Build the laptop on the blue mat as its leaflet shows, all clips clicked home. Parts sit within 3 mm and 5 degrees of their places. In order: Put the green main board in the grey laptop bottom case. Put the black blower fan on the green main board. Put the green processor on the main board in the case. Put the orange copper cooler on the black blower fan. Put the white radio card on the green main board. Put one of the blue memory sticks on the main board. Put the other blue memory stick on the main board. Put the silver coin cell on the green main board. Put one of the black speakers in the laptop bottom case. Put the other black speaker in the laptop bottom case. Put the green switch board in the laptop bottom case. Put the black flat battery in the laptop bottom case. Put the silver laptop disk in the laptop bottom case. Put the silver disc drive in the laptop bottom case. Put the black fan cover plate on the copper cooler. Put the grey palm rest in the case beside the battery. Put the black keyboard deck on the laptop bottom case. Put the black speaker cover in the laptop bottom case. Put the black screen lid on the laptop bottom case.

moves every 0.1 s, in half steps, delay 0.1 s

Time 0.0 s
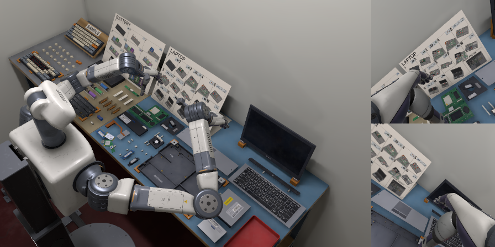C547 R522782499500600500572500570096t515488623i521606624m504606625r487607622l472604602e514769406 L457791574500600500428500430096t515512623i521394624m504394625r488393622l472396602e368782572

hold
R500496500 L500496500
R500484500e500484500 L500484500e500484500
R500466500e500466500 L500466500e500466500
R500450500e501452502 L500450500e502452499
R500442500e502448504 L499442498e503448501
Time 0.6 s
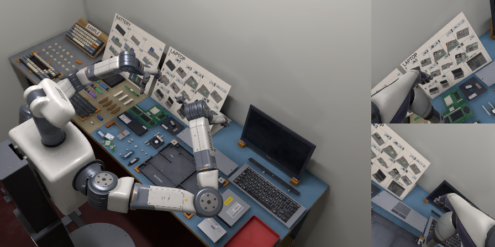C547 R522779499500600500572500570096t515488623i521606624m504606625r487607622l472604602e514765406 L458787574500600500428500430096t515512623i521394624m504394625r488393622l472396602e368779572

R500448500e501452502 L500448500e503452501
R500458500e500458500 L500458500e500458500
R500462500e500460500 L500462500e500460500
R500462500e500462500 L500462500e500462500
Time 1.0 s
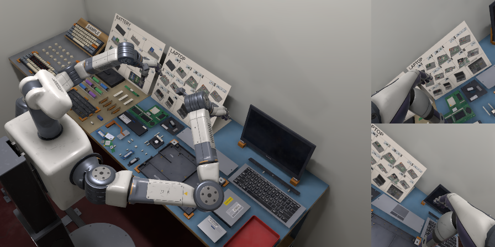C547 R522769499500600500572500570096t515488623i521606624m504606625r487607622l472604602e514756406 L457777574500600500428500430096t515512623i521394624m504394625r488393622l472396602e368769572

R500462500e500462500 L500462500e500462500
R500464500e500462500 L500464500e499462498
R500472500e498466496 L500474500e495466498
Re499478498 L500488500
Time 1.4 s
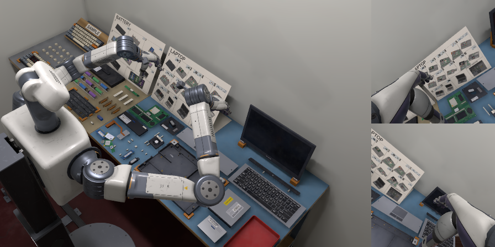C547 R522761499500600500572500570096t515488623i521606624m504606625r487607622l472604602e514748406 L457769574500600500428500430096t515512623i521394624m504394625r488393622l472396602e368761572

L500498500
hold
hold
hold
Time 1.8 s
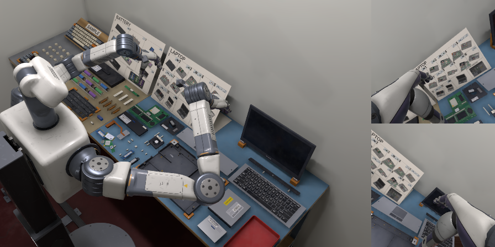C547 R522759499500600500572500570096t515488623i521606624m504606625r487607622l472604602e514745406 L457768574500600500428500430096t515512623i521394624m504394625r488393622l472396602e368759572

hold
B500496500
B500485500
B500469500
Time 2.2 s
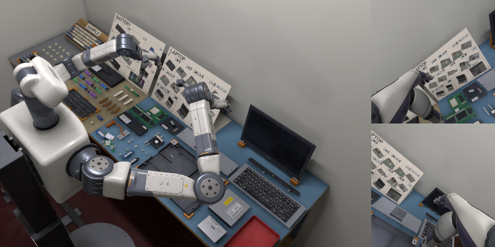C547 R522759499500600500572500570096t515488623i521606624m504606625r487607622l472604602e514745406 L457768574500600500428500430096t515512623i521394624m504394625r488393622l472396602e368759572

B500455500
B500446499
B500441499
B500440500
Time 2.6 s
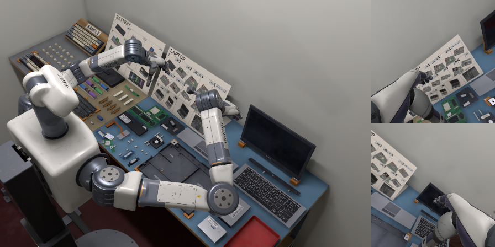C547 R534759487500600500572500570096t515488623i521606624m504606625r487607622l472604602e525745394 L469768562500600500428500430096t515512623i521394624m504394625r488393622l472396602e380759560

B500444500
B500453500
B500466500
B500481500
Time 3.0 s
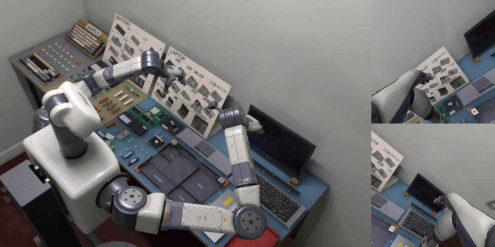C547 R551759469500600500572500570096t515488623i521606624m504606625r487607622l472604602e542745376 L486767545500600500428500430096t515512623i521394624m504394625r488393622l472396602e397759543

hold
hold
hold
hold
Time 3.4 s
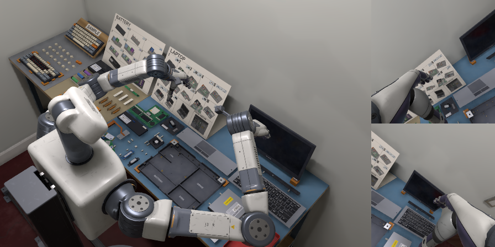C547 R554759466500600500572500570096t515488623i521606624m504606625r487607622l472604602e545745373 L489768542500600500428500430096t515512623i521394624m504394625r488393622l472396602e400759540

hold
hold
hold
hold
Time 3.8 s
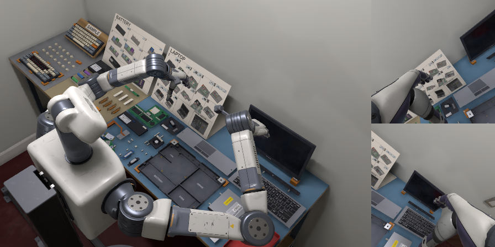C547 R554759466500600500572500570096t515488623i521606624m504606625r487607622l472604602e545745373 L489767541500600500428500430096t515512623i521394624m504394625r488393622l472396602e400759540

hold
Li499500500m500505500r500501500
Li497500500m500529496r500518501l500505503
Li496500500m501553477r500547490l503533506
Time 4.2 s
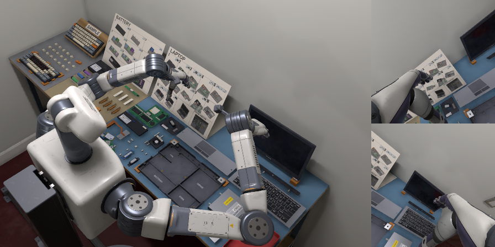C547 R554759466500600500572500570096t515488623i521606624m504606625r487607622l472604602e545745373 L489768542500600500428500430096t515512623i521394624m504395625r488393622l472396602e400759540

Li496500500m502551460r502562461l507560489
Li497500500m502530456r503543450l507556460
Lr501516459l502528455
Lm500501490r501502482l501504471
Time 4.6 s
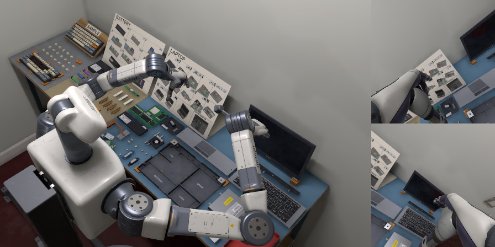C547 R554759466500600500572500570096t515488623i521606624m504606625r487607622l472604602e545745373 L489768542500600500428500430073t515512623i516395624m506454586r489458586l478457590e400759540

Lm500500497l500499492
Lr500500498l501500498
Re498520510 Lr500500498l501500498
Re495536519
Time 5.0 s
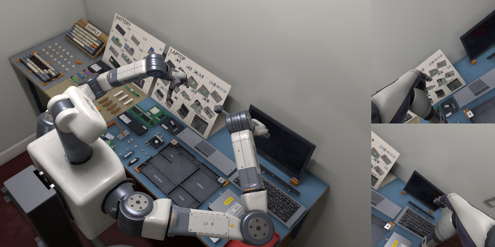C547 R554759466500600500572500570096t515488623i521606624m504606625r487607622l472604602e545745373 L489767542500600500428500430071t515512623i515396624m506456575r490460568l478461562e400759540

Re493546525 Lr500500499
Re491546530 Ll500500499
Re488550533
Re486550534 Lt500498501i500502501
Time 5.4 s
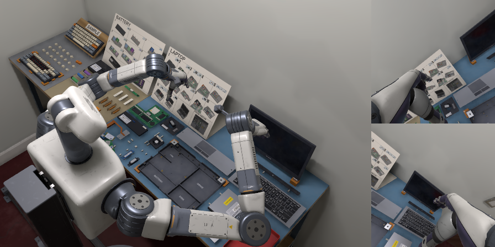C547 R554759466500600500572500570096t515488623i521606624m504606625r487607622l472604602e544753378 L489768542500600500428500430071t515512623i515396624m506456574r490460566l479461560e400759540

R491514489 L491512508500510500500t500488501i500512501
R482534473e496514460 L480530519500524500500
R470554456 L470542530500532500500t500487501i500512496
R462566447500502500500 L466544532499536498500i500511488
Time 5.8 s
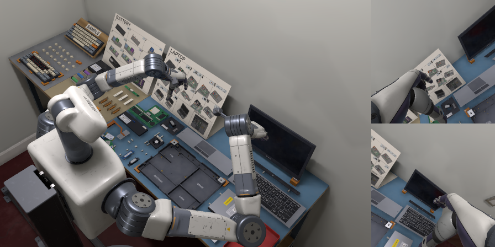C547 R553762464500600500572500570096t515488623i521606624m504606625r487607622l472604602e542760378 L488770543500600500423500436057t515503625i515407626m506456574r490460566l479461560e396760540

R458572442 L466546532500538500500t500497497i501512483
R459576439500502500500 L467548534500538500500t500494492i501510487
R460578441 L467550534500538500500t500489485i501510494
R460578441498502501500 L467550534499538498500t500490485i500503499
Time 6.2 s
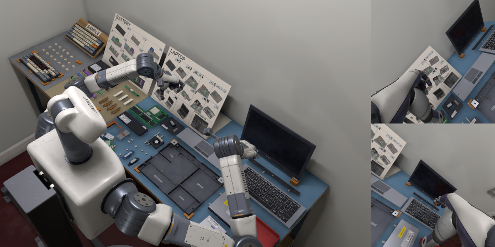C547 R545776452501600500573499569096t515488623i521606624m504606625r487607622l472604602e539765361 L481779550500600500409500458040t516494622i516423609m506456574r490460566l479461560e383764540

R460578443 L467550534499538498500t501490489i501505499
R460580443 L467550534500538500500t501492496i500501499
R461582445501502502500 L467554534500538500500t500495500i501509497m500500498r500500499l500500499
R463580444 L467554534500538500500t500497499i500501500m500501500r500499500l500499500
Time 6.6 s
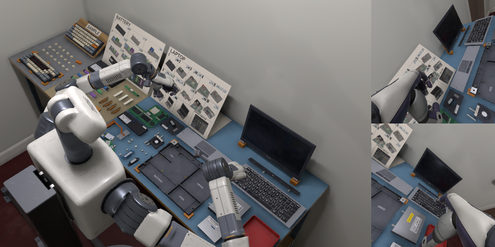C547 R536792441501600500573500568096t515488623i521606624m504606625r487607622l472604602e532764344 L474790557500600500401500483023t516480607i517429607m506456574r490460566l479461560e374766539

R464582446500502500500e466482436 L467556534500538500500l501500500
R462582447e467486444 L467556534500538500500t501498499m500500501r500500501l501500500
R463582449498502501500 L467558534500538500500t501494498i501506498m500500499r500500499l500500499
R465578450 L468558533500538500500t500501500i500500501r500500499
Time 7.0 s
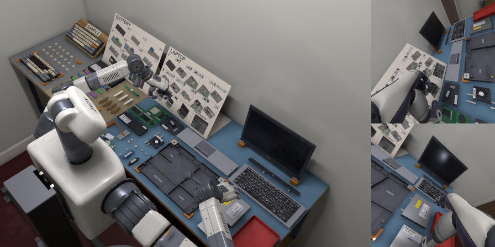C547 R529809430500600500574500567096t515488623i521606624m504606625r487607622l472604602e526760330 L467801564500600500401500510019t517477606i517430607m506457574r490460566l479461560e370768537

R475562463500502500500 L471552530500534500500t500501501m500499500r500500501l500500501
R485544480e486506487 L475546524500530500500t500502501m500500501r500500501l500500501
R493530494500500500500e468544486 L479540522500526500500m500500501
R498522494e457554481 L477544523501528502500
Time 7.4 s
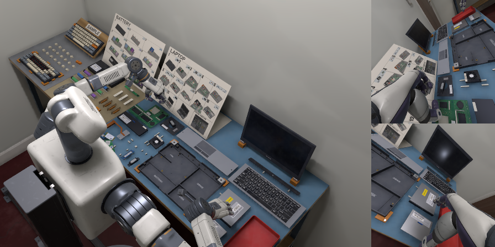C547 R523822422501600500575500566096t515488623i521606624m504606625r487607622l472604602e522758325 L461812570500600499406501533018t517476607i517431608m506456574r490460566l479461560e372770537

R501514493e470534485 L472552527501532502500
L468560533503536501500
L469564535500538500500
L470564532500536500500
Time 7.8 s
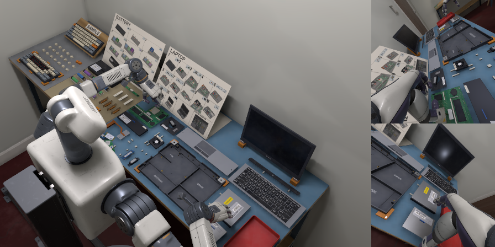C547 R523825421500600500575500566096t515488623i521606624m504606625r487607622l472604602e516765322 L456822575500600500415500553018t517476606i517430608m506457574r490460566l478461560e379771537

L474566526500530500500
L479564518503522501500
L489556509503512501500
L495538504501506502500
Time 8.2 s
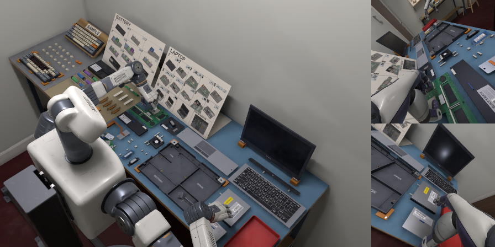C547 R523825421500600500575500566096t515488623i521606624m504606625r487607622l472604602e516765322 L451835581500600499429501570018t517476606i517430608m506457574r490460566l478461560e391771536

hold
L500504500
hold
hold
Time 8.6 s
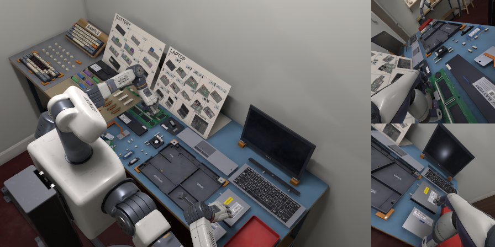C547 R523825421500600500575500566096t515488623i521606624m504606625r487607622l472604602e516765322 L450840581500600500431500572018t517476606i517430608m506457574r490460566l478461560e396771536

L500514500
R500500500 L500526500502500499500
L500530500
L500522500
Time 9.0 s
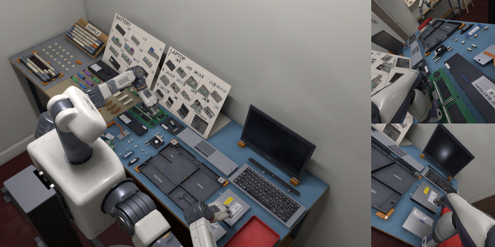C547 R523825421500600500575500566096t515488623i521606624m504606625r487607622l472604602e516765322 L450843581500600500430500572018t517476606i517430608m506457574r490460566l478461560e398772535

L502512499
hold
hold
hold
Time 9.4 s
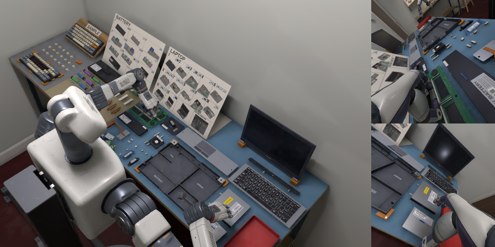C547 R523825421500600500575500566096t515488623i521606624m504606625r487607622l472604602e516765322 L450846581500600500430500572018t517476606i517430608m506457574r490460566l478461560e400772535

hold
L499502503
Li500499500
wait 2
Li499500500
L501500497t500495500i500505500
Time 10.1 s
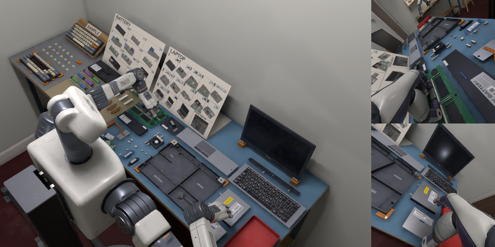C547 R523825421500600500575500566096t515488623i521606624m504606625r487607622l472604602e516765322 L450846581500600500430500572018t517476606i517430608m506457574r490460566l478461560e401771535

hold
Li500505500
Lt500502500i501505500
Lt500501499i500501499
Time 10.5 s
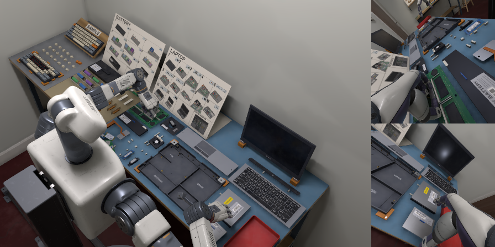C547 R523825421500600500575500566096t515488623i521606624m504606625r487607622l472604602e516765322 L450846581500600500430500572013t517473607i517435608m506457574r490460566l478461560e400772535

Lt500498498i500503498m500500498r500500498l501500498
Lt501494498i501504498m500500497r500500497
Lm500500497r500500497l501500497
Lt501494498i501506498m500500497r500500497
Lm500500497r500500497l501500497
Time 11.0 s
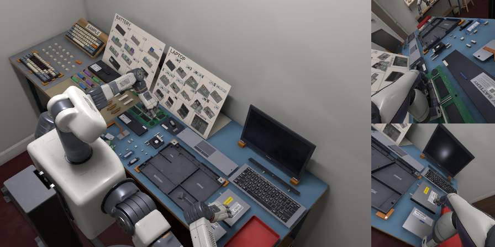C547 R523825421500600500575500566096t515488623i521606624m504606625r487607622l472604602e516765322 L450846581500600500430500572012t517473606i518435607m506457572r490460563l479461558e400772535

Li501507498m500500497r500500497
Lm500500497r500500497l500500498
Lt500495498m500500497r500500497l500500498
hold
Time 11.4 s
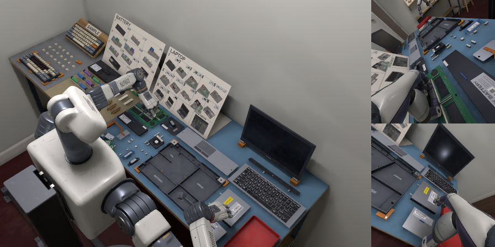C547 R523825421500600500575500566096t515488623i521606624m504606625r487607622l472604602e516765322 L450846581500600500431500572011t518472606i518435608m506457568r490460560l479461555e400772535

L501496502m500500497r500499498l500499498
L501486502
L500472500
L499460498i501507497m500499499r499499499l500499499
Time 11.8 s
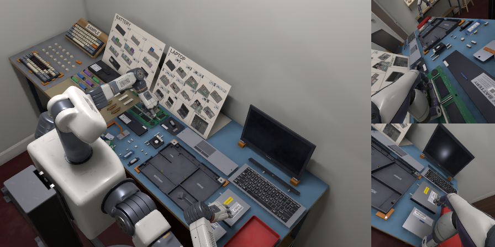C547 R523825421500600500575500566096t515488623i521606624m504606625r487607622l472604602e516765322 L450845581500600500430499572011t518472607i518435608m506456564r491459557l479460552e399772535

L499464498
L500480500
L500494500m500499499r500498499l500499499
hold
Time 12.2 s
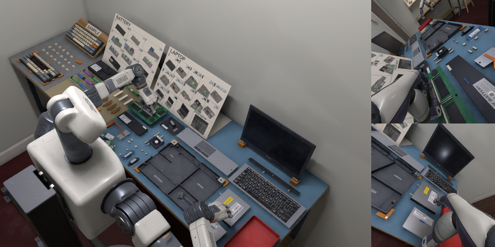C547 R523825421500600500575500566096t515488623i521606624m504606625r487607622l472604602e516765322 L450838581500600501430499572012t518472607i518435608m506456563r490459557l478459551e394772536

hold
L509492476
L521484452e448516496
L528484429e439520494
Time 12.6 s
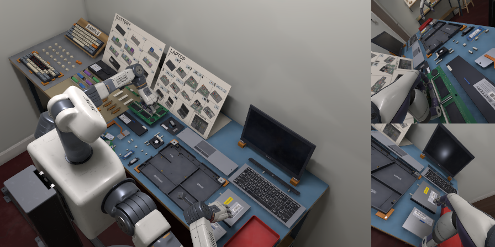C547 R523825421500600500575500566096t515488623i521606624m504606625r487607622l472604602e516765322 L451838580500600500430499572012t518472607i518435608m506455562r490457556l478458551e392773536

L533488419
L538490410497500499500
L538490412
L537492414
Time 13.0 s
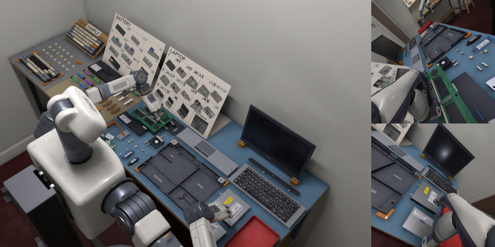C547 R523825421500600500575500566096t515488623i521606624m504606625r487607622l472604602e516765322 L457835564500600501431499572012t518472607i518435608m506455562r490457556l478458551e381777534

L536494413
L536496413
L538498410
L536500413e503514492
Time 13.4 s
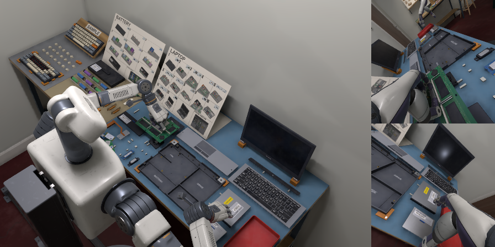C547 R523825421500600500575500566096t515488623i521606624m504606625r487607622l472604602e516765322 L465834546500600500431500572012t518472607i518435608m506455562r490457556l478458551e378781531

L536500413498502501500e509512492
L536502413e516516491
L538504412e519520488
L536506413
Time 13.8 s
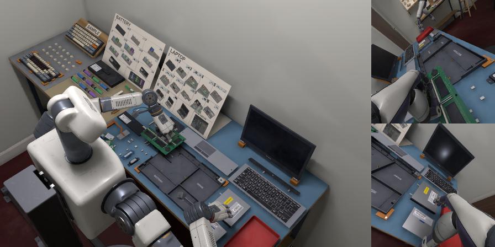C547 R523825421500600500575500566096t515488623i521606624m504606625r487607622l472604602e516765322 L472834528499600500431500572012t518472607i518435608m506455562r490457556l478458551e380784529

L537506414
L536508413
L535510415
L531516426
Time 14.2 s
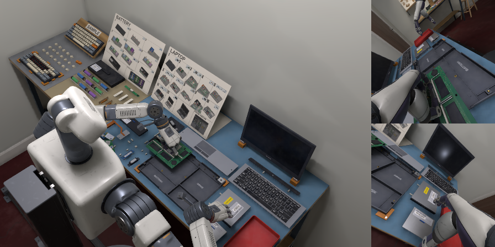C547 R523825421500600500575500566096t515488623i521606624m504606625r487607622l472604602e516765322 L480836510499600499431500572012t518472607i518435608m506455562r490457556l478458551e385788526

L525524441
L515530463
L506532484
L502522495
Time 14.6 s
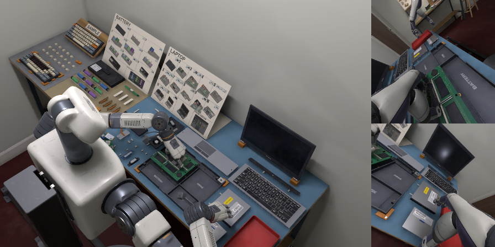C547 R523825421500600500575500566096t515488623i521606624m504606625r487607622l472604602e516765322 L485840498499600499431500572012t518472607i518435608m506455562r490457556l478458551e390793522

hold
hold
hold
hold
L500504500500502500500
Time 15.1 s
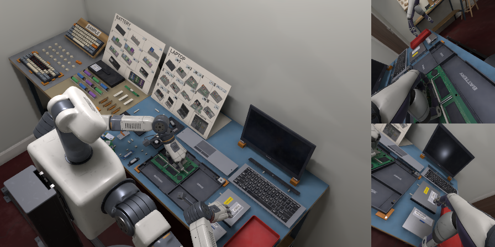C547 R523825421500600500575500566096t515488623i521606624m504606625r487607622l472604602e516765322 L485843497499600499431500572012t518472607i518435608m506455562r490457556l478458551e390794521

L500510500
L500514500
L500514500
hold
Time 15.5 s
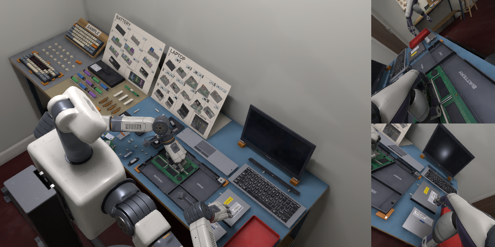C547 R523825421500600500575500566096t515488623i521606624m504606625r487607622l472604602e516765322 L485845498499600499432500573012t518472607i518435608m506455562r490457556l478458551e390794521

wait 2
L500502500t500498499i501504498
Lt500500499i500501500
Lt500502500i500498500
Lt499503500i499497500
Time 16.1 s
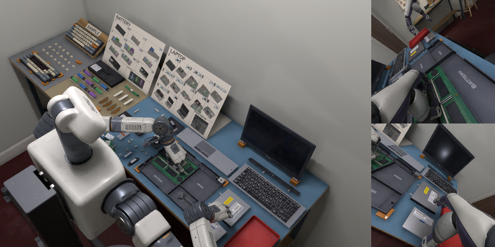C547 R523825421500600500575500566096t515488623i521606624m504606625r487607622l472604602e516765322 L485846497499600500432500573013t518472606i518435608m506455562r490457556l478458551e390794520

hold
Li500499500
Lt499501500
Lt499501500
L501496502t499502500
L501490502
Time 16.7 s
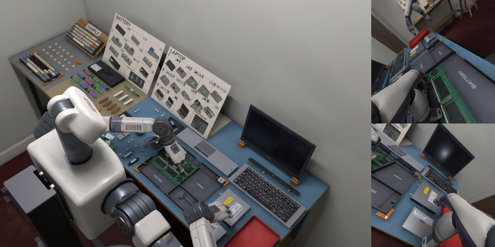C547 R523825421500600500575500566096t515488623i521606624m504606625r487607622l472604602e516765322 L485846497499600499432500573016t518475606i518432608m506455562r490457556l478458551e390794520

L501484502
L500480500t500499501i500499500m500501502r500501502l500501501
L500482500t500498500m500502506r500502504l500501503
Lm500502507r500503505l501502506
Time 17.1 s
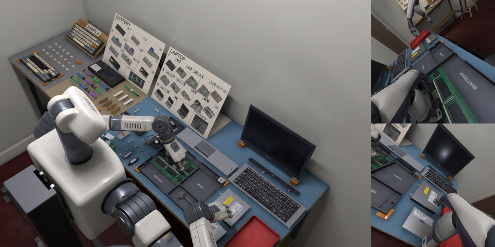C547 R523825421500600500575500566096t515488623i521606624m504606625r487607622l472604602e516765322 L485843498499600499432500573017t517476607i518432608m506455564r490458557l478458551e390794521

Lm500501507r500501506l501501503
Lm500500506l500500502
Li500500499r500500504l500500502
L500498500r500500502
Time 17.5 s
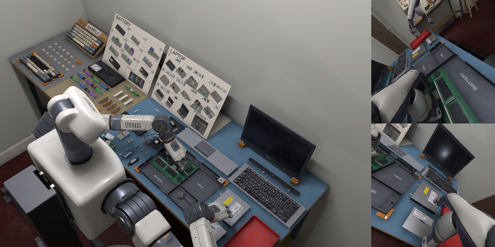C547 R523825421500600500575500566096t515488623i521606624m504606625r487607622l472604602e516765322 L485842498499600499432500573015t517474606i518431608m506457573r490459563l478460556e390793521

L500486500r500500502
L500474500l500500502
L500478500
hold
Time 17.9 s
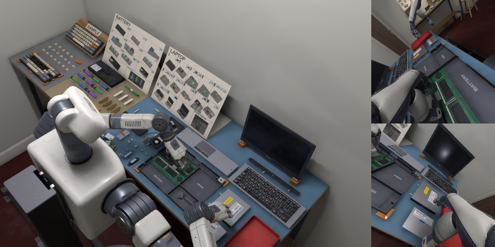C547 R523825421500600500575500566096t515488623i521606624m504606625r487607622l472604602e516765322 L485839498499600499432500573015t517474606i518431607m506457574r490459566l478460558e390793522

Ll501501501
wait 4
L499500498
hold
hold
hold
Lt500501501i499499502
Lt501506509i498492511
Lt500519517i497478517
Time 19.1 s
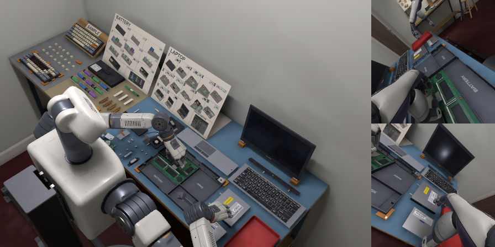C547 R523825421500600500575500566096t515488623i521606624m504606625r487607622l472604602e516765322 L485838497499600499432500573015t517474607i517431608m506457574r490460566l479461560e390792522

Lt499530515i498471513
Lt498530507i500477505
Li501486499
Lt499508499
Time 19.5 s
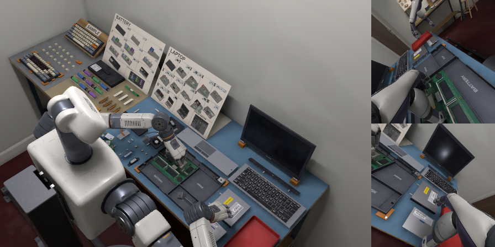C547 R523825421500600500575500566096t515488623i521606624m504606625r487607622l472604602e516765322 L485838497499600499432500573061t516504625i514400625m506457574r490460566l479461560e390792522

hold
hold
L495478509t500487502i500511502
L487460521503500501500t499484502
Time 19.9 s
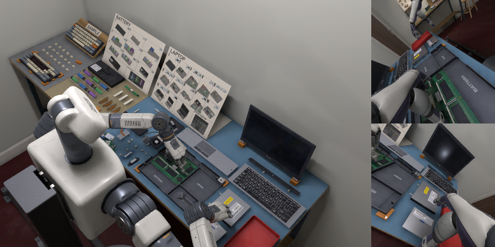C547 R523825421500600500575500566096t515488623i521606624m504606625r487607622l472604602e516765322 L485838497499600499432500573072t516512623i515394624m506457574r490460566l479461560e390792522

L473460544505500502500i500513501
L460474565506500504500t500494500i500510500
L451486580509500505500i500503499
L450492582509500505500t500499498i500503500
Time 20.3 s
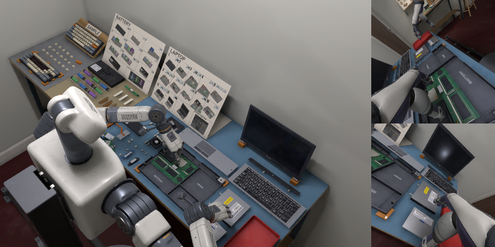C547 R523825421500600500575500566096t515488623i521606624m504606625r487607622l472604602e516765322 L480832505498600502432497573047t515495626i515411626m506457574r490460566l479461560e386788526

L449496583508500503500t500501500i500504500
L450500580508500503500t500490500i501516499m500500498r500500498l500500498
L452510577509500505500t500496500i500503500m500499500r500501500l500500499
L458518570t501484499i501511499m500500499r500500498l500500499
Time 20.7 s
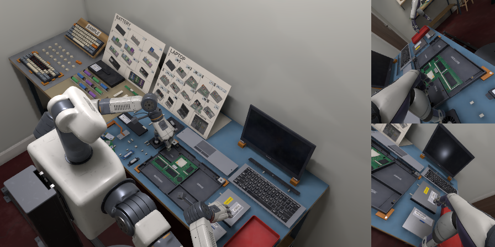C547 R523825421500600500575500566096t515488623i521606624m504606625r487607622l472604602e516765322 L470831522496600508432491573041t515494625i515418625m506457573r490460565l479461559e377783530

R500500500 L469528550503500503500t500502499i499492500m500500502r500500501l500500501
L481532528m500500501
L493522509503500501500t499508500
L499508503i500497500
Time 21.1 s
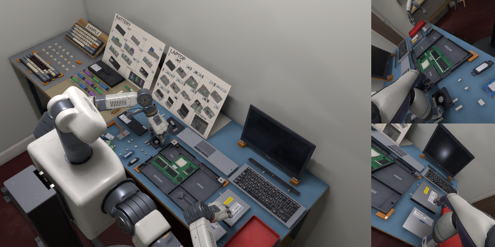C547 R523825421500600500575500566096t515488623i521606624m504606625r487607622l472604602e516765322 L463835533494599511432488572037t515489624i515417625m506457574r490460565l479461559e373781531

hold
hold
hold
L499514503
L495526504
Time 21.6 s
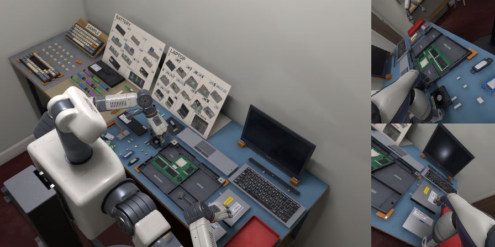C547 R523825421500600500575500566096t515488623i521606624m504606625r487607622l472604602e516765322 L463836533493599512432487572042t515493624i515414625m506456574r490460566l479461559e373782531

L495530504
L497522503
L499512503
hold
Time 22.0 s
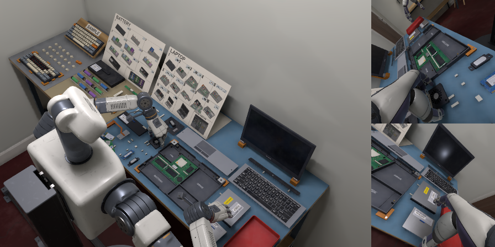C547 R523825421500600500575500566096t515488623i521606624m504606625r487607622l472604602e516765322 L462841534493599512432487572042t515493624i515414625m506456574r490460566l479461559e373783530

L500500500
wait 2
Lt500494500i500505500
hold
Li500505500
Lt500496500i500505500
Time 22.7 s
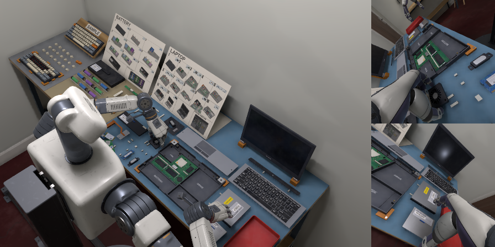C547 R523825421500600500575500566096t515488623i521606624m504606625r487607622l472604602e516765322 L462842534493599512432487572036t515488624i515418625m506456574r490460566l479461559e373783529

Lt500501500i500501500
Lt501496500i501505500m500500499r500500499l500500499
Lt501493500i501507500m500500497r500500497l501500497
hold
Lt500492499i500507499m500500497r500500497l501499497
Li500508499m500500497r500500497
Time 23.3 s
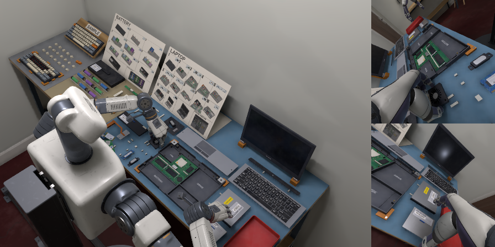C547 R523825421500600500575500566096t515488623i521606624m504606625r487607622l472604602e516765322 L462842534493599512432487572034t515487625i515420626m506456572r490460563l479461557e373783529

L502502499m500500497r500500497l500500498
Lm500500497r500500497l500500498
hold
L500500500m500500497r500499498l500499498
hold
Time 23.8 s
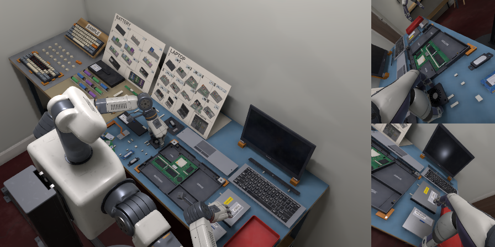C547 R523825421500600500575500566096t515488623i521606624m504606625r487607622l472604602e516765322 L462842534493599512432487572034t515487624i515421625m506456567r490460559l479460554e374783529

hold
L500494500m500499499r499499499
L501486497
L502474499
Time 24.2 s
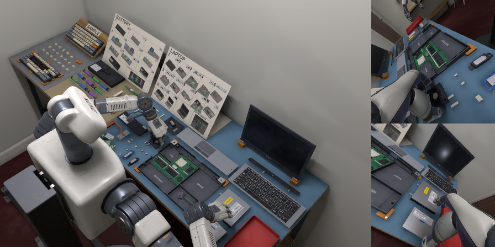C547 R523825421500600500575500566096t515488623i521606624m504606625r487607622l472604602e516765322 L462842534493599512432487572033t515487624i515421625m506456565r490459558l479459552e373783529

L502466499t501493500i501507500r500499500
L500462500t500494500i500505500
L500466500t500495500i500505500e498482510
L500478500t499498501m500501510r500502509l500502507
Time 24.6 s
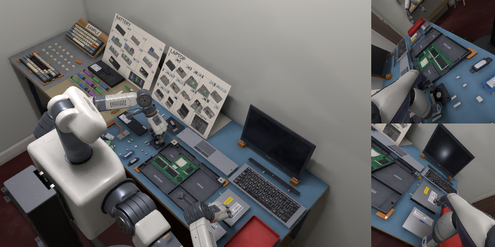C547 R523825421500600500575500566096t515488623i521606624m504606625r487607622l472604602e516765322 L463835534493599512432487572020t515478624i516430625m506455564r490458558l479459552e373781531

Lt500498501i500503501
Lt500497500
L500500500t500495500i500504500
Lt500505500i500493500
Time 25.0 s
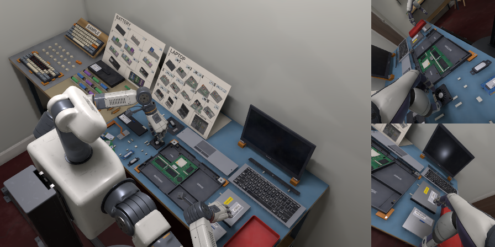C547 R523825421500600500575500566096t515488623i521606624m504606625r487607622l472604602e516765322 L463833534493599512432487572014t515475625i516434626m506457574r490460566l478461559e373779532

Lt500518500i500480500
Lt500519500i499480500
hold
hold
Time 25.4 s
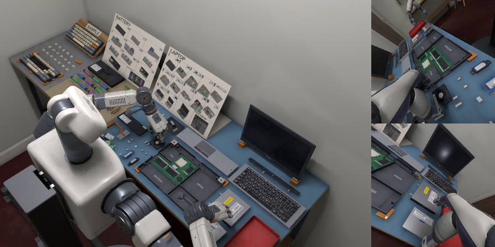C547 R523825421500600500575500566096t515488623i521606624m504606625r487607622l472604602e516765322 L463833534493599512432487572035t515487625i515418626m506456574r490460566l478461559e373779532

hold
hold
hold
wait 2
L500496500499486498500
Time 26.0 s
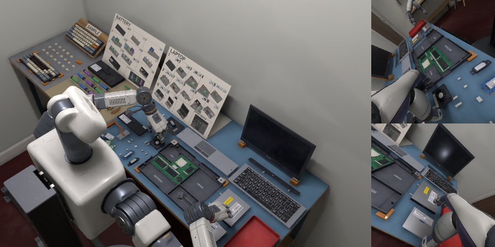C547 R523825421500600500575500566096t515488623i521606624m504606625r487607622l472604602e516765322 L463833534493599512432487572042t515492625i515414626m506456574r490460566l478461559e373779532

L500494500499472498500
L500494500499464498500
L502496499499462498500
L502496499499460498500
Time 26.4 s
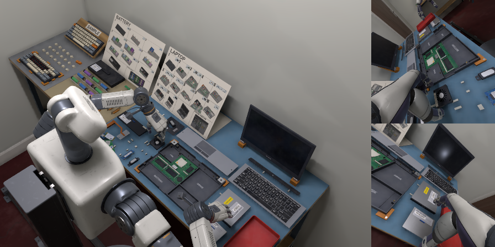C547 R523825421500600500575500566096t515488623i521606624m504606625r487607622l472604602e516765322 L463832534493599510419488558042t515492625i515414626m506456574r490460566l478461559e370779531

L500498500498460496500
L500498500500460496500
L500498500499460498500
L500498500499460498500
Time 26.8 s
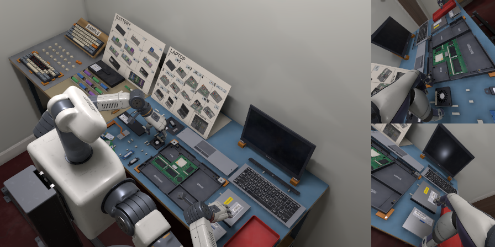C547 R523825421500600500575500566096t515488623i521606624m504606625r487607622l472604602e516765322 L463831534492599507406490533042t515492625i515414626m506456574r490460566l478461559e365780530

L501498502498460496500
L502498499498460496500
L502498499499460498500
L501498497499460498500
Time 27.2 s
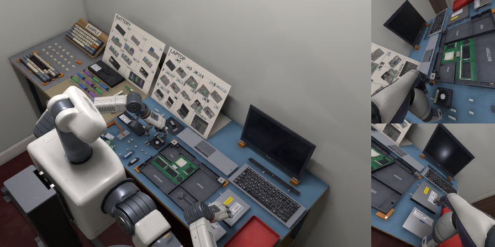C547 R523825421500600500575500566096t515488623i521606624m504606625r487607622l472604602e516765322 L463831534492600504400492505042t515492625i515414626m506456574r490460566l478461559e362781528

L500498500499460498500
L500498500501460497500
L500500500501460497500
L500500500499460498500
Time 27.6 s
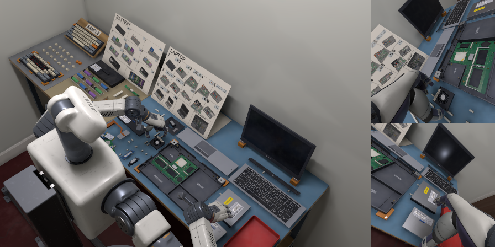C547 R523825421500600500575500566096t515488623i521606624m504606625r487607622l472604602e516765322 L463830534493600501403494477042t515492625i515414626m506456574r490460566l478461559e360784526

L500500500498460496500
L502500499499460498500
L500500500499460498500
L502498499499460498500
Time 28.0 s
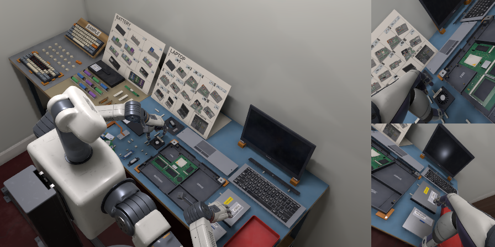C547 R523825421500600500575500566096t515488623i521606624m504606625r487607622l472604602e516765322 L463830534495600499413495451042t515492625i515414626m506456574r490460566l478461559e361788522

L499500498501460497500
L501500497502460499500
L500502500502460499500
L502500499502460499500
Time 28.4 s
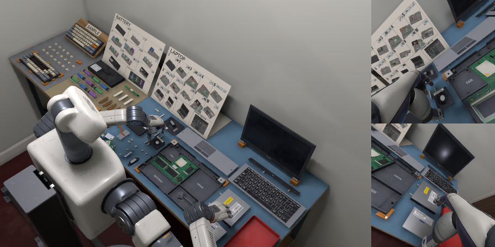C547 R523825421500600500575500566096t515488623i521606624m504606625r487607622l472604602e516765322 L463830533497600498430496428042t515492625i515414626m506456574r490460566l478461559e364793519

L502500499502460499500
L501500497502462499500
L499502498502462499500
L500504500504460500500
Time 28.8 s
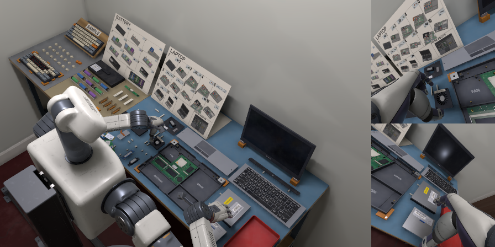C547 R523825421500600500575500566096t515488623i521606624m504606625r487607622l472604602e516765322 L463830533499600498453498412042t515492625i515414626m506456574r490460566l478461559e370799514

L502504499504460500500e537518484
L501502497503460501500
L500502500502460499500
L502502499502460499500
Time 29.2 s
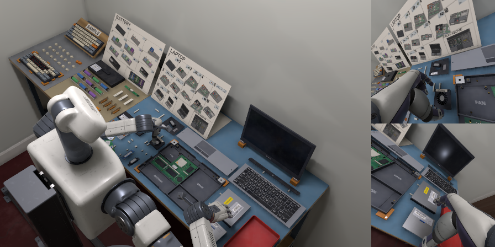C547 R523825421500600500575500566096t515488623i521606624m504606625r487607622l472604602e516765322 L464831533500600500480500402042t515492625i515414626m506456574r490460566l478461559e376803511

L502502499503460501500
L502502499503460501500
L499504498504460500500
L501504497504460498500
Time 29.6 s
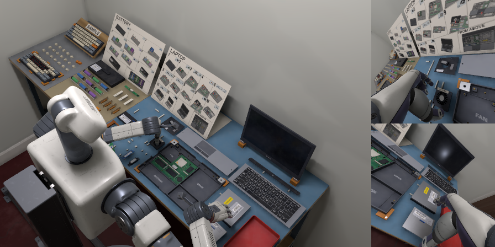C547 R523825421500600500575500566096t515488623i521606624m504606625r487607622l472604602e516765322 L464831533500600501508501400042t515492625i515414626m506456574r490460566l478461559e385806506

L502502499504462498500e547522452
L503502501502462499500e561538409
L501504497502460499500e569538388
L500504496503460501500e571524396
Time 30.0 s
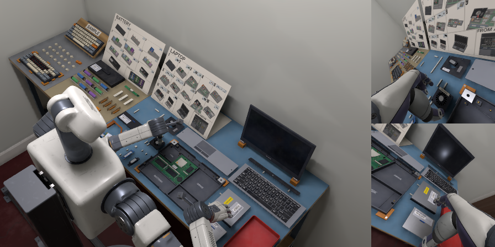C547 R523825421500600500575500566096t515488623i521606624m504606625r487607622l472604602e516765322 L464832533501600503535503406042t515492625i515414626m506456574r490460566l478461559e394811495

L499504498504460500500e566508415
L499506498503460501500e563500429
L500508500503462501500e557494445
L500518500503468501500e537494469
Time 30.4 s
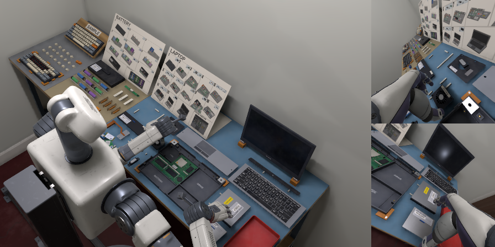C547 R523825421500600500575500566096t515488623i521606624m504606625r487607622l472604602e516765322 L464833532499600504560504420042t515492625i515414626m506456574r490460566l478461559e408814477

L499528503504478500500e514496492
L499524503503488501500e501500502
L499510503
hold
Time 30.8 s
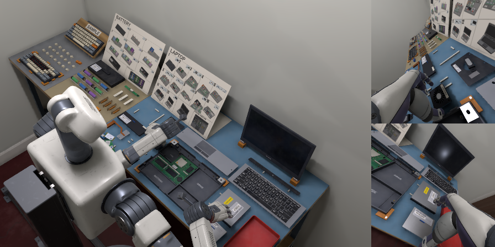C547 R523825421500600500575500566096t515488623i521606624m504606625r487607622l472604602e516765322 L464837533498600506571506429042t515492625i515414626m506456574r490460566l478461559e412813473

hold
hold
L497512503e489502509
L494524507499500498500e479504518
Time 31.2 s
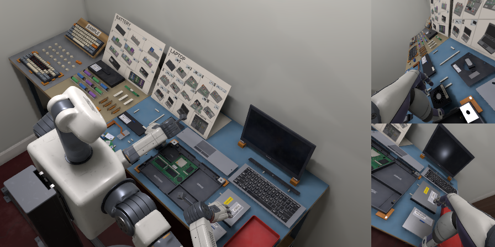C547 R523825421500600500575500566096t515488623i521606624m504606625r487607622l472604602e516765322 L464837533498600506570506429042t515492625i515414626m506456574r490460566l478461559e412813474

L494528507e477504518
L497522503e484502513
L498512501
hold
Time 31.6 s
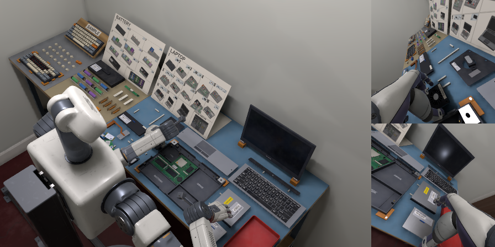C547 R523825421500600500575500566096t515488623i521606624m504606625r487607622l472604602e516765322 L463842534499600506571505429042t515492625i515414626m506456574r490460566l478461559e409814477

L500502500
hold
hold
Le494500507
Lt500495500i500504500
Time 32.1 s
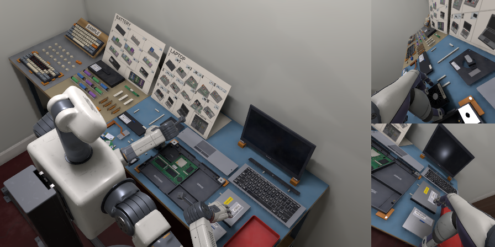C547 R523825421500600500575500566096t515488623i521606624m504606625r487607622l472604602e516765322 L463842534499600506571505429042t515492625i515414626m506456574r490460566l478461559e408814477

Lt500495500
Li500504500
Lt500496500i500505500
Li500505500
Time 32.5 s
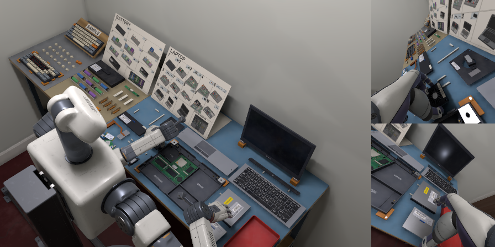C547 R523825421500600500575500566096t515488623i521606624m504606625r487607622l472604602e516765322 L463842534499600506571505429035t515488625i515418626m506456574r490460566l478461559e408814478

Lt500500499i500501500
Lt501495499i501505499m500500498r500500498l501500499
Lt500493499i501506499m500500497r500500497l501499497
Lt500492500i501508500m500500497r500500497
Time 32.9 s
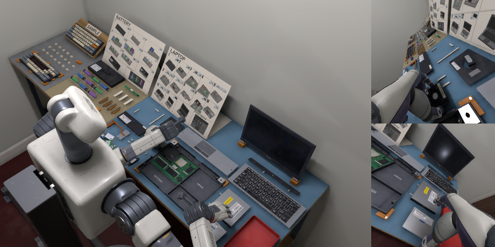C547 R523825421500600500575500566096t515488623i521606624m504606625r487607622l472604602e516765322 L463842534499600506571505429033t515487624i515421625m506456573r490460565l479461559e408814478

Lm500500497r500500497l501500497
L501500497t500493500i500508500m500500497r500500497l500500498
L501502497m500500497r500500497l500500498
Lm500500497r500500497l500499498
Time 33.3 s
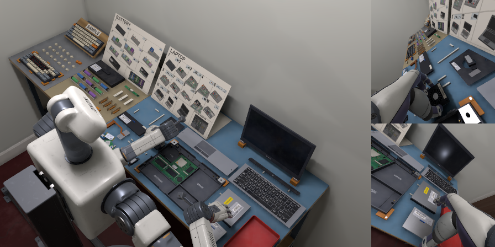C547 R523825421500600500575500566096t515488623i521606624m504606625r487607622l472604602e516765322 L463842534499600506571505429029t515483624i515422626m506456569r490460561l479460555e408814478

Lt500494499i501509498m500500497
hold
Li501509499m500499498r500499499l500499499
hold
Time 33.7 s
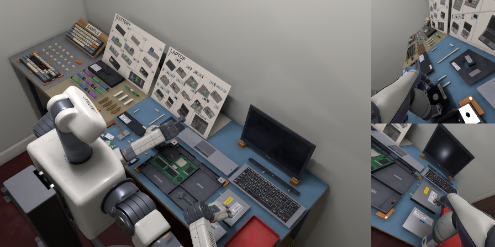C547 R523825421500600500575500566096t515488623i521606624m504606625r487607622l472604602e516765322 L463842534499600506571505429027t515482624i515423625m506456566r490460559l479460553e408814478

hold
Lt500498500i500504500
Lt500501500i500500499m500501501r500501500
Lt500503500i500498500
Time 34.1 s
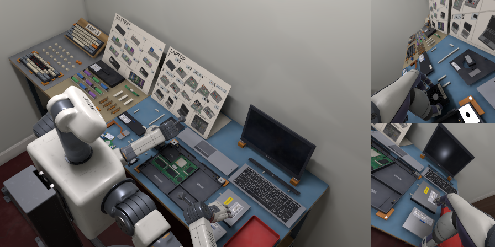C547 R523825421500600500575500566096t515488623i521606624m504606625r487607622l472604602e516765322 L463842534499600506571505429028t515482624i514422625m506455565r490459559l478459553e408814478

Lt500505500i500496500
Lt500510500i500492500m500500502r500500502l500500502
Lt500512501i500494500m500500505r500500503l500500503
Lt500511500m500500506r500500503l500502505
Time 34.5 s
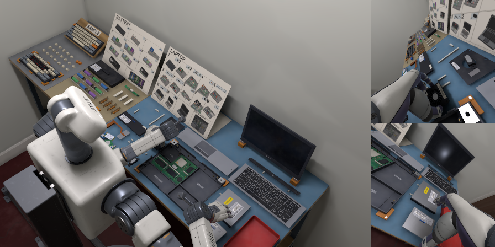C547 R523825421500600500575500566096t515488623i521606624m504606625r487607622l472604602e516765322 L463842534499600506571505429038t515488624i514415625m506456567r490460560l478459554e408814478

Lt500503500m500500505
Lt500503500m500500503r500500502l500500502
Lm500500502r500500502l501500502
Lr500500502
Lr500500502
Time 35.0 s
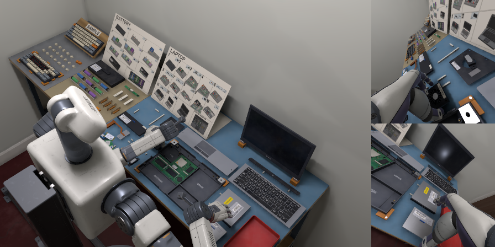C547 R523825421500600500575500566096t515488623i521606624m504606625r487607622l472604602e516765322 L463842534499600506571505429042t515492624i514414625m506456574r490460564l479460559e408814478

L502494499
L501484497r500499501e507500491
L501474497t500503500e514500481
L499474498e517498478
L500480500t501500500e514498483
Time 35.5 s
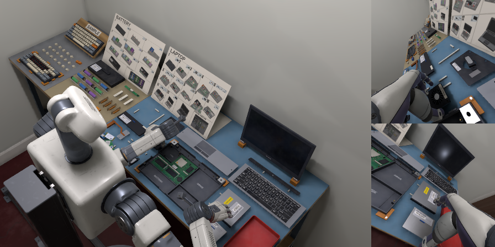C547 R523825421500600500575500566096t515488623i521606624m504606625r487607622l472604602e516765322 L463839533499600505570505429043t515493624i514414625m506456574r490460565l479461559e409814476

L500490500t500498500
hold
hold
hold
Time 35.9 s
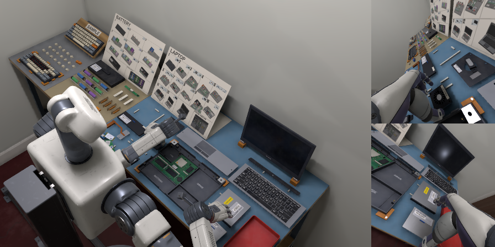C547 R523825421500600500575500566096t515488623i521606624m504606625r487607622l472604602e516765322 L463837533499600506571505429043t515493624i514414625m506456574r490459566l479461559e411813474

L489486511503504501500
L482474519501510502500
L486478517499522503500
L494492507500534504500e460506524
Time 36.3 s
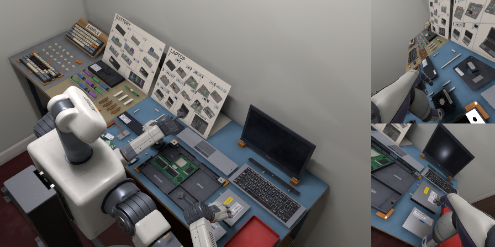C547 R523825421500600500575500566096t515488623i521606624m504606625r487607622l472604602e516765322 L461833536499600506567506426043t515492624i514414625m506456574r490459566l479461559e410814475

L502500499500540504500e455508522
L501502497500540504500
L503502497500540504500
L501500497501540506500
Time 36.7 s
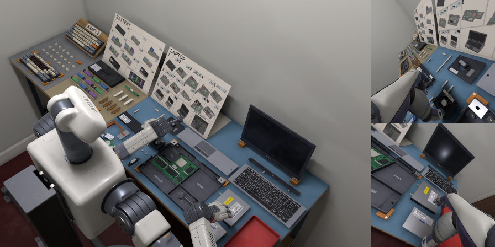C547 R523825421500600500575500566096t515488623i521606624m504606625r487607622l472604602e516765322 L461833536497600507544507411042t515492624i514414625m506456574r490459566l479461559e402815479

L502500499499540507500
L502502499498540505500
L502502499500540504500
L501502497500540504500
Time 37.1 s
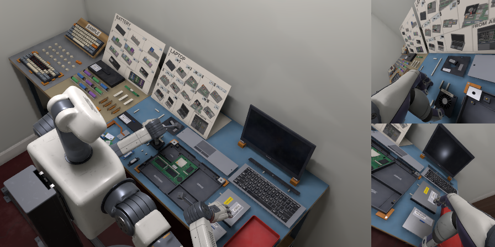C547 R523825421500600500575500566096t515488623i521606624m504606625r487607622l472604602e516765322 L461833535494600507517508402042t515492624i514414625m506456574r490459566l479461559e395816482

L503502497500540504500e457498523
L504500498500540504500
L504502498500540504500e465498511
L503502497498540505500
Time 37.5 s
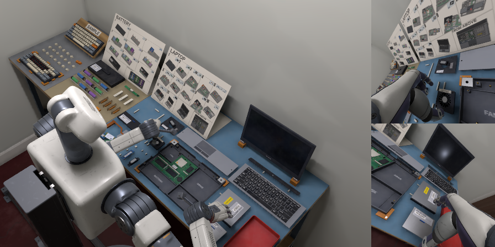C547 R523825421500600500575500566096t515488623i521606624m504606625r487607622l472604602e516765322 L462833535493599509488509401042t515492624i514414625m506456574r490459566l479461559e387815486

L504502494498540505500
L505502496500540504500
L505504496500540504500
L505504496500540504500
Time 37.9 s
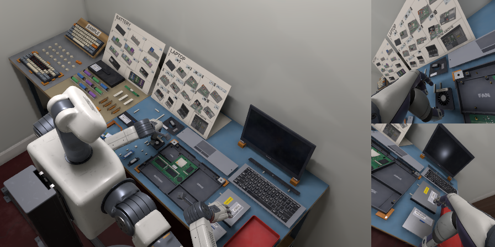C547 R523825421500600500575500566096t515488623i521606624m504606625r487607622l472604602e516765322 L463834534492599511461507408042t515492624i514414625m506456574r490459566l479461559e380815489

L504504494500540504500
L504504494500540504500
L504512494500534504500
L503520497499524503500
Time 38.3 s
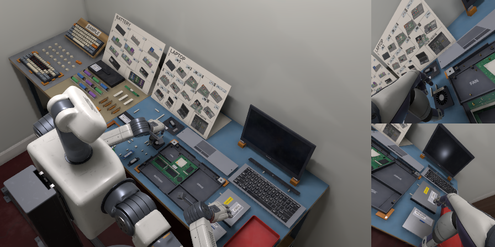C547 R523825421500600500575500566096t515488623i521606624m504606625r487607622l472604602e516765322 L463835533492599513437505423042t515492624i514414625m506456574r490459566l479461559e374812493

L502516499498512501500
hold
L500500500500502500500
L500500500
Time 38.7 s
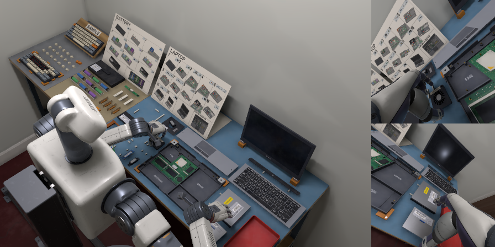C547 R523825421500600500575500566096t515488623i521606624m504606625r487607622l472604602e516765322 L464837533492599513430504428042t515492624i514414625m506456574r490459566l479461559e371811495

L500500500500500500500
L501506502
L499520503
L497528503
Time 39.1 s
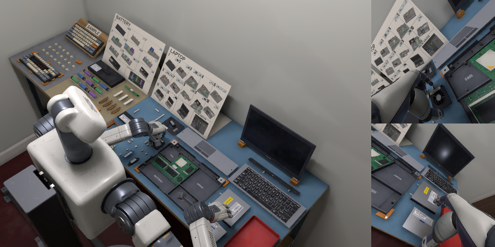C547 R523825421500600500575500566096t515488623i521606624m504606625r487607622l472604602e516765322 L464838533492599513430504428042t515492624i514414625m506456574r490459566l479461559e371811495

L497526503
L496518502
hold
hold
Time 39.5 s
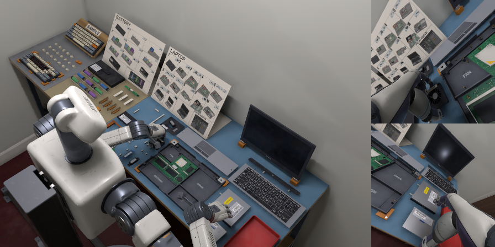C547 R523825421500600500575500566096t515488623i521606624m504606625r487607622l472604602e516765322 L463843533492599513430504428042t515492624i514414625m506456574r490459566l479461559e370811494

hold
Lt500496500i500505500
hold
Lt500496500i500505500
Lt500496500i501505500
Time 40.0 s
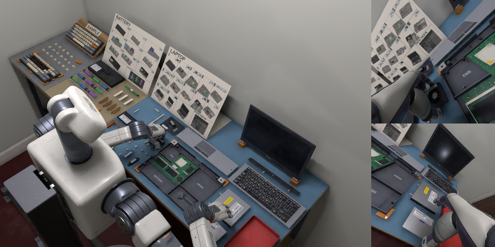C547 R523825421500600500575500566096t515488623i521606624m504606625r487607622l472604602e516765322 L463843533492599513430504428037t515489624i514418625m506456574r490459566l479461559e370811494

Li500505500
Lt501500500i500502500
Lt501495500i501505500m500500499r500500499l500500499
Lt500493499i501506499m500500497r500500497l500500497
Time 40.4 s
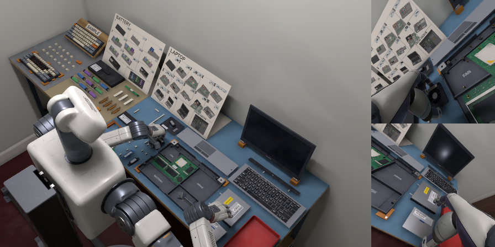C547 R523825421500600500575500566096t515488623i521606624m504606625r487607622l472604602e516765322 L463843533492599513430504428036t515489625i515420625m506456574r490459566l479461559e370811494

Lt500492499i501507499
Lt500492499i501508499m500500497r500500497l501500497
Li500508500m500500497r500500497
Lm500500497l500500498
Lm500500497r499500497l500500498
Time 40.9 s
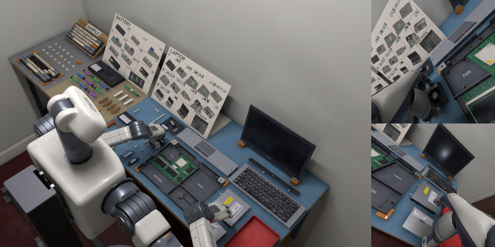C547 R523825421500600500575500566096t515488623i521606624m504606625r487607622l472604602e516765322 L463843533492599513430504428034t515487624i515421625m506456570r491460561l479460555e370811494

hold
L500496500i501508499m500500497r500499498l500499498
L502490499
L502478499
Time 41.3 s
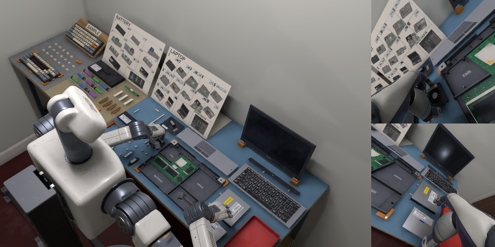C547 R523825421500600500575500566096t515488623i521606624m504606625r487607622l472604602e516765322 L463843533492599513430504428034t515487624i515421626m506456566r490460559l479460553e370811494

L502468499m500499499r499499499
L500462500
L500462500
L500472500
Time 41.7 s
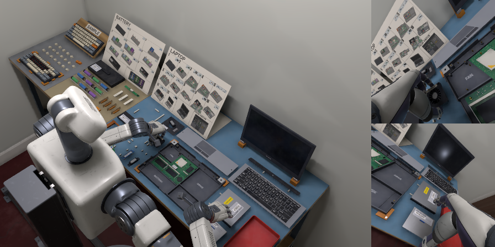C547 R523825421500600500575500566096t515488623i521606624m504606625r487607622l472604602e516765322 L463837533492599513430504428035t515488624i515421625m506455564r490458557l479459552e371811495

L501486502
hold
L500500500
hold
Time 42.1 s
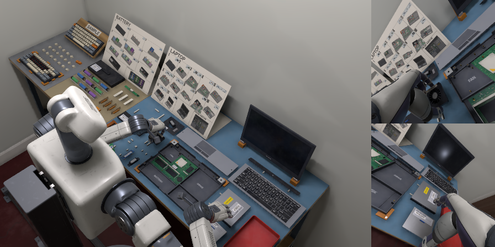C547 R523825421500600500575500566096t515488623i521606624m504606625r487607622l472604602e516765322 L463833533492599513430504428035t515488624i515421625m506455564r490458557l478459552e372811496

L499500498500498500500
L495500498499486498500
L490498498499472498500
L486498497498464496500
L486496497500462496500e517512478
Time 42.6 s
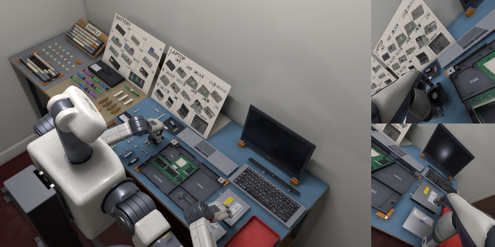C547 R523825421500600500575500566096t515488623i521606624m504606625r487607622l472604602e516765322 L462833533491599512440504420035t515488624i515421625m506455564r490458557l478459552e373812494

L486498497500462496500
L486498497501462497500
L485500496498462496500
L485500496498462496500
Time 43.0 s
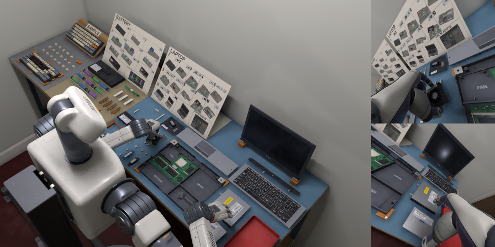C547 R523825421500600500575500566096t515488623i521606624m504606625r487607622l472604602e516765322 L459833532492599509464506407035t515488624i515421625m506455564r490458557l478459552e377814489

L485500496500462496500
L486500497501462497500
L486502497499462498500
L486502497498462496500
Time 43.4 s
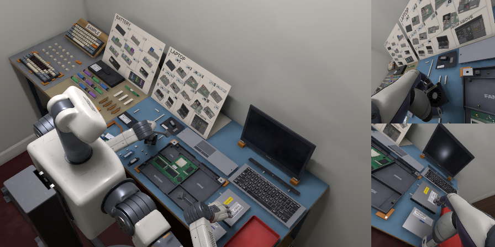C547 R523825421500600500575500566096t515488623i521606624m504606625r487607622l472604602e516765322 L456833532493599507490506401035t515488624i515421625m506455564r490458557l478459552e381816483

L485502496500462496500
L483502496500462496500
L484504498499462498500e524502485
L486504497499462498500e525500487
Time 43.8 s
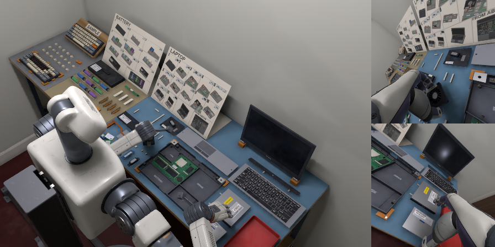C547 R523825421500600500575500566096t515488623i521606624m504606625r487607622l472604602e516765322 L453833531495600504517505402035t515488624i515421625m506455564r490458557l478459552e386818478

L486504497500462496500e524500485
L485506496500462496500
L485508496498462496500
L486506497498462496500
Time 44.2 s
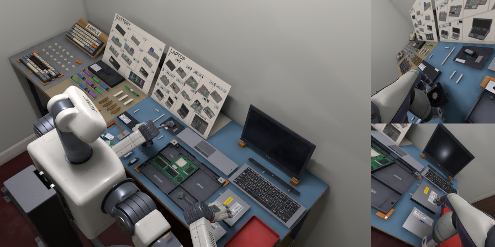C547 R523825421500600500575500566096t515488623i521606624m504606625r487607622l472604602e516765322 L450835530496600503543504410035t515488624i515421625m506455564r490458557l478459552e391818475

L484506498498460496500e533500471
L486510497500462496500e535500461
L488520497501470497500e524500470
L489530496500478500500e505500487
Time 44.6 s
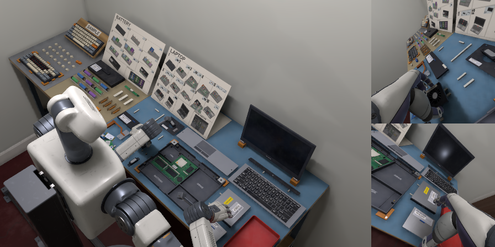C547 R523825421500600500575500566096t515488623i521606624m504606625r487607622l472604602e516765322 L447836530499600502565502424035t515488624i515421625m506455564r490458557l478459552e397818469

L493532499500488500500e494500501
L498526501e490500507
L500514500e492500506
L500504500500500500500
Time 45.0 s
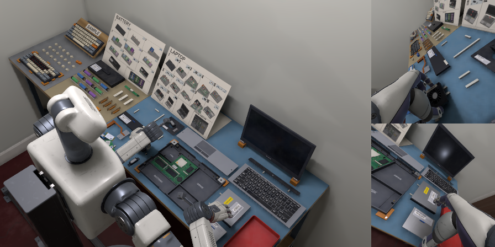C547 R523825421500600500575500566096t515488623i521606624m504606625r487607622l472604602e516765322 L446842529499600502571502429035t515488624i515421625m506455564r490458557l478459552e397818467

hold
L500500500
hold
Lt500496500i500504500
Lt500499500i500500501
Lt500502500i500498500
Lt500503500i500497500
hold
Lt500501500
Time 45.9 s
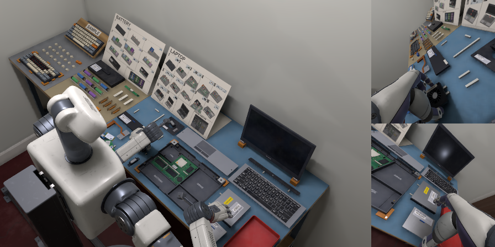C547 R523825421500600500575500566096t515488623i521606624m504606625r487607622l472604602e516765322 L446842529499600502571502429038t515490624i515418626m506455564r490458557l478459552e397818468

Lm500501505r500502503l500502502
Lt500499500m500500506r501503504l501502503
L500494500m500500506r500501506l500501505
L500484500m500500505r500500504e510500493
L500474500m500501504r500499503l500499503e519498488
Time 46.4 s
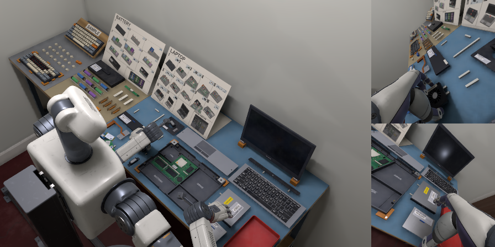C547 R523825421500600500575500566096t515488623i521606624m504606625r487607622l472604602e516765322 L446842529499600501571502429039t515490624i515417626m506456570r490461562l479461556e397818468

L500470500r500500502l501500502e525498483
L500476500r500500502e522496484
L500488500
Ll500500501
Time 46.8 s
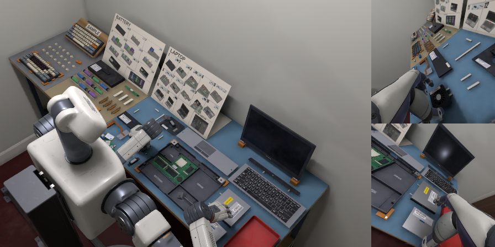C547 R523825421500600500575500566096t515488623i521606624m504606625r487607622l472604602e516765322 L446837529499600501571501429038t515490624i515417626m506457574r490460565l479461559e401818465

hold
hold
L500474500e522496486
L500466500e530494483
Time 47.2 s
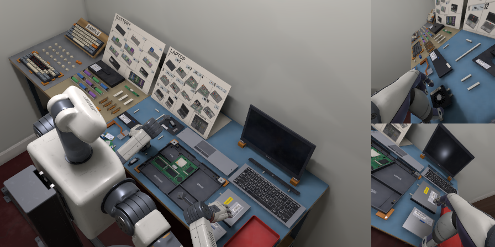C547 R523825421500600500575500566096t515488623i521606624m504606625r487607622l472604602e516765322 L446836529499600501571502429038t515490624i515417626m506457574r490460566l479461560e401817464

L502476499
hold
hold
hold
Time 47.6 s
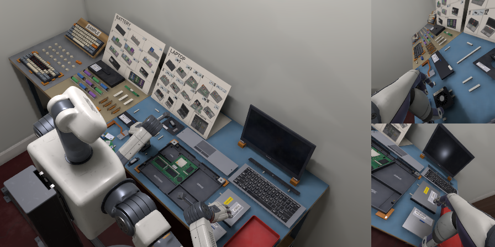C547 R523825421500600500575500566096t515488623i521606624m504606625r487607622l472604602e516765322 L446832529499600501571502429038t515490624i515417626m506457574r490460566l479461560e405817462

L500500500500514500500t500502500i500497499e479504511
L500500500500528500500e456508523
L498500501500536500500t500502500e444510531
L498500501497538499500i500499500
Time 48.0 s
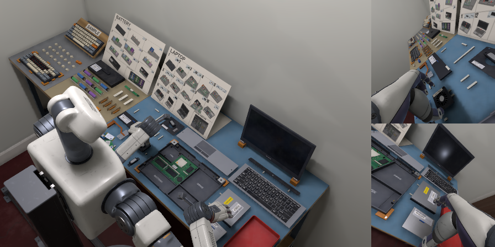C547 R523825421500600500575500566096t515488623i521606624m504606625r487607622l472604602e516765322 L446832529499600502562502421041t515491624i515415625m506457574r490460566l479461560e401817464

L500500500497538499500e452506516
L502500499500540500500e449504522
L499500498500538500500
L500500500499538498500
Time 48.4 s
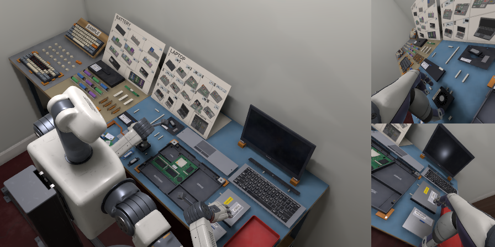C547 R523825421500600500575500566096t515488623i521606624m504606625r487607622l472604602e516765322 L446832529499600501538501407042t515492624i515414625m506457574r490460566l479461560e390819469

L500500500499538498500e454498513
L500500500500538500500
L498500501500538500500
L500500500499538498500
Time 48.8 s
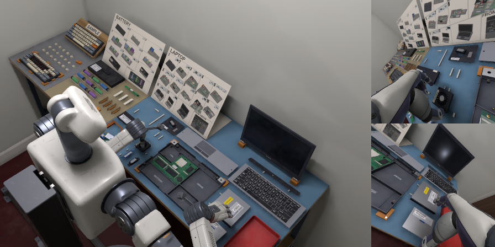C547 R523825421500600500575500566096t515488623i521606624m504606625r487607622l472604602e516765322 L446832529500600501512501401042t515492624i515414625m506457574r490460566l479461560e381819472

L501500502499538498500
L500502500499538498500
L500502500499540498500
L498504501500538500500
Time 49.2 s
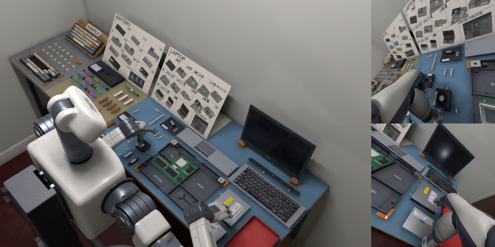C547 R523825421500600500575500566096t515488623i521606624m504606625r487607622l472604602e516765322 L446832529501600500485500401042t515492624i515414625m506457574r490460566l479461560e372818475

L499504503500538500500
L501504502499538498500e454484529
L500506500499538498500
L498506501500538500500
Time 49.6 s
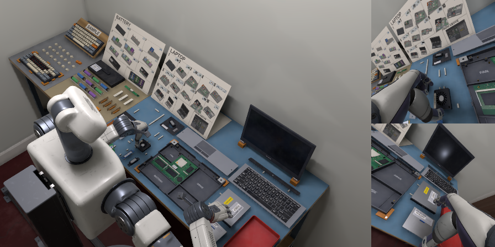C547 R523825421500600500575500566096t515488623i521606624m504606625r487607622l472604602e516765322 L446833529501600500459500409042t515492624i515414625m506457574r490460566l479461560e363815480

L500506500500538500500
L500506500499538498500
L500514500497532499500
L498520501498524501500
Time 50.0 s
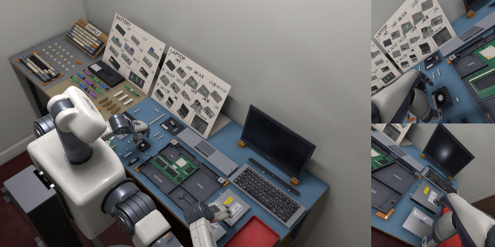C547 R523825421500600500575500566096t515488623i521606624m504606625r487607622l472604602e516765322 L446834529501600499436500423042t515492624i515414625m506457574r490460566l479461560e355811486

L500516500500512500500
hold
hold
hold
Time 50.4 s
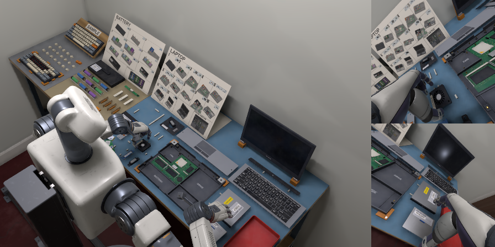C547 R523825421500600500575500566096t515488623i521606624m504606625r487607622l472604602e516765322 L446837529501600499430500429042t515492624i515414625m506457574r490460566l479461560e352809487

L500514500500502500500
L500526500
L499528498
L499520498501500497500
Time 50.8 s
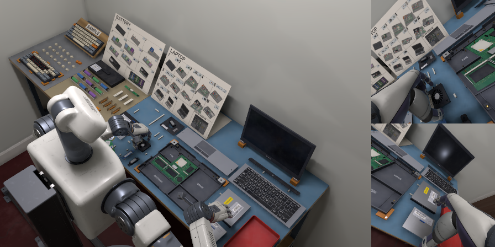C547 R523825421500600500575500566096t515488623i521606624m504606625r487607622l472604602e516765322 L446840529501600499429500429042t515492624i515414625m506457574r490460566l479461560e352809487

L500512500
hold
L502500499
hold
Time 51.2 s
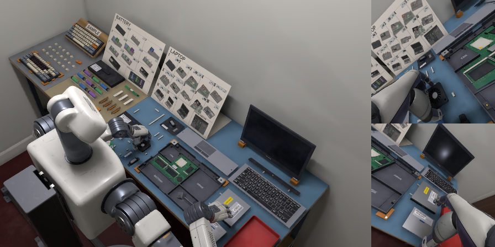C547 R523825421500600500575500566096t515488623i521606624m504606625r487607622l472604602e516765322 L446842529502600499429501429042t515492624i515414625m506457574r490460566l479461560e351809485

hold
L500500500t500495500i501506500
hold
Lt500495500i500506500
Lt500496500i500505500
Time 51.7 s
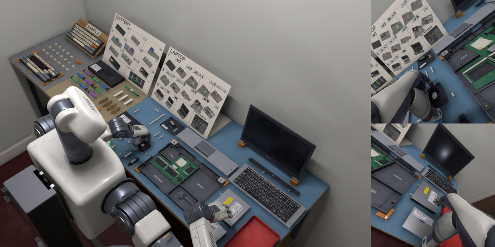C547 R523825421500600500575500566096t515488623i521606624m504606625r487607622l472604602e516765322 L446842529502600500429501429036t515489624i515419625m506457574r490460566l479461560e351809485

Lt500498500i500503500l500500499
Lt500494500i500507500m500500497r500500498l500500498
Lr500500497l501500497
Lt501492500i501508500m500500497r500500497
Lm500500497r500500497l501499497
Lm500500497r500500497
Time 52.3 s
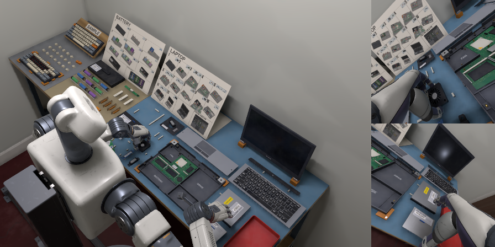C547 R523825421500600500575500566096t515488623i521606624m504606625r487607622l472604602e516765322 L446842529502600500429501429034t515488624i515421626m506457571r490460563l479461557e351809485

Lt500492499m500500497r500500497l500500498
L500498500m500500497r500499497l500500498
L500490500
L500478500
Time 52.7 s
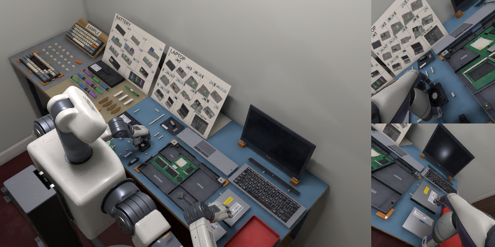C547 R523825421500600500575500566096t515488623i521606624m504606625r487607622l472604602e516765322 L446842529502600500429501429034t515487624i515421626m506457567r490460560l479460554e351809485

L500466500i500508499m500499498r500499499l500499499
L500462500
L500474500
L500490500r499499499l500499499
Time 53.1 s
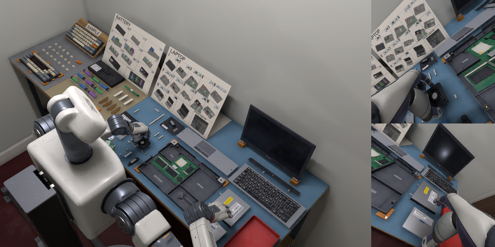C547 R523825421500600500575500566096t515488623i521606624m504606625r487607622l472604602e516765322 L446836529502600500429501429034t515488624i515421626m506456565r490459558l478459553e351809487

hold
hold
Le498494510
Le485478537
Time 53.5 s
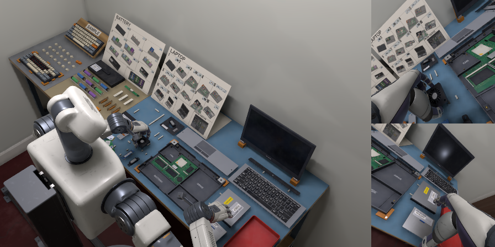C547 R523825421500600500575500566096t515488623i521606624m504606625r487607622l472604602e516765322 L446835529502600499429501429034t515488624i515421626m506456564r490458557l478458552e352809488

L501498502e473460564
Le471448575
Le476442576
Le481440571
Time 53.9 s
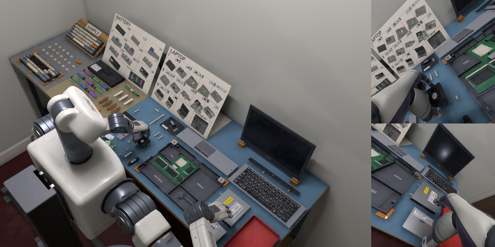C547 R523825421500600500575500566096t515488623i521606624m504606625r487607622l472604602e516765322 L446835529502600500429501429034t515488624i515421626m506456564r490458557l478458552e347802498

Le486438569
Le493440564
Le497440558
Le501442554
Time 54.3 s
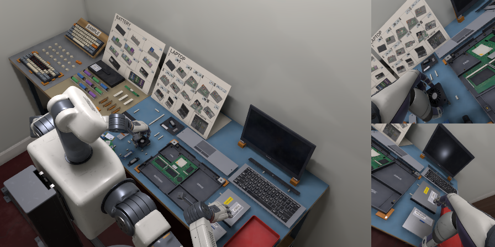C547 R523825421500600500575500566096t515488623i521606624m504606625r487607622l472604602e516765322 L446835529502600500429501429034t515488624i515421626m506456564r490458557l478458552e344790512

L500500500e504444550
Le508448544
Le510452539
Le511452537
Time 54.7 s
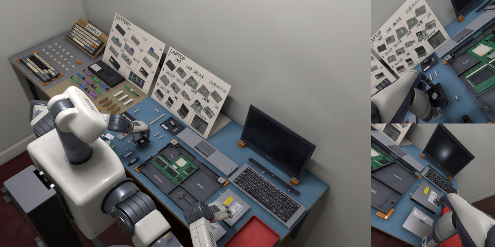C547 R523825421500600500575500566096t515488623i521606624m504606625r487607622l472604602e516765322 L446835529502600500429501429034t515488624i515421626m506456564r490458557l478458552e345779522

L504496498498494501500e517472525
L513488494500482500500e527502512
L522484491500472500500
L528486488500466500500
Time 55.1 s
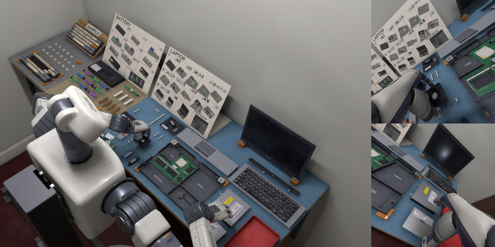C547 R523825421500600500575500566096t515488623i521606624m504606625r487607622l472604602e516765322 L448833528502600500435501424034t515488624i515421626m506456564r490458557l478458552e349773528

L530492489500464500500
L530496489501462502500
L530496489501462502500
L531494487500462500500e570540490
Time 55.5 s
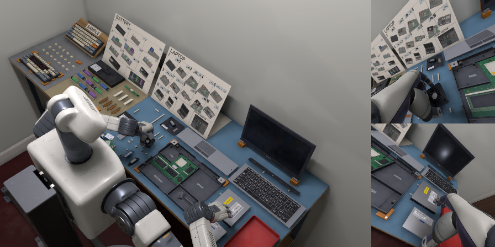C547 R523825421500600500575500566096t515488623i521606624m504606625r487607622l472604602e516765322 L454832526501600500457501410034t515488624i515421626m506456564r490458557l478458552e359783526

L530496489500462500500e569530492
L529496487500462500500e571530489
L529498487501462502500e570532481
L529500487501462502500
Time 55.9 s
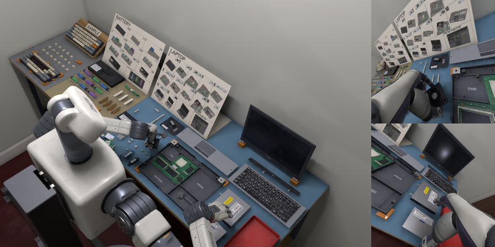C547 R523825421500600500575500566096t515488623i521606624m504606625r487607622l472604602e516765322 L460831524502600500483500402034t515488624i515421626m506456564r490458557l478458552e373790524

L530500489500462500500
L531500487500464500500e571494504
L532500484500464500500t499492499e585436551
L530500489501462502500e593400569
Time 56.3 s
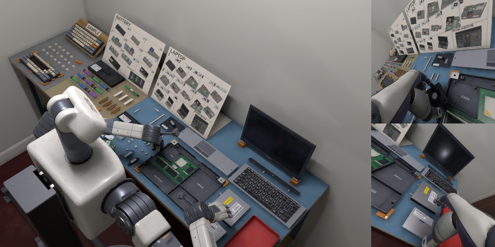C547 R523825421500600500575500566096t515488623i521606624m504606625r487607622l472604602e516765322 L466831521502600501509500400034t515488624i515421626m506456564r490458557l478458552e387794520

L527502493501460502500e589406551
L527504493498460501500e584426527
L528504490498462501500e574446510
L528504490498462501500e568460497
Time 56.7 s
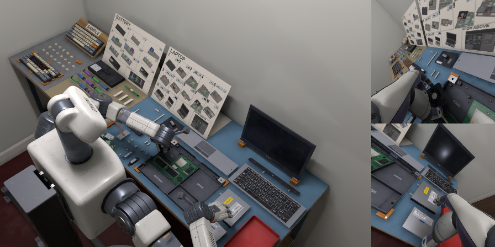C547 R523825421500600500575500566096t515488623i521606624m504606625r487607622l472604602e516765322 L472832519501600502536501407034t514488624i515421626m506456564r490458557l478458552e405777530

L529504487500462500500e562470488
L529506487500462500500e558476484
L528512488500466500500e553484482
L524524490498470501500e543498477
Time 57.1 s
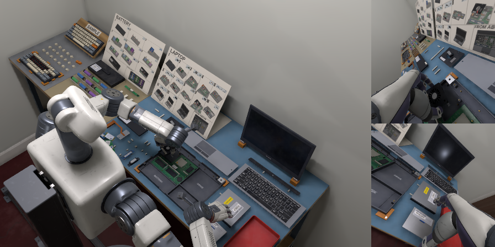C547 R523825421500600500575500566096t515488623i521606624m504606625r487607622l472604602e516765322 L478833517501600502559501419034t514488624i515421626m506456564r490458557l478458552e418770528

L517532495498478501500e528510479
L507534497500488500500
L502526499500496500500t501492500
hold
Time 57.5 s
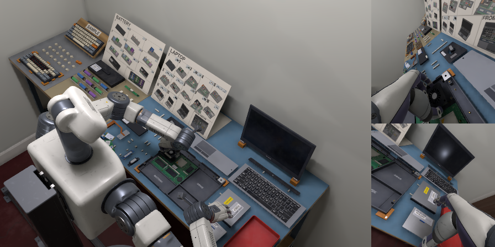C547 R523825421500600500575500566096t515488623i521606624m504606625r487607622l472604602e516765322 L481839516500600502569501428034t514488624i515421626m506456564r490458557l478458552e424771524

hold
hold
L502500499504498498500
L501500497507496497500
L501500497506496498500
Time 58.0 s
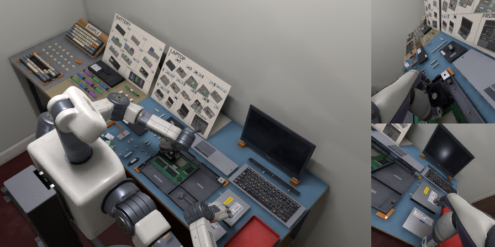C547 R523825421500600500575500566096t515488623i521606624m504606625r487607622l472604602e516765322 L481840516500600502570501428034t514488624i515421626m506456564r490458557l478458552e425772524

hold
hold
hold
L501504502498500501500
L501508502496502500500
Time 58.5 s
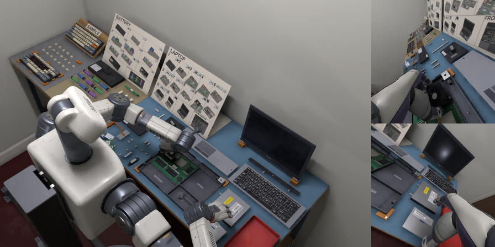C547 R523825421500600500575500566096t515488623i521606624m504606625r487607622l472604602e516765322 L481840515501600505571502430034t514488624i515421626m506456564r490458557l478458552e425773523

L501512502
L498510501
L500506500
L500502500
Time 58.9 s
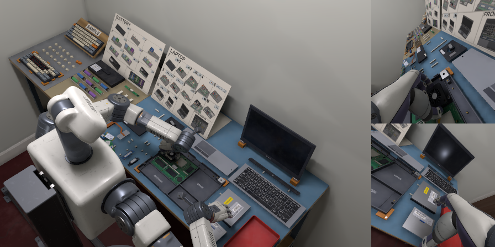C547 R523825421500600500575500566096t515488623i521606624m504606625r487607622l472604602e516765322 L481842516501600503570501429035t514488624i515421626m506456564r490458557l478458552e425773523

hold
hold
Lt501496500i501504500
Lt500499500i500500501
Lt500502500i500498500
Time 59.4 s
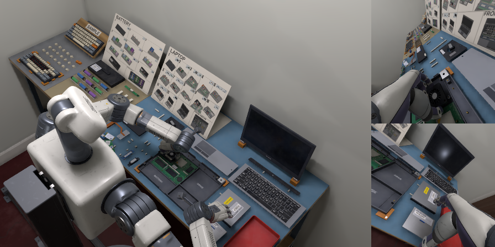C547 R523825421500600500575500566096t515488623i521606624m504606625r487607622l472604602e516765322 L481842516502600503570501429035t514488624i515420626m506456564r490458557l478458552e424773523

Lt500503500i500498500
hold
hold
Lt500503500
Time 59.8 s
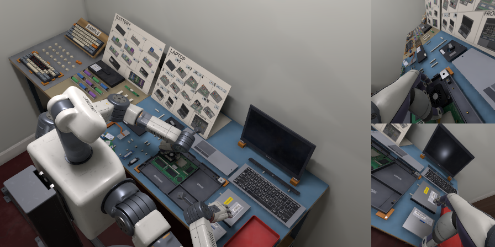C547 R523825421500600500575500566096t515488623i521606624m504606625r487607622l472604602e516765322 L481842516502600503570501429037t514489624i515418626m506456564r490458557l478458552e424773523

hold
L500496500t500503500
L500486500
L502476499t501500500i500499500m500500502r500501502l500501501
L500470500t501498500m500501505r500501504
L500474500m500501507l501502503
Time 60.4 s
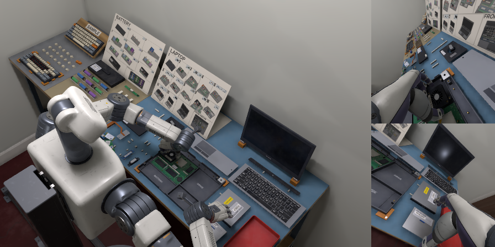C547 R523825421500600500575500566096t515488623i521606624m504606625r487607622l472604602e516765322 L481839516502600503570501429040t514492624i515418626m506456565r490458558l478459552e424772524

Lm500500506l501502504
Lm500500504r500500502l501501505
Lm500500503r500500502
Lr500500502l500500503
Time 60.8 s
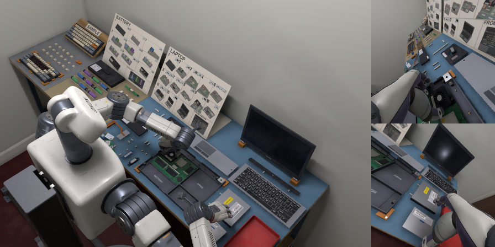C547 R523825421500600500575500566096t515488623i521606624m504606625r487607622l472604602e516765322 L481836516501600503570501429038t515490624i515417626m506456572r490459562l479461557e424771525

Lr500500502
Lt500502500i500496500
Lt500509501i500489500r500501501
Lt500517500i500482499r500501501
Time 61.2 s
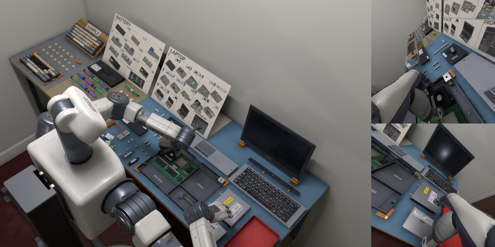C547 R523825421500600500575500566096t515488623i521606624m504606625r487607622l472604602e516765322 L481836516501600503570501429040t515491624i515415626m506457574r490459564l478461559e424771525

Lt500518499i500482498
Lt500513498r500500501
hold
hold
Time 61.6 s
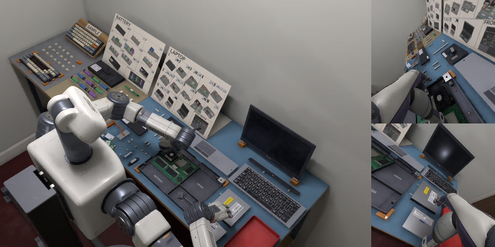C547 R523825421500600500575500566096t515488623i521606624m504606625r487607622l472604602e516765322 L481836516501600503570501429070t515511623i515396624m506457574r490460566l478461560e424771525

hold
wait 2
L486486502502502499500t500490501i500505501e490486513
L467476503504504498500t500484501i500512501e476478525
L444476507506508498500t500485498i500511500e457476536
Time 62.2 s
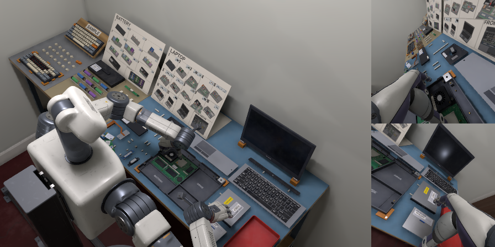C547 R523825421500600500575500566096t515488623i521606624m504606625r487607622l472604602e516765322 L480835516502600503570501429067t515510624i515398625m506457574r490460566l478461560e424771525

L429484507506512498500t500489493i500507498e442482538
L423488507507512495500t501488485i500509488e433484537
L421490508507512495500t501490485i501512482e432486534
L423492507507512497500t501489490i501510485e432488529
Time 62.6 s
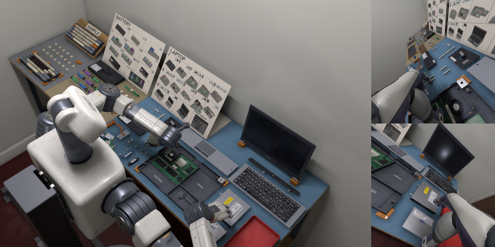C547 R523825421500600500575500567096t515488623i521606624m504606625r487607622l472604602e516765322 L467831517505600507565502424040t516490617i515414623m506457574r490460566l478461560e413766533

L423494507507512497500t501489496i501509493e432488525
L423496507507512497500t501489499i501510499
L421498508507512497500i501507500
L421498508507512495500t500499499i501502499m500500499r500500499l501500499
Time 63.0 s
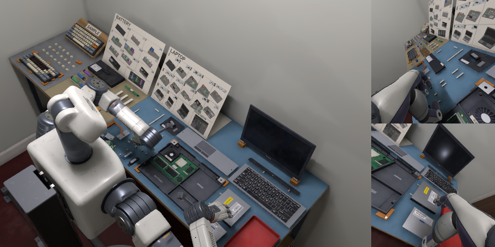C547 R523825421500600500575500566096t515488623i521606624m504606625r487607622l472604602e516765322 L451830519509599512558505419019t517476607i517428608m506457574r490460566l478461560e399764538

L421500508507512495500t500504500i501504500m499500500r501500500l501500500
L421500508507514497500t500501500i500502500e426480510
L423502507509514496500t500496498i501508498m500500499r500500499l500499499e426482506
L423504509508512494500t500496500i500503500m500500501r499500501l500500501e423478503
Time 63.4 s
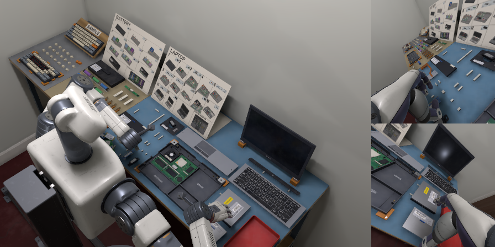C547 R523825421500600500575500566096t515488623i521606624m504606625r487607622l472604602e516765322 L435830521513598516550507414016t517476607i518433608m506457574r491460566l479461559e383761541

L421508508507512495500t500498500i500502500m500500501l500500501e413482496
L421508508507512497500t501493498i501506498m500500499r500500499l500500499e403490487
L423510507507512497500t500500499i500502500m500499500r501500500l500500499e394498476
L425512508507512495500t501494498i501506498m500500498r500500498l500500498e392496466
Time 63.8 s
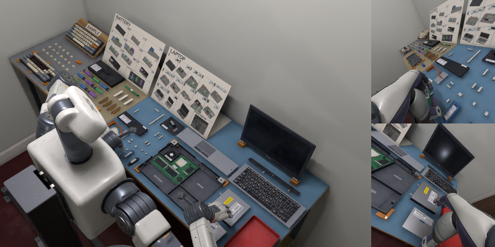C547 R523825421500600500575500566096t515488623i521606624m504606625r487607622l472604602e516765322 L420831523518596519543510410008t517470606i518438607m506457574r490460566l479461560e365758540

L434518509507510495500t500502502i499496502m500500501r500500501l500500501e404494465
L456528510506508498500
L481536512504504498500
L500538511
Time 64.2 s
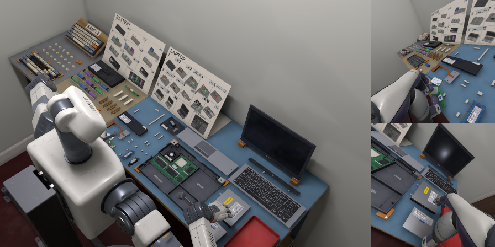C547 R523825421500600500575500566096t515488623i521606624m504606625r487607622l472604602e516765322 L407834524522595522536513408007t518469606i518438608m506457574r490460566l478461559e347757534

L506534508
L504520505
L501508502
hold
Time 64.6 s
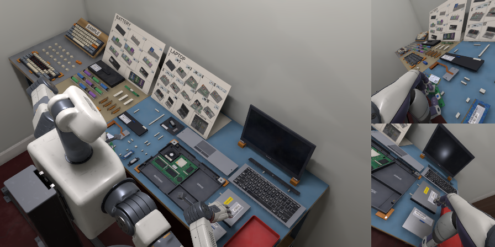C547 R523825421500600500575500566096t515488623i521606624m504606625r487607622l472604602e516765322 L407841526523595523536514408009t518470607i518436608m506457574r490460566l478461560e348759534

hold
L503512503
L507524506
L507528506
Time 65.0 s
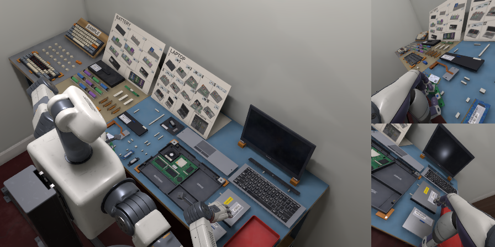C547 R523825421500600500575500566096t515488623i521606624m504606625r487607622l472604602e516765322 L407842526523595523536513408009t518470607i518436608m506457574r490460566l478461560e349760534

L506520504
L503512503
hold
hold
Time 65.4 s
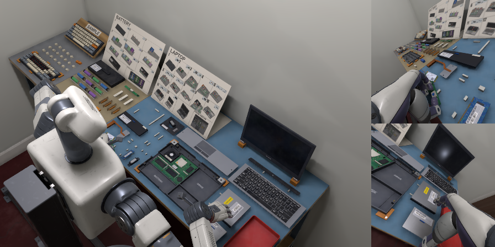C547 R523825421500600500575500566096t515488623i521606624m504606625r487607622l472604602e516765322 L409846527523595523536513408009t518470607i518436608m506457574r490460566l478461560e351762534

hold
Lt500495500i501505500
hold
Li501505500
Lt500501499i500501499
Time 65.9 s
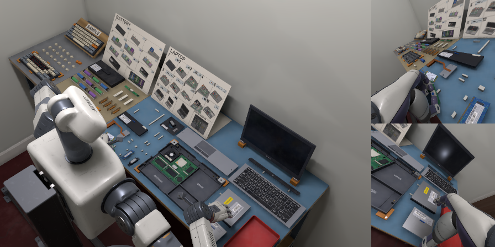C547 R523825421500600500575500566096t515488623i521606624m504606625r487607622l472604602e516765322 L409846527523595523536513408004t518467607i518439609m506457574r490460566l478461560e351762534

Lt500499498i500503498m500500498r500500498l501500498
Lm500500497r500500497
Lt500497499i500503499m500500497r500500497l501500497
Li500503499m500500497r500500497
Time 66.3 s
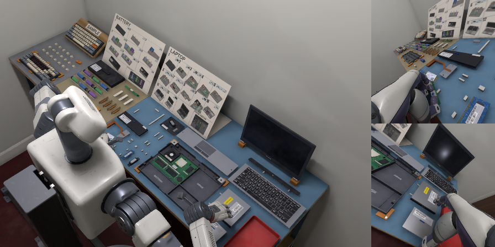C547 R523825421500600500575500566096t515488623i521606624m504606625r487607622l472604602e516765322 L409846527523595523536513408004t518467606i518440608m506457572r490460564l479461558e351762534

Lm500500497r500500497l500500498
Lm500500497l500500498
Li501504499m500500497r500499498l500499498
hold
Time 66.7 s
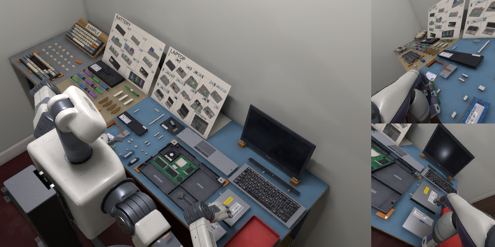C547 R523825421500600500575500566096t515488623i521606624m504606625r487607622l472604602e516765322 L409846527523595523536513408004t518467606i518440608m506457568r490460561l479461555e351762534

L500498500
L499492498m500499500r499499499l500499499
L497482499
L497470499
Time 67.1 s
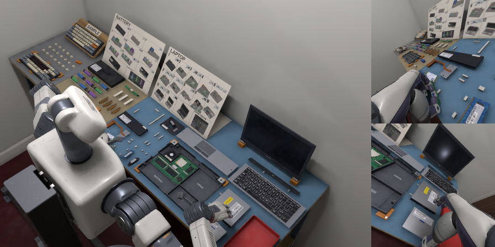C547 R523825421500600500575500566096t515488623i521606624m504606625r487607622l472604602e516765322 L408845527523595523536513408004t518467607i519441609m506456566r490459559l479459554e351762534

L499462498
L500462500
L500470500
L500484500
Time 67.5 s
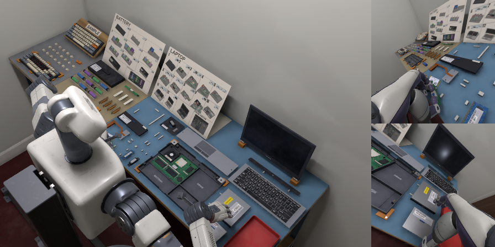C547 R523825421500600500575500566096t515488623i521606624m504606625r487607622l472604602e516765322 L408838527523595523536513408004t517467607i519441609m506456567r490459559l478459553e348759534

hold
hold
hold
L505500502499514503500
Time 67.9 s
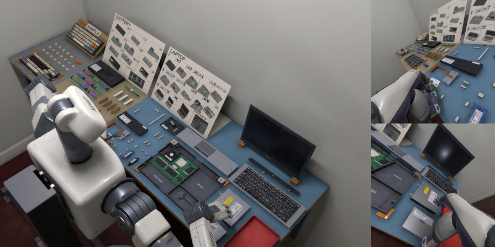C547 R523825421500600500575500566096t515488623i521606624m504606625r487607622l472604602e516765322 L408837527523595523536513408004t517467607i519441609m506456567r490459559l478459553e347758534

L511502504498528505500
L512502503497536508500
L514502503498538510500
L514502503498538510500
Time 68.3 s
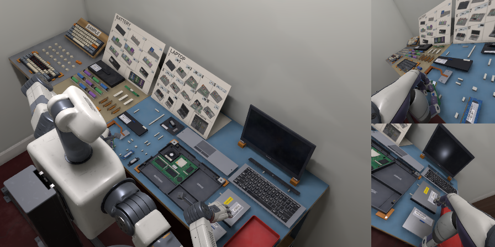C547 R523825421500600500575500566096t515488623i521606624m504606625r487607622l472604602e516765322 L410837527522596517518513402004t517467607i519441609m506456567r490459559l478459553e344755533

L515502504496538511500
L515502504495538509500
L514502503495538509500
L514502503497538508500
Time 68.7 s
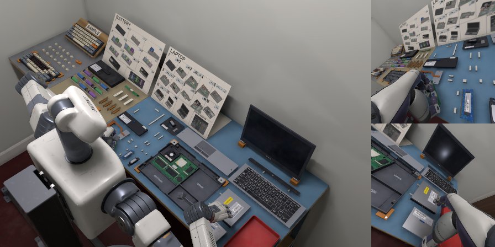C547 R523825421500600500575500566096t515488623i521606624m504606625r487607622l472604602e516765322 L413838528519598509490511401004t517467607i519441609m506456567r490459559l478459553e340751532

L515502504498538510500
L514504503498538510500
L514502503495538509500
L514502503495536509500
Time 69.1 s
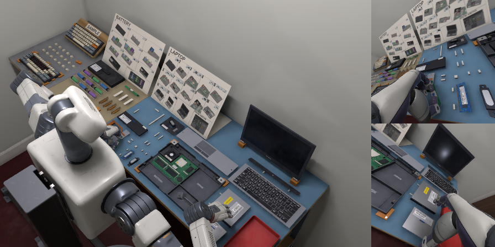C547 R523825421500600500575500566096t515488623i521606624m504606625r487607622l472604602e516765322 L416839528513599502463507407004t517467607i519441609m506456567r490459559l478459553e337747531

L517502504497536508500
L517502504498538510500
L514502503496538511500
L514502503495538509500
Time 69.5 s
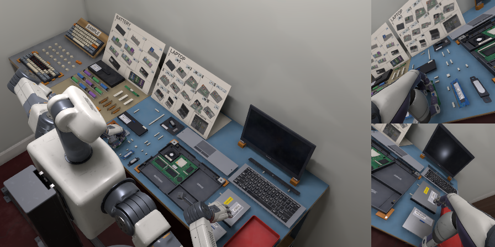C547 R523825421500600500575500566096t515488623i521606624m504606625r487607622l472604602e516765322 L419839528506600497440502420004t517467607i519441609m506456567r490459559l478459553e335745530

L514504503495536509500e507490506
L517510504497536508500
L517518504499532507500
L509526501498522505500
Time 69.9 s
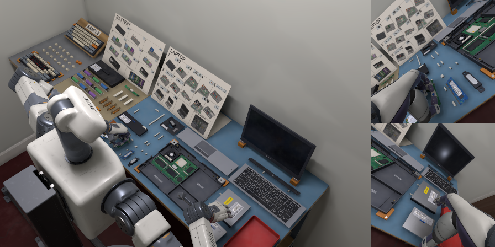C547 R523825421500600500575500566096t515488623i521606624m504606625r487607622l472604602e516765322 L422841529499600494422495438004t517467607i519441609m506456567r490459559l478459553e336743531

L502528499499510503500
L499528498
L500524500
L502514499500500500500
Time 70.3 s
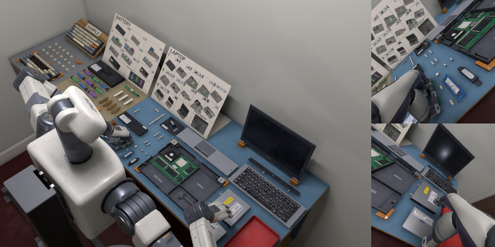C547 R523825421500600500575500566096t515488623i521606624m504606625r487607622l472604602e516765322 L422846529497600493418494444004t517468607i519441608m506456567r490459559l478459553e339745533

L500508500
hold
hold
Lt501497499i500503498
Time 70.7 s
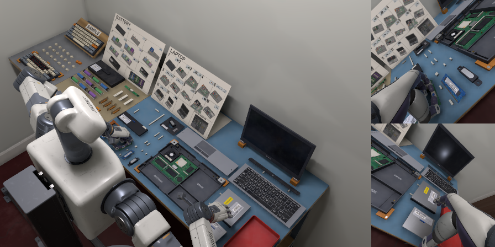C547 R523825421500600500575500567096t515488623i521606624m504606625r487607622l472604602e516765322 L422846529497600494417494444005t517468607i519441608m506456567r490459559l478459553e340745533

Lt500499499i500501499
Lt500501500i500499500
Lt500503500i500497500
Lt500503501
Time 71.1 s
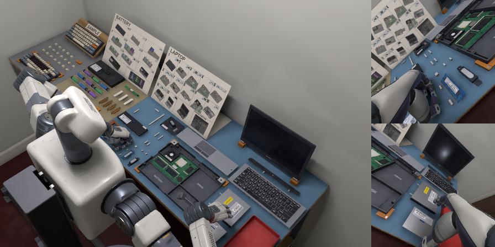C547 R523825421500600500575500566096t515488623i521606624m504606625r487607622l472604602e516765322 L423846529497600494417494444005t517468606i519441607m506456567r490459559l478459553e340745533

hold
Lt500501500
Lt500499500i499496502
hold
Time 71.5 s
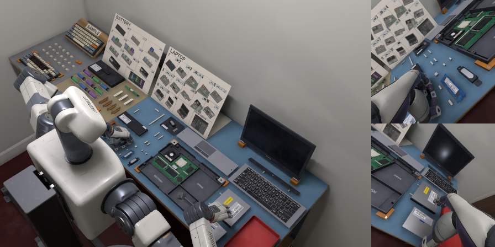C547 R523825421500600500575500566096t515488623i521606624m504606625r487607622l472604602e516765322 L423847529497600494417494444008t517471607i519440606m506456567r490459559l478459553e340746533

L498500501i499496503
L499494503i499495503
L499486503
L500480500
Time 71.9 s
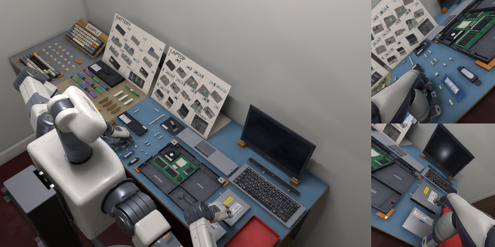C547 R523825421500600500575500566096t515488623i521606624m504606625r487607622l472604602e516765322 L422846529497600494417494444009t517470607i518436609m506456567r490459559l478459553e340745533

L500484500i500500499m500500501r500500501l500500501
L500492500i500501499m500501504r500501503l501502503
Li500501499m500501505r500501505
Lt500500499m500500505r500501505l500500503
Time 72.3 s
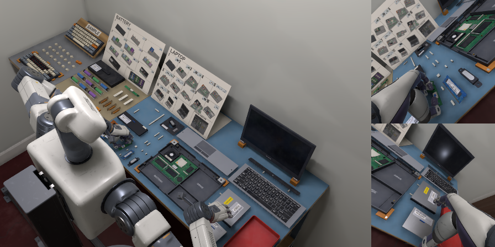C547 R523825421500600500575500566096t515488623i521606624m504606625r487607622l472604602e516765322 L423843529497600494417494444009t517470607i518436608m506456569r490460561l479460555e338744532

Lm500500504r500500502l500500502
Rt501501500i500501500 Lr500500502l500500502
Rt524515503i501509496m500505499r500501500
Rt552545494i502520490m500517497r499510496l499503498
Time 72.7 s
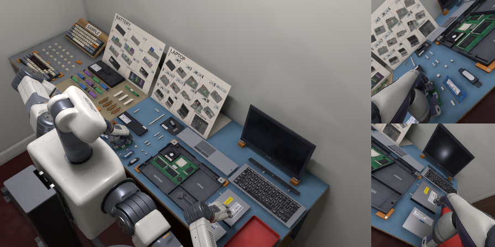C547 R523825421500600500575500566096t517489623i521606624m504607625r487607622l472604602e516765322 L423843529497600494418494444008t517470606i518436608m506457574r490460565l478460558e338744532

Rt557573475i505535476m500530490r498521491l496505496 Ll501500501
Rt527587457i505531475m500536481r496525487l491512490
Rt492572459i503517484m501527482r496525482l489518483
hold
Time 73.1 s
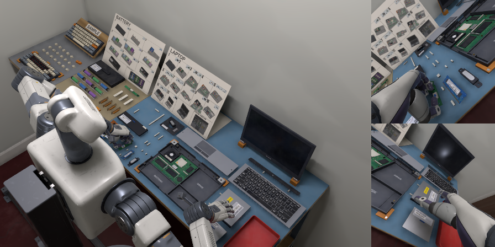C547 R523825421500600500575500566053t579574592i526641600m504643611r484631610l466611598e516765322 L423843529497600493418494444008t517470606i518436608m506457574r490460566l479461559e338744532

Rt485515492m500503497r499506495l497504495
Rt493502502i501494506m500485511r500496504l499502498
Rt492493510i502488512m500434521r502464520l501486510
Rt486486515i502476519m501397489r505414508l508447514
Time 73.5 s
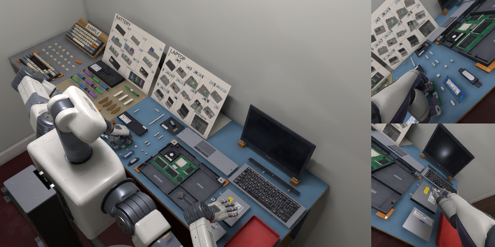C547 R523825421500600500575500566025t559600579i527639601m504640613r483638605l461619590e516765322 L423843529497600493418494444008t517470606i518436608m506457574r490460566l479461559e338744532

Rt478481513i502475517m501414450r507405463l516420487
Rt480488508i501480511m501459442r505440439l514438457
Rt489494502i500491504r502484452l511475453
Rt496497501i500496501
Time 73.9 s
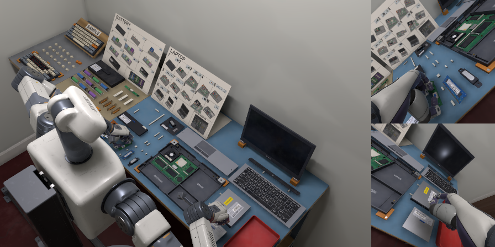C547 R523825421500600500575500566000t535582594i529612621m505540570r490537569l477537569e516765322 L423843529497600493418494444008t517470606i518436608m506457574r490460566l479461559e338744532

Rt499496501m500500497r500501495
R494500507500496500500r500500498l500501498 L500494500500502500500t499508500i499492499
R481500526500486500500t500498500 L501476502502506499500t499510501i499491499
R463500546500474500500t499499500 L504462505503514497500
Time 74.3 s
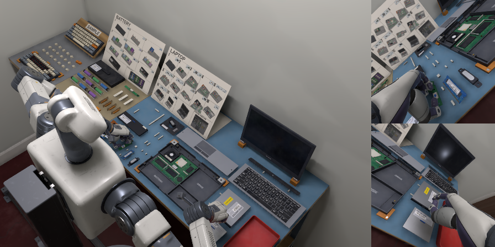C547 R522825422500600500573500568000t533578595i529610621m505540564r490538559l478538555e516766323 L422842529497600494417493444015t517474606i517432608m506457574r490460566l479461559e338744532

R452500562498466501500t500500499 L507470510508522494500t500504500
R447500569498462501500 L508488514510530493500
R446500571498460501500 L508498514512532493500
R446502571500460500500 L509500516511534491500
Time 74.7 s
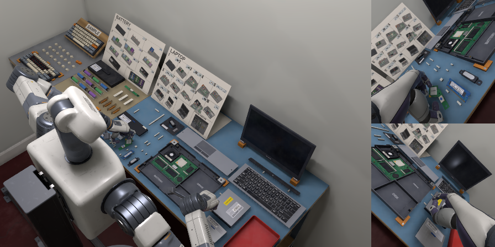C547 R513825434500600499555501583000t533578594i529610621m505540564r490538559l478538555e516778331 L424837531500600500409500459023t517480606i517427607m506457574r490460566l479461559e335741530

R443502570500462500500 L508500514511534491500
R439502572500462500500 L508498514511534491500
R434502574498462501500e496556587 L510498513510532493500
R427504579499462503500e491554595 L510504513510530493500
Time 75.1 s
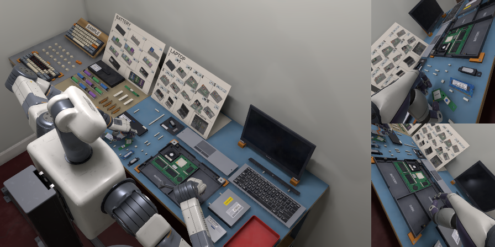C547 R501825449501600498531502595000t533578594i529610621m505540564r490538559l478538555e517789346 L426837534507600507402508482023t517480606i517427607m506457574r490460566l479461559e334741530

R420506582499464503500e496544602 L510518513508524494500
R417506581500466500500e507524608 L506526508505516496500
R414506578500470500500e515506611 L502520506
R412506575500474500500e520490613
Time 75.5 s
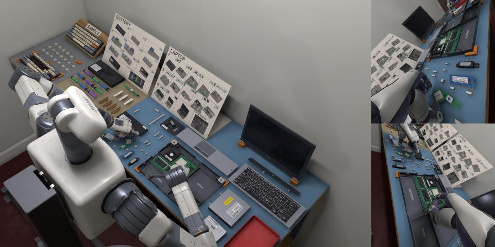C547 R485827465501600497506503600000t533578594i529610621m505540564r490538559l478538555e516798367 L428841536511599511401511497023t517480606i517427607m506457574r490460566l479461559e336742531

R411508571501478502500e513488612 L500500500
R409510567501480502500e500490611
R410512565501484502500e484496605
R410512565500486500500e477492603
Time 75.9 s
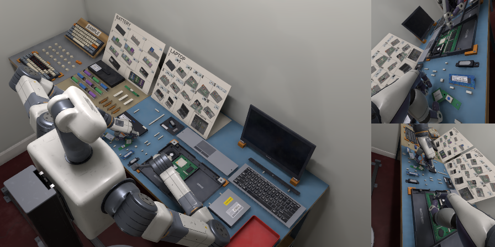C547 R466828480501600497490503599000t533578594i529610621m505540564r490538559l478538555e519796390 L428841536511599511401511497023t517480606i517427607m506457574r490460566l479461559e337742531

R408512564500486500500e464496598
R408510564501486502500e465486600
R410510560501488502500e472468601
R421510555500490500500e471466591
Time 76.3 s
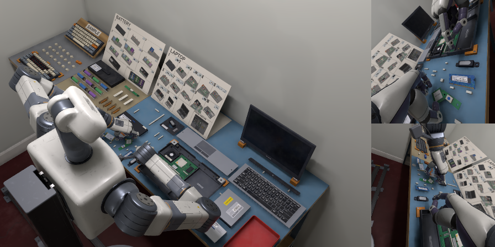C547 R448831493501600497481503598000t533578594i529610621m505540564r490538559l478538555e512795411 L428841536511599511401511497023t517480606i517427607m506457574r490460566l479461559e337742531

R438508544500490500500
R456506530
R478502514
hold
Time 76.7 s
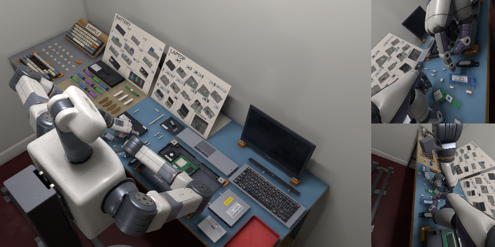C547 R436833501502600496475504597000t533578594i529610621m505540564r490538559l478538555e506790425 L428841537511599511401511497023t517480606i517427607m506457574r490460566l479461559e337742531

hold
hold
R484510518 L503514501
R466522537 L503526503
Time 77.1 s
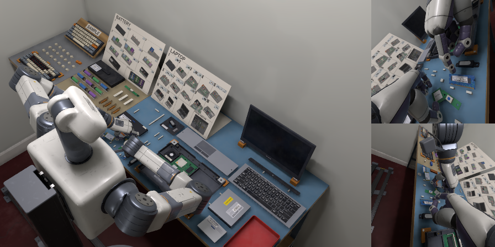C547 R436833501501600497476504597000t533578594i529610621m505540564r490538559l478538555e505790426 L428841536511599511401511497023t517480606i517427607m506457574r490460566l479461559e337742531

R457530547 L503528503
R458532544 L502522504
R468530531 L501512502
R478528520e469510509
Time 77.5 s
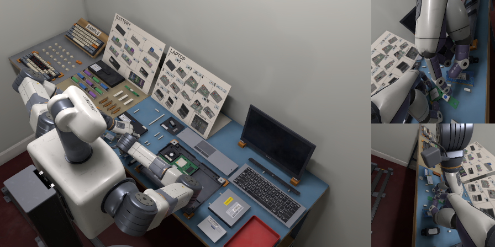C547 R428839510501600496475504597000t533578594i529610621m505540564r490538559l478538555e497790432 L428846537511599511401511497023t517480606i517427607m506457574r490460566l479461559e339746532

R491518510e485510500
Re495506498
L500500500
hold
hold
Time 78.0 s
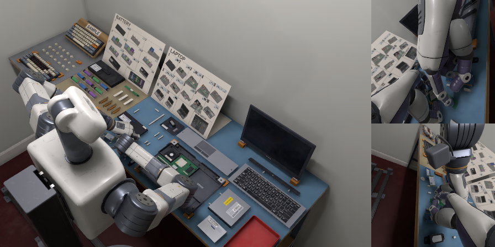C547 R426842512501600497476504597000t533578594i529610621m505540564r490538559l478538555e493792434 L429846537511599511401511497023t517480606i517427607m506457574r490460566l479461559e339746532

Lt500495500i500505500
hold
hold
Lt500497500i500505500
Lt500500499i500502499
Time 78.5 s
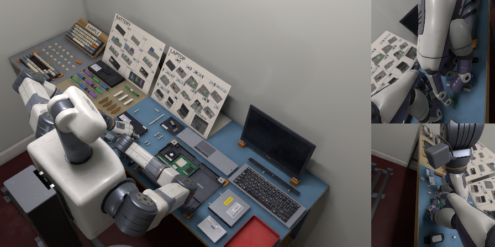C547 R426842512501600497476504597000t533578594i529610621m505540564r490538559l478538555e493792434 L429846537511599511401511497018t517476607i517431608m506457574r490460566l479461559e339746532

Lt500498499i501504499m500500497r500500497l500500498
hold
Lt500496499i500504499m500500497r500500497l500500497
Li500505499m500500497r500500497
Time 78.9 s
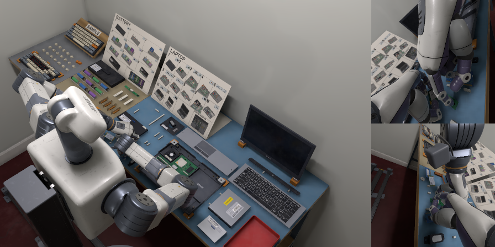C547 R426842512501600497476504597000t533578594i529610621m505540564r490538559l478538555e493792434 L429846537511599511401511497017t517476606i517432608m506457571r490460564l479460557e339746532

Lm500500497r500500497l501499498
Li501505498m500500497l501499498
hold
Lm500499498r500499498l500500498
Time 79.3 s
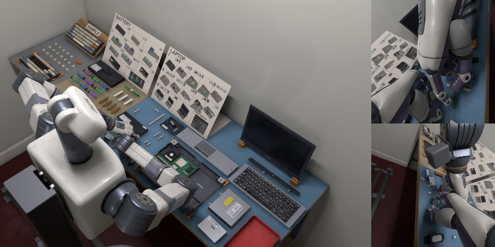C547 R426842512501600497476504597000t533578594i529610621m505540564r490538559l478538555e493792434 L428846537511599511401511497017t517476607i517432608m506457568r490460561l479460555e338746532

hold
R500502500
R500508500
R500512500
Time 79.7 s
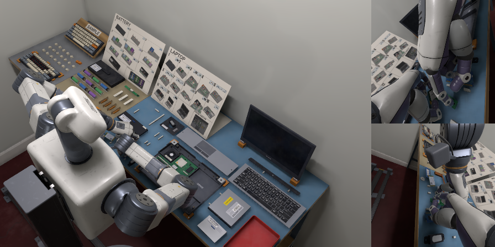C547 R426842512501600497476504597000t533578594i529610621m505540564r490538559l478538555e493792434 L428846537511599511401511497018t517476607i517432608m506456566r490459559l479460553e338746532

R501512502
R501510502
hold
Ri499500500
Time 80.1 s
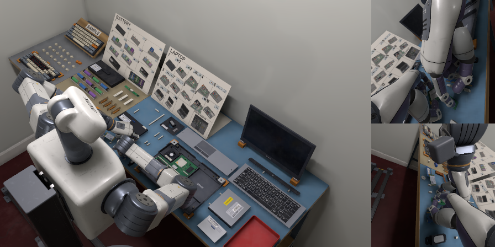C547 R426844512501600497475503597000t533578594i529610621m505540564r490538559l478538555e492792433 L429846537511599511401512497018t517476607i517432608m506456566r490459559l479460553e338746532

L506500504
L509498507
L515498509
Ri500499501 L514498507
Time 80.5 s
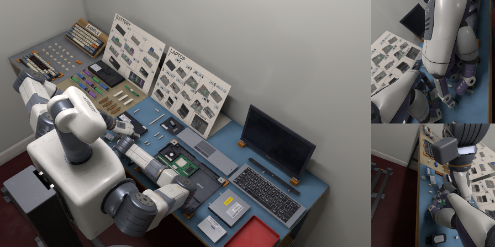C547 R426844512501600497476503597000t533578594i528611621m505540564r490538559l478538555e492793433 L430846538511599511401512497018t517476607i517432607m506456566r490459559l479460553e339746532

L514498507
L512498508
L513498510
R500502500i501499501 L512498508
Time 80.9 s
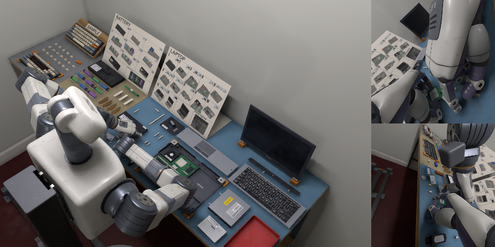C547 R426844512501600497476503597000t533578594i528610621m505540564r490538559l478538555e492793433 L432846539511599511401511497018t518477607i517433607m506456566r490459559l479460553e341746534

Ri500499500 L517498508500502500500
L519496509
Ri500500499 Li500502499m500500499r500499499
Lt496493497i500501500l500499500
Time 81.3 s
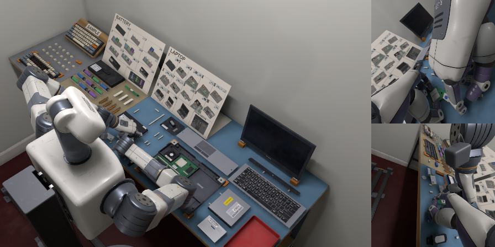C547 R425844512502600497476503597000t533578594i529609622m505540564r490538559l478538555e492793433 L432845540511599511401511497019t520479608i518435607m506456566r490459559l479460553e343745535

Lm500500498r500499499l500499499
Lt497493496i500502499r500499498
Lm500500498l500499499
Ll500500499
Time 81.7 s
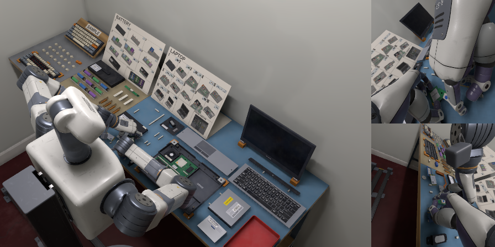C547 R425844512502600497476504597000t533578594i529610621m505540564r490538559l478538555e492793433 L432845540510599510401511498019t520479609i518435607m506455564r490458557l478459552e343745535

Ll500500499
R505502502 Lr499499499
R506502504
hold
hold
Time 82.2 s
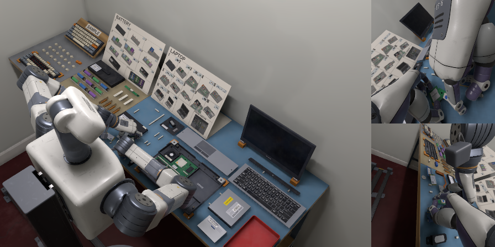C547 R426844512502600497476504597000t533578594i529610621m505540564r490538559l478538555e492792433 L432845540510599510401511498019t521479608i518435606m506456563r490457556l478458551e343745535

R503502501501498502500
hold
R504494500 L515502504497500503500t497489495i501505498
R505482502 L514504507489500509500t497487495i501506498
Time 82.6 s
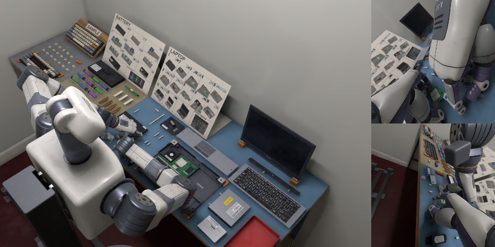C547 R426844512501600497475503597000t533578594i529610621m505540564r490538559l478538555e493792433 L432845540510599510401511498019t521479608i518435606m506456563r489457556l478458551e343745535

R509478507 L511506511486498513500
R518484512 L509506511485498515500
R522490515 L507504510489498511500
R522494517 L507504510i501507497
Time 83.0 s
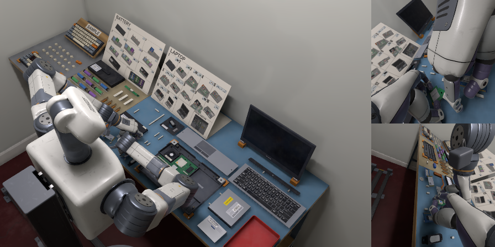C547 R427841513501600497475503597000t533578594i529610621m505540564r490538559l478538555e494791434 L432846540502600502400502496019t520479608i518435607m506456563r489457556l478458551e352738540

R516498513e509486507 Lt498487495i502508497
L498502501t500494498i501505499m500499500
hold
Lt500497500i500503500
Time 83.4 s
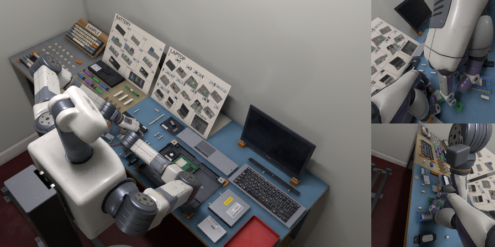C547 R431840515501600497475503597000t533578594i529610621m505540564r490538559l478538555e496788435 L433846541500600500400500496001t518465603i519443604m506455563r489457556l478458551e356736541

Lt500496500i500504500
Lt499499503i499501504m500502511r501503510l501503509
Lt500499503i500501504
Lt500499502i500502502
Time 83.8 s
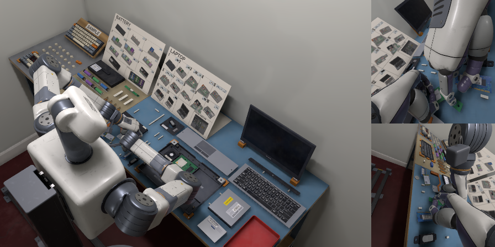C547 R431840515501600497475503597000t533578594i529610621m505540564r490538559l478538555e496788435 L433846541500600500400500496000t518461604i519447605m506456566r490458558l478460553e356736541

Lt500497501i500502501
R497502499 L498508501t500496501
R493502499 L498512501t500499500i500501500
R491504499 L498514501t501496498i501504498m500500499r500500499l500499498
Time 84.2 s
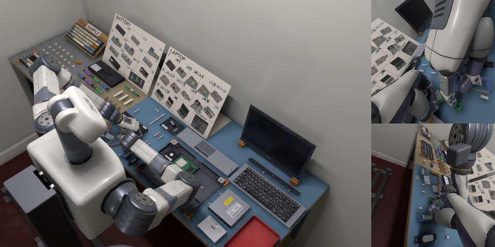C547 R430840515501600497475503597000t533578594i529610621m505540564r490538559l478538555e496788435 L433846541501600500400501496000t517460606i519448607m506457574r490460566l479461560e356736541

R494504501 L498518501t501493496i501507496m500500497r500500497l501500497
L498520501t501492496i501508496l501500497
L496520500m500500497r500500497l501499497
R501506502 L496520500m500500497r500500497l501500497
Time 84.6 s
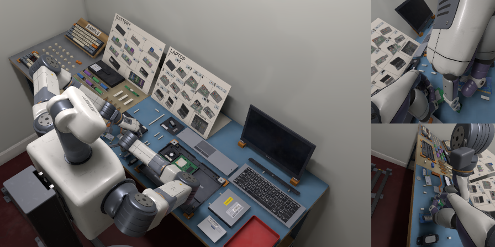C547 R429840515501600497475503597000t533578594i529610621m505540564r490538559l478538555e495789435 L433846541501600500400501496000t518459604i520449605m506457571r491460563l479461557e356736541

R502508504 Lm500500497l500500498
R502510504 Li498505499m500500497r500500497l500500498
R502510504 Lm500500497l500500498
R501512502 Lm500500497r499499497l500499498
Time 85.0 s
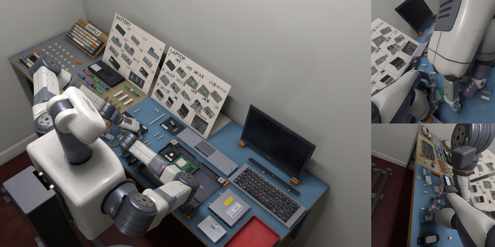C547 R429841515501600497475503597000t533578594i529610621m505540564r490538559l478538555e495789435 L433847541501600500400501496000t517459604i522450605m506457568r491460560l479461554e356737541

R502512504i500499501 Li499506498m500500497l500499498
R502512504i500499501 Lm500499498
R503514503497502499500 Lr500499499l500499499
R503518503 Li498505499m500499499
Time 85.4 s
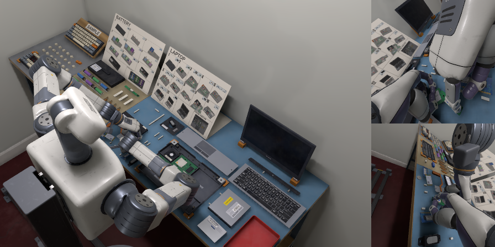C547 R429842515500600498475502597000t533578594i529611621m505540564r490538559l478538555e495790435 L434847541501600500400501496000t517459604i523451605m506456564r490459557l479460552e356737541

R503520503 Lm500499499r500499499l500499499
Lr500499499
Ri499497501 Lr500498499
hold
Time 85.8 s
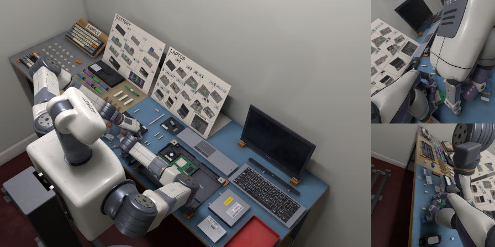C547 R429843515500600500475500597000t533578594i529612621m505540564r490538559l478538555e495790434 L434846541501600500400501496000t516459604i523451605m506455563r490458556l478458551e356737541

Ri499496502
Ri499495502
hold
Ri499494502
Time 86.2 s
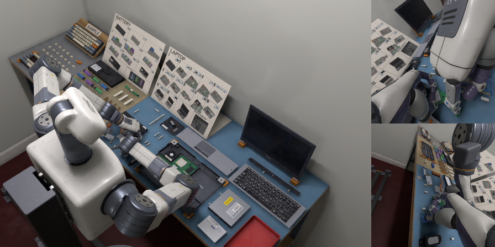C547 R429843515500600500475500597000t533578594i529612621m505540564r490538559l478538555e495790434 L434846541501600500400501496000t516459604i523451605m506455563r490457556l478458551e356737541

hold
Ri499493503
hold
R505514502i499492503
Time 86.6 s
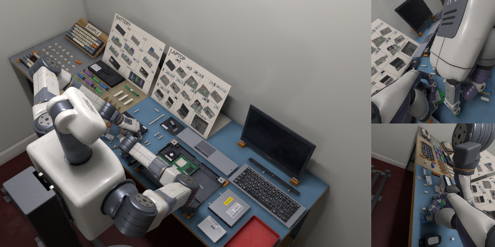C547 R429843515499600500475500597000t533578594i529612620m505540564r490538559l478538555e495790434 L434846541501600500400501496000t517459604i523451605m506455563r490457556l478458551e356737541

R504512500 L493522505
R506510499 L493524505
R507510495
R510512493i499491503
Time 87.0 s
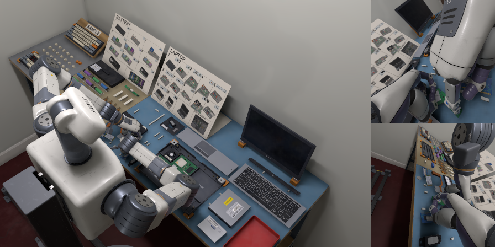C547 R429843515500600500475500597000t533578594i529612621m505540564r490538559l478538555e495790434 L434847541501600500400501496000t516459604i523451605m506455563r490457556l478458551e356737541

R509512492
R510512493i498490503
R512512493i498489503
R512512493i498489504
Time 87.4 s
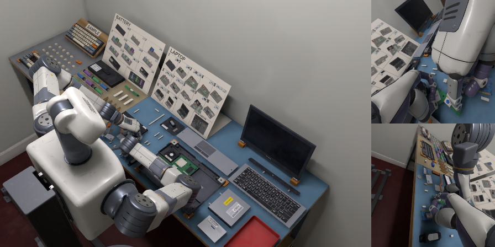C547 R429843513500600499475501597000t533578594i529612620m505540564r490538559l478538555e496790433 L434847541501600500400501496000t517459604i523451605m506455563r490457556l478458551e356737541

R512512493i498489504 L493524503
R513512494
R513514494i499489503
R515514496
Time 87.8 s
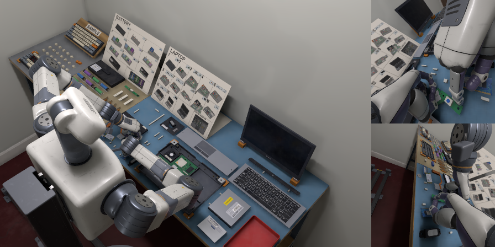C547 R431842512500600499475501597000t533578594i529611621m505540564r490538559l478538555e498790432 L434847541501600500400501496000t516459604i523451605m506455563r490457556l478458551e356737541

R510504498i500499500
R513502499i499501500
Ri498501500
Ri497501500
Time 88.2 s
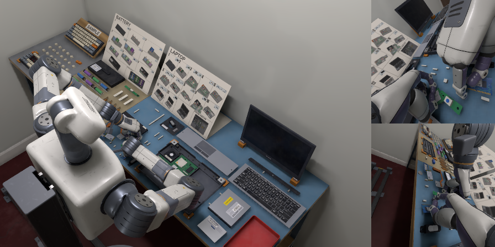C547 R432844510501600497475503597000t533578594i530607622m505540564r490538559l478538555e499790431 L434847541501600500400501496000t516459604i523451605m506455563r490457556l478458551e356737541

hold
Ri496500500
hold
R503490507
R501474513i496499501e499494507
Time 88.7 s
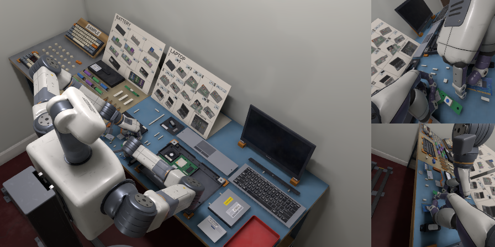C547 R433844510501600497475503597000t533578594i530610621m505540564r490538559l478538555e499790431 L434847541501600500400501496000t516459604i523451605m506455563r490457556l478458551e356737541

R491474524i497498501e486492517
R476488536i501500500e471494528
R472500542e463494531
R472506542i502501499
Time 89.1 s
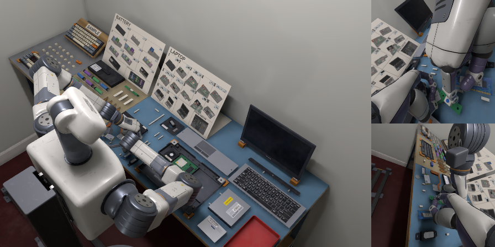C547 R430840515501600497475503597000t533578594i527607622m505540564r490538559l478538555e497789434 L434847541501600500400501496000t516459603i523451604m506455563r490457556l478458551e356737541

R482514529
R493522514
R502522504
R504516498
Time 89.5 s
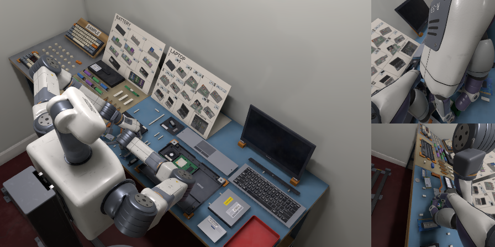C547 R427842519501600497476503597000t533578594i528610621m505540564r490538559l478538555e491788438 L434847541501600500400501496000t516459603i523451604m506455563r490457556l478458551e356737541

R505510496
R506506493i500499501
R506504493
R506504493
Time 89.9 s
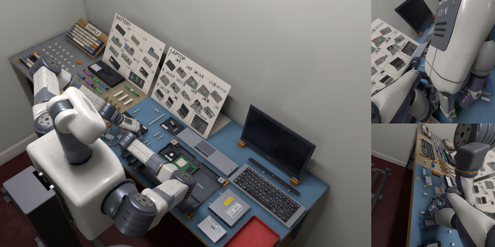C547 R428843518501600497475503597000t533578594i529613620m505540564r490538559l478538555e492789437 L434847541501600500400501496000t516459603i523451604m506455563r490457556l478458551e356737541

R506504493i500496502
R506504493
R507502495
R508502494
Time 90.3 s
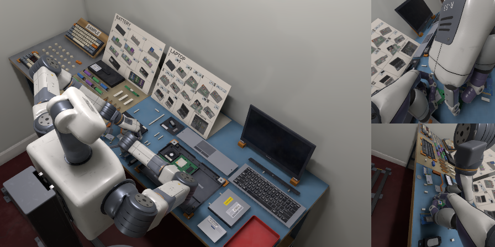C547 R429844516501600497476503597000t533578594i529611621m505540564r490538559l478538555e494789436 L434847541501600500400501496000t516459604i523451604m506455563r490457556l478458551e356737541

R508502494
R508504494
R507504497i499498500
R507502497
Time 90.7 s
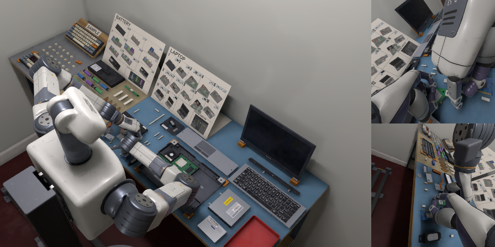C547 R430844514501600497476503597000t533578594i529611622m505540564r490538559l478538555e495790434 L434847541501600500400501496000t516459604i523451605m506455563r490457556l478458551e356737541

R509502496i499497500
R511502495i499496501
hold
Ri499495502
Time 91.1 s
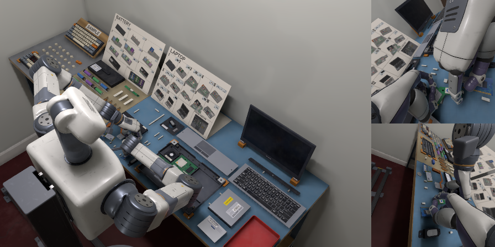C547 R432844512501600497475503597000t533578594i529610621m505540564r490538559l478538555e497790433 L434847541501600500400501496000t516459604i523451605m506455563r490457556l478458551e356737541

hold
hold
hold
R501486502 L494516502t502491497i498506498
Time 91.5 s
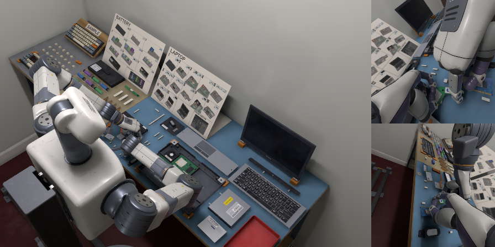C547 R432844512501600497475503597000t533578594i529609621m505540564r490538559l478538555e497790433 L434847541501600500400501496000t516459604i523451605m506455563r490457556l478458551e356737541

R501470502e505494502 L494510502t503487494i499509496
R508448499e514486503 L498502501500500500500i499510495
R522442491e528480499 L498494501
R549450481500498500500i500502500e549478483 L500480500t504493496i501506496m500501503r500501502l500501501
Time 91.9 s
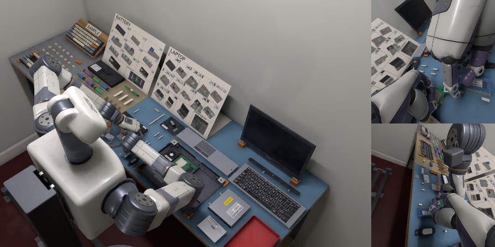C547 R433836512501600497476503597000t533578594i528605623m505540564r490538559l478538555e499788433 L434846541501600500400501496000t515458605i520450606m506455563r490457556l478458551e356736541

R574470470498496501500i501504499e565480463 L500466500t503503499i499495499m500502507r500503504l501501503
R593482464498494501500e576480448 L502458499t502511503i498487501m500501507r500503510l501502507
R601488461500492500500e576478439 L500460500t502511502i498487502l500501505
R603492462500492500500 L500474500m500500502
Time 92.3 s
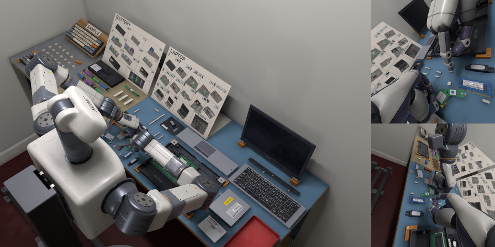C547 R448830506501600497473503596000t533578594i529609622m505540564r490538559l478538555e511784427 L434839541501600500400501495001t517465606i518441607m506457569r490460563l479460556e353733540

R605492461500492500500i500501500 L500490500m500500502l500500502
R605492461498494501500 Lm500500502
R605492460498494501500 Lm500500502
R603492460500492500500 Lm500500502l500500501
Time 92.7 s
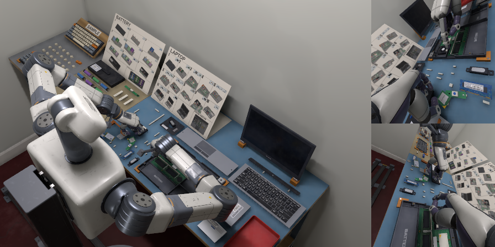C547 R469828498501600497468503595000t533578594i529610622m505540564r490538559l478538555e526778413 L434837541501600500400501496009t518470607i518436608m506457572r490460566l478460558e351732539

R597492463500492500500 Lm500500502
R581492470
R560494478498496501500e527462467
R534498488e519468483
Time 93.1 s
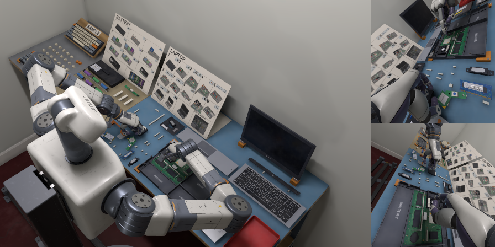C547 R488826491501600497464503593000t533578594i529610622m505540564r490538559l478538555e535771399 L434837541501600500400501496009t518470607i518436608m506457574r490460566l478460559e351732539

R514500496
R502502499499500498500
hold
hold
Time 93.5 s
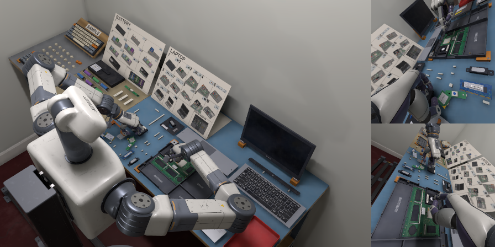C547 R491826490501600497463504593000t533578594i529610622m505540564r490538559l478538555e538767397 L434837541501600500400501496009t518470607i518436608m506457574r490460566l478460559e351732539

Le488508497
Le482520494
Re500502500 Le476526489
Le475528487
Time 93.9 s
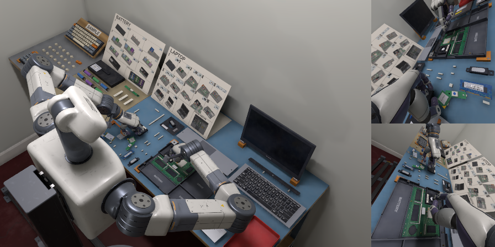C547 R491826490502600496463504593000t533578594i529610622m505540564r490538559l478538555e538767397 L434837541501600500400501496009t518470607i518436608m506457574r490460566l478460559e349733538

Le475528487
Le479530487
Le479528487
Le485524489
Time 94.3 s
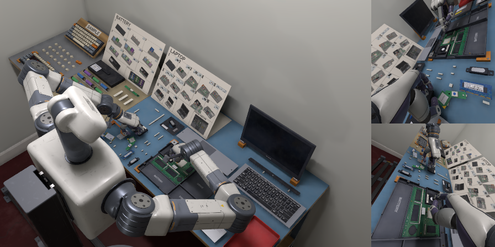C547 R491826490502600496463504593000t533578594i529610622m505540564r490538559l478538555e538767397 L434837541501600500400501496009t518470607i518436608m506457574r490460566l478460559e345739536

L500500500e487522490
Le487520490
Le485520489
Le487518490
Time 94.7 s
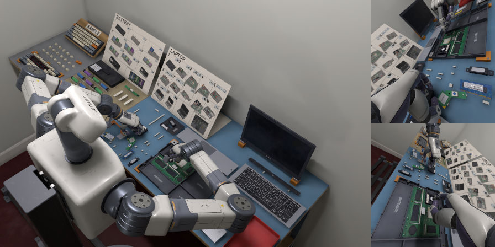C547 R491826490502600496463504593000t533578594i529610622m505540564r490538559l478538555e538767397 L434837541501600500400501496009t518470607i518436608m506457574r490460566l478460559e341744534

Le487518490
Le489522489
Le489522489
Le489520489
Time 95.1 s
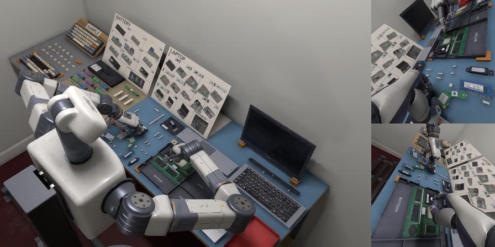C547 R491826490502600496463504593000t533578594i529610622m505540564r490538559l478538555e538767397 L434837541501600500400501496009t518470607i518436608m506457574r490460566l478460559e339748532

Le491522489
Le490524487
Le490524487
Le490524487
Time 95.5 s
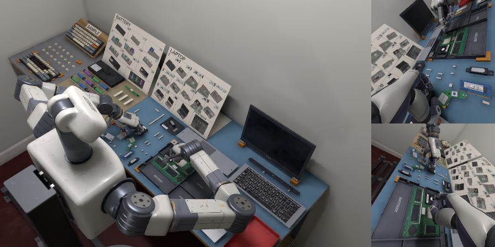C547 R491826490502600496463504593000t533578594i529610622m505540564r490538559l478538555e538767397 L434837541501600500400501496009t518470607i518436608m506457574r490460566l478460559e337752530

Le490524487
Le491528484
Le490530482
Le491534480
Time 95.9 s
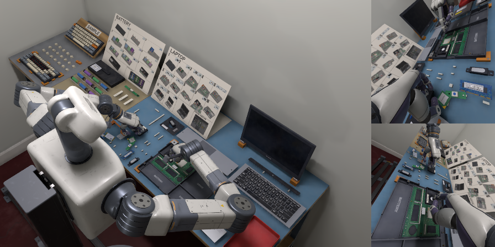C547 R491826490502600496463504593000t533578594i529610622m505540564r490538559l478538555e538767397 L434837541501600500400501496009t518470607i518436608m506457574r490460566l478460559e335758527

Le492540477
Le493546473
Le494550470
Le497554467
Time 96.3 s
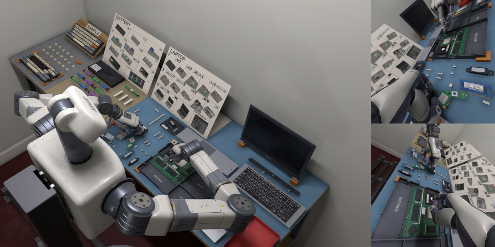C547 R491826490502600496463504593000t533578594i529610622m505540564r490538559l478538555e538767397 L434837541501600500400501496009t518470607i518436608m506457574r490460566l478460559e333765522

Le499542472
hold
hold
hold
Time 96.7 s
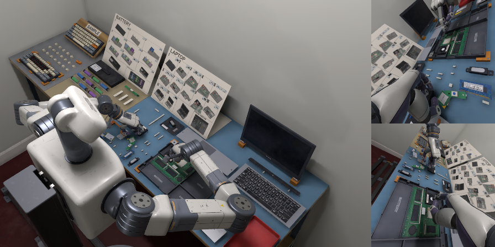C547 R491826490502600496463504593000t533578594i529610622m505540564r490538559l478538555e538767397 L434837541501600500400501496009t518470607i518436608m506457574r490460566l478460559e333773517

hold
R513496475500504500500 L498500494500488500500
R525490448500508500500 L495500489500474500500
R538484421503514501500 L496500485500466500500
R543482408503516501500 L497498482500464500500
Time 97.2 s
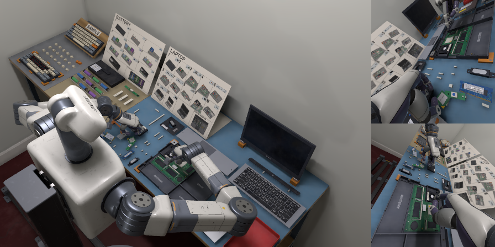C547 R493825485502600496465504594000t533578594i529610622m505540564r490538559l478538555e539766392 L433837540501600500401501487009t518470607i518436608m506457574r490460566l478460559e332773516

R547484402501516502500 L497498484501462502500
R546486404500516500500 L496500485501462502500
R547490406500516500500 L496502486501464502500
R546494404500516500500 L496500485501464502500
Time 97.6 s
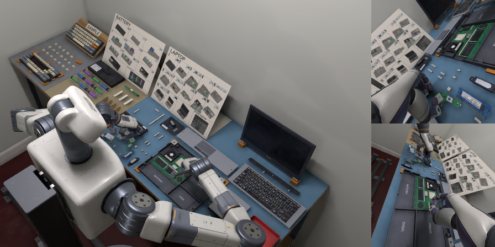C547 R502822466501600498476502597000t533578594i529610622m505540564r490538559l478538555e541761369 L433837537501600500408501462009t518470607i518436608m506457574r490460566l478460559e330778510

R547496402501516502500 L496500485501462502500
R547498402501516502500 L496500485501462502500
R547502402500516500500 L496500486502464499500
R546504404500516500500 L496500485500464500500
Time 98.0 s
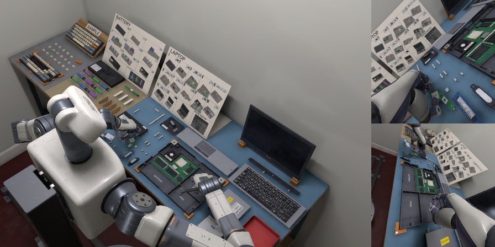C547 R512821446500600499487501599000t533578594i529610622m505540564r490538559l478538555e537753345 L432837534500600500421500439009t518470607i518436608m506457574r490460566l478460559e331788502

R547506406500516500500 L496500485501464502500
R545508411500516500500 L496500486501464502500
R532518432500512500500 L497512488501470502500
R519526457 L498522490501480502500
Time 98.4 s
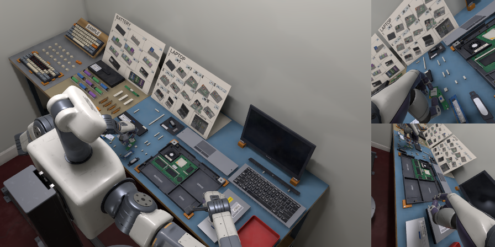C547 R521822427500600499499501600000t533578594i529610622m505540564r490538559l478538555e528742327 L431837531500600501439500421009t518470607i518436608m506457574r490460566l478460559e334796493

R509520481500502500500 L498520496501490502500
R505508496
hold
hold
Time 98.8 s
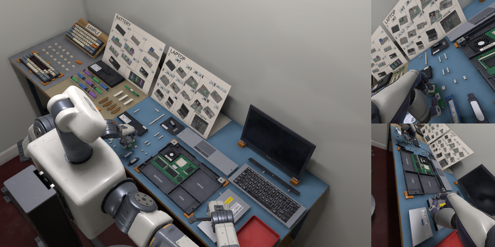C547 R523825421500600500501500600000t533578594i529610622m505540564r490538559l478538555e525740324 L430840530499600501447500415009t518470607i518436608m506457574r490460566l478460559e337800488

hold
hold
hold
R497500499
hold
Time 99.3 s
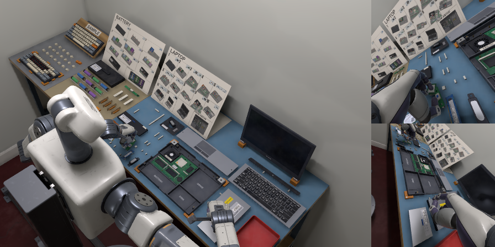C547 R523825421500600500501500600000t533578594i529610622m505540564r490538559l478538555e525740324 L430840530499600501447500416009t518470607i518436608m506457574r490460566l478460559e337800488

hold
hold
L500514500
L499526498
L499530498
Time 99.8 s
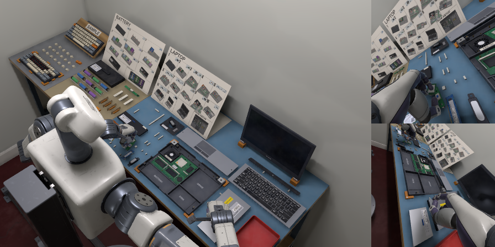C547 R523825421500600500501500600000t533578594i529610622m505540564r490538559l478538555e525740324 L430841530499600501446500416009t518470607i518436608m506457574r490460566l478460559e337800488

L500522500
L500512500
hold
hold
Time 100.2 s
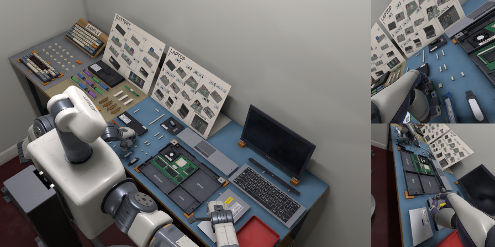C547 R523825421500600500501500600000t533578594i529610622m505540564r490538559l478538555e525740324 L430845530499600501446500416009t518470607i518436608m506457574r490460566l478460559e337801487

Lt500495500i501505500
hold
Li501505500
Lt500501499i500501499
Lt500500498i500503498m500500499r500500499
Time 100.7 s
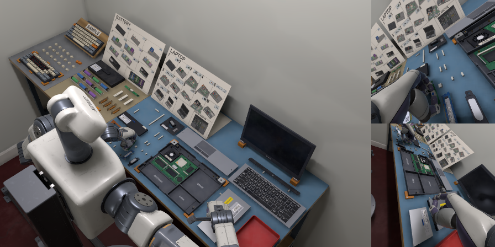C547 R523825421500600500501500600000t533578594i529610622m505540564r490538559l478538555e525740324 L430845530499600501446500416004t518467607i518439609m506457574r490460566l478460559e337801486

Lt500499498m500500497r500500497l501500498
Lt500498499i500503499
Lm500500497r500500497l501500497
Lt500498499m500500497r500500497
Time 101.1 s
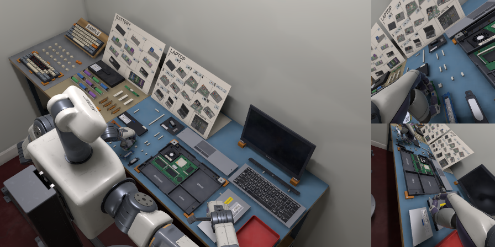C547 R523825421500600500501500600000t533578594i529610622m505540564r490538559l478538555e525740324 L430845530499600501446500416004t518467606i518440608m506457571r490460564l479460558e337801486

Lm500500497l500500498
Lm500500497r500499498l500499498
hold
hold
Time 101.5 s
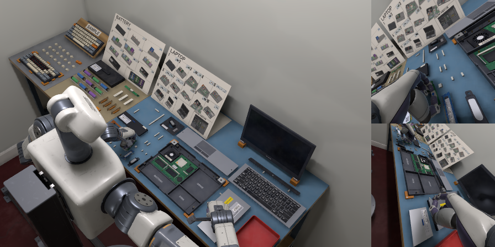C547 R523825421500600500501500600000t533578594i529610622m505540564r490538559l478538555e525740324 L430845530499600501446500416004t518467606i518440608m507457567r490460560l479460555e337801486

L500494500m500499499r499499499l500500499
L500484500
L500472500
L500462500
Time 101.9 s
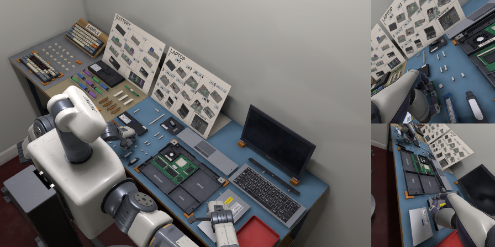C547 R523825421500600500501500600000t533578594i529610622m505540564r490538559l478538555e525740324 L430843530499600501446500416004t518467606i518440608m507456566r490459559l478459554e337801487

L500466500
L500482500
hold
hold
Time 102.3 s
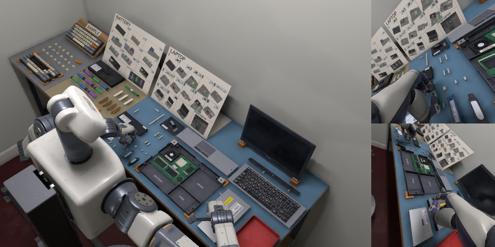C547 R523825421500600500501500600000t533578594i529610622m505540564r490538559l478538555e525740324 L430838529499600501447500416004t518467606i518440608m507456566r490459559l478459553e337800489

L506496504500512500500
L509490507499526498500
L513490510499536498500
L513492510499538498500
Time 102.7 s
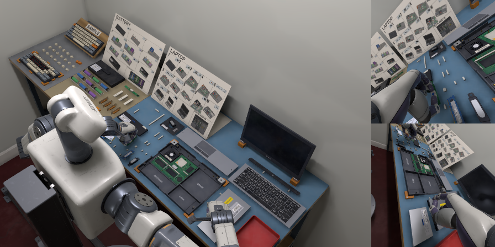C547 R523825421500600500501500600000t533578594i529610622m505540564r490538559l478538555e525740324 L431837530500600501437500422004t518467606i518440608m507456566r490459559l478459553e336798491

L513494510499538498500
L512496508499540498500
L512496508499540498500
L514496507499540498500
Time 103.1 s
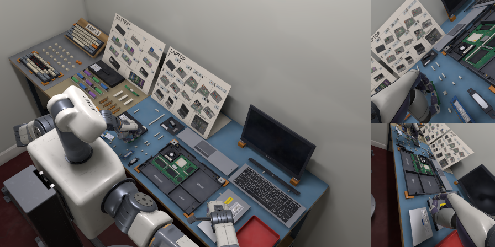C547 R523825421500600500501500600000t533578594i529610622m505540564r490538559l478538555e525740324 L434836532500600501418501442004t518467606i518440608m507456566r490459559l478459553e332790501

L513496510499538498500
L513496510500538500500
L513494510499538498500
L512496508497540499500
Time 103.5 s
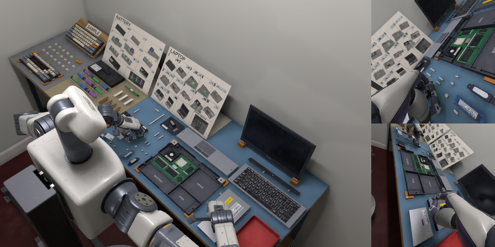C547 R523825421500600500501500600000t533578594i529610622m505540564r490538559l478538555e525740324 L437835534501600501406501467004t518467606i518440608m507456566r490459559l478459553e332782510

L513498510497538499500
L513498510499538498500
L513498510499538498500
L512498508499540498500
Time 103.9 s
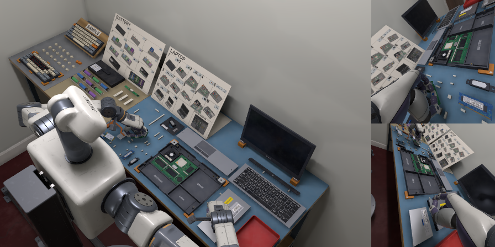C547 R523825421500600500501500600000t533578594i529610622m505540564r490538559l478538555e525740324 L439834536501600499400501493004t518467606i518440608m507456566r490459559l478459553e335776517

L514498507499540498500
L514498507500540500500
L515498509500540500500
L513500510500540500500
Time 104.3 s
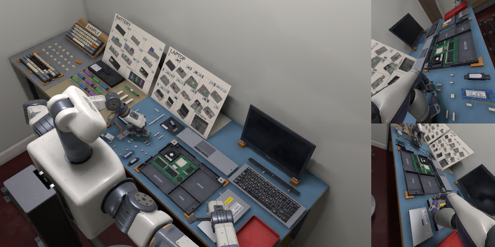C547 R523825421500600500501500600000t533578594i529610622m505540564r490538559l478538555e525740324 L442834537502600499402502521004t518467606i518440608m507456566r490459559l478459553e340777521

L513500510499538498500t500499500i501504498
L513500510497538499500
L515500509498538501500
L515502509500540500500
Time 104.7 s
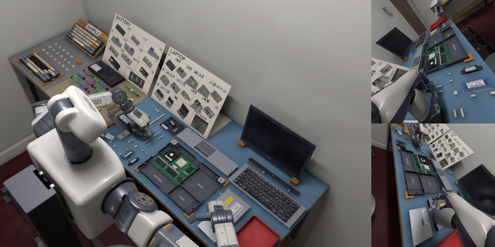C547 R523825421500600500501500600000t533578594i529610622m505540564r490538559l478538555e525740324 L445834539502600497412503547004t518468607i518441608m507456566r490459559l478459553e348780523

L514504507500540500500
L515502509498540501500
L513502510498540501500
L513502510498538501500
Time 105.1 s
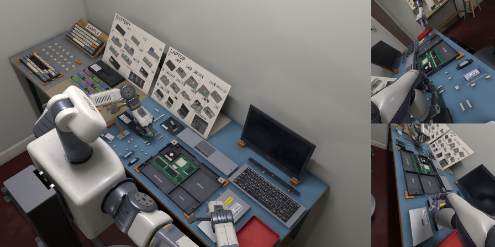C547 R523825421500600500501500600000t533578594i529610622m505540564r490538559l478538555e525740324 L448834541501600496428503570004t518468607i519441608m507456566r490459559l478459553e359782526

L512504508500538500500
L515502509500538500500t500497498
L515504509500540500500
L515504509499540503500
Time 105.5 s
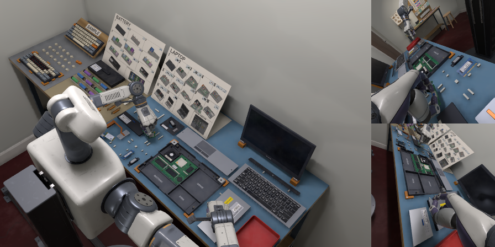C547 R523825421500600500501500600000t533578594i529610622m505540564r490538559l478538555e525740324 L450835543500600496450504586004t518468607i519441608m507456566r490459559l478459553e370783529

L514504507499538503500
L515504509500538500500
L513506510500538500500
L513506510500538500500
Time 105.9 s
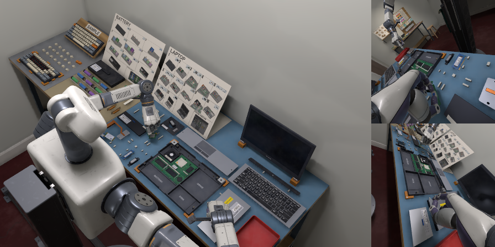C547 R523825421500600500501500600000t533578594i529610622m505540564r490538559l478538555e525740324 L453836544499600495476504597004t518467607i519441608m507456566r490459559l478459553e382782530

L514506507498538501500
L514508507498538501500
L512518508500534500500
L509530505501526502500
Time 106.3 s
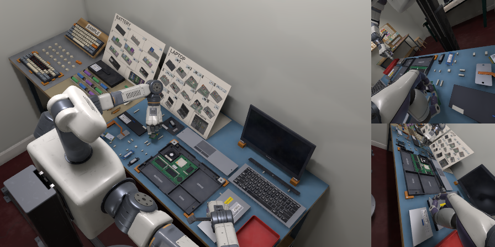C547 R523825421500600500501500600000t533578594i529610622m505540564r490538559l478538555e525740324 L456838546497600495502505600004t518467607i519441608m507456566r490459559l478459553e394780531

L503534503501514502500
L501528502
L500516500
hold
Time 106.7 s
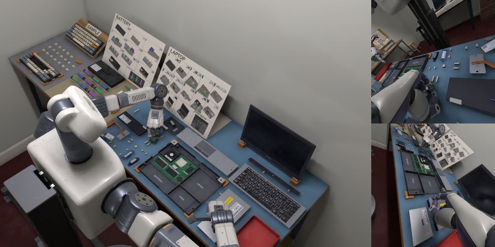C547 R523825421500600500501500600000t533578594i529610622m505540564r490538559l478538555e525740324 L456844547496600495511505599004t518467607i519441608m507456566r490459559l478459553e401780530

hold
hold
hold
L503502501507502510500
L503502501511504519500
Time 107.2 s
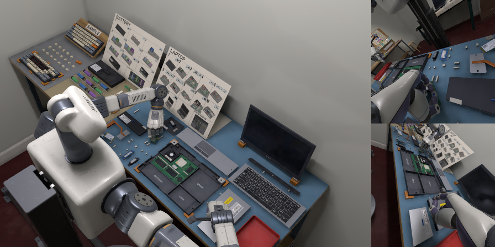C547 R523825421500600500501500600000t533578594i529610622m505540564r490538559l478538555e525740324 L457844546496600495511505599004t518467607i519441608m507456566r490459559l478459553e401780529

L506502498513506525500
L504502498510504524500
L502506499507502517500
L500508500
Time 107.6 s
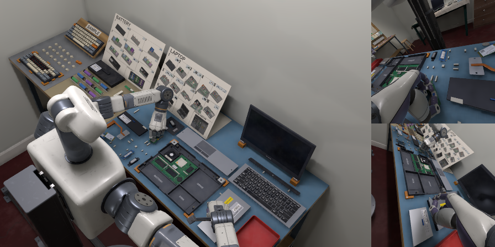C547 R523825421500600500501500600000t533578594i529610622m505540564r490538559l478538555e525740324 L457845547481598503514499599004t518467607i519441608m507456566r490459559l478459553e407779528

L500512500502500504500
L500512500i500502499
hold
L500502500
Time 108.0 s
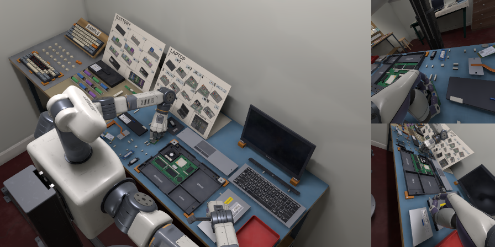C547 R523825421500600500501500600000t533578594i529610622m505540564r490538559l478538555e525740324 L457847547477597505514498599004t518467607i518441608m507456566r490459559l478459553e410778527

hold
hold
L498500496t501494496i501506497m500500501
L498500494t501489494i502511495
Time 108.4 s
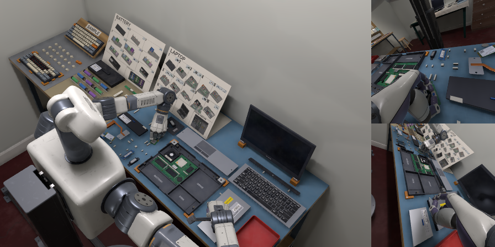C547 R523825421500600500501500600000t533578594i529610622m505540564r490538559l478538555e525740324 L457847547477597505514498599004t518467607i518440608m507456566r490459559l478459553e410778527

Lt502485491i503514492m500500499r500499498l500499499
L499500498t501488494i502511494
Lt500496498i500504498m500500499r500500499l501500500
Lt500501500i500499500m500500501r500501501l500501501
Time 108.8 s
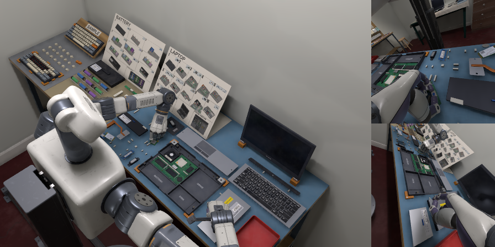C547 R523825421500600500501500600000t533578594i529610622m505540564r490538559l478538555e525740324 L456847546477597505514498599004t518467607i518441608m507456566r490458558l478459553e409779527

Lt500503500i500496500
Lt500504500r500500501
Lt500502500m500500502r500500502l500500501
Lm500501505r500500503l501501504
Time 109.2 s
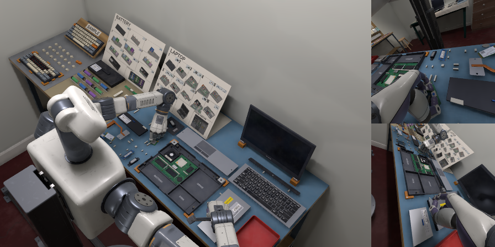C547 R523825421500600500501500600000t533578594i529610622m505540564r490538559l478538555e525740324 L456847546477597505514498599008t518470606i518438608m507456566r490459559l478460554e409779527

Li500499500m500501505r500500504
L500498500m500500505l501501504
L500486500r500500502l500500502
L500472500501498497500r500500502l500500502
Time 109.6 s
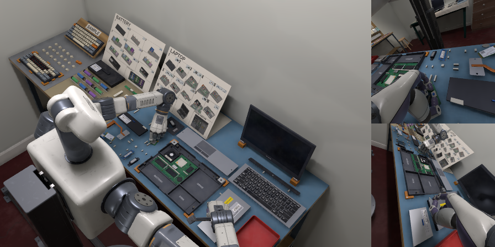C547 R523825421500600500501500600000t533578594i529610622m505540564r490538559l478538555e525740324 L456847546477597505514498599009t518470606i518436608m507457572r490459563l479461558e409779527

L498464501500490489500
L496464502499482483500
L494468502497476477500m500500501r500501501e433502516
L496472500496474476500e431502512
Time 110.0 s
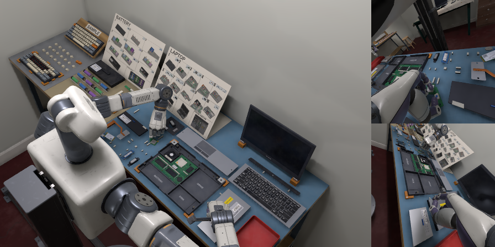C547 R523825421500600500501500600000t533578594i529610622m505540564r490538559l478538555e525740324 L456840546483599504507498600009t518470606i518436608m507456574r490459565l478461560e402779530

L496476500497474477500
L496480502498478481500
L498488501
L500496500498496496500
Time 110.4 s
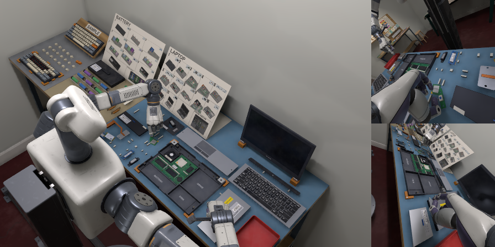C547 R523825421500600500501500600000t533578594i529610622m505540564r490538559l478538555e525739324 L456835546498600501490499599009t518470606i518436608m507456574r490460566l478461560e389780531

hold
hold
hold
Lt503498501i499497502m500500501
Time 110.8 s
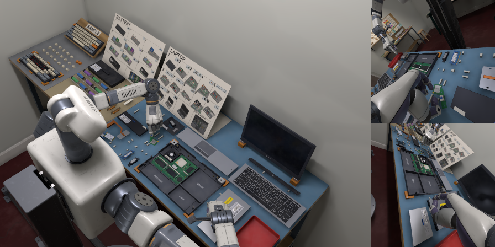C547 R523825421500600500501500600000t533578594i529610622m505540564r490538559l478538555e525739324 L456835546500600500488500599009t518470606i518436608m507456574r490460566l478461560e388780531

Lt523488502i498480509m499501515r500501505l501500501
Lt541470496i501454509m497471545r498491535l500500516
Lt542454482i504433490m497418543r494449554l492478540
Lt522446470i509449484m499399512r492405530l482436536
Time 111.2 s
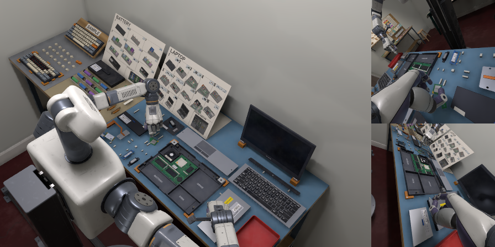C547 R523825421500600500501500600000t533578594i529610622m505540564r490538559l478538555e525739324 L456835546500600500488500599014t551451608i517401619m504444611r490458590l479462571e388780531

Lt497452469i508475486m501427484r493413499l481424510
Lt488472482i505491492m501471483r499452482l489442485
Lt491490494i501499500m500494495l497476485
Lt496507507i494520516m499520513r502505504l500494495
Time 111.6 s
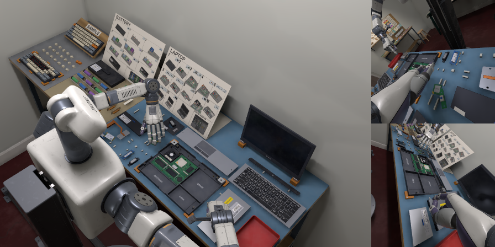C547 R523825421500600500501500600000t533578594i529610622m505540564r490538559l478538555e525739324 L456835546500600500488500599026t559398574i526361601m504353608r482363605l460382590e388780531

Lt494522513i491553528m499568515r503544516l501516510
Lt484536512i493580520m501595482r506586496l510559512
Lt472544502i497564507m503575454r506583459l517577483
Lt473536494i500535498m502533454r504547447l514557463
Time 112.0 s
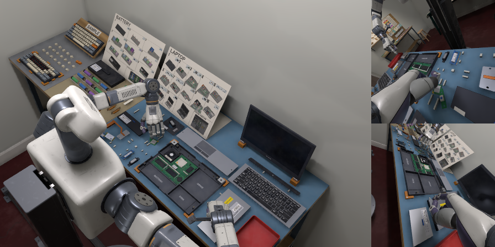C547 R523825421500600500501500600000t533578594i529610622m505540564r490538559l478538555e525739324 L456835546500600500488500599000t546425588i516427629m505441609r488434613l466423603e388780531

Lt483522494i500509498l510519464
Lt491510498i500503499l503503485
Lt497502499i500504499r500500497l501501494
R493500514500498500500 L501496502500492500500t498502499i501504499l500501496
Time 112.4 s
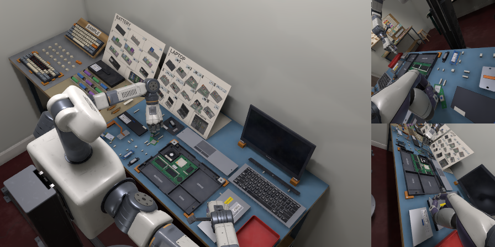C547 R523825421500600500501500600000t533578594i529610622m505540564r490538559l478538555e525739324 L456835546500600500488500599000t523454582i517449626m506457575r490460567l477461563e388780531

R481498537497496499500 L502492504500480500500
R463494566496492500500 L502490506500470500500t499501499
R451492589495490498500 L502496506500464500500t499500499
R444492602493490499500 L502500506500462500500t499500499
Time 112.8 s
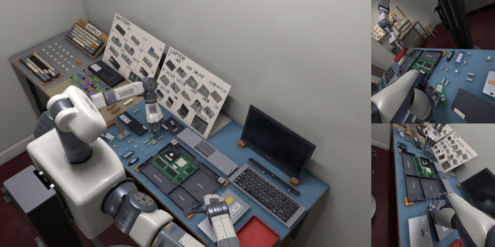C547 R518824430500600498498502600000t533578594i529610622m505540564r490538559l478538555e529744329 L457833546500600500473500596000t522456581i517451625m506457574r490460566l477462559e386780531

R442492608493490499500 L502500506500462500500
R442492608493490499500 L503500507500460500500
R441494606495490498500 L504500505500460500500
R443496605496490500500e519544636 L504500505499460498500
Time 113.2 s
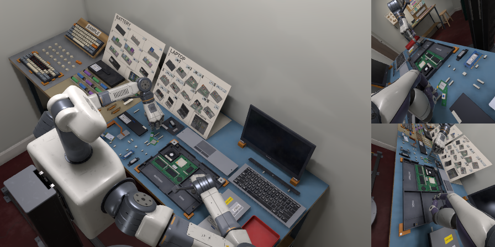C547 R507823451502600493491507599000t533578594i529610622m505540564r490538559l478538555e538758351 L457833548499600500448500585000t521455580i517452625m506457574r490460566l477462559e380782530

R444500602496490500500e509534633 L502500506501460497500
R444502602496490500500 L502500506502460499500
R443506601496492500500 L502500506500460500500
R446510597497494499500 L504500505500460500500
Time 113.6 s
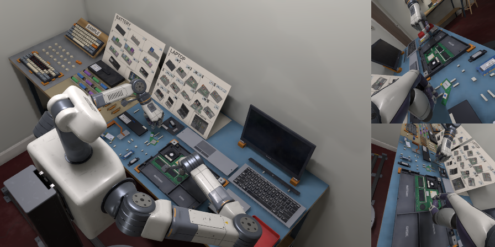C547 R495823472502599489484511598000t533578594i529610622m505540564r490538559l478538555e540766379 L458833549500600500426500567000t521455580i517452625m506457574r490460566l477462559e373783529

R450512596497494499500 L504500505500462500500
R451514593497494499500 L504500505500462500500
R451516593497494499500 L503500507499460498500e470498496
R452516590 L504500505501460497500
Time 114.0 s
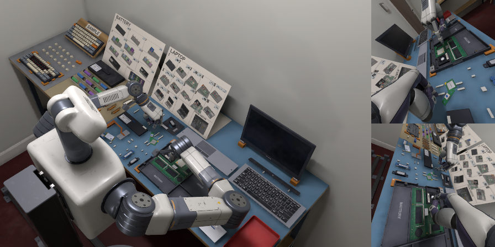C547 R485826491503599486480514597000t533578594i529610622m505540564r490538559l478538555e535770402 L459833550499600500411500545000t521455580i517452625m506457574r490460566l477462559e368784527

R452516590500496500500 L502500506502460499500
R453518588500496500500 L504500505500462500500
R455522587500496500500 L504500505500460500500
R458528575499496498500 L504504505500460500500
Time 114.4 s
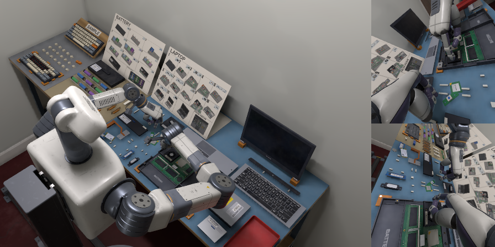C547 R475830510504599485477515596000t533578594i529610622m505540564r490538559l478538555e525772422 L460833551500600500402500518000t521455580i517452625m506457574r490460566l477462559e363784526

R465536556 L502514506500462500500
R475542537 L502526506500470500500
R485542522 L503538501500482500500
R492532512 L502534499
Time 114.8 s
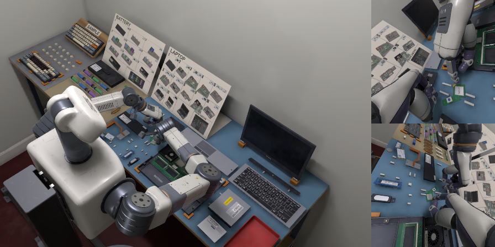C547 R469837520505599484475516596000t533578594i529610622m505540564r490538559l478538555e514774433 L460837552500600499400500494000t521455580i517452625m506457574r490460566l477462559e360786524

L500520500502498499500
R500506500 L500506500
hold
hold
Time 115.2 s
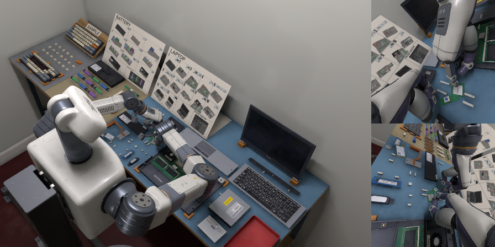C547 R468840521505599485476516596000t533578594i529610622m505540564r490538559l478538555e511775434 L460841552500600500400500493000t521455580i517452625m506457574r490460566l477462559e360788522

hold
hold
R498504501 L500504500
R498510501 L500508500
R498514501 L500512500
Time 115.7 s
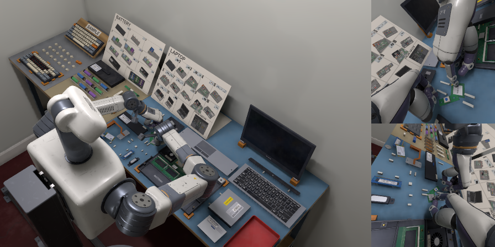C547 R468841521505599485476516596000t533578594i529610622m505540564r490538559l478538555e511776434 L461841552500600500400500493000t521455580i517452625m506457574r490460566l477462559e360788522

R501514502 L500514500
R500512500i500501499 L500514500
R502516499498500501500 L498512501
R502520499i500500499e490514498
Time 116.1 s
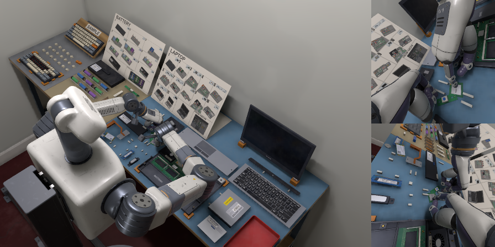C547 R468842522504599486475514596000t533578594i529610621m505540564r490538559l478538555e511776434 L461843552500600500400500493000t521455580i517452625m506457574r490460566l477462559e361789522

R502524499 L499504503
L497506503
Ri500501500 L494506502498498501500
Ri500502500 L493506503498496501500i500501500
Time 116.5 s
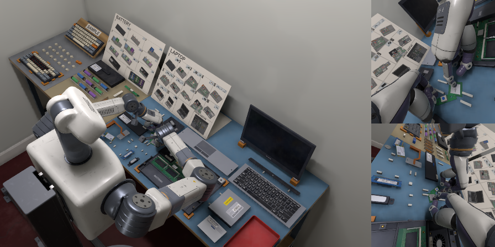C547 R468843522503599488475512596000t533578594i529609621m505540564r490538559l478538555e510778433 L460844552501600501400501493000t521455580i517451625m506457574r490460566l477462559e361789521

L491506504498496501500
Ri500501501 L490506507501494502500
Ri500500501 L488506507501492502500i500502499
L490506507500492500500
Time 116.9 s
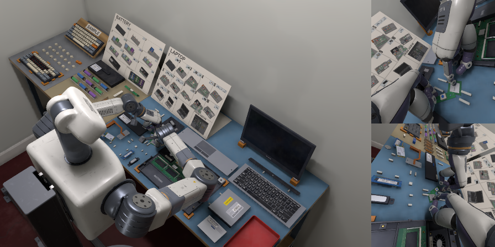C547 R468843522503599489475512596000t533578594i529610622m505540564r490538559l478538555e511778433 L459844552500600501401500489000t521455580i517451625m506457574r490460566l477462559e359789521

L489506505498494501500i500503499
L489508505498494501500i499499500
Ri500501500 L487508506499494503500
L486508504501492502500i500502499
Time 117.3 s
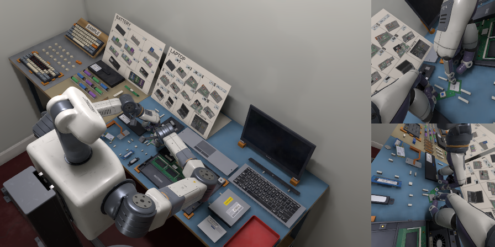C547 R468843522503599489475511596000t533578594i529610622m505540564r490538559l478538555e511778433 L457844552501600500401501484000t521455580i517450625m506457574r490460566l477462559e357789521

L486508504501492502500i500505499
Ri500502499 L486508504498492501500
L485508504498494501500i501507498
L486508504499494503500i501508497
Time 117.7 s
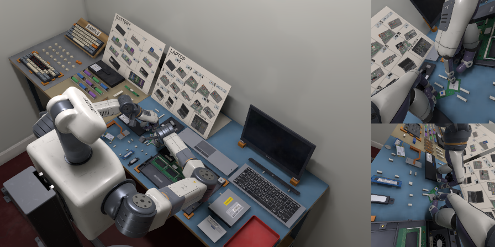C547 R468843522503599489475512596000t533578594i529613621m505540564r490538559l478538555e511779433 L455843552501600500402501479000t521455580i516448626m506457574r490460566l477462559e355788520

Ri500499500 L486508504499492503500i501507498
Ri500497501 L486508502499492503500i501507497
Ri500496501 L486508502501492502500i501507498
Ri499494502 L484510503501494502500i502512496
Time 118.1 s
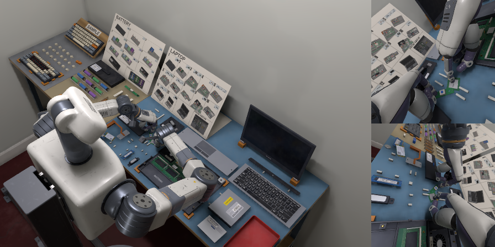C547 R468843522503599488475512596000t533578594i529614620m505540564r490538559l478538555e510779433 L454843552501600500403501475000t521455580i516445626m506457574r490460566l477462559e353788519

Ri499493502 L483510501499494503500i502515495
Ri499494502 L481510502499492503500
L480510500499492503500i503517494
Li503519494
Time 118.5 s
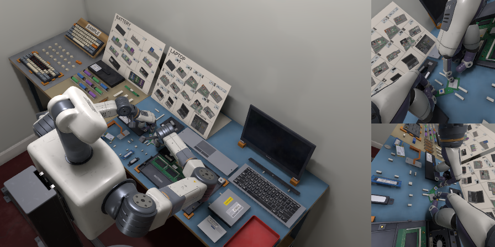C547 R468843522502599488475512596000t533578594i530613619m505540564r490538559l478538555e510779433 L453843551502600500405502470000t521455580i516443627m506457574r490460566l477462559e352788518

Ri499494503 L484510503i504522493
Ri499493503 Li504524492
hold
Ri498492504 Li499522492
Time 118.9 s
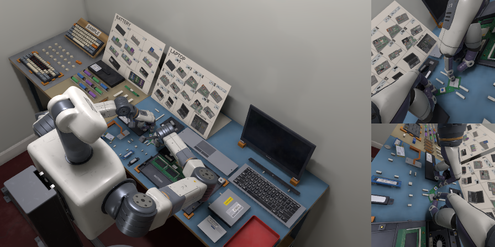C547 R468843522502599489475512596000t533578594i530613620m505540564r490538559l478538555e510778433 L452843552502600501405502469000t521455580i521442628m506457574r490460566l477462559e351788518

R502520495i498492504 L489508494i499525490
R502522495i498490504 L491500499501500502500i501525491
R500524496i498489504 L493492503i506529489
L494484502500502504500i506529488
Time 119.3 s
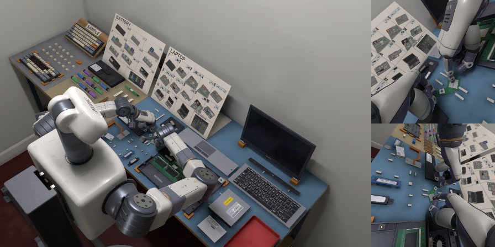C547 R468843523502599489475511596000t533578594i529612621m505540564r490538559l478538555e510779433 L453843552502600501405503469000t521455580i516444627m506457574r490460566l477462559e351788518

L508482499496508511500i502510495
L526494495493514520500i499495502
L534504492493516525500i499493503
L533506490493518525500
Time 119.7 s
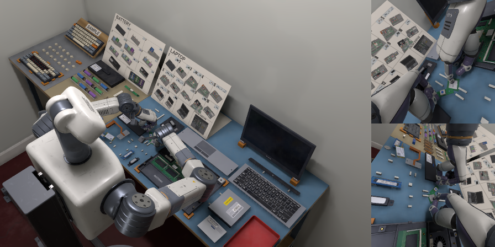C547 R467843523502599490475511596000t533578594i528611621m505540564r490538559l478538555e510779433 L454840550492600499403493475000t521456580i519460621m506457574r490460566l477462559e355788520

L525506492493514520500i499495502
R504524494 L515510496496510515500i499497501
L506516499i499498501
Ri500490503 L503518501i500499501
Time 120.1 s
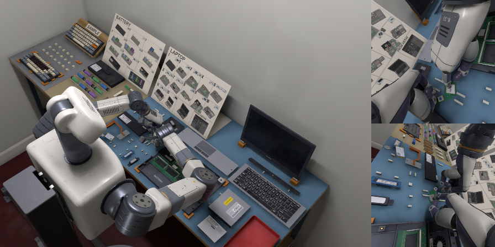C547 R467843523502599490475511596000t533578594i528611621m505540564r490538559l478538555e510779433 L458842548480598497403479484000t521456580i518455623m506457574r490460566l477462559e366788524

L499514503
L497508503i500499500
Ri499489503 L495504504i500498501
L494502502i499498501
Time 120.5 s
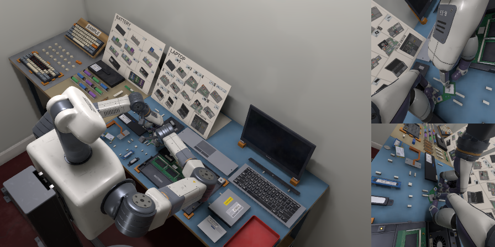C547 R467843523502599490475511596000t533578594i529611621m505540564r490538559l478538555e510779433 L458843548480598497403479484000t521456580i518454624m506457574r490460566l477462559e366789523

Ri499488503 L493502503i499498501
L493502503
L493504503
L493504503i500502499
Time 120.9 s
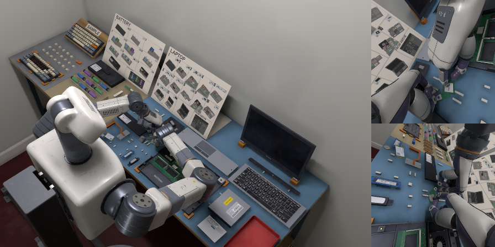C547 R467843523502599490475511596000t533578594i529611620m505540564r490538559l478538555e510779433 L457843548480598497403480484000t521456580i517450625m506457574r490460566l477462559e365789523

Ri499487504 L493504503i500503499
L493504503
hold
Li501504499
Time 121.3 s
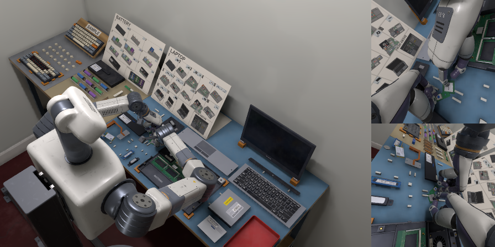C547 R467843523502599490475511596000t533578594i529611620m505540564r490538559l478538555e510779433 L456843548480598497403480484000t521456580i517449626m506457574r490460566l477462559e364788523

Ri499486505 Li501505498
Li501506498
hold
Ri498485504 Li501506498
hold
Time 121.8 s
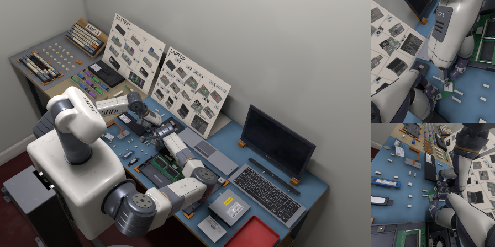C547 R467843523502599490475510596000t533578594i529611621m505540564r490538559l478538555e510779433 L456843548480598497403480484000t521456580i517447626m506457574r490460566l477462559e364788523

L500504504i501508497
L503504503
L506504504i501508497
L508504503i501509497
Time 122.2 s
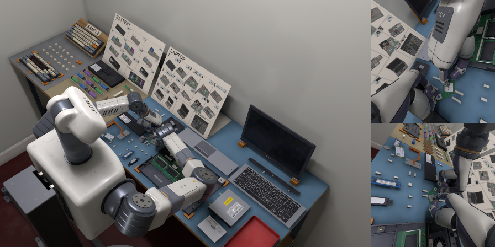C547 R467843523502599490475510596000t533578594i529610621m505540564r490538559l478538555e510779433 L456843548480598497403480484000t521456580i517449625m506457574r490460566l477462559e365789523

L506504504i501509497
L503504503i502509497
L501506502i501507497
L499508503i501505498
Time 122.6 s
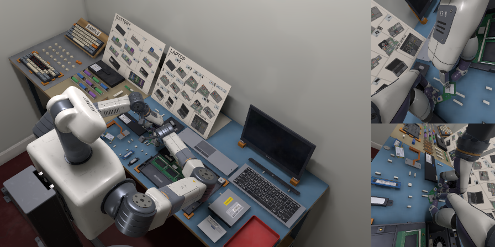C547 R467843523502599490475510596000t533578594i529610621m505540564r490538559l478538555e510779433 L458843548480598497403479484000t521456580i518454624m506457574r490460566l477462559e366789523

Ri499485505 Li501505498
Li500502499
L496504502i500505498
Ri499486504 L494504501i500504498
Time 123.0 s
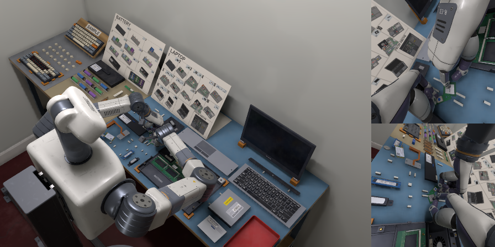C547 R467843523502599490475510596000t533578594i529610622m505540564r490538559l478538555e510779433 L458844549480598497403480484000t521456580i518455623m506457574r490460566l477462559e366789523

L490504502
L490504502i500504499
L487504501i501505498
L486504502i500503499
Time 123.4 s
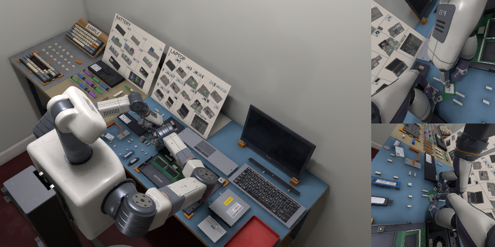C547 R467843523502599490475510596000t533578594i529610622m505540564r490538559l478538555e510779433 L457843548480598497403480484000t521456580i517454624m506457574r490460566l477462559e366789523

L486504502
L486504504
Ri498486503 L486506504i501508497
L484506503i501509497
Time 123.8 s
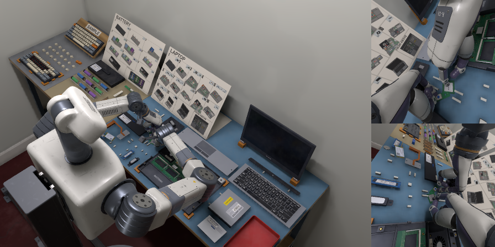C547 R467843523502599490475510596000t533578594i529611621m505540564r490538559l478538555e510779433 L456843548480598497403480484000t521456580i517449626m506457574r490460566l477462559e364788523

Ri498485504
Ri498484504
L489510505i502512496
Li502513496
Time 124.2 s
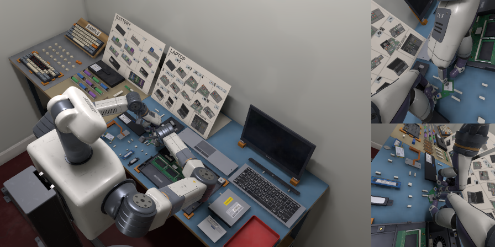C547 R467843523502599490475510596000t533578594i529611621m505540564r490538559l478538555e510779433 L455842548481598497403481484000t521456580i516446626m506457574r490460566l477462559e363788523

Li502514495
Ri498483505 L488508503500500504500
L486508504499500507500i503516494
L486508502498500510500
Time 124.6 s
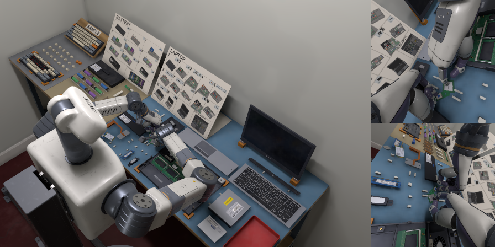C547 R467843523502599490475510596000t533578594i529611621m505540564r490538559l478538555e510779433 L455842548480598497403480484000t521456580i517452624m506457574r490460566l477462559e363788523

L486508502497500512500
Ri497483505 L485508500497500514500i501511495
L482506499497500514500
L480506500497500514500
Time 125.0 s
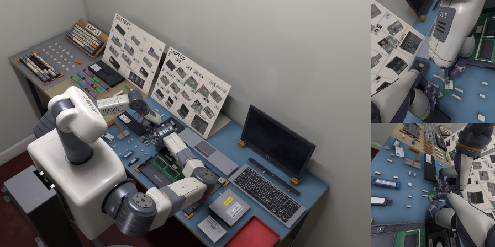C547 R467843523502599490475510596000t533578594i529610621m505540564r490538559l478538555e510779433 L455842549475597496404475484000t521456580i518451625m506457574r490460566l477462559e365788524

L481506502497500514500i502514494
L479506502497500514500
Ri497482505 L479506502i503516493
hold
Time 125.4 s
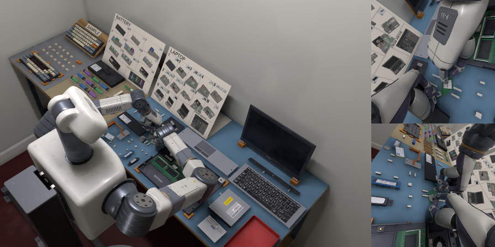C547 R467843523502599490475510596000t533578594i529611621m505540564r490538559l478538555e510779433 L454841548469595495406468485000t521456580i516448626m506457574r490460566l477462559e368787525

Li504519492
hold
Li504521491
L487508506i504520492
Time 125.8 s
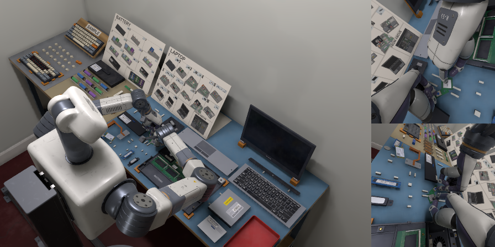C547 R467843523502599490475510596000t533578594i529611621m505540564r490538559l478538555e510779433 L454841548468595495407468485000t521456580i516445627m506457574r490460566l477462559e368787525

Ri497481504 L493506505i504522491
L497504503499500503500i504522491
L502502504i505523490
L505498502500500500500
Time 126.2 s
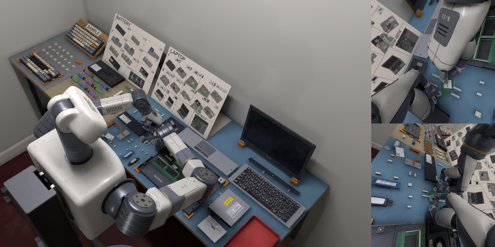C547 R467843523502599490475510596000t533578594i529610621m505540564r490538559l478538555e510779433 L454841548468594495407467485000t521456580i517446626m506457574r490460566l477462559e369787525

L509494501i505521491
L510488498i501503499
L509484501i499494503
L505488502i499493503
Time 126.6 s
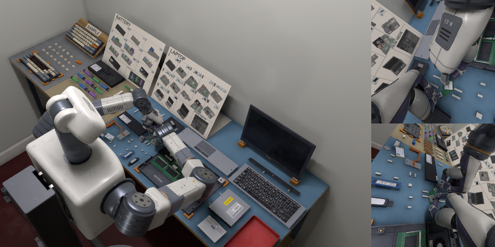C547 R467843523502599490475510596000t533578594i528609621m505540564r490538559l478538555e510779433 L456840548468595495407467485000t521456580i519464620m506457574r490460566l477462559e370787526

L502494504
Li498493503
Ri498482505 L501500502
hold
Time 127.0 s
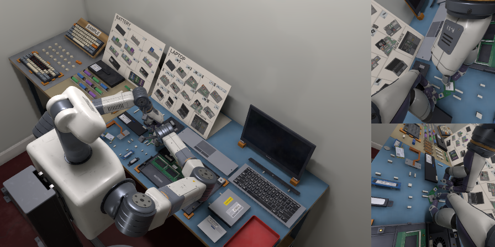C547 R467843523502599490475510596000t533578594i528609621m505540564r490538559l478538555e510779433 L456838548468595495407467485000t521456580i518456623m506457574r490460566l477462559e371787526

hold
hold
Ri499482505 L503504503
hold
hold
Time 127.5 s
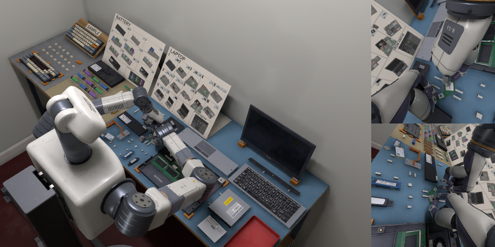C547 R467843523502599490475510596000t533578594i528610622m505540564r490538559l478538555e510779433 L456838548468595495407467485000t521456580i517452624m506457574r490460566l477462559e371787526

Ri498483504 L502502504
hold
hold
R503516492492500497500 L488482498499504498500
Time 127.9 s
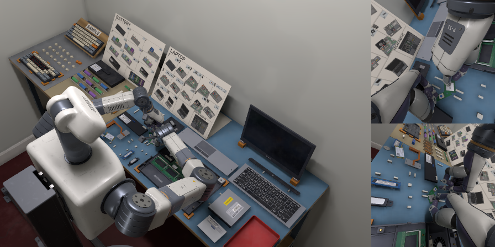C547 R467843523502599490475510596000t533578594i529609622m505540564r490538559l478538555e510779433 L456838548468595495407467485000t521456580i517452624m506457574r490460566l477462559e371787526

R502506495495500498500 L472462497498510496500
R503492497497500499500 L447460492498520490500
R501480497i499487502 L425472488497528488500
R500462500497500499500i500495500 L411480486496532486500
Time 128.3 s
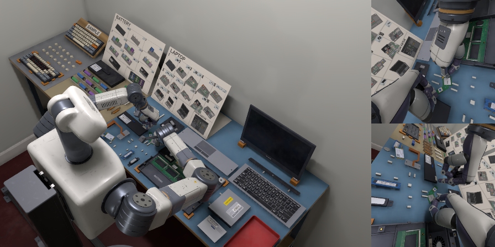C547 R467842523502600491475510596000t533578594i527595625m505540564r490538559l478538555e511779432 L449832547472596497404472494000t521456580i517452624m506457574r490460566l477462559e364784527

R495448504499502498500i501511497 L409480485496534486500
R490452517504508498500i502517496 L410486484494534487500
R481462532507514501500 L410490484494534487500
R473478544510520502500 L411494486494532485500
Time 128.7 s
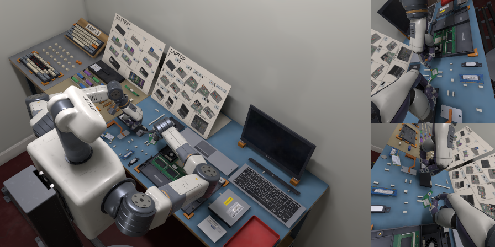C547 R466833525502600492479508597000t533578594i528606622m505540564r490538559l478538555e513775434 L431828544481598501404481518000t521456580i517452624m506457574r490460566l477462559e343773525

R469490550509522501500i500502500e466486537 L409494487496532485500
R468496548509520501500e466484537 L409498487496532486500
R475496539509516501500i500501500 L411500486496534486500
R487498521506510499500 L412504483494534487500
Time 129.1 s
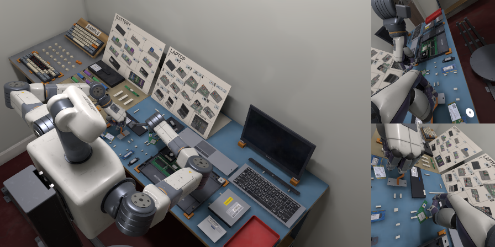C547 R460830535500600498493502600000t533578594i529610622m505540564r490538559l478538555e506772440 L413827541491600502409491540000t521456580i517452624m506457574r490460566l477462559e328754522

L420506486494532487500
R503500501 L442516492498522490500
L462522497499514492500
L481518495
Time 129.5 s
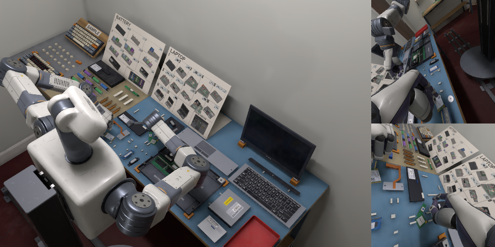C547 R459830537500600500496500600000t533578594i529610621m505540564r490538559l478538555e504772442 L400829539499600501418499557000t521456580i517452624m506457574r490460566l478462559e329728526

hold
L499502498
hold
hold
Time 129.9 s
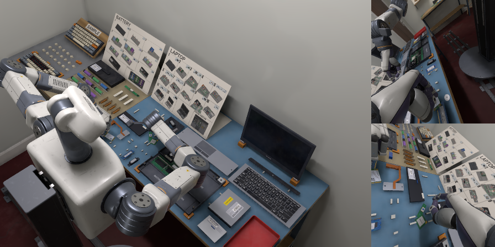C547 R459830537500600500496500600000t533578594i529610621m505540564r490538559l478538555e504772442 L398831539500600500419500558000t521456580i517452624m506457574r490460566l477462559e328729525

hold
hold
L497500499
hold
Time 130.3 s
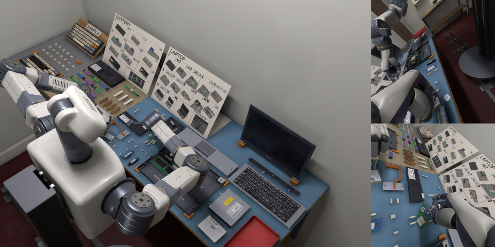C547 R459830537500600500496500600000t533578594i529610621m505540564r490538559l478538555e504772442 L398831539500600500419500558000t521456580i517452624m506457574r490460566l477462559e328729525

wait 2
Lt500500502i499497501
Lt499502518i498483504
Lt497519538i498462503
Lt495542540i498452499l501499500
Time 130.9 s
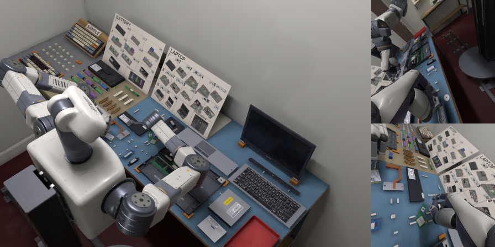C547 R459830537500600500496500600000t533578594i529610621m505540564r490538559l478538555e504772442 L398831539500600500419500558000t521456585i516447626m506457574r490460566l477462559e328728525

Lt496552523i500460495
Lt497537506
Lt499517498
Lt499506498l501500500
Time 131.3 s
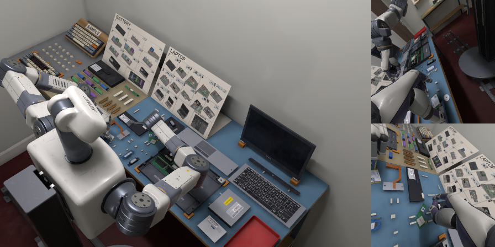C547 R459830537500600500496500600000t533578594i529610621m505540564r490538559l478538555e504772442 L398831539500600500419500558063t515506625i515400625m506457574r490460566l478461559e328728525

Lt500503499
hold
Rt500497504i499500500
Rt498480520i495499501m500501502r500500501
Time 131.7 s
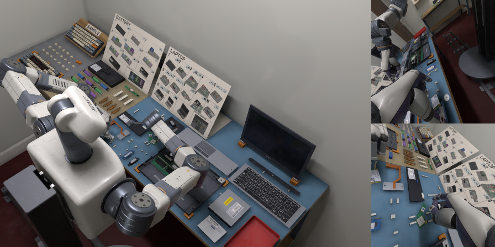C547 R459830537500600500496500600000t533578594i529610621m505540564r490538559l478538555e504772442 L398831539500600500419500558070t515512623i515399625m506457574r490460566l479461559e328728525

Rt493455531i491497502m501501505r500501503l501500501
Rt488433526i491495503m501502507l501500503
Rt487433510i493496502r500502505l501501503
Rt489454499i495498501m500502505l501500502
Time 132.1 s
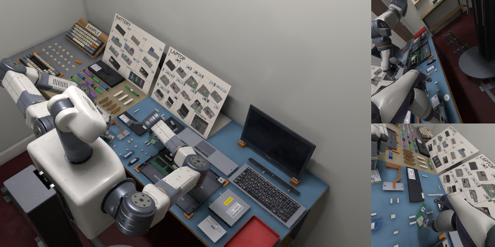C547 R459830537500600500496500600036t524523627i519607624m506541570r490538562l478538557e504772442 L398831539500600500419500558070t515512623i515399625m506457574r490460566l479461559e328728525

Rt493476496m500502503r500501503l500500501
Rl500500501
Rr500501501
Rt499507501i499495501l501501501 Lt500489501i500505500
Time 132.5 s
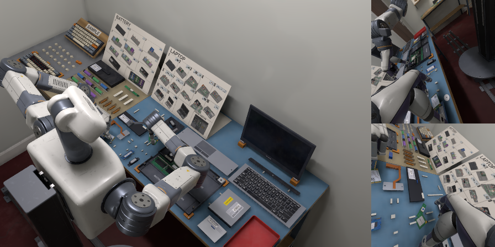C547 R459830537500600500496500600070t515489623i515604624m506544574r490540565l478538559e504772442 L398831539500600500419500558070t515512623i515399625m506457574r490460566l479461559e328729525

R499504503t500515501i500488501 L499504498t500483500i500511500
R498508505501500502500t500514498i500488500 L499508498t500485498
R497510508t500511494i500492498 L499512498t500489492i500505498
R495510509501500502500t500510487i500491488 L497512499t501488484i500508487
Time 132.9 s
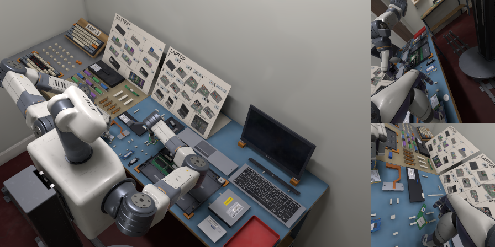C547 R459831537500600500496500600048t515504623i515590625m506544574r490541566l479539559e503773442 L398832538500600500419500558047t515495622i515410626m506457574r490460566l479461559e328729525

R495510509499500503500t501510485i501488482 L497514499t501490486i501511482
R497510508500500504500t501512488i501490485 L499512498499500498500t501488491i501509485
R497510508t501512494i501491493 L499512498t500489497i501509494
R499510507t501509498i501490499 L499512498t501489499i501511499
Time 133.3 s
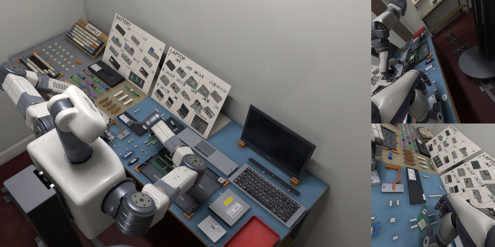C547 R458833539497600500495500600027t516518607i516577608m506544574r490541566l479539559e502773443 L397834538501600500419501558026t517481607i516423608m506457574r490460566l479461559e327732525

R497510508501500502500t501507500i501493500 L497512499502500499500t500498499i500505499
R497510508t500502499i500498499m500500499r500500499 L499512498i501506500
R497510508502500504500t500498500i501496500m500500501r500500501 L499512498
R497508508t500501500i500497500 L499512498499500498500t500499500
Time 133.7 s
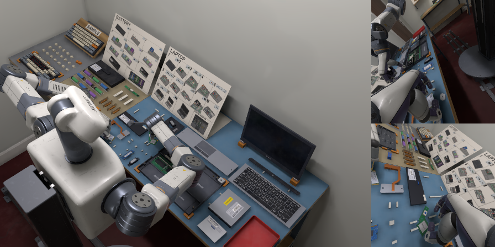C547 R457835541496600500495499600015t517526606i517569607m506544574r490541565l479539559e500774444 L397837538501600500419501558017t517476606i517432608m506457574r490460566l479461559e327735524

R497508508t500503499i501491498m500500499r500500499l500500499 L498512501t501497500
R497510508501500502500t500503500i500498500m500500499r500499500l500500501 L499512498t500499500i500501499
R497510508t500501500i500499500m500500501l500500501 L500512500t500497499i500504498m500500499r500500499l500500499
R497510508501500502500t501507498i501495498m500500499r500500499l500500499 L499512498t500498500i499500500m500499500r501500500l500500501
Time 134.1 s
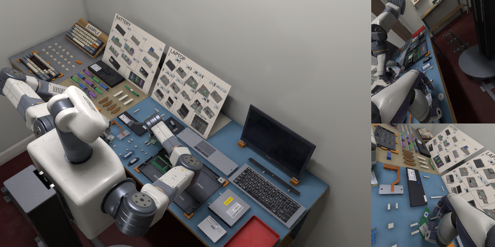C547 R457837542495600501496499600010t517528606i518563607m506543573r490540566l479539560e498775444 L397839537502600500419502558014t517474606i518435608m506457574r490460566l479461559e326738523

R497508508502500504500t501502500i500501501m500500501r500501500l500500499 L497512499t500497499i500502499m500500499r500500499l500500499
R499510507t501504499i501496499m500500499r500501499 L499512498501500497500t500500501i499498501m500500501r500500501l500500501
R497510508t500498501i499503501m500500501r500500501l500500501 L499512498
R497510508501500502500i499502501 L499512498i500498501
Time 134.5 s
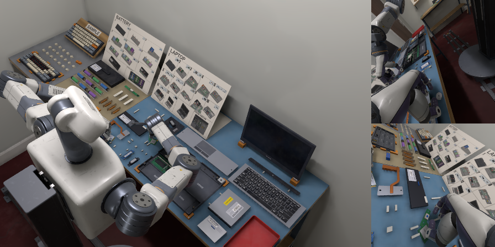C547 R456839544493600501496498600005t518532605i518561607m506543573r490541565l479539559e496775445 L397842537503600500419502558011t517472606i518435608m506457574r490460566l478461559e325741523

R497510508
R497510508501500502500
R497510508502500504500
R499508507
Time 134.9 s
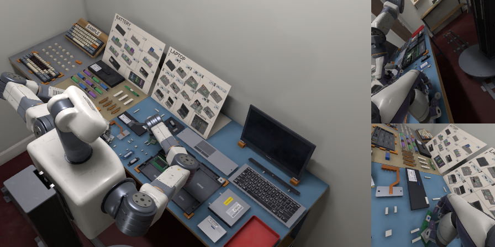C547 R455841546492600502496498600008t518530606i518564608m506543574r490540566l478539560e494776446 L397843537503600500419502558012t517472607i518434608m506457575r490460567l478461560e325743522

R498504505
hold
hold
hold
R500514500499502498500
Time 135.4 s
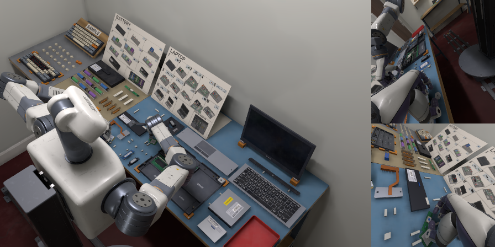C547 R455842546491600502496497600009t518530606i518564608m506543574r490540566l478539560e492776446 L397843537503600501419502558012t517472607i518434608m506457575r490460567l478461560e325743522

R498526501
R496528502499502498500
R498522501
R498514501
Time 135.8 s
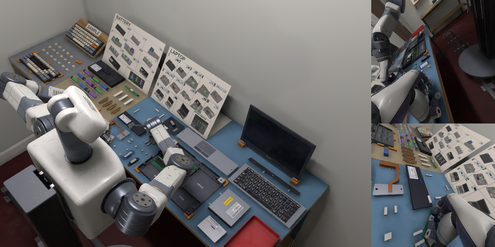C547 R454846547492600502497498600009t518530606i518564608m506543574r490540566l478539560e490777447 L397843537503600501419502558012t517472607i518434608m506457575r490460567l478461560e325743522

hold
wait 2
R502498499
Rt500505500i501495500
hold
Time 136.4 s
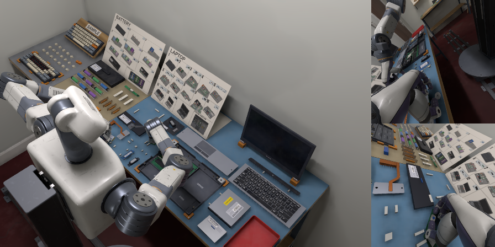C547 R454847547492600502497498600009t518530606i518564608m506543574r490540566l478539560e489778447 L397843537503600501419502558012t517472607i518434608m506457575r490460567l478461560e325743522

Ri501495500
Rt500499500i500499499
Rt500500499i500497498m500500499r500500499l501500499
Rt500501498m500500497r500500497l501500497
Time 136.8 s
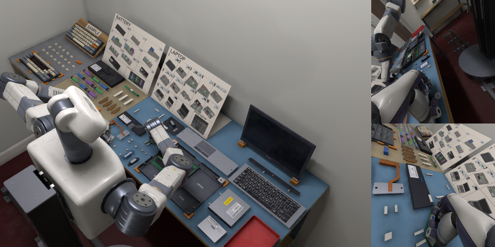C547 R454847547492600502497498600004t518533607i518560608m506543574r490540566l478539560e489778447 L397843537503600501419502558012t517472607i518434608m506457575r490460567l478461560e325743522

Rt500502499i500497499
Rt500503499m500500497r500500497l500500497
Rm500500497r500500497l500500498
Rm500500497r500500497l500501498
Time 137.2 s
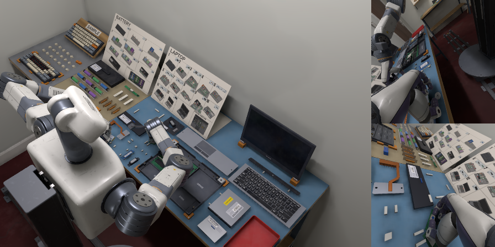C547 R454847547492600502497498600004t518533606i518560608m506543571r490540563l479539557e489778447 L397843537503600501419502558012t517472607i518434608m506457575r490460567l478461560e325743522

Rm500500497r500501498l500501498
hold
R502498499
R502490499m500501499r499501499
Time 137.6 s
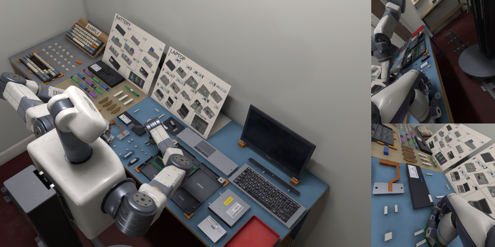C547 R454847547492600502497498600003t518533606i518560608m506543567r490541560l479540554e489778447 L397843537503600501419502558012t517472607i518434608m506457575r490460567l478461560e325743522

R502480499
R500468500
R500464500
R500464500
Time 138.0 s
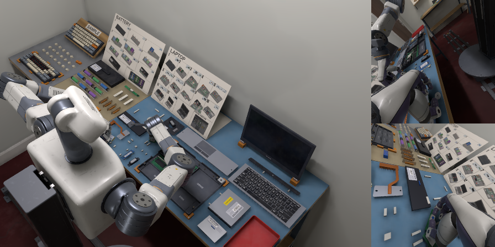C547 R455842546492600502497498600004t518533606i518560608m506544566r490542559l478540554e491777447 L397843537503600500419502558012t517472607i518434608m506457575r490460567l478461560e325743522

R500472500
hold
R498496501
Re496506500
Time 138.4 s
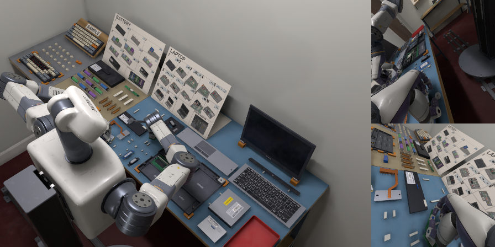C547 R455838546492600502497498600004t518533606i518560608m506544566r490542559l478540554e494774447 L397843537503600501419502558012t517472607i518434608m506457575r490460567l478461560e325743522

hold
hold
R512484488
R524468475e550482485
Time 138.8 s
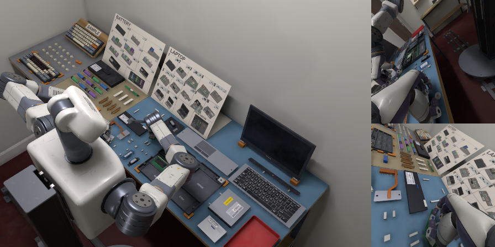C547 R455837546492600502497498600004t518533606i518560608m506544566r490542559l478540554e493775447 L397843537503600501419502558012t517472607i518434608m506457575r490460567l478461560e325742522

R538468457e571474474
R543480442
R546490435
R547496432498500501500
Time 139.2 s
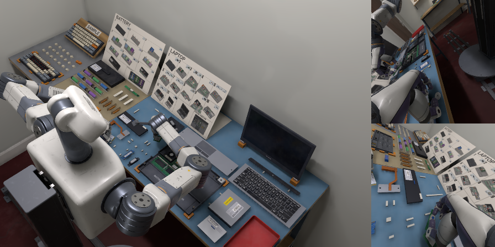C547 R462832537492600502497497600004t518533606i518560608m506544566r490542559l478540554e505772441 L397843537503600500419502558012t517472607i518434608m506457575r490460567l478461560e325743522

R549498431
R551498430
R549498431
R548498429
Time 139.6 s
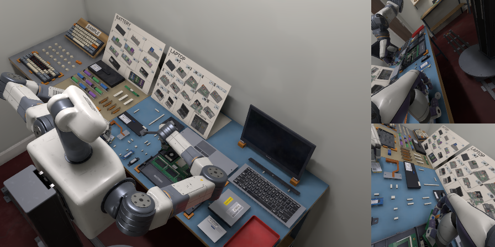C547 R472831523492600502497498600004t518533606i518560608m506544566r490542559l478540554e519772429 L397843537503600500419502558012t517472607i518434608m506457575r490460567l478461560e325743522

R547498432
R544498435
R538498447e533498445
R528500460
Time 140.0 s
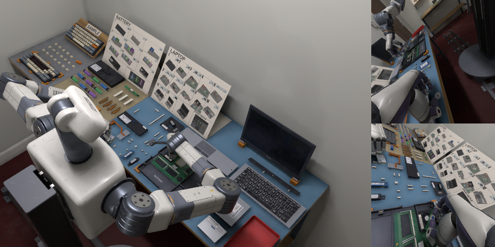C547 R481831509492600502497498600004t518533606i518560608m506544566r490542559l478540554e529770416 L397843537503600500419502558012t517472607i518434608m506457575r490460567l478461560e325743522

R515500478
R506500493
hold
hold
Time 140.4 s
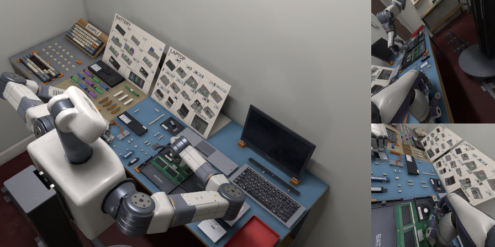C547 R484831505492600502497498600004t518533606i518560608m506544566r490542559l478540554e532770410 L397843537503600501419502558012t517472607i518434608m506457575r490460567l478461560e325742522

hold
L500514500499500503500
L500526500498500505500
L500530500
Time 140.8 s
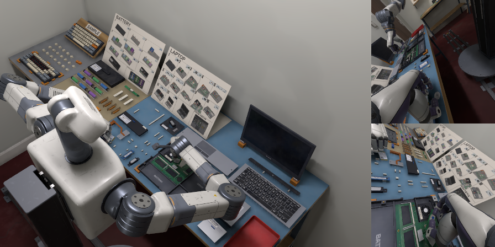C547 R484831505492600502497498600004t518533606i518560608m506544566r490542559l478540554e532770410 L397845537502600500419502558012t517472607i518434608m506457575r490460567l478461560e325744522

L502522499
L500512500
hold
L500502500
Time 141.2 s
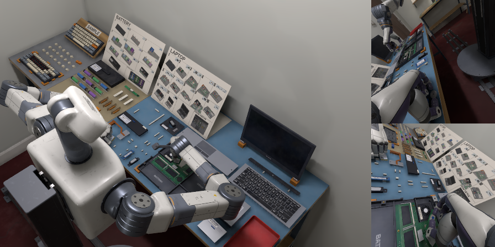C547 R484831505492600502497498600004t518533606i518560608m506544566r490542559l478540554e532770410 L397848537501600500419501558012t517472607i518434608m506457575r490460567l478461560e325751520

hold
Li499500500
Lt500499500
hold
L500504500t500495500i500504501
hold
Li500505500
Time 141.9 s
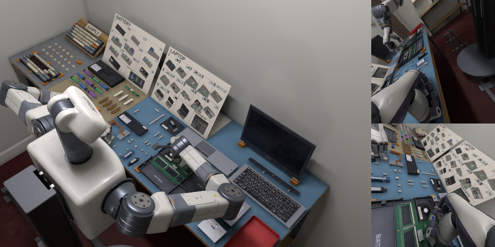C547 R484831505492600502497498600004t518533606i518560608m506544566r490542559l478540554e532770410 L397848537501600500419501558011t517472607i517435608m506457575r490460567l478461560e325751520

Li501505500
Lt501498500i501505500
Lt500501499i500502499m500500499r500500499l501500499
Lt500499498i500503498m500500497r500500497l501500497
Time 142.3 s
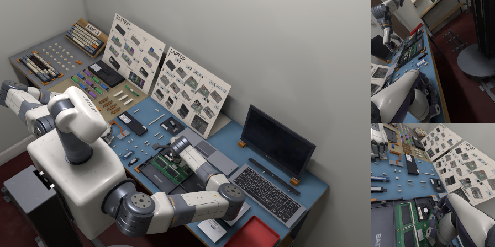C547 R484831505492600502497498600004t518533606i518560608m506544566r490542559l478540554e532770410 L397848537501600499419501558006t517468607i518438608m506457575r490460567l478461560e325751520

hold
Lt501497499i501504499m500500497r500500497l500500497
Lm500500497r500500497l500500497
Lm500500497r500500497
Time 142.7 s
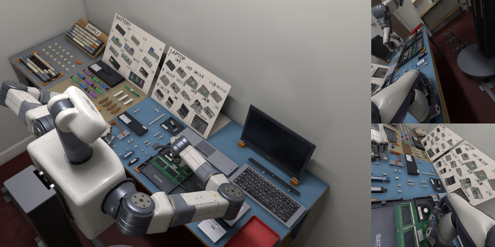C547 R484831505492600502497498600004t518533606i518560608m506544566r490542559l478540554e532770410 L397848537501600500419501558006t517468606i518438607m506457571r490460563l479461557e325751520

Lt500498499m500500497r500500497l500499498
L497500499
L497494499i500503499m500499498r500499499l500499499
L498482501t500499499
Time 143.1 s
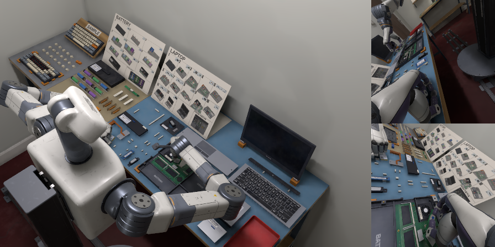C547 R484831505492600502497498600004t518533606i518560608m506544566r490542559l478540554e532770410 L397848537501600500419501558006t518468606i518438608m506457568r490460560l479460554e325751520

L500468500
L500462500
L502464499m500500501
L500472500l500500501
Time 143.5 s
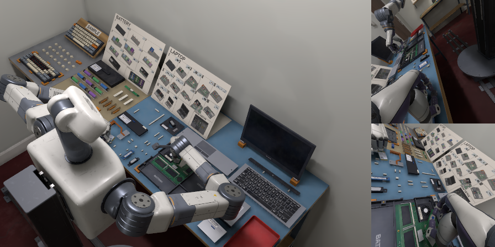C547 R484831505492600502497498600004t518533606i518560608m506544566r490542559l478540554e532770410 L397843537501600500419501558006t518468606i518438608m506456567r490459560l478460554e325744522

L500484500
hold
Lr500500501
hold
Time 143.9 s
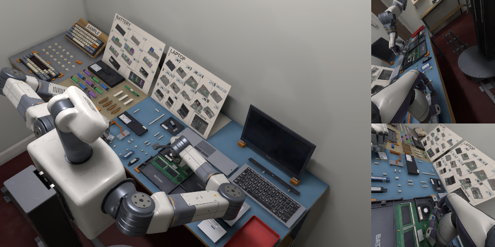C547 R484831505492600502497498600004t518533606i518560608m506544566r490542559l478540554e532770410 L397839537501600500419501558006t518468606i518438608m506456567r490459560l478460555e326738523

L502500499
L525498502498500501500
L554494503496500500500
L577492506496500500500
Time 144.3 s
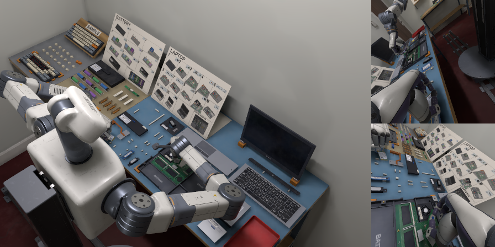C547 R484831505492600502497498600004t518533606i518560608m506544566r490542559l478540554e532770410 L400839537501600499419501558006t518468606i518438608m506456567r490459560l478460555e325741523

L588492508496500500500
L595494507496500500500
L596496507495500498500
L594498505495500498500
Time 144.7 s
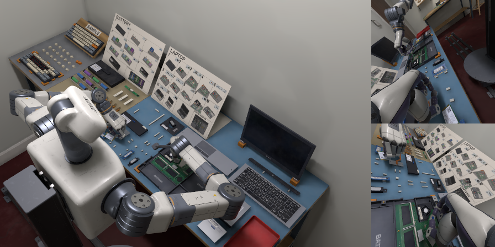C547 R484831505492600502497498600004t518533606i518560608m506544566r490542559l478540554e532770410 L418838538501600495419504558006t518468606i518438608m506456567r490459560l478460555e330763521

L594500505496500500500
L595504507496500500500
L595506507496500500500e586546518
L594510505495500498500
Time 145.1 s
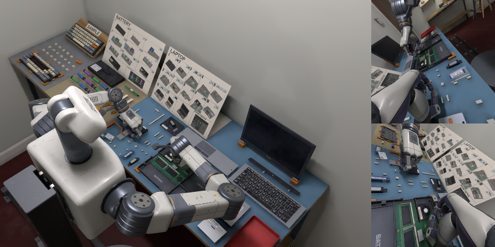C547 R484831505492600502497498600004t518533606i518560608m506544566r490542559l478540554e532770410 L437838540502600491419507558006t518468606i518438608m506456567r490459560l478460555e346778523

L592512506495500498500
L579520506
L559526505497500499500
L536530502
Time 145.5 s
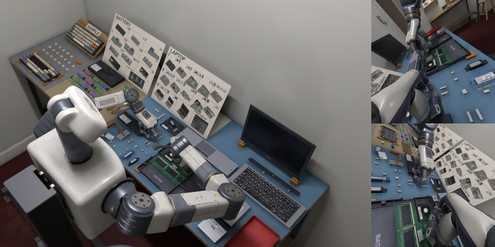C547 R484831505492600502497498600004t518533606i518560608m506544566r490542559l478540554e532770410 L454841541502599488419509558006t518468606i518438608m506456567r490459560l478460555e363785526

L518528501
L504526500
L500524500
L498516501
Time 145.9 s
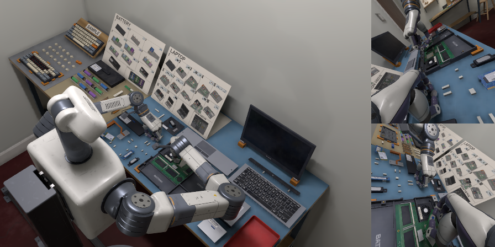C547 R484831505492600502497498600004t518533606i518560608m506544566r490542559l478540554e532770410 L458847541503599487419510558006t518468606i518438608m506456567r490459560l478460555e370788525

L500506500
hold
hold
hold
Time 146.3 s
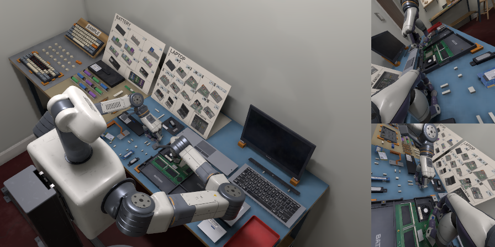C547 R484831505492600502497498600004t518533606i518560608m506544566r490542559l478540554e532770410 L458848541503599487419510558006t518468606i518438608m506456567r490459560l478460555e370789524

Lt499500500i500502499
Lt499500500i500501500
Lt500502500i500498500
Lt500504501i499496500
Lt500503500
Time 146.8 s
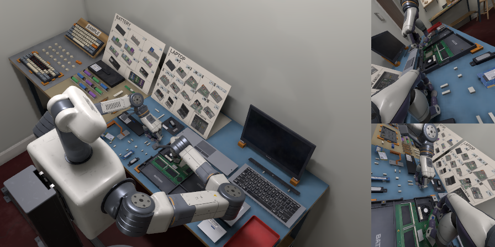C547 R484831505492600502497498600004t518533606i518560608m506544566r490542559l478540554e532770410 L458848541503599487419510558008t517469606i518438608m506456567r490459560l478460555e370789524

Li500498500
hold
Lt500501500
L500498500
L500490500
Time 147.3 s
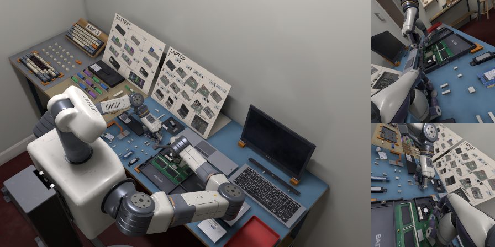C547 R484831505492600502497498600004t518533606i518560608m506544566r490542559l478540554e532770410 L458848541503599487419510558011t517471606i518435608m506456567r490459560l478460555e370789524

L500484500m500500501r500500501l500500501
L500480500m500501504r500500502l500500502
L500482500m500501505r500501504
Lm500500504l500500502
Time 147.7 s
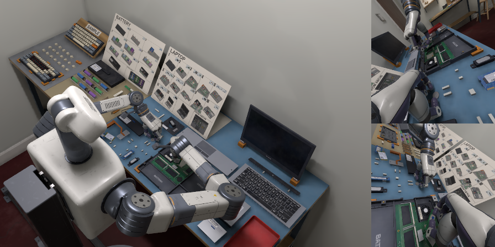C547 R484831505492600502497498600004t518533606i518560608m506544566r490542559l478540554e532770410 L458845541503599487419510558011t517472606i518435608m506457570r490459562l478460556e369788525

Lm500500503
Lt500500501r500500502l501501503
hold
Ll500501501
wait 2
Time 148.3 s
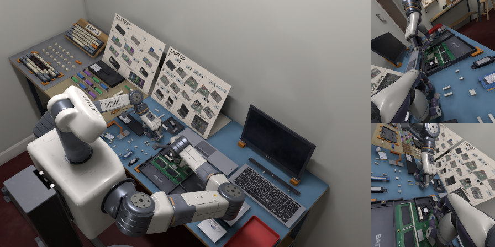C547 R484831505492600502497498600004t518533606i518560608m506544566r490542559l478540554e532770410 L458844541503599487419510558011t517472607i518435608m506457574r491460566l478461559e369788525

L497476503l501500500
L492454508
L483440520501494502500
L472444532501486502500
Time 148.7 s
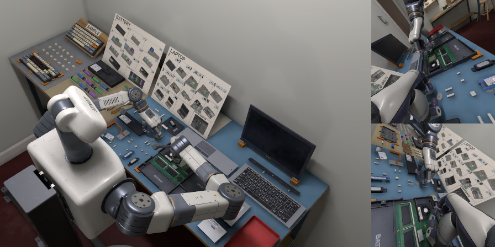C547 R484831506492600502497498600004t518533606i518560608m506544566r490542559l478540554e532770410 L457838542503599488419510558011t517472607i518435608m506457574r491460566l479461559e368786526

L461458547503476503500
R497500503 L453478557506470504500
R485502522501502502500 L449486563506466504500
R472502542502504504500 L447488564506464504500
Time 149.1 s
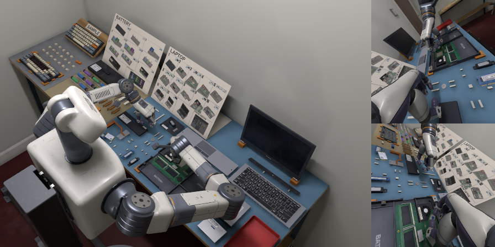C547 R484831506492600502497498600004t518533606i518560608m506544566r490542559l478540554e532770410 L449831552502600491410506543011t517472607i518435608m506457574r491460566l479461559e360781528

R459504561502506504500 L447488564508466503500e452466501
R456504571502508506500 L447488564508466503500e455464502
R454504574502508506500 L450486565508466503500
R454504574502508506500 L452488560506468504500
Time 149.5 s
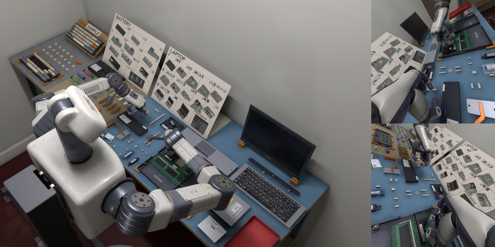C547 R476832519488599503502497600004t518533606i518560608m506544566r490542559l478540554e525773420 L438828565502600496402502520011t517472607i518435608m506457574r491460566l479461559e350774528

R453504572504508505500 L460490550505472502500
R455504572504508505500 L470492537503480503500
R456506569502508506500 L483496520503488501500
R458510564502506506500
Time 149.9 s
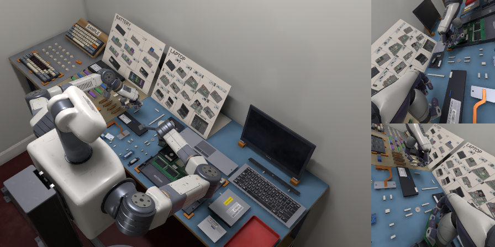C547 R466833534485599505507496600004t518533606i518560608m506544566r490542559l478540554e514774433 L430826575500600499400500502011t517472607i518435608m506457574r491460566l479461559e344770527

R464520553503504503500
R473528538503504503500
R481532526
R484532518
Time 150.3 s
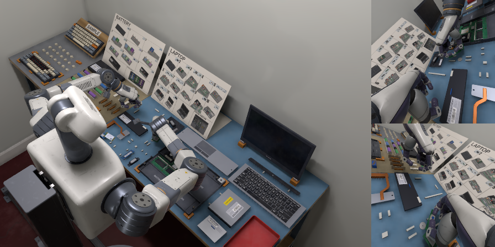C547 R459837543482598507511495599004t518533606i518560608m506544566r490542559l478540554e502776441 L430826575500600500400500501011t517472607i518435608m506457574r491460566l479461559e344769527

R485532515
R488530512
R492518508
hold
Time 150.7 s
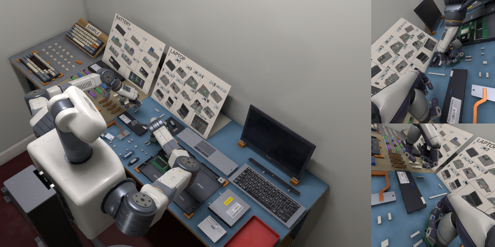C547 R456843546482598507511495599004t518533606i518560608m506544566r490542559l478540554e495777444 L430826575500600500400500501011t517472607i518435608m506457574r491460566l479461559e344769527

hold
hold
R500504500
R500510500
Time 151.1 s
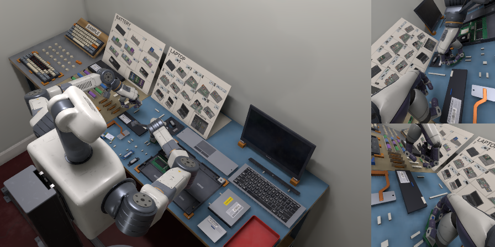C547 R456843547482598507511494599004t518533606i518560608m506544566r490542559l478540554e495778444 L430826575500600500400500501011t517472607i518435608m506457574r491460566l479461559e344769527

R500512500
R500510500
R500506500
hold
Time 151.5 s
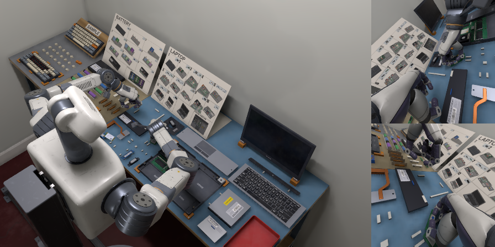C547 R456846547482598507511494599004t518533606i518560608m506544566r490542559l478540554e494778444 L430826575500600500400500501011t517472607i518435608m506457574r491460566l479461559e344769527

hold
hold
Ri500498500
Rt500501500i500499500
Rt500498500i500502500
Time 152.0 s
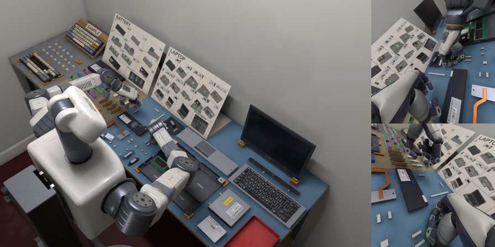C547 R456846547482598507511494599004t518533606i518560608m506544566r490542559l478540554e493779445 L430826575500600500400500501011t517472607i518435608m506457574r491460566l479461559e344769527

Rt500496500i500504499
Ri499505500
Rt500499500m500499504r500499503l500500502
Ri500501500m500500505r500499505l500500503
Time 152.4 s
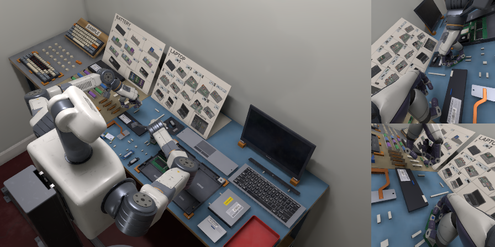C547 R456846547482598507511494599009t517530606i518563608m506544566r490542559l478540554e493779445 L430826575500600500400500501011t517472607i518435608m506457574r491460566l479461559e344769527

Rm500500506l500500503
R500496500m500500504r500499503
R500486500r500500502l500500502
R500470500e510494498
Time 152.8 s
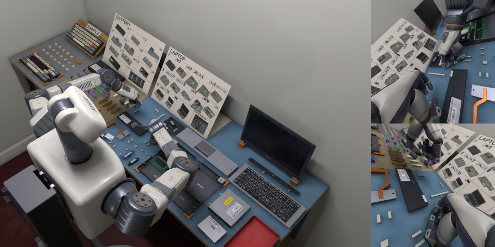C547 R456846547482598507511494599009t518530606i518564608m506544573r490540564l478540557e494778444 L430826575500600500400500501011t517472607i518435608m506457574r491460566l479461559e344769527

R501458497499498498500m500500501e518490497
R501454487498496496500
R507462466497490493500l501499501
R510472448497484488500
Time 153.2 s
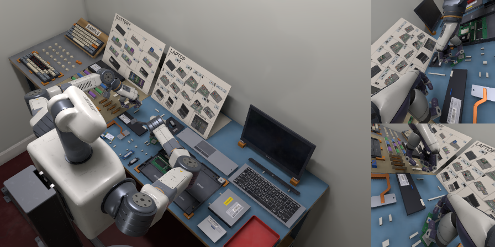C547 R457838545483598507510495599009t518530606i518564608m506544574r490540566l478540559e497777444 L430826575500600500400500501011t517472607i518435608m506457574r491460566l479461559e344769527

R512482436496480486500
R511486434496478486500
R511488434494478487500
R510488437494480487500
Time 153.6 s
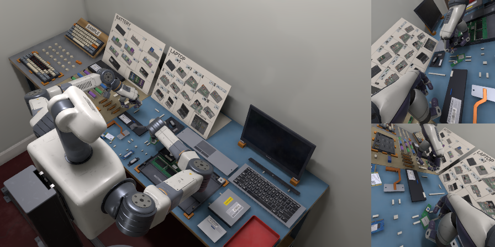C547 R459833534491600504497496600009t518530606i518564608m506544574r490540566l479539559e508774438 L430826575500600500400500501011t517472607i518435608m506457574r491460566l479461559e344769527

R509490446495484489500
R507492460496488491500
R504496479
hold
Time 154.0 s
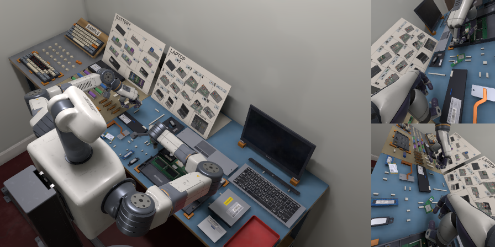C547 R461831523499600501485499599009t518530606i518564608m506544574r490540566l479539559e516770433 L430826575500600500400500501011t517472607i518435608m506457574r491460566l479461559e344769527

hold
hold
Rt501500500i500501501
Rt517509503i499512506m500498508r500499503
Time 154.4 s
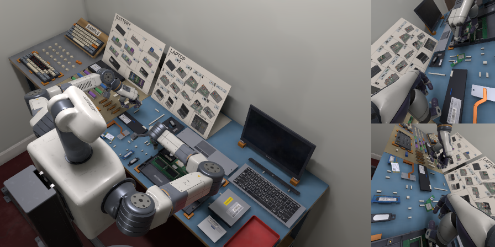C547 R461831522500600500484500599009t518530606i518564608m506544574r490540566l479539559e517770433 L430826575500600500400500501011t517472607i518435608m506457574r491460566l479461559e344769527

Rt538526498i500537510m498515537r500501521l500498508
Rt544543486i503566495m497563550r496532550l495512534
Rt529553472i509561483m498605518r493585541l485551542
Rt501551468i509537480m500587491r493600505l481577520
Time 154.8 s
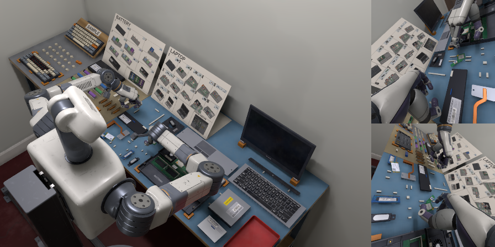C547 R461831522500600500484500599023t562562601i519619614m503582625r488555608l478543585e517770433 L430826575500600500400500501011t517472607i518435608m506457574r491460566l479461559e344769527

Rt491532477i506512490l485565494
Rt490514490m501511491r500518489l493528488
Rt496500503i501495505m500492507r501498502l498508493
Rt495490513i502485514m500439520r502462519l501489507
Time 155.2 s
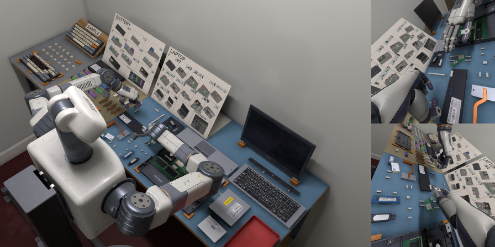C547 R461831522500600500484500599027t559603573i526641599m504648606r483639603l458615593e517770433 L430826575500600500400500501011t517472607i518435608m506457574r491460566l479461559e344769527

Rt488483518i502479517m501399491r505415503l510449511
Rt479479517i502477515m501411448r507407459l518423483
Rt481486508r506442443l515440457
Rt488493503i500490505r502486456l511477456
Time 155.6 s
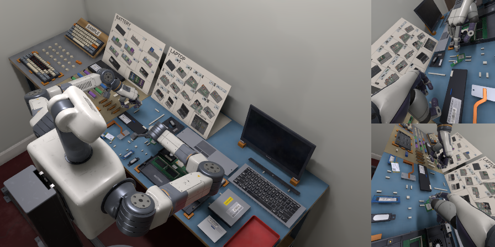C547 R461831522500600500484500599000t541583594i529616618m505541584r490540588l471546590e517770433 L430826575500600500400500501011t517472607i518435608m506457574r491460566l479461559e344769527

Rt494498499l503498477
Rt498498501m500501494r500501493
Rl500500497 Lt501499500i500499501
Rt500498500 Lt518490502i499487507m499500510r499500502
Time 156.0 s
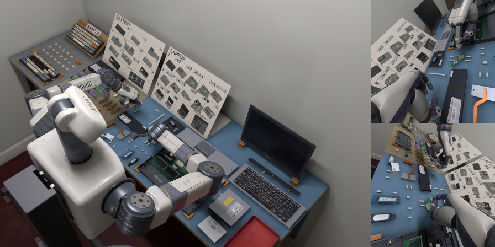C547 R461831522500600500484500599000t533579595i529610622m505540566r490537559l478537556e517770433 L430826575500600500400500501011t517472607i518435608m506457574r491460566l479461559e344769527

Lt538473498i500464510m498483538r499497524l500501509
Lt545456486i504441499m497436549r495464552l495489533
Lt529447473i508444487m499402522r493411538l486451543
Lt500448467i509462480m500411487r494406507l478424519
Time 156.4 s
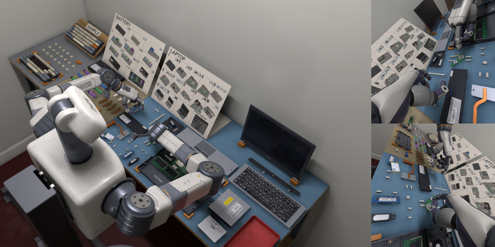C547 R461831522500600500484500599000t533578594i529610622m505540564r490537558l478537555e517770433 L430826575500600500400500501023t563439602i519384615m504417625r487443610l478457584e344769527

Lt489467478r497435479l486431491
Lt490485490i502498498m500490492r500485491l493469486
Lt499503503i496514513m500513510r500501501l500491493
Lt497516511i491544527m499559521r502532516l501509507
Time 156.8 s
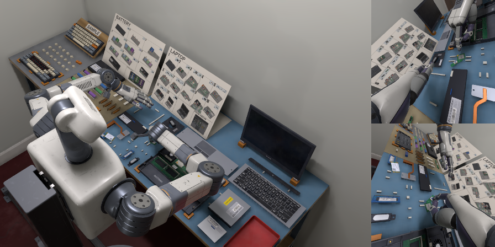C547 R461831522500600500484500599000t533578594i529610622m505540564r490537558l478537555e517770433 L430826575500600500400500501026t559397574i526361601m504352606r483363604l459383590e344769527

Lt488531514i491575524m501594492r505577504l508545514
Lt476541507i496573510m502583458r506587470l516574491
Lt470541495i500545499m502543451r505558448l515563462
Li501516497m501510473r502519460l516528461
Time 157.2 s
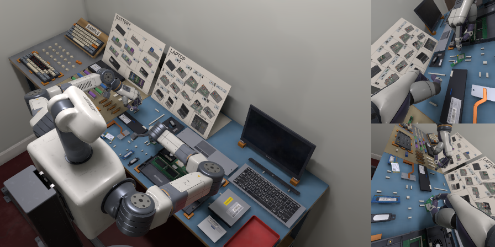C547 R461831522500600500484500599000t533578594i529610622m505540564r490537558l478537555e517770433 L430826575500600500400500501000t540433588i516440627m505453590r489452595l466450594e344769527

Lt487514497i500505499l505505480
Lt494505498m500500498r500501495l501501494
R504506500499498498500 L507500495t497503498i500504499l500500496
R517522499495494498500 L527500482499498503500t498502499i500502499
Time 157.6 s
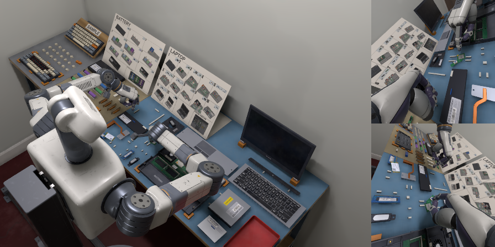C547 R461831522500600500484500599000t533578594i529610622m505540564r490537558l478537555e517770433 L430826575500600500400500501000t522454582i517449625m506456575r490460567l478462562e344769527

R528538499492492497500 L551504463500496504500t499501499i500502499
R532544497490494498500 L573508447501494506500
R525538498493494499500 L581512441501494506500
R514530498496496500500 L586516437501494506500i500498501
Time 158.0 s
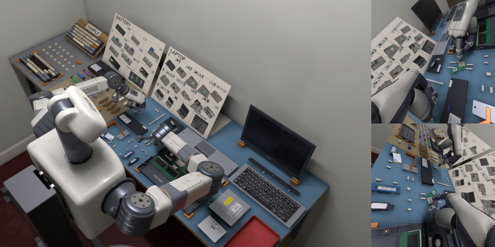C547 R467838521502600494480506598000t533578594i529610622m505540564r490537558l478537555e516770433 L441827567497600500400497498000t521456580i518454624m506456575r490460566l478461560e347772528

R506524499 L582522439501494506500i500498501
R500516500 L577530441501494506500
R500512500 L564538451500494504500
R500510500 L541542469499496503500
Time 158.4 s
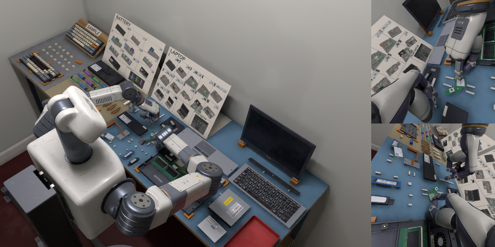C547 R468843521502600493478507597000t533578594i529610622m505540564r490537558l478537555e516771433 L457833555492600499400492494000t521456580i518452625m506456575r490460566l478461560e359780528

R500510500 L520540487
R500514500e494512496 L506524498
R500516500 L500510500
hold
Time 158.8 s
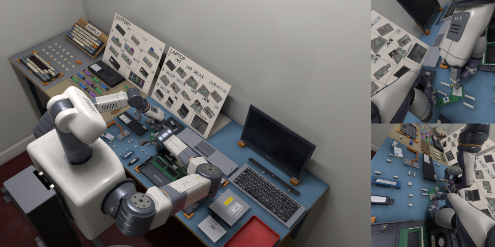C547 R468843521501600495478505598000t533578594i529610622m505540564r490537558l478537555e515773433 L461839552492600499401491493000t521456580i518452625m506456575r490460566l478461560e364784526

hold
hold
Ri500499500
hold
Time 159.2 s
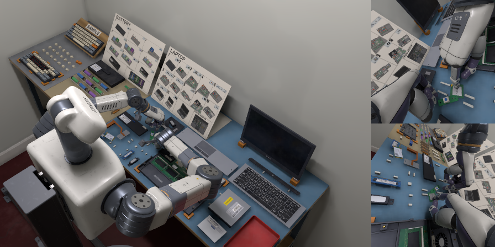C547 R468844521501600496478504598000t533578594i529610621m505540564r490537558l478537555e515773432 L461839552492600499401492493000t521456580i518452625m506456575r490460566l478461560e364784526

L502502504
hold
L502502504
hold
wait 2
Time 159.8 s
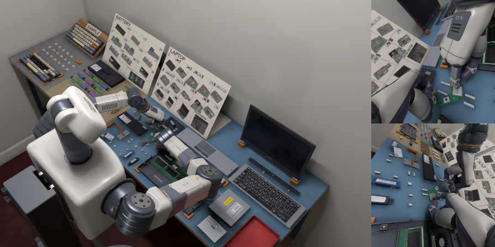C547 R468844521501600496478504598000t533578594i529611621m505540564r490537558l478537555e515773432 L461839552492600499401492493000t521456580i518452625m506456575r490460566l478461560e364784526

R501514497i500498501 L499510503
R501516497 L499518503
R503518497 L497524503
Ri499497501 L499522503
L497518503
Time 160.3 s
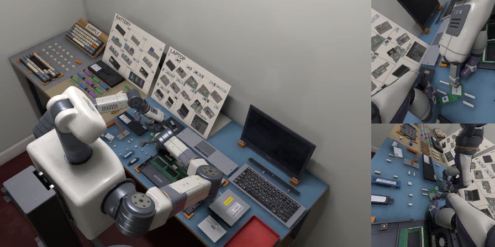C547 R468844521500600496478504598000t533578594i529611621m505540564r490537558l478537555e515774432 L461841552492600499401492493000t521456580i518452625m506456575r490460566l478461560e364785526

L495512504
Ri499496502 L493506505500498500500
L493502503500496500500
Ri498495502 L493502503500494500500
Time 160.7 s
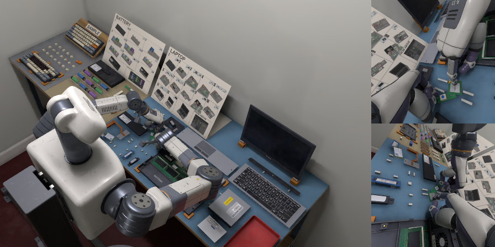C547 R468844521500600497478503598000t533578594i529611621m505540564r490537558l478537555e516774431 L460844552492600499401492492000t521456580i518452625m506456575r490460566l478461560e364786525

L492502506500492500500
L492502506500492500500
Ri498494502 L491502504500492500500i500502499
L491502504501492502500
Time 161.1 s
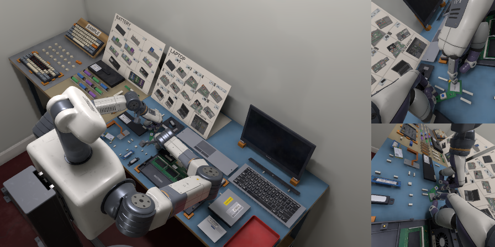C547 R468844521500600497478503598000t533578594i529611621m505540564r490537558l478537555e516774431 L458844553492600499401492487000t521456580i517450625m506456575r490460566l478461560e362785525

L489502505499492503500i500503499
Ri498493503 L491500504498494501500i499500500
R506516498 L493500503500494500500
Ri497493503 L493502503500494500500i500504499
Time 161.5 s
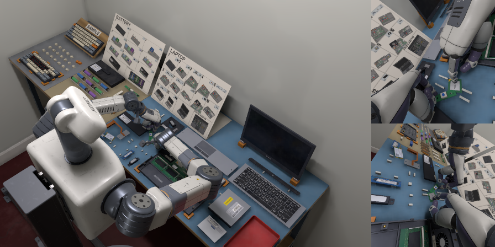C547 R468844521500600497478503597000t533578594i530611621m505540564r490537558l478537555e515774431 L457843553491600498402491482000t521456580i517448626m506456575r490460566l478461560e360785524

Ri497492503 L492502501500494500500i500504499
L490502502500494500500i501506498
L490502502500494500500i501508498
Ri496492503 L493502503i502512496
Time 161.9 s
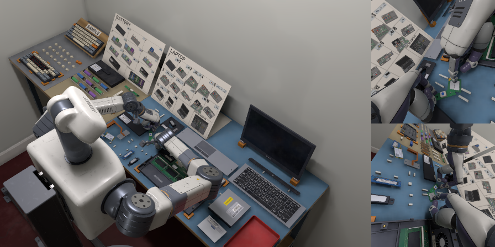C547 R468844521500600497478503597000t533578594i530611621m505540564r490537558l478537555e516774431 L455843553492600498403492478000t521456580i516445627m506456575r490460566l478461560e358785524

Li502514496
Li502511497
Li501508497
hold
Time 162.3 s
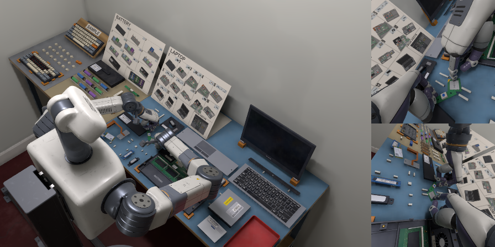C547 R468844521500600496478503597000t533578594i528612621m505540564r490537558l478537555e516774431 L455843553492600498403492476000t521456580i517453624m506456575r490460566l478461560e358785524

Li501506498
Ri498490503 Li501505498
R503514497 L503496501
R501512497495500498500i498489503 L512490502500502500500i500504498
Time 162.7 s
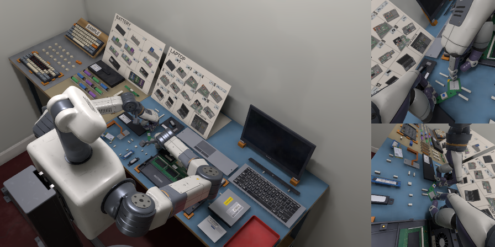C547 R468844521500600496478504597000t533578594i528613621m505540564r490537558l478537555e515774432 L455843553492600498403492476000t521456580i518454624m506456575r490460566l478461560e358785524

R501510497497500499500i498487503 L522486499500510500500i500503499
R501508497497500499500i499488503 L530486498500518500500i500501499
R501508497497500499500i500489503 L533486497500522500500i500498501
Ri501495502 L531488496498520501500i499497501
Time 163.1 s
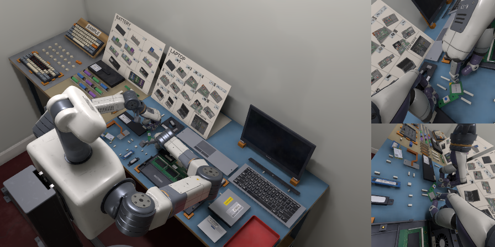C547 R468844522500600497478502597000t533578594i526606622m505540564r490537558l478537555e516774431 L458841553492600499402492482000t521456580i518457623m506456575r490460566l478461560e361785525

R498506496i501496502 L519492498498514501500i499496502
R496506495i501497501 Li500498501
R495506493i502497501 L502500499500502500500
R496508491i502498501 L500500500
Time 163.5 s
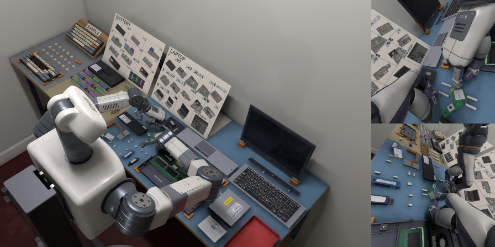C547 R468844521500600498478502598000t533578594i527605623m505540564r490537558l478537555e516774431 L462839552491600499401491493000t521456580i517453624m506456575r490460566l478461560e365785526

R501508491i503498500
R503508492i503499500
R503506492
R505506491
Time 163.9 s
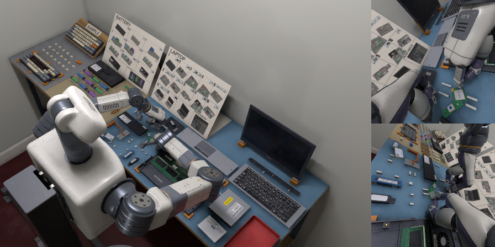C547 R468844520500600498478502598000t533578594i529608622m505540564r490537558l478537555e516774430 L462839552491600499401491493000t521456580i518453624m506456575r490460566l478461560e365785526

R506504493i501498501
R506504493
R505504496
Ri499497501
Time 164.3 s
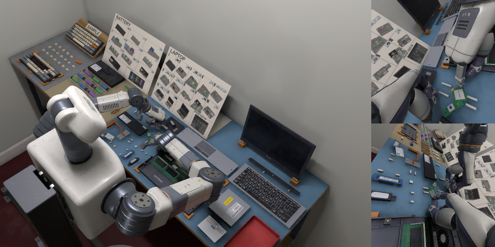C547 R468844519500600497478503597000t533578594i530610621m505540564r490537558l478537555e517774429 L462839552491600499401491493000t521456580i518453624m506456575r490460566l478461560e365785526

hold
Ri498497501
hold
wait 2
Ri499498501 L500502500
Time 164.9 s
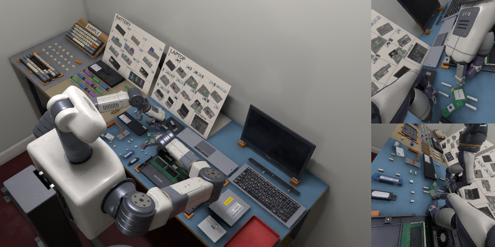C547 R469844519500600497478503597000t533578594i529609621m505540564r490537558l478537555e517774429 L462839552491600499401491493000t521456580i518453624m506456575r490460566l478461560e365785526

hold
hold
Ri499498501 L502500499
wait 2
Ri499499500 L500492500
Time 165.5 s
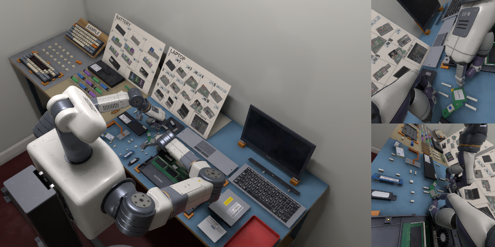C547 R469844519500600497478503597000t533578594i529609622m505540564r490537558l478537555e517774429 L462839552491600499401491493000t521456580i518453624m506456575r490460566l478461560e365785526

L500486500
L499486503
hold
Ri498499500 L500500500
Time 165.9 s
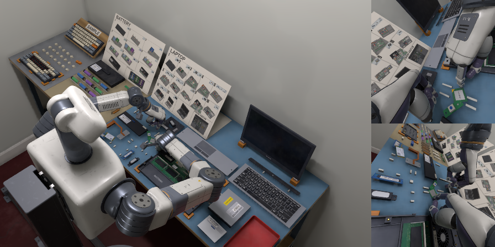C547 R469844519500600497478503597000t533578594i529609621m505540564r490537558l478537555e517774429 L462837552491600499401491493000t521456580i518453624m506456575r490460566l478461560e365784527

hold
hold
Li499499500
Ri500498501 Lt500500506i498492502
Lt499505525i497473505
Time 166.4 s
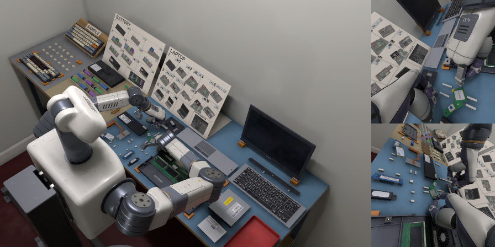C547 R469844519500600497478503597000t533578594i528610621m505540564r490537558l478537555e517774429 L462837552491600499401491493000t521456580i518453624m506456575r490460566l478461560e365784527

Lt496527541i496458503
R502504499 Lt495550536i499451498
Lt496545518i500465495l501500499
Ri500499501 Lt498531501
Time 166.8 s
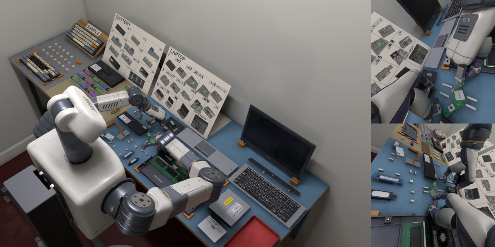C547 R469844519500600497478503597000t533578594i528610621m505540564r490537558l478537555e517774429 L462837552491600499401491493030t517481622i514415628m506456575r490460566l478461560e365784527

Ri501499501
Lt500506498
hold
Li501499500
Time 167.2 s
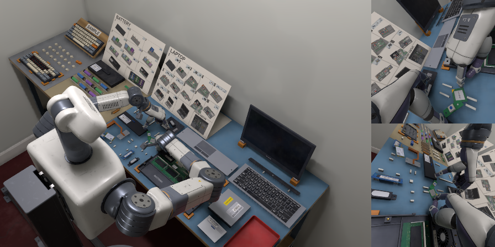C547 R469844519500600497478503597000t533578594i529610622m505540564r490537558l478537555e517774429 L462837552491600499401491493070t515511623i515395624m506456575r490460566l478461559e365784527

L495502498501498502500t500486501i501511501
Ri501500500 L486506493503496507500t500483498
L477510486506492513500t500484495i500513499
L473512483504492515500t500487487i500513488
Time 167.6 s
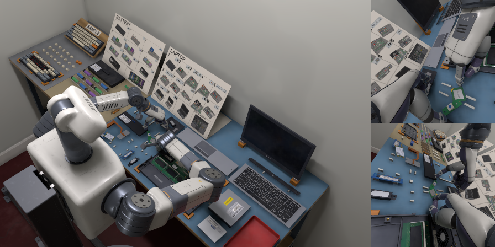C547 R469844519500600497478503597000t533578594i529610622m505540564r490537558l478537555e517774429 L461837551489599500401489491054t515500624i516405625m506456575r490460566l478461559e364784527

L473512483504492515500t500489486i500514483
Ri500501499 L474512485504492515500t501488489i501510486
L479510487505494511500t501488494i501509493
Ri500500499 L489506494502496506500t501488498i501510499
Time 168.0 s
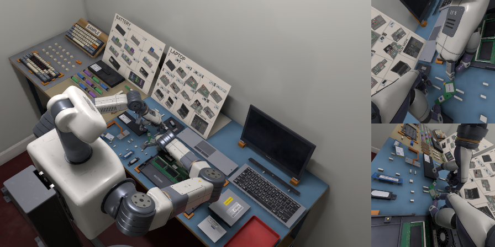C547 R469844519500600497478503597000t533578594i529610622m505540564r490537558l478537555e517774429 L455839548479598503403479485029t516484609i516422609m506456575r490460566l478461559e362784526

Ri500499500 Lt501490500i501512500
Lt500502499i500501499m500500499r500499499
Ri500498501 Lt500506500i501503500r500499500
Lt500502500i500504500
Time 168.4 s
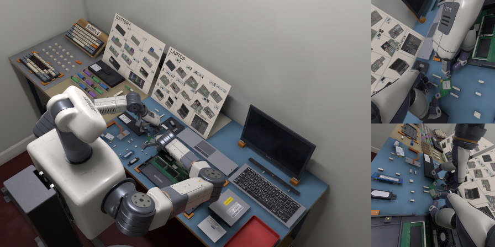C547 R469845519500600497478503597000t533578594i529611620m505540564r490537558l478537555e517774429 L454840547476597503404477483012t517472607i517433608m506456574r490460566l478461559e362784526

Lt500498500
Lt500496500m500500501
Ri500498501 Lt500495500
hold
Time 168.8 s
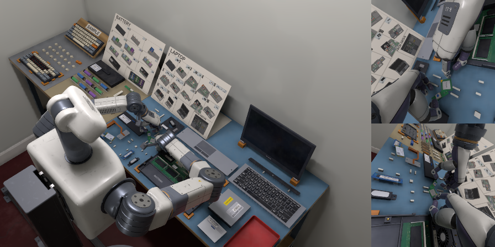C547 R469845519500600497478503597000t533578594i529611621m505540564r490537558l478537555e517774429 L454840547476597503404477483013t517474606i518437608m506457574r490459566l479461559e362784526

Lt500500499i500501499
Ri500497501 Lt501499499i501503499m500500498r500500498l500499498
Lt500501500i500501500m500499500r500501500l500499500
Lt500498499i500502499m500500499r500500499l501500500
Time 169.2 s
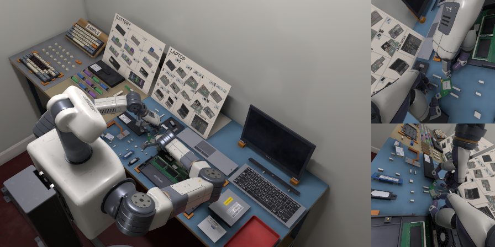C547 R469845519500600497478503597000t533578594i529610621m505540564r490537558l478537555e517774429 L454840547476597503404477483008t518471606i518438607m506457573r490459565l478461558e362784526

Lt500498500i500498500m500500501r500500501l501500501
hold
L498508501t500500501
L496520500500502500500
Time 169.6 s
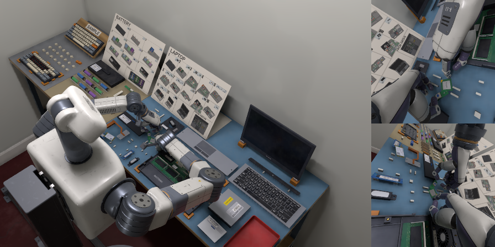C547 R469845519500600497478503597000t533578594i529610621m505540564r490537558l478537555e517774429 L454840547476597503404477483007t517469606i518437607m506456574r490460566l479461559e362784526

L494528501
Ri500497502 L494526501
L496518500
hold
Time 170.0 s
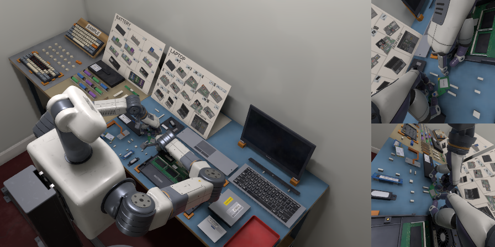C547 R469844519500600497478503597000t533578594i529610622m505540564r490537558l478537555e517774429 L452845547476597503404477484008t517469606i518436607m506456574r490460566l479461559e361785525

Ri501499500
Li499500501
hold
Ri500498501
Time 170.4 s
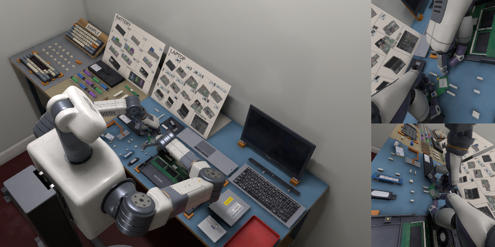C547 R469844519500600497478503597000t533578594i529610621m505540564r490537558l478537555e517774429 L452845547477597504404478484008t517469606i518437608m506456574r490460566l479461559e361785525

Ri500497501 L499504503
Lt500495500i500505500
Ri500498500 Li501505500
Ri500497501 Li501505500
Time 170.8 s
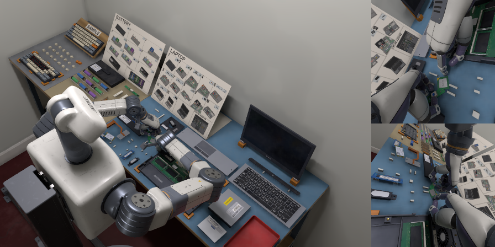C547 R469844519500600497478503597000t533578594i529610621m505540564r490537558l478537555e517774429 L453845547477597504404478484005t517467607i518439608m506456574r490460566l479461559e361785525

Lt500503500i501505500
Li500503500
Lt500500499i500502499
Lt500496498i500503497m500500497r500500498l500500498
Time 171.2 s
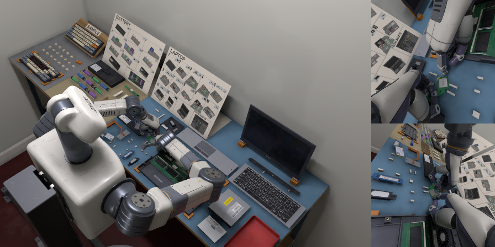C547 R469844519500600497478503597000t533578594i529610621m505540564r490537558l478537555e517774429 L452845547477597504404478484003t517468606i519443608m506456574r490460566l479461559e361785525

Lr500500497
Lt501495498i501505498m500500497r500500497l501500497
Lm500500497r500500497
Lt501498499i501504499m500500497r500500497l501499498
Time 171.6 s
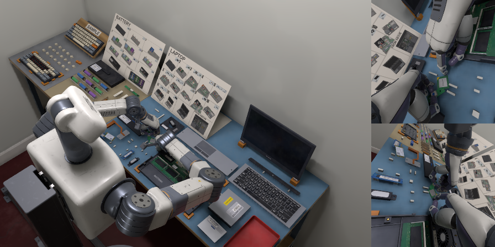C547 R469844519500600497478503597000t533578594i529610621m505540564r490537558l478537555e517774429 L452845547477597504404477484001t517466606i519443608m506456571r490460563l479461556e361785525

Lt500498499m500500497r500500497l500500498
Li500503498m500500497r500499498l500499498
hold
Lr500499499
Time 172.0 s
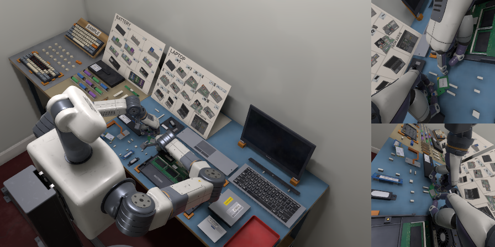C547 R469844519500600497478503597000t533578594i529610621m505540564r490537558l478537555e517774429 L452845547477597503404477484002t517466606i518443608m506456567r490459560l479460554e361785525

hold
hold
Lm500500501
Ri500497500
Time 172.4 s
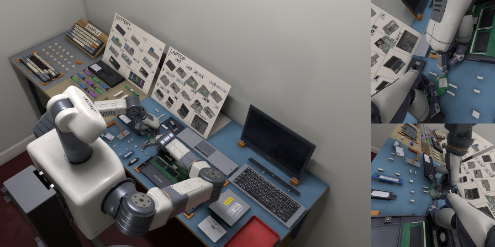C547 R469844519500600497478503597000t533578594i529610621m505540564r490537558l478537555e517774429 L452845547477597504404477484002t517466606i518443608m506456566r490459559l479459554e361785525

R503498497 Lt500497498i501504498m500499500
R505494496 Lt500498499m500499499r500499499l500500499
R505490496
R504490498i500501500 Li500503499l501500500
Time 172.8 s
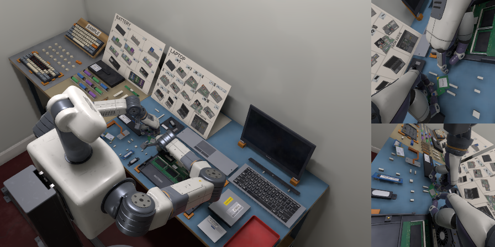C547 R469844518500600496478503597000t533578594i529607621m505540564r490537558l478537555e518774429 L452845548477597504404477484002t517466606i519443608m506455566r490458559l479459553e361785525

Ri500502500 L500500500500502500500m500500501r500500501l500500501
R500498500i500502500 L503500501500504500500
L505500502500506500500
L505500502500508500500
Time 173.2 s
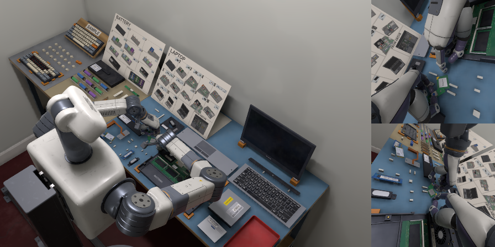C547 R470843518500600496478504597000t533578594i529609621m505540564r490537558l478537555e519773429 L453845548477597504404477485002t517466607i518443608m506456567r490458559l478459554e361785525

L507500501500512500500
L507502501500514500500
L508502499500516500500
L508502499500516500500
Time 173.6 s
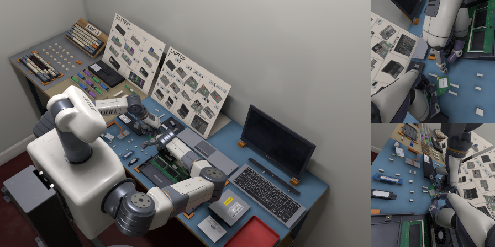C547 R470843518500600496478504597000t533578594i529610621m505540564r490537558l478537555e519773429 L454845548477597506403478494002t517466607i519444608m506456567r490458560l478459554e362785526

L510502498500516500500t501496498i501503498r500500499
R502500499 L508502499500514500500t501497498m500500499l500500499
L507502497500514500500
L506500498501512502500i500502499
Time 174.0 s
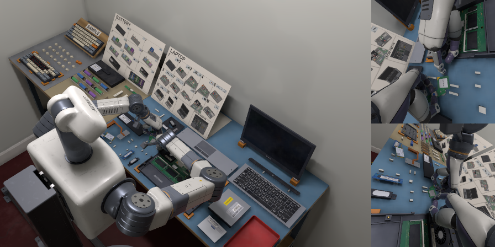C547 R470843518500600496478504597000t533578594i529610621m505540564r490537558l478537555e519773429 L456845548478597508403478504002t518467607i519444608m506456566r490458559l478459553e364784526

L505500496t500497498
L507500495t499496498i500503499
L507500495t500495497m500500499r499499499
L507500495499498498500t500494496i501504498m500500498r499499498l500499499
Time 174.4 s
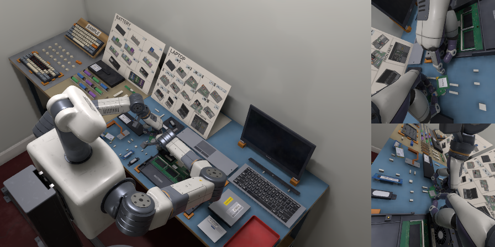C547 R470843518500600496478504597000t533578594i529610621m505540564r490537558l478537555e519773429 L456845548478597510403477508002t518467607i519445608m506456566r490458559l478459553e365784527

L506500493t500493496
L503502497500498500500t500493496m500499498l501499499
Lt500496497i500503498r500500499l501500499
Lt500498498i500502499m500500501l501500500
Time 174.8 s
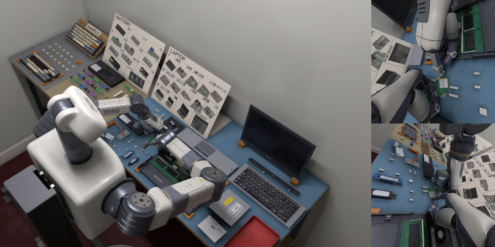C547 R470843518500600496478504597000t533578594i529610621m505540564r490537558l478537555e519773429 L457845547478597509403478507002t517466607i519444608m506455563r490457557l478458552e365785526

Lr500500501l500501501
Lm500501503
Lr500501502l500501502
R497502499502500499500 L498500501500496500500
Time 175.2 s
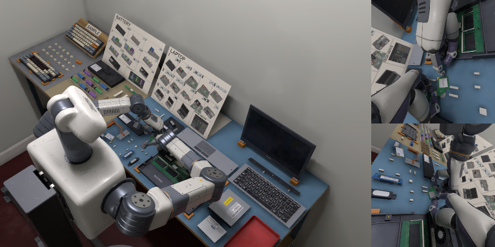C547 R470843518500600496478504597000t533578594i529610621m505540564r490537558l478537555e519773429 L457845547478597509403478507002t518466606i519443608m506456565r490458558l478459552e365785526

R493504499 L498500501500492500500
R492504497504502500500 L497502499500490500500
R493504499504502500500 L497502499500490500500
R496504500 L497502499500492500500
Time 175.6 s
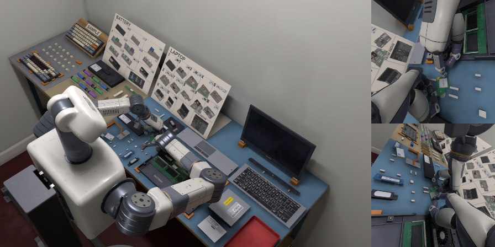C547 R469843518500600498479502598000t533578594i529610621m505540564r490537558l478537555e518774428 L456845547478597508402478502002t517466606i519443608m506456566r490458559l478460554e365785526

R496504502 L497502499500494500500t500497498i501504498l501500500
R498506501 Li500503499
R500508500
R500508500 Lt500496498i500504498m500500499r500499499l500499499
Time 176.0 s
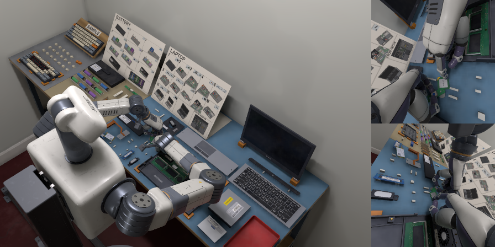C547 R468844518500600499479501598000t533578594i529610621m505540564r490537558l478537555e518775428 L456845546478597507402478498002t517466606i518443608m506456566r490458559l478460554e364785526

R502508499 Li501505498m500499498r500499498l500499498
R502508499 Lt500495497i501506497
R500510500 Lm500500498r500499498
Ri499500500 Lt501494497
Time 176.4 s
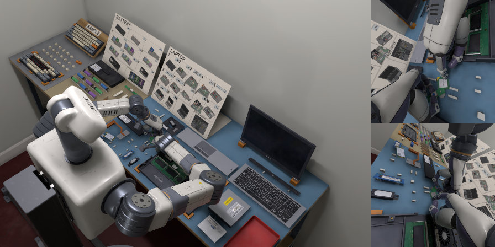C547 R468845518500600500479500598000t533578594i529610621m505540564r490537558l478537555e518775427 L456845546478597507402478498002t517466606i518443608m506455564r490458557l478459552e364785526

Lm500500499
Ll500500499
hold
hold
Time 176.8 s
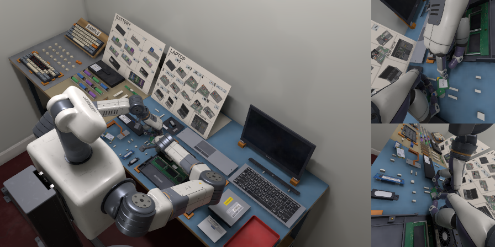C547 R468845518500600501478499598000t533578594i529610621m505540564r490537558l478537555e518776427 L456845546478597507402478498002t517466607i518443608m507455563r490457556l478459551e364785526

Lt500497498i500503499
Lt500499500i500501500
Lt500502500i500498500l500500501
Lt500504500i499496500
Ri500500501 Lt500505500i499495500
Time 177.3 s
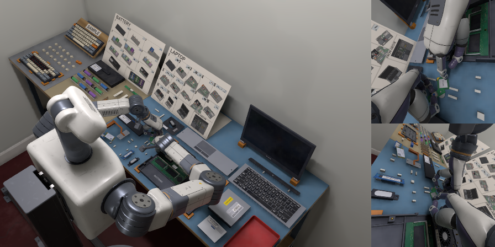C547 R468845518500600501478499598000t533578594i529610621m505540564r490537558l478537555e518776427 L456845546478597507402478498002t517466607i519443608m507455563r490457556l478459551e364785526

Lt500503500
Lt500501500i499497500
Li500498500
Ri500499500
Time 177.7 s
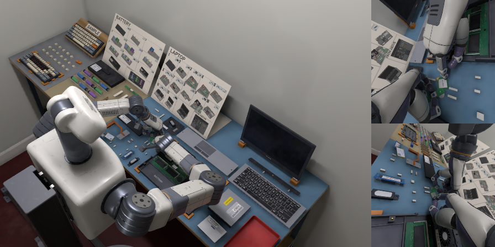C547 R468845518500600501479499598000t533578594i529610622m505540564r490537558l478537555e518776427 L456845546478597507402478498009t517471606i518438607m506455563r490457556l477459551e364785526

Ri500498500 Li500498501
Ri500499500
Ri500500499
Ri500499500
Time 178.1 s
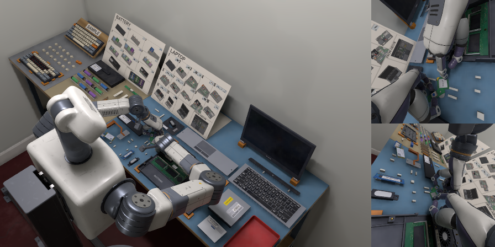C547 R468845518500600501479499598000t533578594i529610621m505540564r490537558l478537555e518776427 L456845546478597507402478498009t517471607i518437607m506455563r490457556l477459551e364785526

Ri500499500 L501500502i499499501
L501490502
Ri500498501 L501478502i499500501
L501472502i500499500m500501503r500502502l501501502
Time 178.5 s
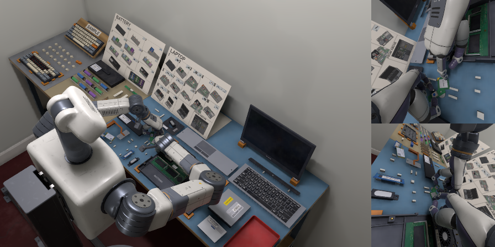C547 R468845518500600501479499598000t533578594i529611621m505540564r490537558l478537555e518776427 L456844546478597507402478498010t517471607i518436608m506455563r490457556l477459551e364785526

L499474503t500499500i500500499m500500506r500501503l501502503
L499484503m500500506r500502507l501503504
Ri500498501 L501494502m500500506l501501505
L500500500m500501505r500500504
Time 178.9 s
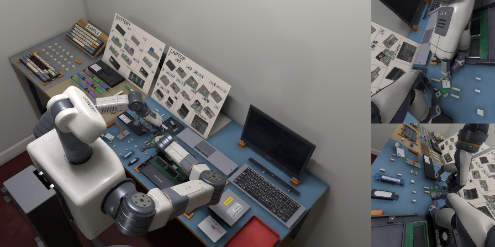C547 R468845518500600501479499598000t533578594i529610621m505540564r490537558l478537555e518776427 L456840547478597507402478498009t517470607i518436608m507456569r490459561l478461555e364783527

Lm500500502r500500502l500499503
Lm500500502r500500502l500500502
Lt503499501i500498501m500500502
Lt522488502i498483508m499501513r500501505
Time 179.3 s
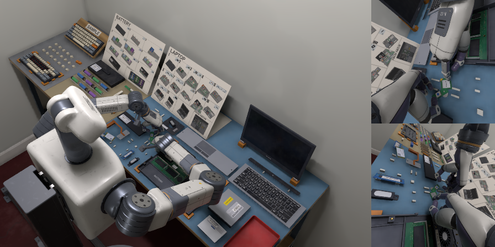C547 R468845518500600501479499598000t533578594i529610621m505540564r490537558l478537555e518776427 L456839546478597507402478498008t517470607i518436608m507456573r490459565l478461559e364783527

Lt541471496i499454508m497474545r499495530l500500513
Ri499498501 Lt543455483i505435495m497423546r495457553l493481539
Lt524447471i507443482m499394511r491406532l482439539
Lt499452468i508472485m501419482r491409504l481420510
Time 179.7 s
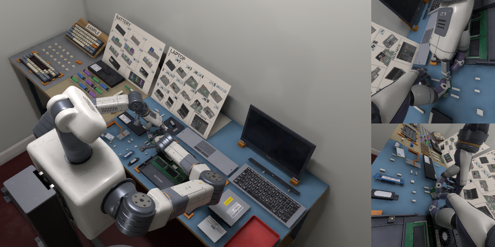C547 R468845518500600501479499598000t533578594i528610622m505540564r490537558l478537555e518776427 L456839547478597508403478498030t563437602i519378613m503407627r485437613l477453590e364783527

Lt488464472i506491492r499441478l487439486
Ri501498501 Lt488487490i503498499m500496496r502489493l497478487
Ri501499501 Lt495505505i496518515m499521515r503505503l499497498
Lt496521513i491551528m499568519r503540517l501515510
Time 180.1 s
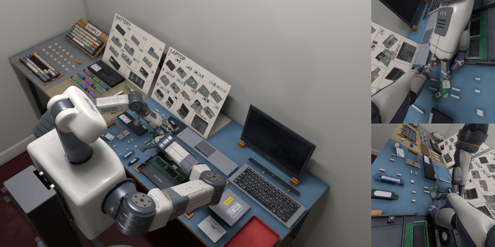C547 R468845518500600501479499598000t533578594i528609622m505540564r490537558l478537555e518776427 L456839546478597507402478498026t556396572i526360601m504351606r482362605l459382589e364783527

Ri501500500 Lt488535514i492577523m501597486r505582499l511557511
Lt475543505i497570507m503578458r506585464l518576482
Lt472537495i500544500m502535458r505551449l514556461
Ri501500500 Lt481524496r502515464l510520464
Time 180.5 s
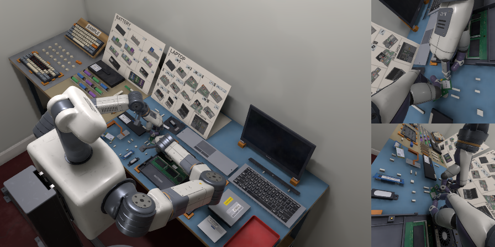C547 R468845518500600501479499598000t533578594i528610622m505540564r490537558l478537555e518776427 L456839546478597507402478498000t538437586i516441627m505454590r489455591l471454588e364783527

Lt489512498i500503499m500502493l503503485
Ri502500499 Lt495505499m500501494r500501495l501500494
L503500503499498503500t497503498i501506498l500500496
R499510498 L505502507497494503500
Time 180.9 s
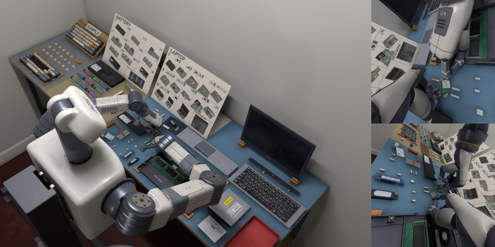C547 R468845518500600501479499598000t533578594i529610621m505540564r490537558l478537555e518776427 L456839546478597507403478498000t522455582i517449625m506457576r490460567l478461561e364783527

R499510498i501498500 L507502510497490503500i501504499
R499512498 L507502510497488503500
L507500510495488504500i500501500
R497514499i500497501 L507502510496488506500i499499500
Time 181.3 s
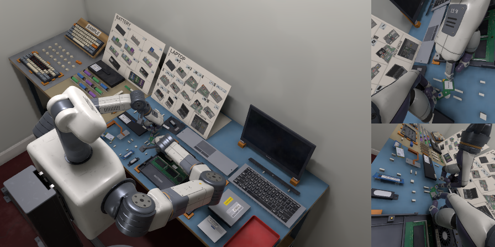C547 R468845518500600501479499598000t533578594i529611620m505540564r490537558l478537555e518776427 L457840548475597503403475492000t521456580i518453624m506457574r490460566l478461560e366784527

L507502512496488506500
R499514498 L507504510497488503500i500499500
Ri501497502 L507502510497488503500
L507502512495488504500i500498501
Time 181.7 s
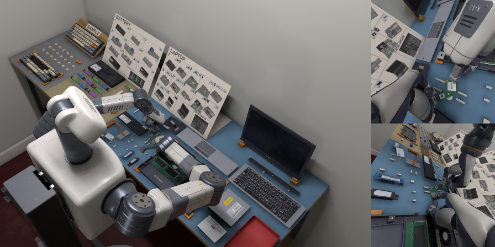C547 R468845518499600502479498598000t533578594i529611620m505540564r490537558l478537555e518776427 L458840549472596499405472485000t521456580i518454624m506457574r490460566l478461560e370784528

L507502512496488506500i500498501
Ri501497502 L507504512496488506500
L508504509497490503500
L507508510497490503500
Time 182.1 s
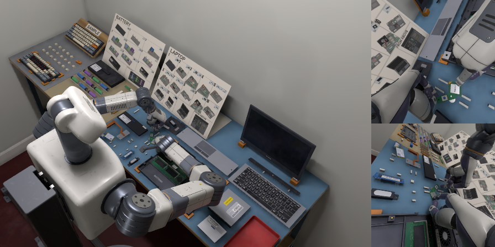C547 R468845518499600502479498598000t533578594i529611621m505540564r490537558l478537555e518776427 L460840551468595493408468478000t521456580i518453624m506457574r490460566l478461560e373785528

L504514509497492503500
Ri501498501 L503522507
L502522504
Ri501499500
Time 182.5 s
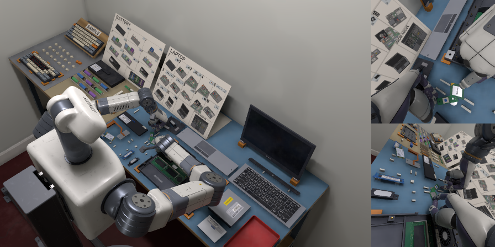C547 R468845518499600502479498598000t533578594i529611622m505540564r490537558l478537555e518776426 L461843552467594491410466474000t521456580i518452625m506457574r490460566l478461560e376786528

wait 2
Ri500497501
Ri500496501
L500502504
Ri500496501
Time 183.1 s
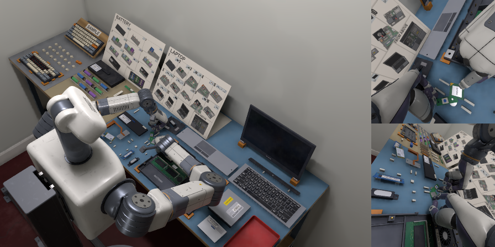C547 R468845518499600502479498598000t533578594i529611621m505540564r490537558l478537555e518776426 L461843552467594491410466474000t521456580i518452625m506457574r490460566l478461560e376786527

Ri500496501
Ri500495502
hold
hold
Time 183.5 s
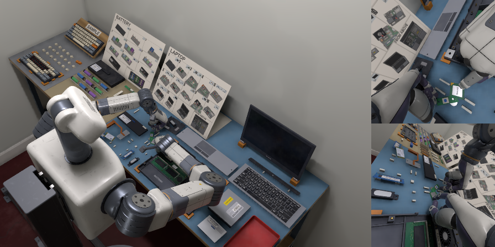C547 R468845518499600502479498598000t533578594i529611621m505540564r490537558l478537555e518776427 L460843552467594491410466474000t521456580i518452625m506457574r490460566l478461560e376786527

hold
hold
Ri500495502 L500506500
L499508498
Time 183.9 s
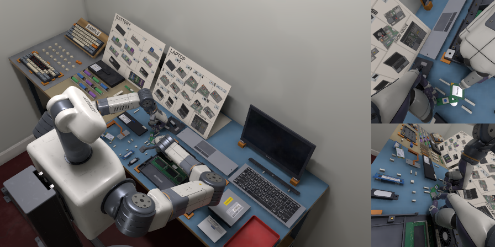C547 R468845518499600502479498598000t533578594i529611621m505540564r490537558l478537555e518776427 L460843552467594491410466474000t521456580i518452625m506457574r490460566l478461560e376786527

Ri500494502
Li499499500
L497506499
L494506501
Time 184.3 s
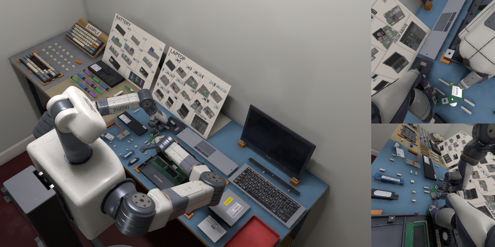C547 R468845518499600502479498598000t533578594i529610621m505540564r490537558l478537555e518776427 L460844552467594491410466474000t521456580i518453624m506457574r490460566l478461560e376786527

L492504501
L491504499i499497501
L493504499
L494504501i499497501
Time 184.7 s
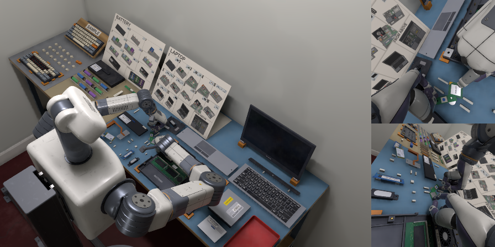C547 R468845518499600502479498598000t533578594i529610621m505540564r490537558l478537555e518776427 L459844552467594491410466474000t521456580i517454624m506457574r490460566l478461560e375786527

L494504501i499497501
hold
Ri500493503
hold
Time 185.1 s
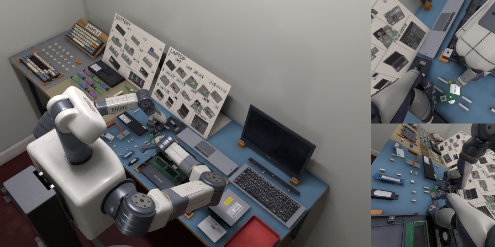C547 R468845518499600502479498598000t533578594i529610621m505540564r490537558l478537555e518776427 L459843551468594491409466474000t521456580i517451625m506457574r490460566l478461560e374786527

hold
L499508503502498488500i500501500e480498498
Ri500494502 L502506504507498475500
L499506503509498470500
L496506500510500467500
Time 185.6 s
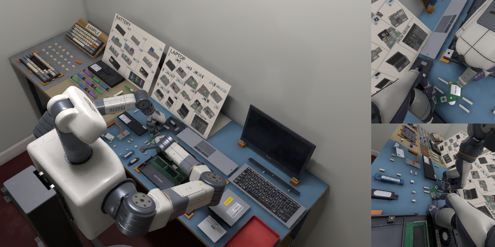C547 R468845518499600502479498598000t533578594i529610622m505540564r490537558l478537555e518776427 L459844552475597492407474473000t521456580i517453624m506457574r490460566l478461560e370786527

L494506501510500467500i499498501
Ri501495501 L494508501509500470500i499496501
hold
Ri501494502 L499510503501500493500i499496501
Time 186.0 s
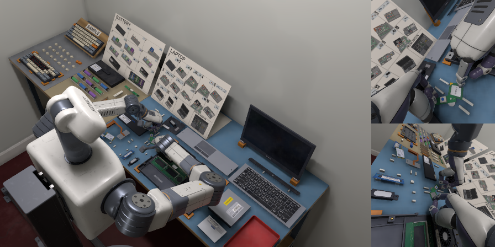C547 R468845518499600502479498598000t533578594i529610621m505540564r490537558l478537555e518776427 L459844552496600499404496471000t521456580i518455624m506457574r490460566l478461560e359786523

hold
L501510502
hold
Ri500493502 Li499494502
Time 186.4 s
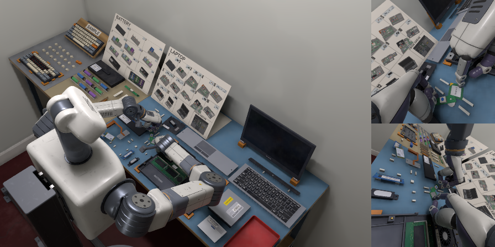C547 R468845518499600502479498598000t533578594i529611621m505540564r490537558l478537555e518776427 L459844552500600500404500471000t521456580i518456623m506457574r490460566l478461560e358787522

hold
Li499493502
Ri500493502 L496510502
L494510501i498492502
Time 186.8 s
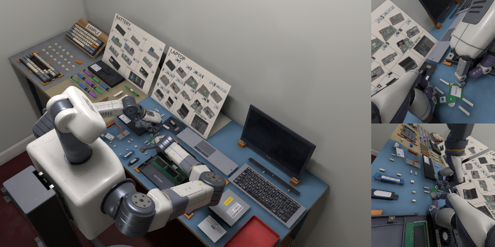C547 R468845518499600502479498598000t533578594i529610621m505540564r490537558l478537555e518776427 L459844552500600500404500471000t521456580i518456623m506457574r490460566l478461560e358787522

L491508499
Ri500492503 L489508500i498492502
L492508501498500510500i498491502
L497508503495500519500i498492502
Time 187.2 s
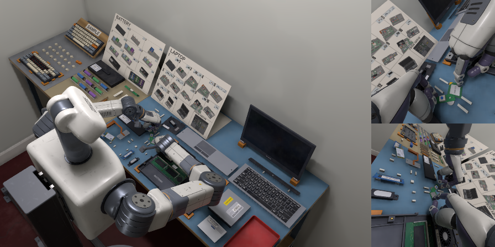C547 R468845518499600502479498598000t533578594i529611621m505540564r490537558l478537555e518776427 L458844551500600500404500471000t521456580i517452624m506457574r490460566l478461560e357786522

L500508504492500527500
L501508506490500528500
L500510504490500528500i499496501
L500510504492500527500
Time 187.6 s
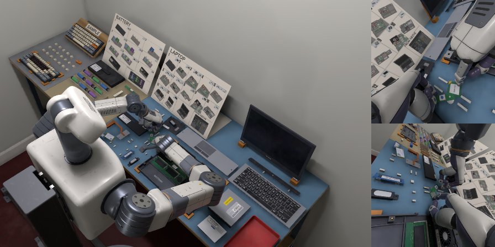C547 R468845518499600502479498598000t533578594i529611621m505540564r490537558l478537555e518776427 L458843551485599495405485472000t521456580i517449625m506457574r490460566l478461560e364786525

Ri500491503 L500510504493500529500i499498500
L498510505493500529500
L497510503494500522500i500499500
hold
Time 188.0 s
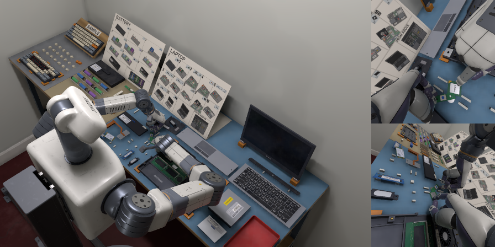C547 R468845518499600502479498598000t533578594i529610621m505540564r490537558l478537555e518776427 L458843551468594490410466473000t521456580i517449625m506457574r490460566l478461560e373785527

hold
Li499498500
hold
Li500499500
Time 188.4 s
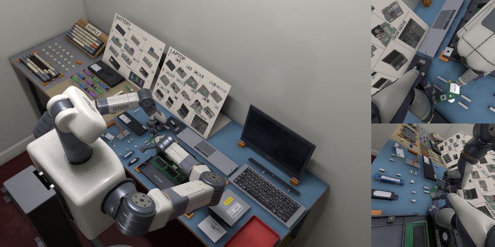C547 R468845518499600502479498598000t533578594i529610621m505540564r490537558l478537555e518776427 L458843551464593489411463473000t521456580i517450625m506457574r490460566l478461560e376785528

L494508501499500503500
L492508501498500505500
L489508500498500510500
L489506500498500510500
Ri499491503 L487506501496500511500
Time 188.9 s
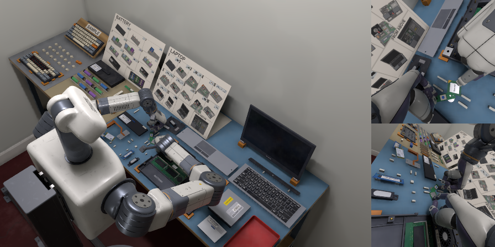C547 R468845518499600502479498598000t533578594i529610621m505540564r490537558l478537555e518776427 L458843551462592488412460474000t521456580i517450625m506457574r490460566l478461560e377785528

L487506501496500511500
L487508501
hold
Li499499500
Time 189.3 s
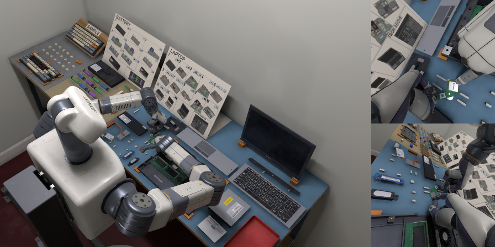C547 R468845518499600502479498598000t533578594i529610621m505540564r490537558l478537555e518776427 L457843551457589487414455474000t521456580i517450625m506457574r490460566l478461560e379784529

Li499499500
hold
hold
L489510500
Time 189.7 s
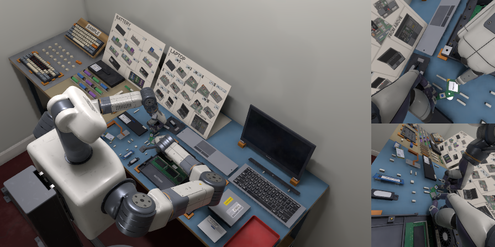C547 R468845518499600502479498598000t533578594i529610621m505540564r490537558l478537555e518776427 L457843551457589487414455474000t521456580i517450625m506457574r490460566l478461560e379784529

L487510501
Ri499490503 L485510500
L485510500500500504500i499498500
L485512500
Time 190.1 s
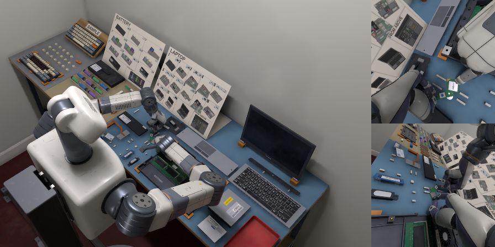C547 R468845518499600502479498598000t533578594i529610621m505540564r490537558l478537555e518776427 L457842551458590487414456474000t521456580i517449625m506457574r490460566l478461560e378784529

hold
Li500500499
hold
Li500501499
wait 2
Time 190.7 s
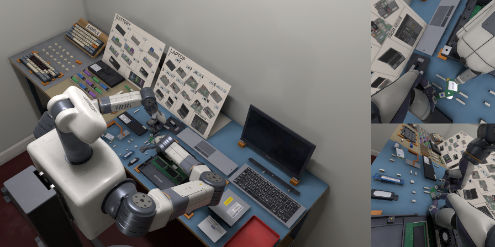C547 R468845518499600502479498598000t533578594i529610621m505540564r490537558l478537555e518776427 L457842551457589487414455474000t521456580i517448626m506457574r490460566l478461560e378784529

R501516497 L483512501i500502499
R503518497 L482512499
R502520495 L480514498
L480514498i500504499
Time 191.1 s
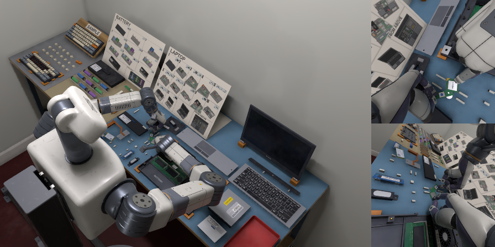C547 R468845518499600502479497598000t533578594i529610621m505540564r490537558l478537555e518776427 L457842551457590487414455474000t521456580i516447626m506457574r490460566l478461560e378784529

hold
L480516500
R501518497i498489503 Li501506498
hold
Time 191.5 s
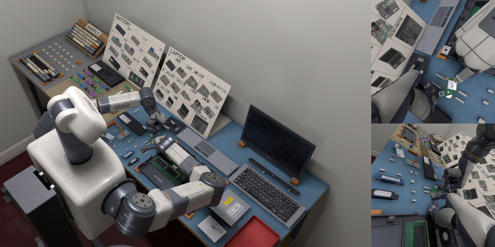C547 R468845518499600503479497598000t533578594i529611621m505540564r490537558l478537555e518776426 L456842550458590487414456474000t521456580i516445627m506457574r490460566l478461560e377784529

Li501508497
Li501510496
Li502512496
Li502513496
Li502514496
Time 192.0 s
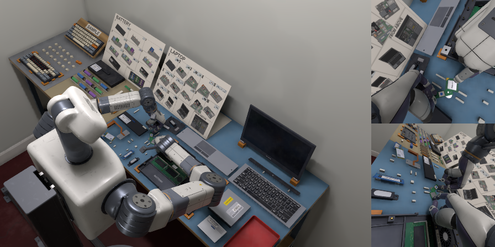C547 R468845518499600503478497598000t533578594i529610621m505540564r490537558l478537555e518776426 L456842550458590487414456474000t521456580i516444626m506457574r490460566l478461560e377784529

Ri498489504 L482518499497502508500
L482518499497502512500i502514495
L483518501496504517500
L483518501496504521500i502514495
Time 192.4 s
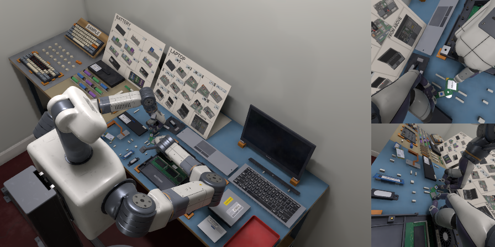C547 R468845518499600503478497598000t533578594i529610621m505540564r490537558l478537555e518776426 L456842550456589487415454475000t521456580i516445626m506457574r490460566l478461560e378784529

L483516501494506522500i503516494
Ri498488503 L483516501495504519500i503516494
L482516499495504519500i503516494
L482514499495504519500i502516494
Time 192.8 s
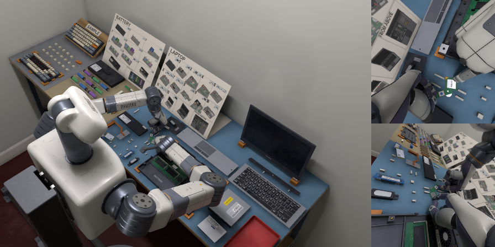C547 R468845518498600503478497598000t533578594i529610621m505540564r490537558l478537555e518776426 L457842551447584487419445480000t521456580i517448626m506457574r490460566l478461560e385783529

L487510499495506519500
L489510500496506517500i501507497
Ri499490503 L502502504497504512500i499496502
Ri500490503 Li499494502
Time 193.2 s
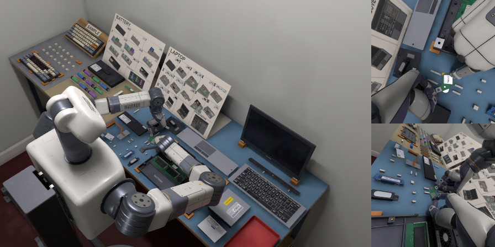C547 R468845518499600503478497598000t533578594i528609621m505540564r490537558l478537555e518776427 L453843550436576486426435484000t521456580i519460621m506457574r490460566l478461560e389783529

Li499496502
L501502502i500498501
Ri499490503
Li499496501
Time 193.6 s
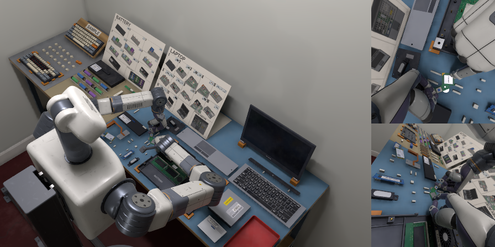C547 R468845518499600503479497598000t533578594i529609621m505540564r490537558l478537555e518776426 L454843550434574486428433485000t521456580i518456623m506457574r490460566l478461560e391783529

Li499495502
Li499496501
hold
L501502502501500497500i499495502
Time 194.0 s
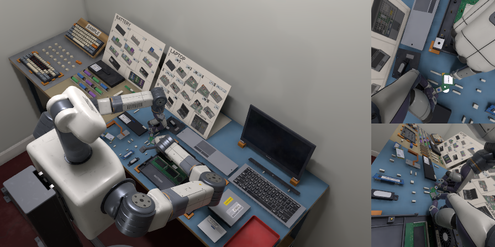C547 R468845518499600503479497598000t533578594i529609621m505540564r490537558l478537555e518776426 L454843550434574486428433485000t521456580i518455623m506457574r490460566l478461560e391783529

L503496501503500488500
L503490503505502476500
Ri499491503 L509490505506502467500i499494502
L514494507507500465500
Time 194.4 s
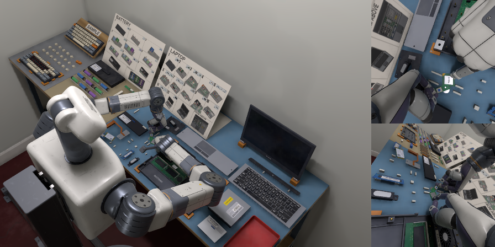C547 R468845518499600503479497598000t533578594i529609621m505540564r490537558l478537555e518776426 L455842550440579488422439484000t521456580i517453624m506457574r490460566l478461560e387783530

L518498506506500463500i500499500
L518500506507500465500i500502499
L514502507506500467500i500503499
L509504507506500473500i500502499
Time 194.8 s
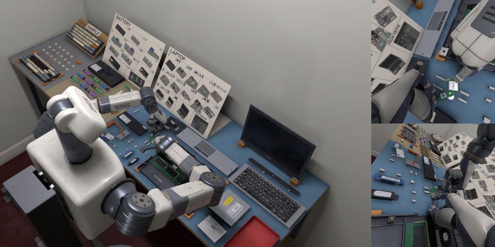C547 R468845518499600503479497598000t533578594i529610621m505540564r490537558l478537555e518776426 L459841551462592493409461482000t521456580i517451625m506457574r490460566l478461560e377784528

L506510504503500481500i500501500
L503514501502500490500
L501516502500500496500
Ri500490503 L501514502
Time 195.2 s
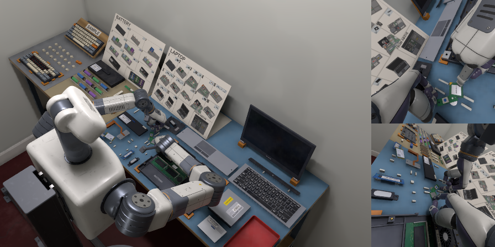C547 R468845518499600503479497598000t533578594i529610621m505540564r490537558l478537555e518776426 L460843552475597495405475481000t521456580i517452625m506457574r490460566l478461560e371786527

hold
L498508501
L498508501
Li500498501
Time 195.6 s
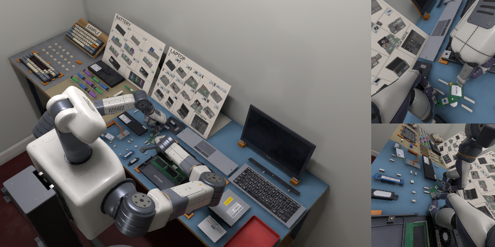C547 R468845518499600503479497598000t533578594i529610621m505540564r490537558l478537555e518776426 L461844552477597496405476481000t521456580i517453624m506457574r490460566l478461560e371786526

hold
L496508502
L494508501i499497501
Ri499490504 L491508499
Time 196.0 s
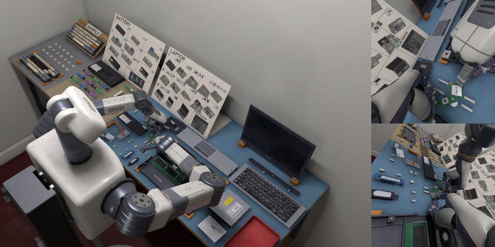C547 R468845518499600503479497598000t533578594i529610621m505540564r490537558l478537555e518776426 L461844552477597496405476481000t521456580i518453624m506457574r490460566l478461560e371786526

L488508498i499497501
L487508501
Ri499492503 L487510501
L487512501
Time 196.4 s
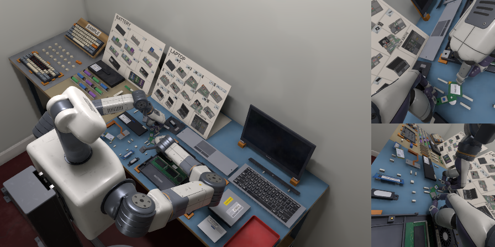C547 R468845518499600503479497598000t533578594i529610622m505540564r490537558l478537555e518776426 L459843552477597496405477481000t521456580i517450625m506457574r490460566l478461560e370786526

Ri499491503 L486512502i500501500
L487512501i500502499
Li500503499
hold
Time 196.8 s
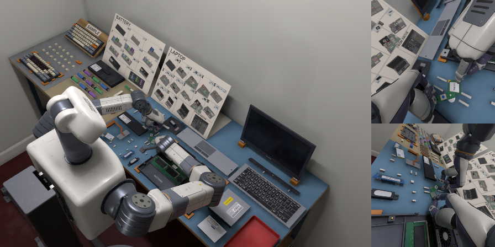C547 R468845518499600503479497598000t533578594i529610622m505540564r490537558l478537555e518776426 L458843552477597496405477481000t521456580i517450625m506457574r490460566l478461560e368786526

Ri499491502 Li501505498
L492510501i500503499
hold
Ri498490502 Li500503499
L494510502500500504500
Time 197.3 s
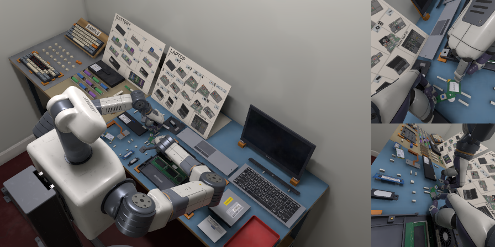C547 R468845518499600503479497598000t533578594i529610621m505540564r490537558l478537555e518776426 L458843551477597496405477481000t521456580i517451625m506457574r490460566l478461560e368786526

R503518497 L496512502497500514500
Ri499488503 L496514500495500524500
R505518496 L496514500494500531500i501504499
L496514500493500534500
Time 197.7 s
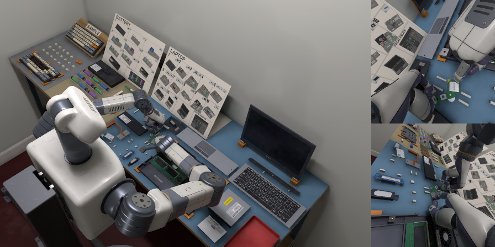C547 R468845518499600503478497598000t533578594i528610620m505540564r490537558l478537555e518776426 L458843551470595495406470481000t521456580i517451625m506457574r490460566l478461560e372785527

L496516502493500534500i501505498
L496516500493500534500
Ri498488504 L494514501494500533500i500503499
L494512501494500533500
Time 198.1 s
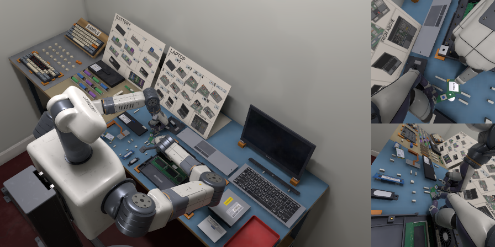C547 R468845518499600503478497598000t533578594i529610620m505540564r490537558l478537555e518776426 L459844551451587491415451483000t521456580i518453624m506457574r490460566l478461560e384785529

L492512501493500534500
Ri498488504 L492512501494500531500
L492512501496500521500
Ri498487505
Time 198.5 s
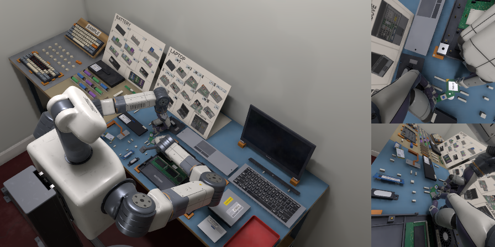C547 R468845518499600503478497598000t533578594i529611621m505540564r490537558l478537555e518776426 L459844551435575487427434485000t521456580i517453624m506457574r490460566l478461560e396783529

Li500501500
hold
Ri498488504 L487508501i499500500
Ri498489503 Li500499500
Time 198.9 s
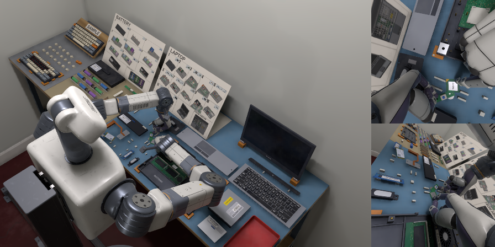C547 R468845518499600503478497598000t533578594i529610622m505540564r490537558l478537555e518776426 L459844551432572487429431486000t521456580i518456623m506457574r490460566l478461560e398782528

Ri498488503
Li499498501
R502520495 L485512500
R502522495
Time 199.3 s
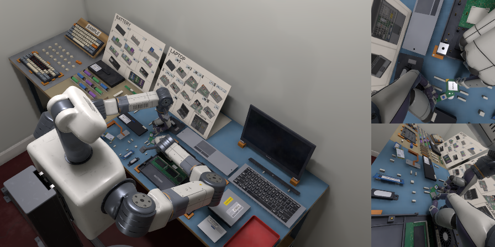C547 R468845518499600503478497598000t533578594i529610621m505540564r490537558l478537555e518776426 L459844551432573487429431486000t521456580i518455623m506457574r490460566l478461560e398782528

L482514499i499497501
L481518497
L480520498i499497501
L479520496i499496501
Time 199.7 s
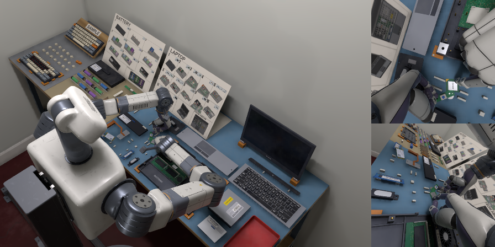C547 R468845518498600503478496598000t533578594i529610621m505540564r490537558l478537555e518777426 L459844551433573487428432485000t521456580i518455623m506457574r490460566l478461560e398782528

hold
Li499495502
Li499494502
hold
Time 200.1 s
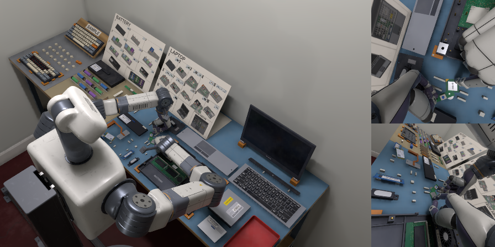C547 R468845518498600504478496598000t533578594i529610621m505540564r490537558l478537555e518777426 L459844551433573487428432486000t521456580i518455623m506457574r490460566l478461560e398783528

Ri498487504
Li499495501
hold
Li499494501
Li499493502
hold
L477520497i499492502
Ri498486504
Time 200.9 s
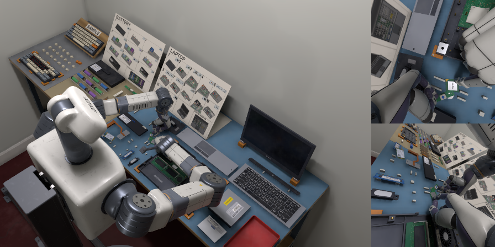C547 R468845518498600504478496598000t533578594i529610621m505540564r490537558l478537555e518777426 L458844551433573487428432485000t521457580i518455623m506457574r490460566l478461560e397783528

L474520496i498491502
L474522496i498491503
Li498490503
L472524495i498490503
Li498489503
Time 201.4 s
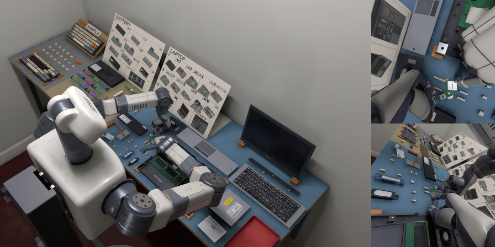C547 R468845518498600504478496598000t533578594i529611621m505540564r490537558l478537555e518777426 L458844551433573487428432485000t521456580i517454624m506457574r490460566l478461560e397783528

Ri498485504 L472526495
hold
Li498489503
hold
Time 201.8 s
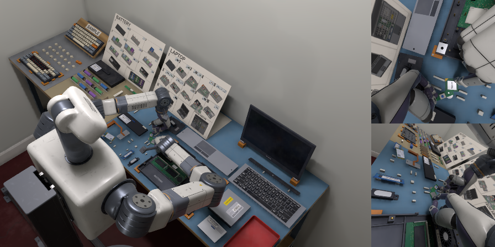C547 R468845518498600504478496598000t533578594i529610621m505540564r490537558l478537555e518777426 L458844551433574487428432485000t521456580i517453624m506457574r490460566l478461560e396783529

hold
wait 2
L470528496
hold
L468528496497500508500
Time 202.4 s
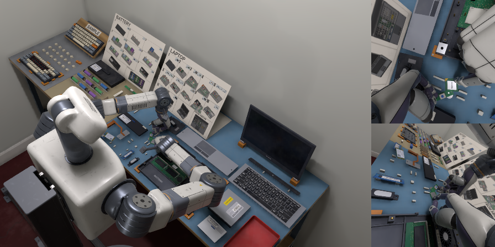C547 R468845518498600504478496598000t533578594i529610621m505540564r490537558l478537555e518777426 L458844551434574488428432485000t521456580i517453624m506457574r490460566l478461560e396783529

L467528494497502508500i498490502
L467530494
L465530495i498488503
L463530494497500508500i498491503
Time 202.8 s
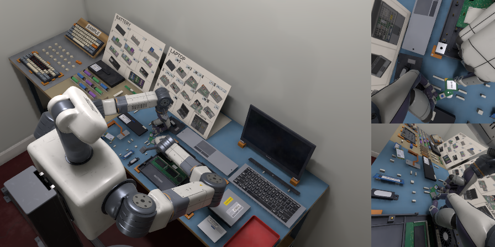C547 R468845518498600504478496598000t533578594i529610621m505540564r490537558l478537555e518777426 L458844551433573488428432486000t521456580i517452624m506457574r490460566l478461560e396783529

Li498492502
Ri498485504 Li499494502
Li499495501
Li499496501
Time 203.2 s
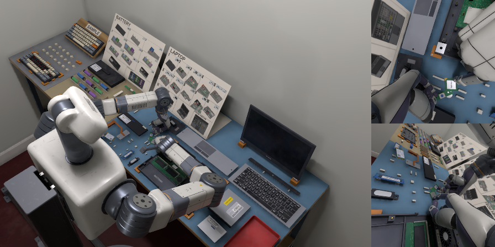C547 R468845518498600504478496598000t533578594i529610621m505540564r490537558l478537555e518777426 L458844551433573488428432487000t521456580i517451624m506457574r490460566l478461560e396783529

Li499497501
L466528497499500507500i499496502
Ri498484504
Li500499501
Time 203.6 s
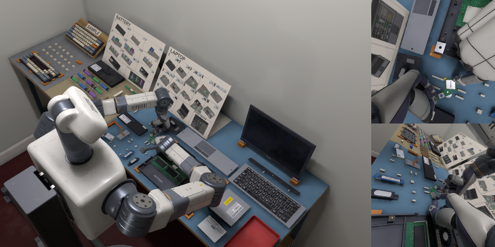C547 R468845518498600504478496598000t533578594i529610621m505540564r490537558l478537555e518777426 L458844550433573488428432487000t521456580i518454623m506457574r490460566l478461560e396783529

Li500500501
Li500501500
Li500503499
Li500501499
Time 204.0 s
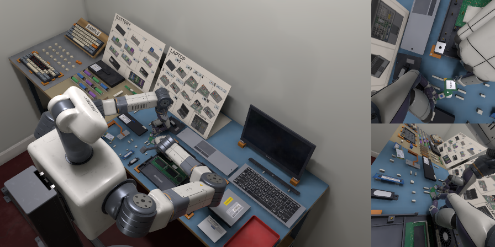C547 R468845518498600504478496598000t533578594i529609621m505540564r490537558l478537555e518777426 L458844550433573488428432487000t521456580i518456623m506457574r490460566l478461560e396783529

Ri498485504
hold
Li500501500
R502522495
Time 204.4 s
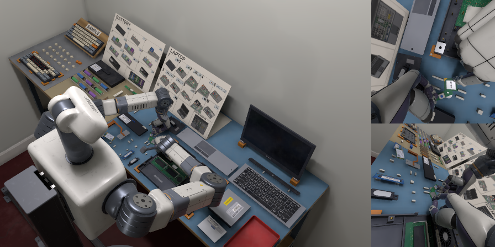C547 R468845518498600504478496598000t533578594i529609621m505540564r490537558l478537555e518777426 L458844550433573488428432487000t521456580i518456623m506457574r490460566l478461560e396783528

Ri497486504 Li500503499
hold
Li500501499
hold
Li500502499
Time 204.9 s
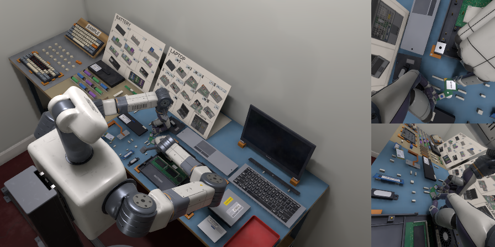C547 R468845518498600504478496598000t533578594i529610621m505540564r490537558l478537555e518777426 L458844550433573488428431487000t521456580i518456623m506457574r490460566l478461560e396783528

hold
hold
Li501503499
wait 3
L463524494499500507500i500502499
hold
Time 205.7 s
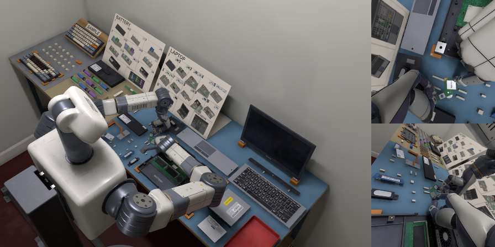C547 R468845518498600504478496597000t533578594i529609621m505540564r490537558l478537555e518777426 L458844551433573488428431487000t521456580i519457623m506457574r490460566l478461560e396783529

hold
hold
L463526496
Ri497487504 Li500502499
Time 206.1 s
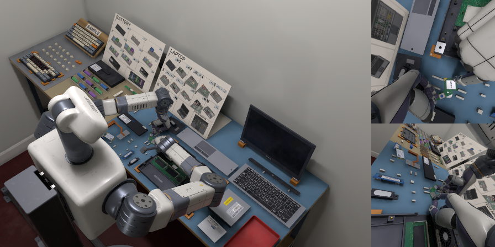C547 R468845518498600504478496597000t533578594i529609621m505540564r490537558l478537555e518777426 L458844550432573488428431487000t521456580i518456623m506457574r490460566l478461560e396783529

hold
hold
Lm500499501
Li499496502
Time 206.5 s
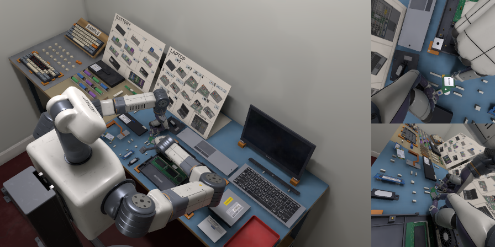C547 R468845518499600504478496598000t533578594i527609622m505540564r490537558l478537555e518777426 L455845550432572488429431487000t521456580i519462620m506458573r490460566l478461560e395783529

hold
Ri499488503 Lm500498501
Lm500498502
Ri499488503 Li498495502m500498502
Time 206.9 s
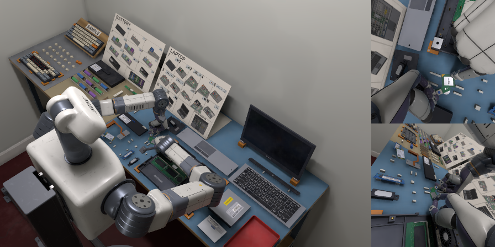C547 R468845518498600504478496598000t533578594i528609622m505540564r490537558l478537555e518777426 L455845550432573489429431487000t521456580i519462620m506457573r490460566l478461560e394783529

Li498494502
Li498494503m500498503
Ri499488503 Li498492503
Ri500488503 Lm500497503
Li498493502
Li498492502
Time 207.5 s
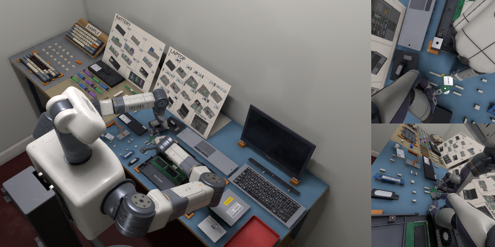C547 R468845518499600503479496598000t533578594i528610621m505540564r490537558l478537555e518777426 L454845550432572489429431487000t521458581i519461621m506457574r490460566l478461560e394783529

Li497491503
Li497490503
Li497489503
Ri500487504 Li497489503
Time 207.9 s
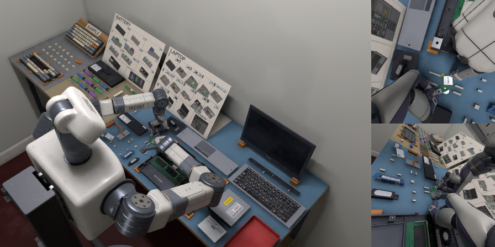C547 R468845518499600503479496598000t533578594i528610621m505540564r490537558l478537555e518777426 L454844550432572489429431487000t521458581i519460621m506456574r490460566l478461560e394783529

Li497488504
Li496487504
Li496486504
Li496485504
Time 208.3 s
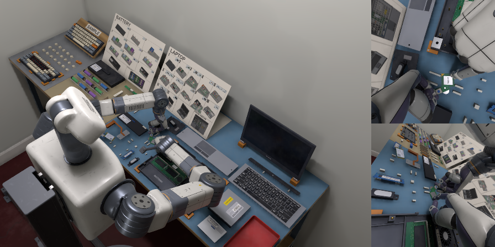C547 R468845518499600503479496598000t533578594i529610621m505540564r490537558l478537555e518777426 L454844550432572489429431487000t521458581i519460622m506456574r490460566l478461560e394783529

Li496484505
Li495483505
Li495482505
Li495481505m500499502
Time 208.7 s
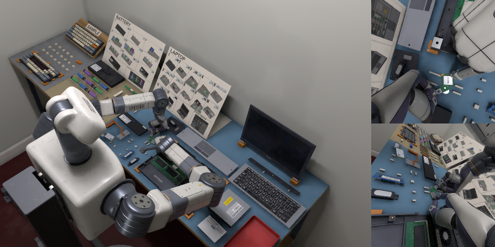C547 R468845518499600503479496598000t533578594i529610621m505540564r490537558l478537555e518777426 L454844550432572488429431487000t521457581i519460622m506456575r490460566l478461560e394783529

Li495479505
Li495479505m500499501
Li494478506
Li494477506
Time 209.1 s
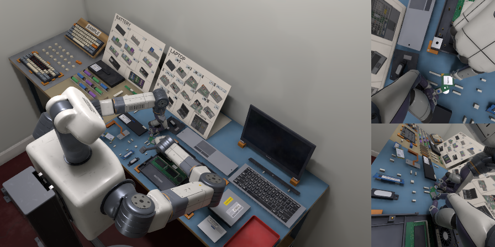C547 R468845518499600503479496598000t533578594i529610621m505540564r490537558l478537555e518777426 L454844550432572488429431487000t521457581i518460622m506456575r490460566l478461560e394783529

Li494475506
Li494474506m500499501
Li493473506
Li493472506
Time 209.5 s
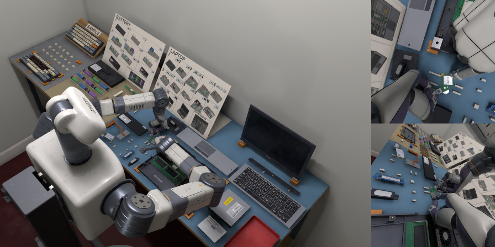C547 R468845518499600503479496598000t533578594i529610621m505540564r490537558l478537555e518777426 L454844550431572488429430487000t521456580i518459622m506456575r490460566l478461560e394783529

Li493471506
Li493470506
hold
Li493469505
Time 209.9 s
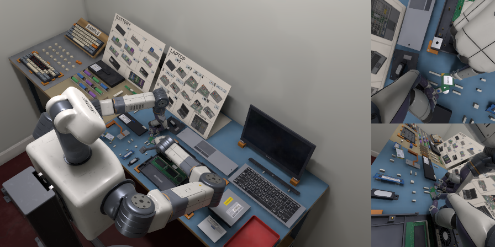C547 R468845518499600504479496598000t533578594i529610621m505540564r490537558l478537555e518777426 L454844550431572488429430487000t521456580i518458622m506456575r490460566l478461560e394783529

Li492467505m500501500
hold
hold
L493524499m500500499
Li492466505
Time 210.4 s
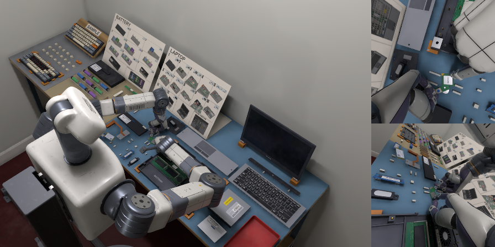C547 R468845518499600504479496598000t533578594i529610621m505540564r490537558l478537555e518777426 L454844550431571488430430487000t521456580i518458622m506457575r490460566l478461560e394783529

hold
Li492465505
Li492464505
hold
Li492463505
hold
Ri499488504
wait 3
Ri500488504
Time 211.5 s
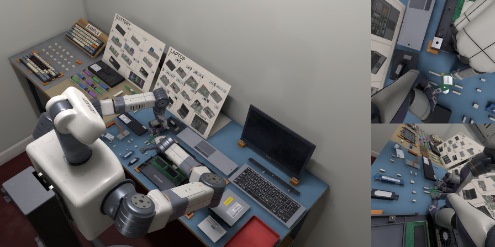C547 R468845518499600504479496598000t533578594i528610622m505540564r490537558l478537555e518777426 L454844550431571488430430487000t521456580i518457623m506456574r490460566l478461560e395783529

hold
hold
hold
Ri500487503
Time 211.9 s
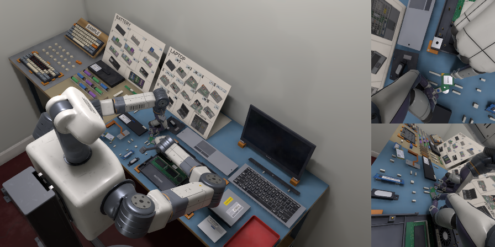C547 R468845518499600504479496598000t533578594i529610622m505540564r490537558l478537555e518777426 L454844550431571488430430487000t521456580i518457623m506456574r490460566l478461560e395783529

hold
Ri500488503
Ri500489503
hold
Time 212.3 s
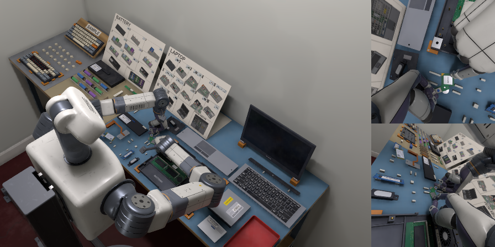C547 R468845518499600504479496598000t533578594i529609622m505540564r490537558l478537555e518777426 L454844550431571488430430487000t521456580i518457623m506457574r490460566l478461560e395783529

hold
hold
Ri500489503
hold
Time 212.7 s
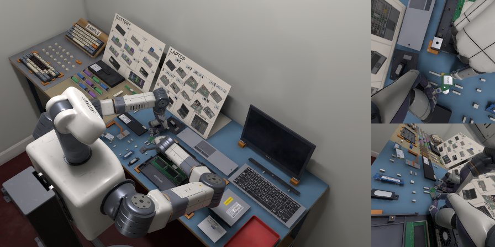C547 R468845518499600504479496598000t533578594i529609622m505540564r490537558l478537555e518777426 L454844550431571488430430487000t521456580i518457623m506456574r490460566l478461560e395783529

hold
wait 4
Ri500490503
hold
hold
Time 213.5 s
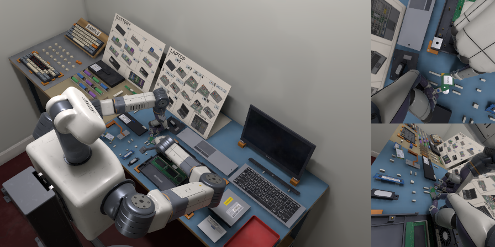C547 R468845518499600504479496598000t533578594i529610621m505540564r490537558l478537555e518777426 L454844550431571488430430487000t521456580i518457623m506456574r490460566l478461560e395783529

hold
hold
hold
hold
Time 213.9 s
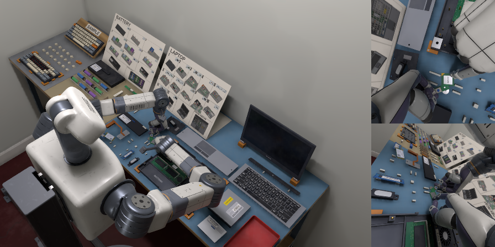C547 R468845518499600504479496598000t533578594i529610621m505540564r490537558l478537555e518777426 L454844550431571488430430487000t521456580i518456623m506456574r490460566l478461560e395783529

hold
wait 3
Li493464505
hold
hold
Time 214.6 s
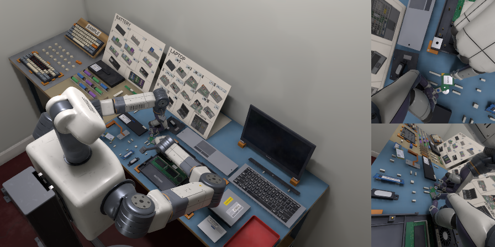C547 R468845518499600504479496598000t533578594i529610621m505540564r490537558l478537555e518777426 L454844550431571488430430487000t521456580i518456623m506457574r490460566l478461560e395783529

hold
hold
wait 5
Ri500491503
hold
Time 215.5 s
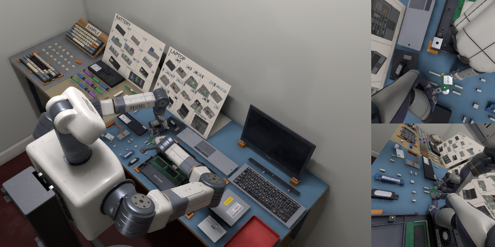C547 R468845518499600504479496598000t533578594i529610621m505540564r490537558l478537555e518777426 L454844550431571488430430487000t521456580i518456623m506456574r490460566l478461560e395783529

hold
hold
L494518501
L494510501
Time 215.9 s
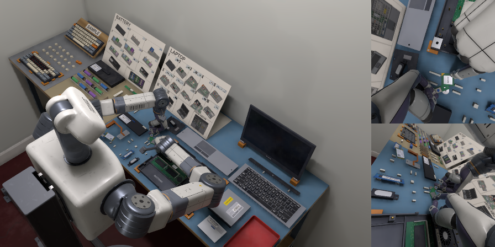C547 R468845518499600504479496598000t533578594i529610621m505540564r490537558l478537555e518777426 L454844550431571488430430487000t521456580i518456623m506456574r490460566l478461560e395783529

R502520499492500497500 L496502502
R502514499494500496500 L499498503i493466504
R502510499495500498500 L502488504500500500500i494470502
R502508499497500499500 L503480503i494470501e496488511
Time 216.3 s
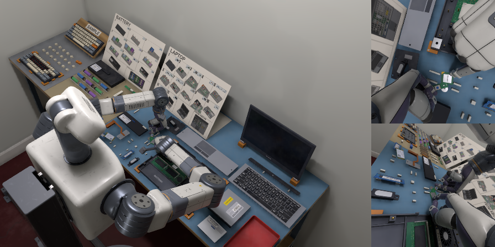C547 R468845518499600504479495598000t533578594i529609622m505540564r490537558l478537555e518777426 L453842550431571488430429487000t521456580i516444627m506456574r490460566l478461560e394782529

R504508498i499492502 L505484502i495477500
Ri498493502 Li496484500
Li497489499
Ri498495501 Li497492500
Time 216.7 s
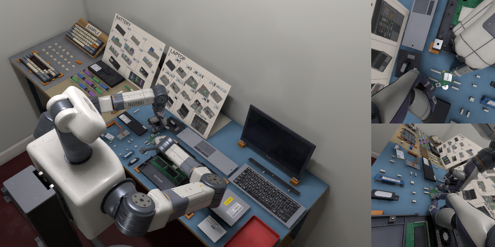C547 R468845518498600505479495598000t533578594i529607622m505540564r490537558l478537555e519777425 L454839550431571488430430487000t521456580i514432628m506456574r490460566l478461560e393781531

Li498496499
Ri499497501 Li498499499
Ri499496501 Li499502499
Ri499497501 Li499503500
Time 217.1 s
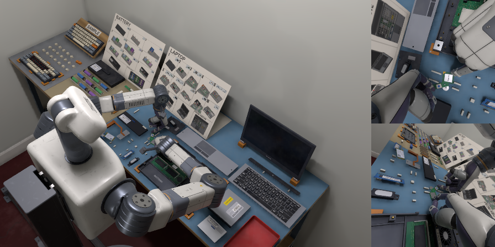C547 R468845518498600504479495598000t533578594i528606622m505540564r490537558l478537555e519777425 L454839550431571488430430487000t521456580i514432628m506456574r490460566l478461560e393781531

Ri499498501 Li500505500
Ri499500500 Li500507499
Li500508499
Ri500501500 L501496502i501510498
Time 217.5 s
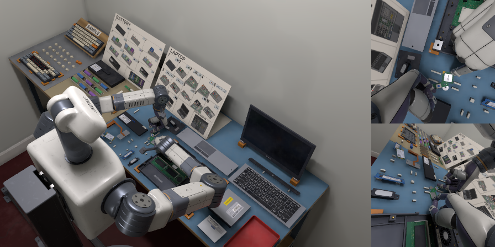C547 R468845518499600504479496598000t533578594i528606623m505540564r490537558l478537555e519777425 L454839550431571488430430487000t521456580i515439627m506457574r490460566l478461560e393781531

L501488502i501508498
Ri501501500 L501480502
Ri501502499 L500480500i501504499
Ri501503499 L500480500i501506498
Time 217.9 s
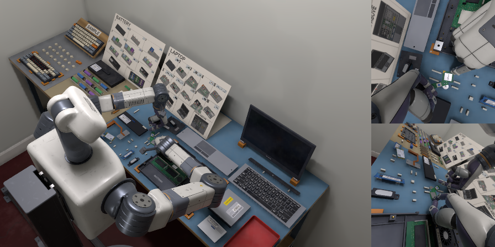C547 R468845518499600504479496598000t533578594i528607622m505540564r490537558l478537555e519777425 L454836550431571488430430487000t521456580i517448625m506457574r490460566l478461560e393780531

L500480500i501504499
Ri500503499 L501484502i500503499
Li500502500
Li500501500
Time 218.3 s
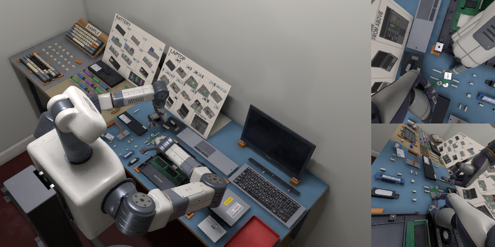C547 R468845517499600504479496598000t533578594i529609622m505540564r490537558l478537555e519777425 L454832550431571488430430487000t521456580i517453624m506457574r490460566l478461560e393779532

Ri500502499 Li500499500
hold
hold
hold
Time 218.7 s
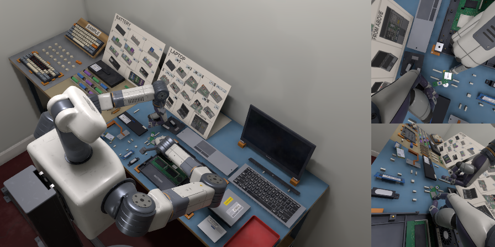C547 R468846517499600504479496598000t533578594i529611621m505540564r490537558l478537555e519777425 L454832550431571488430430487000t521456580i518455624m506457574r490460566l478461560e393779532

Ri500501500 Li500498501
L501500497
hold
hold
Ri501500500
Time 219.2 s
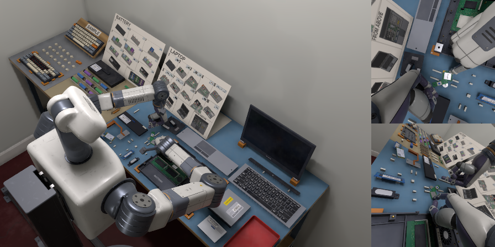C547 R468846517499600504479496598000t533578594i529610621m505540564r490537558l478537555e519777425 L454832550431571488430430487000t521456580i518453624m506457574r490460566l478461560e393779532

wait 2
R498486501 L498500501502496495500
R500468500 L498498501504494489500
R507456495499504498500i499500500 L498496501507492486500
R516456487499508498500 L498496501507492486500
R523464482498514501500 L500496500505490487500
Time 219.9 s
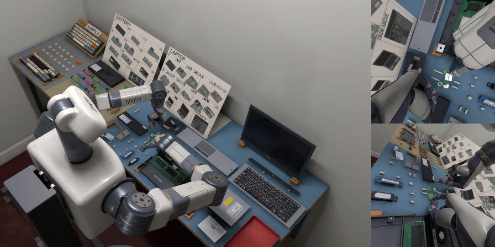C547 R469840517499600503480497598000t533578594i529610621m505540564r490537558l478537555e520775425 L454832550435575487427434483000t521456580i518453624m506457574r490460566l478461560e389779532

R528474479498516501500 L499498498506490489500
R528480479498516501500 L500498500506492489500
R530480478500516500500 L500496500505492487500
R529480477498516501500 L498496501505492487500
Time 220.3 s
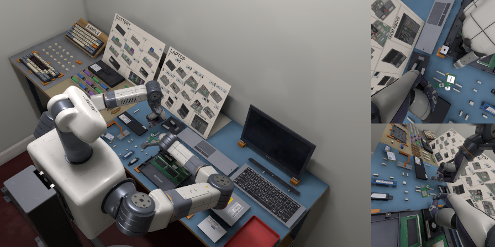C547 R474834513499600503490497599000t533578594i528610621m505540564r490537558l478537555e525773421 L455831550443581487422442475000t521456580i518453624m506457574r490460566l478461560e384780532

R529480477497516499500 L497496499505492487500
R530480478497516499500 L499498498505490487500
R527480477500516500500 L499498498505490487500
R529480477500516500500e514500472 L500496500506492489500
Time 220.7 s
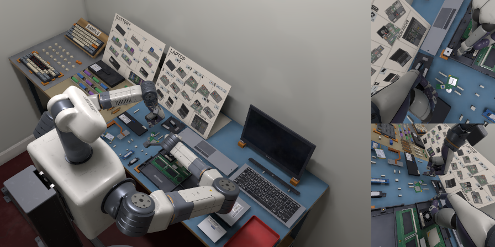C547 R480830508500600502501498600000t533578594i528610621m505540564r490537558l478537555e528771416 L455831550452587487419450468000t521456580i518453624m506457574r490460566l478461560e378781531

R529480477498516501500e511500476 L498496501506492489500
R529480477498516501500 L497498499505492487500
R527480477497516499500 L499498498505492487500
R528480479497516499500 L500496500505492487500
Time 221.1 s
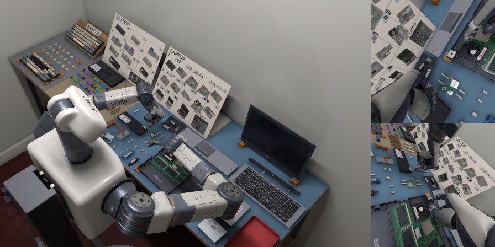C547 R486826503499600502513499599000t533578594i528610621m505540564r490537558l478537555e531771410 L455830550460591488417459462000t521456580i518453624m506457574r490460566l478461560e373781530

R530480478498514501500 L500498500506490489500
R529480477500516500500 L499498498505490487500
R529480477499516498500 L499496498505492487500
R527480477497516499500 L497496499507492486500
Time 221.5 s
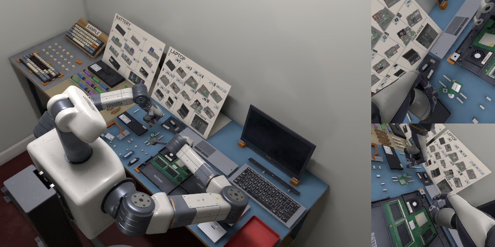C547 R492822499500600501524499597000t533578594i528610621m505540564r490537558l478537555e534769406 L455830550469595489417468455000t521456580i518453624m506457574r490460566l478461560e369782529

R530480478498516501500 L497498499508492488500
R530478478498516501500 L498498501506492489500
R529480477498516501500 L500498500505492487500
R527480477500516500500 L499498498505492487500
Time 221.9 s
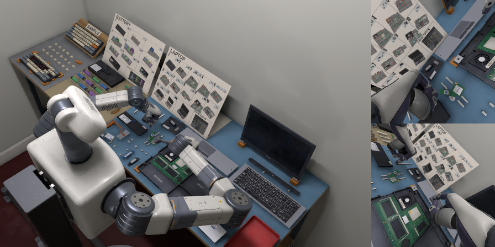C547 R498818494500600500535500594000t533578594i528610621m505540564r490537558l478537555e536767402 L455829550478597493417477449000t521456580i518453624m506457574r490460566l478461560e364782528

R526484480499514498500 L497498497505490487500
R515488489 L497496499505490487500
R505496496 L500498500505492487500
L500498500506492489500
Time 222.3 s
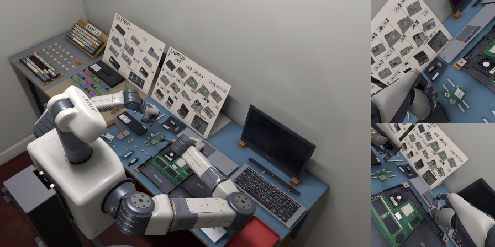C547 R502814490500600500543500590000t533578594i528610621m505540564r490537558l478537555e538765398 L455829549488599495419487443000t521456580i518453624m506457574r490460566l478461560e359783526

L500498500506492489500
L499498498505492487500
L498498496506492489500
hold
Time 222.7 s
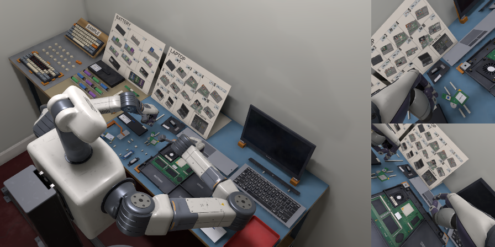C547 R502814490500600499543500590000t533578594i528610621m505540564r490537558l478537555e538765398 L456828549497600499421497438000t521456580i518453624m506457574r490460566l478461560e355784524

L500500500501498497500
hold
hold
hold
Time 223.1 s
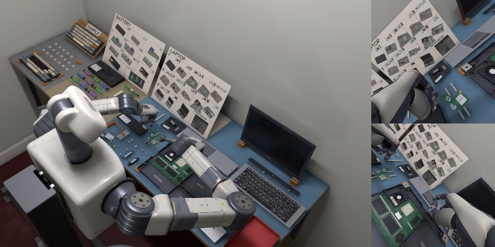C547 R502814490500600499543500590000t533578594i528610621m505540564r490537558l478537555e538765398 L456828549500600500423500436000t521456580i518453624m506457574r490460566l478461560e354784523

Lt500500502i499496501
Lt499502518i498482504
Lt497519538i497462504
Lt495542540i498451499l501500500
Lt496551523i500460495
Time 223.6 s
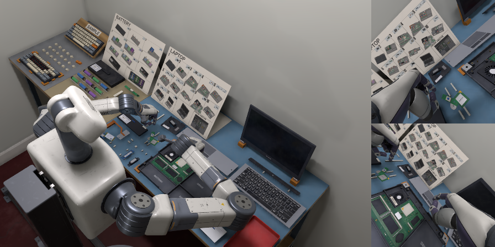C547 R502814490500600499543500590000t533578594i528610621m505540564r490537558l478537555e538765398 L456828549500600500423500436009t519465610i515425629m506457574r490460566l478461560e354784523

hold
Lt499518498
Lt499507498
hold
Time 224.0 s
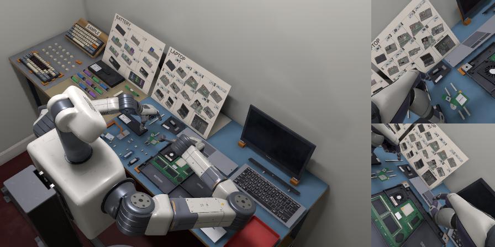C547 R502814490500600499543500590000t533578594i528610621m505540564r490537558l478537555e538765398 L456828549500600500423500436070t515510624i515394624m506457574r490460566l478461560e354784523

hold
hold
hold
Re489526496
Re478554490
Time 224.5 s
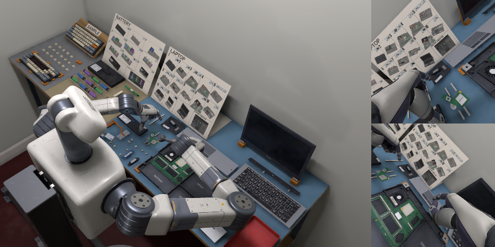C547 R502814490500600499543500590000t533578594i528610621m505540564r490537558l478537555e538765398 L456828549500600500423500436072t515513623i515394624m506457574r490460566l478461560e354784523

Re468568487
Re465568489
Re462566492
Re458564494
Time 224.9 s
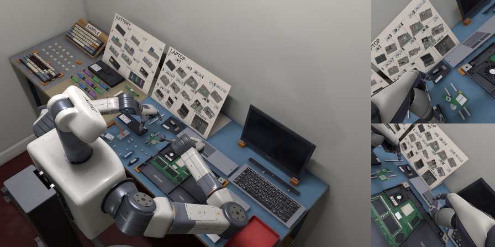C547 R502814490500600499543501590000t533578594i528610621m505540564r490537558l478537555e533777396 L456828549500600500423500436072t515513623i515394624m506457574r490460566l478461560e354784523

Re453564496
R505500487500504500500e462550483 L500500500502494499500t500484501i499517500
R511500460500508500500e484526463 L501504497503482501500t500483500i499518498
R522498434500512500500e506504439 L503506492504470505500t500486497i500515494
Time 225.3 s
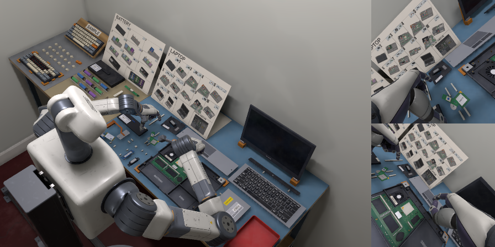C547 R503814489500600499544501590000t533578594i528610621m505540564r490537558l478537555e524789394 L456828549500600501425501434058t515504624i515405625m506457574r490460566l478461560e354784523

R528498412500514500500e515496418 L504508489507466506500t500490492i501513484
R531500404500516500500e514490405 L505508491506464504500t501488484i502511486e532528488
R529502400500516500500e510484398 L506508493506464504500t501490486i501510491
R529504400500516500500e507478395 L504508494506464504500t501490491i501509498
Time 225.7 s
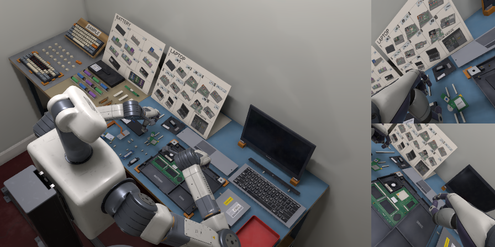C547 R508814471500600500553500585000t533578594i528610621m505540564r490537558l478537555e526789379 L456830548497600504443501418031t516486612i516424608m506457574r490460566l478461560e359790520

R531508400498516501500e504470392 L503508492505466507500t501490497i501511500
R532512402498516501500 L505508491505466507500t501488499i501505500
R531514400500516500500 L506508493506464504500i501505500
R529518400500516500500 L504518494506466504500t500499499i501506498m500500499r500500499l501499499
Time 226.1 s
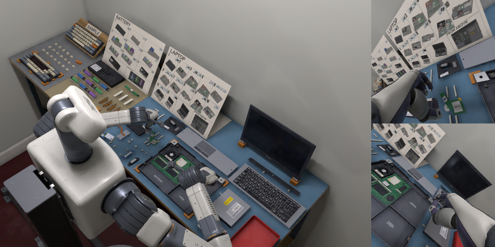C547 R515815451500600500562500578000t533578594i528610621m505540564r490537558l478537555e527783357 L457831547492600506464503407014t517473606i517433608m506457574r490460566l478461560e367795517

R529520400500516500500 L500528496504468505500t500503500i500502500m500500501r501500500l501500500
R529522405498516501500 L499538498504478505500t500501500m500500501
R530524407498516501500 L498542501503488503500t500497501r500500501
R523524427500512500500 L496534502501496502500t500495499i501505498m500500499r499500500
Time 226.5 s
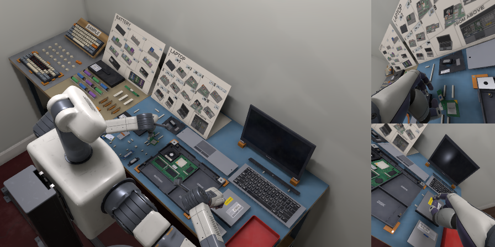C547 R520820431499600500571501571000t533578594i528610621m505540564r490537558l478537555e525768334 L457837546489599507483505402012t517473606i518436608m506457575r491460566l479461560e375800513

R513522455500508500500 L498518501t501487494i502513493m500500497r500500497l500500498
R506524478e476508475 Lt500499500i499499500m500499500r500499500l500499500
R505520487e469530478 Li499494503m500500501r500500501
R502512490500502500500e477524486 L500500500t500506503l500500501
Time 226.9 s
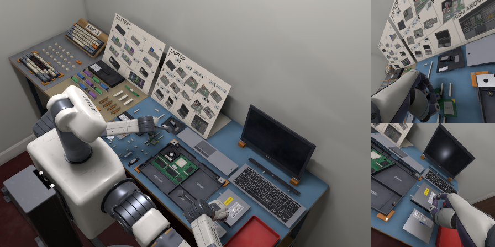C547 R523824422499600500574501567000t533578594i528610621m505540564r490537558l478537555e522758325 L457841546488599507484505401002t518466605i518441606m506456573r490460565l479461559e375801512

hold
hold
hold
L498514501499500498500
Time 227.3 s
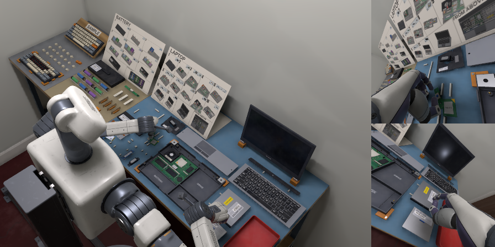C547 R523825421500600500575500566000t533578594i528610621m505540564r490537558l478537555e519761323 L457841546488599507484505401009t518470606i518436608m506457574r490460566l478461560e375801512

L496526502498502496500
L494528502
L497522503
L498514501
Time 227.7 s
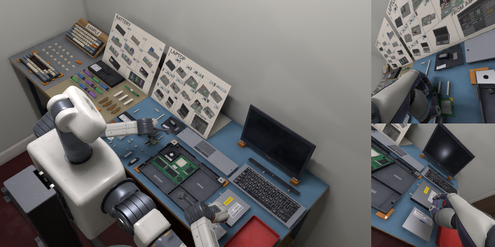C547 R523825421500600500575500566000t533578594i528610621m505540564r490537558l478537555e519761323 L456845547490599507483505402009t518470606i518436608m506457574r490460566l478461560e373802511

hold
hold
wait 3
Lt500495500i501505500
hold
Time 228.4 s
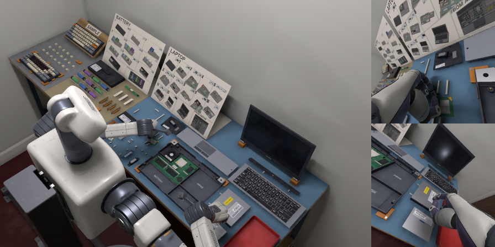C547 R523825421500600500575500566000t533578594i528610621m505540564r490537558l478537555e519761323 L456846547490599507483505402009t518470606i518436608m506457574r490460566l478461560e373802510

Li501505500
Lt500501500i500501500
Lt500500498i500503498m500500499r500500499l500500499
Lt500499498m500500497r500500497l501500497
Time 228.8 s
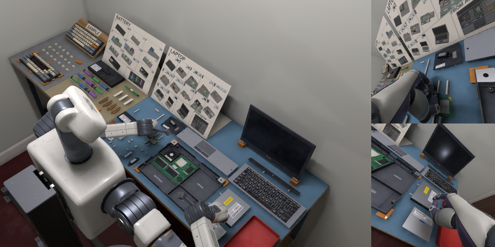C547 R523825421500600500575500566000t533578594i528610621m505540564r490537558l478537555e519761323 L456846547490599507483505402004t518467607i519440609m506457574r490460566l478461560e373802510

L502500499t500498499i500504498
Lm500500497r500500497l501499497
Lm500500497r500500497
Lm500500497l500499498
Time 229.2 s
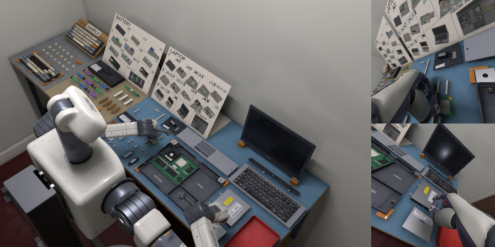C547 R523825421500600500575500566000t533578594i528610621m505540564r490537558l478537555e519761323 L456846546490599507483505402004t518467606i518440608m506457570r490460562l479460556e373802510

Lm500500497r500499498l500499498
hold
L500496500
L500488500m500499499r500499499
L501476502e498490512
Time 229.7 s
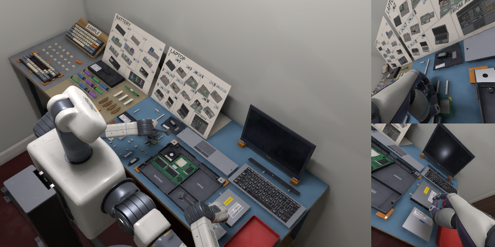C547 R523825421500600500575500566000t533578594i528610621m505540564r490537558l478537555e519761323 L456846546490599506483505402004t518467606i518440608m506457567r490459560l479459554e373802510

L500466500
L500462500
L498462501
L501470502
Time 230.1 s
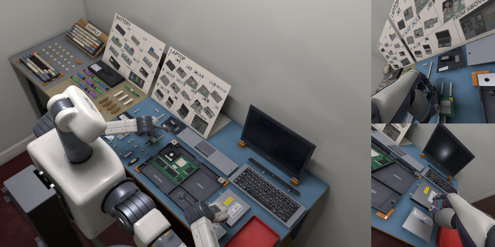C547 R523825421500600500575500566000t533578594i528610621m505540564r490537558l478537555e519761323 L456840546490599507483505402004t518467607i518441608m506456566r490459559l479459554e373801512

L500486500
hold
hold
hold
hold
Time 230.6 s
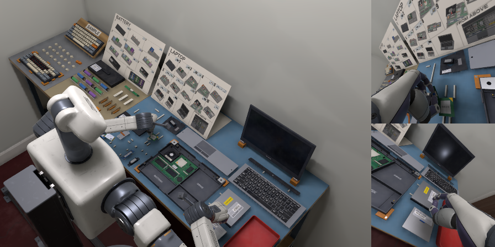C547 R523825421500600500575500566000t533578594i528610621m505540564r490537558l478537555e519761324 L456836546490599507483505402004t518467607i518441608m506456566r490459559l479459554e373800513

hold
hold
hold
hold
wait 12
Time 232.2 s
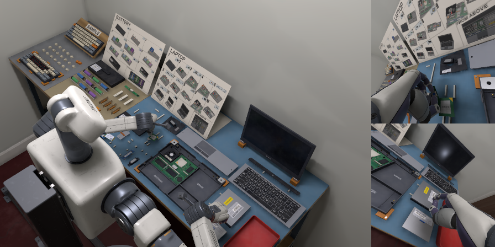C547 R523825421500600500575500566000t533578594i528610621m505540564r490537558l478537555e519761323 L456836546490599507483505402004t518467607i518441608m506456566r490459559l479459554e373800513

hold
hold
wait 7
Lt500497498i501503499
hold
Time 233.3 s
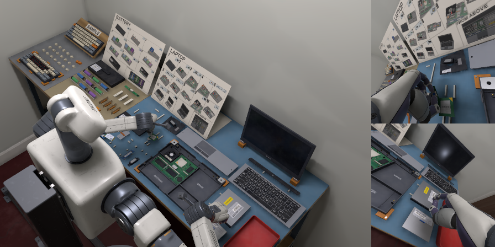C547 R523825421500600500575500566000t533578594i528610621m505540564r490537558l478537555e519761323 L456836546490599507483505402004t518467607i518441608m506456566r490459559l479459554e373800513

hold
hold
hold
hold
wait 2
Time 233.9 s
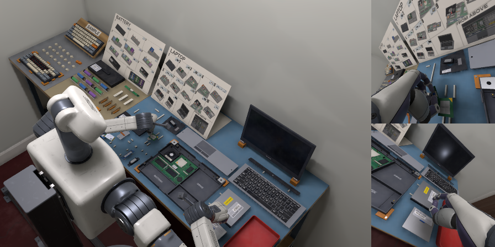C547 R523825421500600500575500566000t533578594i528610621m505540564r490537558l478537555e519761323 L456836546490599507483505402004t518467606i519440608m506456566r490459559l479459554e373800513

hold
hold
hold
hold
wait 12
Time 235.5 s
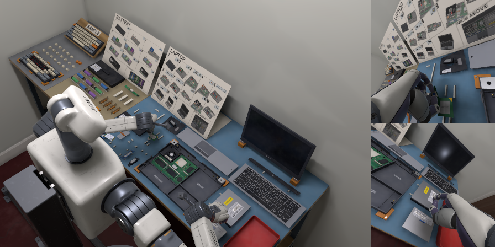C547 R523825421500600500575500566000t533578594i528610621m505540564r490537558l478537555e519761323 L456836546490599507483505402004t518467606i519440608m506456566r490459559l479459554e373800513

hold
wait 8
L495490519
L489482540
L484484564
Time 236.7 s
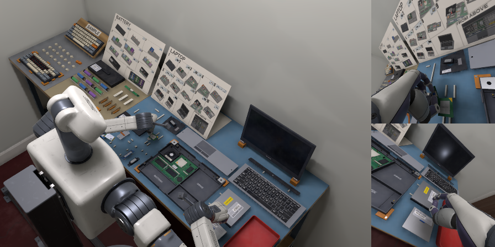C547 R523825421500600500575500566000t533578594i528610621m505540564r490537558l478537555e519761323 L456836547490599507483505402004t518467606i519440608m506456566r490459559l479459554e373800514

R500500500 L480494576
L478498586
L478500586e487474525
L478500586
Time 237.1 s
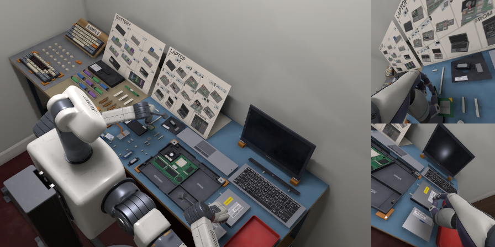C547 R523825421500600500575500566000t533578594i528610621m505540564r490537558l478537555e519761323 L452834562490599506483504402004t518467606i519440608m506456566r490459559l479459554e371796518

L478500586
L478500581
L481504573
L486514549
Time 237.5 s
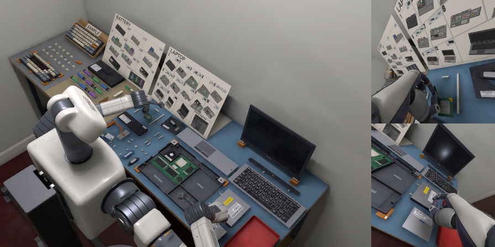C547 R523825421500600500575500566000t533578594i528610621m505540564r490537558l478537555e519761323 L448834579490599506483504402004t518467606i519440608m506456566r490459559l479459554e370791522

L493526525
L499530507
L500532500
L500530500
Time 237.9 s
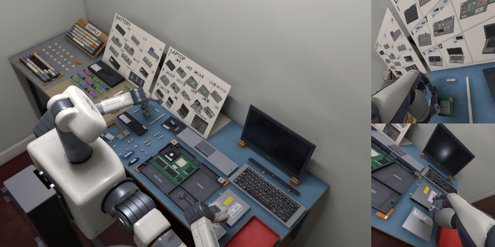C547 R523825421500600500575500566000t533578594i528610621m505540564r490537558l478537555e519761323 L446838586490599506483504402004t518467606i519440608m506456566r490459559l479459554e371791523

L499528498
L500518500
hold
hold
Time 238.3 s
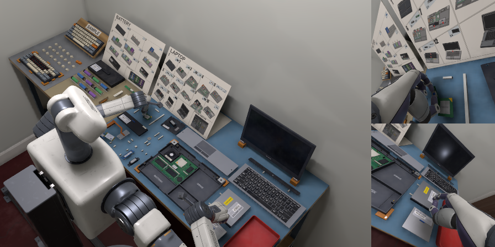C547 R523825421500600500575500566000t533578594i528610621m505540564r490537558l478537555e519761323 L446843586490599507483505402004t518467606i519440608m506456566r490459559l479459554e371792521

hold
hold
L498502501493500488500
L498502501487492480500
L496502502490454482500e521510493
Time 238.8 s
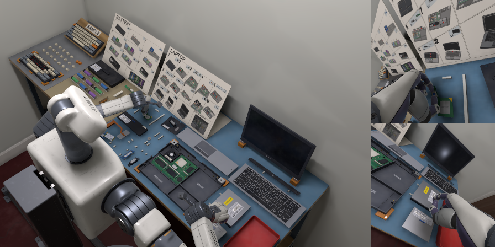C547 R523825421500600500575500566000t533578594i528610621m505540564r490537558l478537555e519761323 L446844586495600503483503401004t518467606i519440608m506456566r490459559l479459554e371792521

L500500500497428493500
L504500500499480498500
L503500501500558500500
L496500500501606502500
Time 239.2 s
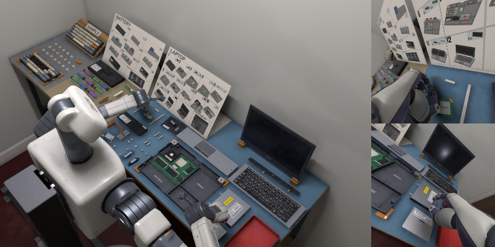C547 R524825421499600500575501566000t533578594i528610621m505540564r490537558l478537555e519761323 L447844586500600499503499400004t518467606i519440608m506456566r490459559l479459554e376794520

L495498498500616500500e417444529
L497498499499606498500
L501498502501590497500
L503500501501582497500e486452528
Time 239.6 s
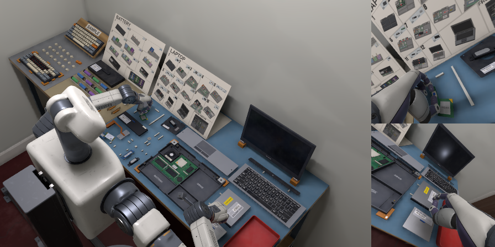C547 R523825421500600500575500566000t533578594i528610621m505540564r490537558l478537555e519761323 L446844586499600499435499424004t518467606i519440608m506456566r490459559l479459554e361785525

L499498503499580498500
L497496503499578498500
L499498503499570498500
L503500501501520497500
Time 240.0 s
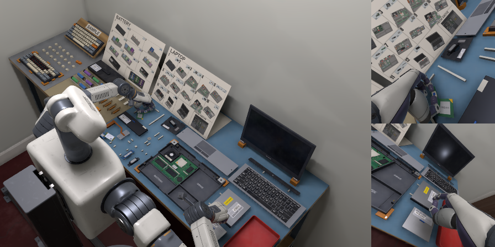C547 R523825421500600500575500566000t533578594i528610621m505540564r490537558l478537555e519761323 L446844586499600500405499469004t518467606i519440608m506456566r490459559l479459554e361778530

L502500499500462500500e483516486
L500500496500426500500e480540467
L501498497500414500500e498566451
L501498502502410499500e517568449
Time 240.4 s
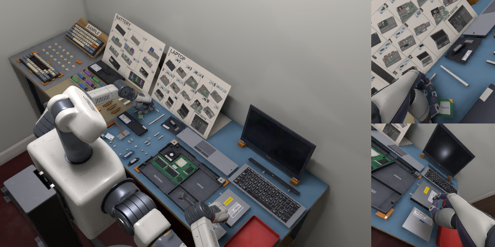C547 R523825421500600500575500566000t533578594i528610621m505540564r490537558l478537555e519761323 L446844586500600499416500446004t518467606i519440608m506456566r490459559l479459554e360781527

L499502503503400501500
L499500503503390501500
L501500502501384502500
L501498502501380502500
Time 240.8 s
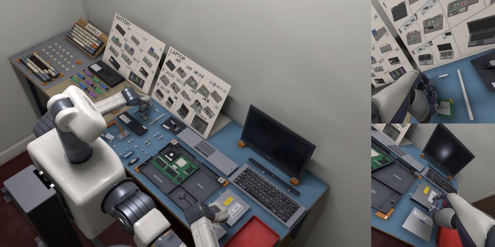C547 R523825421500600500575500566000t533578594i528610621m505540564r490537558l478537555e519761323 L446844586501600499471499404004t518467606i519440608m506456566r490459559l479459554e366794518

L503498501501430502500
L502498499503518501500
L498498501501588502500
L496500500501616502500e406454534
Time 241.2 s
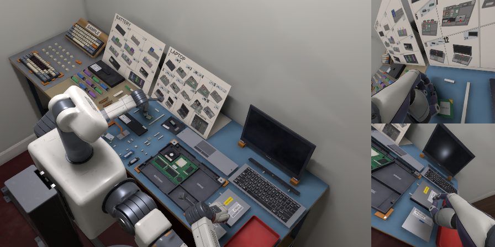C547 R524825421499600500575501566000t533578594i528610621m505540564r490537558l478537555e519761323 L446844586500600500495500400004t518467606i519440608m506456566r490459559l479459554e377799514

L498498501500614500500
L500500500499602498500
L502498499499592498500
L500498500499588498500
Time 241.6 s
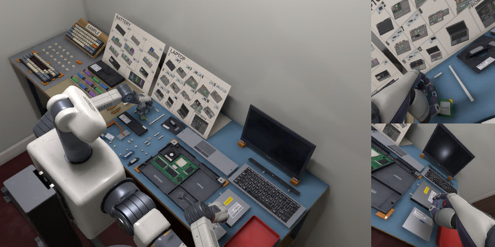C547 R523825421500600500575500566000t533578594i528610621m505540564r490537558l478537555e519761323 L446844586499600499428499431004t518467606i519440608m506456566r490459559l479459554e362790522

L499498503499586498500
L501498502500572496500
L503500501501514497500e515520489
L504500498499450498500e503554455
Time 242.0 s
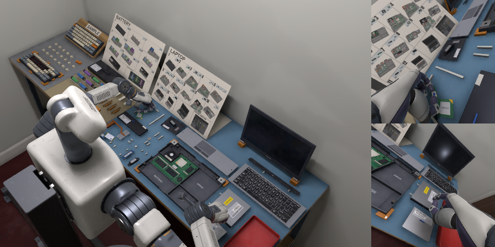C547 R523825421500600500575500566000t533578594i528610621m505540564r490537558l478537555e519761323 L446844586500600500403500476004t518467606i519440608m506456566r490459559l479459554e364784527

L500500496500412500500e501566441
L497498499500402500500
L499498503500400500500
L502500504500392500500
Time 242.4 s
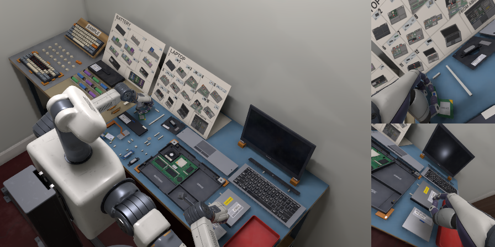C547 R523825421500600500575500566000t533578594i528610621m505540564r490537558l478537555e519761323 L446844586500600499431499427004t518467606i519440608m506456566r490459559l479459554e365794518

L503500501503384501500
L503498501503380501500
L503496501503400501500
L502498499503480501500
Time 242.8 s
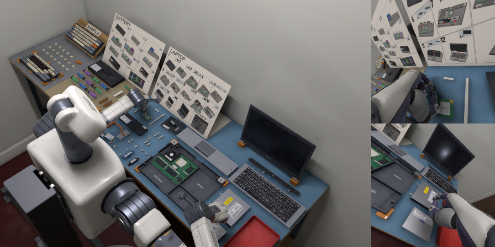C547 R523825421500600500575500566000t533578594i528610621m505540564r490537558l478537555e519761323 L446844586501600499503499400004t518467606i519440608m506456566r490459559l479459554e379803510

L500500500502562504500t500499499i500504497
L496500502501608502500
L498498501500618500500
L500498500501612497500
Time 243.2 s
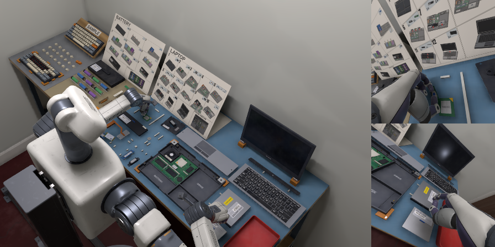C547 R523825421500600500575500566000t533578594i528610621m505540564r490537558l478537555e519761323 L446844586499600499462499407004t518467606i518440608m506456566r490459559l479459554e375802511

L501498502501602497500
L501496502499598498500
L499496503499596498500
L501496502498574496500e525482524
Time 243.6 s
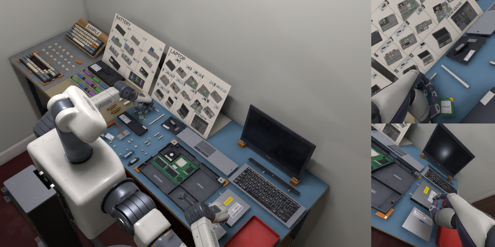C547 R523825421500600500575500566000t533578594i528610621m505540564r490537558l478537555e519761323 L446844586498600500411499455004t518467606i518441607m506456566r490459559l479459554e365792520

L503498501498506496500e521526482
L504500498499438498500e518564440
L499500498500400500500e519572427
L497500499501390502500
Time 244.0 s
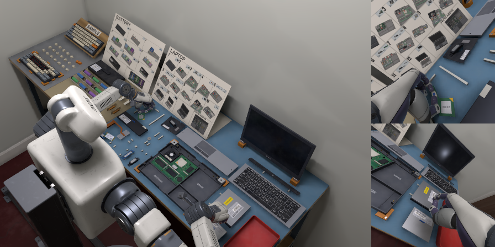C547 R523825421500600500575500566000t533578594i528610621m505540564r490537558l478537555e519761323 L446844586500600499414500449004t518467606i518441607m506456566r490459559l479459554e368795518

L500500500501388502500
L501500502503384501500
L502498504503412501500
L503496501503456501500
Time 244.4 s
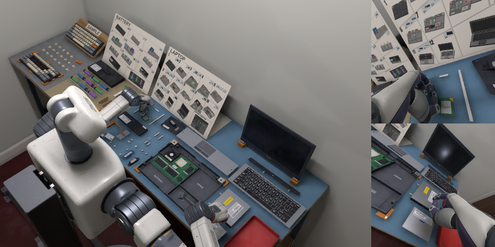C547 R523825421500600500575500566000t533578594i528610621m505540564r490537558l478537555e519761323 L446844586500600499473499404004t518467606i518441607m506456566r490459559l479459554e378806506

L501496502503488501500
hold
L500500500
hold
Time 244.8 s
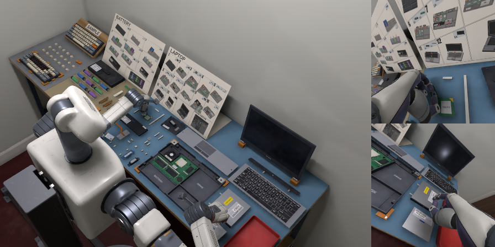C547 R523825421500600500575500566000t533578594i528610621m505540564r490537558l478537555e519761323 L446844586500600500483500401004t518467607i518441607m506456566r490459559l479459554e383807504

hold
hold
Lt499498498i500503499
hold
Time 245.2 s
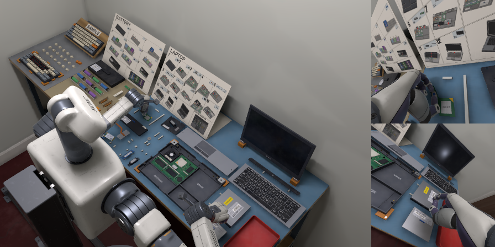C547 R523825421500600500575500566000t533578594i528610621m505540564r490537558l478537555e519761323 L446844586500600500483500401004t518467607i518441607m506456566r490459559l479459554e383807504

hold
hold
hold
hold
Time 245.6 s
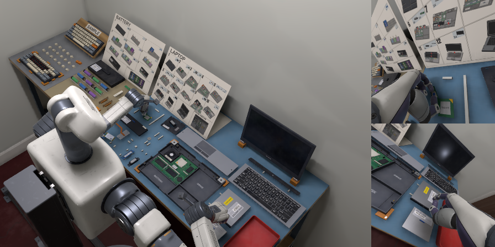C547 R523825421500600500575500566000t533578594i528610621m505540564r490537558l478537555e519761323 L446844586500600500483500401004t517467606i518440608m506456566r490459559l479459554e383807504

L500498500
L500496500500492500500
L500498500500454500500
L502500499500428500500
L504500498500480500500
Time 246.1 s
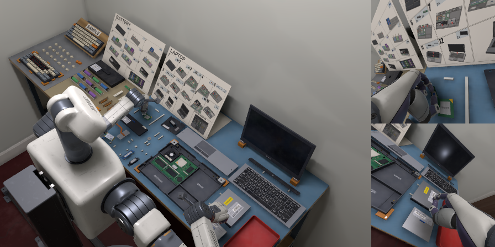C547 R523825421500600500575500566000t533578594i528610621m505540564r490537558l478537555e519761323 L445843586500600500495500400004t517467606i518440608m506456566r490459559l479459554e386808503

L503498501500558500500
L494502502501606502500
L494500502500618500500
L497500499500616500500
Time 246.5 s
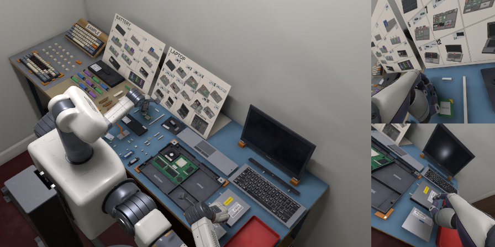C547 R523825421499600500575500566000t533578594i528610621m505540564r490537558l478537555e519761323 L446844586500600500474500403004t517467606i518440608m506456566r490459559l479459554e381807505

L500498500499612498500
L500498500499610498500
L500498500498608496500e493438566
L498498501500558496500
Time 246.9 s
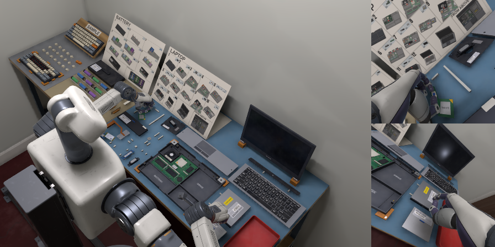C547 R523825421500600500575500566000t533578594i528610621m505540564r490537558l478537555e519761323 L446844586498600500414499449004t517467606i518440608m506456566r490459559l479459554e369797516

L499498503501476497500e507524475
L499502498500416500500e515564435
L499500498500390500500
L498498501500384500500
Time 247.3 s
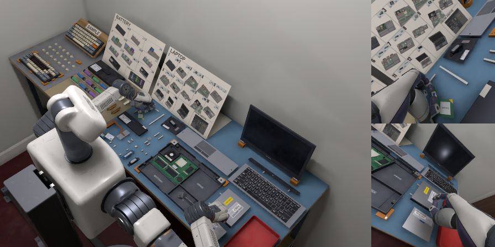C547 R523825421500600500575500566000t533578594i528610621m505540564r490537558l478537555e519761323 L446844586500600500414500450004t517467606i518440608m506456566r490459559l479459554e371798515

L501500502500382500500
L501500502501380502500
L503498501503378501500
L502498499503414501500
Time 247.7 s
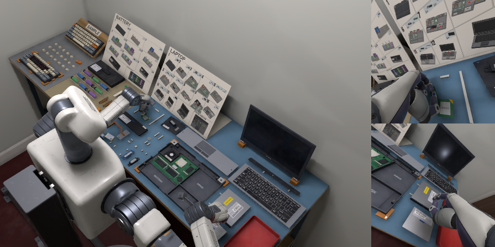C547 R523825421500600500575500566000t533578594i528610621m505540564r490537558l478537555e519761323 L446844586501600499477499403004t517467606i518440608m506456566r490459559l479459554e383807504

L502500499501500502500
L498500501502576504500
L494500502501612502500
L498500501500618500500
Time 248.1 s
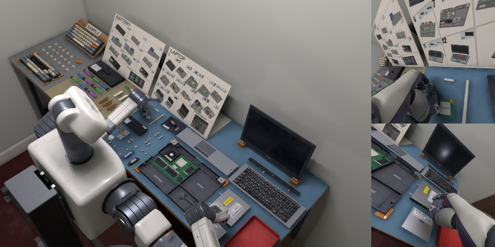C547 R524825421499600500575500566000t533578594i528610621m505540564r490537558l478537555e519761323 L446844586500600500489500401004t517467606i518440608m506456566r490459559l479459554e386808502

L500498500499618498500
L502500499499614498500
L501498502499612498500
L499498503498596496500
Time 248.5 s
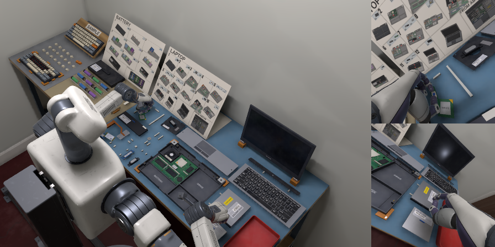C547 R523825421500600500575500566000t533578594i528610621m505540564r490537558l478537555e519761323 L446844586499600500420499440004t517467606i518440608m506456566r490459559l479459554e371800513

L501496502500524496500e516500502
L502500499499444498500e510542452
L500502496500398500500
L499498498502386499500
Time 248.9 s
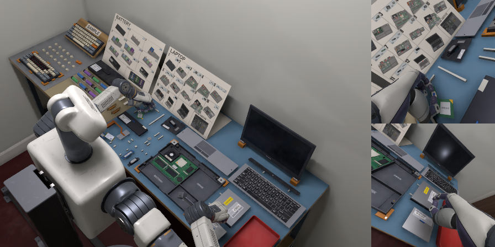C547 R523825421500600500575500566000t533578594i528610621m505540564r490537558l478537555e519761323 L446844586499600499409499458004t517467606i518440608m506456566r490459559l479459554e373799515

L500498500502384499500e560548437
L501500502500382500500
L503498501501380502500
L503498501502384504500e602504478
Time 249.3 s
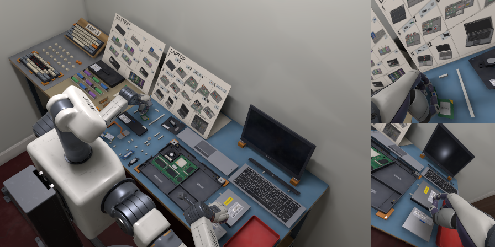C547 R523825421500600500575500566000t533578594i528610621m505540564r490537558l478537555e519761323 L446844586501600499467499406004t517467606i518440608m506456566r490459559l479459554e382808502

L502498499503454503500
L501498502503542501500e463500505
L496500502501600502500
L496498502500618500500
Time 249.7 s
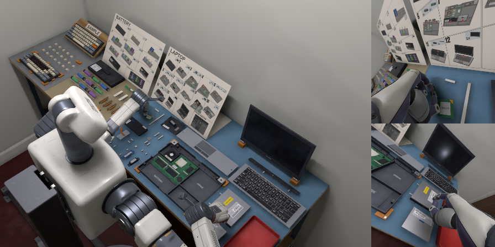C547 R524825421499600500575500566000t533578594i528610621m505540564r490537558l478537555e519761323 L446844586500600500498500400004t517467606i518440608m506456566r490459559l479459554e391809500

L500498500500618500500
L501498502499616498500
L501498502499614498500
L498498501498614496500e497448564
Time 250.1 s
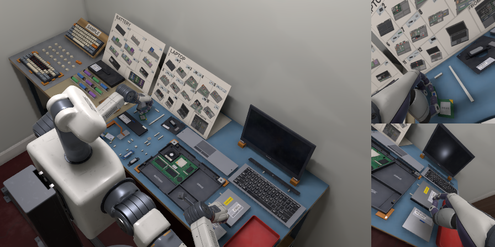C547 R523825421500600500575500566000t533578594i528610621m505540564r490537558l478537555e519761323 L446844586498600500426499432004t517467606i518440608m506456566r490459559l479459554e374803510

L500498500498560496500
L503498501498474496500e502518480
L501500497499412498500
L499498498500390500500e519552433
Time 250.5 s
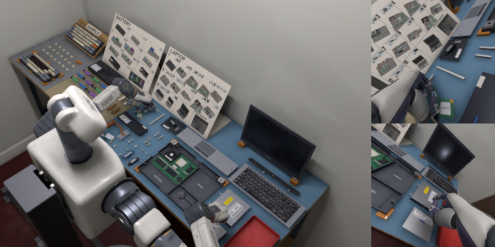C547 R523825421500600500575500566000t533578594i528610621m505540564r490537558l478537555e519761323 L446844586499600500407499464004t517467606i518440608m506456566r490459559l479459554e373798516

L500498500502386499500
L503500501502382499500
L503500501501380502500
L503498501501380502500
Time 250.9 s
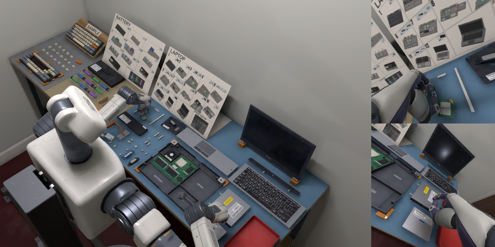C547 R523825421500600500575500566000t533578594i528610621m505540564r490537558l478537555e519761323 L446844586501600499459500409004t517467606i518440608m506456566r490459559l479459554e381808503

L503498501501420502500e570498490
L503500501502506504500
L497500503502582504500
L496502500500614500500
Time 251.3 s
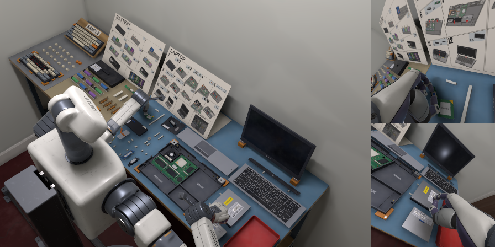C547 R524825421499600500575500566000t533578594i528610621m505540564r490537558l478537555e519761323 L446843586500600500505500400004t517467606i518440608m506456566r490459559l479459554e393809500

L497498499499618498500
L502498499499616498500
L503498501499616498500
L501498502499614498500
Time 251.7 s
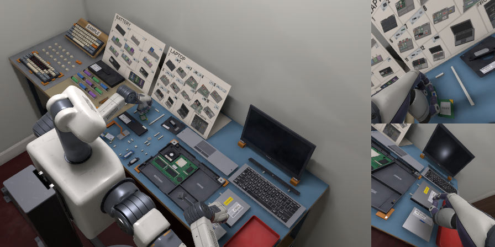C547 R523825421500600500575500566000t533578594i528610621m505540564r490537558l478537555e519761323 L446844586499600500432499427004t517467606i518440608m506456566r490459559l479459554e375804509

L499496503500588496500
L501496502500510496500e511506495
L502500499499434498500e509544450
L500500496500394500500
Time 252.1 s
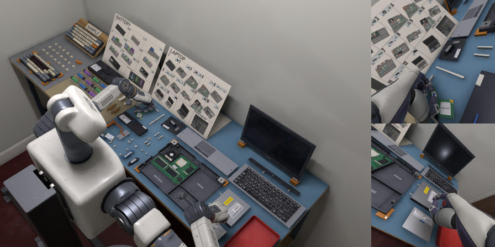C547 R523825421500600500575500566000t533578594i528610621m505540564r490537558l478537555e519761323 L446843587500600500405500469004t517467606i518440608m506456566r490459559l479459554e373797517

L499498498500386500500
L501498502502382499500e568546436
L502500504502388499500
L503498501503424501500
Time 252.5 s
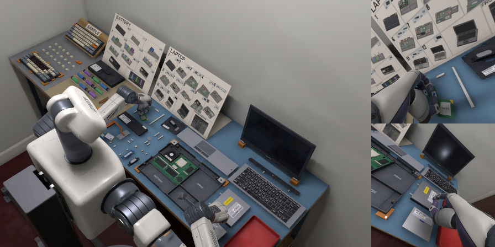C547 R523825421500600500575500566000t533578594i528610621m505540564r490537558l478537555e519761323 L445844586500600499452499412004t517467606i518440608m506456566r490459559l479459554e379807504

hold
hold
L500500500
hold
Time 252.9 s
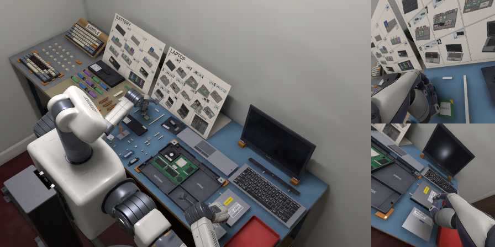C547 R523825421500600500575500566000t533578594i528610621m505540564r490537558l478537555e519761323 L446843586500600500483500401004t517467606i518440608m506456566r490459559l479459554e388809500

hold
hold
L502498499
hold
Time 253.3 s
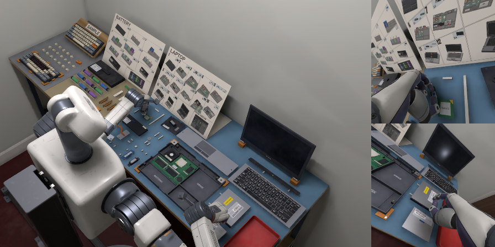C547 R523825421500600500575500566000t533578594i528610621m505540564r490537558l478537555e519761323 L446843586500600500483500401004t517467606i518440608m506456566r490459559l479459554e388809500

hold
Lt500499499i501504498
hold
hold
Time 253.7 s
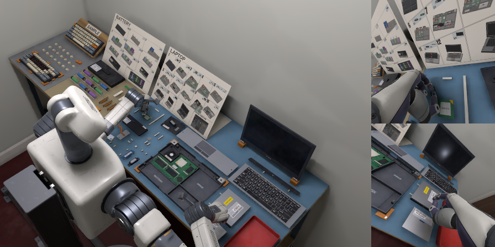C547 R523825421500600500575500566000t533578594i528610621m505540564r490537558l478537555e519761323 L446843586500600500483500401004t517467606i518440608m506456566r490459559l479459554e388809500

hold
L500500500500492500500
L500500500498454501500
L502500499500426500500e561494496
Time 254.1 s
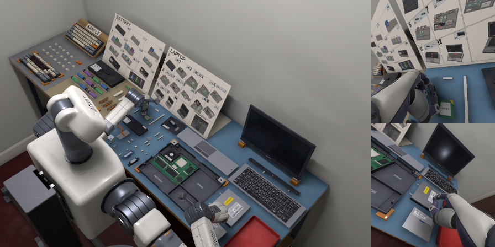C547 R523825421500600500575500566000t533578594i528610621m505540564r490537558l478537555e519761323 L446843586500600500487500401004t517467606i518440608m506456566r490459559l479459554e389809500

L504500498500478500500
L500500500500558500500
L494502501500608500500
L494500502500618500500
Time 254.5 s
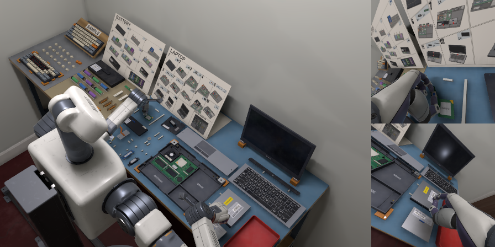C547 R524825421499600500575500566000t533578594i528610621m505540564r490537558l478537555e519761323 L447843586500600500484499401004t517467606i518440608m506456566r490459559l479459554e390809500

L498498501499618498500
L502498499499616498500
L500498500499614498500
L498498501498608496500
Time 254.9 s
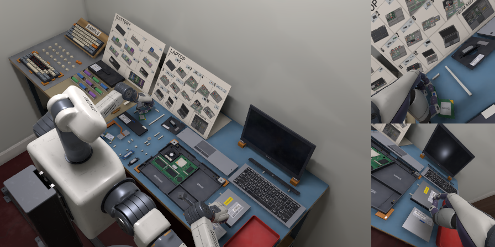C547 R523825421500600500575500566000t533578594i528610621m505540564r490537558l478537555e519761323 L446844586498600500418499443004t517467606i518440608m506456566r490459559l479459554e374802511

L499498503500542496500e505484522
L501498502501458497500e500526470
L499500498499404498500
L499496498499390498500e523550436
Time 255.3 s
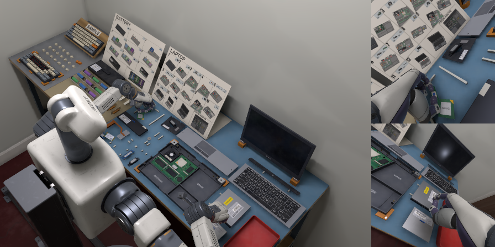C547 R523825421500600500575500566000t533578594i528610621m505540564r490537558l478537555e519761323 L446844586499600500412499452004t517467606i518440608m506456566r490459559l479459554e373798515

L500500500500386500500
L501502502501382502500
L501500502501380502500
L502498499501380502500
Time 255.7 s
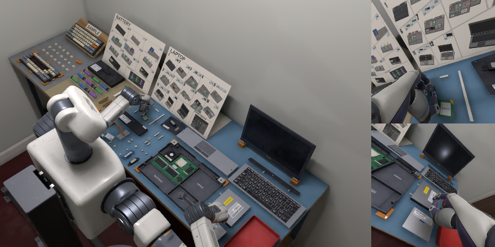C547 R523825421500600500575500566000t533578594i528610621m505540564r490537558l478537555e519761323 L446844586501600499473499404004t517467606i518440608m506456566r490459559l479459554e382808503

L502496499503438503500e551498493
L502498499502528504500
L494502502501594502500
L496502502500616500500
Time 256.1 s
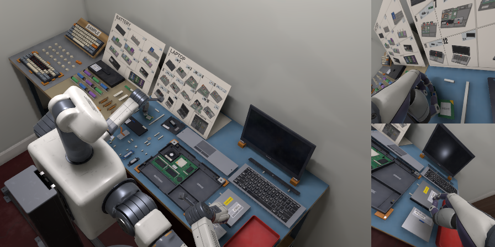C547 R524825421499600500575500566000t533578594i528610621m505540564r490537558l478537555e519761323 L446843586500600500493500400004t517467606i518440608m506456566r490459559l479459554e391809500

L498500501500618500500
L502498499499616498500
L500498500499614498500
L499498503498610496500
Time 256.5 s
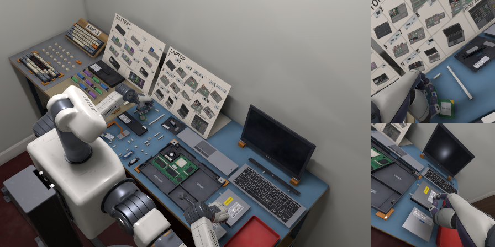C547 R523825421500600500575500566000t533578594i528610621m505540564r490537558l478537555e519761323 L446844586499600500422499437004t517467606i518440608m506456566r490459559l479459554e374803510

L499496503500576496500e511466541
L501496502500498496500e514514487
L501500497500428500500e508548447
L501500497500394500500
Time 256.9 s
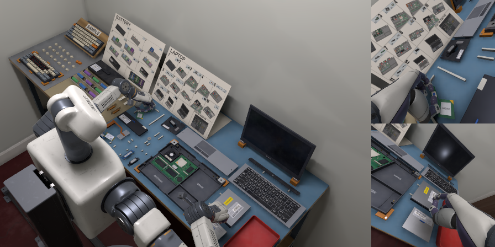C547 R523825421500600500575500566000t533578594i528610621m505540564r490537558l478537555e519761323 L446844586500600500408500461004t517467606i518440608m506456566r490459559l479459554e373797517

L500498500500386500500
L501498502502382499500
L501500502501380502500
L503498501501380502500
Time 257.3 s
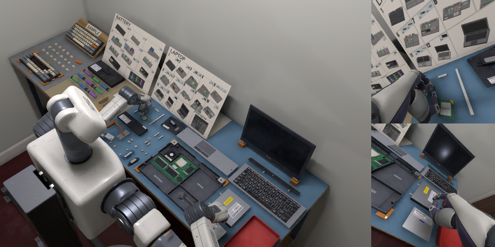C547 R523825421500600500575500566000t533578594i528610621m505540564r490537558l478537555e519761323 L446844586501600499464499407004t517467606i518440608m506456566r490459559l479459554e380807504

L503498501501402502500
L503498501503480501500e515498500
L501500502503564501500
L496500500501608502500
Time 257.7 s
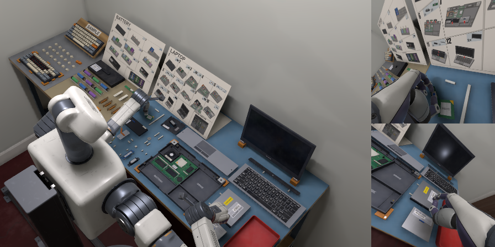C547 R524825421499600500575500566000t533578594i528610621m505540564r490537558l478537555e519761323 L447843586501600500502500400004t517467606i518440608m506456566r490459559l479459554e394809499

L498498501500618500500
L500498500500620500500
L502500499499616498500
L501498502498614496500
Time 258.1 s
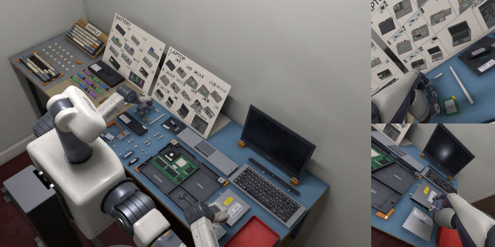C547 R523825421500600500575500566000t533578594i528610621m505540564r490537558l478537555e519761323 L446844586498600500429499430004t517467606i518440608m506456566r490459559l479459554e376804508

L499496503498604496500
L499496503500534496500e513494510
L502498499501452497500e510538459
L501502497500398500500
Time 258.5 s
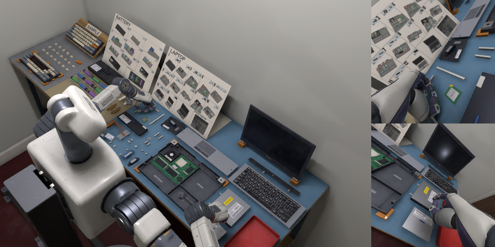C547 R523825421500600500575500566000t533578594i528610621m505540564r490537558l478537555e519761323 L446844586500600500406500467004t517467606i518440608m506456566r490459559l479459554e373796518

L500496500500384500500e533552434
L501498502500382500500
L501500502500380500500
L503500501503380501500
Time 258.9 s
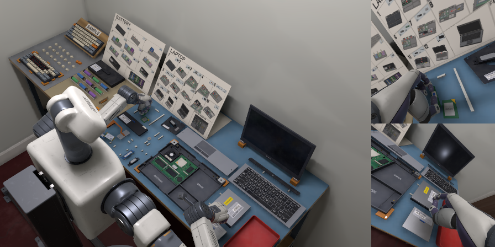C547 R523825421500600500575500566000t533578594i528610621m505540564r490537558l478537555e519761323 L446843586500600498457499410004t517467606i518440608m506456566r490459559l479459554e380807504

L502498499503386501500
L502496499503454501500
L501498502501542502500
L496502502502600504500
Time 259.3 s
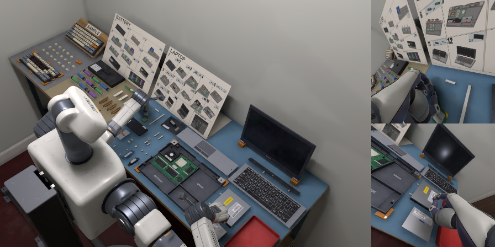C547 R524825421499600500575500566000t533578594i528610621m505540564r490537558l478537555e519761323 L447843586501600500507500400004t517467606i518440608m506456566r490459559l479459554e396809498

L496500502501618502500
L500498500500622500500
L503496501499620498500
L501498502498618496500
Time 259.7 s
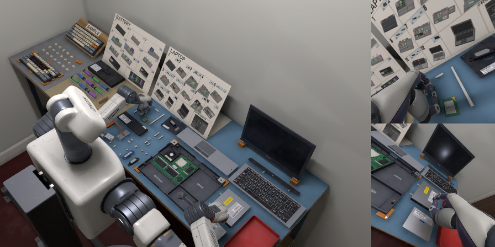C547 R523825421500600500575500566000t533578594i528610621m505540564r490537558l478537555e519761323 L446844586498600500433499426004t517467606i518440608m506456566r490459559l479459554e379806505

L499498503498612496500
L499496503500552496500
L501498502501466497500
L500500496500408500500e498544444
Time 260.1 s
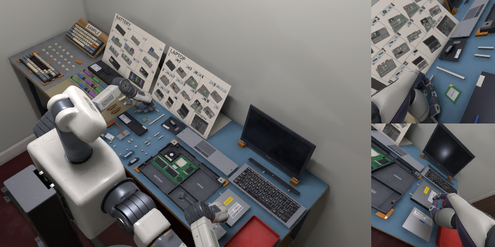C547 R523825421500600500575500566000t533578594i528610621m505540564r490537558l478537555e519761323 L446843586499600500405500469004t517467606i518440608m506456566r490459559l479459554e374797517

L501498497499388498500
L502498499499384498500
L502500504500382500500
L503498503503404501500
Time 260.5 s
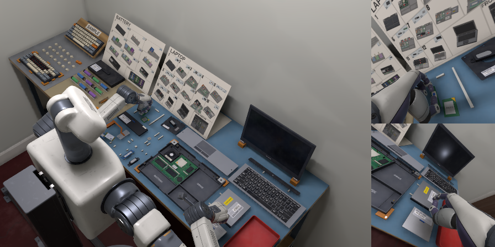C547 R523825421500600500575500566000t533578594i528610621m505540564r490537558l478537555e519761323 L446843586501600499452499412004t517467606i518440608m506456566r490459559l479459554e377806506

L503496501503450501500
L500498500501484502500
hold
L500500500501500502500
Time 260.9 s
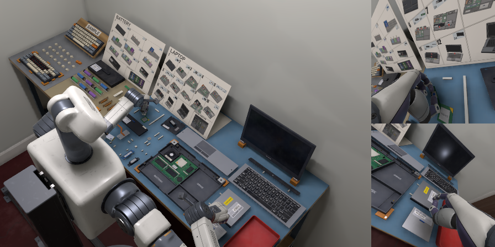C547 R523825421500600500575500566000t533578594i528610621m505540564r490537558l478537555e519761323 L446843586501600500483500401004t517467606i518440608m506456566r490459559l479459554e387809501

hold
hold
L503500501500494500500
L503500503500488500500
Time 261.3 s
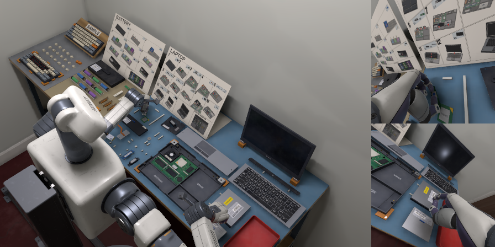C547 R523825421500600500575500566000t533578594i528610621m505540564r490537558l478537555e519761323 L446843586500600500483500401004t517467606i518440608m506456566r490459559l479459554e387809501

L505502502500484500500
L503502501500482500500
L504502498500482500500
L504500500500484500500
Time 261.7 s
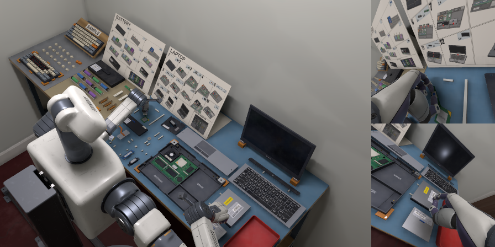C547 R523825421500600500575500566000t533578594i528610621m505540564r490537558l478537555e519761323 L447843586500600500495500400004t517467606i518440608m506456566r490459559l479459554e390809500

L503500501500484500500
L503500501500484500500
L504500500501484502500
L504500500501484502500
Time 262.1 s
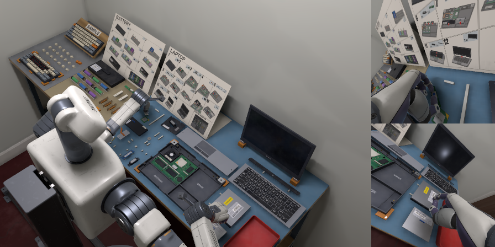C547 R523825421500600500575500566000t533578594i528610621m505540564r490537558l478537555e519761323 L447843586500600500506500400004t517467606i518440608m506456566r490459559l479459554e394809500

L504500500500484500500
L503500503500484500500e509494507
L503502503500484500500
L503502501500484500500t501498499e505492511
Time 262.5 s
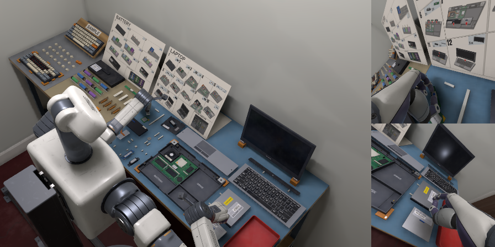C547 R523825421500600500575500566000t533578594i528610621m505540564r490537558l478537555e519761323 L448843587500600500517500402004t517467606i518440608m506456566r490459559l479459554e397808500

L504500500500484500500
L503498501500484500500
L504500500500484500500e514494507
L504502500500484500500
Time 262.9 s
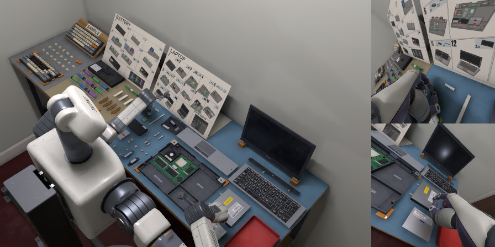C547 R523825421500600500575500566000t533578594i528610621m505540564r490537558l478537555e519761323 L449844587500600500528500404004t518467606i518441608m506456566r490459559l479459554e400806501

L503500501500484500500e506490515
L504500500500484500500
L501500502500484500500
L504502500500484500500
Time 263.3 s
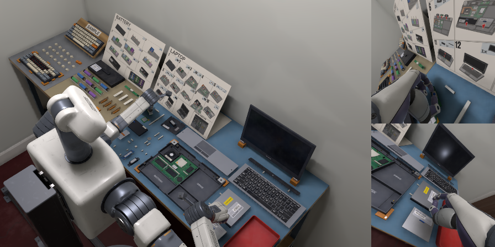C547 R523825421500600500575500566000t533578594i528610621m505540564r490537558l478537555e519761323 L450844587500600500539500408004t518467606i518441608m506456566r490459559l479459554e401805503

L505500502500484500500e512490512
L504500500498484501500
L503500501500484500500e507488517
L503500501500484500500
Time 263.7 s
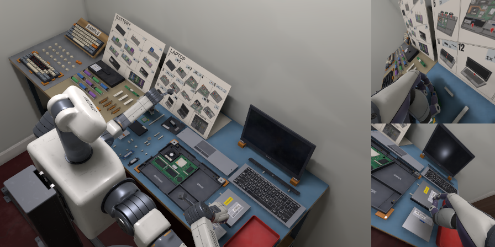C547 R523825421500600500575500566000t533578594i528610621m505540564r490537558l478537555e519761323 L450844587500600500549500413004t518467606i518441608m506456566r490459559l479459554e404803505

L503502501500484500500
L504500500500484500500
L504500500500484500500
L503500503500484500500
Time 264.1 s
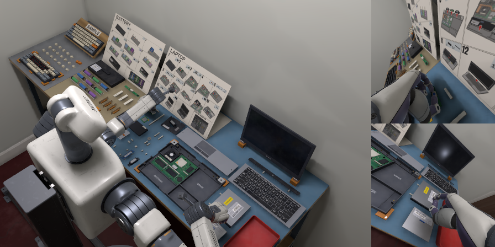C547 R523825421500600500575500566000t533578594i528610621m505540564r490537558l478537555e519761323 L451844587500600500559500419004t518467606i518441608m506456566r490459559l479459554e407801507

L503502501500484500500
L503506501500486500500
L503510501500490500500
L503512501
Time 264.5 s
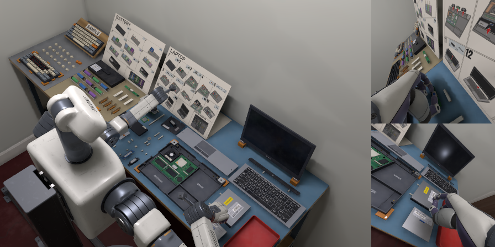C547 R523825421500600500575500566000t533578594i528610621m505540564r490537558l478537555e519761323 L452845588500600500567500426004t518467606i518441608m506456566r490459559l479459554e411799507

L500510500
L500504500
hold
hold
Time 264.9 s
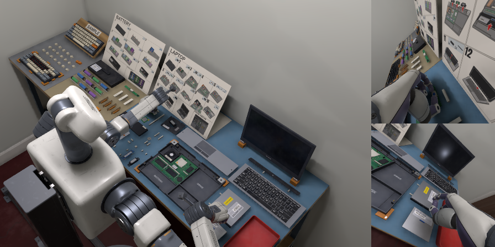C547 R523825421500600500575500566000t533578594i528610621m505540564r490537558l478537555e519761323 L452846588500600500568500427004t518467606i518441608m506456566r490459559l479459554e412798508

hold
hold
hold
L498500501
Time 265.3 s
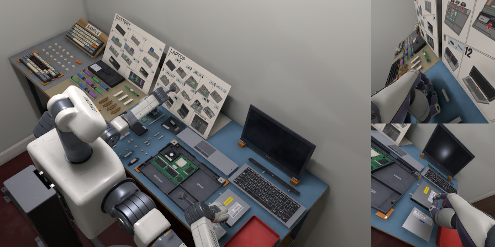C547 R523825421500600500575500566000t533578594i528610621m505540564r490537558l478537555e519761323 L452846588500600500568500427004t518467606i518441608m506456566r490459559l479459554e412798508

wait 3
Lt499499499i500502499
Lt500499500i500501500
Lt500502500i500498500
Lt500504501i500496500
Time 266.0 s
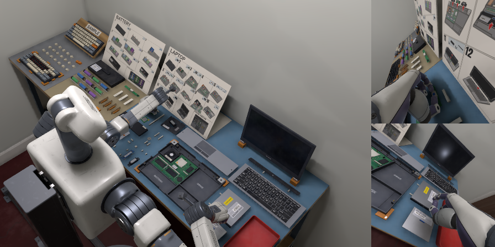C547 R523825421500600500575500566000t533578594i528610621m505540564r490537558l478537555e519761323 L452846588500600500568500427004t518467606i518440608m506456566r490459559l479459554e412798508

Lt500503500m500500501r500500501l500500501
Lm500501504r500501503l500501502
Lm500501505r500502503l500502503
Li499499500m500500505r500502503l500501504
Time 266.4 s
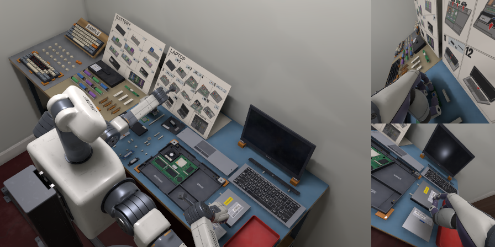C547 R523825421500600500575500566000t533578594i528610621m505540564r490537558l478537555e519761323 L452846588500600500568500427009t518470607i518437608m506456568r490459561l478459555e412798508

Lm500500504r500500502l501501503
Lt499500500r500500502
L500496500l500500501
L499486498r500500502
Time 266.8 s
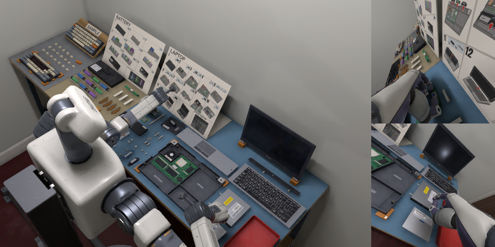C547 R523825421500600500575500566000t533578594i528610621m505540564r490537558l478537555e519761323 L452846588500600500568500427009t518470606i517436608m506457573r491460564l479461559e412798508

L499474498
L500470500
L501476502
L501486502
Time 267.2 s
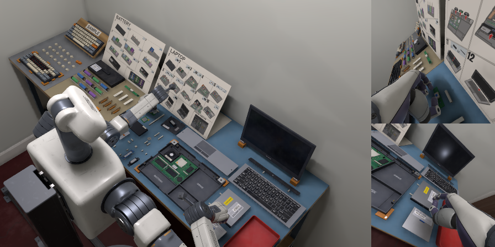C547 R523825421500600500575500566000t533578594i528610621m505540564r490537558l478537555e519761323 L452842588500600500568500427009t517470606i517436608m506457574r491460566l478461559e411798508

hold
hold
hold
L490490482497502499500t499510502i499491500
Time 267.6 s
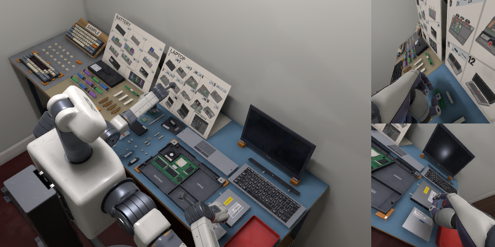C547 R523825421500600500575500566000t533578594i528610621m505540564r490537558l478537555e519761323 L452840588500600500568500427009t517470606i517436608m506457574r491460566l478461559e411798508

L481482465497506497500e464528483
L468490446496510495500i499493499e445542469
L465504439496510495500t500502498
L472522451494508496500
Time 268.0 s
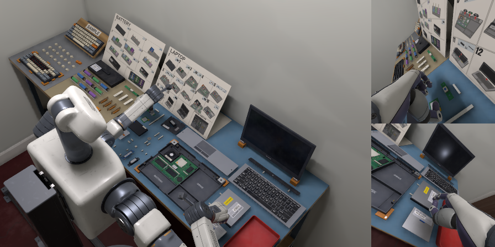C547 R523825421500600500575500566000t533578594i528610621m505540564r490537558l478537555e519761323 L447838580502600498564497424023t516480608i516427608m506457574r491460566l478461559e405803505

L486530471
L496524491
hold
hold
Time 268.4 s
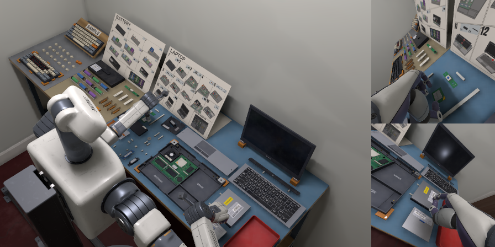C547 R523825421500600500575500566000t533578594i528610621m505540564r490537558l478537555e519761323 L444843575504600496562495422023t517480606i516426607m506457574r491460566l478461559e399808499

hold
hold
L502514499
L502526499
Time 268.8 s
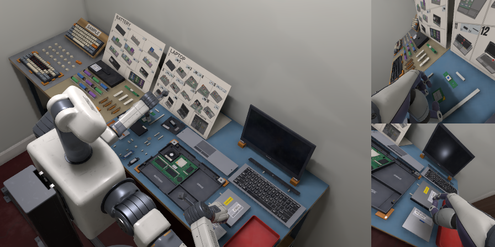C547 R523825421500600500575500566000t533578594i528610621m505540564r490537558l478537555e519761323 L444843575504600496562494422023t517480606i516426607m506457574r491460566l478461559e400808499

L500530500
L500522500
L500512500
hold
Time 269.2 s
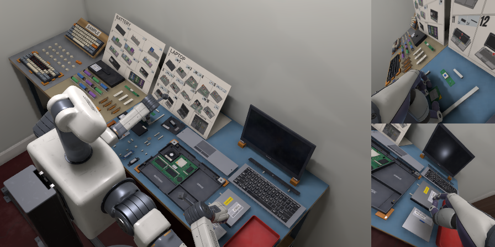C547 R523825421500600500575500566000t533578594i528610621m505540564r490537558l478537555e519761323 L445848575504600496562495422023t517480606i517427607m506457574r491460566l478461559e400808498

hold
Li500500501
hold
L500504500
Lt500495500i500505500
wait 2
Li500504500
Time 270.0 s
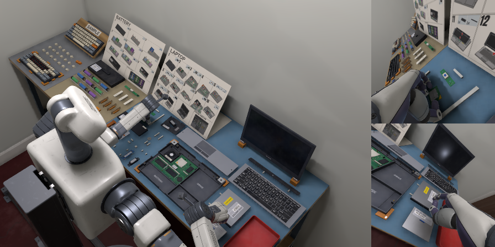C547 R523825421500600500575500566000t533578594i528610621m505540564r490537558l478537555e519761323 L445848575504600496562495422018t517477606i517431607m506457574r491460566l478461559e400808498

Lt501497500i501504501
Li501504501
Lt501497500i501504500
L500504500t500496500i500505500
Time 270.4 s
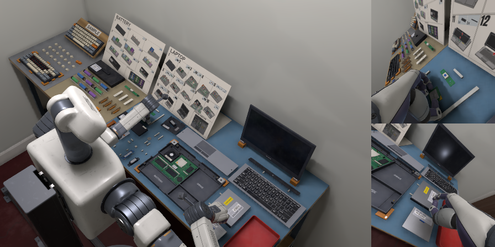C547 R523825421500600500575500566000t533578594i528610621m505540564r490537558l478537555e519761323 L444848575504600496562495422014t517474606i518434608m506457574r491460566l478461559e400808498

Li500505500
Lt500497500i499500500
Lt500497500i500499500
Lt500497500
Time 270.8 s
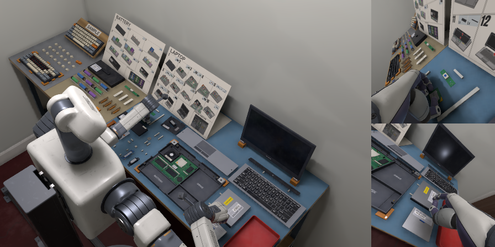C547 R523825421500600500575500566000t533578594i528610621m505540564r490537558l478537555e519761323 L444848575504600496562495422008t517470606i518437608m506457574r491460566l478461559e400808498

Lt501500500
Lt500500499i500503499m500500499r500499499
Lt501499499i501504499m500500497r500500497l501500497
Lt500498499
Li500503500m500500497r500500497
Lt500498500i500503500m500500497r500500497l500500498
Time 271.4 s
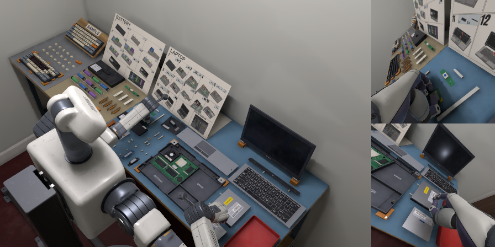C547 R523825421500600500575500566000t533578594i528610621m505540564r490537558l478537555e519761323 L444848575504600496562495422005t518467605i518439607m507457571r491460563l479461557e400808498

Lm500500497l500500498
Lt500498500i500502500m500500497r499499498l500499498
Lt500501500i500501500m500500499
Lt499506502i499494501m500500502r500500502l500500502
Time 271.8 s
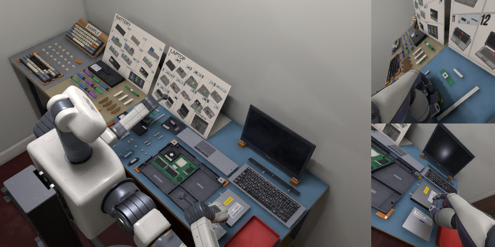C547 R523825421500600500575500566000t533578594i528610621m505540564r490537558l478537555e519761323 L444848575504600496562495422002t518465605i518441607m507457568r490460560l479461555e400808498

Lt499512501i498488501m500502504r500501503l500500503
Lt499512501i498486501m500502504r500502503l500500503
Lt499511501i498488501m500499505r500500502l500500502
Lt499510501i499492500r500500502l500500502
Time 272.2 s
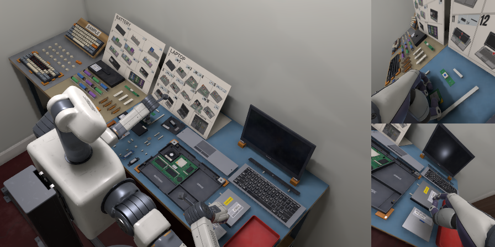C547 R523825421500600500575500566000t533578594i528610621m505540564r490537558l478537555e519761323 L444848575504600496562495422014t517473605i517431607m507458571r490461563l478460557e400808498

hold
Lt500505500i499496501r500499501
Lt501502500r500499501l501501501
Lr500499501
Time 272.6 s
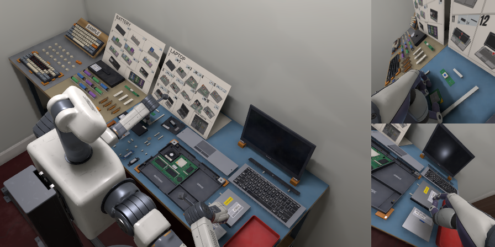C547 R523825421500600500575500566000t533578594i528610621m505540564r490537558l478537555e519761323 L445848575504600496562494422027t516483607i516425607m507456574r490460565l478460559e400808498

L498498501t501500500
L498488501t501499500
L499478503t501498500i500499502
L499472503t499497500i500502500
L499476503t499498500i500503500
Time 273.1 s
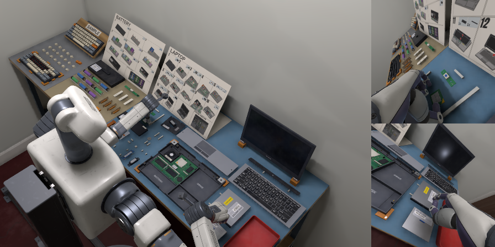C547 R523825421500600500575500566000t533578594i528610621m505540564r490537558l478537555e519761323 L444846575503600496562494422028t517482607i516423608m507456574r490460566l479461560e400808498

Li500503499
Lt500499500
hold
hold
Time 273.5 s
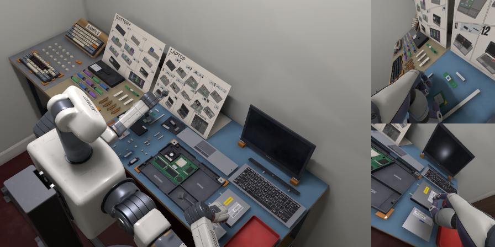C547 R523825421500600500575500566000t533578594i528610621m505540564r490537558l478537555e519761323 L444843575504600496562494422023t516480607i516426608m507456574r490460566l479461560e400808499

L503506497502500504500t501497500i501505500
L506512493504500505500
L508516492506500504500i500505500
L506514493506500504500t500497500i500505500
Lt500497500i501505500
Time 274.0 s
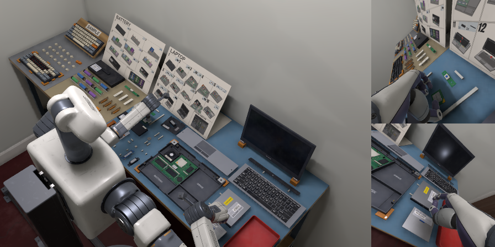C547 R523825421500600500575500566000t533578594i528610621m505540564r490537558l478537555e519761323 L445845574501600498563498422018t517477607i517431608m507456574r490460566l479461560e400808498

Lt500497500i501505500
Lt500497500i500505500
Lt500497500i500505500
Lt500496500i500505500
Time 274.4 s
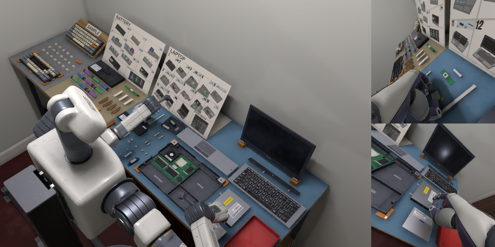C547 R523825421500600500575500566000t533578594i528610621m505540564r490537558l478537555e519761323 L446846574500600500562500422011t517473607i518438608m507456574r490460566l479461560e400809497

L500502500t500496500i500504500
Lt500496500i500503500
Lt500496500
Lt500496500
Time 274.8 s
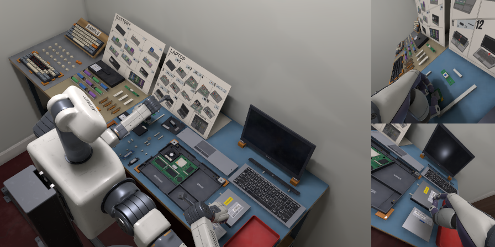C547 R523825421500600500575500566000t533578594i528610621m505540564r490537558l478537555e519761323 L445846574500600500562500422004t517468607i518443608m507456574r490460566l479461560e400809497

Lt500496500
Lt500500499i500501499
Lt501496497i501506497m500500498r500500498l500500498
Lt500500499i500502499m499500500r499500500l500500499
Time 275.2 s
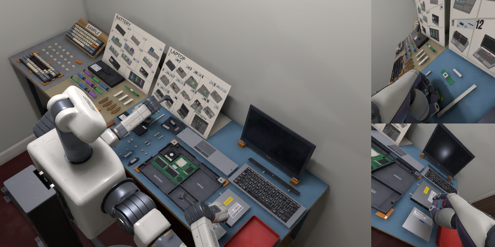C547 R523825421500600500575500566000t533578594i528610621m505540564r490537558l478537555e519761323 L445846574500600500562500422000t517464607i518443608m507456574r490460566l479461560e400809497

Lt501495498i501504498m500500498r500500499l500499499
Lt500500502i499496502m500500501r500500501l500500501
hold
hold
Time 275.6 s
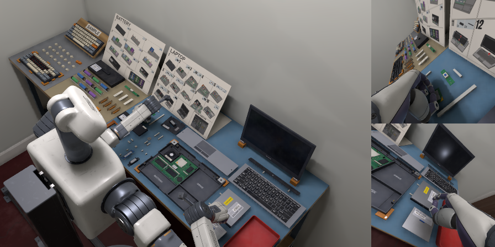C547 R523825421500600500575500566000t533578594i528610621m505540564r490537558l478537555e519761323 L445846574500600500562500422000t518461605i519447606m507456573r490460565l479461559e400809497

L500504500t500501500i500499500
L498508501
L498512501
L498512501
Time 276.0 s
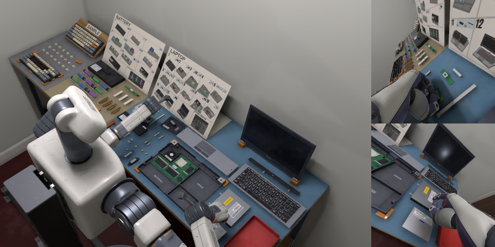C547 R523825421500600500575500566000t533578594i528610621m505540564r490537558l478537555e519761323 L445847574500600500562500422000t518463607i519443608m507456574r490460566l479461559e400809497

L497508503
L494504507
L491504510501500502500
L489504511i500499501
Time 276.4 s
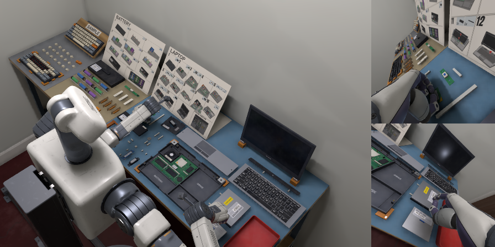C547 R523825421500600500575500566000t533578594i528610621m505540564r490537558l478537555e519761323 L445848574500600500562500422000t518463606i519444607m507456574r490460566l479461559e400809497

L491504510t500500501
L491504510
L491504510
L491504510
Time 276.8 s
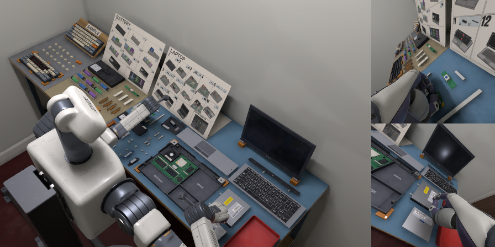C547 R523825421500600500575500566000t533578594i528610621m505540564r490537558l478537555e519761323 L443848576500600500562501422000t518463606i519443608m507456574r490460566l479461559e399808498

L491504510
L491502508
L493494505t500501501
L498486501
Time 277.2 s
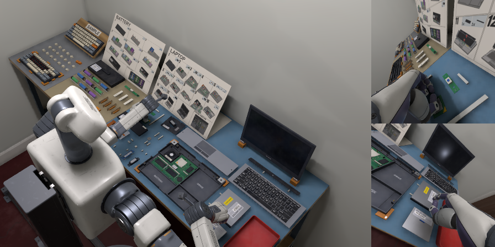C547 R523825421500600500575500566000t533578594i528610621m505540564r490537558l478537555e519761323 L441848578500600500563500422000t518462606i519443608m507456574r490460566l479461559e398808499

L500480500
L501480502
L501488502
hold
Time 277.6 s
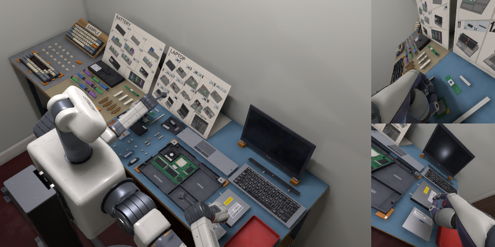C547 R523825421500600500575500566000t533578594i528610621m505540564r490537558l478537555e519761323 L441845578499600500562501422000t518463607i519443608m507456574r490460566l479461559e398808500

hold
Lt500506500i499494500
Lt499516501i498483500
Lt499514500
Lt499511501
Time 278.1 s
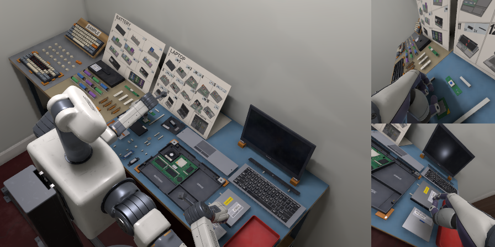C547 R523825421500600500575500566000t533578594i528610621m505540564r490537558l478537555e519761323 L441844579499600500562501422008t517470607i518436608m507456574r490460566l479461560e398808500

Lt499504499
Lt500502499
hold
hold
L501500497500508500500t500495500i500505500
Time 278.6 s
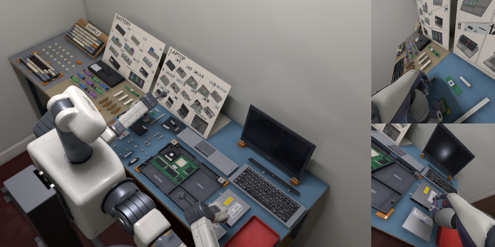C547 R523825421500600500575500566000t533578594i528610621m505540564r490537558l478537555e519761323 L441844579499600500562500422024t517480606i517426608m506456574r490460566l479461560e399808500

L503500497500518500500e478504501
L505500496500522500500i500505500
L505500496500522500500i501505500
L505500496499522498500t501499500i501505500
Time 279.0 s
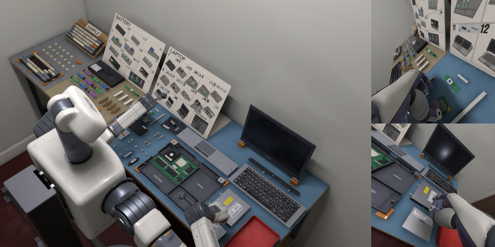C547 R523825421500600500575500566000t533578594i528610621m505540564r490537558l478537555e519761323 L442844578499600500555501416017t517475606i517431608m506456574r490460566l479461560e395808500

L504500494499522498500t501498500i501505500
L504500494500522500500t500497500i500505500
L507500495500522500500t500496500i500505500
L505500496500522500500t500496500i500505500
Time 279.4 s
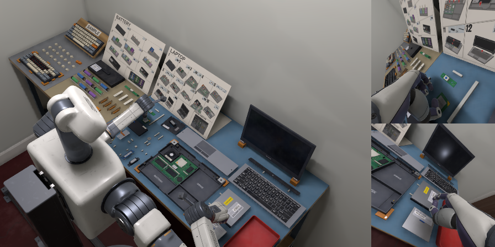C547 R523825421500600500575500566000t533578594i528610621m505540564r490537558l478537555e519761323 L443844577500600500541500409011t517473607i518437608m506456574r490460566l479461560e391809499

L505502496500522500500t500496500i500504500
L505500496500520500500t500497500i500503500
L507500495500520500500t500496500
L504500494500522500500t500496500
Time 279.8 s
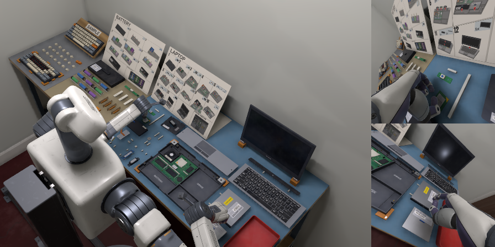C547 R523825421500600500575500566000t533578594i528610621m505540564r490537558l478537555e519761323 L444844576500600500527500404004t517468607i518442608m506456574r490460566l479461560e387810499

L505500496499522498500t500496500
L505500496499522498500t500500499i500502499
L505500496500522500500t501496497i501506497m500500498r500500499l500500499
L504500494500520500500t501499499i501502499m499500500r500499500l501500500
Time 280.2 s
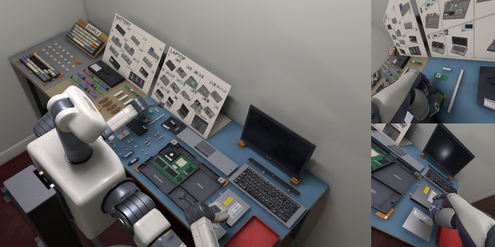C547 R523825421500600500575500566000t533578594i528610621m505540564r490537558l478537555e519761323 L445844575500600500512500401000t517464607i518443608m507456574r490460566l479461560e383810499

L505500496500520500500t501494497i501505497m500500498r500500498l500499498e475496507
L505500496500522500500t499500501i499497501m500500501r500500501l500500501
L505500496500522500500t499501502l500500501
L504500494499522498500i499496502m500500502
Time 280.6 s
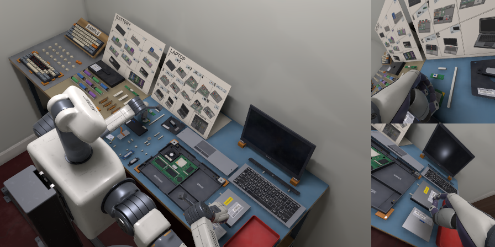C547 R523825421500600500575500566000t533578594i528610621m505540564r490537558l478537555e519761323 L446844574499600500497500400000t518461604i519447606m506456572r490460565l478461558e379809500

L505500496499522498500t500501501
L505500496500522500500
L505500496500520500500
L505500496500520500500
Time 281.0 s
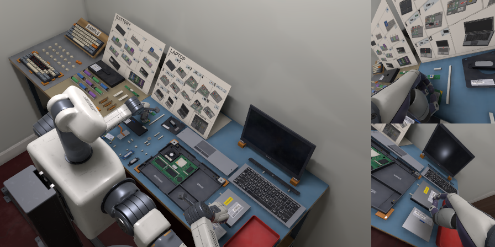C547 R523825421500600500575500566000t533578594i528610621m505540564r490537558l478537555e519761323 L447844573500600500481500402000t517462606i519443608m506456574r490460566l479461560e375808501

L505500496500522500500
L505500496500522500500
L504500494500522500500
L506500493499522498500
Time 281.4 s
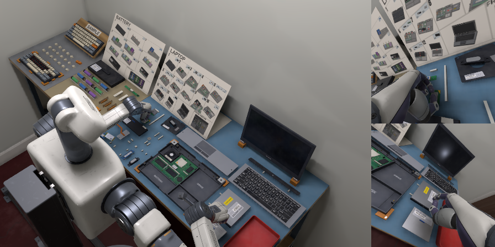C547 R523825421500600500575500566000t533578594i528610621m505540564r490537558l478537555e519761323 L448844572499600500467500406000t517462606i518443608m506456574r490460566l479461560e372807502

L505500496499522498500
L506500498500522500500
L505500496500522500500
L505500496500520500500
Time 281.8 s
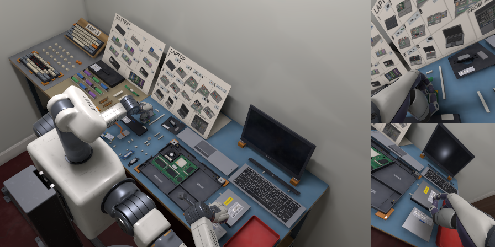C547 R523825421500600500575500566000t533578594i528610621m505540564r490537558l478537555e519761323 L449845571500600500452500412000t517462606i518443608m506456574r490460566l479461560e368806504

L505500496499520498500
L505500496499522498500
L505498496500522500500
L505500496500522500500
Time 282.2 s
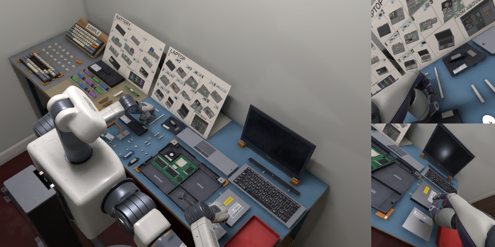C547 R523825421500600500575500566000t533578594i528610621m505540564r490537558l478537555e519761323 L450844570500600500440500420000t517462606i518443608m506456574r490460566l479461560e366804506

L505500496500522500500
L505500496500520500500
L505500496500518500500
L503500497499512498500
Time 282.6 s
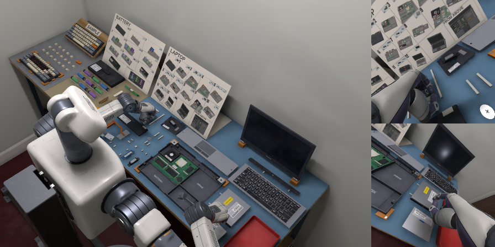C547 R523825421500600500575500566000t533578594i528610621m505540564r490537558l478537555e519761323 L451844569500600500428500430000t517462606i518443608m506456574r490460566l479461560e364802509

hold
hold
hold
L499510503
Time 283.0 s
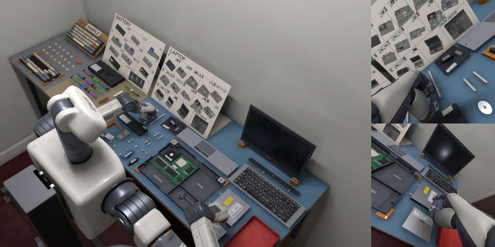C547 R523825421500600500575500566000t533578594i528610621m505540564r490537558l478537555e519761323 L451844569500600500425500434000t517462606i518443608m506456574r490460566l479461560e363801509

L499520503
L499524503
L500518500501500502500
L500510500
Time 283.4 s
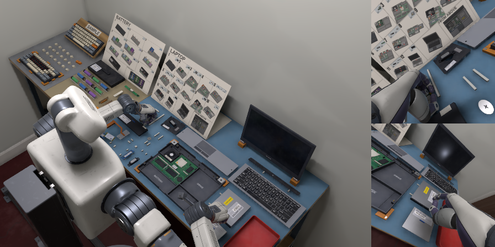C547 R523825421500600500575500566000t533578594i528610621m505540564r490537558l478537555e519761323 L451848569500600500425500434000t517462606i518443608m506456574r490460566l479461560e363801509

L500504500
hold
hold
L495504504
L491504508
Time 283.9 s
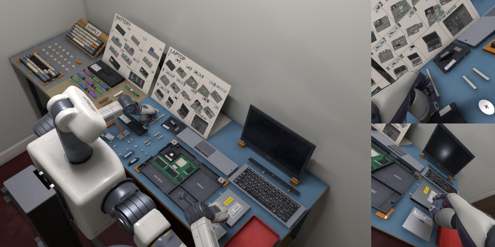C547 R523825421500600500575500566000t533578594i528610621m505540564r490537558l478537555e519761323 L451848569500600500425500434000t517462606i519444607m506456574r490460566l479461560e364801509

L488504512i500499501
L487504514
L487504514
L488502514
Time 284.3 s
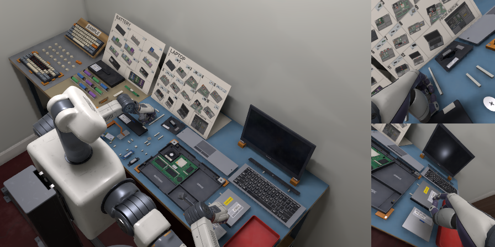C547 R523825421500600500575500566000t533578594i528610621m505540564r490537558l478537555e519761323 L449848572500600500425500434000t517462606i519444607m506456574r490460566l479461560e363801509

L488502512t500501500i499498502
L488502512
L492496508
L498488501
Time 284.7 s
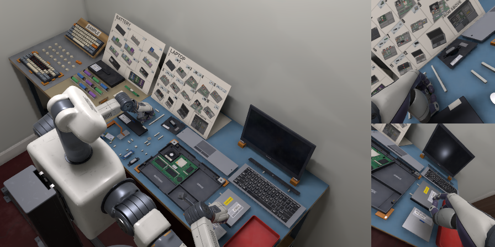C547 R523825421500600500575500566000t533578594i528610621m505540564r490537558l478537555e519761323 L447848574500600500425500434000t517463606i519443608m506456574r490460566l479461560e362800510

L502474499t500499500
L502468499i500501499
L502474499
hold
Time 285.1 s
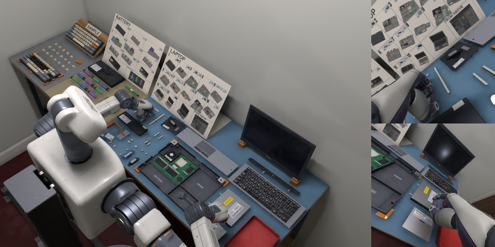C547 R523825421500600500575500566000t533578594i528610621m505540564r490537558l478537555e519761323 L447843574500600500425500434000t517463606i518443609m506456574r490460566l479461560e361799511

hold
hold
L498482501500490500500t500506500i499494500
L498466501500480500500t499517501i498483500
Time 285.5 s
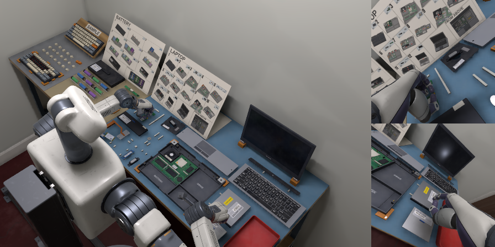C547 R523825421500600500575500566000t533578594i528610621m505540564r490537558l478537555e519761323 L447843574500600500425500434000t517463606i518443608m506456574r490460566l479461560e361798512

L496472502500470500500
L497490503500464500500t499511501
L497500503500460500500t500504499
L497500503500460500500t500501499i500500499
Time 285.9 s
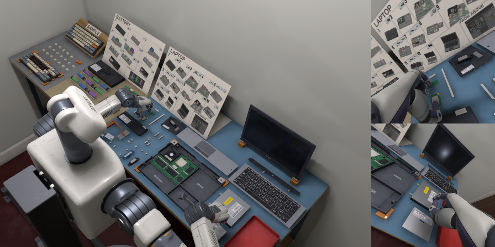C547 R523825421500600500575500566000t533578594i528610621m505540564r490537558l478537555e519761323 L447838574500600500441500419023t516479608i516427608m506456574r490460566l479461560e363800510

L494500502500460500500
L496500502500460500500
L497500503500460500500
L497500503501460502500
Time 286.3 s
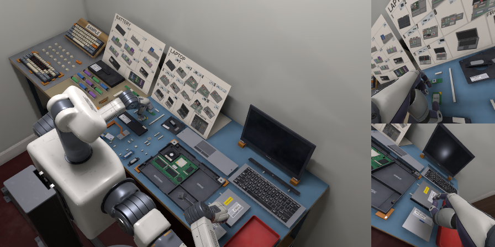C547 R523825421500600500575500566000t533578594i528610621m505540564r490537558l478537555e519761323 L446838575501600500466500406023t517480606i517427607m506456574r490460566l479461560e368804506

L495500504501460502500
L497500503501460502500
L497500503500460500500
L497500503500460500500e535504496
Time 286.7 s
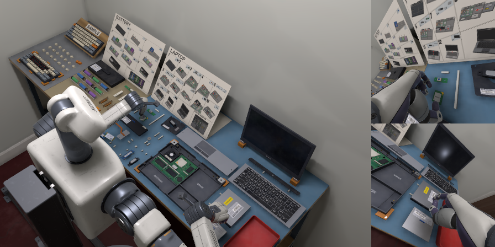C547 R523825421500600500575500566000t533578594i528610621m505540564r490537558l478537555e519761323 L445838575500600500494500400023t516480606i517427607m506456574r490460566l479461560e376807504

L495500504500460500500
L494502502501460502500
L496500502501460502500
L496500502500460500500
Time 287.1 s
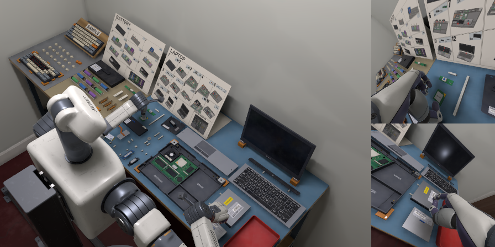C547 R523825421500600500575500566000t533578594i528610621m505540564r490537558l478537555e519761323 L444838576501600500523500403023t516480606i517427607m506456574r490460566l479461560e383808503

L497500503500460500500
L495500504498460501500
L497502503498460501500
L497506503501460502500
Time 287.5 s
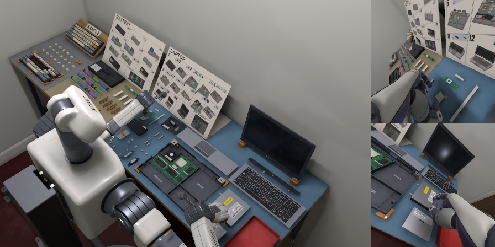C547 R523825421500600500575500566000t533578594i528610621m505540564r490537558l478537555e519761323 L443838577501600500549500413023t516480606i517427607m506456574r490460566l479461560e392808502

L499522503501468502500
L498534501500480500500
L498528501
hold
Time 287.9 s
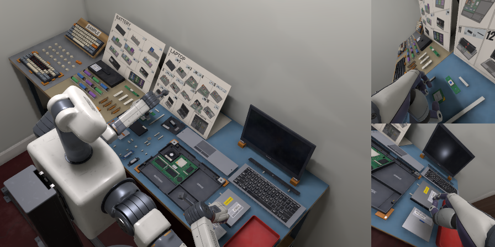C547 R523825421500600500575500566000t533578594i528610621m505540564r490537558l478537555e519761323 L443843577501600500565500424023t516480606i517427607m506456574r490460566l479461560e398807502

L500500500
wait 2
L500514500
L500526500499498503500
L499528498
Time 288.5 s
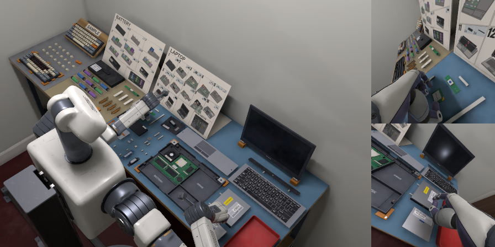C547 R523825421500600500575500566000t533578594i528610621m505540564r490537558l478537555e519761323 L443844577501600500565500424023t516480606i517427607m506456574r490460566l479461560e398807501

L502520499
L500512500
hold
hold
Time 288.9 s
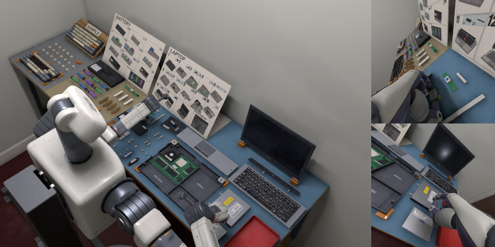C547 R523825421500600500575500566000t533578594i528610621m505540564r490537558l478537555e519761323 L443848577499600500566500425023t516480606i517427607m506456574r490460566l479461560e399807501

L500502500i500499501
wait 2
L500504500
Lt500495500i500504501
hold
Li501505500
Lt501498500i501505500
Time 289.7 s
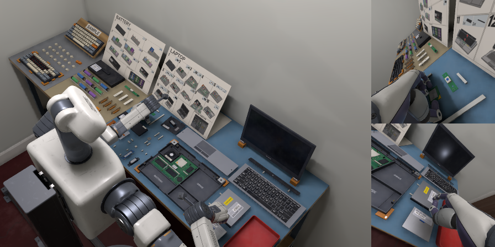C547 R523825421500600500575500566000t533578594i528610621m505540564r490537558l478537555e519761323 L443848577499600500566501425019t516476606i517428608m506456574r490460566l479461560e399807501

Lt501500500i500501500
Lt500501499i500502499m500500499r500500499l500500499
Lt499499499i500503499m500500497r500500497l501500497
hold
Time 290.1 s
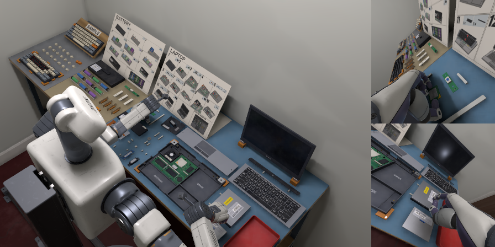C547 R523825421500600500575500566000t533578594i528610621m505540564r490537558l478537555e519761323 L443848577499600500566501425018t517476606i517430607m506456574r490460566l479461560e399807501

Lt500497500i500504500m500500497r500500497l501500497
Lm500500497r500500497
Lt500497499m500500497r500500497l500500498
Lm500500497r500500497l500499498
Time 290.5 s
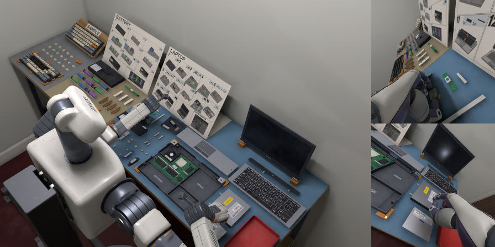C547 R523825421500600500575500566000t533578594i528610621m505540564r490537558l478537555e519761323 L443848577499600500566500425018t517476606i517430607m506456570r490460562l479461556e399807501

Lm500500497r500499498
L499502498
L499496498m500499498l500499499
L500488500r499499499e494498507
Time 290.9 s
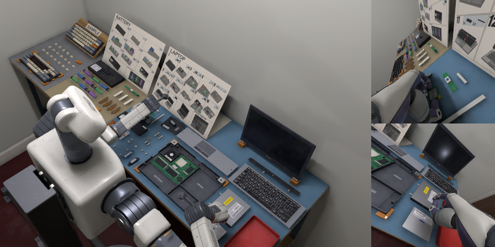C547 R523825421500600500575500566000t533578594i528610621m505540564r490537558l478537555e519761323 L443848577499600500566500425018t517476606i517430607m506456567r490459559l479460554e399807501

L500476500
L501464502
L500462500
L500466500
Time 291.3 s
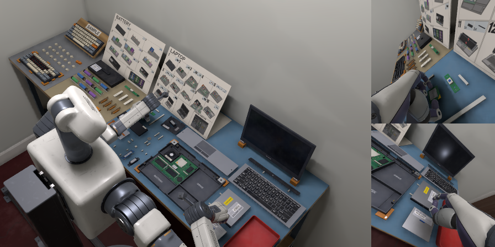C547 R523825421500600500575500566000t533578594i528610621m505540564r490537558l478537555e519761323 L443844577499600500566500425018t517476606i517430608m506455565r490459559l478459553e398807502

L500480500m500501501
hold
L500498500
hold
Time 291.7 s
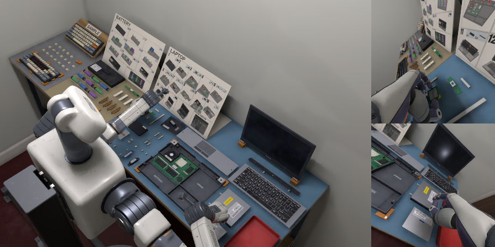C547 R523825421500600500575500566000t533578594i528610621m505540564r490537558l478537555e519761323 L443839577499600500566500425018t517476606i517430608m506456566r490459559l478459553e399806503

hold
L507492491500512500500
L515484480500526500500
L520484472500534500500
L521492467499538498500
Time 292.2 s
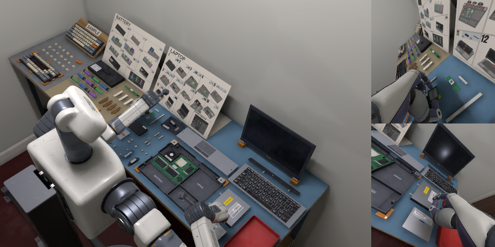C547 R523825421500600500575500566000t533578594i528610621m505540564r490537558l478537555e519761323 L444838575499600500559500420018t517476606i517430608m506456566r490459559l478459553e397807502

L523496466499540498500
L523496466501540497500
L523496468502540499500e465506493
L523496466500540500500
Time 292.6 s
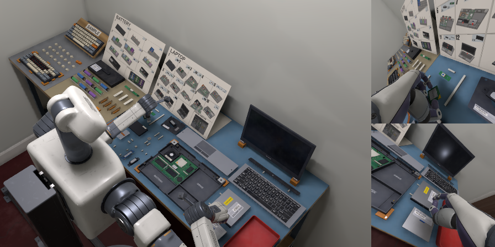C547 R523825421500600500575500566000t533578594i528610621m505540564r490537558l478537555e519761323 L449836569500600500536500407018t517476606i517430608m506456566r490459559l478459553e391810499

L523496468500540500500
L521496467499540498500
L521496467499540498500
L523496466499540498500
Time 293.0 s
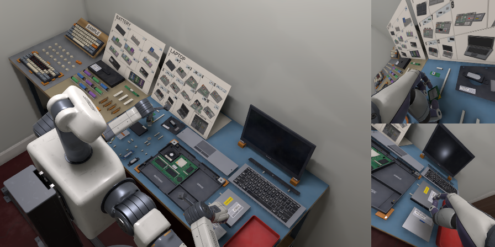C547 R523825421500600500575500566000t533578594i528610621m505540564r490537558l478537555e519761323 L453835562500600500508500400018t517476606i517430608m506456566r490459559l478459553e385810498

L523496468502540499500
L523496468502540499500
L523498468500540500500
L522498469499538498500
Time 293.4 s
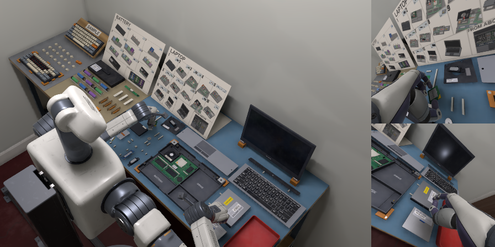C547 R523825421500600500575500566000t533578594i528610621m505540564r490537558l478537555e519761323 L458835555501600501479501402018t517476606i517430608m506456566r490459559l478459553e379810498

L523498466499538498500
L523498466499540498500e476492515
L523498468499540498500
L522500469500540500500
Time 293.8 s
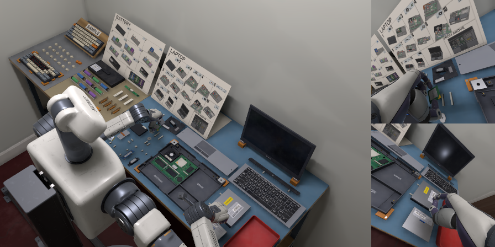C547 R523825421500600500575500566000t533578594i528610621m505540564r490537558l478537555e519761323 L463834548501600501453501412018t517476606i517430608m506456566r490459559l478459553e375809499

L522500469500540500500
L523500466499540498500
L523498466499540498500
L523500466499540498500
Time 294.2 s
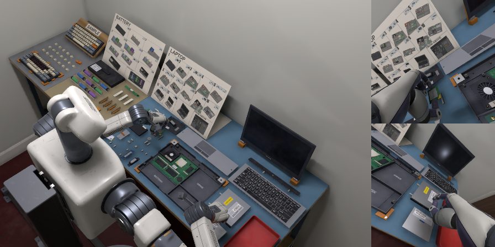C547 R523825421500600500575500566000t533578594i528610621m505540564r490537558l478537555e519761323 L467834542502600500430501428018t517476606i517430608m506456566r490459559l478459553e372807502

L523500468499540498500
L523502468499540498500
L523502468499540498500
L522502469499540498500
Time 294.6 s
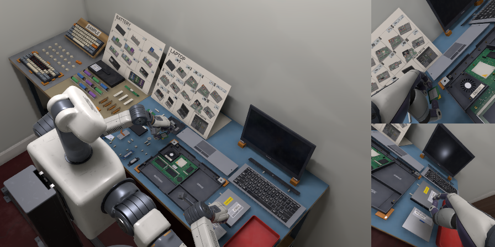C547 R523825421500600500575500566000t533578594i528610621m505540564r490537558l478537555e519761323 L472834535502600500413502451018t517476606i517430608m506456566r490459559l478459553e371805506

L523502468497540499500
L523502468498540501500
L523502468500538500500
L523502466499538498500
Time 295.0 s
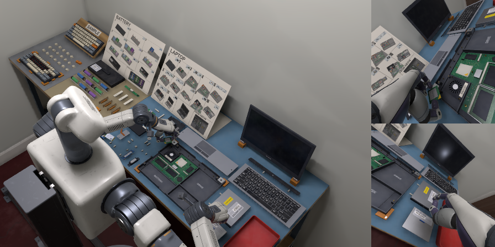C547 R523825421500600500575500566000t533578594i528610621m505540564r490537558l478537555e519761323 L477835528502600498403502477018t517476606i517430608m506456566r490459559l478459553e373803510

L523502466499540498500
L522504469497540499500
L523504468499540498500
L523504468499540498500
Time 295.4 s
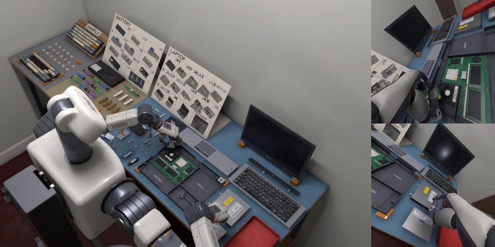C547 R523825421500600500575500566000t533578594i528610621m505540564r490537558l478537555e519761323 L481835522502600498400502505018t517476606i517430608m506456566r490459559l478459553e377801513

L523504466500540500500
L523504468498540501500t500498500i501504498
L523506468498540501500
L523506468499540498500
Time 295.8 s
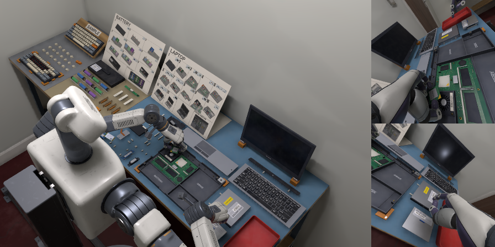C547 R523825421500600500575500566000t533578594i528610621m505540564r490537558l478537555e519761323 L486836515502600497405503532018t517476606i517430608m506456566r490459559l478459553e383799515

L523504466499540498500
L522506469499538498500
L520518470498534501500
L518530475498528501500
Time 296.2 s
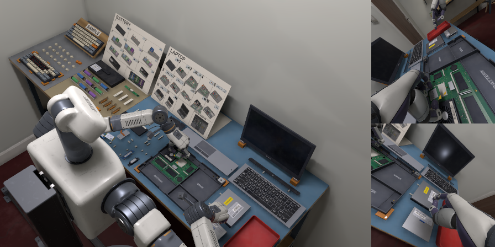C547 R523825421500600500575500566000t533578594i528610621m505540564r490537558l478537555e519761323 L490837508501600496418504557018t517476607i517431607m506456566r490459559l478459553e392798516

L511534485500518500500
L505530496
L500520500
hold
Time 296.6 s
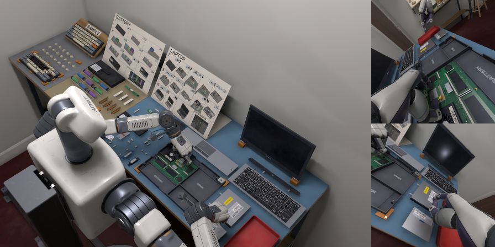C547 R523825421500600500575500566000t533578594i528610621m505540564r490537558l478537555e519761323 L493843505501600496427503568018t517476607i517431607m506456566r490459559l478459553e397798515

hold
hold
L499500498502498506500
L499502498504496509500
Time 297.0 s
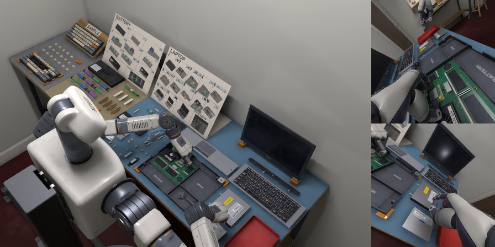C547 R523825421500600500575500566000t533578594i528610621m505540564r490537558l478537555e519761323 L493844505500600496427503568018t517476607i517431607m506456566r490459559l478459553e397798514

L501504497504498509500
L502508499501498506500
L502506499
hold
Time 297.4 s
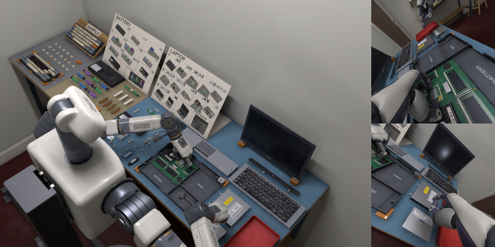C547 R523825421500600500575500566000t533578594i528610621m505540564r490537558l478537555e519761323 L493846505495600497426498567018t517476607i517431607m506456566r490459559l478459553e399798514

hold
Li500502499
Lt500499500i500501500
Lt500501500i500499500
Lt500503500i500497500
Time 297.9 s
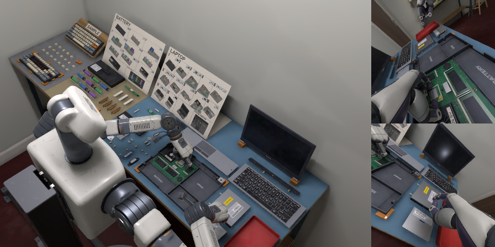C547 R523825421500600500575500566000t533578594i528610621m505540564r490537558l478537555e519761323 L493846505495600497425498567018t517477607i517431607m506456566r490459559l478459553e399798514

hold
Lm500500504r500501503l500500502
Li500499500m500500505r500502503l500500503
Ll500500502
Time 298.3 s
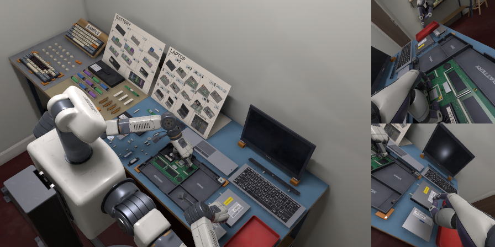C547 R523825421500600500575500566000t533578594i528610621m505540564r490537558l478537555e519761323 L493846505495600497425498567022t517479607i517428607m506456569r490459560l478459554e399798514

Lr500500502l500500501
L500494500l500501501
L500486500
L500480500m500500501r500500502
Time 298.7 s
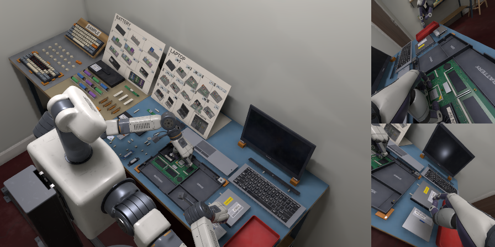C547 R523825421500600500575500566000t533578594i528610621m505540564r490537558l478537555e519761323 L493845505495600497425498567022t517479607i517428607m506456571r490460563l478460556e399798514

L500480500t500500499m500500502l501500501
L500488500m500500502r500500502l501500502
Lm500500502r500500502
hold
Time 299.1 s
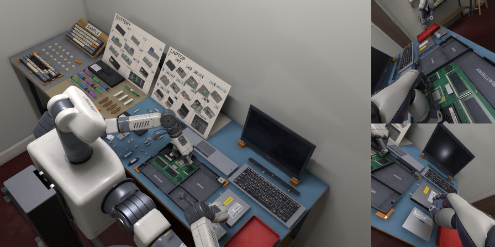C547 R523825421500600500575500566000t533578594i528610621m505540564r490537558l478537555e519761323 L493842505495600497425498567022t517479606i517428607m506456573r490460565l479460558e399797515

Ll500501501
hold
L492490506t500495500i500505500
L477474517
L453468533502502499500i500505500
L429476548
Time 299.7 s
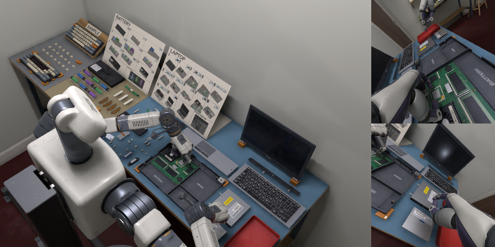C547 R523825421500600500575500566000t533578594i528610621m505540564r490537558l478537555e519761323 L491839506495600497425498567017t517476606i517431607m506456574r490460566l478461559e397796516

L414488559t500498500
L409490563499502498500t500502500
L408492564t501499499i501504499m500500499r500500499
L408494564500502500500t501499500i500500501m500500501r500499500
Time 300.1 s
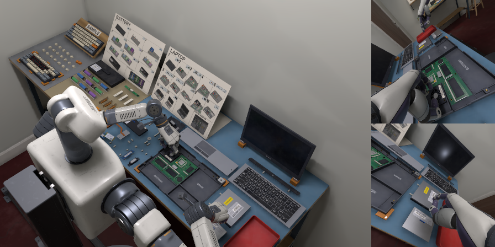C547 R523825421500600500575500566000t533578594i528610621m505540564r490537558l478537555e519761323 L475836517496600498426498568014t517474606i517433607m506456574r490460566l478461559e382793521

L409496563502502499500t501495499i501504499m500500499r500500499l501500499
L409498561t500499501i500498501m500500501r500500501l501500500
L409498563500502500500
L408498564500502500500l500500501
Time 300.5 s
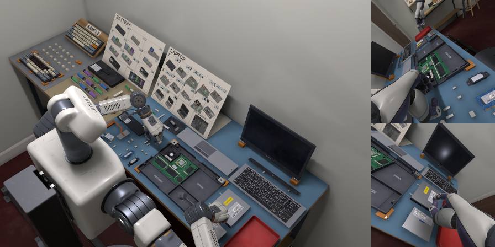C547 R523825421500600500575500566000t533578594i528610621m505540564r490537558l478537555e519761323 L457835530497600499427499568010t518471606i518436607m506456574r490460565l479461559e366788524

L409500563499504498500t500501500
L409504561
L408506564502502499500
L409506563502502499500
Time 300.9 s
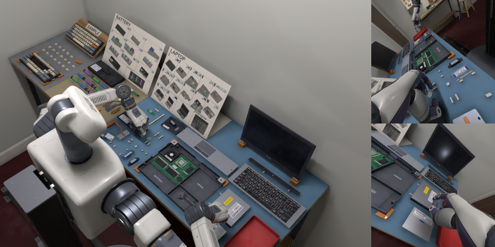C547 R523825421500600500575500566000t533578594i528610621m505540564r490537558l478537555e519761323 L438835543498600499429500570013t517472606i518434608m506456575r490460566l479461560e353782524

L409506563
L409508563500502500500
L410510560500502500500
L414510559502502499500
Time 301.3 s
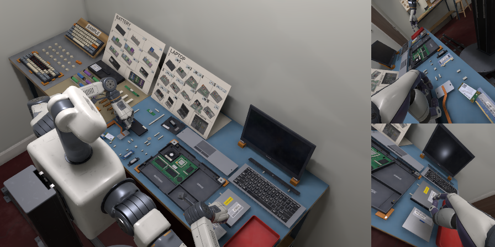C547 R523825421500600500575500566000t533578594i528610621m505540564r490537558l478537555e519761323 L419836555499600499429500571013t517473606i518433608m506456575r490460566l479461560e345776524

L427516549502502499500
L451526534
L473526518
hold
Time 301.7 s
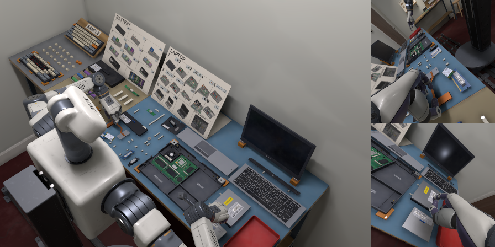C547 R523825421500600500575500566000t533578594i528610621m505540564r490537558l478537555e519761323 L405839565500600500430500572013t517473606i518433608m506456575r490460566l479461560e342773524

L498504501
hold
L500500500
L500502500
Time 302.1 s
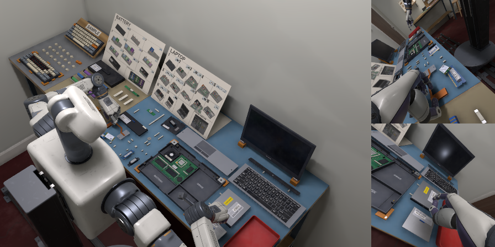C547 R523825421500600500575500566000t533578594i528610621m505540564r490537558l478537555e519761323 L403841566500600500430500572013t517473606i518433608m506456575r490460566l479461560e343774524

L501514502
L502526499
L502528499
L500522500
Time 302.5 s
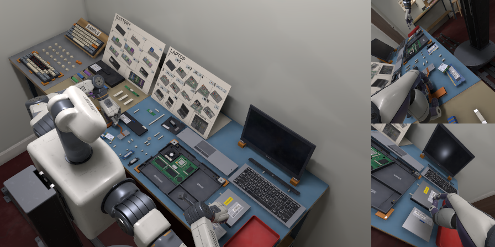C547 R523825421500600500575500566000t533578594i528610621m505540564r490537558l478537555e519761323 L403844566500600500430500572013t517473606i518433608m506456575r490460566l479461560e344775524

L500512500
hold
hold
Lt500495500i500505500
hold
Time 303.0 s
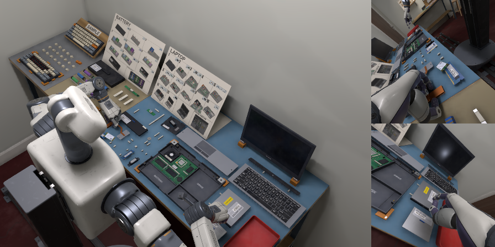C547 R523825421500600500575500566000t533578594i528610621m505540564r490537558l478537555e519761323 L403847566500600500430500572012t517472606i518434608m506456575r490460566l479461560e345777523

Li500506500
Lt500501500i501506500
Lt500504500i501506500
Lt500500499i500502498m500500499r500500499
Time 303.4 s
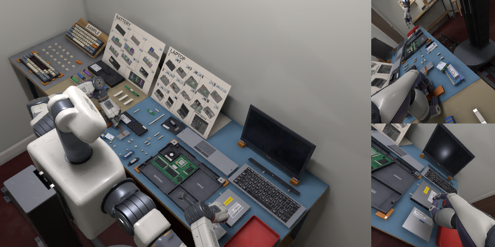C547 R523825421500600500575500566000t533578594i528610621m505540564r490537558l478537555e519761323 L403847566500600500430500572006t517470607i518440609m506456575r490460566l479461560e345777523

Lt500496498i500501498m500500497r500500497l500500498
hold
Lt501495498i501504498m500500497r500500497l501500497
Lt501495498i501506498m500500497r500500497
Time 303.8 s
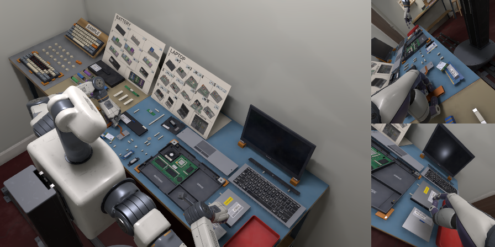C547 R523825421500600500575500566000t533578594i528610621m505540564r490537558l478537555e519761323 L403847566500600500430500572006t517469606i518440608m507456572r490460564l478461558e345777523

Li501507497m500500497r500500497l501499498
Lt500494497i501508497m500500497r500500497l500500498
L500498500i501508496m500500497r500500497l500500498
L500492500m500500497l500499498
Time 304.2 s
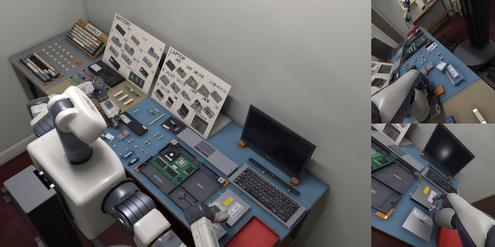C547 R523825421500600500575500566000t533578594i528610621m505540564r490537558l478537555e519761323 L403846566500600500430500572005t518468607i518440608m507456568r490460560l479460555e345777523

L500480500m500500497r500499498l500499498
L500468500
L500462500m500499498r500499498l500499498
L500462500
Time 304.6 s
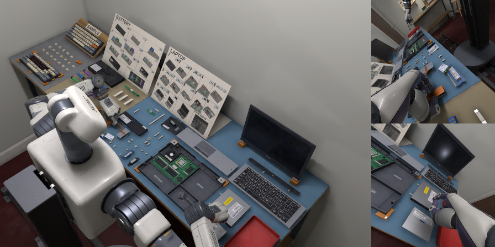C547 R523825421500600500575500566000t533578594i528610621m505540564r490537558l478537555e519761323 L403842566500600500430500572005t518468607i518440609m507456565r490459558l478459553e343775524

L500472500
Lm500499499r500499499
hold
L500500500
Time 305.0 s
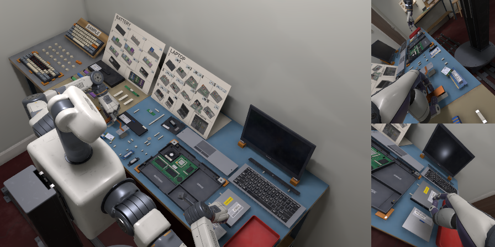C547 R523825421500600500575500566000t533578594i528610621m505540564r490537558l478537555e519761323 L403837566500600500430500572006t518468607i518440609m507455563r490458556l478459551e341772524

Lr499498499
L504498498
L520490487
L544484475e504496505
L566482461501500502500
L579484455
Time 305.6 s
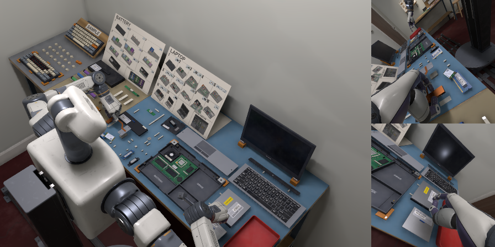C547 R523825421500600500575500566000t533578594i528610621m505540564r490537558l478537555e519761323 L407836564500600500430500572006t518468607i518440609m507454563r490457556l478459551e342772524

L583490449499500503500
L585492450
L584494451
L584494451501500502500
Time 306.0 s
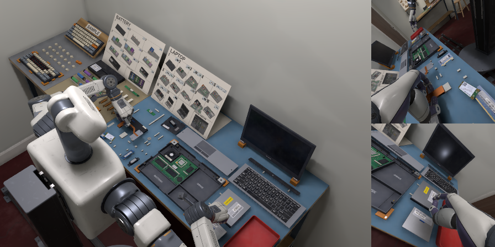C547 R523825421500600500575500566000t533578594i528610621m505540564r490537558l478537555e519761323 L424833554498600500430498572006t518468607i518440609m507454563r490457556l478459551e347776525

L583496449
L585498449
L584500451500500500500
L584502451501500502500
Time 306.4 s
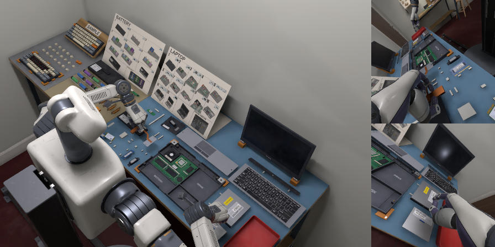C547 R523825421500600500575500566000t533578594i528610621m505540564r490537558l478537555e519761323 L440833544496600501430497572006t518468607i518440609m507454563r490457556l478459551e357782526

L584506451
L585508449501500502500
L583508449
L582510452501500502500
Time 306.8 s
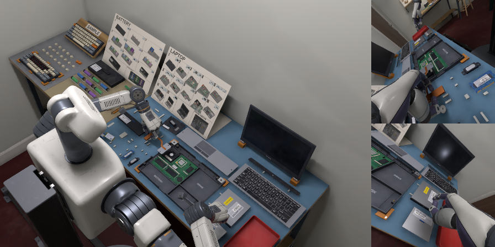C547 R523825421500600500575500566000t533578594i528610621m505540564r490537558l478537555e519761323 L457834534495600501430496572006t518468607i518440609m507454563r490457556l478459551e370787525

L573516458
L562522462
L542528476500500500500
L519530488
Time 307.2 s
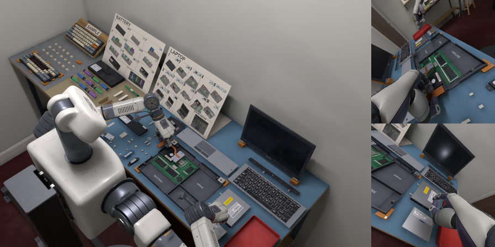C547 R523825421500600500575500566000t533578594i528610621m505540564r490537558l478537555e519761323 L473837525494600501430495572006t518468607i518440609m507454563r490457556l478459551e383791523

L505520496
hold
hold
hold
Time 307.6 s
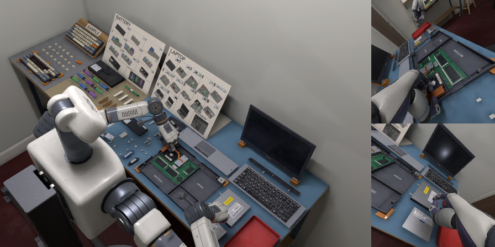C547 R523825421500600500575500566000t533578594i528610621m505540564r490537558l478537555e519761323 L475841523493600501430494572006t518468607i518440609m507454563r490457556l478459551e386793522

L500504500499500503500
L501508502497498503500
L501512502
L500510500
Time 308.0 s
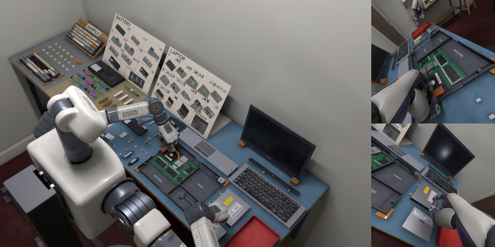C547 R523825421500600500575500566000t533578594i528610621m505540564r490537558l478537555e519761323 L475842523492600500430494571006t518468607i518440609m507454563r490457556l478459551e387793521

L499508498
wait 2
Lt500495497i501506497
Lt500498499i500502499
Lt500501500i500499500
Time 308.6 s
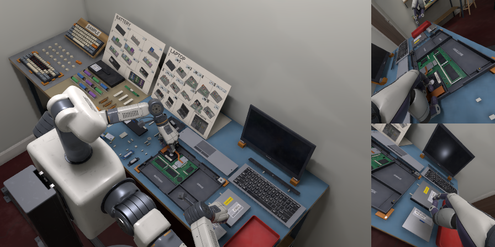C547 R523825421500600500575500566000t533578594i528610621m505540564r490537558l478537555e519761323 L475843523492600500430494571006t518468607i518440609m507454563r490457556l478459551e387793521

Lt500504501i500497500
hold
Lt500503500
hold
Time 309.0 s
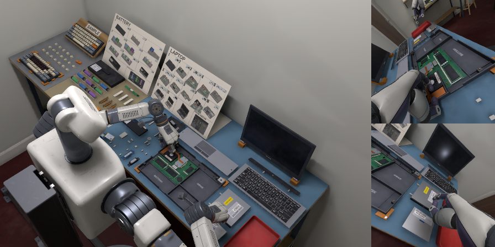C547 R523825421500600500575500566000t533578594i528610621m505540564r490537558l478537555e519761323 L475843523492600500430494571010t518471607i518437609m507454563r490457556l478459551e387793521

hold
hold
L500494500
L500486500
L501480502t500498500i500499500m500501503r500502502l500501502
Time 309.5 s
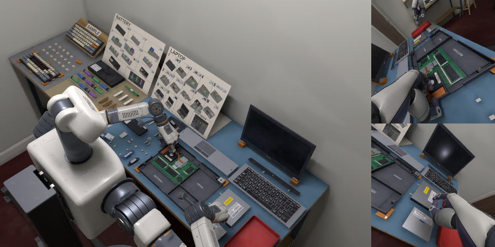C547 R523825421500600500575500566000t533578594i528610621m505540564r490537558l478537555e519761323 L475843523492600500430494571012t518472607i518437609m507454563r490457556l478459551e387793521

L501480502i500499499m500502507r500501504l501503503
L500486500m500502507r500502507l501502505
Lm500501507l501501503
Lr500500504
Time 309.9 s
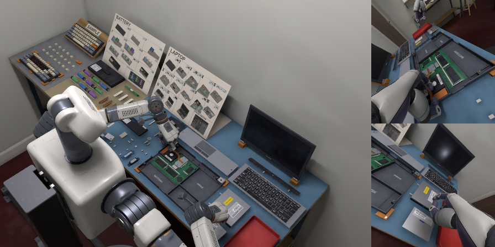C547 R523825421500600500575500566000t533578594i528610621m505540564r490537558l478537555e519761323 L475839523492600500430494571009t518470607i518436608m507457570r490459561l479461555e386792522

Lm500500503r500500502l500500502
Lr500500502
L508496492t500495500i500505500r500501503l500500503
L521490478499500498500r500501502
L539488459500500496500i501505500
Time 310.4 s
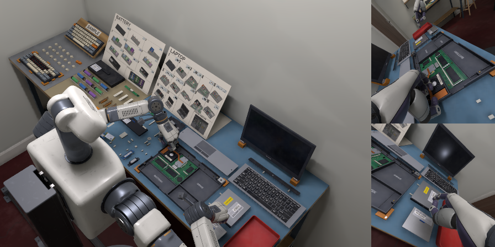C547 R523825421500600500575500566000t533578594i528610621m505540564r490537558l478537555e519761323 L475839523492600500430494571007t518469607i518437608m507457574r490459565l478461558e387793522

L554492444501500493500i501504500
L563498434501500491500t500499500i500503500
L563502434499500492500t500498500
L551512446499500494500t500501499
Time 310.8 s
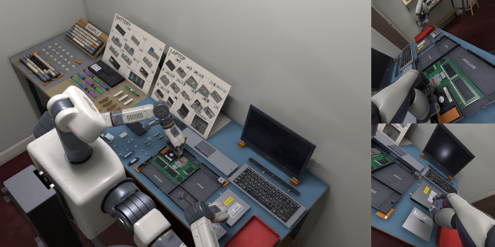C547 R523825421500600500575500566000t533578594i528610621m505540564r490537558l478537555e519761323 L485838513496600500430497571000t518465607i519443608m507457574r490460566l478461559e393795519

L532524467500500496500t500496497i501506497m500500499r500500498l501500499
L514530483t500499499i500502499m500499500r500500499l501500500
L504526494499500498500t500494497i501506497m500500498r500499498l501499498
L502518499t500500502i500497502m500500501r500500501l500500501
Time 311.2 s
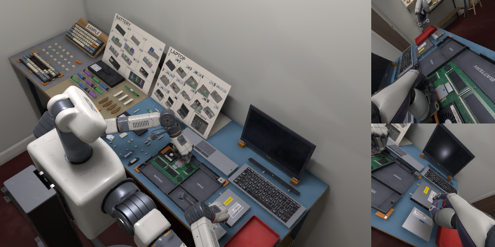C547 R523825421500600500575500566000t533578594i528610621m505540564r490537558l478537555e519761323 L493842505499600500430499571000t518462605i519447606m507457573r490460565l479461559e398797515

L498516501
L500514500t500502502i499496502
L498516501
L498522501i499497502
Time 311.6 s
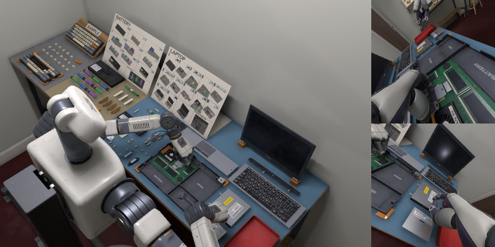C547 R523825421500600500575500566000t533578594i528610621m505540564r490537558l478537555e519761323 L493844505500600500430500571000t518462606i519446606m507457574r490460566l478461560e398798514

L498526501i499496502
L498528501t500502502i499496503
Li499495504
Lt500500501i499499502l500500499
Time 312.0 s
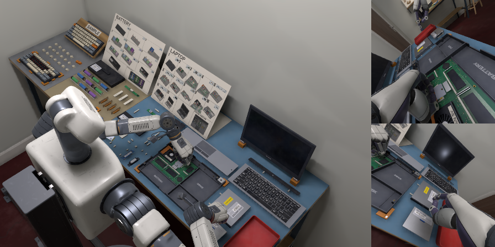C547 R523825421500600500575500566000t533578594i528610621m505540564r490537558l478537555e519761323 L493845505501600500430501571000t518462604i519446605m507457574r490460566l478461560e398798514

Lt500495499i500503500m500500497r500500497l501500498
Lt501491496i501507498l501500497
L498522501t501490496i501507498
L494510502t501497499i500501500l501500500
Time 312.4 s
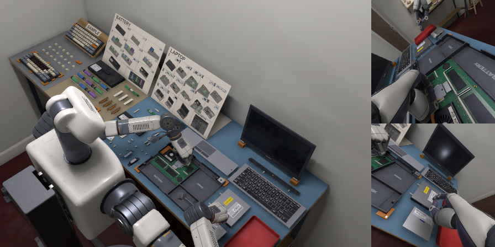C547 R523825421500600500575500566000t533578594i528610621m505540564r490537558l478537555e519761323 L494845504501600499430501571000t518460603i520448603m507457572r490460564l479461558e399799513

L494498502t500505502i499493503m499500502r500500502l500500502
L495486504t500511504i498488504
L498472501i498488504m500500502r500500502
L500464500t500507502m500500502l500500501
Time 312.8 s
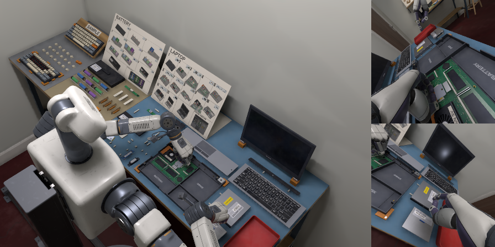C547 R523825421500600500575500566000t533578594i528610621m505540564r490537558l478537555e519761323 L493844505500600500430500571000t518464605i519442606m506457573r490460565l479461559e398798514

L499468498i500498500
L500482500
L500494500
hold
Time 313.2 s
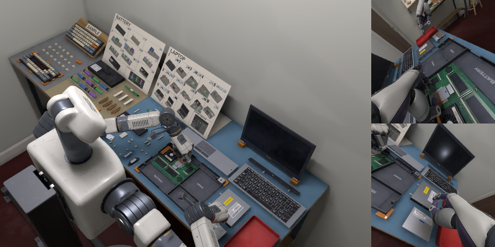C547 R523825421500600500575500566000t533578594i528610621m505540564r490537558l478537555e519761323 L493838504500600500430500571010t518471607i518435608m506457575r490460566l479461559e398797515

hold
R521490513 L476494510501498502500t498510500i498490500
R543478529500498500500 L451490523503496503500
R565468544 L424488535505492507500
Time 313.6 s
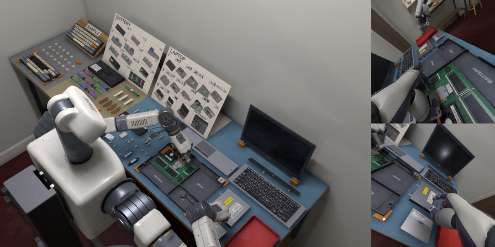C547 R526824423500600500575500566000t533578594i528610621m505540564r490537558l478537555e520761324 L490837506499600500429499570018t517476607i517430608m506457575r490460566l479461559e397797516

R573464549500496500500 L413488540505490507500
R581466552 L405488543506490508500
R584470553499496498500 L404490541506490508500
R584476553 L403492542504490509500
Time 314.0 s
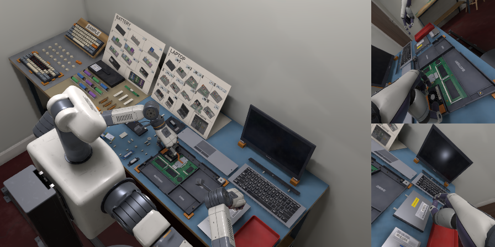C547 R541817433499600500573501568000t533578594i528610621m505540564r490537558l478537555e523766331 L472835514494600504425493566025t516480607i516425608m506457575r490460566l479461559e381795520

R578482549500496500500 L403494542504490509500
R558498538 L403494544506490508500
R536512524 L405496543506490508500
R515516511 L403498542506490508500
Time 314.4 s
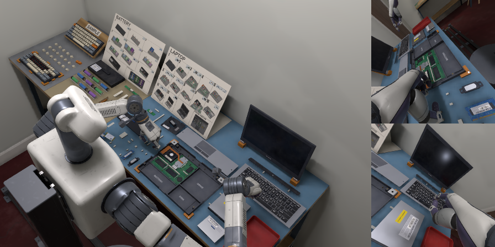C547 R555815442499600499572501570000t533578594i528610621m505540564r490537558l478537555e527771341 L452834523488599508421486559025t516480607i516425608m506457575r490460566l479461559e363789523

L404500541504490509500
L403502542504490509500
L405504543506490508500
L403508544506490508500
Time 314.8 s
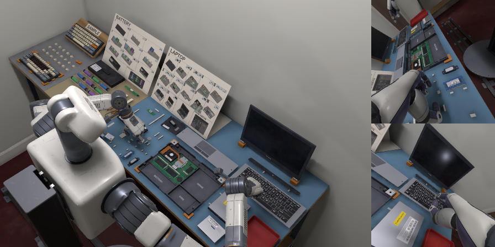C547 R556816442499600500572501570000t533578594i528610621m505540564r490537558l478537555e528773343 L432833531482598510418480553025t516480607i516425608m506457575r490460566l479461559e346779523

L404510541506490508500
L406512540506492508500
L414516539505492507500
L438526529502494506500
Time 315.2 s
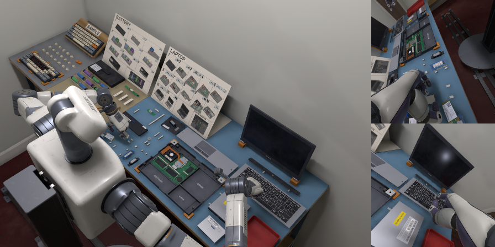C547 R556816442499600500572501570000t533578594i528610621m505540564r490537558l478537555e527773343 L413836540476596513416473547025t516480607i516425608m506457575r490460566l479461559e333764522

L463534516
L483526507
hold
hold
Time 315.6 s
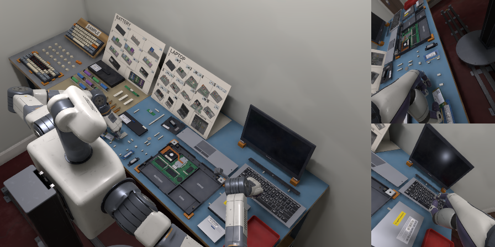C547 R556816442499600500572501570000t533578594i528610621m505540564r490537558l478537555e527773343 L406841543474596513415471545025t516481607i516425608m506457575r490460566l479461559e329759521

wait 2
L497514503502500499500
L494526507
L492530506
L493522505
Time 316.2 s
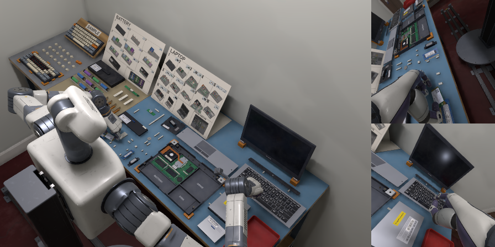C547 R556816442499600500572501570000t533578594i528610621m505540564r490537558l478537555e527773343 L405843544474596513415471545025t516481607i516425608m506457575r490460566l479461559e329761521

L494514502
hold
hold
hold
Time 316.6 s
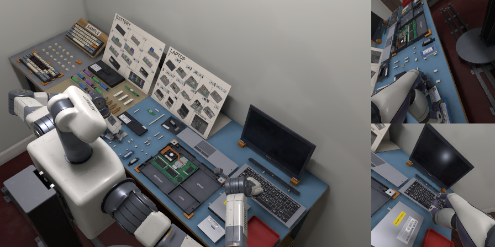C547 R556816442499600500572501570000t533578594i528610621m505540564r490537558l478537555e527773343 L404846545475596513415471545025t516481607i516425607m506457575r490460566l479461559e329762520

hold
Lt501496500i500505501
L500502500500500500500
Li501505500
L500502500t500502499i501505500
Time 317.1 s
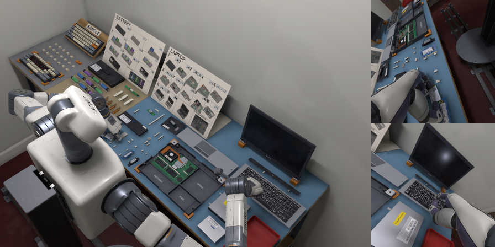C547 R556816442499600500572501570000t533578594i528610621m505540564r490537558l478537555e527773343 L404846544475596513415471545021t516479607i517429608m506457575r490460566l479461559e329762520

Lt500500499i500502499m500500499
Lt500497499i500503499m500500497r500499498l501499498
Lr500500497
Lt500495499i500504499m500500497r500500497l501500497
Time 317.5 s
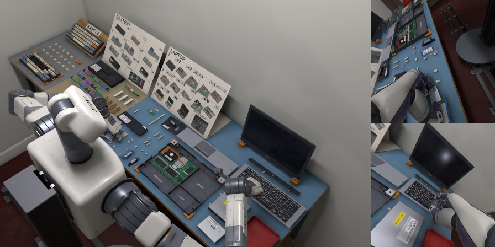C547 R556816442499600500572501570000t533578594i528610621m505540564r490537558l478537555e527773343 L404846544475596513415471545022t516480607i517431607m506457573r490460565l479461559e329762520

Li501504499m500500497r500500497l500500498
Lm500500497r500500497l500500498
Lt500496498m500500497r500500497l500500498
hold
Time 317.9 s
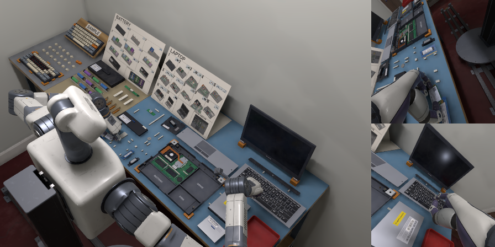C547 R556816442499600500572501570000t533578594i528610621m505540564r490537558l478537555e527773343 L404846545475596513415471545021t516479607i517430608m506457569r490460561l479460556e329762520

L502498499m500500497r500499498l500499498
L501490497
L502480499
L502468499i500505498m500499498r500499499l500499499
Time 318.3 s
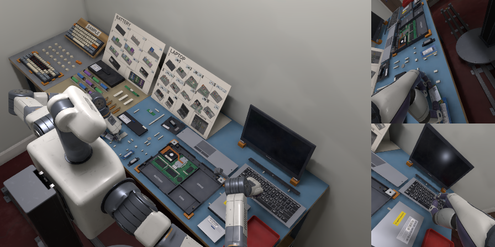C547 R556816442499600500572501570000t533578594i528610621m505540564r490537558l478537555e527773343 L404846544475596513415471545021t517479607i517430608m506457566r490459559l478460553e329762520

L500462500
L500462500
L501472502
L500486500
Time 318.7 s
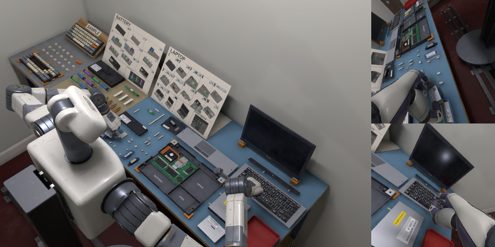C547 R556816442499600500572501570000t533578594i528610621m505540564r490537558l478537555e527773343 L405839544475596514415471545021t517479607i517429608m506456564r490458558l478459553e328756522

hold
hold
hold
L521492489497510499500
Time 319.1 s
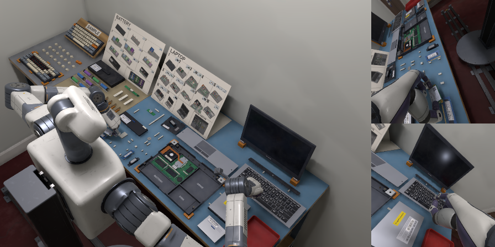C547 R556816442499600500572501570000t533578594i528610621m505540564r490537558l478537555e527773343 L405837544475596513415471545021t517479607i517429608m506456564r490458558l478459552e328755522

L543484477497522497500
L561484470497534497500
L566488465497538497500
L571492463495540498500
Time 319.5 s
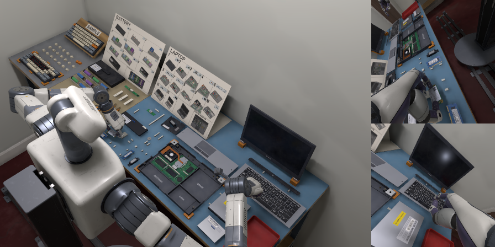C547 R556816442500600500572501570000t533578594i528610621m505540564r490537558l478537555e528773343 L412835541478596515421473556021t517479607i517429608m506456564r490458558l478459552e332762522

L571494463495540498500
L569496464495538498500
L569496464495538498500
L569496464494538496500
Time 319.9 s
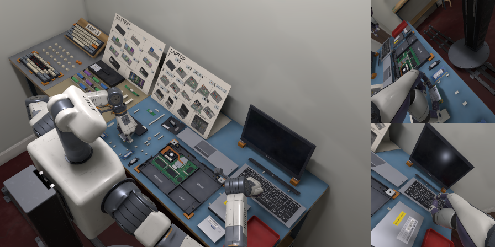C547 R556816442500600500572501570000t533578594i528610621m505540564r490537558l478537555e528773343 L426833533484597517440477576021t517479607i517429608m506456564r490458558l478459552e345775524

L569494464494540496500
L569496464494540496500
L571498463497540497500
L569500464497538497500
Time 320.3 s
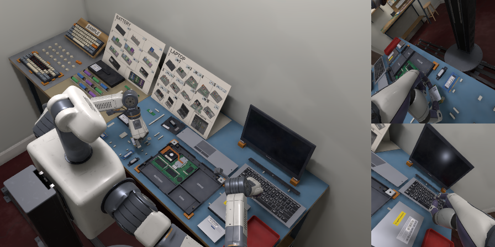C547 R556816442500600500572501570000t533578594i528610621m505540564r490537558l478537555e528773343 L441832526491598516463482591021t517479607i517429608m506456564r490458558l478459552e361783526

L569500464495538498500
L569500464494538501500
L571502463494540501500
L571502463496540500500
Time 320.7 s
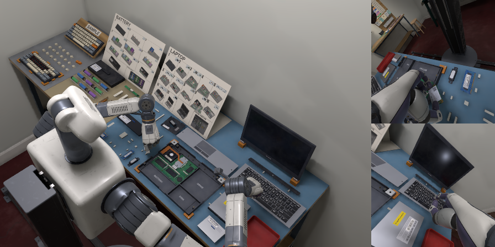C547 R556816442500600500572501570000t533578594i528610621m505540564r490537558l478537555e528773343 L455832518497599515489485598021t517479607i517429608m506456564r490458558l478459552e379788526

L569502464496538502500
L571504463494540502500e598490491
L572506465494540502500e598476495
L572506465494540501500e597468493
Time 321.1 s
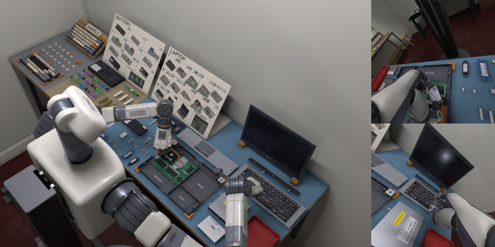C547 R556816442500600500572501570000t533578594i528610621m505540564r490537558l478537555e528773343 L470833510499599512517489598021t517479607i517429608m506456564r490458558l478459552e398788524

L570506466496538500500e597464489
L569506464496538502500e598466475
L571506463494538502500e601464466
L571508463494540502500e605456460
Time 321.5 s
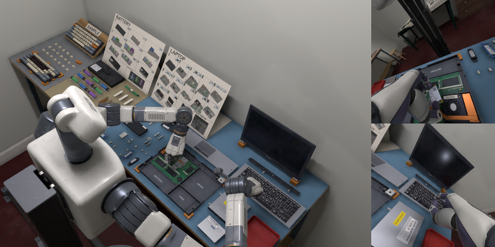C547 R556816442500600500572501570000t533578594i528610621m505540564r490537558l478537555e528773343 L484835503501600508543493590021t517479607i517429608m506456564r490458558l478459552e418781521

L570510466494538502500e601450450
L564516471496534500500e591462439
L552526473496528500500e580470433
L530532483498518501500e553482447
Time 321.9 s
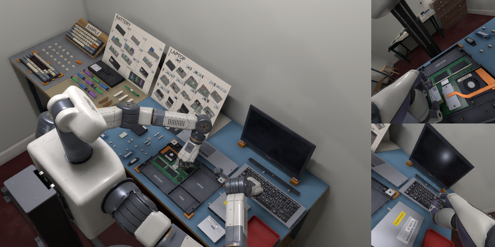C547 R556816442500600500572501570000t533578594i528610621m505540564r490537558l478537555e527773343 L498837496501600503566497575021t517479607i517429608m506456564r490458558l478459552e439772511

L515530494
L504522500502502499500
hold
hold
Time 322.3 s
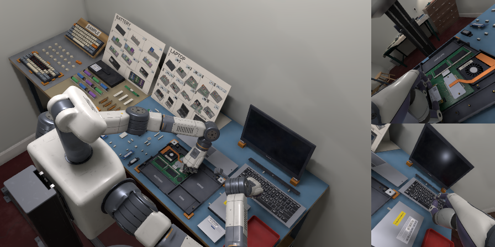C547 R556816442499600500572501570000t533578594i528610621m505540564r490537558l478537555e528773343 L502843494500600503572498570021t517479607i517429608m506456564r490458558l478459552e447770502

hold
L500500500504500505500
L501502497506500508500
L503506497506502508500
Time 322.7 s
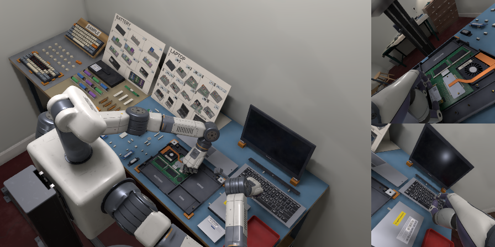C547 R556816442499600500572501570000t533578594i528610621m505540564r490537558l478537555e528773343 L502843494500600504572498570021t517479607i517429608m506456564r490458558l478459552e447770502

L502510499504500505500
L500508500
hold
hold
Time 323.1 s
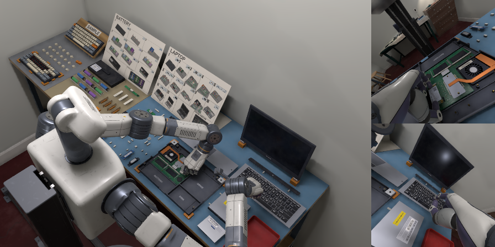C547 R556816442499600500572501570000t533578594i528610621m505540564r490537558l478537555e528773343 L502844493495600507572498569021t517479607i517429608m506456564r490458558l478459552e451770497

hold
hold
Lt500493497i502509496m500500501
L500502500t500492498
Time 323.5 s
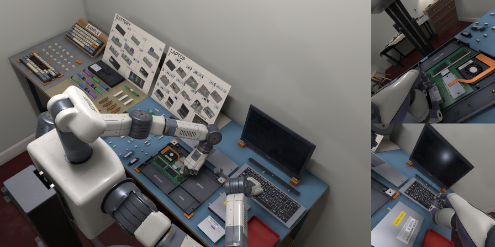C547 R556816442499600500572501570000t533578594i528610621m505540564r490537558l478537555e528773343 L502844493496600507572498569021t517479607i517429608m506456564r490458558l478459552e451770497

Lt500497499i501503499
Lt500501500i499499500m500500499
Lt500504500i499496500m500500499
hold
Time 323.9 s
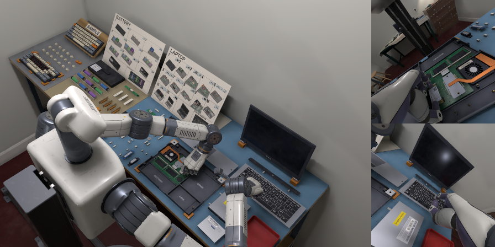C547 R556816442499600500572501570000t533578594i528610621m505540564r490537558l478537555e528773343 L502845493496600507572498569021t517479607i517429608m506456565r490458558l478459552e451770497

Lt500501500m500500502r500500501l500501501
hold
Lm500500501l500500501
hold
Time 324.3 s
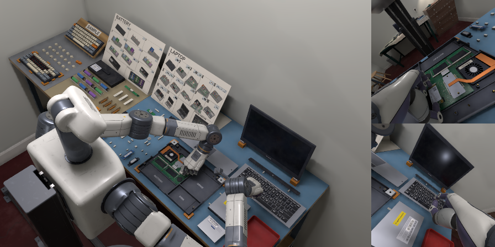C547 R556816442499600500572501570000t533578594i528610621m505540564r490537558l478537555e528773343 L502845493496600507572498569026t517481607i516426608m506456566r490458559l478459553e451770497

L500494500
L500486500
L500480500m500501502r500501502l500501501
L500480500m500501505r500500502l501502503
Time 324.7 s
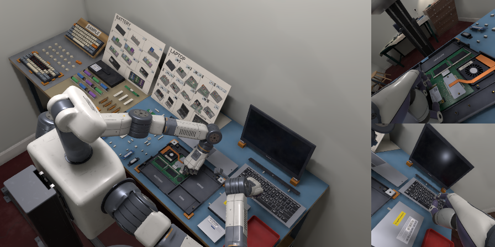C547 R556816442499600500572501570000t533578594i528610621m505540564r490537558l478537555e528773343 L502843493496600507572498569026t517481607i516426608m506456566r490458559l478459554e450770498

Lm500500506r500500502l501501504
L500494500m500500505r500500502l501501504
Lm500500504l500500502
Lr500500502l500500502
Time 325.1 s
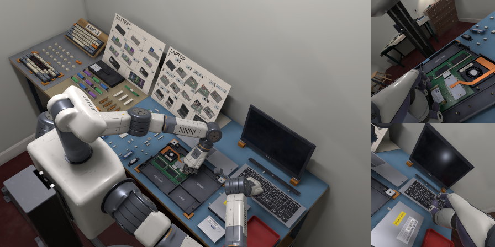C547 R556816442499600500572501570000t533578594i528610621m505540564r490537558l478537555e527773343 L502841493496600507572498569025t517481607i516426608m506457572r490459562l479461558e449769500

Lr500500502
L501502502497500499500t500495499i500505500r500501503
L499504503491500495500
L499508503489500494500i501505500e490498513
L497512503491500493500i501505500e495498513
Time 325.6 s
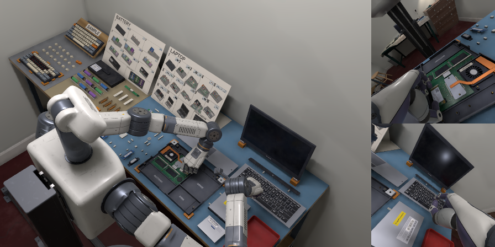C547 R556816442499600500572501570000t533578594i528610621m505540564r490537558l478537555e527773343 L503841493497600505572499569020t517478606i517429608m506457574r491460565l479461560e449769500

L499512503t501498500i501505500e498498505
Lt500498500i500505500
L501506497t500497500i500505500
L502508499t500496500i500505500
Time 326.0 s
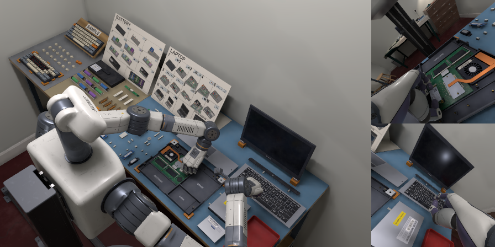C547 R556816442499600500572501570000t533578594i528610621m505540564r490537558l478537555e527773343 L502843494500600500572500569014t517475606i518435608m506457574r490460566l479461560e448769502

L500514500t501496500i501505500
L498516501t501496500i501505500
L500514500t500496500
L501516502
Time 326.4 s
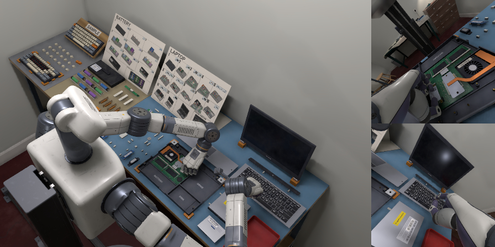C547 R556816442499600500572501570000t533578594i528610621m505540564r490537558l478537555e527773343 L502845493500600500572500569006t518470606i519441608m506457574r490460566l479461560e449770500

L502518504t500496500
hold
L500518504t500496501
hold
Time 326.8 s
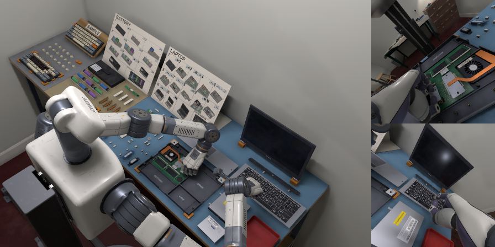C547 R556816442500600500572500570000t533578594i528610621m505540564r490537558l478537555e527773343 L502845493500600500572500569002t518466606i519442607m506457574r490460566l479461560e450770498

Lt500496499i500504499m500500499r500500499l500500499
L499516503t501494497i501507497m500500498r500500498l500500498
L499502503t501497499i501504499
L502484504t500505502i499496502m500500501r500500501l501500500
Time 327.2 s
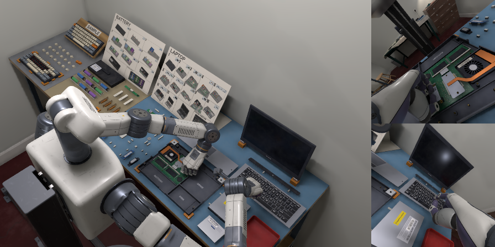C547 R556816442500600500572500570000t533578594i528610621m505540564r490537558l478537555e527773343 L502846493500600500572500569000t518462604i519444605m506457573r491460565l478461559e449770499

L502466504t499510503i498490503l500500502
L500460500i498491502
R499498498 L497474499l500500501
hold
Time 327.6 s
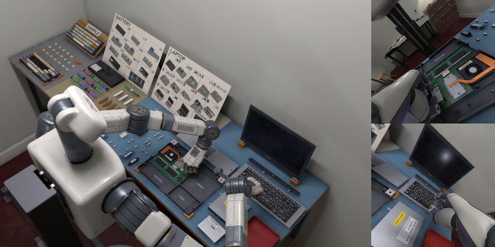C547 R556816443499600500572501570000t533578594i528610621m505540564r490537558l478537555e528773343 L502840494500600501572500569007t517469606i518437607m506457574r491460566l478461560e447769503

hold
hold
L500498500
L487494506t500506501i499494500
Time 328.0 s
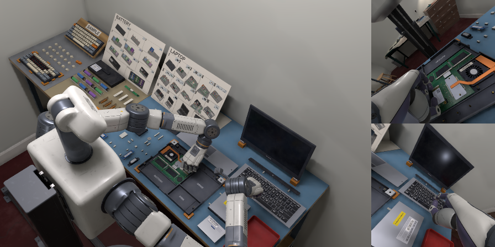C547 R556816442499600500572501570000t533578594i528610621m505540564r490537558l478537555e528773343 L502839494500600500572500570009t517471606i518436608m506457574r491460566l479461560e447768504

L466488517
L440488532t500505500e434504574
L419488544e416502584
L403490548498500501500e403504583
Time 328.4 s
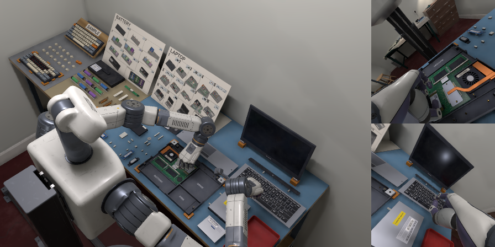C547 R556816442499600500572501570000t533578594i528610621m505540564r490537558l478537555e528773343 L496837497500600501572499569018t517476607i517430608m506457574r491460566l479461560e440769513

L401492549e401502573
L399494550e401498564
L401494549e404494554
L399494550e402492546
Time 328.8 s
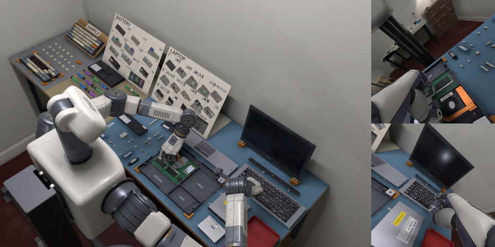C547 R556816442499600500572501570000t533578594i528610621m505540564r490537558l478537555e528773343 L477836507501600500572499569018t517477607i517430608m506457574r491460566l479461560e420769528

L402496551e405488538
L402496551
L401500549
L401500549
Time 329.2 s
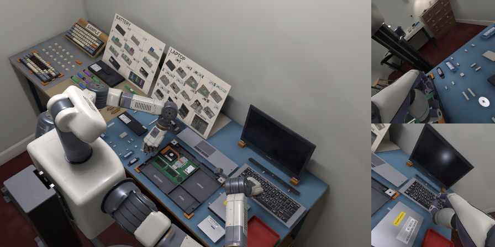C547 R556816442499600500572501570000t533578594i528610621m505540564r490537558l478537555e527773343 L456835517500600500572500569018t517477607i517430608m506457574r491460566l479461560e400767537

L401502549
L402502551
L401504549498502501500
L401504549e418472502
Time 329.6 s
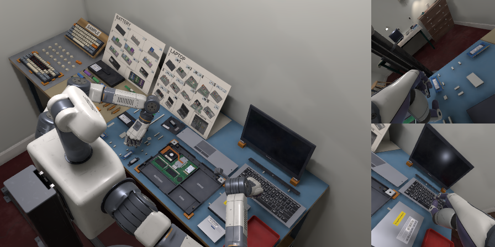C547 R556816442499600500572501570000t533578594i528610621m505540564r490537558l478537555e527773343 L436835527500600500572500569018t517477607i517430608m506457574r491460566l479461560e381764540

L403506548e423472498
L402506551e426472495
L402508551e431476491
L401508549e434472489
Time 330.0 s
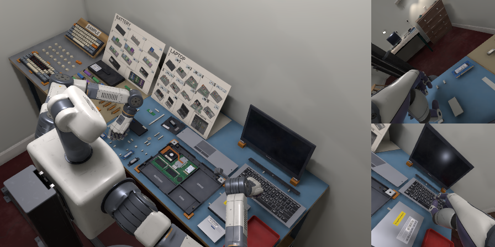C547 R556816442499600500572501570000t533578594i528610621m505540564r490537558l478537555e527773343 L416836537500600499573500569018t517477607i517430608m506457574r491460566l479461560e364758540

L405510547e440476487
L421514540
L446524527
L473524514
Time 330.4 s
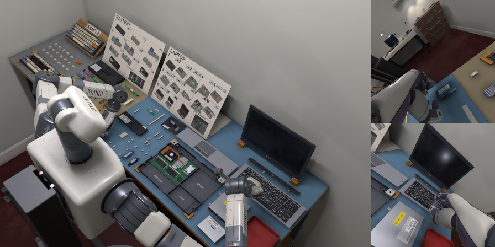C547 R556816442499600500572501570000t533578594i528610621m505540564r490537558l478537555e528773343 L397838547500600499572500569018t517477607i517430608m506457574r491460566l479461560e352754537

L489516505
L498504501
hold
hold
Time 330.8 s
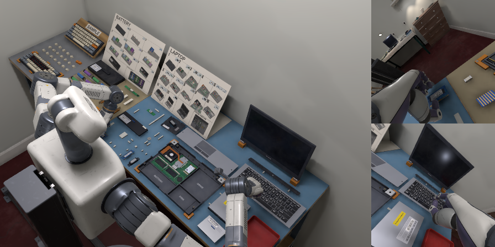C547 R556816442499600500572501570000t533578594i528610621m505540564r490537558l478537555e528773343 L394841548500600499573501569018t517477607i517430608m506457574r491460566l479461560e351754537

hold
L500512500
L500524500503500501500
L499530498
L500524500
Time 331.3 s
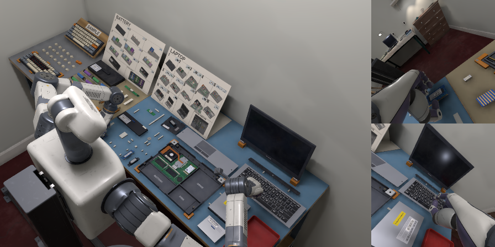C547 R556816442499600500572501570000t533578594i528610621m505540564r490537558l478537555e528773343 L394843548500600500573500569018t517477607i517430608m506457574r491460566l479461560e352755537

hold
hold
L500500500
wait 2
Lt500495500i500505500
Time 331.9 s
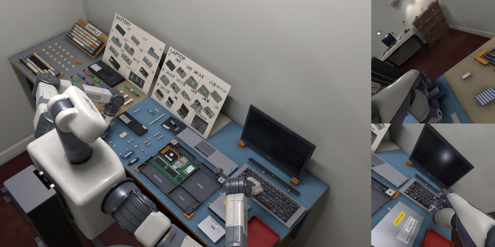C547 R556816442499600500572501570000t533578594i528610621m505540564r490537558l478537555e528773343 L394847548500600500573500569018t517477607i517430608m506457574r491460566l479461560e353756537

hold
Li500505500
Lt500501499i500501499
Lm500500499r500500499l500500499
Ll500500498
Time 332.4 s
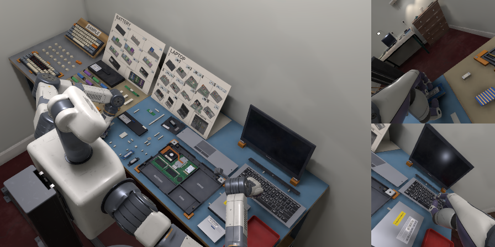C547 R556816442499600500572501570000t533578594i528610621m505540564r490537558l478537555e528773343 L394846548499600500573500569014t517474607i517433608m506457574r491460566l479461560e353756537

Lt500499500i500501500m500500498r499500498
Lt500499500
hold
hold
L500490500
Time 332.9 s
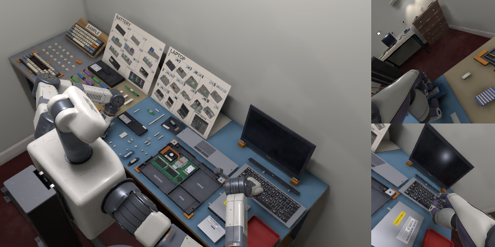C547 R556816442499600500572501570000t533578594i528610621m505540564r490537558l478537555e528773343 L394846548500600500573500569014t517474606i517434607m506457572r490460564l478461558e353756537

L500478500
L500466500i500502500
L499462498
L500472500
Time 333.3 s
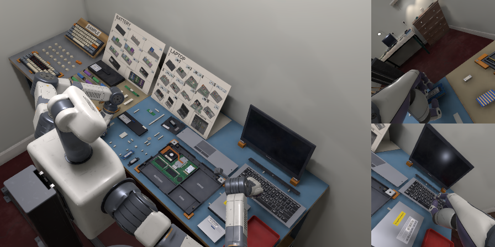C547 R556816442499600500572501570000t533578594i528610621m505540564r490537558l478537555e528773343 L394842548500600500573500569014t517474606i517434608m506457572r490460564l478461558e351755537

hold
hold
hold
L520492487
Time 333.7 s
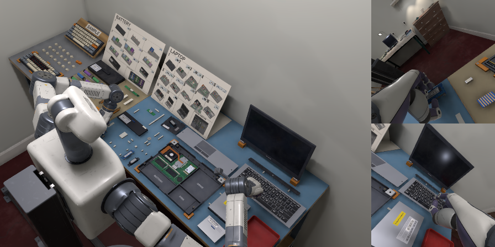C547 R556816442499600500572501570000t533578594i528610621m505540564r490537558l478537555e528773343 L394839548500600500573500569014t517474606i517434608m506457572r490460564l478461558e350753536

L542484476
L565482463
L573486458498500501500
L580490453e554514514
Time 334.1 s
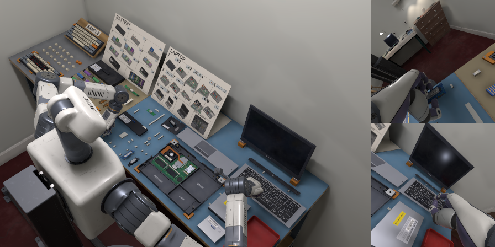C547 R556816442499600500572501570000t533578594i528610621m505540564r490537558l478537555e528773343 L403836543500600500573500569014t517474606i517434608m506457572r490460564l478461558e353754537

L578492454498498501500
L580494453
L579496451
L579496451
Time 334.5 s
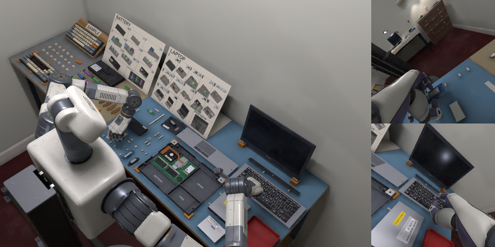C547 R556816442499600500572501570000t533578594i528610621m505540564r490537558l478537555e528773343 L419835533499600500572501569014t517474606i517434608m506457572r490460564l478461558e365758540

L580498453
L580500453
L580502453498500501500
L580502453e577518493
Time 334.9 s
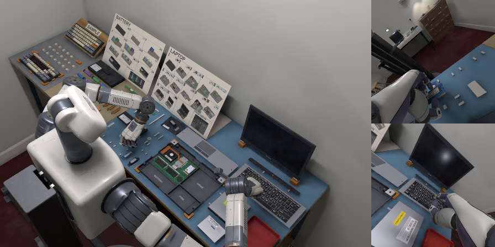C547 R556816442500600500572501570000t533578594i528610621m505540564r490537558l478537555e528773343 L435835523499600499572501569014t517474606i517434608m506457572r490460564l478461558e378763540

L578504454e579514490
L578506454
L578508454497498499500
L580508453
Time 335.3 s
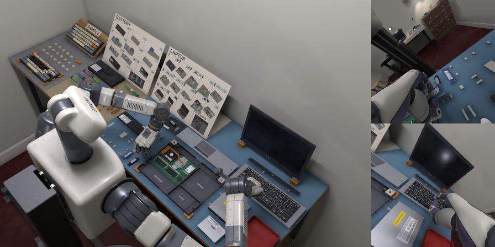C547 R556816442500600500572501570000t533578594i528610621m505540564r490537558l478537555e528773343 L451836514498600499572502569014t517474606i517434608m506457572r490460564l478461558e394767538

L576512454
L563520460
L550528470
L530532483500500500500
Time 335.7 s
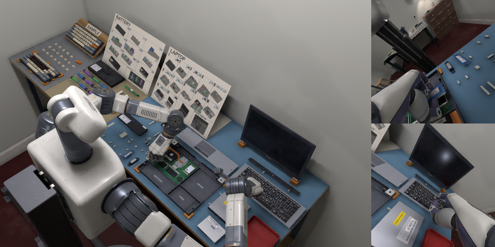C547 R556816442499600500572501570000t533578594i528610621m505540564r490537558l478537555e528773343 L466839505498600498571503570014t517474606i517434608m506457572r490460564l478461558e409771532

L512530493
L502520499
hold
hold
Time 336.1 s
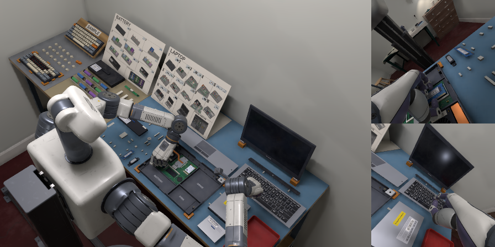C547 R556816442499600500572501570000t533578594i528610621m505540564r490537558l478537555e528773343 L468844504498600498571503570014t517474606i517434608m506457572r490460564l478461558e414774528

hold
L499504498
L499508498499498498500
L499508498
hold
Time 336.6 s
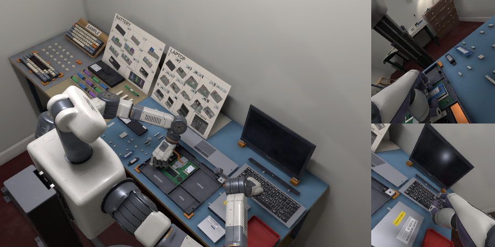C547 R556816442499600500572501570000t533578594i528610621m505540564r490537558l478537555e528773343 L468845503499600497571503570014t517474606i517434608m506457572r490460564l478461558e414775528

hold
Lt500496499i501505498l501500499
Lt500497499i501503498m500500499
L500502500t500499500i500501500m500500499l500499500
Lt500502500i500499500m500500501l500500501
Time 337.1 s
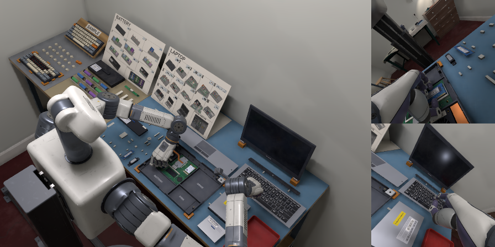C547 R556816442499600500572501570000t533578594i528610621m505540564r490537558l478537555e528773343 L468845503499600497571503570013t517474606i518434608m506457571r490460564l479461557e413775528

Lt499504500i499497500m500500501
Lt499505501i499496500
Lt500504501
Lt500503500
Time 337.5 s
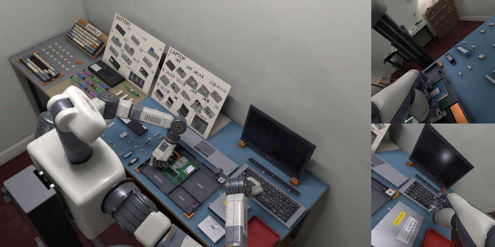C547 R556816442499600500572501570000t533578594i528610621m505540564r490537558l478537555e528773343 L468845503499600497571503570017t517476606i517431608m506457572r490460564l478461558e413775528

Lt500503500
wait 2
L500500500
L500494500
L501488502
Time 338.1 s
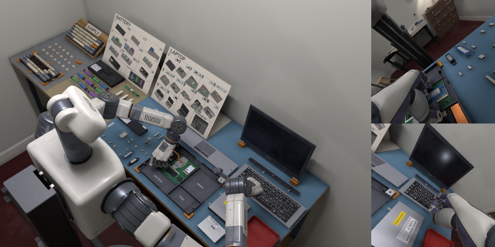C547 R556816442499600500572501570000t533578594i528610621m505540564r490537558l478537555e527773343 L468845503499600497571502570021t517479606i517430608m506457572r490460564l478461558e413775528

L501482502t500499501i500498500r500500501e501486508
L500480500t500498500m500500501l500500501
L500486500i500499499m500500502r500500502
hold
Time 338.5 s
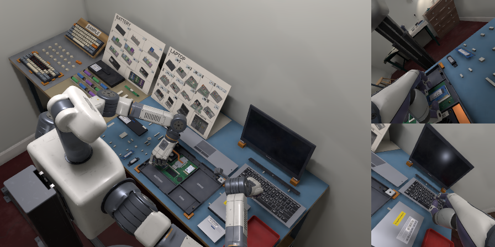C547 R556816442499600500572501570000t533578594i528610621m505540564r490537558l478537555e528773343 L468841503499600497571503570021t516478606i517428608m506457572r490460565l478461559e413773530

Ll501500501
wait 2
L498508496504500498500t501495500i501505500
L498514496506500498500
L497512497
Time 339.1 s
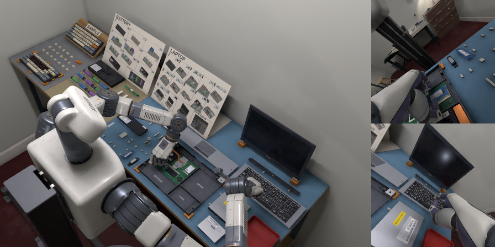C547 R556816442499600500572501570000t533578594i528610621m505540564r490537558l478537555e528773343 L468841503499600498571502571019t517477606i517429607m506457574r490460566l479461560e413773530

L500506500502500499500i500504500
L500508500t500499500i500504500
L500512500t500498500i500504500
L500514500t500497500i500504500
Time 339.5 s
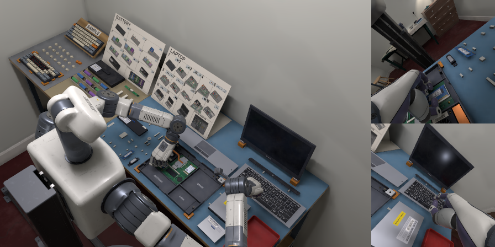C547 R556816442499600500572501570000t533578594i528610621m505540564r490537558l478537555e528773343 L468844503500600500571500571011t517472606i518435607m506457574r490460566l479461560e413773529

L500514500t500496500i500504500
L500514500i500505500
L500518500t500497501i500504501
L501522502t500497501i500504501
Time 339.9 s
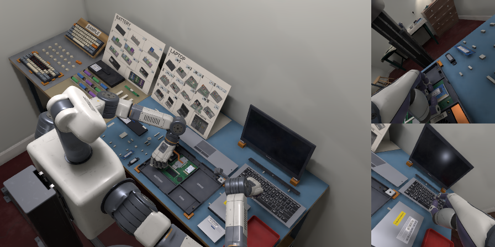C547 R556816442500600500572501570000t533578594i528610621m505540564r490537558l478537555e528773343 L468845503500600500571500571005t517468606i518440607m506457574r490460566l479461560e413774529

L499526503t500497501
L499526503t500502501i500499501
Lt501496499i501504499m500500499r500500499l500500499
Lt501491497i502509496m500500497r500500497l500500497
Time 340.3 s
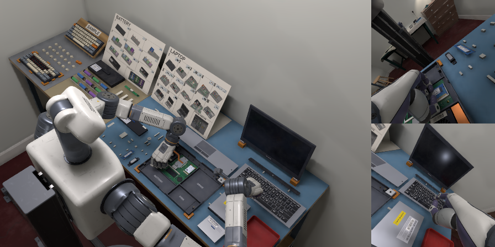C547 R556816442500600500572500570000t533578594i528610621m505540564r490537558l478537555e527773343 L468846503501600500571499571002t518466604i519442606m506457574r490460566l479461560e413774529

Lt501487495i502513494
Lm500500497r500500497l501499497
L494516502t500494498i500506498m500500499r500500499l501500500
L494502501t500505503i498494504m500500502r500500502l500500502
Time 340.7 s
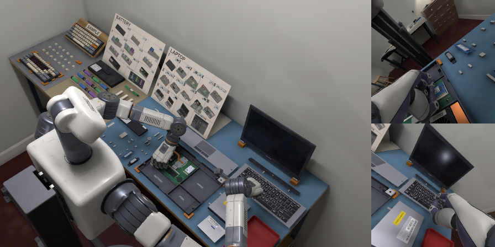C547 R556816442499600500572501570000t533578594i528610621m505540564r490537558l478537555e528773343 L469846503501600500571499571000t518461601i522449602m506457570r490460562l479460556e414775528

L494488501t500507503i498491504r500500502l500500502
L497476499t500507503i498490503l500500501
L500468500t500505501i499493501r500500501
L500468500t500503501i499496501m500500501l500501501
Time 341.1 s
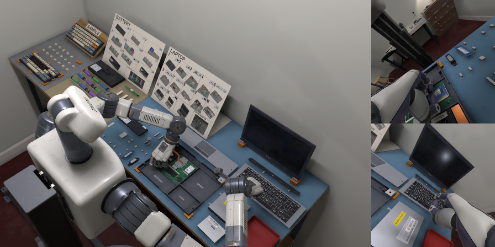C547 R556816442499600500572501570000t533578594i528610621m505540564r490537558l478537555e528773343 L468843503500600500571500571004t518467604i519440605m506457572r490460564l478460558e413774529

L500476500i499497502r500500501
Lt499502502m500500501
L500498500
Li499499501m500500501l501500501
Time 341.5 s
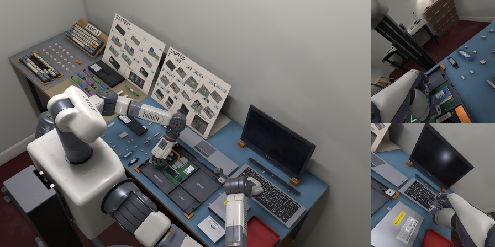C547 R556816442499600500572501570000t533578594i528610621m505540564r490537558l478537555e528773343 L468839503500600500571500571009t518470606i518436607m506457573r490460565l478461559e412772530

L500500500
L498498501500498500500t500506500i499494500
L489492505500488500500t499509502i499492500r500500501
L480486509498476501500t499507501
L471486513497466499500t499503500
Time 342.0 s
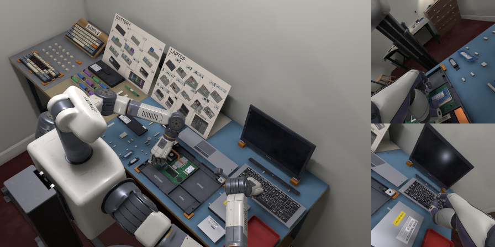C547 R556816442499600500572501570000t533578594i528610621m505540564r490537558l478537555e528773343 L467838503500600500567500574019t517477608i517429608m506457574r490460566l479461560e411772531

L466488512496462500500e440492522
L464492513496460500500t500500499
L464494513496460500500
L464496513497460499500
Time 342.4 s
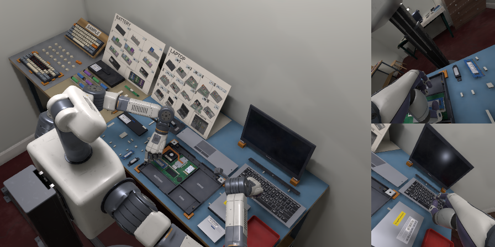C547 R556816442499600500572501570000t533578594i528610621m505540564r490537558l478537555e527773343 L460836506501600498545502589021t517479607i517428608m506457574r490460566l479461560e399771535

L464494513498460501500
L464496513496460502500
L466496512496460500500
L466498512496460500500
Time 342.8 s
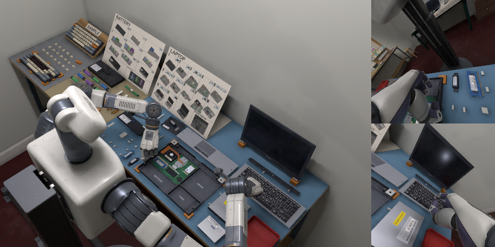C547 R556816442499600500572501570000t533578594i528610621m505540564r490537558l478537555e527773343 L453835508501600496518504598021t517478606i517428608m506457574r490460566l479461560e384770537

L464498513497460499500
L464500513497460499500
L464502513497460499500
L465502515496460500500
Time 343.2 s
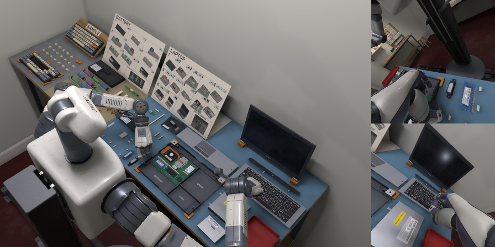C547 R556816442499600500572501570000t533578594i528610621m505540564r490537558l478537555e527773343 L446835511503600495490506599021t517478606i517428608m506457574r490460566l479461560e370768537

L466502512496462500500
L466504512498460501500e438472492
L466506512498460501500
L464506513496460500500
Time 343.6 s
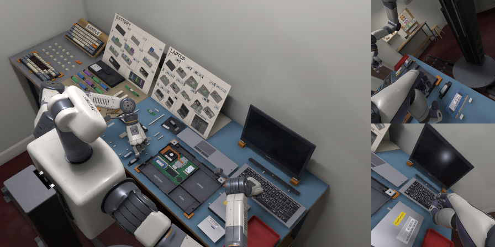C547 R556816442499600500572501570000t533578594i528610621m505540564r490537558l478537555e527773343 L439835514504600494462507592021t517478606i517428608m506457574r490460566l479461560e356764535

L464506513496460500500
L464508513497462499500
L466514512497464499500
L473528509497472499500
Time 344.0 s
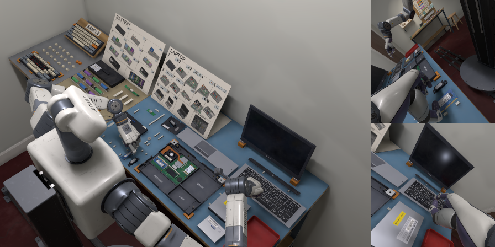C547 R556816442499600500572501570000t533578594i528610621m505540564r490537558l478537555e527773343 L432837516506600493439510578021t517478606i517428608m506457574r490460566l479461560e345759532

L483538505500480500500
L493530503
hold
L500500500500500500500
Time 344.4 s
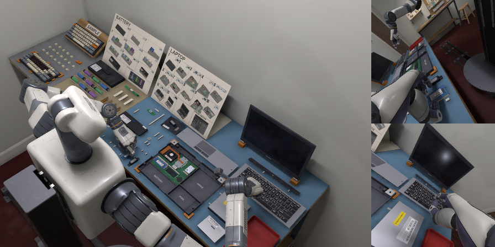C547 R556816442499600500572501570000t533578594i528610621m505540564r490537558l478537555e527773343 L429843518507599493430510570021t517478606i517428608m506457574r490460566l479461560e341758530

hold
hold
L502512499
L502524499
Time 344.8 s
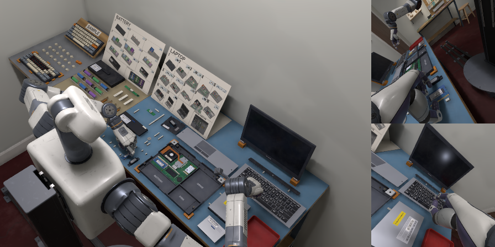C547 R556816442499600500572501570000t533578594i528610621m505540564r490537558l478537555e527773343 L429842517507599493430510570021t517478606i517428608m506457574r490460566l479461560e341758530

L502526499
L498520501
L496514502
L495510504
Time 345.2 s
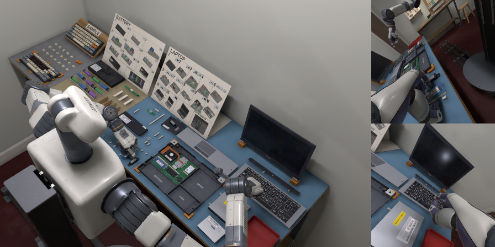C547 R556816442499600500572501570000t533578594i528610621m505540564r490537558l478537555e528773343 L429847517507599493430510570021t517478606i517428608m506457574r490460566l479461560e342760530

hold
hold
hold
Lt500496501i500505500
hold
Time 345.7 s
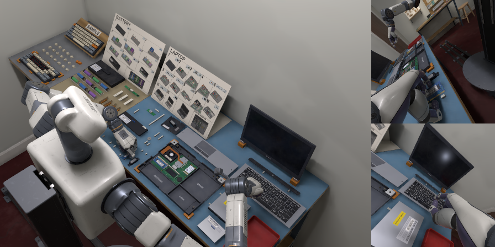C547 R556816442499600500572501570000t533578594i528610621m505540564r490537558l478537555e528773343 L428848518507599493430510570020t517477606i517428608m506457574r490460566l479461560e342760530

Li500505500
Lt500497500i501505500
Li501505500
Lt501497500i501505500
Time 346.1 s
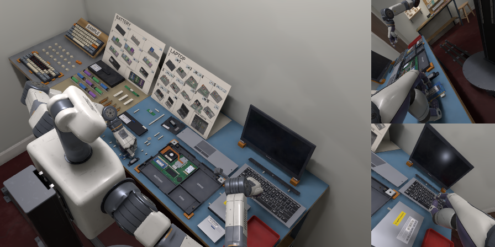C547 R556816442499600500572501570000t533578594i528610621m505540564r490537558l478537555e527773343 L428848518507600493430510570014t517474607i517434608m506457574r490460566l479461560e342760530

Lt500497500i500505500
Lt500496500i500505500
Lt500496500i500505500
Lt500501500i500501499
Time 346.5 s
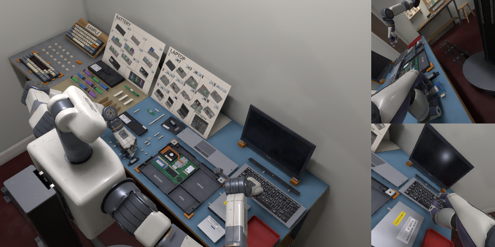C547 R556816442499600500572501570000t533578594i528610621m505540564r490537558l478537555e527773343 L428848518507599493430510570008t517471606i518440608m506457574r490460566l479461560e342760530

Lt501499499i501502498m500500499r500499499l500500499
Lt501498499i501503498m500500497r500500497l500500497
Lt501496499m500500497
Lm500500497r500500497l501500497
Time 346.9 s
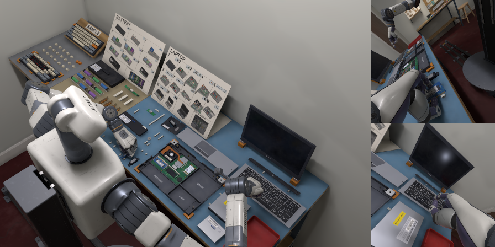C547 R556816442499600500572501570000t533578594i528610621m505540564r490537558l478537555e528773343 L428848518507599493430510570006t518470606i519441608m506457573r490460565l479461559e342760530

Lt500499500m500500497r500500497l501499497
Lm500500497r500500497
Lm500500497r500499498
Lm500499498r500499498l500499499
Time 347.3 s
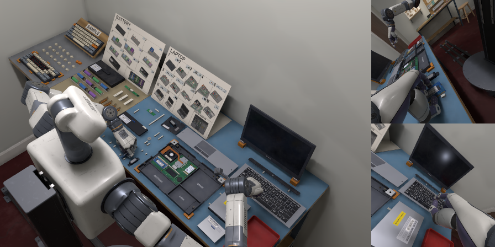C547 R556816442499600500572501570000t533578594i528610621m505540564r490537558l478537555e528773343 L428848518507599493430510570004t518468606i519443607m506457569r490460561l479460555e342760530

L499496498
L499488498r500499499
L500482500t500498499i500503499
L501480502
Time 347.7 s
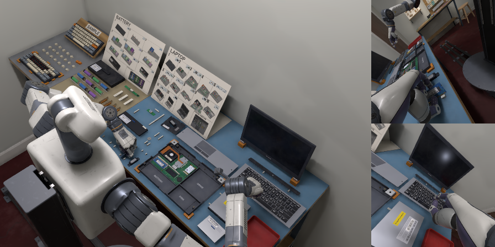C547 R556816442499600500572501570000t533578594i528610621m505540564r490537558l478537555e528773343 L428847518507599493430510570004t518468606i519444607m506456566r490459560l479459554e341760530

L500486500t500496501i500503501m500501508r500501507l500502506
L500494500t499496501i500503501
Li500503501
Lt500501500i500501500
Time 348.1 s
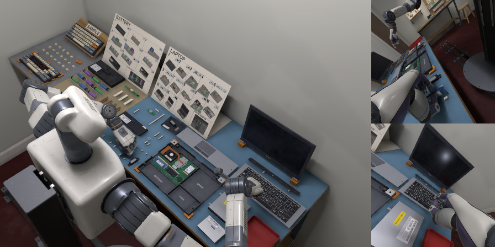C547 R556816442499600500572501570000t533578594i528610621m505540564r490537558l478537555e528773343 L428844518507599493430510570000t518465606i519447608m507457573r490460565l479461559e341758530

Lt500499499i500502498m500500498r500500498l500499498
L501502502501500502500m500500497r500500497l501500497
L499502503503500503500t500497499i500503499m500500497l501500497
L495502504505500507500m500500497r500500497l501500497
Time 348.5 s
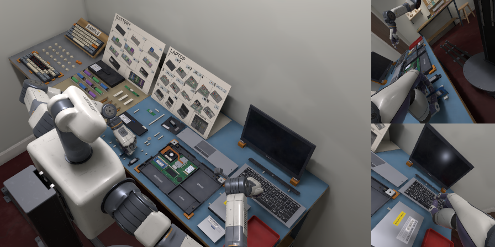C547 R556816442499600500572501570000t533578594i528610621m505540564r490537558l478537555e528773343 L428844518507600493430510570000t518464606i519448607m507457572r490460564l479461558e341758530

L493502505508500508500m500500497r500500497
L495504504508500508500t500497499i500502499m500500497l500499498
L495504504507500506500m500500497r499499498
L495504504504500505500m500499498l500499499
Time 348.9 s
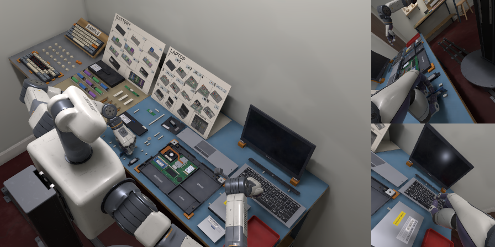C547 R556816442499600500572501570000t533578594i528610621m505540564r490537558l478537555e528773343 L427844519502600498429503571000t518464606i519449607m507457569r491460561l479461555e341758530

hold
hold
hold
L498490501501502502500
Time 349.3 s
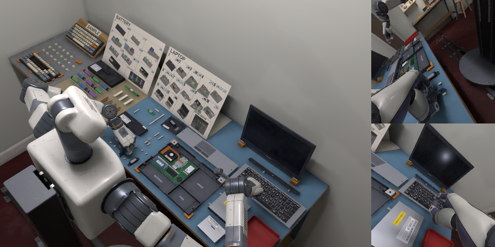C547 R556816442499600500572501570000t533578594i528610621m505540564r490537558l478537555e527773343 L427844520500600500429501571000t518464606i519448607m507456567r490459560l479460554e341757531

L495478504
L488478518506508504500
L478488529510514509500
L474498535514518512500
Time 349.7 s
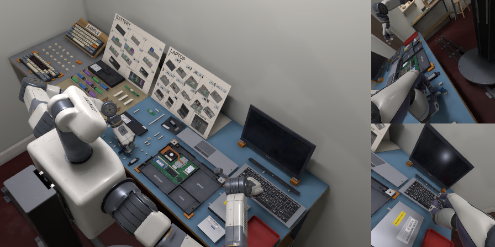C547 R556816442499600500572501570000t533578594i528610621m505540564r490537558l478537555e528773343 L425841521499600501431498572000t518463606i519448607m507456567r490459560l479460554e340756531

L473500538514520512500
L478506531511516511500
L483512522508512508500e507496506
L491518508
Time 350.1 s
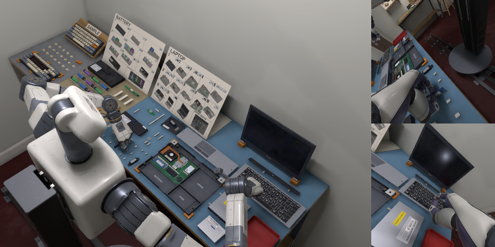C547 R556816442499600500572501570000t533578594i528610621m505540564r490537558l478537555e528773343 L420841529492599511441487580000t517463606i519449607m507456567r490459560l479460554e341755531

L499518503503502501500
L502516495
L506508493
L504504494
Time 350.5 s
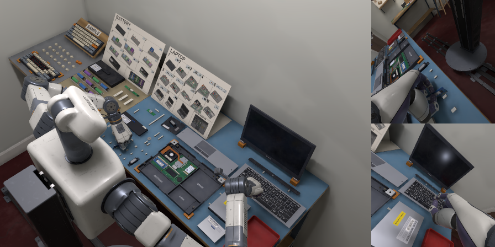C547 R556816442499600500572501570000t533578594i528610621m505540564r490537558l478537555e528773343 L419845529491599513443484581000t517463606i519448607m507456567r490459560l479460554e342755532

hold
hold
hold
Lt500499500i500502500
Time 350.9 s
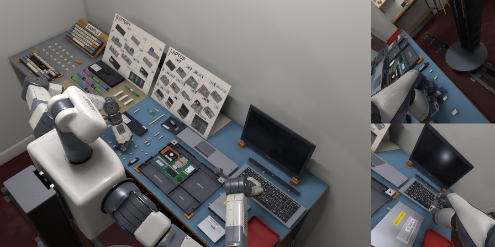C547 R556816442499600500572501570000t533578594i528610621m505540564r490537558l478537555e528773343 L420845529491599513443484581000t517463605i519448607m507456567r490459560l479460554e343756532

L500502500497500499500t500501500i500501500
L500504500497502497500t500502500i500498500
L500506500494502496500t500501500i500499500
L502508499493502494500t500502500i500497500
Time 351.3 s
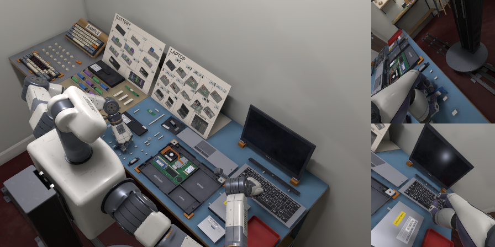C547 R556816442499600500572501570000t533578594i528610621m505540564r490537558l478537555e528773343 L420845529492599512444485581000t517465605i519448608m507456567r490459560l479460554e343756532

L501506497491502495500t500504502i499496500
L501506497491502495500t499517501i497480499m500501503r500500502l500500502
L502506499491504495500t500512501i498483500m500501505r500499503l500502503
L502506499493504494500t500507500m500500506r500500503
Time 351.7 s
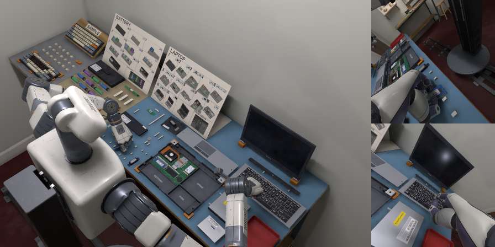C547 R556816442499600500572501570000t533578594i528610621m505540564r490537558l478537555e528773343 L420846528495600507444492583009t517472607i518439608m507456567r490459560l479460554e343757532

L500506500493502494500t500500499i500498500r500500502l501501503
L499506498493502494500m499500503r500500502
L499504498494502496500r500500502
Ll500500501
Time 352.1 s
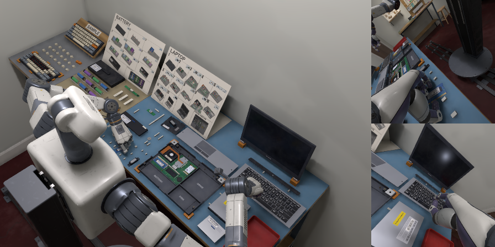C547 R556816442499600500572501570000t533578594i528610621m505540564r490537558l478537555e528773343 L420848528499600502446498584021t517478606i517428608m506456573r490459564l479461558e343758532

Lr500501501
L500502500r500501501
hold
hold
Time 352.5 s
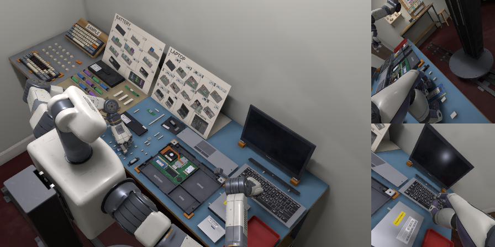C547 R556816442499600500572501570000t533578594i528610621m505540564r490537558l478537555e528773343 L420848527500600500447500584021t517478606i517429608m506457574r490460566l479461559e343759532

Lt500499500i500502499
Lt500495499i500505498m500500498r500500498l500499499
Lt500498500i500502500m501500500r500499500l500499500
Lt500500501i500499501r500500501
Lm500500501l501500501
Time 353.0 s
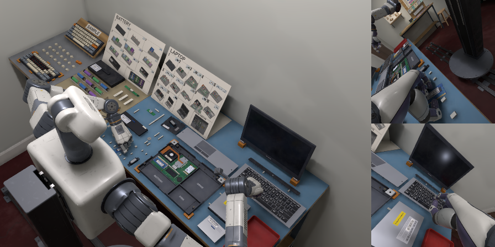C547 R556816442499600500572501570000t533578594i528610621m505540564r490537558l478537555e528773343 L420848527500600500447500584016t517475606i517432607m506457574r490460565l478461559e343759531

hold
hold
L500502500
L500506500498500501500
hold
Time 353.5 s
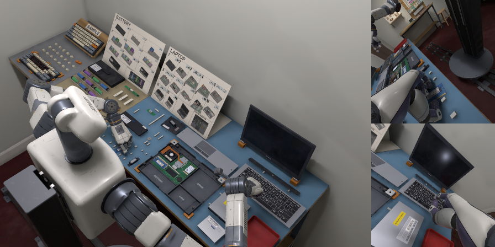C547 R556816442499600500572501570000t533578594i528610621m505540564r490537558l478537555e528773343 L420848527500600500446500584018t517477607i517430607m506457574r490460566l479461560e343759532

hold
L498506501
Lt501495500i500504501
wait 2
L499508503i500505500
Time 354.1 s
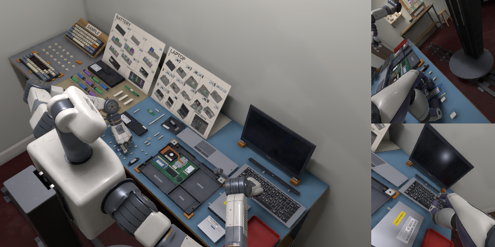C547 R556816442499600500572501570000t533578594i528610621m505540564r490537558l478537555e528773343 L420848527500600500446500584015t517474607i517431607m506457574r490460566l479461560e344759532

Lt500498500
Lt499502500i500501500
Lt499499499i500503499m500500498r500500498l500500498
Lm500500497r500500497
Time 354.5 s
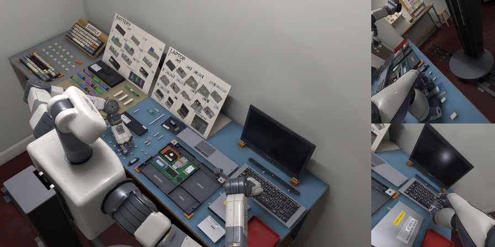C547 R556816442499600500572501570000t533578594i528610621m505540564r490537558l478537555e528773343 L421848527500600499446500584013t518473607i517432607m506457574r490460566l479461560e344759532

Lt500498499i501504499m500500497r500500497l500500497
Lm500500497r500500497
Lm500500497r500500497l501500498
Li500504500m500500497r500500497l501499498
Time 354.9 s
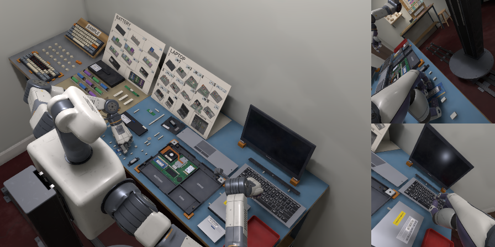C547 R556816442499600500572501570000t533578594i528610621m505540564r490537558l478537555e528773343 L421848527500600499446500584013t518473606i518432607m506457570r490460562l479461556e344759532

hold
Lm500500497r500499498l500499498
hold
hold
Lm500499499r500499499l500500499
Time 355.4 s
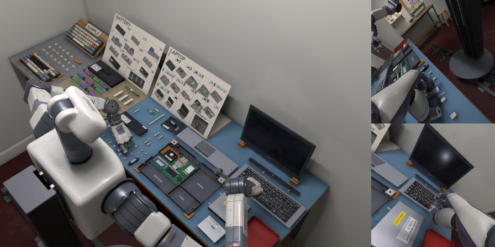C547 R556816442499600500572501570000t533578594i528610621m505540564r490537558l478537555e528773343 L421848527500600499446500584013t517473606i517432607m506457566r490459559l479459553e344759532

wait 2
L497498503t500499500i500503500m500500501
L497490503l500500501
L498476501m500500502r500500501
L502466499t499500500i500501500m500500502r500500502l500501502
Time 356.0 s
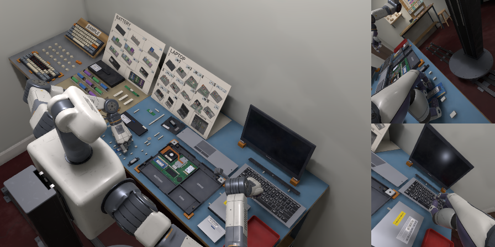C547 R556816442499600500572501570000t533578594i528610621m505540564r490537558l478537555e528773343 L420848528500600500446500584014t518473606i517433608m506456566r490459559l478459553e343759532

L500462500m500500503
L500466500r500500502l501501502
L500478500t500499500i500502500
Lt501499500i500502499m500500501
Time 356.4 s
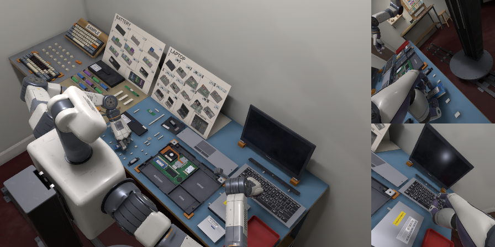C547 R556816442499600500572501570000t533578594i528610621m505540564r490537558l478537555e528773343 L420841528500600500447500584014t517473606i517433608m506456569r490459561l479460555e341755531

Lr500501501l500500501
Lm500501501
hold
L508494494500506500500m500500501
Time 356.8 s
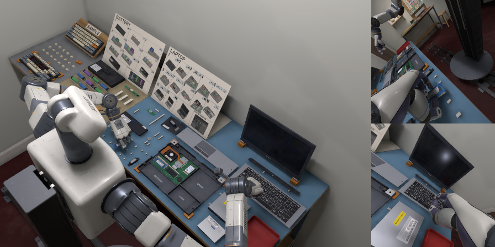C547 R556816442499600500572501570000t533578594i528610621m505540564r490537558l478537555e528773343 L420840528500600500446500584014t518473607i517434608m506456570r491459562l479461556e341755531

L526484485500518500500
L545480474499528498500r499500501
L557484465499536498500
L562488462501538497500
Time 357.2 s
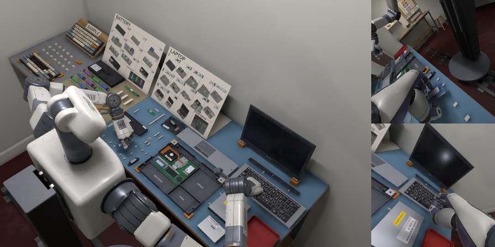C547 R556816442500600500572501570000t533578594i528610621m505540564r490537558l478537555e528773343 L425837525500600499456501590014t518473607i517434608m506456571r490460562l479461556e345757533

L562490462499540498500e573530519
L562492462499540498500e580526518
L562494462499540498500
L562498462499540498500
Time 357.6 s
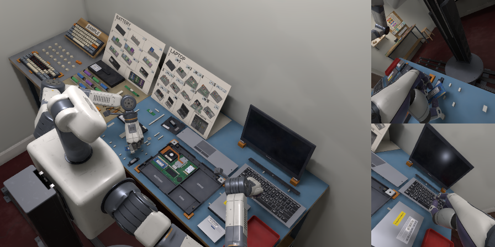C547 R556816442500600500572501570000t533578594i528610621m505540564r490537558l478537555e528773343 L437835517502600499482501598013t518473607i517434608m506456571r490460563l479461557e359764536

L562498462499540498500
L563498460499540498500
L562500462501540497500
L564502462500540496500
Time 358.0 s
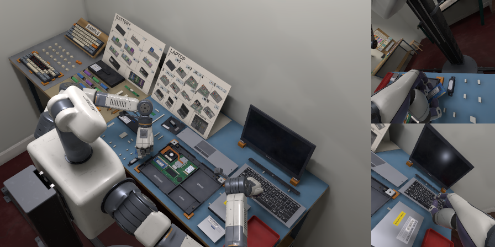C547 R556816442500600500572501570000t533578594i528610621m505540564r490537558l478537555e528773343 L450834509503600498510502599013t518473607i517434608m506456571r490460563l479461557e377769537

L562504462498540496500
L563506460499540498500
L562506462499540498500e600504479
L562508462501538497500
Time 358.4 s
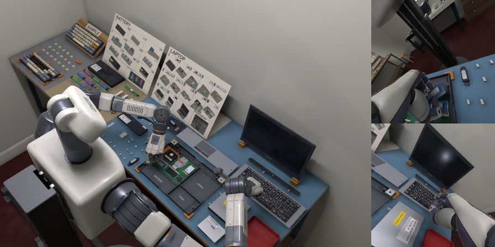C547 R556816442500600499572501570000t533578594i528610621m505540564r490537558l478537555e528773343 L463835501504600496538502592014t518473607i517434608m506456571r490460563l479461557e396773534

L562508462501540497500
L560514461501538497500
L556520467499534498500
L542528476499526498500
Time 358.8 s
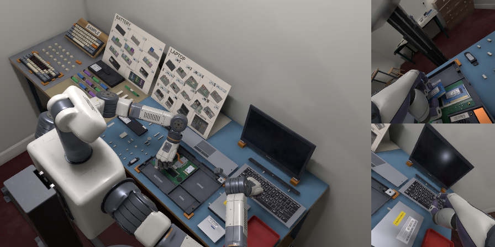C547 R556816442500600500572501570000t533578594i528610621m505540564r490537558l478537555e528773343 L475837494504600495562501578014t518473607i517434608m506456571r490460563l479461557e415774528

L524532485499516498500
L508528494
hold
L498504501502500499500
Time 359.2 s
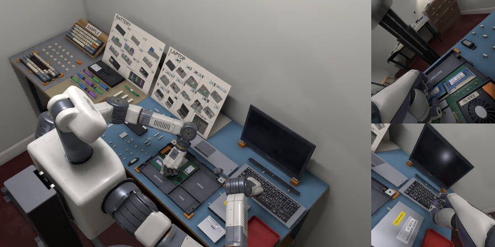C547 R556816442499600500572501570000t533578594i528610621m505540564r490537558l478537555e528773343 L482843490504600494572501570014t518473607i517434608m506456571r490460563l479461557e424776522

hold
hold
L499504498501502497500
L499508498500502496500
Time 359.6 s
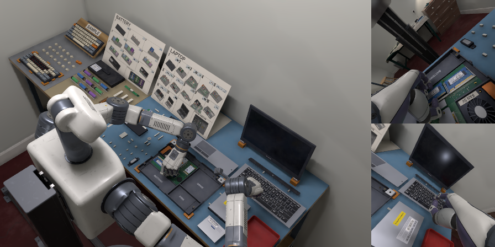C547 R556816442499600500572501570000t533578594i528610621m505540564r490537558l478537555e528773343 L481844490505600495572500570014t518473607i517434608m506456571r490460563l479461557e424776522

L499508498500502496500
hold
hold
Li500501500
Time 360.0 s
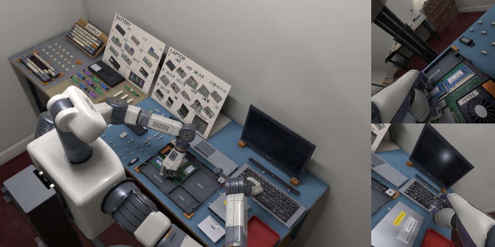C547 R556816442499600500572501570000t533578594i528610621m505540564r490537558l478537555e527773343 L481845490507600495573498569013t518473607i517434608m506456571r490460563l479461557e423776522

Lt500499500
Lt500501500i500499500
Lt500504501i500497500
Lt499505500i499495500
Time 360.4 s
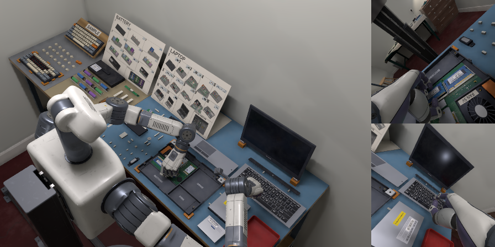C547 R556816442499600500572501570000t533578594i528610621m505540564r490537558l478537555e527773343 L481845490507600495573498569013t518473606i517433608m506456571r490460563l479461557e423776522

hold
hold
hold
Lt500502501
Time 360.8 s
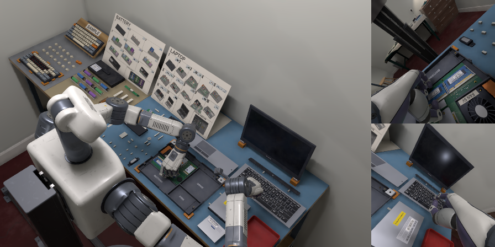C547 R556816442499600500572501570000t533578594i528610621m505540564r490537558l478537555e527773343 L481845490507600495573498569021t517478606i517428608m506456571r490460563l479461557e423777522

hold
L500500500
L500494500
L500488500
L500482500m500500501l500500501
L500480500t500499500m500500502r500500502l500500502
L500486500m500500503
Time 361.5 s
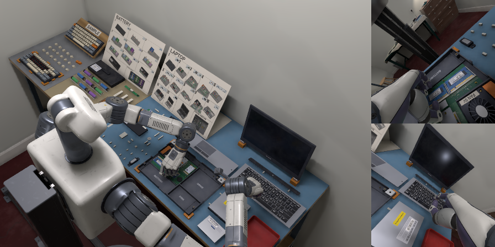C547 R556816442499600500572501570000t533578594i528610621m505540564r490537558l478537555e528773343 L481843490507600495573498569022t517479607i517428608m506456571r490460563l478461557e423776523

Lr500500502
Ll501500501
hold
hold
L499502498504500505500t500495500i501505500
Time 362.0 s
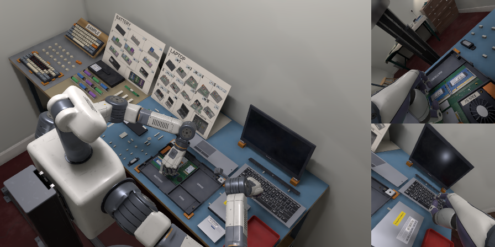C547 R556816442499600500572501570000t533578594i528610621m505540564r490537558l478537555e528773343 L481841490507600495573498569021t517478607i517428608m506456574r490460566l479461559e422775523

L499506498507500510500
L501510497507500512500i501505500
L502514499506500508500i500505500
L500510500t500499500i500505500
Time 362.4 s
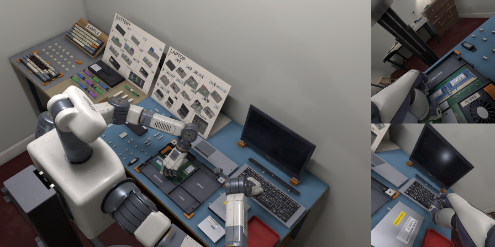C547 R556816442499600500572501570000t533578594i528610621m505540564r490537558l478537555e528773343 L481842490501600499573500569013t517473607i518434608m506456574r490460566l479461559e425775521

Lt500498500i500505500
L498506501t501497500i501505500
L500512500t501496500i501505500
L500516500t500496500i500504500
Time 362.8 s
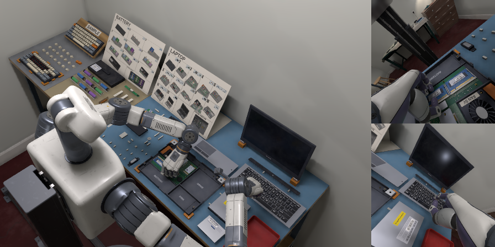C547 R556816442499600500572501570000t533578594i528610621m505540564r490537558l478537555e528773343 L481844490500600500573500569008t518471607i518440608m506456574r490460566l479461559e426776520

L500514500t500496499e506500498
L500516500t500497500i500501500
L500520500t500497500
L500524500t500499499i500502499
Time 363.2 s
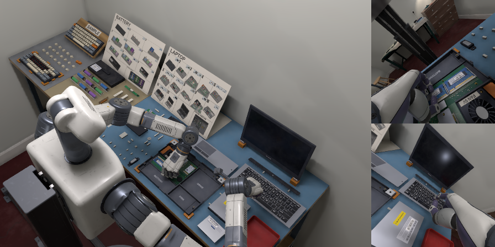C547 R556816442500600500572500570000t533578594i528610621m505540564r490537558l478537555e528773343 L481845490500600500573500569002t518467606i519442607m506456574r490460566l479461559e427776520

L500528500t500493497i501508497m500500498r500500498l500500498
Lt501488494i502513494m500500497r500500497
Lt501487494i502514494m500500497l501500497
Li501514493m500500497r500500497
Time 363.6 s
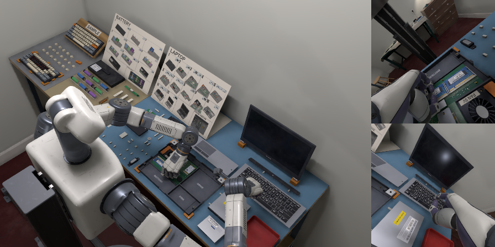C547 R556816442500600500572500570000t533578594i528610621m505540564r490537558l478537555e527773343 L481846490502600501573498569000t518464604i522449604m506456571r490460563l479461557e427776520

Lt501490498i499504499m500500497r500500497l501499498
Lt499501505i497492506m500500504r500500502l500500502
L497516497t500511506i496482506r500500502l500500502
L498506494t500513506i495479506m500500502
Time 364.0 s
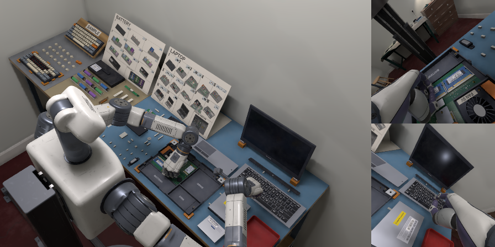C547 R556816442500600500572500570000t533578594i528610621m505540564r490537558l478537555e527773343 L481846490501600501573499569000t518461603i520449603m506457572r490460563l479460557e427776520

L497494497t499515505i495479505m500500501r500500502l500500502
L501482502t499513505m500500501
L502474504t499509503i500502500r500500502
L500468500t500499500i501508499
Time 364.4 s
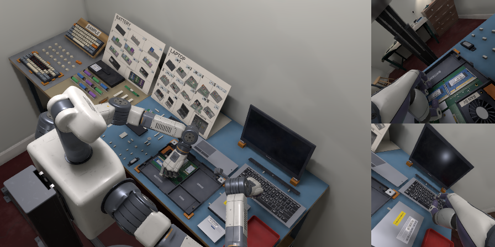C547 R556816442499600500572501570000t533578594i528610621m505540564r490537558l478537555e528773343 L481843490500600500573500569020t517477609i516427609m506456574r490460565l479461559e426776520

L499474498t500494498
hold
L500498500t500496498
hold
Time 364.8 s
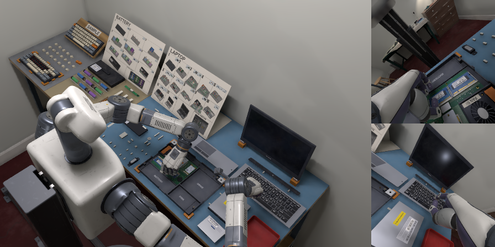C547 R556816442500600500572501570000t533578594i528610621m505540564r490537558l478537555e528773343 L481839489500600500573500569012t517472607i517434608m506456574r490460566l479461559e426774522

hold
L495494509500488500500t500501500i500499499
L489486520500474500500
L484486529500464500500
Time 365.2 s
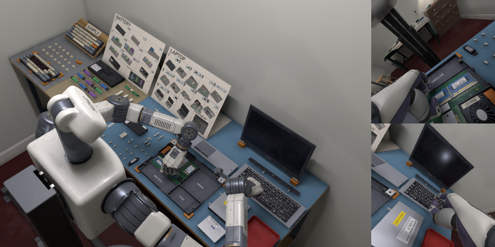C547 R556816442499600500572501570000t533578594i528610621m505540564r490537558l478537555e528773343 L480838491500600500569500572011t517471606i517434608m506456574r490460566l479461559e425774522

L485492530500462500500t500501500e455496528
L485494530500460500500e453496527
L485494530500458500500e450496526
L484494529500458500500
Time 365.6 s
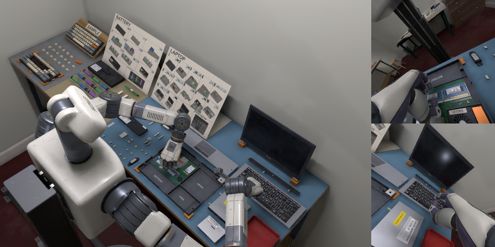C547 R556816442499600500572501570000t533578594i528610621m505540564r490537558l478537555e528773343 L477836497500600500547500588012t517472606i517434607m506456574r490460566l479461559e416773528

L483496531500460500500
L483496531500460500500
L483496531500460500500
L485496530500460500500
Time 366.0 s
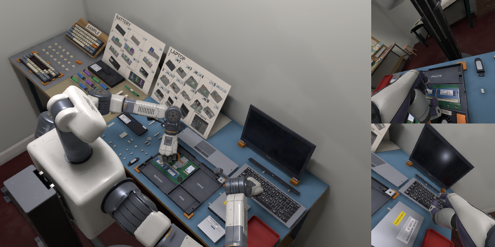C547 R556816442499600500572501570000t533578594i528610621m505540564r490537558l478537555e527773343 L474835503500600500520500598012t517472606i517434607m506456574r490460566l479461559e405773532

L484496529500460500500
L484496529500460500500
L485498530500460500500
L483500531500460500500
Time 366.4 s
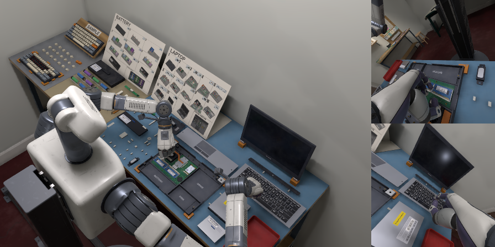C547 R556816442499600500572501570000t533578594i528610621m505540564r490537558l478537555e527773343 L471834509499600500491499600012t517472606i517434607m506456574r490460566l479461559e395773535

L483500531500460500500e447490509
L485498530499460498500
L485498530499460498500
L484500529500460500500
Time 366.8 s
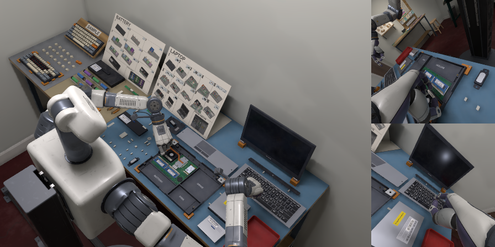C547 R556816442499600500572501570000t533578594i528610621m505540564r490537558l478537555e527773343 L468834515500600500463500593012t517472606i517434607m506456574r490460566l479461559e384772537

L482502529500460500500
L482502529500460500500
L483502531500460500500
L485502530500460500500
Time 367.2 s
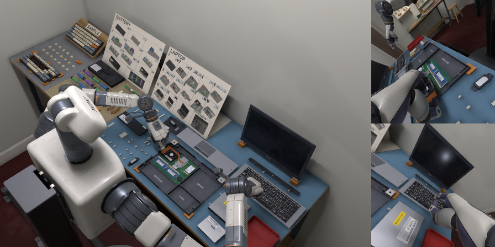C547 R556816442499600500572501570000t533578594i528610621m505540564r490537558l478537555e528773343 L464834522500600500439500579012t517472606i517434607m506456574r490460566l479461559e374770537

L485504530500460500500
L485504530500460500500
L485504530500460500500
L484504529500460500500e465482500
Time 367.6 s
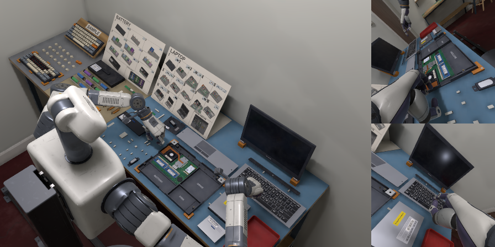C547 R556816442499600500572501570000t533578594i528610621m505540564r490537558l478537555e527773343 L461835528499600499419500558012t517472606i517434607m506456574r490460566l479461559e366769536

L483504531500460500500
L483506531500460500500
L485506530500460500500
L484506529502460499500
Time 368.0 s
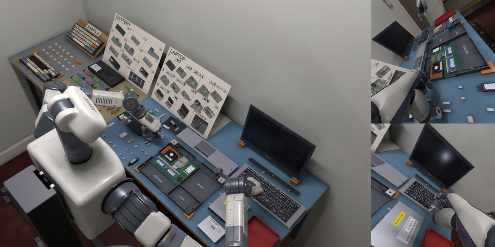C547 R556816442499600500572501570000t533578594i528610621m505540564r490537558l478537555e528773343 L458836534499600499406500533012t517472606i517434607m506456574r490460566l479461559e359765536

L484506529502460499500
L483508531500460500500
L484514529500460500500
L488526523500470500500
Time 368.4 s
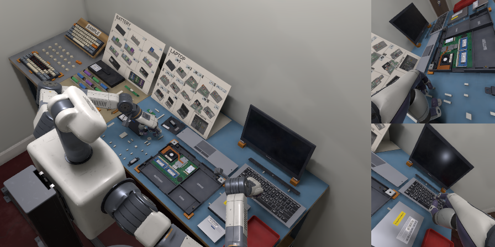C547 R556816442499600500572501570000t533578594i528610621m505540564r490537558l478537555e528773343 L454838540500600499400500505012t517472606i517434607m506456574r490460566l479461559e354764535

L493536514500480500500
L497528508
hold
hold
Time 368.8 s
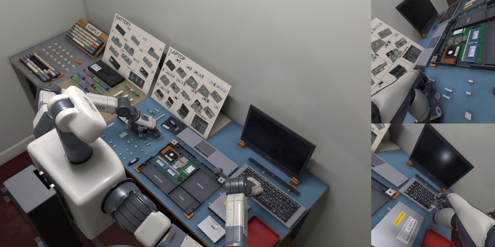C547 R556816442499600500572501570000t533578594i528610621m505540564r490537558l478537555e528773343 L453843543500600499400500493012t517472606i517434607m506456574r490460566l479461559e353766533

hold
L500514500
L500526500
L500530500
L502522499
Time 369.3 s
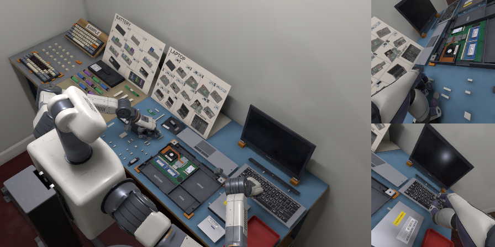C547 R556816442499600500572501570000t533578594i528610621m505540564r490537558l478537555e528773343 L453846543500600499400500493012t517472606i517434607m506456574r490460566l479461559e353767533

L501514497
hold
Li500500501
hold
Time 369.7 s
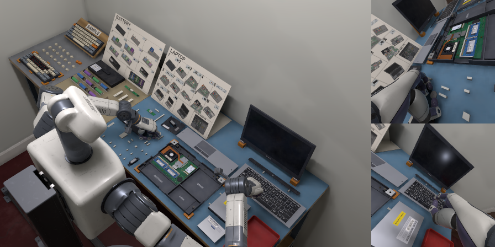C547 R556816442499600500572501570000t533578594i528610621m505540564r490537558l478537555e528773343 L453848543500600499400500493012t517472606i517434607m506456574r490460566l479461559e354768533

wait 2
L497504499t500495500i500504501
hold
Li500505500
Li501505500
Li501505500
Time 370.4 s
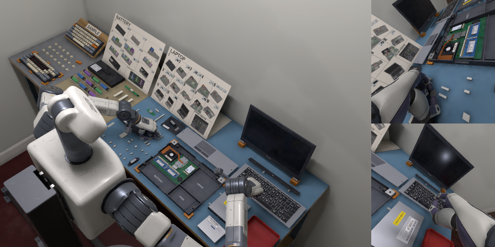C547 R556816442499600500572501570000t533578594i528610621m505540564r490537558l478537555e528773343 L454848543500600499400500493006t517468606i518437608m506456574r490460566l479461559e354768533

Lt500501499i500502499m500500499
Lt500499498i500503498m500500497r500500497l500500498
Lt501499499
L496504502t501497499i501504499m500500497r500500497l501500497
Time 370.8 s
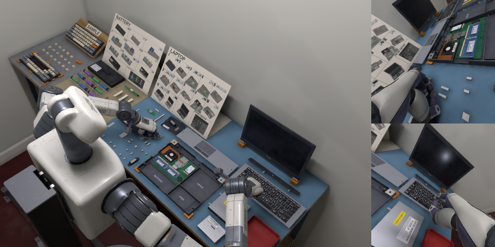C547 R556816442499600500572501570000t533578594i528610621m505540564r490537558l478537555e528773343 L453848542500600499400500493006t517468606i518438607m506456572r490460564l478461558e354768533

Lm500500497r500500497
Lm500500497l501499498
Li500504499m500500497r500500497l500500498
L498500501
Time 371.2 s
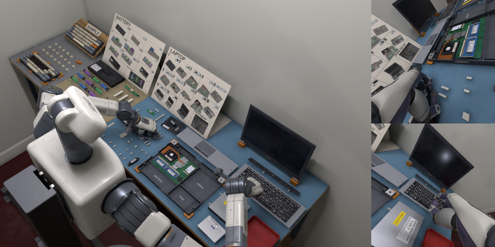C547 R556816442499600500572501570000t533578594i528610621m505540564r490537558l478537555e528773343 L453848543500600499400500493006t518468606i518438607m506456569r490460561l479460555e354768533

L498494501t500498499m500500498r500499498l500499498
L498482501i501503499l500499499
L500468500t500499499
L500460500m500500501r500499501l500500501
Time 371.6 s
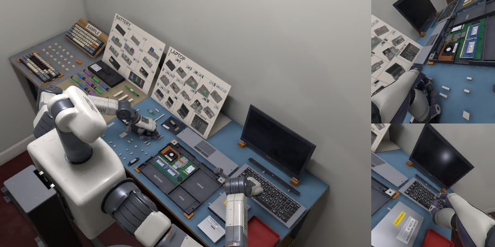C547 R556816442499600500572501570000t533578594i528610621m505540564r490537558l478537555e528773343 L453846543500600499400500493006t518468606i518438608m506456566r490459559l478459553e354768533

L500460500i500503499
L501470502
hold
L500498500
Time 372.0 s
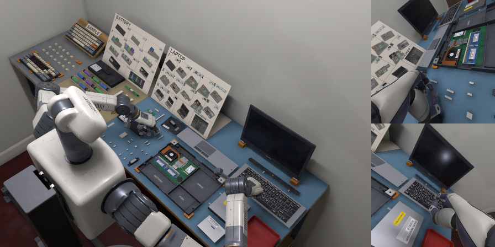C547 R556816442499600500572501570000t533578594i528610621m505540564r490537558l478537555e528773343 L453839543500600499400500493006t518468606i518438608m506456567r490458560l478459554e352765534

hold
Lm500500501
L500498496500498500500
L511488480498492501500
L525478461496486500500
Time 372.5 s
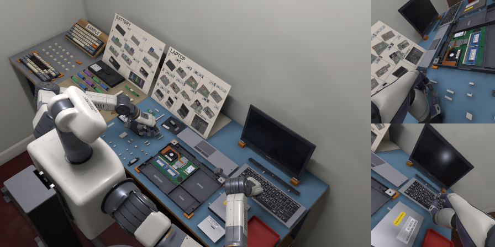C547 R556816442499600500572501570000t533578594i528610621m505540564r490537558l478537555e528773343 L453839542500600499400500492006t518468606i518438608m506456568r490458560l478459554e352764534

L539478440495480498500
L546484426492476497500
L550488418492474497500
L551490417492472497500e543550488
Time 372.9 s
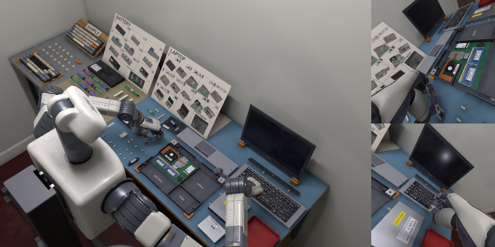C547 R556816442499600500572501570000t533578594i528610621m505540564r490537558l478537555e528773343 L461835529501600494403500478006t518468606i518438608m506456568r490458560l478459554e355769533

L551494417492472497500e548554484
L552498419491474495500e553560477
L551502417491474495500e557566471
L550504418492472497500e561566465
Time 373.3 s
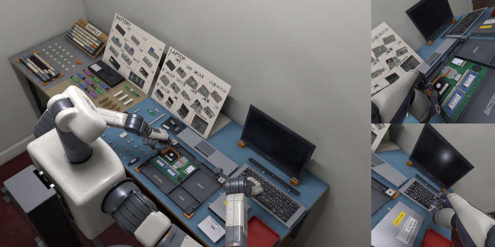C547 R556816442499600500572501570000t533578594i528610621m505540564r490537558l478537555e527773343 L472834512506599489408501460006t518468606i518438608m506456568r490458560l478459554e364780529

L549506416492472497500
L551508417492472497500
L550512418492474497500
L549514420492474497500
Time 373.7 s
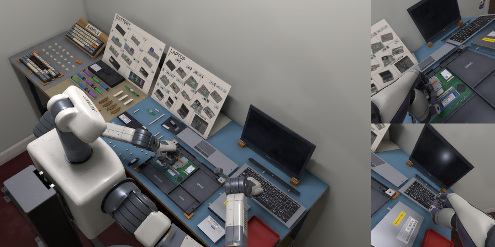C547 R556816442499600500572501570000t533578594i528610621m505540564r490537558l478537555e528773343 L482835495511598485418500442006t518468606i518438608m506456568r490458560l478459554e377793521

L543522432493478499500
L532530447495482498500e541532454
L519534468
L507532486499496498500
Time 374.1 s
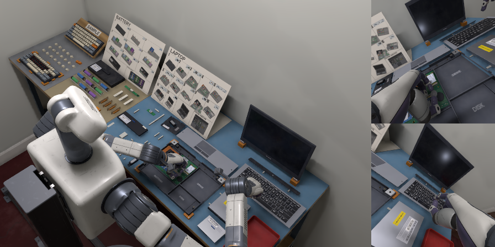C547 R556816442499600500572501570000t533578594i528610621m505540564r490537558l478537555e528773343 L490840482515597482428498431006t518468606i518438608m506456568r490458560l478459554e388803509

L501522497
hold
hold
hold
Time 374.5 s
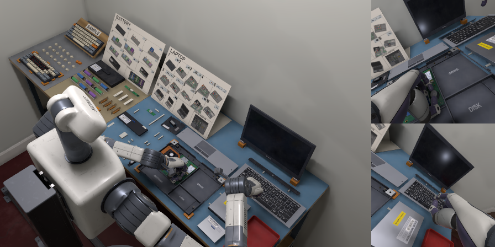C547 R556816442499600500572501570000t533578594i528610621m505540564r490537558l478537555e527773343 L490844481515597482428499430006t518468606i518438608m506456568r490458560l478459554e389805507

L500500500505500502500
L500500500511500504500
L501500497513500505500
L502502499512500503500
L502506499510500502500
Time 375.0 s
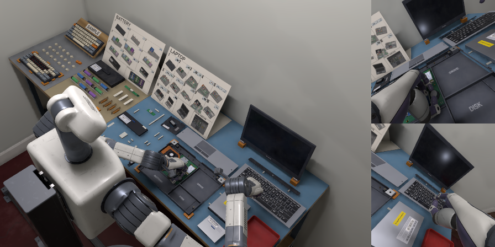C547 R556816442499600500572501570000t533578594i528610621m505540564r490537558l478537555e527773343 L490844482513598488428501430006t518468606i518438608m506456568r490458560l478459554e391805506

L500510500
L499508498
hold
hold
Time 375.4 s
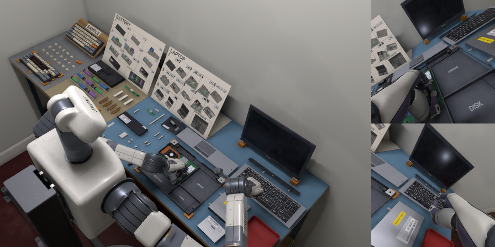C547 R556816442499600500572501570000t533578594i528610621m505540564r490537558l478537555e527773343 L490845482512599492428503431006t518468606i518438608m506456568r490458560l478459554e392806505

L500500500t499499500
Lt499500500i500501500
Lt500501500i500499500
Lt501503500i500496500
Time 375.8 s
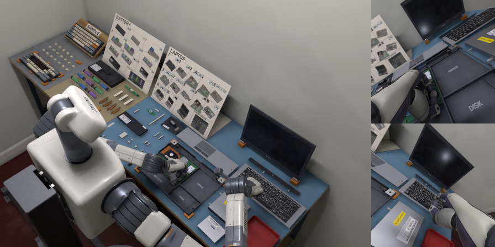C547 R556816442499600500572501570000t533578594i528610621m505540564r490537558l478537555e527773343 L490845481512599492428503431006t517468606i518438608m506456568r490458560l478459554e392806505

hold
Lt500502500m500500503r500500502l500500502
Lm500500504r500501504
Lm500500504r500501505
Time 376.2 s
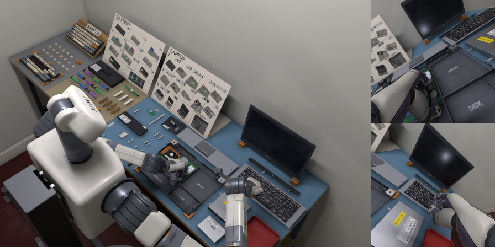C547 R556816442499600500572501570000t533578594i528610621m505540564r490537558l478537555e527773343 L490845481512599492428503431011t518471606i518435608m506456569r490458560l478459555e392806505

Lm500500503r500501503l500500502
L500494500m500500502r500500502
L500486500
L500480500l501502502
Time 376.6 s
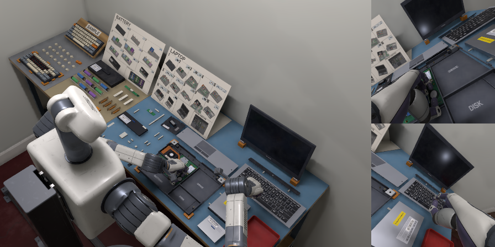C547 R556816442499600500572501570000t533578594i528610621m505540564r490537558l478537555e527773343 L490845481512599492428503431011t518471606i518434608m506456573r490460565l478459557e392806505

L500480500
L500486500l500501501
hold
hold
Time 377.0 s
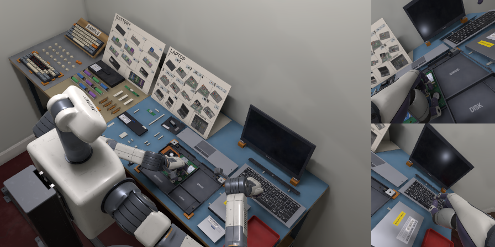C547 R556816442499600500572501570000t533578594i528610621m505540564r490537558l478537555e527773343 L490841482512599492428503431011t518471606i518434608m506456574r490459566l479461559e392805506

Ll501500500
hold
L500502500502500506500t500495500i500505500
L502504499507500512500
L504506498512500517500i500505500
L503510497512500517500i501505500
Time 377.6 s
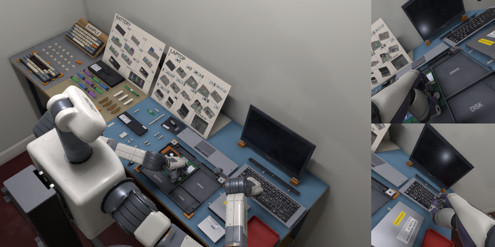C547 R556816442500600500572501570000t533578594i528610621m505540564r490537558l478537555e527773343 L490842482508599494428502431006t518468606i518438608m506456574r490459566l479461559e394805505

L502508499507500512500t500499500i501505500
L500506500t500498500i501506499
L498506501t500497500i500506499
L498514501t500497500i500505500e499498503
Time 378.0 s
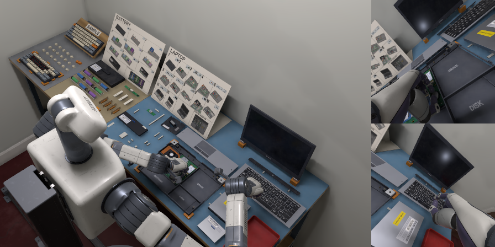C547 R556816442499600500572501570000t533578594i528610621m505540564r490537558l478537555e527773343 L490843482500600500428500431000t518466606i519444608m506456574r490459566l479461559e399805504

L500518500t500497500
L500518500t500497500
L499520498t500497500
L497526499t500496500
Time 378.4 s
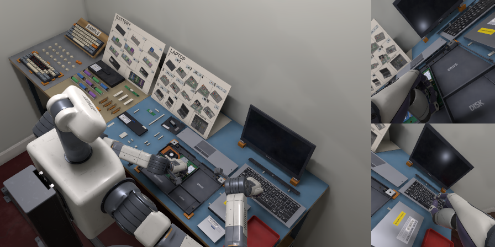C547 R556816442500600500572501570000t533578594i528610621m505540564r490537558l478537555e527773343 L490845482501600500428500431000t517462606i519449607m506456574r490459566l479461559e399805504

L497528499
hold
hold
L498510501t501507501i498490501
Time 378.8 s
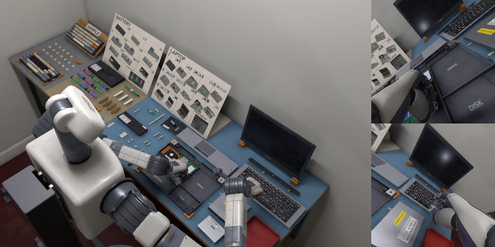C547 R556816442500600500572500570000t533578594i528610621m505540564r490537558l478537555e527773343 L491846482502600500428501431000t517461605i519449606m506456574r490459566l479461559e398805504

L498492501t502512502i498485501
L500472500t502514503i498483502
L500458500t501508501
L499468498t499500500i500500501
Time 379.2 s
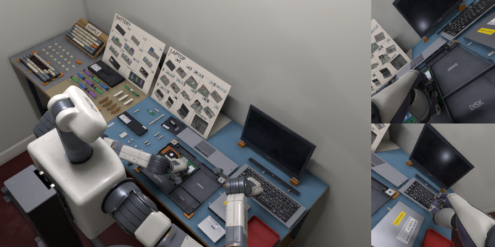C547 R556816442499600500572501570000t533578594i528610621m505540564r490537558l478537555e527773343 L490844482500600499428500431010t518471607i518435607m506456574r490459566l479461559e399805504

Lt499497499i500504500
hold
hold
Lt500499500i500501500
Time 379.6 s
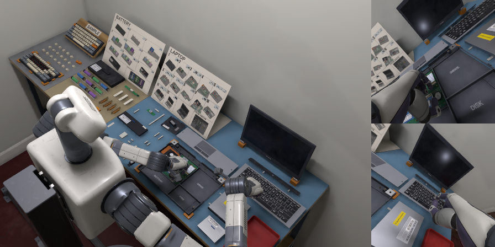C547 R556816442499600500572501570000t533578594i528610621m505540564r490537558l478537555e527773343 L490840481500600500428500431010t517471606i517435608m506456574r490459566l479461559e400805504

L498494512500494500500t499512501i499488500
L495486535500484500500t498514502e503494512
L494480557500472500500t498511501i499490499e500492515
L492484573500466500500t499504499
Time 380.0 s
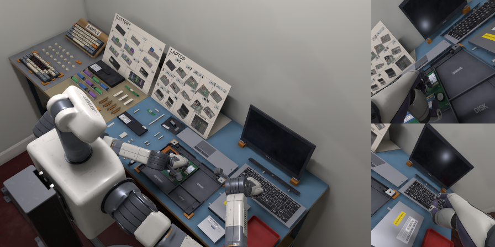C547 R556816442499600500572501570000t533578594i528610621m505540564r490537558l478537555e527773343 L490838484500600500431500427023t517479607i517426608m506456574r490459566l479461559e400804505

L490488578500462500500
L489490581501460502500
L491490580501460502500
L492492582502460499500
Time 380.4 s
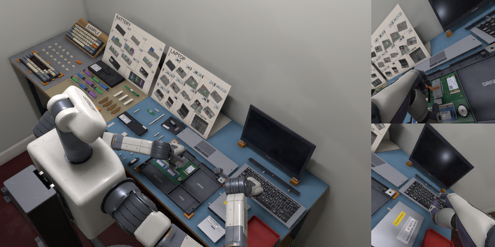C547 R556816442500600500572501570000t533578594i528610621m505540564r490537558l478537555e528773343 L488835500500600499452499412029t516483607i516423607m506456574r490459566l479461559e399803507

L491494580502460499500e507490510
L491494580500462500500e510488513
L492494582501462502500e514488512
L491498580501460502500e514490507
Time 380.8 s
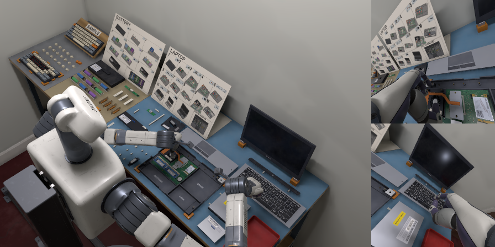C547 R556816442499600500572501570000t533578594i528610621m505540564r490537558l478537555e528773343 L486834516500600500478500402029t516483607i516423607m506456574r490459566l479461559e400801509

L491498580502460499500
L491500580502460499500
L491502580500460500500
L491502580500462500500
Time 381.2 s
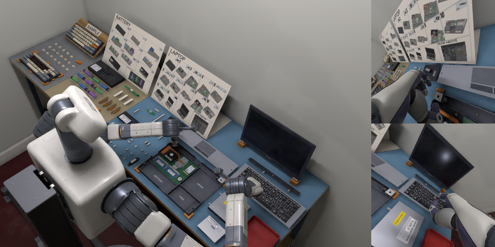C547 R556816442499600500572501570000t533578594i528610621m505540564r490537558l478537555e527773343 L485833533500600500506500400029t516483607i516423607m506456574r490459566l479461559e404799511

L491502580502462499500
L491504580503462501500
L491506580501460502500
L491508580500460500500
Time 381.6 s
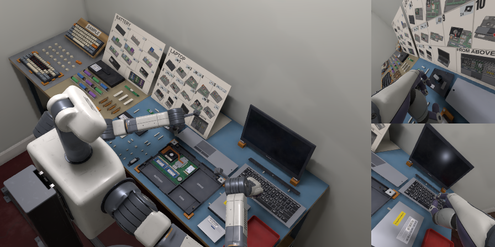C547 R556816442499600500572501570000t533578594i528610621m505540564r490537558l478537555e527773343 L483834549500600500533500406029t516483607i516423607m506456574r490459566l479461559e409796512

L493512570502466499500
L493520551502476499500
L497522528500486500500
L497512512
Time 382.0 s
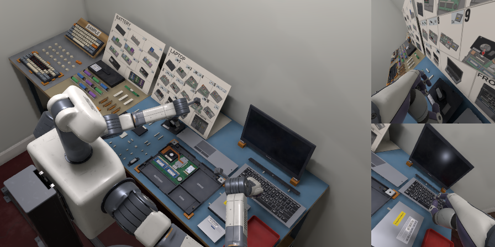C547 R556816442499600500572501570000t533578594i528610621m505540564r490537558l478537555e527773343 L481837563500600500554500416029t516483607i516423607m506456574r490459566l479461559e416791513

L500502504
L500500500502500499500
hold
hold
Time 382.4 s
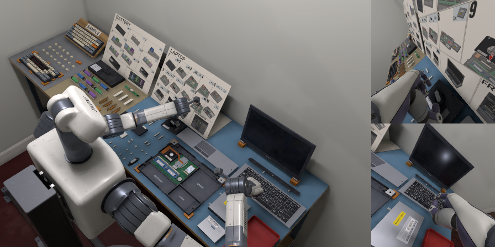C547 R556816442499600500572501570000t533578594i528610621m505540564r490537558l478537555e527773343 L481838565500600500557500418029t516483607i516423607m506456574r490459566l479461559e418791513

L500514500e500498504
L500526500
L501528502
L500522500
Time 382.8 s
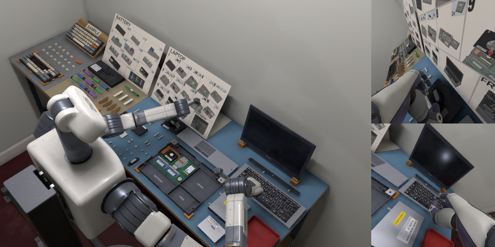C547 R556816442499600500572501570000t533578594i528610621m505540564r490537558l478537555e527773343 L481841565500600500557500418029t516483607i516423607m506456574r490459566l479461559e417791513

L500512500
hold
hold
hold
Lt501495500i500505500
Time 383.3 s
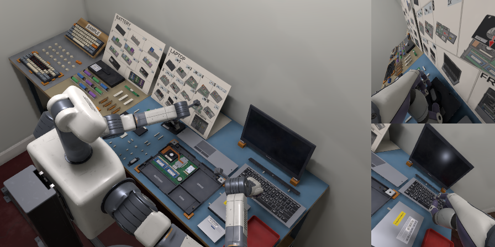C547 R556816442499600500572501570000t533578594i528610621m505540564r490537558l478537555e527773343 L481844565500600500557500418029t516483607i516423607m506456574r490459566l479461559e418791513

hold
Li501505500
Lt500499500i500505500
L500502500t500500499i500502500
Lt500498499i501503499m500500497r500500497l500500498
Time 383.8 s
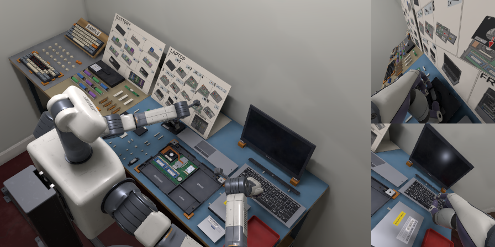C547 R556816442499600500572501570000t533578594i528610621m505540564r490537558l478537555e527773343 L481844565500600500557500418023t516480607i517428608m506456574r490459566l479461559e418791513

Lt500497499i500502499
Lt500495499i500504499m500500497r500500497l501500497
Lm500500497r500500497
Li501505499m500500497l501500498
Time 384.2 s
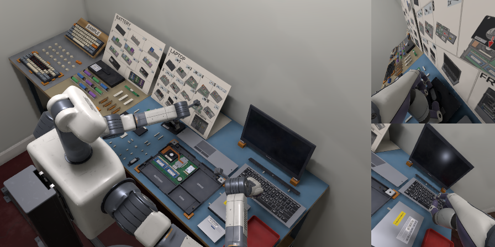C547 R556816442499600500572501570000t533578594i528610621m505540564r490537558l478537555e527773343 L481844565500600500557500418023t517480607i517428608m506456570r490460563l479461557e418791513

Lt500496499m500500497r500500497l500500498
L500500500
L500492500m500500497r499499498l500499498
L500480500
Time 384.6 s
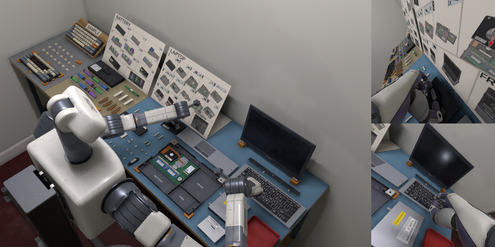C547 R556816442499600500572501570000t533578594i528610621m505540564r490537558l478537555e527773343 L481844565500600500557500418023t517480607i517428608m506456567r491460560l479461554e418791513

L500466500
L500462500m500499499r500499499l500499499
L500474500
hold
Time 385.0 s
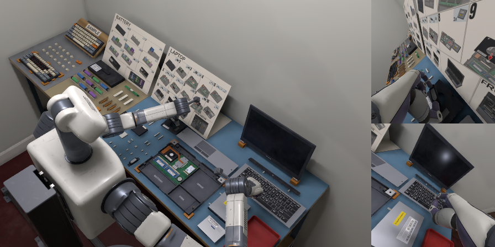C547 R556816442499600500572501570000t533578594i528610621m505540564r490537558l478537555e527773343 L481837565500600500557500418023t517480607i517428608m506456565r490458558l479459553e417790514

hold
hold
Le498492510
L500498500e493480525
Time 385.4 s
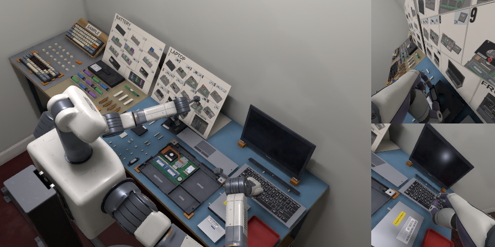C547 R556816442499600500572501570000t533578594i528610621m505540564r490537558l478537555e527773343 L481837565500600500557500418023t517480607i517428608m506455564r490458558l478459552e417790514

Le489470535
Le491464539
Le492462536
L500500500e495458535
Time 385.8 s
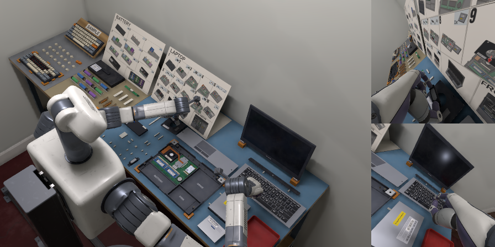C547 R556816442499600500572501570000t533578594i528610621m505540564r490537558l478537555e527773343 L481837565500600500557500418023t517480607i517428608m506455564r490458558l478459552e415785520

Le498458531
Le500456530
Le501456528
Le504454524
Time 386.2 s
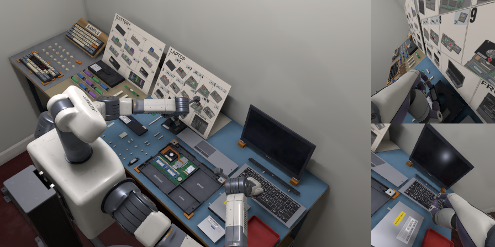C547 R556816442499600500572501570000t533578594i528610621m505540564r490537558l478537555e527773343 L481837565500600501557500418023t517480607i517428608m506455564r490458558l478459552e415777526

Le508452523
Le511452519
Le512452517
Le514452513
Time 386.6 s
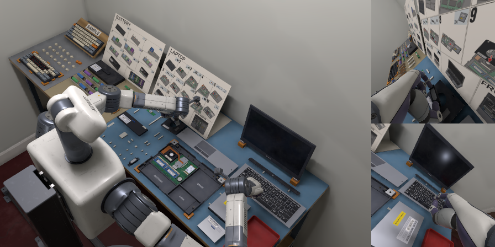C547 R556816442499600500572501570000t533578594i528610621m505540564r490537558l478537555e527773343 L481837565500600500557500418023t517480607i517428608m506455564r490458558l478459552e416767531

L501498497e515452511
L507490480502498499500e516464506
L514480457504496498500
L521480432506494498500
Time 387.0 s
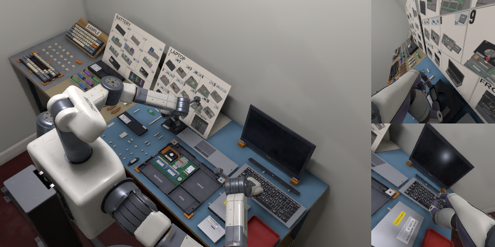C547 R556816442499600500572501570000t533578594i528610621m505540564r490537558l478537555e527773343 L482836562501600501558501418023t517480607i517428608m506455564r490458558l478459552e419758533

L528484418507492497500
L530492409508490499500
L530496409508490499500e540510472
L529500409507490497500e541514469
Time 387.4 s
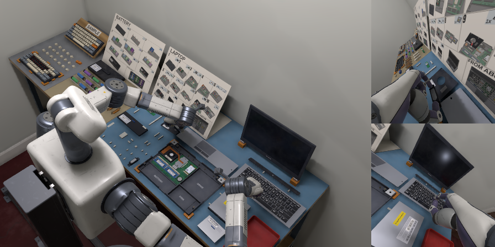C547 R556816442499600500572501570000t533578594i528610621m505540564r490537558l478537555e528773343 L487833546502600507562504422023t517480607i517428608m506455564r490458558l478459552e423759531

L529504409509490496500e543516464
L529508409507492497500e545520459
L528512414507492497500e546522454
L522522430506492498500
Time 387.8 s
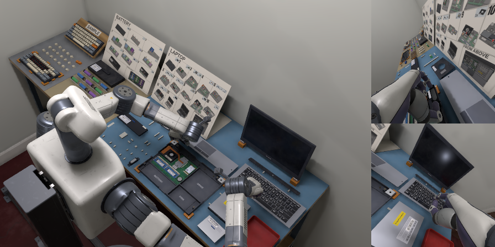C547 R556816442499600500572501570000t533578594i528610621m505540564r490537558l478537555e527773343 L493834528504599513567507426023t517480607i517428608m506455564r490458558l478459552e432762523

L515532450504494500500
L509534475
L504532489502500499500
L500520500
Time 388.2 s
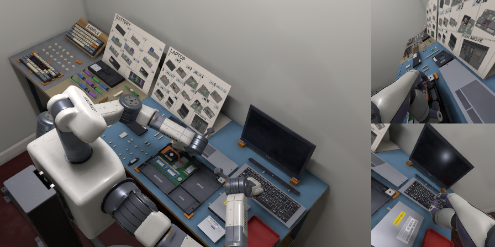C547 R556816442499600500572501570000t533578594i528610621m505540564r490537558l478537555e527773343 L496840519504599516570509429023t517480607i517428608m506455564r490458558l478459552e438767515

hold
L500500500
hold
hold
L500506500
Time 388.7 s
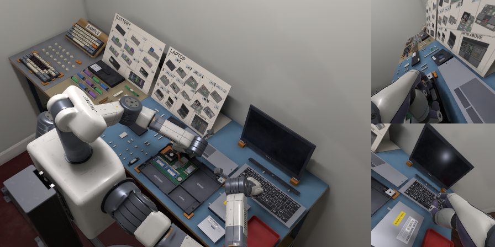C547 R556816442499600500572501570000t533578594i528610621m505540564r490537558l478537555e527773343 L496842519505599516570509429023t517480607i517428608m506455564r490458558l478459552e438769514

L500510500
L500514500
L500512500
L500508500
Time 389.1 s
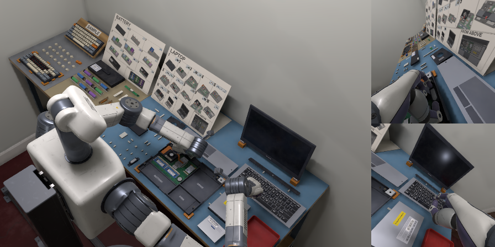C547 R556816442499600500572501570000t533578594i528610621m505540564r490537558l478537555e527773343 L496844519505599516570509429023t517480607i517428608m506455564r490458558l478459552e438769514

hold
hold
Lt500497499i500504498
Lt500499500i500501500
Lt500501500i500499500
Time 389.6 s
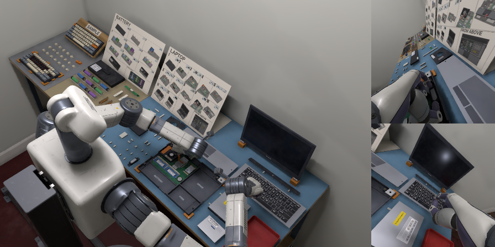C547 R556816442499600500572501570000t533578594i528610621m505540564r490537558l478537555e527773343 L496844519505599516570508429023t517480607i517428608m506455564r490458558l478459552e438770513

Lt499503500i500497500
Lt500503500
Li500497500m500501504r500501503l500501502
Lm500501507r500501504l500501503
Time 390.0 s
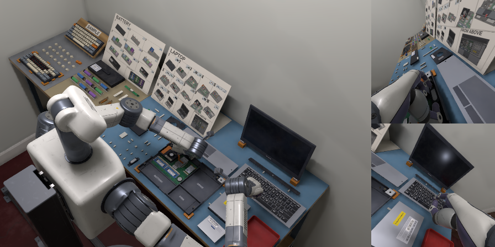C547 R556816442499600500572501570000t533578594i528610621m505540564r490537558l478537555e527773343 L496844519505599516570508429027t516483607i517425608m506455565r490458558l478459552e438770513

Lt500499500m500501507
Lm500500505r500500504
L500494500m500500503l500500502
L500486500
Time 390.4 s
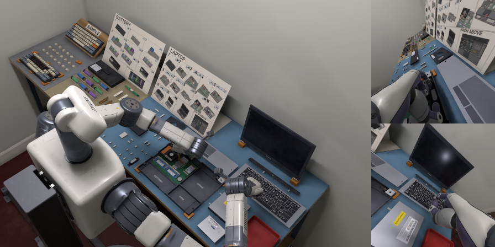C547 R556816442499600500572501570000t533578594i528610621m505540564r490537558l478537555e527773343 L496844519505599516570508429027t516482607i517424608m506457573r490459563l478460555e438770513

L500480500m500500501r500500502
L500480500l500500502
L500486500
hold
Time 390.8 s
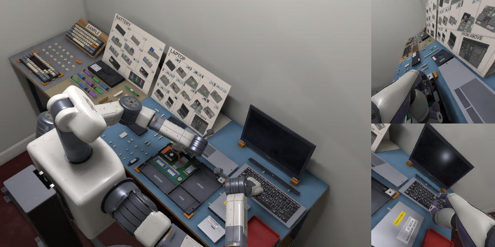C547 R556816442499600500572501570000t533578594i528610621m505540564r490537558l478537555e527773343 L496840519505599516570508429027t516482607i517424608m506457574r490459566l478460558e438769515

Ll501500501
hold
Ll501501501
R509498490 L501494502500506500500t500501500i499499500
R526496474 L500482504500518500500e492480521
R542492456 L497478508500528500500e485474530
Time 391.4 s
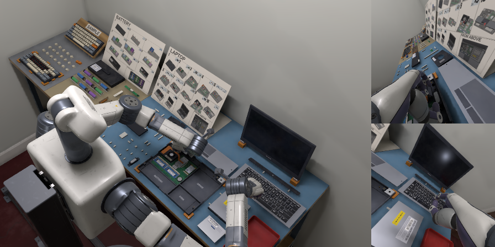C547 R558816441500600500572501570000t533578594i528610621m505540564r490537558l478537555e527772342 L496839519505599516568508427027t516482607i516423608m506457574r490459566l479461560e438768515

R552490443 L495484509501534502500t500501500e478478531
R549494446 L495494509499538503500e476480530
R537506460 L496496511499540503500
R521512478 L494498511498540501500
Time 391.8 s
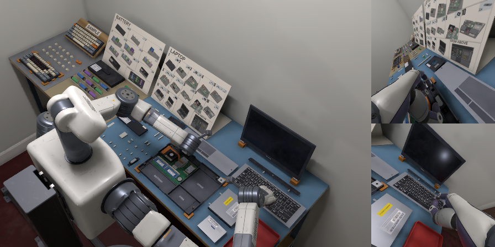C547 R567815431499600500572501570000t533578594i528610621m505540564r490537558l478537555e527764334 L495837521508599514547509412028t516483607i516423608m506457574r490459566l479461560e434763521

R509508492 L493498509498540501500
L492496506498540501500
L491496504499542503500
L489496505500542500500e469474529
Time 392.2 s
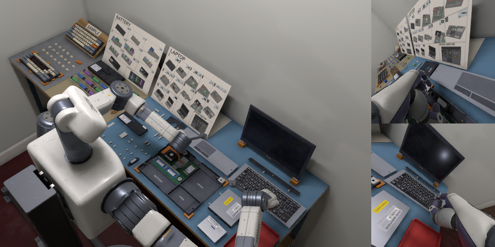C547 R569816429499600500572501570000t533578594i528610621m505540564r490537558l478537555e527762333 L494836522511599511521508403028t516483607i516423608m506457574r490459566l479461560e428760527

L489498505500540500500e470474526
L488498503498538501500e469476524
L488498503499540503500
L486496504499540503500
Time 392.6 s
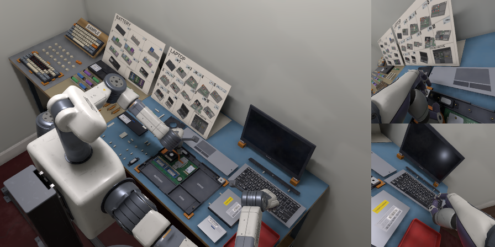C547 R569816429499600500572501570000t533578594i528610621m505540564r490537558l478537555e527762333 L492836523512599507492508401028t516483607i516423608m506457574r490459566l479461560e422755533

L486496504498540501500
L486498502498540501500
L486498502498540501500e463472520
L487498501500540500500
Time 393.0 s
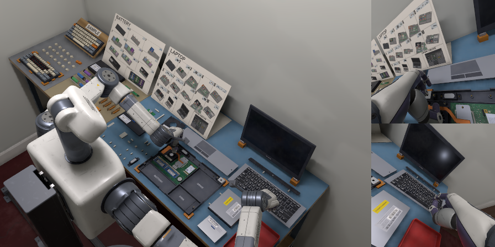C547 R569816429499600500572501570000t533578594i528610621m505540564r490537558l478537555e527762333 L489835523512599503465507407028t516483607i516423608m506457574r490459566l479461560e413751538

L487498499500540500500
L484498498499540503500
L485496500499540503500
L486498502498540501500e460478513
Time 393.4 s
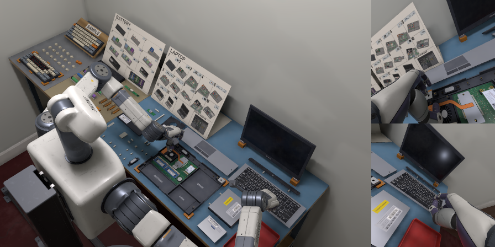C547 R569816429499600500572501570000t533578594i528610621m505540564r490537558l478537555e527762333 L486834523511599499440506421028t516483607i516423608m506457574r490459566l479461560e406746541

L485500500500540500500e465478511
L485498500500540500500e463482509
L484498498501540502500e456496508
L485498500501540502500
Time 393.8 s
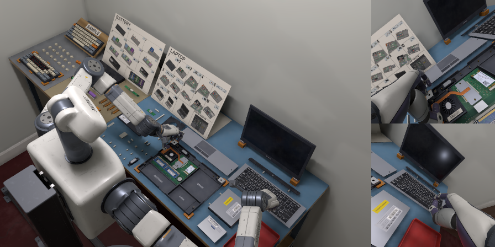C547 R569816429499600500572501570000t533578594i528610621m505540564r490537558l478537555e527762333 L483834523510599496420506441028t516483607i516423608m506457574r490459566l479461560e399742543

L484500498500540500500
L484500498500540500500e469490504
L484498498500540500500e471488504
L484498498500540500500
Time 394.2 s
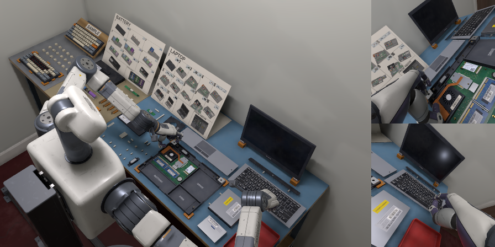C547 R569816429499600500572501570000t533578594i528610621m505540564r490537558l478537555e527762333 L480834522508600494406506466028t516483607i516423608m506457574r490459566l479461560e391740545

L486498497502540499500
L484502498503540501500
L484500498501540502500
L483500496501540502500
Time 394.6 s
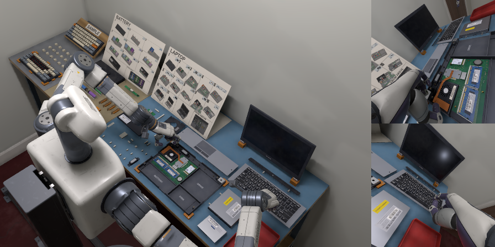C547 R569816429499600500572501570000t533578594i528610621m505540564r490537558l478537555e527762333 L476834522506600494400506494028t516483607i516423608m506457574r490459566l479461560e389735545

L483500496501540502500
L485500496501536502500
L490498498500526500500
L493500499500518500500
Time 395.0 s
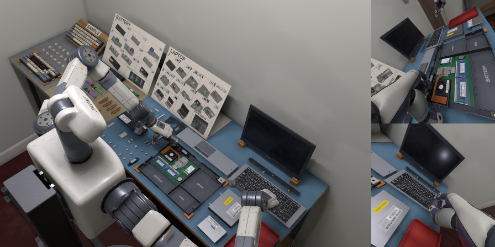C547 R569816429499600500572501570000t533578594i528610621m505540564r490537558l478537555e527762333 L473834521504600493402505520028t516483607i516423608m506457574r490459566l479461560e395727544

L493500499500514500500e502496499
L493500499501516502500
L490502498501520502500e498506501
L488500497501530502500
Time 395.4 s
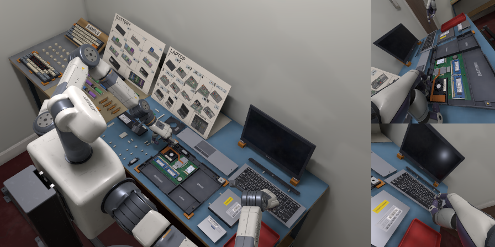C547 R569816429499600500572501570000t533578594i528610621m505540564r490537558l478537555e527762333 L472834520503600493405505531028t516483607i516423608m506457574r490459566l479461560e396725544

L482502494501536502500
L482500494502540499500
L482502494502540499500e496512502
L481502495500540500500e486520504
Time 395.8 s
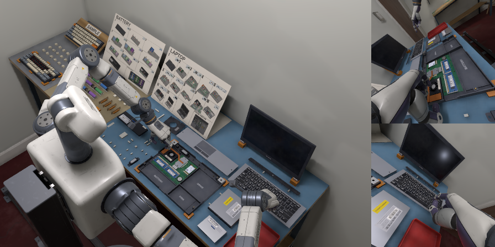C547 R569816429499600500572501570000t533578594i528610621m505540564r490537558l478537555e527762333 L468834519501600494416504554028t516483607i516423608m506457574r490459566l479461560e396726544

L481502495501540502500e486524504
L481502495501540502500e486530504
Re501500502 L482502493502540499500e486530504
L480502493502540499500e486532504
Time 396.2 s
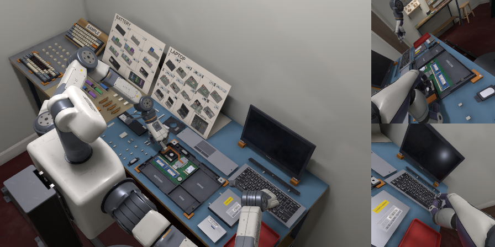C547 R569816429499600500572501570000t533578594i528610621m505540564r490537558l478537555e527762333 L464834518499600495434503575028t516483607i516423608m506457574r490459566l479461560e394730544

Re501500502 L479502492500542500500e486534502
L480502493500540500500e489536500
Re497506499 L480504493499540498500e493530499
L480504493501540497500e502518499
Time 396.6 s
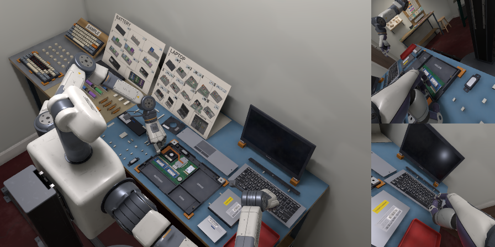C547 R569816429499600500572501570000t533578594i528610621m505540564r490537558l478537555e527762333 L460835517498600496458503591028t516483607i516423608m506457574r490459566l479461560e391737545

L480504493502540499500
L479502492502540499500
L479502492500540500500
L478502490500540500500
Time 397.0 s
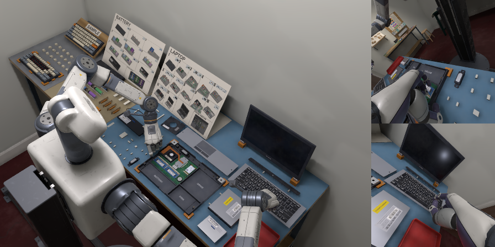C547 R569816429499600500572501570000t533578594i528610621m505540564r490537558l478537555e526763333 L456836516499600497486503599028t516483607i516423608m506457574r490459566l479461560e392739545

L478504490500540500500
L476504491499540498500
L476504489499540498500
L475502487502540499500
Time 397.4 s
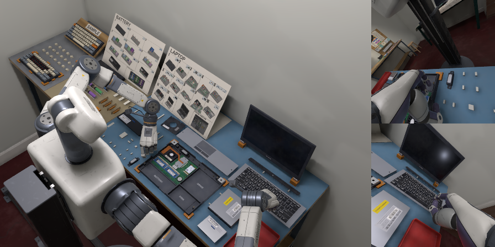C547 R569816429499600500572501570000t533578594i528610621m505540564r490537558l478537555e526763333 L451836514499600497514503599028t516483607i516423608m506457574r490459566l479461560e395740544

L473502488502540499500e510506498
L473504488502540499500e504510498
L470504485500540500500e504508498
L471504484502540499500
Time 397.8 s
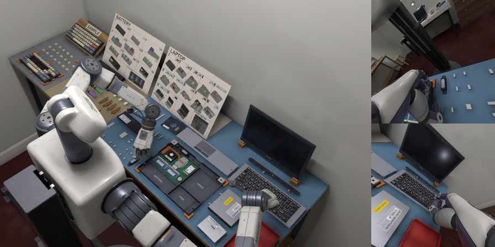C547 R569816429499600500572501570000t533578594i528610621m505540564r490537558l478537555e526762333 L446837511499600499541501591028t516483607i516423608m506457574r490459566l479461560e396741544

L469504483502540499500
L469504483502540499500
L471508484500538500500
L478518485500530500500e506518498
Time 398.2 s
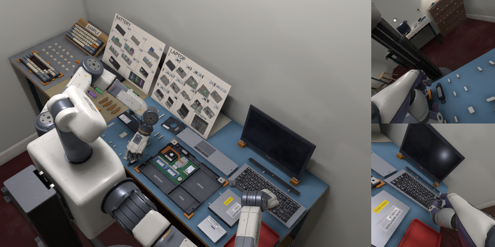C547 R569816429499600500572501570000t533578594i528610621m505540564r490537558l478537555e526762333 L439838508500600500565500576028t516483607i516423608m506457574r490459566l479461560e398740544

L485522491500520500500e495530498
L492514497e493522499
Le500502500
hold
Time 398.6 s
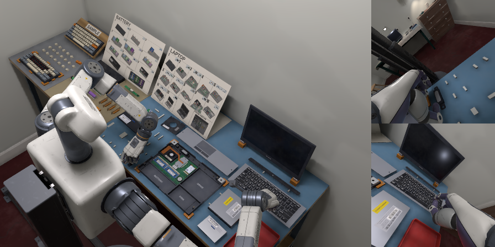C547 R569816429499600500572501570000t533578594i528610621m505540564r490537558l478537555e526762333 L437841506500600500574500567028t516483607i516423608m506457574r490459566l479461560e398744543

hold
hold
hold
L500514500
L500526500
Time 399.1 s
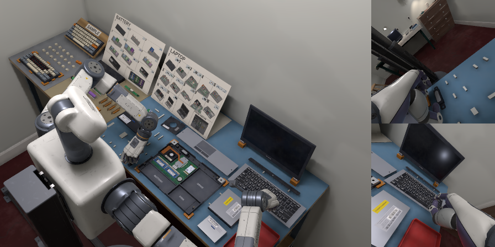C547 R569816429499600500572501570000t533578594i528610621m505540564r490537558l478537555e526763333 L437841506500600500574500567028t516483607i516423608m506457574r490459566l479461560e399744543

L500530500
L500522500
L500514500
hold
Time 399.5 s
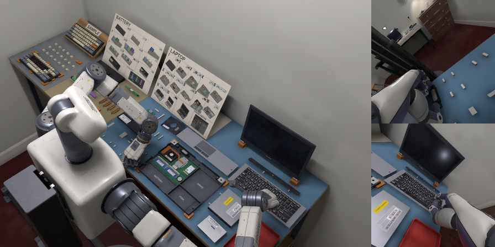C547 R569816429499600500572501570000t533578594i528610621m505540564r490537558l478537555e526763333 L437846506500600500574500567028t516483607i516423608m506457574r490459566l479461560e400747542

hold
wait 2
L499498498t501494500i501505500
hold
Li501505500
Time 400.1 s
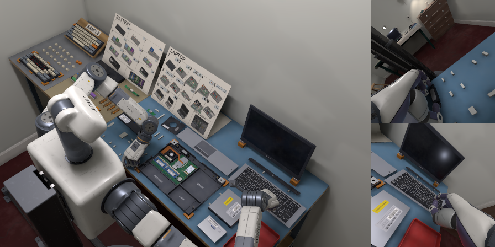C547 R569816429499600500572501570000t533578594i528610621m505540564r490537558l478537555e526763333 L437846506500600500574500567027t516482607i516424608m506457574r490459566l479461560e400747542

Lt499502499i500501499
Lt499500499i500503499m500500499r500500499l500500499
Lt499498499i500504499m500500497r500500497l500500497
Lt500497499
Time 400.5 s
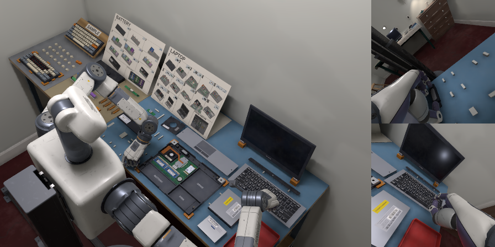C547 R569816429499600500572501570000t533578594i528610621m505540564r490537558l478537555e526763333 L437846506500600500574500567023t516480606i517427607m506457574r490459566l479461559e400747542

Li501504499m500500497r500500497l501500497
Lt501496499i501505499m500500497r500500497
Lm500500497l501499498
Lt500496499m500500497r500500497l500500498
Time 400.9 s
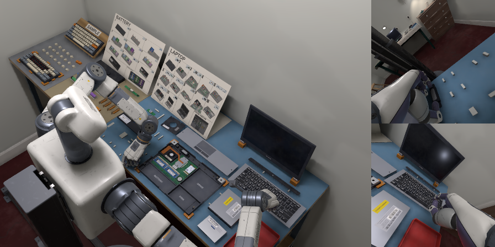C547 R569816429499600500572501570000t533578594i528610621m505540564r490537558l478537555e526763333 L437846506500600500574500567023t516480607i517428608m506456570r490460562l479461556e400747542

hold
L500498500m500500497r500499498l500499498
L500490500
L500480500
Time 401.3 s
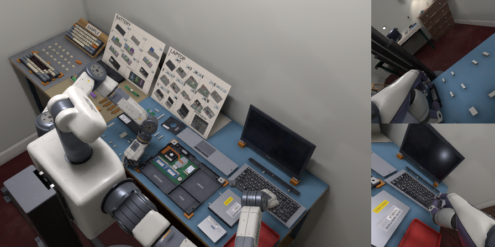C547 R569816429499600500572501570000t533578594i528610621m505540564r490537558l478537555e526763333 L437846506500600500574500567023t517480607i517428608m506456566r490459559l479460553e400747542

L501468502m500499499r499499499l500499499
L501462502
L500464500
L500474500
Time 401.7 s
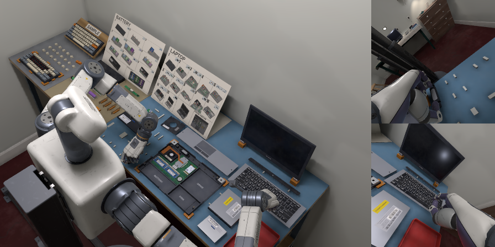C547 R569816429499600500572501570000t533578594i528610621m505540564r490537558l478537555e526763333 L437840506500600500574500567023t517480607i517428608m506456564r490458558l479459552e398744543

L499486498
hold
hold
hold
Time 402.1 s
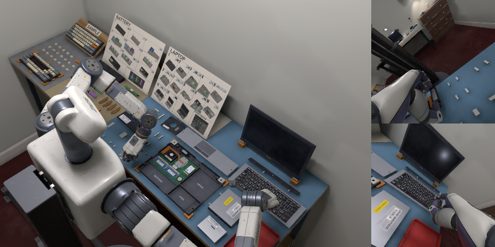C547 R569816429499600500572501570000t533578594i528610621m505540564r490537558l478537555e526763333 L437837506500600500574500567023t517480607i517428608m506456564r490458558l478459552e397742544

L521490498500490500500
L541480493499480503500
L559480490499470503500
L567486489498466505500
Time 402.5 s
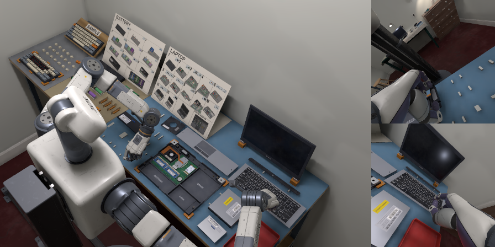C547 R569816429500600500572501570000t533578594i528610621m505540564r490537558l478537555e526763333 L442834505499600499568501574023t517480607i517428608m506456564r490458558l478459552e399741543

L571492489498462505500
L571492487499462503500
L569494488499462503500
L571494487499462503500
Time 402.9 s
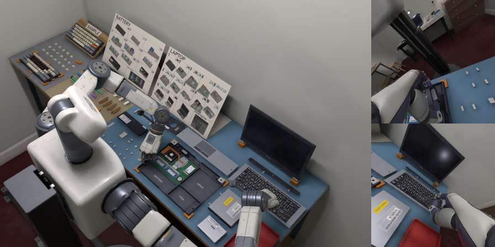C547 R569816429499600500572501570000t533578594i528610621m505540564r490537558l478537555e526763333 L456832503496600498546503589023t517480607i517428608m506456564r490458558l478459552e405743542

L571496489499464503500
L571496489500464504500
L571496487498462505500
L571498487499462503500
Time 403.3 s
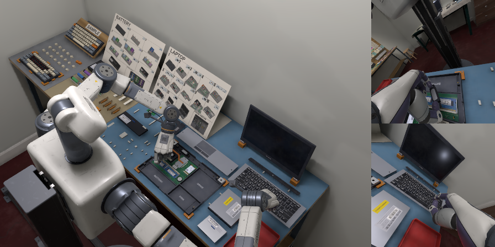C547 R569816429499600500572501570000t533578594i528610621m505540564r490537558l478537555e526763333 L470831500494600496521505598023t517480607i517428608m506456564r490458558l478459552e412746539

L571498487499462503500
L571500489499462503500
L570502490499462503500
L569502488499464503500
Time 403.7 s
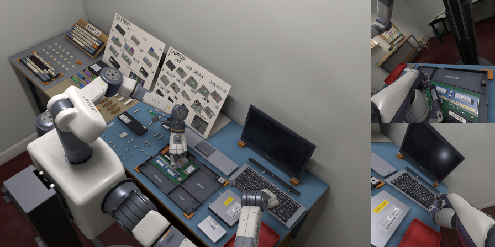C547 R569816429500600500572501570000t533578594i528610621m505540564r490537558l478537555e526763333 L485831498492599493494507600023t517480607i517428608m506456564r490458558l478459552e419748536

L571502487499464503500
L571504489500462504500
L570504490500462504500
L569506488499462503500
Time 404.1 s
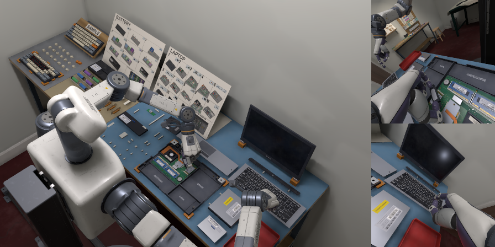C547 R569816429500600500572501570000t533578594i528610621m505540564r490537558l478537555e526763333 L499832495491599490468506595023t517480607i517428608m506456564r490458558l478459552e426751531

L571506487499464503500
L571508487499464503500
L571508489499462503500
L567512489499464503500
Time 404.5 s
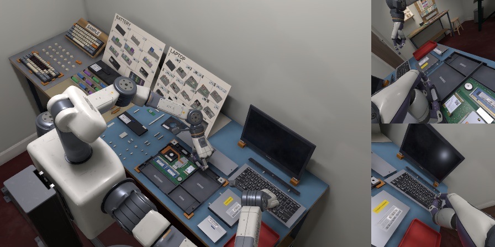C547 R569816429500600500572501570000t533578594i528610621m505540564r490537558l478537555e526763333 L514833492491599487445506583023t517480607i517428608m506456564r490458558l478459552e433753526

L555520492499470503500
L539530494501478502500
L521534498
L508530499502496499500
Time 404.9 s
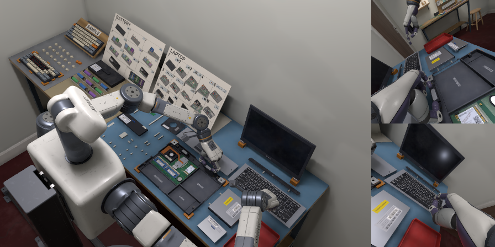C547 R569816429499600500572501570000t533578594i528610621m505540564r490537558l478537555e526763333 L524838491492598485430505571023t517480607i517428608m506456564r490458558l478459552e440756519

L500520500
hold
hold
hold
L503502501497500497500
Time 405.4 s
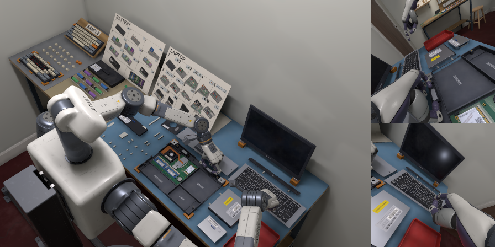C547 R569816429499600500572501570000t533578594i528610621m505540564r490537558l478537555e526763333 L524841491492599485429505570023t517480607i517428608m506456564r490458558l478459552e441759517

L503506501494500496500
L501510502
L502510499499502498500
L502512499
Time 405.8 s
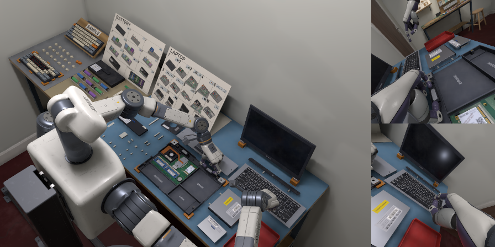C547 R569816429499600500572501570000t533578594i528610621m505540564r490537558l478537555e526763333 L524842491494598482429508570023t517480607i517428608m506456564r490458558l478459552e440761517

L499512498
L500508500
hold
hold
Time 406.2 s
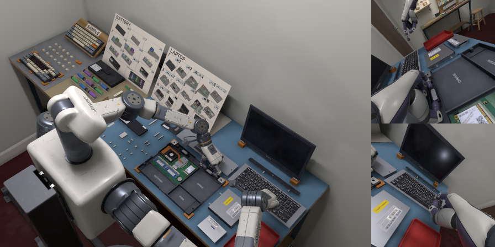C547 R569816429499600500572501570000t533578594i528610621m505540564r490537558l478537555e526763333 L525844491494598483430508571023t517480607i517428608m506456564r490458558l478459552e441763515

hold
Lt500498500i500503499
Lt500499500i500501500
Lt500502500i500498500
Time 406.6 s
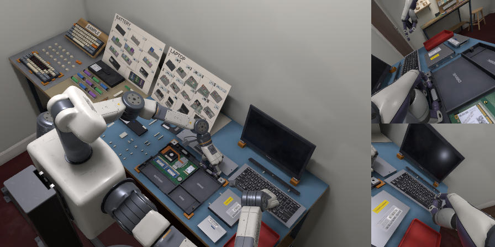C547 R569816429499600500572501570000t533578594i528610621m505540564r490537558l478537555e526763333 L525844491494598483430508571023t517480607i517428608m506456564r490458558l478459552e441763515

Lt499503500i500497500
Li500497500
hold
hold
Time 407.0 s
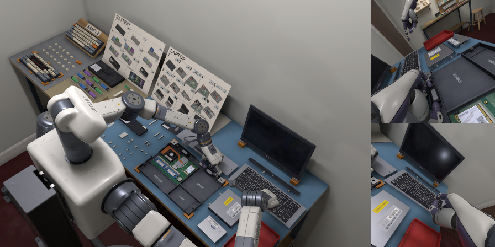C547 R569816429499600500572501570000t533578594i528610621m505540564r490537558l478537555e526763333 L525844491494598483430508571027t517482607i517425608m506456564r490458558l478459552e441763515

Lt499501500
L500496500
L500490500
L501484502
L500480500t501499500i500499500m500501504r500500502l500501502
L500484500m500500506r500500504l501503503
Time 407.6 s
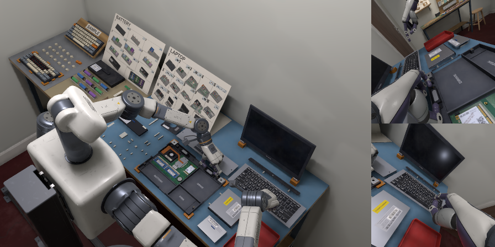C547 R569816429499600500572501570000t533578594i528610621m505540564r490537558l478537555e526763333 L525843491494598483430508571028t516483607i517425608m506456564r490458558l478459552e441761516

L500492500m500500506r500501503l500502505
Lm500500505r500500502
Lm500501504r500500502l500500503
Lr500500502
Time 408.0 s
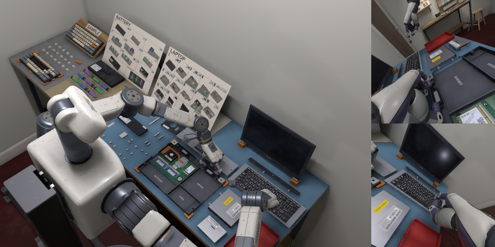C547 R569816429499600500572501570000t533578594i528610621m505540564r490537558l478537555e526763333 L525841491494598483430508571027t517482607i517424608m506456571r490459561l478461557e440760517

L500494500r500500502l501500502
L500470500r500500502
L500440500
L500418500e488436529
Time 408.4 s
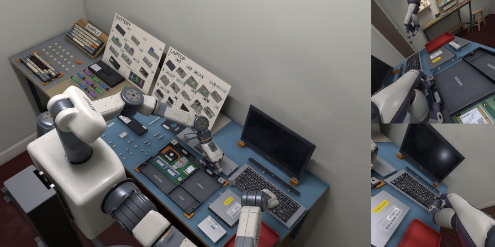C547 R569816429499600500572501570000t533578594i528610621m505540564r490537558l478537555e526763333 L525838491494598483430508571027t517482607i517424608m506457574r490459564l479461559e440758518

L498412501r500501501e494434527
L500420500e493442520
L500440500r500501501e495458513
L500466500
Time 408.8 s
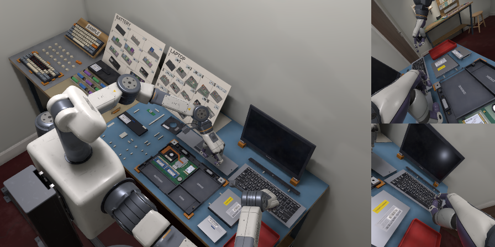C547 R569816429499600500572501570000t533578594i528610621m505540564r490537558l478537555e526763333 L525822491494598483430508571027t517482607i517424608m506457574r490459565l479461559e438746524

hold
hold
hold
L501500497
L508496492496498495500
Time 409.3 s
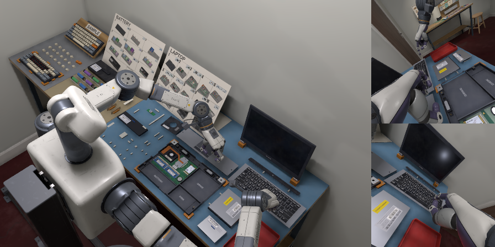C547 R569816429499600500572501570000t533578594i528610621m505540564r490537558l478537555e526763333 L525817491494598483430508571027t517482607i517424608m506457574r490460566l479461559e438743525

L519490483493496488500
L530482474487494480500e496508502
L543470464484492472500e500510500
L554460459481486465500e496512502
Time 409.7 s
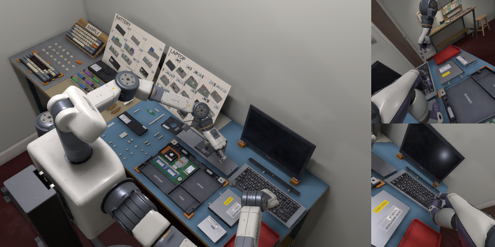C547 R569816429499600500572501570000t533578594i528610621m505540564r490537558l478537555e526763333 L528815487502597478429517569027t517482607i517424608m506457574r490460566l479461559e437744525

L561450461477478462500e493520503
L566444472476472460500e488524503
L567442484479464461500e490528502
L563442499481456467500e488530503
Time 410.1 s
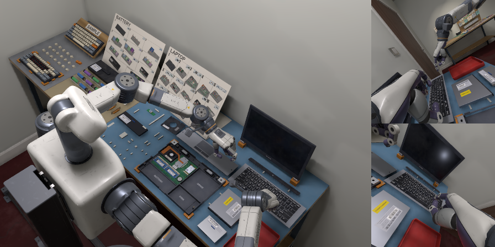C547 R569816429499600500572501570000t533578594i528610621m505540564r490537558l478537555e526763333 L542805479530589466429544554027t517482607i517424608m506457574r490460566l479461559e436747525

L555450516483450475500e488530503
L543464529487446484500
L527486538490446498500e487534501
L509504542493448509500e483538501
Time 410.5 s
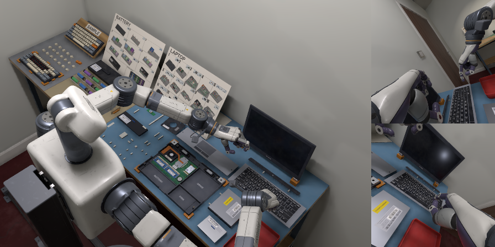C547 R569816429499600500572501570000t533578594i528610621m505540564r490537558l478537555e526763333 L554795482556578471425562523027t517482607i517424608m506457574r490460566l479461559e434753525

L489526540499454522500e483536501
L469546535505464533500e481534502
L451558528511474541500e481530502
L438560518513484545500e481528502
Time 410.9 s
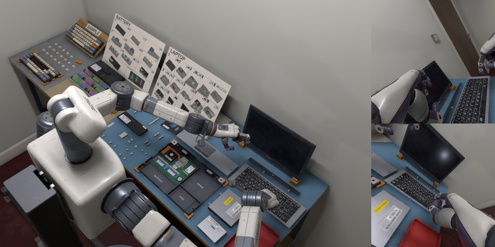C547 R569816429499600500572501570000t533578594i528610621m505540564r490537558l478537555e526763333 L553799491552585488414552497027t517482607i517424608m506457574r490460566l479461559e431759526

L431558506513494545500e484522503
L428552498511500545500e486518502
L430542493507506543500e487516501
L438532487504508535500e491514499
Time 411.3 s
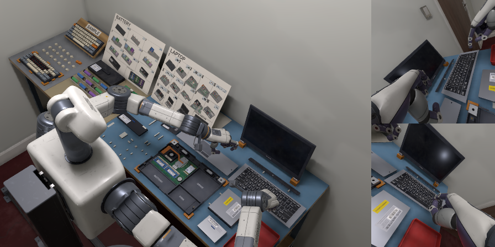C547 R569816429499600500572501570000t533578594i528610621m505540564r490537558l478537555e526763333 L538812493524597498403524494027t517482607i517424608m506457574r490460566l479461559e427764526

L447524488504510529500e494510501
L461516491503508523500e496506500
L476510495502506514500e497504499
L490504498
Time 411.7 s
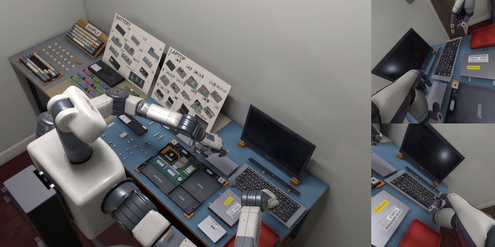C547 R569816429499600500572501570000t533578594i528610621m505540564r490537558l478537555e526763333 L526817491503600500400503500027t517482607i517424608m506457574r490460566l479461559e425767526

hold
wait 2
L500500500
L493500509498498501500t501490500i501510500
L476504530500492500500t501488500i501512500
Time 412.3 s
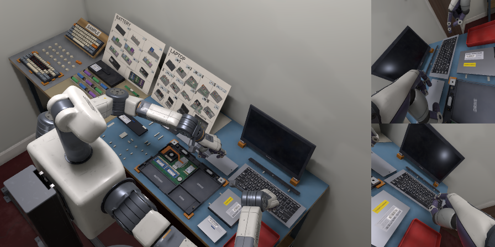C547 R569816429499600500572501570000t533578594i528610621m505540564r490537558l478537555e526763333 L525817491500600500400500501027t517482607i517424608m506457574r490460566l479461559e425767526

L458506555500488500500t501490499i501511499
L443508575499484498500t500495499
L435508587499480498500i500502500
L432510590499480498500t499505499i500503499e418496533
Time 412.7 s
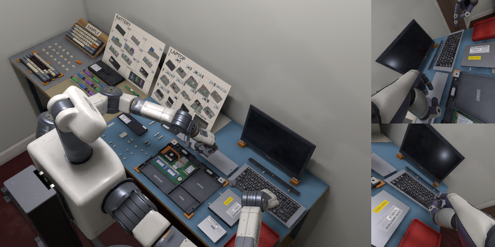C547 R569816429499600500572501570000t533578594i528610621m505540564r490537558l478537555e526763333 L517818500501600500400501494009t518470606i518436608m506457574r490460566l479461559e416768531

L434510589502480499500t500504500i500501500e421490529
L434514589502480499500t500499499i500502499e421490525
L435514587500480500500t501491498i501507497m500500498r500500498l500499498
L434514589500478500500t500497500i500500501m500500501r500500501l500499500
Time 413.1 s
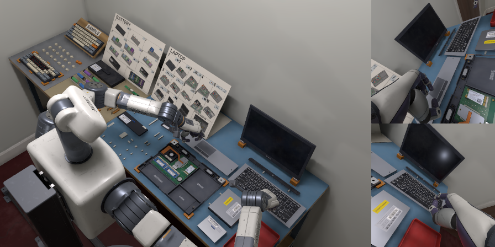C547 R569816429499600500572501570000t533578594i528610621m505540564r490537558l478537555e526763333 L504821518502600501402502480010t517473606i518438607m506457574r490460566l479461559e399767537

L432516590500478500500t500496499i500503499m500499499r500500499l500500499
L432518590499480498500t500502502i499496502m500499501r500500501l500500501
L434516589501480497500t500501501
L435520587502480499500e441486504
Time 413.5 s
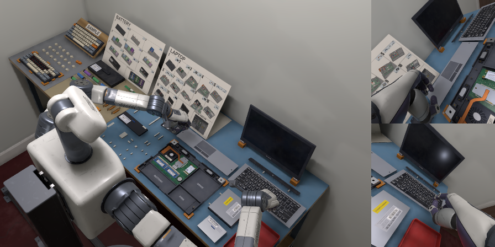C547 R569816429499600500572501570000t533578594i528610621m505540564r490537558l478537555e526763333 L490824537502600501406502465004t517467605i518441607m506456573r490460565l478461559e384766539

L436520589502480499500
L434522589500480500500
L433524587500480500500
L433524587499480498500
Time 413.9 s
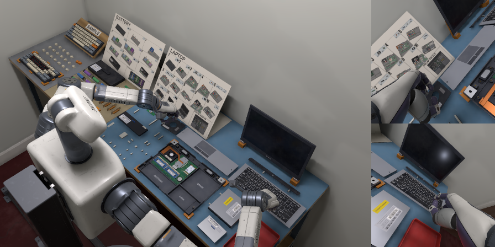C547 R569816429499600500572501570000t533578594i528610621m505540564r490537558l478537555e526763333 L477828555503600502412503453007t517468606i518438608m506456574r490460566l478460559e373764539

L435524587501480497500
L435526587502480499500
L437526586502480499500e478490499
L438528583500480500500
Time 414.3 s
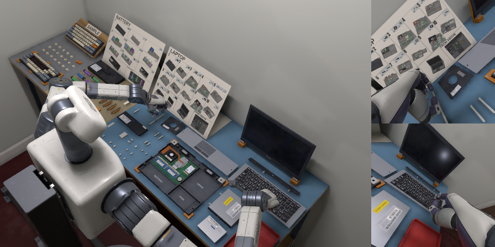C547 R569816429499600500572501570000t533578594i528610621m505540564r490537558l478537555e526763333 L464833573504600502420504441007t517468606i518438608m506456574r490460566l478460559e365763538

L445530574501482497500
L462536549500488500500
L479536527500494500500
L495522509
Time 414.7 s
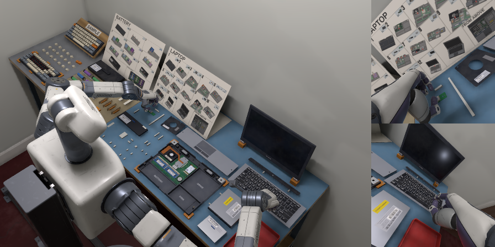C547 R569816429499600500572501570000t533578594i528610621m505540564r490537558l478537555e526763333 L453839587504600503427505431007t517468606i518438608m506456574r490460566l478460559e362762538

hold
hold
hold
L500512500
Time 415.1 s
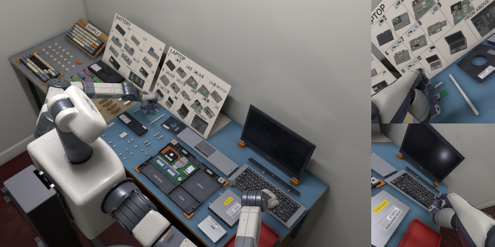C547 R569816429499600500572501570000t533578594i528610621m505540564r490537558l478537555e526763333 L452842588504600503428505431007t517468606i518438608m506456574r490460566l478460559e363763538

L500526500
L500530500503500501500
L500522500
L500512500
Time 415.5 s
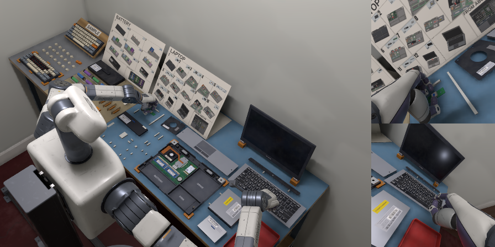C547 R569816429499600500572501570000t533578594i528610621m505540564r490537558l478537555e526763333 L452846588504600504428505431007t517468606i518438608m506456574r490460566l478460559e364765537

hold
hold
Lt500495500i501505500
hold
Li501505500
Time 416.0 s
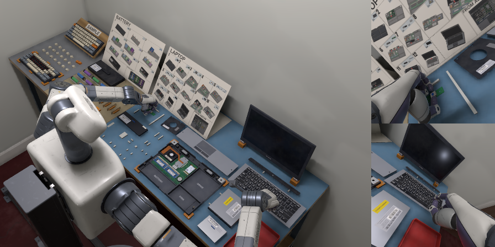C547 R569816429499600500572501570000t533578594i528610621m505540564r490537558l478537555e526763333 L452847588504600504428505431005t517467606i518439608m506456574r490460566l478460559e365766537

Lt500501500i500501500
Lt500501499i500503498r500500499
Lt500499498m500500497r500500497l501500498
Lt501497498i501504498
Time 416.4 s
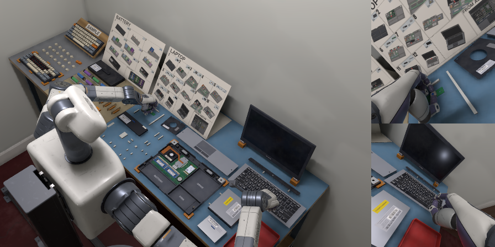C547 R569816429499600500572501570000t533578594i528610621m505540564r490537558l478537555e526763333 L452847588504600504428505431002t517466606i518442608m506456574r490460566l478460559e365766537

Lm500500497r500500497l501500497
Lm500500497r500500497
Lt500497499i500503499m500500497l500500498
Lm500500497r500500497l500500498
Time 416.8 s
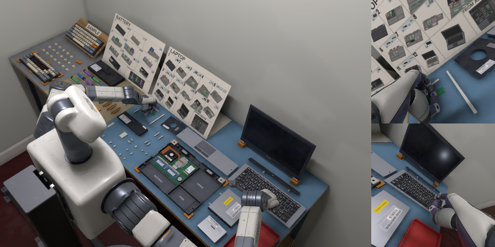C547 R569816429499600500572501570000t533578594i528610621m505540564r490537558l478537555e526763333 L452847588504600504428505431001t518466606i519443607m507456570r490460562l479460556e365766537

hold
L500498500m500500498r500499498l500499498
L500490500
L501480502
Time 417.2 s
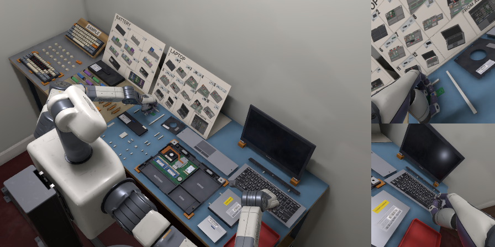C547 R569816429499600500572501570000t533578594i528610621m505540564r490537558l478537555e526763333 L452847588504600504428505431002t518466606i518443608m507456566r490460559l478460554e365766537

L501468502
L500462500
L500462500
L500472500
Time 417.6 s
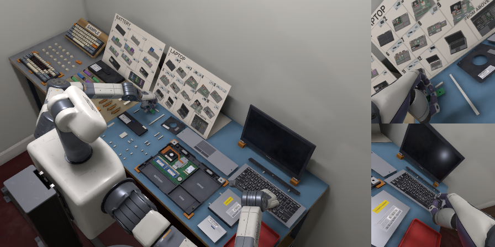C547 R569816429499600500572501570000t533578594i528610621m505540564r490537558l478537555e526763333 L452841588504600504428505431001t518466606i518443608m507456566r490459559l478459553e363764537

L500486500r500499500
L500496500
hold
hold
L512490482497500499500
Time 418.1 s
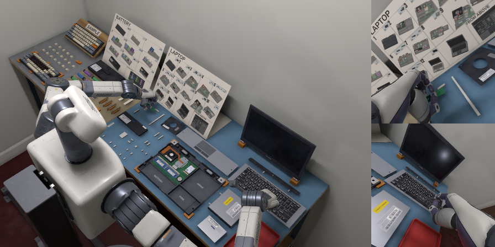C547 R569816429499600500572501570000t533578594i528610621m505540564r490537558l478537555e526763333 L452838588504600504428505431001t518466606i518443608m507456566r490458559l478459553e362762538

L525482463
L541482443
L549488431497500499500e516506502
L553492425
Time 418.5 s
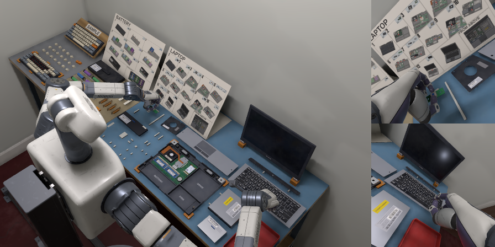C547 R569816429499600500572501570000t533578594i528610621m505540564r490537558l478537555e526763333 L458835580504600503428505431001t518466606i518443608m507456566r490458559l478459553e362763538

L553492425497500499500
L551496426497500499500
L553496425497500499500
L553496425497500499500
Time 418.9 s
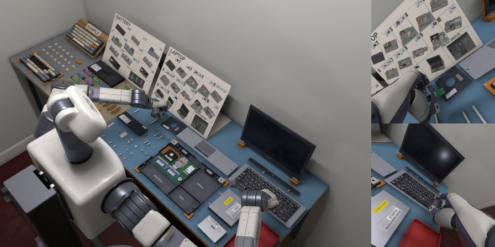C547 R569816429499600500572501570000t533578594i528610621m505540564r490537558l478537555e526763333 L468834565505600501428504431001t518466606i518443608m507456566r490458559l478459553e367766538

L554496427497498497500e540518498
L554498427
L554500427497500499500
L553502425496500500500
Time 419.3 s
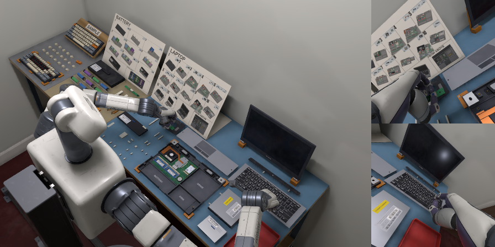C547 R569816429499600500572501570000t533578594i528610621m505540564r490537558l478537555e526762333 L479833550507600499429504430001t518466606i518443608m507456566r490458559l478459553e375770537

L553502425
L553504425497500499500
L553504425497500497500e555524485
L551506426e556522483
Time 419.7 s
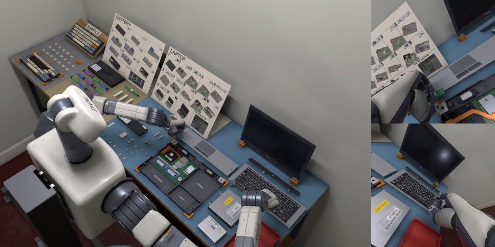C547 R569816429499600500572501570000t533578594i528610621m505540564r490537558l478537555e526763333 L490834534507600497429503430001t518466606i518443608m507456566r490458559l478459553e385776534

L551506426497500499500e559522479
L551510426497500499500e560526472
L554510427e561526470
L552512428497500499500e560524468
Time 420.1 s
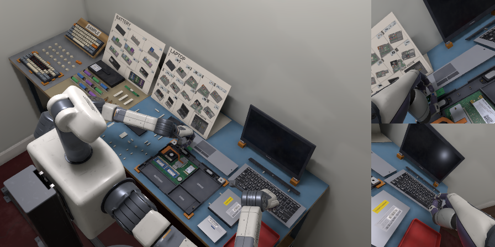C547 R569816429500600500572501570000t533578594i528610621m505540564r490537558l478537555e526763333 L500835519508600495429502430001t518466606i518443608m507456566r490458559l478459553e397781530

L547512432e556520467
L534522448499500498500e539520470
L524530466499500498500e524518475
L511536485e510516483
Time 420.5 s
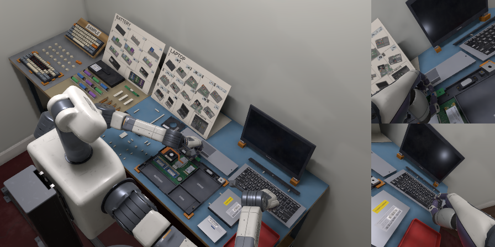C547 R569816429499600500572501570000t533578594i528610621m505540564r490537558l478537555e526763333 L509839507509599494429502430001t518466606i518443608m507456566r490458559l478459553e408785523

L504530494e504512489
L500520500
hold
hold
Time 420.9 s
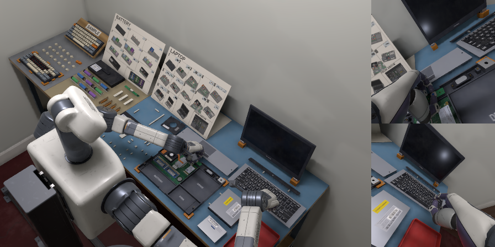C547 R569816429499600500572501570000t533578594i528610621m505540564r490537558l478537555e526763333 L510844506509599493429502430001t518466606i518443608m507456566r490458559l478459553e410788521

hold
L500504500497498499500
L500508500
L500508500
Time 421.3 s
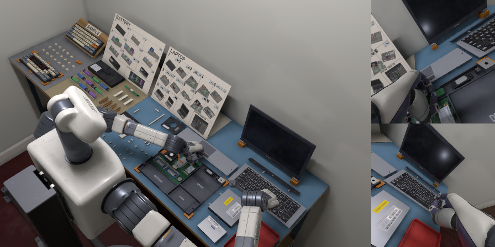C547 R569816429499600500572501570000t533578594i528610621m505540564r490537558l478537555e526763333 L510844506510599493430502429001t518466606i518443608m507456566r490458559l478459553e409788520

hold
hold
L500502500498500501500t500498499i500502499
Lt500499500i500501500
Lt500501500i500499500
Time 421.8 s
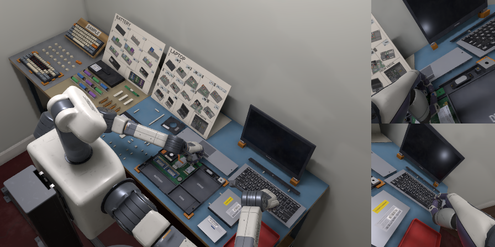C547 R569816429499600500572501570000t533578594i528610621m505540564r490537558l478537555e526763333 L510845505510599492430501429001t518466606i518443608m507456566r490458559l478459553e409788520

Lt500504501i500497500
hold
Lt500501500i499496500m500500502r500500502l500500502
Lm500501505r500500503l500501504
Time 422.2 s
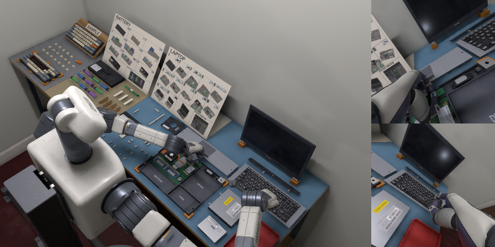C547 R569816429499600500572501570000t533578594i528610621m505540564r490537558l478537555e526763333 L510845505510599492430501429006t517469607i518440608m507456566r490458559l478459553e409788520

Lm500500506r500500504
L499498498m500500505l501501503
L500492500r500500502l501501503
L500486500m500500502r500500502l500500502
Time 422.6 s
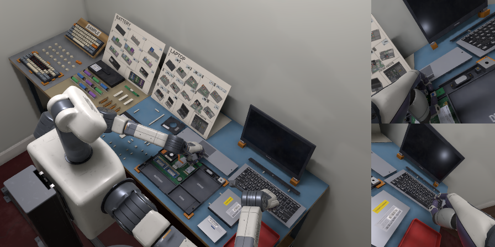C547 R569816429499600500572501570000t533578594i528610621m505540564r490537558l478537555e526763333 L510845505510599492430501429006t517468606i518438608m507456572r490458563l478460557e409788520

L500480500
L500480500r500501501
L500486500r500501501
hold
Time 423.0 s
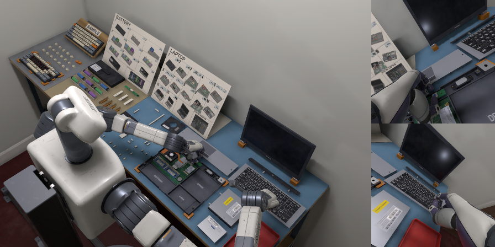C547 R569816429499600500572501570000t533578594i528610621m505540564r490537558l478537555e526763333 L510842505510599492430501429006t517468606i518438608m507457574r490459565l478461559e409788521

Lr500501501
hold
hold
L482486514t500498499i500502499
L462472529503500501500t501495498i501505498m500500498r500499498l501500499
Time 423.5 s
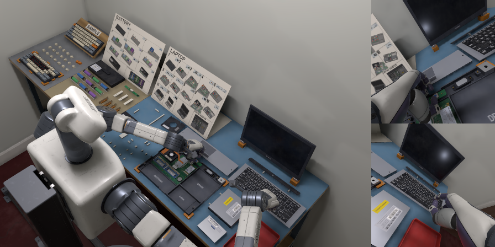C547 R569816429499600500572501570000t533578594i528610621m505540564r490537558l478537555e526763333 L510841505510599492430501429006t517468606i518438608m507457574r490460566l478461559e409787521

L439472550t500498499i500502499m499500500r500499500l501500500e439474539
L423482559503502501500t500501501i500499501r500500501e422470542
L412488568502502504500m500500502e411468540
L412488568502500504500m500500501e408470535
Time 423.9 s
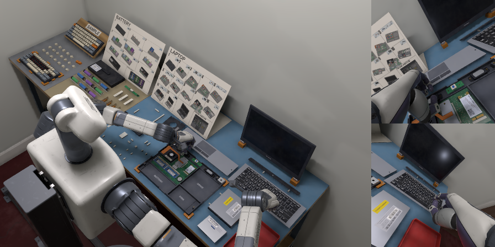C547 R569816429499600500572501570000t533578594i528610621m505540564r490537558l478537555e526762333 L497836516509599494429502429003t518466606i518439607m506457574r490460566l479461559e398783528

L412490568502500504500e410466528
L412492568503500503500e409464522
L413492570503502503500e411460516
L413494570503502503500e412456514
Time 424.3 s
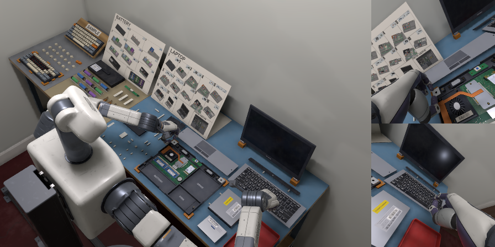C547 R569816429499600500572501570000t533578594i528610621m505540564r490537558l478537555e526762333 L479834530507600496429502429005t518467606i518439608m506457574r490460566l479461559e379776534

L413496570503500503500e416454508
L412500568503500503500
L412502568502500504500
L412504568502500504500
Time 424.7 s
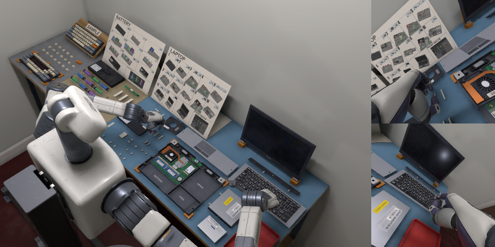C547 R569816429499600500572501570000t533578594i528610621m505540564r490537558l478537555e526762333 L461833544505600498429502430005t518467606i518439608m506457574r490460566l479461559e362767536

L413504570503500503500
L412506568503502503500
L414508568503502503500
L418508563503500503500
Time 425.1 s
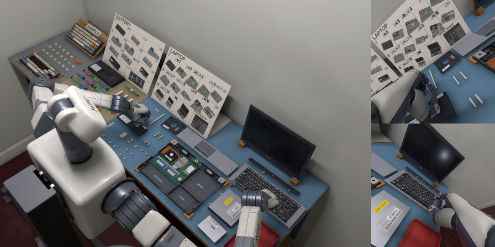C547 R569816429499600500572501570000t533578594i528610621m505540564r490537558l478537555e526763333 L443834558503600500428502431005t518467606i518439608m506457574r490460566l479461559e347758534

L438516548
L462524529501500502500
L484520513
L496508506
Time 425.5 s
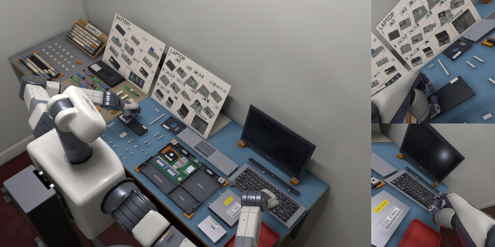C547 R569816429499600500572501570000t533578594i528610621m505540564r490537558l478537555e526763333 L432838567501600501428502431005t518467606i518439608m506457574r490460566l479461559e341754532

hold
hold
hold
L502514499
L502526499499500503500
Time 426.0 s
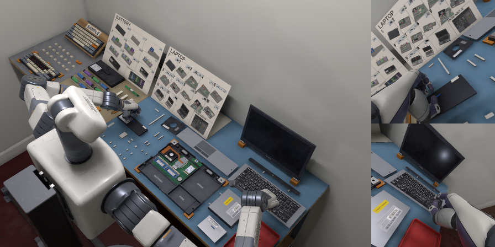C547 R569816429499600500572501570000t533578594i528610621m505540564r490537558l478537555e526763333 L432838568501600501428502431005t518467606i518439608m506457574r490460566l479461559e341754532

L499530498
L498522501e508504503
L500512500
hold
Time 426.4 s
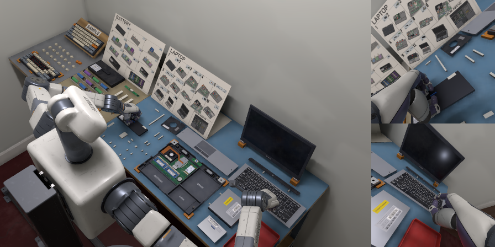C547 R569816429499600500572501570000t533578594i528610621m505540564r490537558l478537555e526763333 L431844567500600501428500431005t518467606i518439608m506457574r490460566l479461559e343756532

L500500500
L500500500
hold
Lt500495500i500505500
hold
Li501505500
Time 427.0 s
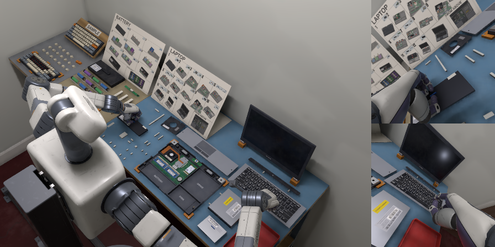C547 R569816429499600500572501570000t533578594i528610621m505540564r490537558l478537555e526763333 L432844567500600501428501431001t518465606i518441608m506457574r490460566l479461559e343756532

Li501505500
Li501505500
Lt500499500i500505500
Lt500497500
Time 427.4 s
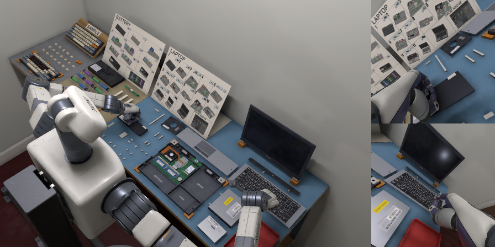C547 R569816429499600500572501570000t533578594i528610621m505540564r490537558l478537555e526763333 L432844567500600501428501431000t518462606i519447608m506457574r490460566l479461559e343756532

Lt500496500i500500499
Lt500497498i501504497r500500499
Lt501491493i502511492m500500497r500500497l500500498
Lt503485489i504517488
Lt503483488i504518487m500500497r500500497l500500497
Lt502482488m500500497r500500497
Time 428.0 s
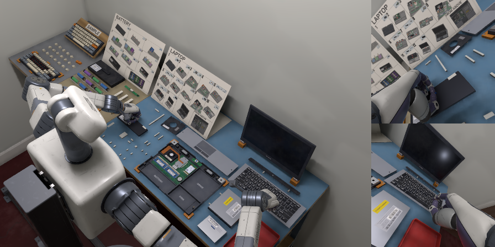C547 R569816429499600500572501570000t533578594i528610621m505540564r490537558l478537555e526763333 L432844567500600501428501431000t518461606i519448608m506457571r490460564l479461557e343756532

Lm500500497l501499498
Li504518486m500500497r500500497l501499498
Lm500500497l500499498
Lm500500497r500500497l500500498
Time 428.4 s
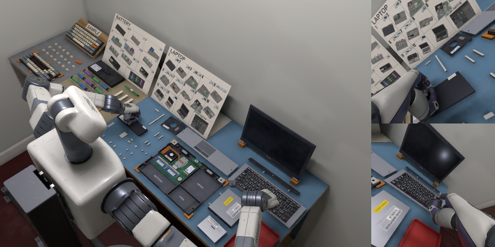C547 R569816429499600500572501570000t533578594i528610621m505540564r490537558l478537555e526763333 L432844567500600501428501431000t518461606i519448608m506457568r491460560l479460554e343756532

L500500500
L500490500t503482487m500500497r499499498l500500498
L500478500
L500464500
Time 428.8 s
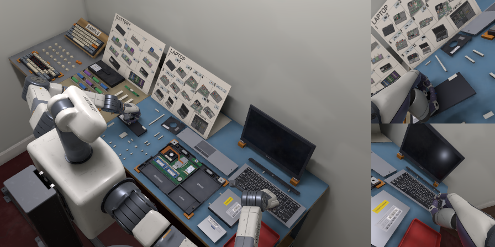C547 R569816429499600500572501570000t533578594i528610621m505540564r490537558l478537555e526763333 L432843567500600501428501431000t518461606i519448608m506456564r490460558l479459552e343756532

L499458498m500499499r500499499l500499499
L500468500
hold
Lm500499500r500499499
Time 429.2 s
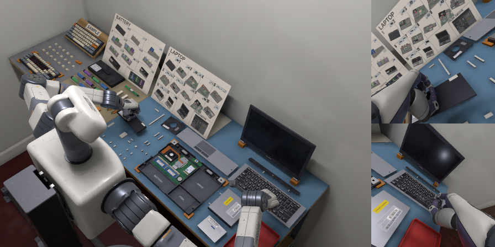C547 R569816429499600500572501570000t533578594i528610621m505540564r490537558l478537555e526763333 L432836567500600501428501431000t518461606i519448608m506456563r490459557l478458551e341753532

hold
hold
L508490479
L518480455498498501500
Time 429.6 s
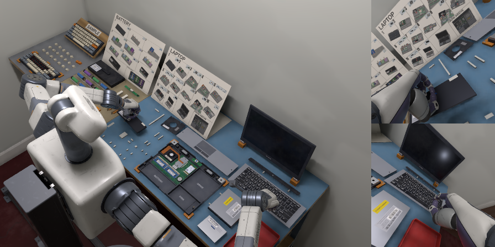C547 R569816429499600500572501570000t533578594i528610621m505540564r490537558l478537555e526763333 L432836567500600501428501431000t518461606i519448608m506455563r490458556l478458551e341753532

L530480433
L536484421
L540490415500498500500
L538492416
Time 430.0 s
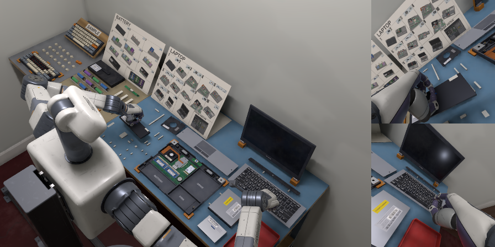C547 R569816429499600500572501570000t533578594i528610621m505540564r490537558l478537555e526763333 L438833553500600500429500430000t518461606i519448608m506455563r490458556l478458551e342754532

L538492416498498501500
L538492416498498501500e536530508
L538496416e543534508
L539498414500498500500e548542506
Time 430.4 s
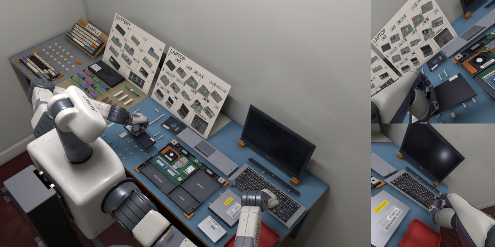C547 R569816429499600500572501570000t533578594i528610621m505540564r490537558l478537555e526763333 L445831536500600500430500429000t518461606i519448608m506455563r490458556l478458551e347760533

L539498414e553548501
L539500414498498501500
L538502416498498501500
L538504416
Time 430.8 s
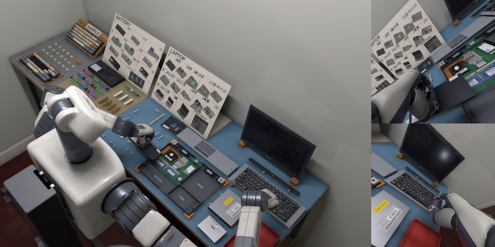C547 R569816429500600500572501570000t533578594i528610621m505540564r490537558l478537555e526763333 L453831519500600499431499428000t518461606i519448608m506455563r490458556l478458551e358770533

L537504414500498500500
L537506414e576554480
L537508414498498501500e579552475
L539510418e578550469
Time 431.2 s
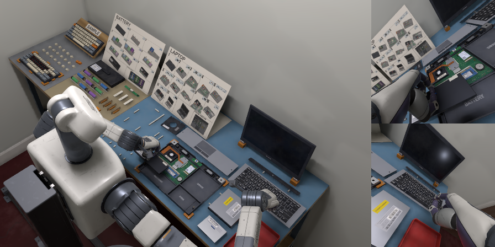C547 R569816429499600500572501570000t533578594i528610621m505540564r490537558l478537555e526763333 L461833502500600499432499427000t518461606i519448608m506455563r490458556l478458551e372781530

L535514424499498503500e571548463
L530516433e560542463
L520524455500498500500e538530473
L509528476
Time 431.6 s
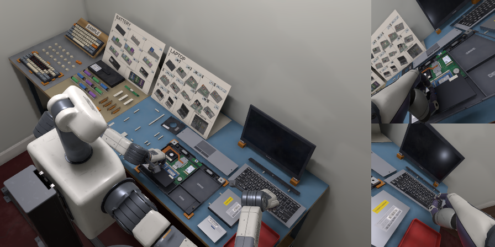C547 R569816429499600500572501570000t533578594i528610621m505540564r490537558l478537555e526763333 L468836487499600499433498426000t518461606i519448608m506455563r490458556l478458551e386791523

L503520492
hold
hold
hold
L500504500
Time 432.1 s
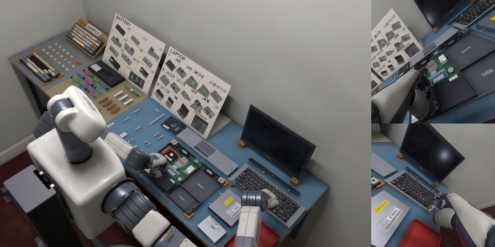C547 R569816429499600500572501570000t533578594i528610621m505540564r490537558l478537555e526763333 L468839485499600499433498425000t518461606i519448608m506455563r490458556l478458551e388793521

L500512500500502500500
L500516500
L500516500
L500516500
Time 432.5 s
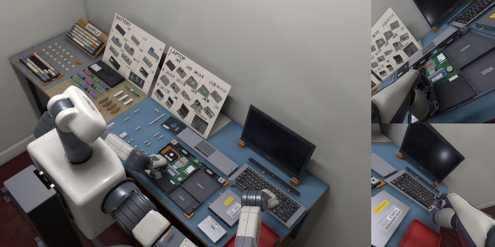C547 R569816429499600500572501570000t533578594i528610621m505540564r490537558l478537555e526763333 L468842485499600499433499426000t518461606i519448608m506455563r490458556l478458551e387794521

L500514500
L500508500
hold
hold
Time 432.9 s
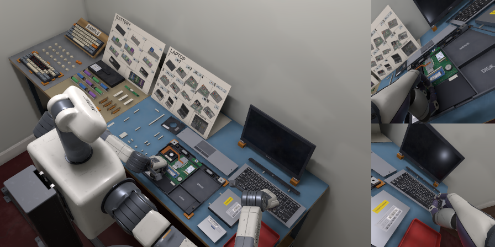C547 R569816429499600500572501570000t533578594i528610621m505540564r490537558l478537555e526763333 L468844485499600499433498426000t518461606i519448608m506455563r490458556l478458551e387795520

hold
L500500500t502490494i502510494
Lt499500500i500501500
Lt500502500i500498500
Lt500505500i500496500
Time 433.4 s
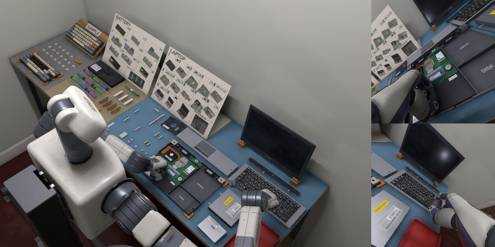C547 R569816429499600500572501570000t533578594i528610621m505540564r490537558l478537555e526763333 L468844485499600499433499426000t517461607i519448609m506455563r490458556l478458551e387795520

Lt500509500i499490499m500500502r500501502l500501501
Lt500505500m500501507r500503503l501503503
Li499495499m500502507r500501506l501502505
Lt500499500m500501507r500500504
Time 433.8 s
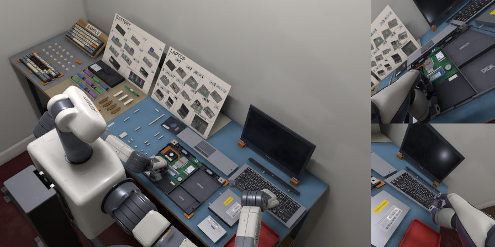C547 R569816429499600500572501570000t533578594i528610621m505540564r490537558l478537555e526763333 L468844485499600499433498426006t517468606i518439608m506456567r490460559l479461553e387795520

Lm500500502r500500503l500500502
Lm500500502r500500502l500500502
L498496501m500500502r500500502
L498490501r500500502l500500502
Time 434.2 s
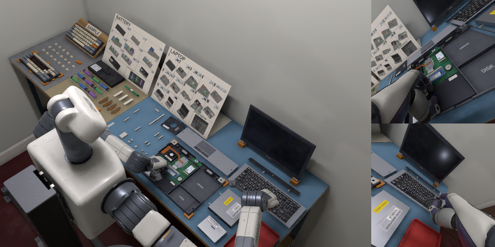C547 R569816429499600500572501570000t533578594i528610621m505540564r490537558l478537555e526763333 L468844485499600499433498426005t517467606i518438608m506457572r490460563l479461557e387795520

L500484500m500500502r500500502l500500502
L500480500r500500502
L500484500
L500492500
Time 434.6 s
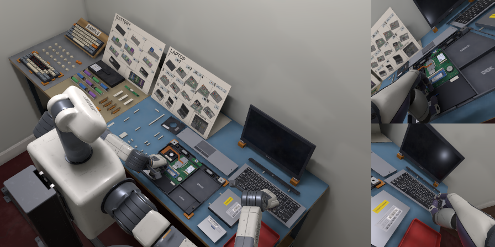C547 R569816429499600500572501570000t533578594i528610621m505540564r490537558l478537555e526763333 L468841485499600499433499426005t517467606i518438608m506457574r490460565l478461559e387794521

hold
hold
hold
L500476500
L500450500e514486512
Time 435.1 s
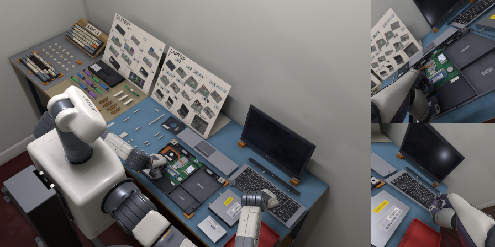C547 R569816429499600500572501570000t533578594i528610621m505540564r490537558l478537555e526763333 L468840485499600499433498426005t517467606i518438608m506457574r490460566l478461559e387794521

L501432502e520480515
L500430500e522482515
L500438500e519486509
L500452500e518490506
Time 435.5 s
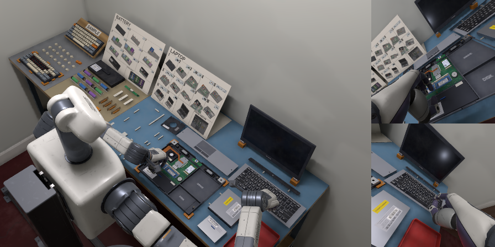C547 R569816429499600500572501570000t533578594i528610621m505540564r490537558l478537555e526763333 L468829485499600499433499426005t517467606i518438608m506457574r490460566l478461559e390791523

L500474500e511494504
L500492500
hold
hold
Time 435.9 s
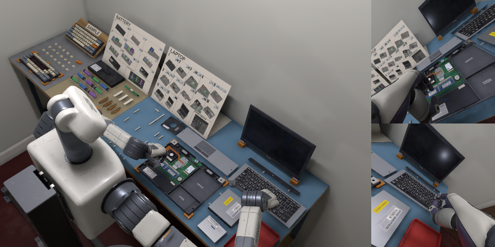C547 R569816429499600500572501570000t533578594i528610621m505540564r490537558l478537555e526763333 L468822485499600499433498426005t517467606i518438608m506457574r490460566l478461559e392789524

hold
B500496500
B500486500
B500471500
B500457500
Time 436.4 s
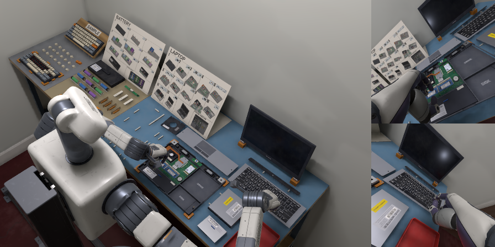C547 R571816427500600499572501570000t533578594i528610621m505540564r490537558l478537555e528763331 L470822483499600498433498426005t517467606i518438608m506457574r490460566l478461559e394789523

B500446500
B500440500
B500440500
B500444500
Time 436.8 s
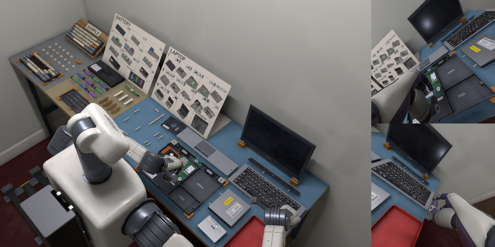C547 R587816410499600500572501570000t533578594i528610621m505540564r490537558l478537555e543763316 L487822466499600499433498426005t517467606i518438608m506457574r490460566l478461559e408789508

L498500501 B501453500
B501465500
R497498503499500498500 B500480500
R495496504
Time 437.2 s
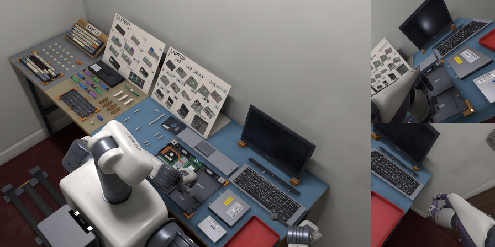C547 R601817397499600500572501570000t533578594i528610621m505540564r490537558l478537555e557763302 L500822453499600499433498426005t517467606i518438608m506457574r490460566l478461559e423789493

hold
hold
hold
hold
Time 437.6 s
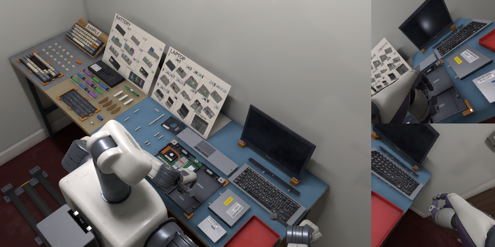C547 R600816397500600499572500570000t533578594i528610621m505540564r490537558l478537555e558763301 L499822453499600499433498426005t517467606i518438608m506457574r490460566l478461559e424789492

hold
hold
hold
hold
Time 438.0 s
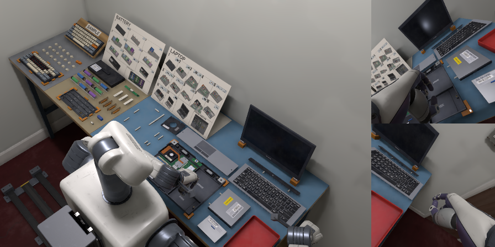C547 R600816397500600500572500570000t533578594i528610621m505540564r490537558l478537555e558763301 L500822453499600499433498426005t517467606i518438608m506457574r490460566l478461559e424789492

hold
hold
Rt500495507i499499501
Rt497475523i494498502m501501503r500501501
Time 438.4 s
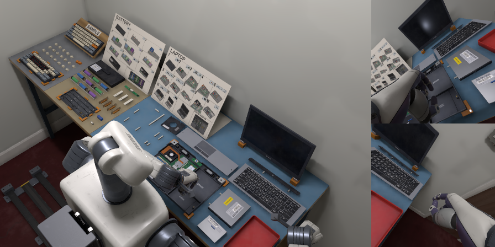C547 R601816397500600500572500570000t533578594i528610621m505540564r490537558l478537555e558763300 L500822453499600499433498426005t517467606i518438608m506457574r490460566l478461559e424789492

Rt492449530i492496502m501502507r500501503l501501501
Rt488429522i490496501m501501507r500502506
Rt487441509i493497501m500501506l501501504
Rt490461498m500502504
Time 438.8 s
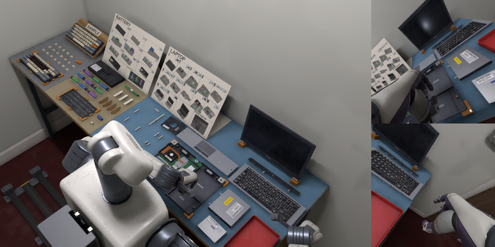C547 R600816397500600500572500570042t523517627i518606623m506541571r490539563l479538556e558763300 L500822453499600499433498426005t517467606i518438608m506457574r490460566l478461559e424789492

Rt494481496i498499500m500502503r500500502
Rt497490497r500501502
R498500501t499504500i499496501l500501501 L499500503t500501500
R481502506t500514500i500485501 L488496523
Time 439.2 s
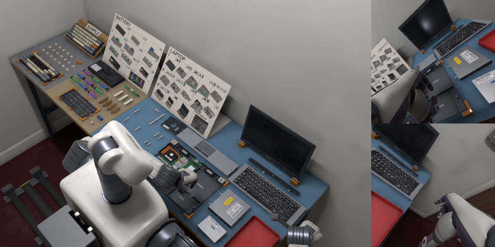C547 R600816397500600500572500570070t515489623i515605624m506543574r490540566l479539559e558763300 L500822453499600499433498426005t517467606i518438608m506457574r490460566l478461559e424789492

R462504512t500515498i500483497 L475490548
R442506518t500511493i500486493 L462486575500502500500
R435506521500502500500t500512486i500487483 L454484590
R431506523t501510485i501489486 L450482596e397430538
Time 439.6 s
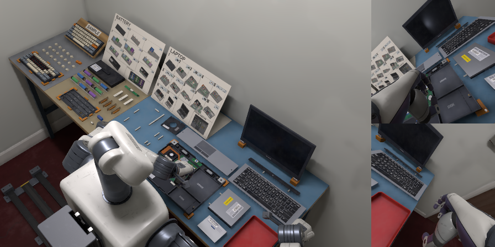C547 R592817399500600500572500570041t515507620i515585619m506543574r490540566l479539560e558764301 L495820464499600499432498427006t517468606i518438608m506457574r490460566l478461559e415785496

R433506522t501512489i501490491 L450482596500502500500
R435508521t501511495i501491498 L452482597
R435510521t501511498i501488500 L451486595502502499500
R433512522498502501500t501509500i501489501 L450486597
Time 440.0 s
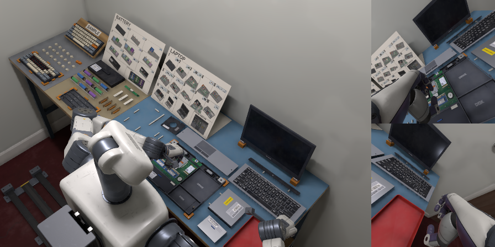C547 R579818404500600500572500569019t517522606i517570607m506543574r490540566l479539560e556769303 L485817483499600499431498427006t517468606i518438608m506457574r490460566l478461559e395771502

R433512522i501495500 L450488597
R433512522t500504500i500497500 L449490600500502500500
R435514521t500498500i501497499 L450492597
R437516520501502502500t500504497i502489495m500500498r500500498l500500498 L450492596
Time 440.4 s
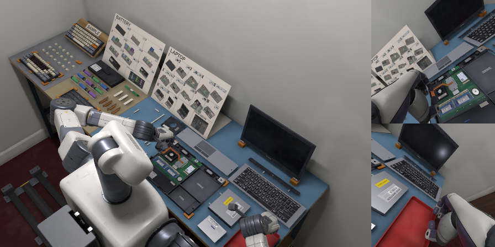C547 R565821408500600499573500568007t517530607i518562608m506543574r490540566l479539560e555777308 L475814503499600500430499428006t517468606i518438608m506457574r490460566l478461559e377757501

R437516520t500502500i500499500m500501500r499500500l501500500e478550531 L451492595
R444514517t500503500i499502501m500500501e482542529 L456496584502502499500
R451512517t500501501i499505502m500500501r500500501l500500501e504516529 L464498572
R457510516e545466535 L467498564
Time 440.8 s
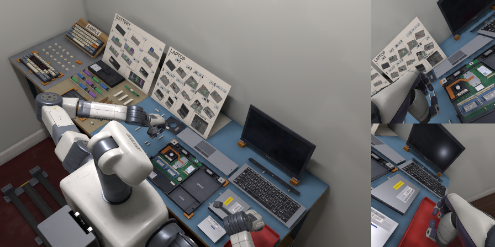C547 R553824412499600500574501568004t517532606i518560607m506544574r490540566l479539560e551786313 L465813521499600500430499429006t517468606i518438608m506457574r490460566l478461559e368747498

R459512516e574430545 L470498563
R462512512e578414556 L471500560
R463514511e568418567 L471502558500502500500
R459514511498502501500e561422581 L468500562
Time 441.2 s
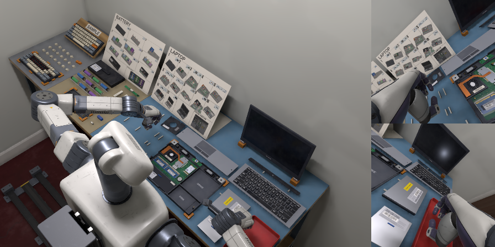C547 R545826415500600500574500568004t517533606i518561607m506544574r490540566l478539560e563776322 L459813534499600500429499429006t517468606i518438608m506457574r490460566l478461559e364743496

R454518513e550432596 L465500570
R450518515e535446602 L464502572
R446522517e519466605 L470514556
R442522516e505484602 L481522537
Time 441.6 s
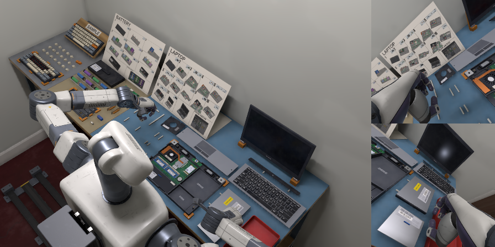C547 R535829418500600500574500567004t517533606i518561607m506544574r490540566l478539560e573762340 L452813548499600500429499430006t517468606i518438608m506457574r490460566l478461559e364742496

R448528516498502501500e498490597 L491518515
R457532512e495490585 L498506505
R475534507e493484570 L500500500502500499500
R488530503e496480552
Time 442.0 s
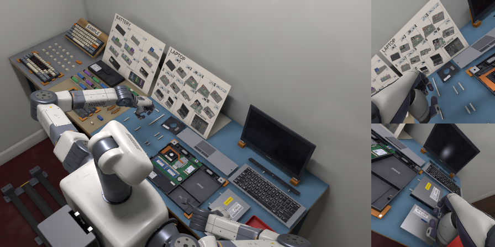C547 R526835421500600499575501566004t517533606i518561607m506544574r490540566l478539560e573760360 L450816551499600500429499430006t517468606i518438608m506457574r490460566l478461559e364743496

R496518502e499484529
hold
hold
hold
R500512500498500501500
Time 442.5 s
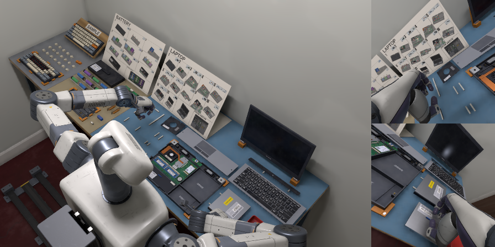C547 R525839421499600499575501566004t517533606i518561607m506544574r490540566l478539560e572757367 L450816551500600501429500430006t517468606i518438608m506457574r490460566l478461559e364743496

R500522500
R500526500499500503500e495506509
R500520500e496498515
R501510502
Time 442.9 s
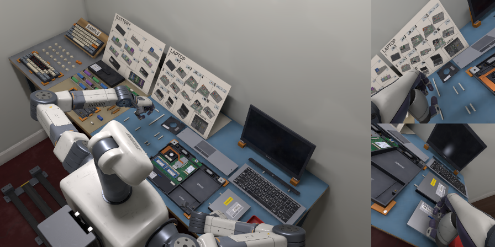C547 R525843421498600498575502566004t517533606i518561607m506544574r490540566l478539560e572758368 L451816551500600501429500430006t517468606i518438608m506457574r490460566l478461559e364743496

R500504500
hold
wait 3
R498500501
hold
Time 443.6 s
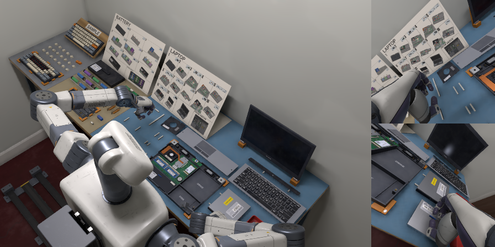C547 R525844421498600498575503566004t517533606i518561607m506544574r490540566l478539560e572758369 L451816551500600501429500430006t517468606i518438608m506457574r490460566l478461559e364743496

hold
hold
Rt500505500i500496500
hold
Ri500496500
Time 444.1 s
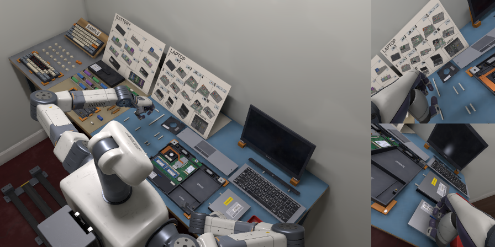C547 R525844421498600498575503566001t517536606i518559608m506544574r490540566l478539560e572758369 L451816551500600501429500430006t517468606i518438608m506457574r490460566l478461559e364743496

Ri500495500
hold
Rt500501500i501495500
Rt500503500
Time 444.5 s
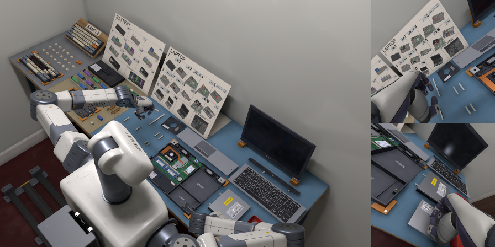C547 R525844421498600498575503566000t517538606i519554608m506543574r490540566l478539560e572758369 L451816551500600501429500430006t517468606i518438608m506457574r490460566l478461559e364743496

Rt500503500
Rt500499500
Rt501505497i501494496m500500499r500500498l501500499
Rt502511493i502489492m500500497r500500497l501500497
Rt502515491i503486490r500500497
Rm500500497r500500497l501500497
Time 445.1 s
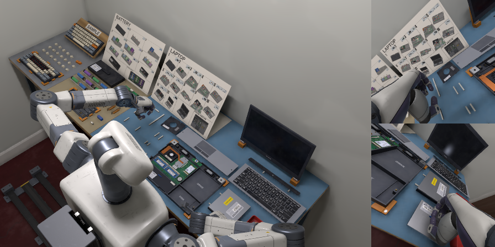C547 R525843421498600498575503566000t517539606i519552608m506544572r490540564l479539558e572758369 L451816551500600501429500430006t517468606i518438608m506457574r490460566l478461559e364743496

Rm500500497r500500497
R500490500m500500497r500500497l500500498
R500478500m500500497r500500497l500500498
R500464500
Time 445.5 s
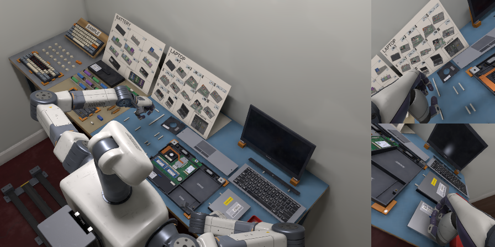C547 R524842421498600498575503566000t517539606i519552608m506544569r490540561l479539555e572758369 L451816551500600501429500430006t517468606i518438608m506457574r490460566l478461559e364743496

R500460500t503515490m500500497r500501497l500501498
R500472500
Rm500500497l500501498
Rr499501498
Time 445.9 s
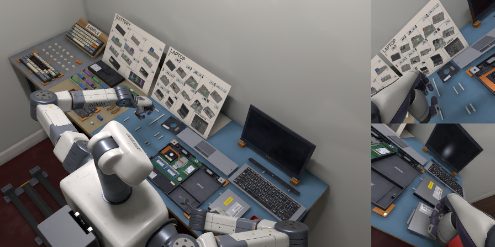C547 R524836421498600498575503566000t517540606i519552608m507544565r490541558l479540553e573754368 L450816551500600501429500430006t517468606i518438608m506457574r490460566l478461559e364743496

hold
Rm500501499r500501499l500501499
R492494508
R482482523499502498500
R466478543501502497500
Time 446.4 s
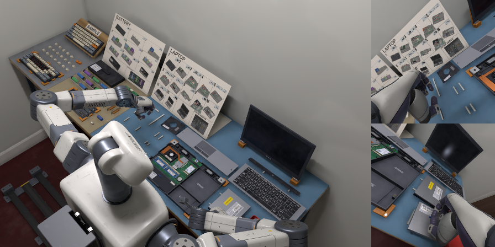C547 R524836422498600498575502566000t517540606i519552608m507545563r490542556l478542551e573754369 L451816551500600501429500430006t517468606i518438608m506457574r490460566l478461559e364743496

R453482557503502497500
R445490565504502494500
R444494568504504494500
R444498568505504496500
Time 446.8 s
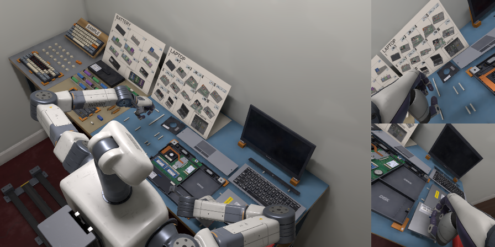C547 R514832434502600500576499565000t517540606i519552608m507545563r490542556l478542551e567756382 L451816551500600501429500430006t517468606i518438608m506457574r490460566l478461559e364743496

R444500568505502496500
R444502568505502496500
R443506566505502496500
R447512564505502496500
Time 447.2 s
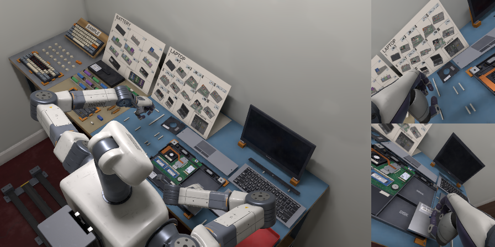C547 R503833448504600503578495563000t517540606i519552608m507545563r490542556l478542551e556761397 L451816551500600501429500430006t517468606i518438608m506457574r490460566l478461559e364743496

R454518555505502496500e444528542
R465524541e456534523
R482526523e473538503
R493522509502500499500e486532493
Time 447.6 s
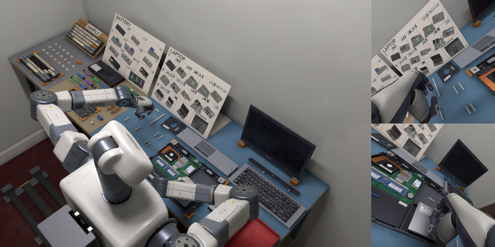C547 R495837458507600505578492562000t517540606i519552608m507545563r490542556l478542551e545766406 L450816551500600501429500430006t517468606i518438608m506457574r490460566l478461559e364743496

R498512501
hold
hold
hold
R500504500
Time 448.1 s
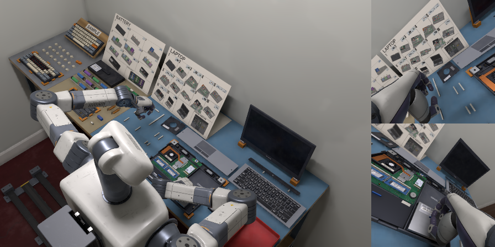C547 R494839459507600506578491562000t517540606i519552608m507545563r490542556l478542551e543771405 L450816551500600501429500430006t517468606i518438608m506457574r490460566l478461559e364743496

R500510500500502500500
R500514500
R500512500
R500512500
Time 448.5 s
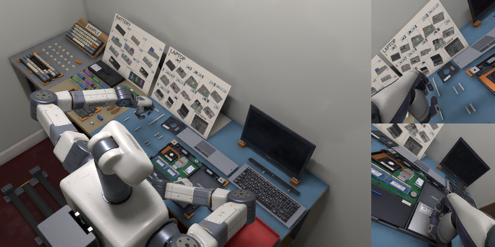C547 R494841459507600506579491561000t517540606i519552608m507545563r490542556l478542551e542771405 L451816551500600501429500430006t517468606i518438608m506457574r490460566l478461559e364743496

R497512499
R497512499e495516493
R500512500e498518490
R502508499e499514492
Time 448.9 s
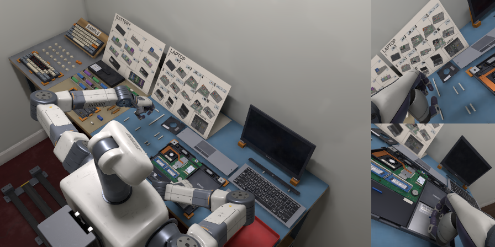C547 R494843459507600506579491561000t517540606i519552608m507545563r490542556l478542551e542773405 L451816551500600501429500430006t517468606i518438608m506457574r490460566l478461559e364743496

hold
hold
hold
Rt502508496i502492495
Rt501500500i500499500
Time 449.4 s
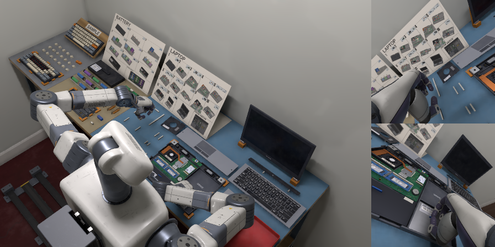C547 R494844459507600506579491561000t517540606i519552608m507545563r490542556l478542551e542775404 L451816551500600501429500430006t517468606i518438608m506457574r490460566l478461559e364743496

Rt500497500i500502500
Rt499495500i498504500
Rt499492500i498510499m500499503r500499502l500499501
Rt500495500m500500506r500497503l501497503
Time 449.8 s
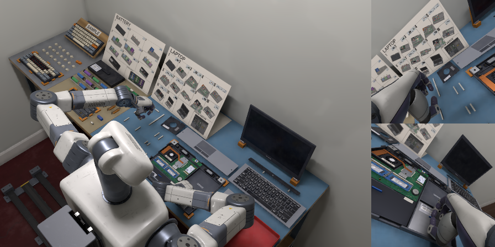C547 R494844459507600506579491561000t517537606i519554608m507545563r490542556l478542551e542775404 L451816551500600501429500430006t517468606i518438608m506457574r490460566l478461559e364743496

Rt500498500i499505500m500499507r500499506l501498505
Ri500501500m500500506r500500504l500499503
Rt501500501i500499500m500500505r500499503l500500502
Rm500500502r500500502l500501503
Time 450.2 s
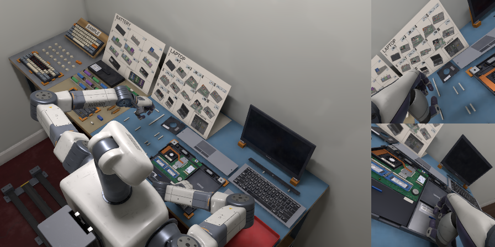C547 R494844459507600506579491561004t517533606i518562608m507544571r490540561l479539555e542775404 L451816551500600501429500430006t517468606i518438608m506457574r490460566l478461559e364743496

R500494500m500500502r500500502
R500480500t500499500r500500502l500500502
R500468500r500500502l500500501
R500462500e507470512
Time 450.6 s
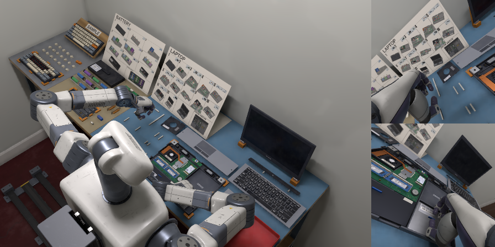C547 R494843459507600506579491561004t518533607i518561608m507544574r491540564l478540558e542774404 L451816551500600501429500430006t517468606i518438608m506457574r490460566l478461559e364743496

R501468502r500501501l501500501
R501482502
hold
hold
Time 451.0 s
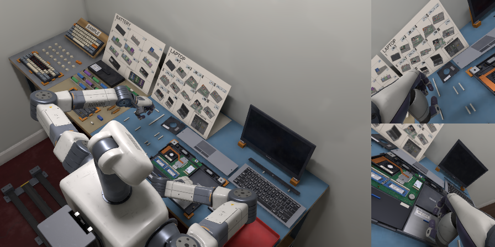C547 R494837459507600506579491561005t518532607i518561608m507544574r491540565l479540559e543770406 L450816551500600501429500430006t517468606i518438608m506457574r490460566l478461559e364743496

hold
R500476500
R500450500e509466511
R500428500e512450517
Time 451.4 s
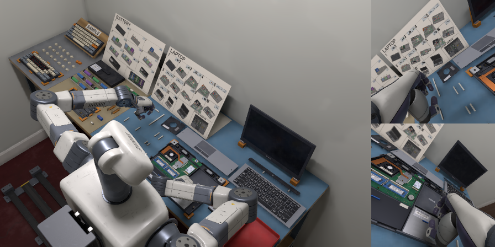C547 R494834459507600506579491561005t518532607i518561608m507544574r491540566l479540559e544769406 L451816551500600501429500430006t517468606i518438608m506457574r490460566l478461559e364743496

R500426500e510456513
R498434501e508454514
R500452500
R500472500
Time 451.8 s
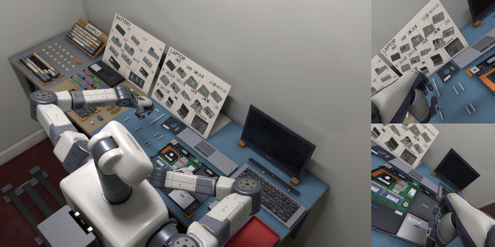C547 R494820459507600506579491561005t518532607i518561608m507544574r491540566l479540559e546760409 L451816551500600501429500430006t517468606i518438608m506457574r490460566l478461559e364743496

hold
hold
R500500500
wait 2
R497504499499500503500
R492510497497500508500
R484518494496502515500e503502497
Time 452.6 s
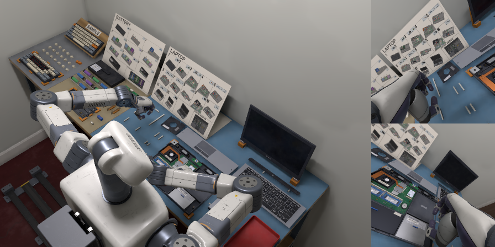C547 R494818459507600505579491561005t518532607i518561608m507544574r491540566l479540559e546757409 L450816551500600501429500430006t517468606i518438608m506457574r490460566l478461559e364743496

R478524490493504520500e503502497
R473528488491506525500e506506493
R465532485488508533500e508512488
R455534482485510541500e510510487
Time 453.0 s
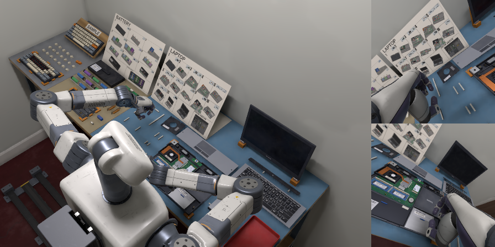C547 R489822457494600501580505559005t518532607i518561608m507544574r491540566l479540559e547758408 L450816551500600501429500430006t517468606i518438608m506457574r490460566l478461559e364743496

R447532477486514548500e511514485
R440528476483518553500e512518482
R433522475481522558500e513520479
R425514478480528565500e512520477
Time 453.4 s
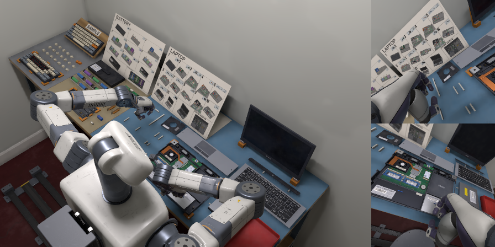C547 R478829452462592493579536550005t518532607i518561608m507544574r491540566l479540559e549761405 L451816551500600501429500430006t517468606i518438608m506457574r490460566l478461559e364743496

R420502482478534570500e513520475
R420488491475540574500e512524473
R421472499474546576500e512524473
R429458513471554580500e513524470
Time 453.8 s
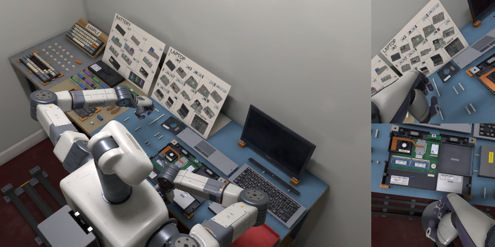C547 R460828449423563495561576525005t518532607i518561608m507544574r491540566l479540559e551765401 L451816551500600501429500430006t517468606i518438608m506457574r490460566l478461559e364743496

R440444528468562583500e514524468
R458434544466568584500e514524466
R477424558463572586500e512524467
R500420572459576587500e512522467
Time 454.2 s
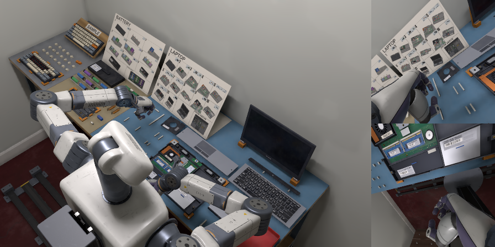C547 R447816455404514525512599489005t518532607i518561608m507544574r491540566l479540559e553770395 L451816551500600501429500430006t517468606i518438608m506457574r490460566l478461559e364743496

R522418582454580590500e510522467
R546420587448580592500e509518470
R565426585443580594500
R578440580438580594500
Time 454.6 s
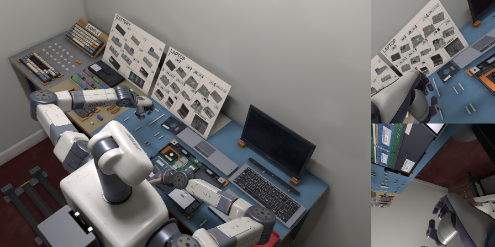C547 R451798472435478573443577472005t518532607i518561608m507544574r491540566l479540559e555773390 L451816551500600501429500430006t517468606i518438608m506457574r490460566l478461559e364743496

R583454567436576595500
R586472553435570593500
R583490536436566590500
R577506522439562585500
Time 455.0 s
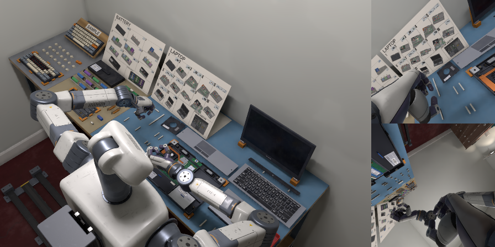C547 R470789487494495600401514495005t518532607i518561608m507544574r491540566l479540559e557774386 L450816551500600501429500430006t517468606i518438608m506457574r490460566l478461559e364743496

R569522508438560583500e502510488
R561534496440556578500e502506490
R551540482441554571500e501502493
R543544473443554566500e502500495
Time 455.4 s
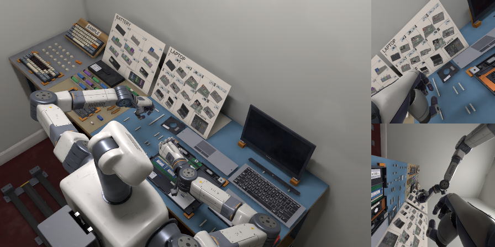C547 R486795489523544587415466540005t518532607i518561608m507544574r491540566l479540559e558775384 L451816551500600501429500430006t517468606i518438608m506457574r490460566l478461559e364743496

R532548462445550559500e503500497
R524548455448546551500e503500497
R519544448451544543500e503498497
R514538446455540537500e502496499
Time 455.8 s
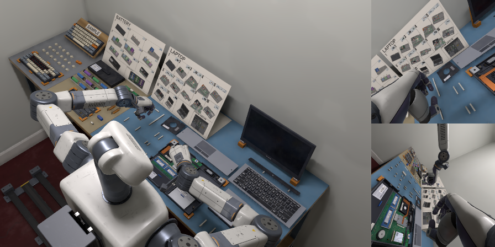C547 R493806481521582553454461579005t518532607i518561608m507544574r491540566l479540559e558775383 L450816551500600501429500430006t517468606i518438608m506457574r490460566l478461559e364743496

R508534447457536532500e502498499
R505528450461530525500e502498499
R502524454466526521500e500498500
R502518458472522516500e502498499
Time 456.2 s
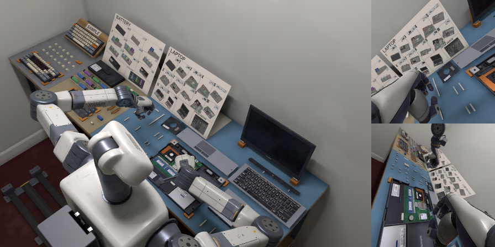C547 R495814469509597522484480597005t518532607i518561608m507544574r491540566l479540559e559775382 L451816551500600501429500430006t517468606i518438608m506457574r490460566l478461559e364743496

R499514463475518513500e501498502
R501510471480514509500e501498502
R500506480487510506500e499498503
R500502489493506503500
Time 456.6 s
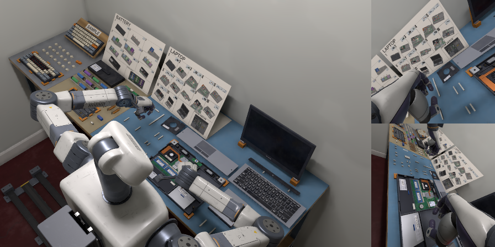C547 R494817460501600503499497600005t518532607i518561608m507544574r491540566l479540559e559775381 L451816551500600501429500430006t517468606i518438608m506457574r490460566l478461559e364743496

hold
hold
R500500500
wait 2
Rt500499501i500503501m499500501
Rt500487511i498518508m499502508r499499505l500499501
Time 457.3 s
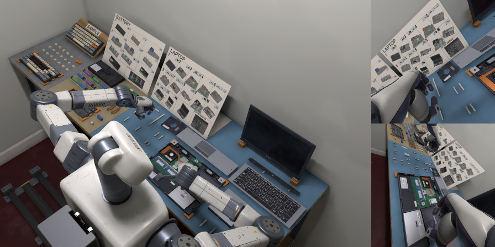C547 R494817459500600500501500600005t518532607i518561608m507544574r491540566l479540559e559775382 L451816551500600501429500430006t517468606i518438608m506457574r490460566l478461559e364743496

Rt500461515i498541508m497525534r498508528l500500516
Rt498442503i499556499m498565538r496543548l497519540
Rt497448490i505546492m499579522r498583533l492561538
Rt496469485i505527490m500556501r499573511l490580509
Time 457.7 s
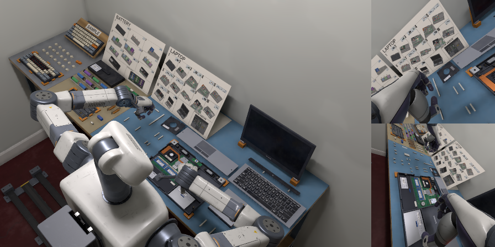C547 R494817459500600500501500600076t517495622i516603617m504569610r489550598l479540580e559775382 L451816551500600501429500430006t517468606i518438608m506457574r490460566l478461559e364743496

Rt499488490m501525494r500546490l493561486
Rm500510495r500518492l499526484
Rr500508495l500509491
R506502498500508500500t500505505i501495505m500496504r500497504l503497503
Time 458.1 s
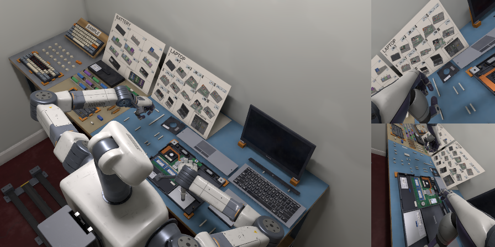C547 R494817459500600500501500600096t515464607i520629607m504627610r487628606l469621589e559775382 L451816551500600501429500430006t517468606i518438608m506457574r490460566l478461559e364743496

R515502496500520500500m500496504r500495504
R524504494500532500500i500495504m500495504r500495504
R527504493500538500500t500504503i500494504m500495504r500495504
R527504493500538500500
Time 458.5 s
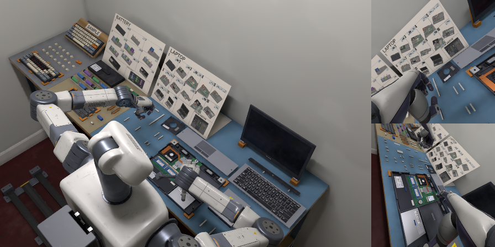C547 R497818458500600500514500599096t515468611i521625612m504625613r487625609l472618592e559777381 L451816551500600501429500430006t517468606i518438608m506457574r490460566l478461559e364743496

R528504494499538498500t500503502
R528506494499538498500i500501500m500499500
R528506494499538498500t500504502i500498501m500498501e490510502
R527506493500538500500t500501500i500500501m500501500e492510501
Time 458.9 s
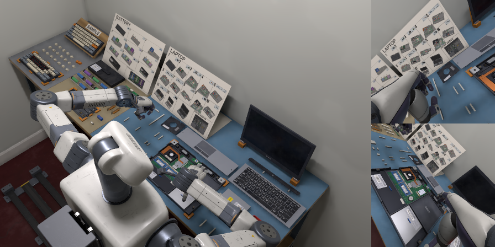C547 R503819457500600500540500592096t515472614i521621614m504621616r487621613l472618592e556781380 L451816551500600501429500430006t517468606i518438608m506457574r490460566l478461559e364743496

R527506493500538500500t500505503i500497502m500499501
R527506493502538499500t500499500i500501500m500501500
R528506494499538498500
R529506492499538498500i500501499
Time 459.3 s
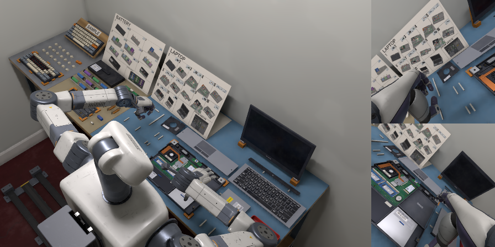C547 R508820455500600501563500578096t515476616i521619616m504620617r487621613l472618592e554783380 L451816551500600501429500430006t517468606i518438608m506457574r490460566l478461559e364743496

R527508493500538500500t500499499
R527508493500538500500
R528508494499538498500e487510506
R530508494499538498500e487508506
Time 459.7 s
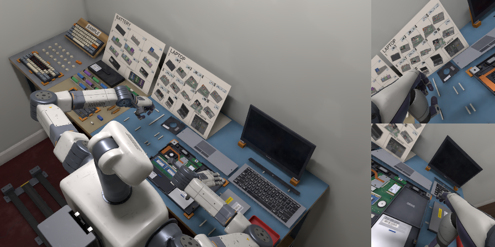C547 R514821454500600501581500558096t515473615i521620615m504621617r487621613l472618592e551787380 L451816551500600501429500430006t517468606i518438608m506457574r490460566l478461559e364743496

R528510494500538500500e486510504
R525512493500538500500e498496512
R525512493500538500500e520460526
R530510494499538498500e535436535
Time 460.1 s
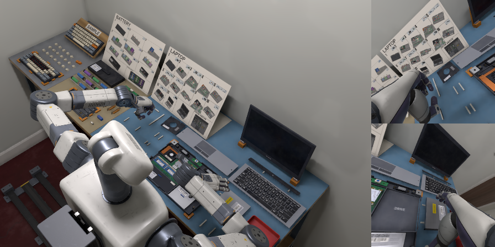C547 R520823452500600500594500534096t515473615i521620615m504621617r487621613l472618592e549788381 L450816551500600501429500430006t517468606i518438608m506457574r490460566l478461559e364743496

R532510493499538498500e529434533
R530512494500538500500e521446528
R528510494500538500500e512458523
R527512493500538500500e509466520
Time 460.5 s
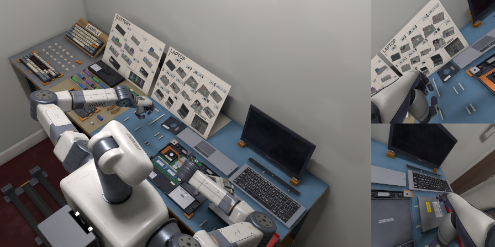C547 R526826451501600501600499507096t515473615i521620615m504621617r487621613l472618592e555776387 L451816551500600501429500430006t517468606i518438608m506457574r490460566l478461559e364743496

R529514492500540500500e503474518
R528514494500538500500e502480514
R528514494498538501500e500486511
R528514494500538500500e499490509
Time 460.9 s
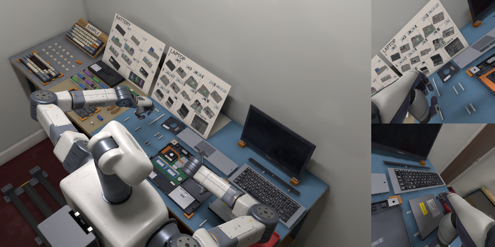C547 R532828450501600500598499480096t515473615i521620615m504621617r487621613l472618592e556770391 L451816551500600501429500430006t517468606i518438608m506457574r490460566l478461559e364743496

R529516492499538498500e499494507
R529516492499538498500e498496505
R528516494500538500500e497500503
R528516494500538500500e498502501
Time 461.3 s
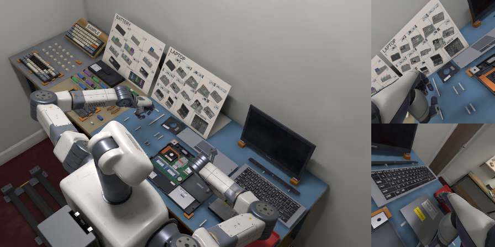C547 R537832448502600500589498455096t515473615i521620615m504621617r487621613l472618592e556769392 L451816551500600501429500430006t517468606i518438608m506457574r490460566l478461559e364743496

R527518493500538500500e498504501
R525522493500532500500e496508500
R518532497500524500500e491514499
R510530498500514500500
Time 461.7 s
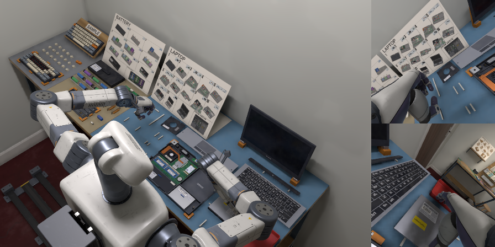C547 R543835447502600499574498433096t515473615i521620615m504621617r487621613l472618592e556770392 L451816551500600501429500430006t517468606i518438608m506457574r490460566l478461559e364743496

R504518498
R502504499500502500500
R500500500
hold
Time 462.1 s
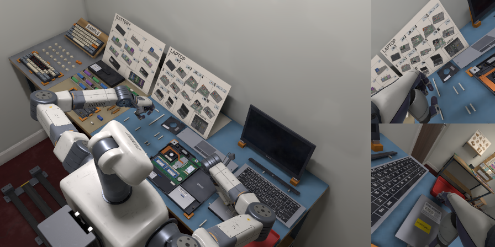C547 R544839447502600499570498428096t515473615i521620615m504621617r487621613l472618592e554772392 L450816551500600501429500430006t517468606i518438608m506457574r490460566l478461559e364743496

R500502500
R500514500
R500524500
R498528501
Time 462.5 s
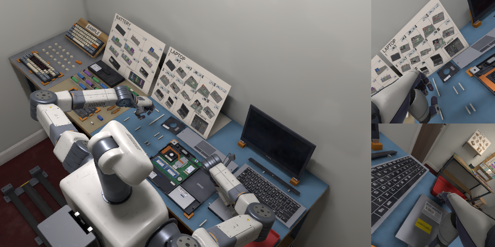C547 R544841447502600499570498428096t515473615i521620615m504621617r487621613l472618592e554772392 L451816551500600501429500430006t517468606i518438608m506457574r490460566l478461559e364743496

R500522500
R500512500
hold
hold
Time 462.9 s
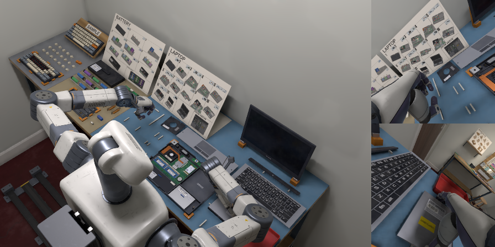C547 R544845447502600499570498428096t515473615i521620615m504621617r487621613l472618592e553774392 L451816551500600501429500430006t517468606i518438608m506457574r490460566l478461559e364743496

Rt500503502i500496503m500494504r500495504l500495505
Rt500505503
Ri500496503m500494504r500494504l500495504
Rt500499500i500499500m500494503r500493504l500495504
Rt500506502i500496501m500497500r500495503
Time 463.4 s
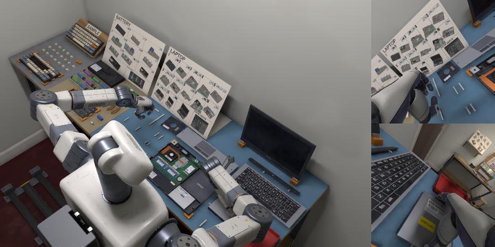C547 R544845447502600499570498428096t515475616i521617618m504616621r487616617l472612597e553774392 L450816551500600501429500430006t517468606i518438608m506457574r490460566l478461559e364743496

Rt501516506i500492503m500496500r500497501
Rt501524507i500489504m500495500r500496501
Rt499521506m500493501r501494502
Rt498522507i500486506m500490503r501495502l500498501
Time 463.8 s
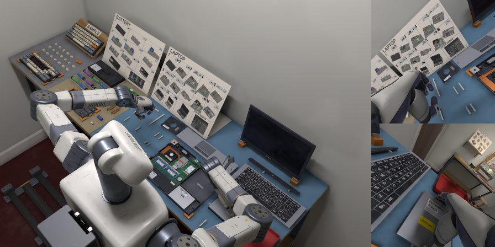C547 R544845447502600499570498428096t516479618i521616617m504615620r487615618l472609599e553774392 L450816551500600501429500430006t517468606i518438608m506457574r490460566l478461559e364743496

Rt498521506
Rt498521506
Rt498522506
hold
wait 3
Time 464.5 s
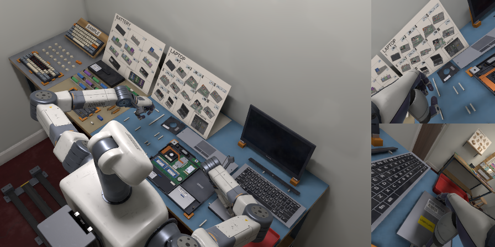C547 R544845447502600499570498428096t516479618i521616618m504615621r487615618l472607600e553774392 L450816551500600501429500430006t517468606i518438608m506457574r490460566l478461559e364743496

R500496500
R500488500t497521506i500485505m501491502r501494502
R500476500
R501466502
R502464499
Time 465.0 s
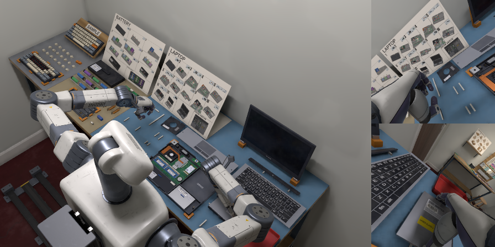C547 R544842447502600499570498428096t515478618i522615619m504615621r488615618l472607600e553773392 L451816551500600501429500430006t517468606i518438608m506457574r490460566l478461559e364743496

R500468500
R500480500
hold
hold
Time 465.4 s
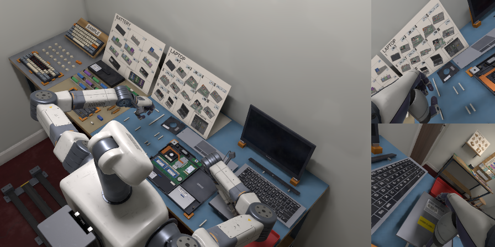C547 R544836447502600499570498428096t515478618i522615619m504615621r488615618l472607600e555771392 L451816551500600501429500430006t517468606i518438608m506457574r490460566l478461559e364743496

R498492501500488500500
R496484502500474500500e514478498
R494486501500464500500
R494494501500462500500
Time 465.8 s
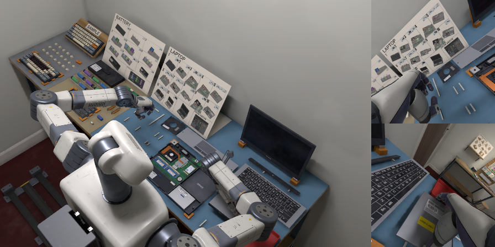C547 R544835447502600499575498434096t515478618i522615619m504615621r488615618l472607600e556769392 L451816551500600501429500430006t517468606i518438608m506457574r490460566l478461559e364743496

R494500501500460500500
R494500502501460502500
R494500502503460501500
R494498502502460499500
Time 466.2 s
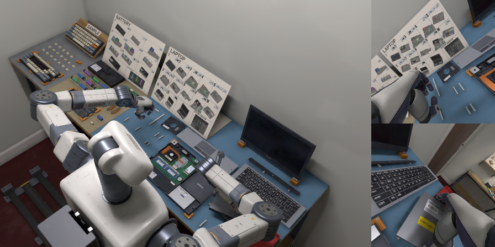C547 R543834447501600500591499458096t515478618i522615619m504615621r488615618l472607600e559766390 L451816551500600501429500430006t517468606i518438608m506457574r490460566l478461559e364743496

R494498501502460499500e516476491
R494498501500460500500
R494498501500460500500t498521506i499486505r500495502
R494500501500460500500
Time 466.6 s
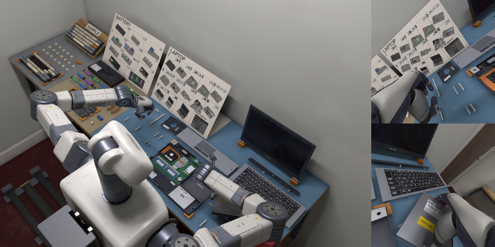C547 R542834448501600502599499485096t515478618i522615619m504615621r488615618l472607600e562762387 L451816551500600501429500430006t517468606i518438608m506457574r490460566l478461559e364743496

R496500502503462501500
R494500502503462501500
R494498501503460501500e516478482
R494498501500458500500
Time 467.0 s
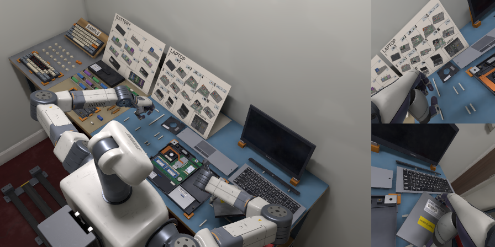C547 R541834448501600503599499513096t515478618i521615619m504615621r488615618l472607600e565759384 L451816551500600501429500430006t517468606i518438608m506457574r490460566l478461559e364743496

R494500502500460500500
R494500502502460499500
R494500501503460501500
R494498501501460502500t499520506i499485505r500494502e515476478
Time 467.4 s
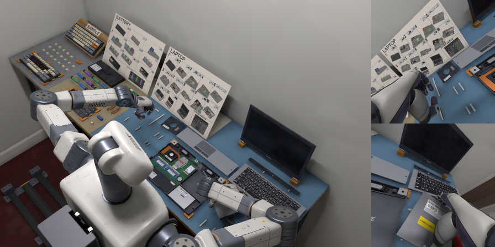C547 R539835448500600503591499541096t515478618i521615619m504614621r488615618l472607600e568755380 L451816551500600501429500430006t517468606i518438608m506457574r490460566l478461559e364743496

R494502502500460500500
R494508502502462499500
R496522500500472500500
R498532501501484502500
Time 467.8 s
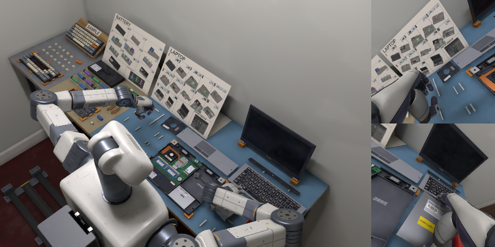C547 R538835449499600504576498565096t515478618i521615619m504614621r487614618l472607600e571752376 L451816551500600501429500430006t517468606i518438608m506457574r490460566l478461559e364743496

R500536500e496518500
R500532500e495514504
R498518501
hold
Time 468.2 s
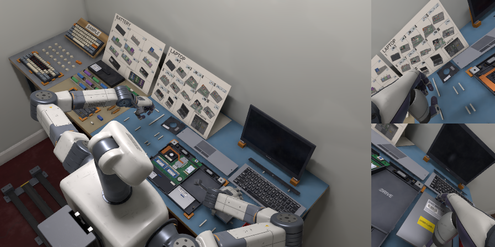C547 R538842449498600504571499570096t515478618i521615619m504614621r487614618l472607600e571755375 L451816551500600501429500430006t517468606i518438608m506457574r490460566l478461559e364743496

R500500500
hold
R502500499500498500500
hold
hold
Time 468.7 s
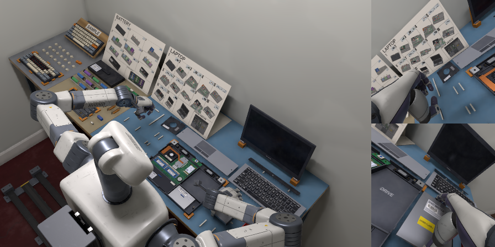C547 R537843449498600504571499570096t515478618i521615619m504614621r487614618l472607600e570755375 L451816551500600501429500430006t517468606i518438608m506457574r490460566l478461559e364743496

hold
R500504500502500499500
R500508500504500498500
R500508500
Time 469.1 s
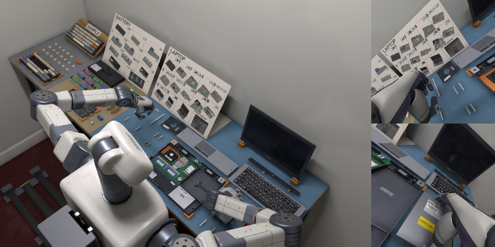C547 R538844449498600505571498571096t515478618i521615619m504614621r487614618l472607600e570756375 L451816551500600501429500430006t517468606i518438608m506457574r490460566l478461559e364743496

Rt498520506
hold
hold
R491500508
R484500518
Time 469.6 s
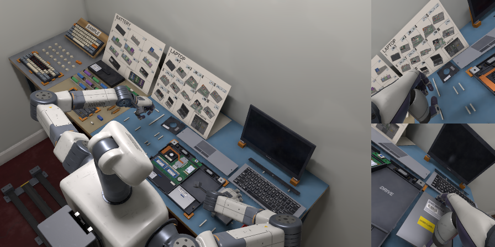C547 R538844449499600505571497571096t515478618i521615619m504614621r487614618l472607600e570757375 L451816551500600501429500430006t517468606i518438608m506457574r490460566l478461559e364743496

R481500521
R483500516
R489500509
hold
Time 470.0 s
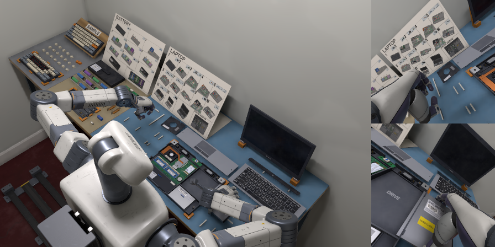C547 R534844453499600505571497571096t515478618i521615619m504614621r487614618l472607600e568758378 L450816551500600501429500430006t517468606i518438608m506457574r490460566l478461559e364743496

hold
hold
R487500514t498521506i499484505m501491502e491500519
R476500525t500517505i500488504m500493501r500496501e484502533
R477500523t500505502i500496502m500498501r500499500
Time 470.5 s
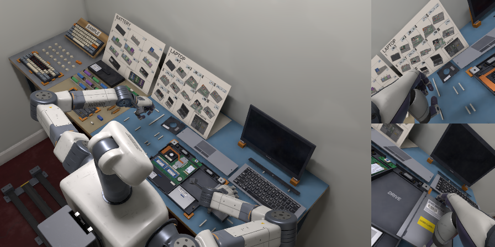C547 R533844454498600505571497571096t514478618i521615619m504614621r487614618l472607600e568758380 L451816551500600501429500430006t517468606i518438608m506457574r490460566l478461559e364743496

Rt500499499i500501499m500501499r500501499l500501499
Rt499497498i500503498m500503498r500503498l500503498
Rt504494496i500504496m500505496r500505497l500505496
Rt500496496i500505496m500506495r500506495l500509493
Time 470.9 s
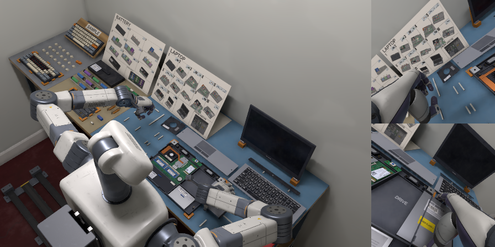C547 R530844457498600505571497571096t515476617i521617617m504616620r487616617l472608600e566759384 L450816551500600500429500430006t517468606i518438608m506457574r490460566l478461559e364743496

Rt498499498i500502499m500503497r500504497
Rt497501500r500501499
hold
Rt502500501
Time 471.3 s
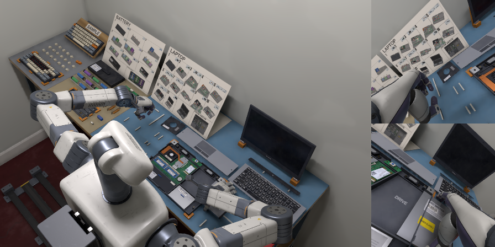C547 R530844457499600505571497571096t514473614i521620615m504621616r487621613l472616593e566759384 L450816551500600501429500430006t517468606i518438608m506457574r490460566l478461559e364743496

R500498500
R500488500
R502476499t500503502i500493505m500494504r500493504l500495504
R507464495t500513507i500487508m500488508r500487508l500490508
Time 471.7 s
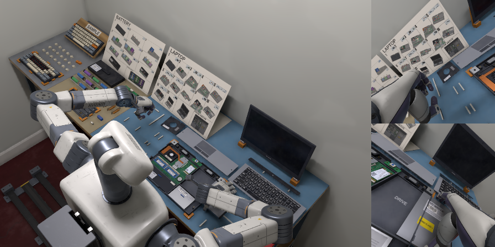C547 R530843456499600505571497571096t515473615i521620616m504621616r487621613l472616593e566758383 L451816551500600501429500430006t517468606i518438608m506457574r490460566l478461559e364743496

R512462486501502502500i500486508m500488508r500488507l500490508
R522474475502504506500i500486505m500488505r500488504l501489507e522478465
R531490465504506509500i500487503m500487502r500488502l501490506e522486454
R535498461506508508500t500512503i500491501m500488501r500487501l500492504e522492445
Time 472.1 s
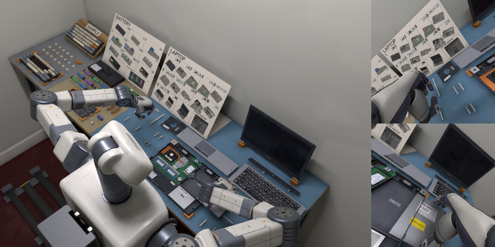C547 R533837453496600507572498569096t515486622i521602625m504605625r487605621l472603603e569754379 L450816551500600501429500430006t517468606i518438608m506457574r490460566l478461559e364743496

R536502458506508508500t500509502i500488500m500487500r500487500e520494441 L500500500
R534502457504508509500t500508502i500489500m500488500r500488500l500493503
R535500459503506507500t500505500i500489500m500488500r500488500l500497502
R534502462503506507500t500513500i500489500m500488500r500488500l501487503
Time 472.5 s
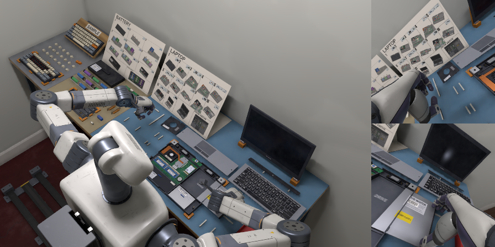C547 R540837445491599510576500565077t515496624i521587625m504589625r487588622l472595607e573752367 L450816551500600501429500430006t517468606i518438608m506457574r490460566l478461559e364743496

R531508465505506507500i500495500m500495500r500495500l501490502
R520518476504506505500t500512500i500495500m500495500r500496500l500489501
R509526490502502504500t500502500i500499500m500499500
R499526503t500506500i500494500m500496500
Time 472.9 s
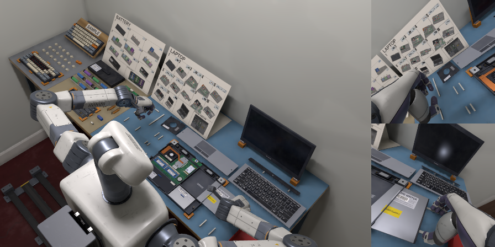C547 R545839439487598514578501562054t515510624i521579626m504580625r487579622l473580611e575753357 L450816551500600501429500430006t517468606i518438608m506457574r490460566l478461559e364743496

R492522508500500500500t500504500i500499500m500498500l500503499e496510515
R494512507t500505500l500501499
Rt500505500i500499500m500498500
Rt501514498i500493499m500496499l500499500
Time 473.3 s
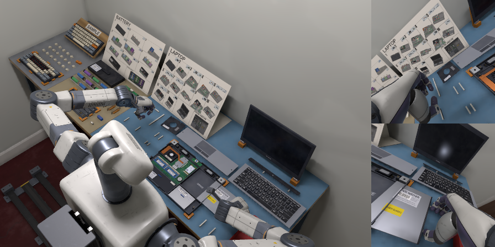C547 R545843440487598514578502562048t515514624i521577626m504577625r487578622l473581609e574755358 L450816551500600501429500430006t517468606i518438608m506457574r490460566l478461559e364743496

Rt500501500i500501500m500501500
Ri500503500m500502500
R498500505
R491500510
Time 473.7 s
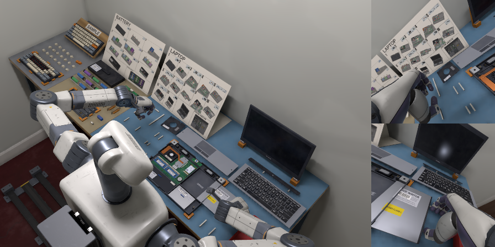C547 R545843440487598514578502562045t515516624i521577625m504577625r487578622l473580609e574755358 L450816551500600501429500430006t517468606i518438608m506457574r490460566l478461559e364743496

R482500519
R474500526
R470500530
R468500533e488508544
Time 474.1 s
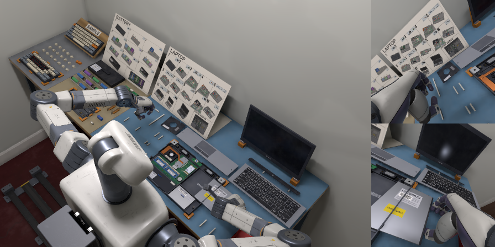C547 R541843444487598514578502562046t515516624i521577625m504577625r487578622l473580609e573757362 L450816551500600501429500430006t517468606i518438608m506457574r490460566l478461559e364743496

R465500535e487506547
R466500537
R465500535
R467500534
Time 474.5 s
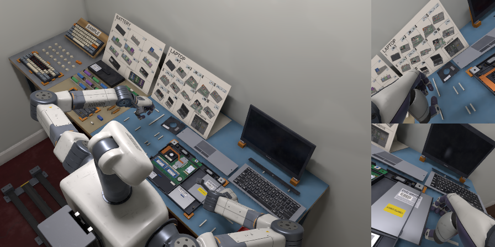C547 R534843451487598514578502562046t515516624i521577625m504577625r487578622l473580609e571759371 L450816551500600501429500430006t517468606i518438608m506457574r490460566l478461559e364743496

R470500530
R476500525e486504532
R482500519
R487500514
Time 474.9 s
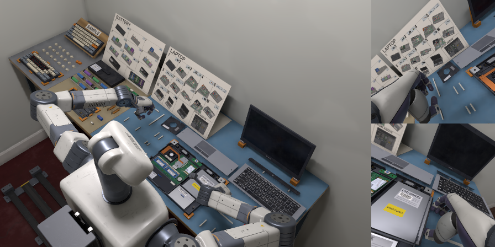C547 R528843457487598514578502562046t515516624i521577625m504577625r487578622l473580609e567761378 L450816551500600501429500430006t517468606i518438608m506457574r490460566l478461559e364743496

R488500512
R489500511
R492500508
hold
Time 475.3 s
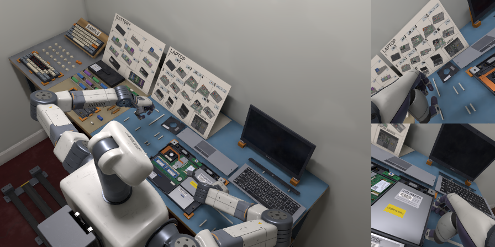C547 R526843459487598514578502562046t514516624i521577625m504577625r487578622l473580609e566762381 L451816551500600501429500430006t517468606i518438608m506457574r490460566l478461559e364743496

R495500504
Rt503500500
hold
R498498501t504494500i501506500m500506500r500506500l500506500
R506496493t504491500i501508500m500507500r500507500l500505500
R514488487t505490500i501509500l500505500
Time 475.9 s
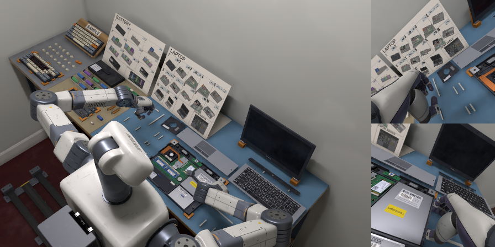C547 R526843459487598514578502562047t513516624i520578625m504579625r487579622l472582610e565762382 L451816551500600501429500430006t517468606i518438608m506457574r490460566l478461559e364743496

R513472486t504492500i501505500m500503500
R511458489t500498500i499500500e515468489
R507456495t498502500i500498500
R504464498
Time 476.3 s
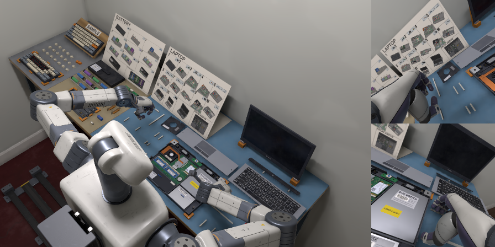C547 R528838457487598514578501562064t518506624i521587625m504584625r487585622l472587609e568759379 L450816551500600501429500430006t517468606i518438608m506457574r490460566l478461559e364743496

R500480500i500499500
R500492500t499501500
hold
hold
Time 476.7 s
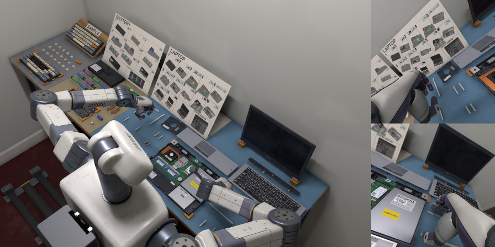C547 R528833456487598514578502562061t516508624i521585625m504584625r487585622l472587610e569755378 L450816551500600501429500430006t517468606i518438608m506457574r490460566l478461559e364743496

hold
R523492503497498499500 L518514506t500506501i499494500
R546482506497498497500 L537530510500498500500
R571476509496498495500e517460480 L556546515500494500500t500505500
R585474511495496493500e518454477 L566554517500492500500
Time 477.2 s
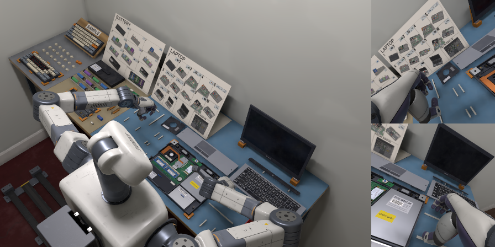C547 R533831457488599512578502563061t515509624i521585625m504584625r487585622l472587610e570753376 L454819552500600500429500430012t517473607i517434608m506457574r490460566l478461559e367746498

R594474512493494494500e518456475 L571558519500492500500e569554525
R594474512493494494500e513464475 L570556520500494500500
R592478511495496493500e511464480 L567554519500494500500
R593482510495496493500 L561554515500494500500
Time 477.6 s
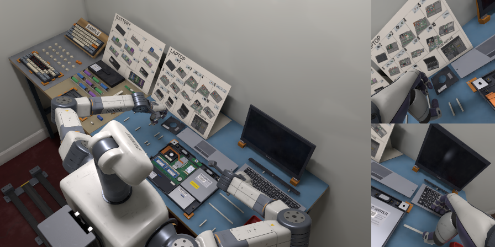C547 R551826459492599508576501566061t515509624i521585625m504584625r487585622l472587610e574745372 L468830556500600500433500426015t517474607i517432608m506457574r490460566l478461559e380757502

R596484511494496492500 L541548510
R597486513492494492500 L522538506502498499500
R590492512493494494500 L507524501502498499500
R583494510495496493500e499486507
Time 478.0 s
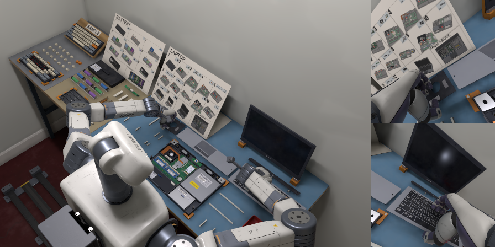C547 R570823461496600503573501568061t515509624i521585625m504584625r487585622l472587610e575740369 L477840558500600500435500424015t517474607i517432608m506457574r490460566l478461559e391765504

R561508506498498494500
R539518505498498496500
R515520500
hold
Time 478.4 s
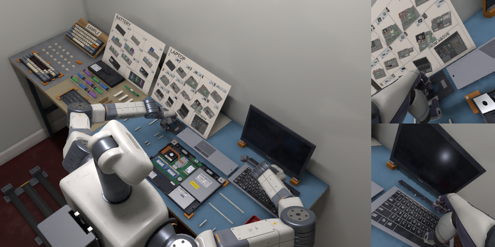C547 R584824462499600500572501570061t515509624i521585625m504584625r487585622l472587610e574739370 L477841558500600500435500424015t517474607i517432608m506457574r490460566l478461559e391765503

hold
hold
hold
L500512500
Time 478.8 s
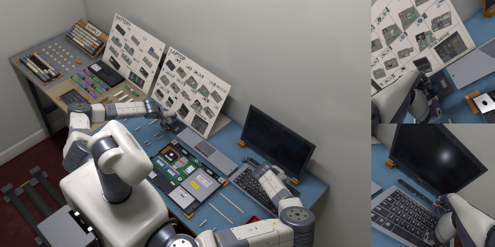C547 R584825462500600500572500570061t515509624i521585625m504584625r487585622l472587610e574739371 L477841558500600500435500424015t517474607i517432608m506457574r490460566l478461559e391765503

L498526501
L498530501
L500522500
L502512499
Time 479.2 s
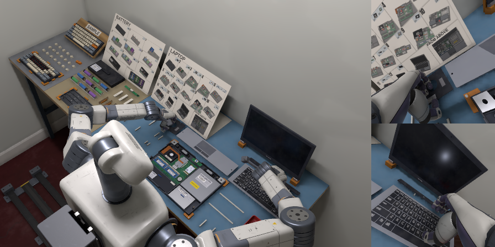C547 R584825462500600500572500570061t515509624i521585625m504584625r487585622l472587610e574739370 L477845558500600500435500424015t517474607i517432608m506457574r490460566l478461559e392767503

L500506500
hold
hold
hold
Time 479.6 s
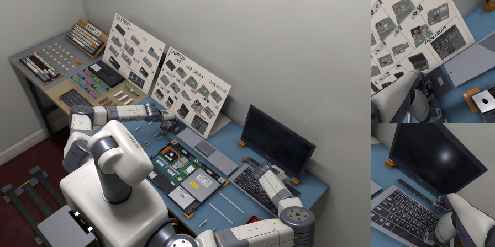C547 R584825462500600500572500570061t515509624i521585625m504584625r487585622l472587610e574739370 L477846558500600500435500424015t517474607i517432608m506457574r490460566l478461559e393768503

Lt500495500i500505500
hold
Li500505500
Lt500501499i500501499
Lt500500499i500502499m500500498r500500499l501500499
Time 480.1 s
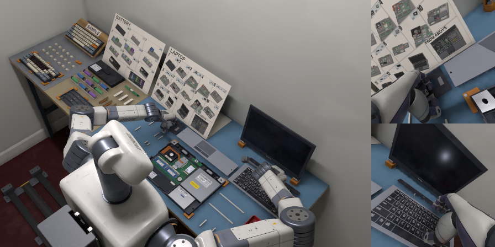C547 R584825462500600500572500570061t515509624i521585625m504584625r487585622l472587610e574739370 L477846558500600500435500424011t517472607i517435608m506457574r490460566l478461559e393768503

Lm500500497r500500497l501500498
Li500502499
Lt500498499m500500498l500499498
Lm500500498r500499498
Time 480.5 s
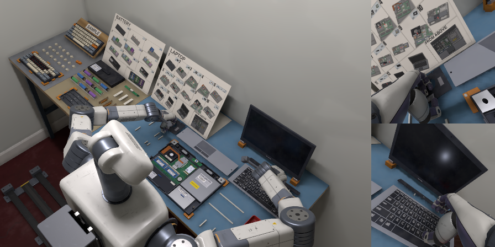C547 R584825462500600500572500570061t515509624i521585625m504584625r487585622l472587610e574739370 L477846558500600500435500424011t517472607i518436608m506457571r490460563l479461557e393768503

hold
hold
L500490500
L500478500
L500464500
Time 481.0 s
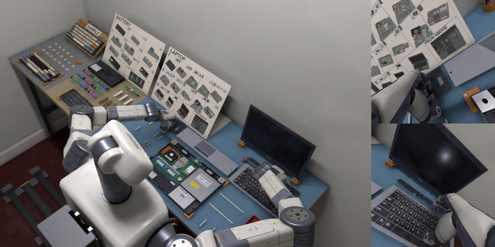C547 R584825462500600500572500570061t515509624i521585625m504584625r487585622l472587610e574739370 L477846558500600500435500424011t517472606i518435608m506457570r490459562l479460556e393768503

L501460497
L502472499
L500488500
hold
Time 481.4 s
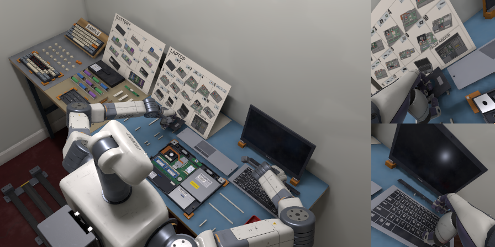C547 R584825462500600500572500570061t515509624i521585625m504584625r487585622l472587610e574739370 L477839558500600500435500424010t517471606i517435608m506457570r490459562l479460556e391765503

hold
hold
L500490480502502499500
L499482457503504501500
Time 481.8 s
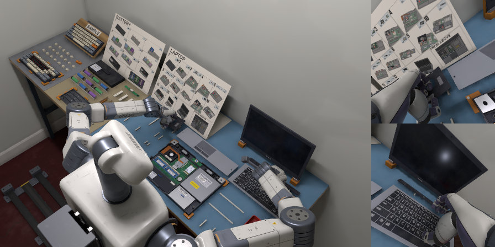C547 R584825462500600500572500570061t515509624i521585625m504584625r487585622l472587610e574739370 L477839558500600500435500424010t517471606i517435608m506457570r490459562l479460556e391765503

L497482432503504501500
L498488418501506502500
L496494410501506502500
L498498409501506502500
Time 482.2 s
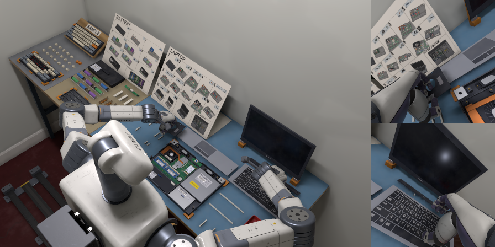C547 R584825462500600500572500570061t515509624i521585625m504584625r487585622l472587610e574739370 L476835544500600502432501426010t518471606i517435608m506457570r490459562l479460556e385763502

L496500410503506501500
L499504411503506501500
L497508412503506501500
L497512412501506502500e494506496
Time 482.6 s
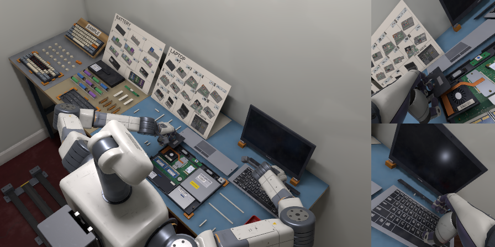C547 R584825462500600500572500570061t515509624i521585625m504584625r487585622l472587610e574739370 L476836526499600504430502429010t518471606i517435608m506457570r490459562l479460556e380763500

L497518427501506502500
L500526444501504502500
L500532465
L499530483500502500500
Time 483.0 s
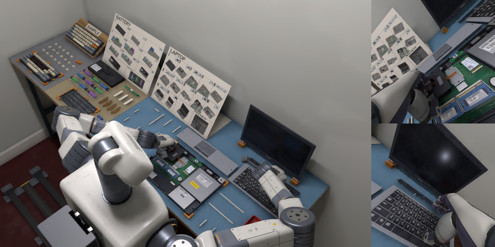C547 R584825462500600500572500570061t515509624i521585625m504584625r487585622l472587610e574740370 L475840512498600505427502431010t518471606i517435608m506457570r490459562l479460556e379765499

L498520496
L499508498
hold
hold
L500506500499500503500
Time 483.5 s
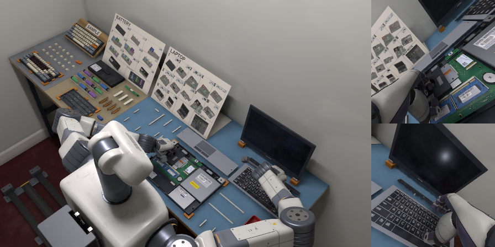C547 R584825462500600500572500570061t515509624i521585625m504584625r487585622l472587610e574740370 L475843511498600505427502432010t518471606i517435608m506457570r490459562l479460556e379768498

L500510500
hold
hold
hold
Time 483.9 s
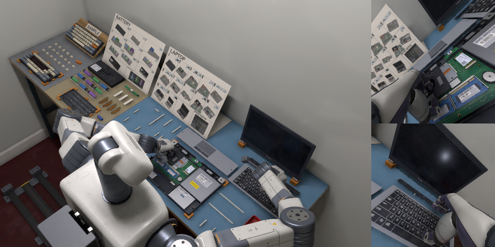C547 R584825462500600500572500570061t515509624i521585625m504584625r487585622l472587610e574740370 L475844511497600505427501432010t518471606i518435608m506457570r490459562l479460556e380768498

L500502500t500497499i501505498
Lt500498499i501504499
Lt500499500i500501500
Lt500501500i500499500
Lt499504501i499496500
hold
Lt500502500m500500501r500500501
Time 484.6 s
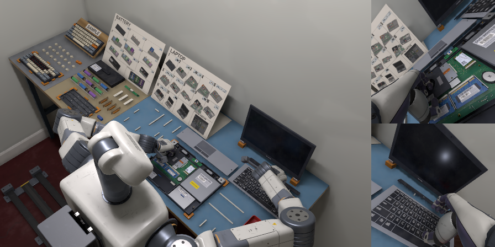C547 R584825462500600500572500570061t515509624i521585625m504584625r487585622l472587610e574740370 L475845511497600505427501432012t517473607i517434608m506457570r490459562l479460556e380768498

Ll500500501
hold
L500498500m500500501r500500501
L500492500
L500482500m500500501l500501501
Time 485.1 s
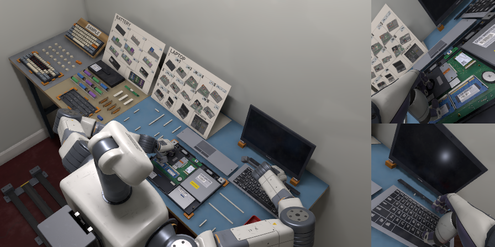C547 R584825462500600500572500570061t515509624i521585625m504584625r487585622l472587610e574740370 L475844511497600505427501432016t517475607i517432608m506457571r490459563l479460557e380768498

L500472500m500500502r500500502
L500466500m500500502l500500501
L500466500m500500502l500500502
L500470500r500501501
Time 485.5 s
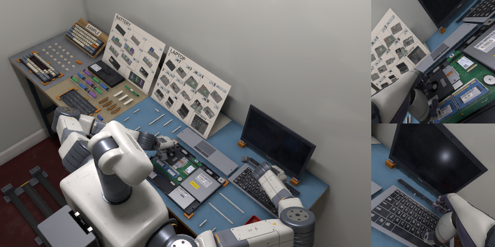C547 R584825462500600500572500570061t515509624i521585625m504584625r487585622l472587610e574740370 L475839510497600505427501432016t517475607i517432608m506457573r491459565l478461558e379766498

L500482500
hold
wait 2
Lt500502504i500496506m500500505r499500501
Lt500512513i500485515m499497521r499502513l501502505
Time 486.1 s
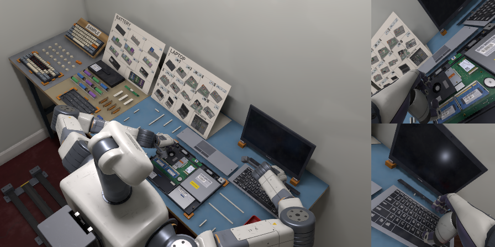C547 R584825462500600500572500570061t515509624i521585625m504584625r487585622l472587610e574740370 L475836510497600505427501432016t517475607i517432608m506457574r491460566l478461560e378764499

Lt500525517i501472516m498476542r498490539l501499526
Lt500531511i503470508m498445543r497455553l497476545
Lt500525503i504481501m499448527r498439540l492440537
Lt498513499i503492499m500466509r499451515l493439514
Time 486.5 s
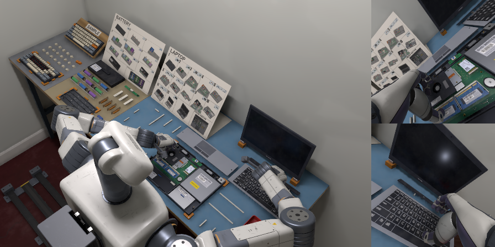C547 R584825462500600500572500570061t515509624i521585625m504584625r487585622l472587610e574740370 L475836510497600505427501432067t517499624i518402625m504433618r488449608l479459589e378764499

Lm500484500r501473499l496465497
Lr500488498l500488495
Lm500495499l500495498
L503498501t499496501i500505501m500504500r500504500l501499500
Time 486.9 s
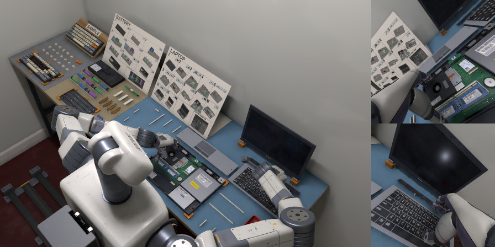C547 R584825462500600500572500570061t515509624i521585625m504584625r487585622l472587610e574740370 L475836510497600505427501432096t516512623i521396625m504395626r488396622l472400604e378764499

L519486505r500504500
L541476510499500498500t500493501m500505500r500504500l500504502
L571476518497500499500m500504500r500504500
L590486522497498499500t500497500i501496498
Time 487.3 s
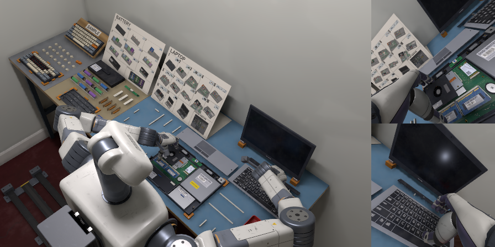C547 R584825462500600500572500570061t515509624i521585625m504584625r487585622l472587610e574740370 L479833511498600505427502432090t515507624i520404627m504399625r488398622l472400604e381766500

L602492526497498499500i501496498e591532515
L602496526497498499500t500496501i500494499e594526512
L601500527497498497500t500488502i500498500m500503500e595522507
L600504525t500501500i500497499m500500499
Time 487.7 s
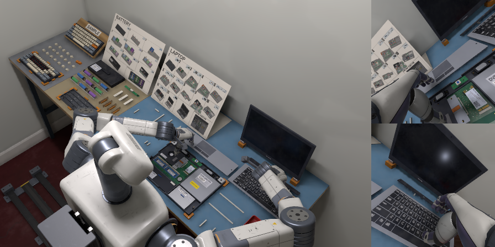C547 R584825462500600500572500570061t515509624i521585625m504584625r487585622l472587610e574740370 L498831516498600502428500431086t515503625i521403627m504402625r488402622l472401605e398772502

L595510524i500500499m500499500
L589516520499500498500i500498499
L563528514
L534534509499498498500
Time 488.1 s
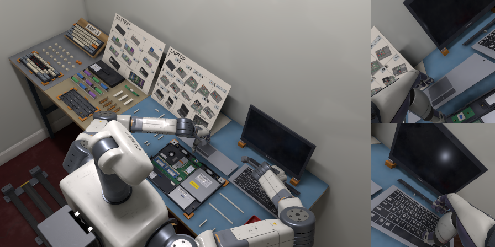C547 R584825462500600500572500570061t515509624i521585625m504584625r487585622l472587610e574740370 L518833521499600500428499431085t515503625i521405627m504402625r488402622l472401605e417776502

L511526504l500497498
hold
Lt500493501i500495499m500502500l500496498
Lt500482501i500501500m500505500l500502502
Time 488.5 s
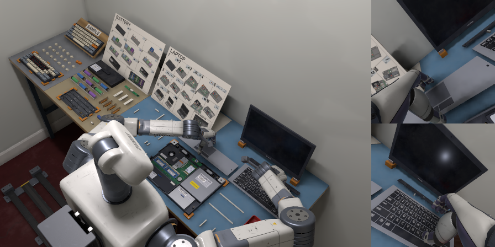C547 R584825462500600500572500570061t515509624i521585625m504584625r487585622l472587610e574740370 L523838522500600500429499430086t515504625i521405627m504402625r488402622l472399604e422778500

Lt501471500i500508501m500508500l500499500
Lt501478500i500510502
Lt500518499i500495498m500495500l500502501
Lt499526499i500492497m500493500
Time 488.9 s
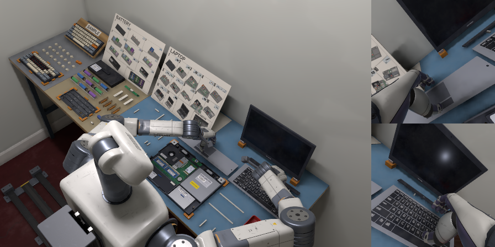C547 R584825462500600500572500570061t515509624i521585625m504584625r487585622l472587610e574740370 L523838522500600500429500430054t516478626i521411628m504409625r488402622l472398604e422778500

Li501491497
hold
hold
Li500495498
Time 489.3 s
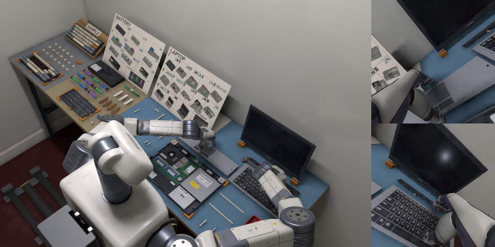C547 R584825462500600500572500570061t515509624i521585625m504584625r487585622l472587610e574740370 L523838522500600500429500430085t515504625i521405627m504402625r488402622l472401605e422778500

Li500495498
Li500495498
Li500495498
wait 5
L500514500
L500526500
L497530499
L498522501
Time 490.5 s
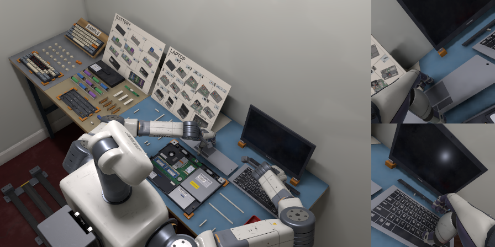C547 R584825462500600500572500570061t515509624i521585625m504584625r487585622l472587610e574740370 L522840522500600500429500430086t515504625i521404627m504402625r488402622l472401605e422779499

L498514501
hold
hold
hold
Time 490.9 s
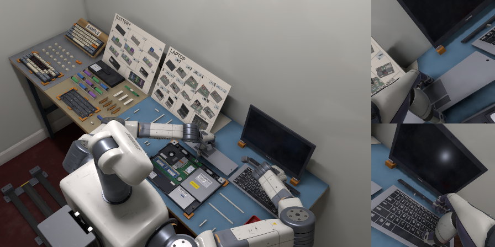C547 R584825462500600500572500570061t515509624i521585625m504584625r487585622l472587610e574740370 L522843522500600500429500430086t515504625i521404627m504402625r488402622l472401605e423781499

Lt500496500i500497499m500505500r500504500l501502501
hold
Lt500496500i500497498m500505500r500504500l500503501
Lt500496500i500496498m500505500r500504500l500504502
Lt500501500m500505500r500504500l500502501
Lt500499500i500492498m500500499r500500499
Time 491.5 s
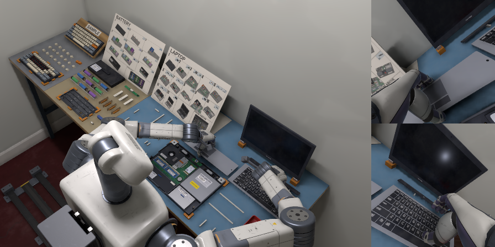C547 R584825462500600500572500570061t515509624i521585625m504584625r487585622l472587610e574740370 L522843522500600500429500430079t515500625i521405627m504407625r488407622l472405607e423781499

Lt500490501i500496499m500501500r500498500
Lt500479501i500503501m500503500r500498500
Lt501475500i500509502m500507500
Lt500480499m500510499r500504500
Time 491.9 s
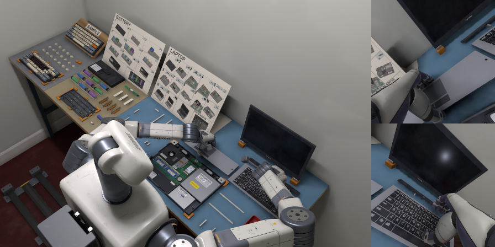C547 R584825462500600500572500570061t515509624i521585625m504584625r487585622l472587610e574740370 L522843522500600500429500430078t516496625i521402627m504406625r488406622l472406607e423781499

Li500506501m500512499r500505500
Lr500506500
Lt499481499
Lt499480499m501511500
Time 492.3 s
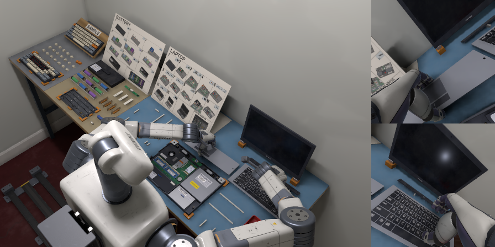C547 R584825462500600500572500570061t515509624i521585625m504584625r487585622l472587610e574740370 L522843522500600500429500430075t516495625i521405627m503406625r487407621l472406607e423781499

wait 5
Lt498477498i500506501m501512499r501506501
L502498499t498476498i500507501
Lt498474498i500508501m501513499l500501501
Lr500505500
hold
hold
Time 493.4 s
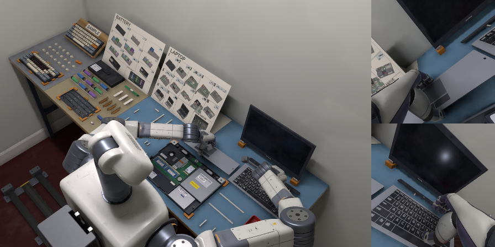C547 R584825462500600500572500570061t515509624i521585625m504584625r487585622l472587610e574740370 L522843522500600500429500430075t515496625i521406627m504407625r487407622l472407608e423781499

hold
Lt499487500i500503501m500507500r500503500
Lt501500500i500501500m500501500r500500501
Lt500502500i500498500m500498500r500498500l500498499
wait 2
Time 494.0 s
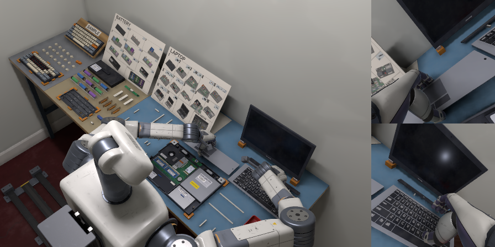C547 R584825462500600500572500570061t515509624i521585625m504584625r487585622l472587610e574740370 L523843522500600500429500430079t516498625i521404627m504405625r487405622l472406607e423781499

Li500502500
L498494501i500505500
L498482501i500505500
L500474500i500505499
L500472500
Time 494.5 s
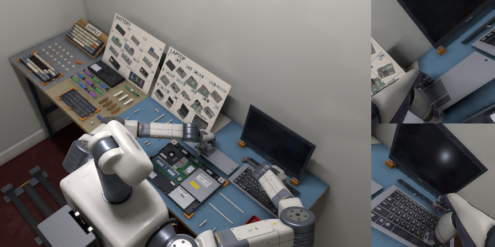C547 R584825462500600500572500570061t515509624i521585625m504584625r487585622l472587610e574740370 L522842522500600500429500430079t515499625i521406627m504404625r487405622l472405607e422780499

L500480500i500504500
Lt500497500
Li500504501
L500498500t500496501
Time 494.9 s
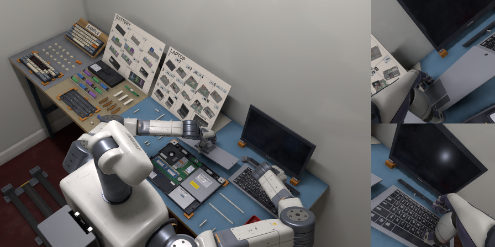C547 R584825462500600500572500570061t515509624i521585625m504584625r487585622l472587610e574740370 L522838522500600500429500430079t515500625i521408626m504404625r487405622l472405607e422779500

hold
L500496500499500498500t500497501i500503501m500499500r500499500l500499500
L499480503494500496500e491486510
L497466503488500492500t500496500r500499500
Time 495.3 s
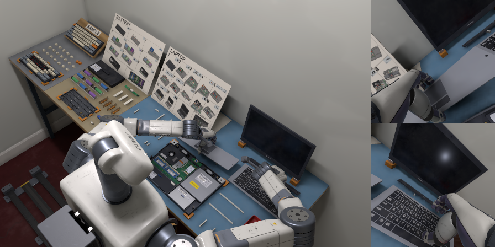C547 R584825462500600500572500570061t515509624i521585625m504584625r487585622l472587610e574740370 L522837522500600500429500430079t515500625i521408627m504404625r487404622l472405607e422779500

L497472508484500487500i499503500
L496492506481500486500
hold
hold
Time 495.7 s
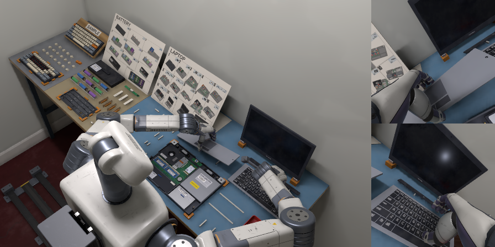C547 R584825462500600500572500570061t515509624i521585625m504584625r487585622l472587610e574740370 L522833523507599490428498430079t515499625i520408627m504404625r487404622l472404607e418776502

L500500500499500498500
hold
hold
L500498500i500504501
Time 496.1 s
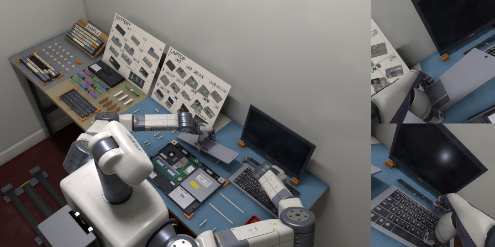C547 R584825462500600500572500570061t515509624i521585625m504584625r487585622l472587610e574740370 L522833523509599487429498430079t515499625i520408627m504404625r487404622l472404607e417776502

hold
L500496500i501504501
L499488503495498498500t501496501
L496480506489498494500
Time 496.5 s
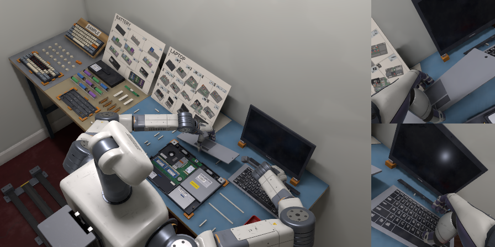C547 R584825462500600500572500570061t515509624i521585625m504584625r487585622l472587610e574740370 L522833523509599487429498430079t515499625i520408627m504404625r487404622l472404607e417776502

L495478509485500491500i500504500
L494484507488500492500
L498490505493500494500
Lt500495500i499504500
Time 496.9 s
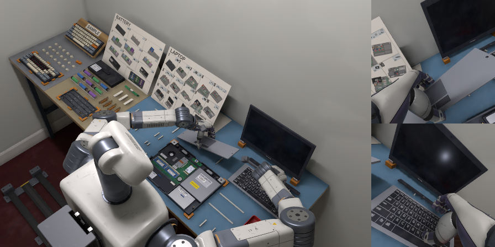C547 R584825462500600500572500570061t515509624i521585625m504584625r487585622l472587610e574740370 L521829524514597480429495430079t516499625i521408627m504404625r487404622l472404607e415775503

hold
hold
hold
L495490504494500496500
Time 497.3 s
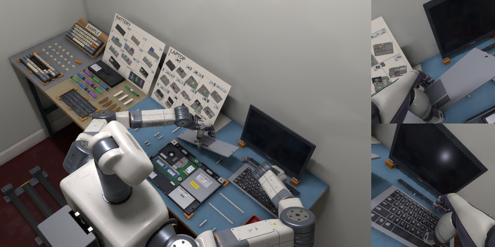C547 R584825462500600500572500570061t515509624i521585625m504584625r487585622l472587610e574740370 L521829524515596478429496430078t515499625i520408626m504404625r487404622l472404607e415775503

L495480509488500492500
L494476511487500490500
L497480508490500491500
L497490503
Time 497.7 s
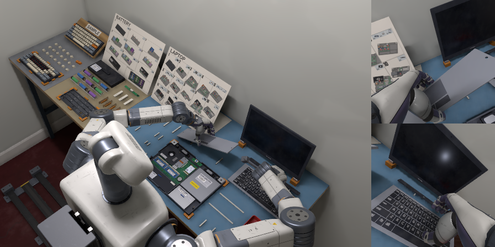C547 R584825462500600500572500570061t515509624i521585625m504584625r487585622l472587610e574740370 L521825525520594472428494430078t515499625i520408626m504404625r487404622l472404607e413774503

L500496500497500499500
L500498500
hold
hold
Li500505501
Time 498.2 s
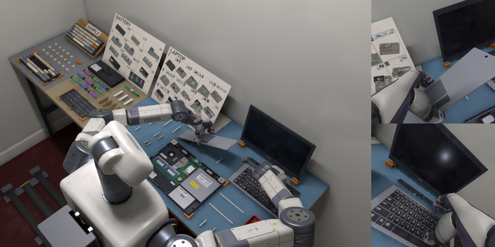C547 R584825462500600500572500570061t515509624i521585625m504584625r487585622l472587610e574740370 L521824526521593470428494430078t515499625i520408626m504404625r487404622l472404607e412774503

L500498500497500499500
L496492506494500496500
L494482511488498492500
L492480512487498490500
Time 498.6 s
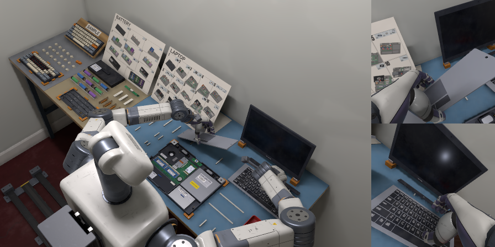C547 R584825462500600500572500570061t515509624i521585625m504584625r487585622l472587610e574740370 L520823526522592467428493431078t515499625i521408627m504404625r487404622l472404607e412773503

L493484509488500492500
hold
Lt501495501
hold
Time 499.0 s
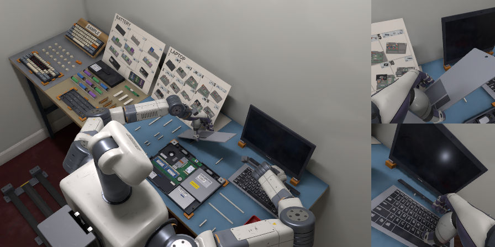C547 R584825462500600500572500570061t515509624i521585625m504584625r487585622l472587610e574740370 L519821528526588461428491431078t515499625i521408627m504404625r487404622l472404607e410773504

L500498500499500498500
hold
hold
hold
L504512494
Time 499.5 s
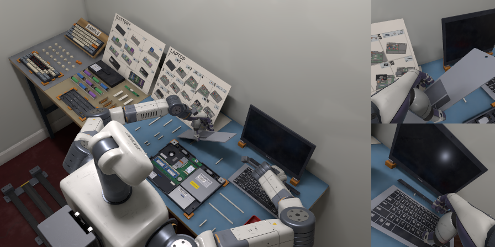C547 R584825462500600500572500570061t515509624i521585625m504584625r487585622l472587610e574740370 L519820528527588461428492431078t515499625i521408627m504404625r487404622l472404607e410773504

L507524491
L508526488
L505520491
L502510495
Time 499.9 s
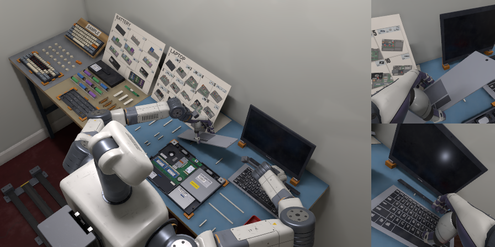C547 R584825462500600500572500570061t515509624i521585625m504584625r487585622l472587610e574740370 L520824526527588461428492431078t515499625i521408627m504404625r487404622l472404607e411775503

L501504497
Li501506500
hold
Lt500495500
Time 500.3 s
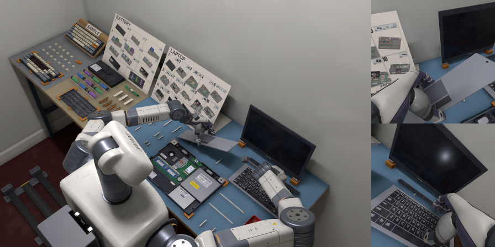C547 R584825462500600500572500570061t515509624i521585625m504584625r487585622l472587610e574740370 L521825525527588461428492431078t515499625i521408627m504404625r487404622l472404607e411775502

Lt500501500i500498499m500504500r500503500l500503501
Lt500503499i499495499m500505500r500505500l500504502
Lt500503499m500505500r500505500
Li500497500m500505500r500505500l500509501
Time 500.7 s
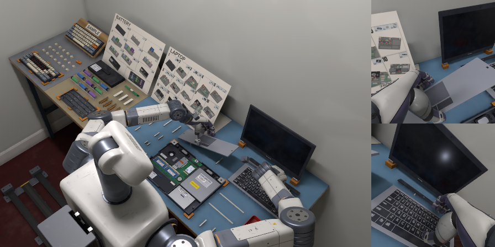C547 R584825462500600500572500570061t515509624i521585625m504584625r487585622l472587610e574740370 L521825525527588461428492431080t515501625i521405626m504408625r487407622l472407608e411775502

Lt500502500m500505500r500505500l500508501
Lm500505500r500505500l500506500
Li500499500m500505500r500505500l500505500
Lm500505500r500505500l500506500
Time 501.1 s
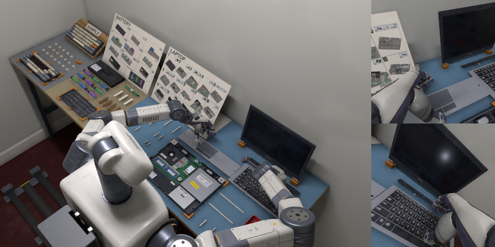C547 R584825462500600500572500570061t515509624i521585625m504584625r487585622l472587610e574740370 L521825525527588461428492431080t515504624i521403626m504414625r487413622l472417609e411775502

Lm500505500r500505500l500506500
Li500499500m500505500r500505500l500506500
Lm500505500r500505500l500506500
Lm500505500r500505500l500506500
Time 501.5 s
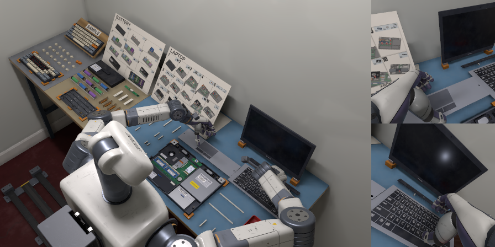C547 R584825462500600500572500570061t515509624i521585625m504584625r487585622l472587610e574740370 L521825525527588461428492431078t515504624i521401626m504420625r487420622l472425609e411775502

Lm500505500r500505500l500505500
Li500499500m500505500r500505500l501505500
Lm500505500r500505500l501505500
Lm500505500r500505500l500505500
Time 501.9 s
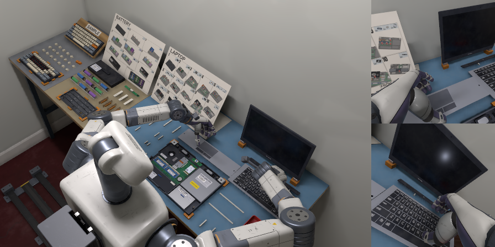C547 R584825462500600500572500570061t515509624i521585625m504584625r487585622l472587610e574740370 L521825525527588461428492431075t515504624i521400626m504426625r487426622l472432609e411775502

Lm500505500r500505500l500505500
Lm500505500r500505500l500505500
Lm500505500r500505500l500505500
Lm500505500r500505500l500505500
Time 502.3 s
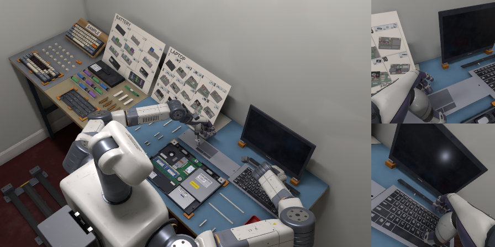C547 R584825462500600500572500570061t515509624i521585625m504584625r487585622l472587610e574740370 L521825525527588461428492431072t515504624i521400626m504433625r487433622l472438609e411775502

Lm500505500r500505500l500505500
Lm500505500r500505500l500505500
Lm500505500r500505500l500505500
Lm500505500r500505500
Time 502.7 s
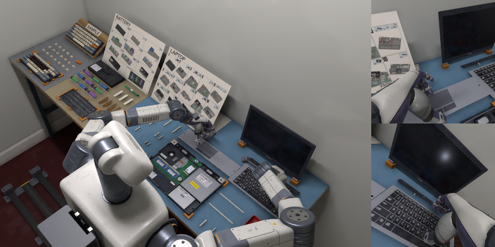C547 R584825462500600500572500570061t515509624i521585625m504584625r487585622l472587610e574740370 L521825525527588461428492431069t515504624i521400626m504439625r487439622l472444609e411775502

Lm500505500r500505500
Lm500505500r500505500
Lm500505500r500505500
Lt500498500i500501500m500501499r500497501l499494501
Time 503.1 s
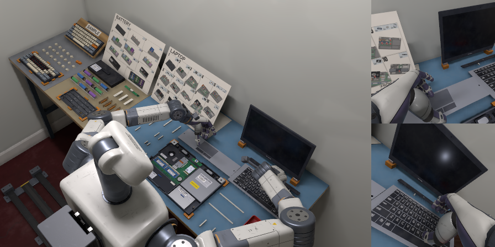C547 R584825462500600500572500570061t515509624i521585625m504584625r487585622l472587610e574740370 L521825525527588461428492431066t515503624i521400626m504446626r487445622l472447609e411775502

Lt500488501i500506501m500502498r500482500l500479500
Lt500496500i500504500m500503500r500501500l500495500
Lt500497500i500503500r500507499l501508499
Lt500498499i500502499r500507499l501507499
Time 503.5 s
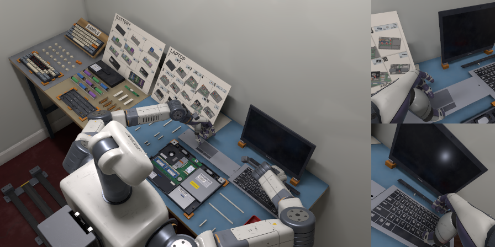C547 R584825462500600500572500570061t515509624i521585625m504584625r487585622l472587610e574740370 L521825525527588461428492431055t515497625i521405626m504449625r487440623l471436610e411775502

Lt500496499i500503499r500506499l501507499
Lt500495500i500503500
Lt500492500i500505500
Lt500490500i500506500
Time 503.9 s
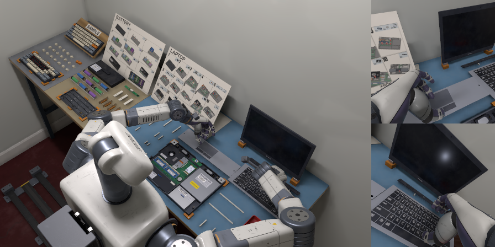C547 R584825462500600500572500570061t515509624i521585625m504584625r487585622l472587610e574740370 L521825525527588461428492431048t515492624i521408625m504450625r487448622l472446609e411775502

Lt500490500
Lt500491500i500505500
Lt500492500i500505500
Lt500492500i500505500
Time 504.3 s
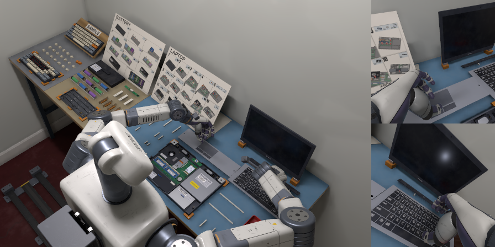C547 R584825462500600500572500570061t515509624i521585625m504584625r487585622l472587610e574740370 L521825525527588461428492431033t515480624i521415625m504450625r487449621l472447609e411775502

Lt500493500i500505500
Lt500493500i500505500
Lt499493500i500505500
Lt499494500i500505500
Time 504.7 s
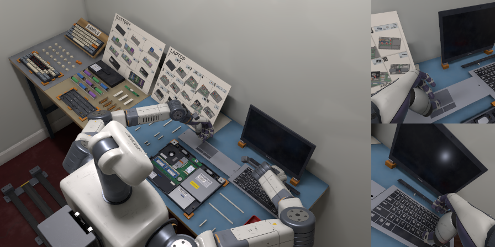C547 R584825462500600500572500570061t515509624i521585625m504584625r487585622l472587610e574740370 L521825525527588461428492431020t516471624i521422625m504450625r487449621l472447609e411775502

Lt500494500i500505500
Lt500494500i500505500
Lt500494500i500505500
Lt500495500i500505500
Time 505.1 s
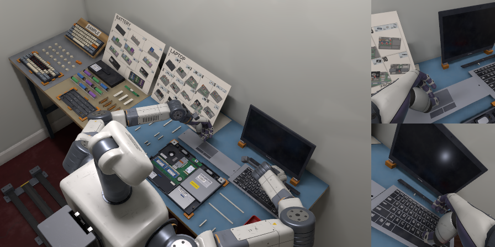C547 R584825462500600500572500570061t515509624i521585625m504584625r487585622l472587610e574740370 L521825525527588461428492431010t515464625i521428625m504450625r487449621l472447609e411775502

Lt500495500i500505500
Lt500495500i500505500
Li500505500
Li500505500
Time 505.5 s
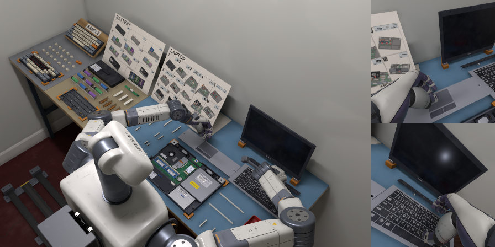C547 R584825462500600500572500570061t515509624i521585625m504584625r487585622l472587610e574740370 L521825525527588461428492431001t515458625i521435625m504450625r487449621l472447609e411775502

Li500505500
Li500505500
Li500505500
Li500505500
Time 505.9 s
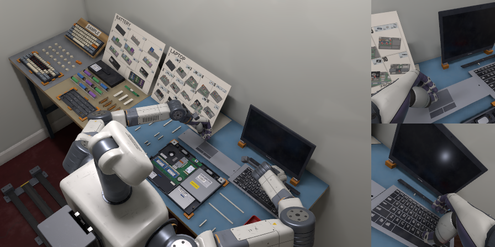C547 R584825462500600500572500570061t515509624i521585625m504584625r487585622l472587610e574740370 L521825525527588461428492431000t515458625i521441626m504449626r487449621l472447609e411775502

Lt500511500i500496500m500487501r500488500l500490500
Lt500523500i500483500m500477500r499477500l500479501
Lt500533500i500474500m500468500r500472501l499474502
Lt500536500i500466500m500468500r501470501l499470498
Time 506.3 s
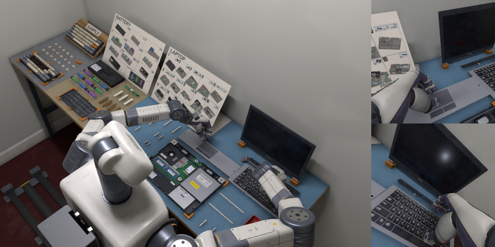C547 R584825462500600500572500570061t515509624i521585625m504584625r487585622l472587610e574740370 L521825525527588461428492431025t515473625i521432626m504432626r486432622l472431610e411775502

Lt500525499m500476499l500476496
Lr501485499l501486496
Lr500492499l501494498
hold
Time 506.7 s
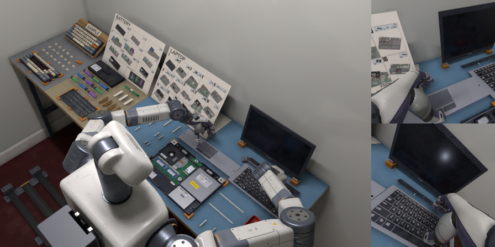C547 R584825462500600500572500570061t515509624i521585625m504584625r487585622l472587610e574740370 L521825525527588461428492431084t515502625i521403626m504404625r488405622l471403606e411775502

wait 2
L499496503
L496486506e497486508
L493478509
L491476510
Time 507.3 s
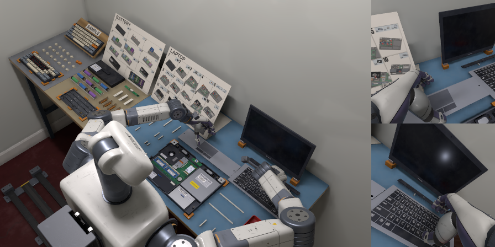C547 R584825462500600500572500570061t515509624i521585625m504584625r487585622l472587610e574740370 L521824526527588461428492431085t515503624i521403626m504403625r488403622l472402606e411774503

L492482508
L498488505
hold
hold
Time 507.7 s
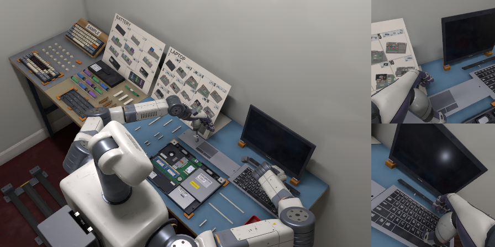C547 R584825462500600500572500570061t515509624i521585625m504584625r487585622l472587610e574740370 L519820527527588461428492431085t515503624i521403626m504403625r488403622l472402606e409772504

hold
L506512493510500509500t500501500i500499500m500499500r500499500l500499499
L511522485520500515500
L517528478526500519500
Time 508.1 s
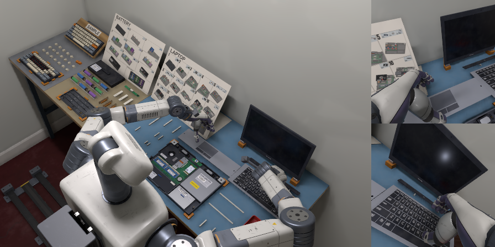C547 R584825462500600500572500570061t515509624i521585625m504584625r487585622l472587610e574740370 L520822527524591465428492431087t515504624i521402626m504403625r488402622l472403606e410772504

L515528478528500519500
L515528478528500520500
L515530478528500520500
L517534480528500519500
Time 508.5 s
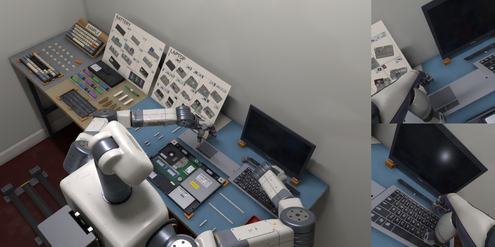C547 R584825462500600500572500570061t515509624i521585625m504584625r487585622l472587610e574740370 L522828523511598483429496429087t515504624i521402626m504402625r487402622l472405607e416774503

L515538480527500517500
L509540485519500514500
L505538491510500509500
L501526497
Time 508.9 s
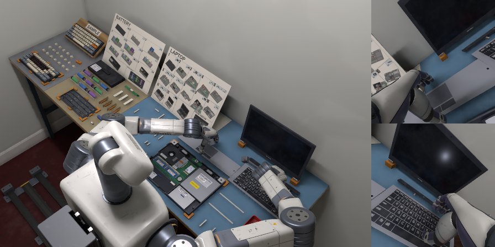C547 R584825462500600500572500570061t515509624i521585625m504584625r487585622l472587610e574740370 L524836520501600499430499429087t515504624i521402626m504402625r487402622l472405607e423777501

L500510500503500501500
hold
hold
hold
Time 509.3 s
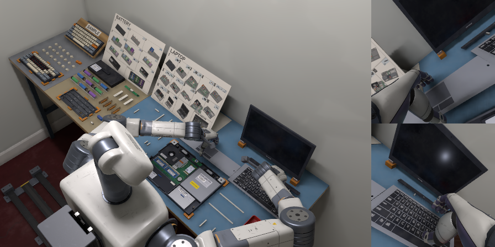C547 R584825462500600500572500570061t515509624i521585625m504584625r487585622l472587610e574740370 L525838520500600500430500429087t515504624i521402626m504402625r487402622l472405607e424778500

L500514500
L500526500
L499530498
L500524500
L500514500
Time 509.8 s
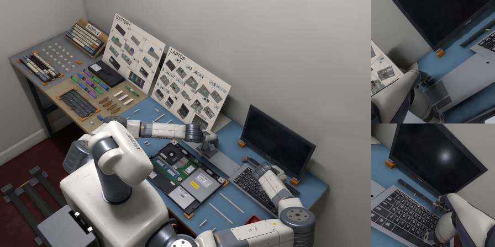C547 R584825462500600500572500570061t515509624i521585625m504584625r487585622l472587610e574740370 L525842520500600500430500429087t515504624i521402626m504402625r487402622l472405607e425780499

hold
hold
Lt500495500i500504500m500505500r500504500l500506502
hold
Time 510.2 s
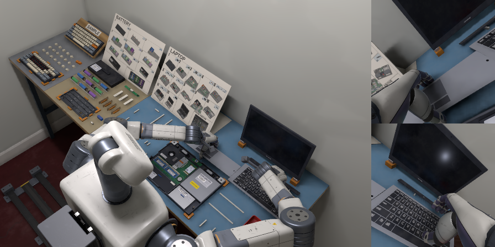C547 R584825462500600500572500570061t515509624i521585625m504584625r487585622l472587610e574740370 L525843520500600500430500429087t515504624i521402626m504402625r487402622l473405607e425781498

Lt500495500i500504500m500505500r500504500l500506501
Lt500495500i500504500m500505500r500504500l499502500
Lt499500500m500505500r500504500l499500499
Lt500496500i500501500m500501500r500505500l499494498
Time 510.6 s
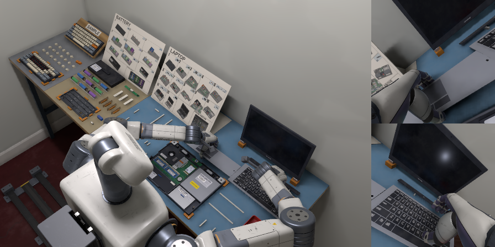C547 R584825462500600500572500570061t515509624i521585625m504584625r487585622l472587610e574740370 L525843520500600500430500429077t515500624i521408626m504408625r488407622l473417611e425781498

Lt500485501i500504501m500502500
Lt501475500i500508501m500504500r500501500
Lt501473500i500510501m500506500r500502500
Lt500475499i500511500m500507500
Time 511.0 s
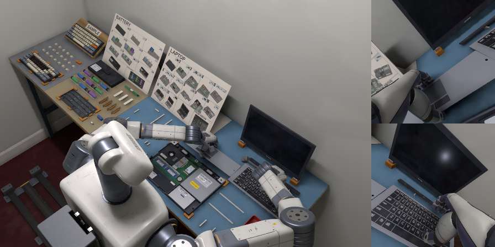C547 R584825462500600500572500570061t515509624i521585625m504584625r487585622l472587610e574740370 L524843520500600500430500429075t516498625i521408626m504408625r487408622l473414610e425781498

Li500512500
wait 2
L500490500
L500478500e498486510
L500464500
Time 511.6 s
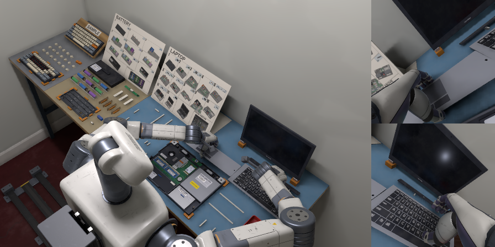C547 R584825462500600500572500570061t515509624i521585625m504584625r487585622l472587610e574740370 L524842520500600500430500429074t516497625i521408626m504407625r487408622l473414610e425781499

L500460500
L500470500
hold
hold
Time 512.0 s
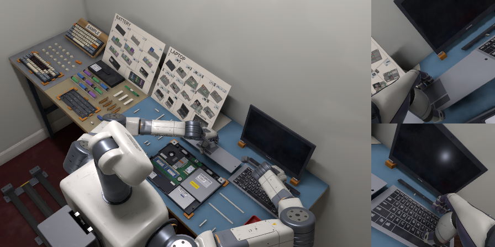C547 R584825462500600500572500570061t515509624i521585625m504584625r487585622l472587610e574740370 L525836520500600500430500429074t516497625i521408626m504407625r487408622l473414610e424777501

L500500500
hold
L492492492
L480480478
L463474464500502500500
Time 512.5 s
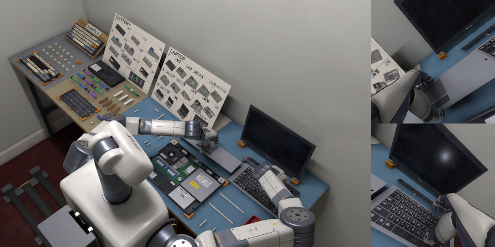C547 R584825462500600500572500570061t515509624i521585625m504584625r487585622l472587610e574740370 L524836520500600500430500429074t516497625i521408626m504407625r487408622l473414610e424777501

L449478448
L439486439
L437490435e444494502
L437492435498502501500
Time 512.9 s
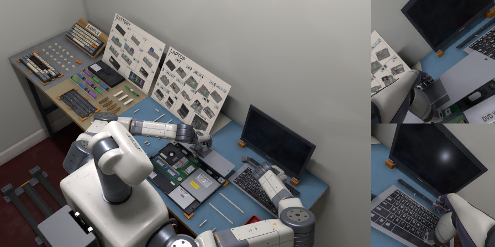C547 R584825462500600500572500570061t515509624i521585625m504584625r487585622l472587610e574740370 L515831510500600500429500429074t516497625i521408626m504407625r487408622l473413610e414777502

L438496437
L436500436
L437500435
L437502435
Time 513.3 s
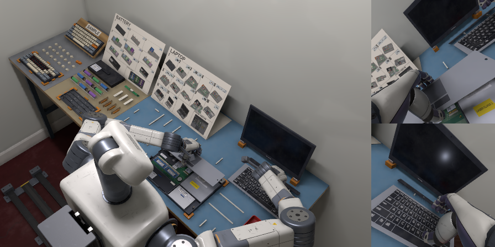C547 R584825462500600500572500570061t515509624i521585625m504584625r487585622l472587610e574740370 L502830497500600500429500430074t516497625i521408626m504407625r487408622l473413610e403776501

L437506435501502502500e457496492
L438508437
L438510437
L442514442
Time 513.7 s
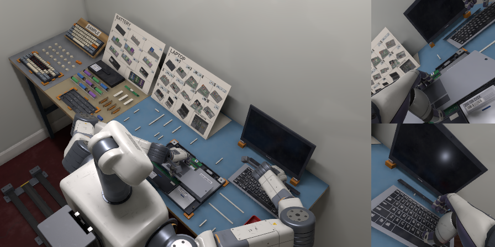C547 R584825462500600500572500570061t515509624i521585625m504584625r487585622l472587610e574740370 L489831484500600501428500431074t516497625i521408626m504407625r487408622l473413610e394776499

L450522450498502501500
L465528465
L483532481
L495526493
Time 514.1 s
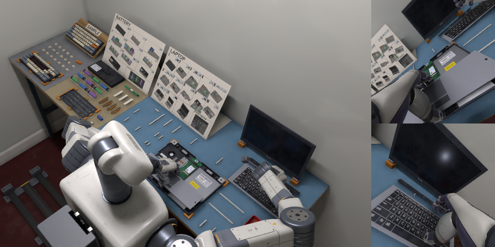C547 R584825462500600500572500570061t515509624i521585625m504584625r487585622l472587610e574740370 L479835474499600500427500431074t516497625i521408626m504407625r487408622l473413610e387778496

hold
L500502500
Lt499477499i499512501r501504500
hold
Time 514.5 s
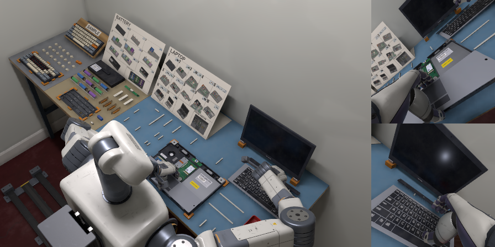C547 R584825462500600500572500570061t515509624i521585625m504584625r487585622l472587610e574740370 L478839473499600500427499431074t516497625i521408626m504407625r487408622l473413610e386779495

L500500500
L500506500
L500512500
hold
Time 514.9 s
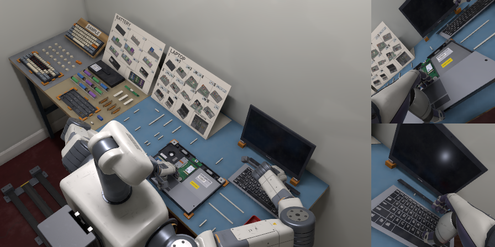C547 R584825462500600500572500570061t515509624i521585625m504584625r487585622l472587610e574740370 L478839473499600500427499431075t515497625i521408626m504407625r488408622l473412610e386779495

hold
hold
L500502500t500488500i500506500m500504500r500502500l500499500
Lt499500500i500501500m500501500r500501500l500501500
Lt500502500i500498500m500498500r500498500l500498499
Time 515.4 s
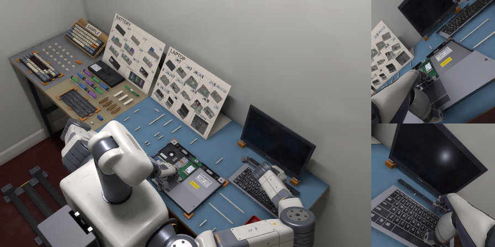C547 R584825462500600500572500570061t515509624i521585625m504584625r487585622l472587610e574740370 L478840473499600500427499431075t515498625i521408626m504407625r488407621l473412610e386779494

Lt500503500i500497500m500497500r500497500l500497499
Lm500497500r500497500l500499500
Li500499500r500497500l500499500
Lt500501500l500494498
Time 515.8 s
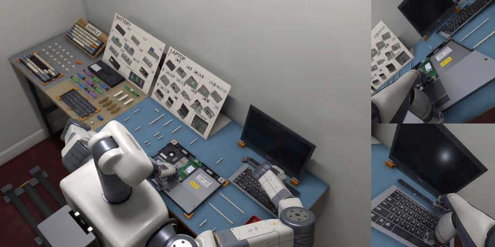C547 R584825462500600500572500570061t515509624i521585625m504584625r487585622l472587610e574740370 L478840473499600500427499431082t515501625i521405626m504405625r488404622l473410609e386779494

Lt500501500m500498500
L500494500
L500484500
L501474502e504488509
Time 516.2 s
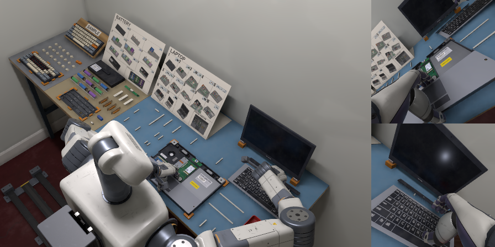C547 R584825462500600500572500570061t515509624i521585625m504584625r487585622l472587610e574740370 L478840473499600500427499431083t515502625i521404626m504403625r488403622l473405607e386779494

L500470500t500501500i500499500l500498499e505486511
L500474500
Ll499497499
Ll499497499
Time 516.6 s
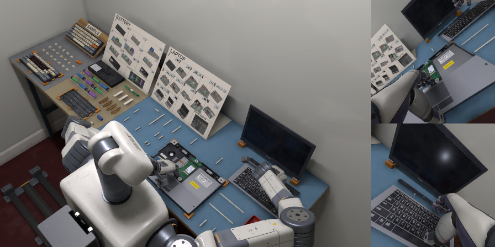C547 R584825462500600500572500570061t515509624i521585625m504584625r487585622l472587610e574740370 L478834473499600500427499431085t515503624i521403626m504403625r488403622l473405607e387777496

hold
hold
L515500485t500488500i500511500m500512500r500512500l500510503
L530502470
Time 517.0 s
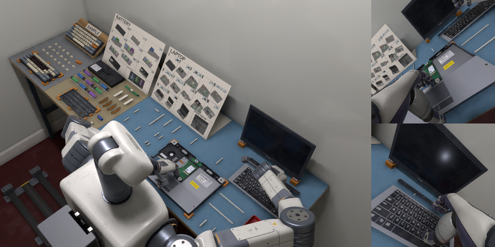C547 R584825462500600500572500570061t515509624i521585625m504584625r487585622l472587610e574740370 L478834473499600500427499431084t515503625i521404626m504403625r488403622l472403606e387777496

L541502459t500489500i500510500m500512500r500512500l500509502
L541502459t500491500i500508500m500505500r500505500l500507501
L536504463t500497500i500503500m500505500r500505500
L527506471t500497500i500504500m500504500
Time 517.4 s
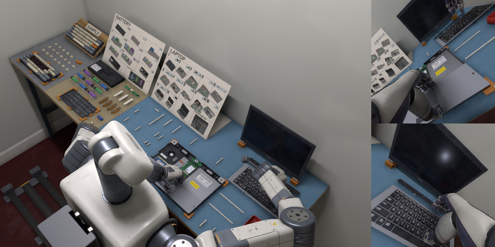C547 R584825462500600500572500570061t515509624i521585625m504584625r487585622l472587610e574740370 L486835465499600500427499431056t515488625i521418626m504417625r488417622l472416609e396785494

L514506483i500501500m500501500
L506504493499500498500t501489499i500506499m500503499
L500508500t500496499i500503499
L498514501t500501500i501500500m500501500
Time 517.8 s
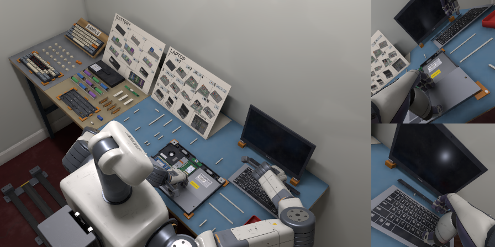C547 R584825462500600500572500570061t515509624i521585625m504584625r487585622l472587610e574740370 L489836462500600500427500431046t516482624i521422625m504421625r488420622l472418610e401789492

L500516500e500498500
L500516500i500498500
L500520500t500502500
L498524501t500502500
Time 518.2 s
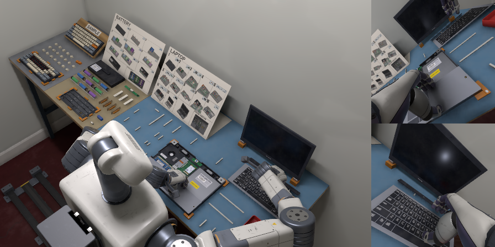C547 R584825462500600500572500570061t515509624i521585625m504584625r487585622l472587610e574740370 L489837462501600500427500431048t515484624i521422625m504421625r488420622l472418610e401789492

L497530499m500499501
L497534499i500497501
Lt501502501m501498501
L496534500
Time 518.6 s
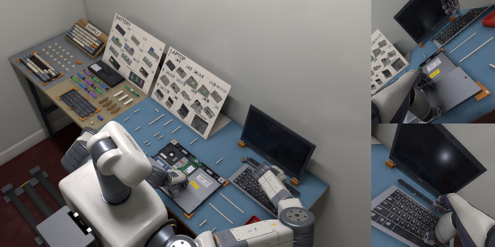C547 R584824462500600500572500570061t515509624i521585625m504584625r487585622l472587610e574740370 L489838462501600500428501431048t514486624i520423625m503422625r488420622l472418610e401789492

Li501496501m501497501
Lt502502501
Li501495500
L496528500t502511501i501485500m501487501r500492500l500493499
L496516500t503513501i502483500m500485501
L497502499t503515501i501483500m500485501
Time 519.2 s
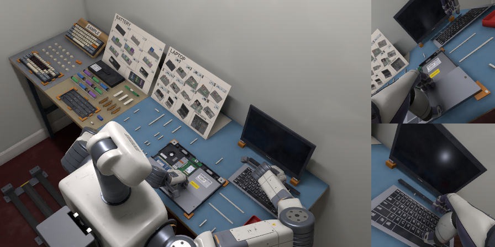C547 R584825462500600500572500570061t515509624i521585625m504584625r487585622l472587610e574740370 L489838462501600499427500431052t514485624i521418625m505418625r488416622l472414609e401789492

L497488499t502516500i500495499m500489500
L497474497i499504500m499500500
L497466499t499498499i499506500m500505499
L500474500t498494500m500506500
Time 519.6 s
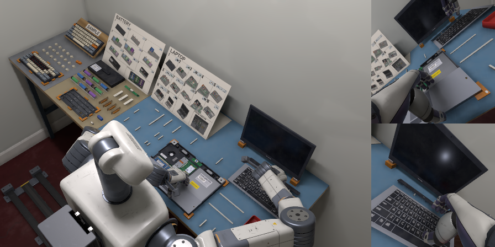C547 R584825462500600500572500570061t515509624i521585625m504584625r487585622l472587610e574740370 L489834462500600499427499431077t517500625i521409625m504407625r488412622l472411609e401789492

L501486502i500503500m500504500
Lt499497500
L500500500
hold
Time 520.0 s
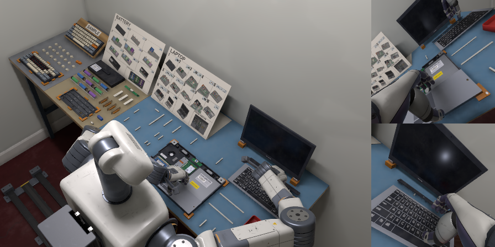C547 R584825462500600500572500570061t515509624i521585625m504584625r487585622l472587610e574740370 L489832462500600500427500431066t515494625i521413625m504413625r488412622l472411609e401788493

R500504500t500494500i500506500m500506500r500506500l501503499 L499500503
R501522502501500497500t500483500i500517500m500518500r500515500l500512495 L489494524e483476516
R499544503503500497500t500475496i500528494m500525497r500522497l500520491 L478484551
R496558502503500497500t500474492i500527490m500523494r501524494l499525485 L468476577i500499500
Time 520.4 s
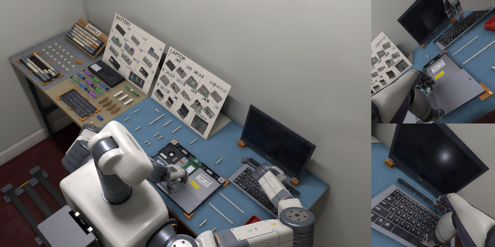C547 R585827462501600500572499570085t515497625i521598626m504597625r487596622l473595607e574741371 L487831465500600500427500431066t515494624i521413625m504413625r488412622l472411609e400786494

R496558502t499481491i500517491m500517493l499518487 L462472588
R498550501m500511494r500513494e491530515 L457472597
R500538500t499496497e493520509 L458472594
R500522500t501499499e496510506 L459472596
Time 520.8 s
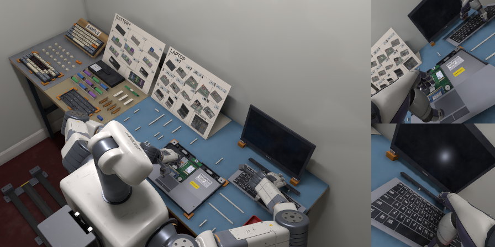C547 R584838463502600501572498570096t514474616i521619616m504619617r488618615l472614595e573748373 L480825483500600500427500431066t515494624i521412625m504413625r488412622l472411609e386772499

L459474596500498500500
L457476599
R500500500 L457478597
L457480597
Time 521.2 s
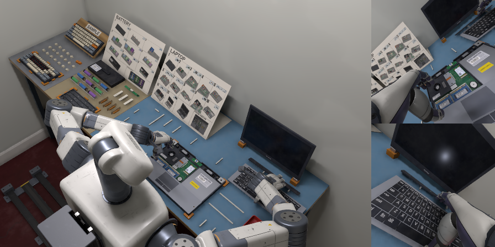C547 R584840463502600502572498570096t515474615i521620616m504620616r488621613l472614595e572749374 L471820503500600500428499431066t515494624i521412625m504413625r488412622l472411609e373757499

L457482599
L457484599
L456484600
L456486600
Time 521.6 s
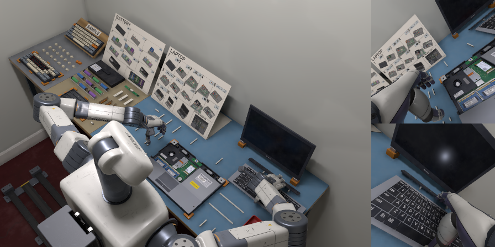C547 R584840463502600502572498570096t515474615i521620616m504620616r488621613l472614595e572749374 L462816523500600499428499431066t515494624i521412625m504413625r488412622l472411609e366746497

L456488600
L459490596
L461494591502498499500
L470506567
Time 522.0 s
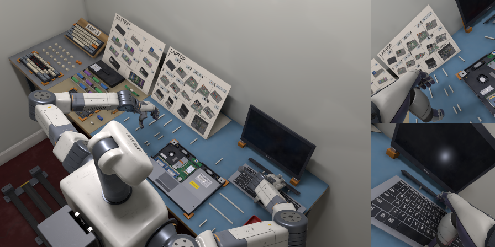C547 R584840463502600502572498570096t515474615i521620616m504620616r488621613l472614595e572749374 L454814543500600499428500431066t515494624i521412625m504413625r488412622l472411609e363742495

L481516543
L493516518
L497508508
hold
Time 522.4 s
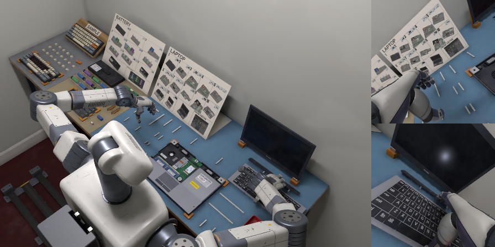C547 R584840463502600502572498570096t515474615i521620616m504620616r488621613l472614595e572749374 L450816551500600500428500430066t515494624i521412625m504413625r488412622l472411609e364743496

hold
hold
R500514500
R500526500501500497500
R500530500
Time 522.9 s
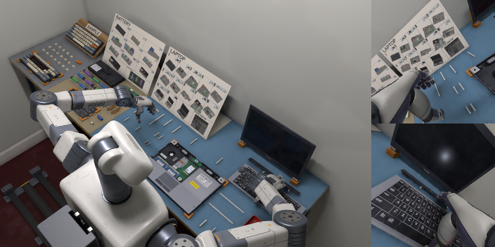C547 R584842463502600501572498570096t515474615i521620616m504620616r488621613l472614595e572750374 L450816551500600500428500430066t515494624i521412625m504413625r488412622l472411609e364743496

R500522500
R500512500500500500500
hold
hold
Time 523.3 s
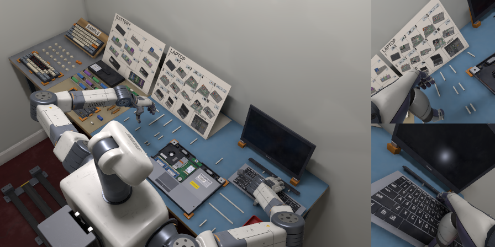C547 R584846463503600502572497570096t515474615i521620616m504620616r488621613l472614595e571753374 L450816551500600500428500430066t515494624i521412625m504413625r488412622l472411609e364743496

Rt500503502i500495504m500495504r500494504l500495504
Rt500506503
Ri500494504m500495504r500494504l500492506
Rt500503501i500498500m500494503l500492505
Rt500503501i500494502m500498500r500498501l499499500
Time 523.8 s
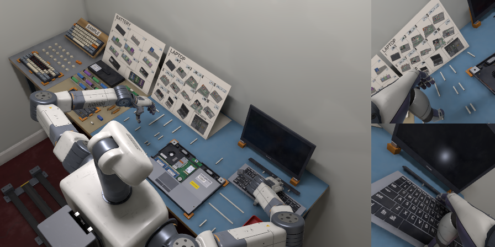C547 R584846463503600502572497570096t515475616i521617619m504616620r488616617l472607600e571753375 L450816551500600500429500430066t515494624i521412625m504413625r488412622l472411609e364743496

Rt500510504i500491504m500497500r500497501
Rt500515505i500488505m500495500r500496501
Rt500515505i500487505m500494501
Rt499514505
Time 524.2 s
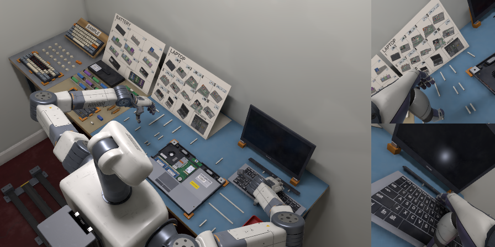C547 R584845463503600502572497570096t516478617i521616619m504616620r488615617l472606601e571753374 L450816551500600500429500430066t515494624i521412625m504413625r488412622l472411609e364743496

hold
hold
R503492501
R503480501
R501464502
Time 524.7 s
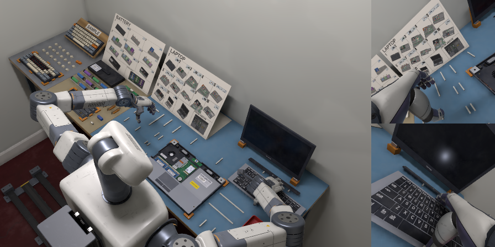C547 R584845463502600502572497570096t516477617i521615619m504615620r487615617l471606600e571753374 L450816551500600500429500430066t515494624i521412625m504413625r488412622l472411609e364743496

R500458500e508468494
R500468500
R500486500t498514504
hold
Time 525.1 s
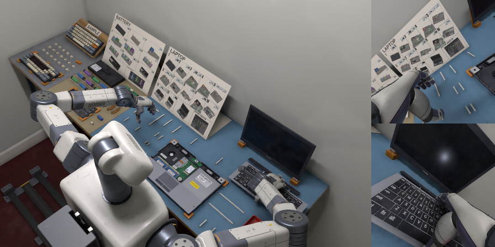C547 R584838463503600502572497570096t516477617i521615619m504615620r487615617l471606600e573748373 L450816551500600500429500430066t515494624i521412625m504413625r488412622l472411609e364743496

hold
hold
R481482506 L499500498
R460466513499500503500
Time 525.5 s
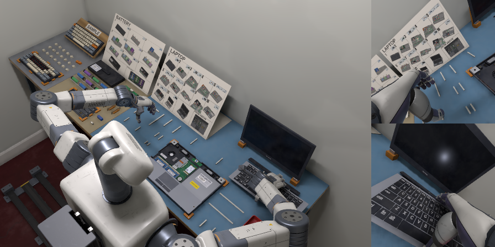C547 R584838463503600502572497570096t516478618i521615619m504615620r487615617l471606600e573748373 L450816551500600500428500430066t515494624i521412625m504413625r488412622l472411609e364743496

R433466522
R418480527499500503500t497513504r501496501
R409488530e484502539
R409490530499500503500e481496547
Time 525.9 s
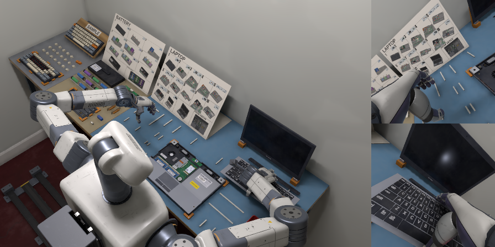C547 R572833467501600502572498570096t516478618i521615619m504615620r488615617l471606600e572747376 L450816551500600500428500430066t515494624i521412625m504413625r488412622l472411609e364743496

R409490530500500504500
R408494529
R409494530499498503500 L500498500
R407496531499498503500e466510554
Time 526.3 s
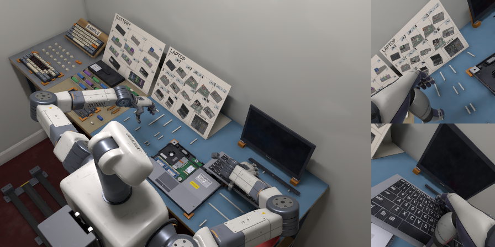C547 R554831473499600501572500570096t515478618i521615619m504615620r488615616l471606600e568747386 L450816551500600500429500430066t515494624i521412625m504413625r488412622l472411609e364743496

R407496531500498504500t497512504m501494502r500497501e465506554
R407500531500500504500e460512554
R408502529e457514553
R407502531499500503500e453516553
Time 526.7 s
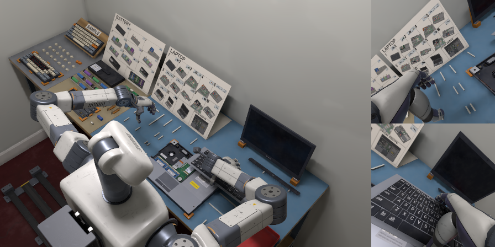C547 R535831479497600501571502570096t514478617i521615619m504615620r488616616l471606600e561749396 L450816551500600500429500430066t515494624i521412625m504413625r488412622l472411609e364743496

R409504530499500503500t500512504e449516553
R409506530500500504500e447518549
R408506529e446532541
R409508530501498502500e441560530
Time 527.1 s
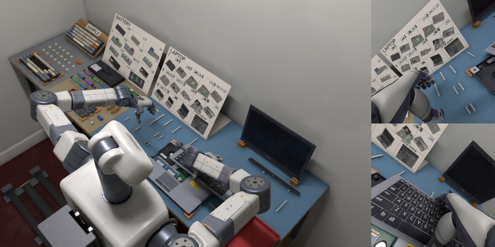C547 R516832485495600500571504570096t514477617i522615619m505615620r488615616l471606600e550753407 L450816551500600500429500430066t515494624i521412625m504413625r488412622l472411609e364743496

R416514527501498502500e441574519
R433522522499500503500e443572509
R458528514e456564499
R479530507501500502500e472552490
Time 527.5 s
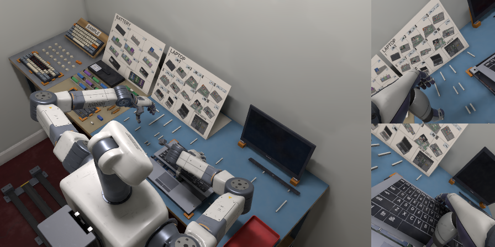C547 R499835491493600500571505570096t515477617i522615619m505615620r488615616l471606600e538766412 L450816551500600500429500430066t515494624i521412625m504413625r488412622l472411609e364743496

R494520501e487532490
Re496512495
R500500500
hold
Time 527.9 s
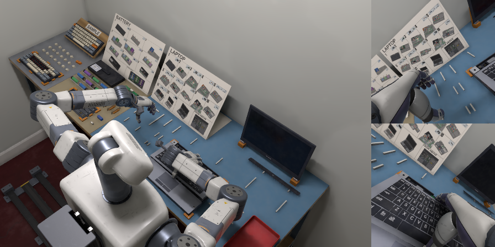C547 R496839492492600500571506570096t515477617i522615619m505615620r488615616l471606600e534773410 L450816551500600500429500430066t515494624i521412625m504413625r488412622l472411609e364743496

Rt500511503i499489504m500494501r500496502
hold
R500498500503502501500e501510493
R500498500505502502500i499488504r500494502e501516491
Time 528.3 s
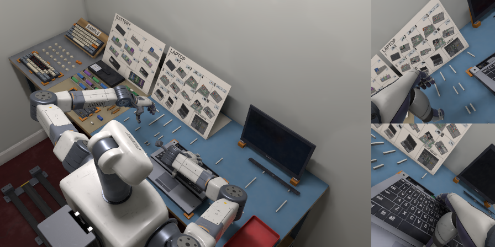C547 R496839492492600500571505570096t516478618i521615619m504615620r488615617l471606600e534773410 L450816551500600500429500430066t515494624i521412625m504413625r488412622l472411609e364743496

Re501510493
hold
Rt497510503
hold
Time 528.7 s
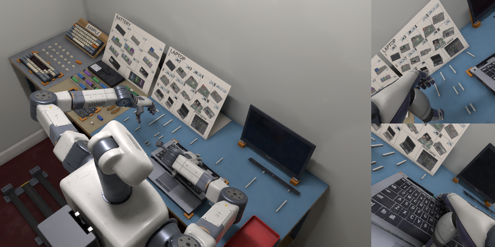C547 R496839492491600503571504570096t517478618i521615619m504615620r487615617l471606600e535775409 L450816551500600500428500430066t515494624i521412625m504413625r488412622l472411609e364743496

hold
R499498498496498500500t496510503r501495502
R501498497493496499500e496506500
hold
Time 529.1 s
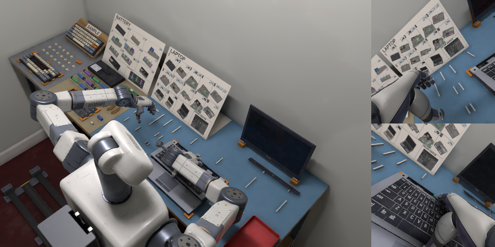C547 R496839492491600501571506570096t516478618i521615619m504615620r488615617l471606600e534775409 L450816551500600500429500430066t515494624i521412625m504413625r488412622l472411609e364743496

hold
hold
Rt496509503i500488505
hold
hold
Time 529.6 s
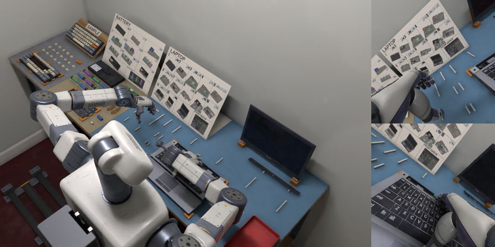C547 R496839492492600499570506571096t515478617i521615619m504615620r488615617l471606600e534776409 L450816551500600500428500430066t515494624i521412625m504413625r488412622l472411609e364743496

R498498501498502501500e493508499
Re492512497
R498500501
hold
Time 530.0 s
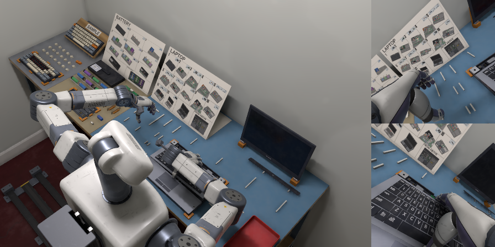C547 R496839492491600499571507570096t514477617i521615620m504615620r488615617l471606600e533777409 L450816551500600500429500430066t515494624i521412625m504413625r488412622l472411609e364743496

hold
Rt499510503r500494502
hold
R500502500
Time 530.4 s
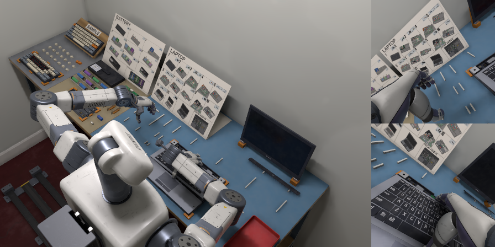C547 R496839492491600498571507570096t514477617i521615620m504615620r488615617l471606600e533777409 L450816551500600500429500430066t515494624i521412625m504413625r488412622l472411609e364743496

R500506500
R500506500
hold
hold
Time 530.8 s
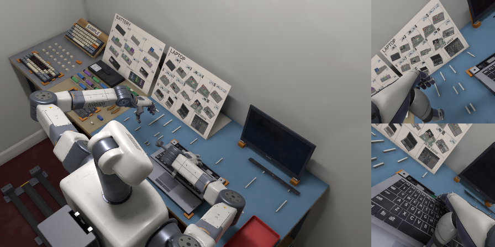C547 R496840492492600499571507570096t515477617i521615620m504615620r488615617l471606600e533778408 L450816551500600500429500430066t515494624i521412625m504413625r488412622l472411609e364743496

R503500503
R507500506
hold
hold
hold
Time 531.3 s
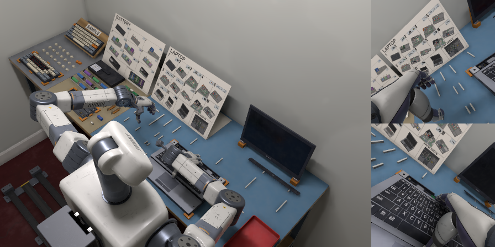C547 R496840492492600499571507570096t516477617i521615620m504614620r488614617l471606600e532778409 L450816551500600500429500430066t515494624i521412625m504413625r488412622l472411609e364743496

Rt499508503i500492503m500496501r500496502
Rt499502501i500497501m500499500r500499501
Rt499499499i500501499m500501499r500501499l500501499
Rt505497498i500503498m500504498r500504497l500503498
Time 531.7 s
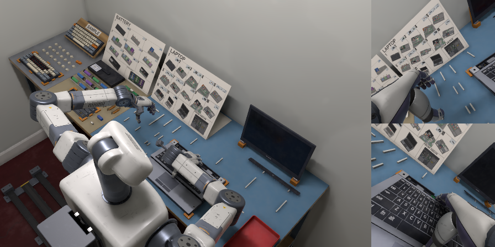C547 R497840492492600499571507570096t516476617i521615619m504614620r487614618l471606600e532778409 L450816551500600500429500430066t515494624i521412625m504413625r488412622l472411609e364743496

Rt501497497i500504497m500505497r500504497l500504497
Rt496498498i500503498
Rt496500500
R503502501m500506498
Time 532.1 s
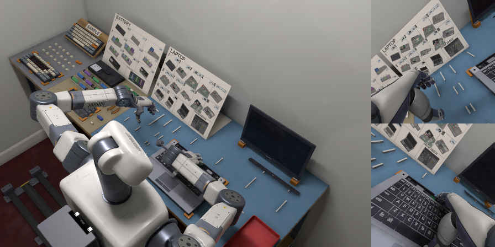C547 R497840492492600499571507570096t516473614i521619617m504614618r487619614l471610597e533778409 L450816551500600500428500430066t515494624i521412625m504413625r488412622l472411609e364743496

R503500501
R503492501m500507498
R503482501m500508498
R500472500i500502499m500502500r500501499l500505496
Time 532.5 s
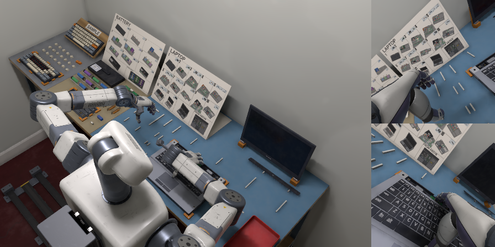C547 R497839492492600499571507570096t515473615i521619617m504620616r487619614l471610597e533777409 L450816551500600500428500430066t515494624i521412625m504413625r488412622l472411609e364743496

R500470500t500501500i500501499m500498501l500506496
R500480500
Ri500499500
hold
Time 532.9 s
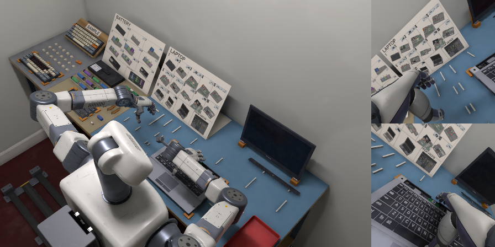C547 R497834492491600499571507570096t515474615i521620616m504620617r487620613l471616593e534776409 L450816551500600500429500430066t515494624i521412625m504413625r488412622l472411609e364743496

hold
R512502482502500495500
R524506466506500489500
R533510455507502486500e527526462
R531510456507502486500e523526462
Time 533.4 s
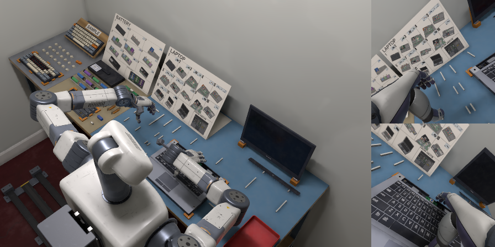C547 R500834489495600500571503570096t515474615i521619616m504619617r487620613l471616593e537776407 L450816551500600500429500430066t515494624i521412625m504413625r488412622l472411609e364743496

R527512460505502487500
R520512472504500489500
R513518484
R507516495
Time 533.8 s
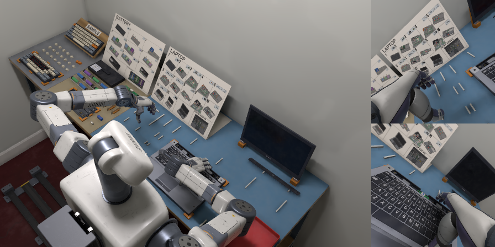C547 R505837482504600505572494570096t515474615i521619616m504619617r487620613l471616593e541780400 L450816551500600500428500430066t515494624i521412625m504413625r488412622l472411609e364743496

R504512500
R506504504
R508500503
R511500504
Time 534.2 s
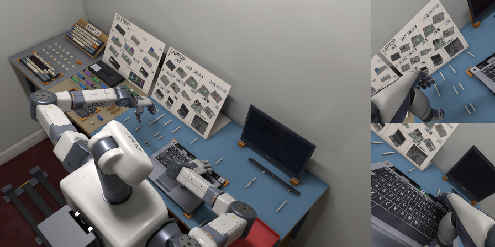C547 R507839481505600505571493570096t515474615i521619616m504619617r487620613l471616593e541781399 L450816551500600500429500430066t515494624i521412625m504413625r488412622l472411609e364743496

R511500504
R509500505
R505500502
hold
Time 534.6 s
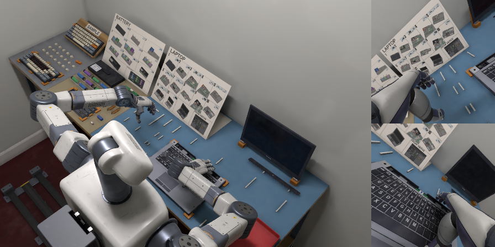C547 R509839482505600505571493570096t515474615i521619616m504619617r487620613l471616593e542781399 L450816551500600500428500430066t515494624i521412625m504413625r488412622l472411609e364743496

hold
hold
R498490501t500505503i500495503m500495503r500496503l501495504
R497480503
R494476507i500495503m500496503r500496503
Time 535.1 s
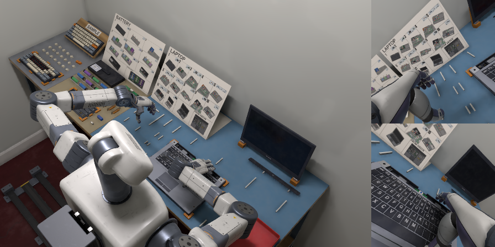C547 R509838482505600505571493570096t515475616i521618617m504618618r487619614l472615594e542781399 L450816551500600500428500430066t515494624i521412625m504413625r488412622l472411609e364743496

R491480508t500502501i500497502m500498502r500497502
R492490506
Rt500501501i500501500
Rt500508503i500496502m500496501
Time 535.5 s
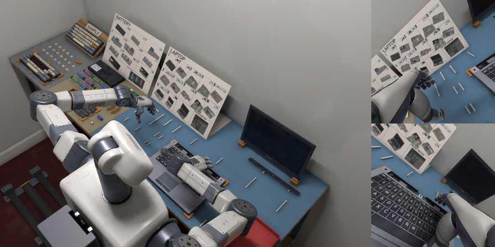C547 R507834483505600505571493570096t515480618i521613620m504614621r487614617l472611597e542779400 L450816551500600500429500430066t515494624i521412625m504413625r488412622l472411609e364743496

Rt500501500i500499500m500499500
Rm500501500
R492500506t500501501i500497502m500497502r500495503l500495504
R479500518496500502500t500502502i500498502m500496503
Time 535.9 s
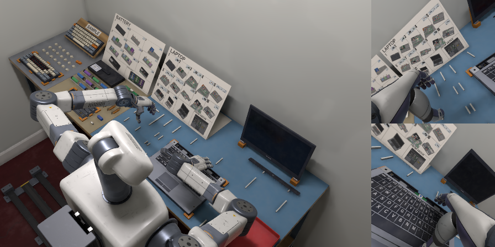C547 R507834483505600505571493570096t515483619i521611620m504612622r487614618l472611597e542779400 L450816551500600500428500430066t515494624i521412625m504413625r488412622l472411609e364743496

R464502528495500504500i500497502m500495503r500495503e468494533
R458502533493500505500t500503502i500496502m500497502r500497502l500497502
R461502532495500504500i500498501m500499500r500498501
R469504524497500503500t500507502i500496502m500497501
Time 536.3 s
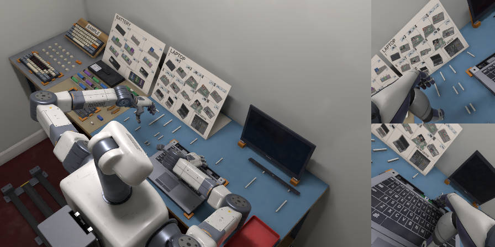C547 R501835488502600502572497570096t515485621i521608623m504608625r488608621l472606601e536779406 L450816551500600500429500430066t515494624i521412625m504413625r488412622l472411609e364743496

R480510515499500503500t500502501i500499501m500499500
R492516506499500503500t500506502i500497501m500498501
R498518501t500515503i500493502m500496500
R500518500t500498500i500502500m500501500
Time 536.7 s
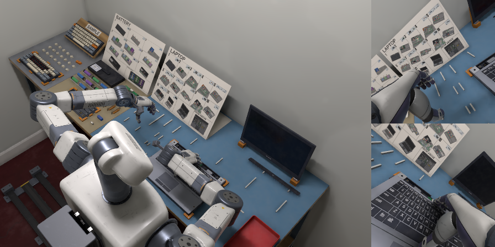C547 R497837492500600500572500570096t515489623i521604625m504606625r488607622l472605602e531779409 L450816551500600500429500430066t515494624i521412625m504413625r488412622l472411609e364743496

R500518500t500494498
R499524498t501492498i501506498
R499530498t501492498i501506498
R499536498t501492498i501506498
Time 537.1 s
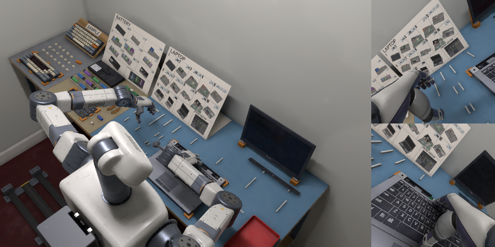C547 R497838492500600501572499570096t514492624i520603625m504606625r488607622l472605602e530780409 L450816551500600500428500430066t515494624i521412625m504413625r488412622l472411609e364743496

R498538496t502492497i500502499m501502500
Ri500499500
Rt503493498m501504501
R499536494m502504501
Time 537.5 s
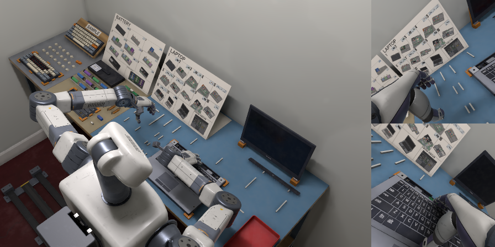C547 R497838492501600501572499570096t513489623i521607624m503605624r488607622l472605602e529780409 L450816550500600500428500430066t515494624i521412625m504413625r488412622l472411609e364743496

Rt504493498
R499534494t504489496i500506497m502512497r500506496l500504497
R498520494t504482491i500508496m502515495r500508495l500505497
R498504494t504480490m502517495
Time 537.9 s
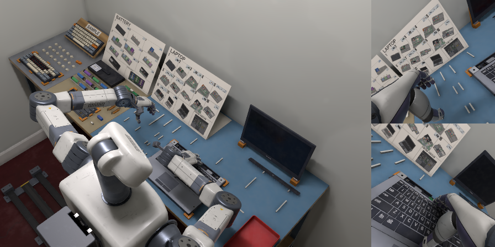C547 R497838492501600501572499570096t514489623i521607623m504605624r488608621l472605602e529780409 L450816550500600500428500430066t515494624i521412625m504413625r488412622l472411609e364743496

R495482493t503483490m500503498l500504497
R499454498t500499498m499496500r500501500l500503498
R499446498t498507503m499495501
R503446501t498509505m499497501
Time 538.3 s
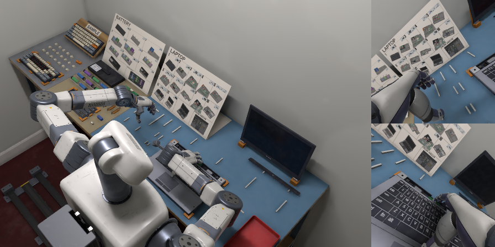C547 R497835492500600500572500570096t518470614i521614620m505617620r487615617l472611598e531780409 L450816551500600500429500430066t515494624i521412625m504413625r488412622l472411609e364743496

R503450501
R501456502
R498474501t499501500
hold
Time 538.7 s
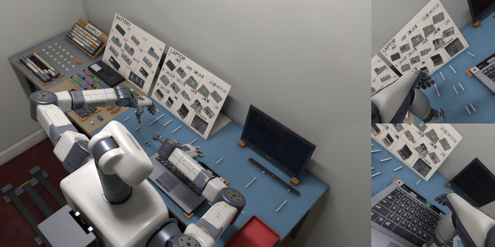C547 R497825492500600500572500570096t516479619i521614620m504614621r488615617l472612597e533776410 L450816551500600500429500430066t515494624i521412625m504413625r488412622l472411609e364743496

R500500500
hold
hold
hold
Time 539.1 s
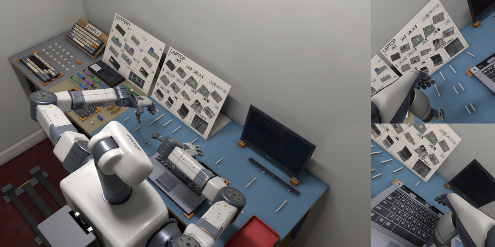C547 R497824492500600500572500570096t515480618i521614620m504614621r488615617l472612597e533776410 L450816551500600500429500430066t515494624i521412625m504413625r488412622l472411609e364743496

R499518498t500505503i500493504m500495503r500494503l500493505
R499536498
R500546500t500505503i500493504m500495503r500495503
R500542500t500505502m500496502r500496502
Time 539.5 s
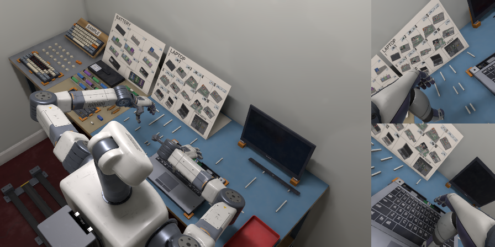C547 R497828491500600500572500570096t515484621i521608623m504610624r488610620l472605602e532777409 L450816551500600500429500430066t515494624i521412625m504413625r488412622l472411609e364743496

R500538500t500506502i500495502m500498501
R500534500t500502501i500501500m500498501
R500528500
R500522500e497502499
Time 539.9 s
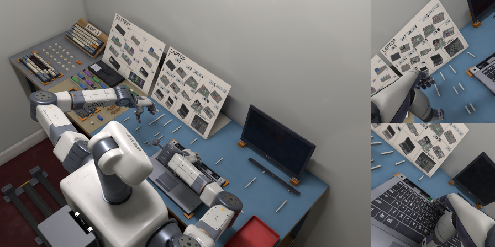C547 R497836492500600500572500570096t515488623i521604625m504607625r488607621l472605602e530781408 L450816551500600500429500430066t515494624i521412625m504413625r488412622l472411609e364743496

R500518500
R500514500
R499518498
R499522498
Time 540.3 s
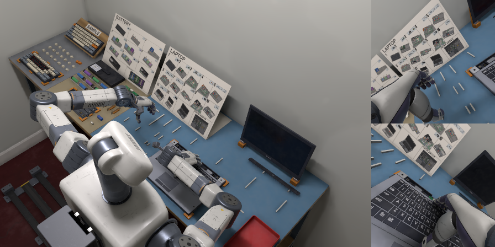C547 R497838492501600501572499570096t515487623i521605625m504607625r488607621l472605602e530781408 L450816551500600500429500430066t515494624i521412625m504413625r488412622l472411609e364743496

R500526500
R502532499
R502536499t501502501i501502499m501499501
R501542497t502503501
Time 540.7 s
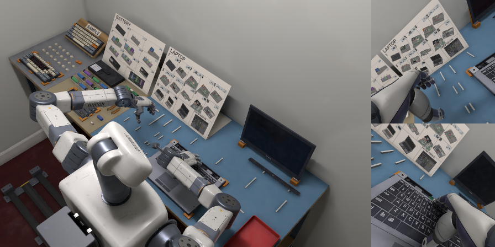C547 R497839492502600502572497570096t514486622i521605624m503607624r488607621l472605602e529782408 L450816550500600500428501430066t515494624i521412625m504413625r488412622l472411609e364743496

R501542497
Rt503505502m502500502
hold
Rt504506502m503500503
Rt504506502i501503499
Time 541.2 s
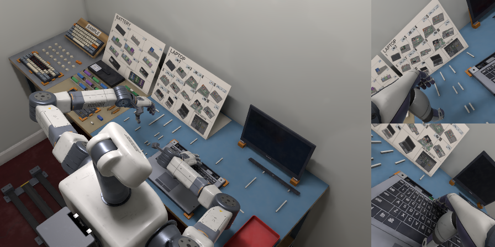C547 R497839492502600502572497569096t513485622i521605624m503606624r488607621l472605602e529782408 L450816550500600500428501430066t515494624i521412625m504413625r488412622l472411609e364743496

R501534497t504496498i501511493m503509498r500508496l500507495
R501518497t504495497i501513491m503511497
R502500499t504493495i500508494m503511496l500504497
R500478500t506493495i499501500m501507497l500503498
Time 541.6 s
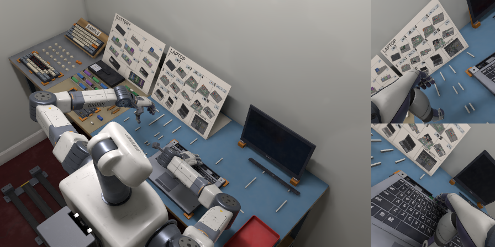C547 R497839492501600500572499570096t515484621i522615618m505615622r488614618l472609599e529782408 L450816551500600500429500430066t515494624i521412625m504413625r488412622l472411609e364743496

R497452497t503493495m499499499e514478507
R498440496t500498500m498497500
R499444498t498501502
R503450501
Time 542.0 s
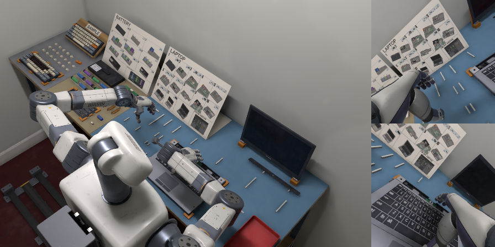C547 R496830491500600500572500570096t518477617i521614619m504615620r488615617l472612597e531779409 L450816551500600500429500430066t515494624i521412625m504413625r488412622l472411609e364743496

R501462502
R500480500t498501500
Rt498501500
hold
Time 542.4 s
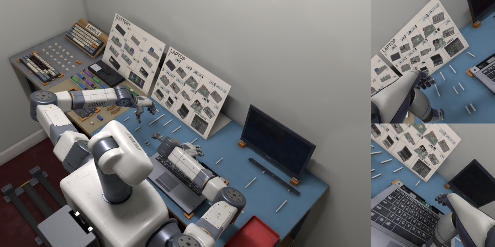C547 R497823491500600500572500570096t516479618i521614619m504615621r488615617l472612597e533776410 L450816551500600500429500430066t515494624i521412625m504413625r488412622l472411609e364743496

R501502502
B500501501
B500510511
B500525528
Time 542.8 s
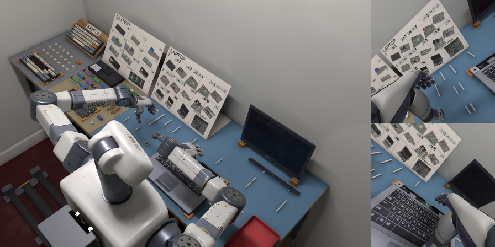C547 R496824492500600500571500570096t515480618i521614619m504615621r488615617l472612597e532776410 L450816551500600500429500430066t515494624i521412625m504413625r488412622l472411609e364743496

B500540544
B501548553
B503546552
B504535540
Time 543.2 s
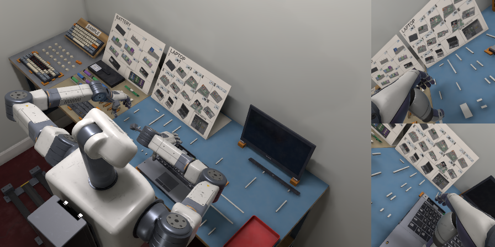C547 R468824510500600500562500579096t515480618i521614619m504615621r488615617l472612597e518776430 L415816563500600500438500421066t515494624i521412625m504413625r488412622l472411609e341743496

B503517520
hold
hold
hold
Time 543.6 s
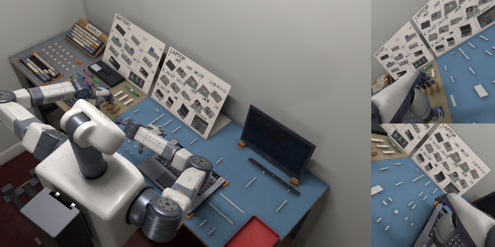C547 R458824517500600500557500582096t515480618i521614619m504615621r488615617l472612597e508776444 L401816567500600500443500418066t515494624i521412625m504413625r488412622l472411609e326743496

hold
hold
hold
hold
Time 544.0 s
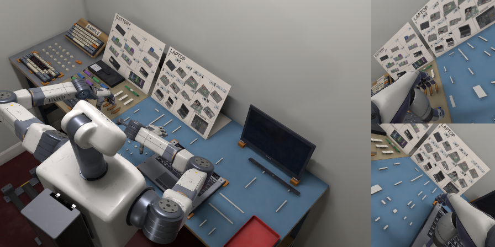C547 R458824517500600500557500582096t515480618i521614619m504615621r488615617l472612597e508776443 L401817567500600500443500418066t515494624i521412625m504413625r488412622l472411609e327743496

hold
hold
hold
R527500493
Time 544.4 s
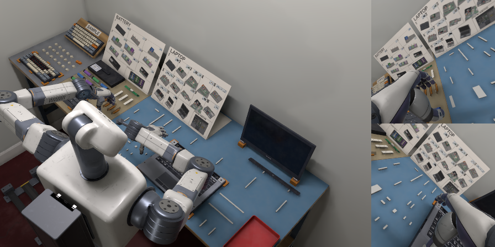C547 R458824517500600500558500582096t515480618i521614619m504615621r488615617l472612597e508776443 L401816567500600500443500418066t515494624i521412625m504413625r488412622l472411609e327743496

R559500481500502500500
R590500470498504501500
R599500466499504503500e581498455
R605500466498504501500e585494449
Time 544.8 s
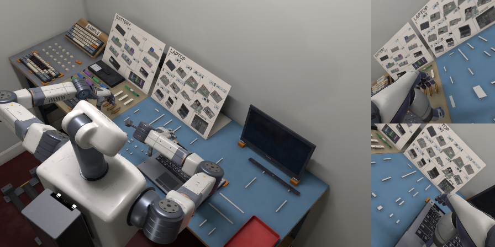C547 R471824512500600499559501581096t515480618i521614619m504615621r488615617l472612597e517777438 L401816567500600500443500418066t515494624i521412625m504413625r488412622l472411609e326743496

R607500465498504501500e580492444
R605502466498506501500e574492440
R608502467498506501500e571488437
R607504465498504501500e564488436
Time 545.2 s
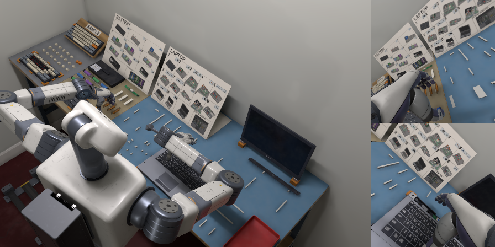C547 R492824505499600499562501579096t515480618i521614619m504615621r488615617l472612597e533776427 L401816567500600500443500418066t515494624i521412625m504413625r488412622l472411609e326743496

R607504465498504501500e561486430
R607506465498504501500e555486431
R605506466498504501500e549486431
R607508465498504501500e544486431
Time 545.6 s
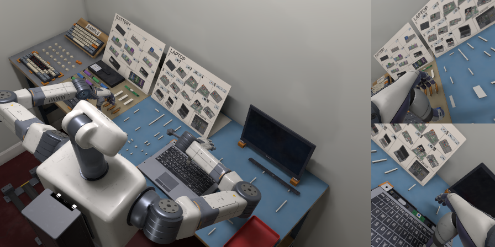C547 R514825498498600498564503577096t515480618i521614619m504615621r488615617l472612597e545773413 L401816567500600500443500418066t515494624i521412625m504413625r488412622l472411609e326743496

R605508466499506503500e541482433
R605510466e535480435
R607510465498504501500e530480439
R607512465498504501500e525482441
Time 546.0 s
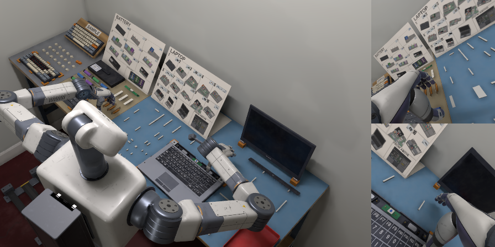C547 R535826491497600497566504575096t515480618i521614619m504615621r488615617l472612597e554769399 L401816567500600500443500418066t515494624i521412625m504413625r488412622l472411609e326743496

R605512466498506501500e520484446
R605512466500506500500e518482451
R605516466500504500500
R605516466498504501500
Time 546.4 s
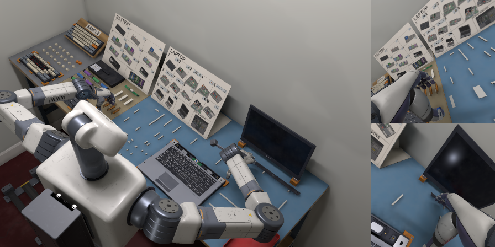C547 R557829484496600496569505573096t515480618i521614619m504615621r488615617l472612597e558766388 L401816567500600500443500418066t515494624i521412625m504413625r488412622l472411609e326743496

R605516466498504501500
R603516467500506500500
R595518468500504500500
R570526476500504500500
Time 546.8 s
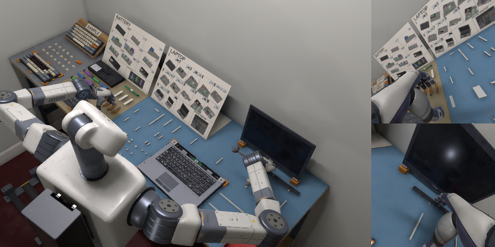C547 R578832477495600495571506570096t515480618i521614619m504615621r488615617l472612597e560764381 L401816567500600500443500418066t515494624i521412625m504413625r488412622l472411609e326743496

R542530486500502500500
R517524495
hold
hold
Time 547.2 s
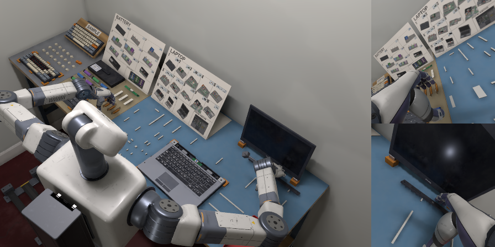C547 R586837474495600495571507570096t515480618i521614619m504615621r488615617l472612597e560765380 L401816567500600500443500418066t515494624i521412625m504413625r488412622l472411609e326743496

hold
R500512500e500498504
R500524500
R500526500
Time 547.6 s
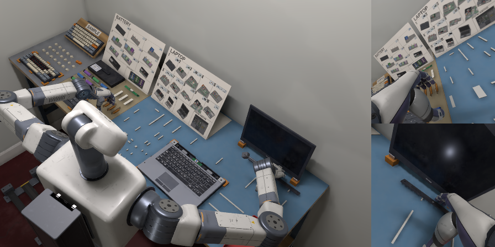C547 R586839474495600495571507570096t515480618i521614619m504615621r488615617l472612597e560764380 L401816567500600500443500418066t515494624i521412625m504413625r488412622l472411609e326743496

R500520500
R500510500
hold
R497500497
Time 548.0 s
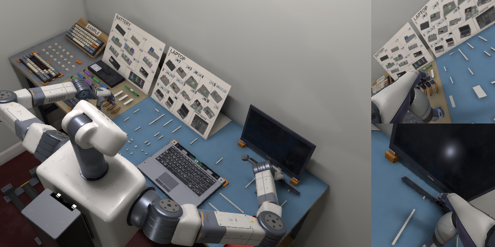C547 R586842474495600495571507570096t515480618i521614619m504615620r488615617l472612597e559766381 L401816567500600500443500418066t515494624i521412625m504413625r488412622l472411609e327743496

R494500496
R493500494m500499501
R493498494
R492498492i500499501m500497501
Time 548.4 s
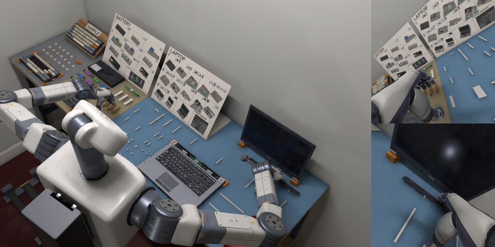C547 R585842474496600496571506570096t515480618i521615619m504617620r488615617l472612597e559766380 L401816567500600500443500418066t515494624i521412625m504413625r488412622l472411609e327743496

R494500492
R494500492m500496501
R492502492
R492504492m500495501
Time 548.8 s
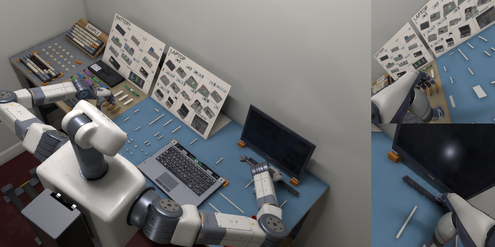C547 R584841472496600496571506570096t515480618i521614620m504617620r488615617l472612597e560765378 L401816567500600500443500418066t515494624i521412625m504413625r488412622l472411609e326743496

R492504492
Rm500494502
R497502497
R499492498
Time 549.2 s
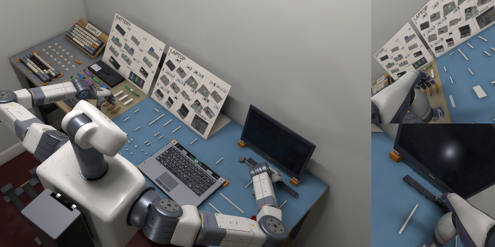C547 R583841471496600496571506570096t515480618i521614620m504615620r488615617l472612597e560765377 L401816567500600500443500418066t515494624i521412625m504413625r488412622l472411609e327743496

R499484498
R500484500
Rm500502499
Rm500503499
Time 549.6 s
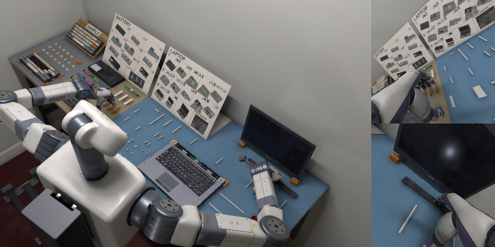C547 R582839471495600495571507570096t515480618i521614620m504611622r488615617l472612597e560764376 L401816567500600500443500418066t515494624i521412625m504413625r488412622l472411609e327743496

Rm500503499
hold
hold
R504506514504500498500
R506510528507500497500
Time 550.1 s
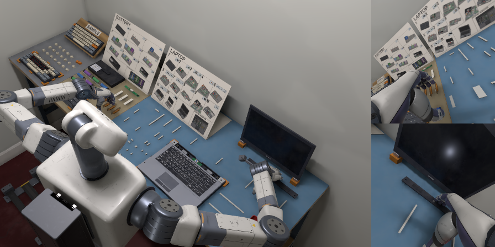C547 R582838471495600495571507570096t515480618i521614620m504614621r488615617l472612597e560764376 L401816567500600500443500418066t515494624i521412625m504413625r488412622l472411609e326743496

R505516533509500496500
R506516528510500498500
R504518515
R501514506504500498500
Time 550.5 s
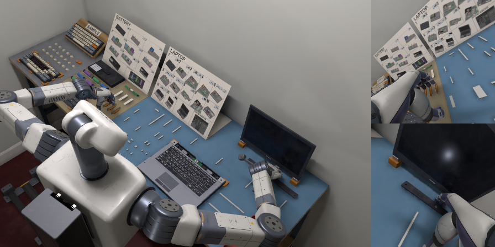C547 R584841477497600501571501570096t515480618i521614620m504614621r488615617l472612597e559767380 L401816567500600500443500418066t515494624i521412625m504413625r488412622l472411609e326743496

R500510500
R499504498
R496500495
R492500492
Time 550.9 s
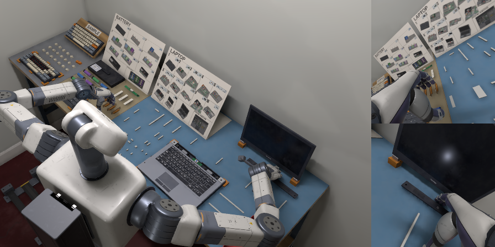C547 R584843478498600502571500570096t515480618i521614620m504614621r488615617l472612597e558768381 L401816567500600500443500418066t515494624i521412625m504413625r488412622l472411609e327743496

R489500489
R488500488
R488500488
R489500489
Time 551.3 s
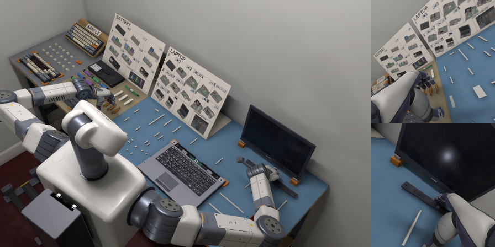C547 R582843476498600502571500570096t515480618i521614620m504614621r488615617l472612597e558768378 L401816567500600500443500418066t515494624i521412625m504413625r488412622l472411609e326743496

R489502489e503494492
R490506491
R490508491
R490508491
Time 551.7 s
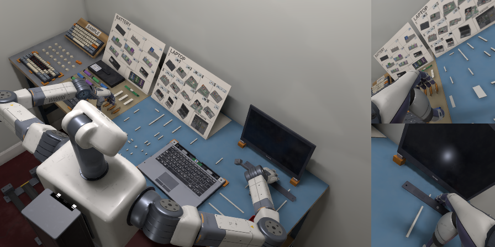C547 R580844474498600502572500570096t515480618i521614620m504614621r488615617l472612597e559768376 L401816567500600500443500418066t515494624i521412625m504413625r488412622l472411609e326743496

R495506493
R498502496
R499490498i500499500
R500476500m500498501
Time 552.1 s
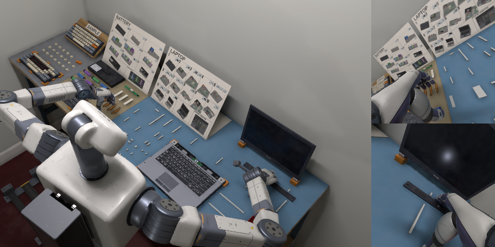C547 R578844473498600503571499570096t515480618i521614620m504616620r488615617l472612597e559768375 L401816567500600500443500418066t515494624i521412625m504413625r488412622l472411609e326743496

R500468500
R500470500
R500482500
R501492502
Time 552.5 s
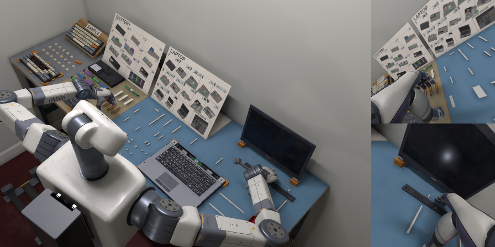C547 R578839472498600502571500570096t515480618i521613620m504614621r488615617l472612597e559766374 L401816567500600500443500418066t515494624i521412625m504413625r488412622l472411609e327743496

hold
hold
hold
Rm500499500
Rt500502501i499498501m500485501r500492502l500499501
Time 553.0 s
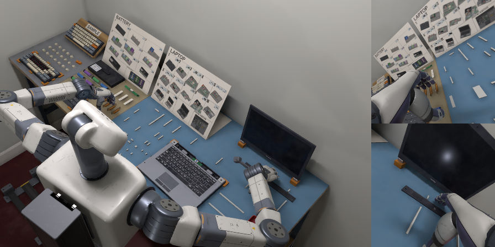C547 R578838472498600502571500570096t515480618i521613620m504614621r488615617l472612597e560766374 L401816567500600500443500418066t515494624i521412625m504413625r488412622l472411609e326743496

Rt500504503i497495503m500454492r500458499l501478510
Rt500508504i495494503m502436465r501431474l504445504
Ri496494503m502453457r502441455l507432475
Rt500504502m502479464r501472454l505455455
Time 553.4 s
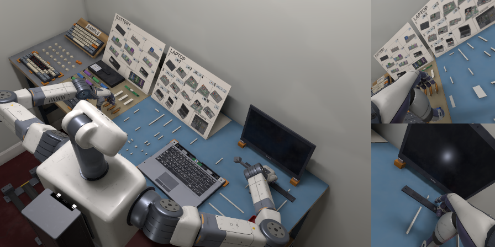C547 R578838472498600502571500570080t515485622i517608623m505554599r489554604l475569606e560766374 L401816567500600500443500418066t515494624i521412625m504413625r488412622l472411609e326743496

Rr500495476l502484463
Rr501499491l500500484
Rr501500496l500500495
R502492499501500502500t500512502i499489502l501500497
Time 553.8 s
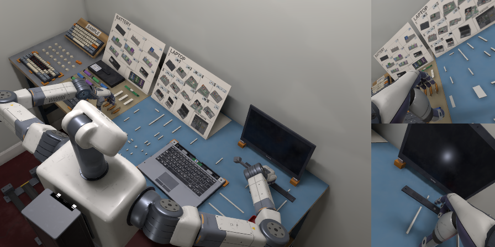C547 R578838472498600502571500570072t515487623i516605624m506544574r490540569l478539562e560766374 L401816567500600500443500418066t515494624i521412625m504413625r488412622l472411609e326743496

R506478499502500504500
R513472501505500507500t500513501i500486498
R520478502508500509500t500509497i500489493
R527488502512500512500t500509491i500488485
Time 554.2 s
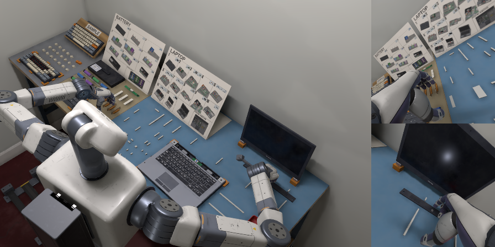C547 R580834473495600505571501570050t515502625i515590624m506544574r490540566l479539560e560764373 L401816567500600500443500418066t515494624i521412625m504413625r488412622l472411609e327743496

R530494504513500514500t500511484i501489485
R529500503513502514500t501509485i502490490
R531500502513502514500t501511490i502490496
R531502502513500514500t500506497i500500499
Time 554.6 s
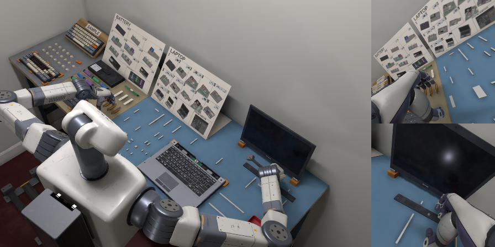C547 R585833474485598513572502570029t516515609i517575608m506544574r490540566l479539560e561763371 L401816567500600500443500418066t515494624i521412625m504413625r488412622l472411609e327743496

R529500503513500514500t500508498i500494498m500500498r500500498l500501498
R528502503513500514500t500503499i500497500m500499500r500499500l500501500
R529506503515500515500m500500501e501500506
R528512503514500513500t501501500m500500501r500500501l500500501
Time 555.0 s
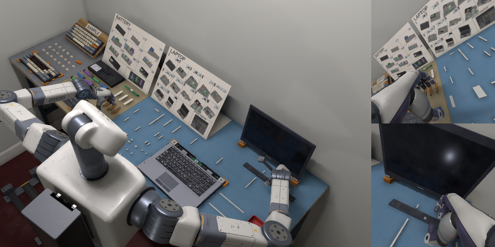C547 R591834474475594522571503570018t516523606i517569607m506543574r490540566l479540559e561763371 L401816567500600500443500418066t515494624i521412625m504413625r488412622l472411609e327743496

R525520502510502509500i500497500
R513528501505500507500t501507498i502491497m500500497r500501498l500500498
R506530499503500503500t500501500i500501500m501500500r499500500l500499500
R502528499m500500501
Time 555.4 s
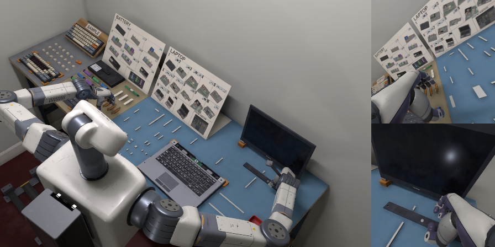C547 R595838475469591528571503570012t517527605i518564606m506544572r490540565l479540559e560765374 L401816567500600500443500418066t515494624i521412625m504413625r488412622l472411609e327743496

R500526500r500500501
R500520500
R500512500
hold
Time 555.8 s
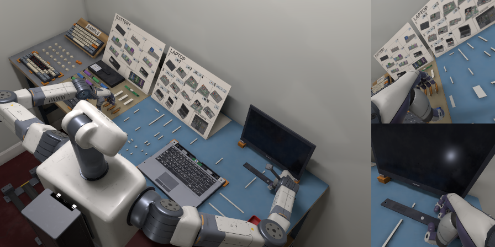C547 R595842475469591528571503570016t517525606i517569607m506544574r490540566l478539560e558768375 L401816567500600500443500418066t515494624i521412625m504413625r488412622l472411609e327743496

hold
hold
R500512500501500502500
R499526498
R497530499
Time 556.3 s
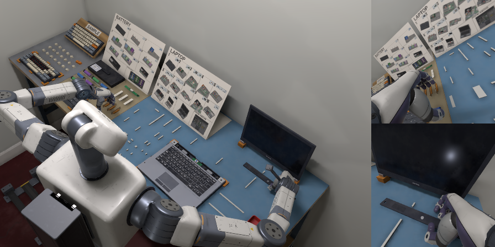C547 R595844475469591529571503570016t517525606i517569607m506544574r490540566l478539560e558769376 L401816567500600500443500418066t515494624i521412625m504413625r488412622l472411609e327743496

R499524498
R500512500
hold
hold
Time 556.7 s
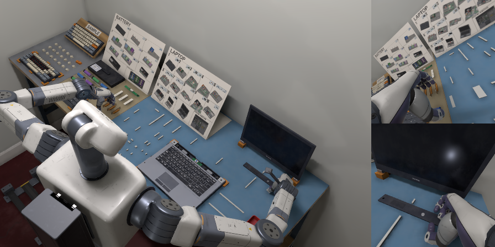C547 R595848475468590529571503570016t517525606i517569607m506544574r490540566l478539560e557772377 L401816567500600500443500418066t515494624i521412625m504413625r488412622l472411609e327743496

Rt500505500i500495500
hold
Rt501504500
Ri501495500
Rt500498500i500499500
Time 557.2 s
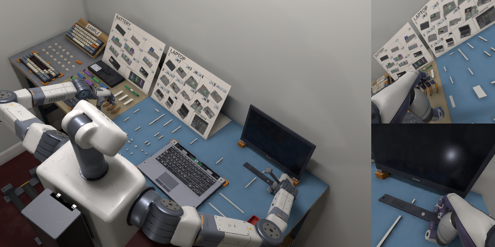C547 R595848475469591529571503570011t518528607i518565608m506544574r490540566l478539560e557772377 L401816567500600500443500418066t515494624i521412625m504413625r488412622l472411609e327743496

Rt500500499i501497499m500500497r500500497l501501498
hold
Rt500503499i500497499m500500497r500500497l501500497
Rm500500497r500500497l500500498
Rm500500497r500500497l500500498
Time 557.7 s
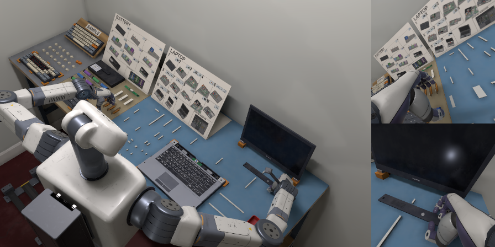C547 R595848475469591529571503570011t517528606i518564608m506544571r490540563l479539557e557772377 L401816567500600500443500418066t515494624i521412625m504413625r488412622l472411609e327743496

R500502500t500502499m500500497r500501498l500501498
hold
R500498500
R500492500
R501480502
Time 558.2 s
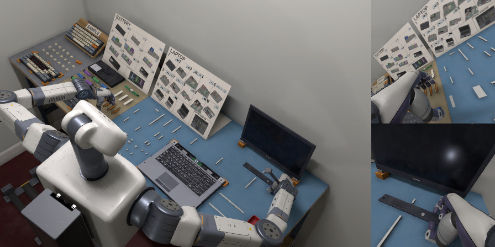C547 R595848475469591529571503570011t517528606i517565608m506544567r490541560l479540555e557772377 L401816567500600500443500418066t515494624i521412625m504413625r488412622l472411609e326743496

R501466502
R500460500
R501462497
R500472500
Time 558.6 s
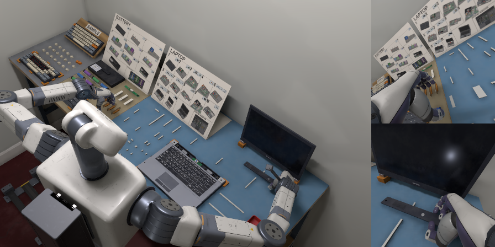C547 R595842475469591529572503570010t517528606i517565608m506544567r490541560l479540555e558769375 L401816567500600500443500418066t515494624i521412625m504413625r488412622l472411609e327743496

hold
hold
R500500500
hold
R498496501
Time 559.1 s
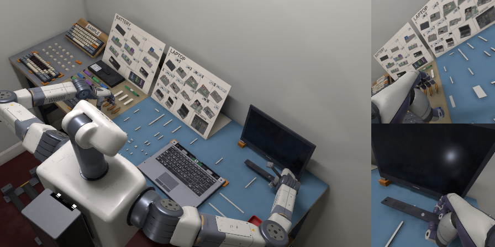C547 R595839475469591529571503570010t517528607i517565608m506544567r490541560l479540555e559767374 L401816567500600500443500418066t515494624i521412625m504413625r488412622l472411609e326743496

R485478504e508482492
R469462509
R442464518
R421480525
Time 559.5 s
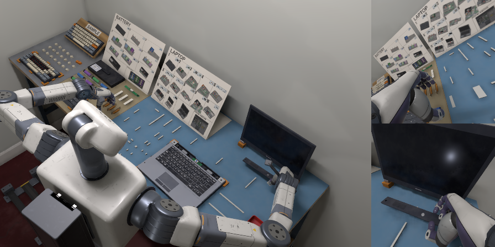C547 R592835476469591529572503570010t517528607i517565608m506544567r490541560l479540555e560764372 L401816567500600500443500418066t515494624i521412625m504413625r488412622l472411609e327743496

R409490530503498501500
R408492529
R406494529503500501500
R406496529503500501500
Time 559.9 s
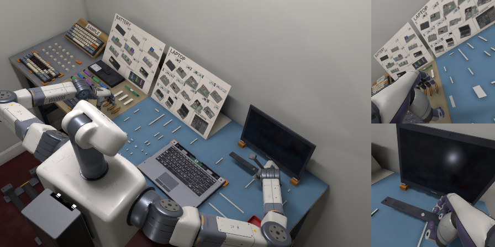C547 R575832481468590529571502570010t517528607i517565608m506544567r490541560l479540555e560764371 L401816567500600500443500418066t515494624i521412625m504413625r488412622l472411609e326743496

R406500529
R406502529503498501500e490526522
R406504529e487528525
R407504531503500501500e484532529
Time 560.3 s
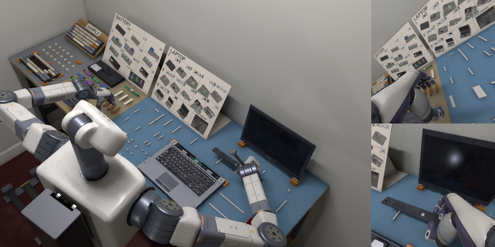C547 R556831487468590531571501570010t517528607i517565608m506544567r490541560l479540555e558770374 L401816567500600500443500418066t515494624i521412625m504413625r488412622l472411609e326743496

R406506529
R408508529503500501500
R408510529
R408514529
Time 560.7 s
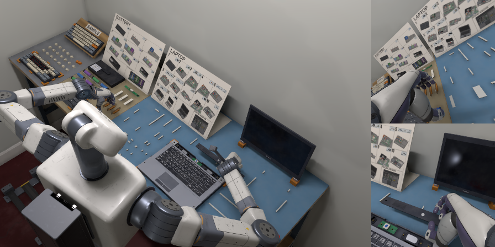C547 R537832493468589532571500570010t517528607i517565608m506544567r490541560l479540555e554777380 L401816567500600500443500418066t515494624i521412625m504413625r488412622l472411609e326743496

R410514530503500501500e468536542
R418516527
R442524518
R469530509
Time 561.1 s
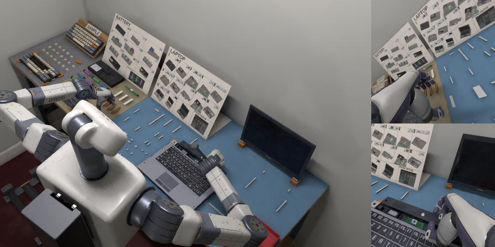C547 R519835499467588534571500571010t517528607i517565608m506544567r490541560l479540555e547785388 L401816567500600500443500418066t515494624i521412625m504413625r488412622l472411609e326743496

R490520502
hold
hold
hold
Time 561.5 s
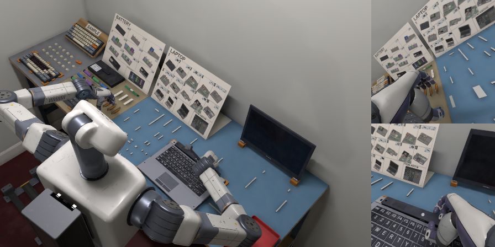C547 R515839500467588533571500571010t517528607i517565608m506544567r490541560l479540555e544788390 L401816567500600500443500418066t515494624i521412625m504413625r488412622l472411609e327743496

hold
hold
R503500501
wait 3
R500504500
R500510500
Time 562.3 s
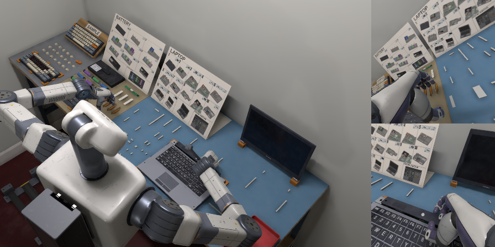C547 R515839501467588533571500571010t517528607i517565608m506544567r490541560l479540555e545788390 L401816567500600500443500418066t515494624i521412625m504413625r488412622l472411609e326743496

R500512500
R500512500
hold
hold
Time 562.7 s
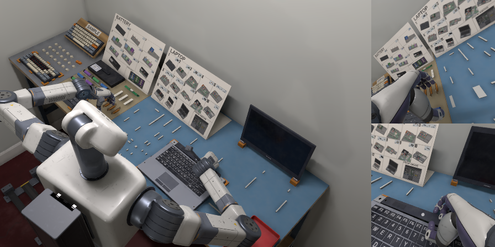C547 R515841501467588533571500571010t517528607i517565608m506544567r490541560l479540555e544789390 L401816567500600500443500418066t515494624i521412625m504413625r488412622l472411609e326743496

hold
R500498500
R500496500
hold
hold
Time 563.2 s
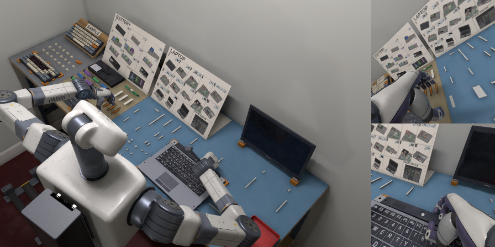C547 R515841501467588533571500571010t517528607i517565608m506544567r490541560l479540555e544789390 L401816567500600500443500418066t515494624i521412625m504413625r488412622l472411609e326743496

hold
R502502499
R502504499
hold
hold
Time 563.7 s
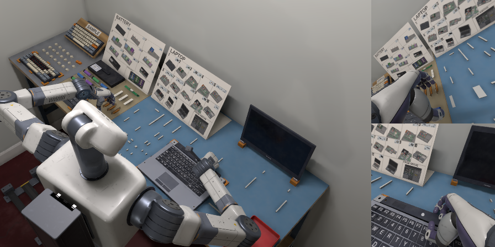C547 R515841501467588533571500571010t517528607i517565608m506544567r490541560l479540555e544789390 L401816567500600500443500418066t515494624i521412625m504413625r488412622l472411609e326743496

hold
Rt500501499i500498499
Rt499500500i500499500
R500500500t500498500i500502500
Rt500497501i500503500
Rt500497500
hold
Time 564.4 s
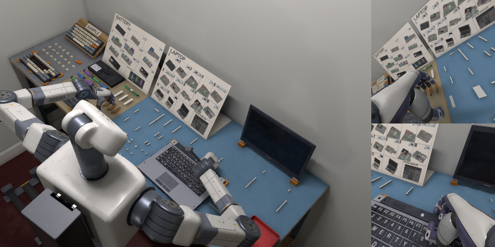C547 R515842501467588533571500571012t517527606i517566608m506544567r490541560l479540555e544789390 L401816567500600500443500418066t515494624i521412625m504413625r488412622l472411609e327743496

Rt500497500
hold
R497496499
R497488499t500497501
R497482499
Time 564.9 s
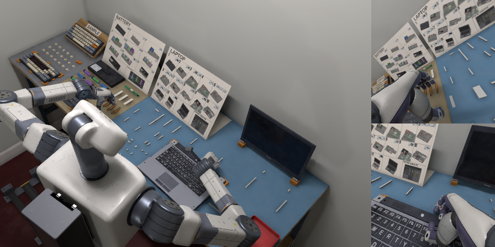C547 R515841501467588533571500571015t517526606i517568608m506544567r490541560l479540555e544789390 L401816567500600500443500418066t515494624i521412625m504413625r488412622l472411609e326743496

R502478499t500501500i500501500m500500503r500500502l500500502
R502484499m500500505r500500503l500499503
Rm500500505r500500503
Rm500500504l500499502
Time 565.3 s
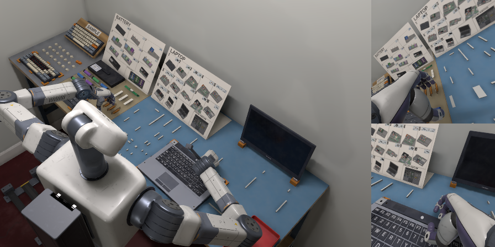C547 R515838500467588533571500570015t517525606i517568608m506543571r490541563l478540557e545788390 L401816567500600500443500418066t515494624i521412625m504413625r488412622l472411609e326743496

Rr500500502l500500502
hold
R500500500499500498500t500505500i500495500r500500502
R505500496491500489500
R508500492481500480500i500495500e506482530
R511500491475500476500i501494500
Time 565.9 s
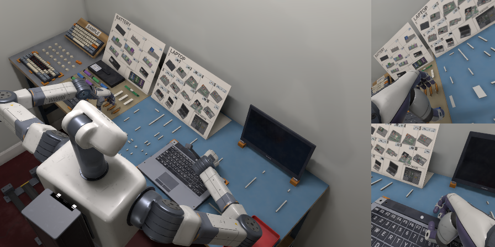C547 R516838500470590531571499571010t517529607i517565608m506543574r490541566l478539559e545788390 L401816567500600500443500418066t515494624i521412625m504413625r488412622l472411609e326743496

R514500492471500473500t500501500i501494500
R513502490470500471500t500502500i501494500
R511502491473500472500t500503500
R509508492477500477500t500504500
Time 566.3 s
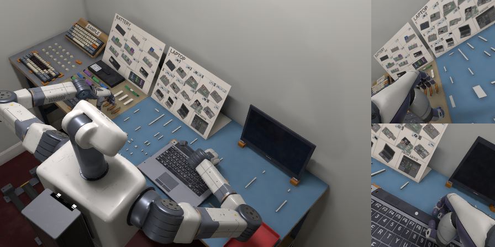C547 R519838497487598514571500571004t517531607i518558608m506543574r490541566l478539559e545784398 L401816567500600500443500418066t515494624i521412625m504413625r488412622l472411609e326743496

R508514494481500482500t500504500
R505510496489500489500t500503500
R504506498494500496500t500501498i500496498r500500499
R500506500t500501500i500500499r500499500
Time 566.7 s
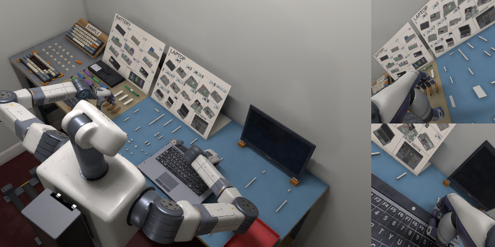C547 R521840496500600501571500571000t517536607i519557608m506543574r490541566l478539559e543783404 L401816567500600500443500418066t515494624i521412625m504413625r488412622l472411609e326743496

R500514500t501503498i501496498m500500499r500500499l501500499
R499518498t501501501i500502501m500500501r500500501l501500500
R500516500t500500501m500500501
R499516498
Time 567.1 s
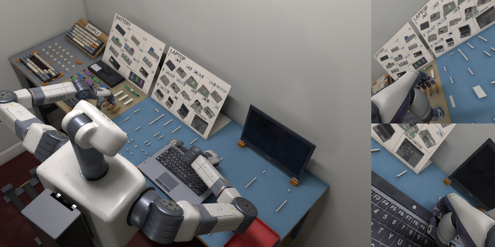C547 R521842495500600500571500571000t518538605i519554606m506543574r490540565l479539559e543784404 L401816567500600500443500418066t515494624i521412625m504413625r488412622l472411609e327743496

R500522500i499504502
R500528500i499504503e498504501
R500530500t500498502
R500530500t500498502
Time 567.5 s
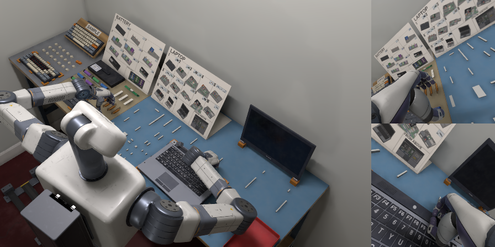C547 R521843496500600501571499571000t517539605i519554605m506543575r490540566l479539559e543784404 L401816566500600500443500418066t515494624i521412625m504413625r488412622l472411609e327743496

Rt501502500i500500501m500500498r500500498l500500499
R499530498t501506498i500496499m500500497r500500497l500500497
Rt502510496i501493497m500500497
Rt502510496i501492498m500500497r500500497l501500497
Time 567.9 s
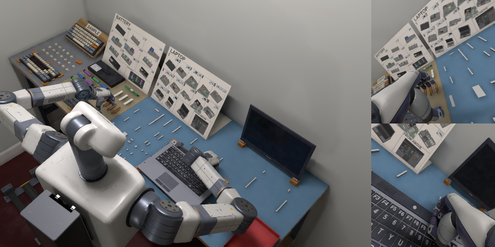C547 R521843496500600502571499571000t517540603i519554604m506543573r490540565l479539558e543784404 L401816566500600500443500418066t515494624i521412625m504413625r488412622l472411609e327743496

R497518497t502507498i501495499l501500499
R497504497t501499501i500501502m500500501r500500501l500500501
R497488497t500491504i498509504m500500502
R497470497t500487505i498511504m500500503r499500503l500500502
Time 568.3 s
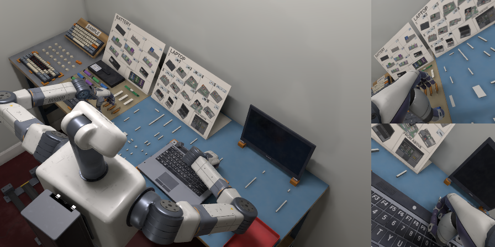C547 R521843496500600501571500571000t518542603i520553604m506543571r491540562l479539556e543784404 L401816566500600500443500418066t515494624i521412625m504413625r488412622l472411609e326743496

R500456500t499490504i498510503l500500502
R500456500t499495500m500500502r500500502
R500468500t500499499i500501500l500500501
R500484500l500500501
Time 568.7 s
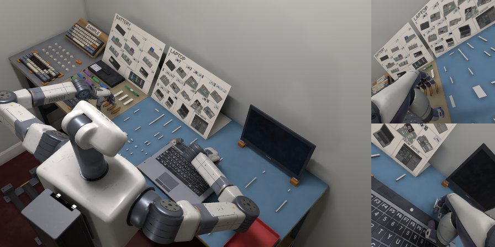C547 R521836495500600500571500571009t517530607i518565608m506543574r490540566l479539559e544782405 L401816567500600500443500418066t515494624i521412625m504413625r488412622l472411609e326743496

hold
hold
hold
R500514500t500505500i500495500e500498500
R500528500
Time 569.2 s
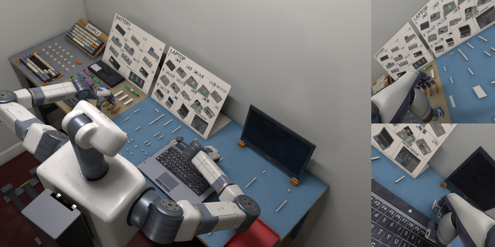C547 R521834495500600500571500571009t518530606i518565608m506543574r490540566l479539560e545781405 L401816567500600500443500418066t515494624i521412625m504413625r488412622l472411609e326743496

R500534500i501495500
R497528499i501496500
R500516500t500501500
R500508500t500502500i500498500
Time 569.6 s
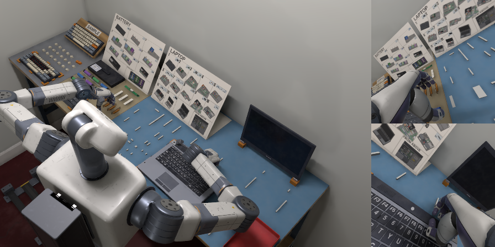C547 R521839495500600500571500571001t518535606i519559608m506543574r490540566l479539560e544782405 L401816567500600500443500418066t515494624i521412625m504413625r488412622l472411609e326743496

R500508500t500501500
R500512500t500502498i500496498m500500499r500500499l500500499
R500516500t500501500i500499500m499500500r499500500l501500500
R500516500t501504498i501496498m500500499r500500499l500500499
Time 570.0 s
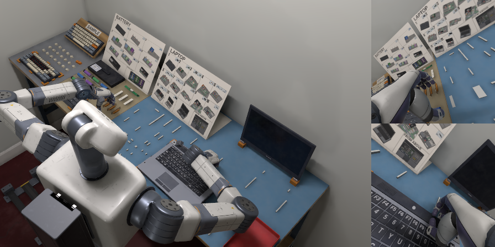C547 R521841495500600500571500571000t518536606i519556608m506543574r490540566l478539559e543783404 L401816567500600500443500418066t515494624i521412625m504413625r488412622l472411609e327743496

R500514500t500498501i500501501m500500501r500500501l500500501
R499518498t500502499i500498500m500500499r500500499l500500499
R497524497t500504498i500496499m500500497r500500497l501500497
R497528497t500505498
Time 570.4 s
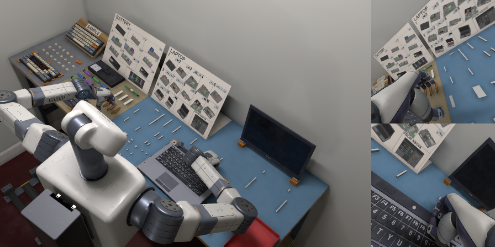C547 R521843496500600501571500571000t518538605i519554605m506543574r490540566l478539559e543784404 L401816566500600500443500418066t515494624i521412625m504413625r488412622l472411609e327743496

R497532497m500500497r500500497
R494536496t500502500m500500497r500500497l501500498
Rt500503500i500497501m500500497l500500498
Rt501504500i501496501m500500497r500500497l500500498
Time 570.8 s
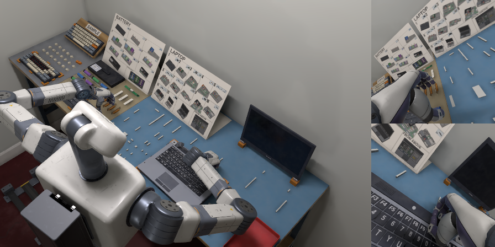C547 R522843496500600502571498570000t518541602i520553603m506543569r490540562l479539556e542784404 L401816566500600500443501418066t515494624i521412625m504413625r488412622l472411609e327743496

Rt501505499i501495500m500500497r500500497l500500498
Rm500500497l500501498
Rm500500497r500501498l500501498
R494526496496498500500t501504500i500496501m500500499r500501499l500500499
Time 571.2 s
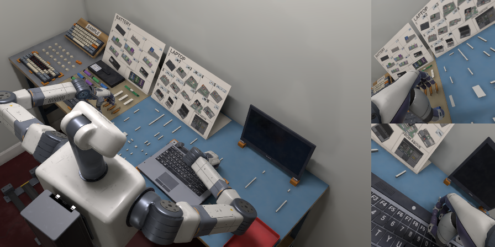C547 R522843496500600502571499570000t518541602i520552603m506543566r490540558l479540553e542784404 L401816566500600500443500418066t515494624i521412625m504413625r488412622l472411609e327743496

R494512496t500498503i499502503m500500504r500500503l500500502
R494494496t500491505i499509505m500500506r500499504l501499506e506492504
R494474496t499488503i498512504m500500506r500500507l500499505e511484504
R497458499t500488503i498512503m500500506r499501504
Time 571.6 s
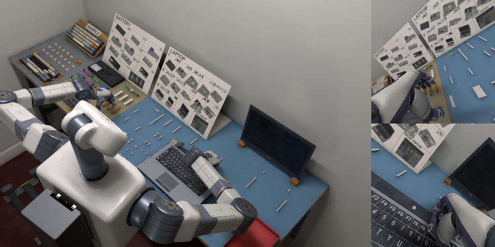C547 R521843496500600501571500571000t518539604i520555605m506543568r491540560l479540555e543784404 L401816567500600500443500418066t515494624i521412625m504413625r488412622l472411609e326743496

R500452500t500495501i498505501r499501503l500500502
R500464500t500499500i499501500r500500502
R500480500l501500502
R500496500
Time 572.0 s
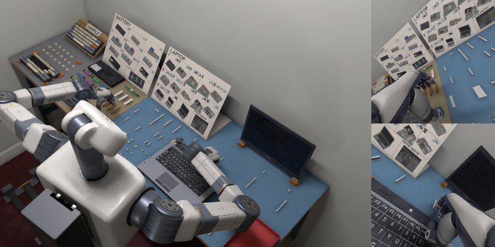C547 R521834495500600500571500571010t518529607i517565608m506543574r490540565l478539559e545781405 L401816567500600500443500418066t515494624i521412625m504413625r488412622l472411609e326743496

hold
hold
hold
Rt500498504i499504506m500500504r500500501
Rt500487514i498516515m499504521r500498512l500499504
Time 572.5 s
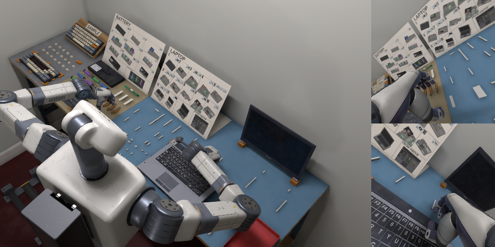C547 R521834495500600500571500571010t518529606i517565608m506543574r490540566l479539560e545781405 L401816567500600500443500418066t515494624i521412625m504413625r488412622l472411609e326743496

Rt500472517i500529516m497526542r498508537l500500525
Rt499467512i502533508m498549543r496545553l497523545
Rt499473503i505522501m499556527r497561541l491558539
Rt498486499m500534508r499550515l493563515
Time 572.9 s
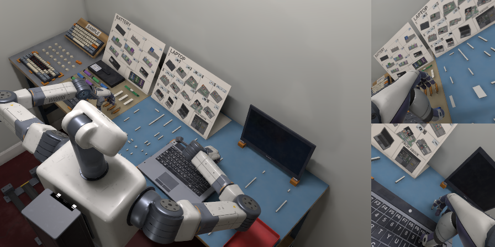C547 R521834495500600500571500571077t517497625i517601625m504579622r487564618l478550599e545781405 L401816567500600500443500418066t515494624i521412625m504413625r488412622l472411609e326743496

Rt498494499i503502500m500518501r501525500
Ri501501500r501512498
Rm500504500l500505497
R504498500t500510501i500495501m500495499r500496499l500498501
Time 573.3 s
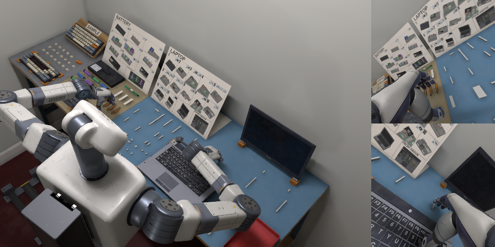C547 R521834495500600500571500571096t515488623i521606624m504606626r488605622l472603603e545781405 L401816567500600500443500418066t515494624i521412625m504413625r488412622l472411609e326743496

R519480503t500516501i500488501m500488499r500489499l500493504
R540458507498498501500t500514501i500486501m500489500r500489500
R561438511497496503500t500512500i500488500m500488500r500488500l501494503
R575428512497494503500t500513500i500489500m500488500r500488500l501490503e537448489
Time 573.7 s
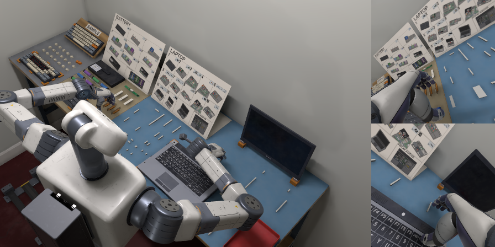C547 R526828496500600499570501572074t515504625i521592626m504594625r488594622l472597606e547778404 L401816567500600500443500418066t515494624i521412625m504413625r488412622l472411609e326743496

R581424511497494503500t500513500i500489500m500488500r500489500l501489503
R582422508496494502500t500511500i500489500m500488500r500488500l500489501
R578422504497494503500t500503500i500490500m500489500r500490500l500488500
R581420500497494503500t500502500i500495500m500495500r500495500l500496500
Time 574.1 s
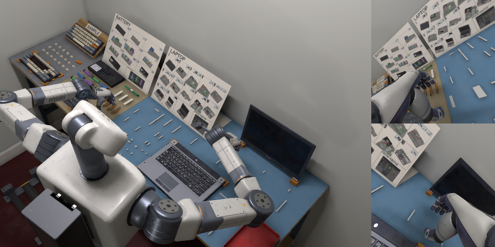C547 R542813498498600497567504574045t515518625i521578626m504579625r488578622l473583609e553768402 L401816567500600500443500418066t515494624i521412625m504413625r488412622l472411609e326743496

R579422497497494503500t500502500i500497500m500496500r500497500l500495500
R578422495496492502500t500506499i500496499m500499500
R580424494496492502500t500502500i500499500m500499500e518454490
R582426498497492503500e514452498
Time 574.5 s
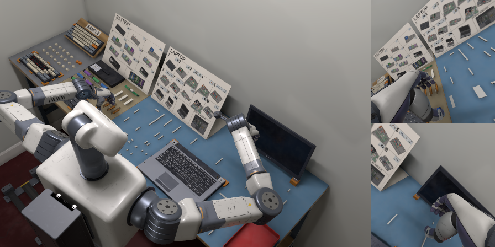C547 R558797497496600494563507578036t515522624i521572625m504574625r488574622l473576609e558759399 L401816567500600500443500418066t515494624i521412625m504413625r488412622l472411609e326743496

R587432506497494503500
R590442518497494503500t500499500
R594452531496496502500
R594460542498496501500
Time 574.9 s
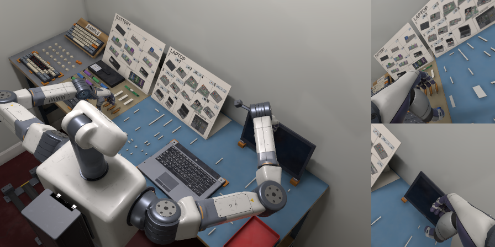C547 R576784499493599492559511580038t515521624i521573626m504574625r488574622l473576609e560751401 L401816567500600500443500418066t515494624i521412625m504413625r488412622l472411609e326743496

R590468548498496501500
R586474548
R564488538499498498500
R543506525
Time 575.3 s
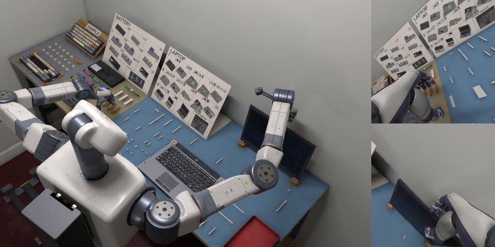C547 R594777508492599490557513581038t515520624i521573626m504574625r488574622l473576609e554743416 L401816567500600500443500418066t515494624i521412625m504413625r488412622l472411609e326743496

R523512512
hold
hold
R500502500500500500500
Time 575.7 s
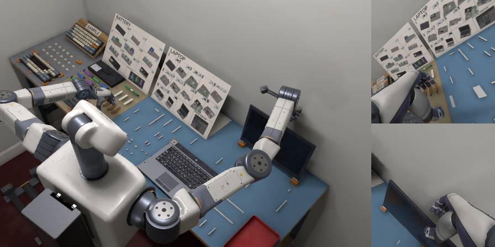C547 R598779510493599490556512582038t515520624i521573626m504574625r488574622l473576609e550739423 L401816567500600500443500418066t515494624i521412625m504413625r488412622l472411609e327743496

hold
hold
hold
R500516500
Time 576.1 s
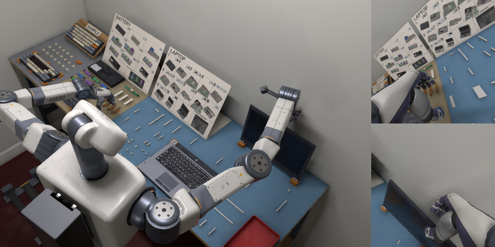C547 R598779510493599490556512582038t515520624i521573626m504574625r488574622l473576609e550739423 L401816567500600500443500418066t515494624i521412625m504413625r488412622l472411609e327743496

R500532500
R500542500
R503538501
R500532500
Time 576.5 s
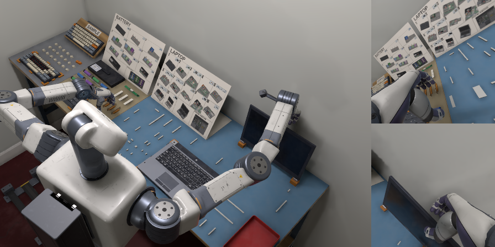C547 R598785510493599490556513582038t515520624i521573626m504574625r488574622l473576609e550742423 L401816567500600500443500418066t515494624i521412625m504413625r488412622l472411609e326743496

R500522500
R500512500
hold
hold
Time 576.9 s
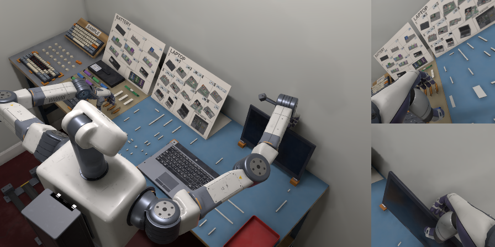C547 R598789510493599490556512582038t515520624i521573626m504574625r488574622l473576609e549744423 L401816567500600500443500418066t515494624i521412625m504413625r488412622l472411609e326743496

hold
Rt500505500i500494500m500495500r500495500l500495500
hold
Rt500505500i500494500m500495500r500495500l500495500
Rt500504500i500494500m500495500r500495500l500495500
Rt500504500i500494500m500495500r500495500l500495500
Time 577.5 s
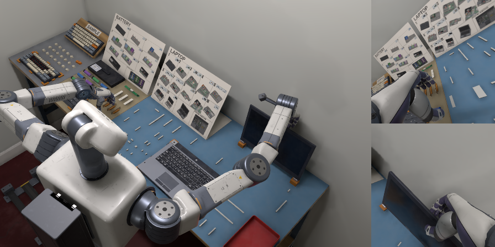C547 R598789510493599490556512582028t515525624i521567626m504569625r488569622l473571609e549744423 L401816567500600500443500418066t515494624i521412625m504413625r488412622l472411609e327743496

Rt500504500i500494500m500495500r500495500l500495500
Rt500504500i500494500m500495500r500495500l500495500
Rt500504500i500494500m500495500r500495500l500495500
Rt500504500i500494500m500495500r500495500l500495500
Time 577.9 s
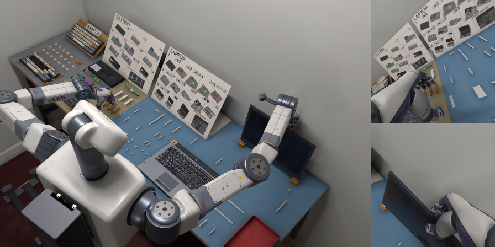C547 R598789510493599490556512582016t515530624i521560626m504563625r488562622l472564609e549744423 L401816567500600500443500418066t515494624i521412625m504413625r488412622l472411609e326743496

Rt500505500i500493500m500495500r500495500l500495500
Rt500505500i500498499m500495500r500495500l500495500
Rt499500500m500495500r500494500l500495500
Rm500495500r500495500l500495500
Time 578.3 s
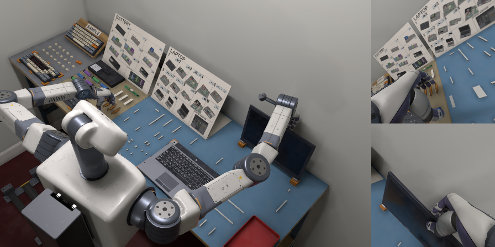C547 R598789510493599490556512582007t515533625i521555627m504556625r488556622l472558609e549744423 L401816567500600500443500418066t515494624i521412625m504413625r488412622l472411609e326743496

Rt501510497i500491498m500498499r500494500l500494500
Rt503529488i499482493m501495496
Rt506543477i498474488m501491494
Rt506545473i497471485m501489494r501493496
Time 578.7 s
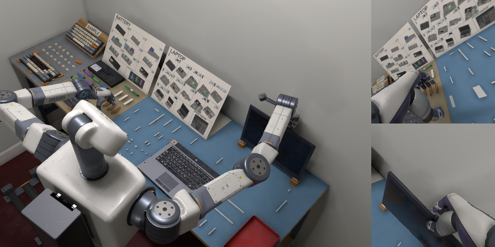C547 R598789510493599490556512582003t515536624i522555626m504553625r488550622l472551609e549744423 L401816567500600500443500418066t515494624i521412625m504413625r488412622l472411609e327743496

Rr501492496l501499500
Ri497470484
Rm500488493r502492496
hold
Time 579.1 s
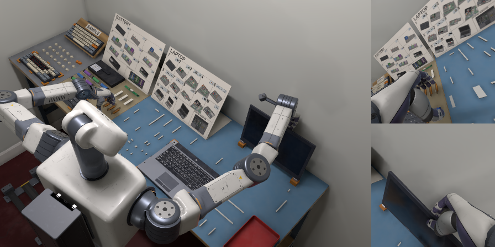C547 R598789510493599490556512582001t516537624i521555626m505553625r487549622l473550609e549744423 L401816567500600500443500418066t515494624i521412625m504413625r488412622l472411609e327743496

hold
R498492501
R498486501
R498478501
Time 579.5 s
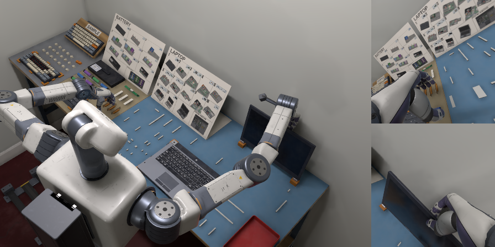C547 R598789510493599490556513582001t517537624i522554626m508552624r488549622l473550609e549744423 L401816567500600500443500418066t515494624i521412625m504413625r488412622l472411609e327743496

R499474498
R499472498
R499468498
R500476500
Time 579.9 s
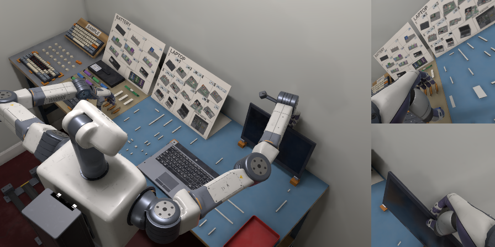C547 R598785510493599490556512582001t517537624i522554626m508552624r488548622l473550609e550743423 L401816567500600500443500418066t515494624i521412625m504413625r488412622l472411609e326743496

hold
hold
hold
hold
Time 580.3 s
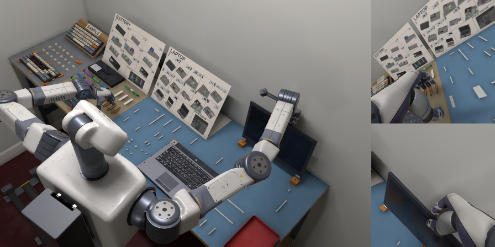C547 R598783510493599490556512582001t517537624i522554626m508552624r488548622l473550609e550742423 L401816567500600500443500418066t515494624i521412625m504413625r488412622l472411609e326743496

hold
hold
R497496499
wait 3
R471490499e512504477
R443486498t505544473m497487493r501492496e522512465
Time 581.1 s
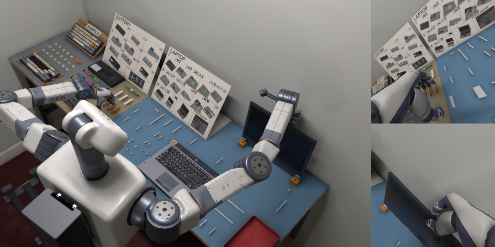C547 R598783510493599490556512582001t517537624i522554626m508552624r488548622l473550609e550742423 L401816567500600500443500418066t515494624i521412625m504413625r488412622l472411609e326743496

R420484497e522516460
R414482498m499490495r502493496e515512470
R410484497499500503500i497470484m502498499r502494497e510510478
R408486498e507506482
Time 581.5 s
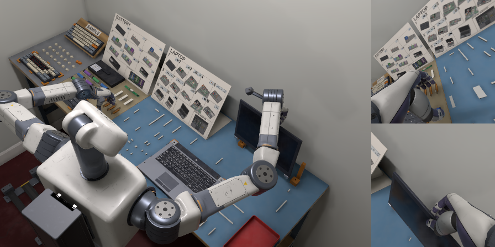C547 R582780510493599490556512582001t517537624i521555626m503550624r488546621l473550609e554744416 L401816567500600500443500418066t515494624i521412625m504413625r488412622l472411609e326743496

R409486500m501495497r501495497
R409486500501498502500t504543473i497468483m501493496r502493496
R410490497
R410492497m501493497r501494497
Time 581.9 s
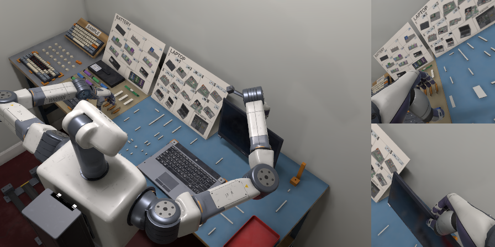C547 R564778510493599491556512582001t517537624i521555627m504551624r488547621l473550609e555746413 L401816567500600500443500418066t515494624i521412625m504413625r488412622l472411609e326743496

R409494500499500503500
R409496500
R408498498499500503500
R408500498
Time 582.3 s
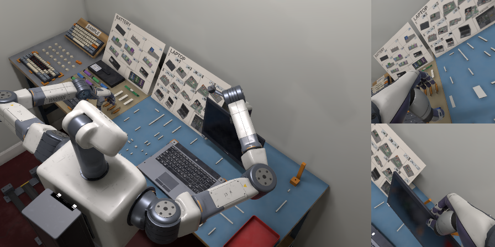C547 R545778510492599491556512582001t517537624i521555627m504551624r488547621l473550609e554748415 L401816567500600500443500418066t515494624i521412625m504413625r488412622l472411609e326743496

R410502499499498503500e485506522
R409504500e484502524
R410504499501500502500t503543473i497468482r502493496e482504525
R417504499501500502500e481508526
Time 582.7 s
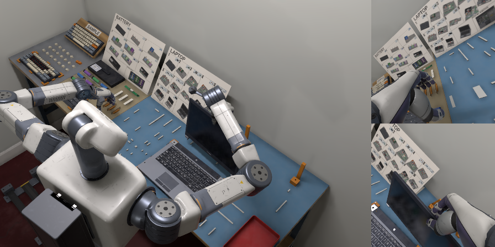C547 R527779510491599491555513582001t517537624i521555627m504551624r488547621l473550609e551750419 L401816567500600500443500418066t515494624i521412625m504413625r488412622l472411609e326743496

R441512499e486510517
R465520500r500495497
R487516499
hold
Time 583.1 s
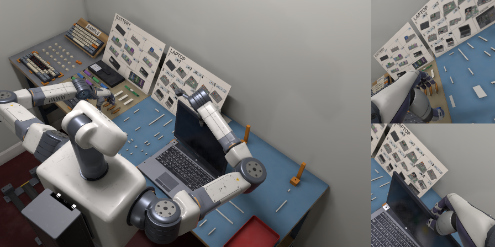C547 R516783510490599491555513582001t517537624i521555627m504551624r488547621l473550609e548752423 L401816567500600500443500418066t515494624i521412625m504413625r488412622l472411609e326743496

Rt502543473r502493496
hold
hold
R501496502501492502500r501495497
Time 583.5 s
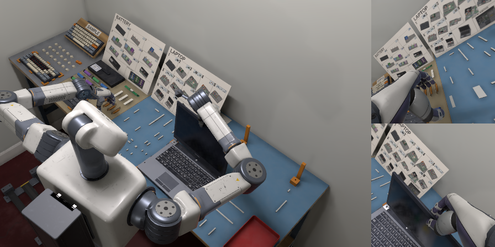C547 R516783510490599491555513582001t517537624i521555627m504551624r489547621l473550609e548752423 L401816567500600500443500418066t515494624i521412625m504413625r488412622l472411609e326743496

R503496503503486503500
hold
hold
hold
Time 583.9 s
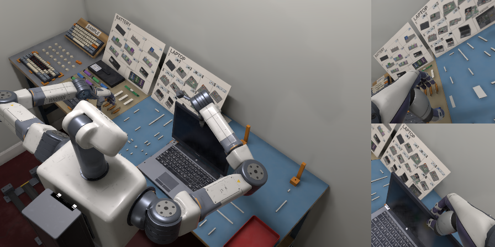C547 R516783510490599492550512586001t517537624i521555627m504552625r489548621l473550609e548753422 L401816567500600500443500418066t515494624i521412625m504413625r488412622l472411609e326743496

hold
R497496499500502500500
R495496498
R494496496500502500500
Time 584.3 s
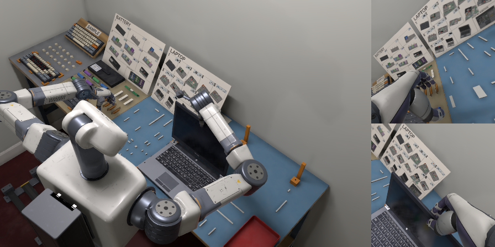C547 R516783510490599492550512586001t517537624i521555627m504552625r489548621l473550609e548753422 L401816567500600500443500418066t515494624i521412625m504413625r488412622l472411609e326743496

Rt502543474i497468482r500495497
hold
hold
hold
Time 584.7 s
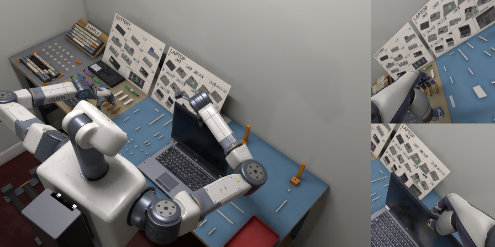C547 R515783510490599492551512585001t517537624i521555627m504552625r488548621l473550609e548753422 L401816567500600500443500418066t515494624i521412625m504413625r488412622l472411609e326743496

hold
R500496500500502500500
R501496502
R499496503500502500500
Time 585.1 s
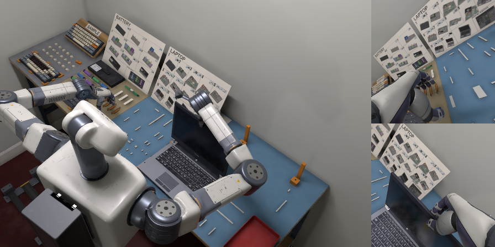C547 R515783510490599492551512585001t517537624i521555627m504552625r488548621l473550609e548753422 L401816567500600500443500418066t515494624i521412625m504413625r488412622l472411609e326743496

hold
hold
hold
Rt501543474i497467482r502494497
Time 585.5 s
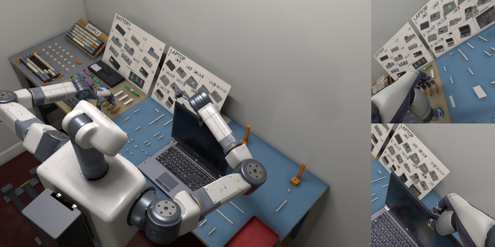C547 R515783510490599492552512585001t517537624i521555627m504552625r488548621l473550609e548753422 L401816567500600500443500418066t515494624i521412625m504413625r488412622l472411609e326743496

R497496499
hold
Ri497467481r500495497
hold
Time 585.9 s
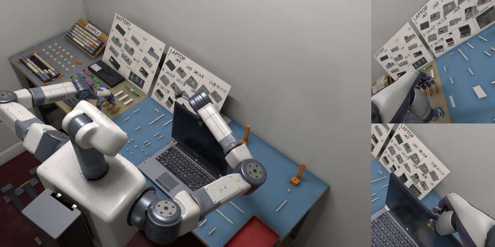C547 R515783510490599492552512585001t516537624i521555627m504552625r489548621l473550609e548753423 L401816567500600500443500418066t515494624i521412625m504413625r488412622l472411609e326743496

hold
hold
Rr502493497
R500496500500502500500
hold
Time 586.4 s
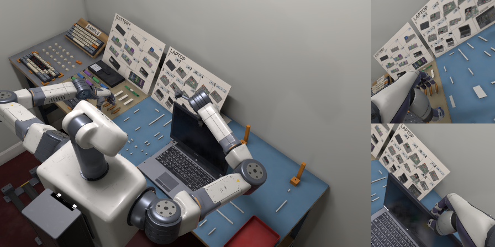C547 R515783510490599492552512585001t516537624i521554627m504552625r487549621l473550609e548753423 L401816567500600500443500418066t515494624i521412625m504413625r488412622l472411609e326743496

hold
R500504500
R500510500
R499514498
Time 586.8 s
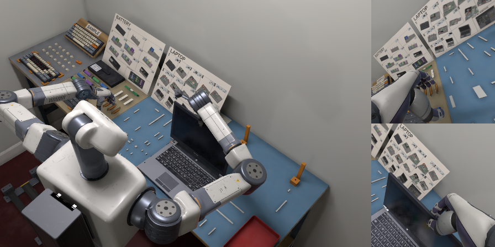C547 R515783510490599493553512584001t516537624i521554627m504552625r488549621l473550609e548753423 L401816567500600500443500418066t515494624i521412625m504413625r488412622l472411609e326743496

R499512498
hold
hold
hold
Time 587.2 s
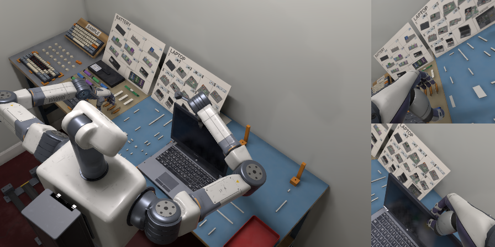C547 R515784510490599493553511584001t516537624i521554626m504552625r488549621l473550609e548754422 L401816567500600500443500418066t515494624i521412625m504413625r488412622l472411609e326743496

R500500500
R499492498
R499484498
R500476500
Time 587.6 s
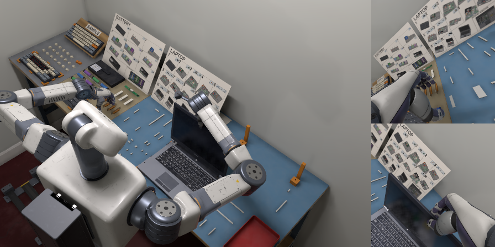C547 R515784510490599492553512584001t516537624i521554626m504552625r488549621l473550609e548754423 L401816567500600500443500418066t515494624i521412625m504413625r488412622l472411609e326743496

R500480500
hold
hold
hold
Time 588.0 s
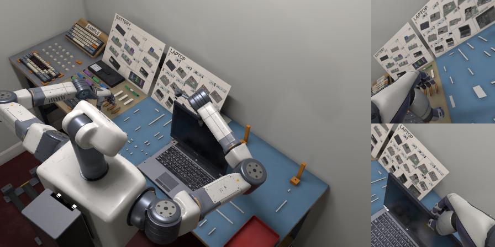C547 R515782510490599493553512584001t516537624i521554626m504552625r488549622l473550609e548753423 L401816567500600500443500418066t515494624i521412625m504413625r488412622l472411609e326743496

hold
R503496497500504500500t501543474m500494497r501494497
R507496495500506500500
R507496495
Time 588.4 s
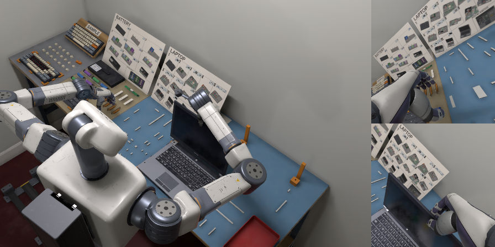C547 R515782510490599493553512584001t516537624i521554626m504552625r488549622l473550609e548753423 L401816567500600500443500418066t515494624i521412625m504413625r488412622l472411609e326743496

hold
hold
hold
R499496498500502500500
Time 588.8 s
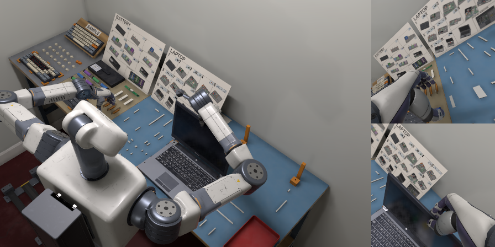C547 R516782510490599493555512583001t515537624i521554626m503552625r488549622l473550609e548753422 L401816567500600500443500418066t515494624i521412625m504413625r488412622l472411609e326743496

hold
R499496498500502500500
hold
hold
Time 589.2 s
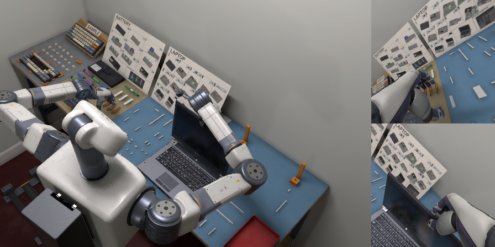C547 R516781509490599493556511582001t515537624i521554626m503552625r488549622l473550609e548753422 L401816567500600500443500418066t515494624i521412625m504413625r488412622l472411609e326743496

R497498499500502500500
R499496498
hold
hold
hold
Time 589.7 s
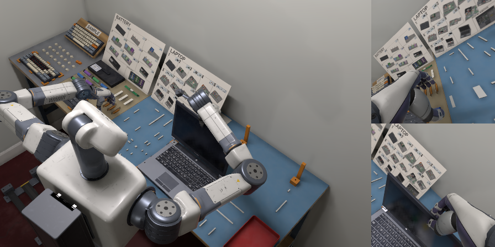C547 R516781509490599493557511582001t515537624i521554626m503552625r488549622l473550609e548753422 L401816567500600500443500418066t515494624i521412625m504413625r488412622l472411609e326743496

R500502500
R500508500
R499514498
R499512498
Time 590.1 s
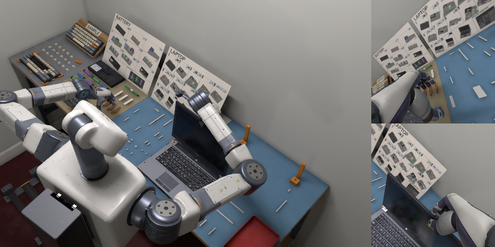C547 R516782509490599493557511582001t515537624i521554626m503552625r488549622l473550609e548753422 L401816567500600500443500418066t515494624i521412625m504413625r488412622l472411609e326743496

R500510500
R500510500t502542475i497467480
hold
hold
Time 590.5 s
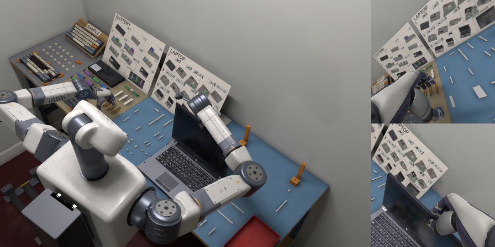C547 R516785509490599493557511582001t515537624i521554626m503552625r488549622l473550609e548755422 L401816567500600500443500418066t515494624i521412625m504413625r488412622l472411609e326743496

hold
R499504498
R499512498
R500518500
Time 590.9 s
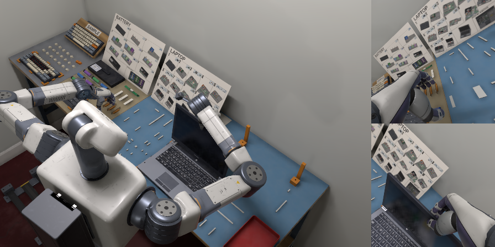C547 R516786509490599493557511582001t515537624i521554626m503552625r488549622l473550609e548755422 L401816567500600500443500418066t515494624i521412625m504413625r488412622l472411609e326743496

R500514500
R501516497e501502497
R503520497e502504495
R503526497e500508496
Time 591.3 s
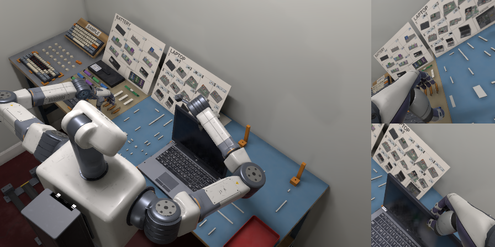C547 R516788510490599494557511582001t516537624i521554626m503552625r488549621l473550609e548756421 L401816567500600500443500418066t515494624i521412625m504413625r488412622l472411609e326743496

R503532497e499514494
R503536497e499516494
R502540495t507544472i497471485m502490494r500495497e499516494
R502540495
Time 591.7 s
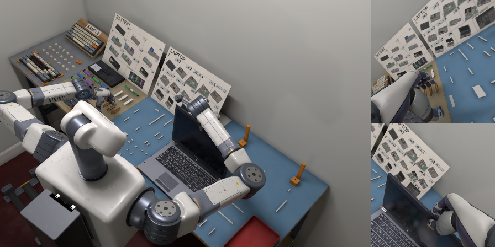C547 R516789510490599495557510582001t516537624i521554626m503552624r488549621l473550609e548756421 L401816566500600500443500418066t515494624i521412625m504413625r488412622l472411609e327743496

hold
hold
R503540497494502502500
hold
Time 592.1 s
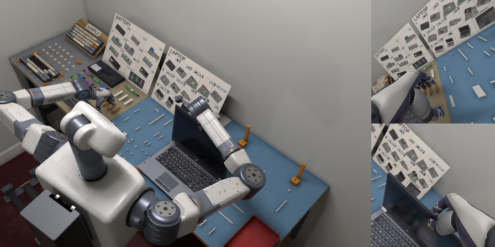C547 R516789510490599495556509582001t517537624i522554626m507552624r487549621l473550609e548756421 L401816566500600500443501418066t515494624i521412625m504413625r488412622l472411609e327743496

R503534497
R503524497
R503514497
R503504497
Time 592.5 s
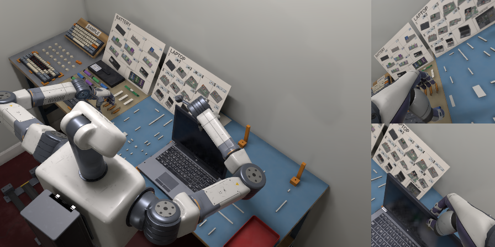C547 R516789510489599495557510582001t517537624i522555627m507552624r487549621l473550609e548756421 L401816566500600500443500418066t515494624i521412625m504413625r488412622l472411609e326743496

R503500497
hold
R501500497
hold
hold
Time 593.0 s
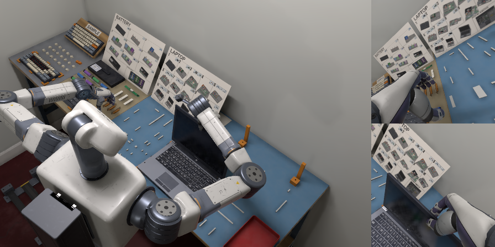C547 R516788509489599494557512581001t517538624i522555627m507553624r487549621l473550609e548756421 L401816567500600500443500418066t515494624i521412625m504413625r488412622l472411609e326743496

R503504497t503534483i497477489m498491495r501496498
Rt501513496i499492498m499497499r500499499
Rt500499500i500501500m501501500r500501500l500501500
Rt500497500i500503500m501503500r500503500l500504500
R501504497t500496499i500507500m501505499r500505500l499505500
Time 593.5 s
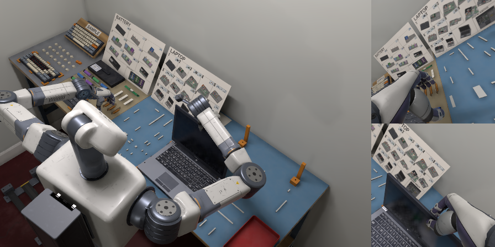C547 R516788509489599494557511581003t518536624i522556627m506554625r487550621l473550609e548756421 L401816567500600500443500418066t515494624i521412625m504413625r488412622l472411609e326743496

Rt498485499i500518498m501518500r500518501l500521500
Rt497484500i500522497m499515501r500515500l500519500
R500500500t498491501i499515498m498510501r501510500l500512500
Rt499499501i499502499r500507500l500506500
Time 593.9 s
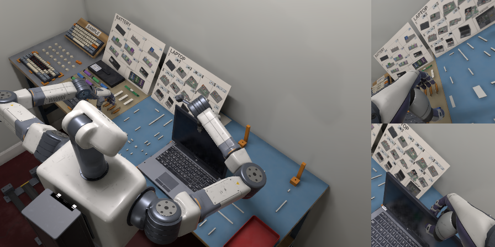C547 R516789509489599493557512581031t516523624i522570626m507569625r487565622l472568610e548756421 L401816567500600500443500418066t515494624i521412625m504413625r488412622l472411609e326743496

Rm499501500r500505500
R500498500m499501500
R501484502i500498500
R503466501t500495500i500505500m499506500r500506500l500506500
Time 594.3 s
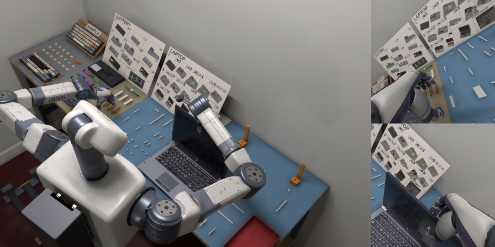C547 R516789509489599493557512581034t515522625i521572625m505571625r487572621l472573610e548756421 L401816567500600500443500418066t515494624i521412625m504413625r488412622l472411609e326743496

R506446499t500483500i500517500m500517500r500516500l500518499
R511436489t500482500i500518500m500518500r500516500l501517498
R517444458r500512500l501510498
R523464423l501503499e539484444
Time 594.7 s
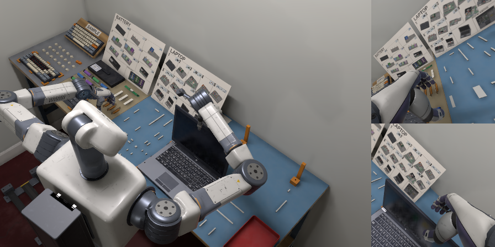C547 R517779509489599493557512581062t515509625i521586626m504586625r487586622l472590609e549752422 L401816567500600500443500418066t515494624i521412625m504413625r488412622l472411609e326743496

R527482401
R528488397r500501500l499503499
R525490396
R525490396
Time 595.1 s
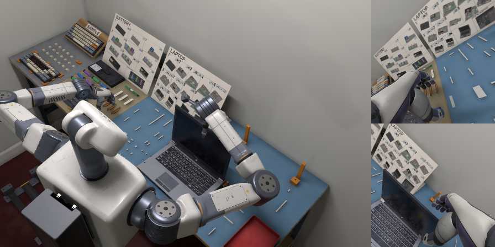C547 R522774491489599494557511581072t515503625i521591625m504591625r487591622l473593608e557750408 L401816566500600500443500418066t515494624i521412625m504413625r488412622l472411609e326743496

R525490400
R525492402
R520494420
R515494439
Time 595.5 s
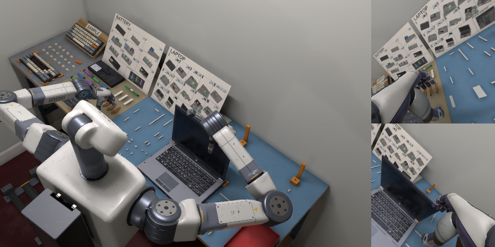C547 R527772471489599494557511581072t515503625i521591625m504591625r487591622l472593608e563750389 L401816567500600500443500418066t515494624i521412625m504413625r488412622l472411609e326743496

R508498468
hold
R500500500
hold
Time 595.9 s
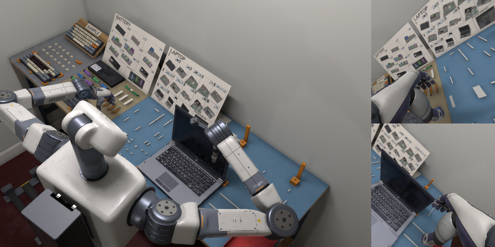C547 R529771462489599493557512581072t515503625i521591625m504591625r487591622l472593608e564749380 L401816567500600500443500418066t515494624i521412625m504413625r488412622l472411609e326743496

hold
hold
hold
R501500502
hold
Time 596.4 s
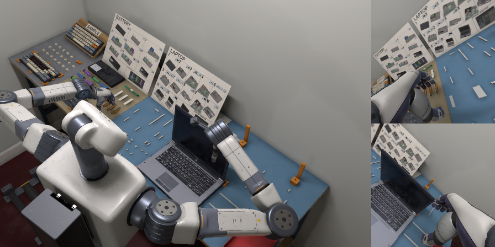C547 R529771462489599493557512581072t515503625i521591625m504591625r487591622l472593608e564749380 L401816567500600500443500418066t515494624i521412625m504413625r488412622l472411609e326743496

hold
hold
hold
hold
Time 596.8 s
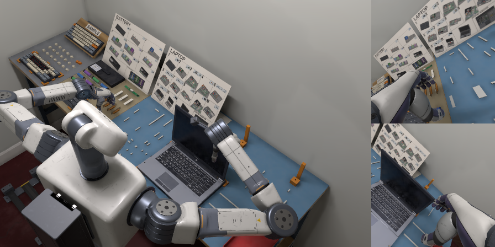C547 R529771462489599493557512581072t515503625i521591625m504591625r487591622l472593608e564749381 L401816567500600500443500418066t515494624i521412625m504413625r488412622l472411609e326743496

hold
hold
hold
hold
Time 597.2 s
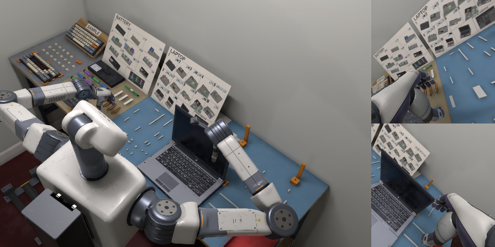C547 R529771463489599493557512581072t515503625i521591625m504591625r487591622l472593608e564749381 L401816567500600500443500418066t515494624i521412625m504413625r488412622l472411609e326743496

done
